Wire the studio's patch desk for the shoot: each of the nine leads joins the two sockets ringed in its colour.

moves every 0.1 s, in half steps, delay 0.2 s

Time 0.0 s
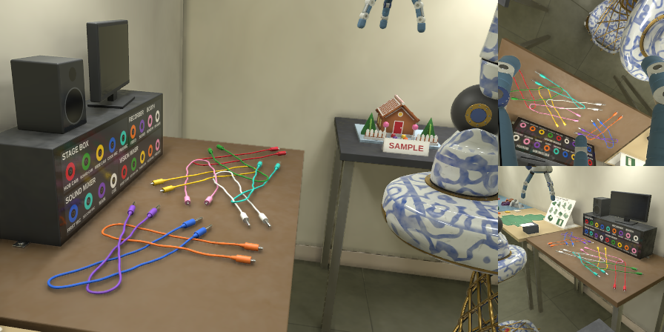C518 R586499549500600500488500401142t500418647i571541647m429541647e629455483

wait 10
R500494500
R500480500e500482500
R500464500e500464500
R500454500e500456500
R500454500e498458501
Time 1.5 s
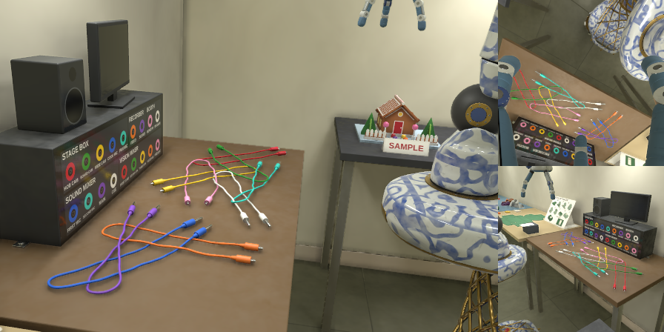C518 R586497549500600500488500401142t500418647i571541647m429541647e629454483

R500460500e500460500
R500474500e502464499
R500490500e502480499
R500498500
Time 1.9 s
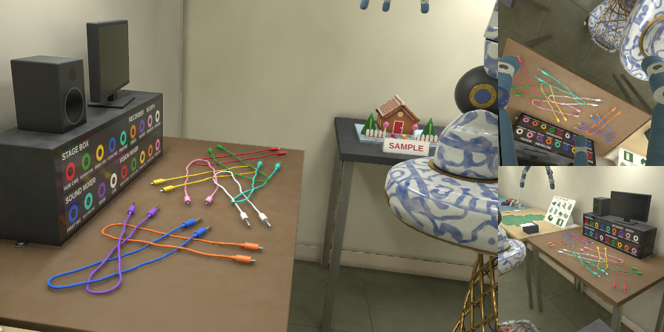C518 R586487549500600500488500401142t500418647i571541647m429541647e629444483

hold
hold
hold
R497506505503506501500t500504500i497498500m503498500
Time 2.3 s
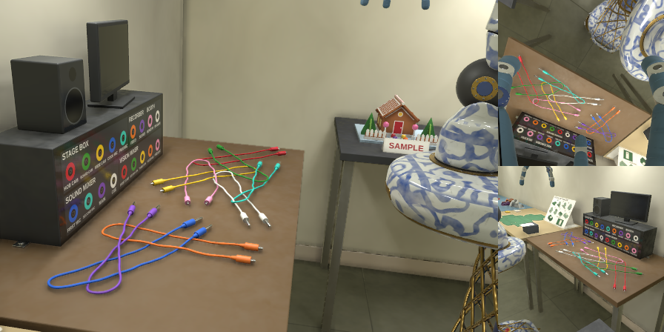C518 R586486549500600500488500401142t500418647i571541647m429541647e629442483

R493516513503512503500t500509500i492495500m508495500
R488528523506520506500t500512500i490494500m510494500
R484540530511530507500t500510500i491495500m509495500
R480552538514540510500t500507500i491495500m509495500
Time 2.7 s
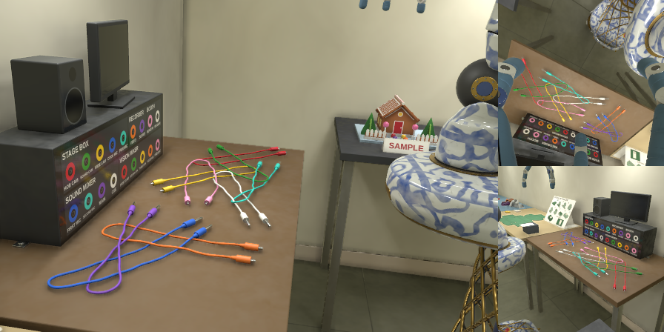C518 R585489551498600502481502402134t500425647i565537647m435537647e629442483

R475562546515546514500t500505500i491495500m509495500
R474566550516550516500t500505500i491495500m509495500
R472564551516550518500t500506500i491495500m509495500
R474562550515550521500t500507500i491495500m509495500
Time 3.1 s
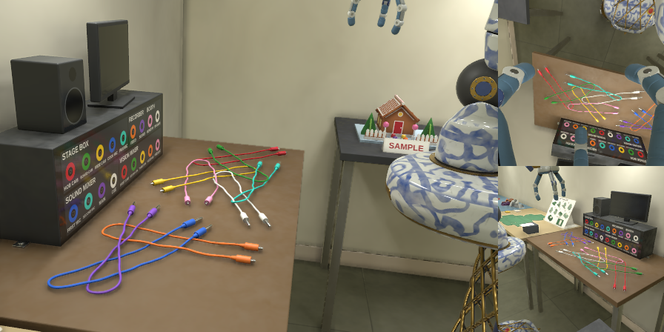C518 R580501561492599513452508413110t500435647i554531647m446531647e628442483

R474562550514550523500t500508500i491495500m509495500
R473562548514550525500t500508500i490494499m510494499
R473558548513550527500t500508500i490494495m510494495
R475556548511548528500t500508500i490494491m510494491
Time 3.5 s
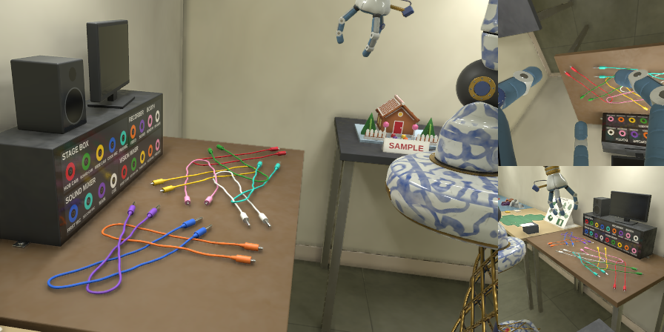C518 R574515572485595527421506438088t500443647i543525647m457525647e624441486

R475556548510546531500t500508500i489494487m511494487
R475554546510546532500t500510495i490494490m510494490
R475552546508546533500t500512490i491495494m509495494
R475550546507544536500t500512488i491495498m509495498
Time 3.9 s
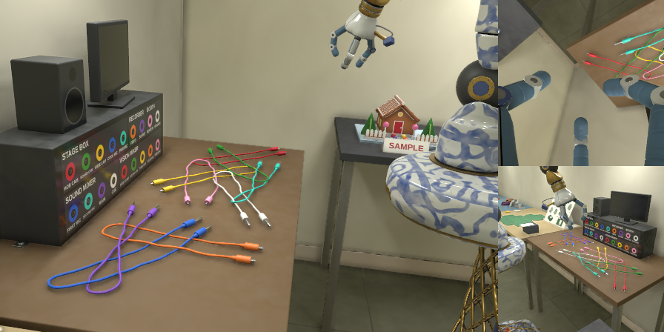C518 R568528583478588541405490470060t500454647i529517636m471517636e618441490

R476548545507542536500t500512490i495497499m505497499
R478546543506542538500t500509495i496497500m504498500
R479546540504540539500t500507498i496498500m504498500
R484540535504534532500t500505499
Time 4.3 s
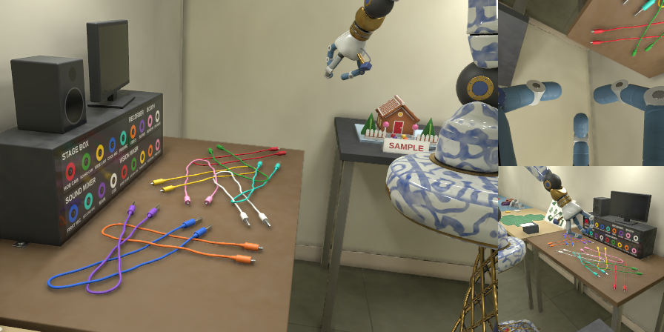C518 R562538594471579553406465501036t500470634i520512632m480512632e609443497

R488530527502526527500t500505499
R486522523502522527500t500505500i499499500
R484524528501524531500t500503499i498499499m502499499e529522564
R479532534502528539500t500507496i491494494m509494494e526532576
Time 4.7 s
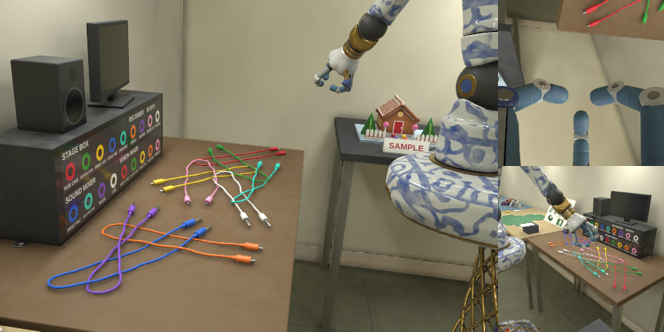C518 R559547601468571562420445521026t500477632i517510632m483510632e609446510

R477538534502532546500t500501500i499499500m501499500e529542587
R480538536500532548500t500505498i493496496m507496496
R482536535500528548500t500499502i504503503m496503503
R483536533500526548500
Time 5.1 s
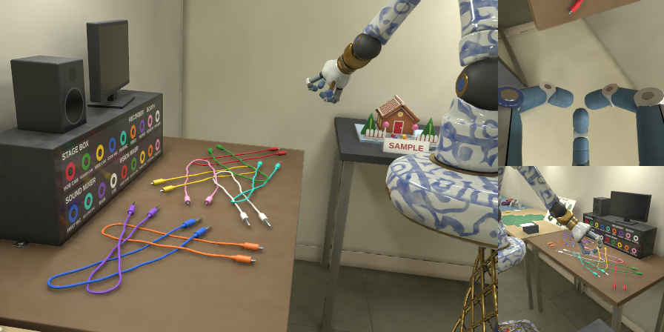C518 R554554609463560571446424536015t500481631i513507630m487507630e615453526

R486532528499524544500t500498502i505503503m495503503
R488528523499518538500
R490520516500512527500e523550545
R493512511500508519500
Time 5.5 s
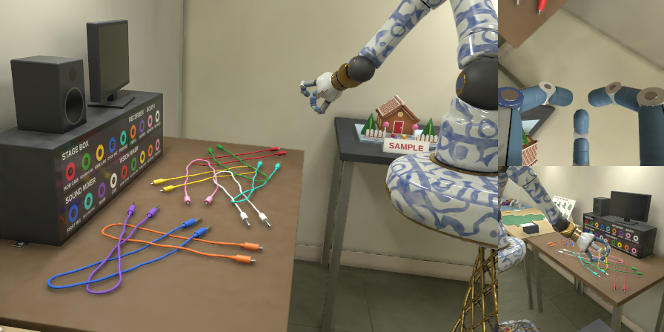C518 R551561616459547578483412544020t500481632i515509632m484509632e621466543

R497508505499504511500
R498504501
hold
hold
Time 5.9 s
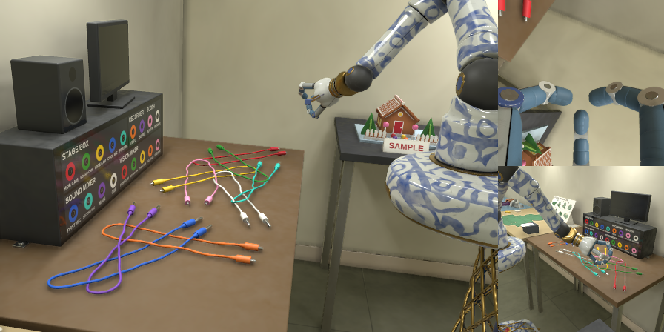C518 R550563618458542580496411545021t500481632i516509632m484509632e624474550

R500500500
B503500500
B510500500
B519501500
B527501500
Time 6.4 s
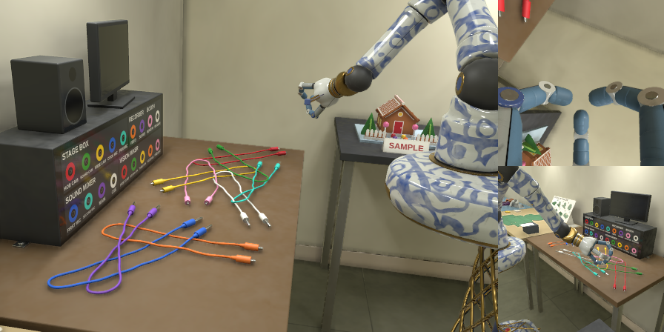C518 R549563618458542580496411545021t500481632i516509632m484509632e624474550

B534501500
B539501500
B541501500
B541501500
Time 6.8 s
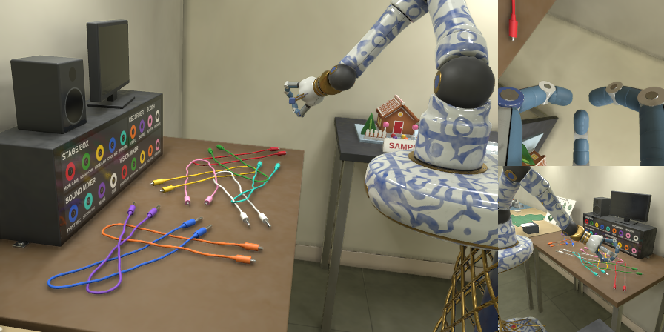C518 R536563619458542580496411545021t500481632i516509632m484509632e613474551

B539501500
B535501501
B529501501
B521500500
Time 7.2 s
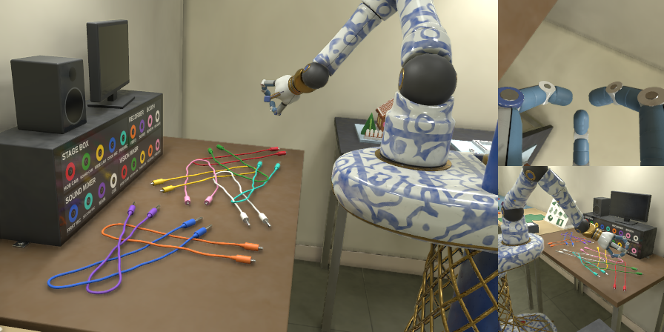C518 R518563621458542580496411545021t500481632i516509632m484509632e595474553

B511500500
hold
hold
hold
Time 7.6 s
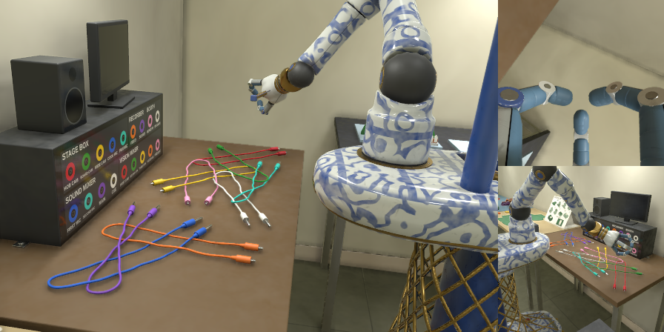C518 R510563622458542580496411545021t500481632i516509632m484509632e585474554

hold
hold
hold
R489502493498496501500
R478506484495492504500
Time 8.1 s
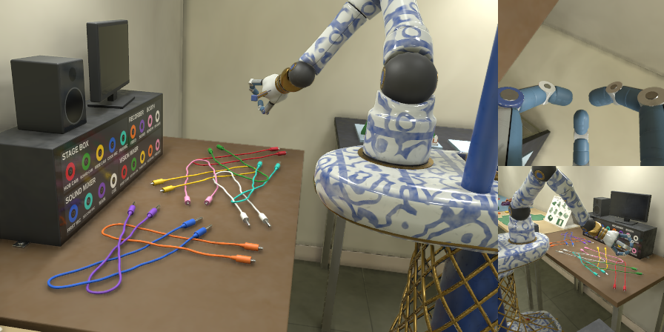C518 R510563621458542580496411545021t500481632i516509632m484509632e585474554

R463512474491486505500
R446518462489478505500
R430522449485472505500
R418526438479466507500
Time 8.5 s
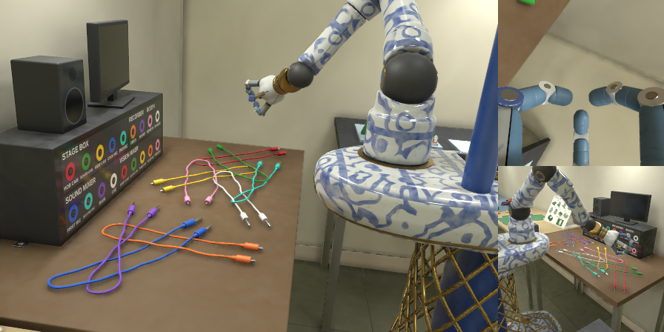C518 R505565618452544576495412548021t500481632i516509632m484509632e585475555

R415528430476464505500e501534523
R418530425478462503500
R422530424477462501500
R426530423477462499500
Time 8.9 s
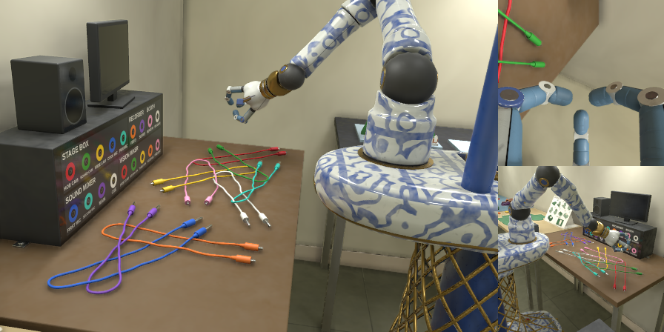C518 R488571604435552555485420558021t500481632i516509632m484509632e584480559

R431528421478462496500
R438528421477464494500
R446528421479464492500
R455528422481466491500
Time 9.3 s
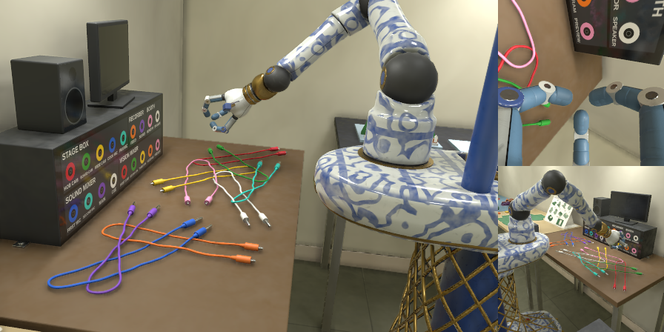C518 R472577589424558530470429564021t500481632i516509632m484509632e579487563

R462528424482466489500
R469528426483466486500
R474528429485466486500
R477528432487468485500
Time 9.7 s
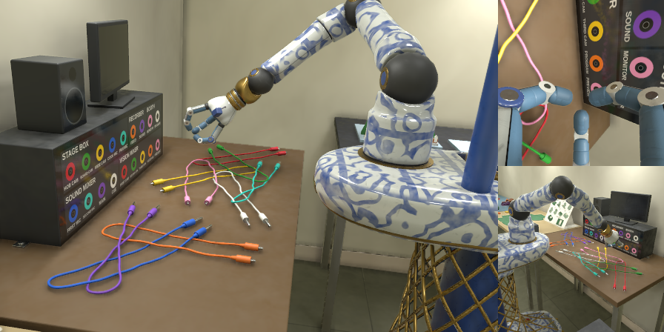C518 R460585568425567496446443562021t500481632i516509632m484509632e570492564

R473528435488468483500
R471528440492468482500
R467524447495470483500
R466522458495476485500
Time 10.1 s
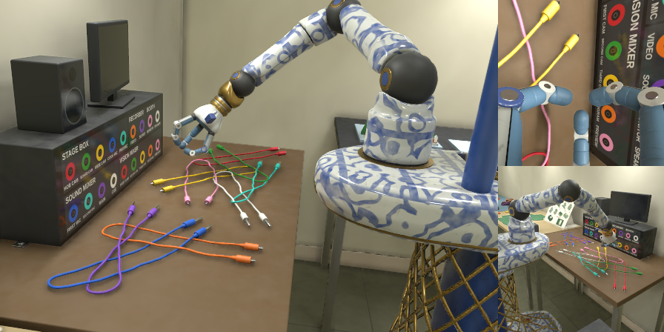C518 R455592552438573472426457551021t500481632i516509632m484509632e557496563

R472522469496482489500
R480526477500488492500
R488526489501494496500
R497526497500498500500
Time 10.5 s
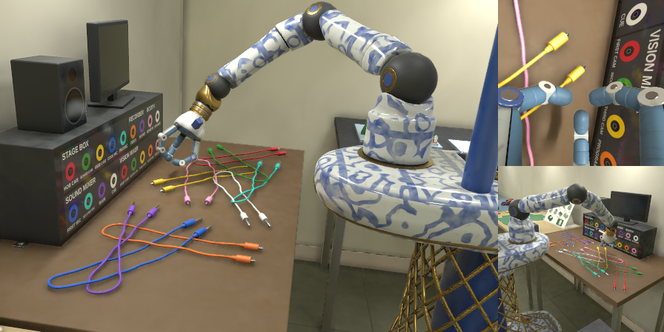C518 R448597542453578458413468537021t500481632i516509632m484509632e543501559

R500516500
hold
hold
R498506492500504500500
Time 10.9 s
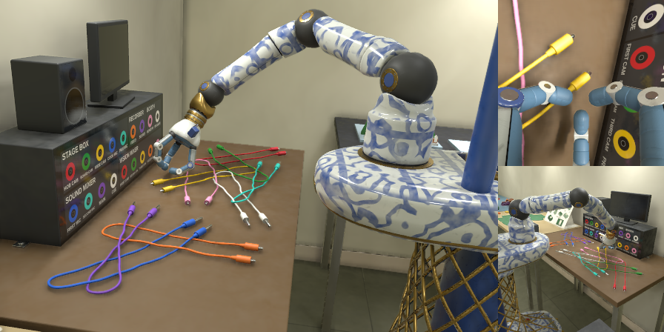C518 R447602540456579457411469534021t500481632i516509632m484509632e539506558

R496512487500508500500
R493518483500508500500
R493522485500506500500
R495522491
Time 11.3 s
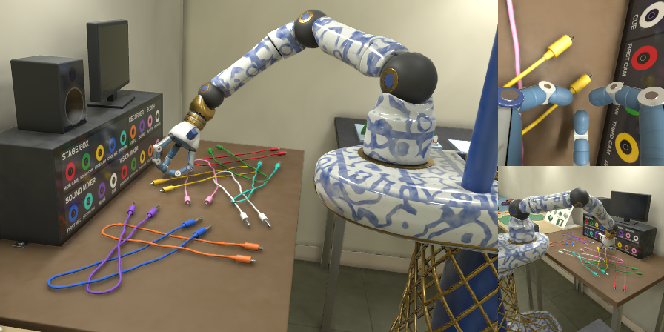C518 R446604539455579458412469537021t500481632i516509632m484509632e539506558

R499520496t500503500i498499500m502499500
R500514500t500506500i496498500m504498500
R500506500
Rt500504500i496498500m503497500
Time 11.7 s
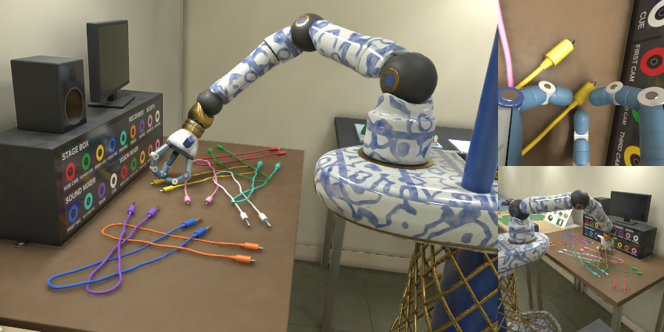C518 R445609537454579459413469539021t500481632i516509632m484509632e537509557

R500504500t500504500i496497500m503497500
Rt500504500i496497500m503497500
Rt500499500i500499500m503497501
Rt500503497i495497496m504497497
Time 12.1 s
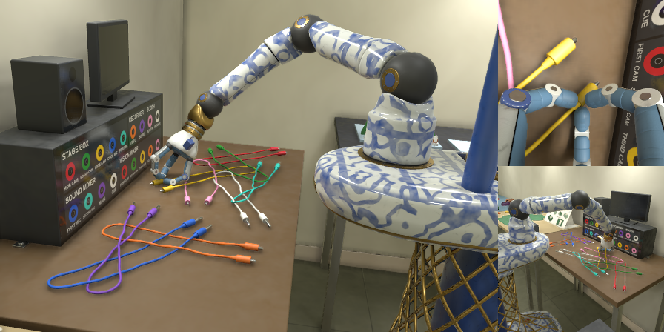C518 R445609537454579459413469539010t500487632i512507633m489508632e537509557

R499504498
R499494498t500503498
R499482498i497499500m502498498
R500468500t500503498m503497497
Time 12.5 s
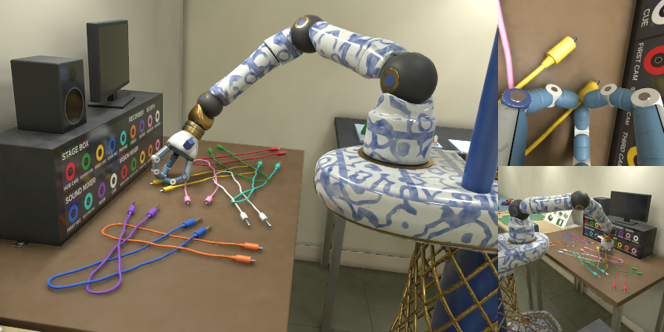C518 R445609537453579459413469540007t500488632i510506631m491506632e537509557

R502462499t500504498i498499500m504496496
R502464499t500505498i498498499m505495496
R500472500t500506497i497498498m506495495
R498482501i494496496m507495495
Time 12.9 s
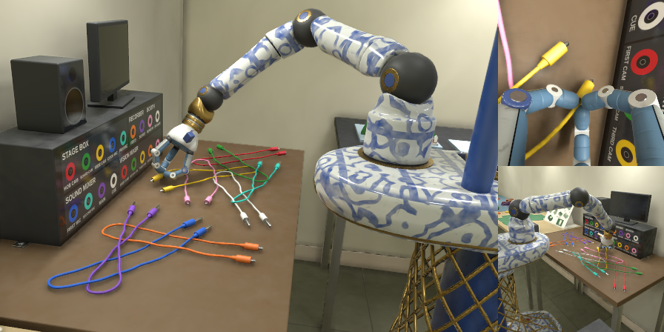C518 R445603537453579459413469540005t500488632i508505631m491506632e538504557

Rt500506497i495497497m508494495
Rt500507496i495497497m508494494
Ri494497497m509493493
R502498499t500508495i493496496m510493492
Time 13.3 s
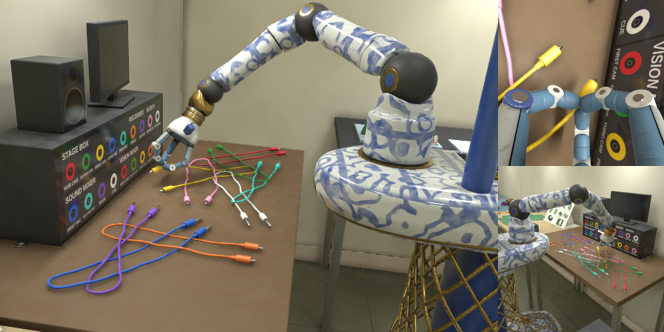C518 R445599537454579459413469540002t500490632i505503629m491506632e539501556

R506494500500506500500t500509494i493496495m511492491
R515486502500512500500t500510493i492495494m512492490
R526476504500520500500i491495494m513491489
R534470508498528501500
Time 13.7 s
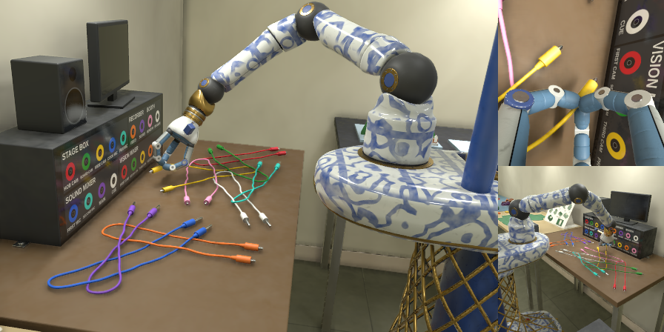C518 R445599537453579460414469541001t500490633i505503629m491506633e539500556

R535470512499538503500t500511492i490494493m514490488
R531476518499546503500t500512491i490494492m515490487
R526488521498550501500t500513491i489494491m516490486
R519498528499552503500t500513490i488493490m516489485
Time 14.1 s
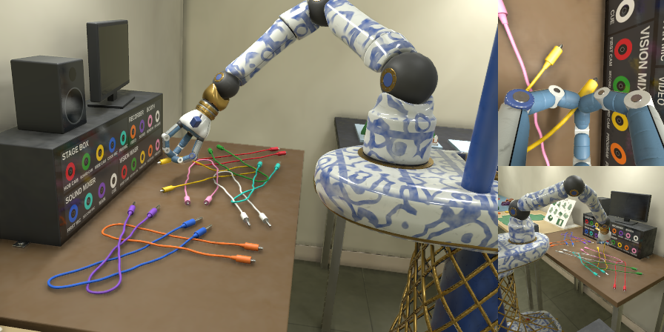C518 R452593539444578471425469559001t500490633i504503629m491506633e547490556

R514510531501552502500t500514490m517489484
R511522530501548502500t500514489i487492489m518488483
R508530527501542502500t500515489
R503534524501536502500t500515488i486491488m519487482
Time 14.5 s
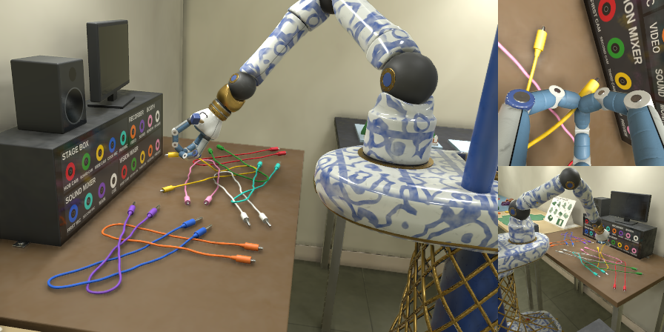C518 R456592545436576494454468583001t500491633i504503629m492507633e550484554

R484526517500524500500t500516488i485491487m520487481
R466516513502514499500
R451508511t500517486i484490485m521486479
R444502509500502500500
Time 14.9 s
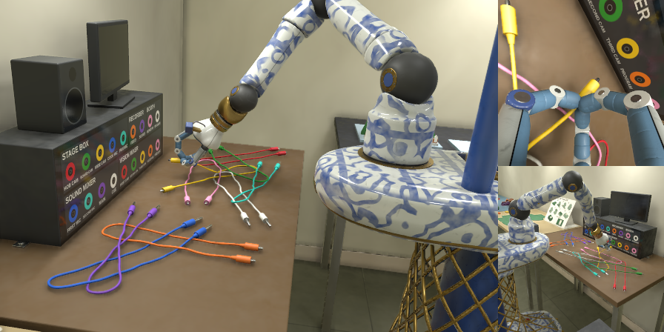C518 R455599551435576511478468592001t500491633i504503630m492507634e545487553

R454500506t500518485i483489483m522485477
R470498503i482489483
R485498500t500519484i482489482m523485475
Rt500517486i484490485m521486479
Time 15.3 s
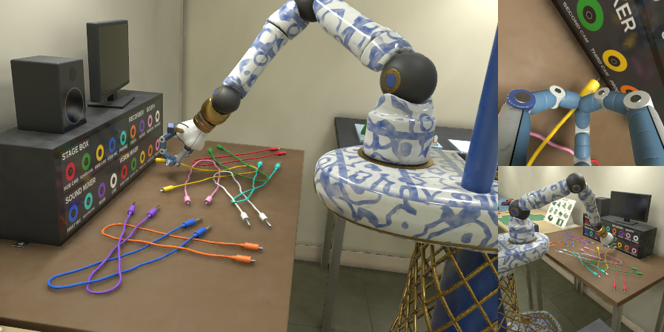C518 R445600553436576513481468593000t500491633i504503630m492507634e536489549

R500500500
hold
hold
R494498500501500496500
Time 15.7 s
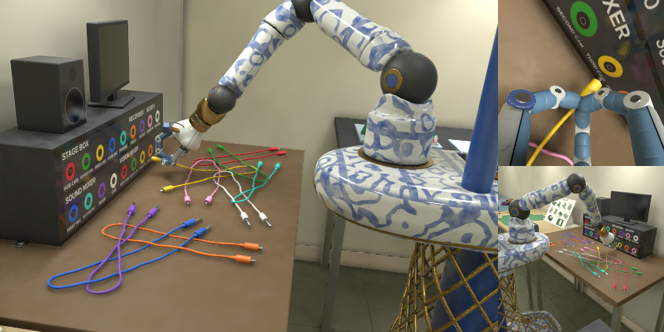C518 R443600554436576513481468593000t500491633i504503630m492507634e535490548

R487496500500500492500
R483496499499500490500t500518485i483489484m522485477
R484494501497500490500t500517486i484490485m521486478
R486494502498500494500
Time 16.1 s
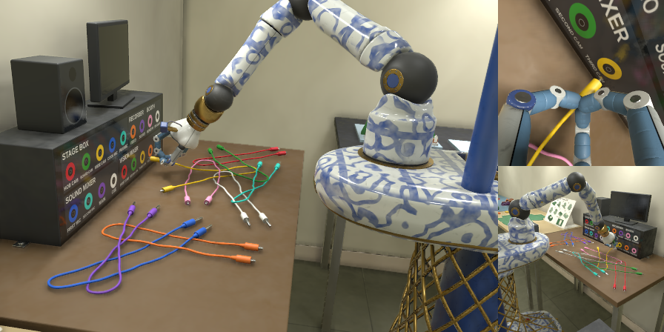C518 R441599554438577513480468593000t500491633i504503630m492507634e531488544

R490500503
R490502503
R490500501
R494502500502500506500
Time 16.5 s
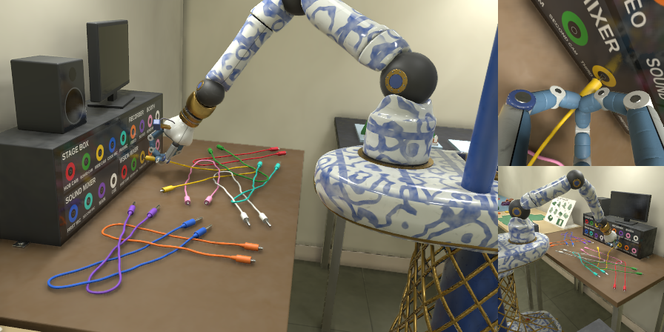C518 R438599554442580512478470593000t500491633i504503630m492507634e526486538

R492500502504502511500t500519484i482489482m523484475
R490498503502500514500t500518485i482489483m523485476
R486496502502500514500i483489484m522485477
R478496503504500511500t500520483i481488480m524484473
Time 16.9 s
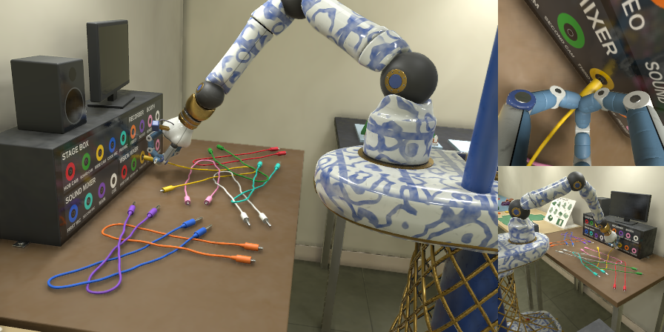C518 R437599554439578513480468593000t500491633i504503630m492507634e528488541

R476500503t500522481i479487477m526483470
R478498505501500504500t500523480i479487477m527482468
hold
hold
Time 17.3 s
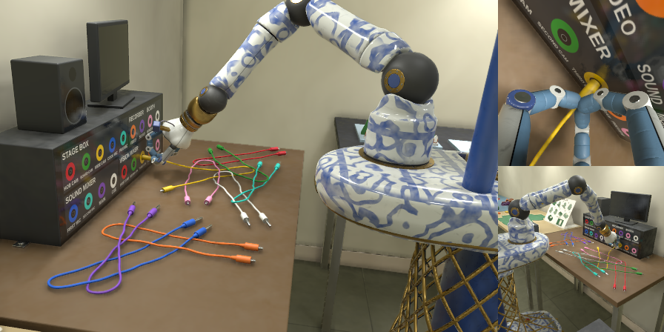C518 R436599554434573514482466592000t500491633i503503629m491507634e531492546

R480502504
Rt500522481m527483469
R484502503t500516486i486491486m521487478
R488500502t500502495i501499498m506495492
R494500502t500491499i512506503m494502498
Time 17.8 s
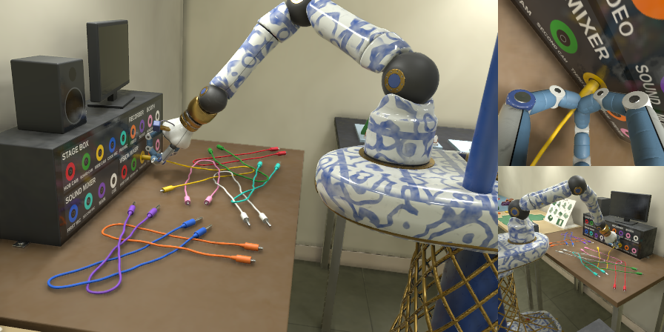C518 R435599554433573514482466592000t500491633i503503629m491506634e531492546

R500500500t500490500i513507504m492504499
R507498496t500490501i512507504m491505500
R510496497t500496501i507504503m495503501e511500509
R513494500t500500501i503502501m499501501
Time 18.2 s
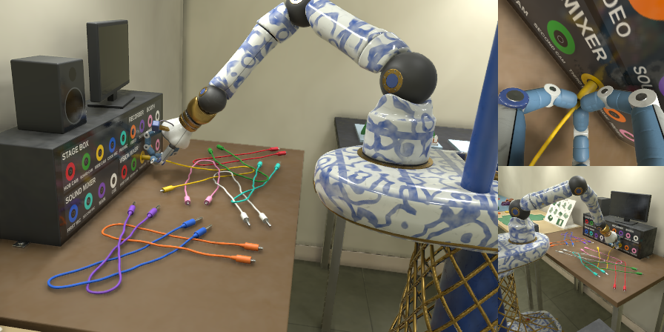C518 R435599554433573514482465592012t500484632i510506630m488507631e531493547

R518490498t500501500
R526482496t500501500
R534474494
R541468491496506501500
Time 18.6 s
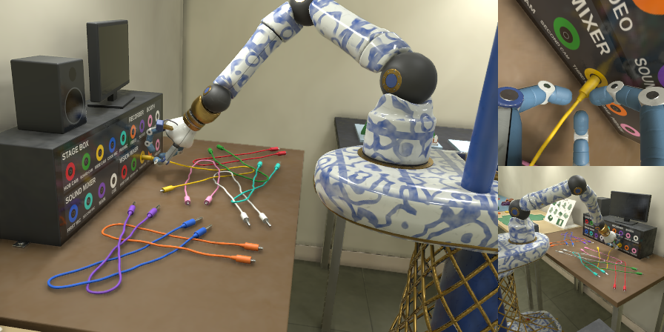C518 R437598554433573515482465592023t500480633i517510633m483510633e534491549

R544468486494512500500
R533480479488524502500
R522494470482538503500
R516504464476550505500
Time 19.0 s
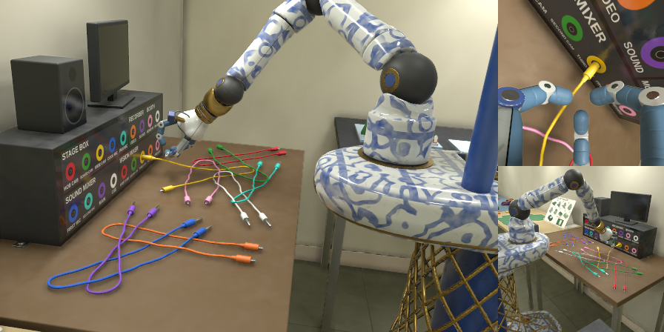C518 R447591552433573516487467594023t500481633i517510633m483510633e541484549

R514506458473558508500
R513506454472562511500e480522502
R513506454472564511500e475528501
R515506453473564513500
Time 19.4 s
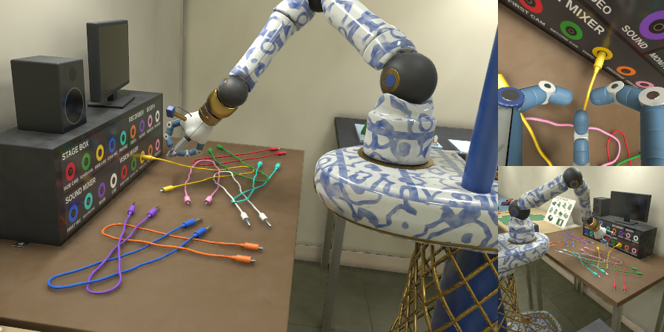C518 R451591544437573527523484596023t500481633i517510633m483510633e540484548

R514506450473564515500
R510506451476564516500
R509506449476564516500
R509504449478564517500e457540482
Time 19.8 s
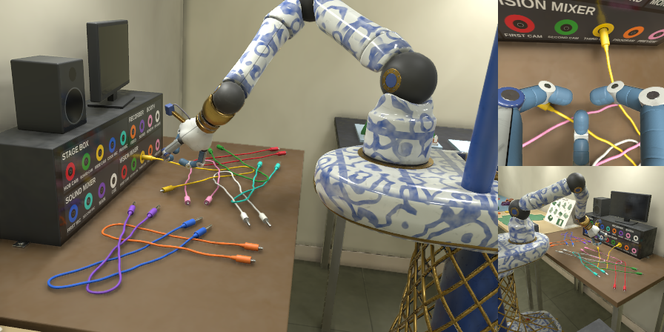C518 R454592534446574540567509574023t500481633i517510633m483510633e534490547

R507504450479564519500
R502504447479566521500
R498502446482566522500
R491502444484566522500e452542460
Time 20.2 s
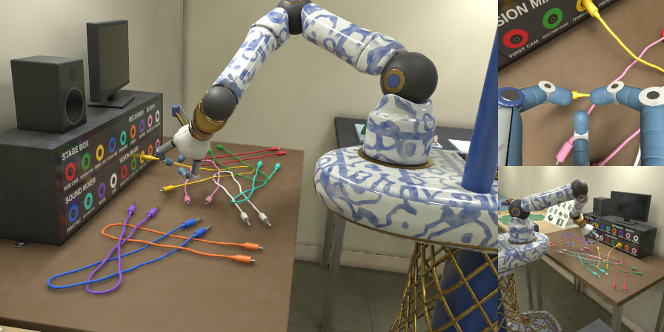C518 R456593523458576550590530531023t500481633i517510633m483510633e524498543

R485502446484566524500e452546454
R477504446487566525500e452546446
R470502444489564524500e454544441
R466504444489564526500
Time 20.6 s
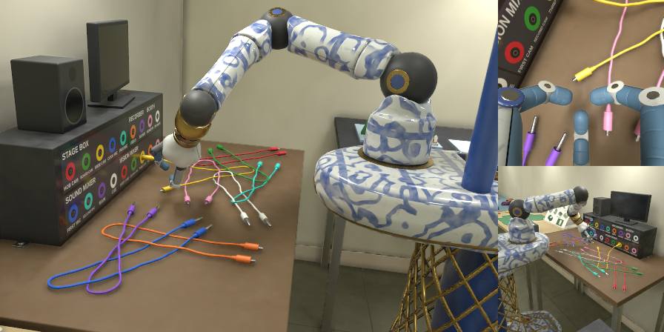C518 R455594511472577557586547479023t500481633i517510633m483510633e513507534

R462506445492566528500
R459508442494566527500
R459508442494564527500
R461508447496558526500
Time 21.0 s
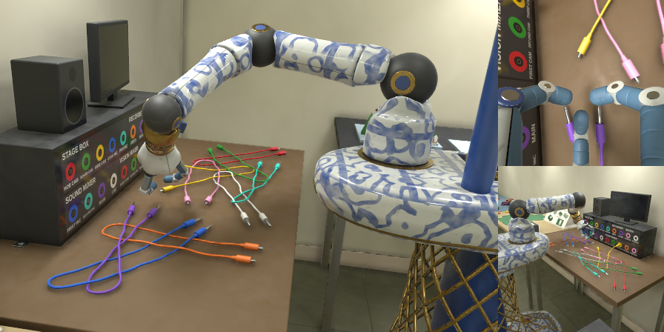C518 R448595499487578562553558438023t500481633i517510633m483510633e504517519

R465510454499550523500
R472516465500538519500
R482518476500526513500
R490522488500512506500
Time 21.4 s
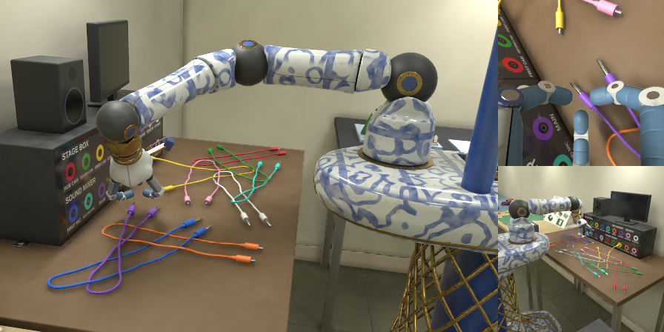C518 R440597487500578562509562422023t500481633i517510633m483510633e498525500

R497526497
R498516501
hold
hold
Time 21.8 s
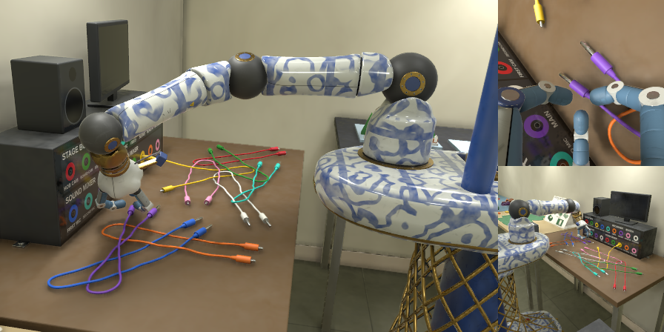C518 R437602484504579562496562422023t500481633i517510633m483510633e497530492

R500506506
R498514513
R498518513
R497520511
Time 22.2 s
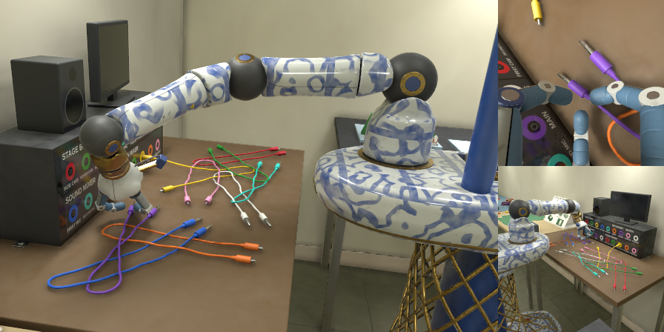C518 R437603484503579562496562421023t500481633i517510633m483510633e497530492

R498520507
R499518503t500503500i498499500m502498500
R501512502t500505500i496498500m504497500
Rt500505500i496498500m504497500
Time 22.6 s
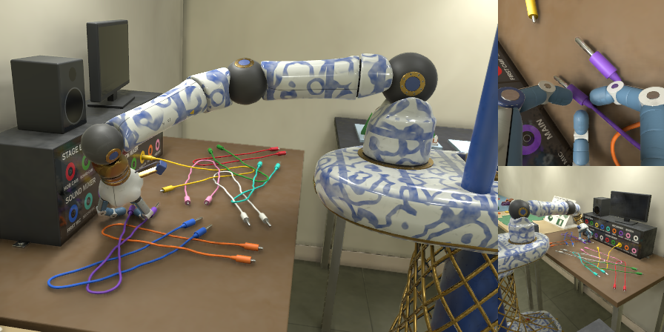C518 R436607487503579562497562421023t500481633i517510633m483510633e497533493

R501506502t500505500i496498500m505498500
Rt500504500i496498500m505498500
Rt500499500i496498500m505499500
R500506500i496498500m501501499
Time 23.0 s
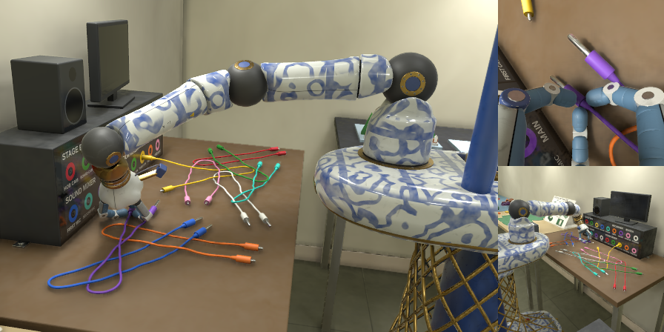C518 R436609487503579562496562421013t500486633i514507632m487506633e497534492

Ri496498500m500501499
R503504501t500504498i495498497m506498496
R501496502
R501484502500502500500
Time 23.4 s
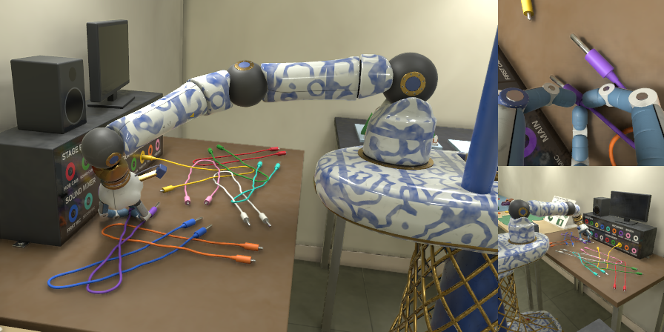C518 R436609487503579562496562421009t500485633i510505633m489505632e497534492

R501468502t500503499m506497497e502486512
R500460500500500500500t500503499i495498496m507497496e502484514
R500464500i494498496
R500470500t500503499i492497495m508496495
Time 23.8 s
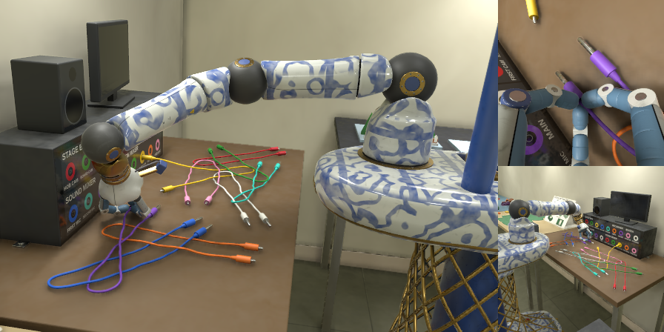C518 R436605487503579562495562421006t500488631i510504633m490505632e497532494

R502484499t500503498i491497494m509496494
Rt500503499i490497494m510496494
R500498500t500503499i490497493m510496493
Rt500503499i489496493m511496493
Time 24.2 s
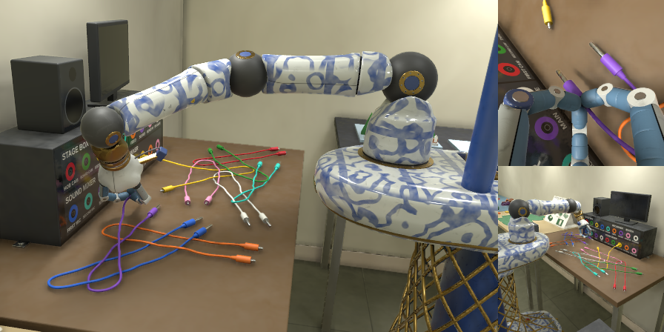C518 R436599487503579562496562421003t500491630i510503632m491503632e497529495

Rt500504498i488496491m512495491
Ri487495491m513494491
Rt500505498i486495490m514494490
Rt500505497i486494489m514494489
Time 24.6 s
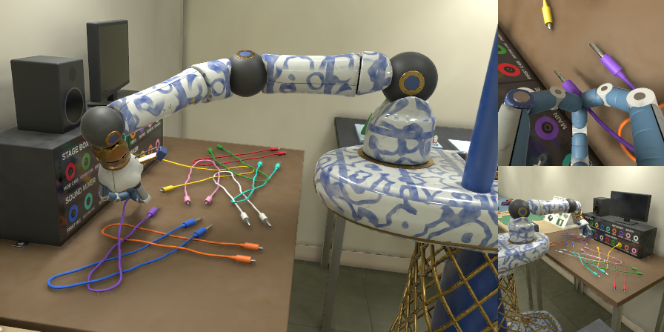C518 R436599487503579562496562421002t500492629i510503633m491503633e497529495

Rt500506497i485494488m515493488
Rt500507496i484493487m516493487
hold
Rt500507496i483493486m517492486
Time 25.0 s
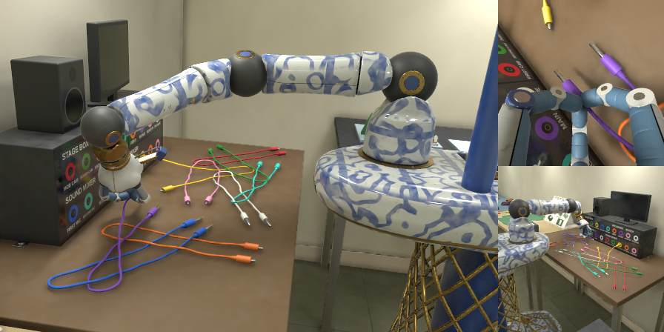C518 R436599487503579562496562421001t500493629i510503633m491503633e497529495

Rt500508495i482492485m518491485
R503498501500498500500
R511490503500492500500t500509494i481491483m519490483
R523478506500484500500
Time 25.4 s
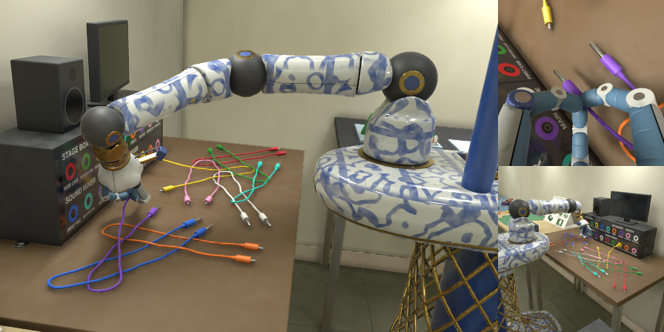C518 R436599487503579562496562421001t500493629i510503633m491503633e497529495

R536466508500476500500t500510493i479490481m521490481e510452558
R543460512500466500500e519428567
R543458516502456499500t500511493i478490480m522489480
R536460516502450499500t500511492i478490479m522489479
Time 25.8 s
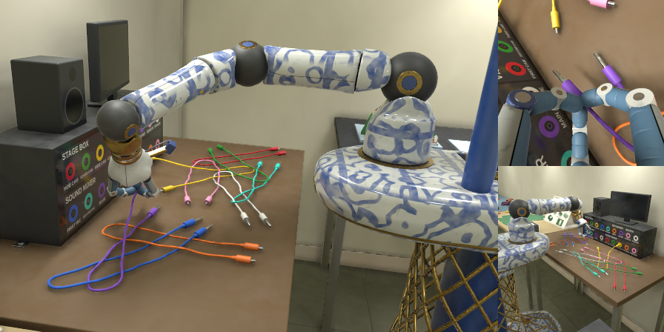C518 R441595488495579562505562422001t500494629i509503633m491503633e499522504

R524470516502448499500i477489478m523488478
R514480512502446499500t500512491m524488477
R509488508500444500500i476488476m524488476e534470556
R508498506500446500500e534480556
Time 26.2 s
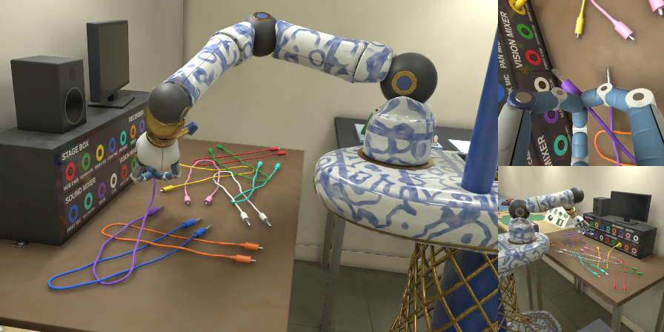C518 R448587491473577557533563430001t500494629i509503634m491503634e505508519

R507506502500446500500t500513490i475488475m525487475e534484550
R505516496501444502500t500514490i474488474m526487474
R506526494501444502500t500514489i474487473m526487473
R510534493501448502500t500515489i474487472m527486472
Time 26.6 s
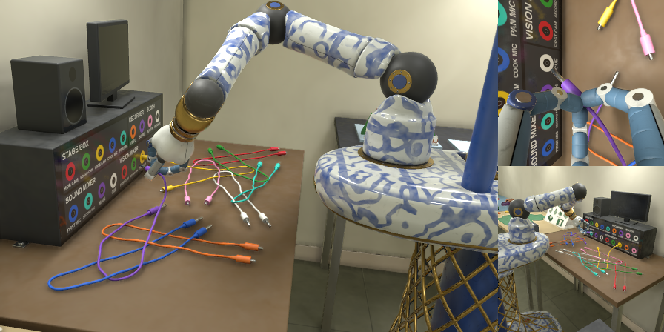C518 R449586491451577541559564450001t500494629i509503634m491503634e513503531

R512540492498454501500t500515488i473487471m527486471
R506540492498460501500i473486470m528485470
R491534497499470503500t500516487i472486469m528485469
R469524501498482501500i472486468m529485468
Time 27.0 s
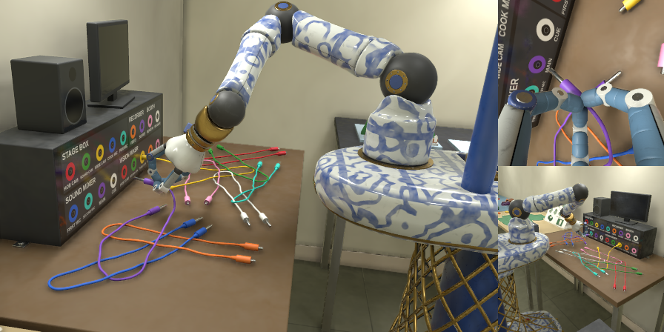C518 R451593489438576520573565477000t500495629i509503634m492504634e519503539

R449510505500492500500e493514498
R444502507
R454500506
R472500505
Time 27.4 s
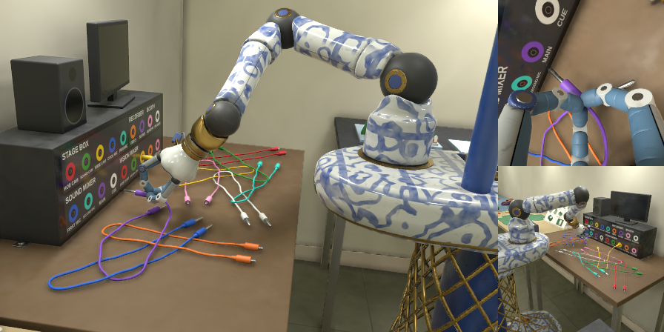C518 R444599489436576510575565489000t500495629i509503634m492503634e519507541

R488498502i472486469m528485468
R498498501t500513490i475488475m525487475
Rt500511492i477489478m523488478
hold
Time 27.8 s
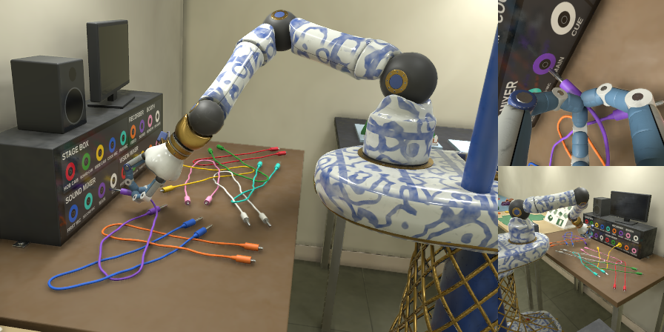C518 R437599490436576510575565489000t500495629i509503634m492503634e517507539

R498500501499498498500
R492500500498498494500
R487498500498500492500
R485498498500500492500
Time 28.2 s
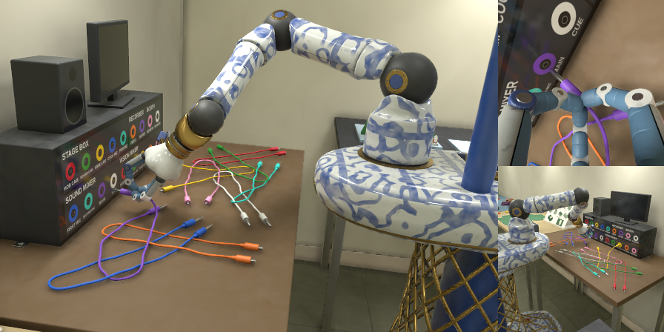C518 R437599490436576509575565489000t500494630i509503634m492503634e517507539

R485498498500500492500
R489500497
R491502499
R490502501
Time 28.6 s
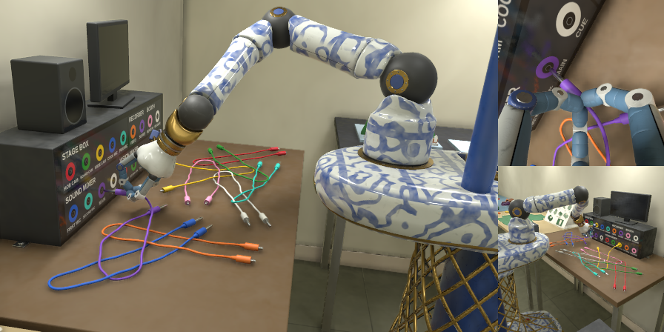C518 R434599490441580509579560489000t500494630i509503634m492503634e516506537

R490500501
R490500501
R492498502
R496498501
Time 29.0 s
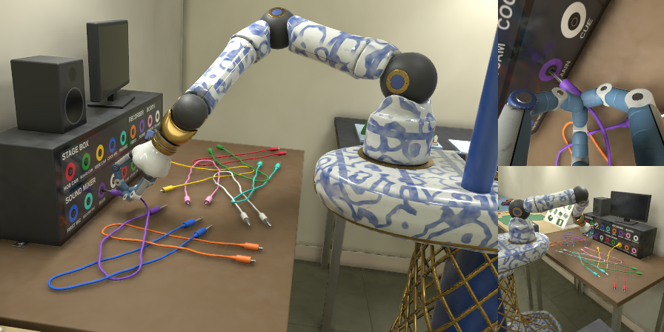C518 R432599490441580509579560489000t500494630i509503634m492503634e515506536

hold
hold
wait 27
R490500501500500506500
R482500503502500512500
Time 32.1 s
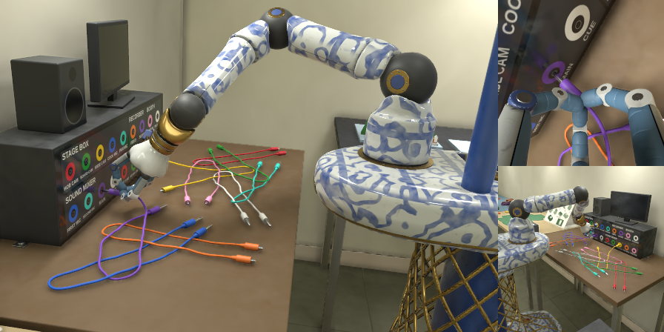C518 R431599490441580508579560489000t500495630i509503634m492503634e515506535

R476500503502500514500t500513490i475487475m525487474
R474500504502500514500t500515488i473486471m527486471
R468500506502500512500t500516487i471484468m529484467
R468502504i471484467
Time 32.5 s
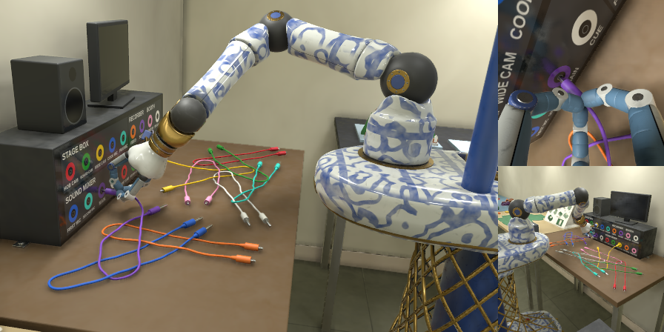C518 R428599490436576509575565489000t500495629i509504634m492504634e514508536

R478500503
R480502502
hold
hold
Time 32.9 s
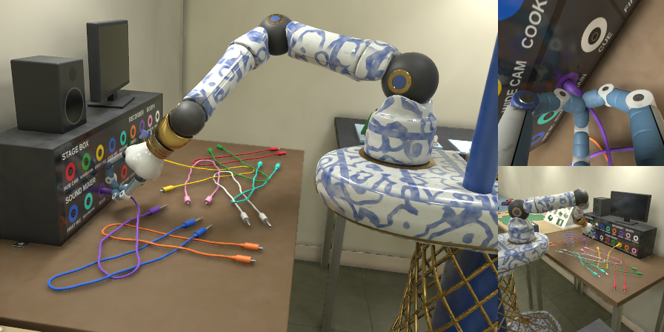C518 R426598491433573510572568489000t500497629i509505634m492506634e514510536

R484502501t500512489i473484471m527483471
R490502501t500502496i485491484m515490484
R494500502t500489502i501500496m499500496
R498500501501500502500t500485503i507505498m492504498
R504496499t500487505i508506500m491505500
R510496499t500491503i508505501m492505501
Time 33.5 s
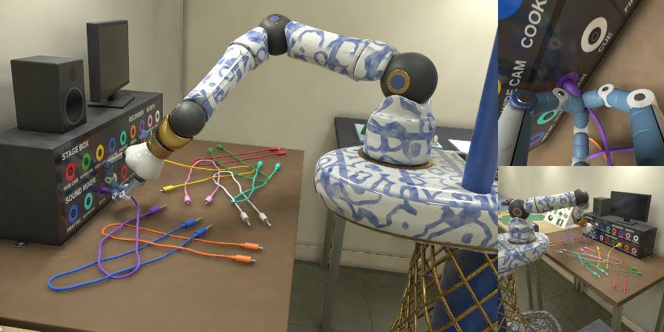C518 R426599491432573510572568490001t500494629i509505633m491505633e514510536

R513494500t500497501i503502501m497502501
R516490499
R527482498i499499500
R534474496500498500500
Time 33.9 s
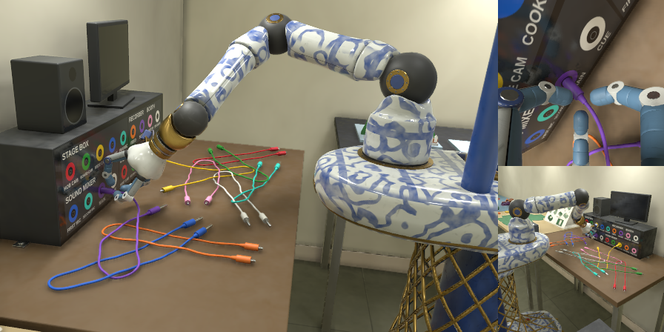C518 R427598491432572510572569490023t500481633i517510632m483510632e515509537

R541468496502494499500e522472516
R546468500506488498500e526466517
R538482507514478498500e525464513
R527496513520466498500
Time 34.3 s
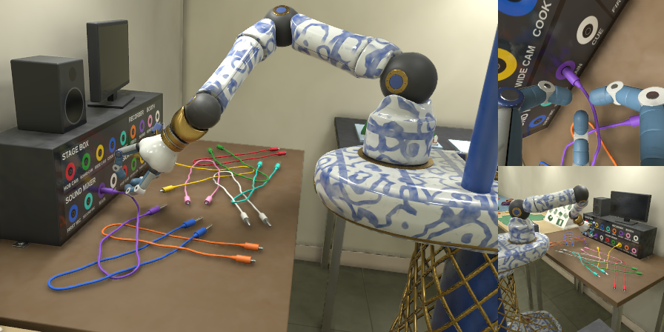C518 R433593490431572509572569491023t500481633i517510632m483510633e519504540

R521502521526454496500
R518504526530446497500
R517506528533442498500
R517508528533442498500
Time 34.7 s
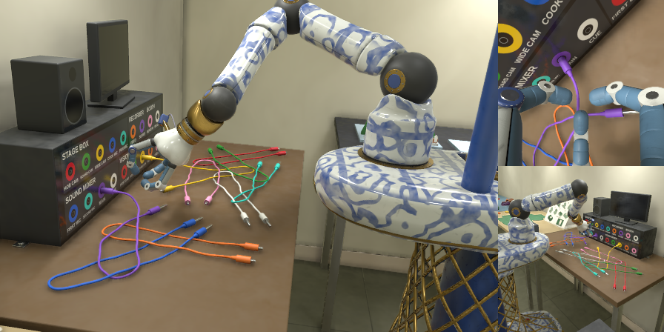C518 R441590492431573502572567520022t500481633i516509632m483510633e524496542

R516506531534442500500
R516506531532440503500
R518506530533440504500
R518506530531440505500
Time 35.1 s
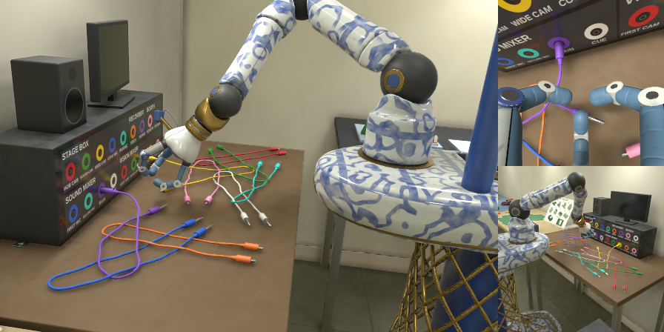C518 R445592498433574491553555565022t500481633i516509632m483510633e529488542

R518504530531440507500
R518504532532440509500
R516504533530440509500
R515504533528440510500
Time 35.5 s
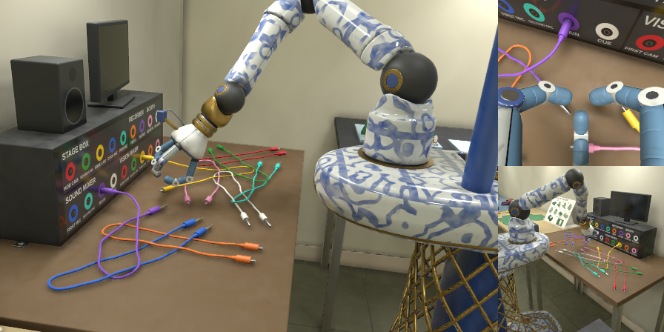C518 R450593505437575480513536593022t500481633i516509632m483510633e534484544

R513502534529440512500
R511502534529440514500
R507504536528440514500
R503506537526440515500
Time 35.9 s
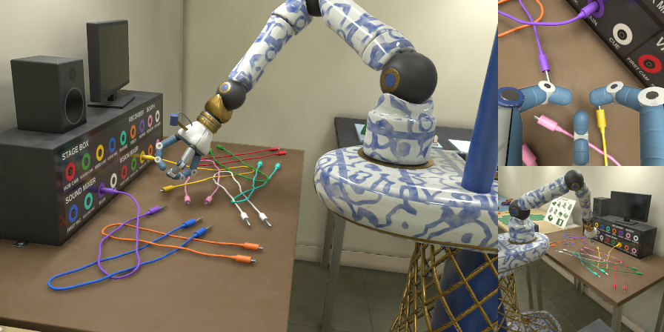C518 R453594512443577470467512593022t500481633i516509632m483510633e540486550

R499508538526440517500
R497508537524440518500
R498508534522448516500
R497508530519456515500
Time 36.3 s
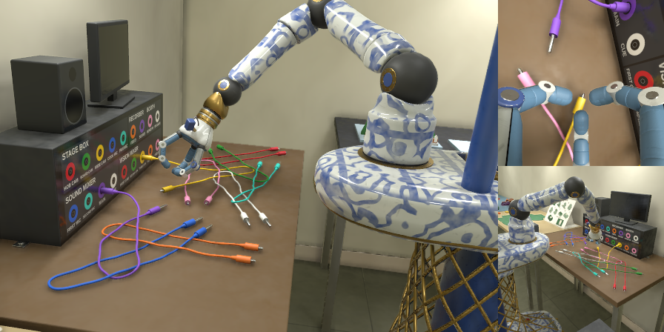C518 R455596520450578461428488568022t500481633i516509632m483510633e546494558

R496512522514466512500
R498518515509478508500
R500524506503488503500
R500524500
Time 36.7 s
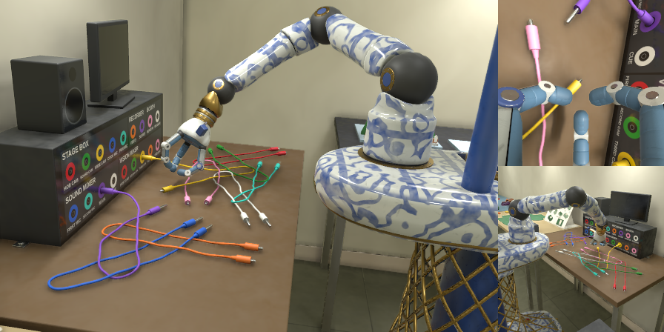C518 R454598527456579456411471536022t500481633i516509632m483510633e549504562

R499516498
hold
R500500500
hold
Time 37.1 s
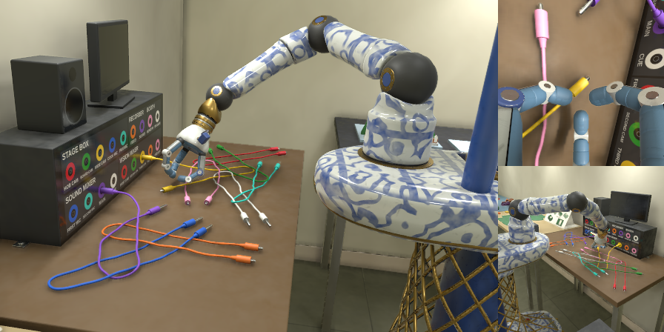C518 R454603527458579455410469531022t500481633i516509632m483510633e548509563

hold
R497506497500502500500
R496514493
R496518495500502500500
R497520497
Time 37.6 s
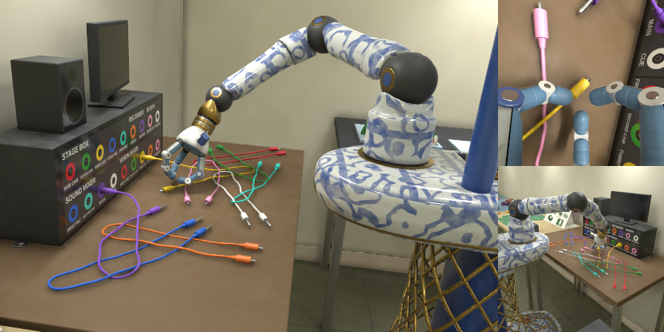C518 R454604527458579455410469532022t500481633i516509632m483510633e548509563

R497518497
R497516499t500503500i498499500m503498500
R500512500t500505500i496498500m504497500
R500506500t500505500i496498500m504497500
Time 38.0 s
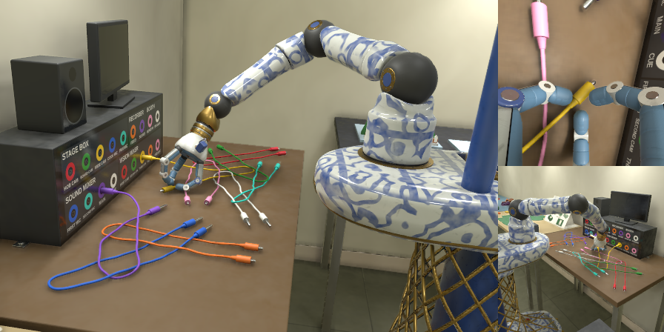C518 R453608526457579456410470532022t500481633i516509632m483510633e546512563

R498506501t500504500i496498500m505497500
Rt500504500i496497500m505498500
Rt500504500i496497500m505498500
Rt500504501i496497500m505497500
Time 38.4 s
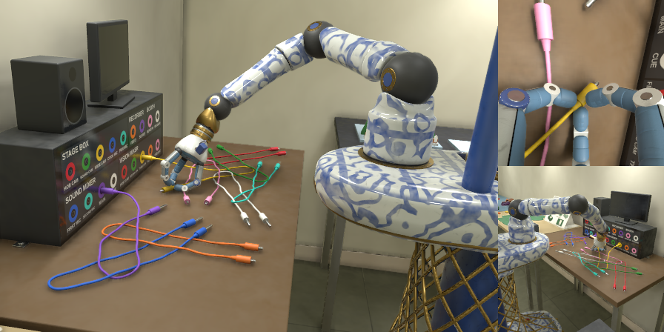C518 R453609526458579456410470532011t500486632i512507633m488507633e545512563

R498504501t500503498i495497497m506496496
Rt500504497i494497496m506496495
R497496499i494497497m506496495
R498484501t500505497m507495495
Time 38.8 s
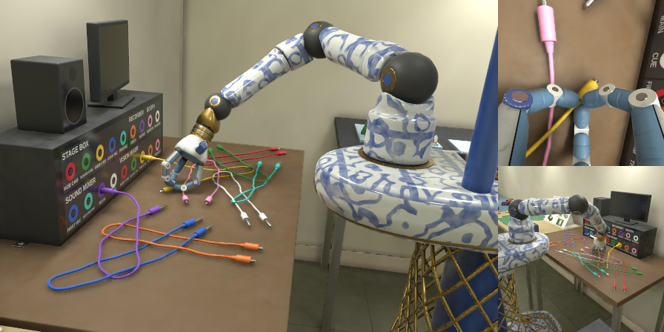C518 R453609526457579456410470532006t500488633i509505632m491506634e545513563

R498470501t500505497i496498498m507495494
R500460500i496498498
R502462499t500506496m508494493
R501472497t500507496i495498497m509493493
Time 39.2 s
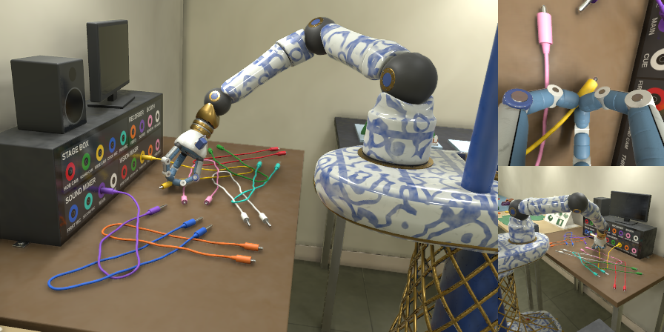C518 R453605526457579456410469532002t500489632i505503630m492506633e546510563

R500484500m510493492
Rt500508495i494497496
Ri493497495m511492490
Rt500509494i492496495m512491490
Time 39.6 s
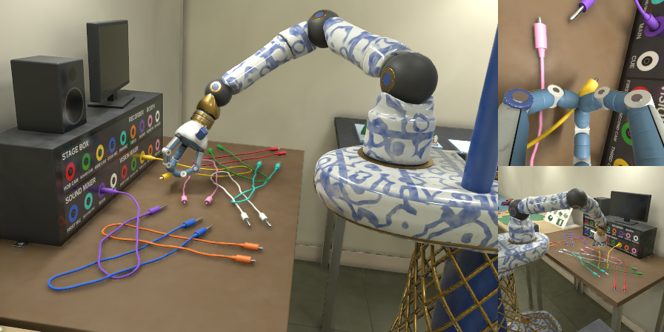C518 R453599526457579456410470532001t500489633i505502630m492506634e547505562

R499498498
R497494490t500510493i491495494m514490488
R495488478
R493480463t500511492i490495492m515490486
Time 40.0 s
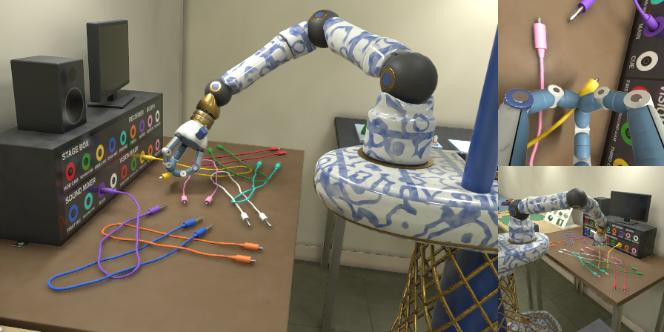C518 R453599526457579456410469532001t500490633i505502630m492506634e547505562

R490470447
R489464437t500512491i489494491m516489485
R489462430t500513491i488494491m517488484
R488460428500502500500t500513490i488493490
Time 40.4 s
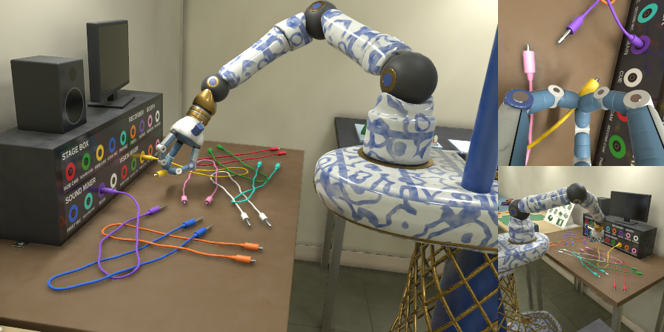C518 R451594516457579456410469532001t500490633i505502629m492506634e544500559

R488460428500506500500t500514490i487493490m518488483
R490460428500510500500t500514489i486493488m519487481
R491462430500512500500
R490464434500514500500t500515488i485492487m520486480
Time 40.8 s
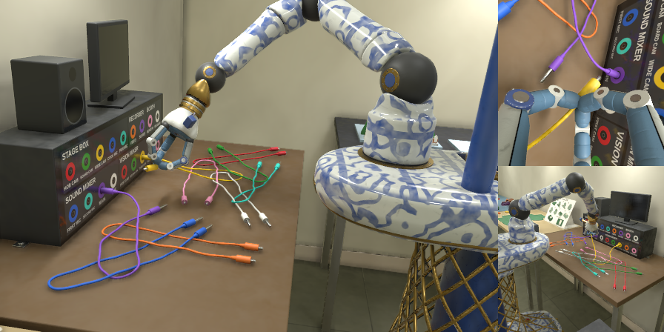C518 R448585500455579458412469535000t500490633i504502630m493506634e538489550

R492468442500512500500
R495476456498508501500t500516488i484491486m521486479
R496484474498506501500
R498492488
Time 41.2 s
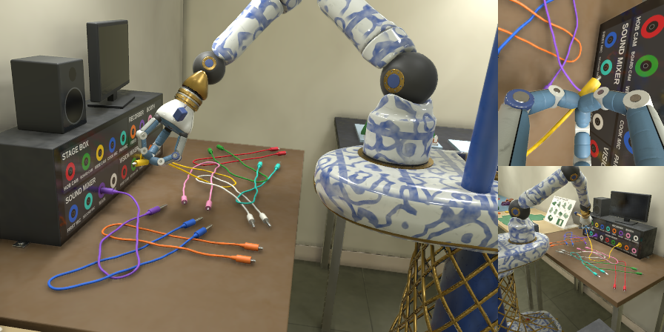C518 R446578487452579462415469543000t500490633i504502630m493506634e533476536

Rt500517487i483491485m521485478
hold
hold
R502500499502506499500
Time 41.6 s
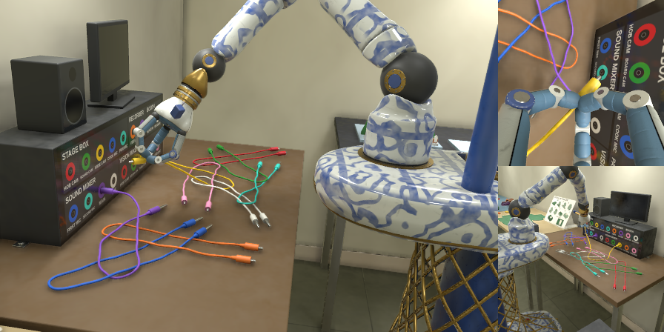C518 R446576484451578462416469545000t500490633i504502630m493506634e532473532

R506502498502514499500
R510502497500522500500
R512500498499530498500
R510500499500540500500t500518485i482490483m523484475
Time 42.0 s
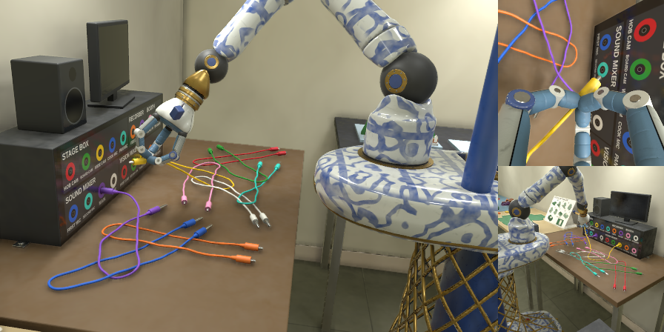C518 R446577484448579466420469551000t500490633i504502630m493507635e532471529

R509502501499548504500t500520483i480489480m525483472
R506500505499552509500t500521481i478487477m527482468e491466390
R505500509500554508500t500522480i477487475m528482466
R505500509503552501500m527481466
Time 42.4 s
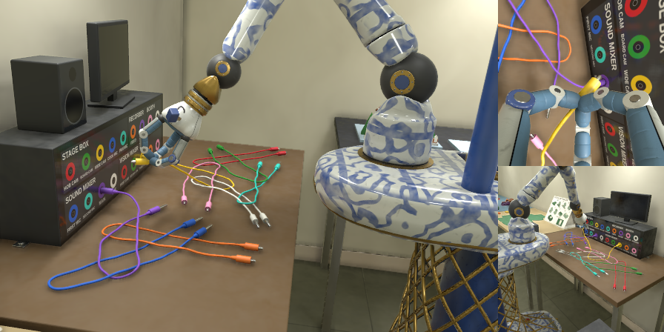C518 R448577485439577483440469574000t500491633i504502630m493507635e531463513

R507500508503546495500
R504498507502538493500
R497498505501528491500
R476500503500516494500
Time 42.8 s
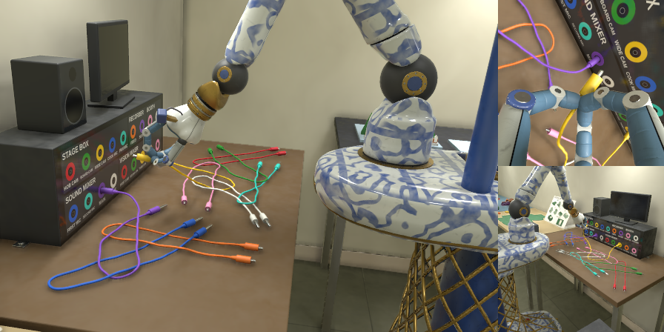C518 R449576487436577506471468590000t500491633i504502630m495508634e530459491

R454500506499508498500
R442502508t500519484i480488480m523482472
R440502508t500516487i483490484m520483477
R452500507t500518485i481489481m522482474
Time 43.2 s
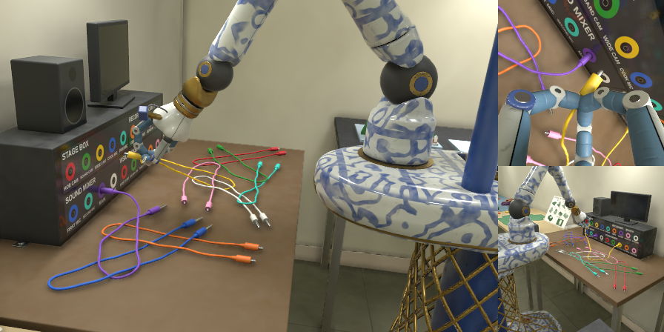C518 R442576489440579513480470593000t500491633i504502630m495508634e528460480

R468498504t500520483i479488478m524481470
R484498503t500517486i482490483m521483476
Rt500516487i483490484m520483477
hold
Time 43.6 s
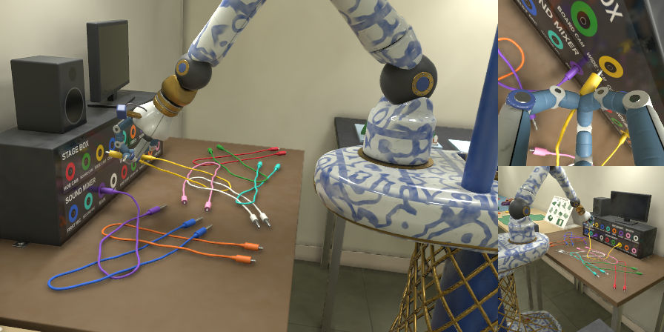C518 R433576490440579513480470593000t500491633i504502630m495508635e523465476

hold
R500502500499506498500
R498502501499512496500
R497500499496516495500
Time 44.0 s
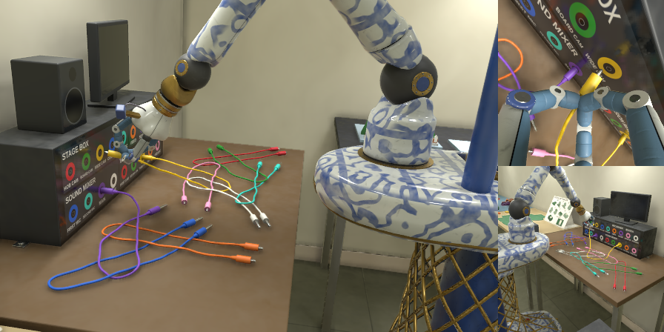C518 R432576490440579513480470593000t500491633i504502630m495508635e523466476

R496500499494520495500
R496502501495520497500
R496500499497520497500
R498500501497518497500
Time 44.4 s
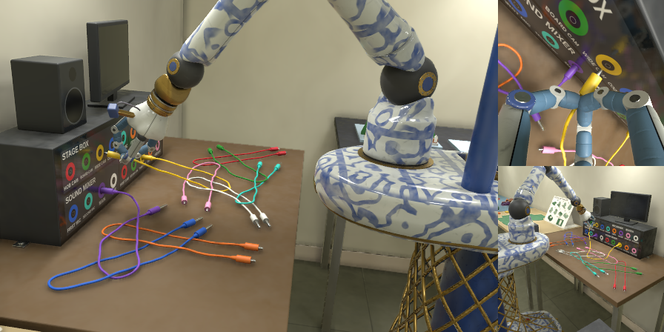C518 R432577490445581518491473596000t500491633i504502630m495508635e523469464

R497500499497514497500
hold
hold
hold
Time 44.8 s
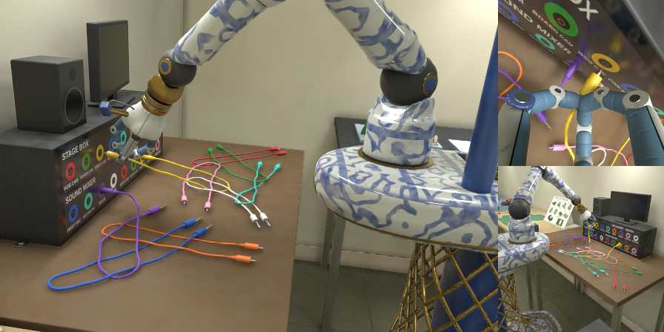C518 R431577490449583522502476597000t500491633i504502630m495508635e523475453

R498496501502498499500
R497494499504494499500
R497494499506492498500
R496496501505494496500
R494498502
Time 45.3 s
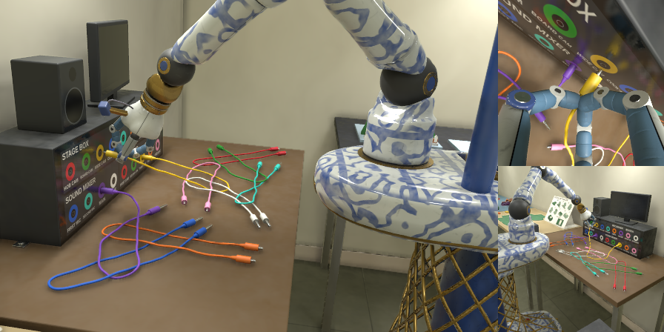C518 R431577490449583522500475597000t500491633i504502630m495508635e523475452

R493500504500498500500
R491502505
R490500503501500502500
R492500500504500505500t500518486i482490482m521483475
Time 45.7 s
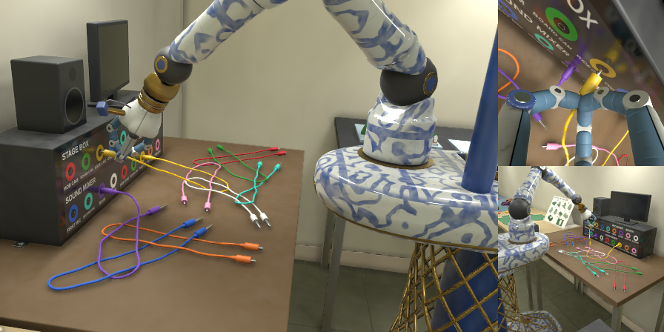C518 R430576490450584522497473596000t500491633i504502630m495508635e523476452

R492500500505500511500t500519484i480488479m523482472
R490498501507500515500t500521482i478487476m525481468
R490496501507500515500t500522481i477487475m526480466
R488498502504500513500
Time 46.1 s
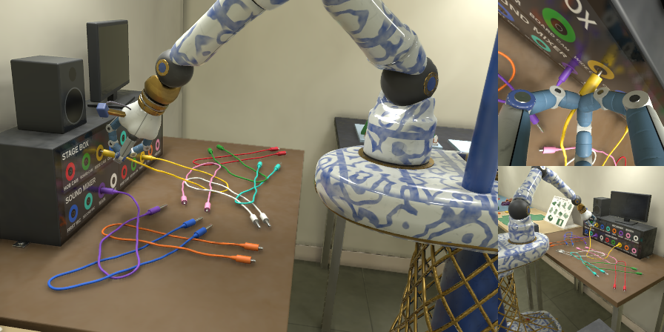C518 R429577491446581524498470596000t500491633i504502630m495508635e523476452

R484498503504500511500
R480498502505500509500
R475498501
R477498501501500504500
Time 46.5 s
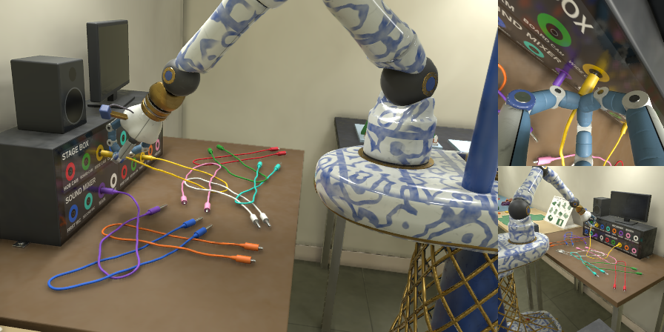C518 R428576491439575526500467594000t500491633i504502630m495508635e522474455

hold
hold
R487500504t500521482m526479467
R490500503t500515488i485491484m519483476
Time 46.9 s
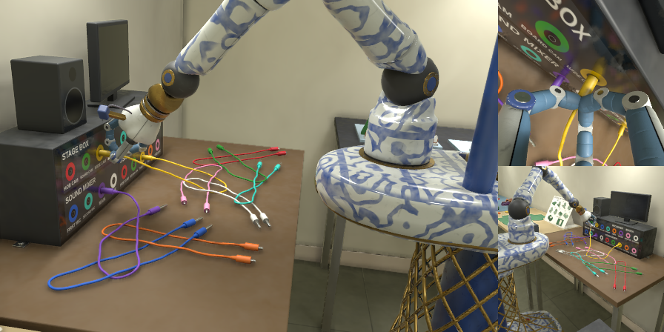C518 R426576491438573528501466594000t500491632i503503630m495509635e522475454

R494500502t500501496i500499496m503492490
R498500501t500491500i512506502m490499497
R504498499t500490501i513507503m489503498
R512496498m488503500
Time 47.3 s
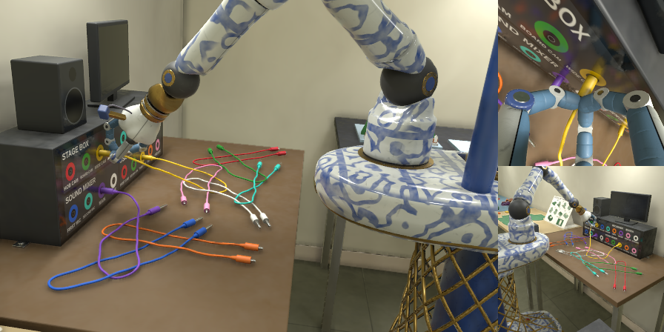C518 R426576491437573528501466594001t500490631i504502629m494509633e522475455

R516492497m494502501
R518488498m498499501
R528480495
R539472496
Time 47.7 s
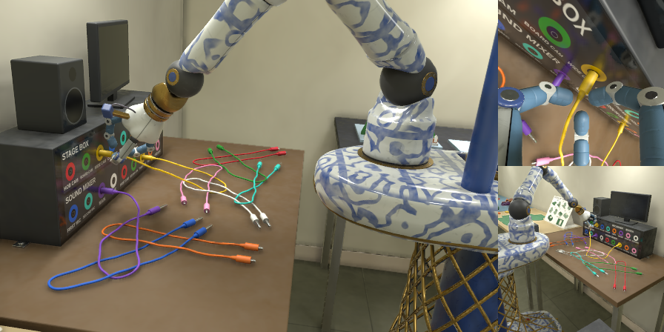C518 R429575490437573528501466594022t500481633i516509632m483510632e523473455

R545468496501494502500
R546472498501486502500
R539486503501476502500
R528498504501464504500
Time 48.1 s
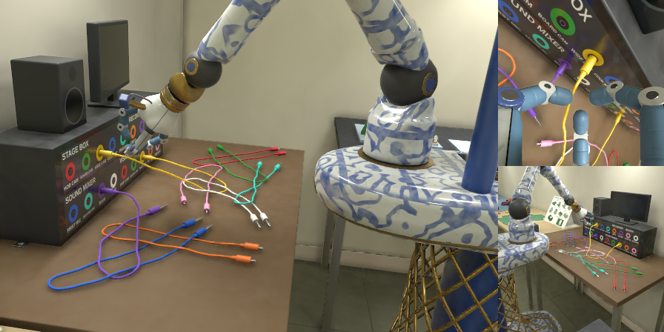C518 R437569489435572526499465594022t500481633i517509632m483509633e530465458

R522500504499452504500
R523500505498446501500
R521498506497442497500
R518498509498442492500
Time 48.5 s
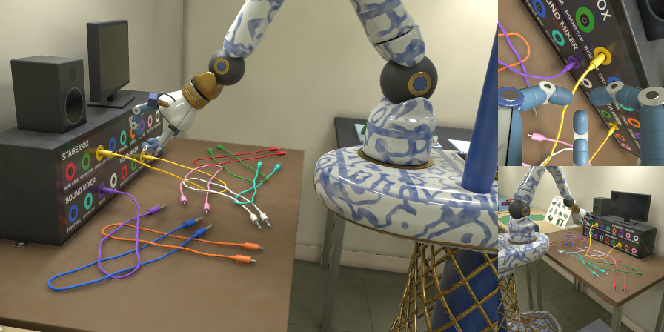C518 R444568489429570506472464589022t500481633i517509632m483509633e533457482

R513498515500442487500
R510496518502444487500
R506494527503446489500
R502492535502444493500e540626689
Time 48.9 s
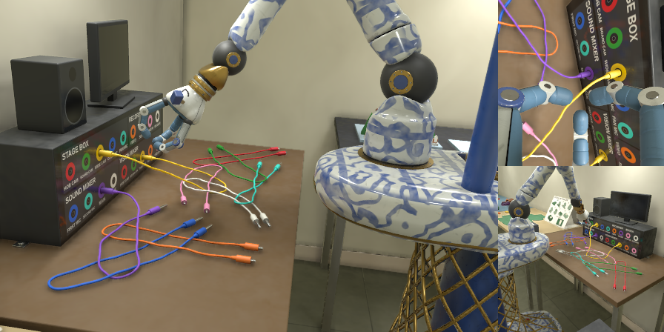C518 R448568490438575478435466568022t500481633i517509632m483509633e537458512

R502496539503442495500e532638651
R508508539501442496500
R511520543501444496500
R512530545503444497500
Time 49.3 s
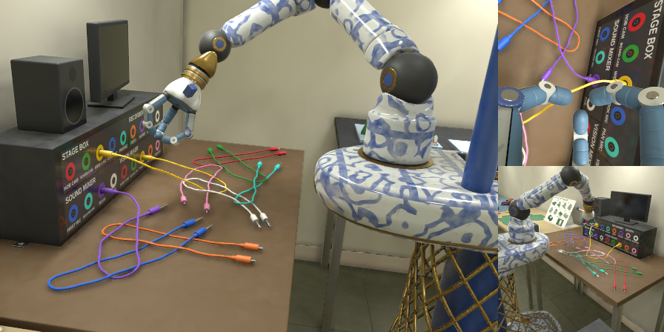C518 R450568497456580459411469534022t500481633i517509632m483509633e545481549

R511542549504444499500
R512550553506444498500
R512558557506442498500
R510566560506444498500
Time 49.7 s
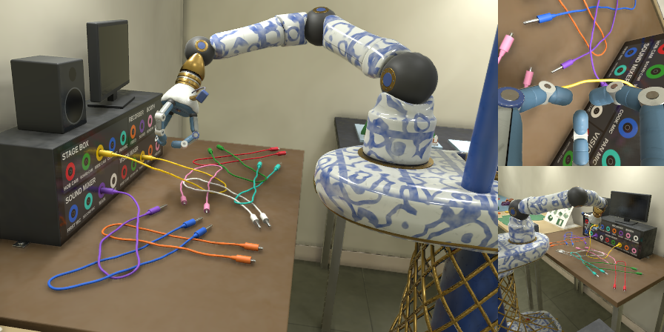C518 R454576508479582446405471493022t500481633i517509632m483509633e544504560

R510570558506448498500
R508570552506454500500e457556478
R504568534506470500500e467548481
R500566515506484500500e476536484
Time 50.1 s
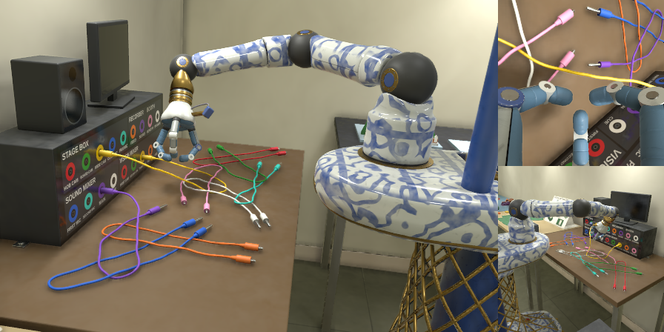C518 R457590520502583445415472454022t500481633i517509632m483509633e536519558

R498554501
R499536498
R499518498
hold
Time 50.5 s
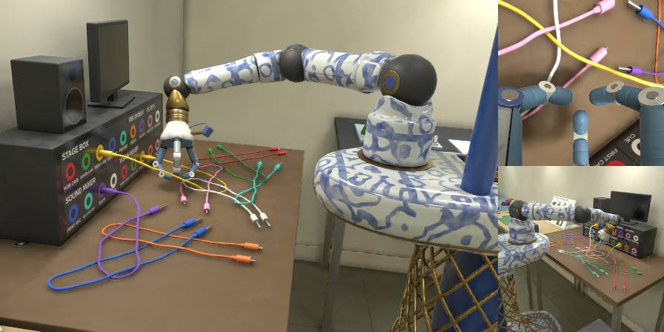C518 R457602523508585447421473445022t500481633i517509632m483509633e531528555

R500500500500500500500
hold
R499500498
R500506492500498500500
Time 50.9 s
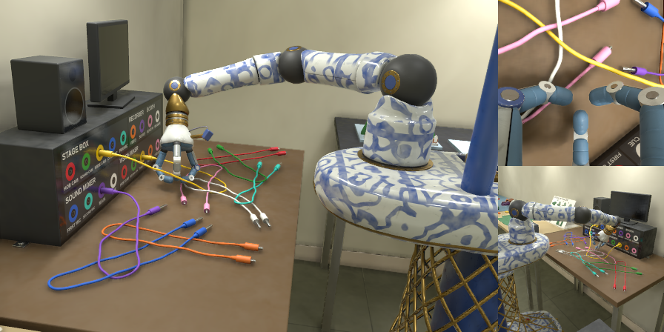C518 R457604523508585448421473444022t500481633i517509632m483509633e530529555

R502514485500496500500
R506510479500494500500
R513502473497494499500
R518498471493494498500
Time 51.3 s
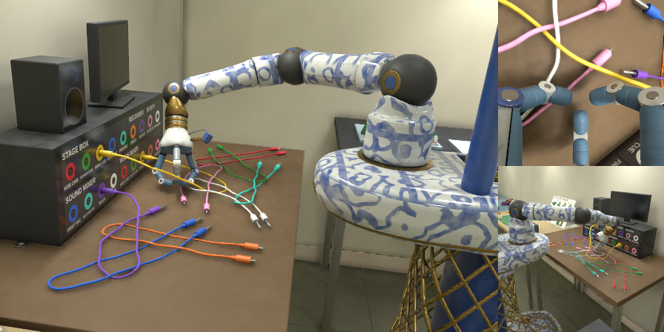C518 R458606521509585448422473443022t500481633i517509632m483509633e530530554

R519496473491494499500
R518496476491494499500
R516498478491494499500
R510498486
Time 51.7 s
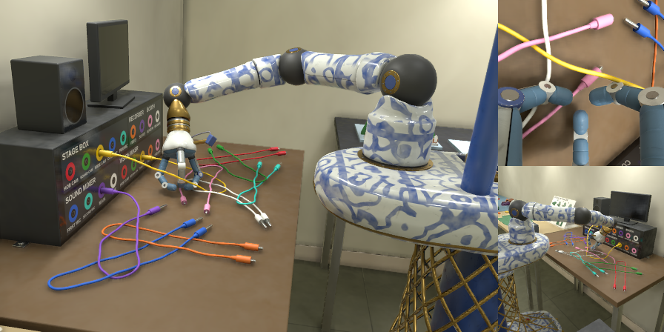C518 R461606515513582444425471441022t500481633i517509632m483509633e531530555

R503498497497500499500
R500500500
hold
hold
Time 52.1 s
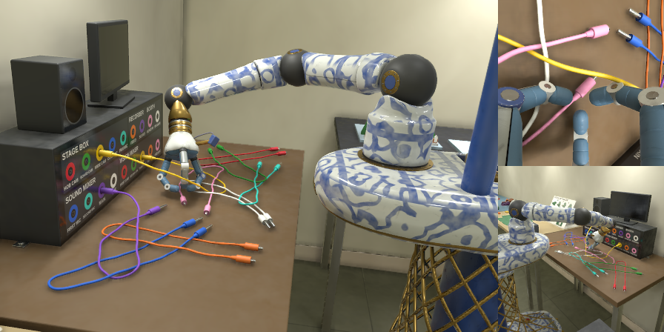C518 R463605513514580442425470440022t500481633i516510632m483509633e531531555

Ri500500501
R501502496500498500500
R502508487497496499500
R502514485e496520495
R501518491
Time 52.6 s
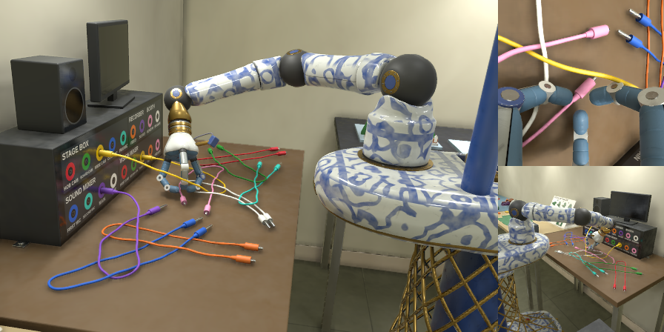C518 R463606512515580442426470440022t500481633i516510633m483509633e531531555

R501518496498500501500t500505500i495497500m505498500
R499512498
R499508498t500505500i495497499m505498500
Rt500504500i495497499m505497499
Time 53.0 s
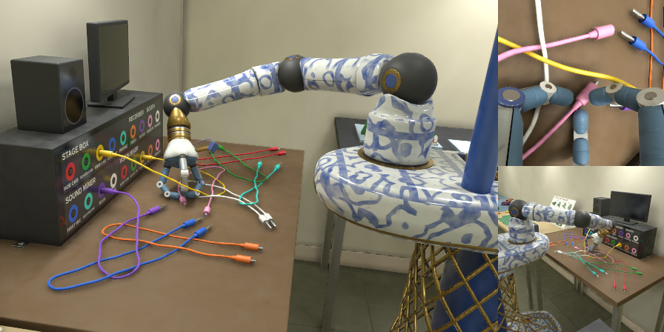C518 R464609510516579440426470440018t500483632i514509633m485508633e530535554

Rt500504501i495497500m505497500
R499506498t500504501i496497500
Rt500504501i500499500m500500499
R499508498t500504497i494496496m506496495
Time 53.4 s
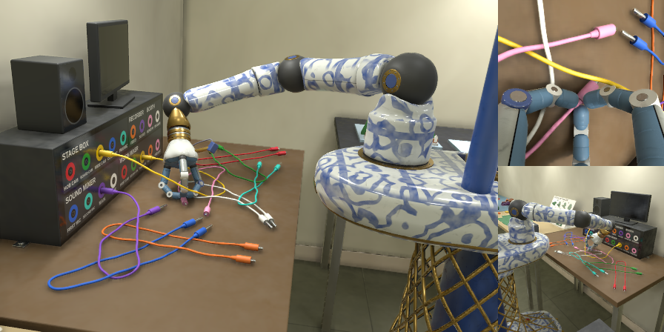C518 R464609510516579441426470440007t500488633i510506633m490506633e530535554

R499504498m507496495
R497494499t500504497i493495496
R497484503i494496497m508495495
R494476514500504500500t500505497i496497498
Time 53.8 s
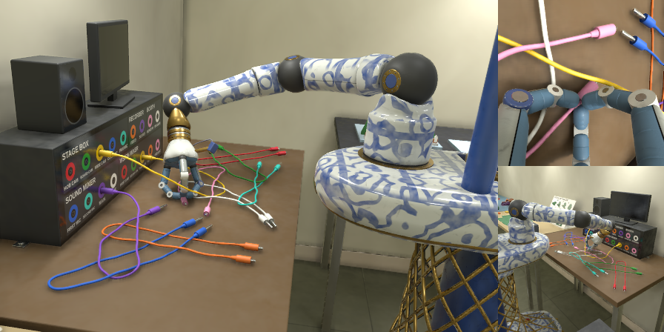C518 R463609510516579441426470440005t500489633i508505631m490506633e530535554

R489474531500508500500t500505496i496498498m508495494
R483474545500512500500t500506496i495498498m509494494
R481474552500516500500i494497497m509494493
R484474555501522502500t500507495i494497496m510493492
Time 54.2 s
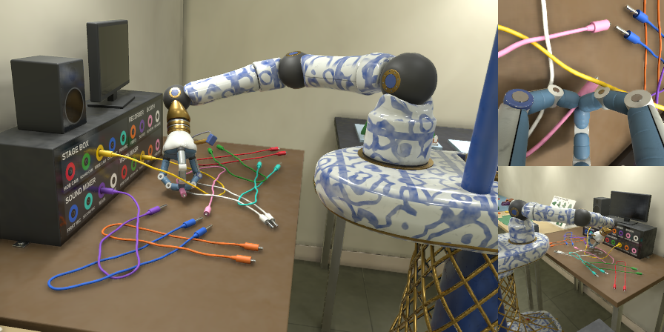C518 R461604515514579440424470443001t500489633i505503630m492506633e531532555

R488476550501522502500t500508494i493496495m511493491
R495482537500516500500
R496488522500510500500t500509493i492496494m512492490
Rt500510493i491495494m513492489
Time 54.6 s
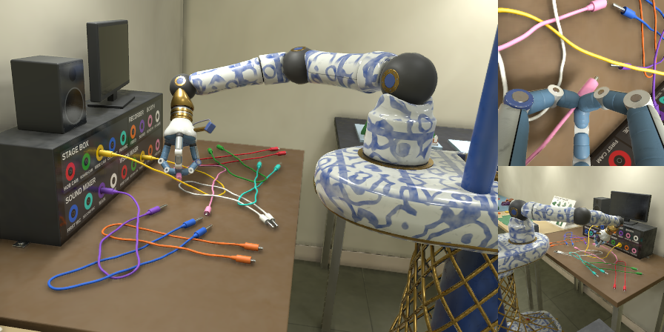C518 R458599526504579439416469455001t500489633i505502630m492506633e533529557

hold
Rt500511493i490495493m514491488
R500500500t500512492i489494492m515490487
hold
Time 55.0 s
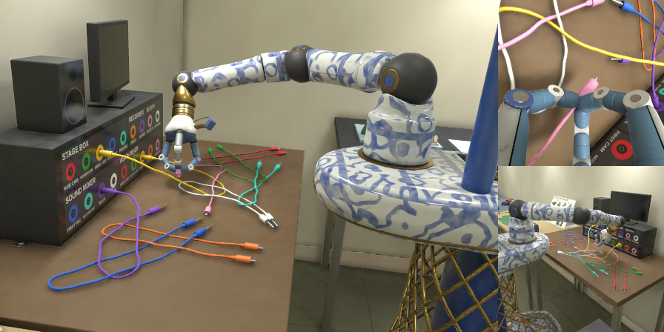C518 R458598528502579439415469457001t500489633i504502630m492506634e535528558

Rt500513490i488493490m517489485
hold
Rt500514489i487493489m518488483
Ri486492488m519488482
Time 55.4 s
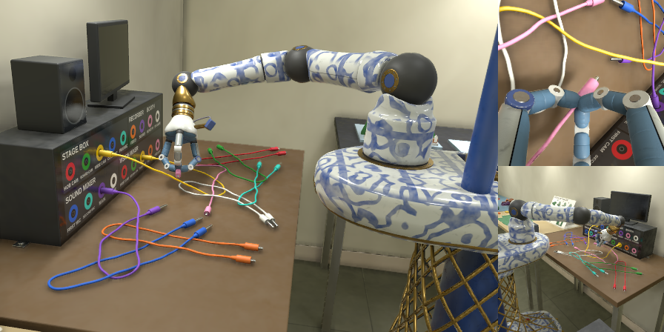C518 R458598528502579439415469457000t500490634i504502630m492506634e535528558

hold
Rt500515488i485492487m520487481
hold
Rt500516487i484491485m521486479
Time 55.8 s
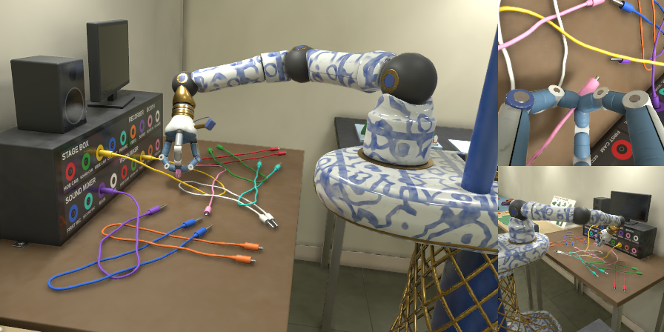C518 R458598528502579439415469457000t500490634i504502630m492506634e535528558

hold
hold
hold
hold
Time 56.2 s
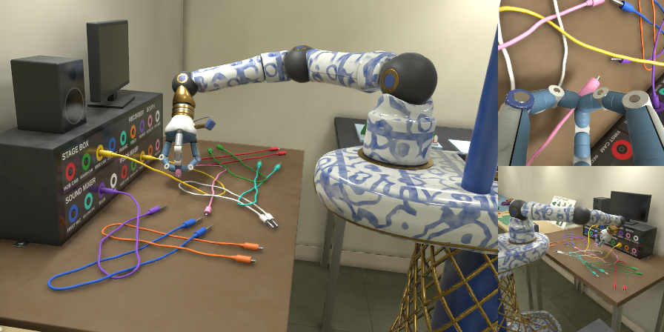C518 R458598528502579439415469457000t500490633i504502630m492506634e535528558

hold
hold
hold
Rt500517486i483491485m521486478
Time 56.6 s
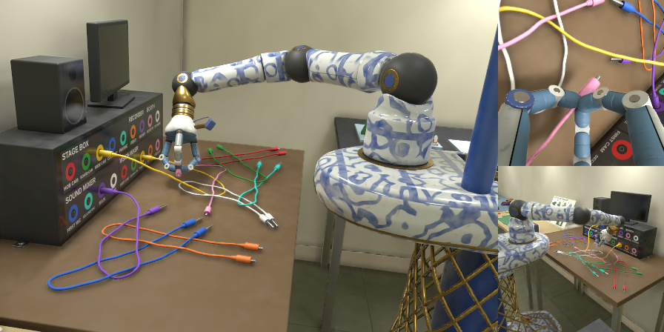C518 R458598528502579439415469457000t500490633i504502630m493506634e535528558

hold
hold
hold
hold
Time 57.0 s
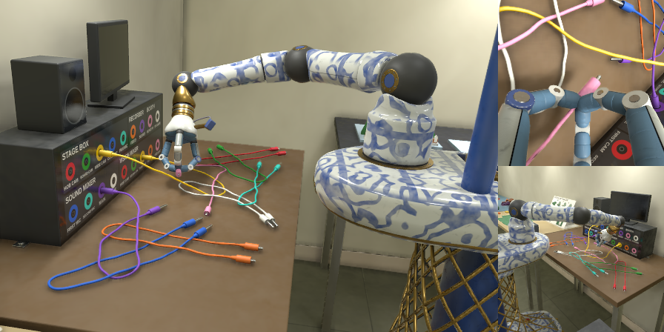C518 R458598528502579439415469457000t500490633i504502630m493506634e535528558

R501494502499506498500e512502505
R502486506499514498500
R504476511498524501500
R503468518498532501500
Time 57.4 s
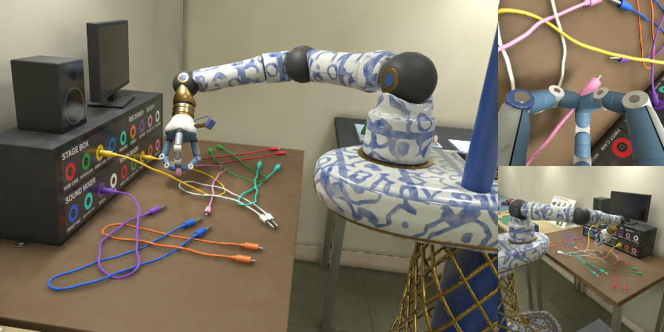C518 R458597528501579439413470460000t500490633i504502630m493507634e535529558

R504462526500542500500
R504462532498552501500
R501468537498556501500t500518485i482490483m522485476e569470527
R497476545498556501500t500517486i483490484m522485477
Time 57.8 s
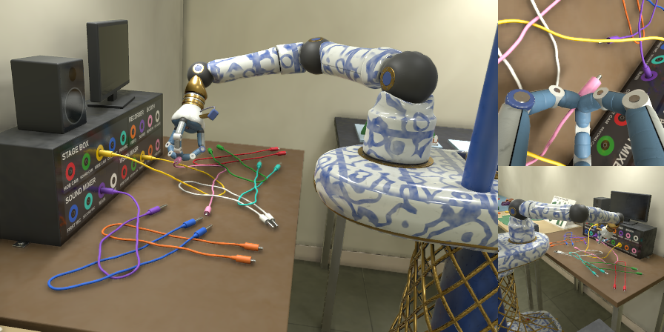C518 R458590533483579441406469486000t500490633i504502630m493507634e545523564

R495482550498556501500i483490485m521485478
R498488553498556501500
R503496558498556501500
R506502561498556501500t500519485i481489481m523483474
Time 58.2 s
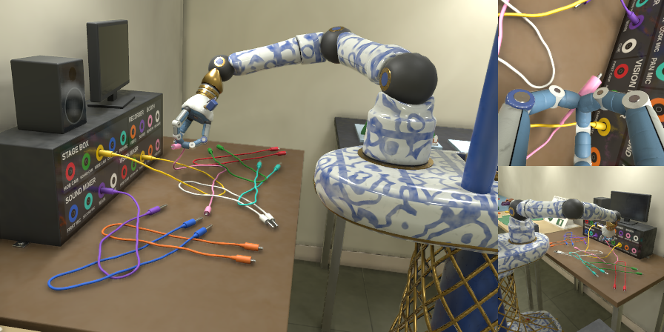C518 R457585543459578453409469527000t500490633i504502630m493507634e559515568

R510508564501556502500t500518486i482490483m522484476e533460498
R510512566501556502500t500520483i480488479m524483472e520452492
R511520570500556500500t500522481i478487476m526482468e499444484
R510528572500556500500t500522480i477487474m527481466
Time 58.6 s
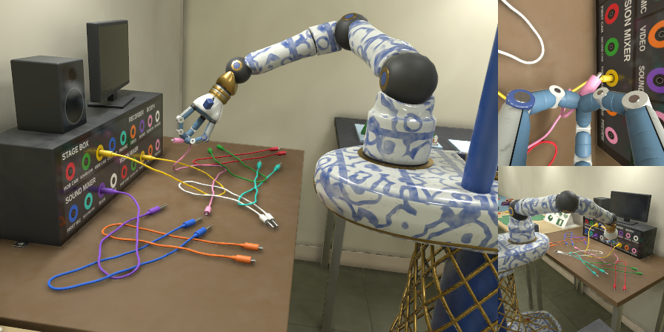C518 R458586558442577474429468563000t500491633i504502630m493507635e567506568

R507536571500556500500
R505540570500552500500i477486474
R491538559502542499500
R473530548502532499500
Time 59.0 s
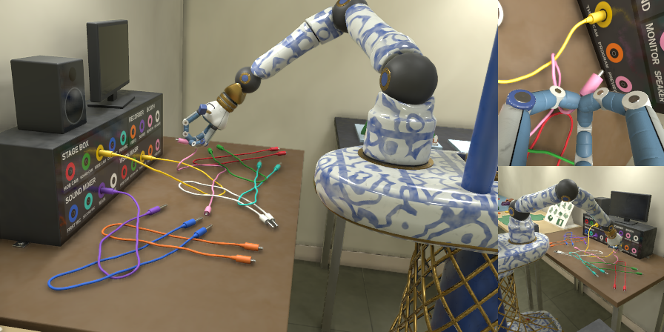C518 R459593574436577499461469587000t500491633i503502630m495508634e564495564

R451518532502520499500
R441508518
R448502508502502499500
R463500503
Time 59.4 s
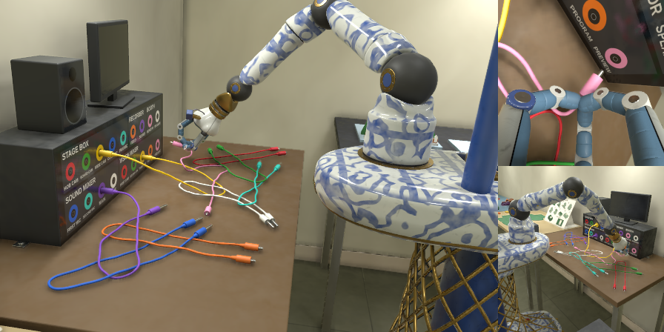C518 R452598584437576512480468593000t500491633i503502630m495508634e549493558

R481500500t500521482i478487476m524481469
Rt500517486i482489482m521483476
Rt500516487i483490484m520483478
hold
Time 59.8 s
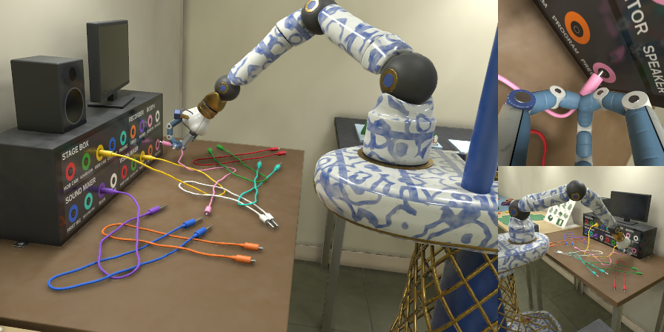C518 R445598585437576513480468593000t500491633i503502630m495508634e543497557

hold
R500502500499506498500
R502504499496512495500t500515489
R502506499494516494500t500512492i487493488m515487484
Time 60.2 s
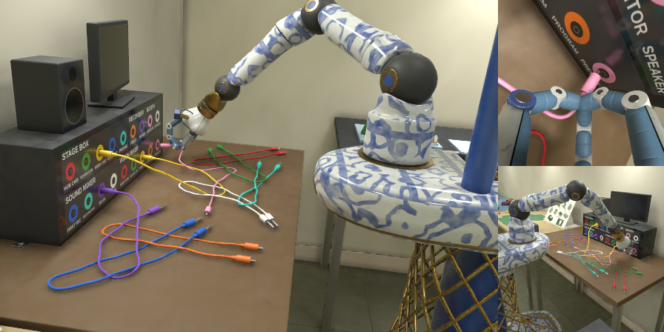C518 R446598585437577513481468593000t500492632i504502631m495507634e543497557

R503506501494518494500t500510493i488494490m514488486
R503506501493520492500
R502506499493520492500
R502506499496516493500
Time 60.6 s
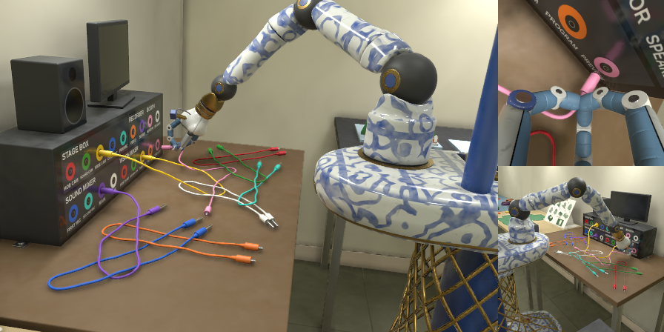C518 R446599585442580517491473596000t500492632i504502631m495507634e538494552

R503504501496512495500
R503500501499508496500
hold
R499500498
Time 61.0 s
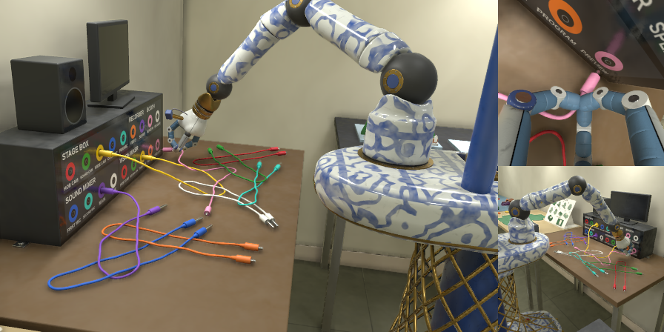C518 R447601586448583520501477597000t500492632i504502631m495507634e532492547

hold
hold
R500498500501498504500
R502496499505494509500
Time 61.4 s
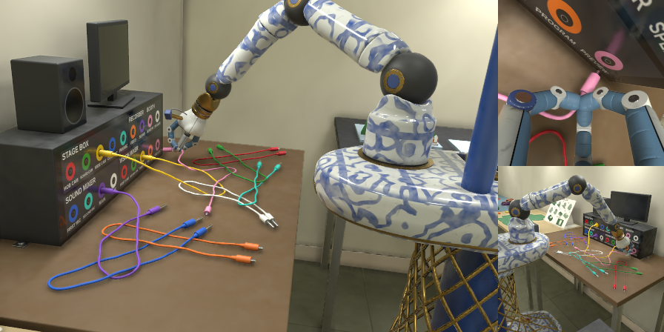C518 R447601585449583521502476597000t500492632i504502631m495507634e531492546

R502496499508490512500
R502496499509490514500
R503496501509490514500
R500494500510490513500
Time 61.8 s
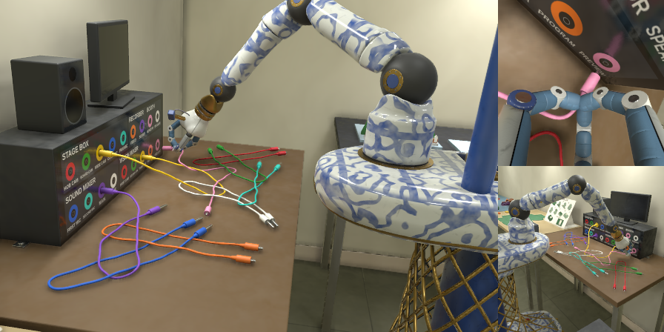C518 R447600585442579522498472596000t500492632i504502631m495507634e533492548

R502494499510490512500
R502496499507492508500
R500498500502496506500
hold
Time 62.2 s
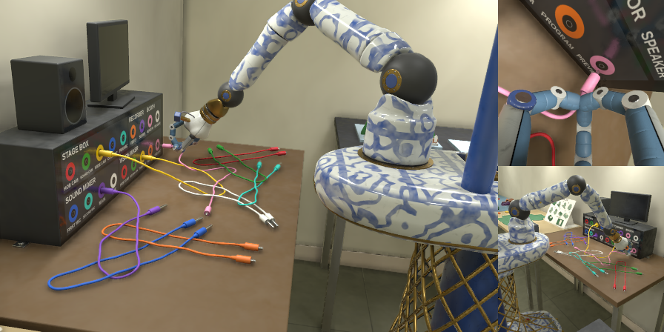C518 R447599585434571523494465594000t500492632i504502631m495507634e536492550

hold
hold
R496500501
R490500503501500497500
R487500504
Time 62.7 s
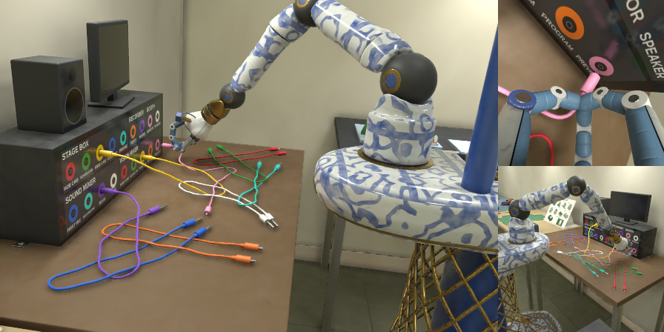C518 R447598585432570522494465593000t500492632i504502631m495507634e537492551

R486500502
R486500502
R482500503t500508495i491495493m511489489
R475500501t500506497i494497496m508491492
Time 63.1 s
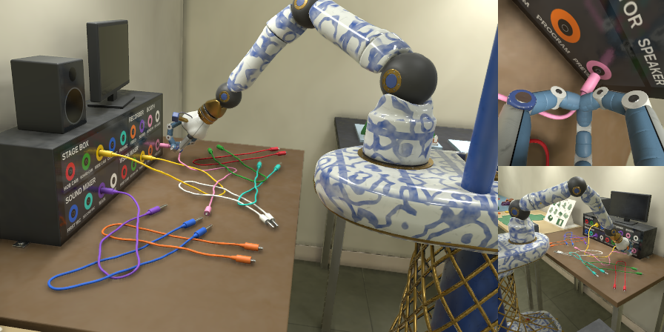C518 R444599586433571522493464593000t500492632i504502631m495507634e536493551

R471500501t500504498i497499498m505493494
R484502501i496499497m505493494
R492500500500500500500m505495496
Rm506495496
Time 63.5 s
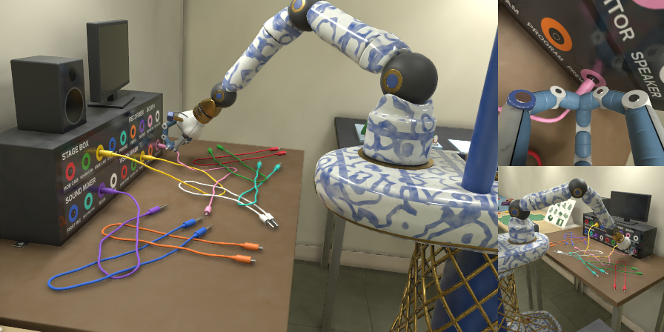C518 R441599587433571522493464593000t500492632i505502632m494506633e534496550

Rt500505497i494497496m507495495
R500500500
Rt500501498i498500498m503497497
Rt500494500i505504500m495502499
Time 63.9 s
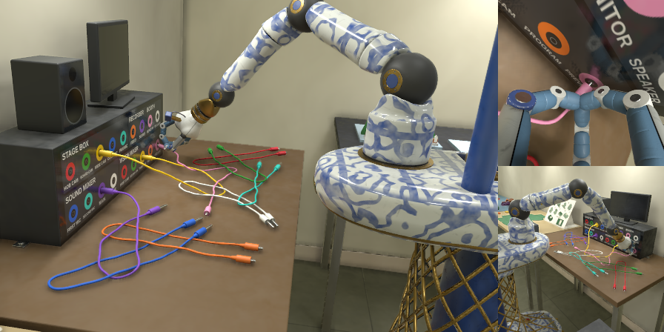C518 R439599586433571522493464593000t500492632i506502632m494505633e533496550

Rt500490501i510507501m490505500
Rt500491501i510507501m490505500
Rt500494500m492504501
hold
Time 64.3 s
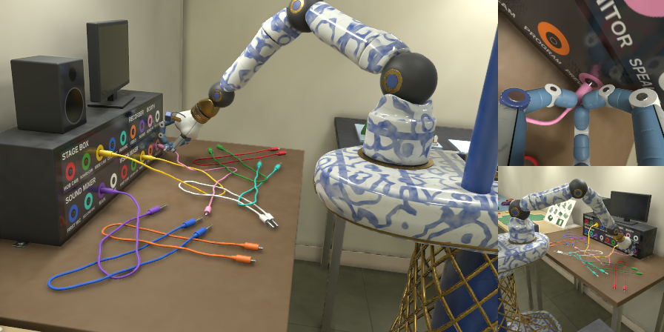C518 R439599587433571522493464593011t500485633i511506632m489507632e533496550

R500498500
hold
Ri501500501
R500500500
R501502502i502501501
R503506501
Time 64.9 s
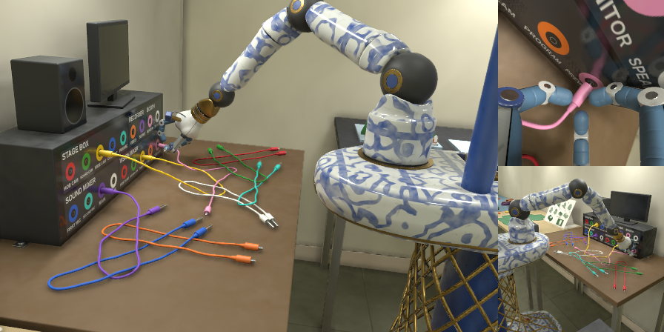C518 R440599587433571522493464593022t500481632i516509632m483510633e533496550

R504508501
R504508501
R504508501i499500500
R504508501
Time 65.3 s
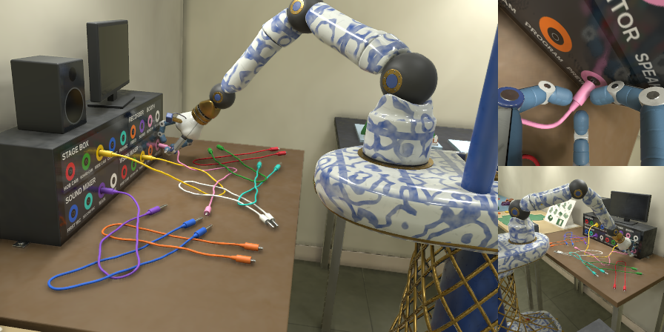C518 R440600587433571522493464593023t500481632i517510633m483510633e533496550

hold
Ri499499500
Rt500503500i500499500m502498500
R500502500t500505500m504497500
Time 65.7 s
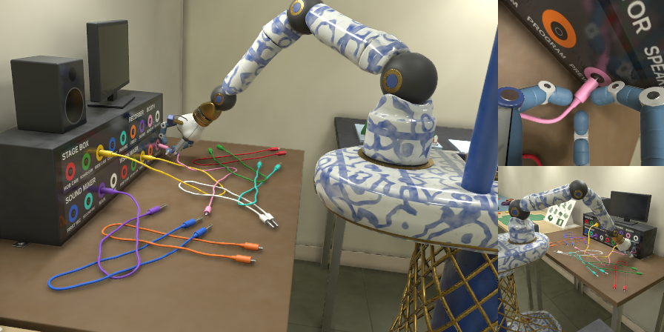C518 R441601587433571522493464593023t500481632i517510633m483510633e534497551

Rm504497500
Rt500504500m505498500
Rt500499500m505498500
Rm505498500
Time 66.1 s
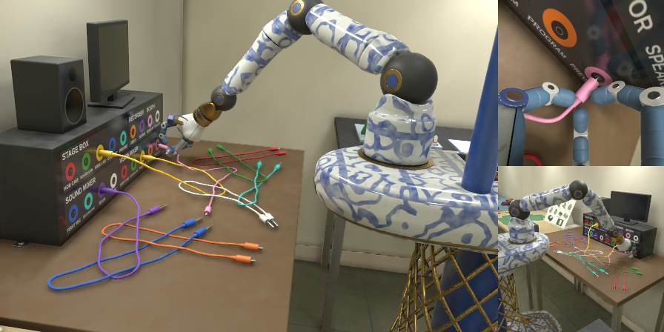C518 R441601587433571522493464593018t500484633i518511633m486507633e534497551

Rm505497500
Rm505497500
Rm505497500
Rt500504498i495497497m504497496
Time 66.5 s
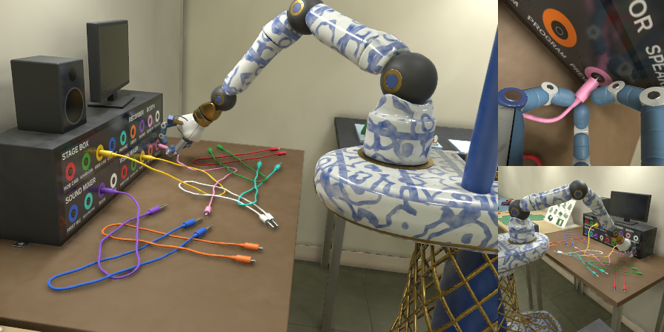C518 R441601587433571522493464593015t500483633i518510633m492505633e534497551

hold
Rt500504498i494497497m503498496
R500500500t500505498i497497499m504497497
Rt500505497i497497499m505497496
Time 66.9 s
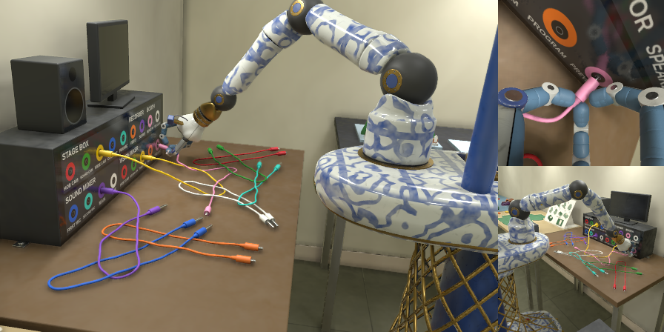C518 R441601587433571522493464593010t500484632i514509631m494504632e534497551

Rm506496495
Rt500506496i497496499
Rt500507496i496496499m507495494
R498496501
R497492499t500508495i496495498m508494493
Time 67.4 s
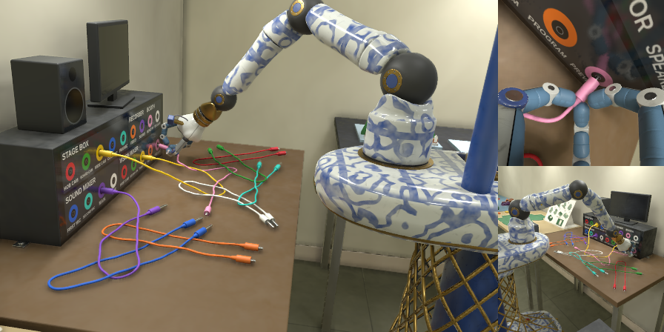C518 R441601587433571522493464593009t500485633i513509630m495504632e534497551

R496488499t500509494i496495498m509493492
R494486500t500510494i493494495m511493491
R488490502i492495495
R480494502t500511493i493495495m512492490
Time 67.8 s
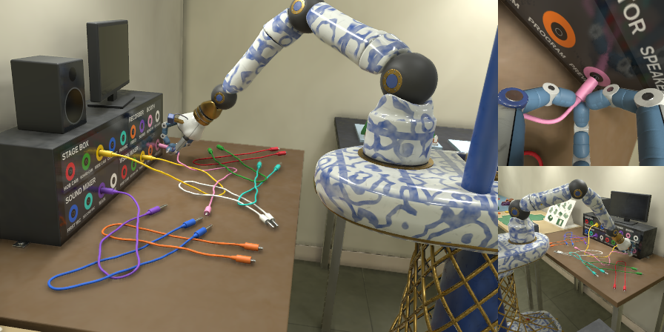C518 R441600587433571522493464593008t500485633i511508630m495504632e534496551

R474496504t500511493i494497497m513492489
R476500503t500512493i494496496m514491489
R477496501
R477496501t500513492i493496496m516491487
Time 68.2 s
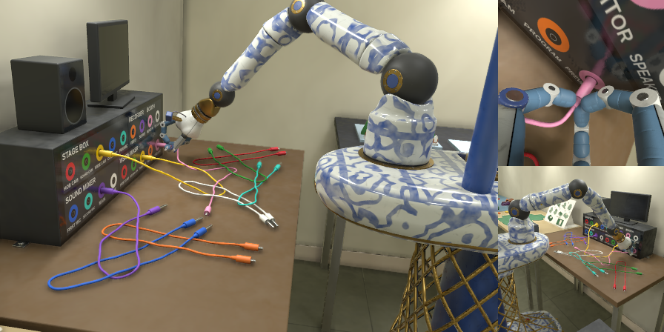C518 R440599587434572522493465593004t500485633i508504627m494504632e534496551

hold
Rt500514491i492496495m517490486
hold
R484498501t500510493i496499497m512493490
R488498502t500502497i504503502m500500497
R494498502t500497499i509506505m491505500
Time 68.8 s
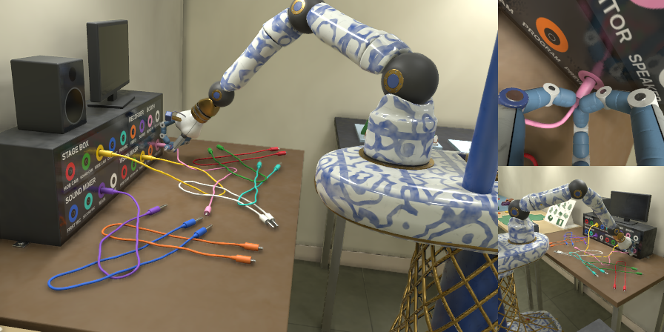C518 R440599587434572522493465593004t500485633i507503627m493504632e533497551

R500498500t500496500i510506506m490506501
R508500500t500495501i509506506m490506502
R513498500t500498501i504503502m496503501
R515494500m499501500
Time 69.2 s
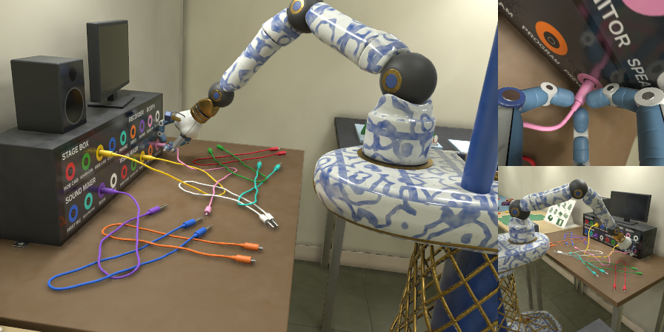C518 R439599587433571522493464593018t500482632i514508632m486508632e534496551

R518488498
R529478497i500499500m501499500
R538472494
R551468495500508500500e517448482
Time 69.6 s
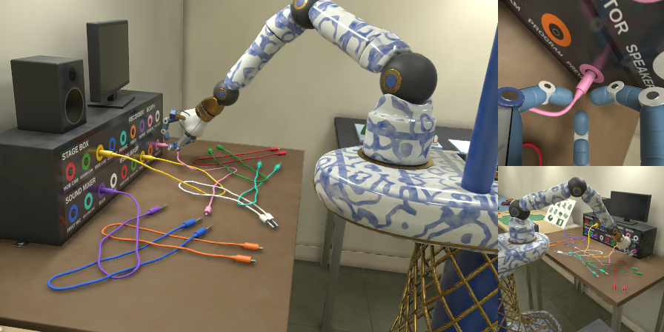C518 R443597587433571522493464593023t500481633i517510633m483510633e536494551

R562472497499516498500e503440463
R563488501497528499500e476448445
R563504506497542499500e453462431
R563510508499550496500
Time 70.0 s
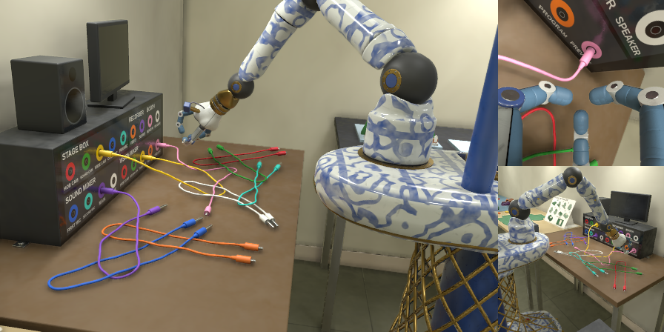C518 R456591586435571528502465594022t500481633i517509633m484509633e539483547

R568510508500556494500
R575508504498558494500
R579504498496558495500
R584504493496558493500
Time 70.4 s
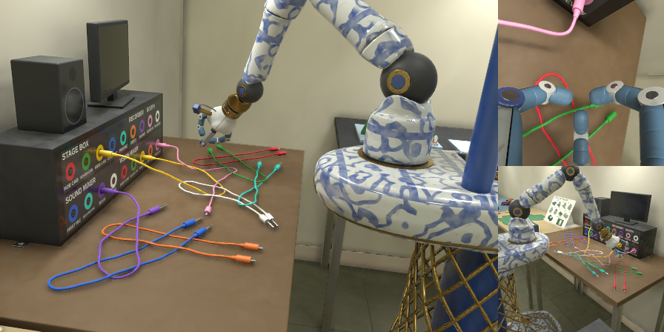C518 R471593588451573548536466587022t500481633i517509633m484509633e529476532

R584504486496560493500
R586506480494560495500
R587510475495558497500
R583514472497554497500
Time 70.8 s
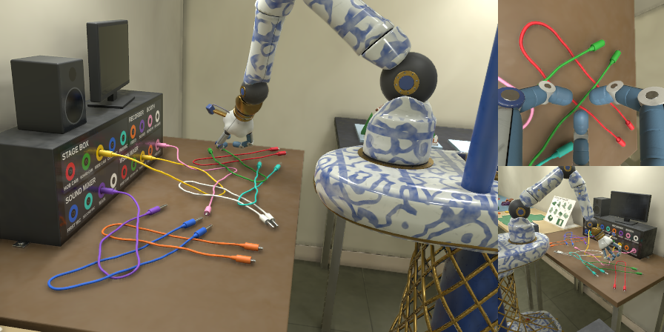C518 R487594587474576560565468569022t500481633i517509633m484509633e521474515

R575518470497550497500
R557522476497540499500
R541528483499528498500
R524532490499516498500
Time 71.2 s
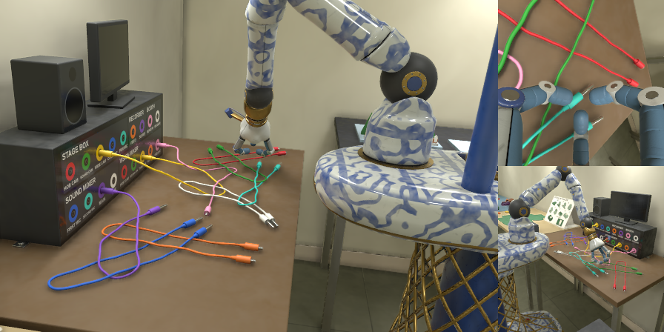C518 R508597580502579562588470536022t500481633i517509633m484509633e513478500

R507528496
R502518499
hold
hold
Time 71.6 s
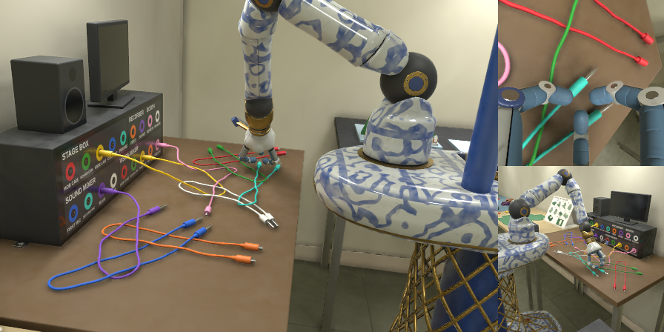C518 R512603578508579561591470527022t500481633i517509633m484509633e508485496

hold
R500510506500496500500
R497518509500494500500
R497522509
R499522504500498500500t500503500i497499500m503499500
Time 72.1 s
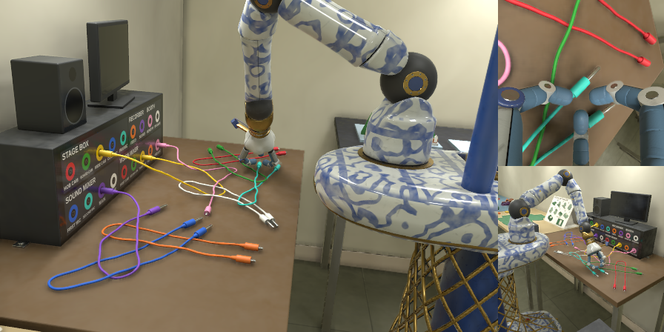C518 R512604579508579561591469528022t500481633i517509633m484509633e508485498

R500514500t500505500i495498500m504498500
R500506500i495498500m504497500
R502506499t500504500i495497500m504497500
Rt500504501i495497500m504497500
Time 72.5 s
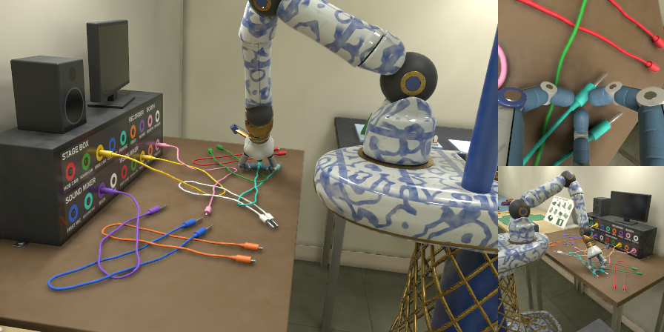C518 R511608580506579561590469530017t500484632i515508633m486509633e508487503

Ri499499500m504497500
Rt500503498i494496496m505497496
R501506502t500504497i493496495m506496495
Ri493496496
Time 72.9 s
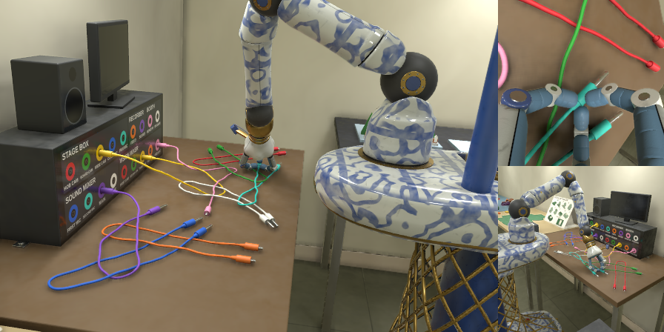C518 R511608580506579561590469530010t500487633i512507634m489507634e508487503

R500496500m505497497
R500484500
R500470500t500504497i496498499m506496496
R501460502t500504497i497498499m506496495
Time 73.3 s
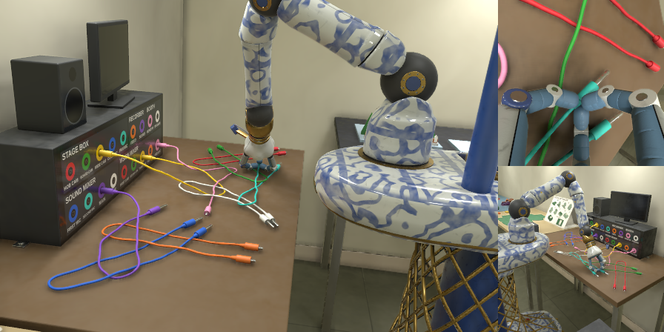C518 R511608580506579561590469530005t500488632i508504630m490506633e508487503

R500464500t500505497i497498499m507495495
R500472500i496498498
R500484500t500506497i495498498m508494494
Rt500507496i495497497m509494493
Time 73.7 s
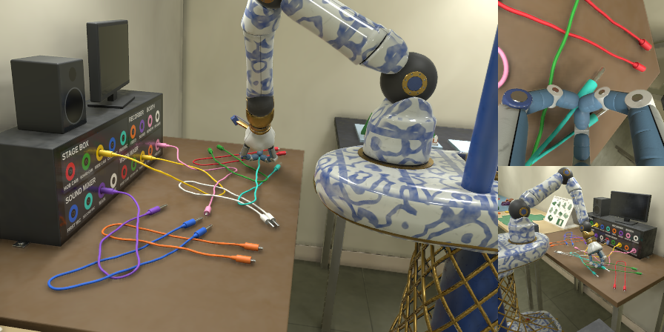C518 R512601580506579561590469530002t500489632i505503629m491506632e509483498

Rt500508495i494497496m510493492
Ri493496495m511492491
Rt500509494i492496495m512492490
R500498500500494500500
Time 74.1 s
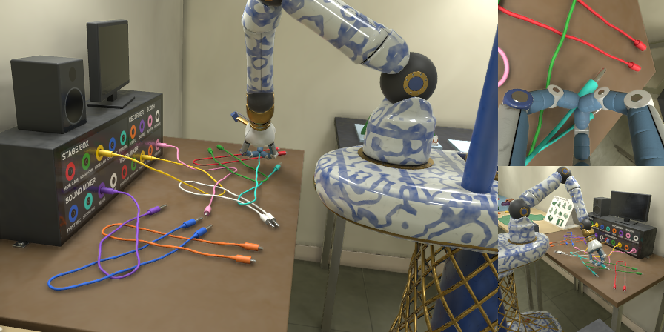C518 R511599580506579561590469530001t500489633i505502629m491506633e510482496

R499494498500488500500t500510493i491495494m513491489
R497490497500478500500t500511493i490495493m514491488
R494486495500470500500t500511492i490494492m515490487
R492482494498464501500t500512491i489494491m516490486
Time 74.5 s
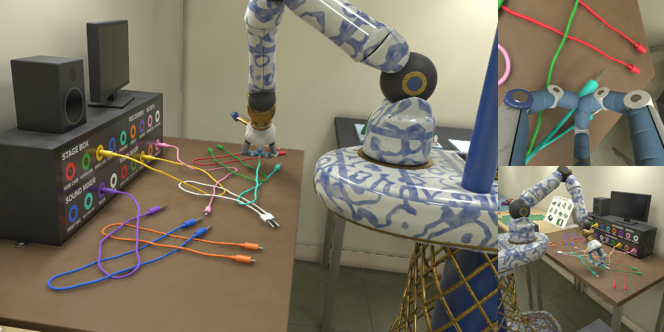C518 R511599580504579561589469534001t500489633i504502629m491506633e512479500

R492482494498460501500t500512491i489493491m516489486
R492482494501460502500t500513490i488493490m517489485
R492482494499460503500i487493490m517489484
R492482494498460501500t500514489i487493489m518488483
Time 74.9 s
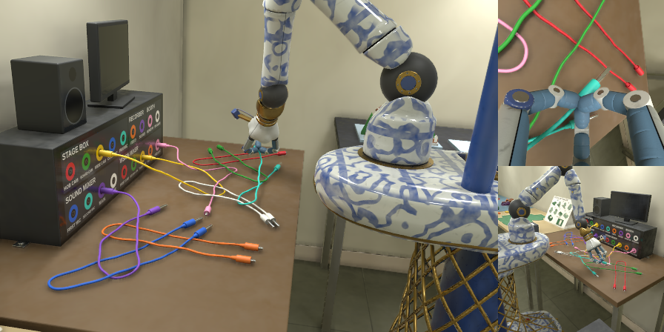C518 R509595579488579560577469556001t500490633i504502629m492506633e523470512

R492482496500460500500i486492488m519488482
R492482494498460501500
R492482494498462501500t500516488i485492487m520487481
R494482495498462501500i484491486m520487480
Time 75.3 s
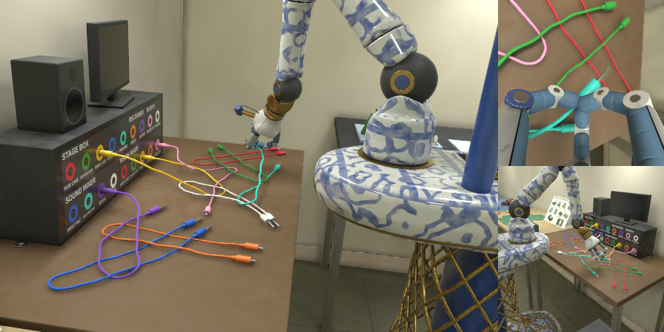C518 R507591577470579554556469576000t500490633i504502629m492506633e534464521

R492484494499460503500t500517487i484491485m521487479
R493484492501460502500t500517486i483490484m522486478
R494484487500460500500
R495484483498460501500t500518485i482490483m523485476
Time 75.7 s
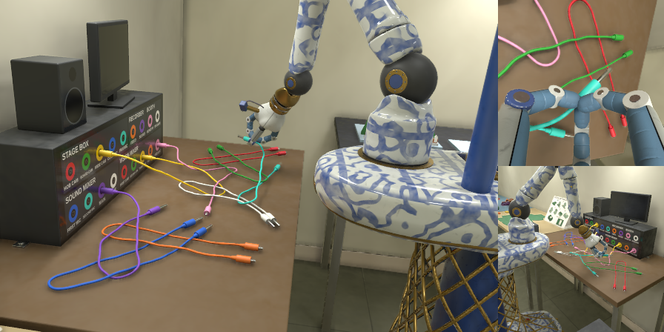C518 R505587575455579543532469590000t500490633i504502630m492506634e545460527

R496486480498460501500e546494519
R495488478498460501500t500519484i481489481m524485474
R495488476498460501500
R495486478498460501500t500520483i480488480m525484473
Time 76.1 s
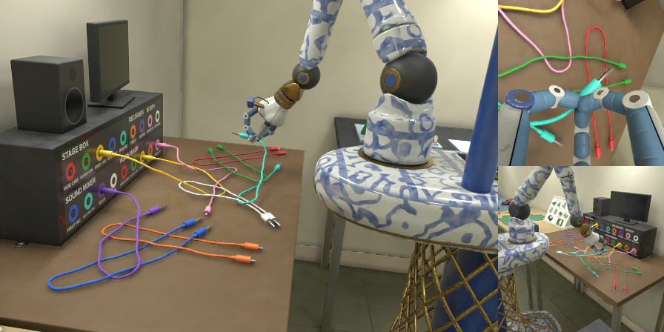C518 R503584571445579528503469595000t500490633i504502630m492506634e555458531

R495484478500460500500i480488479m525484472
R493486477500460500500t500521482i479488478m526483471
R493488477498460501500m526483470
R495488476498460501500t500521481i478487477m527483469
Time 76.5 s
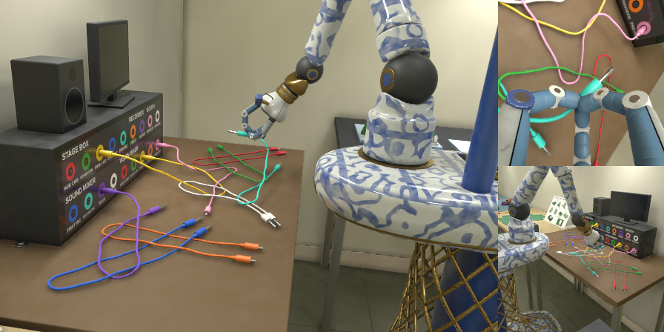C518 R502581566439579510475469592000t500490633i504502630m492506634e564458534

R495486476500460500500t500520482i479488479m526483471
R492486475500460500500t500520483m525483472
R494488475500460500500t500517486i483490485m522486478
R495486476500460500500
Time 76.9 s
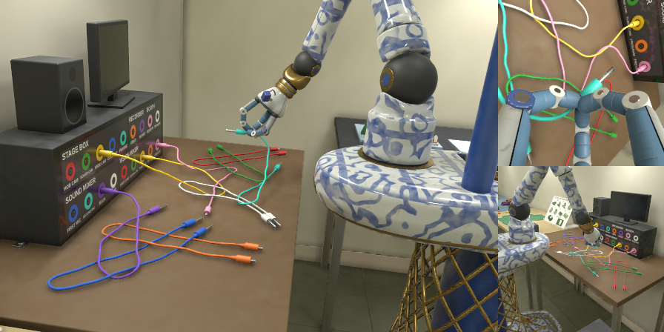C518 R501577560439579491449469580000t500491633i503502630m492506634e565458535

R494484475500460500500
R495484464498460501500
R499484456498460501500
R502482447500460500500t500518485i482490483m523485476
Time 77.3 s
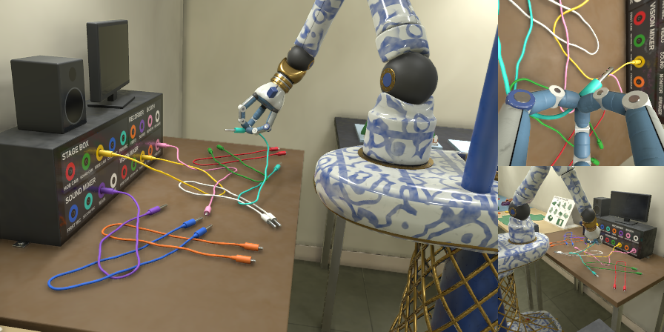C518 R499574554445579473427469560000t500490634i504502630m492506634e562458534

R505482436500462500500t500517486i483490484m522486478
R508480431500460500500
R508480431500460500500t500519484i481489481m524484474
R505480429498460501500t500521482i479488478m526483471
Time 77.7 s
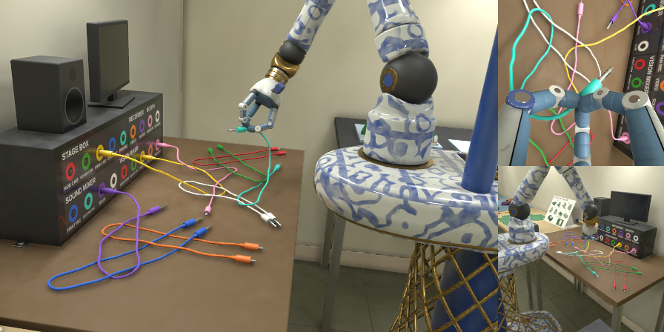C518 R500571542455579458412469536000t500490634i504502630m492506634e560456530

R505480429497462499500t500523480i477487475m528482467e496490480
R506484425499462498500
R502486420500466500500t500521481i478487477m526483469
R499494415498476501500t500518484i482489482m523484475
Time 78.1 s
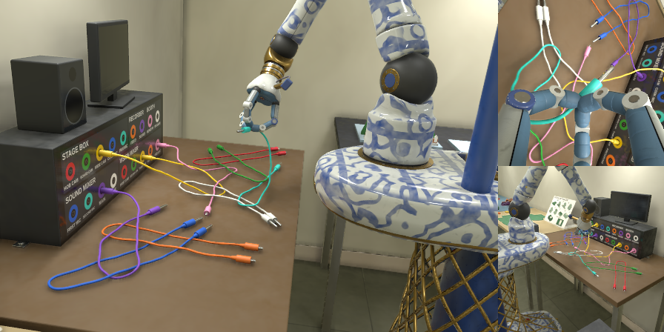C518 R502566526470579447405469508000t500491634i503502630m492506634e558453525

R494504414498484501500t500517486i483490484m522485477
R492510414500490500500
R490514415t500518484i482489482m523485475
R490516415t500520482i479488479m525483472e488500489
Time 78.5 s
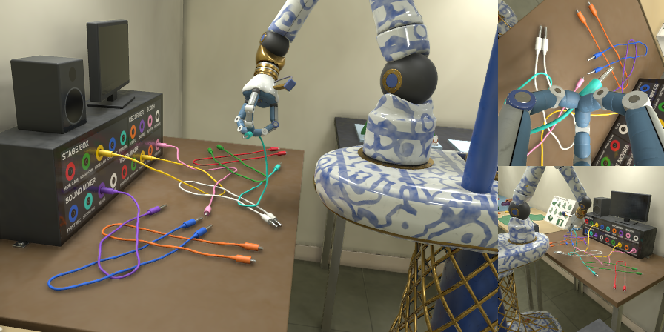C518 R502565509480579442405469491000t500491634i504502630m492506635e556451518

R488516416t500522480i478487476m527482468e487502492
R483516419t500523479i477486474m528482466e480506489
R477518421498506501500e473508494
R465524429498518501500e467514502
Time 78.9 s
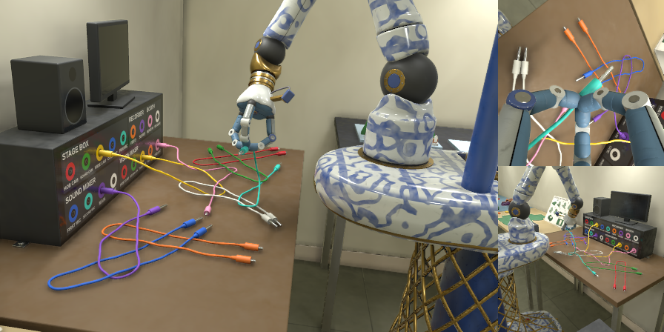C518 R499569488482579442406469487000t500491634i503502630m492507635e553451515

R450528440500530500500e464522511
R442530449500536500500
R441530458501540502500
R448526466500536500500e459534523
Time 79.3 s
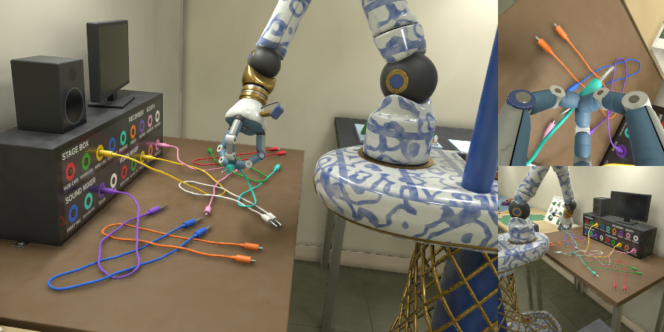C518 R491574472475579444405470499000t500491634i503502630m492507635e546454515

R456524472499532498500e455516470
R453524471500532500500e453502423
R447524470501534502500e454500399
R450522474501532504500e461504403
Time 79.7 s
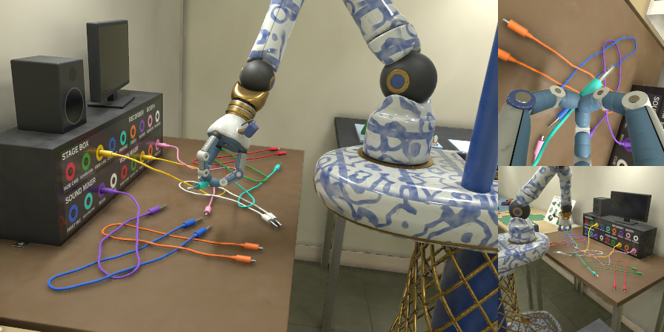C518 R479581463463579452407471524000t500491634i503502630m493507635e536461516

R461516483503524503500e474506429
R476508491503516501500
R489502497
Rt500521482i479487478m526483471
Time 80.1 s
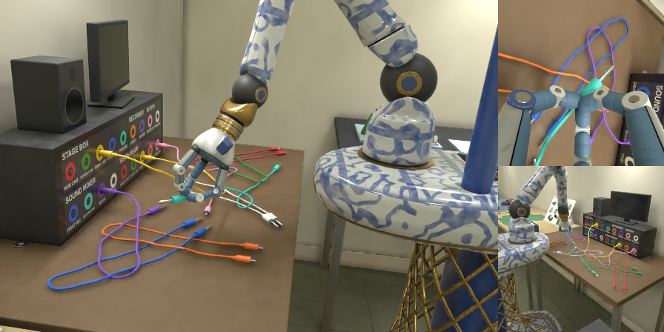C518 R470586457453579461415470542000t500491634i503502630m493507635e527462498

Rt500517486i483490484m522485477
hold
R500500500500504500500
R499504503500508500500
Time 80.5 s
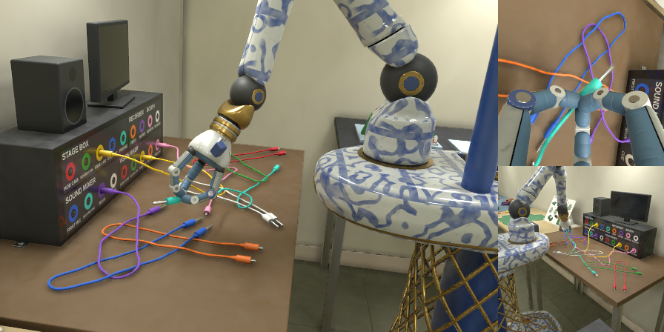C518 R468586457451579463416470545000t500491634i504502630m493507635e527462496

R500508506500514500500
R499512511502524499500
R500516515503536497500
R504518520503546497500t500519483i480488480m524484473
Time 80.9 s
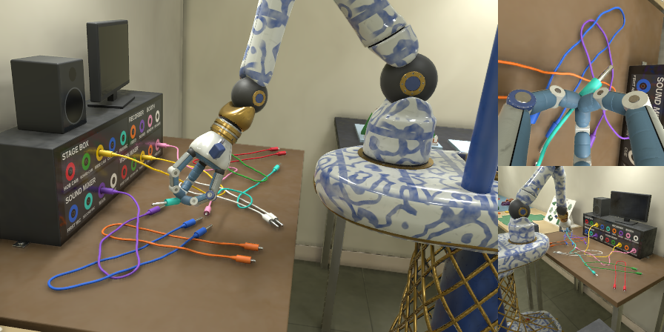C518 R468587457449579465419470550000t500491634i504502630m493507635e526462493

R510516524501550497500t500521481i478487477m526483470
R512510526501554497500t500523479i477486474m528482466
R516510524503554497500
R519518521503550497500
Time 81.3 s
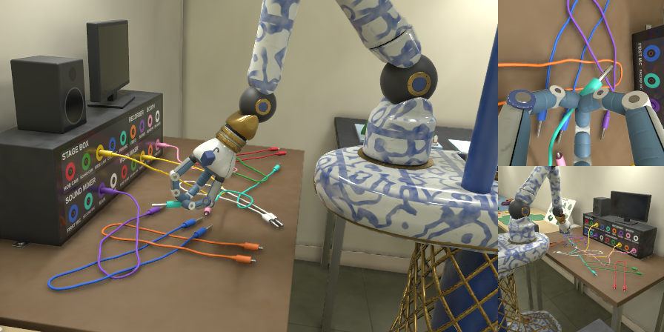C518 R468591462443580483438471573000t500491634i504502630m493507635e526462480

R515528521501542497500
R503532518501532497500
R489526512501522497500t500521482i479487478m526483471
R473514506t500518485i482489483m522485476
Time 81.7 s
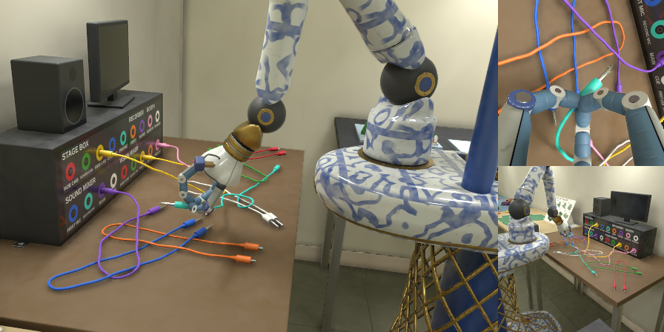C518 R472595467442582505467472590000t500491634i504502630m493507635e526465468

R458504507500504500500m522485477
R452500509
R452500507
R454500506
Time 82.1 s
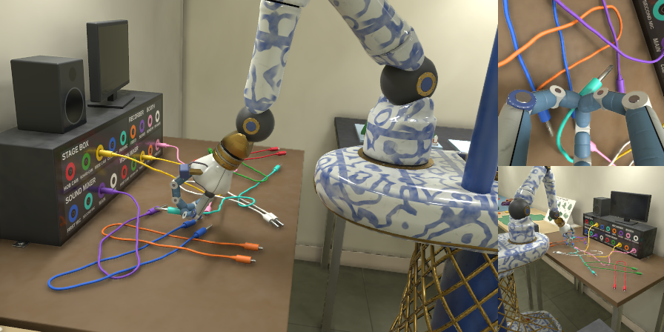C518 R466599470444582511477472593000t500491634i504502630m493507635e523469464

R454498506
R452498507
R452500507
R454500506
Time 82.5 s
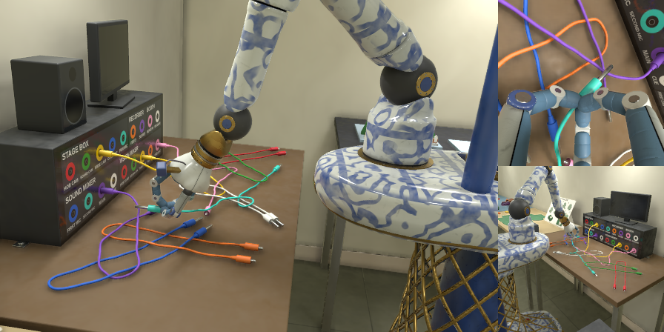C518 R456599471444582511477472593000t500491634i504502631m493507635e521471465

R454498506
R452498507
R456500505
R464500505
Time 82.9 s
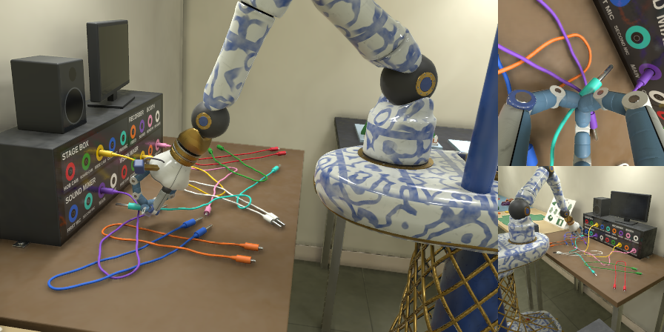C518 R445599473444582511477471593000t500491634i504502631m493507635e518475464

R474498504
R488500502
hold
hold
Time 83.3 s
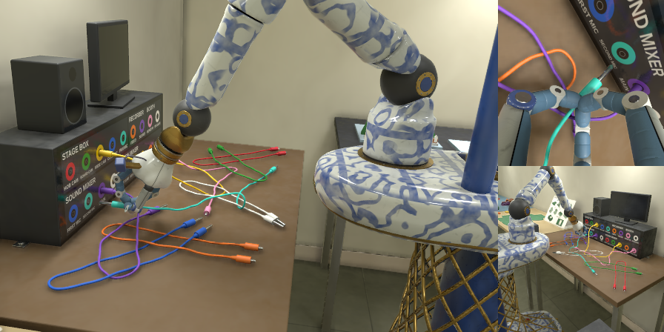C518 R437599474444582511477472593000t500491634i504502631m493507635e515478464

R500498500
R494496500501498502500
R485496498499498504500
R481498500500498506500
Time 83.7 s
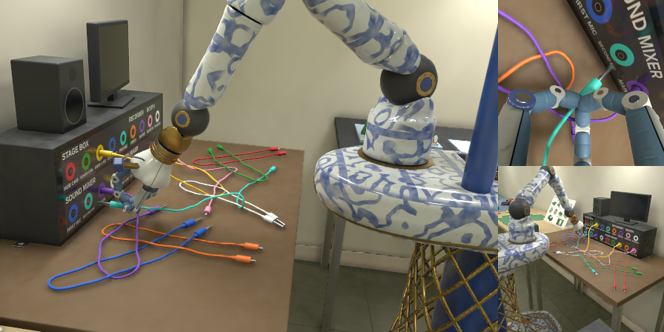C518 R436599474444582511477471593000t500491634i504502631m493507635e515479464

R481498500502498506500
R487500500
R492502502
R490500503
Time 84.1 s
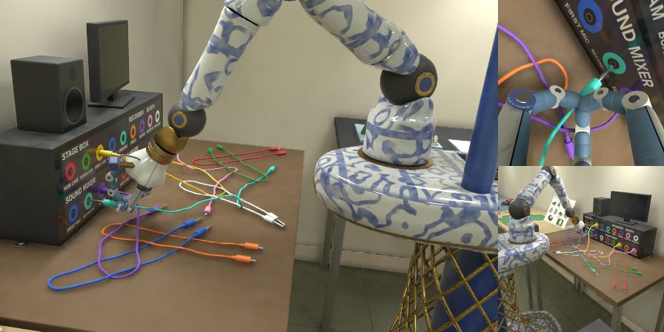C518 R432598474441580511476470592000t500491634i504502631m493507635e514480465

R490500501
R490500501
R490498501
hold
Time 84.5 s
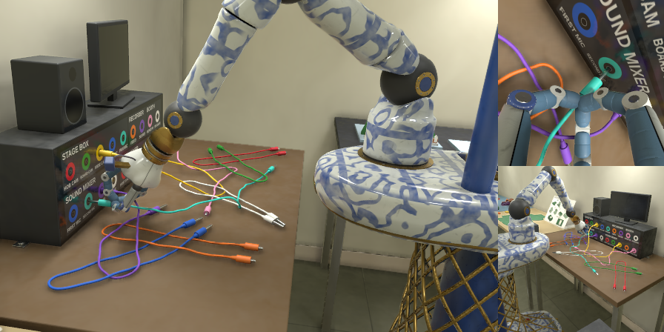C518 R430598474441580511476470592000t500491634i504502631m493507635e513481465

Ri481489481m523484475
Rt500520482i479487477m525483471
Rt500522480i477486474m527482468
Rt500523479i476486473m528481466
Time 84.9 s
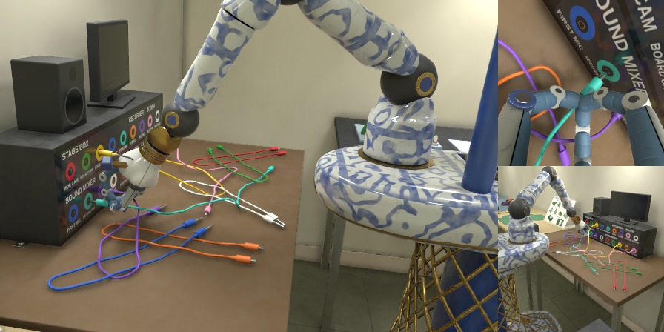C518 R429598474441580511476470592000t500491634i504502631m493507635e513482464

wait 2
R489500504500500506500i476486472
R480500504502500512500
R472500505502500514500
R468500504502500512500
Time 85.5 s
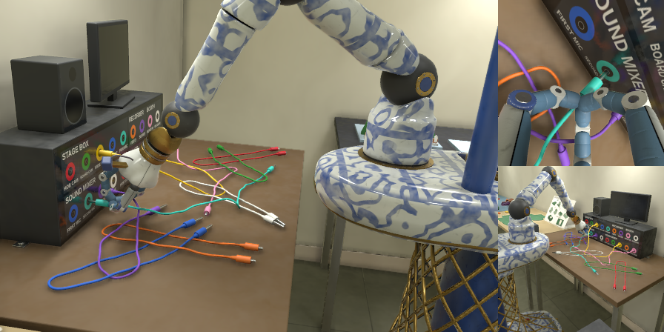C518 R429598474439579511477469592000t500491634i504503631m493507635e513482465

R462498506501500510500
R460498506502500508500i477486473
R474500504
Ri477486474
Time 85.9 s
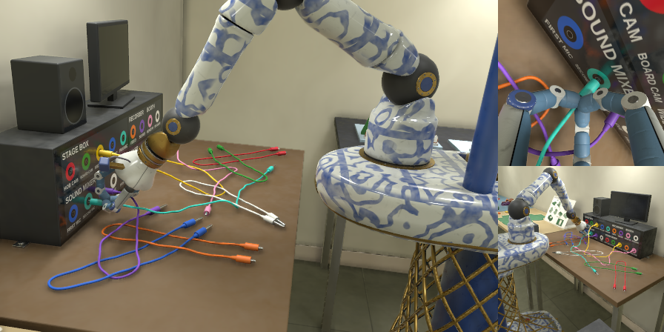C518 R424598475434574512479467592000t500491634i503503631m492506635e511484466

R478500505
hold
Rt500523479m529482466
R482500503t500516485i485490483m522486475
R489500504t500502494i500499496m506495490
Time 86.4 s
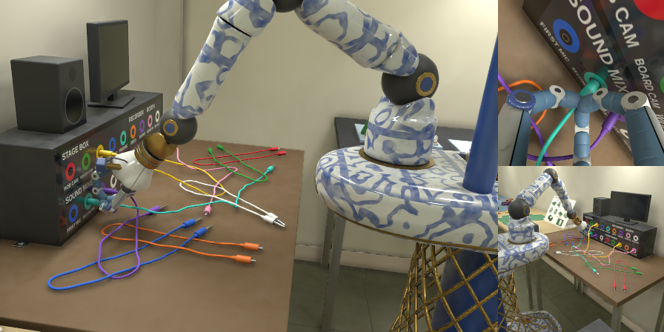C518 R424598475433574512479466592000t500491634i503502630m491506635e511485466

R494500502t500492499i512507502m494503497e499500498
R500498500t500491500i513508503m492504498e501498497
R508496500t500491501m492505501e504494499
R513496500t500496500i506504502m495503501e504494501
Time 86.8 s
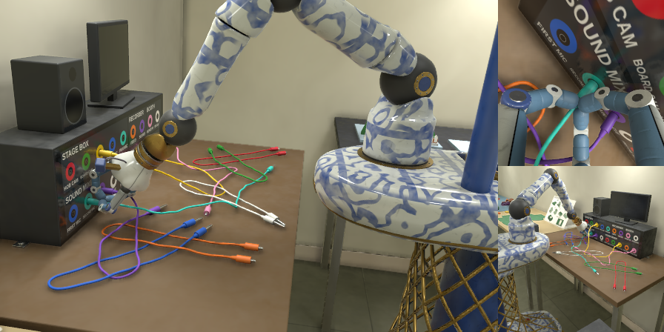C518 R423598475433573512480466592007t500486632i508504630m489506631e510485466

R514494498i503501501m498501501e506490500
R520490496t500501500e510484499
R528480495e516474499
R539472496e525464499
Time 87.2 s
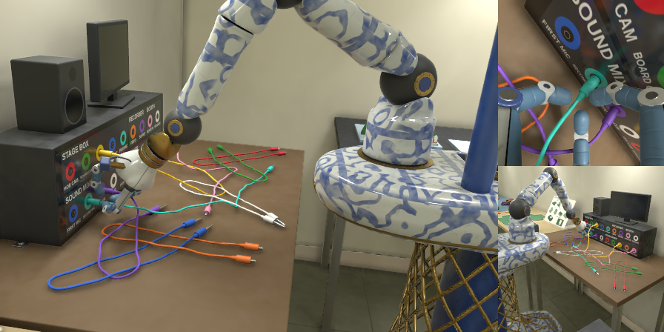C518 R426597474432573512480466592023t500480632i516509633m483510633e512483466

R551462495e535454498
R564458490e543448497
R576460489e547446498
R581466490499498498500e547450502
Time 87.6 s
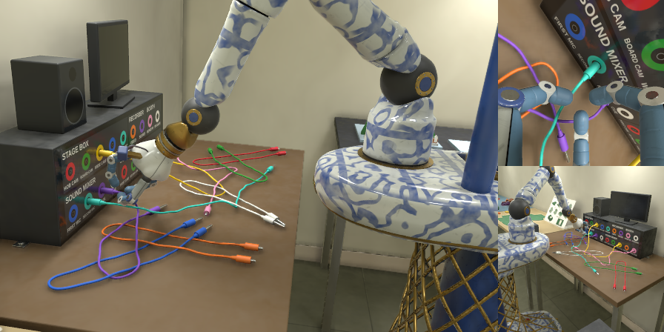C518 R436590473432572512480466592022t500481632i517509633m483510633e517475465

R568474489496492499500e538458520
R551482488493484498500
R534490489491476497500
R524496488486470496500
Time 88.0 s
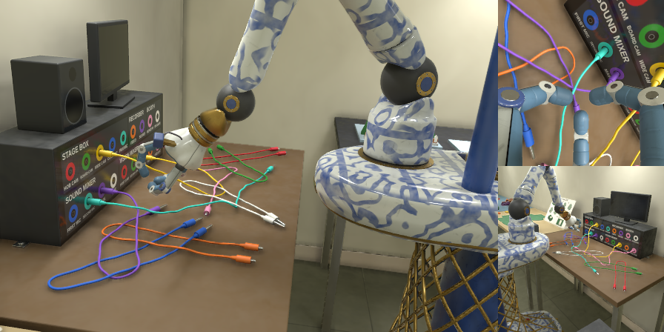C518 R451583470432573507475468591022t500481632i517509633m483510633e527464467

R521500487486468494500
R523504487485466492500
R528506489485464492500
R533508492486462490500
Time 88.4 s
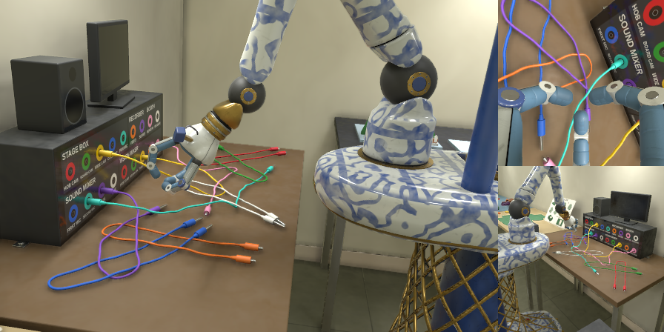C518 R457583467435575486455476586022t500481632i517509633m483510633e528460482

R536508495486462490500
R539506498488464489500
R544506501490464487500
R547506502490464487500
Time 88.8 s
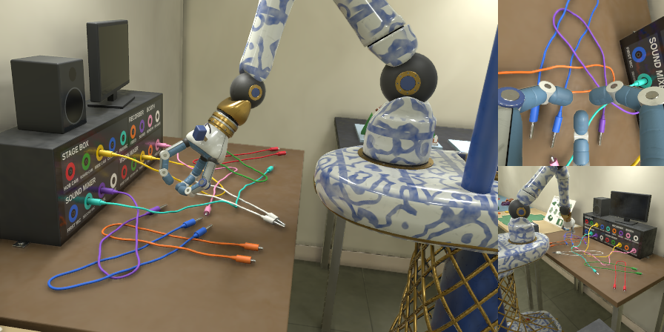C518 R466584464448577463432488572022t500481632i517509633m483510633e528462502

R547504509491464486500
R545498515494466487500
R543494522495466489500
R547496523496466487500
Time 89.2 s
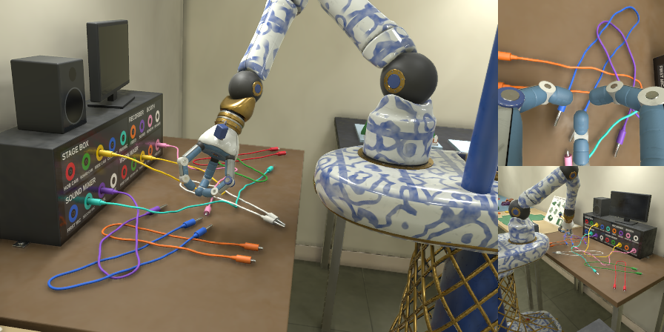C518 R477586465468579448415499552022t500481632i517509633m483510633e533474534

R551498524498466486500
R552500526500464485500
R554502531502464485500e527554532
R553504536502466487500
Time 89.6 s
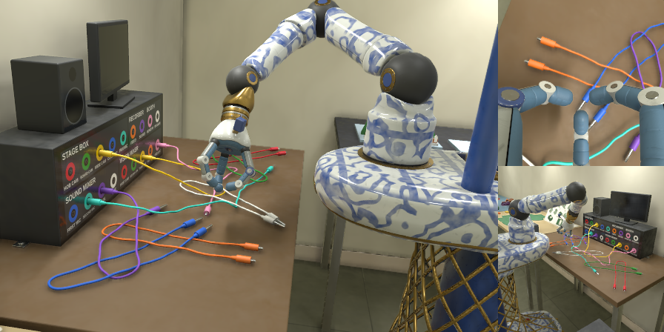C518 R489585470490581442405508529022t500481632i517509633m483510633e545499559

R550504539504466486500
R549504541506466486500
R550506545508466487500
R548508548509466489500
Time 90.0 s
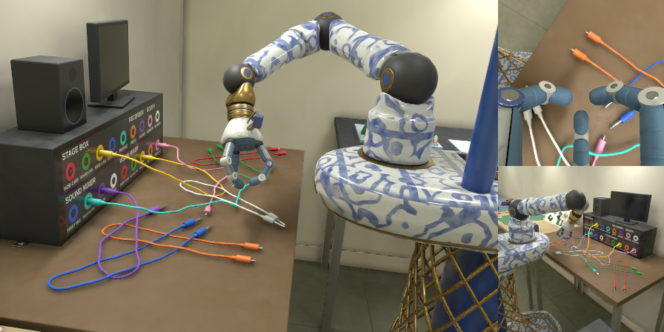C518 R501586478512582444402518504022t500481632i517509633m483510633e550507564

R541508544508470491500e503502501
R533510538508476491500e501504502
R523522528506482494500
R514534517505488496500
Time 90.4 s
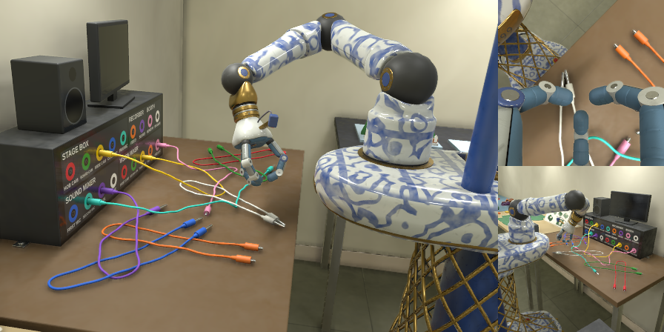C518 R511588488530583454405525482022t500481632i517509633m483510633e552507564

R507534508
R503528503
R500516500
hold
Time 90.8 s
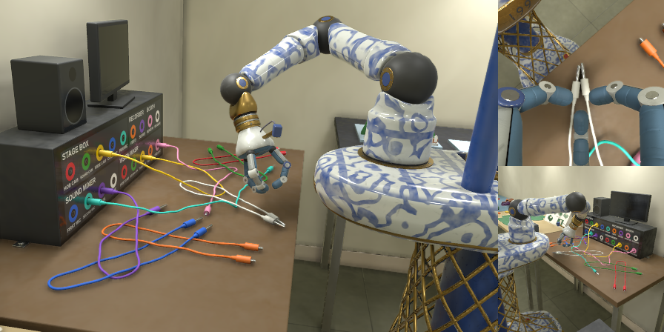C518 R514594491535584458407528476022t500481632i517509633m483510633e550509564

hold
R500500500
R500498500
R496492499
R492484500
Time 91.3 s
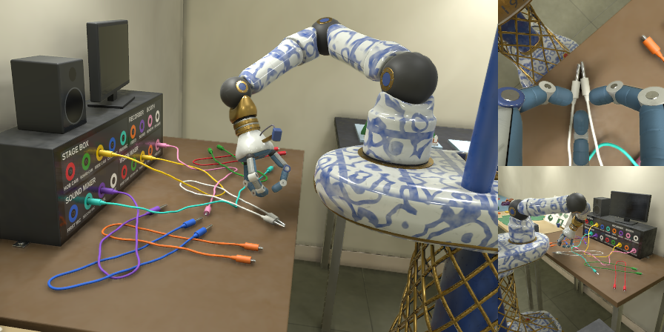C518 R514596491535584458407527476022t500481632i517509633m483510633e550510564

R489482499
R489484499e497502499
R494490500
hold
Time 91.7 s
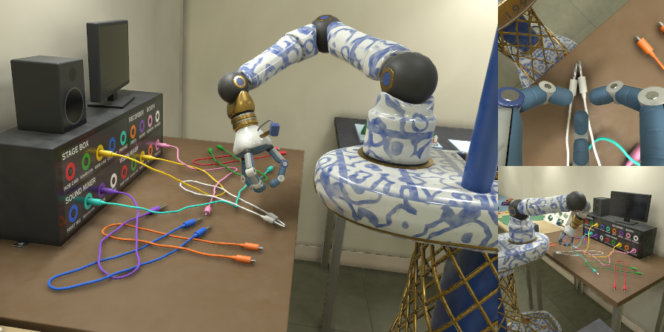C518 R512593491535584459407527476022t500481632i517509633m483510633e549509564

R500500500
hold
B499500500
B491501500
B478502500
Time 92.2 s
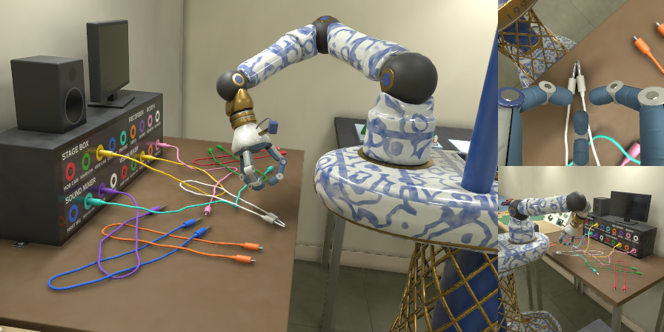C518 R512592491535584459407528476022t500481632i517509633m483510633e549509564

B469503500
B470503500
B483502500
hold
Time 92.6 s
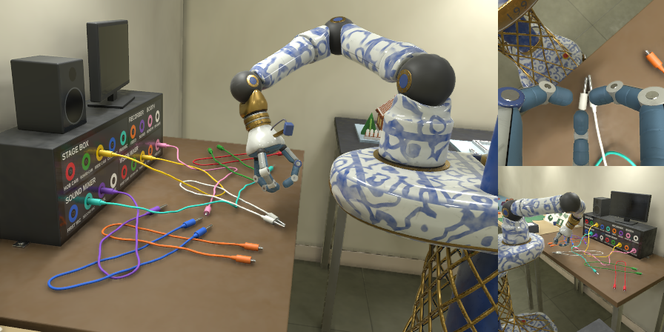C518 R522592489535584458407527476022t500481632i517509633m483510633e557509562

hold
hold
R502498499
hold
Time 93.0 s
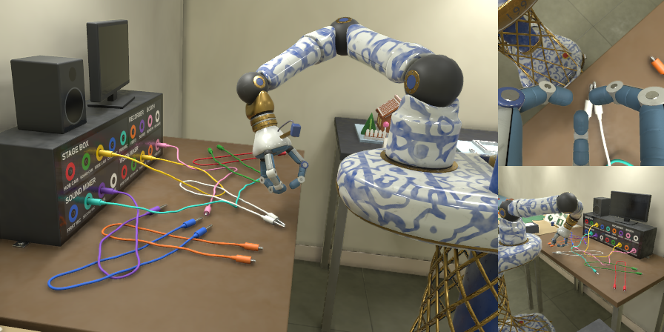C518 R524592489535584458407528476022t500481632i517509633m483510633e561509561

hold
hold
R492510500
R483524499
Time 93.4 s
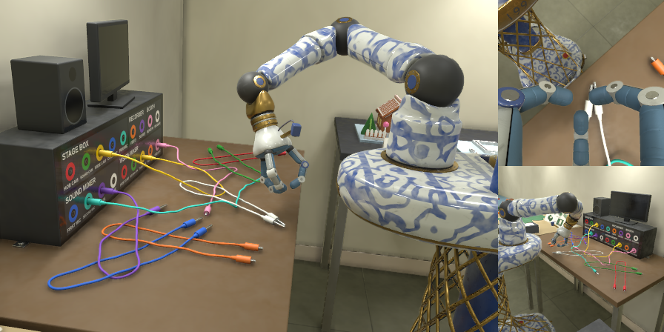C518 R524592489535584459407528476022t500481632i517509633m483510633e561509561

R475536500
R470542499
R477538499
R485532500e486526496
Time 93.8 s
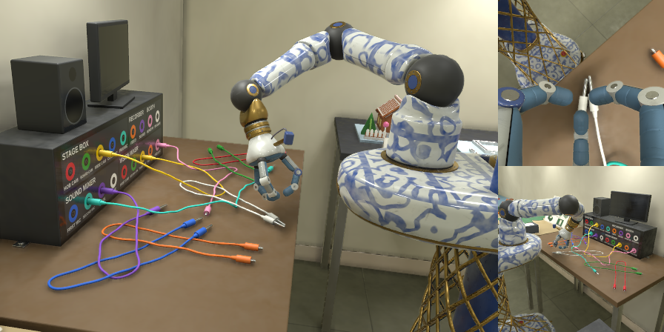C518 R520598489536584458407528476022t500481632i517509633m483510633e558512560

R492526500
R496520501
R498512501
hold
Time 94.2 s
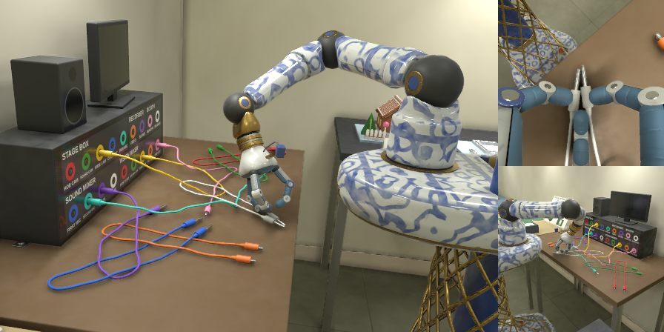C518 R517605489536584458407528476022t500481632i517509633m483510633e554518559

R494500494
R487500485
R489500478
R494500473
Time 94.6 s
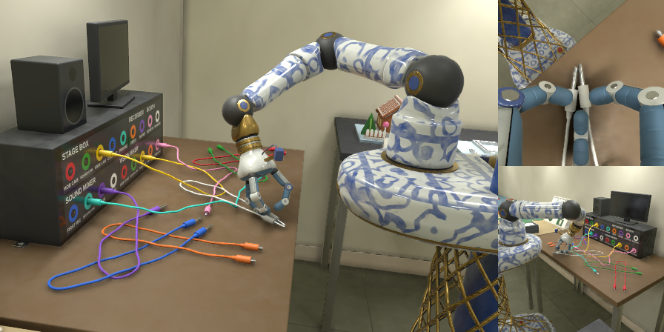C518 R516606488535584459407528476022t500481632i517509633m483510633e553519558

R499498469
R501498468e484506490
R497500470e482510489
R490500469e482506489
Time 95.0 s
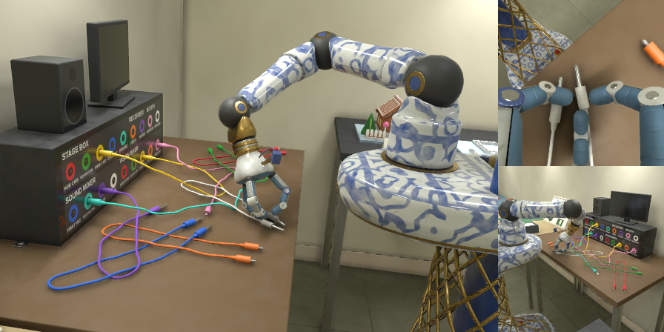C518 R514606481535584459407528476022t500481632i517509633m483510633e548519556

R483500472
R480500477
R481500481
R486496483
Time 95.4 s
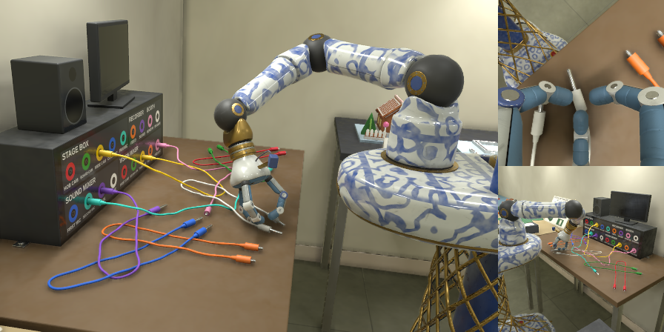C518 R511606475535584459407528476022t500481632i517509633m483509633e544520553

R493484490
R497470497
R500452500
R501440502e513474507
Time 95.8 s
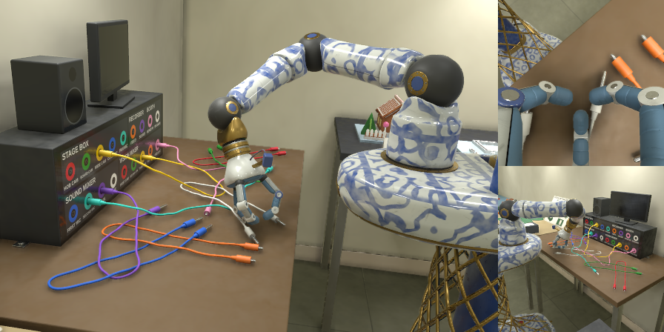C518 R509603472535584459407527476022t500481632i517509633m483510633e540520550

R500448500e513478507
R500464500
R500482500
R500494500
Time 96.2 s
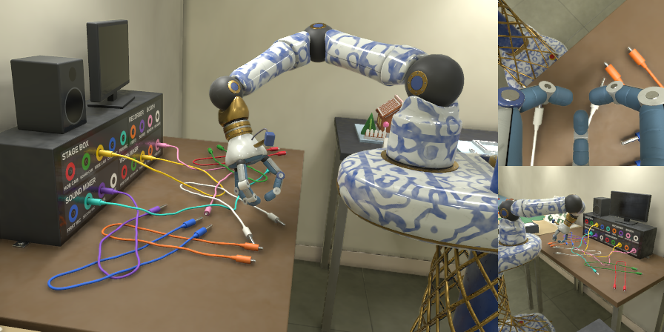C518 R509592472535584459407527477022t500481632i517509633m483510633e543514551

hold
R500500500
R500500500498498501500
R498500501497496503500
R496502501495494506500
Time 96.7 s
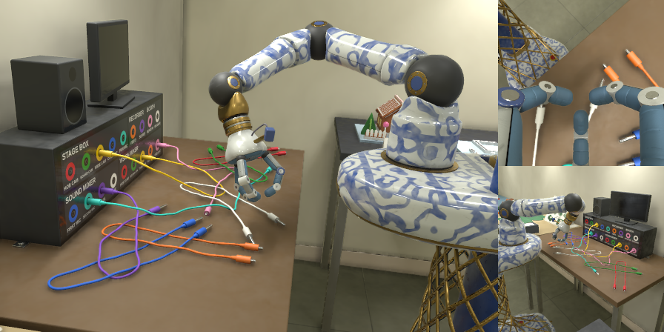C518 R509591472535584459407527477022t500481632i517509633m483510633e543512551

R494506502492488509500
R492508502487480512500
R490508501482474516500
R486510502479472521500
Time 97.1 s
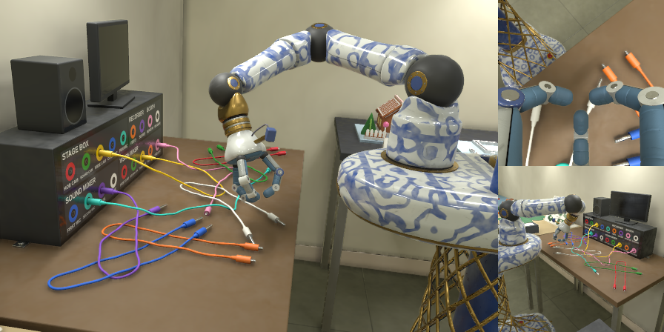C518 R508592472534584457407522470022t500481632i517509633m483510633e543514552

R484510503480470523500e512544513
R484510503478470524500
R484510503479470526500
R485512505481470525500
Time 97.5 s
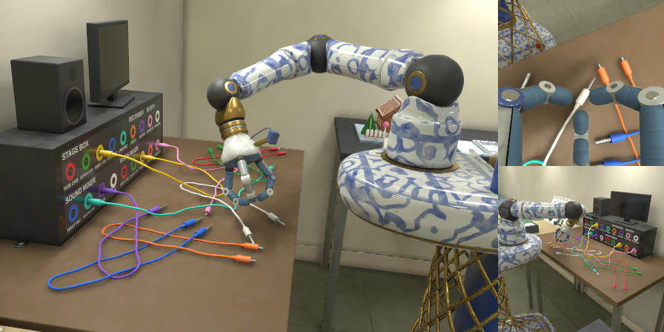C518 R505594473532582452414503449022t500481632i517509633m483510633e545522554

R487512504482474524500
R488510502486478521500
R490514501490484516500
R492520500493488511500
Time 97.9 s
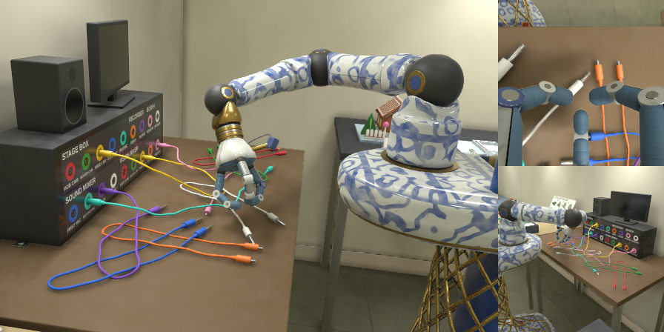C518 R502596473528580446429479432022t500481632i517509633m483510633e547531555

R496524501
R500526500
R500516500e502514499
hold
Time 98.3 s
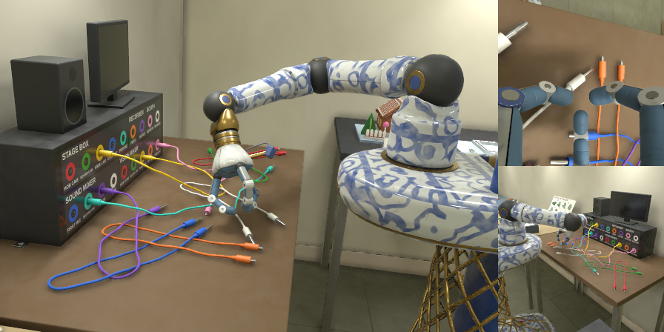C518 R500600474527579444438469427022t500481632i517509633m483510633e548535555

hold
hold
R505506494501504502500
R510514491500510500500
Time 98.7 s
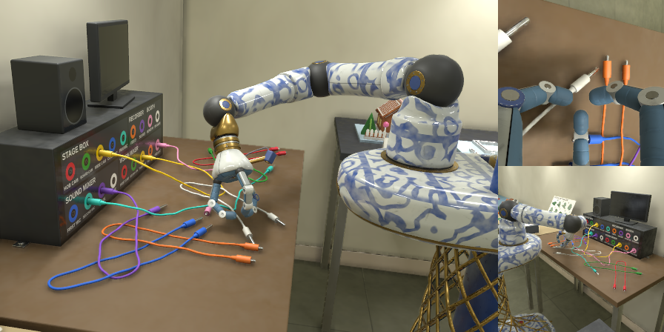C518 R500603474527579444438470427022t500481632i517509633m483510633e548537555

R512520490500510500500
R510522491500508500500
R506522492500506500500
R503520495t500503500i497499500m503499500
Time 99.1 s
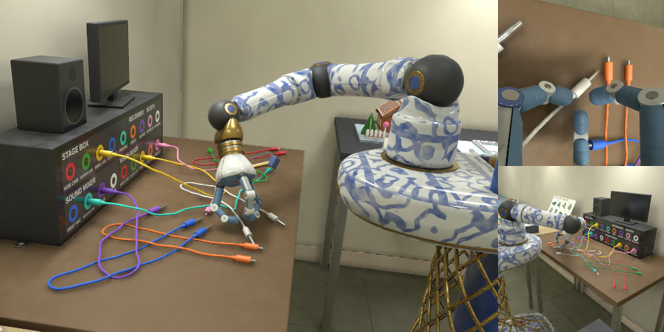C518 R501605472523579443435469431022t500481632i517509633m483510633e550538556

R499512498t500505500i495498500m505497500
R500506500
Rt500504500i495497500m504497500
Rt500504501i496497500m504497500
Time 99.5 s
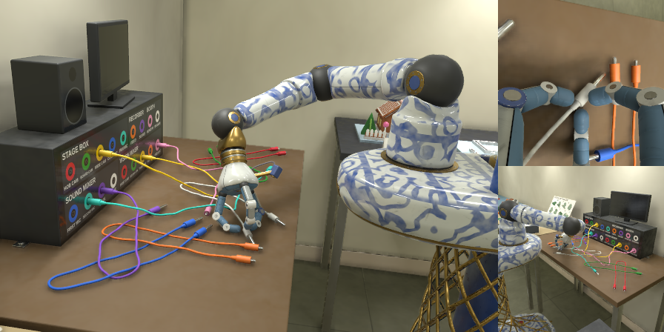C518 R502609471522579443433469432017t500484632i515508633m485509633e550539556

R500502500t500504500i500499500m504497500
Rt500502498i495497497m505497496
R500504500t500501497i495498496
R500502500
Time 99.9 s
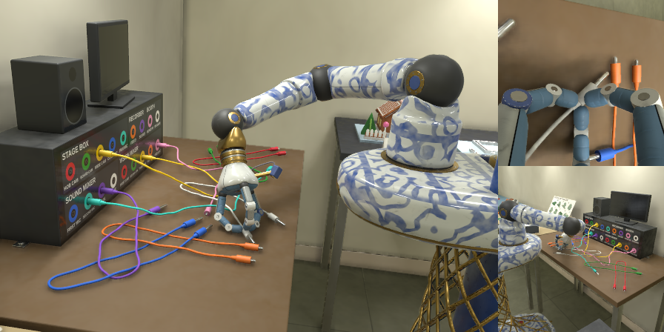C518 R502610471522579443433469432009t500488633i512506633m489507634e550539556

R502494499i497499499
R502482499t500502498
R500468500t500503498m504498497e503492503
R500460500t500504498i497498500m505497497
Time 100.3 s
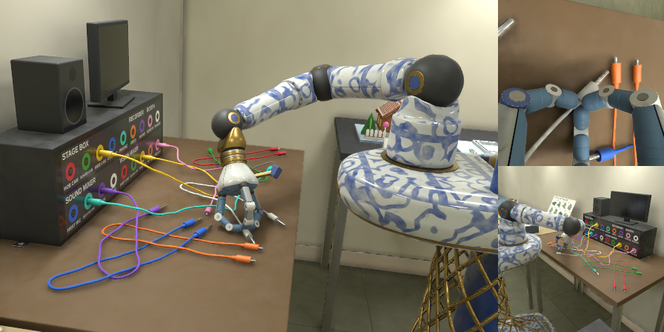C518 R502609471522579443433469432006t500487632i508505630m491506632e550539556

R500464500t500504498i496498499m505496496
R500472500t500505497i495497497m506495495
R500484500t500506497i493496495m508495494
Rm508494494
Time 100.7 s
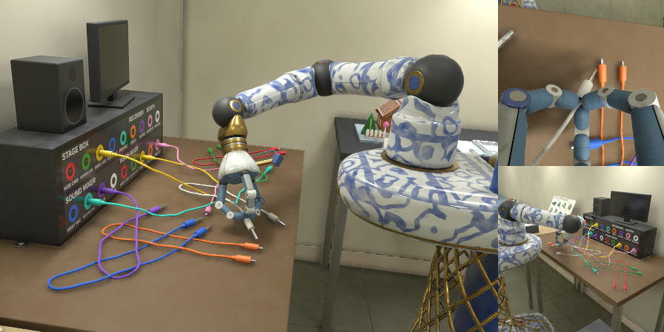C518 R502602471522579443433469432005t500488631i508505631m491506632e550536557

Rt500507496i494497496m509494493
Rt500507496i494497496m510493492
R500498500t500508495i493496495m511492491
R494490502499506498500i492496495m512492491
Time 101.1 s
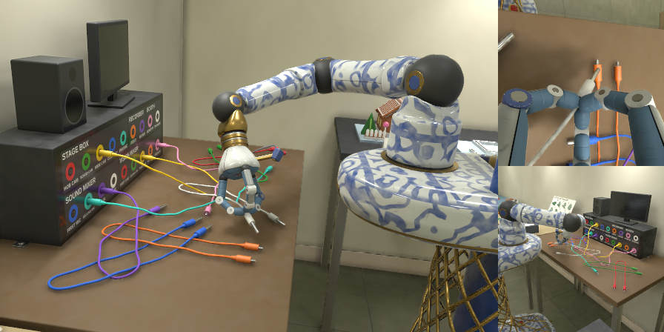C518 R502600471522579443433469432002t500489632i505503629m492506632e551535557

R487482504499514498500t500509494i492495494m513491490
R478468509499526496500
R468456512498536492500t500511493i490495493m514490488
R457448516497548490500e518474511
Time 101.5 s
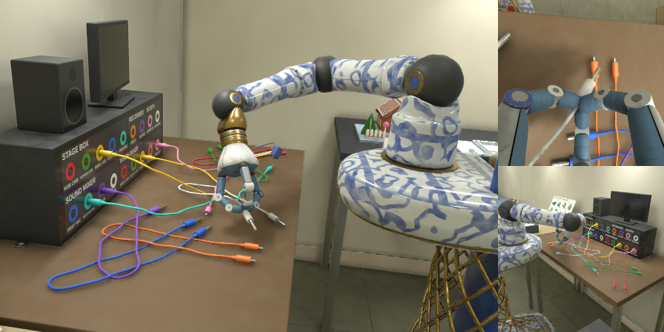C518 R501598471519579441429470436001t500489632i505502629m492506633e551534557

R445448519496558489500t500512492i489494491m515489486e523470514
R443456524495564489500t500512491i488493490m516489485e525470513
R440466529495564489500t500513490i487493489m517488484e522468510
R439476534493564490500m518488483e522468510
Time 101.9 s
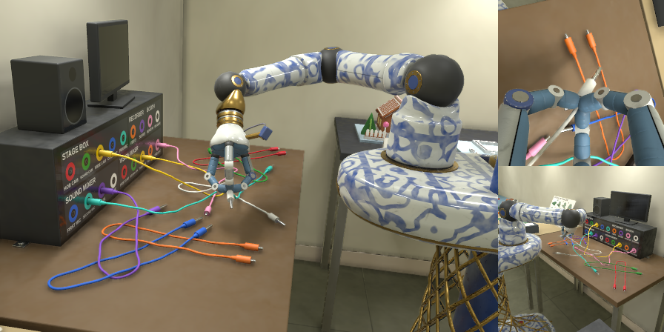C518 R491587475503577436409475466001t500490632i505502629m492506633e555527560

R437482539491564490500t500514489i486492488e519468507
R438484544491564490500m519487482e516460503
R442484548491566490500t500515489i485491487m519487481e515456502
R443480551489566493500t500515488i484491486m520487480e511442496
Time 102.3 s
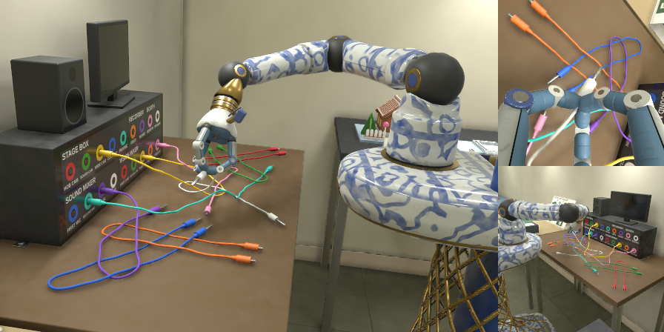C518 R476581482477574437403482514001t500490632i504502629m492506633e559520562

R444482557488564495500t500516487i484491485m521486479e507432489
R448484560488564495500e500420479
R451490564488564495500t500517487i483490484m522486478e487408464
R454504567488564495500t500517486i482490483m522485476e469392442
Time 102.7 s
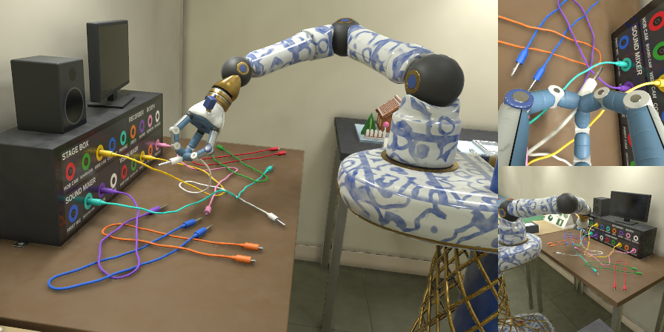C518 R462577494453572448421491560001t500490633i504502630m492506634e561508561

R456516568488564495500e447382410
R460526567489558499500t500518485i481489482m523484475e427396387
R463532562492550502500t500519485i481489481m524484474
R468544546496534501500t500519484i480488480m524484473
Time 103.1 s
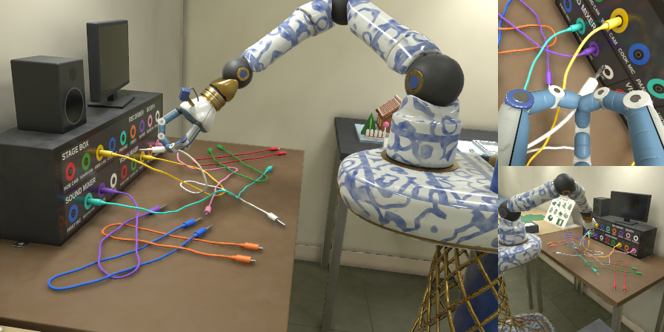C518 R452577509435570469458502591000t500490633i504502630m492506634e555487549

R474560525500518500500t500520483i479488479m525484472
R479568507500508500500i479488478m525483471
R482566491t500521482i478487477m526483470
R487550477
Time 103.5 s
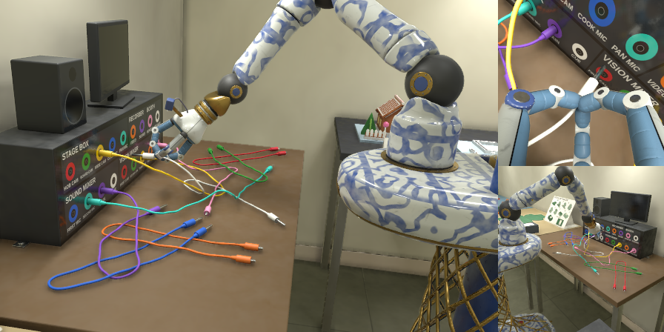C518 R444587518428567483483507598000t500490633i504503630m492507634e541482534

R489528464t500522481i478487476m527482468
R491514457t500521482i478487477m526483470
R490508455t500518486i482489483m523485476
R493504463502500499500t500517487i483490484m522485478
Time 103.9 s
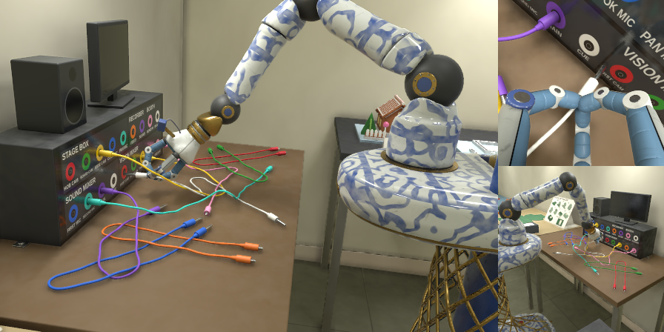C518 R440597514428567483484507598000t500491633i504503630m492507634e532489529

R495502470
R497500484t500517486m522485477
hold
hold
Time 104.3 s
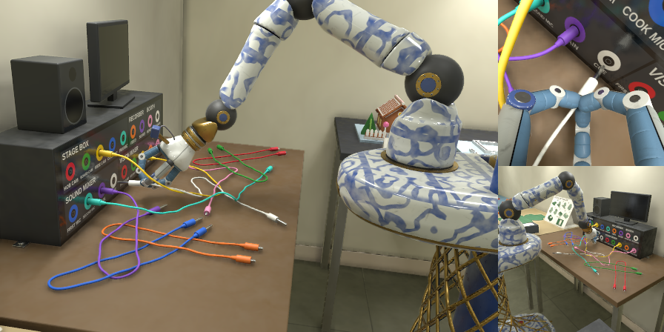C518 R439599506428567484484506598000t500491634i504503631m493507635e528488521

R498498501501504502500
R495498504501508502500
R493498504501508502500
R493498504503506501500
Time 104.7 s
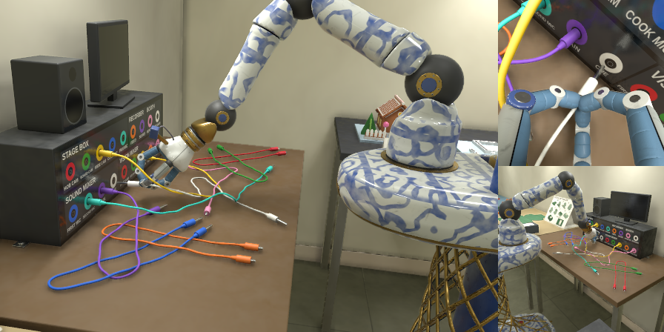C518 R438598505427567485485506599000t500491634i504503631m493507635e527488520

R495500504
R492502502500502500500
R490502503
R490500501
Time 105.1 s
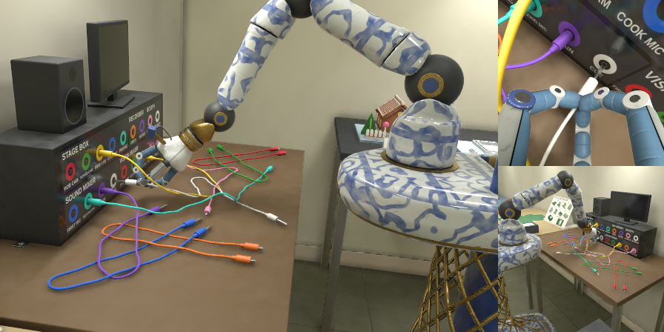C518 R437598506426566488489505599000t500491634i504503631m493507635e526487517

R490500501
R490500501
hold
hold
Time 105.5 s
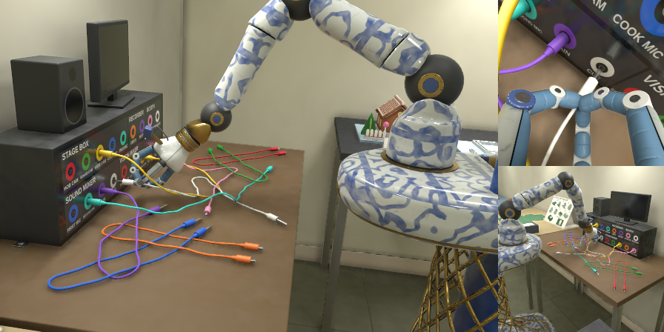C518 R435598506426567489489505599000t500491634i504503631m493507635e525489517

R492500500
R486500502
R480498504t500519484i480488481m524484474e495508497
R478500503t500521482i478487477m526483470e493510498
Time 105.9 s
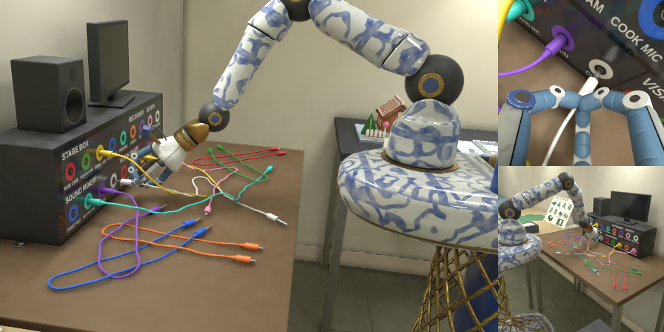C518 R433598506426567489489505599000t500491634i504503631m493507635e525489517

R476498503t500522479i477486473m528482466e494512500
R472498505i477486474
R471500503
R475500501
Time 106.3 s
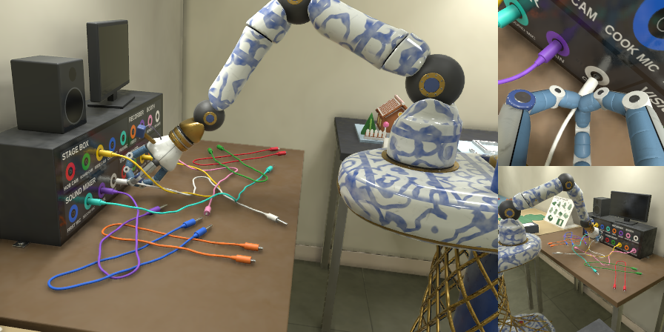C518 R430598507426567489489505599000t500491634i504503630m492507635e524491517

R478500503
hold
hold
R490500501
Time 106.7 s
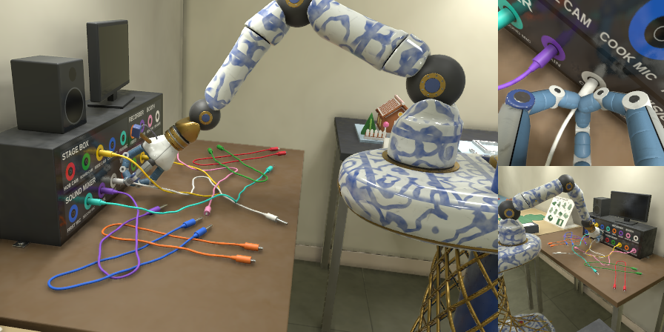C518 R429598507427567489489505599000t500491633i503503630m492507635e523492517

R498500501
R494502502
R489504504
R480504504
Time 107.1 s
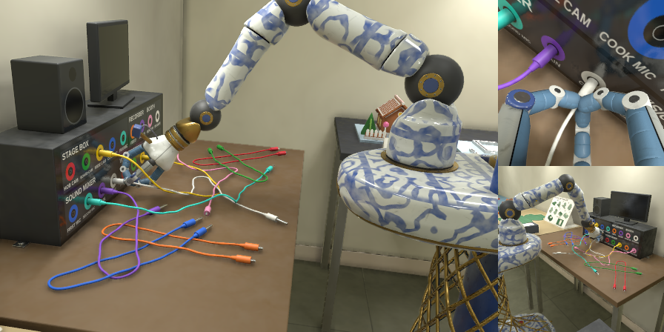C518 R429598507426567489489505599000t500491633i503503630m492507635e524492517

R475504506
R472504505
hold
Rt500523481i478487477
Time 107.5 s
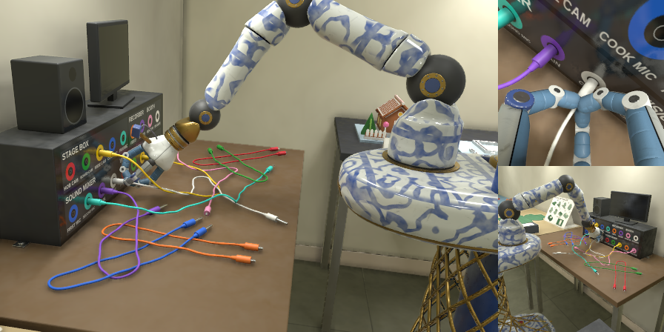C518 R428598507427567488489505599000t500490633i503502629m492507635e523493518

hold
R478504505i479487478m528481467
R482502503t500516487i486491486m521485476
R487502504t500502496i501500499m506494491
R492502502t500492500i513507504m493501497
R500500500t500491501i514508505m491503499
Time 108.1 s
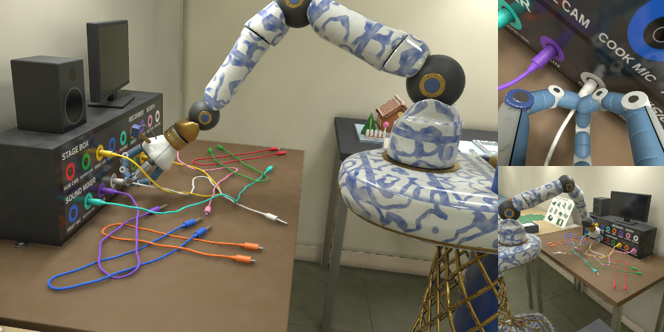C518 R428598507427567488489505599000t500490632i502502628m492507635e523493518

R508498498t500492502m491504500
R510496499i508505503m495503501
R515492500t500499500i503502501
R518488503i501501500
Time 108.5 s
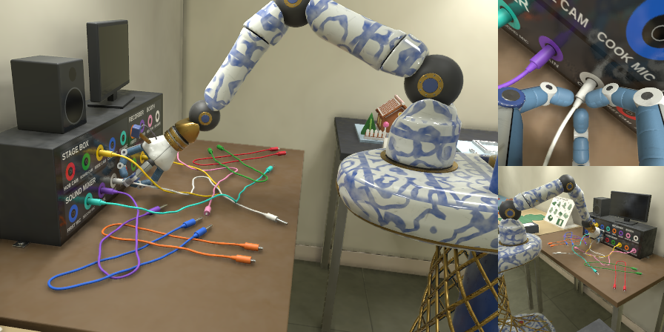C518 R428598507426566489489505599019t500481633i514508632m485509632e523492517

R524478509t500501500
R530468516
R540456521
R548448525500498500500
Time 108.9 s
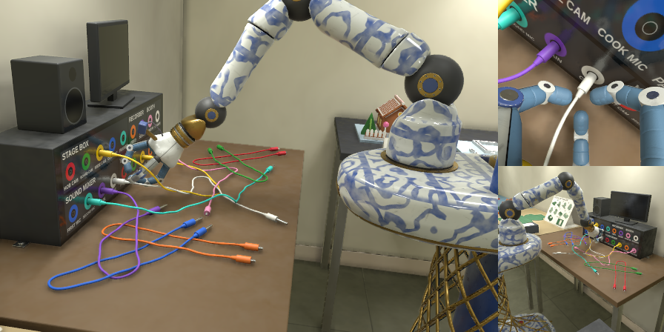C518 R432596508426566489490505599023t500480633i517510633m483510632e526488518

R551444522500496500500e553446521
R548444514500492500500
R541454498503478497500
R533464485507464496500
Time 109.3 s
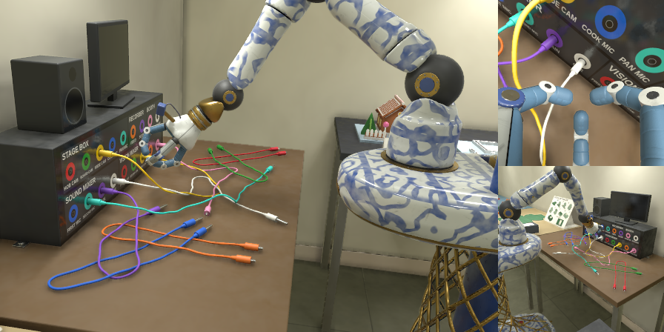C518 R442585513426566488488505599022t500481633i517510633m483510632e536477522

R527474479509456495500
R522476476511452496500e584600648
R518472484515448500500e579638641
R524476484515440500500e558646606
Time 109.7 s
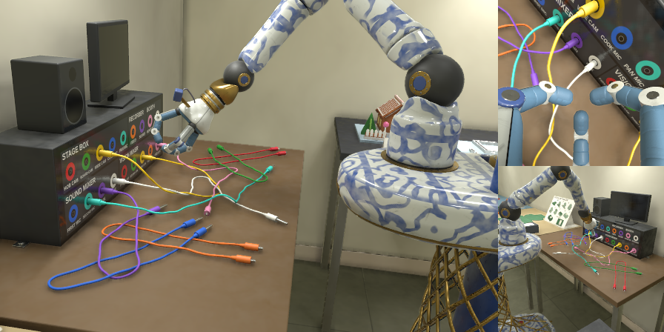C518 R451577509433570475466501594022t500481633i517510633m483510632e550477538

R529490485513434500500e530630564
R535506485513432502500e511602534
R538518488514432504500e499578517
R539526492514432504500e490566507
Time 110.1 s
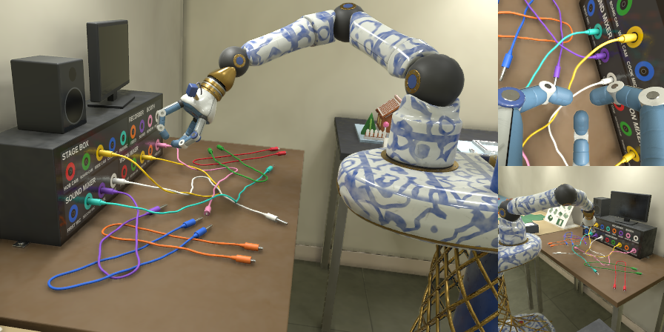C518 R457574505449575458430491571022t500481633i517510633m483510632e562503560

R541530496514432504500e484556501
R540530500514434504500e480542496
R542528506514434506500e477532493
R541526510513432507500e476524491
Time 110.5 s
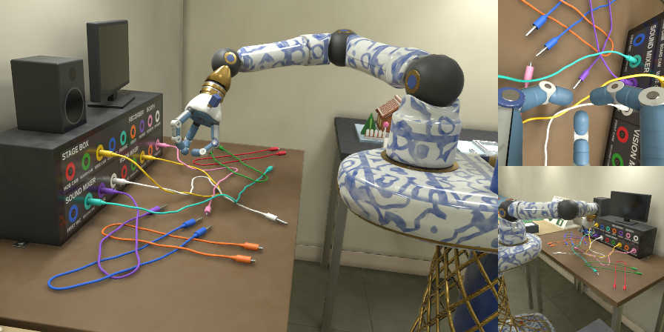C518 R466579503471579446405483526022t500481633i517510633m483510632e561518562

R538530515513432507500e478520490
R538536520511432509500e478520490
R534542521511438509500e479520492
R527546519509446508500e480520489
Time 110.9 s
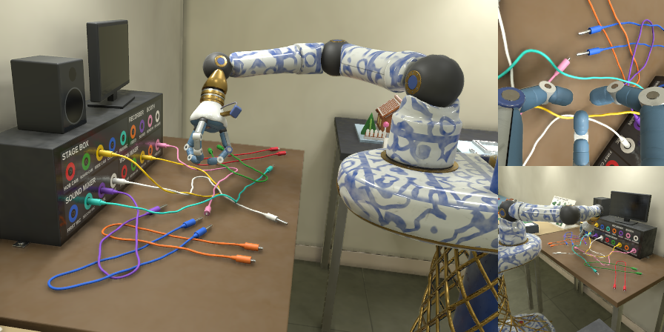C518 R476585506495584445406478474022t500481633i517510633m483510632e557524561

R521550514506458505500e487526492
R511558509505476503500
R506556505503490501500
R503542501
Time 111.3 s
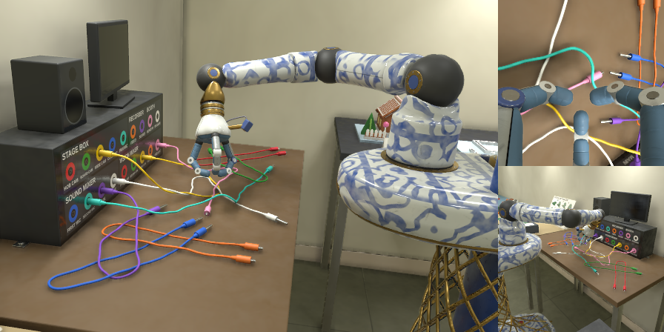C518 R483595510512587452426475438022t500481633i517510633m483510632e554529559

R500524500
R500510500
R500502500
hold
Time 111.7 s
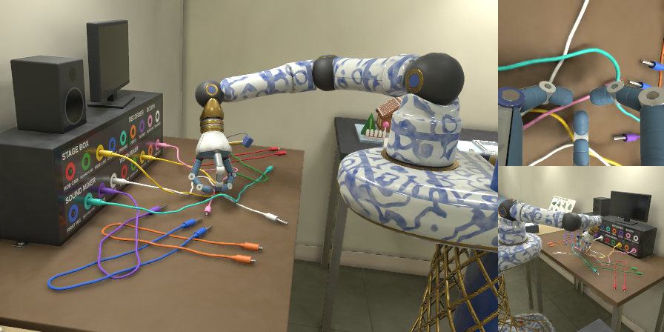C518 R484604511514587453429475434022t500481633i517510633m483510632e553533558

hold
R496510499503500501500
R493518498
R493516492
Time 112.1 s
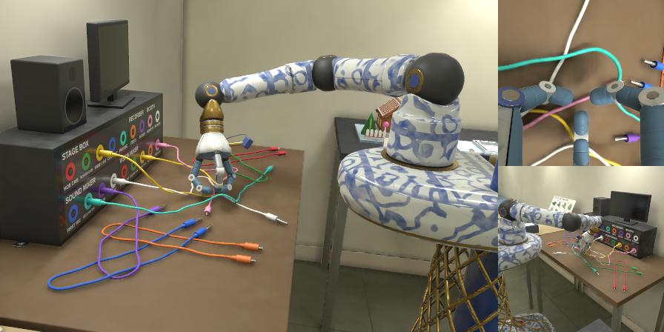C518 R483605511513587453429476434022t500481633i517510633m483510632e553533558

R493510485
R495506478497502499500
R496502474495504497500e494514495
R498498473493508498500
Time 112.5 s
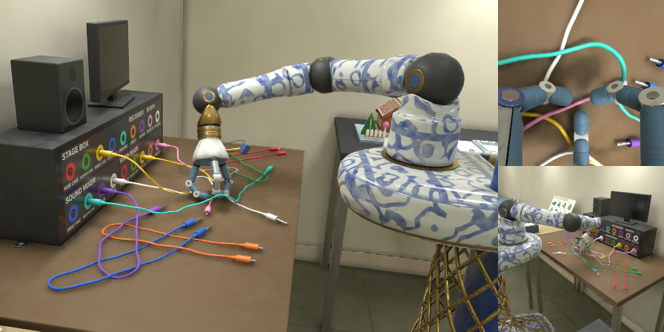C518 R482608508513588454429476434022t500481633i517510633m483510632e551534557

R497496476491510499500
R498496480491512499500
R498496482491512499500
R497496484493510498500
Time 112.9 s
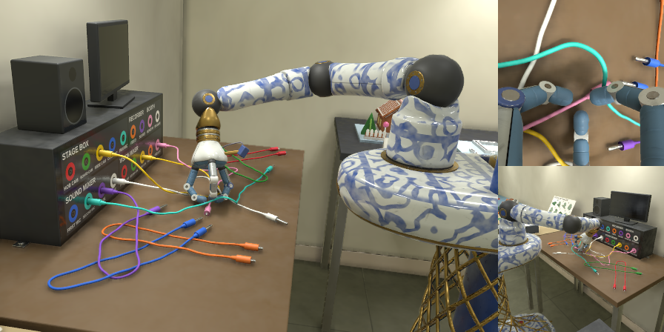C518 R481608503511585448424474440022t500481633i517510633m483510632e550537556

R498498486494508500500
hold
R501498497
hold
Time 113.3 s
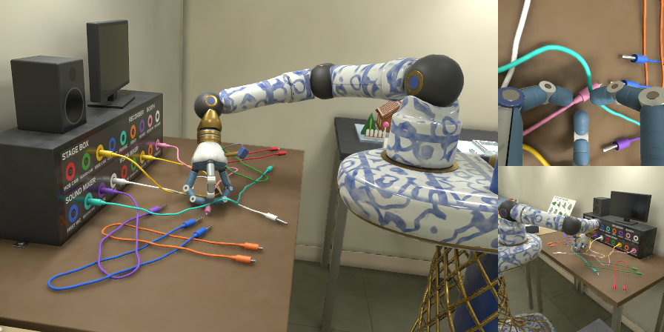C518 R480607499508582443420471447022t500481633i517510633m483510632e551538557

R500500500
hold
hold
R502494493
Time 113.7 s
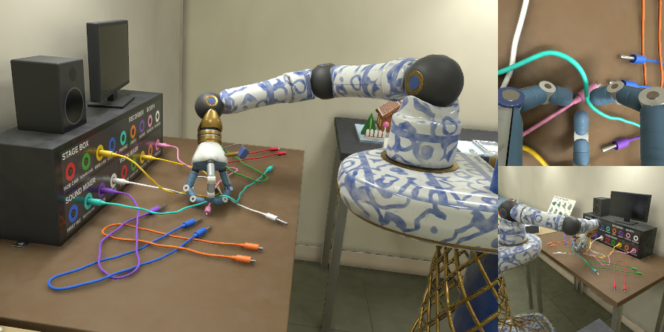C518 R481607499508582443420471447022t500481633i517510633m483510632e552539557

R504490486t500503500i498499500m502499500
Rt500505500i496497500m504498500
R501498497
Rt500504500i496497500m504497500
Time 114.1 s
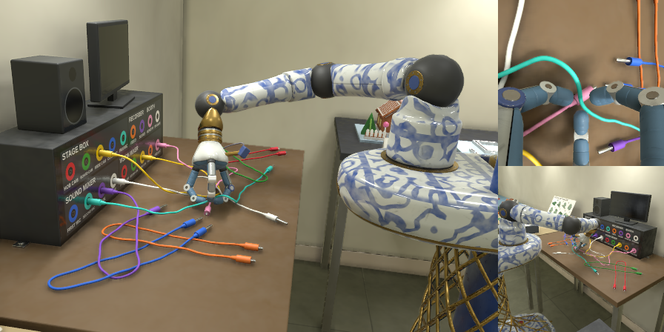C518 R481606497508582443420471447020t500483633i516509633m484510632e552538557

Rt500504500i495498500m504497500
Rt500504500i495498500m504497500
Rt500504500i495498500m504498500
Rt500505500i495497500m505498500
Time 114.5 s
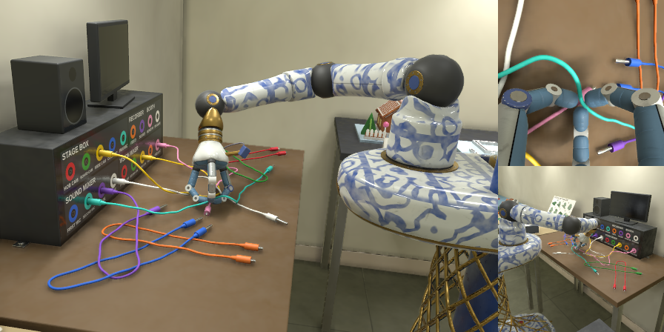C518 R481606497508582443420471447009t500488633i511506633m489506633e552538557

Rt500505500i495497499m505498500
Rt500506499i494496499m505497499
Rt500501499i498498498m506496498
Rm507496498
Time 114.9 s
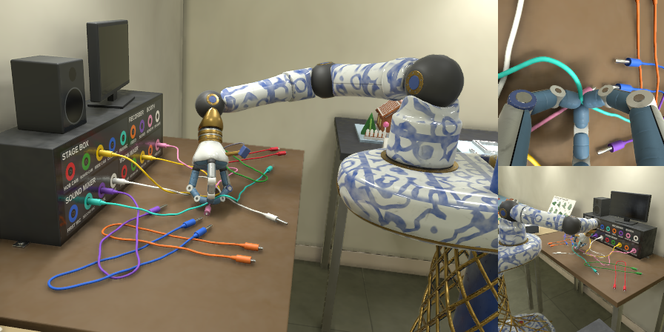C518 R481606497508582443420471447003t500492634i508506635m491505635e552538557

Rt500505497i494495495m506496495
Rt500510494i488493491m510494491
Rt500513492i484490487m514492486
Rt500512491i484490486m515491485
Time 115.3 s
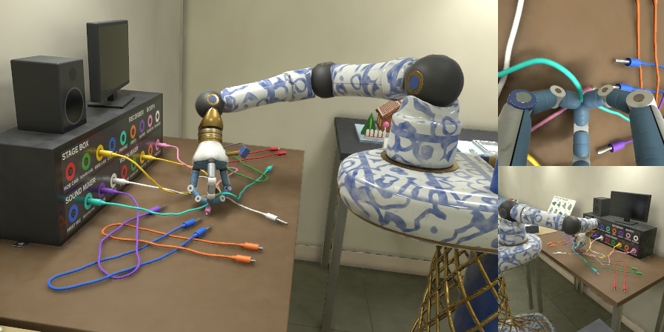C518 R481606497508582443420471447001t500492633i508505634m493504635e552538557

Rt500511492
hold
hold
hold
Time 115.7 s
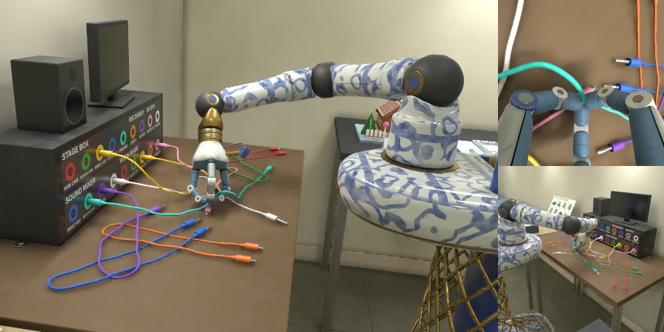C518 R481606497508582443420471447000t500494632i507506634m493504635e552538557

R500498500
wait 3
R503494491
R507488481e503500501
R511486469
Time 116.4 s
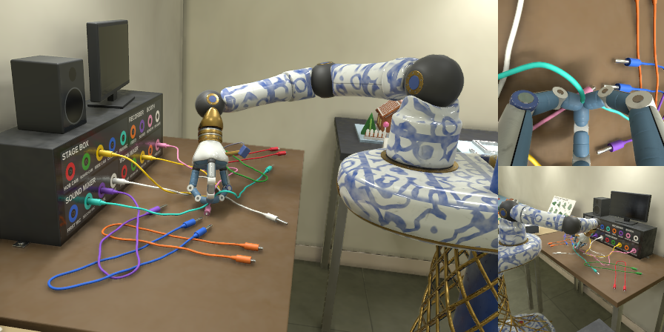C518 R481606497508582443420471447000t500494632i507506634m493504635e552538557

R513488460
R515494455
R517498453
R515502453499500498500e492506494
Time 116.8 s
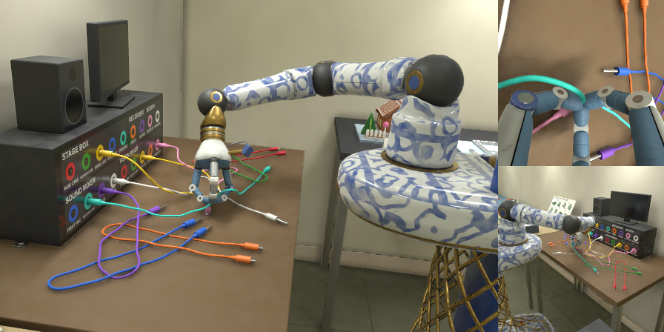C518 R483603491508582443420471447000t500494632i507506634m493504635e552536557

R514504456
R512508465
R508512479m514491486
R505506490t500504495i491492490m509495490
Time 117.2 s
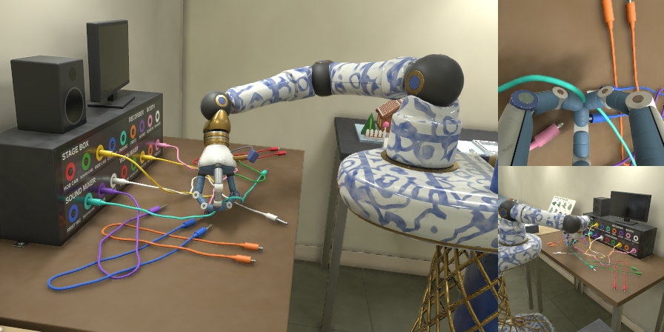C518 R486604480508582443420472447000t500494632i507506634m493504635e550537556

Rt500493499i502499496m498501495
R500496500t500486500i510504498m490506498
R500496500t500486502i511505500m488507500
R499490503t500489502i510505501m488507502
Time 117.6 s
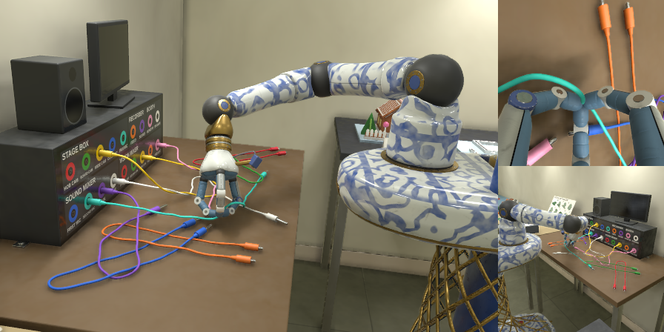C518 R488605478508582443420471447001t500492631i508506633m493504633e549537556

R499482504t500496501i505502501m495503501
R499472509t500499500i501501500m499501500
R498466513t500501500
R496470522500502500500e511492507
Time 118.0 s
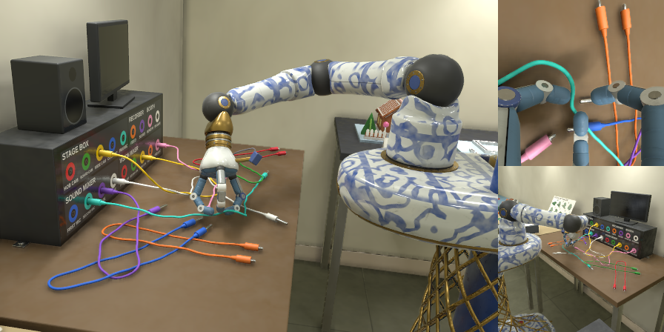C518 R487603478508582443420471447028t500478633i519511633m481511633e550536556

R492476530498504501500t500503500i498499500m502499500
R485490545496508499500t500502499i498498499m502499499
R480506557496512499500t500505497i494496496m506496496
R477512562496512499500t500501499i498499499m502499499
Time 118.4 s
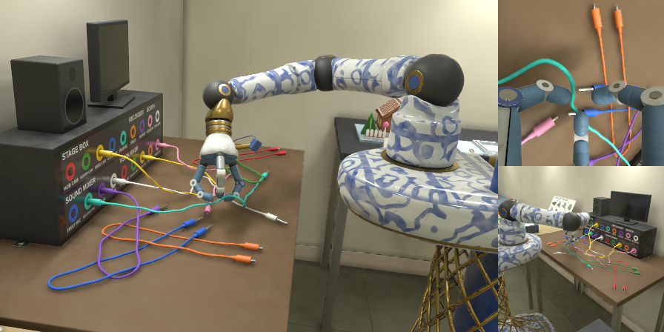C518 R486596483507582443419471449026t500479633i518511632m481511632e552533558

R479510561496512499500t500504498i495497497m505497497e517516507
R484508549496510501500t500499501i500500501m500500501e514516506
R489506533498508501500i502501502m498501502e509510503
R494502514t500498502
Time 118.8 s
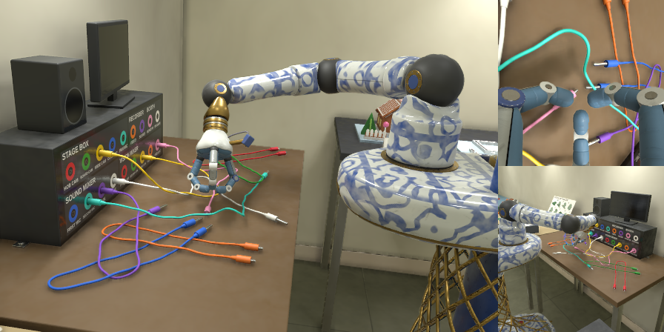C518 R482598496502579439415470457018t500482631i514508630m485508630e556536560

hold
R500500500
hold
R500502500
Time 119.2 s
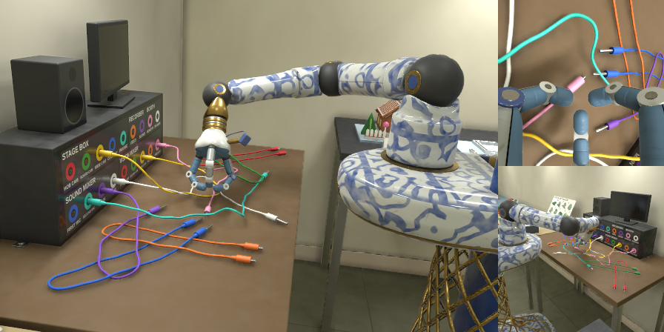C518 R480599500500579438413469461021t500481633i516509632m484509632e557537560

R501512496
R501526489
R500534487
R498538488500502500500
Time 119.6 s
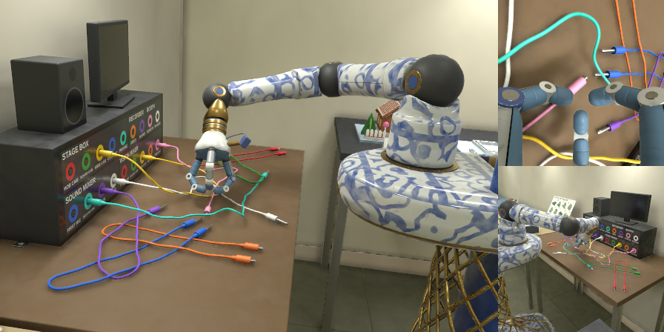C518 R480601499500579438413469460021t500481633i516509632m484509632e557537560

R500534492
R501526496t500504500i498499501m502499501
R502514499t500506500i496498501m504498501
R500506500i496498500m504498500
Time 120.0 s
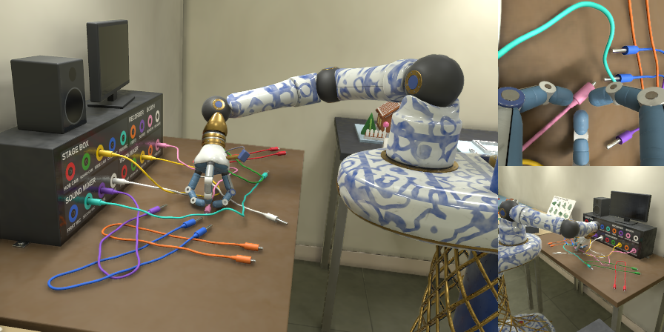C518 R480609497500579438413469461021t500481633i516509632m484509632e556541559

Rt500505500i495497500m504497500
Rt500504500i495497500m504497500
R499504498t500504500i499500500m504497500
Rt500503497i495496496m505496496
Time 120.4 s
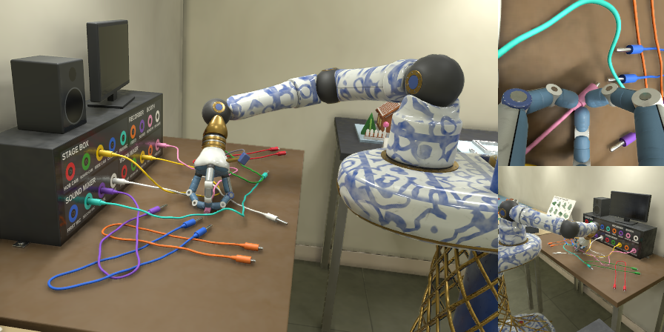C518 R480610497500579439413469461010t500488633i512507633m489508633e556542559

hold
hold
R502494499t500502498i496498499m503498497e504506501
R502484499
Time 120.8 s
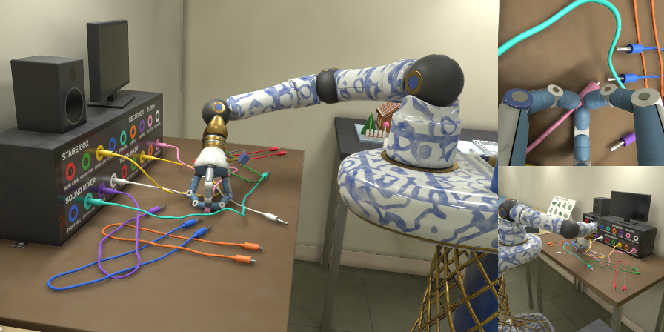C518 R480610497500579438413469461007t500489632i511506631m490507632e556542559

R500470500t500504497m504497496
R500460500t500505497i497498499m505496496
R500462500i496498497m506495496
R500470500t500505497i496498497m507495495
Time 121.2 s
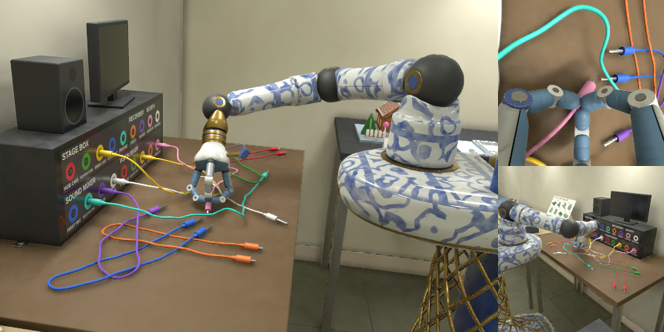C518 R480605497500579439413469461004t500490631i507504630m491507631e556541559

R500484500t500506497i495497497m507494495
Rt500506496m508494494
Rt500507496i495497497m509493493
Rt500508495i494496496m510493492
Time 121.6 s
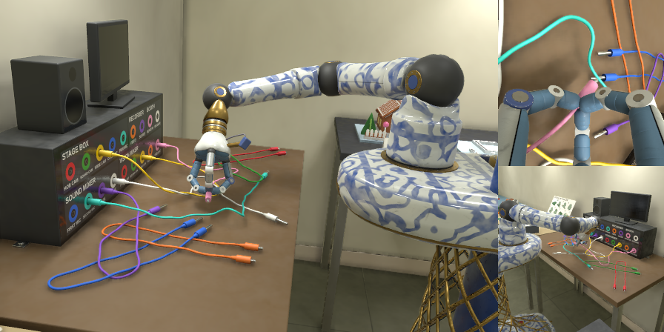C518 R480600497500579439413469461002t500490632i505503629m491507632e557537560

R500498500
R497492505500506500500t500509494i492496495m511492491
R491482511500512500500t500510493i492495494m512491490
R485468519498522501500i491495494m513491489
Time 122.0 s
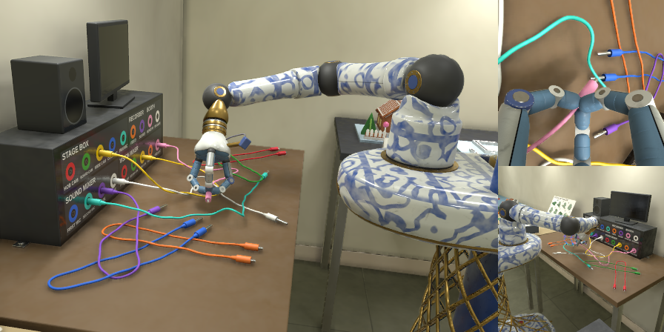C518 R480600497499579438413469462001t500490632i505503629m491507632e557537560

R478458530498532501500t500511492i491494493m514490488e528482514
R471454542498544501500e534480516
R467456550498552501500t500512492i489493492m515489487
R466462559498554501500t500513491i489493491m516489486
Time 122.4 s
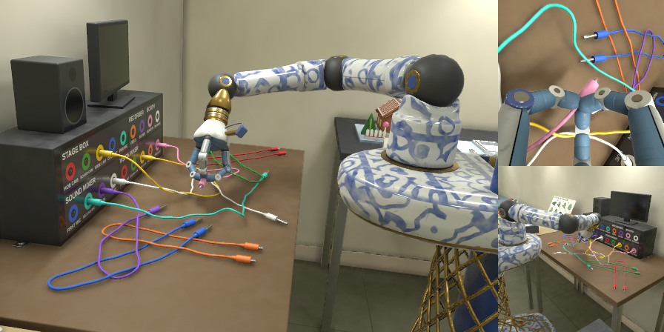C518 R476592503487578439407469480001t500491632i505503629m491507633e560533562

R468474565498556501500t500513490i488493490m517489485
R469486568496556501500t500514489i487492489m518488483e537474511
R472492572497556503500t500515489i486492488e532478509
R474496577499556503500i486491488m519487482e531466507
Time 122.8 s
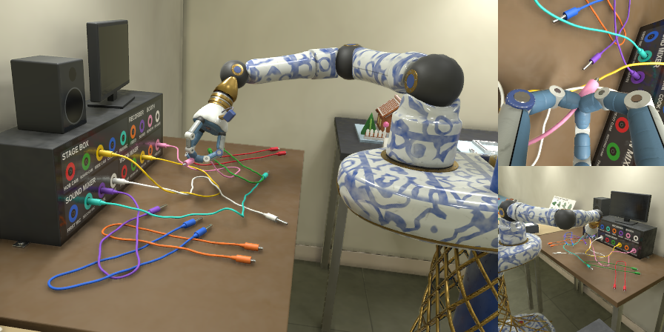C518 R467585516462578449407469521001t500491633i504503629m492507633e568526565

R479496580501556502500t500516488i485491487m519487481e520456502
R483492585501556502500t500516487i485490486m520486480
R488486588499556503500t500517486i484490485m521486479
R493482590499556503500i483490484m521486478
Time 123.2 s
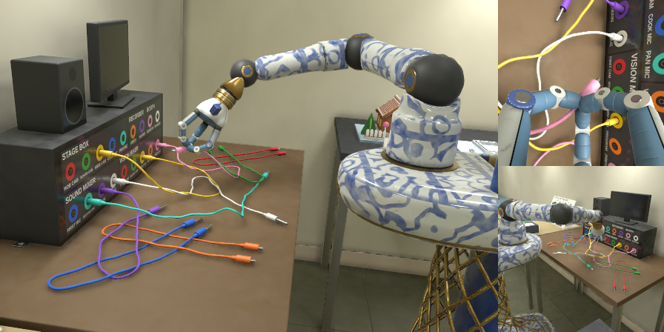C518 R461584534443576469425468558001t500491633i504503630m492507634e575519567

R496480589501556502500t500518485m522485477e498418480
R499478584500554500500i482489483e492424475
R497478576500548500500i482489482m523485475e484440476
R477482562503534501500t500519484i481488482m523484475
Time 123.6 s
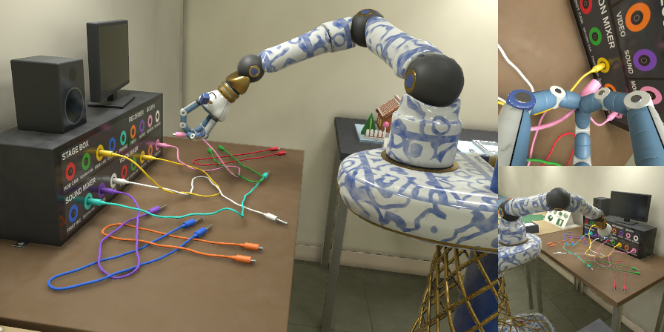C518 R460580555434575494456467584000t500491633i504503630m492507634e576503564

R455490543503522501500t500519483i481488481m524484474
R441496527500512500500
R437498513t500520482i480487479m525483472
R448500508
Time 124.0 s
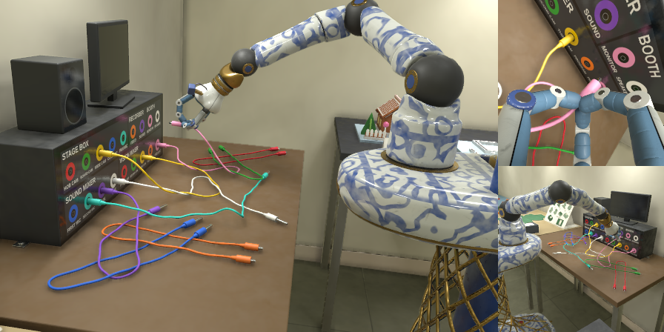C518 R453576567434574510477467591000t500491633i504503630m492507634e570496560

R464500505t500521481i479487478m526483470
R482500502t500520482i480488479m525484472e485514498
Rt500517486i484490485m521486478e496504499
Rm521486479
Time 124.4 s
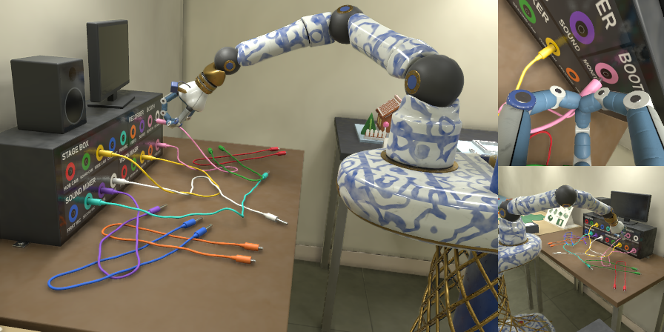C518 R443576569434574510477467592000t500491633i504503630m492507634e561502559

hold
R499498498502502499500
R498498501501502496500
R496498501500502492500
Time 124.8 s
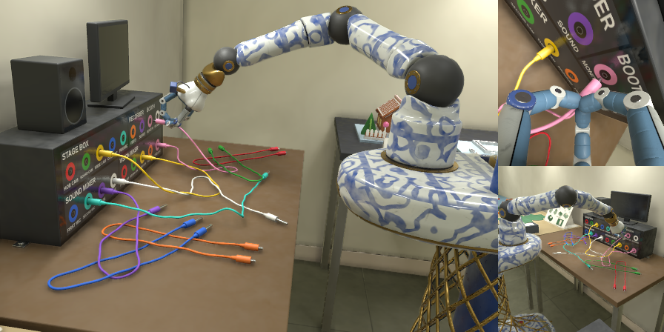C518 R443577569434574511477467592000t500491633i504503630m492507634e561502559

R494498502498504492500
R494498500498504492500
R494500502499504490500
R494500502500504492500
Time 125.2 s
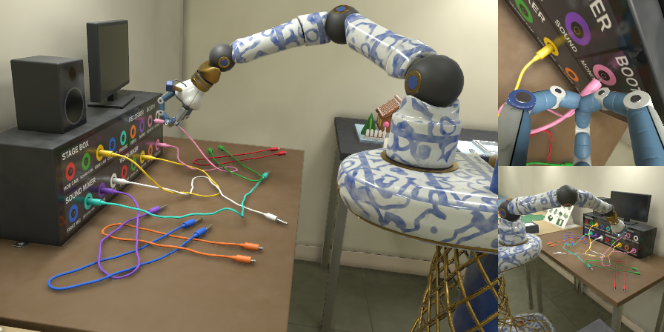C518 R442576569438578512478469592000t500491633i504503630m492507634e558502558

R492502502
R492502502
R493500504
R492498502501500504500
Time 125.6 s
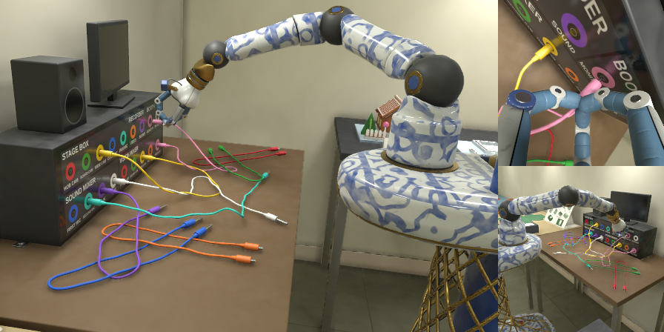C518 R441577570442580512478470593000t500491633i504503630m492507634e555503556

R490500503503500510500t500518485i483489484m522485477
R490500501502500514500t500520483i481488480m524484473e508502506
R487498500502500514500t500522481i479487478m526483470e508504506
R481498500501500510500t500522480i478486476m527482468
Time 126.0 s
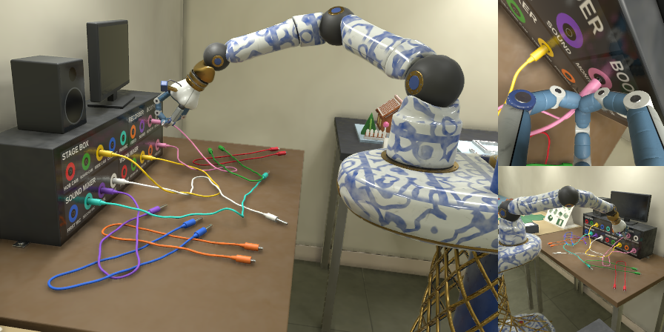C518 R440577570439578513480468593000t500491633i504503630m492507634e555503556

R475500501500500508500
R475500501
R476500503
hold
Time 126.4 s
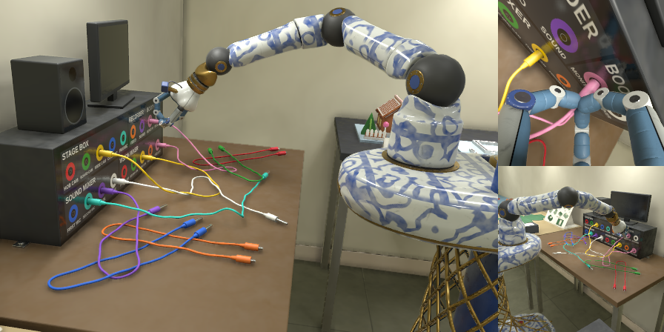C518 R438576571434574514482466592000t500491633i503502629m491506634e556504557

R478502503
hold
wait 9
R482502502t500521483i482489481m525485473
R485502500t500510491i493496492m514491485
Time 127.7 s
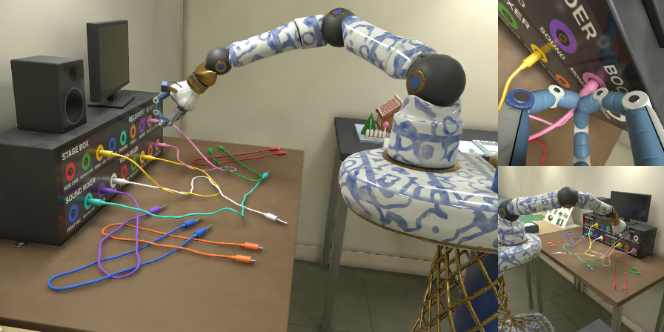C518 R438576571434574514482466592000t500490633i503502629m491506634e555504557

R492500500t500496498i508504502m499500496
R498500501t500491500i513507504m493504499
R504498499t500490501m491505500
R510496497t500493501i511507504m492505501
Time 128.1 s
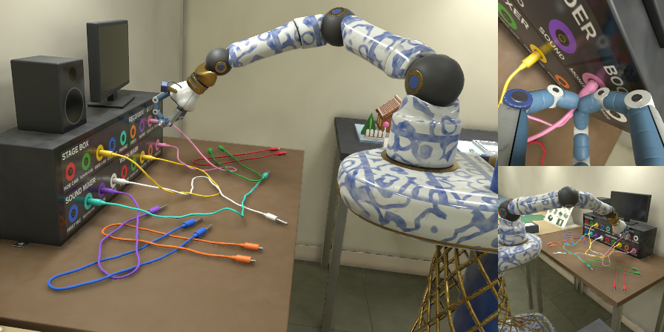C518 R438576571433573514482466592003t500488631i506503628m490506632e556503557

R514494498t500498500i505503502m497502501
R518490497i502501501
R526480496t500501500m501499500
R535472498i499500500
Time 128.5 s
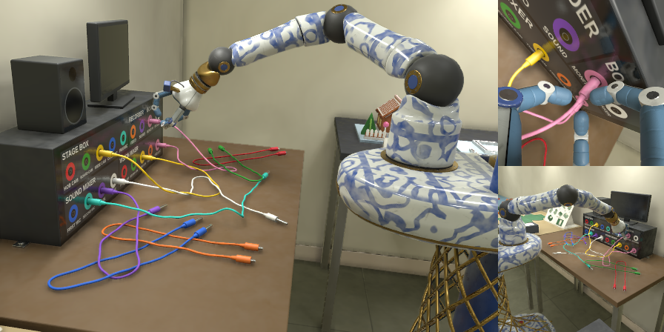C518 R440575570433573514482466592024t500480633i517510633m483510632e557501557

R549470502501504502500e545464505
R558474511502508506500e553458502
R559496536504518513500e555480510
R558524557506528519500e563538535
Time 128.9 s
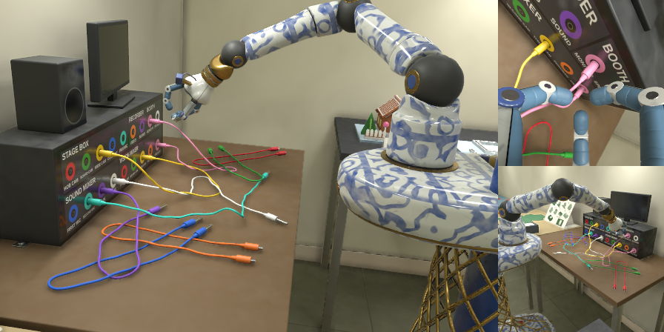C518 R449570570432572516485465592022t500481633i516510633m483510632e565494558

R549548575507536521500
R541560586509540522500
R542564587509542516500
R550564587504544505500
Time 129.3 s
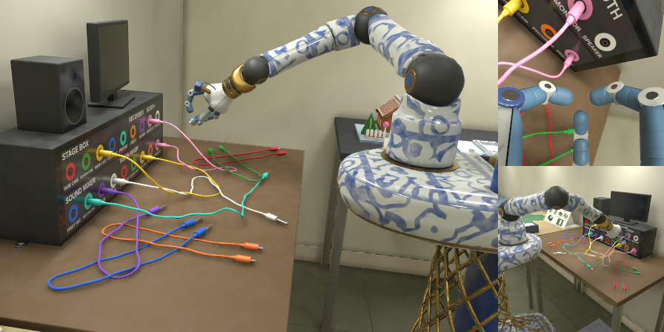C518 R461576585429561535511460591022t500481633i516510633m483510632e578501564

R556562585496544493500
R559558582486544483500
R553552569479538479500
R544540553474530479500
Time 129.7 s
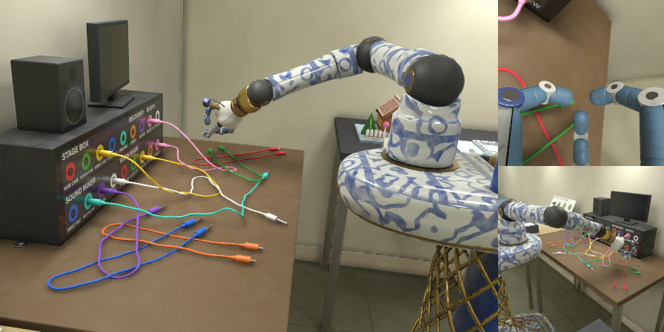C518 R473590604443561556539461583022t500481633i516510633m483509632e584520568

R532534536478522482500
R520530525483516486500
R510530513489508491500
R503528503
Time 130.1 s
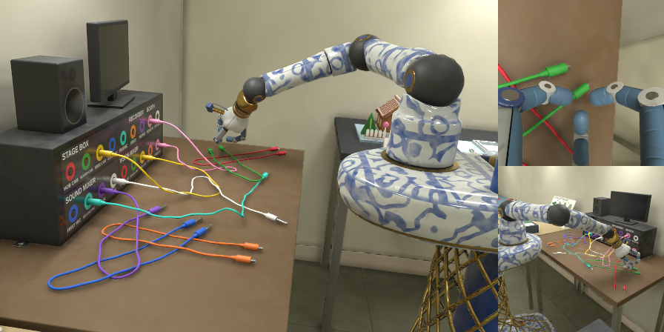C518 R482599615464576554552468579022t500481633i516510633m483509632e579519568

R500516500
R500504500
R500500500
hold
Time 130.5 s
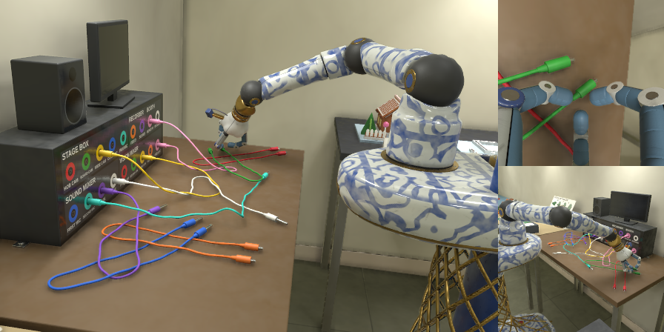C518 R483604616468579552552469579022t500481633i516510633m483509632e576522567

hold
R498502507
R498508515500498500500
R497516516500496500500
R498518513
R499520509
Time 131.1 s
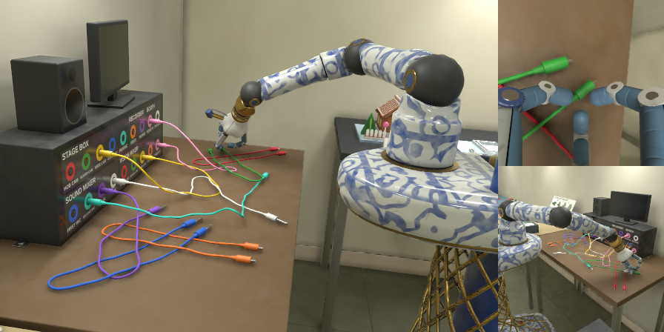C518 R483605618467579552552469580022t500481633i516510633m483509632e576522567

R497518505500498500500t500502500i498498500m502499500
R498512501t500505500i496497500m504498500
R500510500
Rt500504500i495497499m503497500
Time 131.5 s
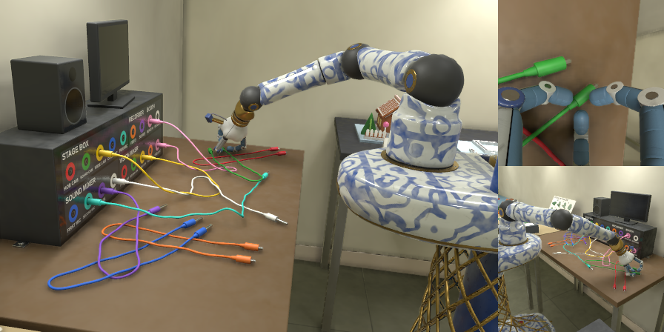C518 R483609620466579551551469581021t500482632i516510633m484510632e574525567

Rt500504501i495497500m503496501
Rt500499501i499500500
R501510502t500502498i496497497m503497498
Rt500503497i495497496m503497496
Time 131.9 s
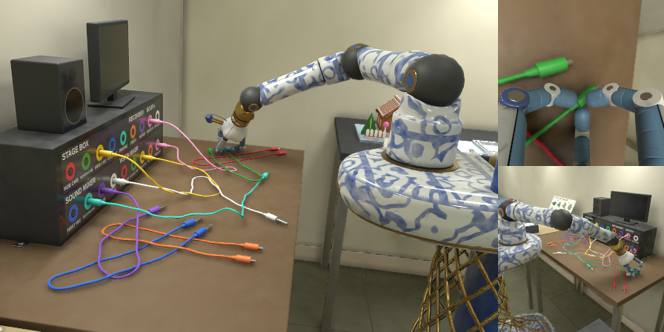C518 R482609620466579551550469581012t500486633i513507633m489508632e574525567

Rm503497496
R500500500i497498499
R500490500i498499501
R501474502
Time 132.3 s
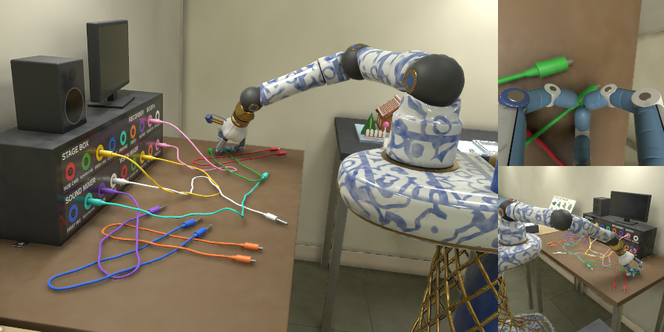C518 R483609620466579551550469581009t500486632i511506630m490508632e574526567

R500460500t500503498i499499500
R500462500t500504498i498499499m503497498
R500470500t500504498i497498499m504497498
R500482500t500505498i497498498m505496497
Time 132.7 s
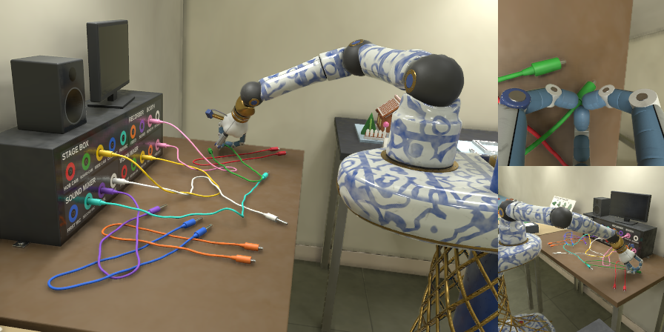C518 R483604620466579551550469581006t500488631i509505631m491506631e575522567

Rt500505497i494497496m506495496
Rt500505497i495497496m507495495
Rt500506497i495497497m508494495
Rt500507496i495497497m509494494
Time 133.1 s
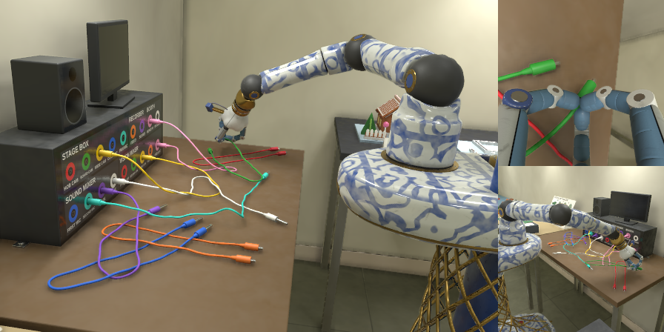C518 R483600620466579551550469581003t500489631i506504629m491506631e576519567

R500496492503498501500i494497497m510493493e509502501
R498492480506494505500t500508495i493496496m511493492e516498503
R497484463511490507500t500509494i492496495m511492491e528490504
R495478443514484510500t500510494i491495494m512492490
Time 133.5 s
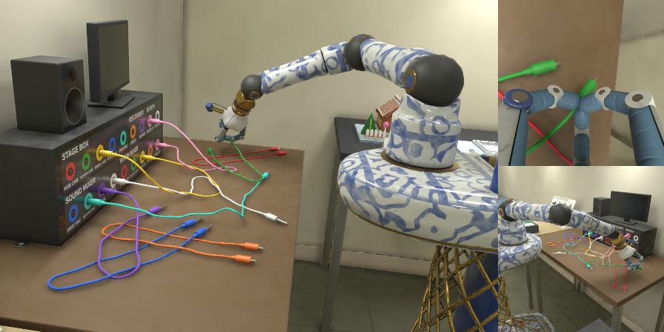C518 R482600619466579551550469581002t500490632i505503629m491506632e576519567

R494474420514478510500t500511493i491495493m513491489
R492470402511474509500t500511492i490494492m514491488
R490462394504472507500t500512491m515490487
R490454394498470501500i489493491m516490486
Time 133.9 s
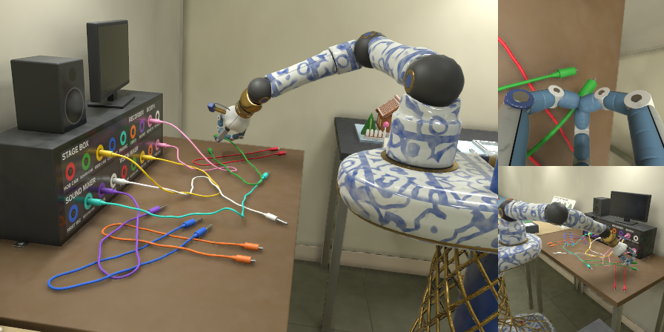C518 R481595607454571554542464583001t500490633i504503629m491506633e583517568

R492450394496470493500t500513491i488493491m516489486
R491448392493470492500t500513490i488493490m517489485
R493464389493470492500t500514489i487492489m518488484
R494488387495470491500t500515489i486492488m518488483
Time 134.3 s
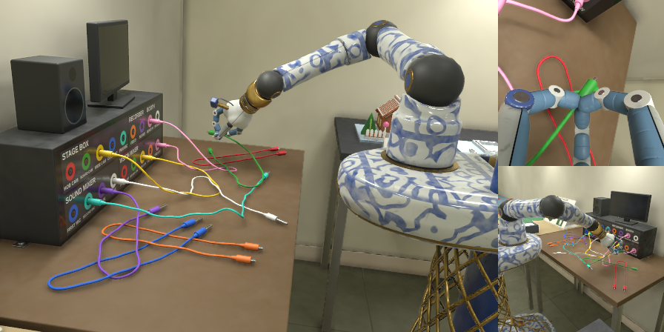C518 R479585583443570543524464590001t500490633i504503629m492506633e587508567

R495518389496470493500t500515488i485491487m519488482
R498542392497472497500t500516488m520487481
R498556400498474501500t500516487i484491486m520487480
R499560410501476502500i484490485
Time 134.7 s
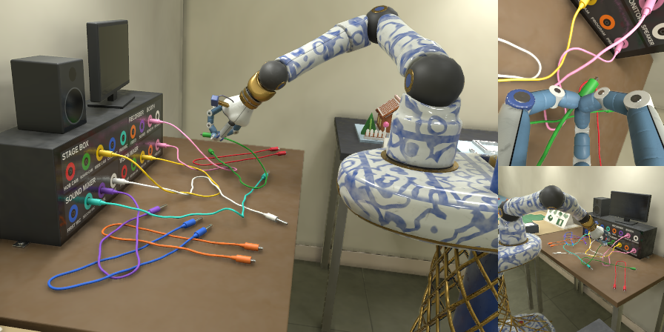C518 R477583558439574528501466594001t500491633i504503630m492506633e584501565

R492554427501482502500t500517486m521486479
R483544447498486501500
R470528470498490501500
R461514489
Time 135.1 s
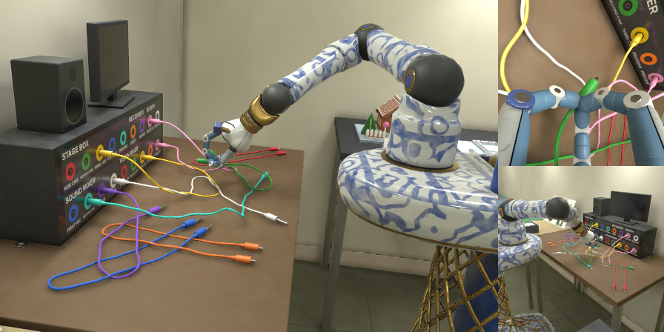C518 R476595538435574517485466593001t500491633i504503630m492506634e578514567

R456504499
R453500504
R452500507
R454498506
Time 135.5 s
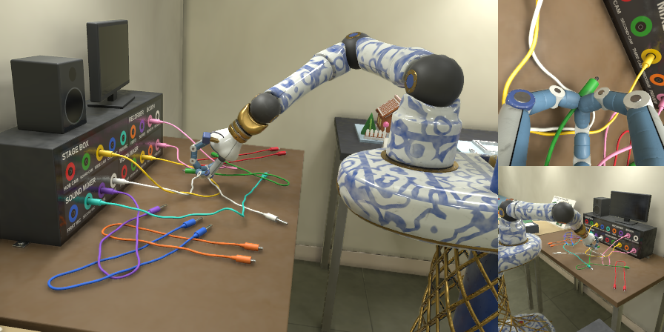C518 R468599534434574513481466592001t500491633i504503630m492506634e570518566

R454498506i483490484m521486478
R454498508i483490485m521486479
R454500508
R454500506
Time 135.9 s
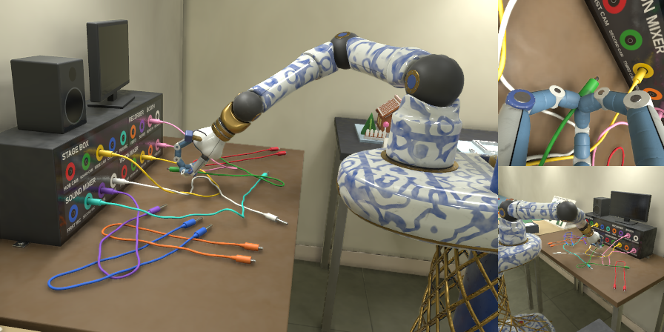C518 R457599535434574513481467592000t500491633i504503630m492506634e562518563

R453500504i483490484m522486478
R454498506i483490485m521486479
R460498506
R468498506
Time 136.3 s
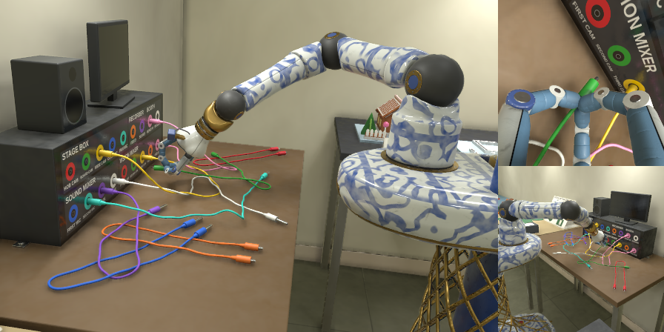C518 R446599537434574513481466592000t500491634i504503630m492506634e555519559

R480498504
hold
hold
R492498500501502502500
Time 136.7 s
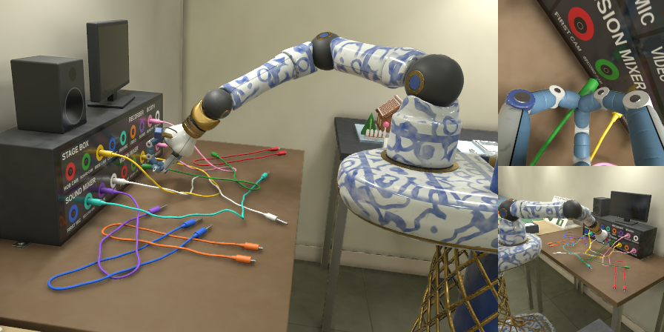C518 R439599538434574513481466592000t500490634i504503630m492506634e550519556

R484498503501504504500
R485500505501502504500
R489500505
R490500503
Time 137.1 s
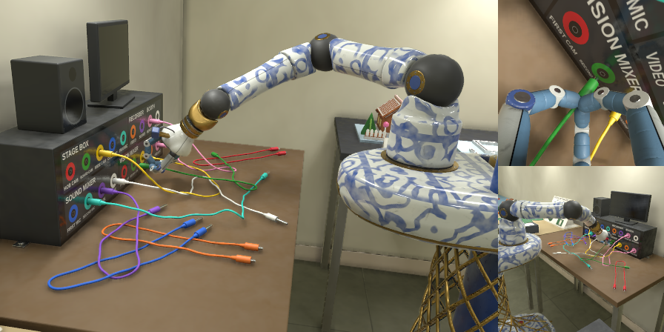C518 R437599538433573515483466592000t500490634i504503630m492506634e548520556

R488500502
R484500501
R478500503t500519483i481489481m523485475
R474500504t500521482i480488479m526484472
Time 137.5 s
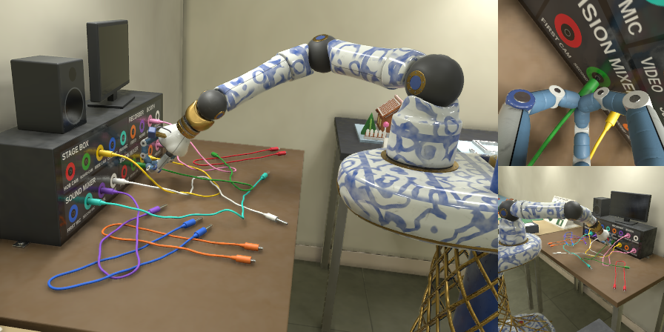C518 R435599539433572515483465592000t500490634i504502630m492506634e547521555

R476500503t500523479i478487475m528483468
R476502505t500523480i478487476
hold
R478502505501502502500i479487477
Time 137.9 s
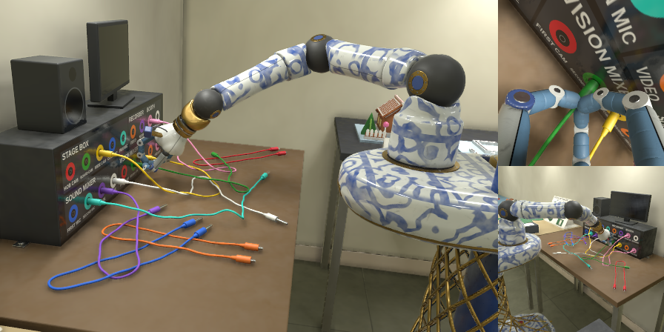C518 R433599539433573515483466592000t500490633i503502629m491506634e545521553

hold
hold
hold
hold
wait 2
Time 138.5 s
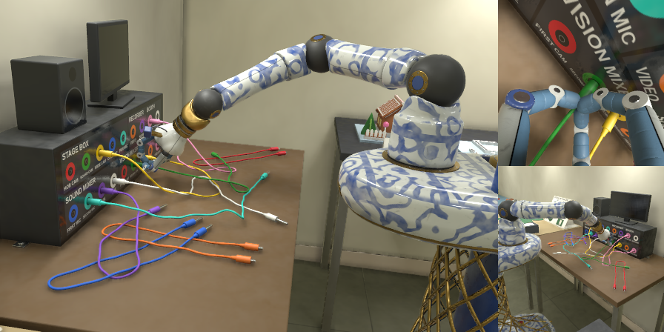C518 R433599539433573515483466592000t500490633i503502629m491506634e545521553

hold
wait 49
R482502503t500522482i480488479m527484470
R486502502t500512489i490494490m518490482
R492500502t500498497i505502500m502499494
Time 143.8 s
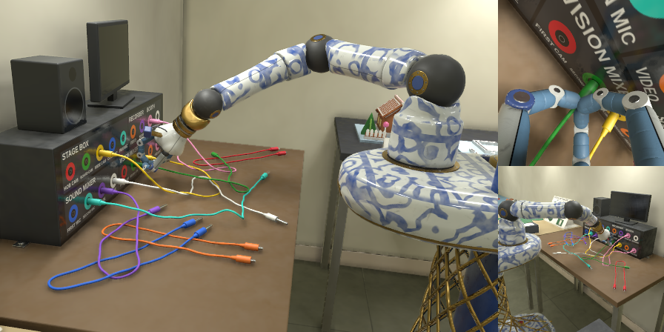C518 R433599539433573515483466592000t500490633i503502629m491506634e545521553

R498500501t500491500i513507504m493504499
R503498497t500490501m492505500
R511494496i511507504m491505501
R516492497t500498500i506503502m496502501
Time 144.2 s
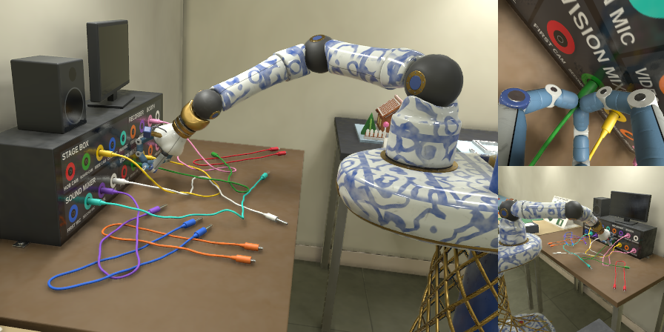C518 R433599539432572515484465592010t500485632i509505630m488507631e545521554

R520486498i502501501m499500501
R530476497m501499500
R542468495
R558462492
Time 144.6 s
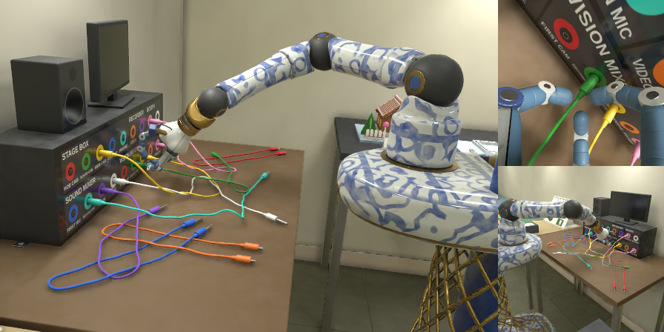C518 R437596538432572515484465592023t500481632i517510633m482510633e548519555

R570458491
R577462491
R574470489
R556480491
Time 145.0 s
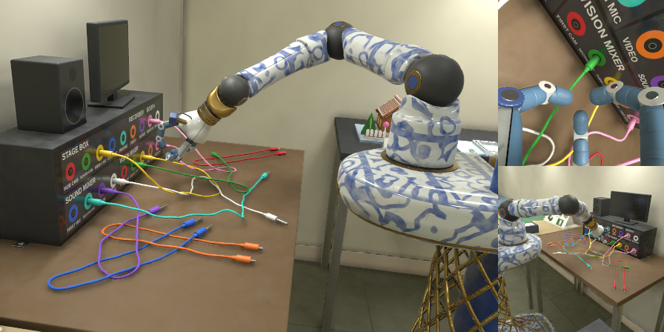C518 R451588536432572516484465592022t500481632i517510633m483509633e558512560

R534488496
R516494497
hold
hold
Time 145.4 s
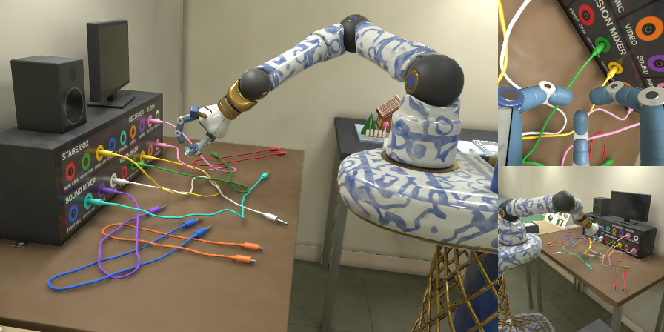C518 R461584535432572515484465592022t500481632i517509633m483509633e568507563

hold
R504486501e505480496
R510468499
R520444498
R530428497
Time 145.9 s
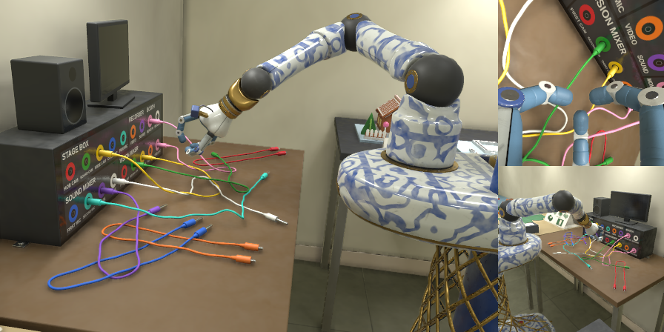C518 R462583535432572515484465592022t500481632i517509633m483509633e569505563

R542426495
R548434493
R542454493
R530472495
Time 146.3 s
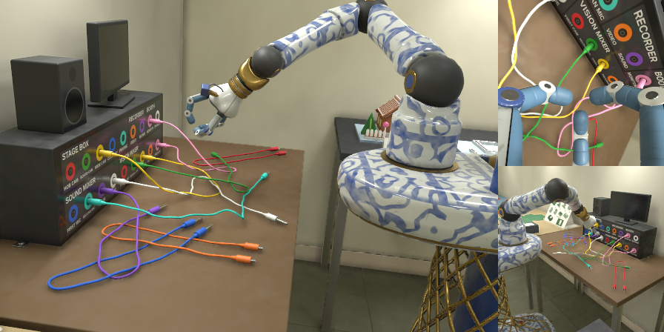C518 R468568534432572515484465592022t500481632i517509633m483509633e577492560

R515488500
hold
R498500501
hold
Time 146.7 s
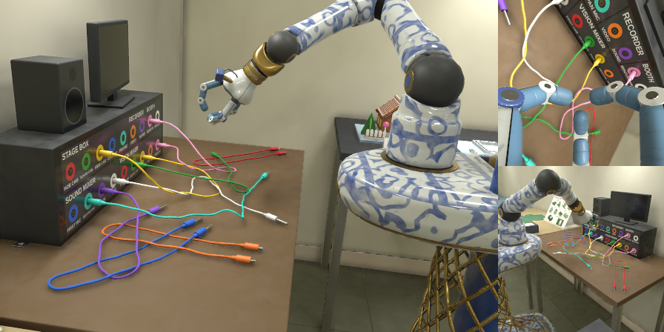C518 R475561533432572515484465592022t500481632i517509633m483509633e584486558

hold
hold
R502500499502498499500
R506506498505496494500
R514516498509492489500
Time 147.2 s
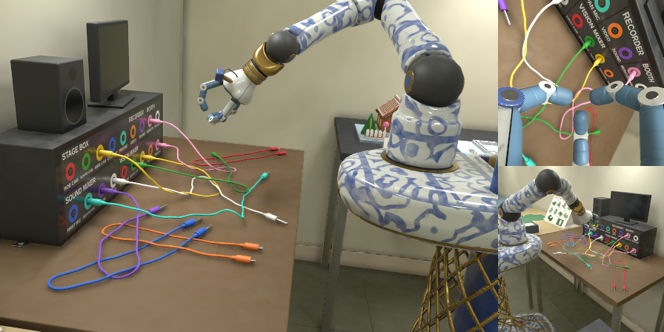C518 R475561533432572515484465592022t500481632i517509633m483509633e584486558

R525526499513484481500e492466480
R536534501518478476500e487450466
R547536504522476470500e484440457
R555534510525472465500e481434445
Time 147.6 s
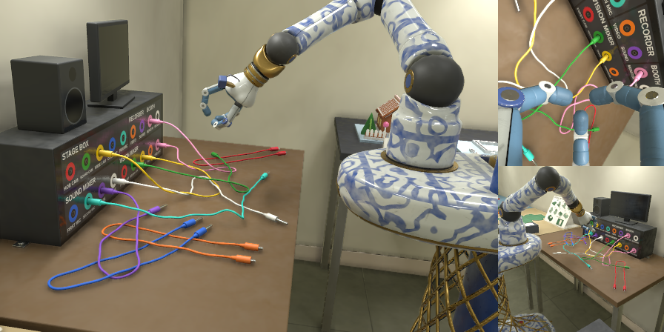C518 R478565533438577515474461589022t500481632i517509633m483509633e583482556

R565528520526470463500e481428433
R568520525525470461500e481424418
R567508521520472464500e478424404
R551500503509476474500e477432398
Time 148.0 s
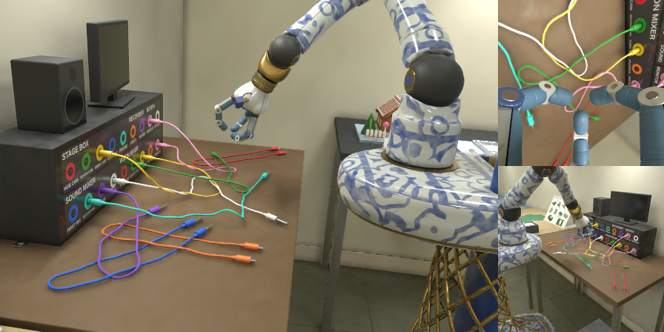C518 R491573535454587519447456572022t500481632i517509633m483509633e580467544

R517496474491488490500e471450406
R475496445474504510500e464470425
R439494431465518528500e458486446
R418486438464526539500e455496457
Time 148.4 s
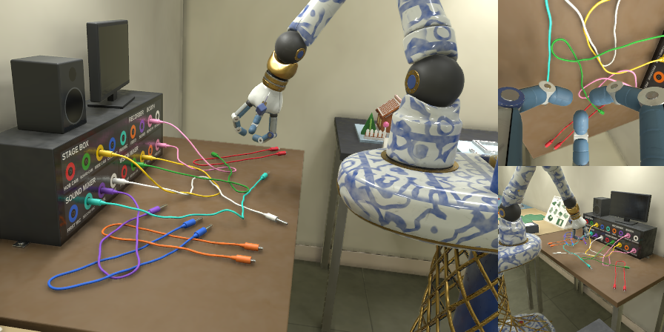C518 R502573535467593518428463559022t500481632i517509633m483509632e574453523

R411474457468532544500e458498461
R412462481477536547500e463500463
R418450507486536548500e469500461
R432442525493536546500e475500460
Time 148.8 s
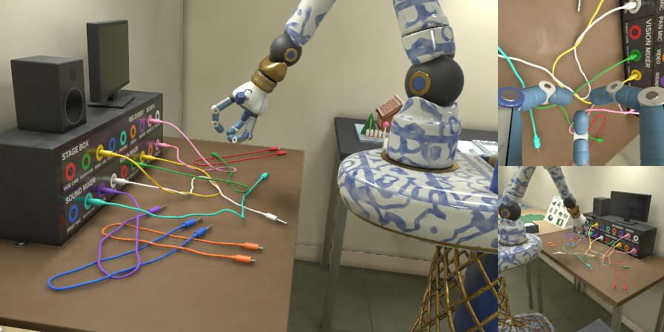C518 R484570522444583503451464579022t500481632i517509633m483509632e565451512

R446440534499534542500e480498462
R459442538503530537500e484500467
R473448536506526532500e487500473
R484458530506522525500e490500480
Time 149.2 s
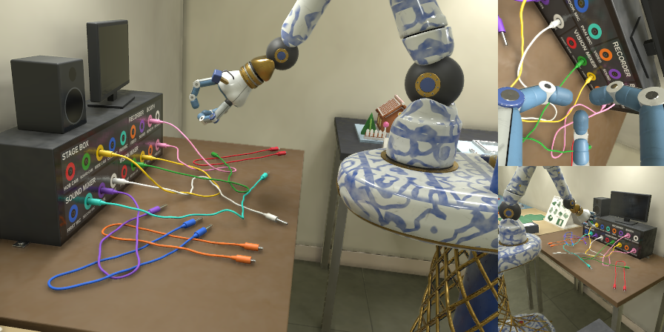C518 R468556526422560516487458590022t500481632i517509633m483509632e560451503

R491470524505516517500e491500486
R496484514503508510500e495500491
hold
hold
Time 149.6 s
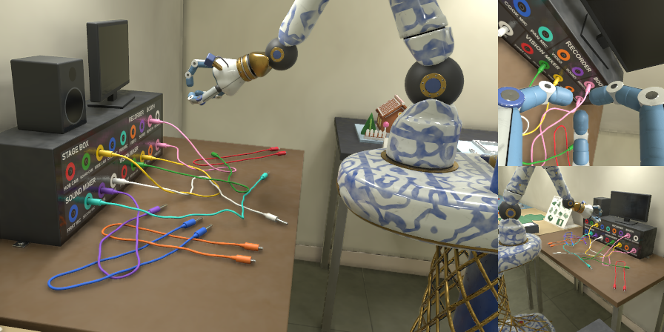C518 R464546534416544531509455589022t500481632i517509633m483509632e558450499

hold
hold
R503504510499506498500
R510510524499512498500
R518516543497520497500
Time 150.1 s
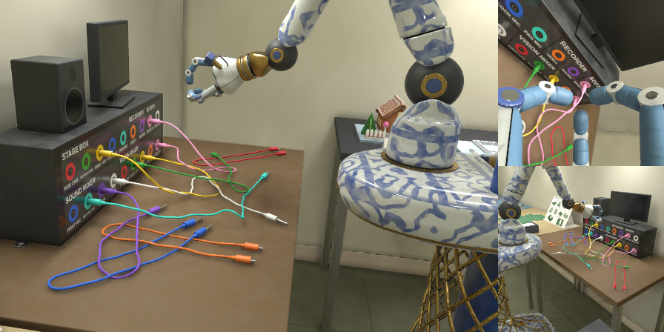C518 R463545534415542532511454588022t500481632i517509633m483509632e558450498

R523522562496528495500
R531530578496536493500
R539538592495544491500
R547540598495550491500
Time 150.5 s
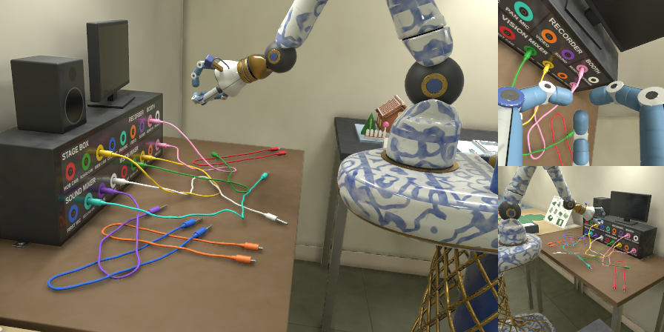C518 R467549544422545543523456587022t500481632i517509633m483509632e555452499

R552542599493552492500
R556544598491554492500
R559544595491556492500
R561544588492556494500
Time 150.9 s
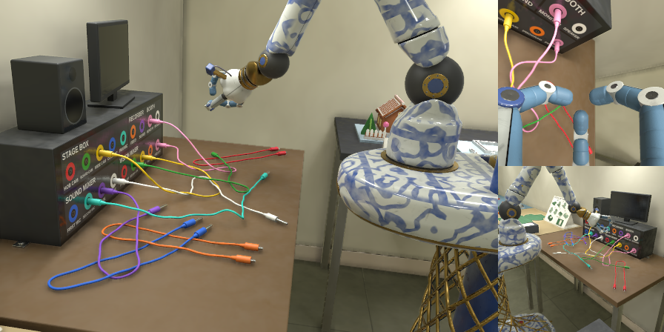C518 R478558565444552565549458576022t500481632i517509633m483509632e548456500

R563544581490556495500
R563544575488556495500
R561544569489556497500
R559544563489554499500
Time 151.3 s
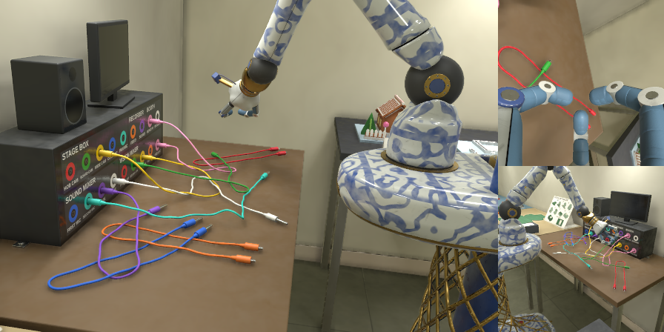C518 R492568586477559577575460553022t500481632i517509633m483509632e538465502

R560544557489554499500
R557544549488556502500
R554544544489556504500
R550544539489554504500
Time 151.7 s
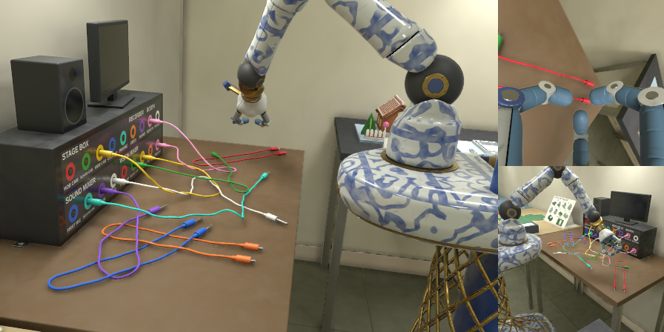C518 R506578600509566575590462522022t500481632i517509633m483509632e531475510

R546542534489554505500
R541542531489554505500
R536542529492554507500
R529538527494548508500
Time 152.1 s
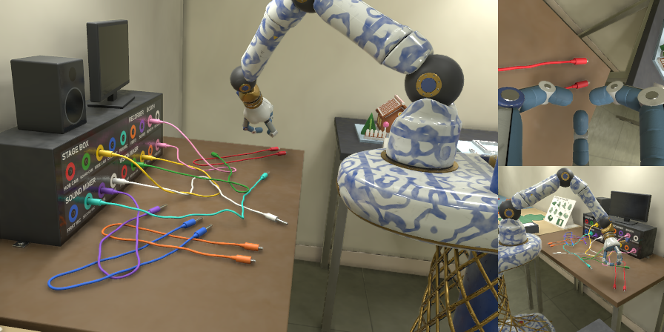C518 R518588609536572559593466485022t500481632i517509633m483509632e532485526

R523532520494542506500
R517530516495532506500
R512532511497522505500e517540534
R508530506499512503500
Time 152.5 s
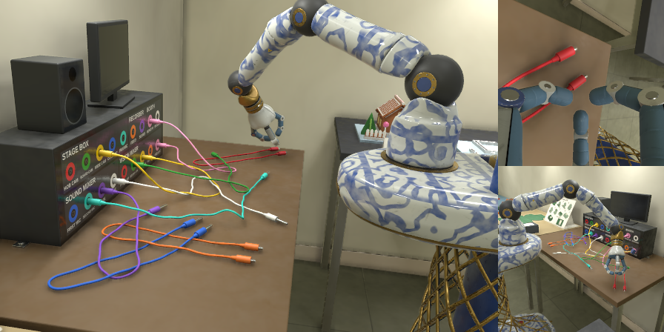C518 R526596614551577538583468454022t500481632i517509633m483509632e535499539

R503526503
R500516500
hold
hold
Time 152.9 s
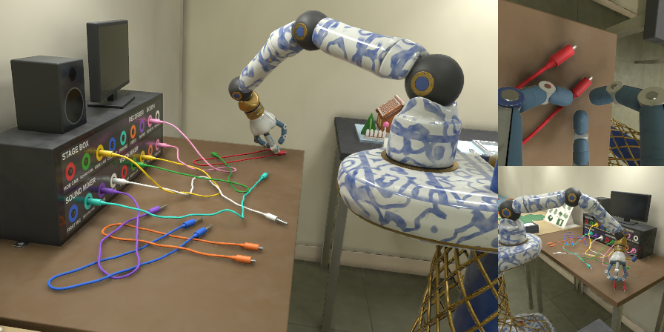C518 R528603615553579531578469445022t500481632i517509633m483509632e537507544

hold
R506504500500498500500
R513508502
R513514502500498500500
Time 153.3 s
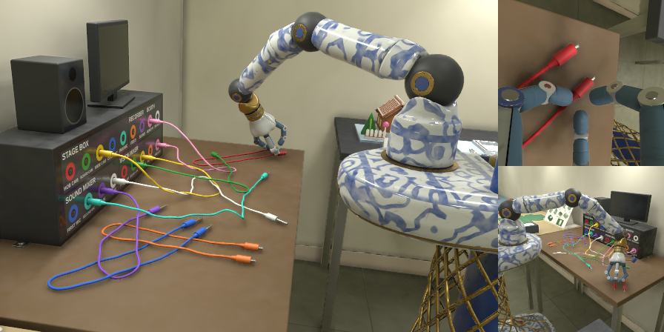C518 R528604615553579531578469446022t500481632i517509633m483509632e537507544

R508518504
R505518503
R503516501t500502500i497498499m502499500
R500510500t500505500i495497499m504498500
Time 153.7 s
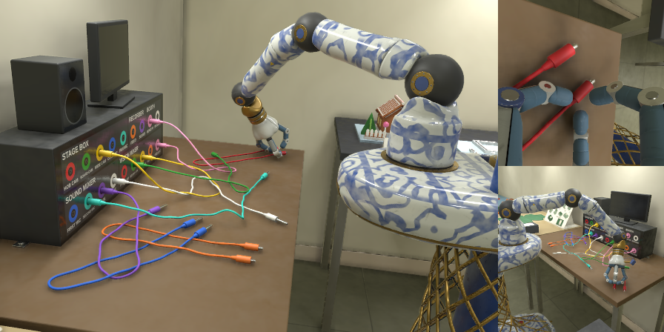C518 R530607616552579532579469447022t500481632i517509633m483509632e537508545

R502510499
R502510499t500504501i496498500m504497500
Rt500503501i496498500m503497500
Rt500501501i500500501m503497501
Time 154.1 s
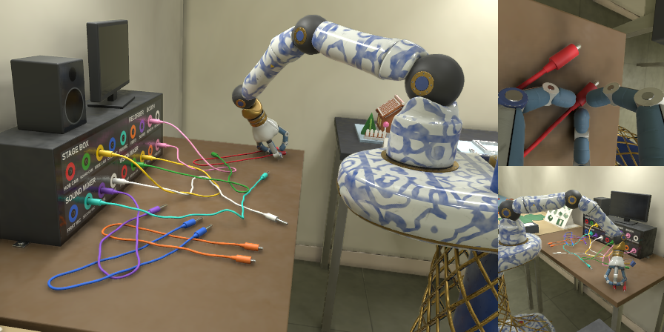C518 R530608616552579532579470447014t500485632i513507632m487509632e537509545

Rt500498500m504497500
R504510499t500503498i495497497m504497497
R502508499
R502500499
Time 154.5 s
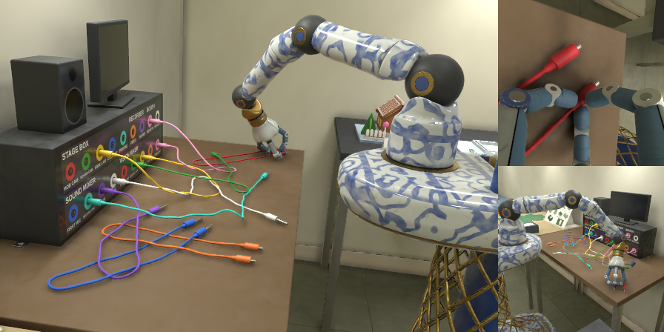C518 R530608616552579532579470447011t500487633i512507633m490507633e537509545

R502488499i496498499
R503472501
R500460500t500504498m504497497
R499464498i498499500m505496497
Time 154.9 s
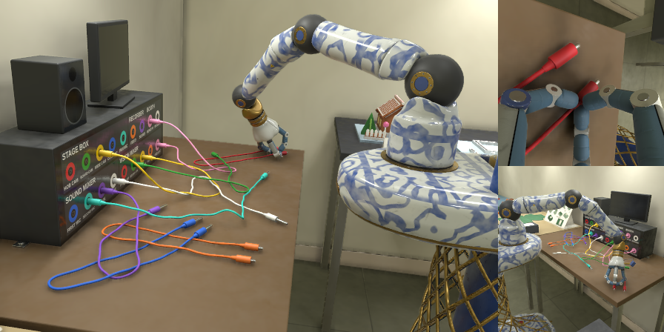C518 R530608616552579532579469447006t500488632i509505630m491506632e537508545

R500470500t500505497i498498499m506495496
R500484500t500505497i496497497
R500494500t500506497i495497497m507495495
Rt500506496m508495494
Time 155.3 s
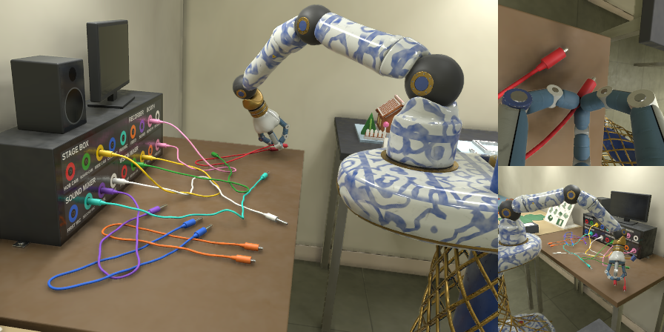C518 R530600616552579532579470447003t500489632i507504630m492506632e539502544

Rt500507496i495497497m509494493
Rt500508495i494497496m510493492
hold
Rt500509495i493496496m511492491
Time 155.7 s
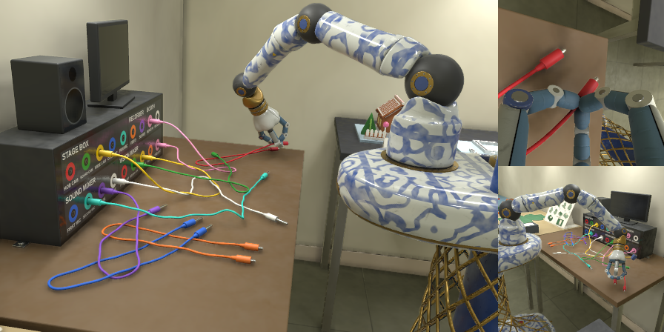C518 R530599616552579532579469447001t500490632i505503629m492506632e539502544

hold
R500500500500498500500t500510493i492495494m513491489
R500498500500494500500t500511492i491494493m514491488
R497494499500490500500i490494492m515490487
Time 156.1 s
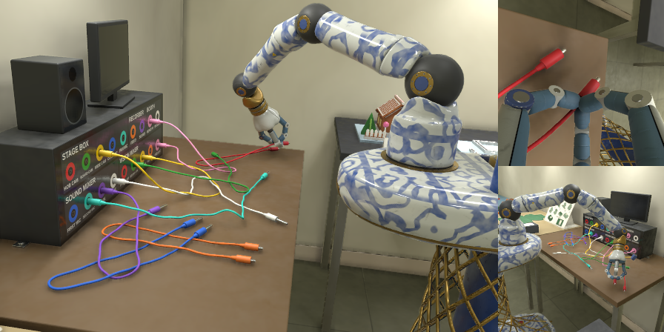C518 R530599616552579532579469447001t500490633i505503629m492506633e539502544

R497488497500482500500
R495484497500472500500t500512491i489493491m516489486
R494482495500464500500
R494480495500462500500t500514490i487493490m517489484
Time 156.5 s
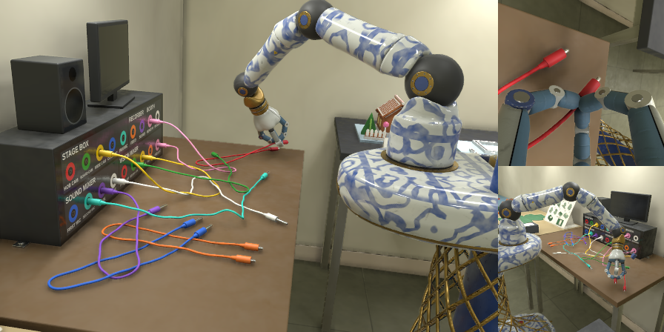C518 R530598616549579536583469454001t500490633i505503629m492506633e539498543

R494478495501462502500
R495478497501460502500t500515488i486492488m518488482
R494480495500460500500t500515488i485491487m519487481
R495480497500460500500e509462476
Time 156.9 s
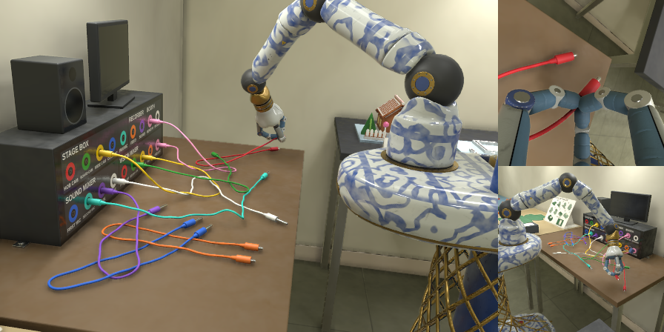C518 R528594615537579549593469479001t500491633i505503630m492506633e541488538

R496478499500460500500t500516487i484491486m520487480e509464476
R495478497500462500500
R495480497500462500500
R495480497500462500500t500517486i484490485m521486479
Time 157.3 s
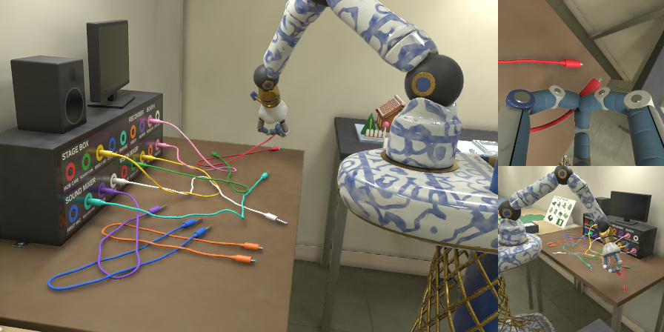C518 R526589615520579558595469509000t500491633i505503629m492506633e543479533

R492480496500460500500
R492480494501460502500i483490484m522486478e500478475
R493484490498462501500t500516487i484490486m521486480e524476497
R491488484498462501500
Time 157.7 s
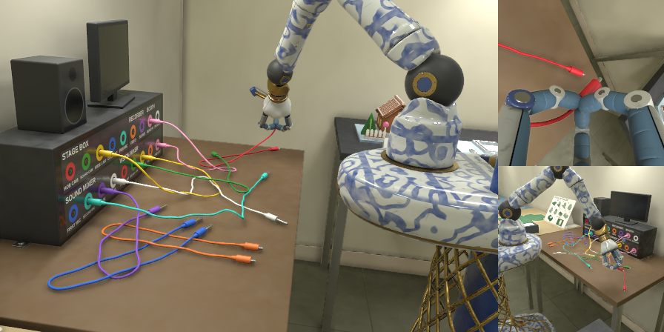C518 R524585614502579562588469537000t500491633i505503629m492506633e545473529

R489488485500462500500t500518485i482489483m523485476
R485484486501460502500t500521482i480488479m525484472
R483484484501458502500t500521481i479488478m526484471
R485484486501460502500t500522481m526483470
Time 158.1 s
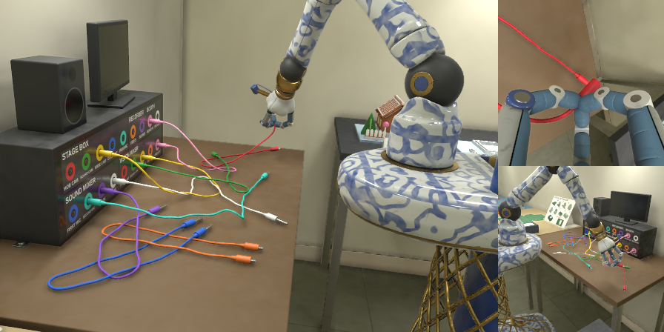C518 R522582611485579559574469560000t500491634i504503630m492506634e555467531

R485484486499460503500t500522480i478487477m527483469
R485486484498458501500i478487476m527483468
R487486485501458502500
R487484485501460502500
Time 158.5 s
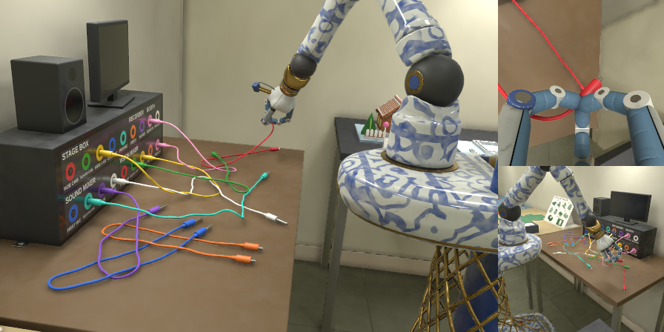C518 R518579607467579552552470580000t500491634i504503630m492506634e571464538

R485484486501460502500
R485486486501458502500
R485486486499458503500
R485484486499460503500m527482468
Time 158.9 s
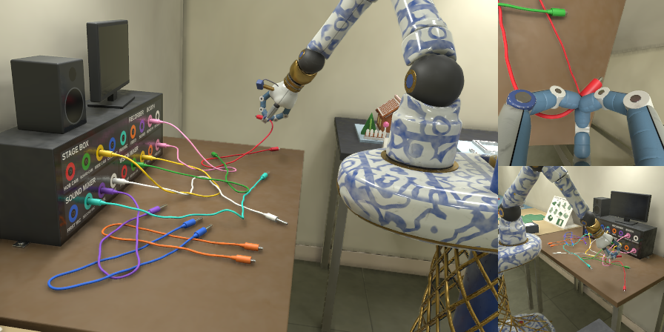C518 R515576603454579540526469592000t500491634i504503630m492506634e584465543

R485486486501460502500
R485486486501460502500
R486488483499460503500
R487488479500460500500t500521481i479487478m526483470
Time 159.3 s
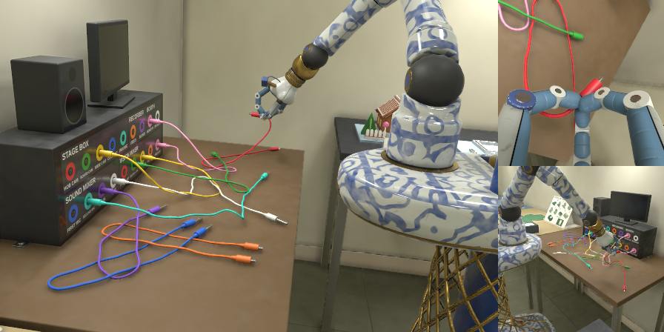C518 R512574599444579524496469595000t500491634i504503630m492506634e595469547

R490488474500460500500t500520483i480488480m525484473
R492490469500460500500t500518485i483489484m522485477
R496492466499460503500i482489482m523485475
R496492461499460503500t500517486i483490485m522486478
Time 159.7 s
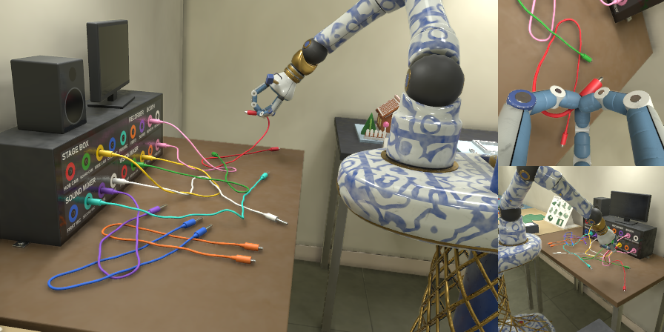C518 R509571593439579505468469590000t500491634i504503630m492506634e600474551

R496492461500460500500
R496490461500460500500
R494490462498460501500
R494492462500460500500
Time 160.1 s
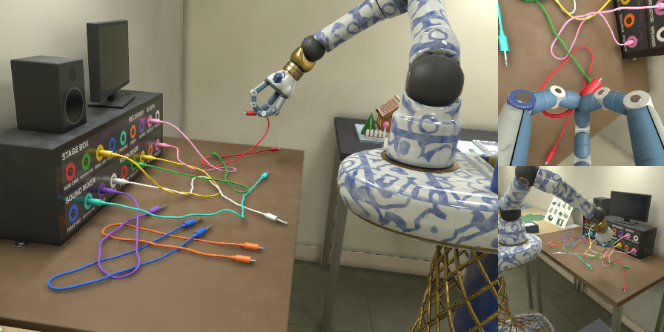C518 R508569584440579487442469576000t500491634i504503630m492506634e603478554

R494492460500462500500
R496492459500462500500
R496492459498460501500
R494492460500460500500
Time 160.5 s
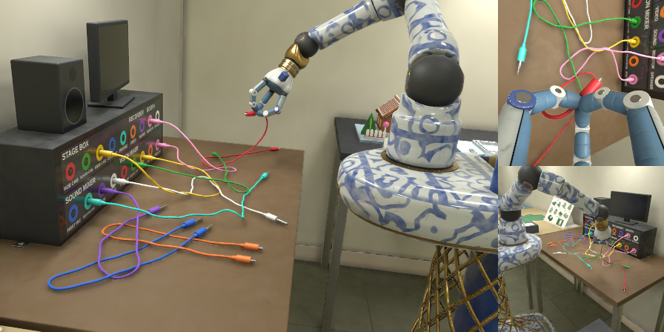C518 R507567575447579470422469555000t500491634i504503630m492506634e602481556

R494492462500460500500
R494492460500460500500
R494492454500460500500
R495494443500462500500
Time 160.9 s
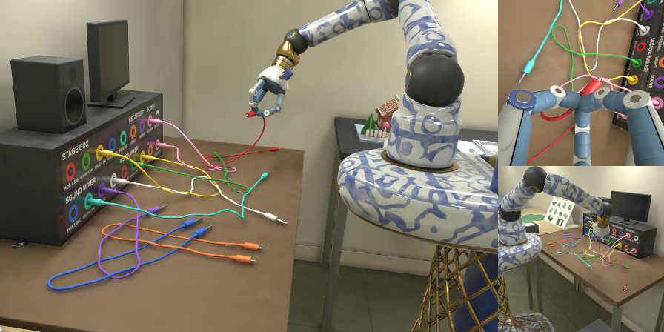C518 R506566566459579455409469529000t500491634i504503630m492506634e597484558

R494498428499466498500
R495502418499472498500
R498506413500478500500
R497508411500482500500t500518485i482489484m522485477
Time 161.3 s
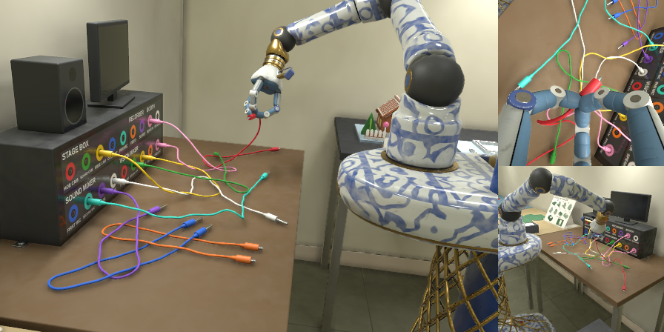C518 R506565555471579446405469505000t500491634i504503630m492506634e591484558

R498508413498484501500t500519484i481489482m523485475e486492494
R498506413498484501500t500521481i479488478m525483471e484494495
R498506413500484500500t500523479i477487475m527482467e477494494
R498508413500484500500t500521481i479487478m526483471
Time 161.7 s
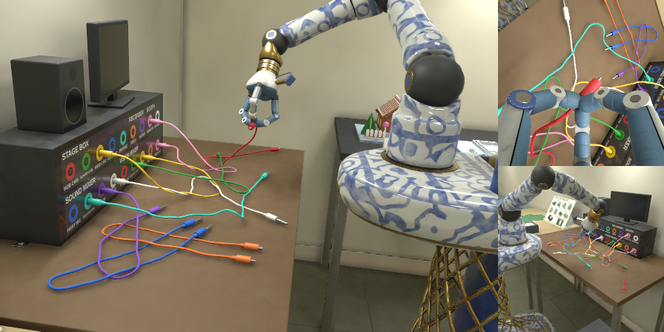C518 R505566533482579441406469488000t500491634i504503630m492506634e588481556

R494510414500488500500t500522480i478487477m526483469
R490512419500492500500t500521481i479488478m526483471
R479514439498506501500t500523479i477486475m527482467
R466520466497522499500m528482467
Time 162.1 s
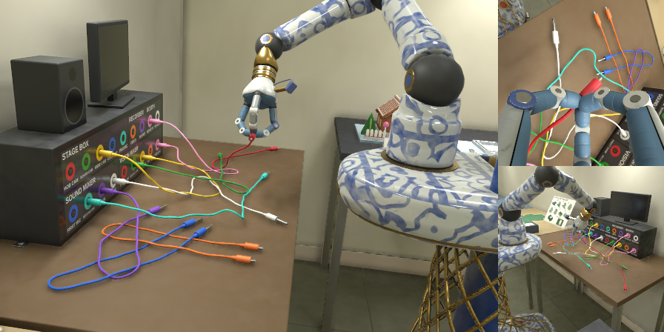C518 R504568514489579440408469477000t500491634i504503630m492506634e582479554

R460524487499532498500
R458524499500538500500
R456522501501542502500
R457524503500542500500
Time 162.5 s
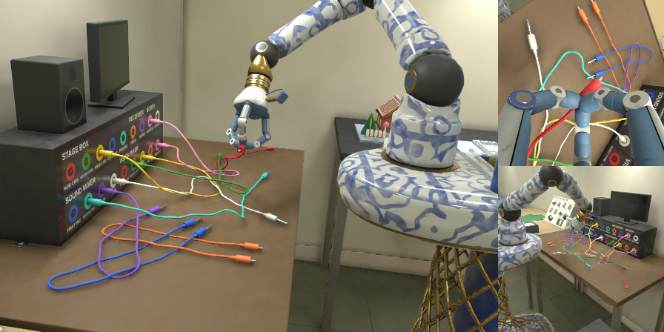C518 R497573505482579441405470489000t500491634i504503630m492506635e576479553

R457526503500540500500
R456524501501540502500
R458522500501540502500
R463522501502536499500
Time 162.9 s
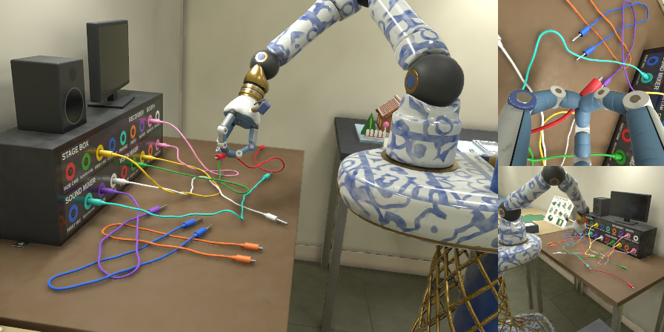C518 R487579505465579449406470518000t500492634i504503630m492506635e571478551

R470518503502528499500
R480512502500520500500
R490506501500512500500
Rt500520483i481488481m524484474
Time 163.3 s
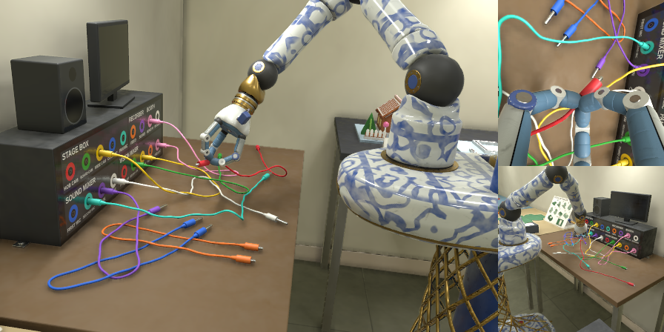C518 R478583506453579461414470541000t500492634i504503630m492506635e563477547

Rt500518485i483490484m522485477
hold
hold
R498500501500504500500
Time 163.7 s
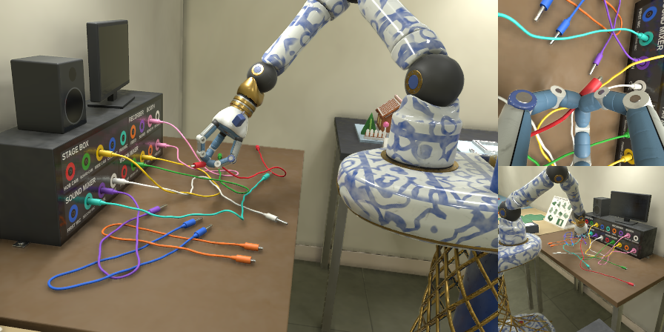C518 R477584506451579463416470546000t500491634i504503630m492506635e562477546

R497502503500510500500
R495508506500518500500
R492512509500528500500
R490514514500538500500
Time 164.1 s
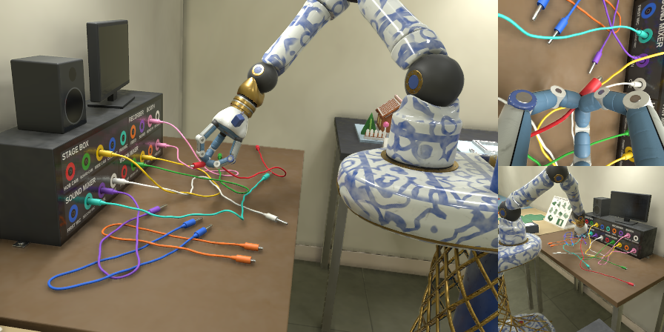C518 R476584506450579465418470549000t500491634i504503631m492506635e561476545

R493518517502546499500t500519483i481489481m524484474
R496524520502552499500t500521481i479487478m526483471
R498532521502554499500t500523479i477486475m528482467
R503538522502552499500t500523478i477486474m528482466
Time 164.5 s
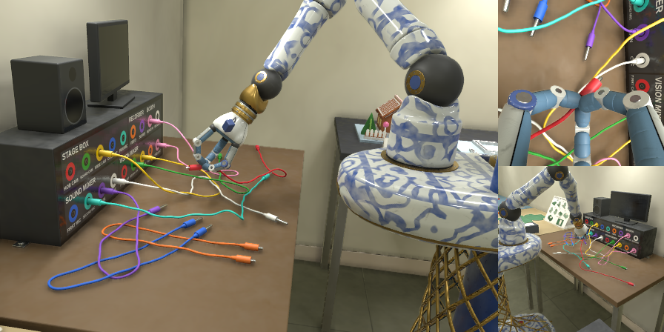C518 R474588509442579480435470569000t500491634i504503630m492506635e557474540

R505538522502546499500
R501532516500536500500
R492524513500526500500
R476514510502514499500t500521481i479487478m526483470
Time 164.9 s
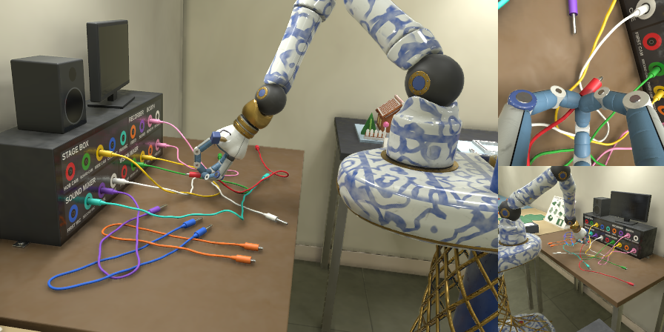C518 R474595515439579503465469589000t500492634i504503630m493506635e548476535

R460506506t500518484i482489483m523485476
R454502506t500518485i483489484m522485477
R454500506
R454498506
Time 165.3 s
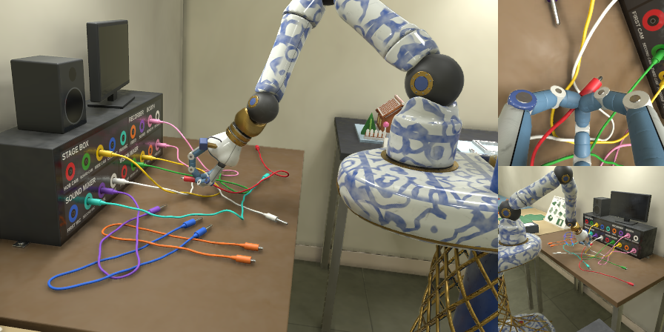C518 R470599517439579511476469592000t500491634i504503631m493506635e542479533

R451498505
R452498507
R454500506
R454500506
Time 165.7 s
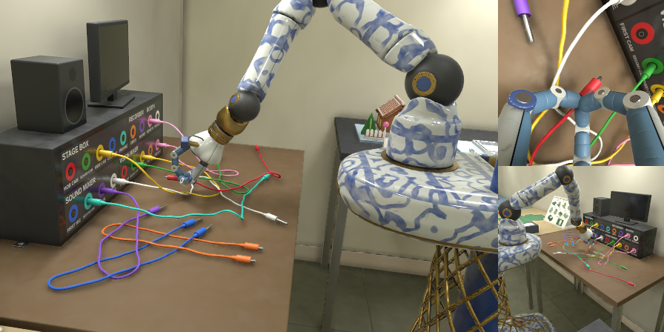C518 R458599519440579511476469592000t500491634i504503631m493506635e537481528

R454500506
R454498506
R454500508
R458500507
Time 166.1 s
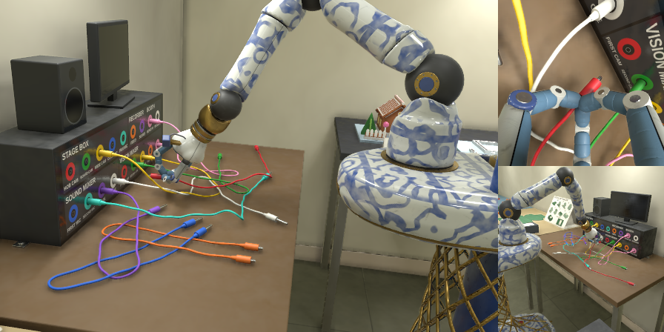C518 R448599520440579511476469592000t500491634i504503631m493506635e532483523

R468498504
R480498502
R494498500500502500500
R500500500
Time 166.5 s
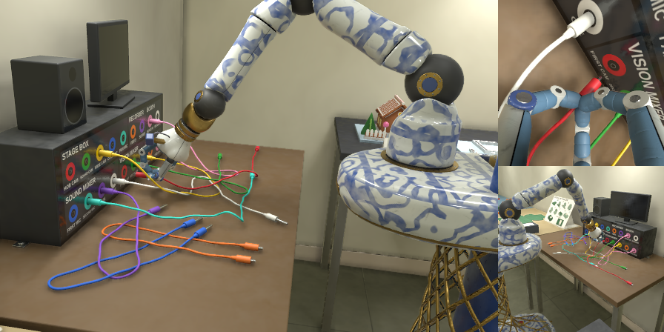C518 R439599522440579511476469592000t500491634i504503631m493506635e527486518

hold
hold
R492498500501500504500
R484496501500498506500
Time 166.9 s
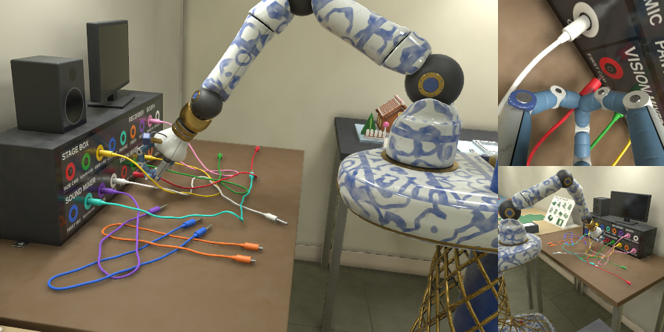C518 R438599522440579511477469592000t500491634i504503631m493506635e526486516

R484498503500498506500
R487500504
R489500504501500502500
R490500501501500502500
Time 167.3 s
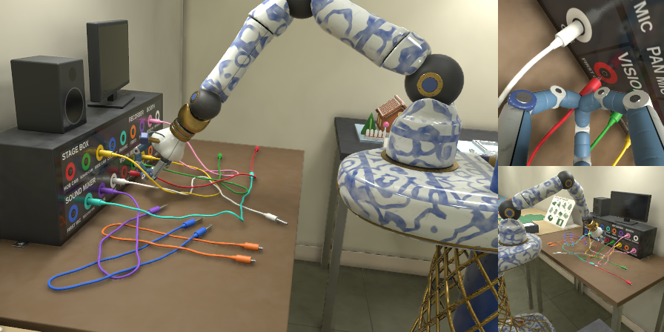C518 R435599522437577511477468592000t500491634i504503631m493506635e526488519

R492500500501500504500
R490500501500500506500
R486500502500500508500t500520482i480488480m524484473
R480498502502500508500t500522480i478487477m526483469
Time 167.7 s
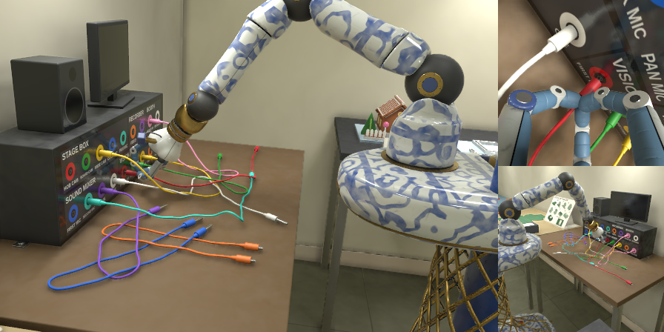C518 R433599522436576511478467592000t500491634i504503631m492506635e526489519

R476498503t500523478i477486474m528482466
R476500503
R476500505
hold
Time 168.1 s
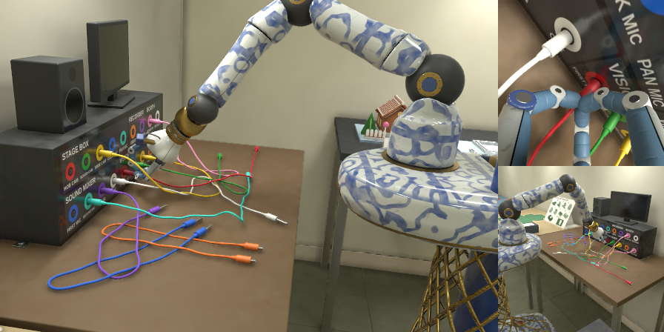C518 R431599523433573512479466592000t500491634i504503630m492506635e526492522

R478500505i478487476
hold
Rt500524479m529483467
R482500503t500517485i485491485m522487477
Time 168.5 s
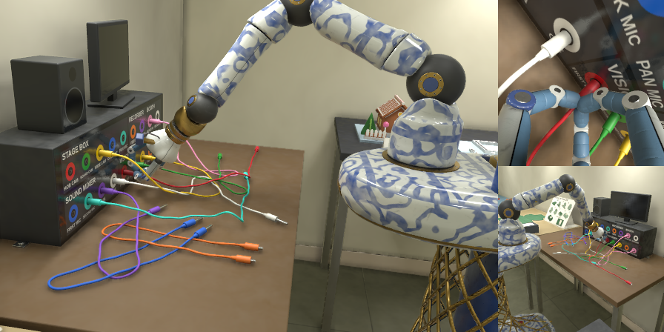C518 R431599523433573511478466592000t500491634i503502629m491505634e525492521

R488500502t500503494i500500497m506496491
R492502500t500492499i512507503m494503498
R500502500t500490500i513508504m492505499
R508500498t500490501m491506501
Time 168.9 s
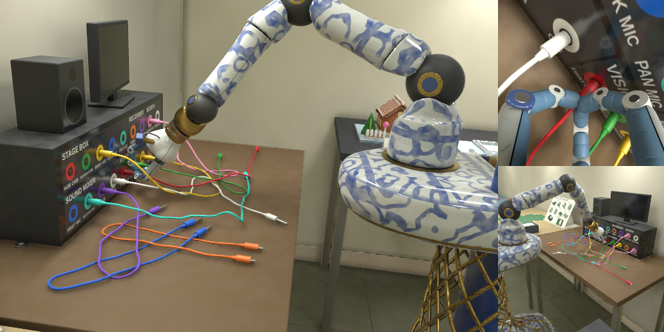C518 R431598523433573512479466591000t500490633i504502629m491505634e526492522

R510498499t500496500i508505503
R514492498i503502501m498501501
R520486498t500501500i501500500m501499500
R529478499m501499500
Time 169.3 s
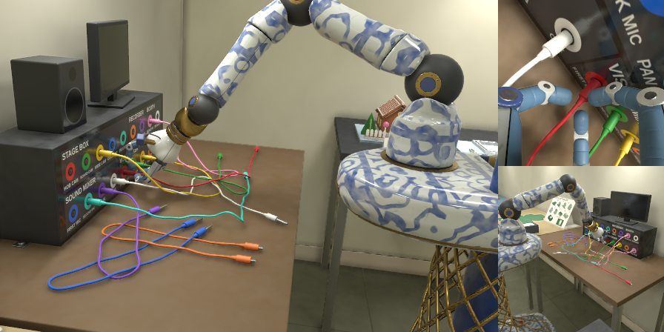C518 R431598522432573512479465591023t500480633i516509633m483510633e526491523

R538468501
R550456499i499500500
R560450496
R563450495
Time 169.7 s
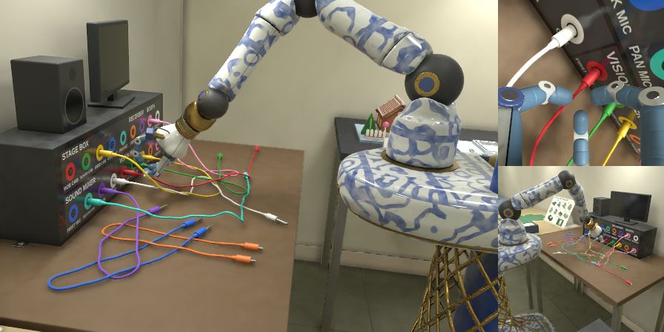C518 R438594522432572512479465591023t500481633i517510633m483510633e531486525

R563452493
R556458491500504500500e546452494
R546464488500512500500e532460482
R529480485499522498500
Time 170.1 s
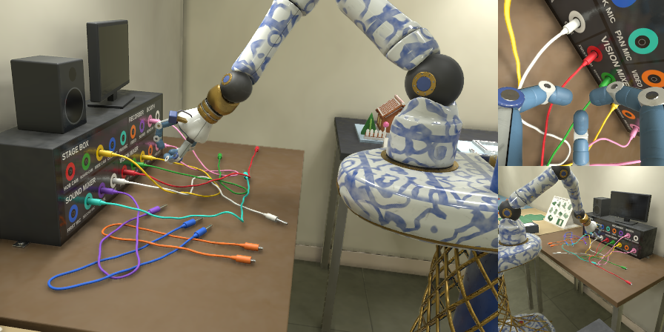C518 R451583521432572512479465591022t500481633i516510633m483510633e542473526

R511494480499532496500
R502500479499536496500
R500500479499536498500
R502500485501528497500
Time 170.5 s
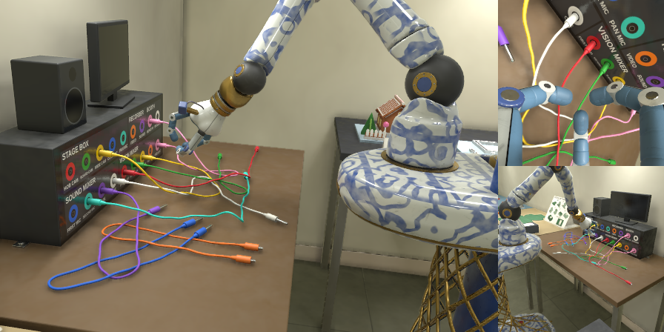C518 R458578518435573522494466594022t500481633i516510633m483510633e544466519

R501500489501518497500
R501500496
hold
hold
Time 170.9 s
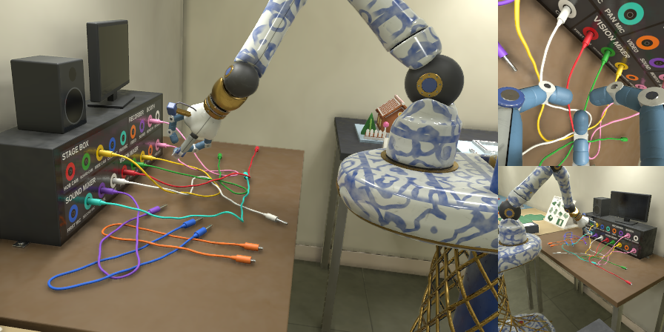C518 R458578515442574535513466593022t500481633i516510633m483510633e540466510

hold
B503500500
B511500500
B520499500
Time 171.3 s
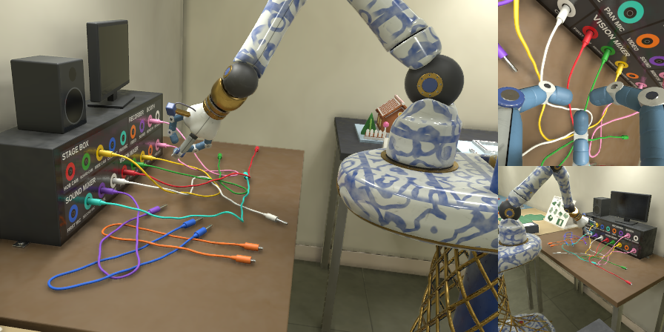C518 R458578515442574535514466593022t500481633i516510633m483510633e539466510

B526499500
B526499500
B521500500
B511500500
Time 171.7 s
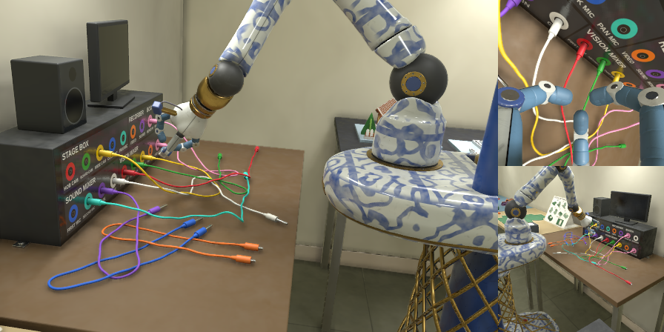C518 R449578516442574535514466593022t500481633i516510633m483510633e532466511

hold
hold
hold
hold
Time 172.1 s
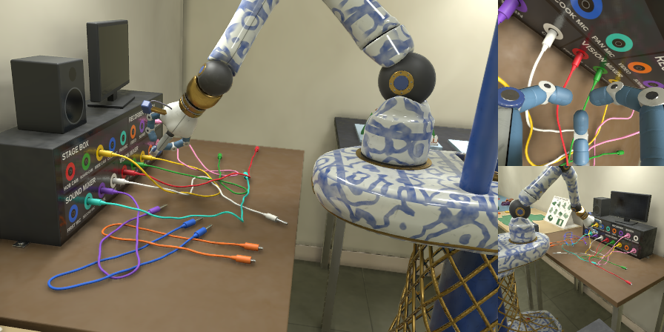C518 R445578516442574535514466593022t500481633i516510633m483510633e526466512

hold
hold
R503500495500506500500
R507502489500514500500
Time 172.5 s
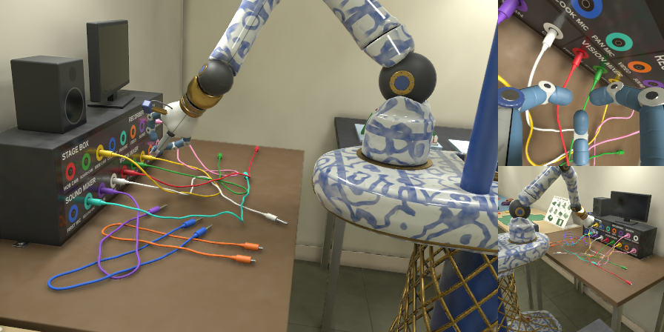C518 R445578516442574535514466593022t500481633i516510633m483510633e526466512

R515506481499524498500
R523508474499534496500
R530508463499544496500
R534508454497552499500
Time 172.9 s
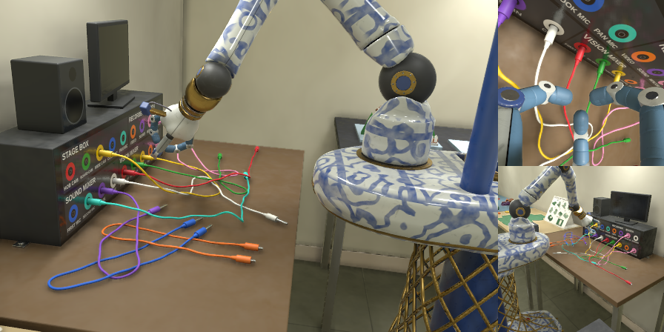C518 R448579514448574542526467591022t500481633i516510633m483510633e524467509

R532506448497556499500
R524500442497558497500
R512496438497558497500
R497498436497558497500e457550463
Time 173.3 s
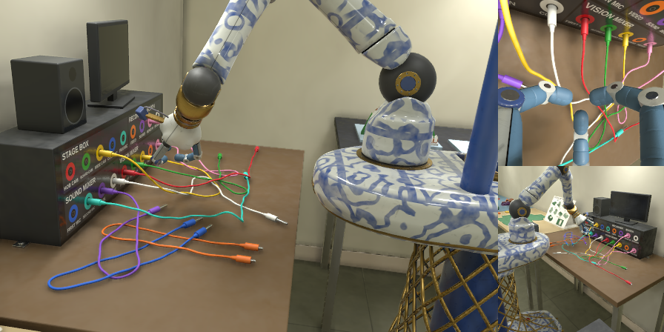C518 R455580504469576557559468574022t500481633i516510633m483510633e518470500

R475510434497556497500e446572460
R458526438497552499500e443590453
R458544452498538501500
R466556471498524501500
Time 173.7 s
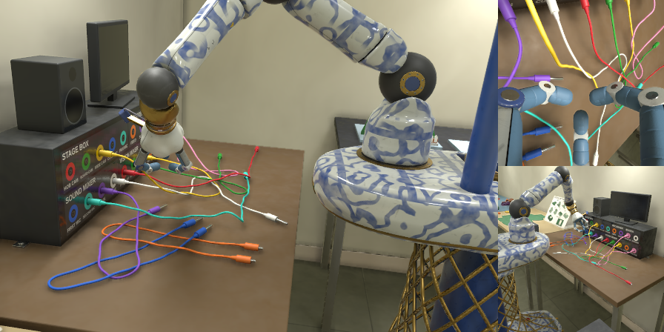C518 R453581490497578562584469544022t500481633i516510633m483510633e509481491

R479560488501512502500
R492562496501504502500
R498550501
R501534502
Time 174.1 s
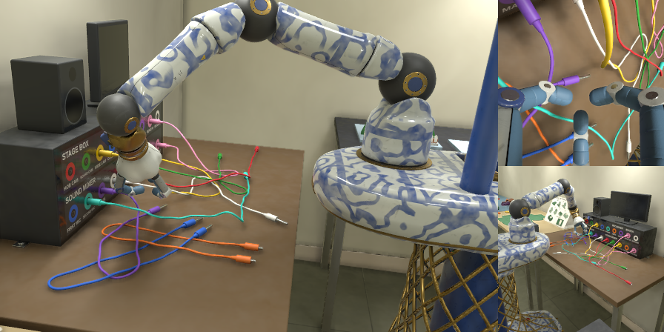C518 R447594484508578562590469529022t500481633i516510633m483510633e500499483

R500518500
hold
hold
hold
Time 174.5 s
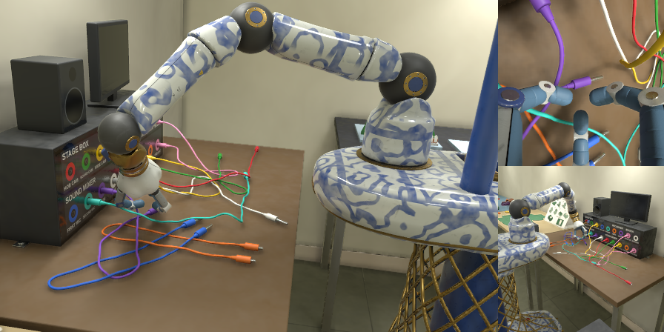C518 R447601484507579561591469529022t500481633i516510633m483510633e499505482

hold
R496506508
R494512514
R493516519
R492520521
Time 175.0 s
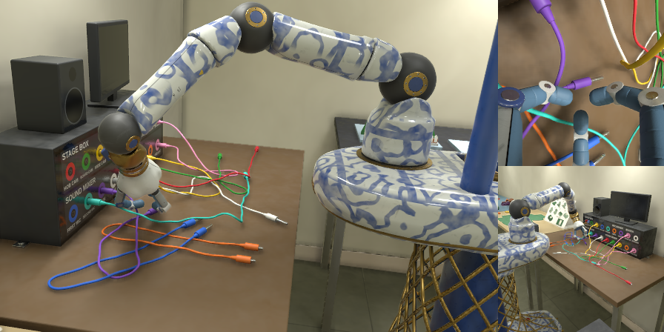C518 R447601484507579561591469529022t500481633i516510633m483510633e499505482

R495522516
R497520511
R500518506t500501500
R501518504
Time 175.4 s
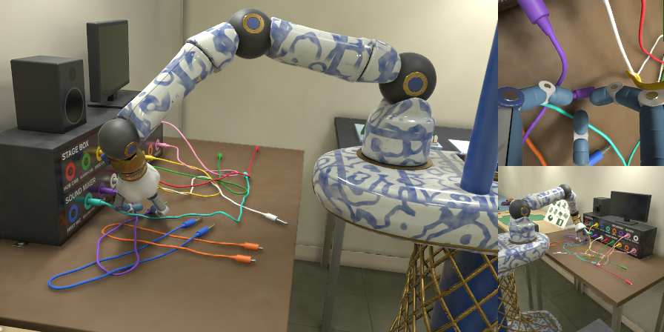C518 R446605488507579561591470529022t500481633i516510633m483510633e498508483

R501514502
hold
hold
R503508501t500502501i498498500m502498500
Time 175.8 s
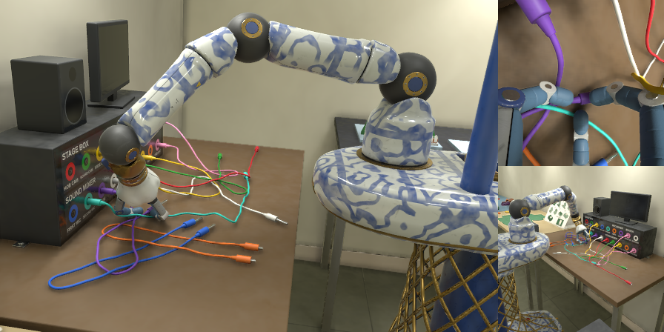C518 R445608489506579561591470529021t500482632i516510633m484510633e497510484

R503510503t500504500i496497500m504497500
R503510503i496497500
Rt500504500i495497500m503497501
Rt500504501i495498500m503497501
R504508499i500501500m503497501
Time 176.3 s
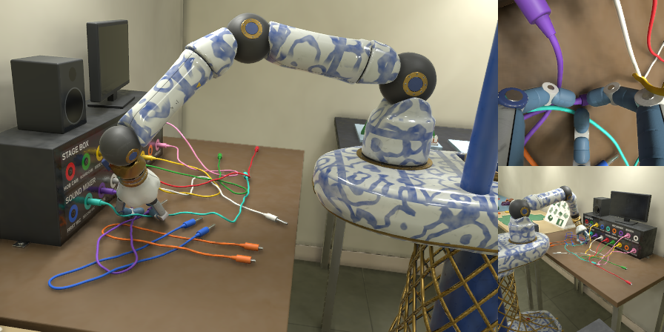C518 R445608489506579561591470529014t500485632i513507633m488508632e497510484

Rt500499500i499500499m500499500
Rt500503497i493496496m505496496
R504500499499498498500
R508490498m504496497
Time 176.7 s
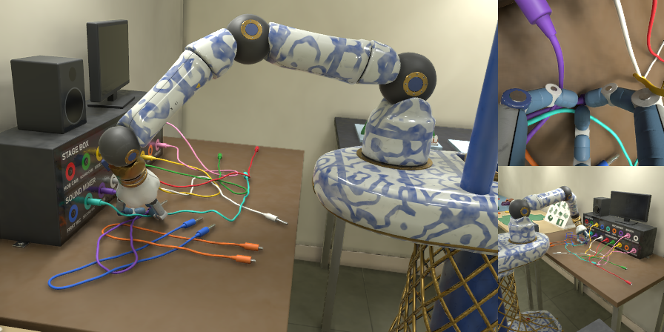C518 R445608489506579561591470529010t500487633i512507633m490508633e497511484

R511480496
R517474495t500502500i497499499m503498499
R527470494t500503500i497499498m504498498
R534468494t500499502i500501502m500500502
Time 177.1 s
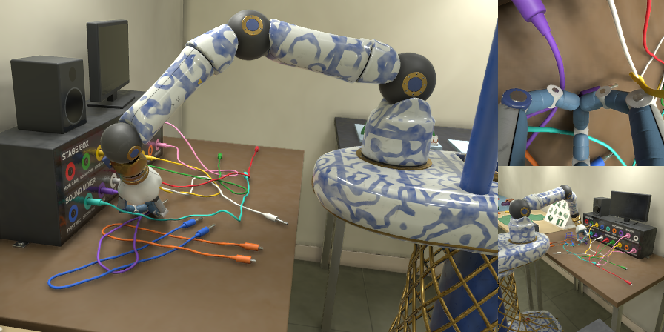C518 R446606489506579561590470530001t500489630i506503630m492504630e498508484

R530474495t500503502i497499502m502499502
R520482498m503499502
R510490499t500504500i496498500m504498500
Rt500503498i495498497m505498497
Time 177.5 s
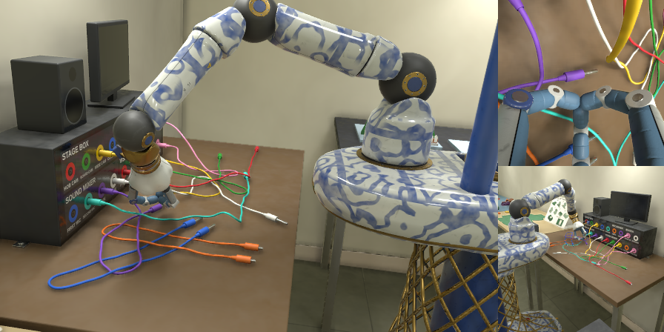C518 R453600487506579561590470530001t500490632i507503632m492504632e500499486

Rt500503498
R500498500
R503492495499506504500t500500499i499500498m501500498
R502484487498512507500t500494499i505504498m495503498
R502474479497518511500t500490500i510506499m491505499
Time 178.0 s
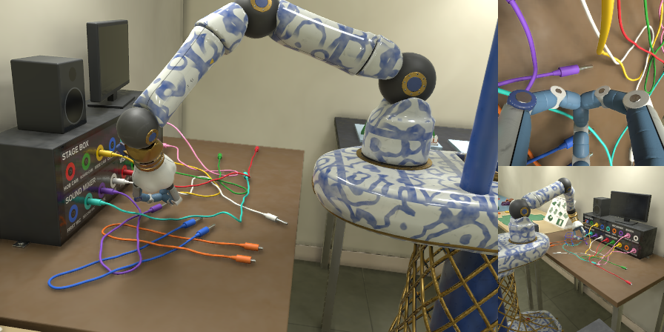C518 R454599487506579561590469530000t500492633i506503634m493504634e501498486

R503470476498524515500t500491500m491505500
R505476482499526517500
R501484489501526516500
R501494496501526516500t500499500
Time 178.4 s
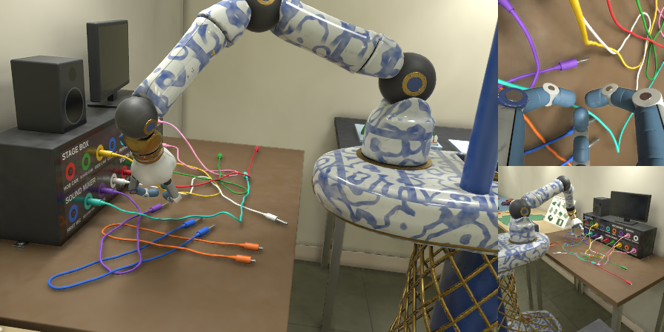C518 R455594483508581559596478518016t500483633i513508632m486508632e502494485

R499498498501526516500
R500498500501526516500
R500498500501524516500
R500498500501524516500
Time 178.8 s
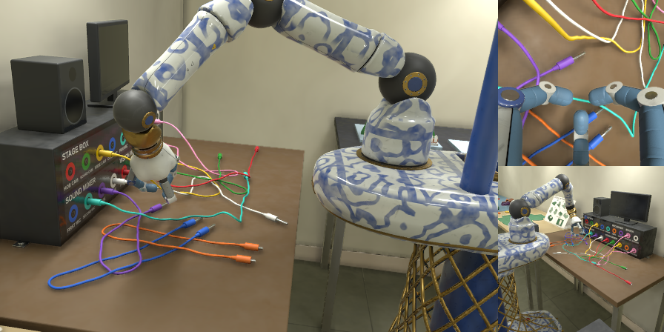C518 R455592482508581558600491498021t500481633i516509633m483510633e503493484

R501498502503526516500
R501498502503526516500
R500498500501524516500
R500498500501524516500
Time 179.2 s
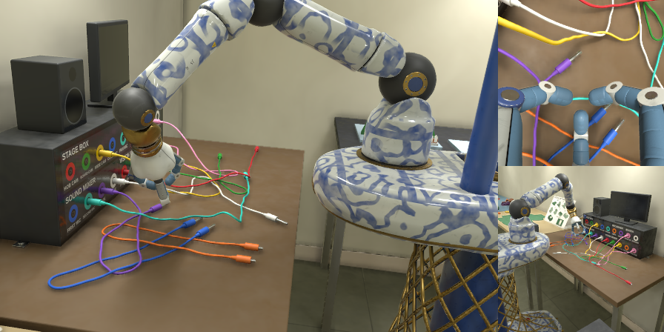C518 R455591482509582557598504479021t500481633i516509633m483510633e503492483

R500498500503526516500
R500498500503526516500
R500498500501524516500
R500498500501524516500
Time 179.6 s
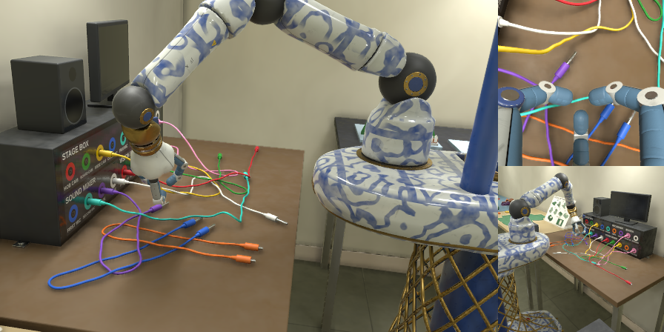C518 R455591482510582556590516460022t500481633i516509633m483510633e504491482

R500498500503526516500
R500498500503526516500
R501498502501524516500
R501498502501524516500
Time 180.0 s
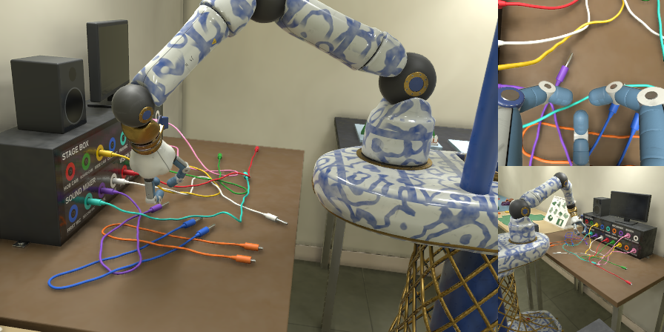C518 R455591482510583555578528444022t500481633i516509633m483510633e504490481

R500498500503526516500
R501498497503526516500
R502498499503524516500
R501498502501524516500
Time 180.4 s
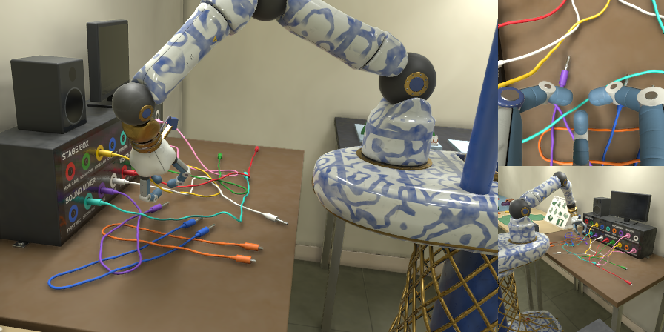C518 R455590482510583554562538431022t500481633i516509633m483510633e505489480

R500498500500526515500
R500498500502526514500
R500498500503526516500
R500498500503526516500
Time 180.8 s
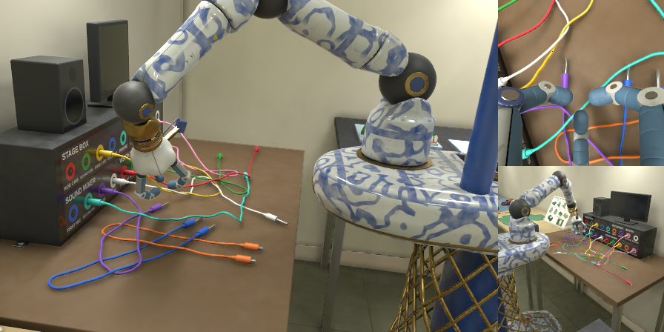C518 R455590482510584553542545421022t500481633i516509633m483510633e505488479

R500498500503526516500
R500498500501526516500
R499500503500526515500
R497506509502526514500
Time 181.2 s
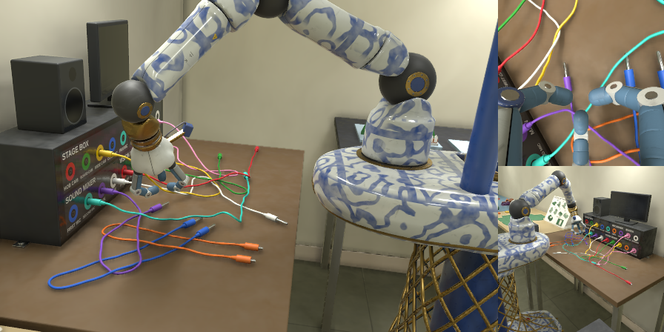C518 R455590482511584553519550416022t500481633i516509633m483510633e506488478

R493514519502528514500
R489522531500530515500
R487530540498528513500
R487534538497522509500
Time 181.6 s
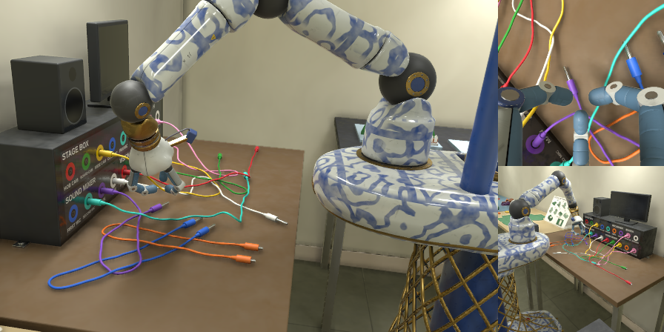C518 R454591484512585551496552415022t500481633i516509633m483510633e505488478

R487534533498514507500
R491530524501506504500
R493522517
R497512509500500500500
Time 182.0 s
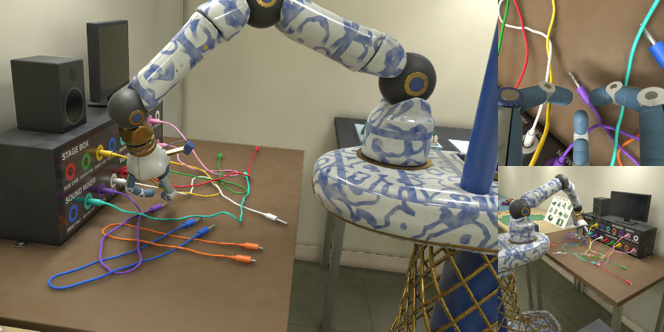C518 R451599492514587548477550416022t500481633i516509633m483510633e503493482

hold
hold
hold
R498508507t500498500i502501500m499501500
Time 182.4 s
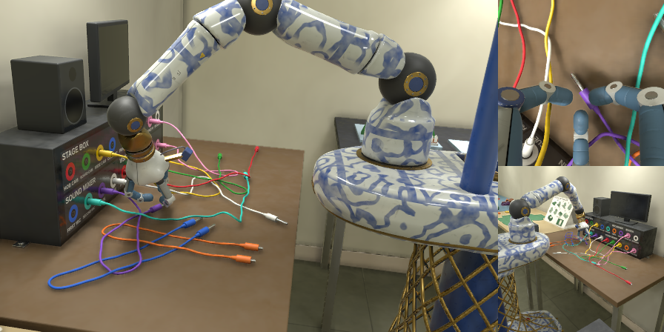C518 R450602494514586548476550417022t500481633i516509633m483510633e501496483

R498518513500502500500
R498524513500504500500t500499500
R499526511
R498524507
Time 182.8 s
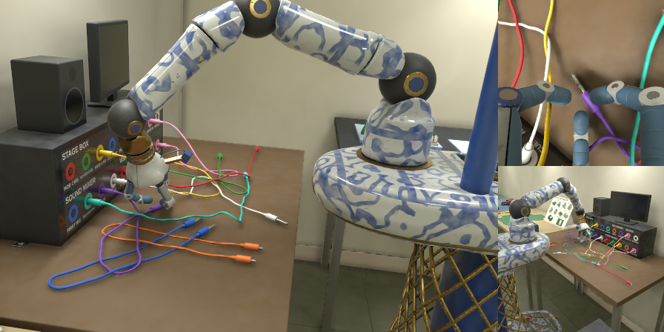C518 R450604496514586548475550417024t500479633i517510633m483510633e501497483

R501520504
R501512502
hold
hold
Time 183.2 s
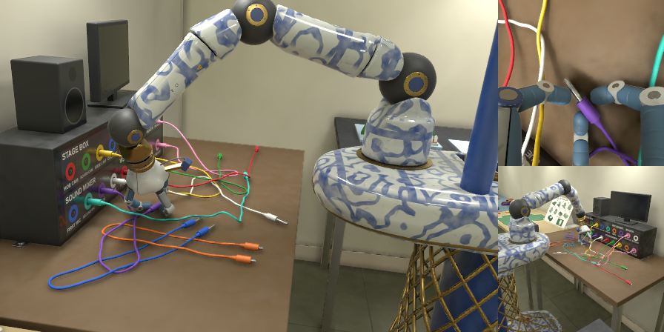C518 R450609497514587548475550417025t500480633i518510633m482510633e500501484

R502504499t500503500i497499500m502499500
Rt500505500i496498500m504498500
Rt500505500i496498500
Rt500504500i496498500m504498500
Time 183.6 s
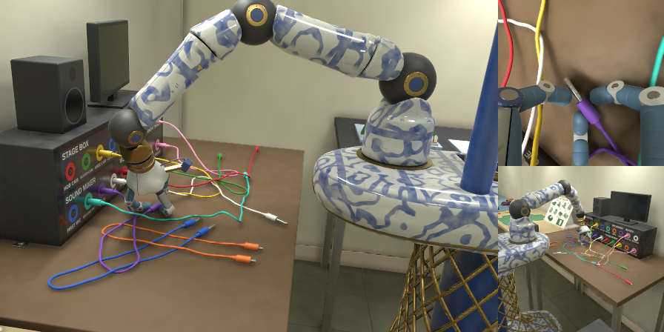C518 R450609497514587548475550417022t500481633i517509632m483509632e500501484

Rt500504500i500501500m502500500
Rt500504500i500501500m500501500
Rt500505500
Rt500502498i494497497m506497497
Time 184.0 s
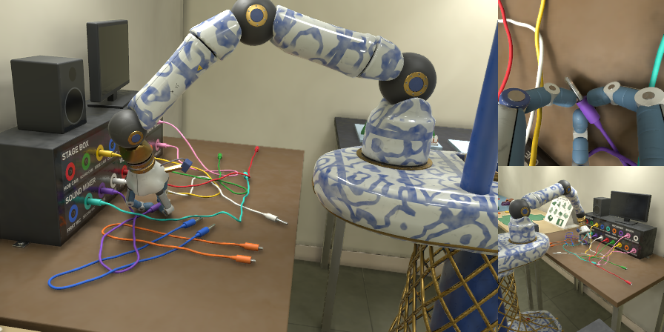C518 R450609497514587548475550417016t500486633i515508633m485508633e500501484

Rt500506495i489494494m511494494
Rt500509493i484491490m515492490
Ri485492490
hold
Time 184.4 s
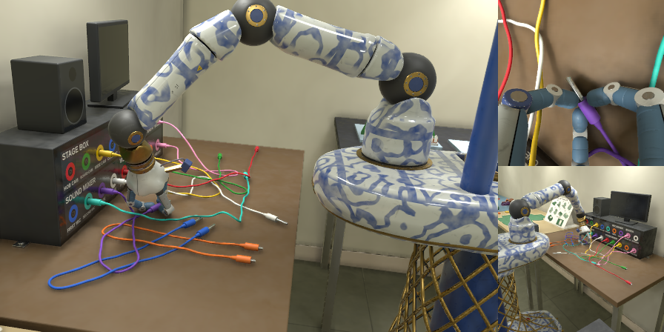C518 R450609497514587548475550417011t500489632i514508632m487505631e500501484

Rm511497493
R500502500i485491490
R500502500500502500500
R504496501500504500500
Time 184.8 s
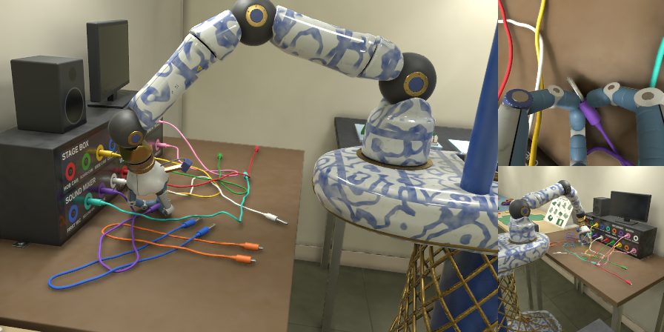C518 R450609497514587548475550417008t500490631i514508632m490502630e500501484

R508490504500506500500
R516492510500510500500
R524496516500516500500
R529498518499518498500
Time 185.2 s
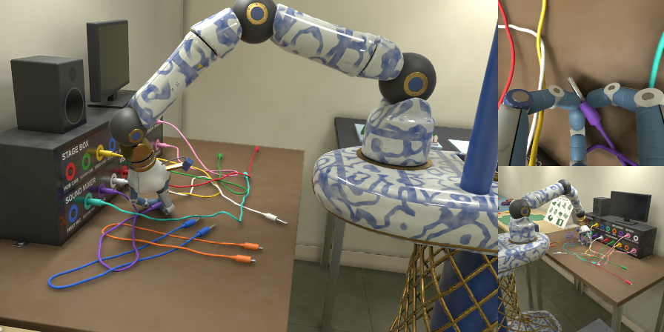C518 R451608497515587547472550418008t500490631i513509632m490501630e500500484

R530500516499518498500
R523504512500516500500
R513506508500510500500m510497494
R508504504t500504496i489493493m506500496
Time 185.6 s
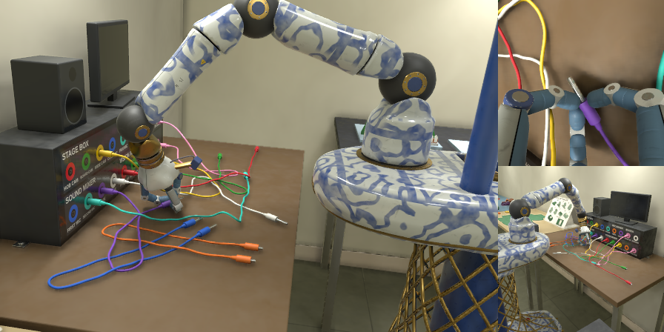C518 R457608501522587545462550422008t500490631i513509632m490501630e501498487

R503498501500502500500t500496500i497497498m499504501
R500492500t500491501i503500500m494509502
R500490500t500491501i504501500m494510503
R497484497503500497500t500493501i503501500m493508503
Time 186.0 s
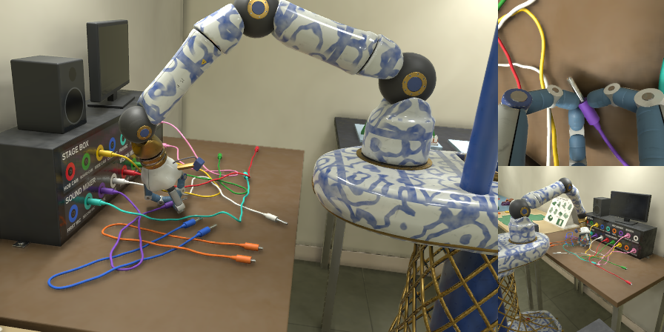C518 R459608502523587544459550424010t500488631i513509632m489501630e501498488

R493480490505500496500m497505502
R482482476511500495500t500500501m499501500
R473486467516500491500t500501500m501500500
R476492470514500491500m501499500
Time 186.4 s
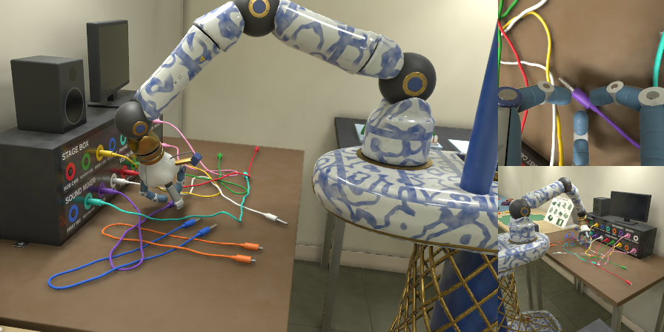C518 R457605500525585546460553425024t500480633i517510632m482511633e501497487

R483494480511500495500m501499500
R493496490
hold
hold
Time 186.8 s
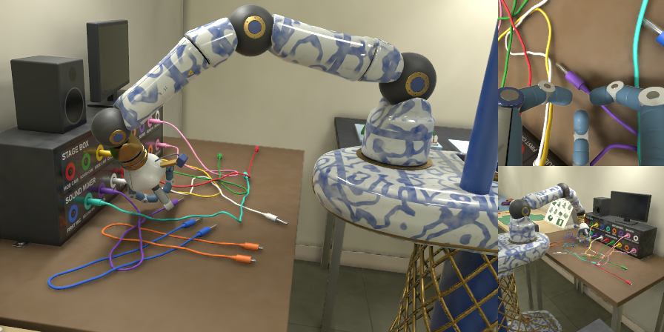C518 R453603495530579554463562431023t500481632i517510632m483510633e499506479

hold
R505504509
R512510519
R515516522
R512520519500498500500
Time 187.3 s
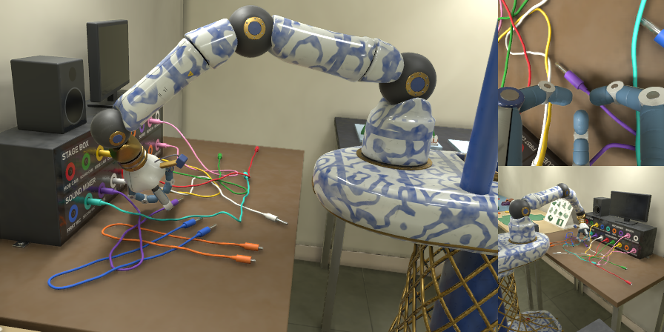C518 R453603495529579554463562431022t500481632i517510632m484510633e499506479

R508520512
R504518505t500503500i498499500m503498500
R503512501t500505500i496498500m504497500
R503508501m504498500
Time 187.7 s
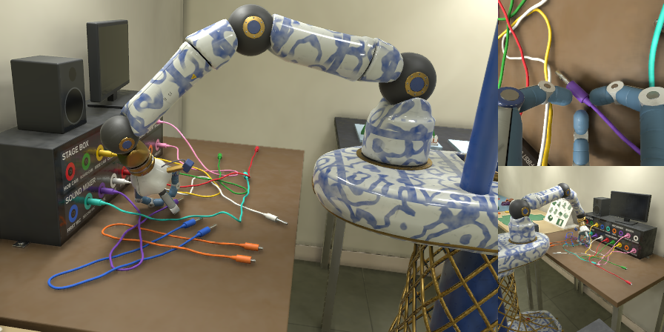C518 R456607499529579554463562430022t500481632i517510632m484510633e498506481

Rt500504500i496498500m505498500
R501506502t500504500i496499500m505499500
Rt500499500i496499500m505499500
Ri496499501m500501500
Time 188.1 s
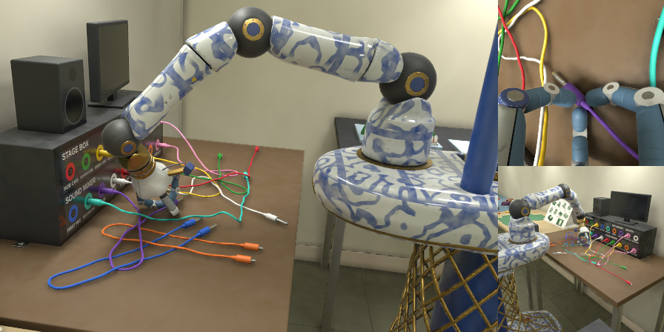C518 R456609499529579554463561430013t500486632i513507632m487506632e498507481

Ri496498501
R503504501t500504498i496498497m506498496
R504494501i497499497m506498497
R508482498
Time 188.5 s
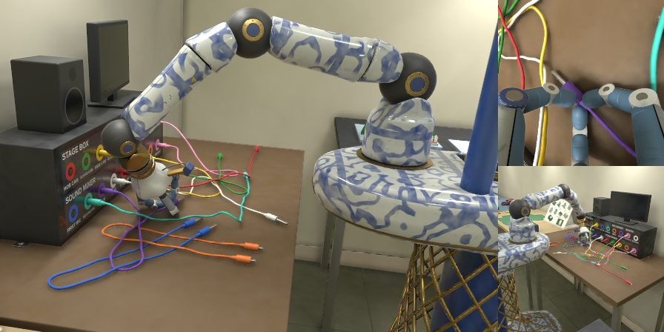C518 R456609499529579554463561430009t500485632i510505633m489504632e498507481

R518466492i495499496m506498497
R527456487m506497496
R527462487t500502500i493498495m507497496
R522472491t500503499i493497495m508496495
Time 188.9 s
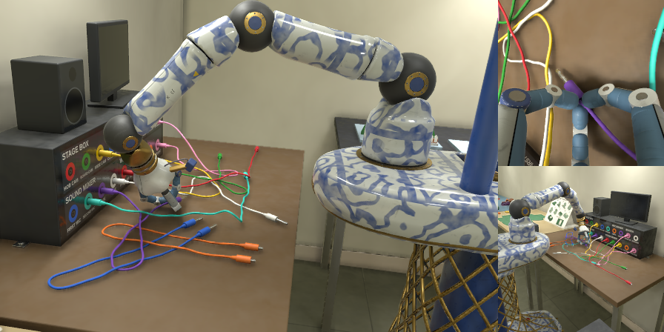C518 R458605499529579554463562430006t500488631i510505632m491504632e499503481

R511484496t500504498i492496494m509496494
R504494499t500505498i491496494m510496493
Rt500504498i490496493m511496492
Rt500503499i489496493
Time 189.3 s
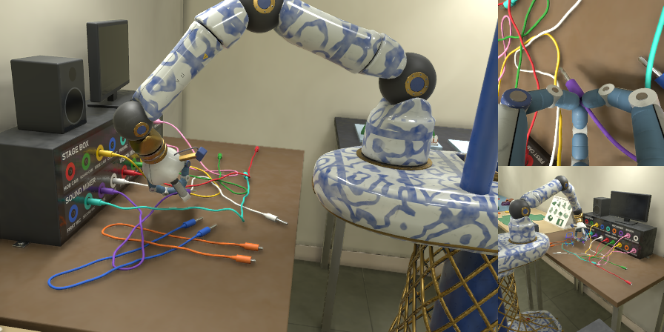C518 R463599497529579554463561430004t500490630i510504632m491503632e502495481

R501498502t500504498i488495492m512495491
R502488506500496500500m513495490
R504476513500492500500t500505498i487495491m514494490
R508460525500486500500i486494490m515494489
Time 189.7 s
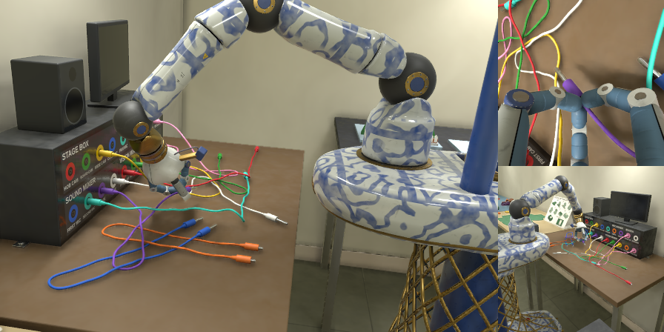C518 R463599497529579554463562430002t500492629i510503632m491503632e502495481

R509446537500480500500t500506497i485494489
R510444551500476500500i484493488m517493487
R510450564500476500500t500507496i484493487m517492486
R507464575500478500500t500508495i483492486m518492485
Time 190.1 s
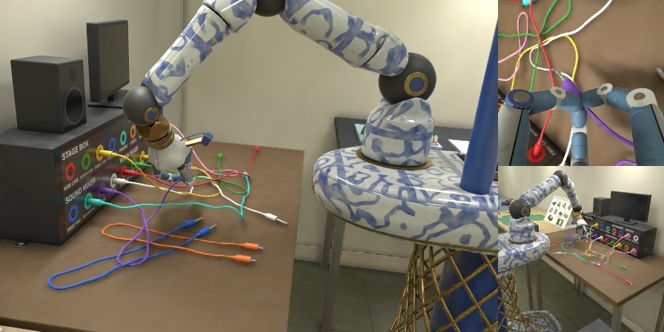C518 R464590502523579557471562427002t500493629i509503633m491503633e506485483

R505476582500478500500i482492485m519492484
R503480585500480500500
R501480585500480500500t500509494i481491483m520491482
R501484584500478500500
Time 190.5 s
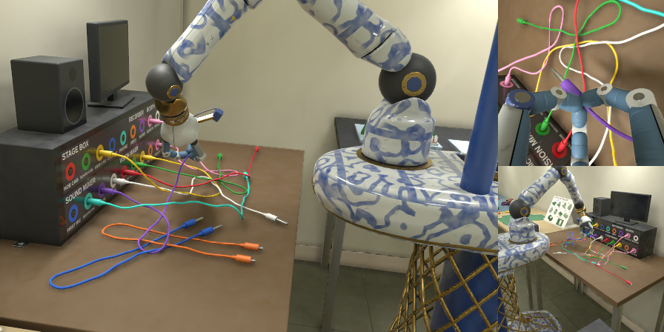C518 R466582518512579560485561423001t500493629i509503633m491503633e514474490

R501486584501478502500t500510494i480490482m521490481
R500486586501478502500t500510493i479490481m522490480
R499488584500478500500
R498490580500478500500t500511492i478489479m523489478
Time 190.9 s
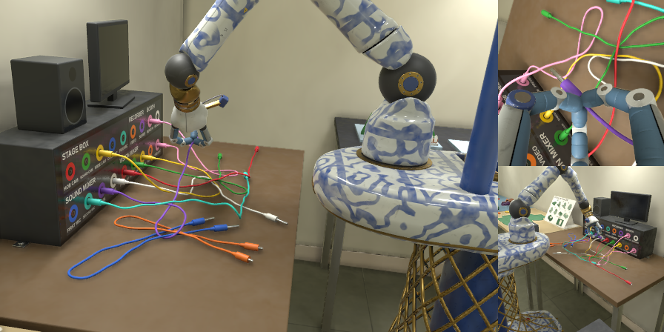C518 R466578537502579561497561421001t500493629i509503633m491503633e519469498

R497492572501480502500
R500492552501484502500t500512491i477488477m524488476
R500494534500490500500
R499496517t500513491i476488476m525488475
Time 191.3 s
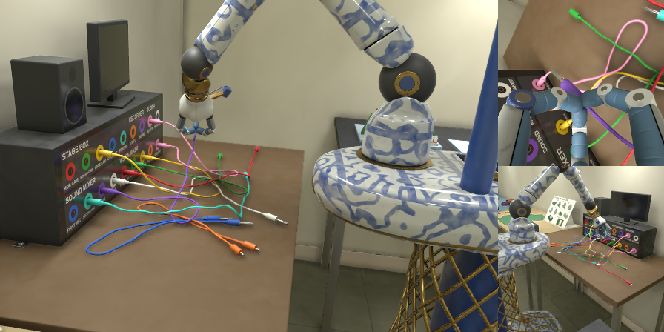C518 R465576555492579561510561422001t500494629i509503633m491503634e523467505

Rt500513490i475488475m526487474
R500500500501500502500
Rt500514489i474487473m527486472
Ri474487472m527486471
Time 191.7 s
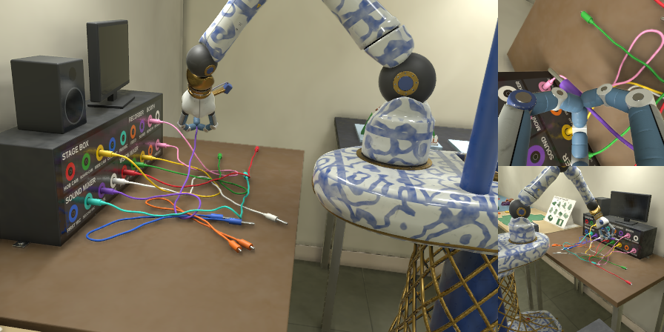C518 R465575560490579561514561422000t500494629i509503634m491503634e524466507

R500500500500498500500t500515488i473486471m528486470
R497498499499494498500i473486470m528486469
R497494499499486498500t500516487i472486469
R496490499501476496500m529485468
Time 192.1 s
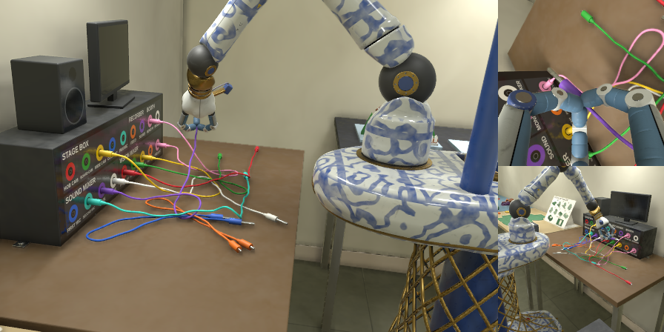C518 R465576560489579561514562422000t500494629i509503634m491503634e524466507

R496488499500464494500i472486468m529485467
R493484498500452494500
R492484496502444493500e535476510
R494484494506440494500e533478506
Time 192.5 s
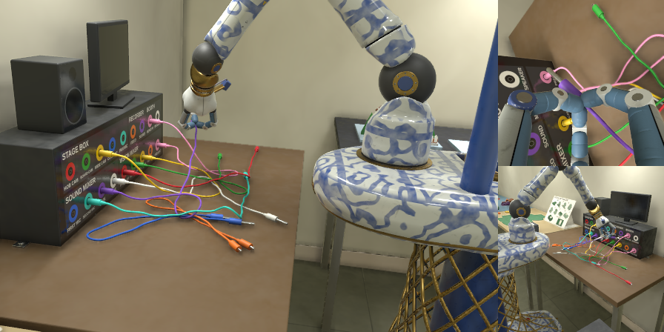C518 R464574559481579558530561427000t500495629i509503634m491503634e527463507

R497488490510438497500e531480507
R502498485511440501500e536486535
R505504484511444503500e542496560
R503508484508444500500e541502563
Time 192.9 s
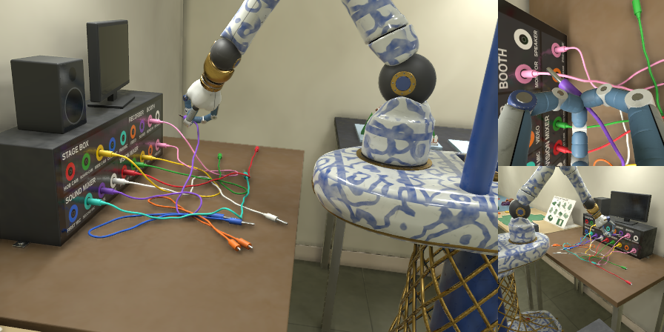C518 R462571557460578548561562451000t500495629i509503634m491503634e534459509

R503514482504444492500e534506554
R502516485500454487500e521508540
R496516489498464486500e505508522
R477512494497476490500e484512503
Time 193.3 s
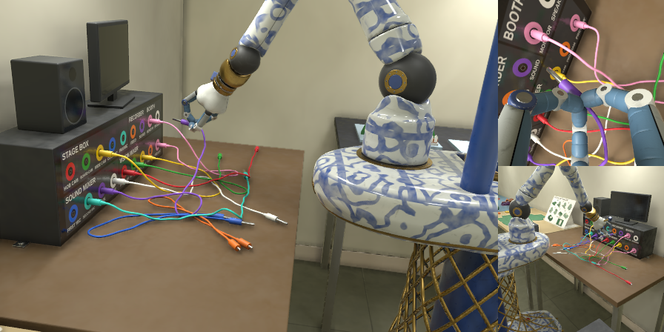C518 R463573553445577533577562485000t500495629i509503634m491503634e542458521

R457506503498488494500e467516489
R443502505
R437500507
R448500508500500500500
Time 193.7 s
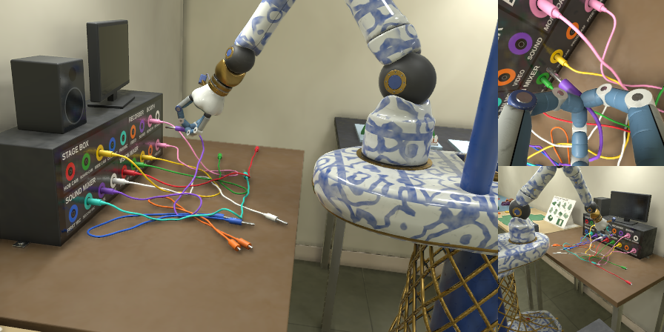C518 R459576551446581522583555499000t500495629i509503634m491503634e539461522

R464498505
R482498502
hold
hold
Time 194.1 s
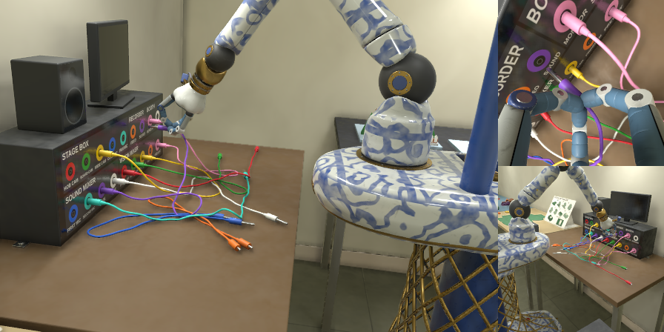C518 R447576553447582521584554500000t500495629i509503634m491503634e530465517

hold
hold
R492500502500498500500
R486502502499498498500
R486504502
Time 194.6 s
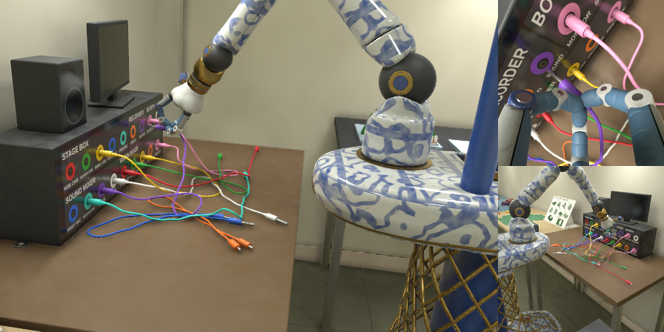C518 R446576553446582521584555500000t500495629i509503634m491503634e530465517

R489504499
R490502501
R490500501
R487498500
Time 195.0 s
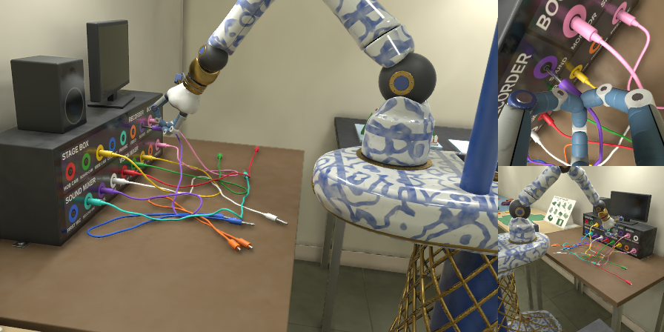C518 R443577553447582520584554501000t500495629i509503634m491503634e527467516

R490498501
R496500501
R498500501
hold
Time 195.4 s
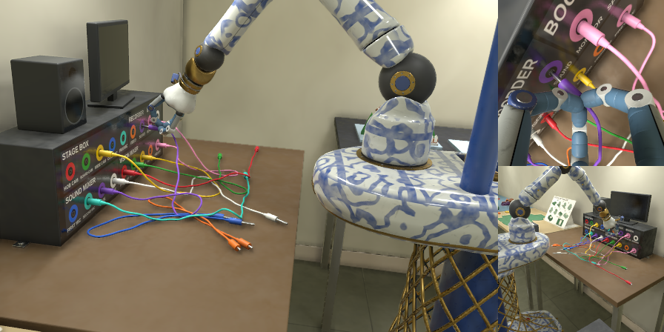C518 R441577554447582520584554501000t500495629i509503634m491503634e526468515

hold
R494500500502498506500
R490500501501498510500
R486500502500498515500
R478496503501496516500
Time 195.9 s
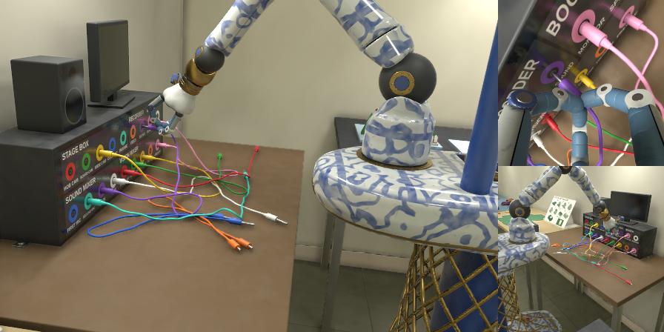C518 R440577554445581520583556502000t500495629i509504634m491503634e526468516

R474496504502496514500
R472496505502498514500
R470498505501498510500
R472500505500498508500
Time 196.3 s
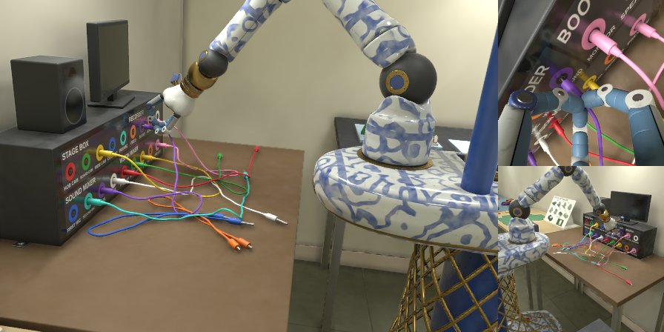C518 R437576554437575520577564504000t500495629i509504634m491504634e531470526

R476500503t500515488m530484467
R476500503
hold
Ri472482468
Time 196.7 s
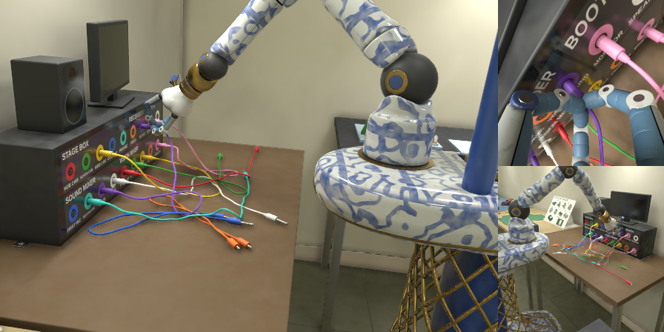C518 R435576554434572520574567504000t500497628i509506634m491505634e532473531

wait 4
R478502503m529482468
R482502503t500510491i475484473m527484472
R486502502t500500498i487491487m514491486
R492502500t500488503i503500497m498501496
R496500501t500484504i508503499m492504499
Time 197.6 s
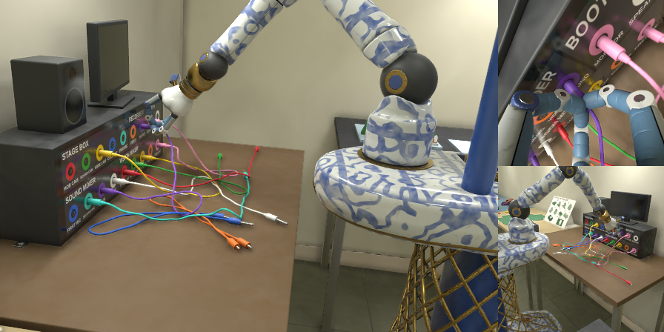C518 R435576554434572520574567504000t500497629i509506634m491506634e532473531

R502498499i509504500m491505499
R510498497t500491503m493504501
R514494498t500498501i503502501m497502501
R518490497m500500501
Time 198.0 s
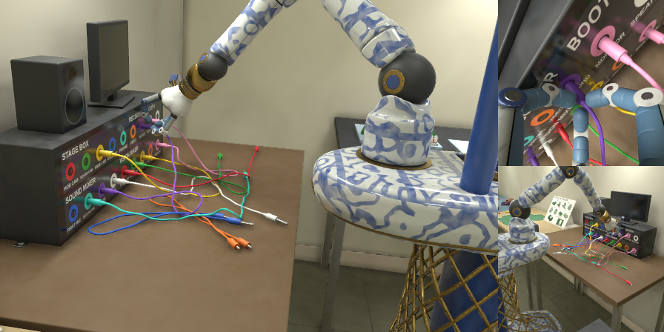C518 R435576554433572520574567505017t500483632i514508632m486508632e533473532

R525482494i499500500
R534474494
R543468489502500499500
R549470483506500498500
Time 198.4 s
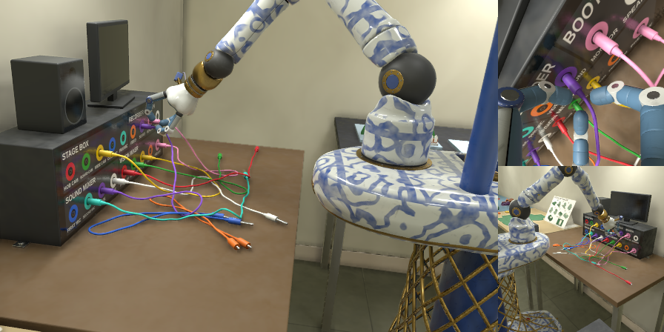C518 R439573553433572520574568505023t500481633i517510633m483510633e537470533

R546482479511500496500
R538496475519500494500
R535504470524500488500
R535508466525500486500
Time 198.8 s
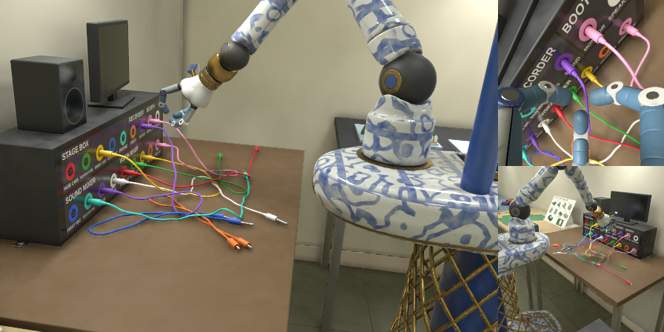C518 R449568550434571523574567508022t500481633i516510632m483510633e544462528

R536510461524500482500
R537512463524502478500
R536516461524502476500
R537520459519500475500e473496433
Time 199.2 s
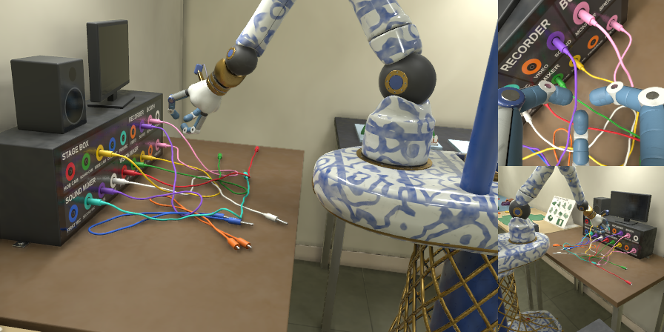C518 R456569544439571535579559518022t500481633i516510632m483510633e540457515

R539526458519500475500e473502441
R541532456519500475500
R543536455517500474500
R544536453514500472500
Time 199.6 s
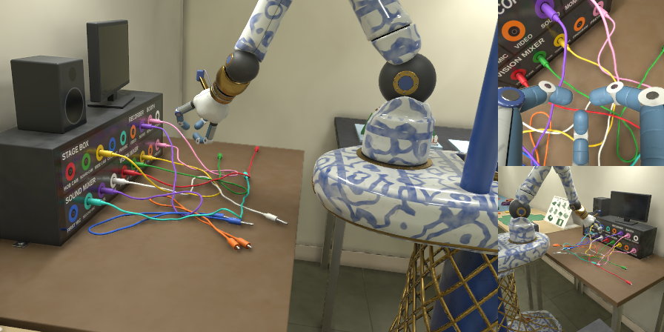C518 R466573534453574548588539527022t500481633i516510632m483509633e535456501

R546534452513500473500
R545530450513498473500
R547528448510498472500
R546526446508498472500
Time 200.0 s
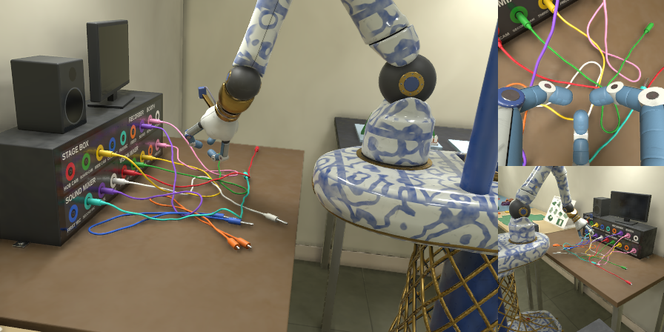C518 R476581524467576556594517531022t500481633i516510632m483510633e529459493

R546524446506498471500
R547524443506500471500
R547522441504500472500
R545520442500498473500
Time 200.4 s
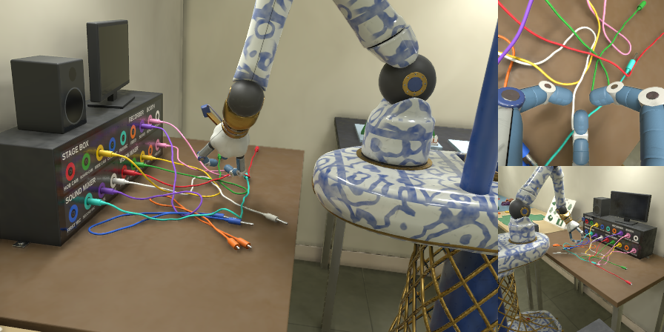C518 R486587512482577561594495533022t500481633i516510632m483509633e524463486

R540518448499498475500
R532518456498498480500
R522528470498500486500
R515538481499500490500
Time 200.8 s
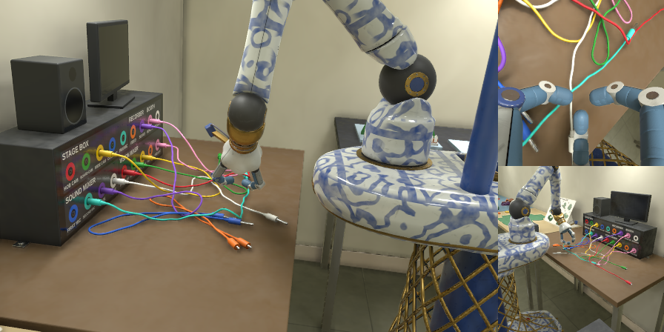C518 R497592500497578562591476534022t500481633i516510632m483509633e520467481

R507536489
R501528497
R501516502
hold
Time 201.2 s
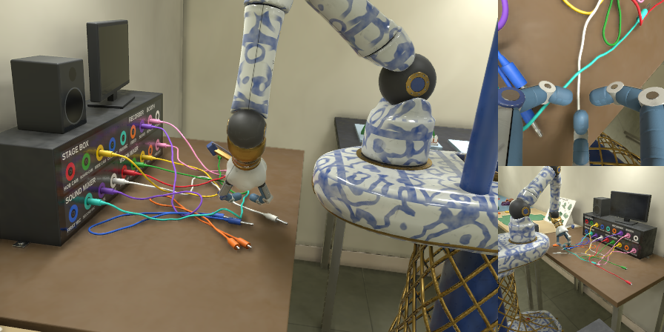C518 R501599495503578562588469535022t500481633i516510632m483509633e515473478

hold
hold
R498506507500498500500
R494514514500494500500
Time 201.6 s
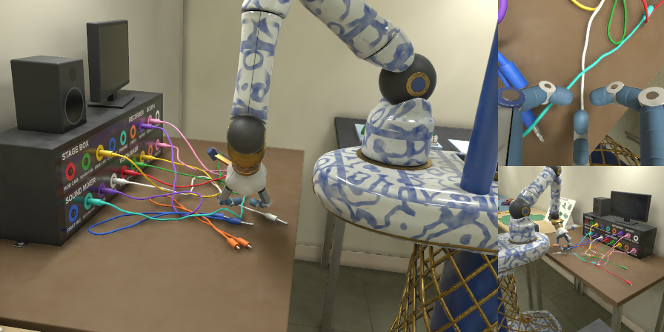C518 R501601495503579562589469535022t500481633i516510632m483509633e514475478

R493520519500492500500
R494522523500490500500
R495522516
R498520507
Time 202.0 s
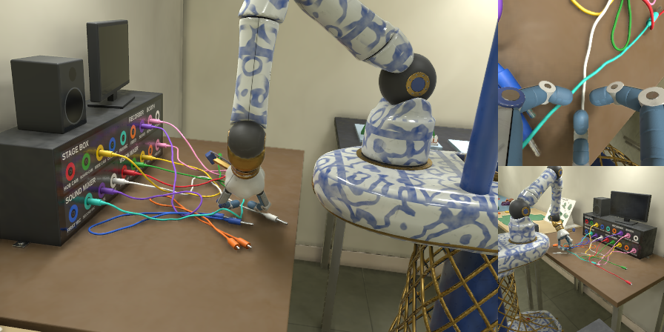C518 R500604498500579562587469539022t500481633i516510632m483509633e512477478

R499518503500498500500
R500514500
hold
R502506499t500504500i496497500m505497500
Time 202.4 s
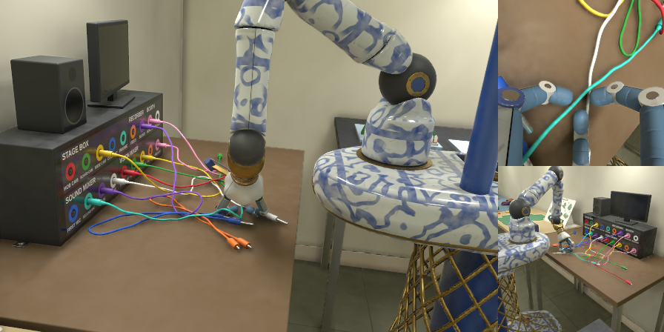C518 R499608500499579562586469541021t500482632i516510632m483510633e510480478

hold
Rt500504500i496497500
Rt500504501i496498500m504497500
Ri496498500m504497500
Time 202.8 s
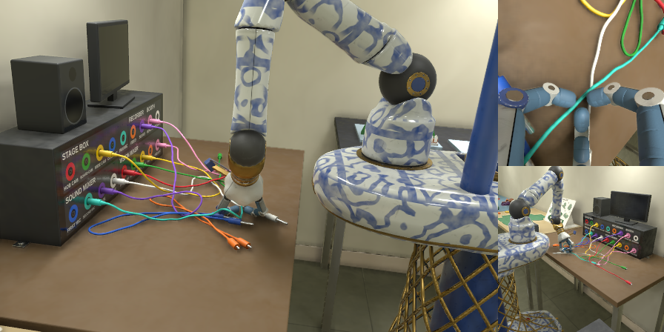C518 R499609500498579561586470541013t500485632i513508633m488508633e510480478

Rt500504501i496498500m504497500
Rt500504500i496497500m504497500
R501502502500500500500t500505500i496497500m504497500
Rt500505500i496497500m504497500
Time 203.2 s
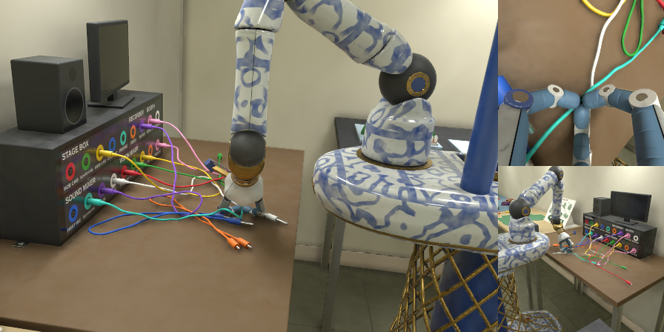C518 R499609500499579561586469541004t500490632i509505633m492505633e510481478

Rt500505500i495497500m505496500
Rt500506499i494497499m503497499
Rt500502498i493496498m501498497
Rt500507495i491495493m509494493
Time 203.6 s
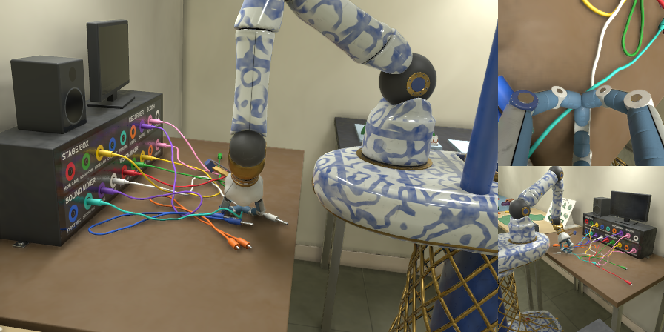C518 R499609500499579561586470541000t500493635i507504635m494505635e510481478

Rt500515487i481489481m519487481
Rt500522480i474485469m527483469
Rt500524477i472484465m529482464
Rt500524478m529482465
Ri474484466
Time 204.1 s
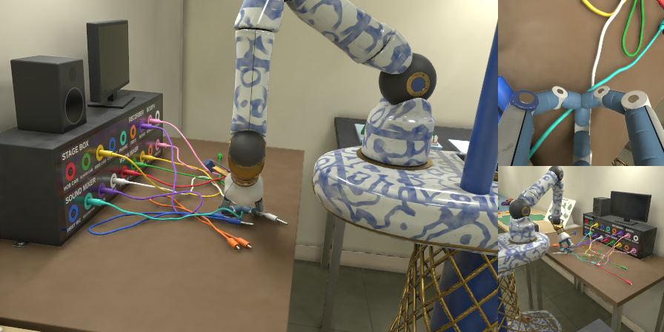C518 R499609500499579561586469541000t500493634i505503634m494505635e509481478

hold
R502500499
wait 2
R501498502
R501492502
R501484504t500522480i475485469m528482468
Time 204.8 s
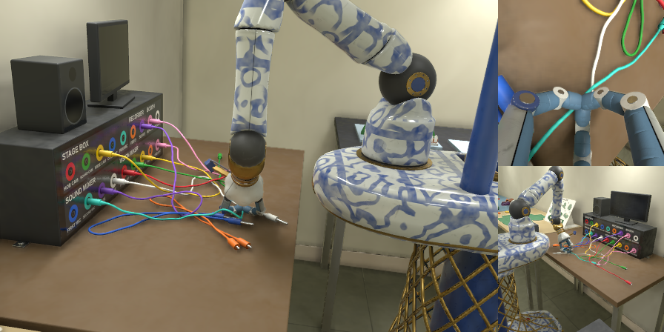C518 R499609500499579561586469541000t500494634i504503634m494506635e510481478

R502480508t500519484i479487475m525484474
R502478512t500515488i483489482m521486481
R500478515t500513491i486491486m517488485
R501482510
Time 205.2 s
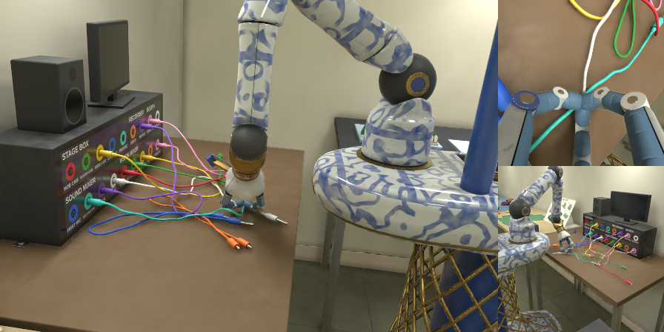C518 R499606501498579561586470541000t500494634i504503634m494506635e511478479

R501492504t500513490
Ri485491485
hold
hold
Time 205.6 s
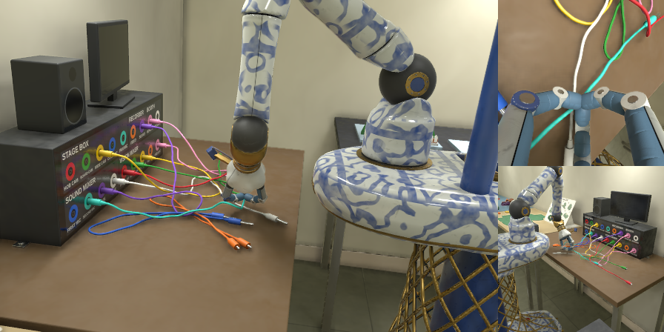C518 R499603503499579561586470541000t500494634i504503635m494506635e513475480

R499492511500506500500
R499484523500512500500
R501480537500520500500
R503480543500526500500
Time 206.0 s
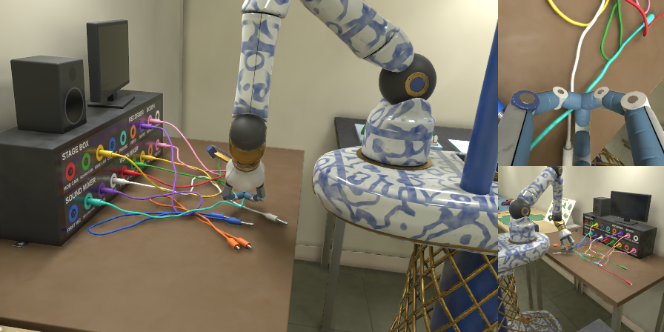C518 R499602504500579561587469539000t500494634i504503635m494506635e514474481

R502488546500528500500
R501500544500528500500
R502508541502530499500
R502512539502530499500
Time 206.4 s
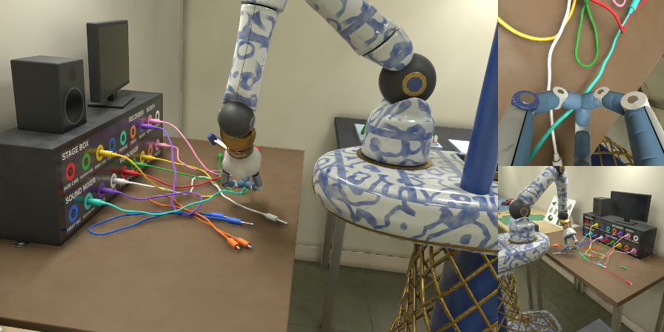C518 R500598514512579560593470521000t500494634i504503635m494506635e515472488

R501520537500528500500
R502528535500526500500
R505528528500520500500
R503524518500514500500i486491485
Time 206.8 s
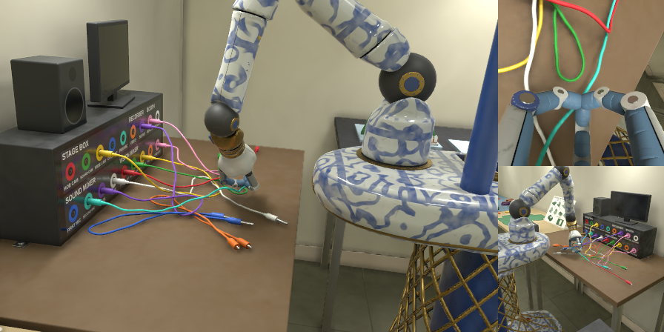C518 R501602522526579556595469500000t500494634i504503635m494506635e513476495

R500512508500508500500t500505494i493495491m509493490
R499500503t500490498i508504496m494501496
R500494500t500480500i518510498m483507498
R502494499t500478502i518511500m481509500
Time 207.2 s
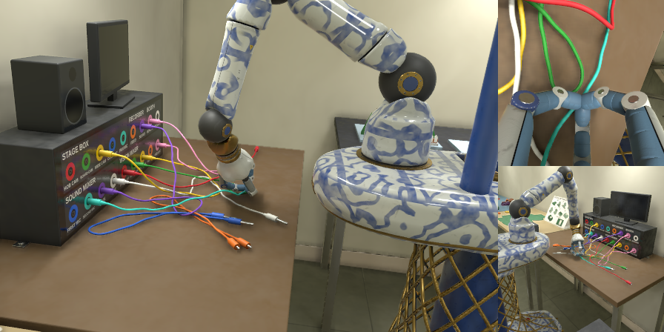C518 R501606526531579554595469491000t500493633i505503634m494506634e510481499

R500494500t500486501m486508501
R500494500
R500494500t500500499m499501500
R500490500500498500500
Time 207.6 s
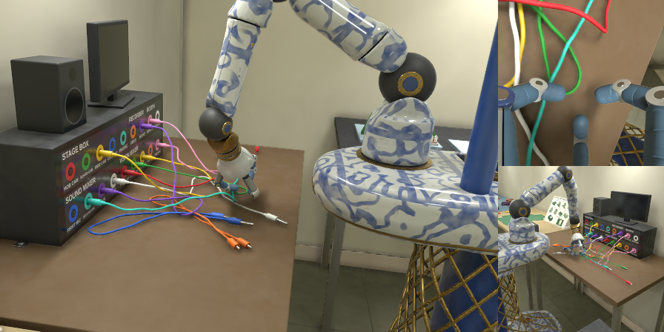C518 R502605526531579554595469491038t500472634i523513632m476513632e511480499

R499478496500492500500
R498466494500488500500
R498458492500484500500
R498456492500482500500
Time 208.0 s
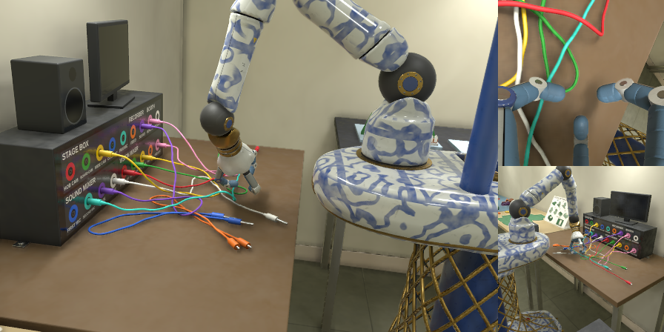C518 R501601525529579555595469495039t500472633i524514633m476514632e512477498

R498462494500486500500
R499472496500490500500
R499486498500494500500
hold
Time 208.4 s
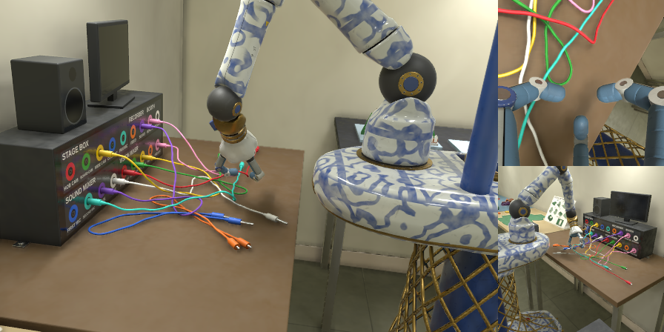C518 R501593524522579557595470506039t500472633i524514633m476514632e518469496

hold
R498500488500496500500t500504500i498498500m502499500
R498502473498488501500t500506500i496497500m504498500
R496504453498480501500m504498500
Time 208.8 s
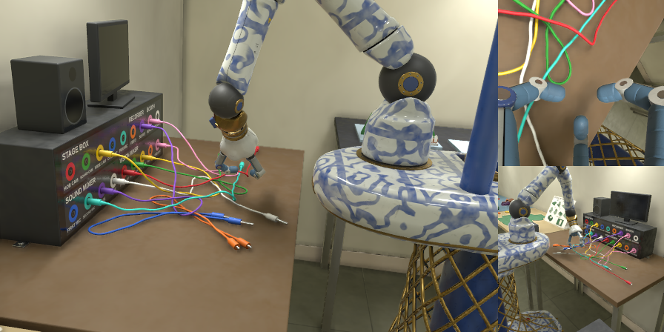C518 R500592524520579558595470508039t500472633i524514633m476514632e520468496

R496506432496472499500t500504500i496498500m504498500
R495506409494464500500t500503500i496498500m504498500
R494506395492458500500m504498500e505494455
R496504386492456500500t500501498i496498498m504498498e506496452
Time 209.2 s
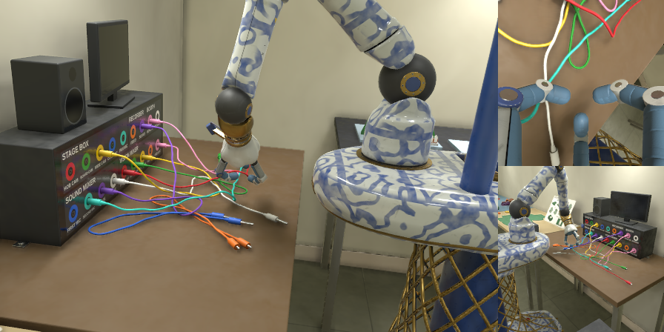C518 R499593511510580559592470526028t500479633i520511633m480511632e520467490

R497502384492454500500t500507495i489494493m511494493e505498450
R499502381494456500500t500501499i498499499m502498499
R499506383493458498500t500505498i494496497m506496497
R501512391492460496500t500497503i505503504m495503504
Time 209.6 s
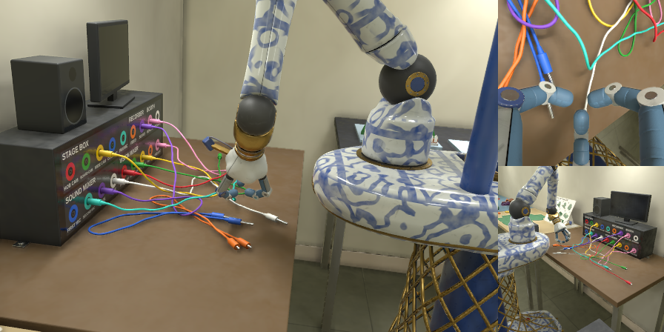C518 R498594485490583554577472557014t500483630i512507629m488507629e521466479

R503518401493464498500
R503524422493472498500
R502528445496482499500
R500528473497490499500
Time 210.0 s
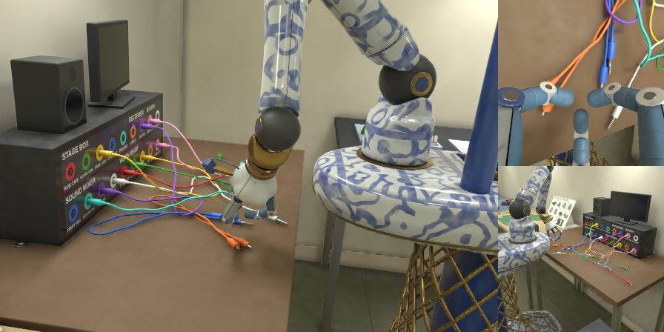C518 R497597461477586546557474578019t500482632i515509632m485509632e520469468

R501524491
R501514502
R501504502
hold
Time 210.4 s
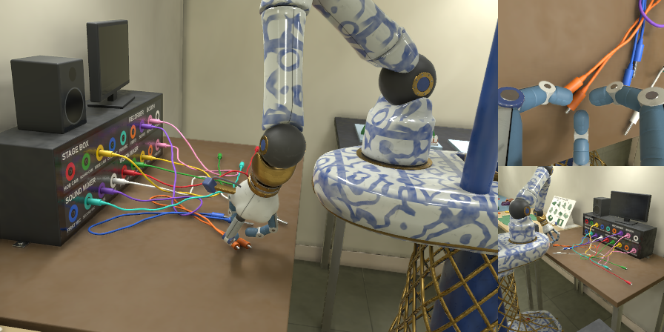C518 R498603456475587543552474582022t500481633i516510633m484510632e518474463

hold
R499500503502496499500
R501498502503490497500
R500498500506484494500
R500496500508482491500
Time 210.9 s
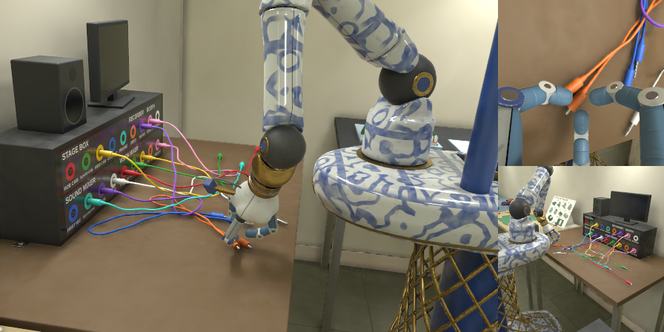C518 R497603456474586543551474582022t500481633i516510633m484510632e517475462

R501496502510480491500
R501498502510480491500
R501498502508480491500
R500498500508480491500
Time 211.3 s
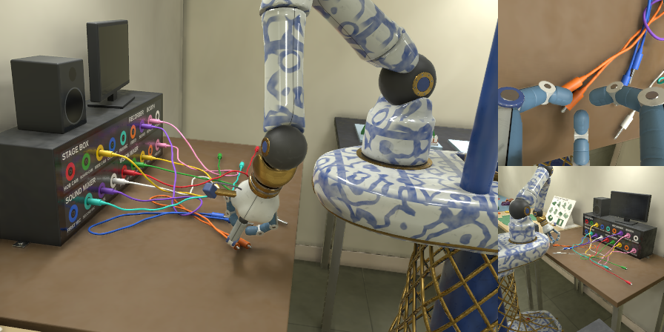C518 R498602456473585545538467586022t500481633i516510633m484510632e517475462

R500496500510480491500
R501496502510482491500
R501498502510482491500
R502498499510480491500
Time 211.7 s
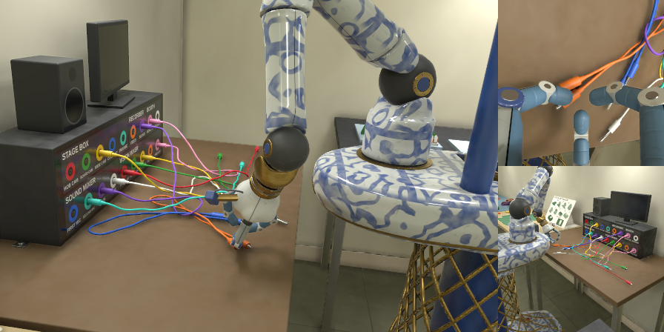C518 R498602456472584546522458588022t500481633i516510633m484510632e517475462

R502496499510480491500
R501496502508482491500
R501498502508482491500
R500498500509480489500
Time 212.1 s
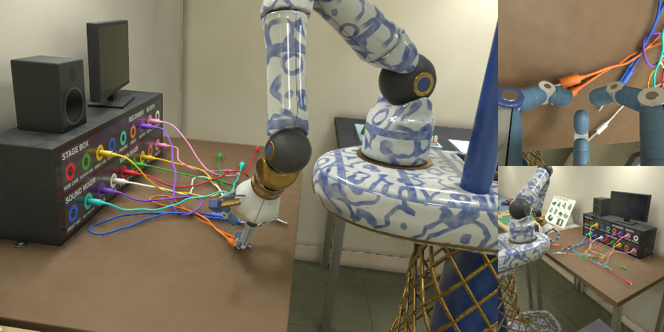C518 R498601457471583549505451587022t500481633i516510633m484510632e517476461

R500496500509480489500
R501496502510482491500
R501496502510482491500
R500498500510482491500
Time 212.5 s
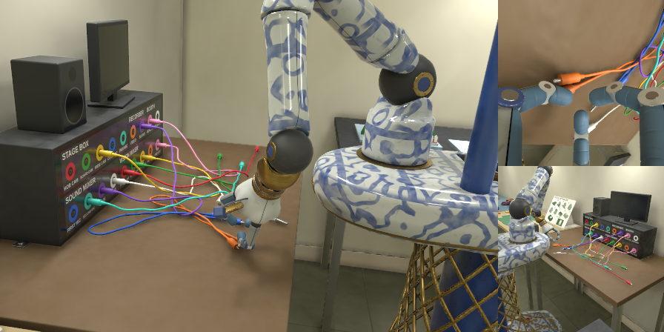C518 R498601457471582550488445583022t500481633i516510633m484510632e517476461

R501498502509482489500
R501498502509482489500
R501498502510484491500
R501500502510484491500
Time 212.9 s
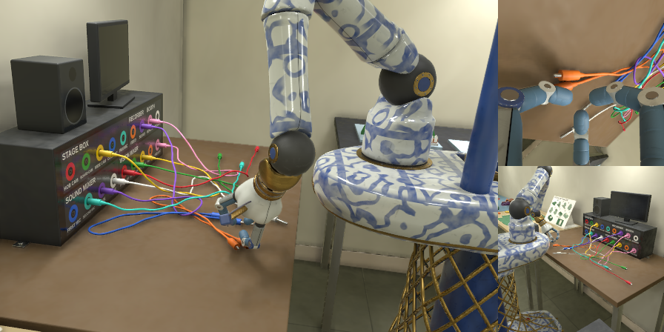C518 R498600457470580552473441576022t500481633i516510633m484510632e517477460

R499510503
R497520505501496497500
R496522508500500500500
R494518508500504500500
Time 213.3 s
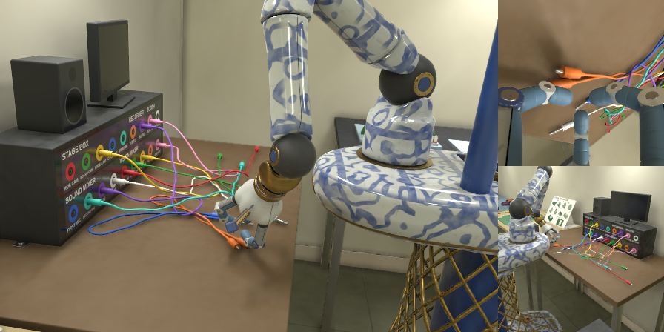C518 R498601458469579553461439569022t500481633i516510633m484510632e516478459

R493510511500506500500
R492502513500508500500
R490500509500510500500
R491500505500510500500
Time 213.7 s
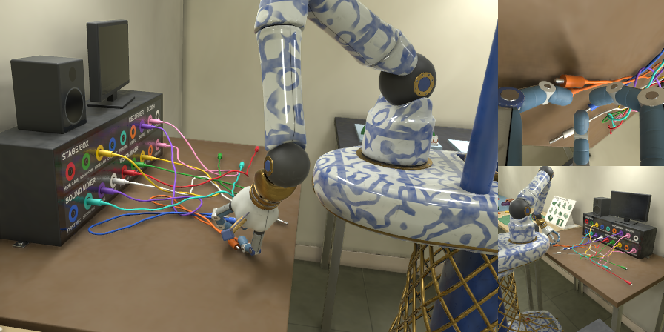C518 R497605459471579554462438569022t500481633i516510633m484510632e514481459

R493500504500510500500
R493498504500510500500
R493500504500510500500
R492500502500510500500
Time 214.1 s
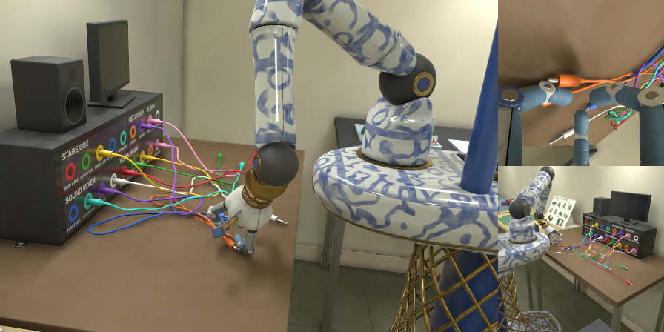C518 R495605461475579556468439572022t500481633i516510633m484510632e513482461

R492500502500510500500
R492500502500510500500
R492498502500512500500
R492498500500512500500
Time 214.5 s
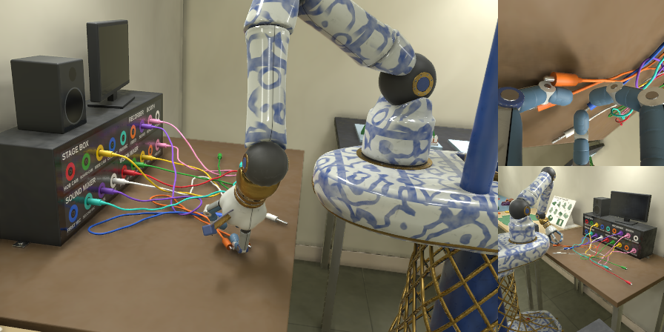C518 R493605462479579558473439574022t500481633i516510633m484510632e512483462

R492500500500512500500
R492500500500512500500
R488500502500512500500
R484500501500514500500
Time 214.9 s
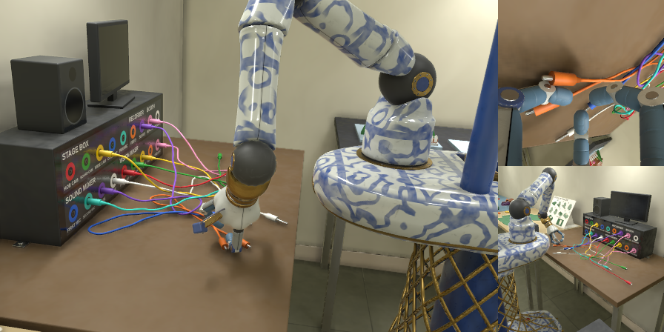C518 R492604462485579559480439576022t500481633i516510633m484510632e511484463

R479500498500514500500
R478500496500514500500
R476500497501516502500
R476498497501516502500
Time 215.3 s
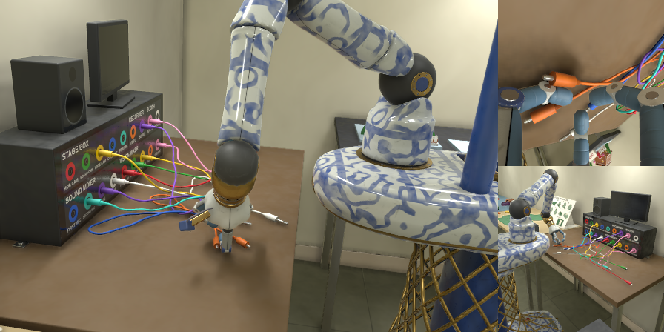C518 R488604462491579561488439578022t500481633i516510633m484510632e509486464

R480496496500514500500
R486492496500510500500
R497478497500500500500
R505464496500490500500
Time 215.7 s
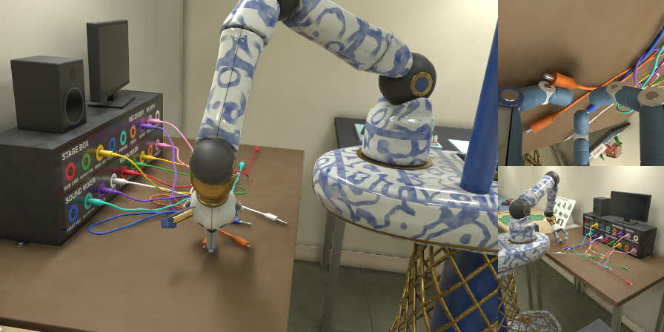C518 R484604461498579561498439579022t500481633i516510633m484510632e507489465

R504456499500482500500
R496454499500476500500
R494462500500478500500
R496474499500484500500
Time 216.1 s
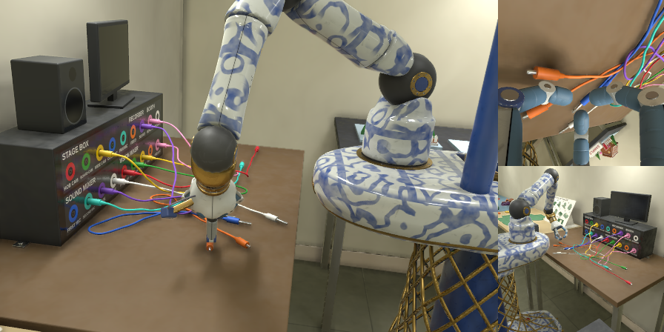C518 R483597461495579561493439579022t500481633i516510633m484510632e510483466

R497486499
R500496500
hold
hold
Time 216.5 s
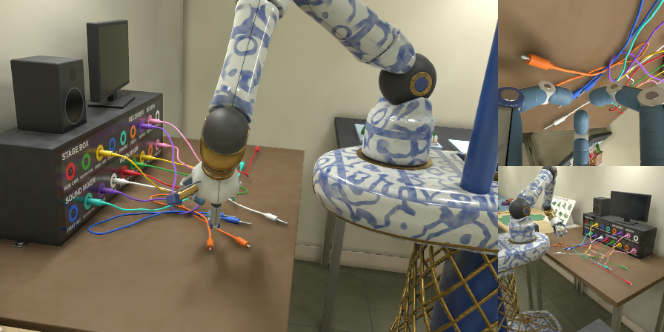C518 R482591460487579560483439577022t500481633i516510633m484510632e513478467

R496498501501496502500
R490496503499490503500
R482492503499484504500
R476490505498480507500
R469490508496472508500
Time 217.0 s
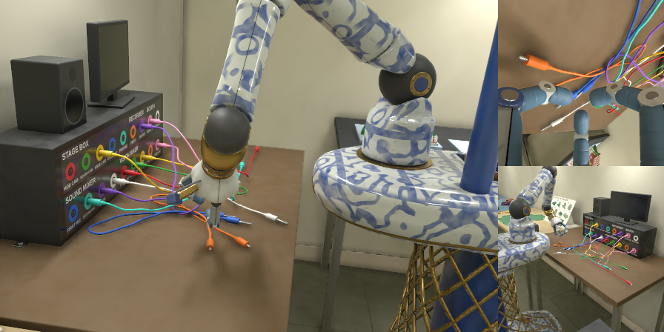C518 R481591461484579559481439577022t500481633i516510633m484510632e514477468

R463486507494466508500
R462486506493462511500
R464486505493462511500
R467488502492462509500
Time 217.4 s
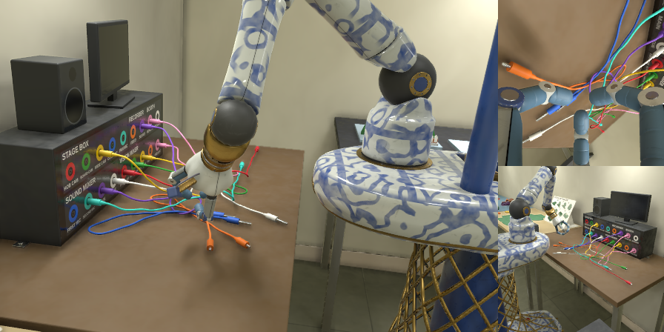C518 R474588462468579553469439573022t500481633i516510633m484510632e517473470

R468492499492462507500e511482530
R472498498490462507500
R475502495489462505500
R481508491489462504500
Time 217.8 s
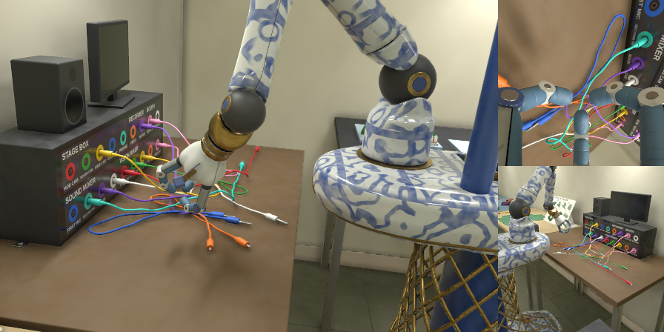C518 R466586462450579536453440565022t500481633i516510633m484510632e520468475

R482512491489462504500
R487514492489462504500
R493518490488462502500
R496518489485462500500
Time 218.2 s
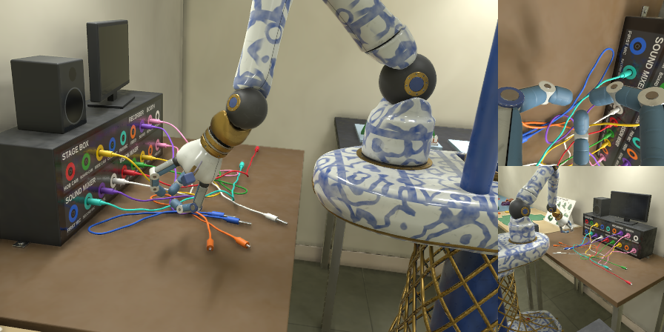C518 R461588460440579514437443553022t500481633i516510633m484510632e520466482

R499516490485462500500
R501512491487462500500
R505510490489460497500e495526583
R510508493488460495500
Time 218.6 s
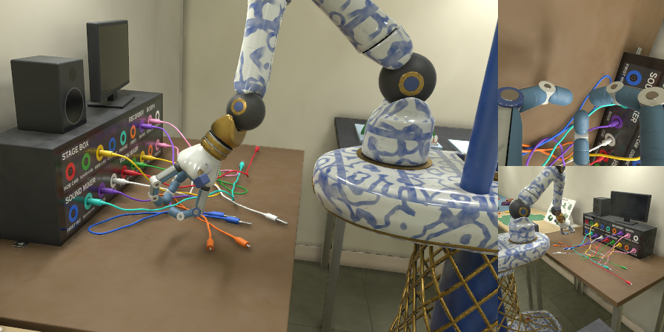C518 R460592457440579489424447538022t500481633i516510633m484510632e518469494

R513504496488462495500
R518502497488462495500
R520502498489462493500
R524502503491462490500
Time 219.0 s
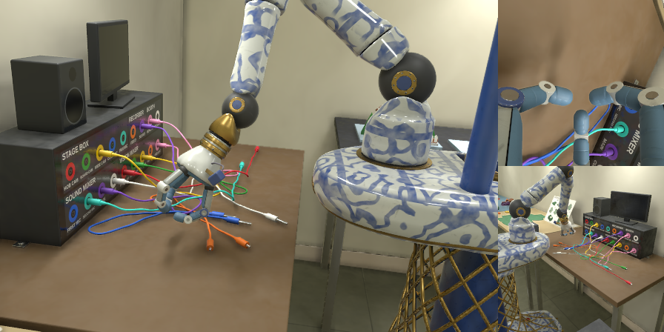C518 R463594454449579466414452518022t500481633i516510633m484510632e518475511

R526504504491462492500
R528506508491462492500
R529506512493462490500
R534508515495462489500
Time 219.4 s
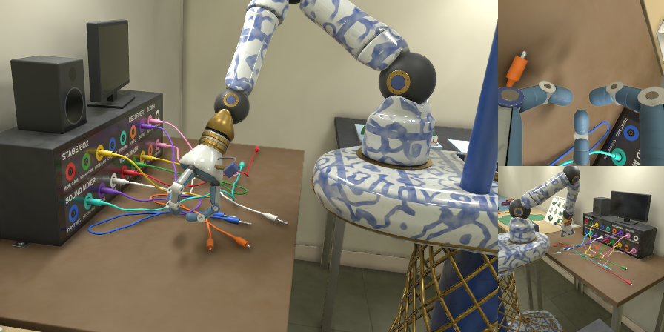C518 R469595454466579449409458495022t500481633i516510633m484510632e521481526

R534508515496462489500
R532508515497466490500
R528510514499472490500
R521514512500478492500
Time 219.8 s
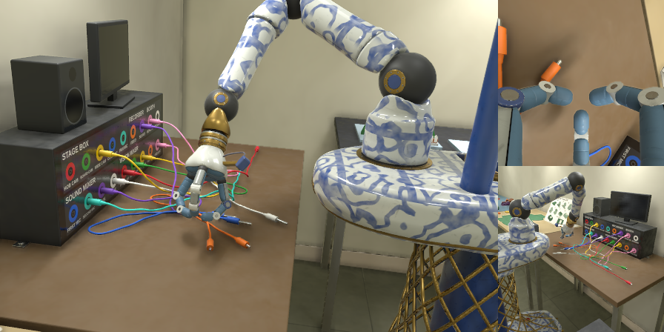C518 R477596457489579440412464470022t500481633i516510633m484510632e523489536

R515518508501486496500
R506522505499492498500
R502526499
R499516498
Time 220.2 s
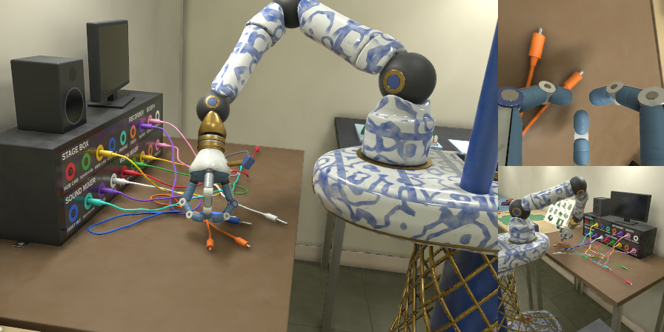C518 R482599460503579439416469455022t500481633i516510633m484510632e522494539

R500504500
hold
R500500500
hold
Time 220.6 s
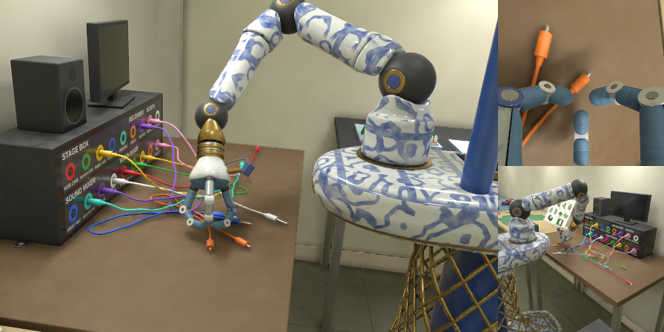C518 R483603460505578438417469454022t500481633i516510633m484510632e521497539

R504506492
R505512488502502499500
R505518488
R503522491
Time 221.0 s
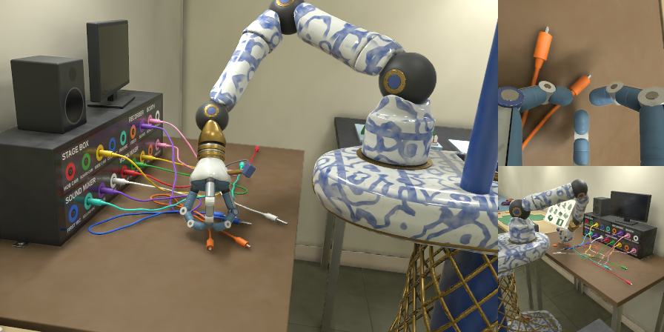C518 R483604459505579438417469454022t500481633i516510633m484510632e521497539

R503520495
R501516497t500504500i498498500m502498500
R500512500t500506500i496497500m504497500
R500506500
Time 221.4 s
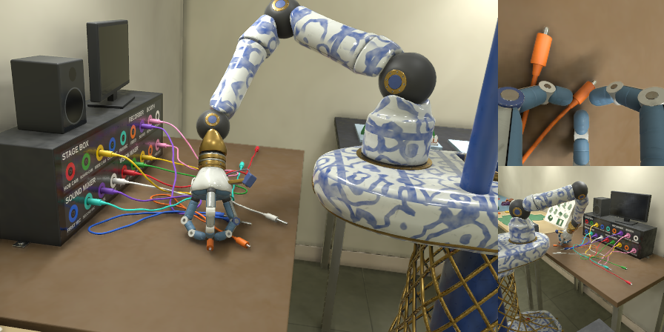C518 R484608457505579439416470455022t500481633i516510633m484510632e518500537

Rt500504500i495498500m504497500
R499504498t500504500i495498500m503497500
Rt500504500i495498500m503497500
R500504500t500499500i500499500m504497500
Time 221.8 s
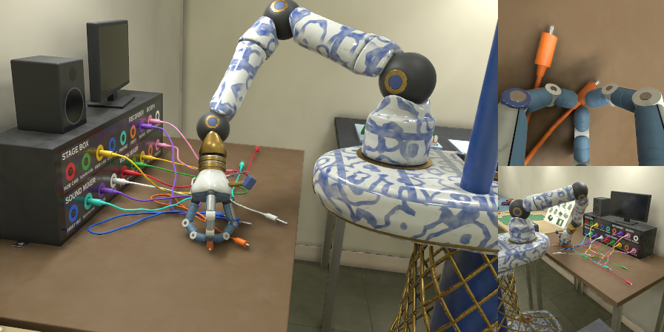C518 R484609457504579439416470455010t500487633i512507633m489507632e518501537

R499506498t500504497i494496496m505497497
hold
R501496497
R501484497
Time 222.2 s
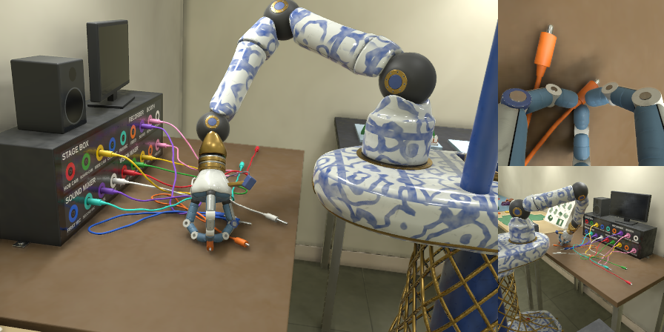C518 R484609457504579439416470455008t500488632i512506632m491506632e518501537

R502470499t500504498i496498499
R501460502t500504498i497498499m505496496
R500462500t500505497i497498498m506495495
R501472497i497498498m507494495
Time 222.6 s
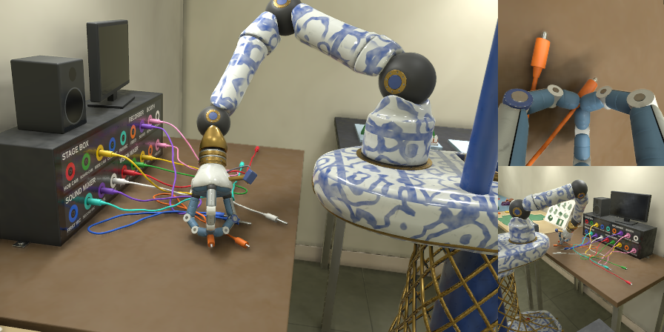C518 R484605457504579439416470455003t500489632i506503630m492507632e519498537

R500484500t500506496i496498498m507494494
Rm508493493
Rt500507496i495497497m509493493
hold
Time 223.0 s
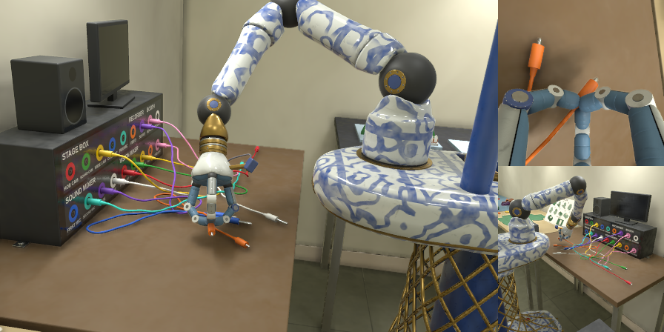C518 R484600457504579439416470455002t500490632i506503629m492507633e521493537

R500498500t500508495i494497496m510492491
R503488497t500509494i493496495m511492490
R509474495500504500500t500510494i492496495m512491490
R517452493500506500500t500510493i492495494m513491489
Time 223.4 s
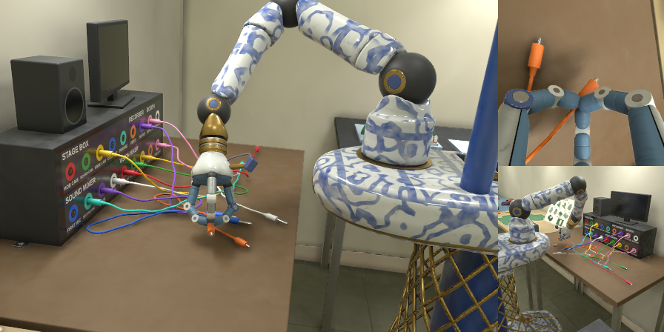C518 R484599457505579439416470455001t500490632i505503629m492507633e521493537

R523434493498508501500t500511492i491495493m514490488
R522424504498514501500
R519420519500518500500t500512491i489494492m515489486
R514424538499522498500
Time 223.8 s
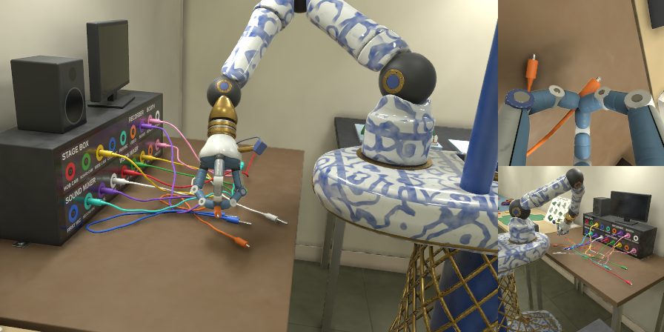C518 R487588456500579438414469460001t500490633i505503629m492507633e527484537

R509428550499524498500t500513491i488493491m516488485
R507430556498526501500t500513490i488493490m517488484
R506434559498526501500t500514489i487492489m517488483
R503440564497528499500t500515489i486492488m518487482
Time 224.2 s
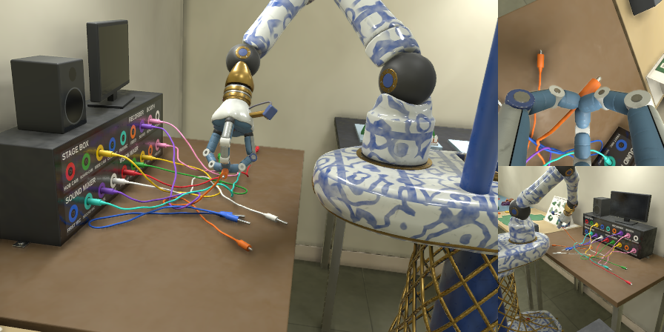C518 R490571465490579440408469475001t500491633i505503629m492507634e544470538

R498448568499534498500
R493466571500538500500t500516488i485491487m519486480
R490484570498538501500
R485494572498538501500t500517487i484490486m521486479
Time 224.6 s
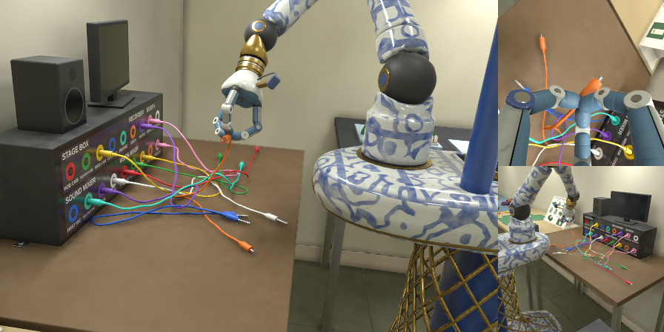C518 R490558479475579444405469498000t500491633i504503629m492507634e564461538

R485498572500540500500t500517486i483490485m521485478
R486500569502540499500t500517487i484490486m521486479
R485502567500540500500i484490485m521485478
R481504567500540500500t500517486
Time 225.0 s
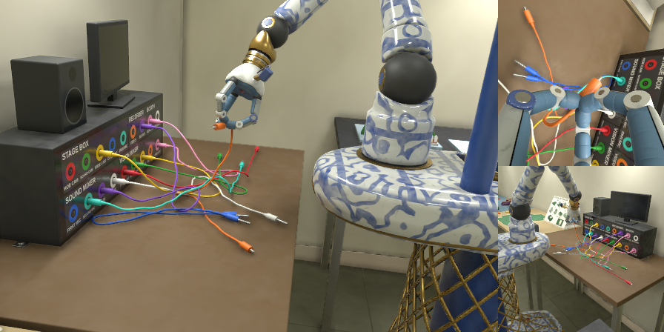C518 R487557495460579453409469527000t500491633i504503630m493507634e574458537

R478510563502540499500
R472516559502540499500t500518485i482489483m522485476
R467522556500540500500t500520483i480488480m524483473
R465526555500540500500t500521482i479488479m525483471
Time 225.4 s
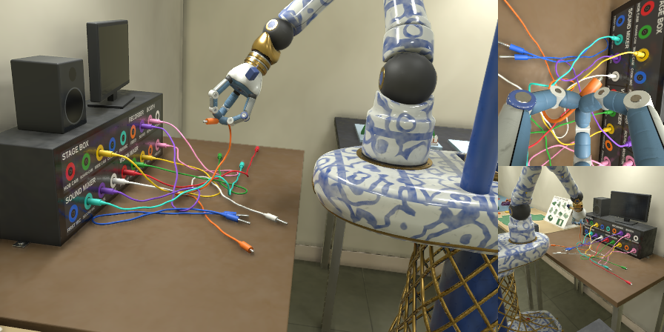C518 R482559510448579468421469553000t500491634i504503630m493507634e576456534

R464528553502540499500t500521481i479487478m526483470
R467528548502538499500i479487477m526482469
R469526543502536499500t500522480i478487476
R477518532502526499500m527482468
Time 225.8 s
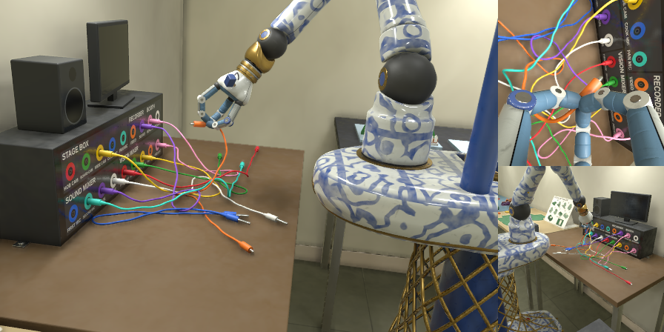C518 R474565522441579484440470574000t500492634i504503630m493507634e569457535

R486510521502516499500i478486475m527481467
R493506511t500521481i479487478m526482470
R499502503501502502500t500518485i482489483m522484476
Rt500517486i484490485m521485478
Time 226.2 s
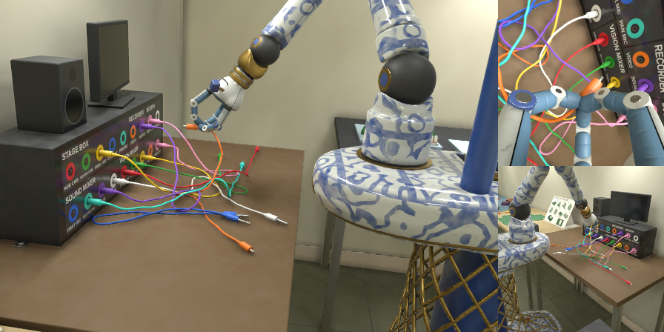C518 R470568529439579495454470583000t500492634i504503630m493507634e562458534

hold
R497500499502502499500
R490504501502506499500i483490484
R483510505499510498500
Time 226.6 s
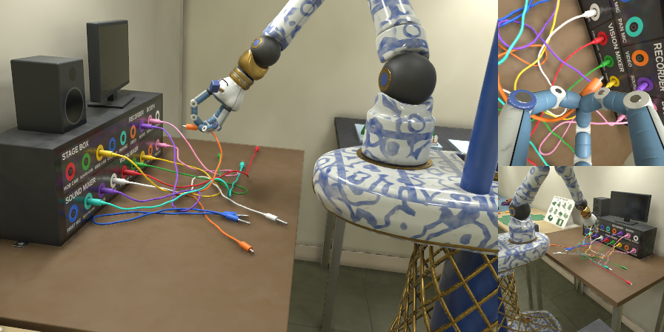C518 R470569530438579496455469584000t500492634i504503630m493507635e562458534

R468518512499520498500
R457524518500528500500
R455526516500528500500t500519484i481488481m523483474
R457526516502526499500t500521482i479487478m525482471
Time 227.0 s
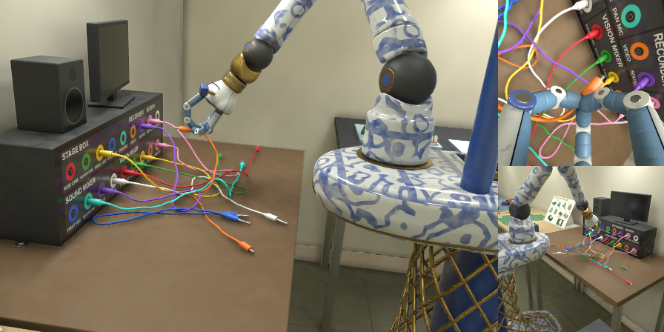C518 R464572532439579503464469588000t500492634i504503630m493507634e556459532

R452516513502518499500t500522479i477486474m527481466
R444506509
R438500509500502500500
R438500509
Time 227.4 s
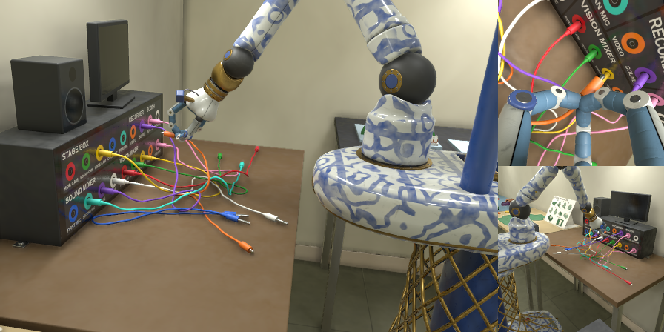C518 R453576535440579512478469593000t500492633i504503630m493507635e543462528

R449500505t500521482i479487478m525482470
R466498504t500522479i477486474m527481466
R484498503t500522481i478487476m526482469
Rt500518485i481489482m523483475
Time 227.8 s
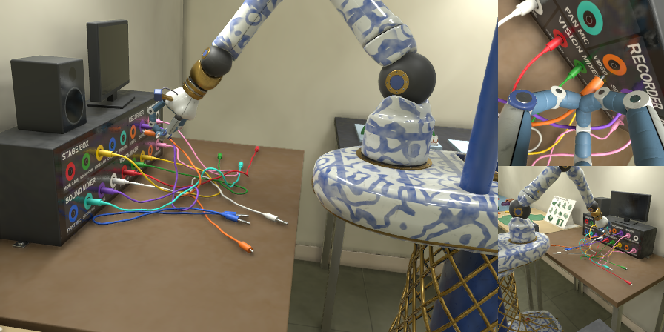C518 R441576537440579512479470593000t500492634i504503630m493507635e533465521

Rt500517486i483489484m521484477
hold
R500500500
R496502501499502496500
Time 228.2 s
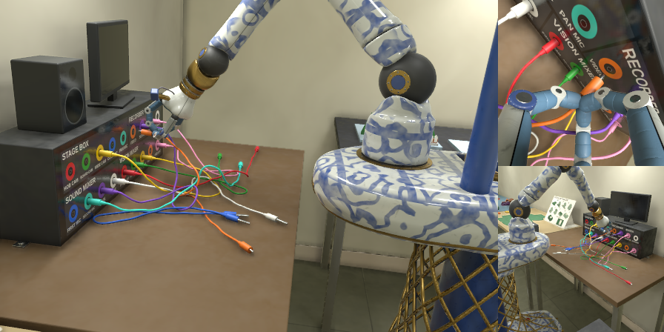C518 R440576537440579512479469593000t500492634i504503631m493507635e531466520

R492502502498506494500
R490502501498508492500
R488500502498508492500
R486498502498506494500
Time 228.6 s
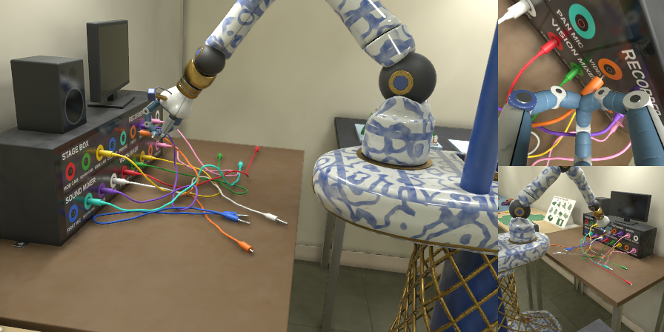C518 R439576537443581513481471594000t500492634i504503631m493507635e529466516

R489500504501504496500
R491502505
R490500503
R492500502502502506500
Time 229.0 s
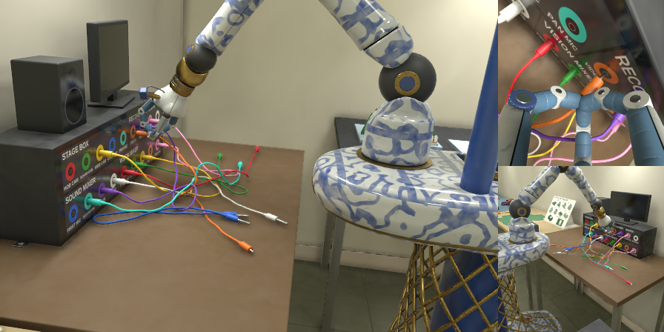C518 R436577538447584514483473595000t500492634i504503631m493507635e523467506

R492502500503502510500t500519483i481488480m523483473
R494504502504500513500t500521481i479487477m525482470
R492498500505498517500t500523479i477486474m527481466
R489492504505500515500e531514580
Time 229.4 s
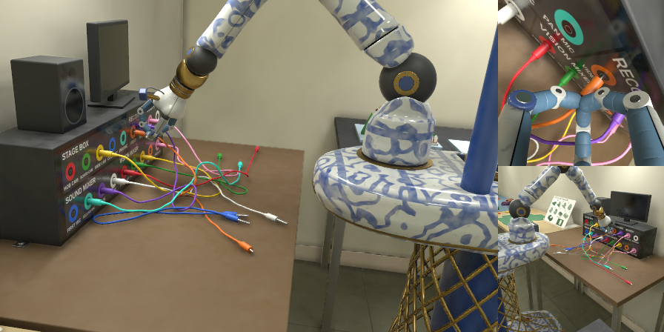C518 R436577538443581516485471594000t500492634i504503631m493507635e523467508

R482490503502500514500e520518557
R473494502501500510500e506518532
R468496504502500508500e495516516
hold
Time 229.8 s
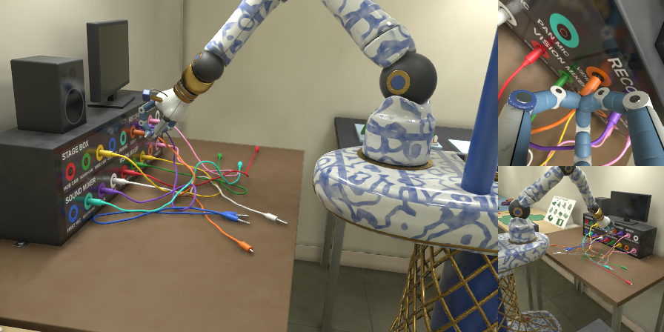C518 R435576538436575518488467594000t500492634i504503630m493507635e529470524

R476500505
hold
Ri479486476
R481502506t500523480m529481466
R483502505t500517485i485490483m523484474
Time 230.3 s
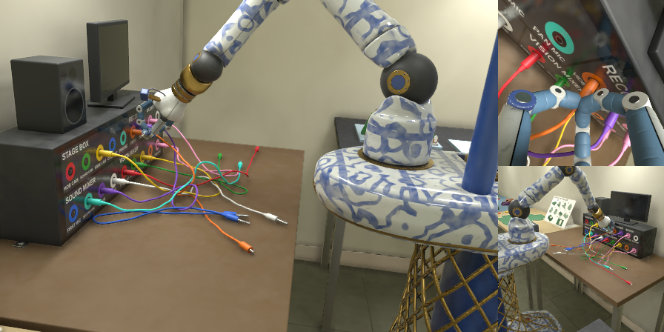C518 R433576538434573519489466593000t500491633i503503630m491507635e529471525

R487502504t500503494i499498496m508493489
R492502502t500492499i512505502m494501497
R497500499t500491500i514508503m492503498
R503498497t500491501i512507504m491504500
R508498498t500495501i508505504
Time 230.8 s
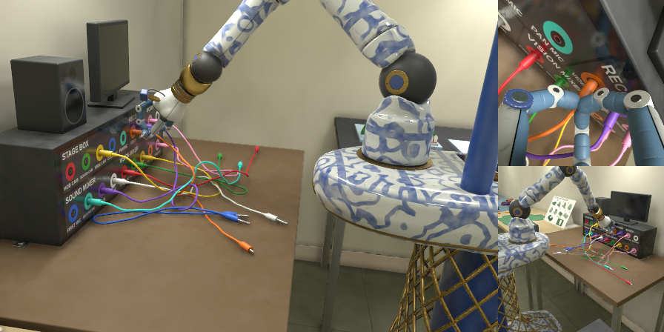C518 R433576539434573519489466593001t500490632i504502628m491506633e529471526

R512494498i503501502m498501501
R516490499
R520486498t500501500
R526480496t500501500i499500500
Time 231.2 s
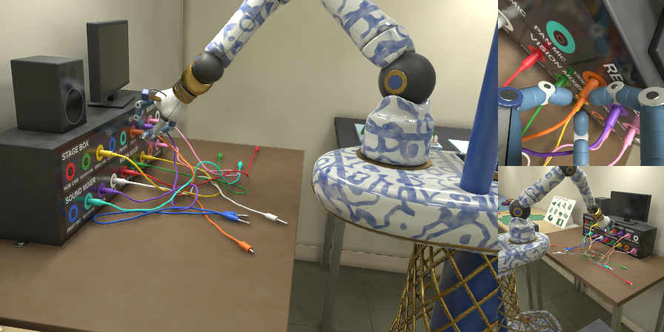C518 R434575538434573519489466593023t500480633i517510633m483510632e531470527

R539472492
R550464486m501500500
R552474473501502502500
R548490460501504504500
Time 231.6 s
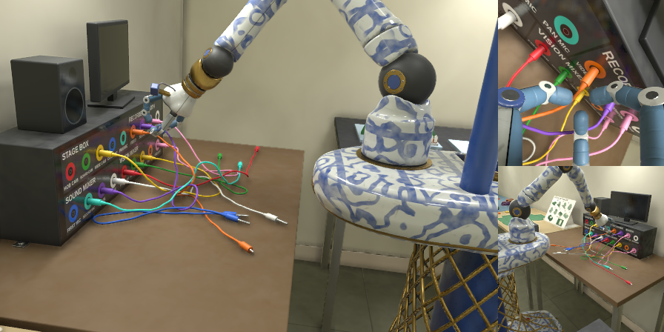C518 R440571537434572519489466593022t500481633i517510633m483510633e537465526

R537500463
R523502474501502502500
R510502486
hold
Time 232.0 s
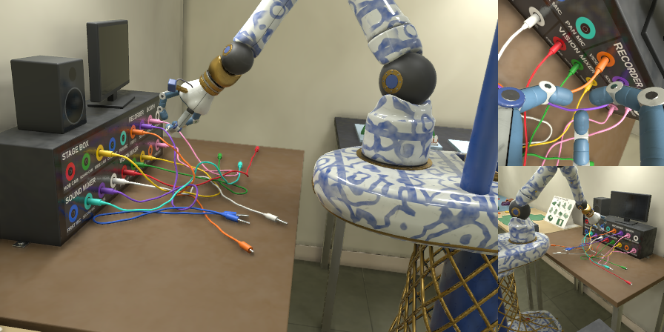C518 R451568530433571521492465593022t500481633i516510633m484510633e544460525

hold
hold
B499498500
B495491500
B489482500
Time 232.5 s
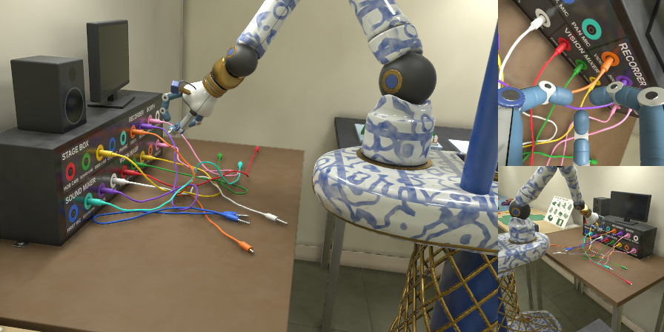C518 R452568528432570521492465593022t500481633i516510633m484510633e544460525

R503498503 B484474500
B482470500
B483471500
B486476500
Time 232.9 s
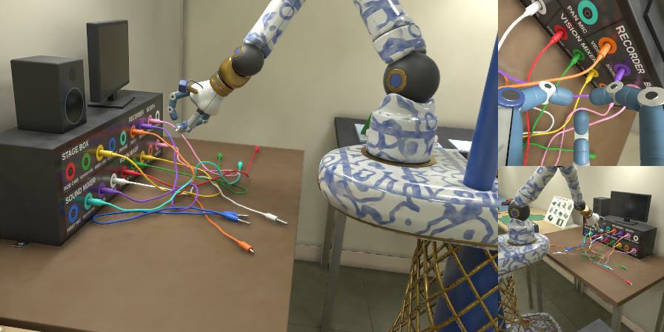C518 R457568535432570521492465593022t500481633i516510633m484510633e549460531

B490484500
hold
hold
hold
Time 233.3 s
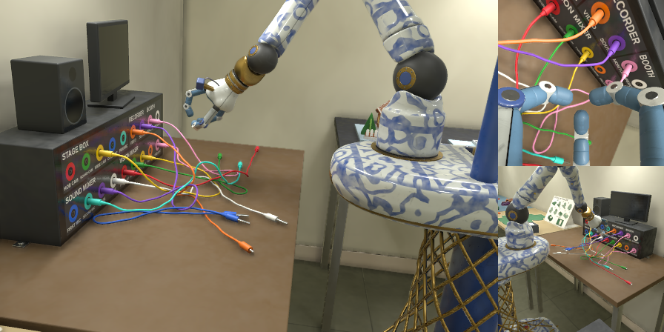C518 R465568545432570521492465593022t500481633i516510633m484510633e556460541

hold
hold
hold
R501500497
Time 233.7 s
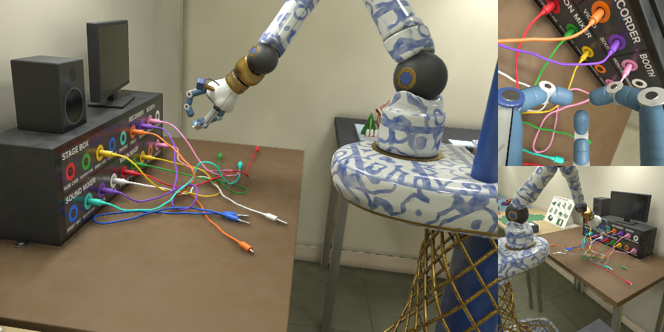C518 R465568544432570521492465593022t500481633i516510633m484510633e557460541

R506504492
R511510482499502498500
R520518464498504494500
R532524448498506492500
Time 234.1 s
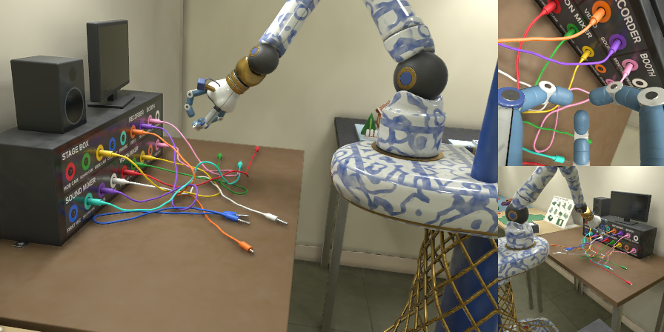C518 R465568544432570521492465593022t500481633i516510633m484510633e556460541

R541530431497508490500
R550536417496510489500
R553536408496510487500
R556530405496510487500e467504462
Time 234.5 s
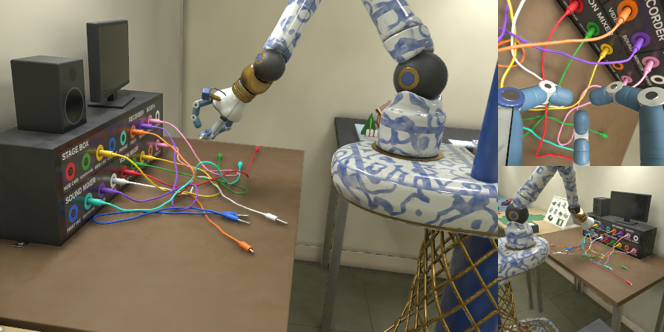C518 R472574533437574523495467594022t500481633i516510633m484510633e553459536

R558524402496510487500
R559520402494510487500
R558528402494510487500
R553538408494510487500
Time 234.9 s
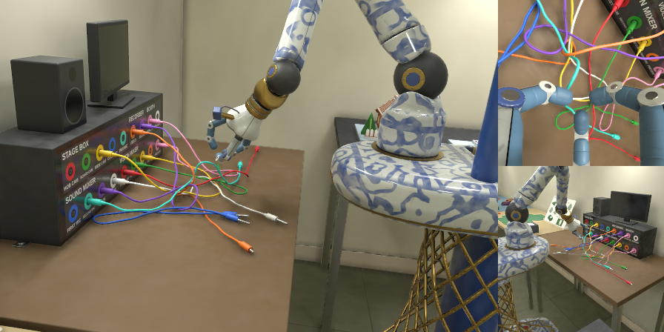C518 R484581512446580525499470595022t500481633i516510633m484510633e545460527

R546550421495508489500
R538558434495506491500e435560472
R526560454498504492500
R513558475499502496500
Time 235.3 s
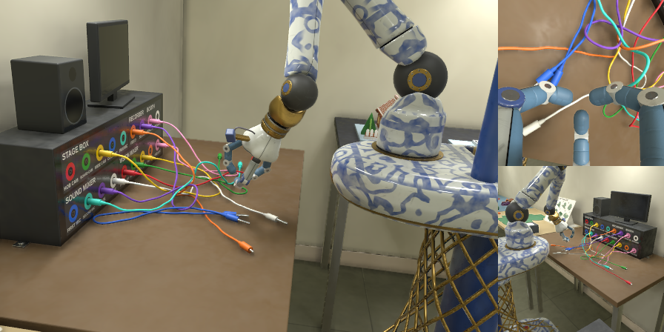C518 R496589491454586525504474597022t500481633i516510633m484510633e535466517

R507544489
R501530497
R500514500
hold
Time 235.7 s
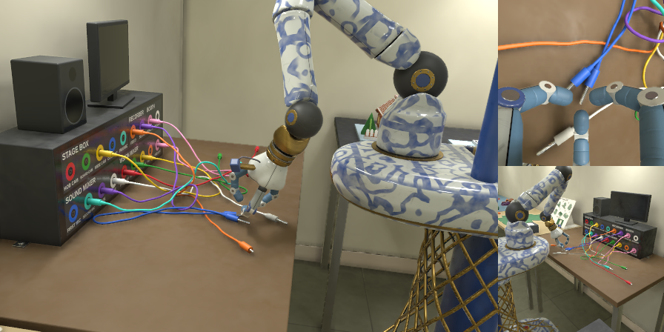C518 R500601484458587525505475597022t500481633i516510633m484510633e524478513

hold
R501500502
hold
R497504499497500497500t500498500i502501500m499500500
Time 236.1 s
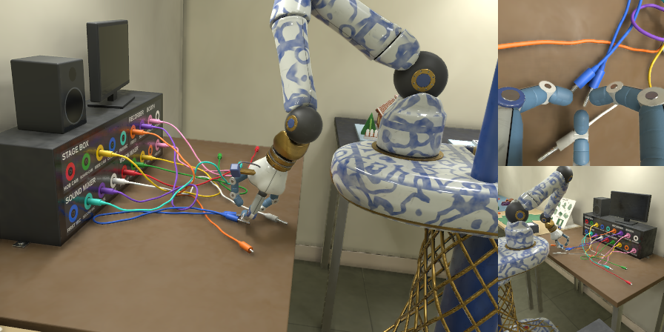C518 R500603484458587525505475597022t500481633i516510633m484510633e523480513

R491508499496500493500
R487514500495500491500t500499500
R489522499495500491500
R490522501
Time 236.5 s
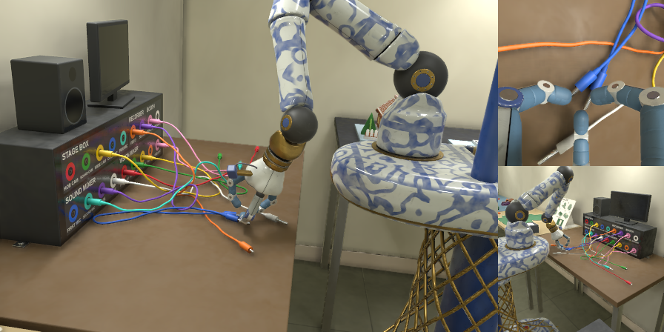C518 R499605484461589523504477597024t500479633i518510633m483510633e523480514

R489516504498498501500
R485508507501496504500
R483502507504494505500e497508503
R482500508504494507500e497508505
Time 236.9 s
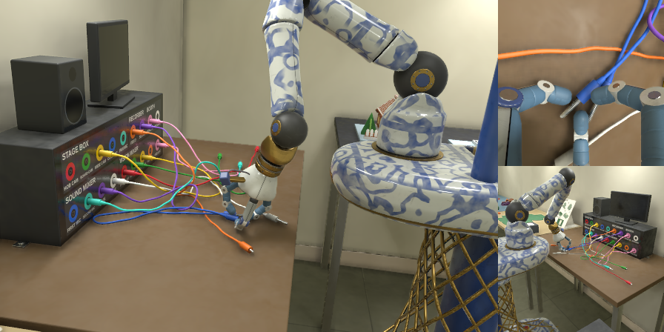C518 R497609485463590521503479598024t500480633i518510633m483510633e521484515

R483500507502496508500
R489500505502498506500
hold
hold
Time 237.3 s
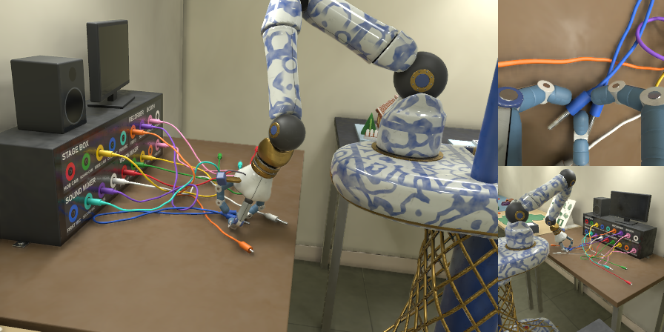C518 R493609486458588522501476597024t500480633i518510633m483510633e520485516

Rt500503500i497498500m503499500
R500500500t500505500i496497500m505497500
Rt500505500i495497500
Rt500504500i495497500m505497500
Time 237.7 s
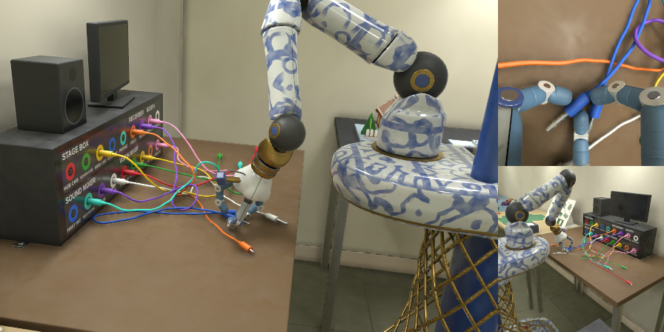C518 R492609487457588522501476597022t500481633i517510633m484509633e520485516

Rt500499500i499500500m501499500
Rt500502497i496498496m505497496
Ri496498496
Rt500504498m505497497
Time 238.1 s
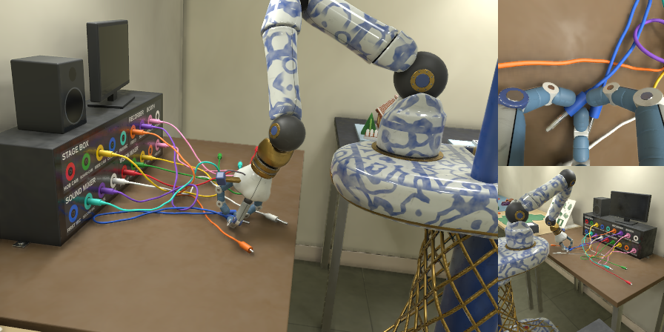C518 R492609487457588522501476597015t500484633i514508633m487508634e520485516

Rt500505498i496498499m505497497
Ri496497499m505496497
Ri495496498m506495496
R500490500t500506497i494496497m507494495
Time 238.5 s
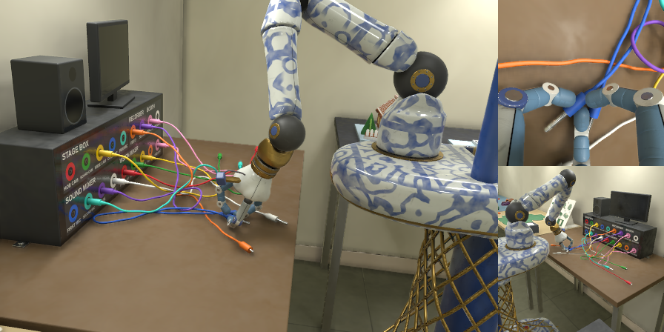C518 R492609487457588522501476597013t500485632i512507632m488508632e520485516

R499482498
R495482491500508500500t500507496i494496496m508493494
R490488480500516500500
R485492471500524500500t500508495i493496495m509492492
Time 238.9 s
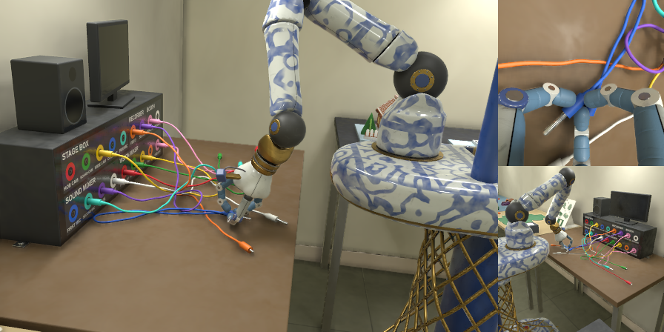C518 R492607486457588522501476597011t500485633i511506632m489508633e521483516

R483496466502530499500
R482496464502532499500t500509494i492495494m510491491
R480496464500530500500i491495493m511490490
R479498465500530500500
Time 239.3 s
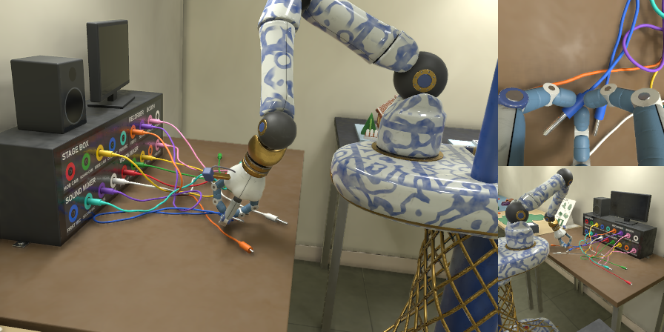C518 R489605480463588531520475595011t500485633i511506632m489508633e520485510

R477498465501532502500t500510493i490494493m512489489e483532474
R475500468501532502500e484534476
R473500468500530500500e489528470
R473500468500530500500e490528469
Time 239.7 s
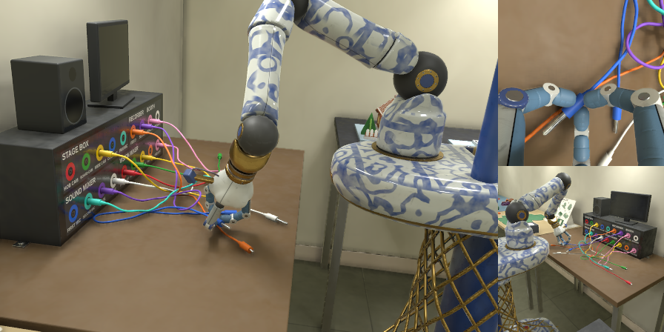C518 R484605472471587539543476587011t500485633i511506632m489507633e517490503

R473500468500530500500
R472500469500530500500
R472500471501532502500
R471502473501532502500
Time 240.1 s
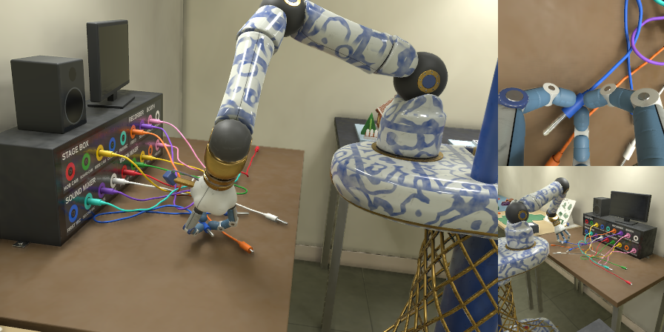C518 R478605466481588545562475574011t500485633i511506632m489507633e514497496

R469504474498530501500m511488489
R469506474498530501500
R467506475501530502500
R470506478501526502500i492495494m512489488
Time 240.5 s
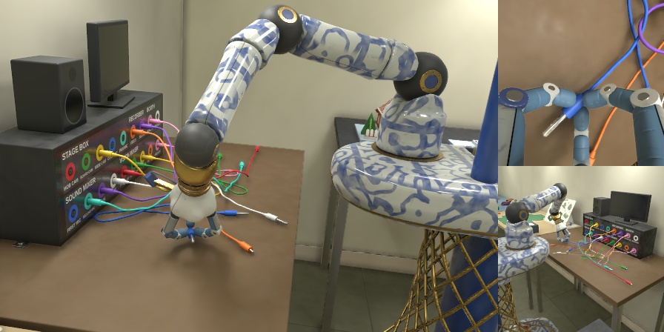C518 R472605460493588547579476557011t500485633i510505632m488507633e513505489

R476506482500522500500
R486510490500514500500
R494514495500506500500t500508495i494496496m509492492
Rt500503499i498499499m503497498
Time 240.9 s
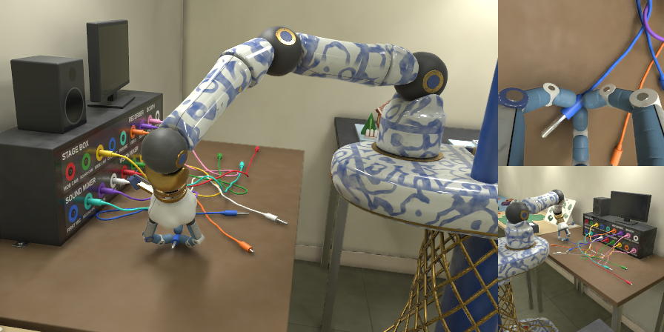C518 R466607456502588548588475541010t500485633i510505631m488506633e512515481

R498500501t500499500i501500500m499500500
R500496500t500498500i501501500m499501500
R500492500t500498500i502501500m498501500
R500484500t500497500i503502500m498501500
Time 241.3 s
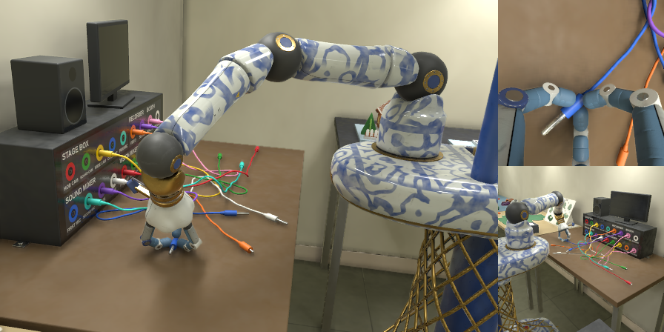C518 R466608455503588548589475539012t500484633i510505632m487507633e512518480

R500476500500498500500i505503501m496502500
R500466500500490500500
R503460501500482500500
R503464501500482500500i502501500m500501499
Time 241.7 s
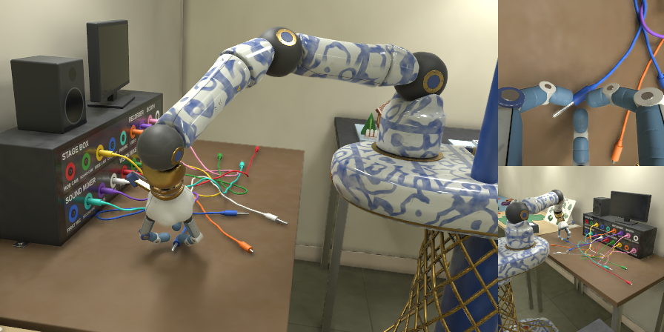C518 R466604455502588548588476541019t500481633i514508632m484509633e512515480

R500474500500486500500i501501500
R500488500
R500496500500498500500
hold
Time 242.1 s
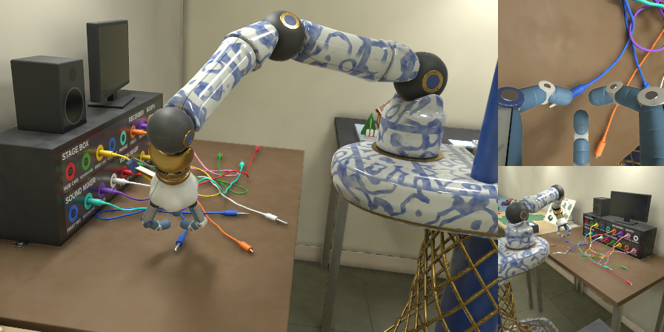C518 R466598455496588548582476551022t500480633i516509632m484510632e513508483

hold
R499494503500494500500
R494488506502488499500
R487478510502478499500
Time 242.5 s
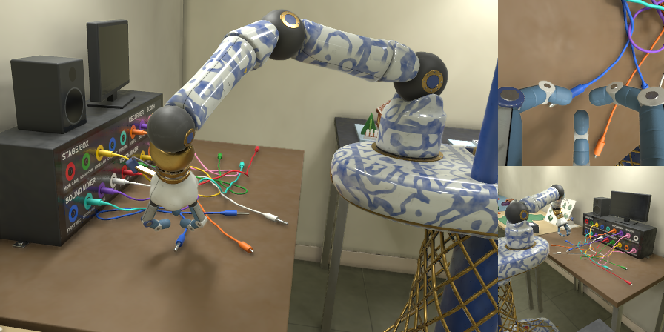C518 R466597455495588548582476552022t500480633i516509633m484510632e513507483

R479470515501468502500
R474462518501458502500
R471456520503450501500
R471458520503448501500
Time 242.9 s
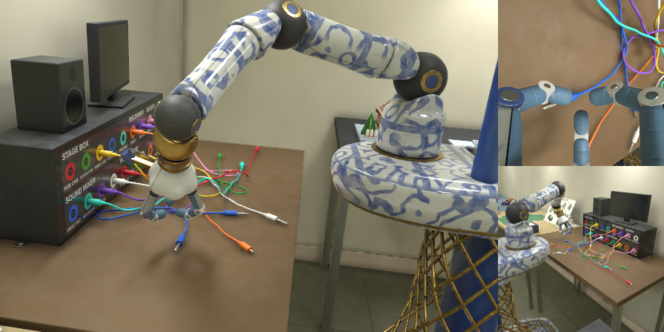C518 R462592458485587547570476567022t500480633i516509633m484510632e514502486

R470460518503446501500
R471466515503444503500
R474474512501446504500
R478482509502446506500e510472547
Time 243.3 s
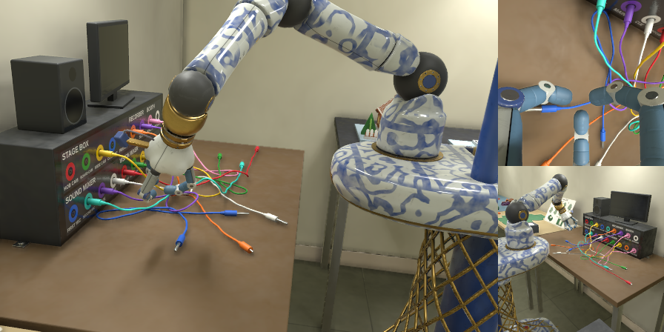C518 R455583461466586539537474589022t500480633i516509633m484510632e516492494

R480492504504446507500
R484504501503446510500
R486512502504446511500
R490520501502448514500
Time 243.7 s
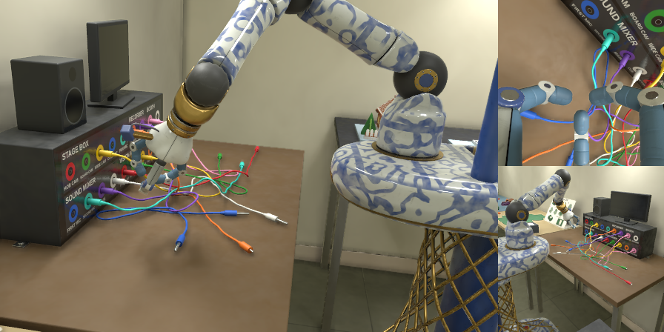C518 R449580462449583524499472596022t500480633i516509633m484510632e519485504

R493526498500448515500
R499530496500446513500e500512548
R503530497499446511500e498522559
R506530498496446508500e499522559
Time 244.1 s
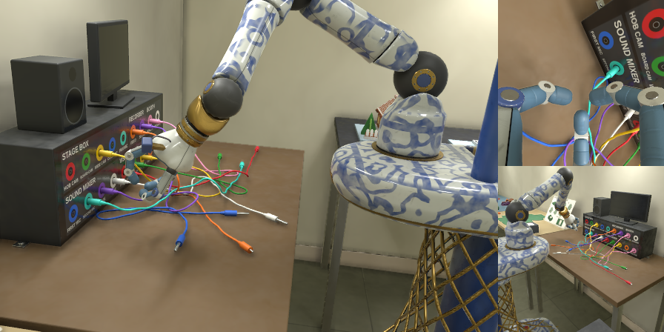C518 R447585461436577502464467587022t500480633i516509633m484510632e520483511

R508528498497444503500e503520556
R512522498499444498500e505512542
R516518497502446493500e508500525
R518514498504446492500e508490506
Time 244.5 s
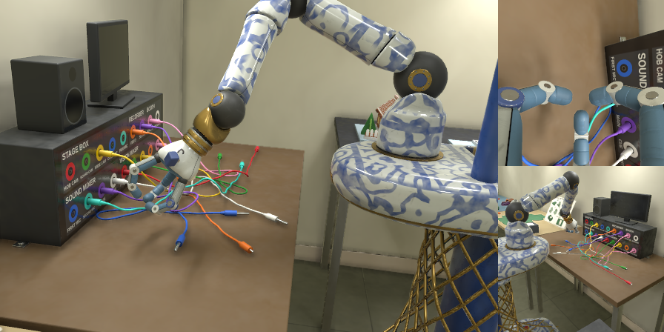C518 R449591460438574474432466565022t500480633i516509633m484510632e520488523

R521510502504444492500
R526508504503444495500
R531508507503446495500
R535508510503446497500
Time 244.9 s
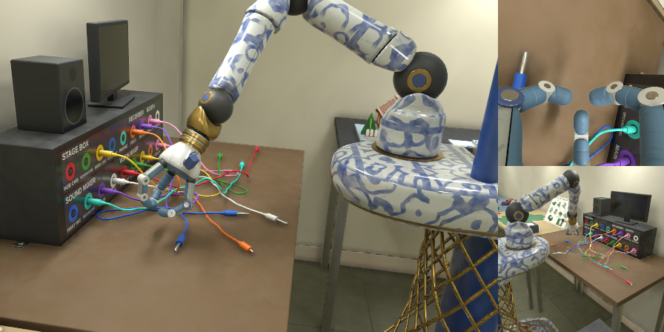C518 R455594459457578454410468530022t500480633i516509633m484510632e522486525

R537508510502446499500
R537508510497450499500
R533508511497458499500
R524514509498468501500
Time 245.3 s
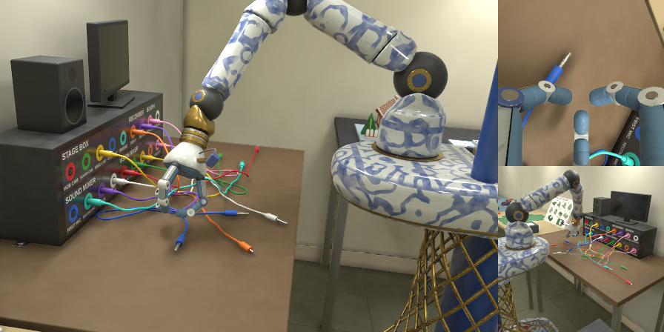C518 R463596461480580443405469490022t500480633i516509633m484510632e522486526

R516518505498478501500
R507524502499488498500
R502524499
R502516499
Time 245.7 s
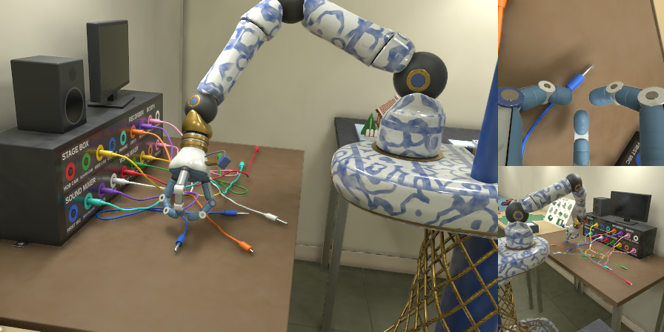C518 R468600463493579439410469470022t500480633i516509633m484510632e521491529

hold
R500500500
hold
R499500498
R500506494
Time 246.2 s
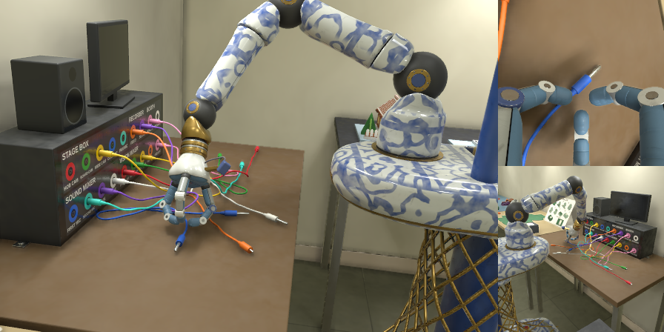C518 R469603463494579439410470470022t500480633i516509633m484510632e520493529

R500512487
R500518485
R501520489
R502520493
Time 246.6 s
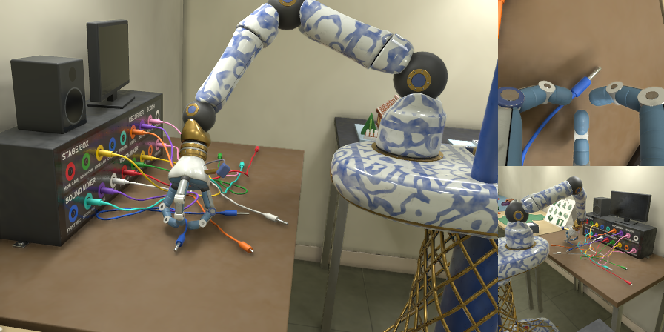C518 R469604462494579439410470470022t500480633i516509633m484510632e519495528

R501516496t500503499i498499500m502499500
R499510498t500506499i496498500m504497500
R500506500t500505500
Rt500504500i496497500m503497500
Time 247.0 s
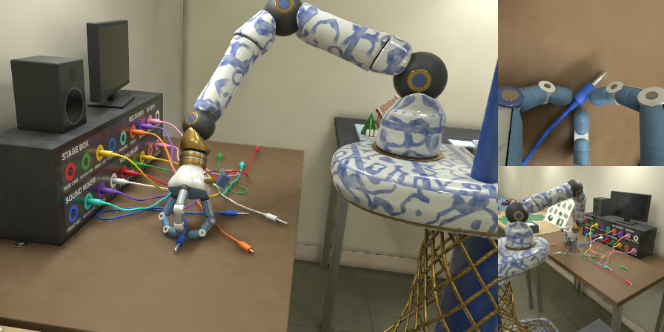C518 R469609459494579439410470470021t500481633i516509633m484510632e517498527

R500504500t500504501i496497500m503497501
Rt500504500i496497500m503497501
Rt500499500i499500500m499499500
Rt500503497i494497496m504497496
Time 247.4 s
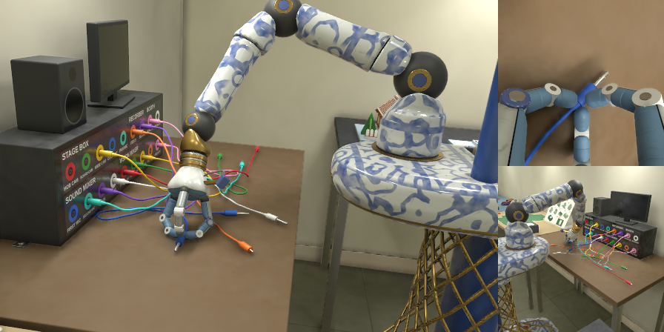C518 R469609460494579439410470470011t500487633i512507633m489507632e517498527

hold
R500496500i495497497
R499484498500498500500i497498499
R499468498i499499500
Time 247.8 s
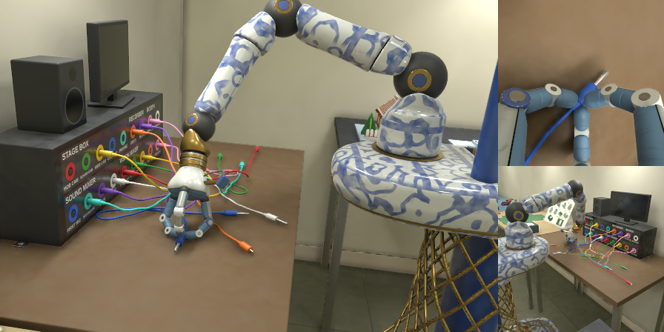C518 R469609460494579439410469470008t500487632i510506631m490507632e517499527

R500460500t500504498i499499500m504496497
R503464501i498499500m505496497
R502472499t500505497i497498499m505495496
R500484500t500506496i496497498m506494495
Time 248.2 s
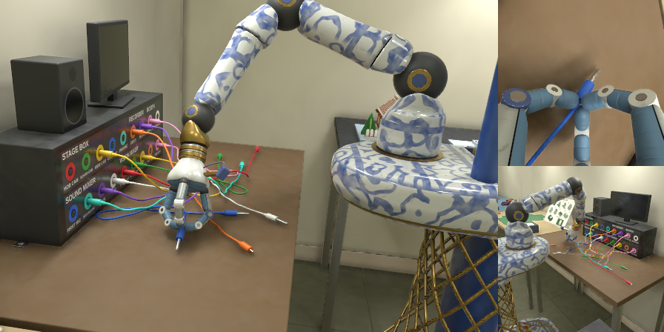C518 R469603459494579439410469469005t500488632i508505631m491506631e519494527

Rt500507496i495497497m507494494
Ri493496495m508494494
hold
Rt500508496i493497496m510493493
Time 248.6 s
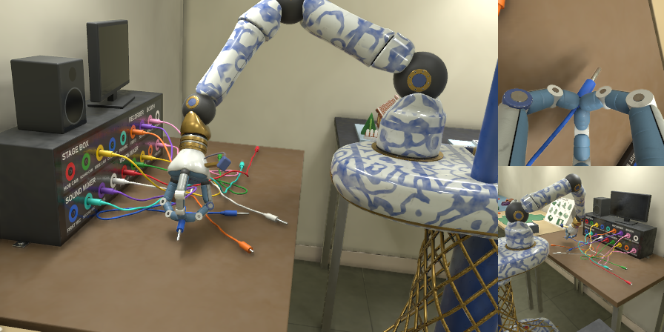C518 R469599459494579439410469469003t500489632i506503630m491506632e520491527

R500498500t500508495i493496496m511493492
R499494496500506500500t500509494i492496495m512492491
R496486493500512500500t500510493i491495493m513491489
R495474489498522501500
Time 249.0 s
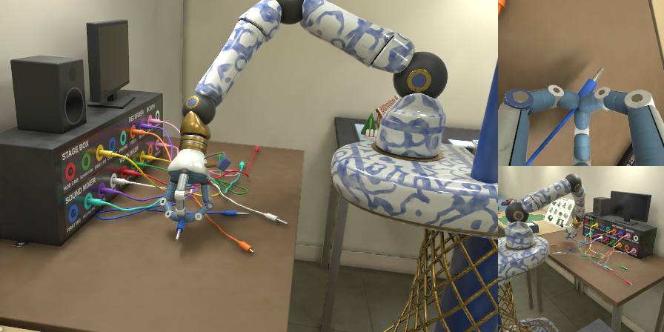C518 R469599459494579439410469469001t500490633i505503630m491506633e520491527

R492464482498532501500t500511492i490494492m514491488
R490458476498542501500t500512492
R487458473498550501500t500512491i489494491m515490486
R488464476498554501500t500513491i488493491m516489486
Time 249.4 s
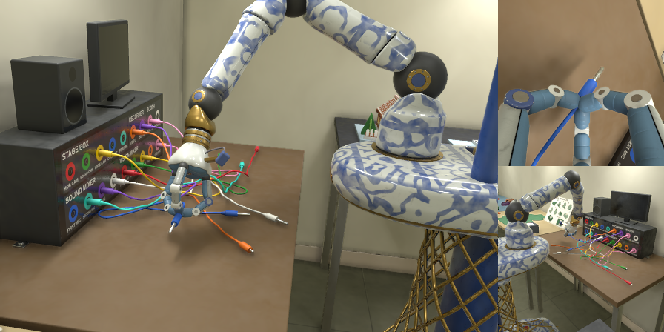C518 R467594457484578440406469484001t500490633i505503629m492506633e523486526

R492472480499556503500t500513490i488493490m517488485
R493482483497556503500t500514490i487492489m517488484
R496490487497556503500t500514489i486492488m518488483
R500498492497556505500t500515488m519487482
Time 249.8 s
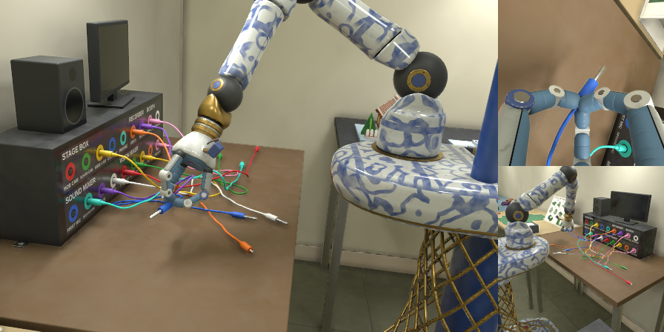C518 R464586452461577450408468523001t500490633i504503630m492507633e526479524

R505504494499556504500i485491487m519487481
R508512498499558503500t500516487i484491486m520487480
R512520498501558502500i484490485m521486479
R517528501501556502500t500517486
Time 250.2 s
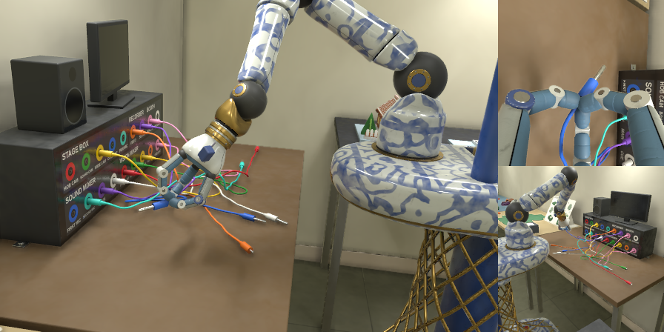C518 R463585450441575470427467560001t500491633i504503630m492507633e524482523

R520538504501556502500i483490484m522486478e468546443
R519542507503550501500t500518485i482490483m522485477e469550447
R514542504503540501500e476548449
R495532504501528502500t500519484i481489481m523485475e483538466
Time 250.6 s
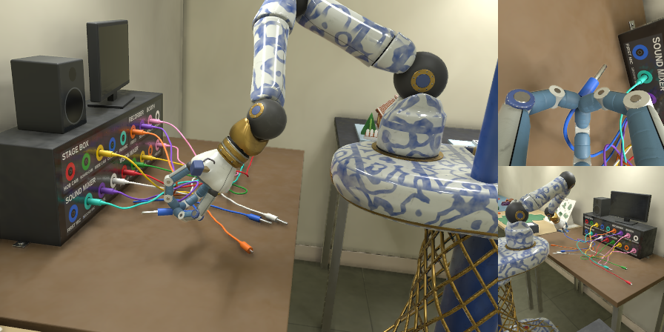C518 R466591451433574497460467586000t500491633i504503630m492507634e517490512

R471520507501518502500m524484474e490528480
R456510507501510502500t500517486i483490484m521486478e494518494
R452502507t500516487i484490485m521486479e496512501
R452500507e497508505
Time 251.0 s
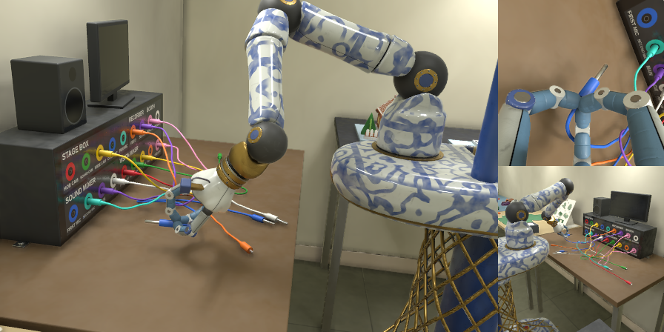C518 R465598453433573513481466592000t500491633i504503630m492507634e513498505

R452500507e497510505
R450500507
R450498507
R452498507t500518485i483490483m522485477
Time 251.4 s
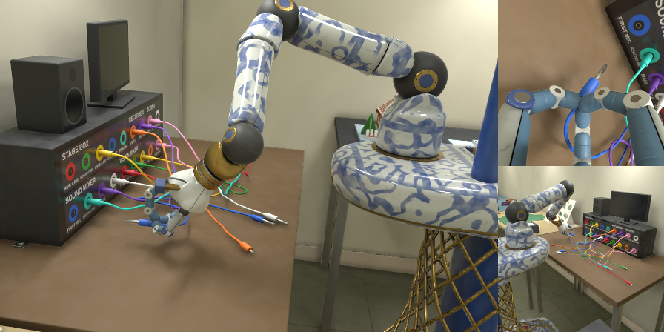C518 R454599455433573515483466592000t500491633i504503630m492507634e513501505

R452500507t500517487i484490485m521486479
R452500507
R452498507t500518484i482489482m523484475
R458498505t500518485i482489483m522485477
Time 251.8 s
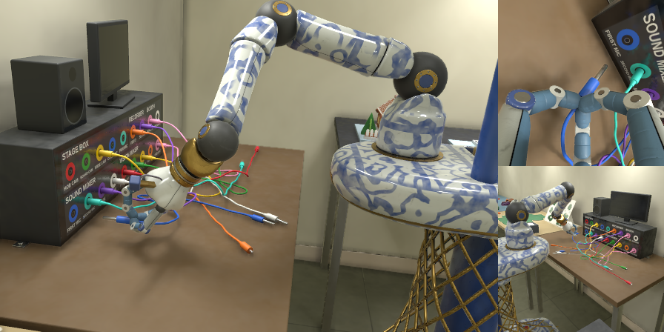C518 R443599456433573514483466592000t500491633i504503630m492507634e512503505

R468500504t500517487i483490485m521485479
R480500504
hold
R500498500
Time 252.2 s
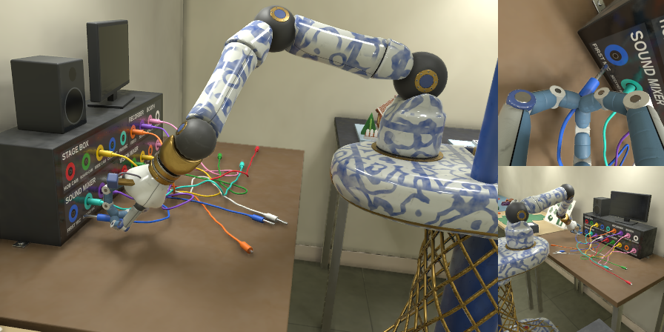C518 R434599458433573515483466592000t500491634i504503630m492507634e511506504

hold
R499498498
R491496499499504498500
R483496499499508498500
R483498499
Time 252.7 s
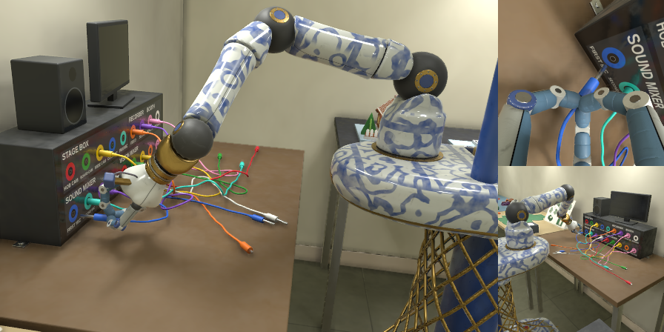C518 R432599458433573514483466592000t500491634i504503631m492507634e511506504

R488500502500504500500
R489500504e496514501
R489500504
R487500504
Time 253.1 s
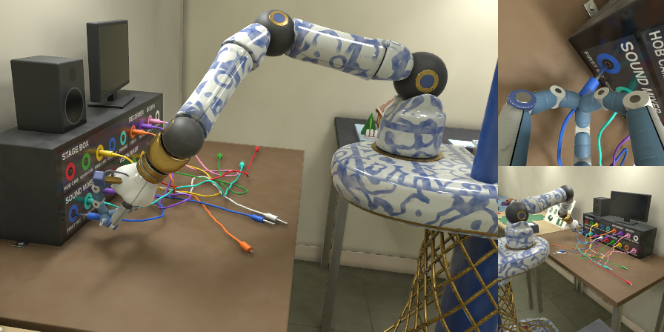C518 R429598458434574517486466593000t500491634i504503631m492507634e511508502

R488500502
R492500500
hold
Rt500518484i482489482m523485476
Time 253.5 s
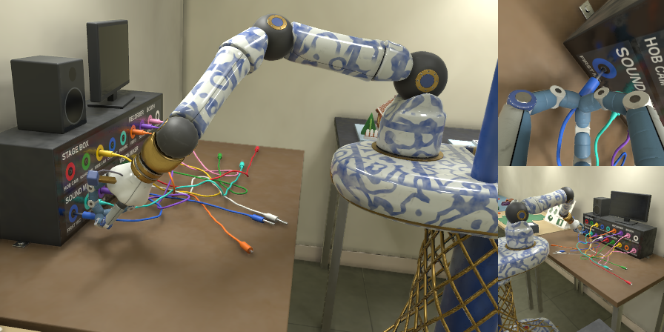C518 R426598458434574517487466593000t500491634i504503630m492507635e510510502

Rt500517486i483489484m522485478
hold
R494498502t500518484i482489482m523485476
R486498502t500520482i480488479m525483472
R482500502501500502500t500522480i478487476m527482469
R478500503t500523479i477486474m528482467
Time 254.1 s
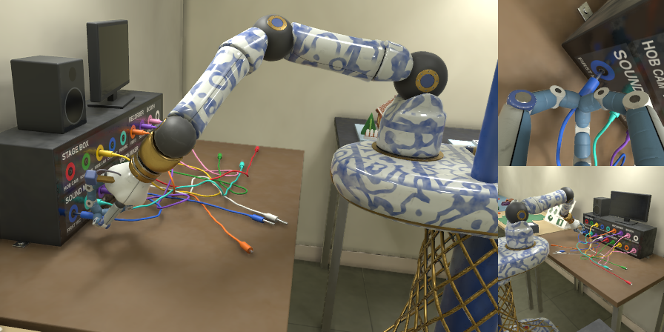C518 R426598458434573517487466593000t500491634i504503630m492507635e510510502

R476498503501500502500
R473498506
R472502505501500502500
R474500504
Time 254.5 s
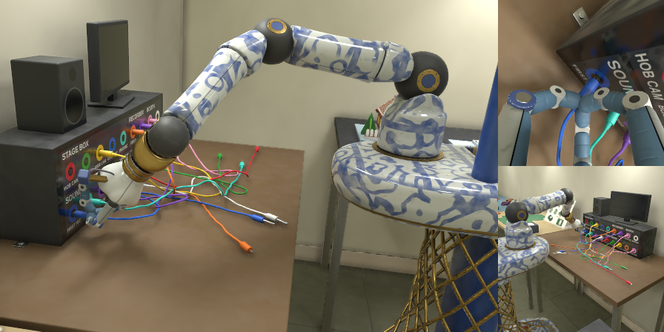C518 R422598459434573517487466593000t500491634i504503630m492507635e510512501

R474500504
hold
hold
R482500503t500521481i480487478m527482469
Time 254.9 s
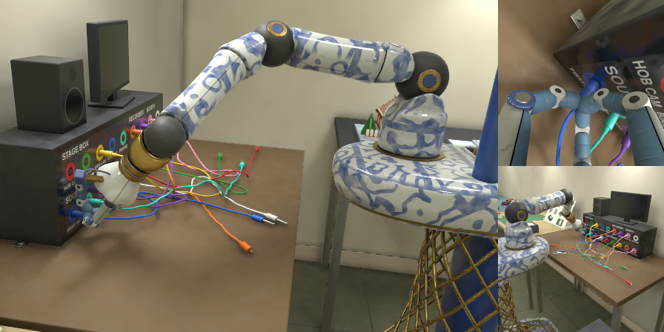C518 R421598459434573517486466593000t500491633i503503629m491507635e510513500

R488500502t500512489i489492489m518488481
R492500502t500497497i505502500m502497494
R498500501t500490499i513507503m493503498
R504498499i513507504m492504499
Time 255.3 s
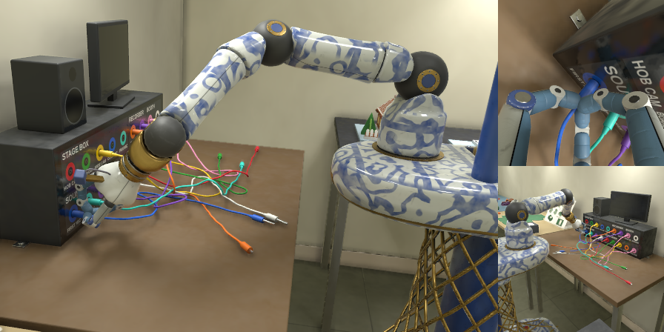C518 R421598459434573517486465593000t500491633i503503629m491507635e510513500

R510496497i511506504m491504501
R514494498m496502501
R518490498i502501500m499500500
R526480496
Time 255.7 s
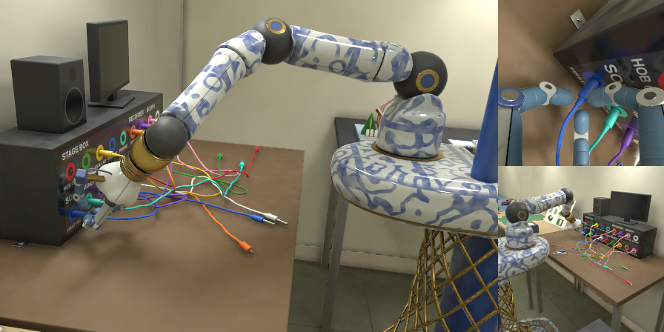C518 R422598459433572518487465593021t500481632i516509632m483510633e510512500

R536472495
R550464493
R563460493e514452517
R575460491e516452516
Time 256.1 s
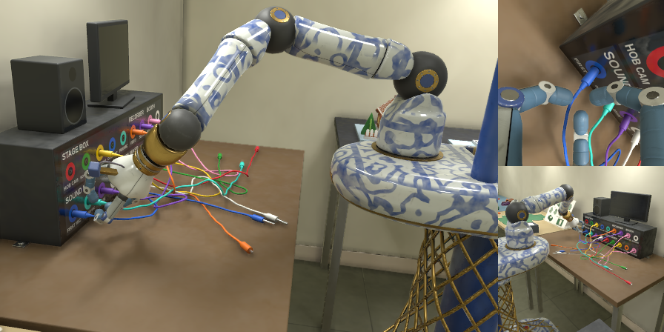C518 R429593458433572517487465593022t500481632i517510632m483510633e511506502

R578466488500498500500
R565476488500488500500
R548486487502480499500
R527496485501468497500
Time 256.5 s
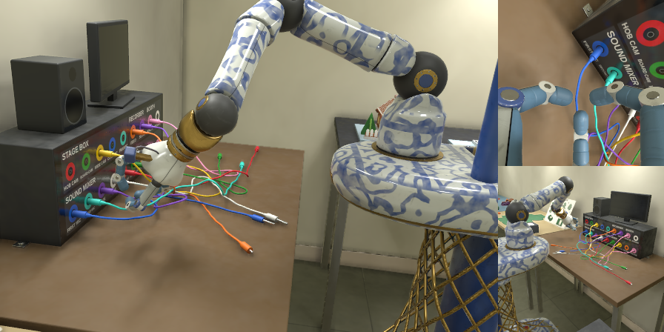C518 R445585455432572516485466593022t500481632i517510632m483510632e515495505

R512504484499458498500
R508506485500450500500e506498546
R510508484500446500500e507498550
R514510485497444499500e511496549
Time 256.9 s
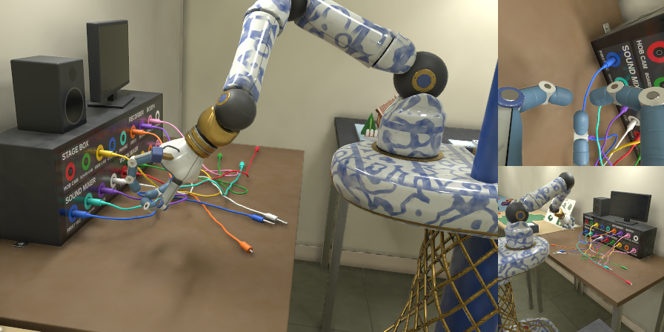C518 R450585451431572498461465585022t500481632i517510632m483510632e517489511

R517508486497444499500e512496546
R522508489499444498500e511498543
R525508492499444498500
R528508495499442498500
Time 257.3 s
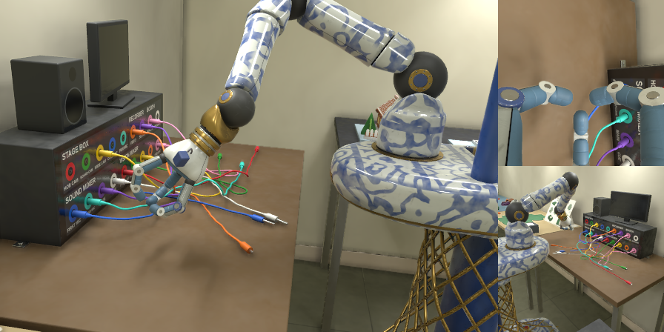C518 R454587447438572470429465562022t500481632i517510632m483510632e519489521

R533508498501442497500
R537508503501444497500
R537508505501444497500
R539508511503444497500
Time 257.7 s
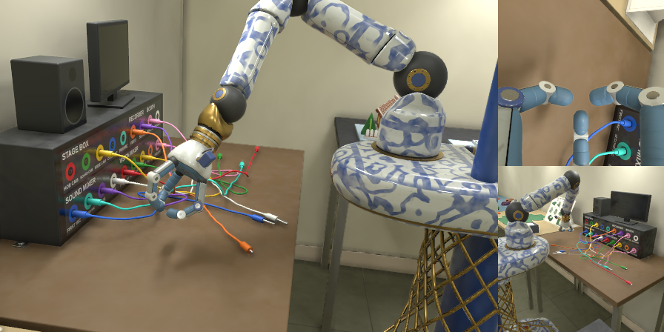C518 R461589446457574448410466526022t500481632i517510632m483510632e522487526

R543508516503444497500
R544508520502444499500
R544508526502444499500
R545508530502444499500
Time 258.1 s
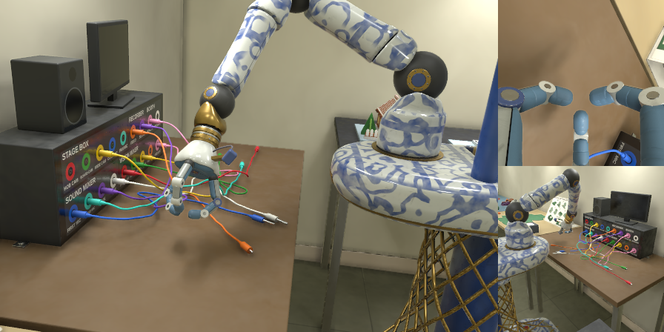C518 R471591448483576437407467486022t500481632i517510632m483510632e523485526

R546508534502444499500
R544506541502444499500
R543506543502444499500
R540506548502444499500
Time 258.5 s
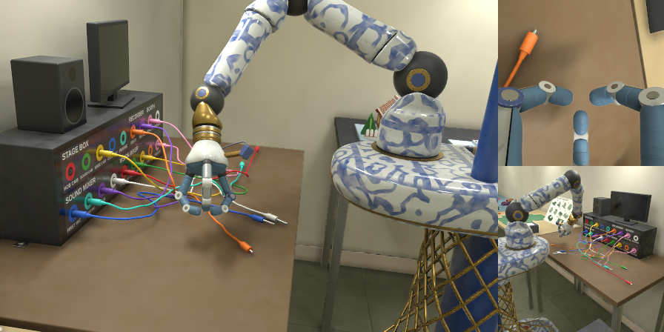C518 R483592455510577437421467448022t500481632i517510632m483510632e523486528

R539508553502442499500
R537508558502444499500
R534508561503444501500
R530510564503444501500
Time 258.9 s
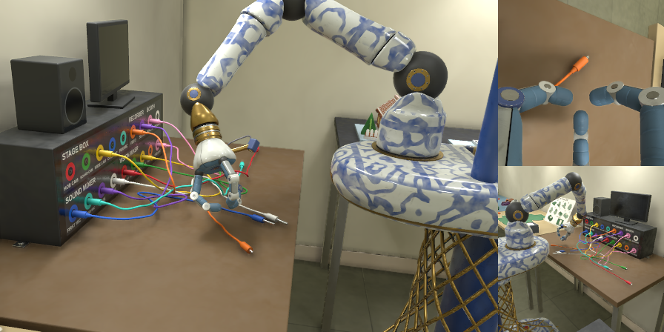C518 R493594467535577447450468419022t500481632i517510632m483510632e522489529

R528512564501444502500
R525512561501448502500
R519512555503454501500
R513516542503464501500
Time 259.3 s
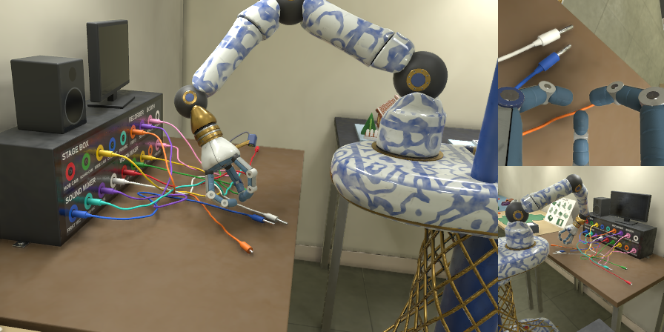C518 R500596482552578466487468406022t500481632i517510632m483510632e521491529

R509522529502476499500
R507526515500488500500
R502526506
R500514500
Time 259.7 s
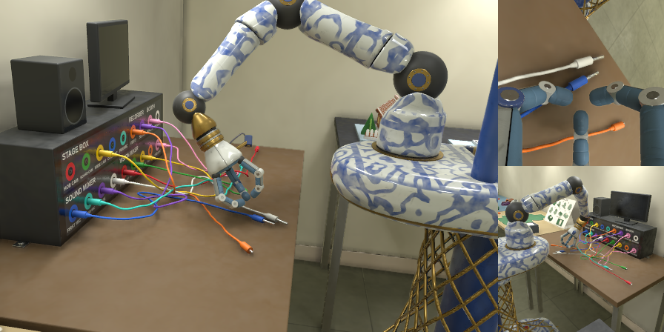C518 R503600490559578480509469405022t500481632i517510632m483510632e519494528

R499504498
R500500500
hold
R500502500
R501512497
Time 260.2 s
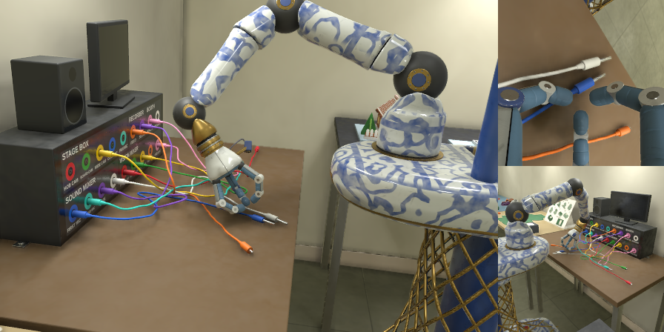C518 R503603491558579480510469406022t500481632i517510632m483510632e518496528

R503522497500502500500
R503524497
R506520498500502500500
R510512499
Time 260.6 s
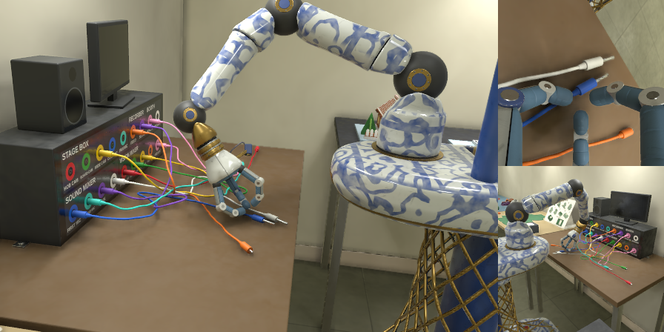C518 R504606490558579480509469405022t500481632i517510632m483510632e517498528

R513506500
R513502500
R513502500t500503500i498499500m502499500
R508504500t500505500i496498500m504498500
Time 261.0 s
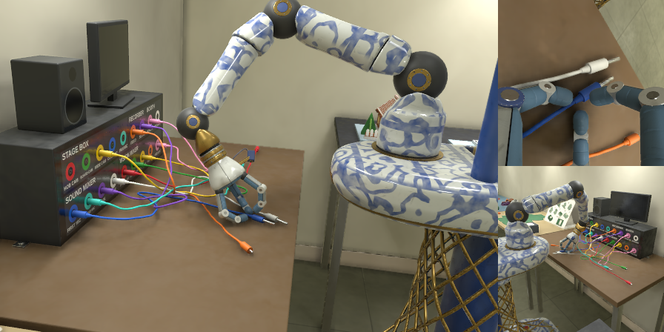C518 R506609490558579479509469405022t500481632i517510632m483510632e517499529

R504506499
R502506499t500504500i496498500m504497500
R502504499500500500500t500503501i496498500m504497500
R502504499t500503501i496498500
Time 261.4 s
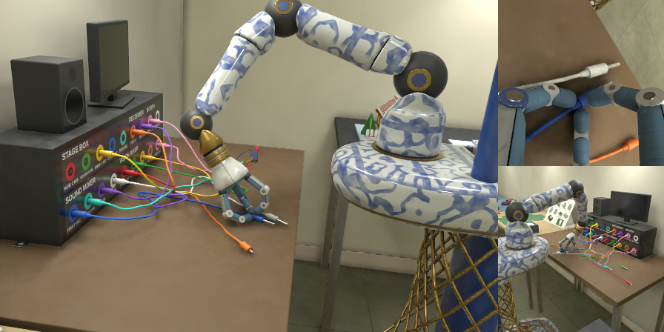C518 R507609490558579480509469405015t500486632i514508632m486509632e517499529

Rt500503501i500500501
Rt500502498i495497497m504497497
Rt500503498i494496497m505496497
R502496499
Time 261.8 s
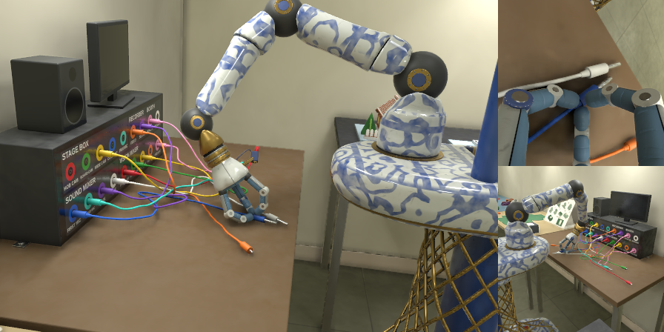C518 R507609490558579480509469405009t500489633i512507633m489507633e517498529

R502484499t500503498m505496497
R500470500
R500460500t500504497i497498498m505496496
R500464500t500505497i497498498m506496496
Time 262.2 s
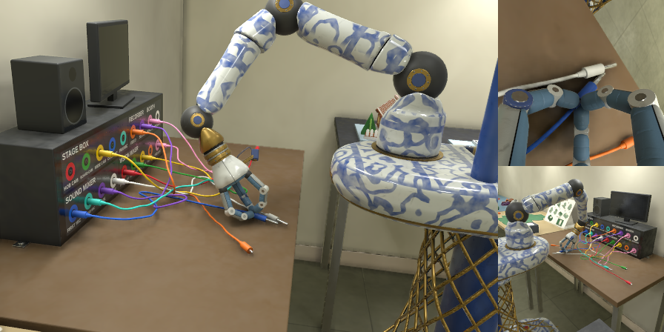C518 R507607490558579480509469405004t500489632i507504630m491506632e518497529

R500472500i497498498m507495495
R500484500t500506496i496498498
R500494500m508494494
Rt500507495i495497497m509494493
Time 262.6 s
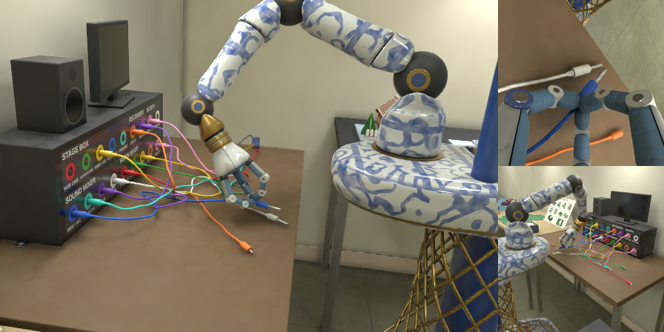C518 R507600490558579480509469405002t500490632i505503629m491506632e520492529

Rt500508495m510493492
R500498500500502500500i494497496
R497492499500506500500t500509494i493496495m511492491
R493484498500512500500
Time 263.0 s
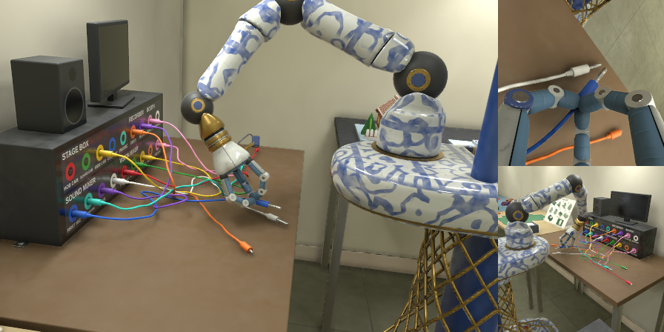C518 R507599490558579479508469405001t500490632i505503629m491506633e521492529

R486470496500522500500t500510493i492495494m513491489
R481458493500532500500
R481452491499536498500t500511492i491494493m514490488
R479450492499538498500
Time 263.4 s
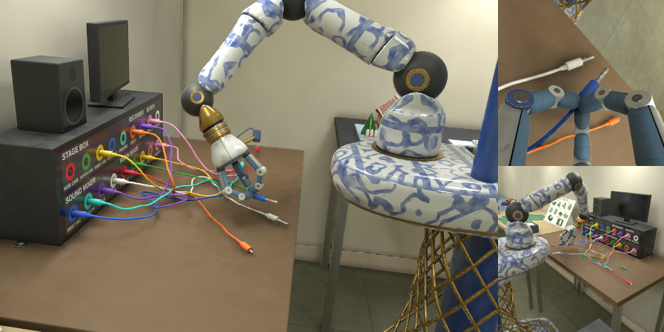C518 R505594489555579472496469405001t500490632i505503629m492506633e522489531

R479452492500540500500t500512491i489494492m515490486
R479456494500540500500t500513491m516489486
R478464496499540498500i488493491m516489485
R479472498497540499500t500514490i488492490m517488484
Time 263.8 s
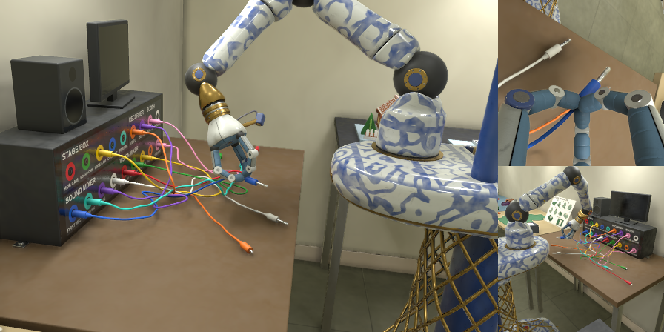C518 R500584486544579458468470410001t500491633i505503629m492506633e528481534

R481480500498540501500t500514489i487492489m518488483
R479484500500540500500t500515488i486492488m519487482
R479486500500540500500
R479486500500540500500t500516487i485491486m520487480
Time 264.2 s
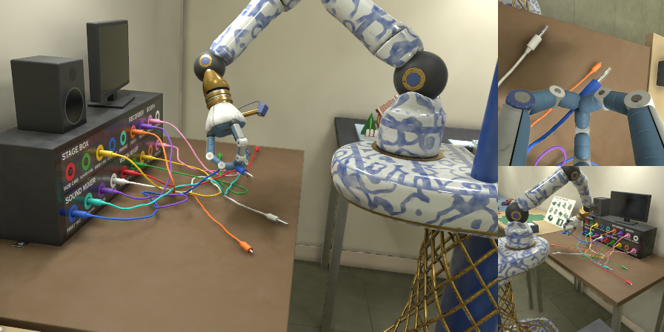C518 R495578486529579446442469424001t500491633i504503629m492507633e534475537

R481484500500540500500
R481486500500540500500
R481486500500540500500
R482486502500540500500
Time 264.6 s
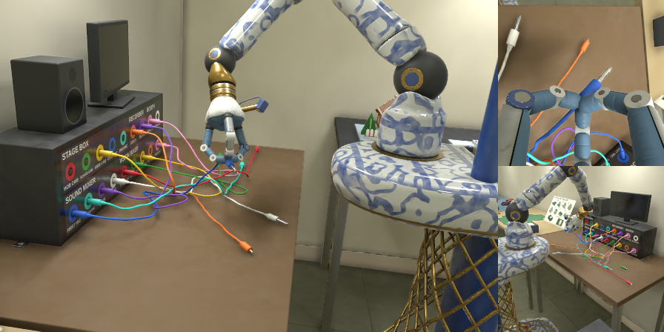C518 R490575485511579440422470445000t500491633i504503629m492507634e539471538

R481486500500540500500
R479484500500538500500
R479486500500538500500
R481486500500540500500
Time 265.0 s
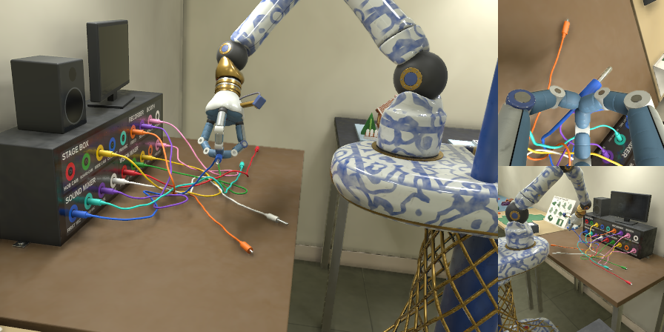C518 R485572485493579439409470472000t500491633i504503629m492507634e545466538

R481486500501540502500
R480490502500540500500
R480494508500540500500
R478496511500540500500
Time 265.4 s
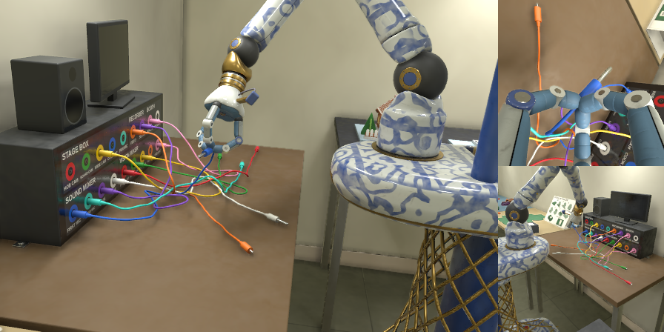C518 R480569486474579444405469500000t500491633i504503629m492507634e549461536

R477498513500540500500
R476500516501540502500
R478502515501540502500
R478502515500540500500i484490486m520486479
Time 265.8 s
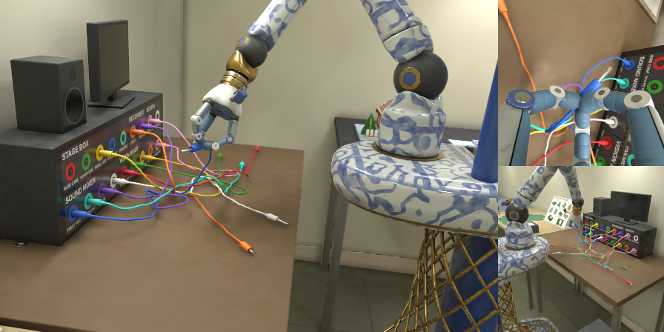C518 R474568488459579455409470529000t500491633i504503629m492507634e552459535

R476502516500540500500
R475500514500538500500
R476500516500538500500
R476502516502540499500e488514508
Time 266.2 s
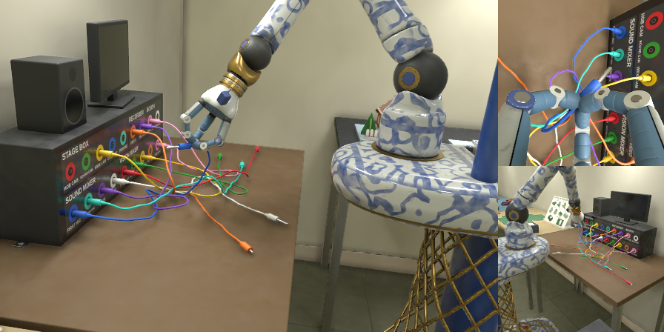C518 R468569492447579469423470555000t500491633i504503629m492507634e552460536

R477502513502538499500e485514505
R481500512501534502500e484510497
R485500507501526502500e486506496
R489500505500516500500
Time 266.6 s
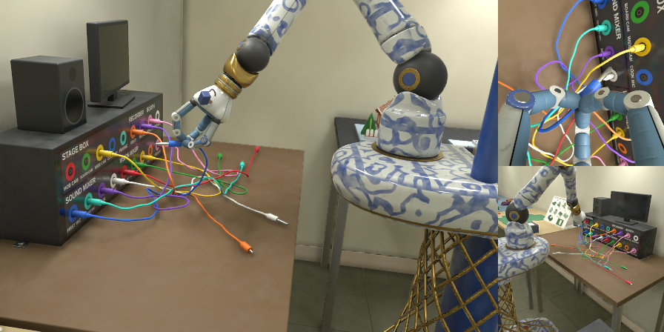C518 R463569496441579486442470575000t500491633i504503629m492507634e549462537

R495500504500508500500
hold
hold
R497502503501504502500
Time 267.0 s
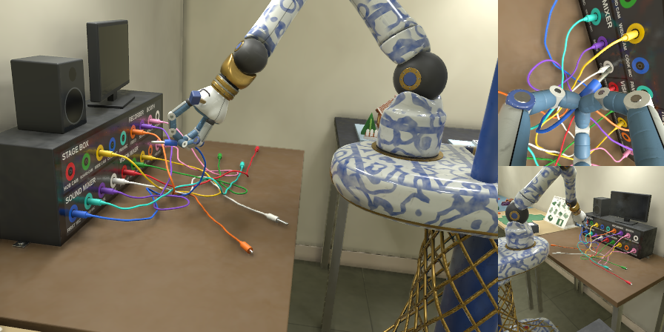C518 R461570497439579492451470581000t500491633i504503629m492507634e547463536

R493506504501510504500
R490510507499518504500
R485514511499524504500
R483518514500528500500
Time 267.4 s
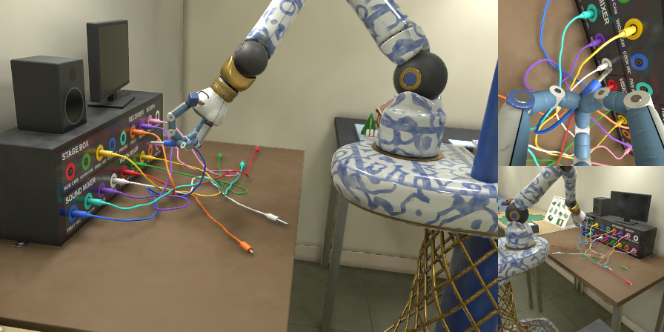C518 R460571498437578496456468584000t500491633i504503629m492507634e546465536

R483518514500530494500
R483516512500524492500e473518487
R478512509500516494500
R465508509
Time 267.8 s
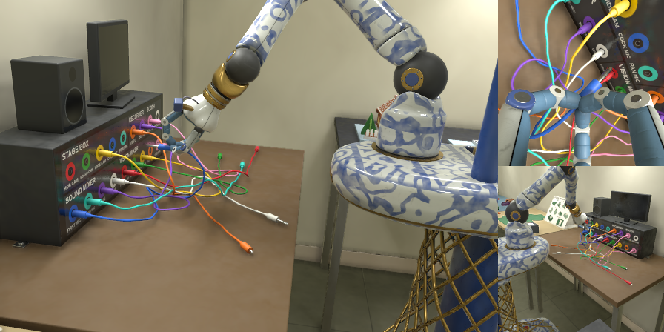C518 R456574501439579509474470592000t500491633i504503629m492507634e540469535

R452502507
R444500509
R444498507500500500500t500517486i483490485m522486478
R456500505t500519483i481489481m524484474
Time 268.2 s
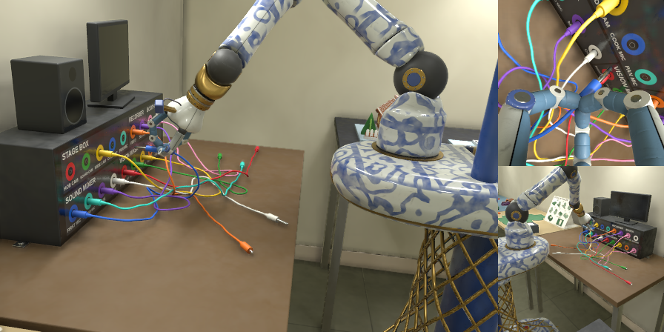C518 R447576504441580512478470593000t500491633i504503629m492507634e535473534

R471498503t500517487i484490486m521486479
R486498502
hold
Rt500517486
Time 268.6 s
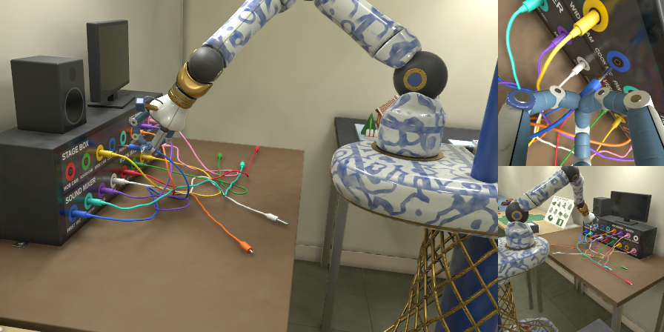C518 R439576505442580512478470593000t500491633i504503630m492507634e531477533

Ri484490485
hold
R492498502499502498500
R485498505
R487502504499502498500
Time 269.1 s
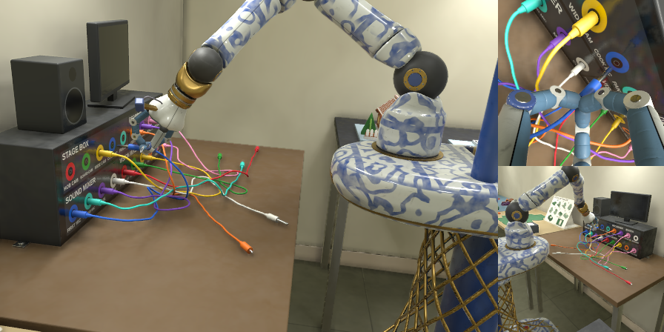C518 R438576505442580512478470593000t500491634i504503630m492507634e530478533

R490502503
R490500503
R489500504
R488500502
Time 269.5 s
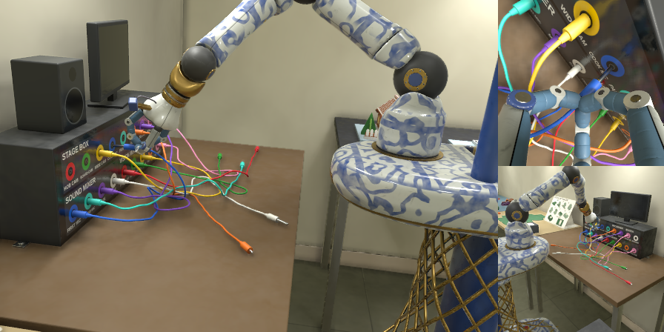C518 R436576506443581512479471593000t500491634i504503630m492507634e529479533

R490500501
hold
R498500501
hold
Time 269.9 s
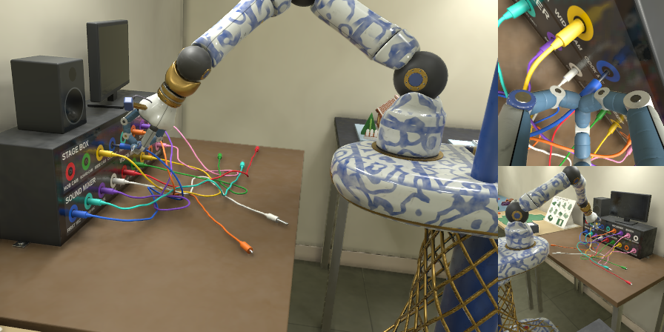C518 R433576506443581512479471593000t500491634i504503630m492507634e528481532

hold
R494500502501500504500
R489500504502500508500
R482498503502500512500t500518485i483489484m522485477
R478498503503500516500t500520483i481488480m524484473
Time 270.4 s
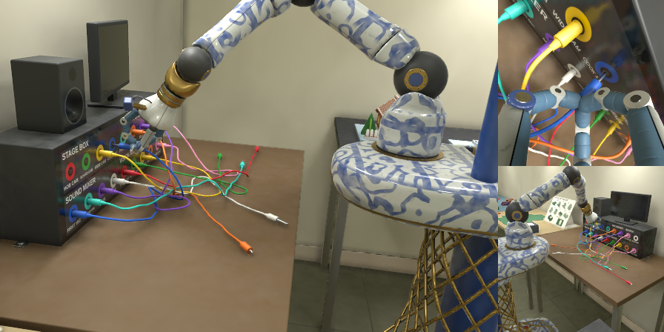C518 R433576506441580513479470593000t500491634i504503630m492507634e528481532

R478498503502500514500t500522480i479487477m526483469
R474500504503500510500i478487476m527483468
R474500504502500506500
R476500503e490516503
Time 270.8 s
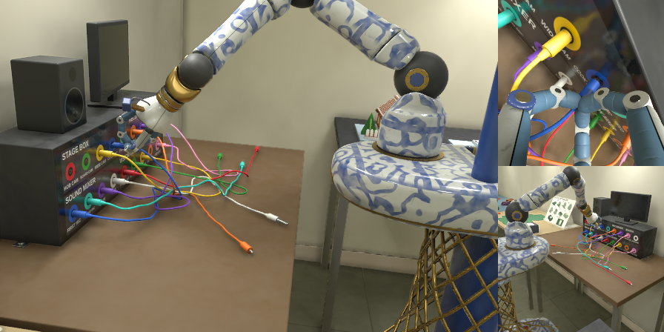C518 R429576507434574514482466592000t500491634i504503629m492506634e527482531

R474500504
hold
Ri480487478
hold
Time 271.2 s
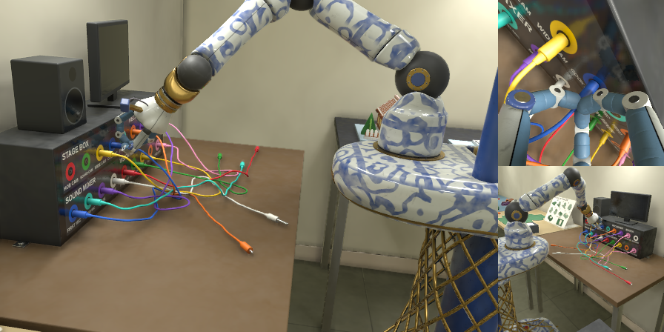C518 R428576507433573514482466592000t500491633i502502628m491507634e526483532

hold
R482500503t500516487i487491487m521486478
R486500502t500502495i501500498m506495491
R492500500t500492500i513506504m494502498
R499500498501500502500t500491500i513508504m492504499
R508498498t500491502i513507505m492505501
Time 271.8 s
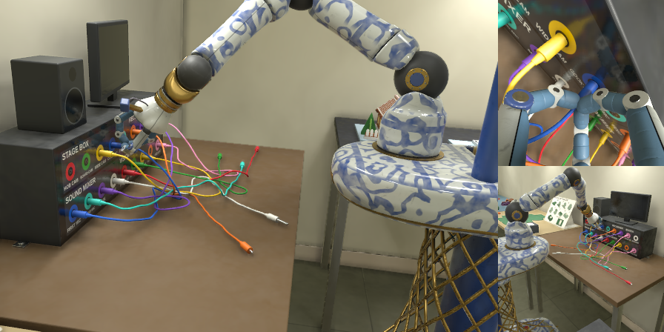C518 R427576507433573514482466592002t500489632i504502628m490506633e526483532

R512496498t500496501m495503501
R514494498t500499500i503501501m499501500
R518490497m501500500
R524482497i499500500
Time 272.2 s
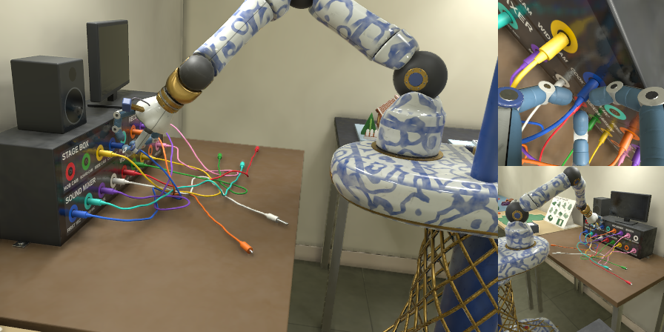C518 R429575506432572514482465592023t500480633i517509633m482510633e527482532

R534474496
R545468488500496500500
R548468479501488502500
R540482469501476502500e530476516
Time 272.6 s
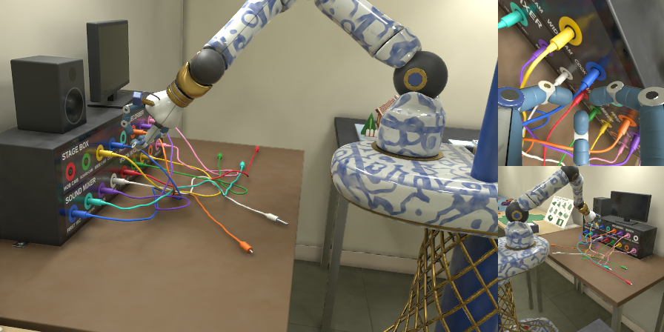C518 R435571505432572514482465592022t500480633i516510633m483510632e530477532

R530498455499464504500
R523506447499456503500
R523510440500450500500
R525514438499446498500
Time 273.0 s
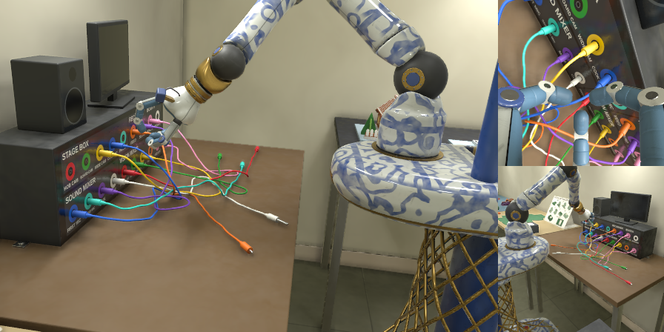C518 R443568497429570499464464586022t500481633i516510633m483510632e537472535

R526518442500444494500
R528524443502444493500
R533530444502446493500
R536534449503446495500
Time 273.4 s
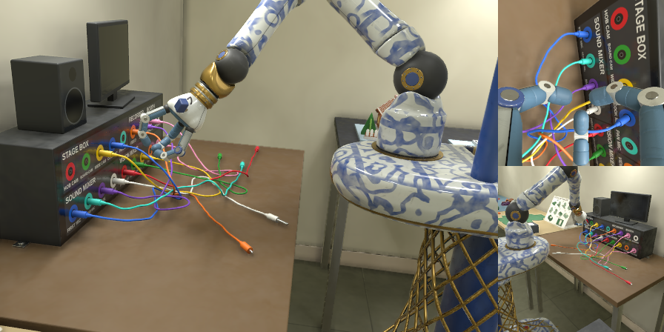C518 R449571482437572472432465564022t500481633i516510633m483510632e537472537

R543536451501444496500
R549536455501444497500
R553534461501446497500
R554532464501446497500
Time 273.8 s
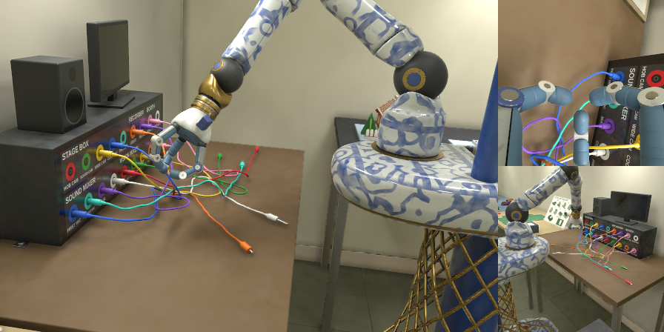C518 R459579470456575451410467529022t500481633i516510633m483510632e534475535

R557530468502446499500
R558526471502446499500e481512481
R558524478502446499500e482512474
R559524480502446499500e481516479
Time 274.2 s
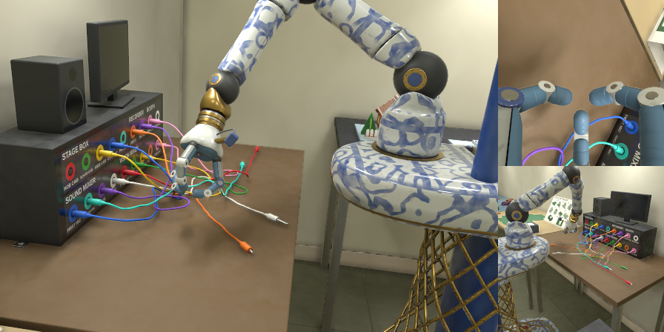C518 R472587462480576439406467490022t500481633i516510633m483510632e530479534

R558524486504446499500e481518481
R558524492504446499500e481518481
R557524495502446499500
R551522497502450499500
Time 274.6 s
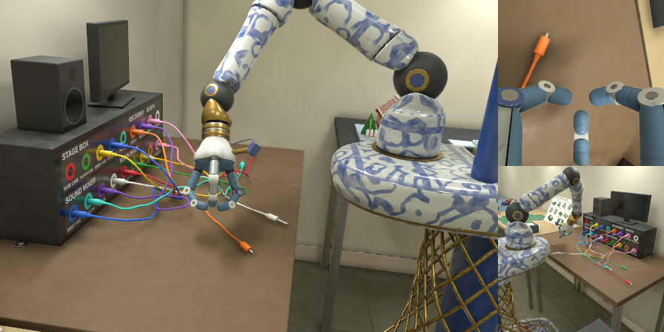C518 R486592458506578437418468452022t500481633i516510633m483510632e526482530

R544520499502458499500
R534522500502468499500
R523524501502478499500
R511526501
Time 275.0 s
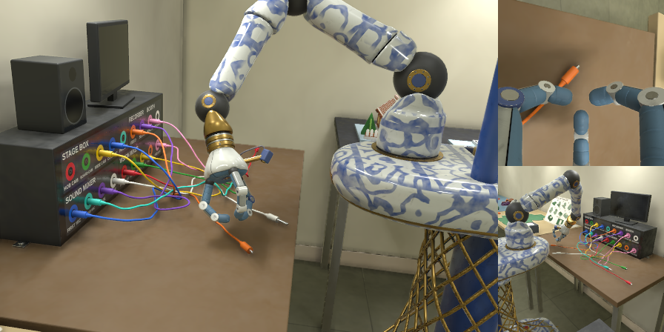C518 R497597458527578444440469426022t500481633i516510633m483510632e522486526

R502526499
R500516500500500500500
hold
hold
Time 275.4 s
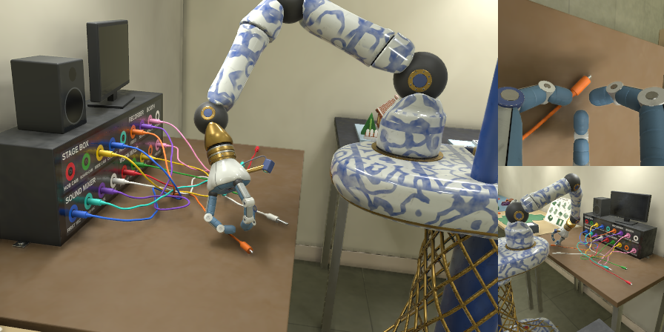C518 R499603458532579447446469422022t500481633i516510633m483510632e520490524

hold
R504506492500498500500
R507512487
R505516488500498500500
R504520492
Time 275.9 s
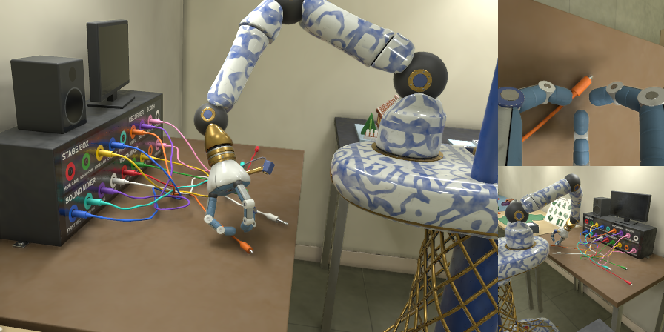C518 R500604458532579447446469422022t500481633i516510633m483510632e519491524

R503520495
R501516497t500503500i498498500m502499500
R500510500t500505500i496497500m504497500
R500506500i496497500
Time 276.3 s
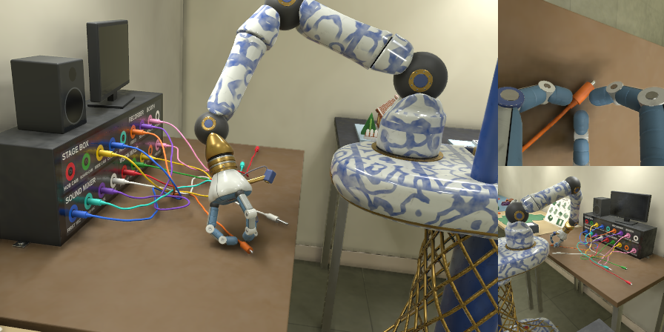C518 R501607456533579448447469421022t500481633i516510633m483510632e517495523

Rt500504500i495498500m504497500
Rt500504500i495498500m504497500
R501504497t500504500i495498500m504497500
Rt500499500i499500500m504497500
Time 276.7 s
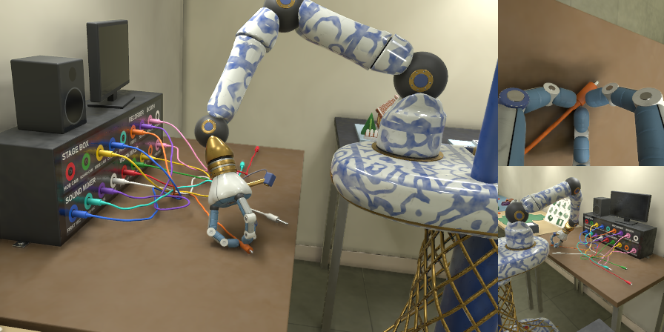C518 R501609456532579448447469421012t500486632i512507633m488508632e517496522

Rt500503498i494497496m505497497
hold
R504496499
R502484499i497498499m503498497
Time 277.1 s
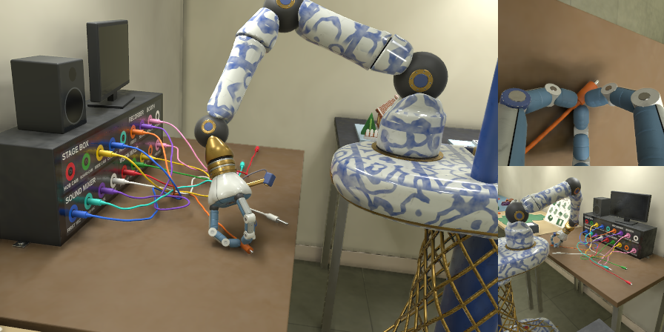C518 R500609456532579447447469421009t500487633i512506633m490506633e517496523

R500468500
R500460500t500505497i497498498m504496496
R502464499i497498498m505495496
R500472500t500505497i496498498m506495496
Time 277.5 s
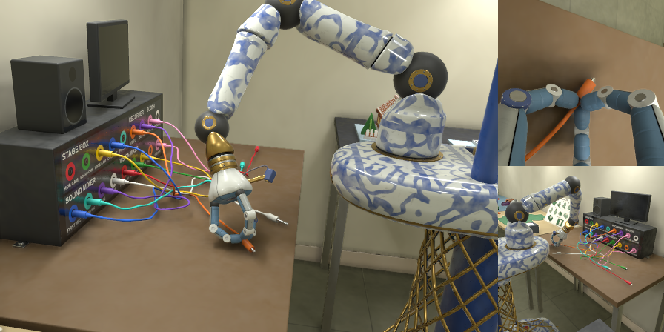C518 R501606456532579448447469421004t500488632i507504630m492506632e518493523

R500484500t500505497i496498498m507495495
R500494500t500506497i496498498m508494494
Rt500507496i495497497m509494493
Ri494497497
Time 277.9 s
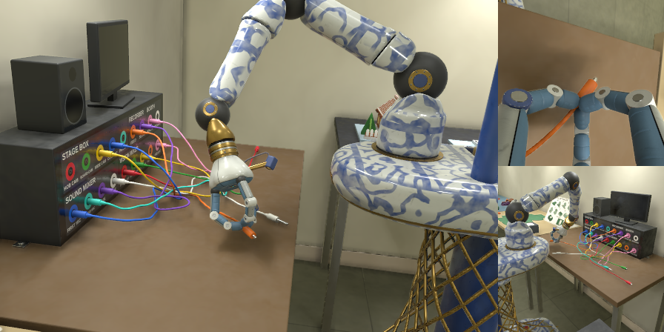C518 R501600456532579448447469421002t500489632i505503629m492506632e520488523

R500498500t500508495i493496496m511493492
R500486500m511492491
R502472499500502500500t500509494i492496495m512492490
R502450499500504500500t500510493i491495494m513491489
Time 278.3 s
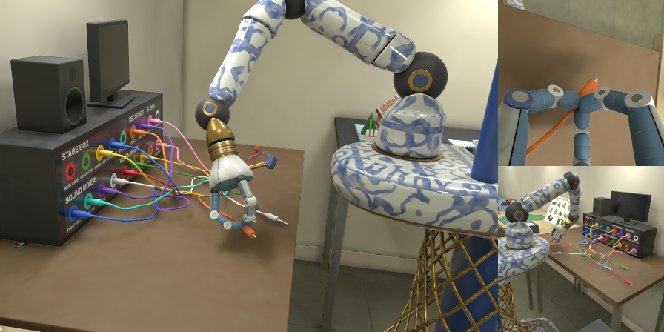C518 R501599456532579448447469421001t500490632i505503629m492506633e520488523

R503430501500504500500
R503418501500506500500t500511492i490495492m515490487
R503414503500508500500t500512492i489494492
R502414518499514498500t500512491i489494491m516490486
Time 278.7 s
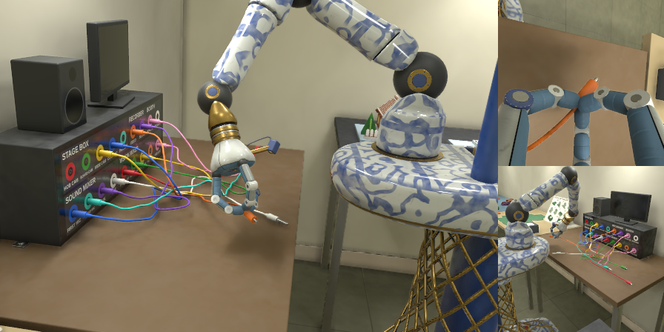C518 R501589456531579447445469422001t500490633i504502629m492506633e525480523

R499422536499522498500t500513491i488493491m517489485
R497440558500530500500t500514490i488493490m518488484
R494456575500536500500i487493489m518488483
R492466582497538499500t500515489i486492488m519488482
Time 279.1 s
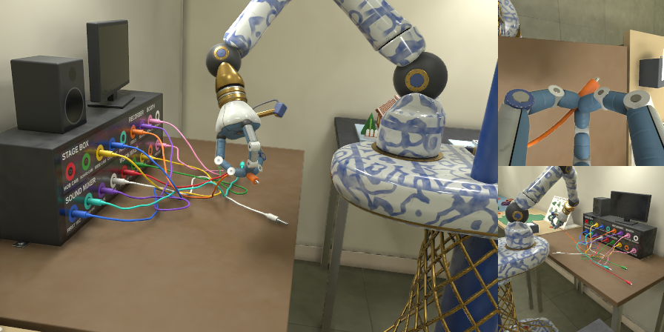C518 R501570459524579444436469429001t500490633i504502629m492506633e538466525

R491472585497538499500t500515488i485491487m520487481
R491476586499538498500t500516487m520487480
R491476586500538500500i484491486m521486479
R491482585500538500500t500517486i484490485
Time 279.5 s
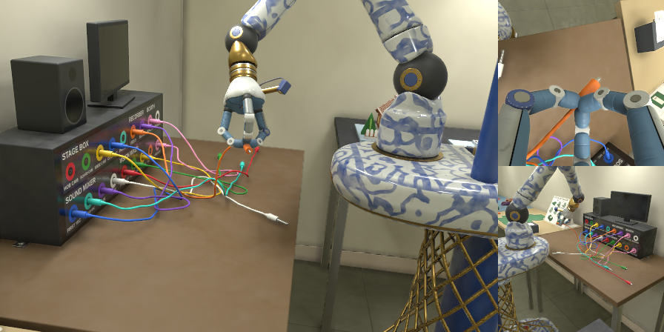C518 R499562477507579439419469451000t500490633i504503630m492506634e553458531

R490488581502538499500
R487494579502540499500
R486500578500540500500
R486506576500540500500
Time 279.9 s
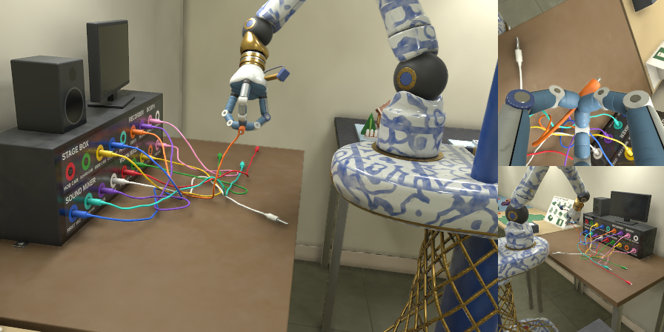C518 R497558496489579440408469477000t500490633i504502630m492506634e563453533

R486512576499540498500
R485512574500540500500
R483512574500540500500
R485510574502540499500
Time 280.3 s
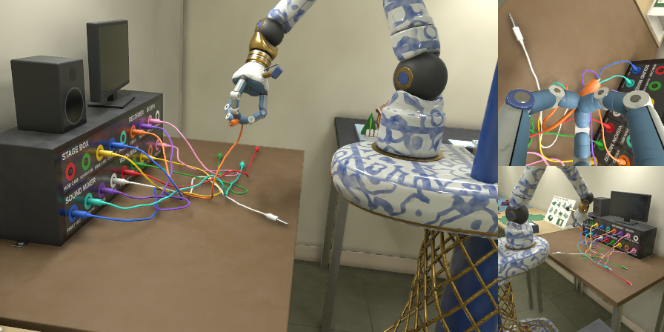C518 R494558511473579445405469503000t500490633i504502630m492506634e568452536

R486510576502540499500
R483512574500540500500i482490484m522485477
R481514575500540500500i484490485m521486478
R480516577500540500500i482490484m523485477
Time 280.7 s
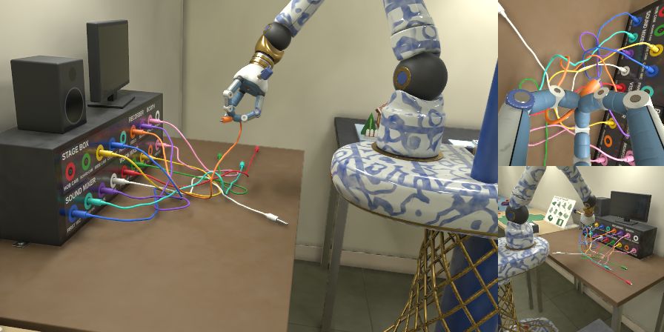C518 R489561530456579457411470535000t500490633i504502630m492506634e570453539

R479518580499540498500t500520483i480489480m525484473
R475524581497538499500t500522481i478488477m527483469
R472528578496534499500t500523479i478487475m527482467
R471530576493532498500t500522480m527482467
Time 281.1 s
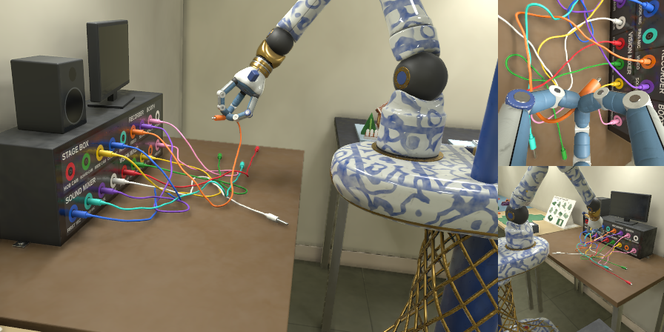C518 R485565548446579471426471560000t500490634i504502630m492506634e570456544

R471532576493532498500
R471532576494532500500
R471530576494532500500
R472528572494530500500
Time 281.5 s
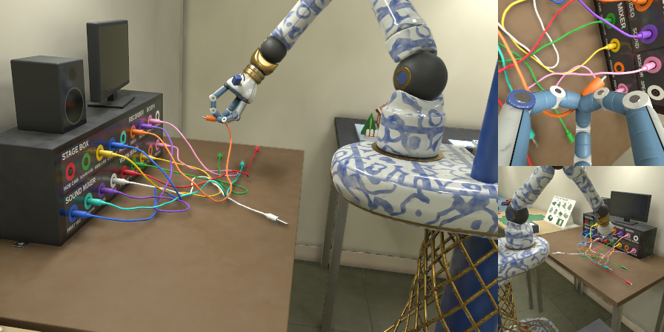C518 R478572566441579481443476578000t500491633i504503630m493507634e565463552

R473526563494526502500
R479520548496520501500
R487512531498512501500
R494504514500506500500t500521482i479487478m526482470
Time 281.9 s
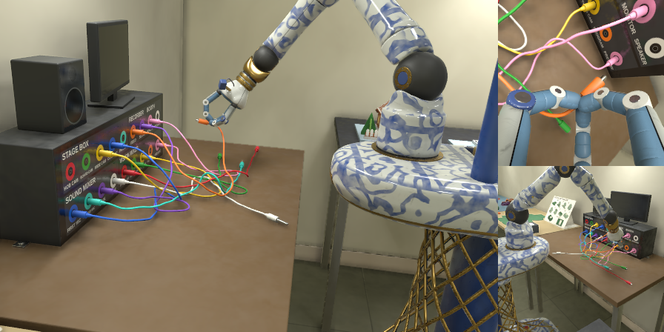C518 R472578582438578490462480590000t500491633i504503630m493507634e560471558

R499500504t500517485i482489483m522484476
Rt500517487i483490485m521485478
hold
R500500500t500517486i483490484
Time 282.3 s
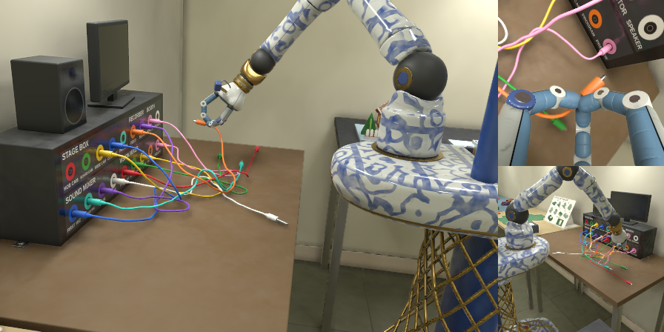C518 R471580586437578493467481593000t500491633i504503630m493507634e558474559

R490504501500502500500
R479510500499506498500
R463518501496510495500
R448522502495514491500
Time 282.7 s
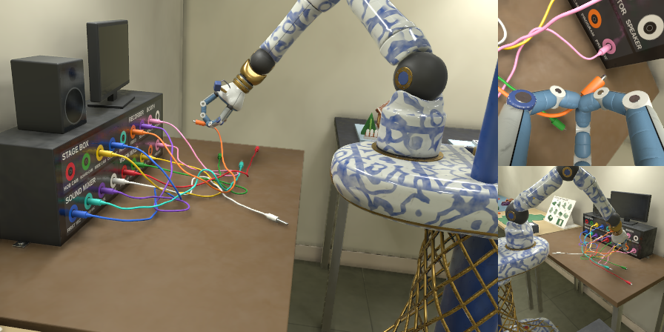C518 R470580586437578494468481593000t500491634i504503631m493507634e557474559

R440528502495516491500t500518485i482489482m522484476
R437528501496516493500t500520483i479488479m525483472
R444528496494512495500t500522480i478487475m526482468
R453530492495508497500t500522479i477486473m527481466
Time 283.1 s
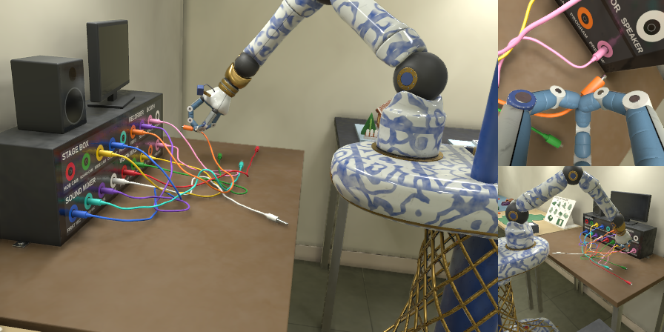C518 R459585587441581497476486596000t500491634i504503631m493507634e545480555

R462528487494504500500
R469526482492502500500m527481467
R479522479492500500500t500518484i479488477m523483473
R487518479492500502500t500515488i482490483m520485479
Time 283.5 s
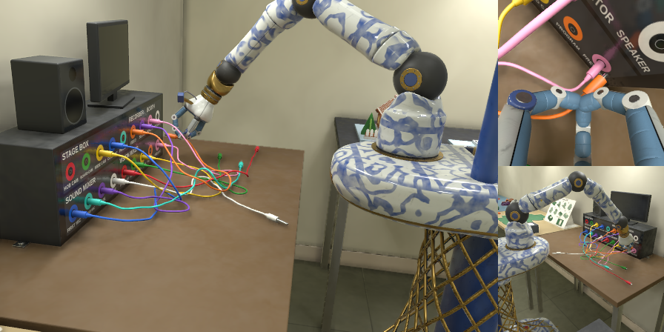C518 R449592585443582496482492598000t500493632i504502631m495506633e535488551

R493514479490500503500t500512491i487493488m515488485
R495512478490500503500t500509494i490495492m512490489
R495508483490500503500t500506496i494497495m508492492
R496504487490500503500t500504498i497499498m505494496
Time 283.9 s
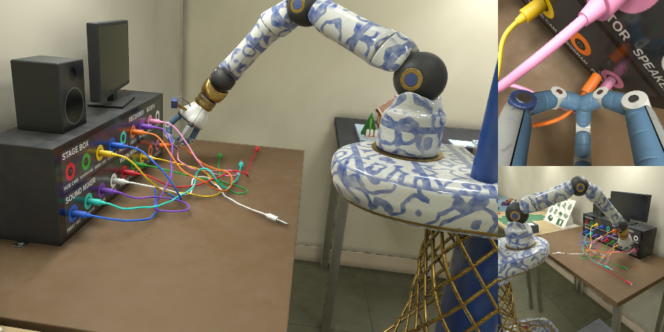C518 R445596580443581491482499598000t500493632i504502631m495506633e533493552

R499504490488500502500
R500504487488500502500
R498504488488500502500i495498497m506494495
R498502488488500502500t500506496i494497496m507494494
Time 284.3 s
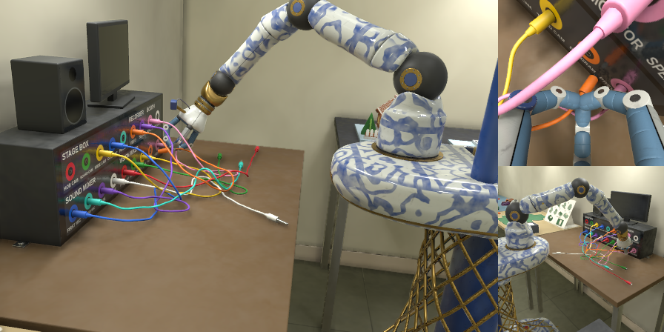C518 R444598577441579484482506598000t500492633i505502632m494505634e533495554

R499502490488500502500i493497496
R499502490488500502500t500507495i493496495m509494493
R499502490488500502500i492496494m509494492
R499502490488500502500t500508495i491496494m510493492
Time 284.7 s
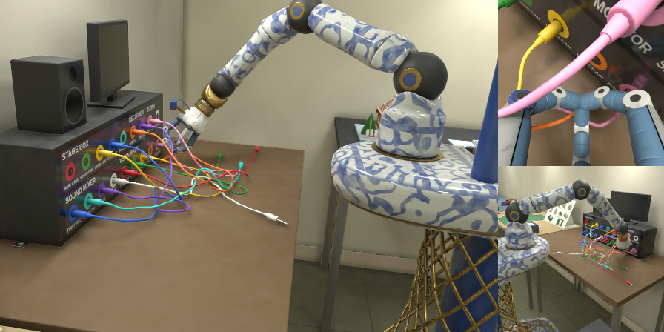C518 R444598574440577477482515597000t500492633i505502632m494504634e534497556

R499502490488500502500t500508494i491495493m510493491
R500500492486500502500i490495493m511493491
R500500494486500502500t500509493i489494492m512492490
R500500494489500504500i489494491m512492489
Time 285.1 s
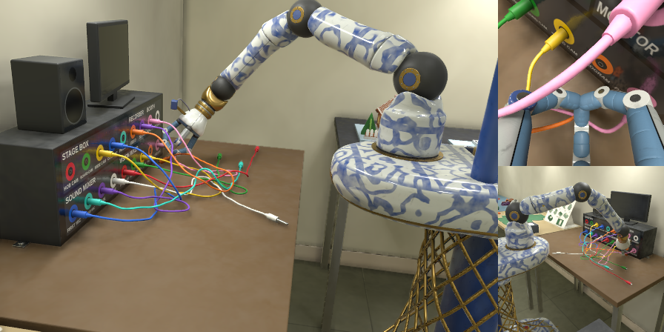C518 R444599572440574471482523596000t500493633i505503632m494504633e534500557

R500500492488498502500t500510493i488494491m513492489
R500500492486498502500t500510492i487493490m513491488
R500500492488500502500t500511491i487493489m514491487
R498500494490500501500
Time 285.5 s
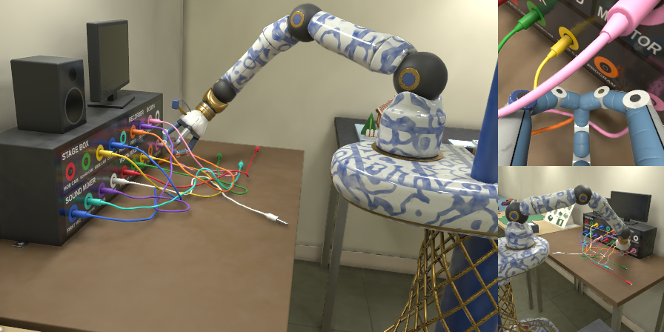C518 R444599570439570463481532593000t500493633i505502632m494504633e535503559

R499500496494500500500
Rt500511492
hold
hold
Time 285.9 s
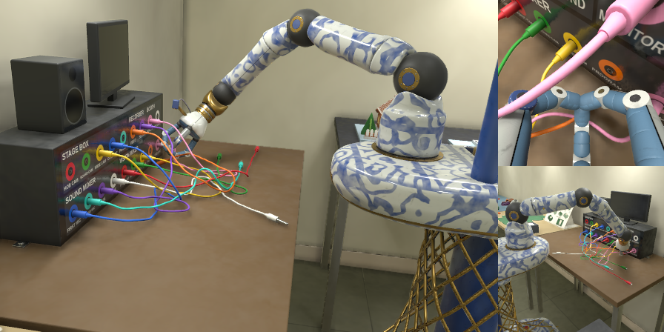C518 R444599569438567458481539590000t500493633i505502632m495504633e535505561

R503500501t500510492m513491488
R506500500504500501500t500505494i493496493m508494491
R506498500506500500500t500494499i504503498m496501497
R506498500506500498500t500487502i512508501m488506500
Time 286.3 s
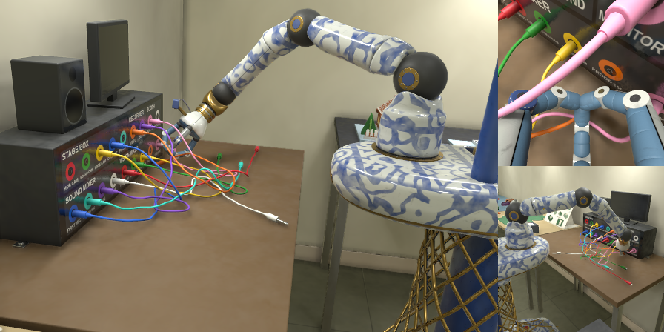C518 R444599569438567458481539590000t500493633i505502632m495504633e535505561

R506498500506500498500t500487502i512508502m487507501
R508498500506500500500t500490500m487507502
R507496502504500501500t500494499m493503501
R507498502504500499500t500496499m496502501
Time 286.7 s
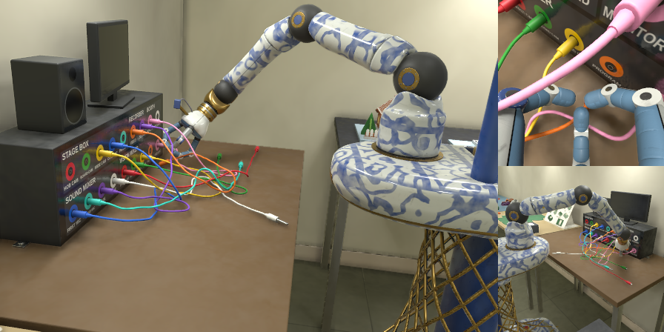C518 R445598569439569461481535592017t500482634i514508632m486508632e536502560

R506498500506500498500t500498499m499500500
R506496500506500500500m501499500
R509498501506500500500t500501500m502499500
R507498502506500498500t500503499i497498498m503499498
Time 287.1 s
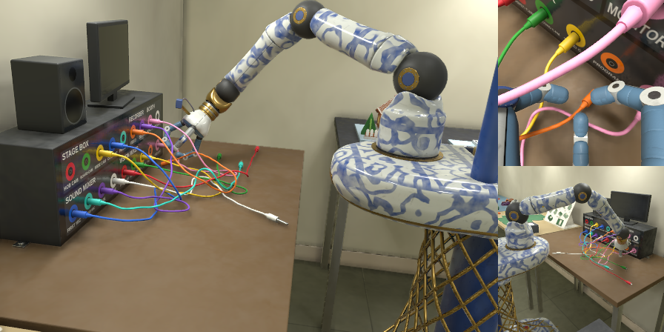C518 R447598569439570464481531593029t500476632i518510632m480511633e537500560

R506498500506500498500t500507498i493496496m507496496
R506498500506500498500t500509496i489494493m511494493
R506500498504500499500t500500502i503502502m499501502
R503502497504502499500t500496503
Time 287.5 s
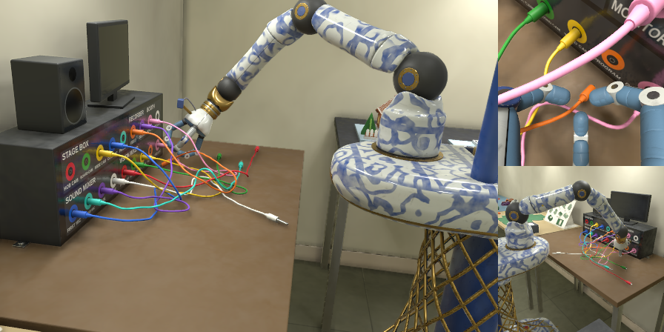C518 R448598570439572467481527594022t500479631i515509631m483510631e537497559

R501504497504504499500t500494504
R503504497503504497500t500496502
R503504497505504496500t500497501
R503504495505504496500
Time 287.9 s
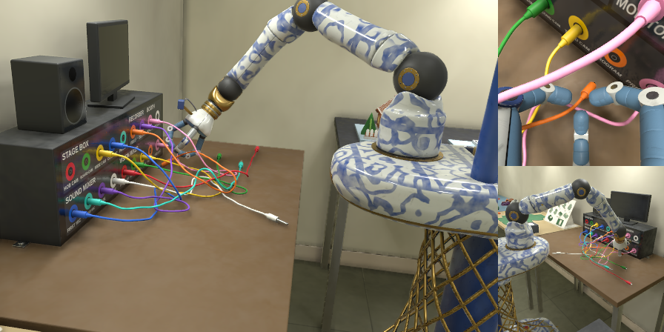C518 R449598569440574470483525595024t500479633i517510632m483510632e537495558

R503504495503504497500t500499500
R503506495503504497500
R501504497503504497500t500501500
R501504496503504497500
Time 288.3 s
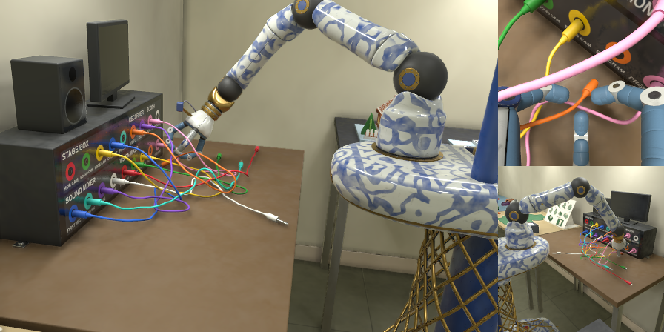C518 R450599569441576474487522597027t500477634i518511633m482510633e537494557

R503504495504504499500t500501499
R503504497504502499500t500501499
Rt500501499
hold
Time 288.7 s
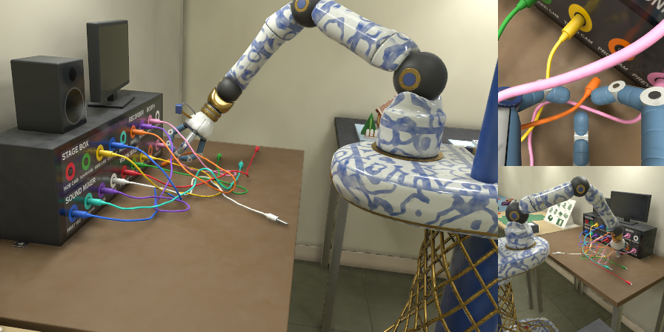C518 R450601568441578478490520597026t500478633i518511633m482511633e536493556

Rt500503500i498498500m502498500
Rt500505500i496497500m504497500
Rm505497500
Rt500504500i495498500m505497500
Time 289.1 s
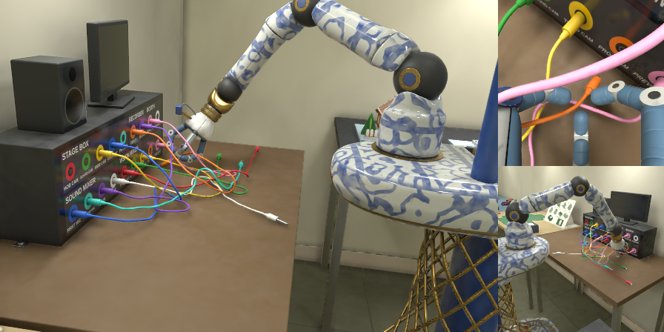C518 R450601568442579479490519598023t500480633i517510633m483510633e536492555

Rt500504500i495498500m505497500
Rt500504500i495498500m505497500
Rt500504500i496497500m505497500
Rt500504500i496497500m505497500
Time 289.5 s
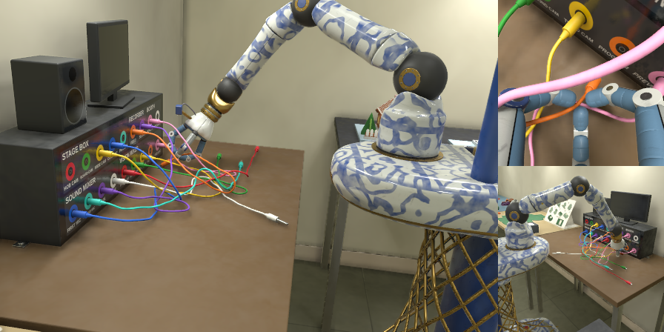C518 R450601568442579479490519598011t500486633i512507633m489506633e536492555

Rt500505500i496497500m505497499
Rt500505500i495497500m506497499
Rt500506499i495497499m506496498
Rt500501499i495497500m502498498
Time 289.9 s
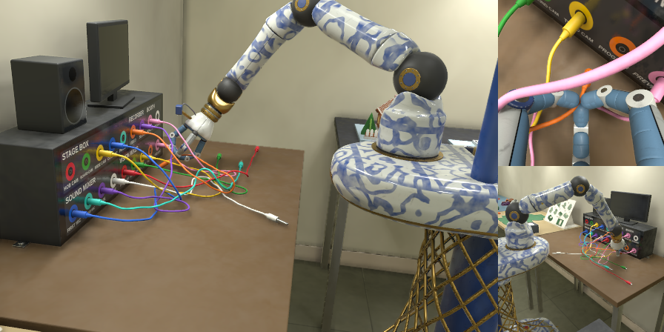C518 R450601568442579479490519598002t500490634i507504633m492505634e536492555

Ri494497499
Rt500507495i493496494m509494492
Rt500516489i484491483m520488482
Rt500522482i477487471m528484470
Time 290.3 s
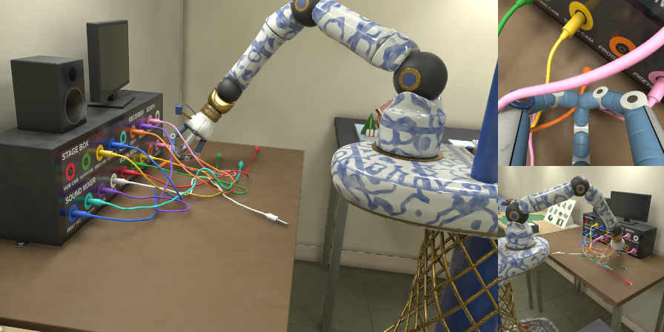C518 R450601568442579479490519598000t500490634i504502634m492505635e536492555

Rt500523480i475486467m529483466
Rt500522480
Ri475485468m528483467
R500500500
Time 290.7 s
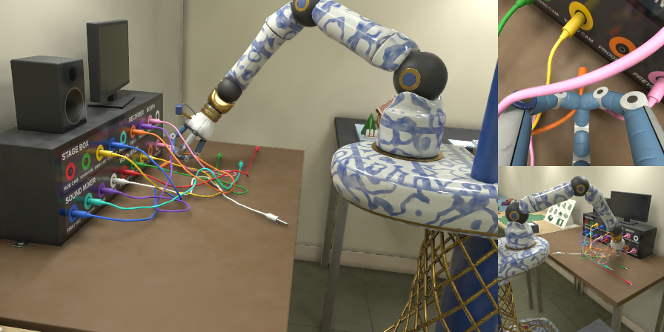C518 R450601568442579479490519598000t500493633i504503634m494505634e536492555

hold
hold
hold
R500500500
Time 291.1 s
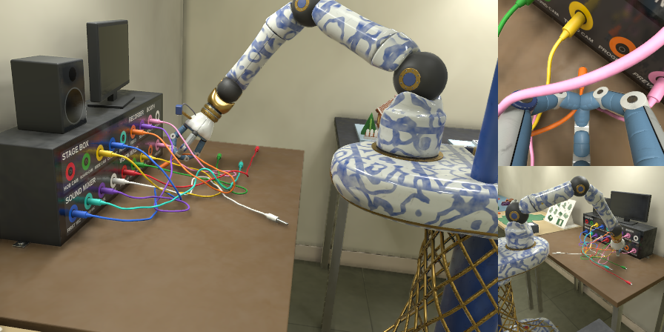C518 R450601568442579479490519598000t500493633i504503634m494505634e536493555

hold
hold
R501496504502502499500
R502492508504502499500
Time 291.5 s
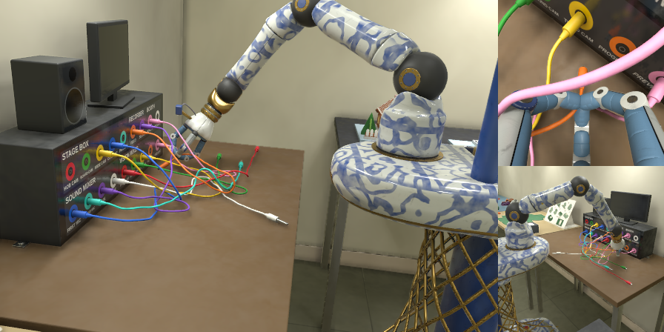C518 R450601568442579479490519598000t500493633i504503634m494505634e536493555

R504490511506502500500
R504490511506502500500
R504488513506502500500
R504488513506502500500
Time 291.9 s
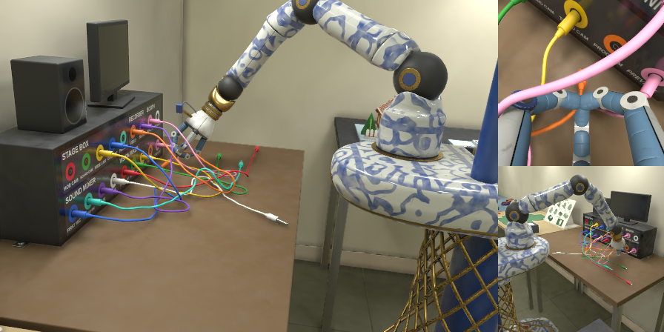C518 R451600570442579483492516598000t500493633i504503634m494505634e536491555

R504490513506502500500
R504490511506500500500
R504488511506500500500
R504488513506502500500
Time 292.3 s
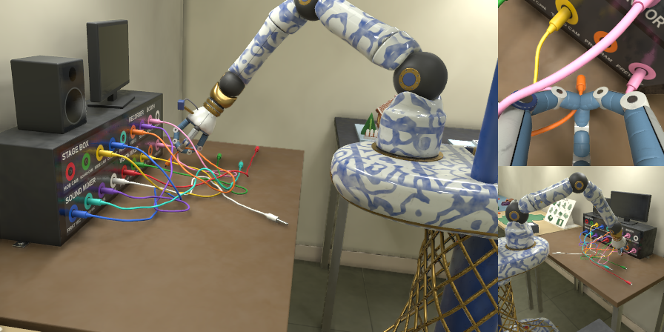C518 R452597573441580487493511599000t500493633i504503634m494505634e538489554

R504488513506502498500
R504488511506502498500
R502488512508502500500
R504490513506502500500
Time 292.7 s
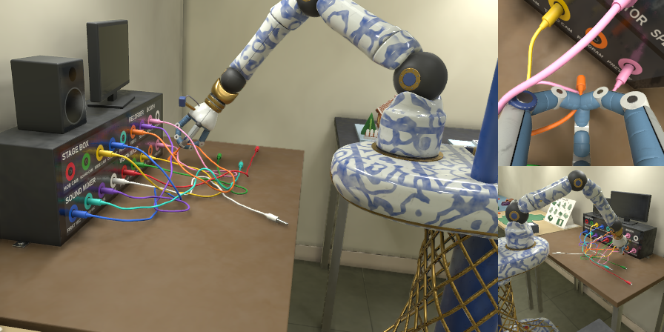C518 R452595576442581491494507600000t500493633i504503634m494505634e538486553

R504490513506502498500
R504490511506502500500
R503488510507502502500
R506488513509502501500
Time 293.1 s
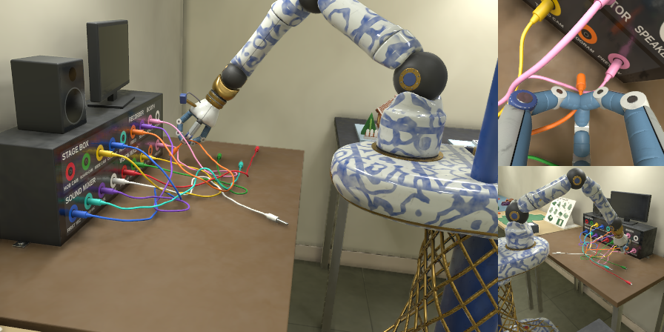C518 R453592579442581496496501600000t500493633i504503634m494505634e539484552

R506490513508502500500
R505490511508502500500
R505488511509502501500
R506488513509502501500
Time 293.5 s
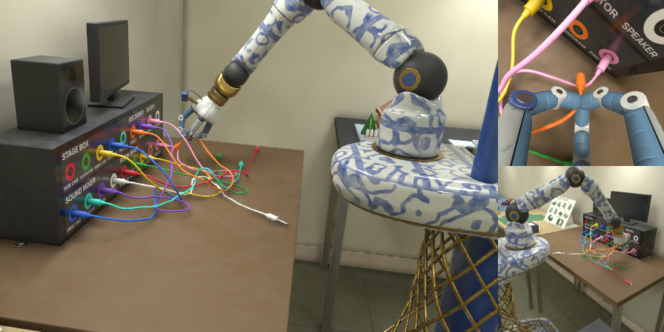C518 R454590581441581502497496600000t500493633i504503634m494505634e541482552

R505490511509502501500
R504490511509502501500
R504488513509502501500
R506488513508502500500
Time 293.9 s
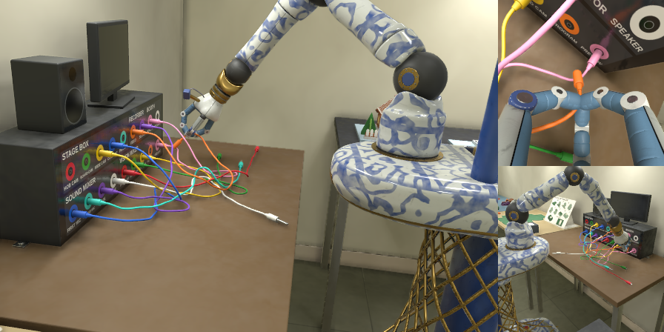C518 R455588584440580509499489599000t500493633i504503634m494505634e543480553

R505490511508504500500
R504490511510504499500
R504490513510502499500
R504488511508502500500
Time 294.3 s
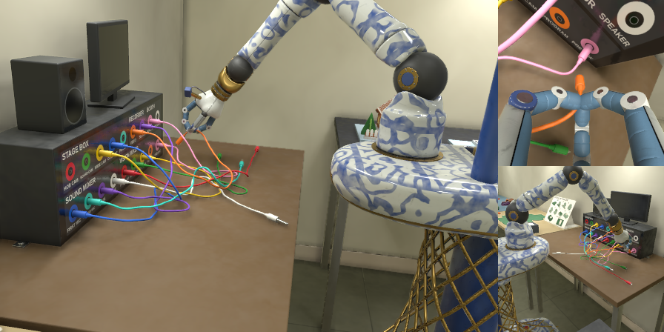C518 R456585587441579515501482598000t500493633i504503634m494505634e545478553

R505488511508502500500
R505490511510502499500
R503492510508502500500
R502492508506502500500
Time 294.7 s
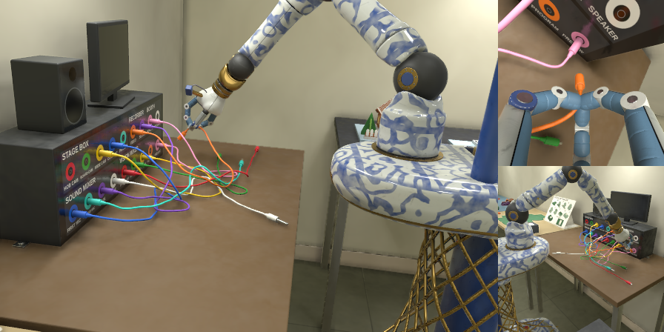C518 R457583590441578522502475597000t500493633i504503634m494505634e546477553

R502496506504502499500
hold
R499500498
hold
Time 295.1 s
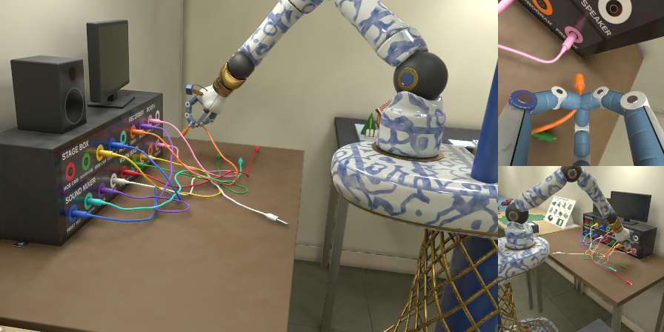C518 R458582592442577526504471596000t500493633i504503634m494505634e547476552

hold
hold
hold
R501510502500502500500
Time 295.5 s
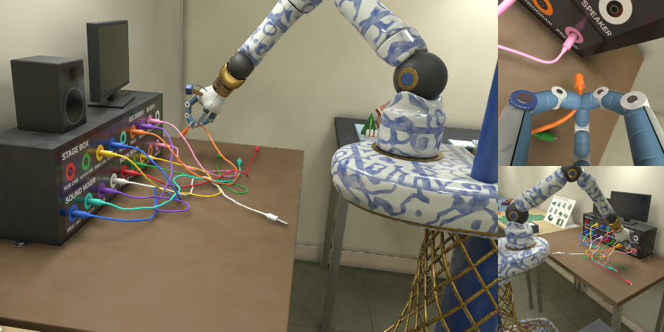C518 R458582592442577526504471596000t500493633i504503634m494505634e547476552

R501522504501506497500
R500532506501510497500e493524517
R497538505501510497500
R500542506501510497500
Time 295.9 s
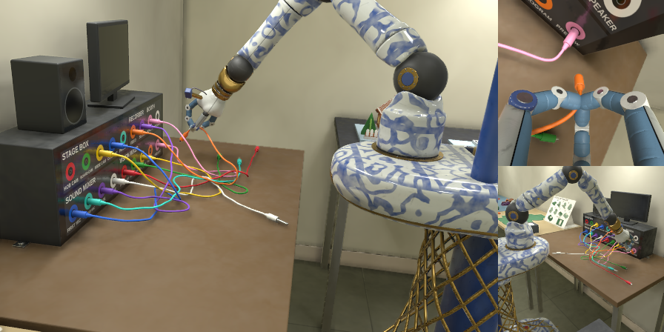C518 R458585592444578528506471595000t500493633i504503634m494505634e546477553

R501544504501510497500
R503538503501510497500
R504530501501508497500
R505526496
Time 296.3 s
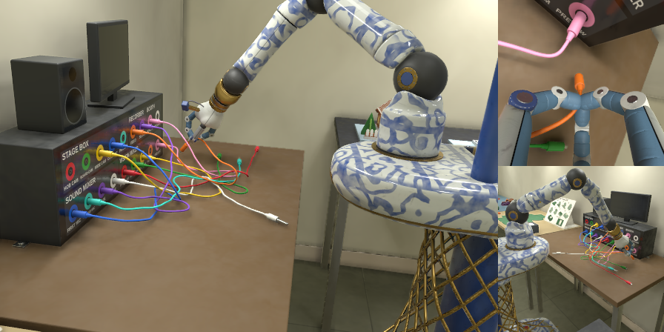C518 R458595594448579533513470594000t500493633i504503634m494505634e543484557

R509526495500504500500
R510526497
R508526498501504502500
R508526498
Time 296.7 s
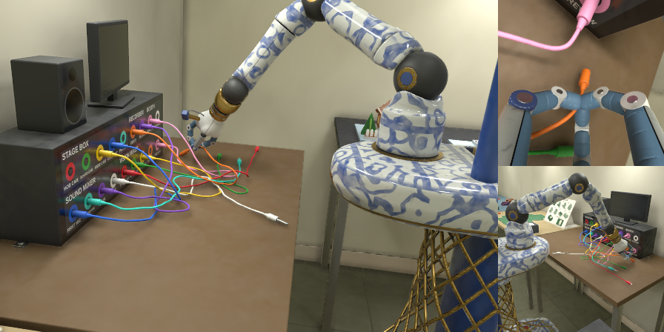C518 R460601593450579535517469594000t500493633i504503634m494505634e543489560

R507524496500502500500
R505520496
R505516496t500521481
Rt500514487i482489478m521487477
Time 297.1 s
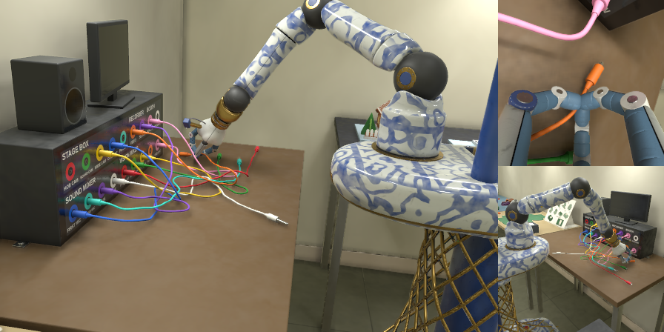C518 R461606593450579536519469593000t500493633i504503634m494505634e543494563

Rt500500496i498499492m504496492
R500498500t500490499i511506498m491504498
R500496500t500488500i513508500m489505499
R498492501t500488502m488505501
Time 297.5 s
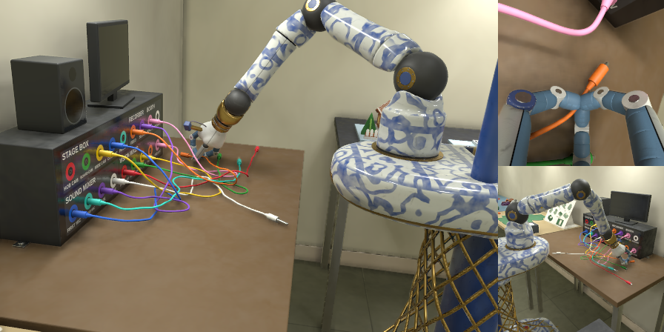C518 R462608592450579536519469593000t500492631i505502631m494505632e544495564

R496488501t500495501m494503501
R495482504t500499501i502501501m499501501
R493478504500498500500t500501500
R490482507500492500500t500501500
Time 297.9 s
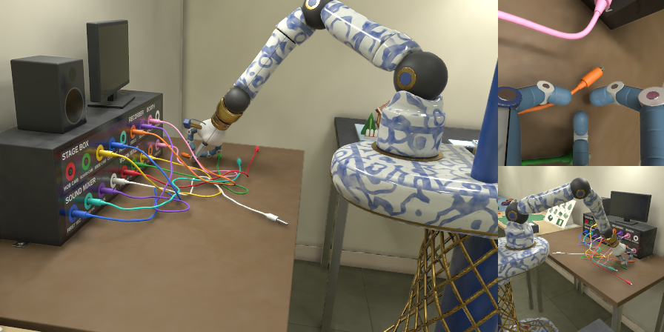C518 R461606592450579536519469593024t500479632i517510632m482510632e543494563

R488486508500488500500t500501500
R487488506500488500500i499500500
R491490505500490500500
R495494504500494500500
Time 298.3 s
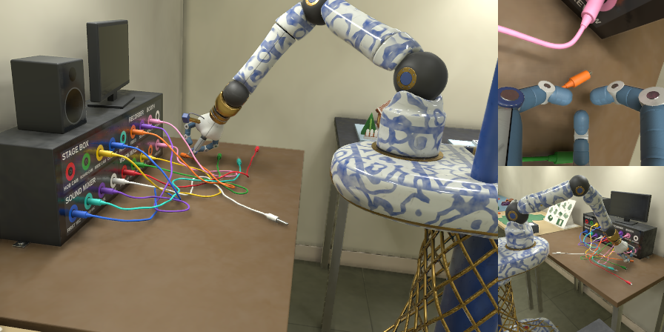C518 R459602594448579533513469594023t500481633i517510633m483510633e543491561

hold
hold
hold
R497502499500504500500
R495506497500510500500
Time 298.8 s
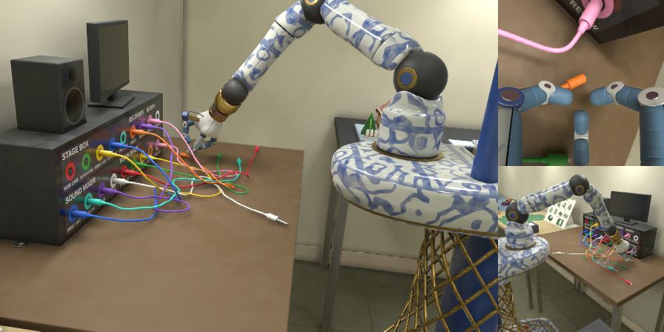C518 R458601594447579531509469595022t500481633i516510633m483510633e543491561

R492508496500516500500e484508490
R490510495500520500500e479510486
R489510493500522500500e473510481
R489510493500522500500e473512481
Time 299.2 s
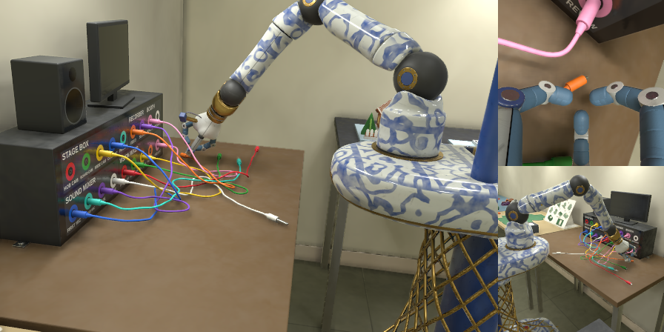C518 R457602594449579534516469594022t500481633i516510633m483510633e540492559

R492514496500518500500e479514486
R493518498502512499500e483520493
R496518499
R498518501500502500500t500503500i498498500m502498500
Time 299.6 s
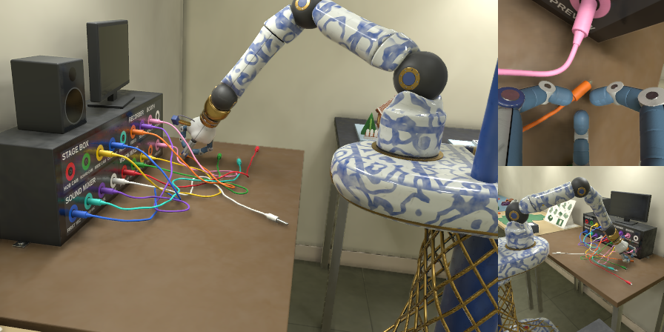C518 R455604593454579541529470591022t500481633i516510633m483510633e535494556

R499512503t500505500i496497500m504497500
R498506501i496497500m504497500
R500506500t500504500i495497500m504497500
Rt500504500i495497500m504497500
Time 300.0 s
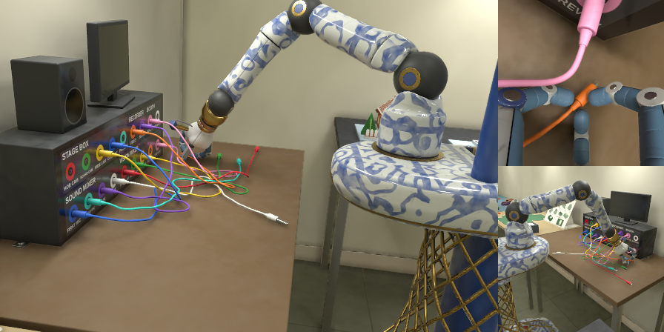C518 R454608593456579543533469589018t500484633i515509633m485509633e534498556

Rt500499500i499500500m504497500
Rt500503497i494497496m504496496
Rt500503497m504497496
Ri495497497
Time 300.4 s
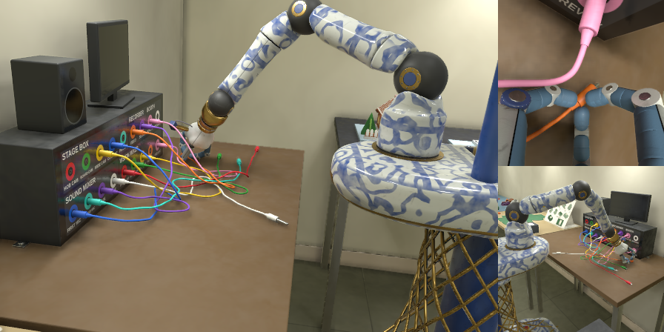C518 R454608593456579543533469589011t500486633i512507634m489507634e534498556

R500496500i497498499
R500484500500498500500i499499501
R501474502500492500500
R505470503500484500500t500504499i499499500m504497498
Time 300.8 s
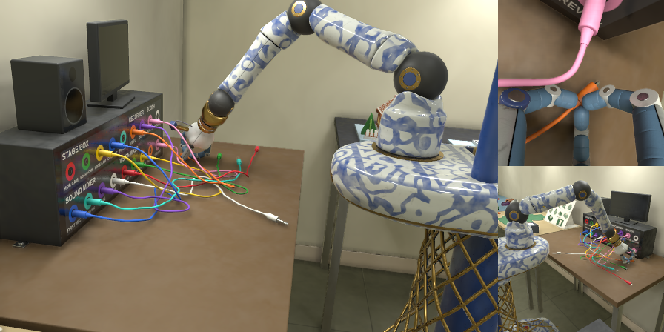C518 R454608593456579543533469589007t500487632i509505630m490506631e534497556

R507466502500476500500t500504498i496498497m504496497
R506466500500472500500t500505498i495497497m505496497
R507466502500470500500t500505497i494497496m507495495
R505466503498472501500t500505497m507495495
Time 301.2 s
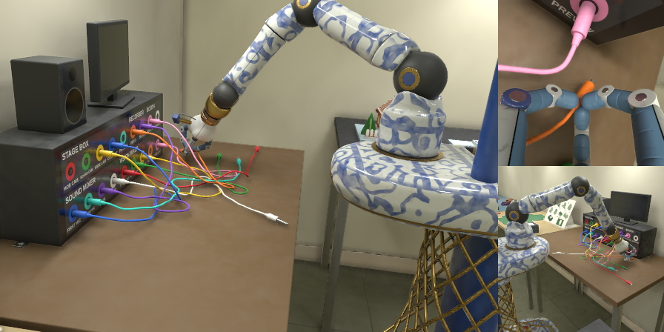C518 R455602593452579538522469592005t500488632i508505631m491506632e537492556

R505474503498478501500t500506496i495497497m508494494
R503482501500486500500t500507496i495497497m509494493
R503490501500492500500i494497497m510493493
Rt500508495i494497496m511493492
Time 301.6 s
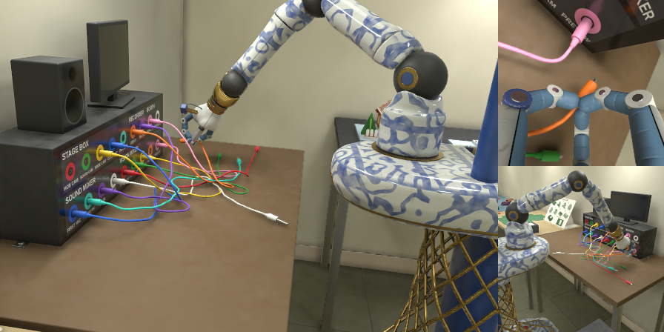C518 R456595593445579528503469595002t500489632i505503629m491506632e542486557

R500500500t500509494i493496495m512492491
Rt500510494i492496495m513492490
Rt500510493i491495494m513491489
Rt500511493i490495493m514491488
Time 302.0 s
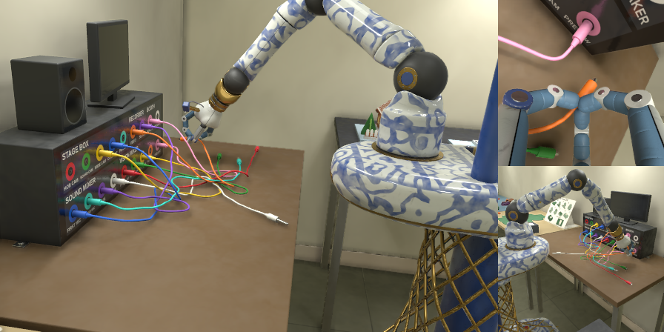C518 R456594593444579526500469595001t500489632i505502629m491506633e543485558

R498498501501498502500t500512492i489494492m515490487
R494494500501494504500
R489488499502488508500t500513490i488493490m517489485
R485486500504486511500
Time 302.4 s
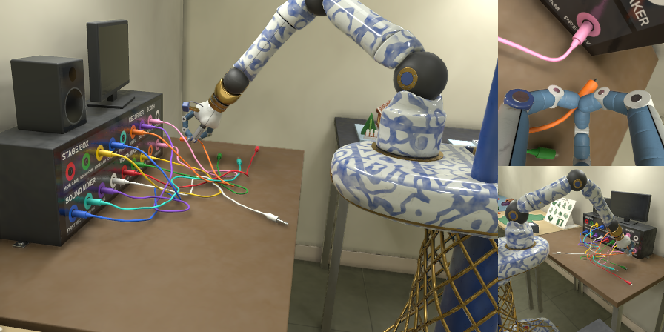C518 R456594593443578526500469595001t500490633i504503629m491506633e544486558

R484486501504486513500t500514489i487492489m518488483
R482486497504484513500m519488483
R483490493502484512500t500515489i486492488m519488482
R483496486499486511500t500515488i485491487m520487481
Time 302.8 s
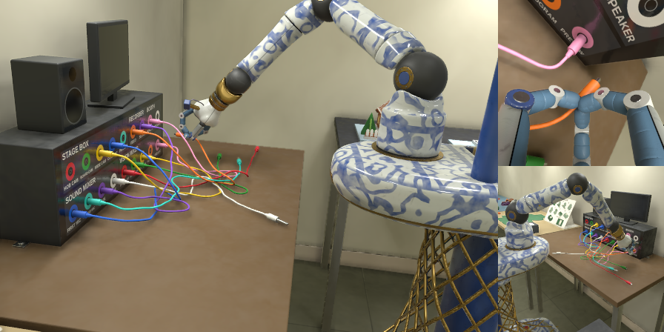C518 R453591593436574522493466594001t500490633i504502629m492506633e551490566

R484500482497488509500t500516487i484491486m520487480
R483502480497488509500m521486479
R485502479497488509500
R487504479496490508500t500517487
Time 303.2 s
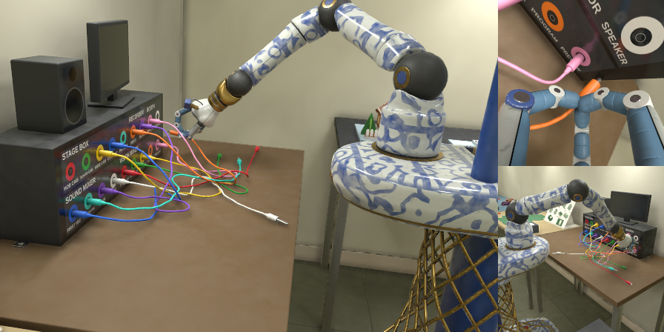C518 R449590590428568515486465593000t500490633i504502630m492506634e556496572

R488506476495492506500
R491508471493492504500
R496510474492494502500
R497510476492496502500t500517486i483490485
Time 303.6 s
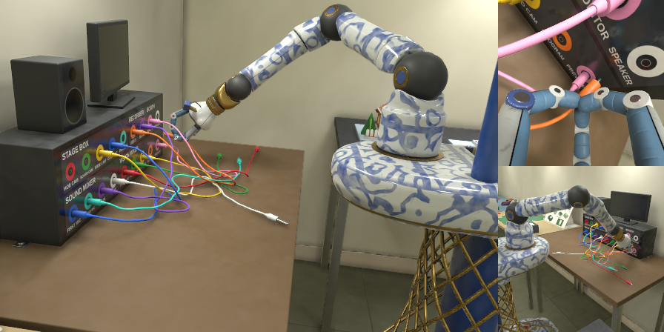C518 R446591585424565507480467592000t500491634i504503630m492506634e558502576

R495510478492496502500
R497508484492498500500
R499504490492498500500
R500502492492498500500
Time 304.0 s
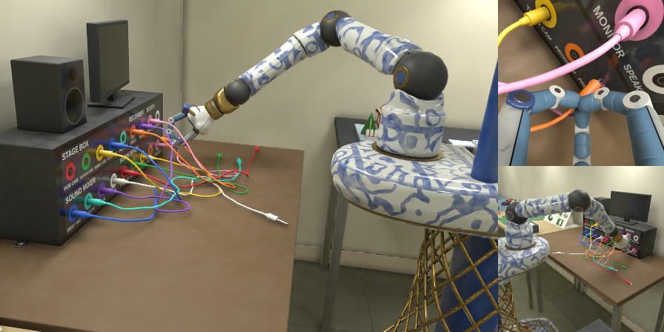C518 R445593580423564501478471593000t500491634i504503630m492506634e558506577

R500502494490500501500
R500504492490500501500
R500504492492498500500
R498504494492498500500
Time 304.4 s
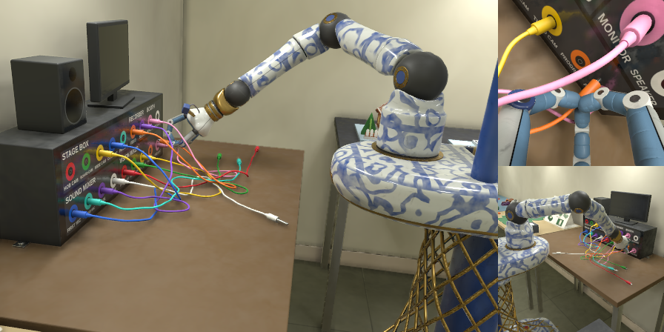C518 R444594577423563496477478595000t500491634i504503630m492506634e558507577

R498504494492500500500
R500502492492500500500
R500502492489498499500
R500504494489498499500
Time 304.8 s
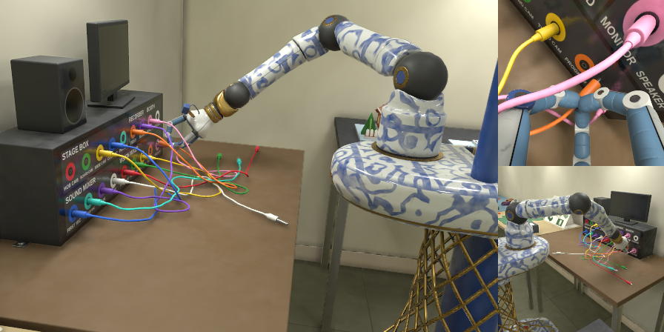C518 R444595576422563491476484596000t500491634i504503630m492506634e558508578

R498504494492500500500
R498502494494500500500
R501500496494500500500
R501500496
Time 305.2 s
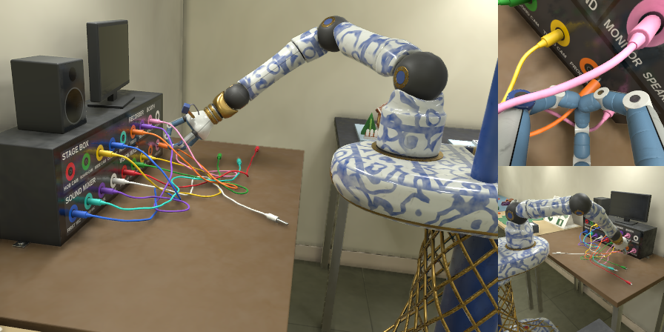C518 R444596574423562486475491597000t500491634i504503630m492506634e557509577

R499500498
hold
hold
R499500498497500499500
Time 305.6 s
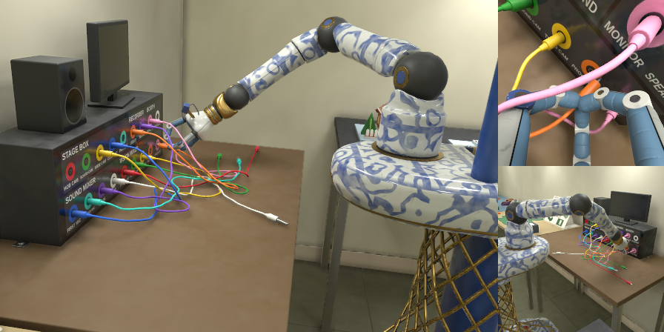C518 R444596573423561484476494597000t500491634i504503630m492506634e557509577

R499500498496500499500
R499502498494502500500
R499502498491502499500
R499500496491502499500
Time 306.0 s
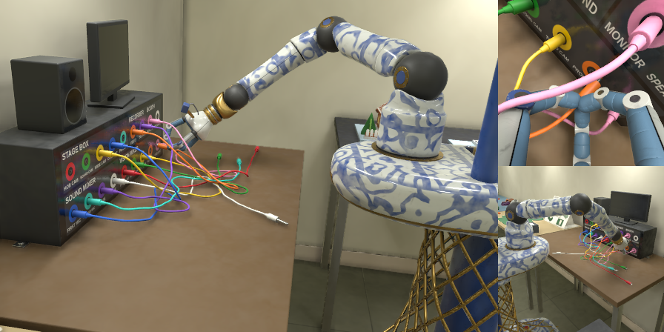C518 R443596573423561483476496597000t500491634i504503630m492506634e556509577

R499500496491502499500
R499502496491502499500
R499502496491502499500
R499502498491502499500
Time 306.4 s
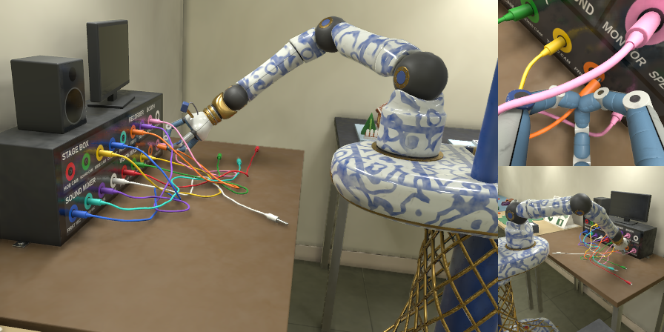C518 R443597572423561480477504597000t500491634i504503630m492506634e556509577

R499500498491502499500
R499500496494502500500
R498502494494502500500
R501502496491502499500
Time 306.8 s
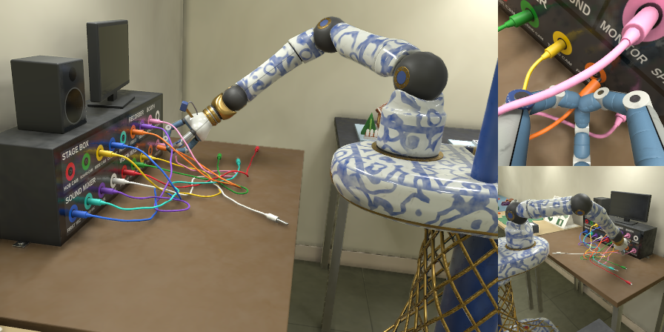C518 R443597572424560477479510597000t500491634i504503630m492506634e555509576

R501502496491502497500
R499500496491502499500
R499500496491500499500e490498495
R499502498491502499500
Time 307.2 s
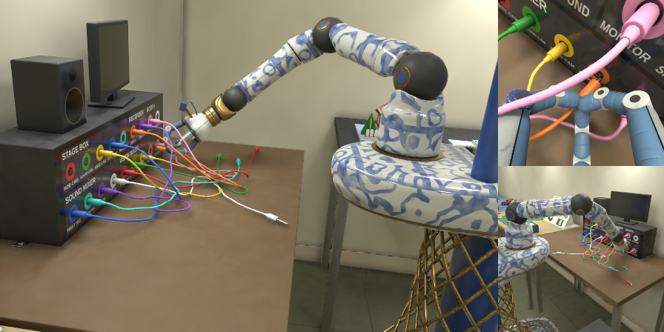C518 R443597570424560475481516597000t500491634i504503630m492506634e554510576

R499502496493502498500
R499502496493502498500
R499500498493502498500
hold
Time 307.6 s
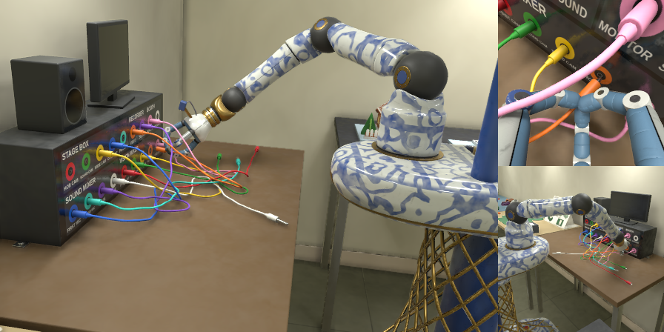C518 R443598570424559472482522596000t500491634i504503630m492506634e552510575

hold
hold
R497500499499498498500
R496502501497496497500
R496502501496494495500
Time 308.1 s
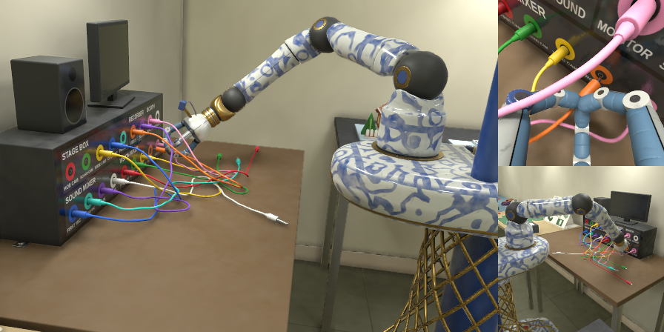C518 R443598570425559471483525595000t500491634i504503630m492506634e552509575

R496502501498494494500
R496502501498494494500
R496502499498494492500
R494500502498494492500
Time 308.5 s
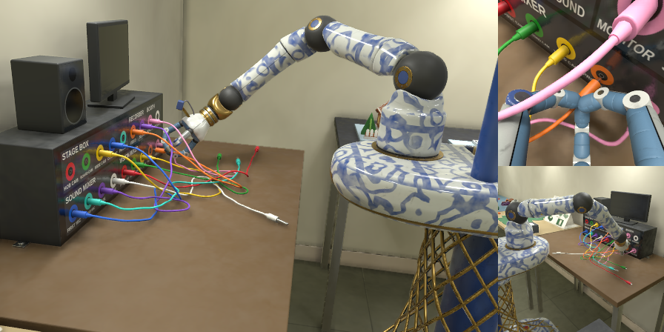C518 R442598570428561467480527594000t500491634i504503630m492506634e548509572

R494500502498496494500
R494504500
R494506500
R490502501
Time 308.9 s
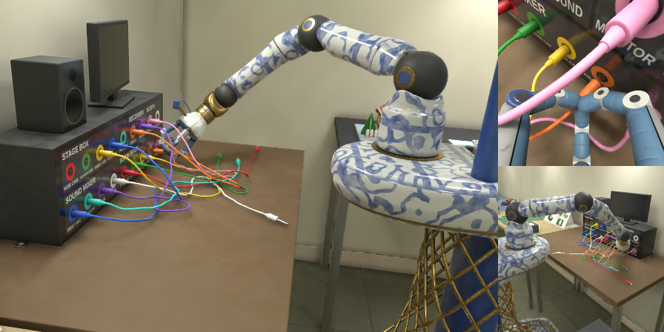C518 R441598570433564463477530593000t500491634i504503630m492506634e543509569

R490500501
R490500501500504506500t500518485i482490483m523485476
R489500504501506510500t500520483i481488480m525484473
R486500502502506508500t500522481i479487477m527483470
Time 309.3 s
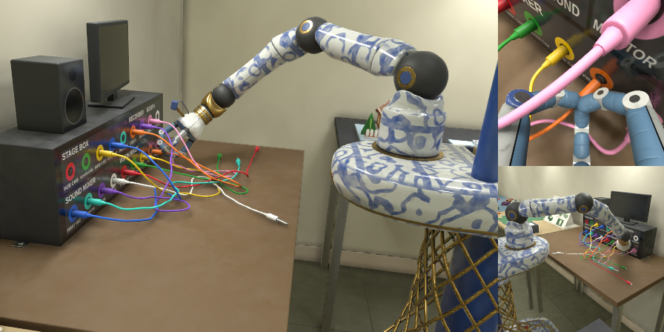C518 R440599570433564463477530593000t500491634i504502630m492506634e542510568

R480498504502508506500t500522479i478487475m528483467
R474498504502506506500
R471502503i478487476
Rt500523480m528483468
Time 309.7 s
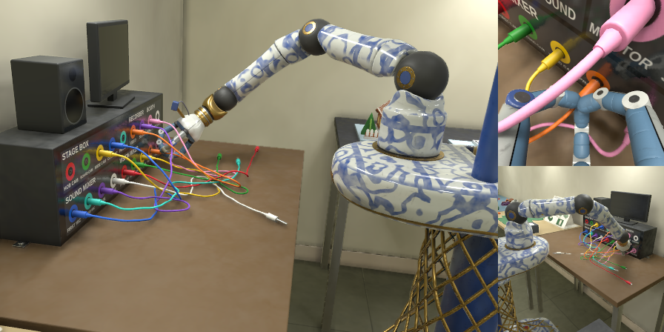C518 R438599570428561466480528594000t500491634i503502630m491506634e544512570

R475502501
hold
hold
R482502502t500521483i481489481m526485472
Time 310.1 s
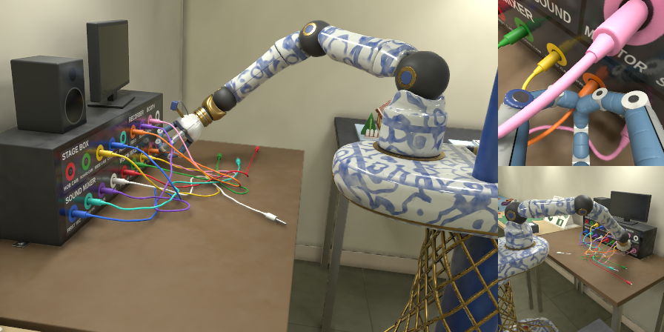C518 R438599570427560467480527594000t500490633i503502629m491505634e544512570

R485500500t500510491i493496492m515491485
R492500500t500496498i508505502m499500496
R497498499t500491500i514508504m493504499
R504496499m492505500
R510496499i511506504m492505501
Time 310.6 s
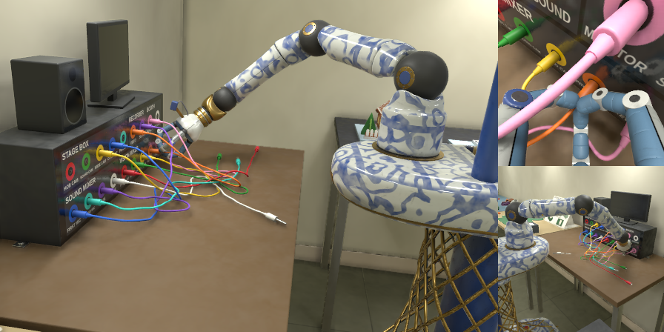C518 R437599570427560467480527594001t500489632i504502628m491505632e544512570

R513494502i504503502m494504501
R516490505i501501501
R523486514
R529482525
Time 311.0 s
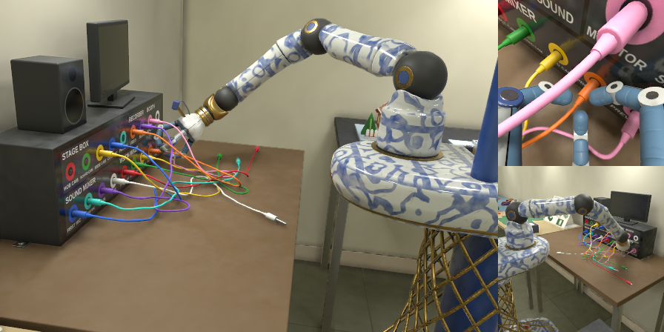C518 R439598570427560468480527594023t500481633i517510632m482510632e546510572

R529476545t500501500m500501500
R527474561m501500500
R525472568m502499500
R527470565m503498500
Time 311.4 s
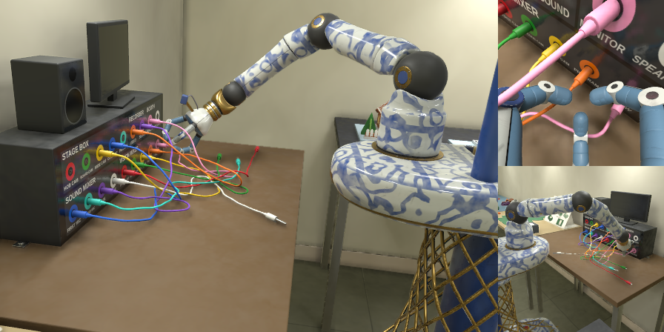C518 R445594576427560468481527594025t500481633i517510633m481511633e551507574

R537466558
R547464550
R549468543501504502500
R545476538503508501500
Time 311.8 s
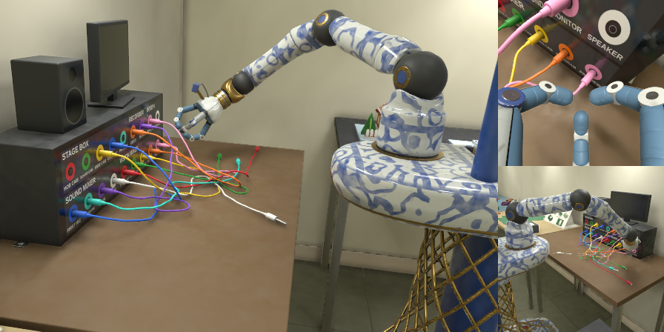C518 R452587591427560468481527594022t500481633i517510633m483510633e555504575

R531488532506516500500
R516502531510524499500
R510510532514530498500
R511512534517534495500
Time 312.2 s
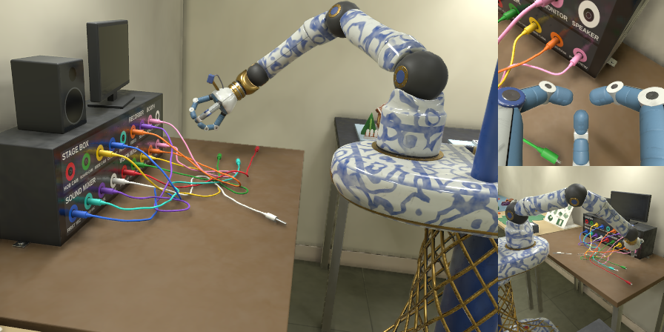C518 R461582599424560474487525596022t500481633i517510633m484510633e563498577

R515512535517536495500
R518514536515536493500
R523516535515538493500
R528516531517538493500
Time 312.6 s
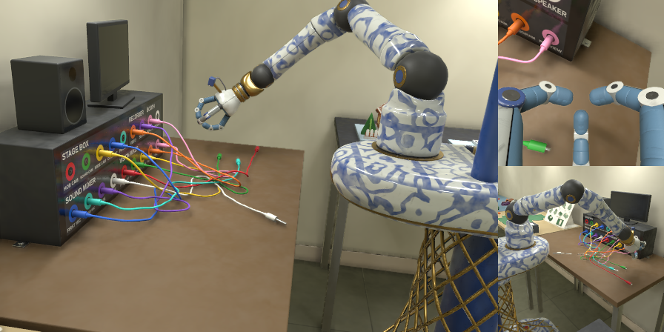C518 R464585608423564501512513598022t500481633i517510633m484510633e569495578

R535512531514536491500
R536512529514538491500
R539514525514538491500
R543512522514538491500
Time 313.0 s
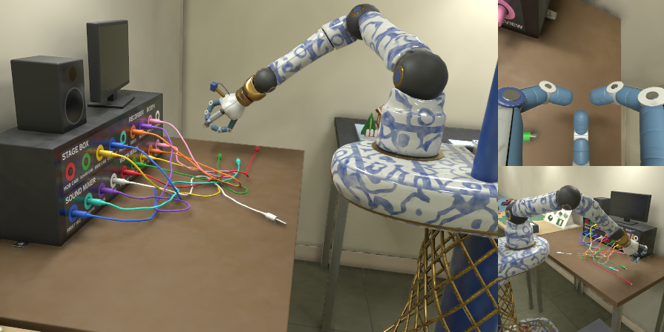C518 R470588616431566529539501592022t500481633i516510633m484510633e578500582

R547512517511536488500
R548512514507536483500
R549512510502536480500e474488491
R552512505498536480500
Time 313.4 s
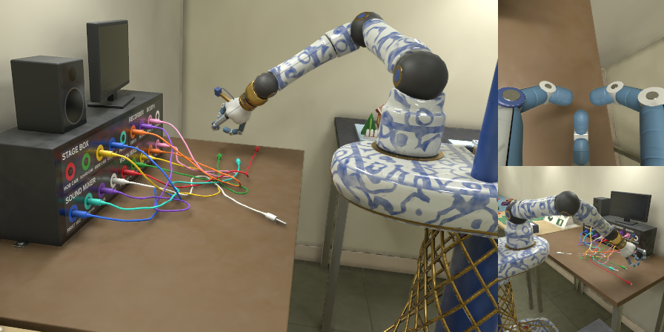C518 R480591622447567552563490577022t500481633i516510633m484509633e581504584

R552512500496536480500
R553512496494536481500
R555512493494536481500
R554512492493536483500e480502496
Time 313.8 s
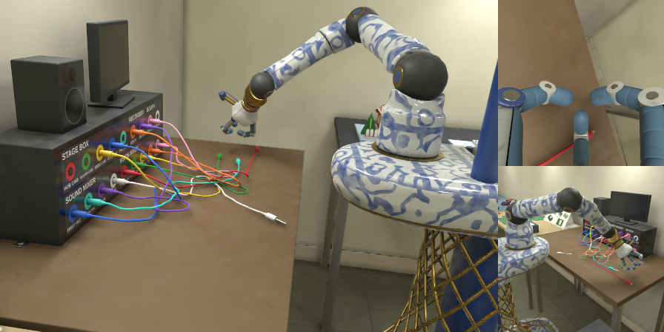C518 R492593623472573563579480558022t500481633i516510633m484509633e576501582

R549514489493532485500e487508500
R542514487495526489500
R530518489495520491500
R521522493496516493500
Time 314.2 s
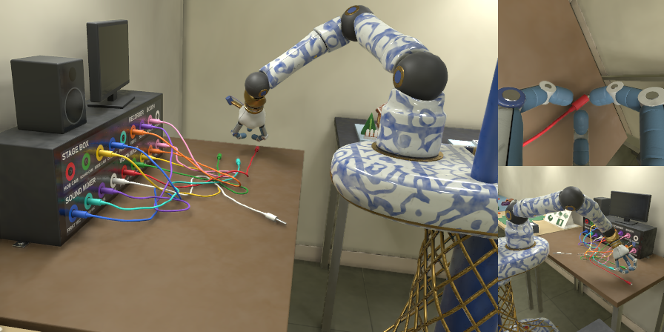C518 R503596622495577564588473539022t500481633i516510633m484509633e573501581

R512526498
R504524499
R499516498
hold
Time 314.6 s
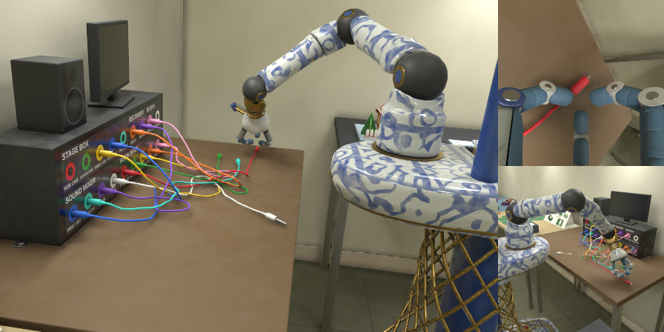C518 R510601620508579561591469527022t500481633i516510633m484509633e570504581

hold
hold
hold
R502502508
R503508516
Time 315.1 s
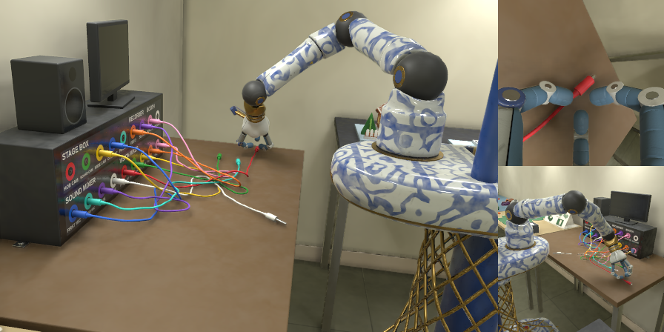C518 R510603619508579561591469528022t500481633i516510633m484509633e570505581

R503514516500502500500
R501518510
R502518506
R501516504t500503500i497498500m502499500
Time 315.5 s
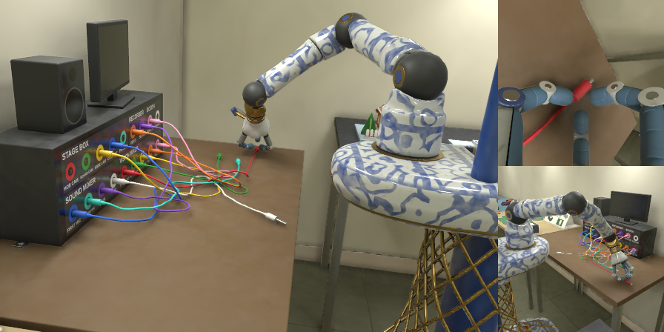C518 R511605622509579561591469527022t500481633i516510633m484509633e570506582

R500510500t500505500i495497500m504497500
R499506498m504497500
Rt500504500i495497500m504497500
Rt500504500i495497500m504497500
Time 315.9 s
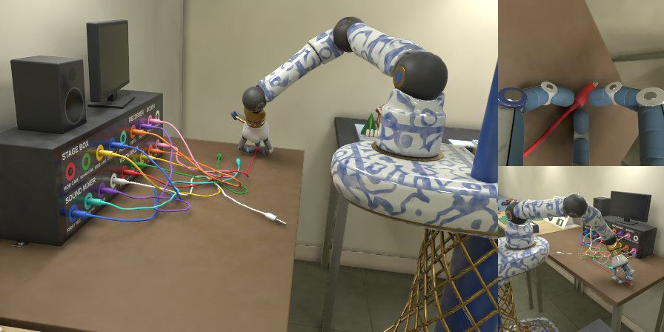C518 R511608623509579561591469527019t500483633i515509633m484509633e569509582

Rt500504500i499499500m504497500
R500504500t500503497i494496496m505497496
hold
R501502502
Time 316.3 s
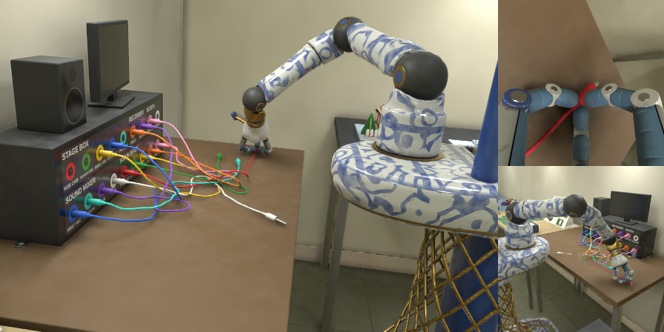C518 R511608623509579561591469527010t500487634i512507634m489507634e569509582

R501494502i497499499e507500502
R500482500t500503498e509494501
R500470500m505498497
R500460500t500504498i498499500m505497497
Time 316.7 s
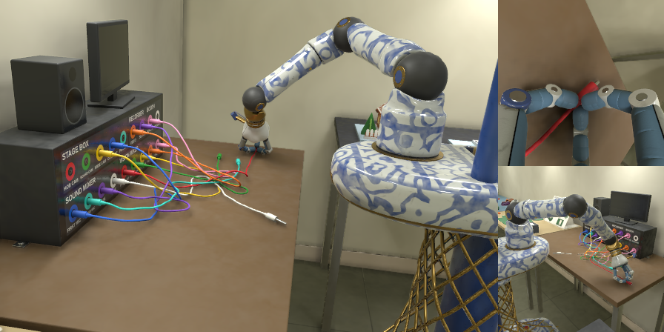C518 R511608623509579561591469527006t500488632i508505630m490506632e569509582

R500462500t500505497i497498499m506496496
R500472500i496497498m507495495
R500486500t500506496i495497497m508494494
R500494500t500507496
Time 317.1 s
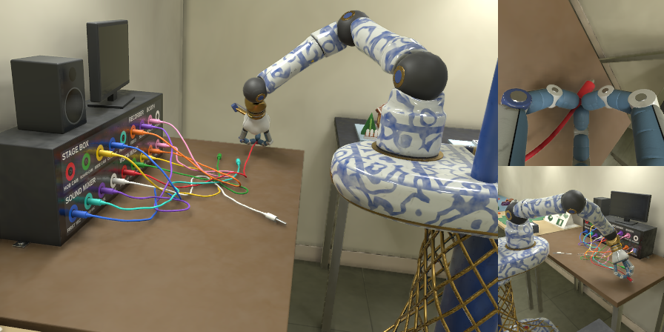C518 R511601623509579561591469527005t500489632i508505631m490506632e571504581

Rt500507496i494496495m509494493
Ri493496496m510494493
R500498500t500508495i493496496m511493492
R500486500500496500500t500509494i493496495m511492491
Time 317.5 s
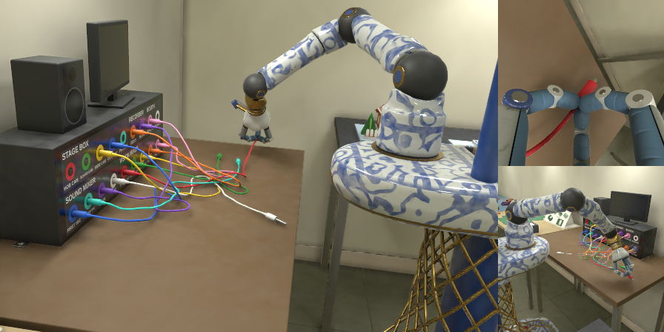C518 R511599623509579561591469527002t500490632i505503629m491506632e571502581

R499470496500490500500t500510494i492495494m512492490
R497450490500482500500t500510493i491495493m513491489
R495434485500472500500e538448488
R495438470500466500500t500511492i489494492m515490487e544448486
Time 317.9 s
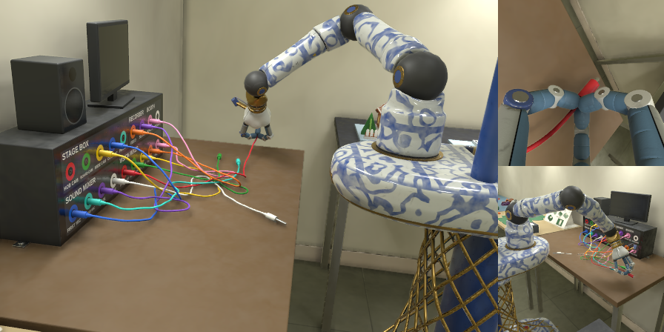C518 R511596622507579561590469530001t500490632i505503629m492506633e573499581

R492450454500462500500t500512492e539450484
R490464442500460500500t500512491i488493491m516490486e535456485
R490474434500460500500t500513490i487493490m517489485e531464486
R490480434498460501500t500514490i487492489m518489484e529468485
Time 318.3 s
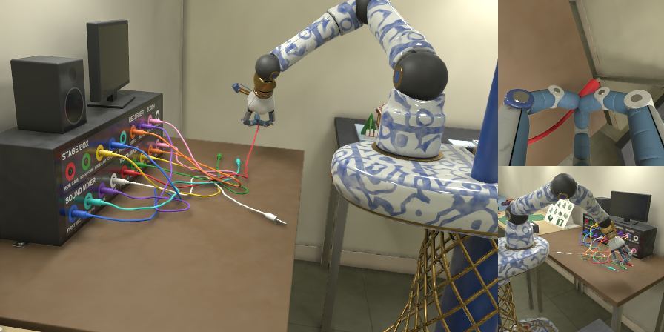C518 R509583616491579561580469551001t500490633i505503629m492506633e581488577

R490480436498460501500t500514489i486492488m518488483e530470482
R490478434500460500500t500515489m519488482e528472483
R490480434500458500500t500515488i485491487m519487481e526474483
R490480434498458501500e526474483
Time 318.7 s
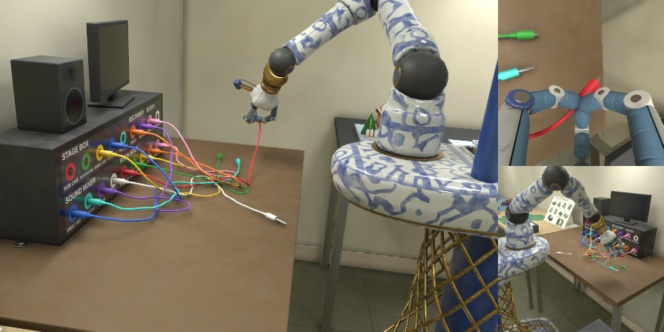C518 R506577601473579556561469573001t500491633i504503630m492506633e588480574

R489478437498460501500t500516487i484490485m521487479e526474482
R489480437498460501500e521476481
R488480435498460501500t500517486i483490484m522486478e519476479
R490482436500460500500t500518485i482489483m522486477e517478480
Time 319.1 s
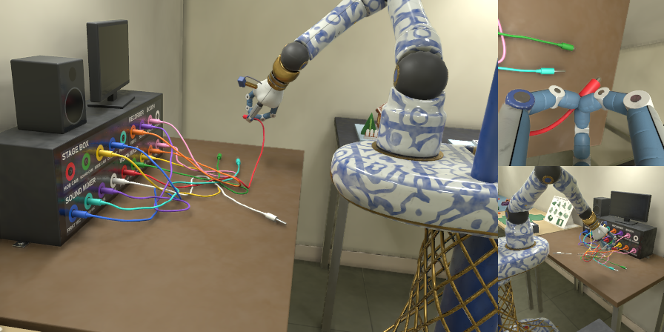C518 R503573586457579545535469588001t500491633i504503630m492506633e593474570

R489484437500458500500e515480481
R489486438498458501500t500519484i481489481m523485475e511480482
R489488438498460501500
R490490440498460501500i480488480m524484473
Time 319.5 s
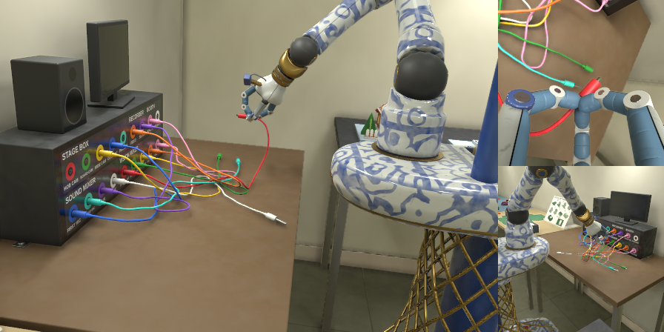C518 R501569573447579532510468594000t500491633i504503630m492506634e597469565

R490492440498460501500m524484474
R490492440498460501500t500520482i479487479m525484472
R490492440500458500500t500521482i479487478m526483471
R490492440500458500500t500521481i478487477m526483470
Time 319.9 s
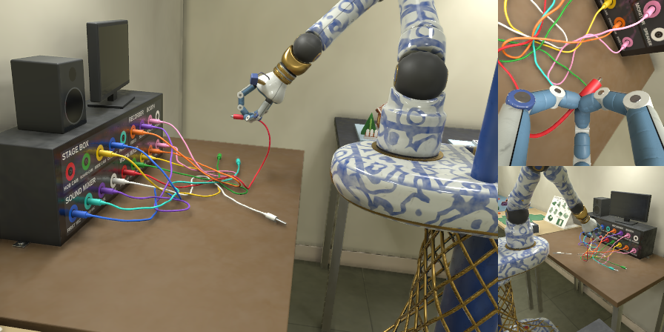C518 R498567557440579511477469592000t500491633i504503630m492506634e597464560

R490492440498460501500t500522480i478487476m527483469
R489492438498460501500t500521482i479487478m526483471
R489492438500460500500t500519484i481488481m524484474
R490492440499460498500t500517486i483490484m521486478
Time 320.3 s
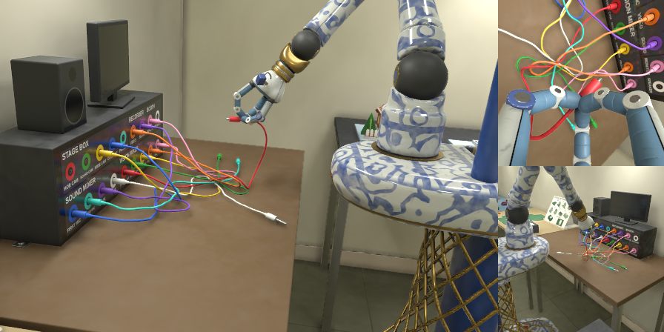C518 R496565543439579492449469580000t500491633i504503630m492506634e590456550

R490490440499460498500
R489492437500460500500i483490484
R485492433498460501500
R480494429498462501500
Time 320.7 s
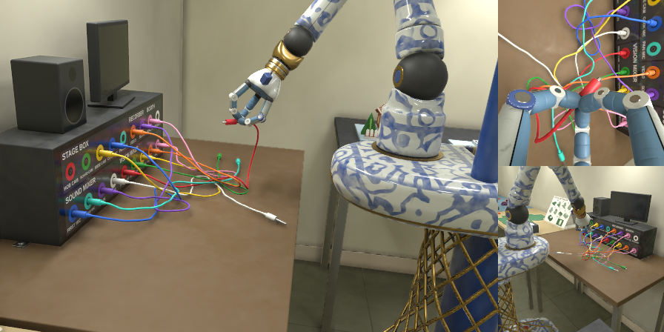C518 R493563529445579474427469561000t500491634i504503630m492506634e580451540

R473498420500464500500
R467502416500470500500
R466502416498476501500
R466502418498478501500t500519484i481489481m524485475
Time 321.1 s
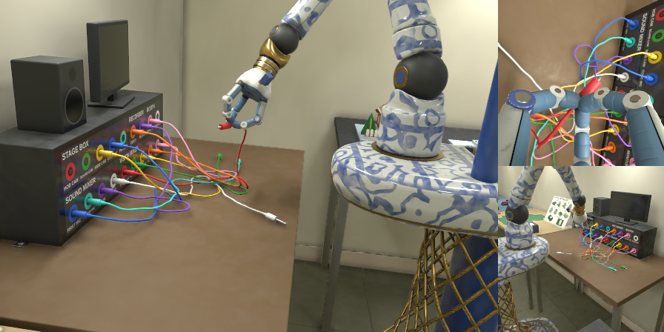C518 R489562512455579459412469537000t500491634i504503630m492506634e572452538

R466504418500478500500t500521482i479487478m525484471
R464504417500478500500i479488479m525484472
R464504419500480500500t500518485i482489483m522485477
R467502422501480502500t500520483i480488480m525484473
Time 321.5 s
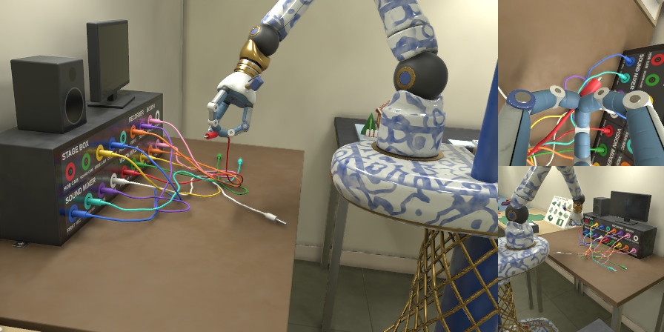C518 R482563493463579451407470521000t500491634i504503630m492506634e560455535

R472502429499482503500t500522480i478487476m527483469
R480502448498486501500t500521481i478487477m526483470
R485500467500492500500t500520483i480488480m524484473
R493500483500496500500t500517486i483489484m522485478
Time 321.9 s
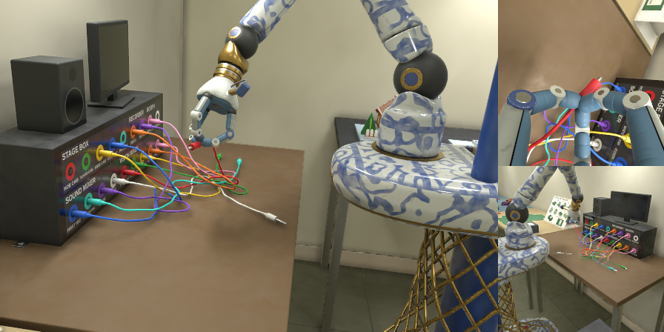C518 R475563478470579447405469507000t500491634i504503630m492507634e549459530

hold
hold
hold
hold
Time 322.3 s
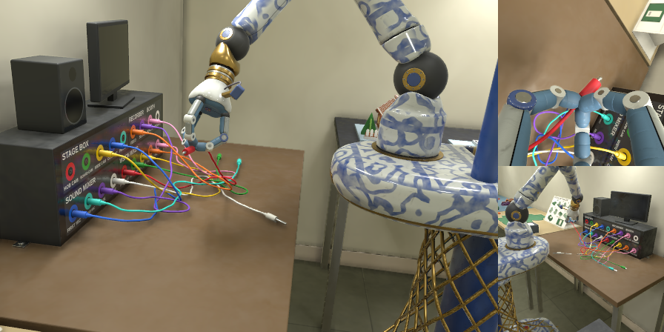C518 R473564471474579445405470502000t500491634i504503630m492506635e546460528

hold
R493500492500506500500
R484504482500512500500
R474508470500520500500
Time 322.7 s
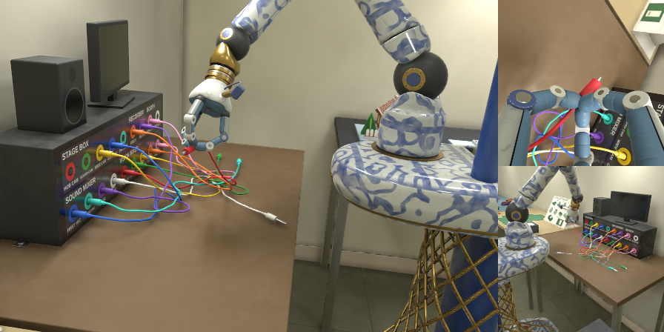C518 R473564471474579445405470502000t500491634i504503630m492506635e546460528

R465510461500528500500
R462510458501530502500t500519483i480488480m524484474
R461510456501530502500t500521481i478487477m526483470
R461512456500532500500t500523479i477486474m528482467
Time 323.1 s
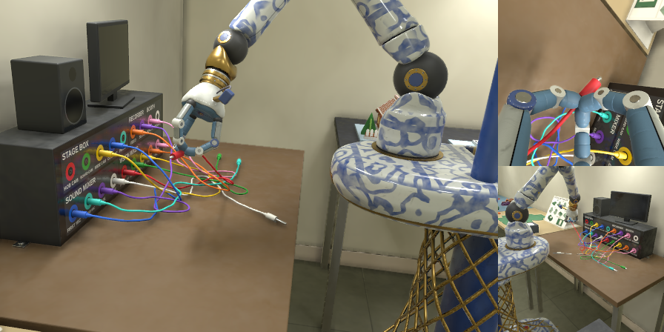C518 R467565465466579449406470516000t500491634i504503630m492506635e542461523

R461512456502534499500
R464510465503532501500
R469508474501530502500
R473508487501530502500
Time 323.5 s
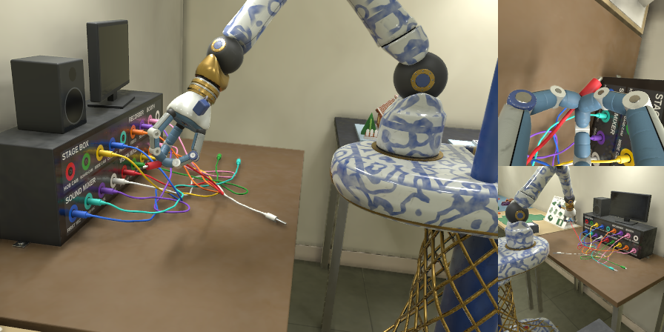C518 R457568456455579458412470538000t500491634i504503630m492507635e538462509

R477508495501528502500
R480508498501528502500
R482508502500528500500t500522480i478487476m526483469
R480508502500528500500i478486476
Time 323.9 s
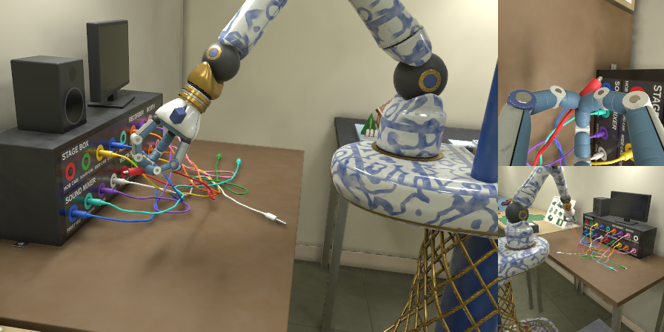C518 R451570452446579469423469556000t500491634i504503630m492507635e536463496

R480510502501528502500t500523479i477486474m528482467
R482510502501528502500
R482508502501528502500
R480510502503528501500
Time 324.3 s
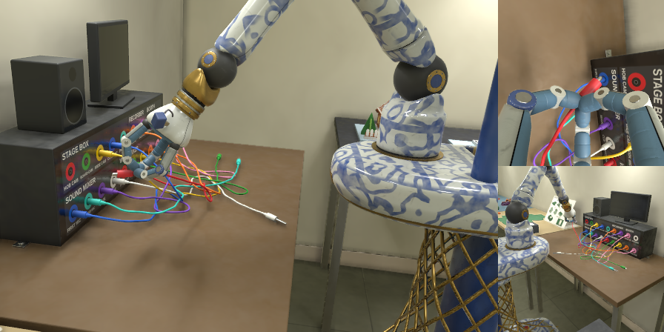C518 R446572453441578481437469571000t500491634i504503630m492507635e538465483

R478508503503528501500
R474506504501528502500
R468508510501526502500
R461508514501524502500
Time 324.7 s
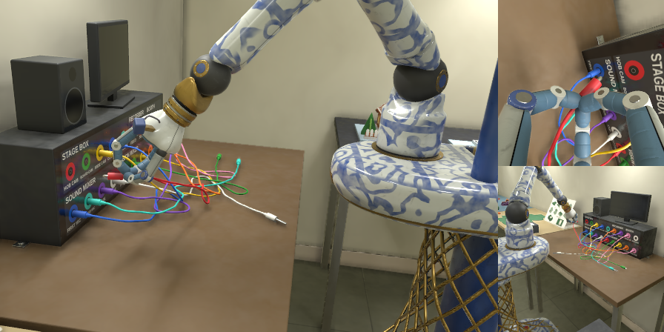C518 R441574453438578494453469583000t500491634i504503630m492507635e542472461

R457508516501524502500
R462508514503520501500
R472506511503514501500t500522480i478486476m527482469
R485502507t500518484i481488482m523484475
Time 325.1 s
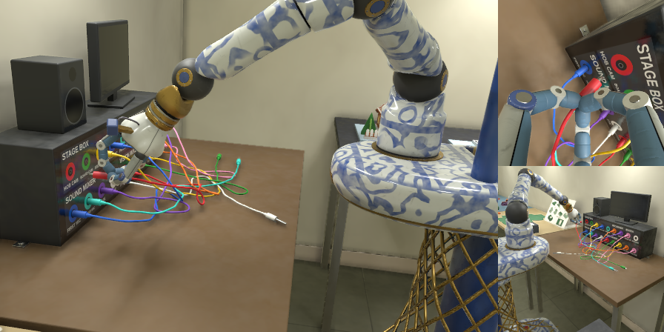C518 R433576456437578506470469590000t500491634i504503630m492507635e543488446

Rt500518485i482489483m522485477
hold
hold
R492496500498502501500
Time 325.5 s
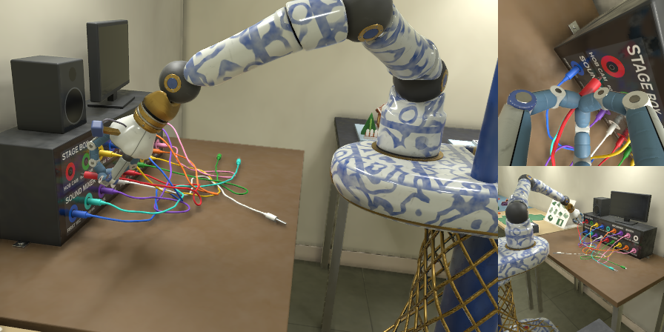C518 R429576458438577510475468591000t500491634i504503631m492507635e542494443

R481494500499502503500
R479494500501502504500
R484496501
R486498502
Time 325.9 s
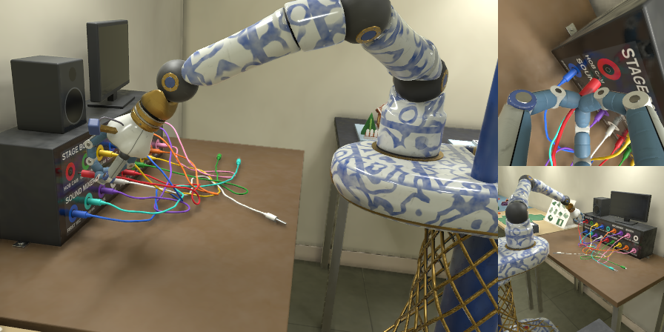C518 R427576458437577510476468592000t500491634i504503631m492507635e541495443

R487500504
R490500503501500504500
R490498501500500506500
R486498502500500506500t500520483i480488480m524484474
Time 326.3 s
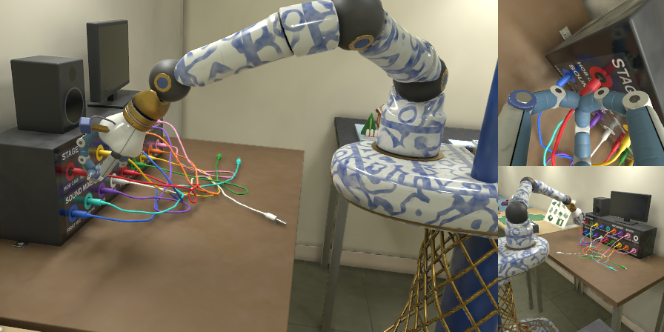C518 R424575458436576511477468592000t500491634i504503631m492507635e539498444

R480500504502500506500t500522481i478487477m526483470
R476500503502500506500t500523478i477486473m528482466
R470500505i477486474
R475500506t500524478
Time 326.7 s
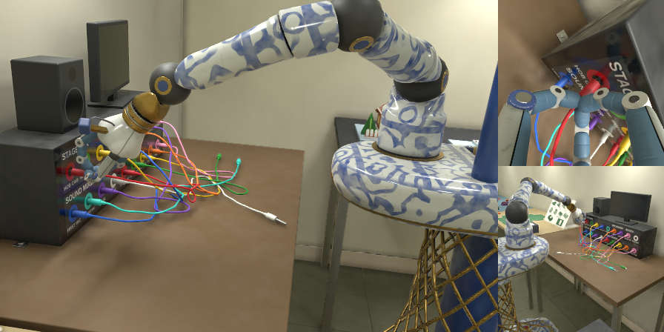C518 R423575458434574512478466592000t500491634i503503630m491506635e539499444

hold
hold
hold
hold
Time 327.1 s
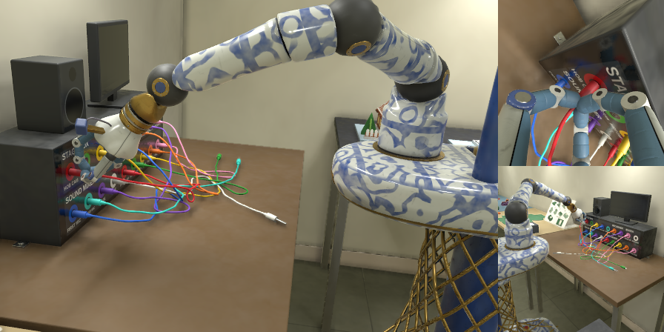C518 R421575458433573512479466591000t500490634i502502630m490505635e538500444

R484500503t500523479i479487476m529483468
R489498504t500516485i487492485m521488478
R494498502t500501495i502501498m505497492
R498498501t500492498i513507503m494504498
R504498499t500490500i513508504m492505499
R510496497t500490501i511506504m491505501
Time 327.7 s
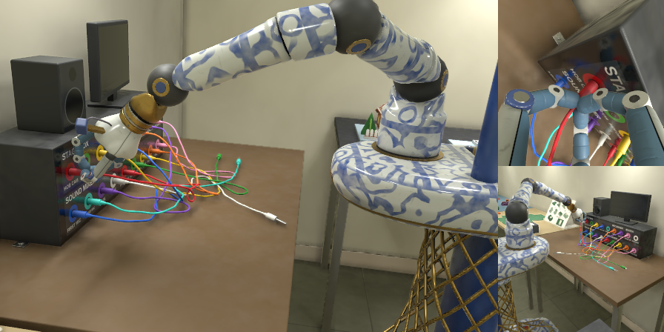C518 R421575459433573512479465591001t500489633i504502629m490505633e538499444

R514494498t500496500m496502500
R518490498t500500499m499501500
R526480496t500501500m501500500
R534474496500502500500t500501500
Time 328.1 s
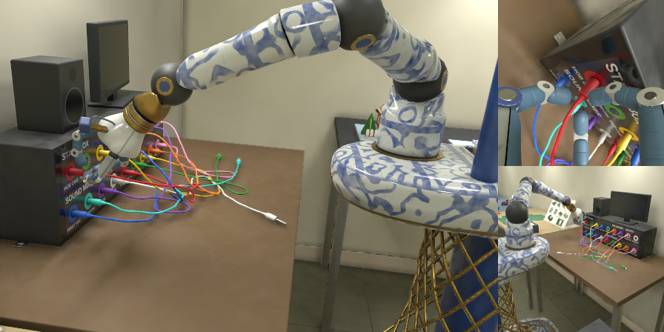C518 R423574458432573512479465591023t500480633i516509633m483510632e540498443

R546468507500504500500e541468485
R555468523500508500500e548464485
R555482554499518498500e537472491
R550498585501526497500
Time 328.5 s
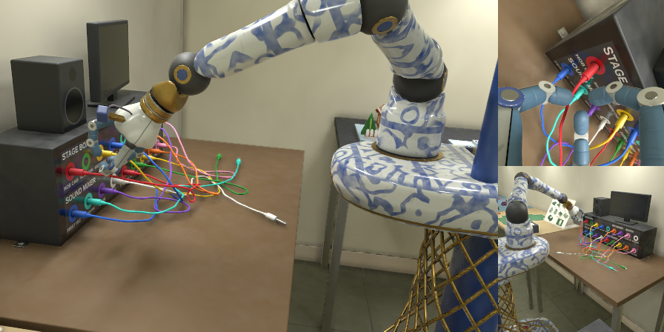C518 R432568459432572513481466592022t500481632i516509633m483510632e547491441

R545504603501532497500
R543502612499536496500
R542502615499536496500
R539504618501536497500
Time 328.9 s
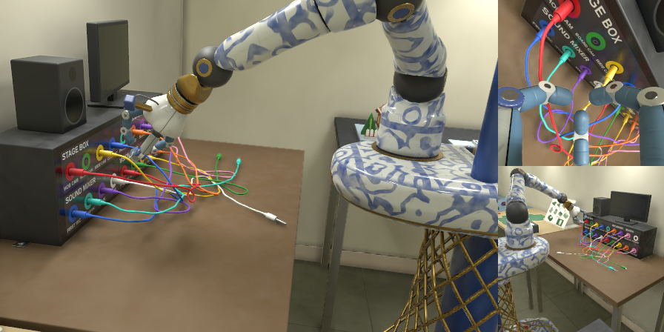C518 R443567478437573526499466594022t500481632i516509633m484510632e553486440

R539504618501536497500
R541506617499536498500
R544512614499536498500e471524507
R545516612499536496500
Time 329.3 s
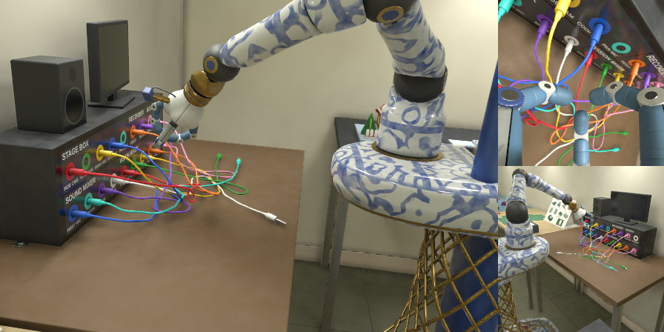C518 R452568504447575541523467591022t500481632i516509633m484510632e550486442

R548522608499536498500
R552530607499536498500
R553534603499536498500
R554538600497536499500
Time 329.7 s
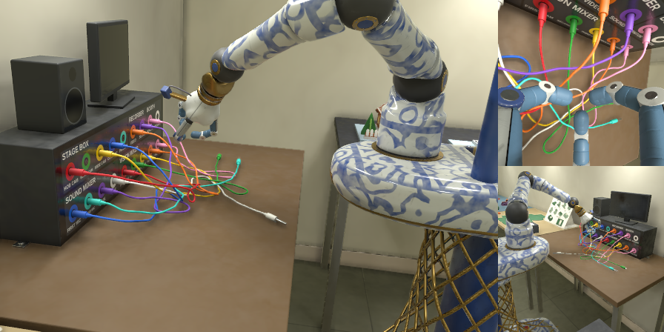C518 R463573529461576552547468582022t500481632i516509633m484510632e543490445

R554542598497536499500e449540533
R556544598499536498500
R557546595499536498500
R559546595497536499500
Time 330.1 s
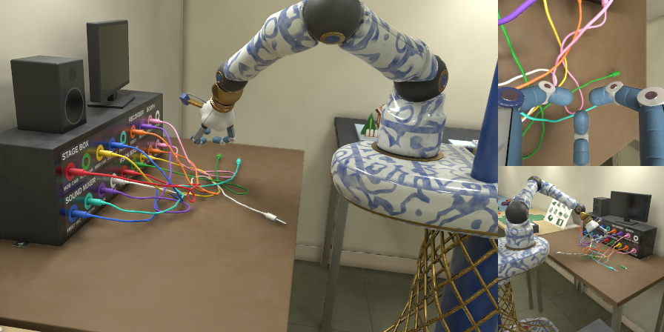C518 R476582551477577559567469567022t500481632i516509633m484510632e532496452

R556544592498534501500
R553542584498532501500
R544540568497526499500
R532538549498520501500
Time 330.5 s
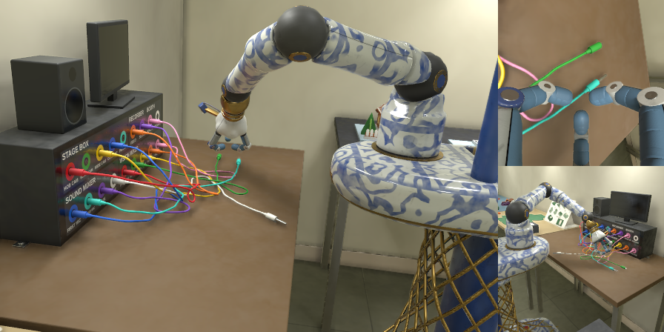C518 R489592572494578562583469547022t500481632i516509633m484510632e521505464

R516532524500510500500e486532521
R504526507e494526506
R502516499
hold
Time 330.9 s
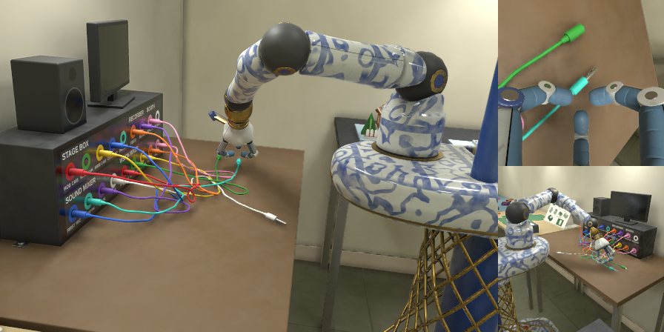C518 R495600581502579561588469537022t500481632i516509633m484510632e515513473

hold
hold
R500506506
R502514512
R504520513500498500500
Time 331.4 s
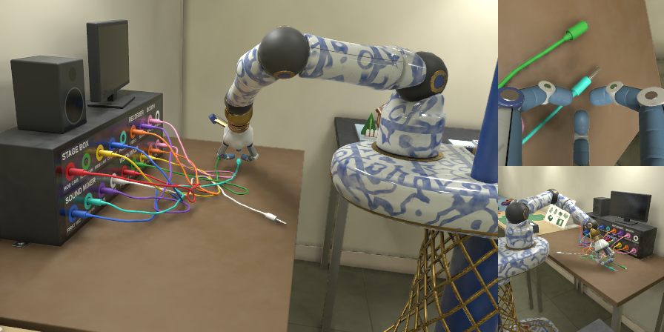C518 R495601581502579561588469537022t500481632i516509633m484510632e515515473

R504522511
R502520508
R501518502t500503500i497498500m502499500
R500512500t500505500i495497500m504497500
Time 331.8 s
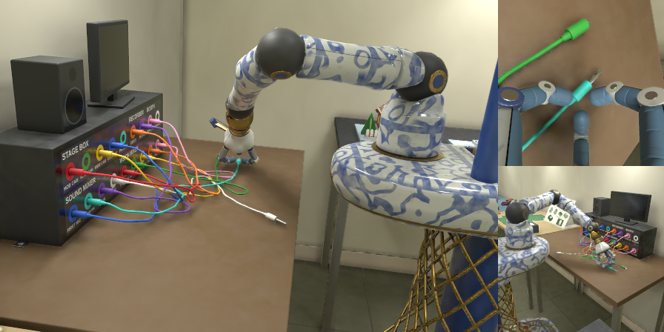C518 R495606584501579562587469538022t500481632i516509633m484510632e513516477

R500506500
Rt500504500i495497499m504497500
Rt500504500i495497499m504498500
Rt500504500i499500500m504498500
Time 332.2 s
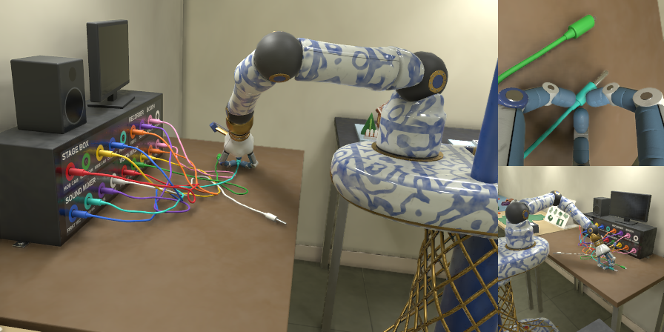C518 R495608584501579562587469538014t500485632i512507633m487508632e513517478

R501502502t500499500m504498500
R501504502t500500499i499499499m501499499
R500502500t500503498i494497497m504497497
R498494501t500504498i494497497
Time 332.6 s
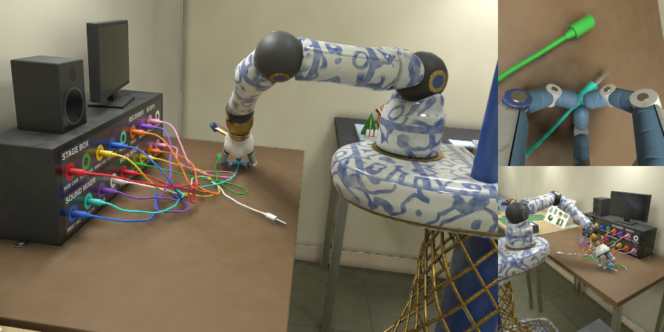C518 R495608584501579562587469538008t500488633i511506633m490506633e513517478

R500482500
R500468500t500504497i497498499m505497496
R500460500t500505497i496498498m505496496
R500464500m506496495
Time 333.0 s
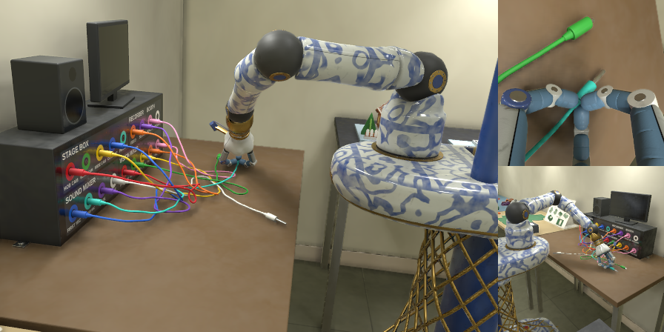C518 R495607584501579561587469538004t500488632i507504630m491506632e513516477

R500472500t500505497i496498498m507495495
R501484502t500506496i496498497
Ri495497497m508494494
Rt500507496i494497497m509494493
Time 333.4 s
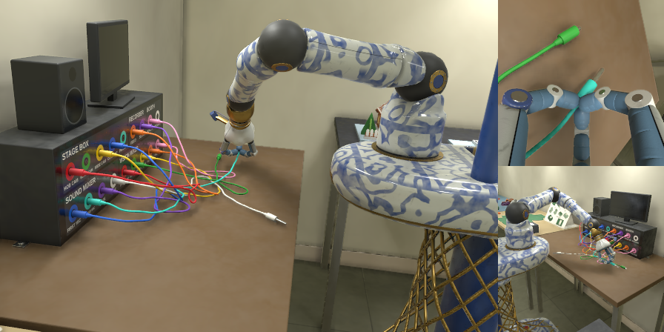C518 R495599584501579561587469538002t500489632i505503630m491506632e514512476

Rt500508495i494497496m510493492
R499498498i493496495m511493491
R494492494500494500500t500509494i492496494m512492490
R488482487500488500500
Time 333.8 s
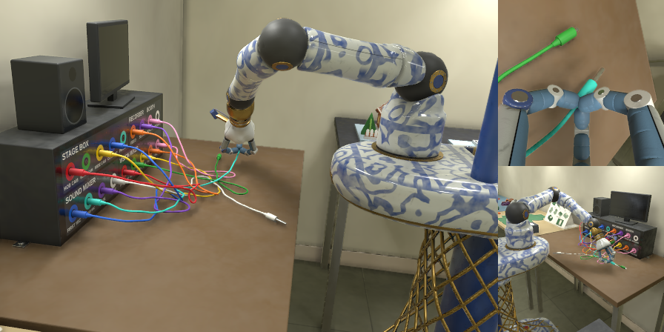C518 R495598584501579562587469538001t500489632i505502629m491506633e514511476

R480468475500480500500t500510493i491495494m513491489
R468456464503472501500e524434484
R457448450503462501500t500511492i490494492m514490487e535412491
R451448438500454500500t500512492i489494492m515490487e545388511
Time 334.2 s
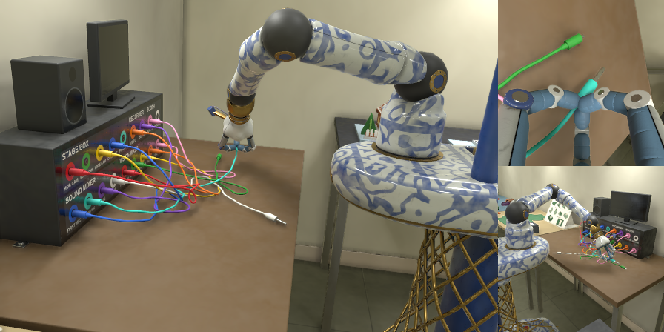C518 R492594581496579561583469546001t500490632i504502629m491506633e516505475

R452454433500452500500t500512491i489494491m516489486e555368550
R453460431500452500500t500513490i488493490m517489485e567352609
R449458424502450499500t500513490m517489484e571374620
R445454417501446502500t500514490i487492489m518488484e564416585
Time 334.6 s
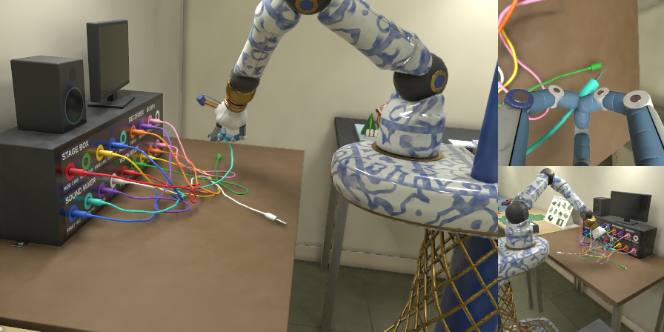C518 R482584568475578558565469570001t500490633i504502629m492506633e526481478

R447462410501444502500t500514489i486492488m518488482
R452474406501444502500t500515489m519487482
R457488402499446503500t500516488i485491487m520487481
R460498399498446501500i484491486m520487480
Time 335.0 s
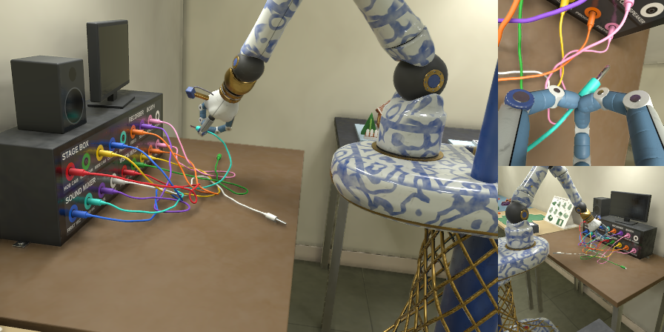C518 R470575549454577545533467589000t500490633i504502629m492506633e539461497

R464506404498450501500t500517487i483490485m521486479
R467514416498456501500t500517486i483490484m521486478
R459516442498468501500t500518486i482489483m522485477
R445512471496482501500t500518485i482489482m523485476
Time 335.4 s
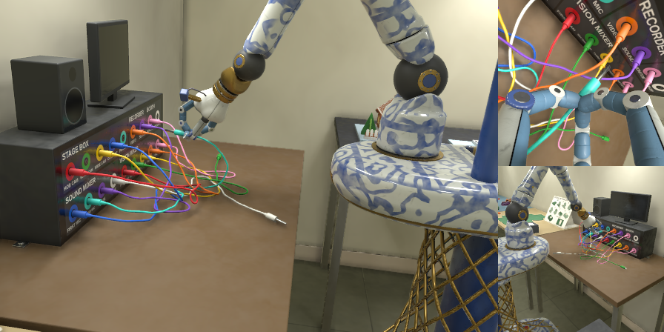C518 R460573527439576525497466594000t500491633i504502630m492507634e543458504

R437508494497492499500t500519484i481489481m523485475
R439504506m524484474
R451502505498498501500t500520483i480488480m524484473
R466502504
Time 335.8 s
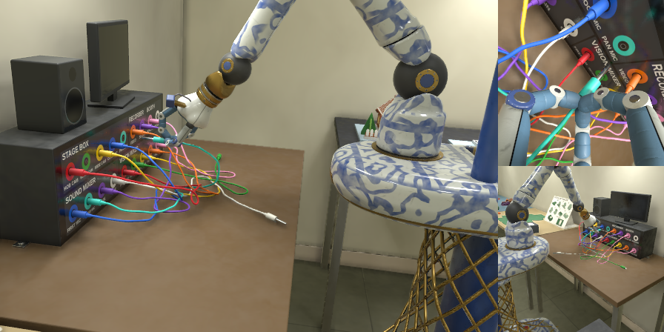C518 R449575520436575515482467593000t500491633i504503630m492507634e537462506

R483500505t500520482i479487478m525483471
hold
R500500500
hold
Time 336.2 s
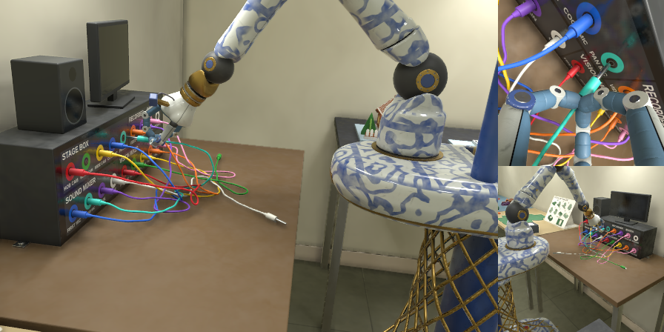C518 R441575520436576513481467593000t500491633i504503630m493507634e533466506

hold
R499502503499504498500
R493502504499506496500
R490500503501504496500
R490500503501504496500
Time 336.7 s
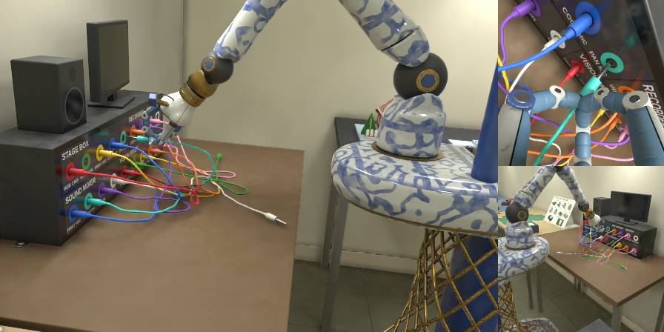C518 R441575521436576514482468593000t500491633i504503630m493507634e533466505

R490500503
R489502504
R488500502
R488500502
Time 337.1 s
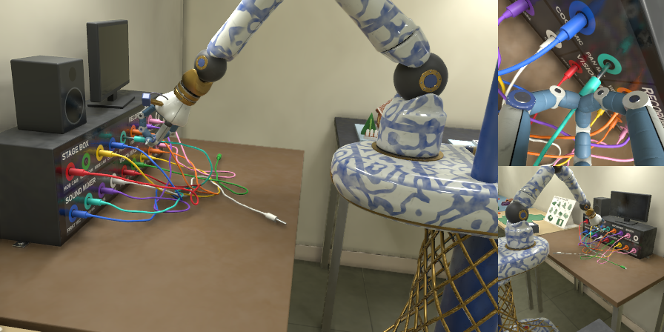C518 R438576522439578516484468593000t500491633i504503630m493507634e531468500

R492498500
hold
Rt500521481i478487476m526482469
Rt500522480i477486474m527482467
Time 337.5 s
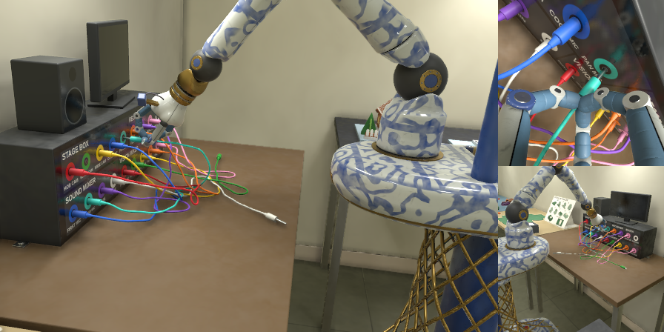C518 R436576522439578516484468593000t500491633i504503630m493507634e530469500

hold
R494500502501500502500
R488500502500500506500
R482500503500500508500
R480500502502500508500
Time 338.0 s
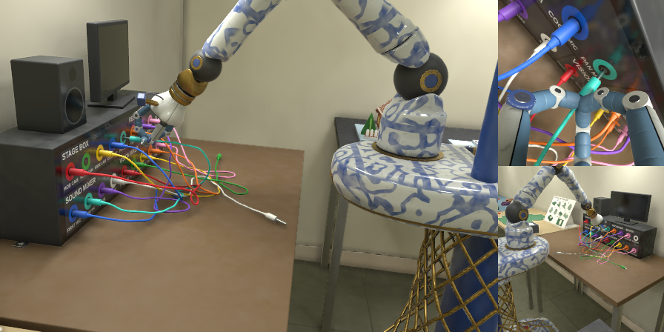C518 R435576522438577516484468593000t500491633i504503630m493507634e530470500

R478498503502500508500
R471498503502500506500
R470500503501500504500
R473500502501500504500
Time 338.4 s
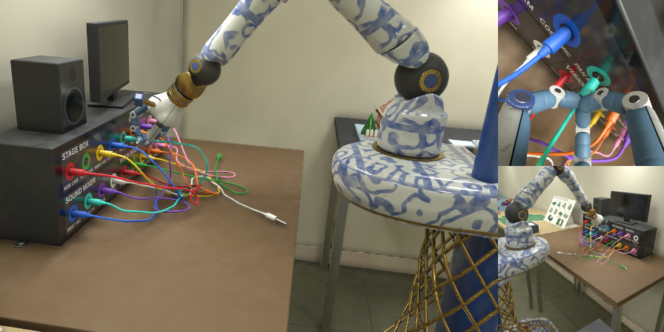C518 R432576522435574517486466593000t500491633i503503630m492507634e529471502

R476500503
hold
Ri479487477
hold
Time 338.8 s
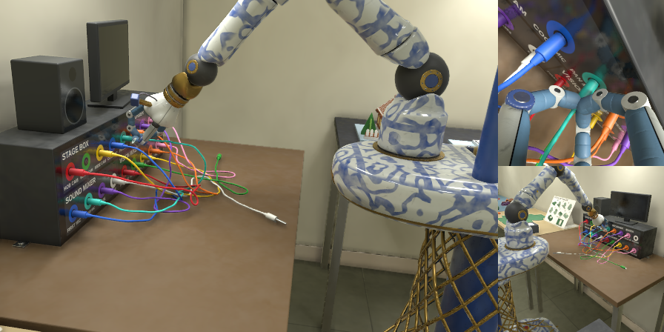C518 R430576522434573517486466593000t500491633i502502628m492508634e528473501

Rt500522481i480487478m527481467
R484500503t500517485i485490484m523484474
R488500502t500505494i499498497m509492489
R494498500t500493499i512506503m494500497
R499498498t500491501i515508505m491502499
R506496498
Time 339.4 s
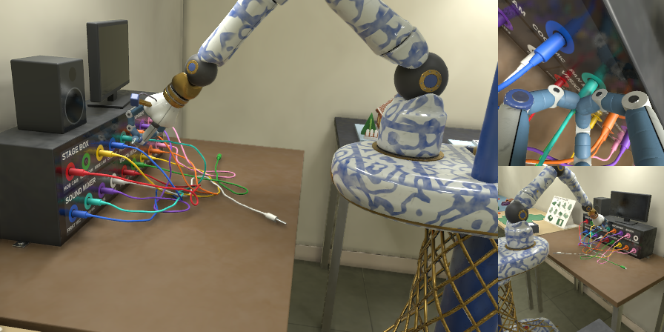C518 R430576523434573517486465593001t500489632i503502628m492507633e528472501

R510496499t500496501
R514494498m498501500
R516490497
R522482497
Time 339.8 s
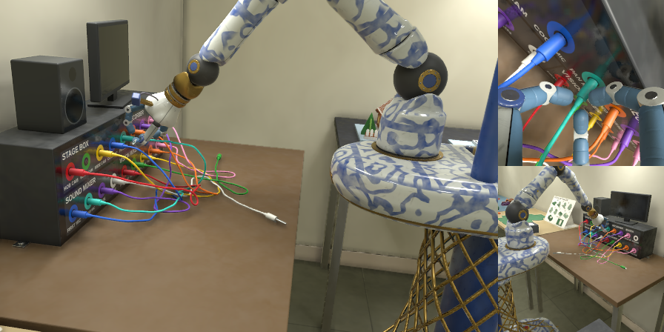C518 R431575522433572517487465593021t500481633i516509632m484509633e528471502

R530474497
R544462499
R556456504
R560462519
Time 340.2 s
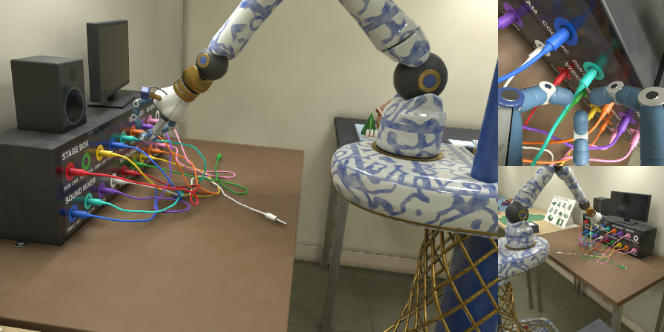C518 R437570521433572517487465593022t500481633i517510633m483509633e533467502

R561470533
R560478544
R560482550
R553490557
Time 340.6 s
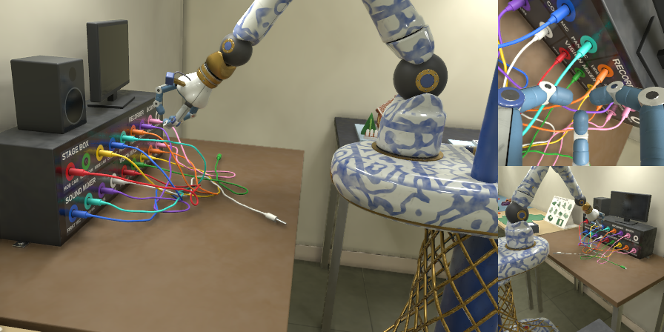C518 R450562526433572517487465593022t500481633i517510633m483509633e544457506

R546498561
R538504568
R533508571
R531510572
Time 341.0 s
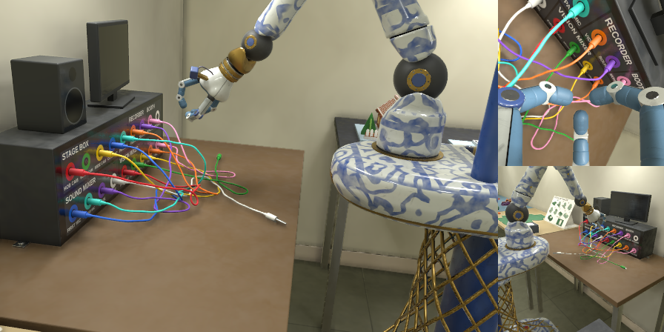C518 R462561539433572518487465593022t500481633i517510633m483509633e554453518

R529512573
R524516570499506503500
R518522566501516504500
R508530560501530504500
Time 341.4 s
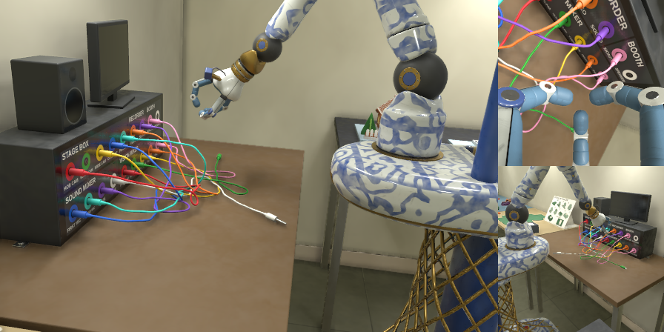C518 R469563555433572518487465593022t500481633i517510633m483509633e559454531

R500534554501542504500
R500538554502550499500
R503540556498556494500
R506544553495556491500
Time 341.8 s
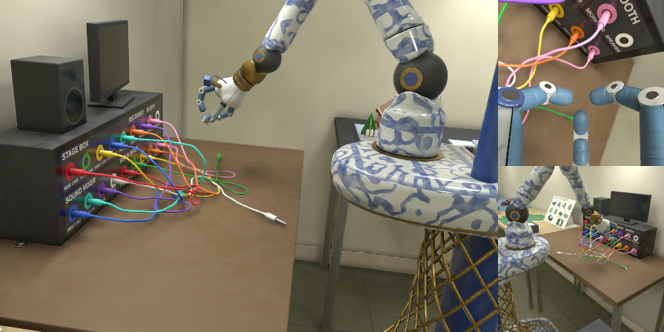C518 R470570569438571534511465593022t500481633i517510633m483509633e554458534

R510548547495556489500
R509540537496548493500
R505526524499536498500
R508526520499530498500
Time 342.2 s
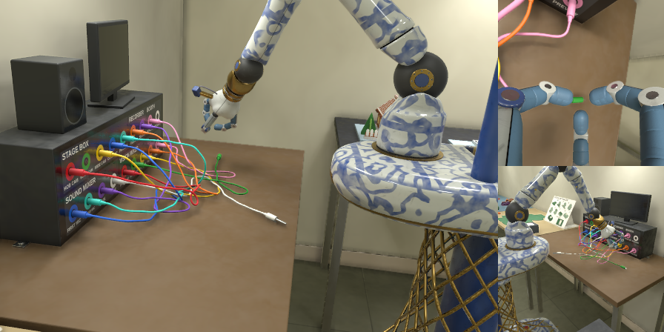C518 R473581581460576551545468583022t500481633i517510633m483509633e537466521

R510530520499530498500
R507530521500536500500
R505528522500542500500
R510528520499546498500
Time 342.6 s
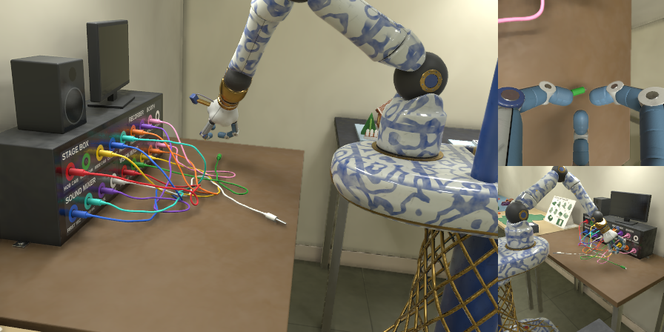C518 R475588586474578558564469570022t500481633i517510633m483509633e523479502

R517534522499546498500
R516536516500540500500
R509536510500530500500
R506534506498516501500
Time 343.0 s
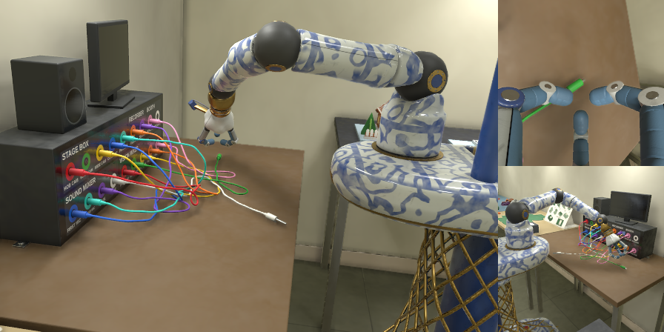C518 R478594590496579562583469546022t500481633i517510633m483509633e512513482

R503530501498506501500
R502520499
R500508500
R500502500
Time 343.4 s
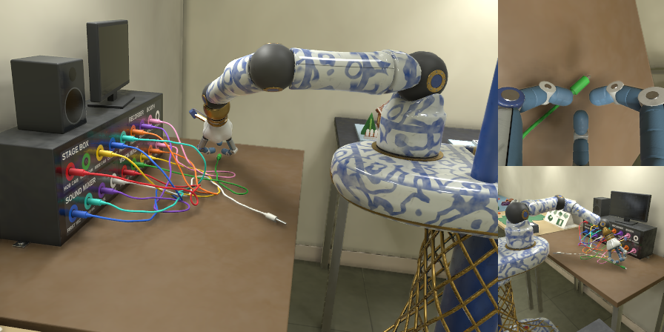C518 R480601591502579561588469537022t500481633i517510633m483509633e511523484

hold
hold
R499502504
R501510510500502500500
R502516512
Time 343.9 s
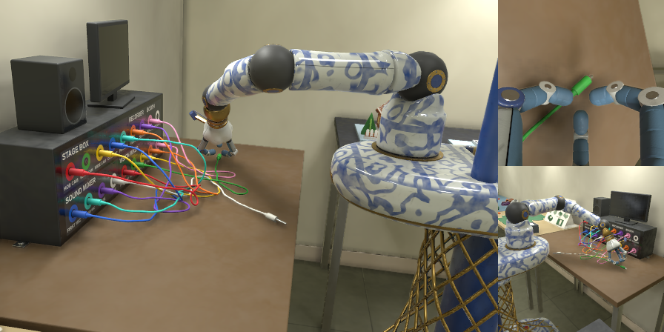C518 R480602591502579561588469537022t500481633i517510633m483509633e511524484

R500520513500502500500
R500520508
R501518504t500501500i499500500
R501514502t500506500i496497500m504498500
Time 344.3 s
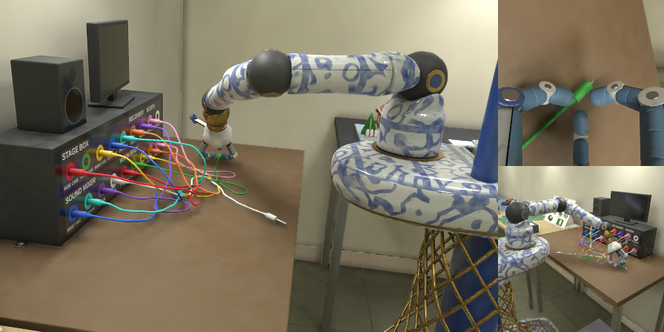C518 R480606594503579561588469535022t500481633i517510633m483509633e510527487

R500510500
Ri495497500m504498500
R500504500t500504500i495498500m504497500
Rt500504500i495498500m504497500
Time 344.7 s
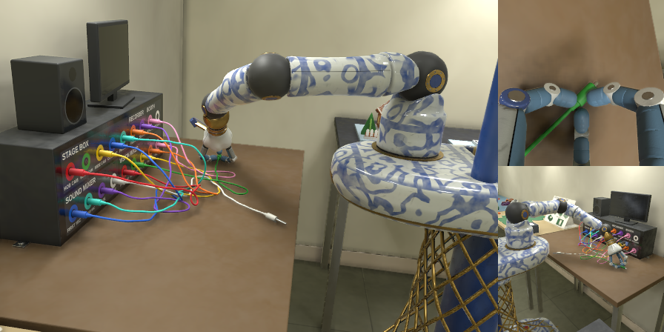C518 R480608594503579561588469535014t500487632i514507633m487509632e510529488

Rt500499500i500500499m501498500
Rt500503497i494496496m505496496
R501506502500500500500
R500498500i495497498m504497497
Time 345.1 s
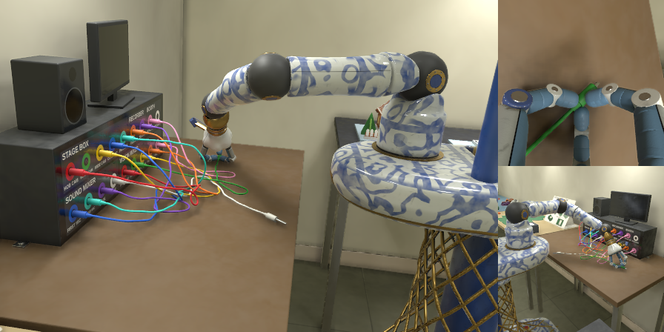C518 R480608594503579561588469535011t500488633i512507633m488507633e510529487

R502488499i497498499m502498498
R500474500i499499500m503498498
R500462500t500504498i498499500m504497497e501484491
R500462500t500505497i498499499m505496496
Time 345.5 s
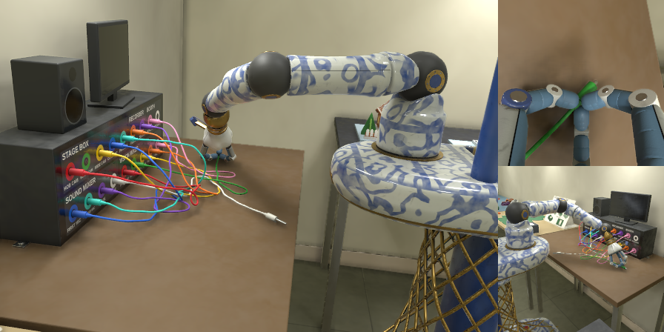C518 R480607594503579561588469535006t500489632i508505631m490506632e510528487

R500468500i497498498m506495496
R501480502t500506497i496497498
R501490502i494497496m507495495
Rt500506496i494497496m508494494
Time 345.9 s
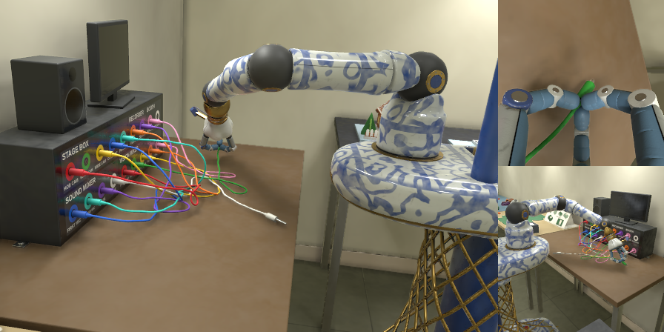C518 R480599594503579561588469535003t500490632i507504630m491506631e510524486

Rt500507495i494497496m509494493
Rt500508495i494496496m510493493
R500492500500498500500i493496496m510493492
R503480501500494500500t500509494i493496495m511492491
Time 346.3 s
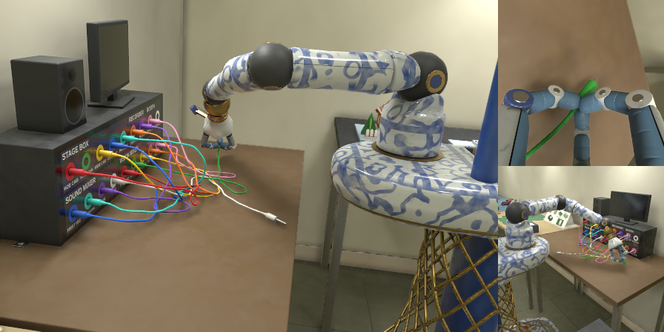C518 R480599594503579561588469535002t500490632i505503629m491506632e510523486

R507460502500488500500t500510493i492495494m512492490
R511440503500482500500
R515430495500474500500t500511493i490494493m513491489
R516430484500468500500t500511492i490494492m514490488
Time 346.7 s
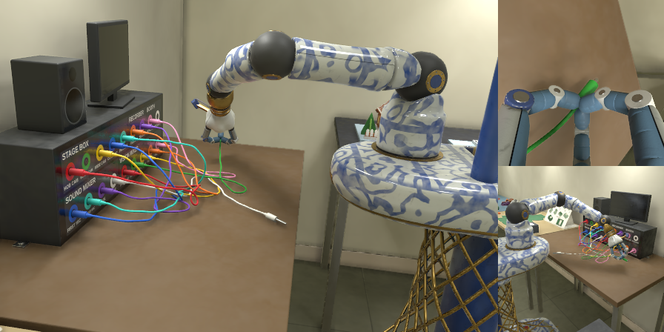C518 R481592595499579561586469541001t500490632i505503629m491506632e511518485

R515442474500464500500t500512491i489493491m515490487e540378506
R515460466500462500500t500513491i488493491m516489486e551374524
R514472464499462498500t500513490i488492490m516489485e564374549
R514476464499466498500i487492489m517489484e571384566
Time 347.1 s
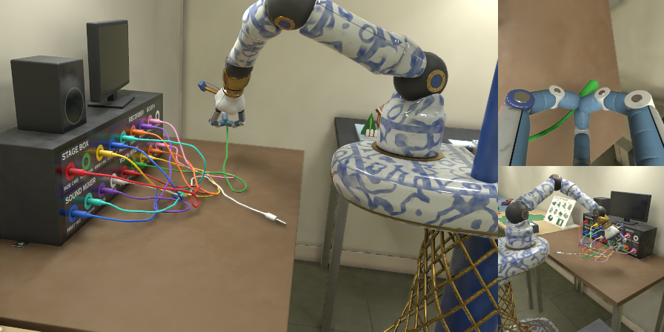C518 R483579591483579559573470562001t500491633i505503629m491506633e517493486

R514476464499468498500t500514489i486492488m518488483e549432522
R514474464499464498500t500515489i486491488
R509472462500460500500t500515488i486491488m519488482
R511470461500460500500t500516488i485491487m520487481
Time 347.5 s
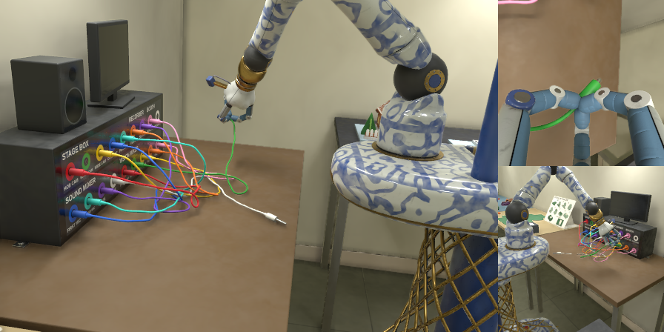C518 R486573582469579553554469578001t500491633i504503629m491506633e530470495

R513470462500460500500t500516487i484490486m520487480
R513472460500460500500t500517486i484490485m521486479
R511472461500460500500i483489484m522486478
R508476460500460500500t500518485m522486477
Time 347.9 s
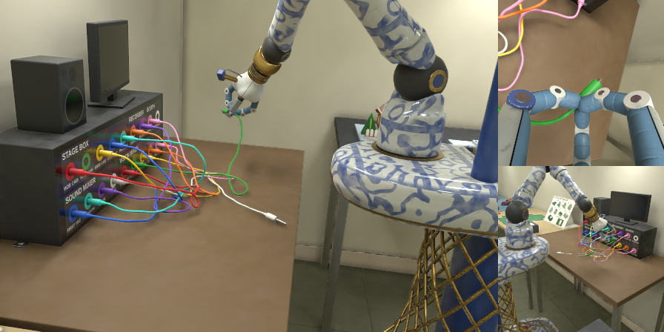C518 R488566573454579541528469591000t500491633i504503629m492506633e535467487

R505480456499460498500i482489482m523485476
R502484453499462498500t500519484m523485475
R499488450498462501500t500519483i481488481
R498490448498460501500t500520483m524484474
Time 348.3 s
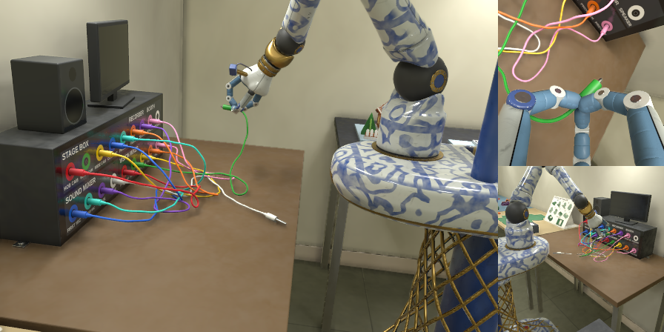C518 R490561563444579526499469595000t500491633i504503629m492506634e542461487

R497490449500460500500t500520482i480488480m525484473
R496490447498460501500t500521482i480487479m525484472
R498492446497460499500t500521481i479487478m526484471
R497492449499460498500t500521482i480487479m525484472
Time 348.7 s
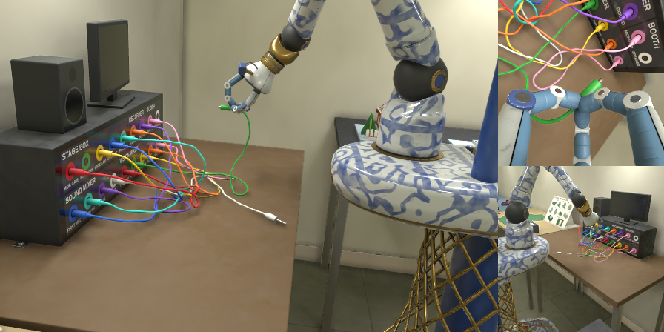C518 R489559551439579508471468590000t500491633i504503629m492507634e547456488

R496492447500460500500t500522480i478486476m526483469
R496492447498462501500t500521482i480487479m525484472
R495490449498462501500t500518485i483489484m522485477e503498501
R495490449500460500500t500520483i481488481m524484474
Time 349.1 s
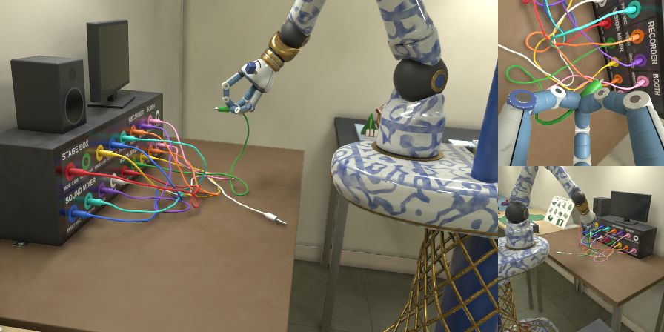C518 R488558538439579489445469578000t500492633i504503630m492507634e551454490

R496492447499460498500t500519484i481488482m523485475
R495492445497460499500t500517486i484490485m521486479
R490494442498460501500
R482498434500462500500e491508486
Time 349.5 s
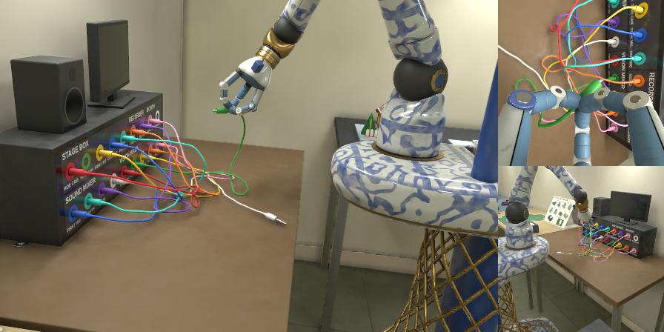C518 R488555526446579472425469558000t500492634i504503630m492507634e552453490

R474502424500466500500e487514477
R467508422498472501500e484516476
R464512423498476501500e482518476
R461514422498478501500t500518485i483489483m522485477e482518474
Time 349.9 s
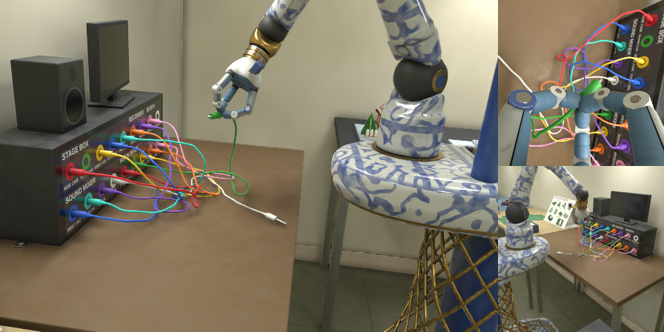C518 R484555512455579459412469537000t500491634i504503630m492507634e550455487

R464514423500480500500e481520472
R465512429500482500500t500520482i481488480m524484473e483520474
R470510436498484501500t500519484i481488482m524485475e483520478
R477508455498488501500t500520482i481488480m524484473e486516483
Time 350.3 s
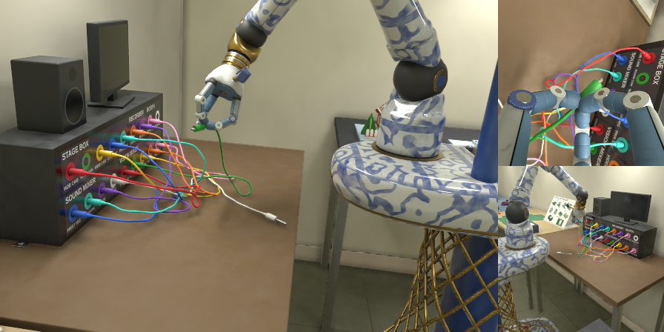C518 R475559493464579451407470520000t500492634i504503630m492507634e546459481

R485506471501492502500t500519484i481488482m524485475
R494502487t500517486i484489485m521486479
hold
R501498502498500501500
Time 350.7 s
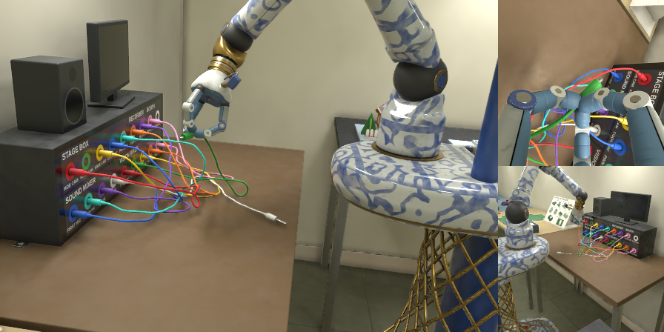C518 R471560484468579448406470512000t500492634i504503630m492507634e543463477

hold
hold
R494502494500506500500
R488504487500512500500
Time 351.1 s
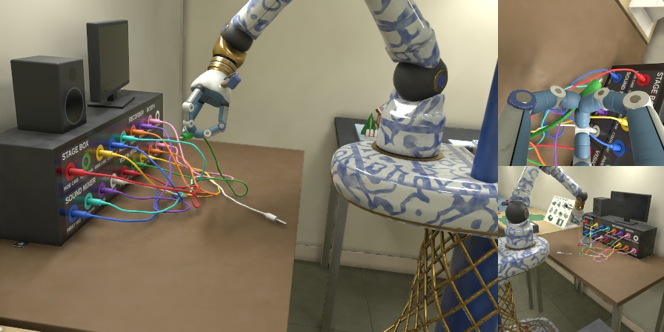C518 R471560484467579448406469512000t500491634i504503630m492507634e543463477

R478508477500520500500
R470512472500528500500
R466514466500532500500t500518485i482489483m522485477
R466512466500532500500t500520482i480488480m524484473
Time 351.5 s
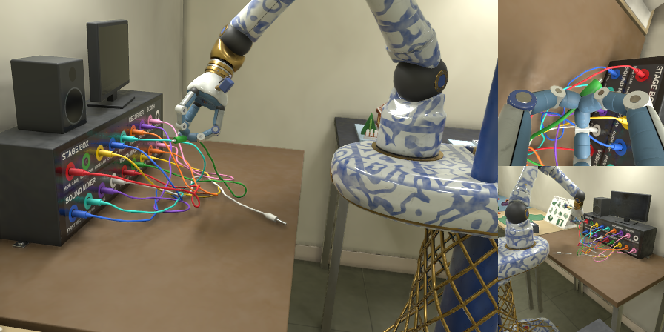C518 R466562480462579452408469523000t500491634i504503630m492507634e544463475

R465512467502532499500t500522480i478487477m526483470
R465512467501532502500t500523479i478486475m527483468e508516460
R466512473501532502500
R471512480500532500500
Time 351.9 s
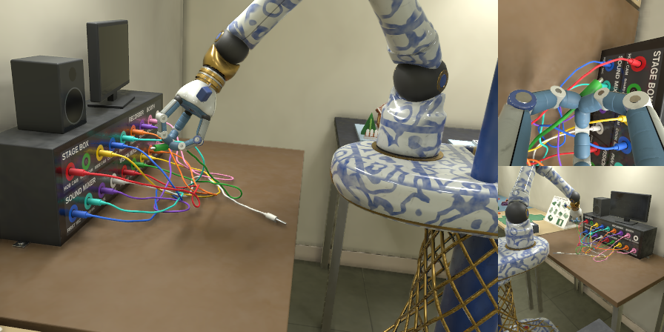C518 R458565473452579462416470545000t500492634i504503630m492507634e546465468

R473510487500530500500m527482468
R475510495502528499500
R477510499502528499500t500521480i479487477m526483470
R479510498500528500500t500518484i482489483m523485476
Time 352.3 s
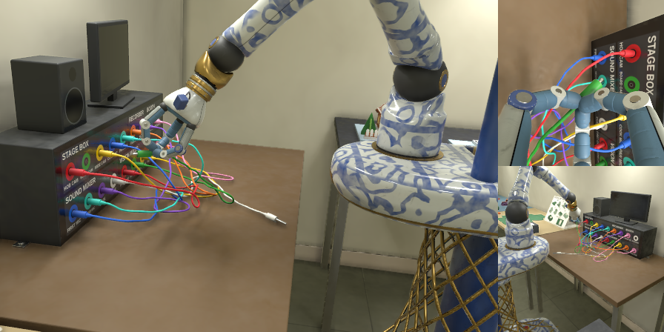C518 R451568470445579475428470563000t500492634i504503630m492507634e547468462

R479508498500528500500
R477508499502528499500t500517486i483489485m521486479e499522475
R477510499502526499500m521486478e498526473
R477510499500526500500e497528476
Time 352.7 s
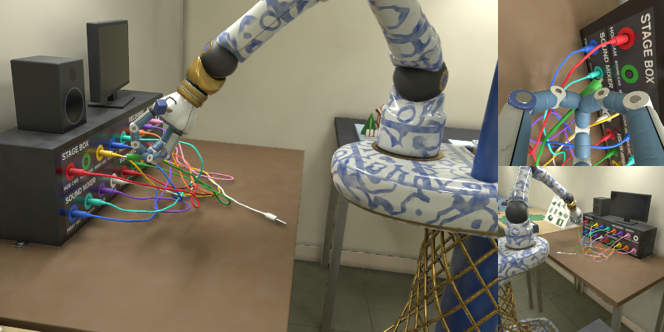C518 R446570470441580487443470577000t500492634i504503630m492507634e546472458

R472510505500528500500
R466510506500528500500
R460512506500524500500
R455514512500522500500
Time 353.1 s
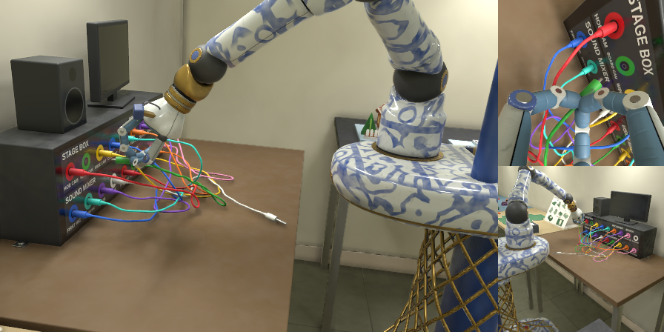C518 R440572471440580500460470587000t500492634i504503630m492507634e545479452

R460512513501518502500
R471508509501512502500
R487502504
R497500503500502500500
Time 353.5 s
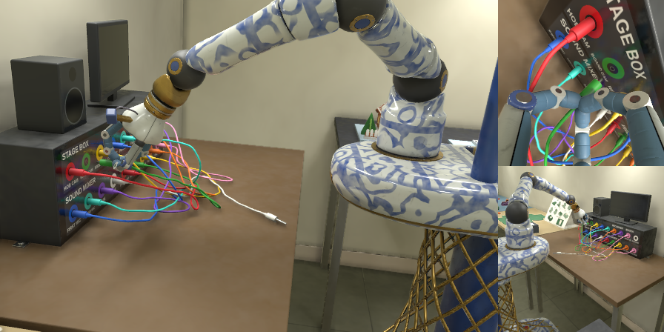C518 R431575473441580509473470592000t500492634i504503630m492507634e540491447

R501500502
hold
R497500499
R492500500
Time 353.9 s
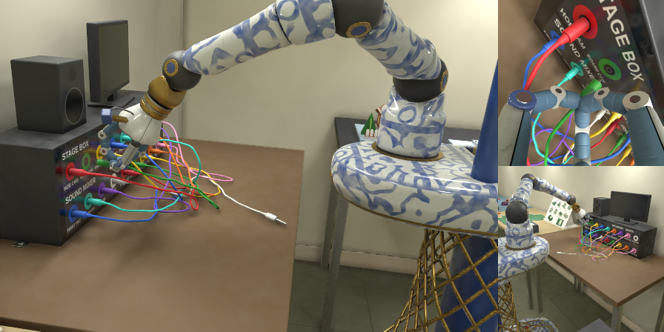C518 R430575473441580510475470592000t500492634i504503630m492507634e539493447

R485500500
R484500501
R486500502498502501500
R489500504
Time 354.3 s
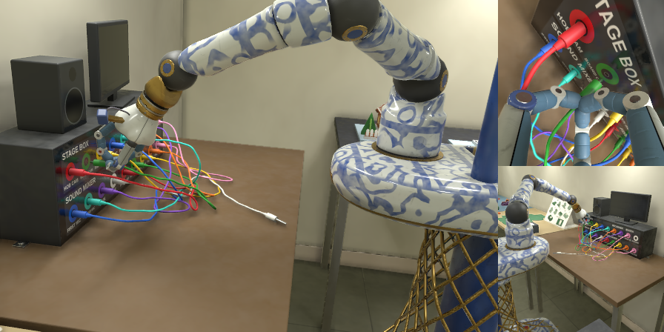C518 R428575473442581510475470592000t500492634i504503630m492507634e538494447

R490502503
R492500502501500502500
R492498502502500506500
R492498500502500512500t500519483i481488481m524485475
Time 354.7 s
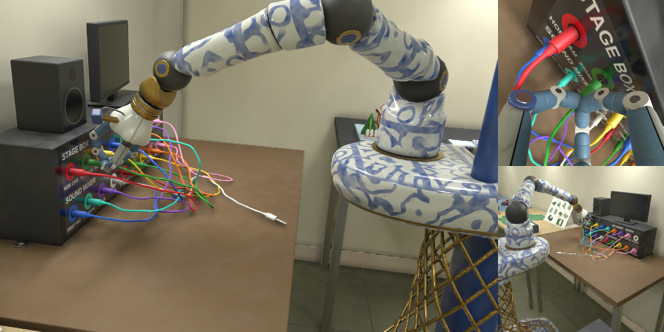C518 R426576474441580510476470592000t500492634i504503630m492507634e536496448

R492500500502500514500t500521481i479487478m526484471
R487500504502500512500t500523479i478486475m528483468e501502497
R480498504503500510500e496510499
R476498505502500508500i478486475e490512503
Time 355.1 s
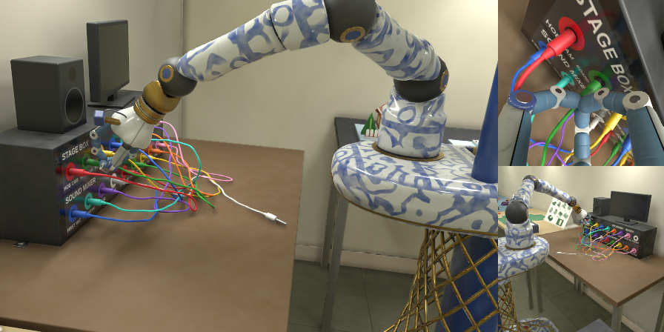C518 R425576474435576511478467592000t500491634i503503630m491507634e537495448

R476498503e489512505
R476500503
Ri479486476
hold
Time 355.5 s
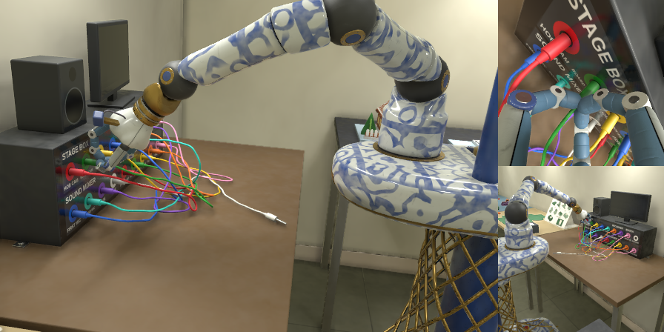C518 R423575474433573512479466592000t500491634i502503629m490506634e537496448

hold
hold
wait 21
R482500503t500521481i482488480m527484471
R486500502t500509490i493494492m515491485
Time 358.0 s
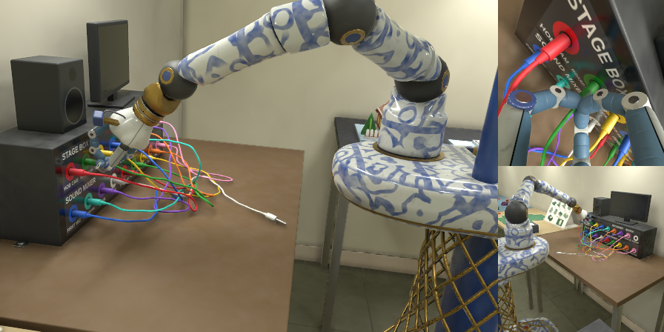C518 R423575474433573512479466592000t500491634i502503629m490506634e536496448

R492500500t500495497i508503501m500500496
R499498498t500490499i514507504m493504499
R505496496m492505500
R511496496i510506504
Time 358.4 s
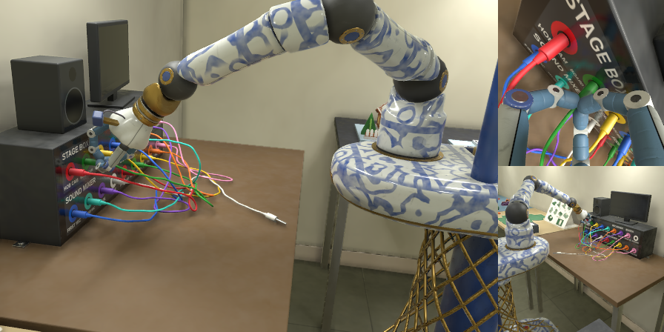C518 R423575474433573512479466592003t500489631i505503628m490506632e537496448

R514494498i504502501m497502500
R518488498m500500501
R529480497m501499500
R536472495
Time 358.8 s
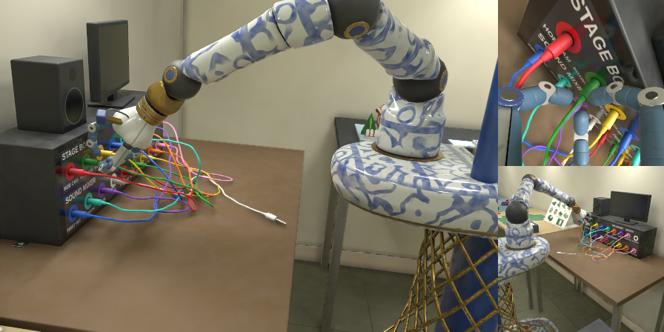C518 R425574473432573512479466592023t500481632i516510633m483510632e538493447

R544468493501494502500
R548470491501488502500e534438516
R541484491501480502500e526460509
R528500489501472504500
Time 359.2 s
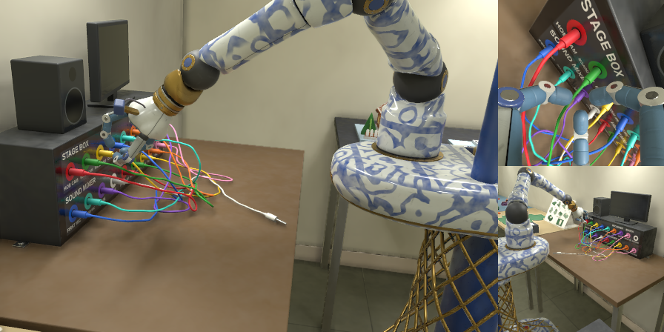C518 R434568472431572510477465591022t500481633i516509633m483509633e544484448

R524508490500462506500
R529506487500452506500
R533506485501446504500
R534510487499444498500
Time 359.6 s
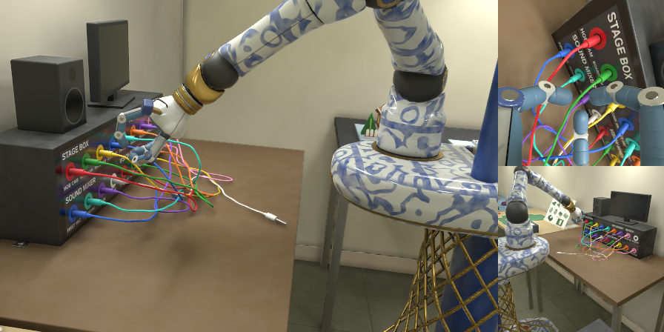C518 R441568469428569492456464583022t500481633i516509633m483509633e549481446

R537516491500444494500
R542520493504444492500
R546526494504444492500
R551530497503444491500
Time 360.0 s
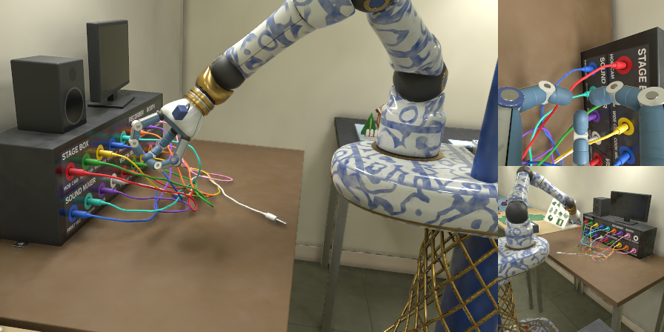C518 R449570465438570465426464557022t500481633i516509633m483509633e546482448

R557534501506444492500e465520521
R561536506505442494500e464526520
R564536511503442495500e463526522
R566534517503444495500e465526521
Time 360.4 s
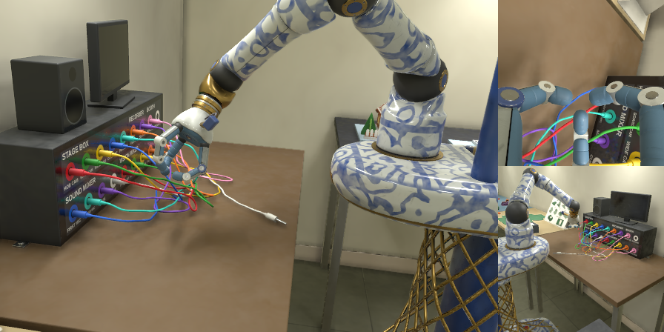C518 R462577464460574446408466521022t500481633i516509633m483509633e539485453

R567532521503444497500
R568530525503442497500
R570528530503442497500
R570526535503442497500e477528513
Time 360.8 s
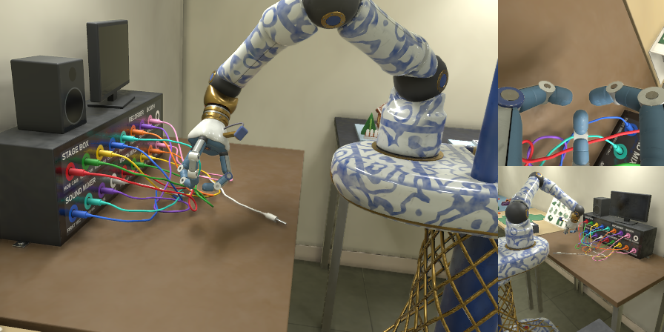C518 R477584467486576437408466480022t500481633i516509633m483509633e532490457

R569524541504442499500e478532511
R569524546504442499500e480530510
R566524551503444497500e482532508
R565524555503444497500
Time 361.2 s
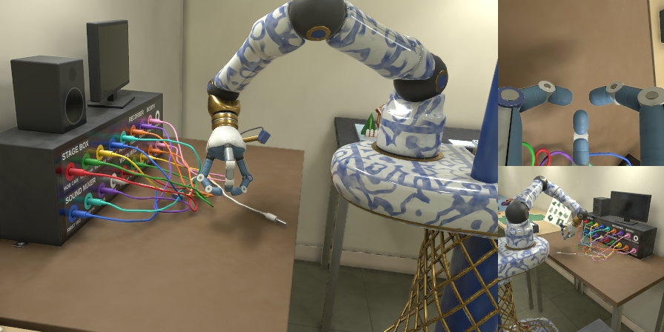C518 R493590475513577438425467443022t500481633i516509633m483509633e527496460

R561524554504446499500
R554522552504450499500
R543522543504460499500e493524498
R532524534502470499500
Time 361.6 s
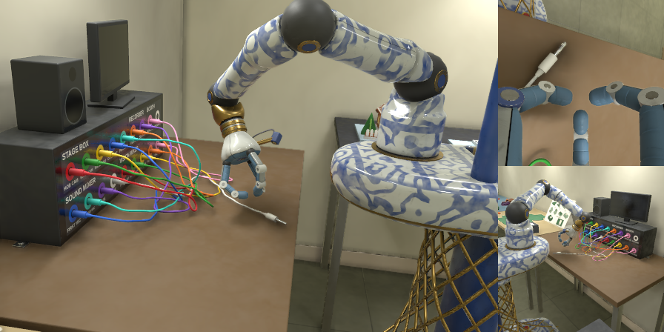C518 R507595487536578449453468418022t500481633i516509633m483509633e523501462

R519526521502482499500
R509528508502492499500
R503520501
hold
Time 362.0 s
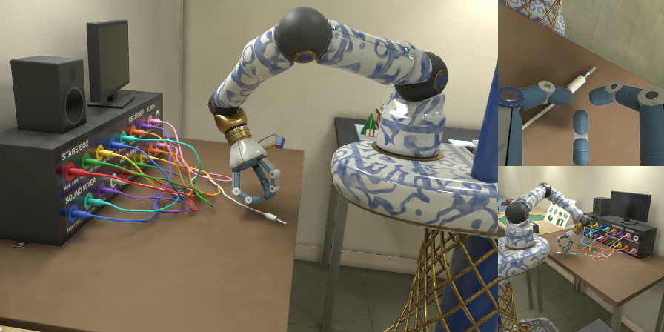C518 R513600493545579457470469410022t500481633i516509633m483509633e522506462

hold
R503506497502502499500
R508514493502506499500
R508520493
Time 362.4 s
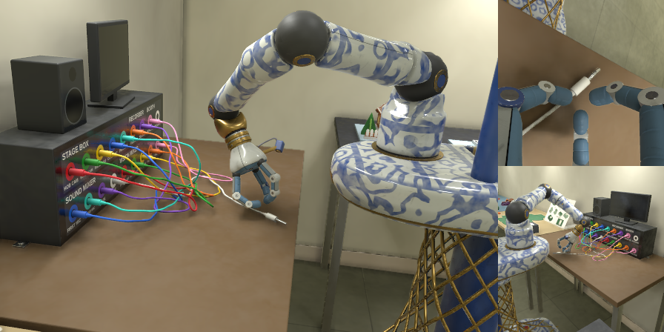C518 R513602493545579458470469410022t500481633i516509633m483509633e521507462

R507520496500504500500e499516496
R505520496e499518496
R503516497t500503500i498499500m503499500
R500510500t500505500i496498500m505498500
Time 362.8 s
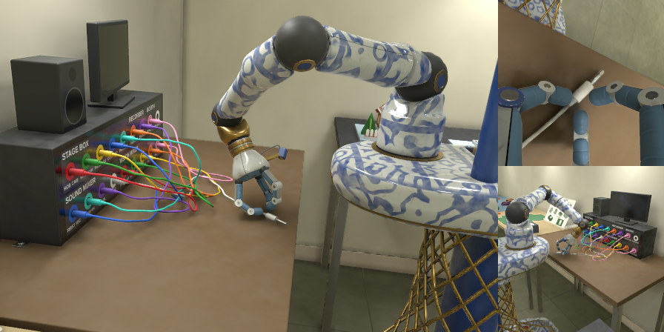C518 R515606492544579457467470411022t500481633i516509633m483509633e521510461

R501506502i496498500
Rt500504500i496498500m504497500
R500502500t500504500i496497500m504497500
Rt500504500i496497500m504497500
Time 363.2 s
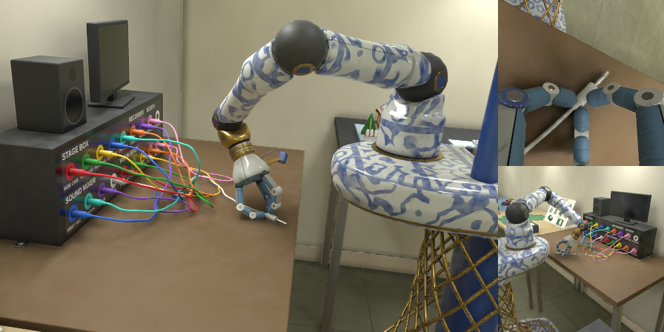C518 R515608492544579457467470411013t500485632i513508633m488508633e521511461

Rt500504500i499500500m500499500
R502504499t500503498i495498497m505497496
R501502497
R501494497
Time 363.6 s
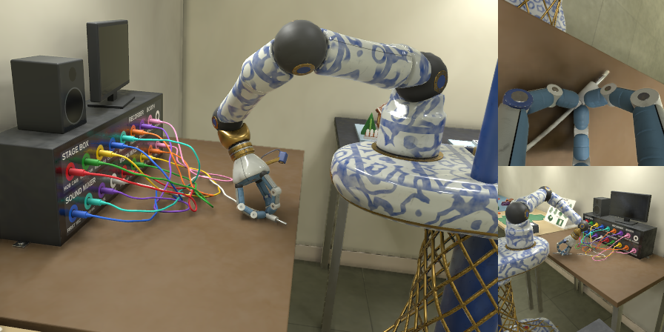C518 R515608492544579457467470411008t500489633i511507633m490506634e521511462

R502482499t500502498m505497496
R500468500t500503497
R498460501i498499500m506496496e509474495
R501464502t500505497i496497498m507495495e508482493
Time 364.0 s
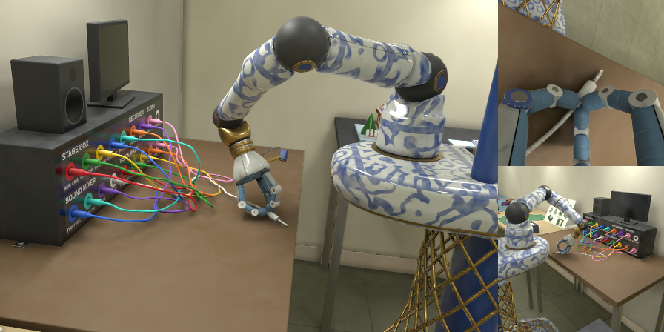C518 R515606491544579457467470411004t500489632i508505630m491506632e521510461

R500472500i496497497m507494495
R500484500t500506497i495497497m508494494
Rt500507496m509493493
Ri494497497
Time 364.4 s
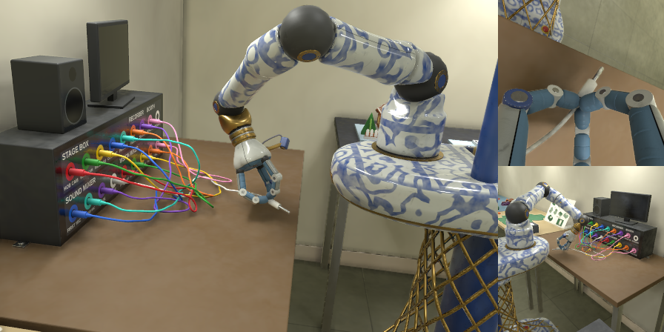C518 R515599491543579457467470411002t500489632i506503629m492506632e523505460

Rt500508495i494497496m511492491
R500498500i493496495
R497488503498502501500t500509494i492496495m512491490
R494474506498508501500t500510493i492496494m513491489
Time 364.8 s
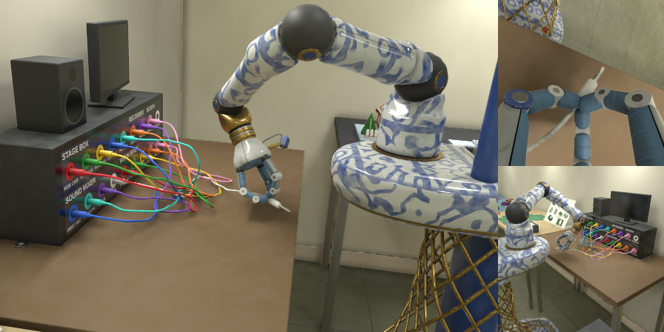C518 R515599491544579457467470411001t500490632i505503629m492507633e523505460

R490454514500514500500i491495493m514490488e502474512
R485438519500520500500e504466513
R481428525500526500500t500511492i490494492m515489487e503458524
R480428531499532498500t500512492i489494492m516489486
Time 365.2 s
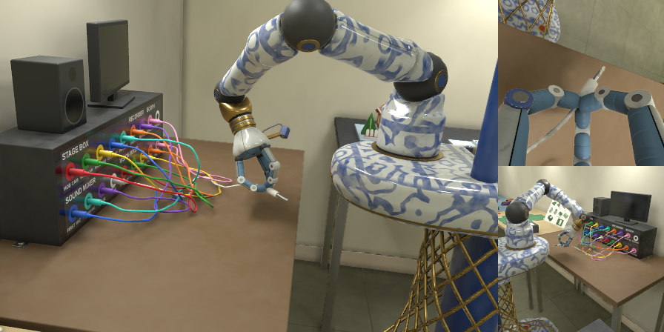C518 R513591493540579453460469414001t500490632i505503629m492507633e524501462

R480442538499536498500t500513491i488494491m516489485e500448548
R481458541500538500500i488493490m517488484e498454555
R483470545500538500500t500514490i487493489m518487483e494472548
R485478545500538500500t500514489i486492488m519487482e490488541
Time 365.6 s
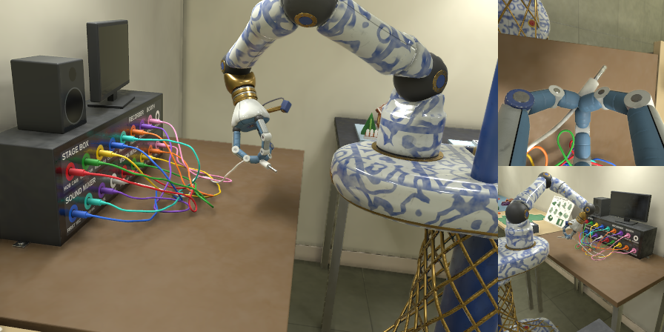C518 R509577501527579445439469427001t500490633i505503630m492507634e524490470

R485482545500538500500t500515489m519487481e490492537
R485482545500538500500t500515488i485492487m520486480
R485480545500540500500t500516487i484491486m520486479e504474545
R485480547500540500500e508468546
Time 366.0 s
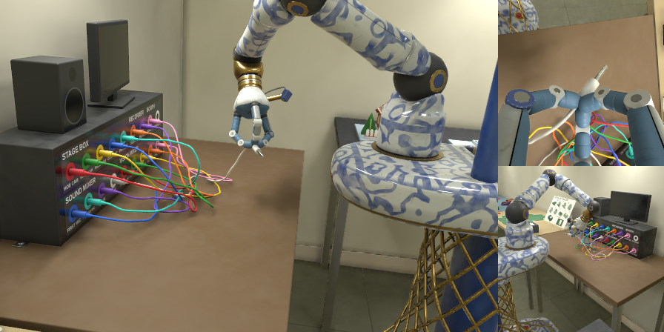C518 R505572510510579439420469448001t500490633i505503630m493507634e523486479

R485480547500538500500e505478536
R485482545500538500500e502488527
R484482543501540502500e502490520
R486482544500540500500e502490518
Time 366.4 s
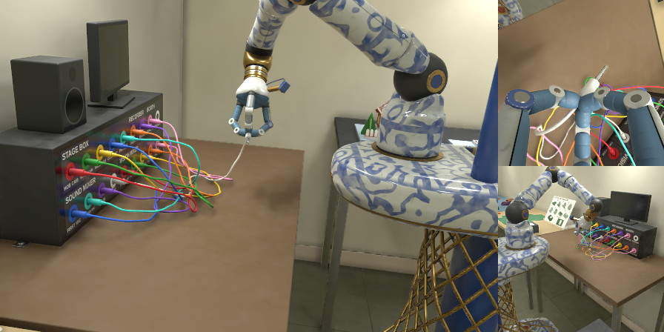C518 R501568521491579439408470474001t500490633i505503630m493507634e523481488

R485482545500538500500e502492518
R481486548500538500500e501496516
R479490548500538500500e499500517
R478496551501538502500e497502518
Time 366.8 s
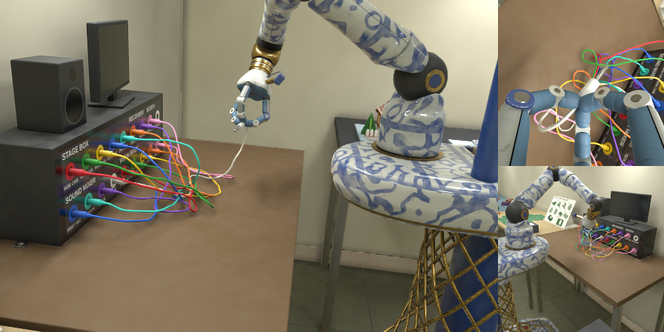C518 R496564531473579444405469502001t500491633i505503630m493507634e524479493

R477500553501540502500e495504516
R475502554500540500500t500517486i483490484m522485477
R473504555502540499500t500519484i481489481m524484473
R473504555502540499500t500521482i479488478m526483470
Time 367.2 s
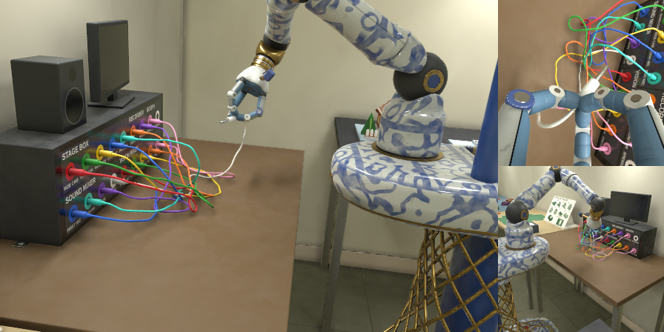C518 R491563543458578454410469530001t500491633i505503630m493507634e523479497

R475502554501540502500t500522481i478487477m527482468
R476502556501540502500e492512507
R473504555502538499500i478487476
R472504553502538499500
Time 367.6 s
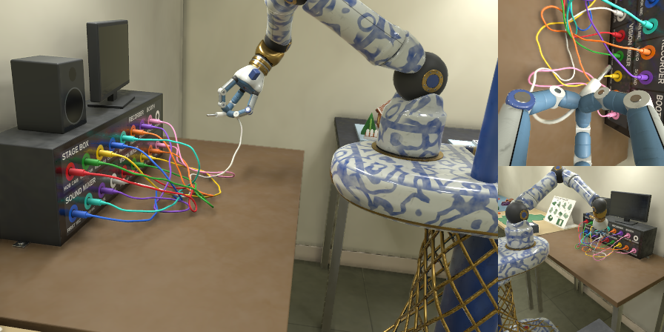C518 R485564555446579469423469556000t500491633i504503630m493507634e522481500

R476504549501538502500
R478502544501534502500
R483502533502524499500e494512495
R489500520502516499500
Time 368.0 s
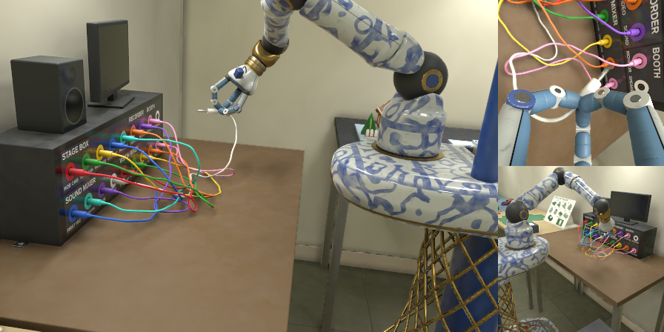C518 R479565567440579485442470576000t500491633i504503630m493507634e520483502

R495500510t500519484i481489481m524483473
Rt500517486i484490485m521485477
hold
hold
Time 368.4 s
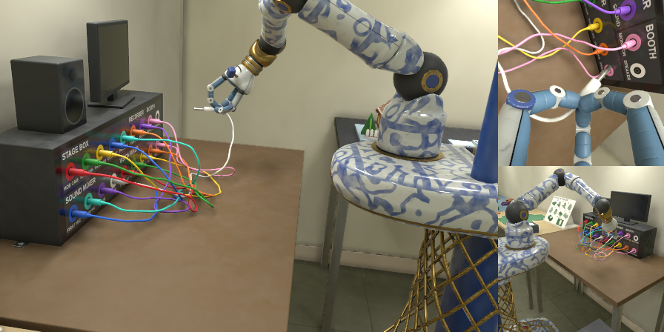C518 R477565572439579492450469581000t500491633i504503630m493507634e519485501

R495506506500506500500
R487514512500514500500
R476522522500526500500
R467530529500534500500
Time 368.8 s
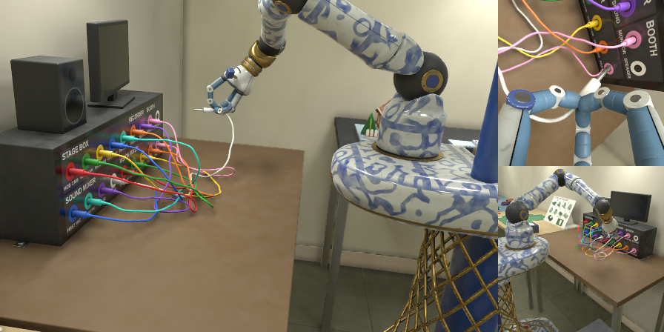C518 R476566573439579494453469582000t500491633i504503630m493507634e519485501

R468534531500534500500t500519484i481489482m523484474e484534488
R467532529502532499500t500520482i479488479m525482470
R458522521502522499500t500522480i478487476m527481467
R447510512500510500500
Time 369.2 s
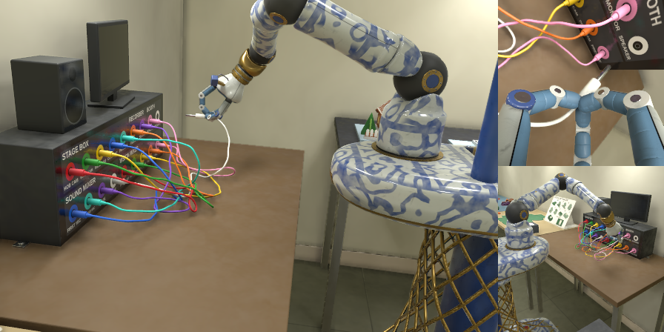C518 R469573579439579508473470591000t500491633i504503630m493507634e516491500

R438504511500504500500
R436502510e490526509
R445498507e490526509
R463498503
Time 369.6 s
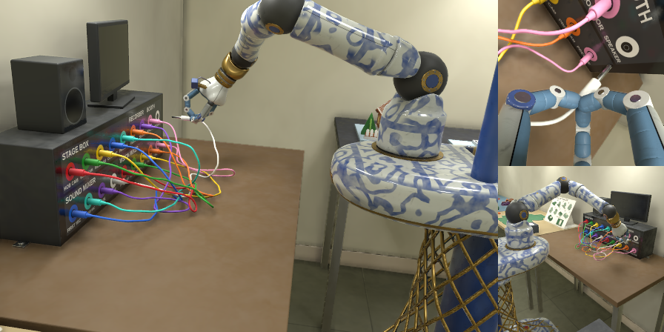C518 R457575583441580513480470593000t500491633i504503630m493507634e514496501

R482498502t500521481i479488478m526482469
Rt500519484i481489481m524483473
R500500500501500502500t500517486i483490485m521485477
hold
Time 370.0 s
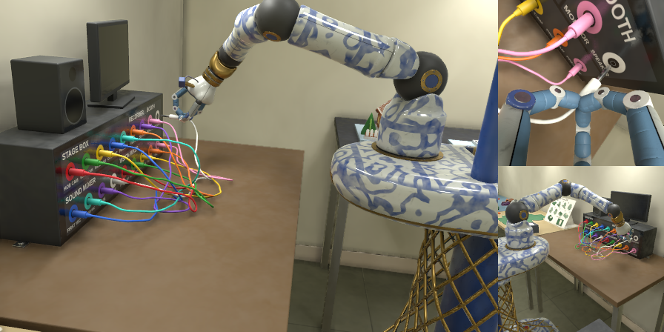C518 R450575583441580513480470593000t500491633i504503630m493507634e513499502

hold
hold
R494500502499502498500
R489500504499504498500
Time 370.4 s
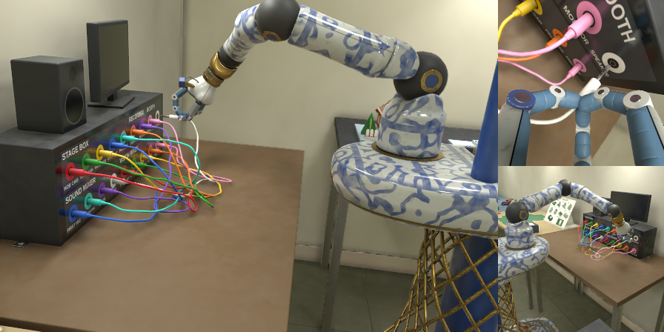C518 R450575583440579513480469593000t500491633i504503630m493507635e513499502

R489502505
R491502505
R490500503
R490500501
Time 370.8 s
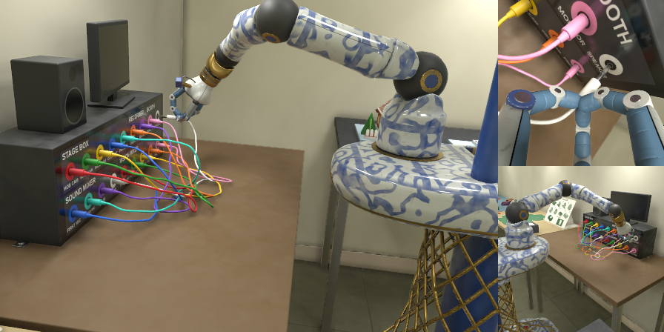C518 R448576584441580514481470594000t500491633i504503630m493507635e513500503

R490500501
R490498501
hold
hold
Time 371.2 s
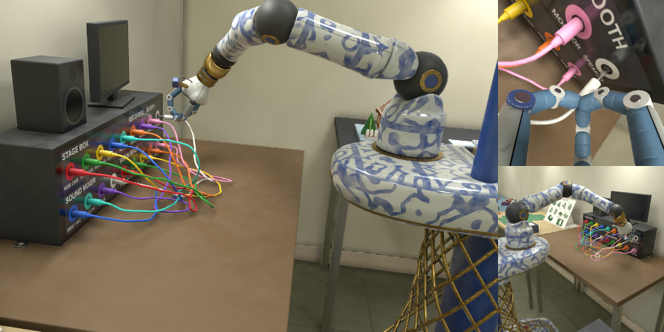C518 R446576585441580514481470593000t500491633i504503630m493507635e512501504

R490500501502500506500
R480500502504500511500
R473500502502500514500t500519484i481489482m524484474
R470500503502500512500t500521482i479488478m526483470
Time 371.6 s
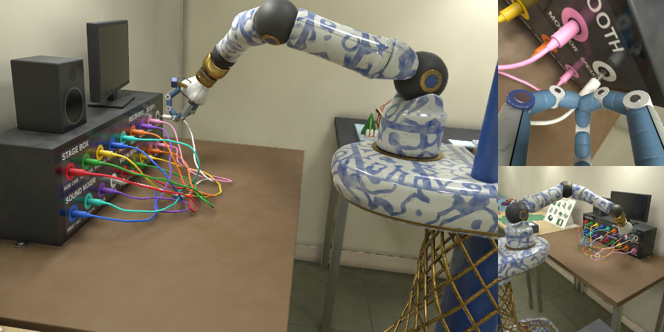C518 R444575585439578515482468593000t500491633i504503630m493507635e512501504

R465500502503500510500t500523480i478487476m528482467
R465502503
R475498501
hold
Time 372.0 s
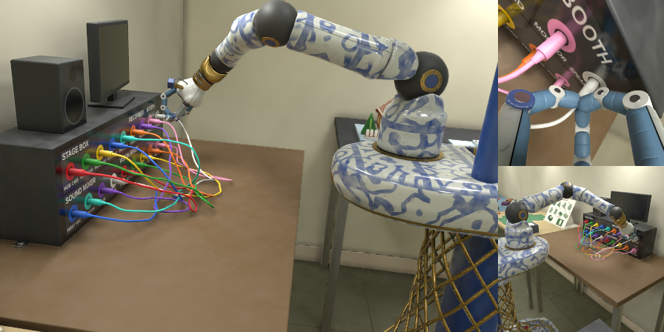C518 R440576585434573516485466593000t500490633i504502630m492506635e512503505

hold
R482498502t500521482i480489479m525484470
R487498500t500510490i492496491m514490484
R493498498t500496498i507504501m498500495e498504494
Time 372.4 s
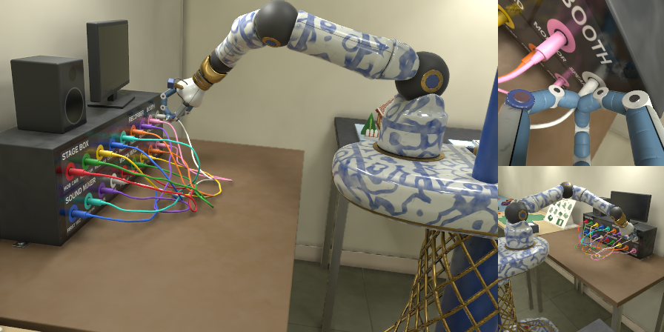C518 R440575585434573516485466593000t500490633i504502629m492506635e512503505

R497496497t500491500i513508503m491503498
R503496497t500490501m490504499
R511494496t500493501m491504500
R516494499t500498500m497502501
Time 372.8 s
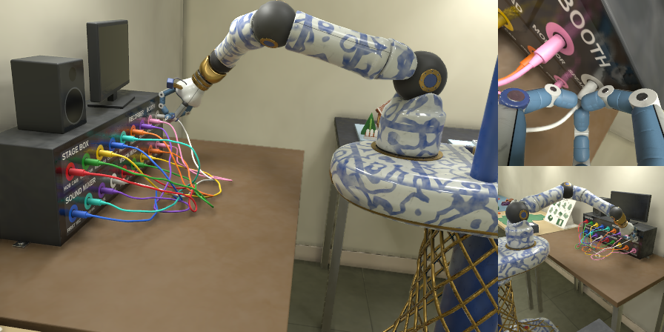C518 R439575585433573516485465593012t500484632i511506630m488507632e512503504

R518490498m500500501
R526480496t500501500
R534472494
R548464493m501500500
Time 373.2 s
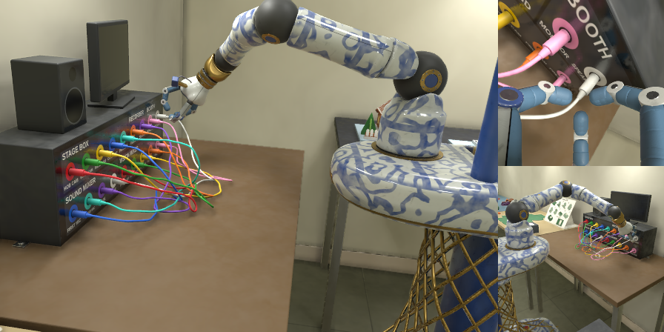C518 R443573585433573516485465593023t500480633i517510632m482510633e512501503

R560456492t500497500i503501500m498501500e516460478
R577450491t500491500i507504500m493504500e521454474
R584448488t500487501i511507501m489507501e527446479
R581454490e528450483
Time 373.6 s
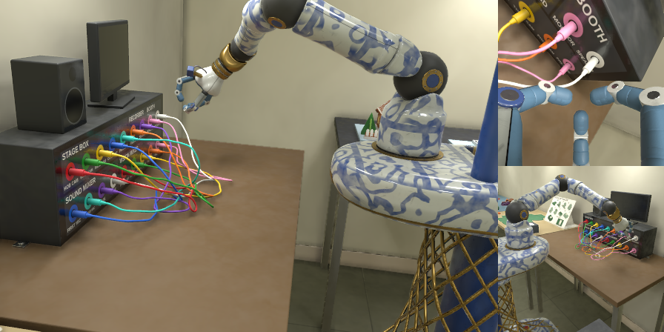C518 R453566583433572517485465593023t500480633i517510632m483510633e515493499

R568462491t500494501e525458486
R548472493e518470492
R530482497e513482496
R516492499m499500500
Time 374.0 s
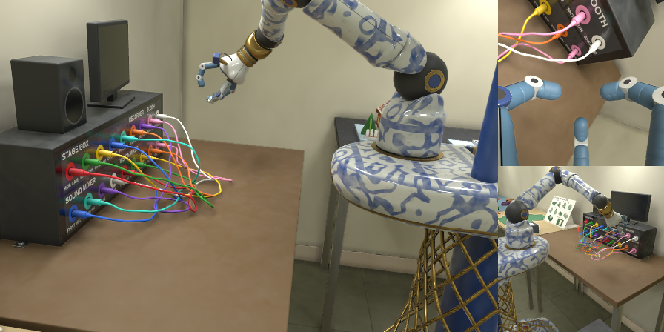C518 R472555581433572517485465593048t500467634i528516633m472516634e521482495

hold
R500498500
hold
hold
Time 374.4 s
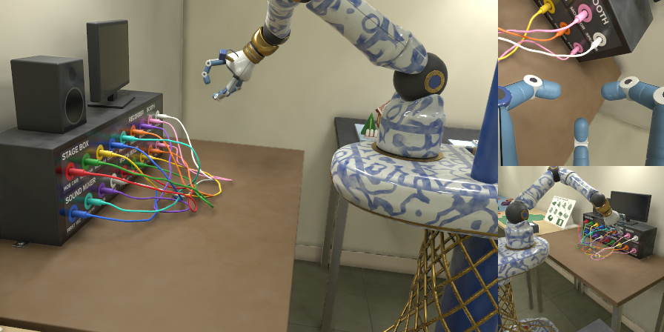C518 R475554580433573516485465593049t500467634i528517633m472516634e523479494

hold
hold
hold
hold
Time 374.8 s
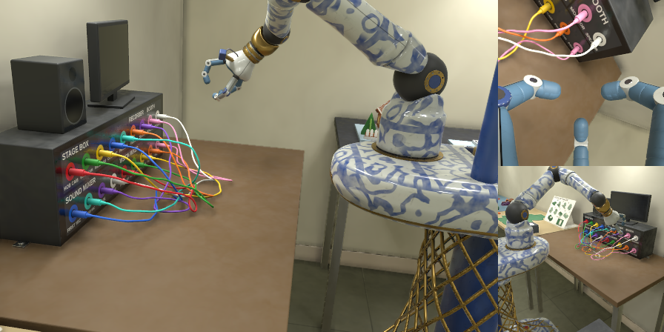C518 R475554580433573516485465593049t500467634i528517633m472516634e523479494

hold
hold
hold
hold
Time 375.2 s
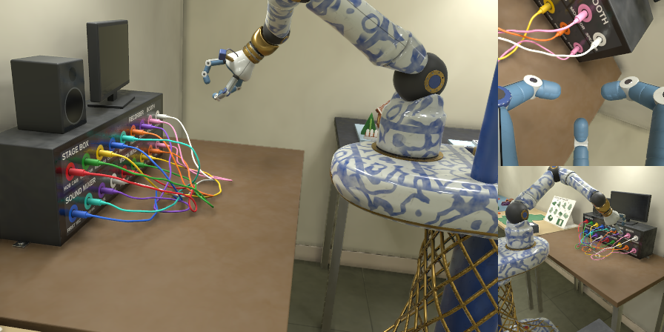C518 R475554580433573516485465593049t500467634i528517633m472516634e523479494

done
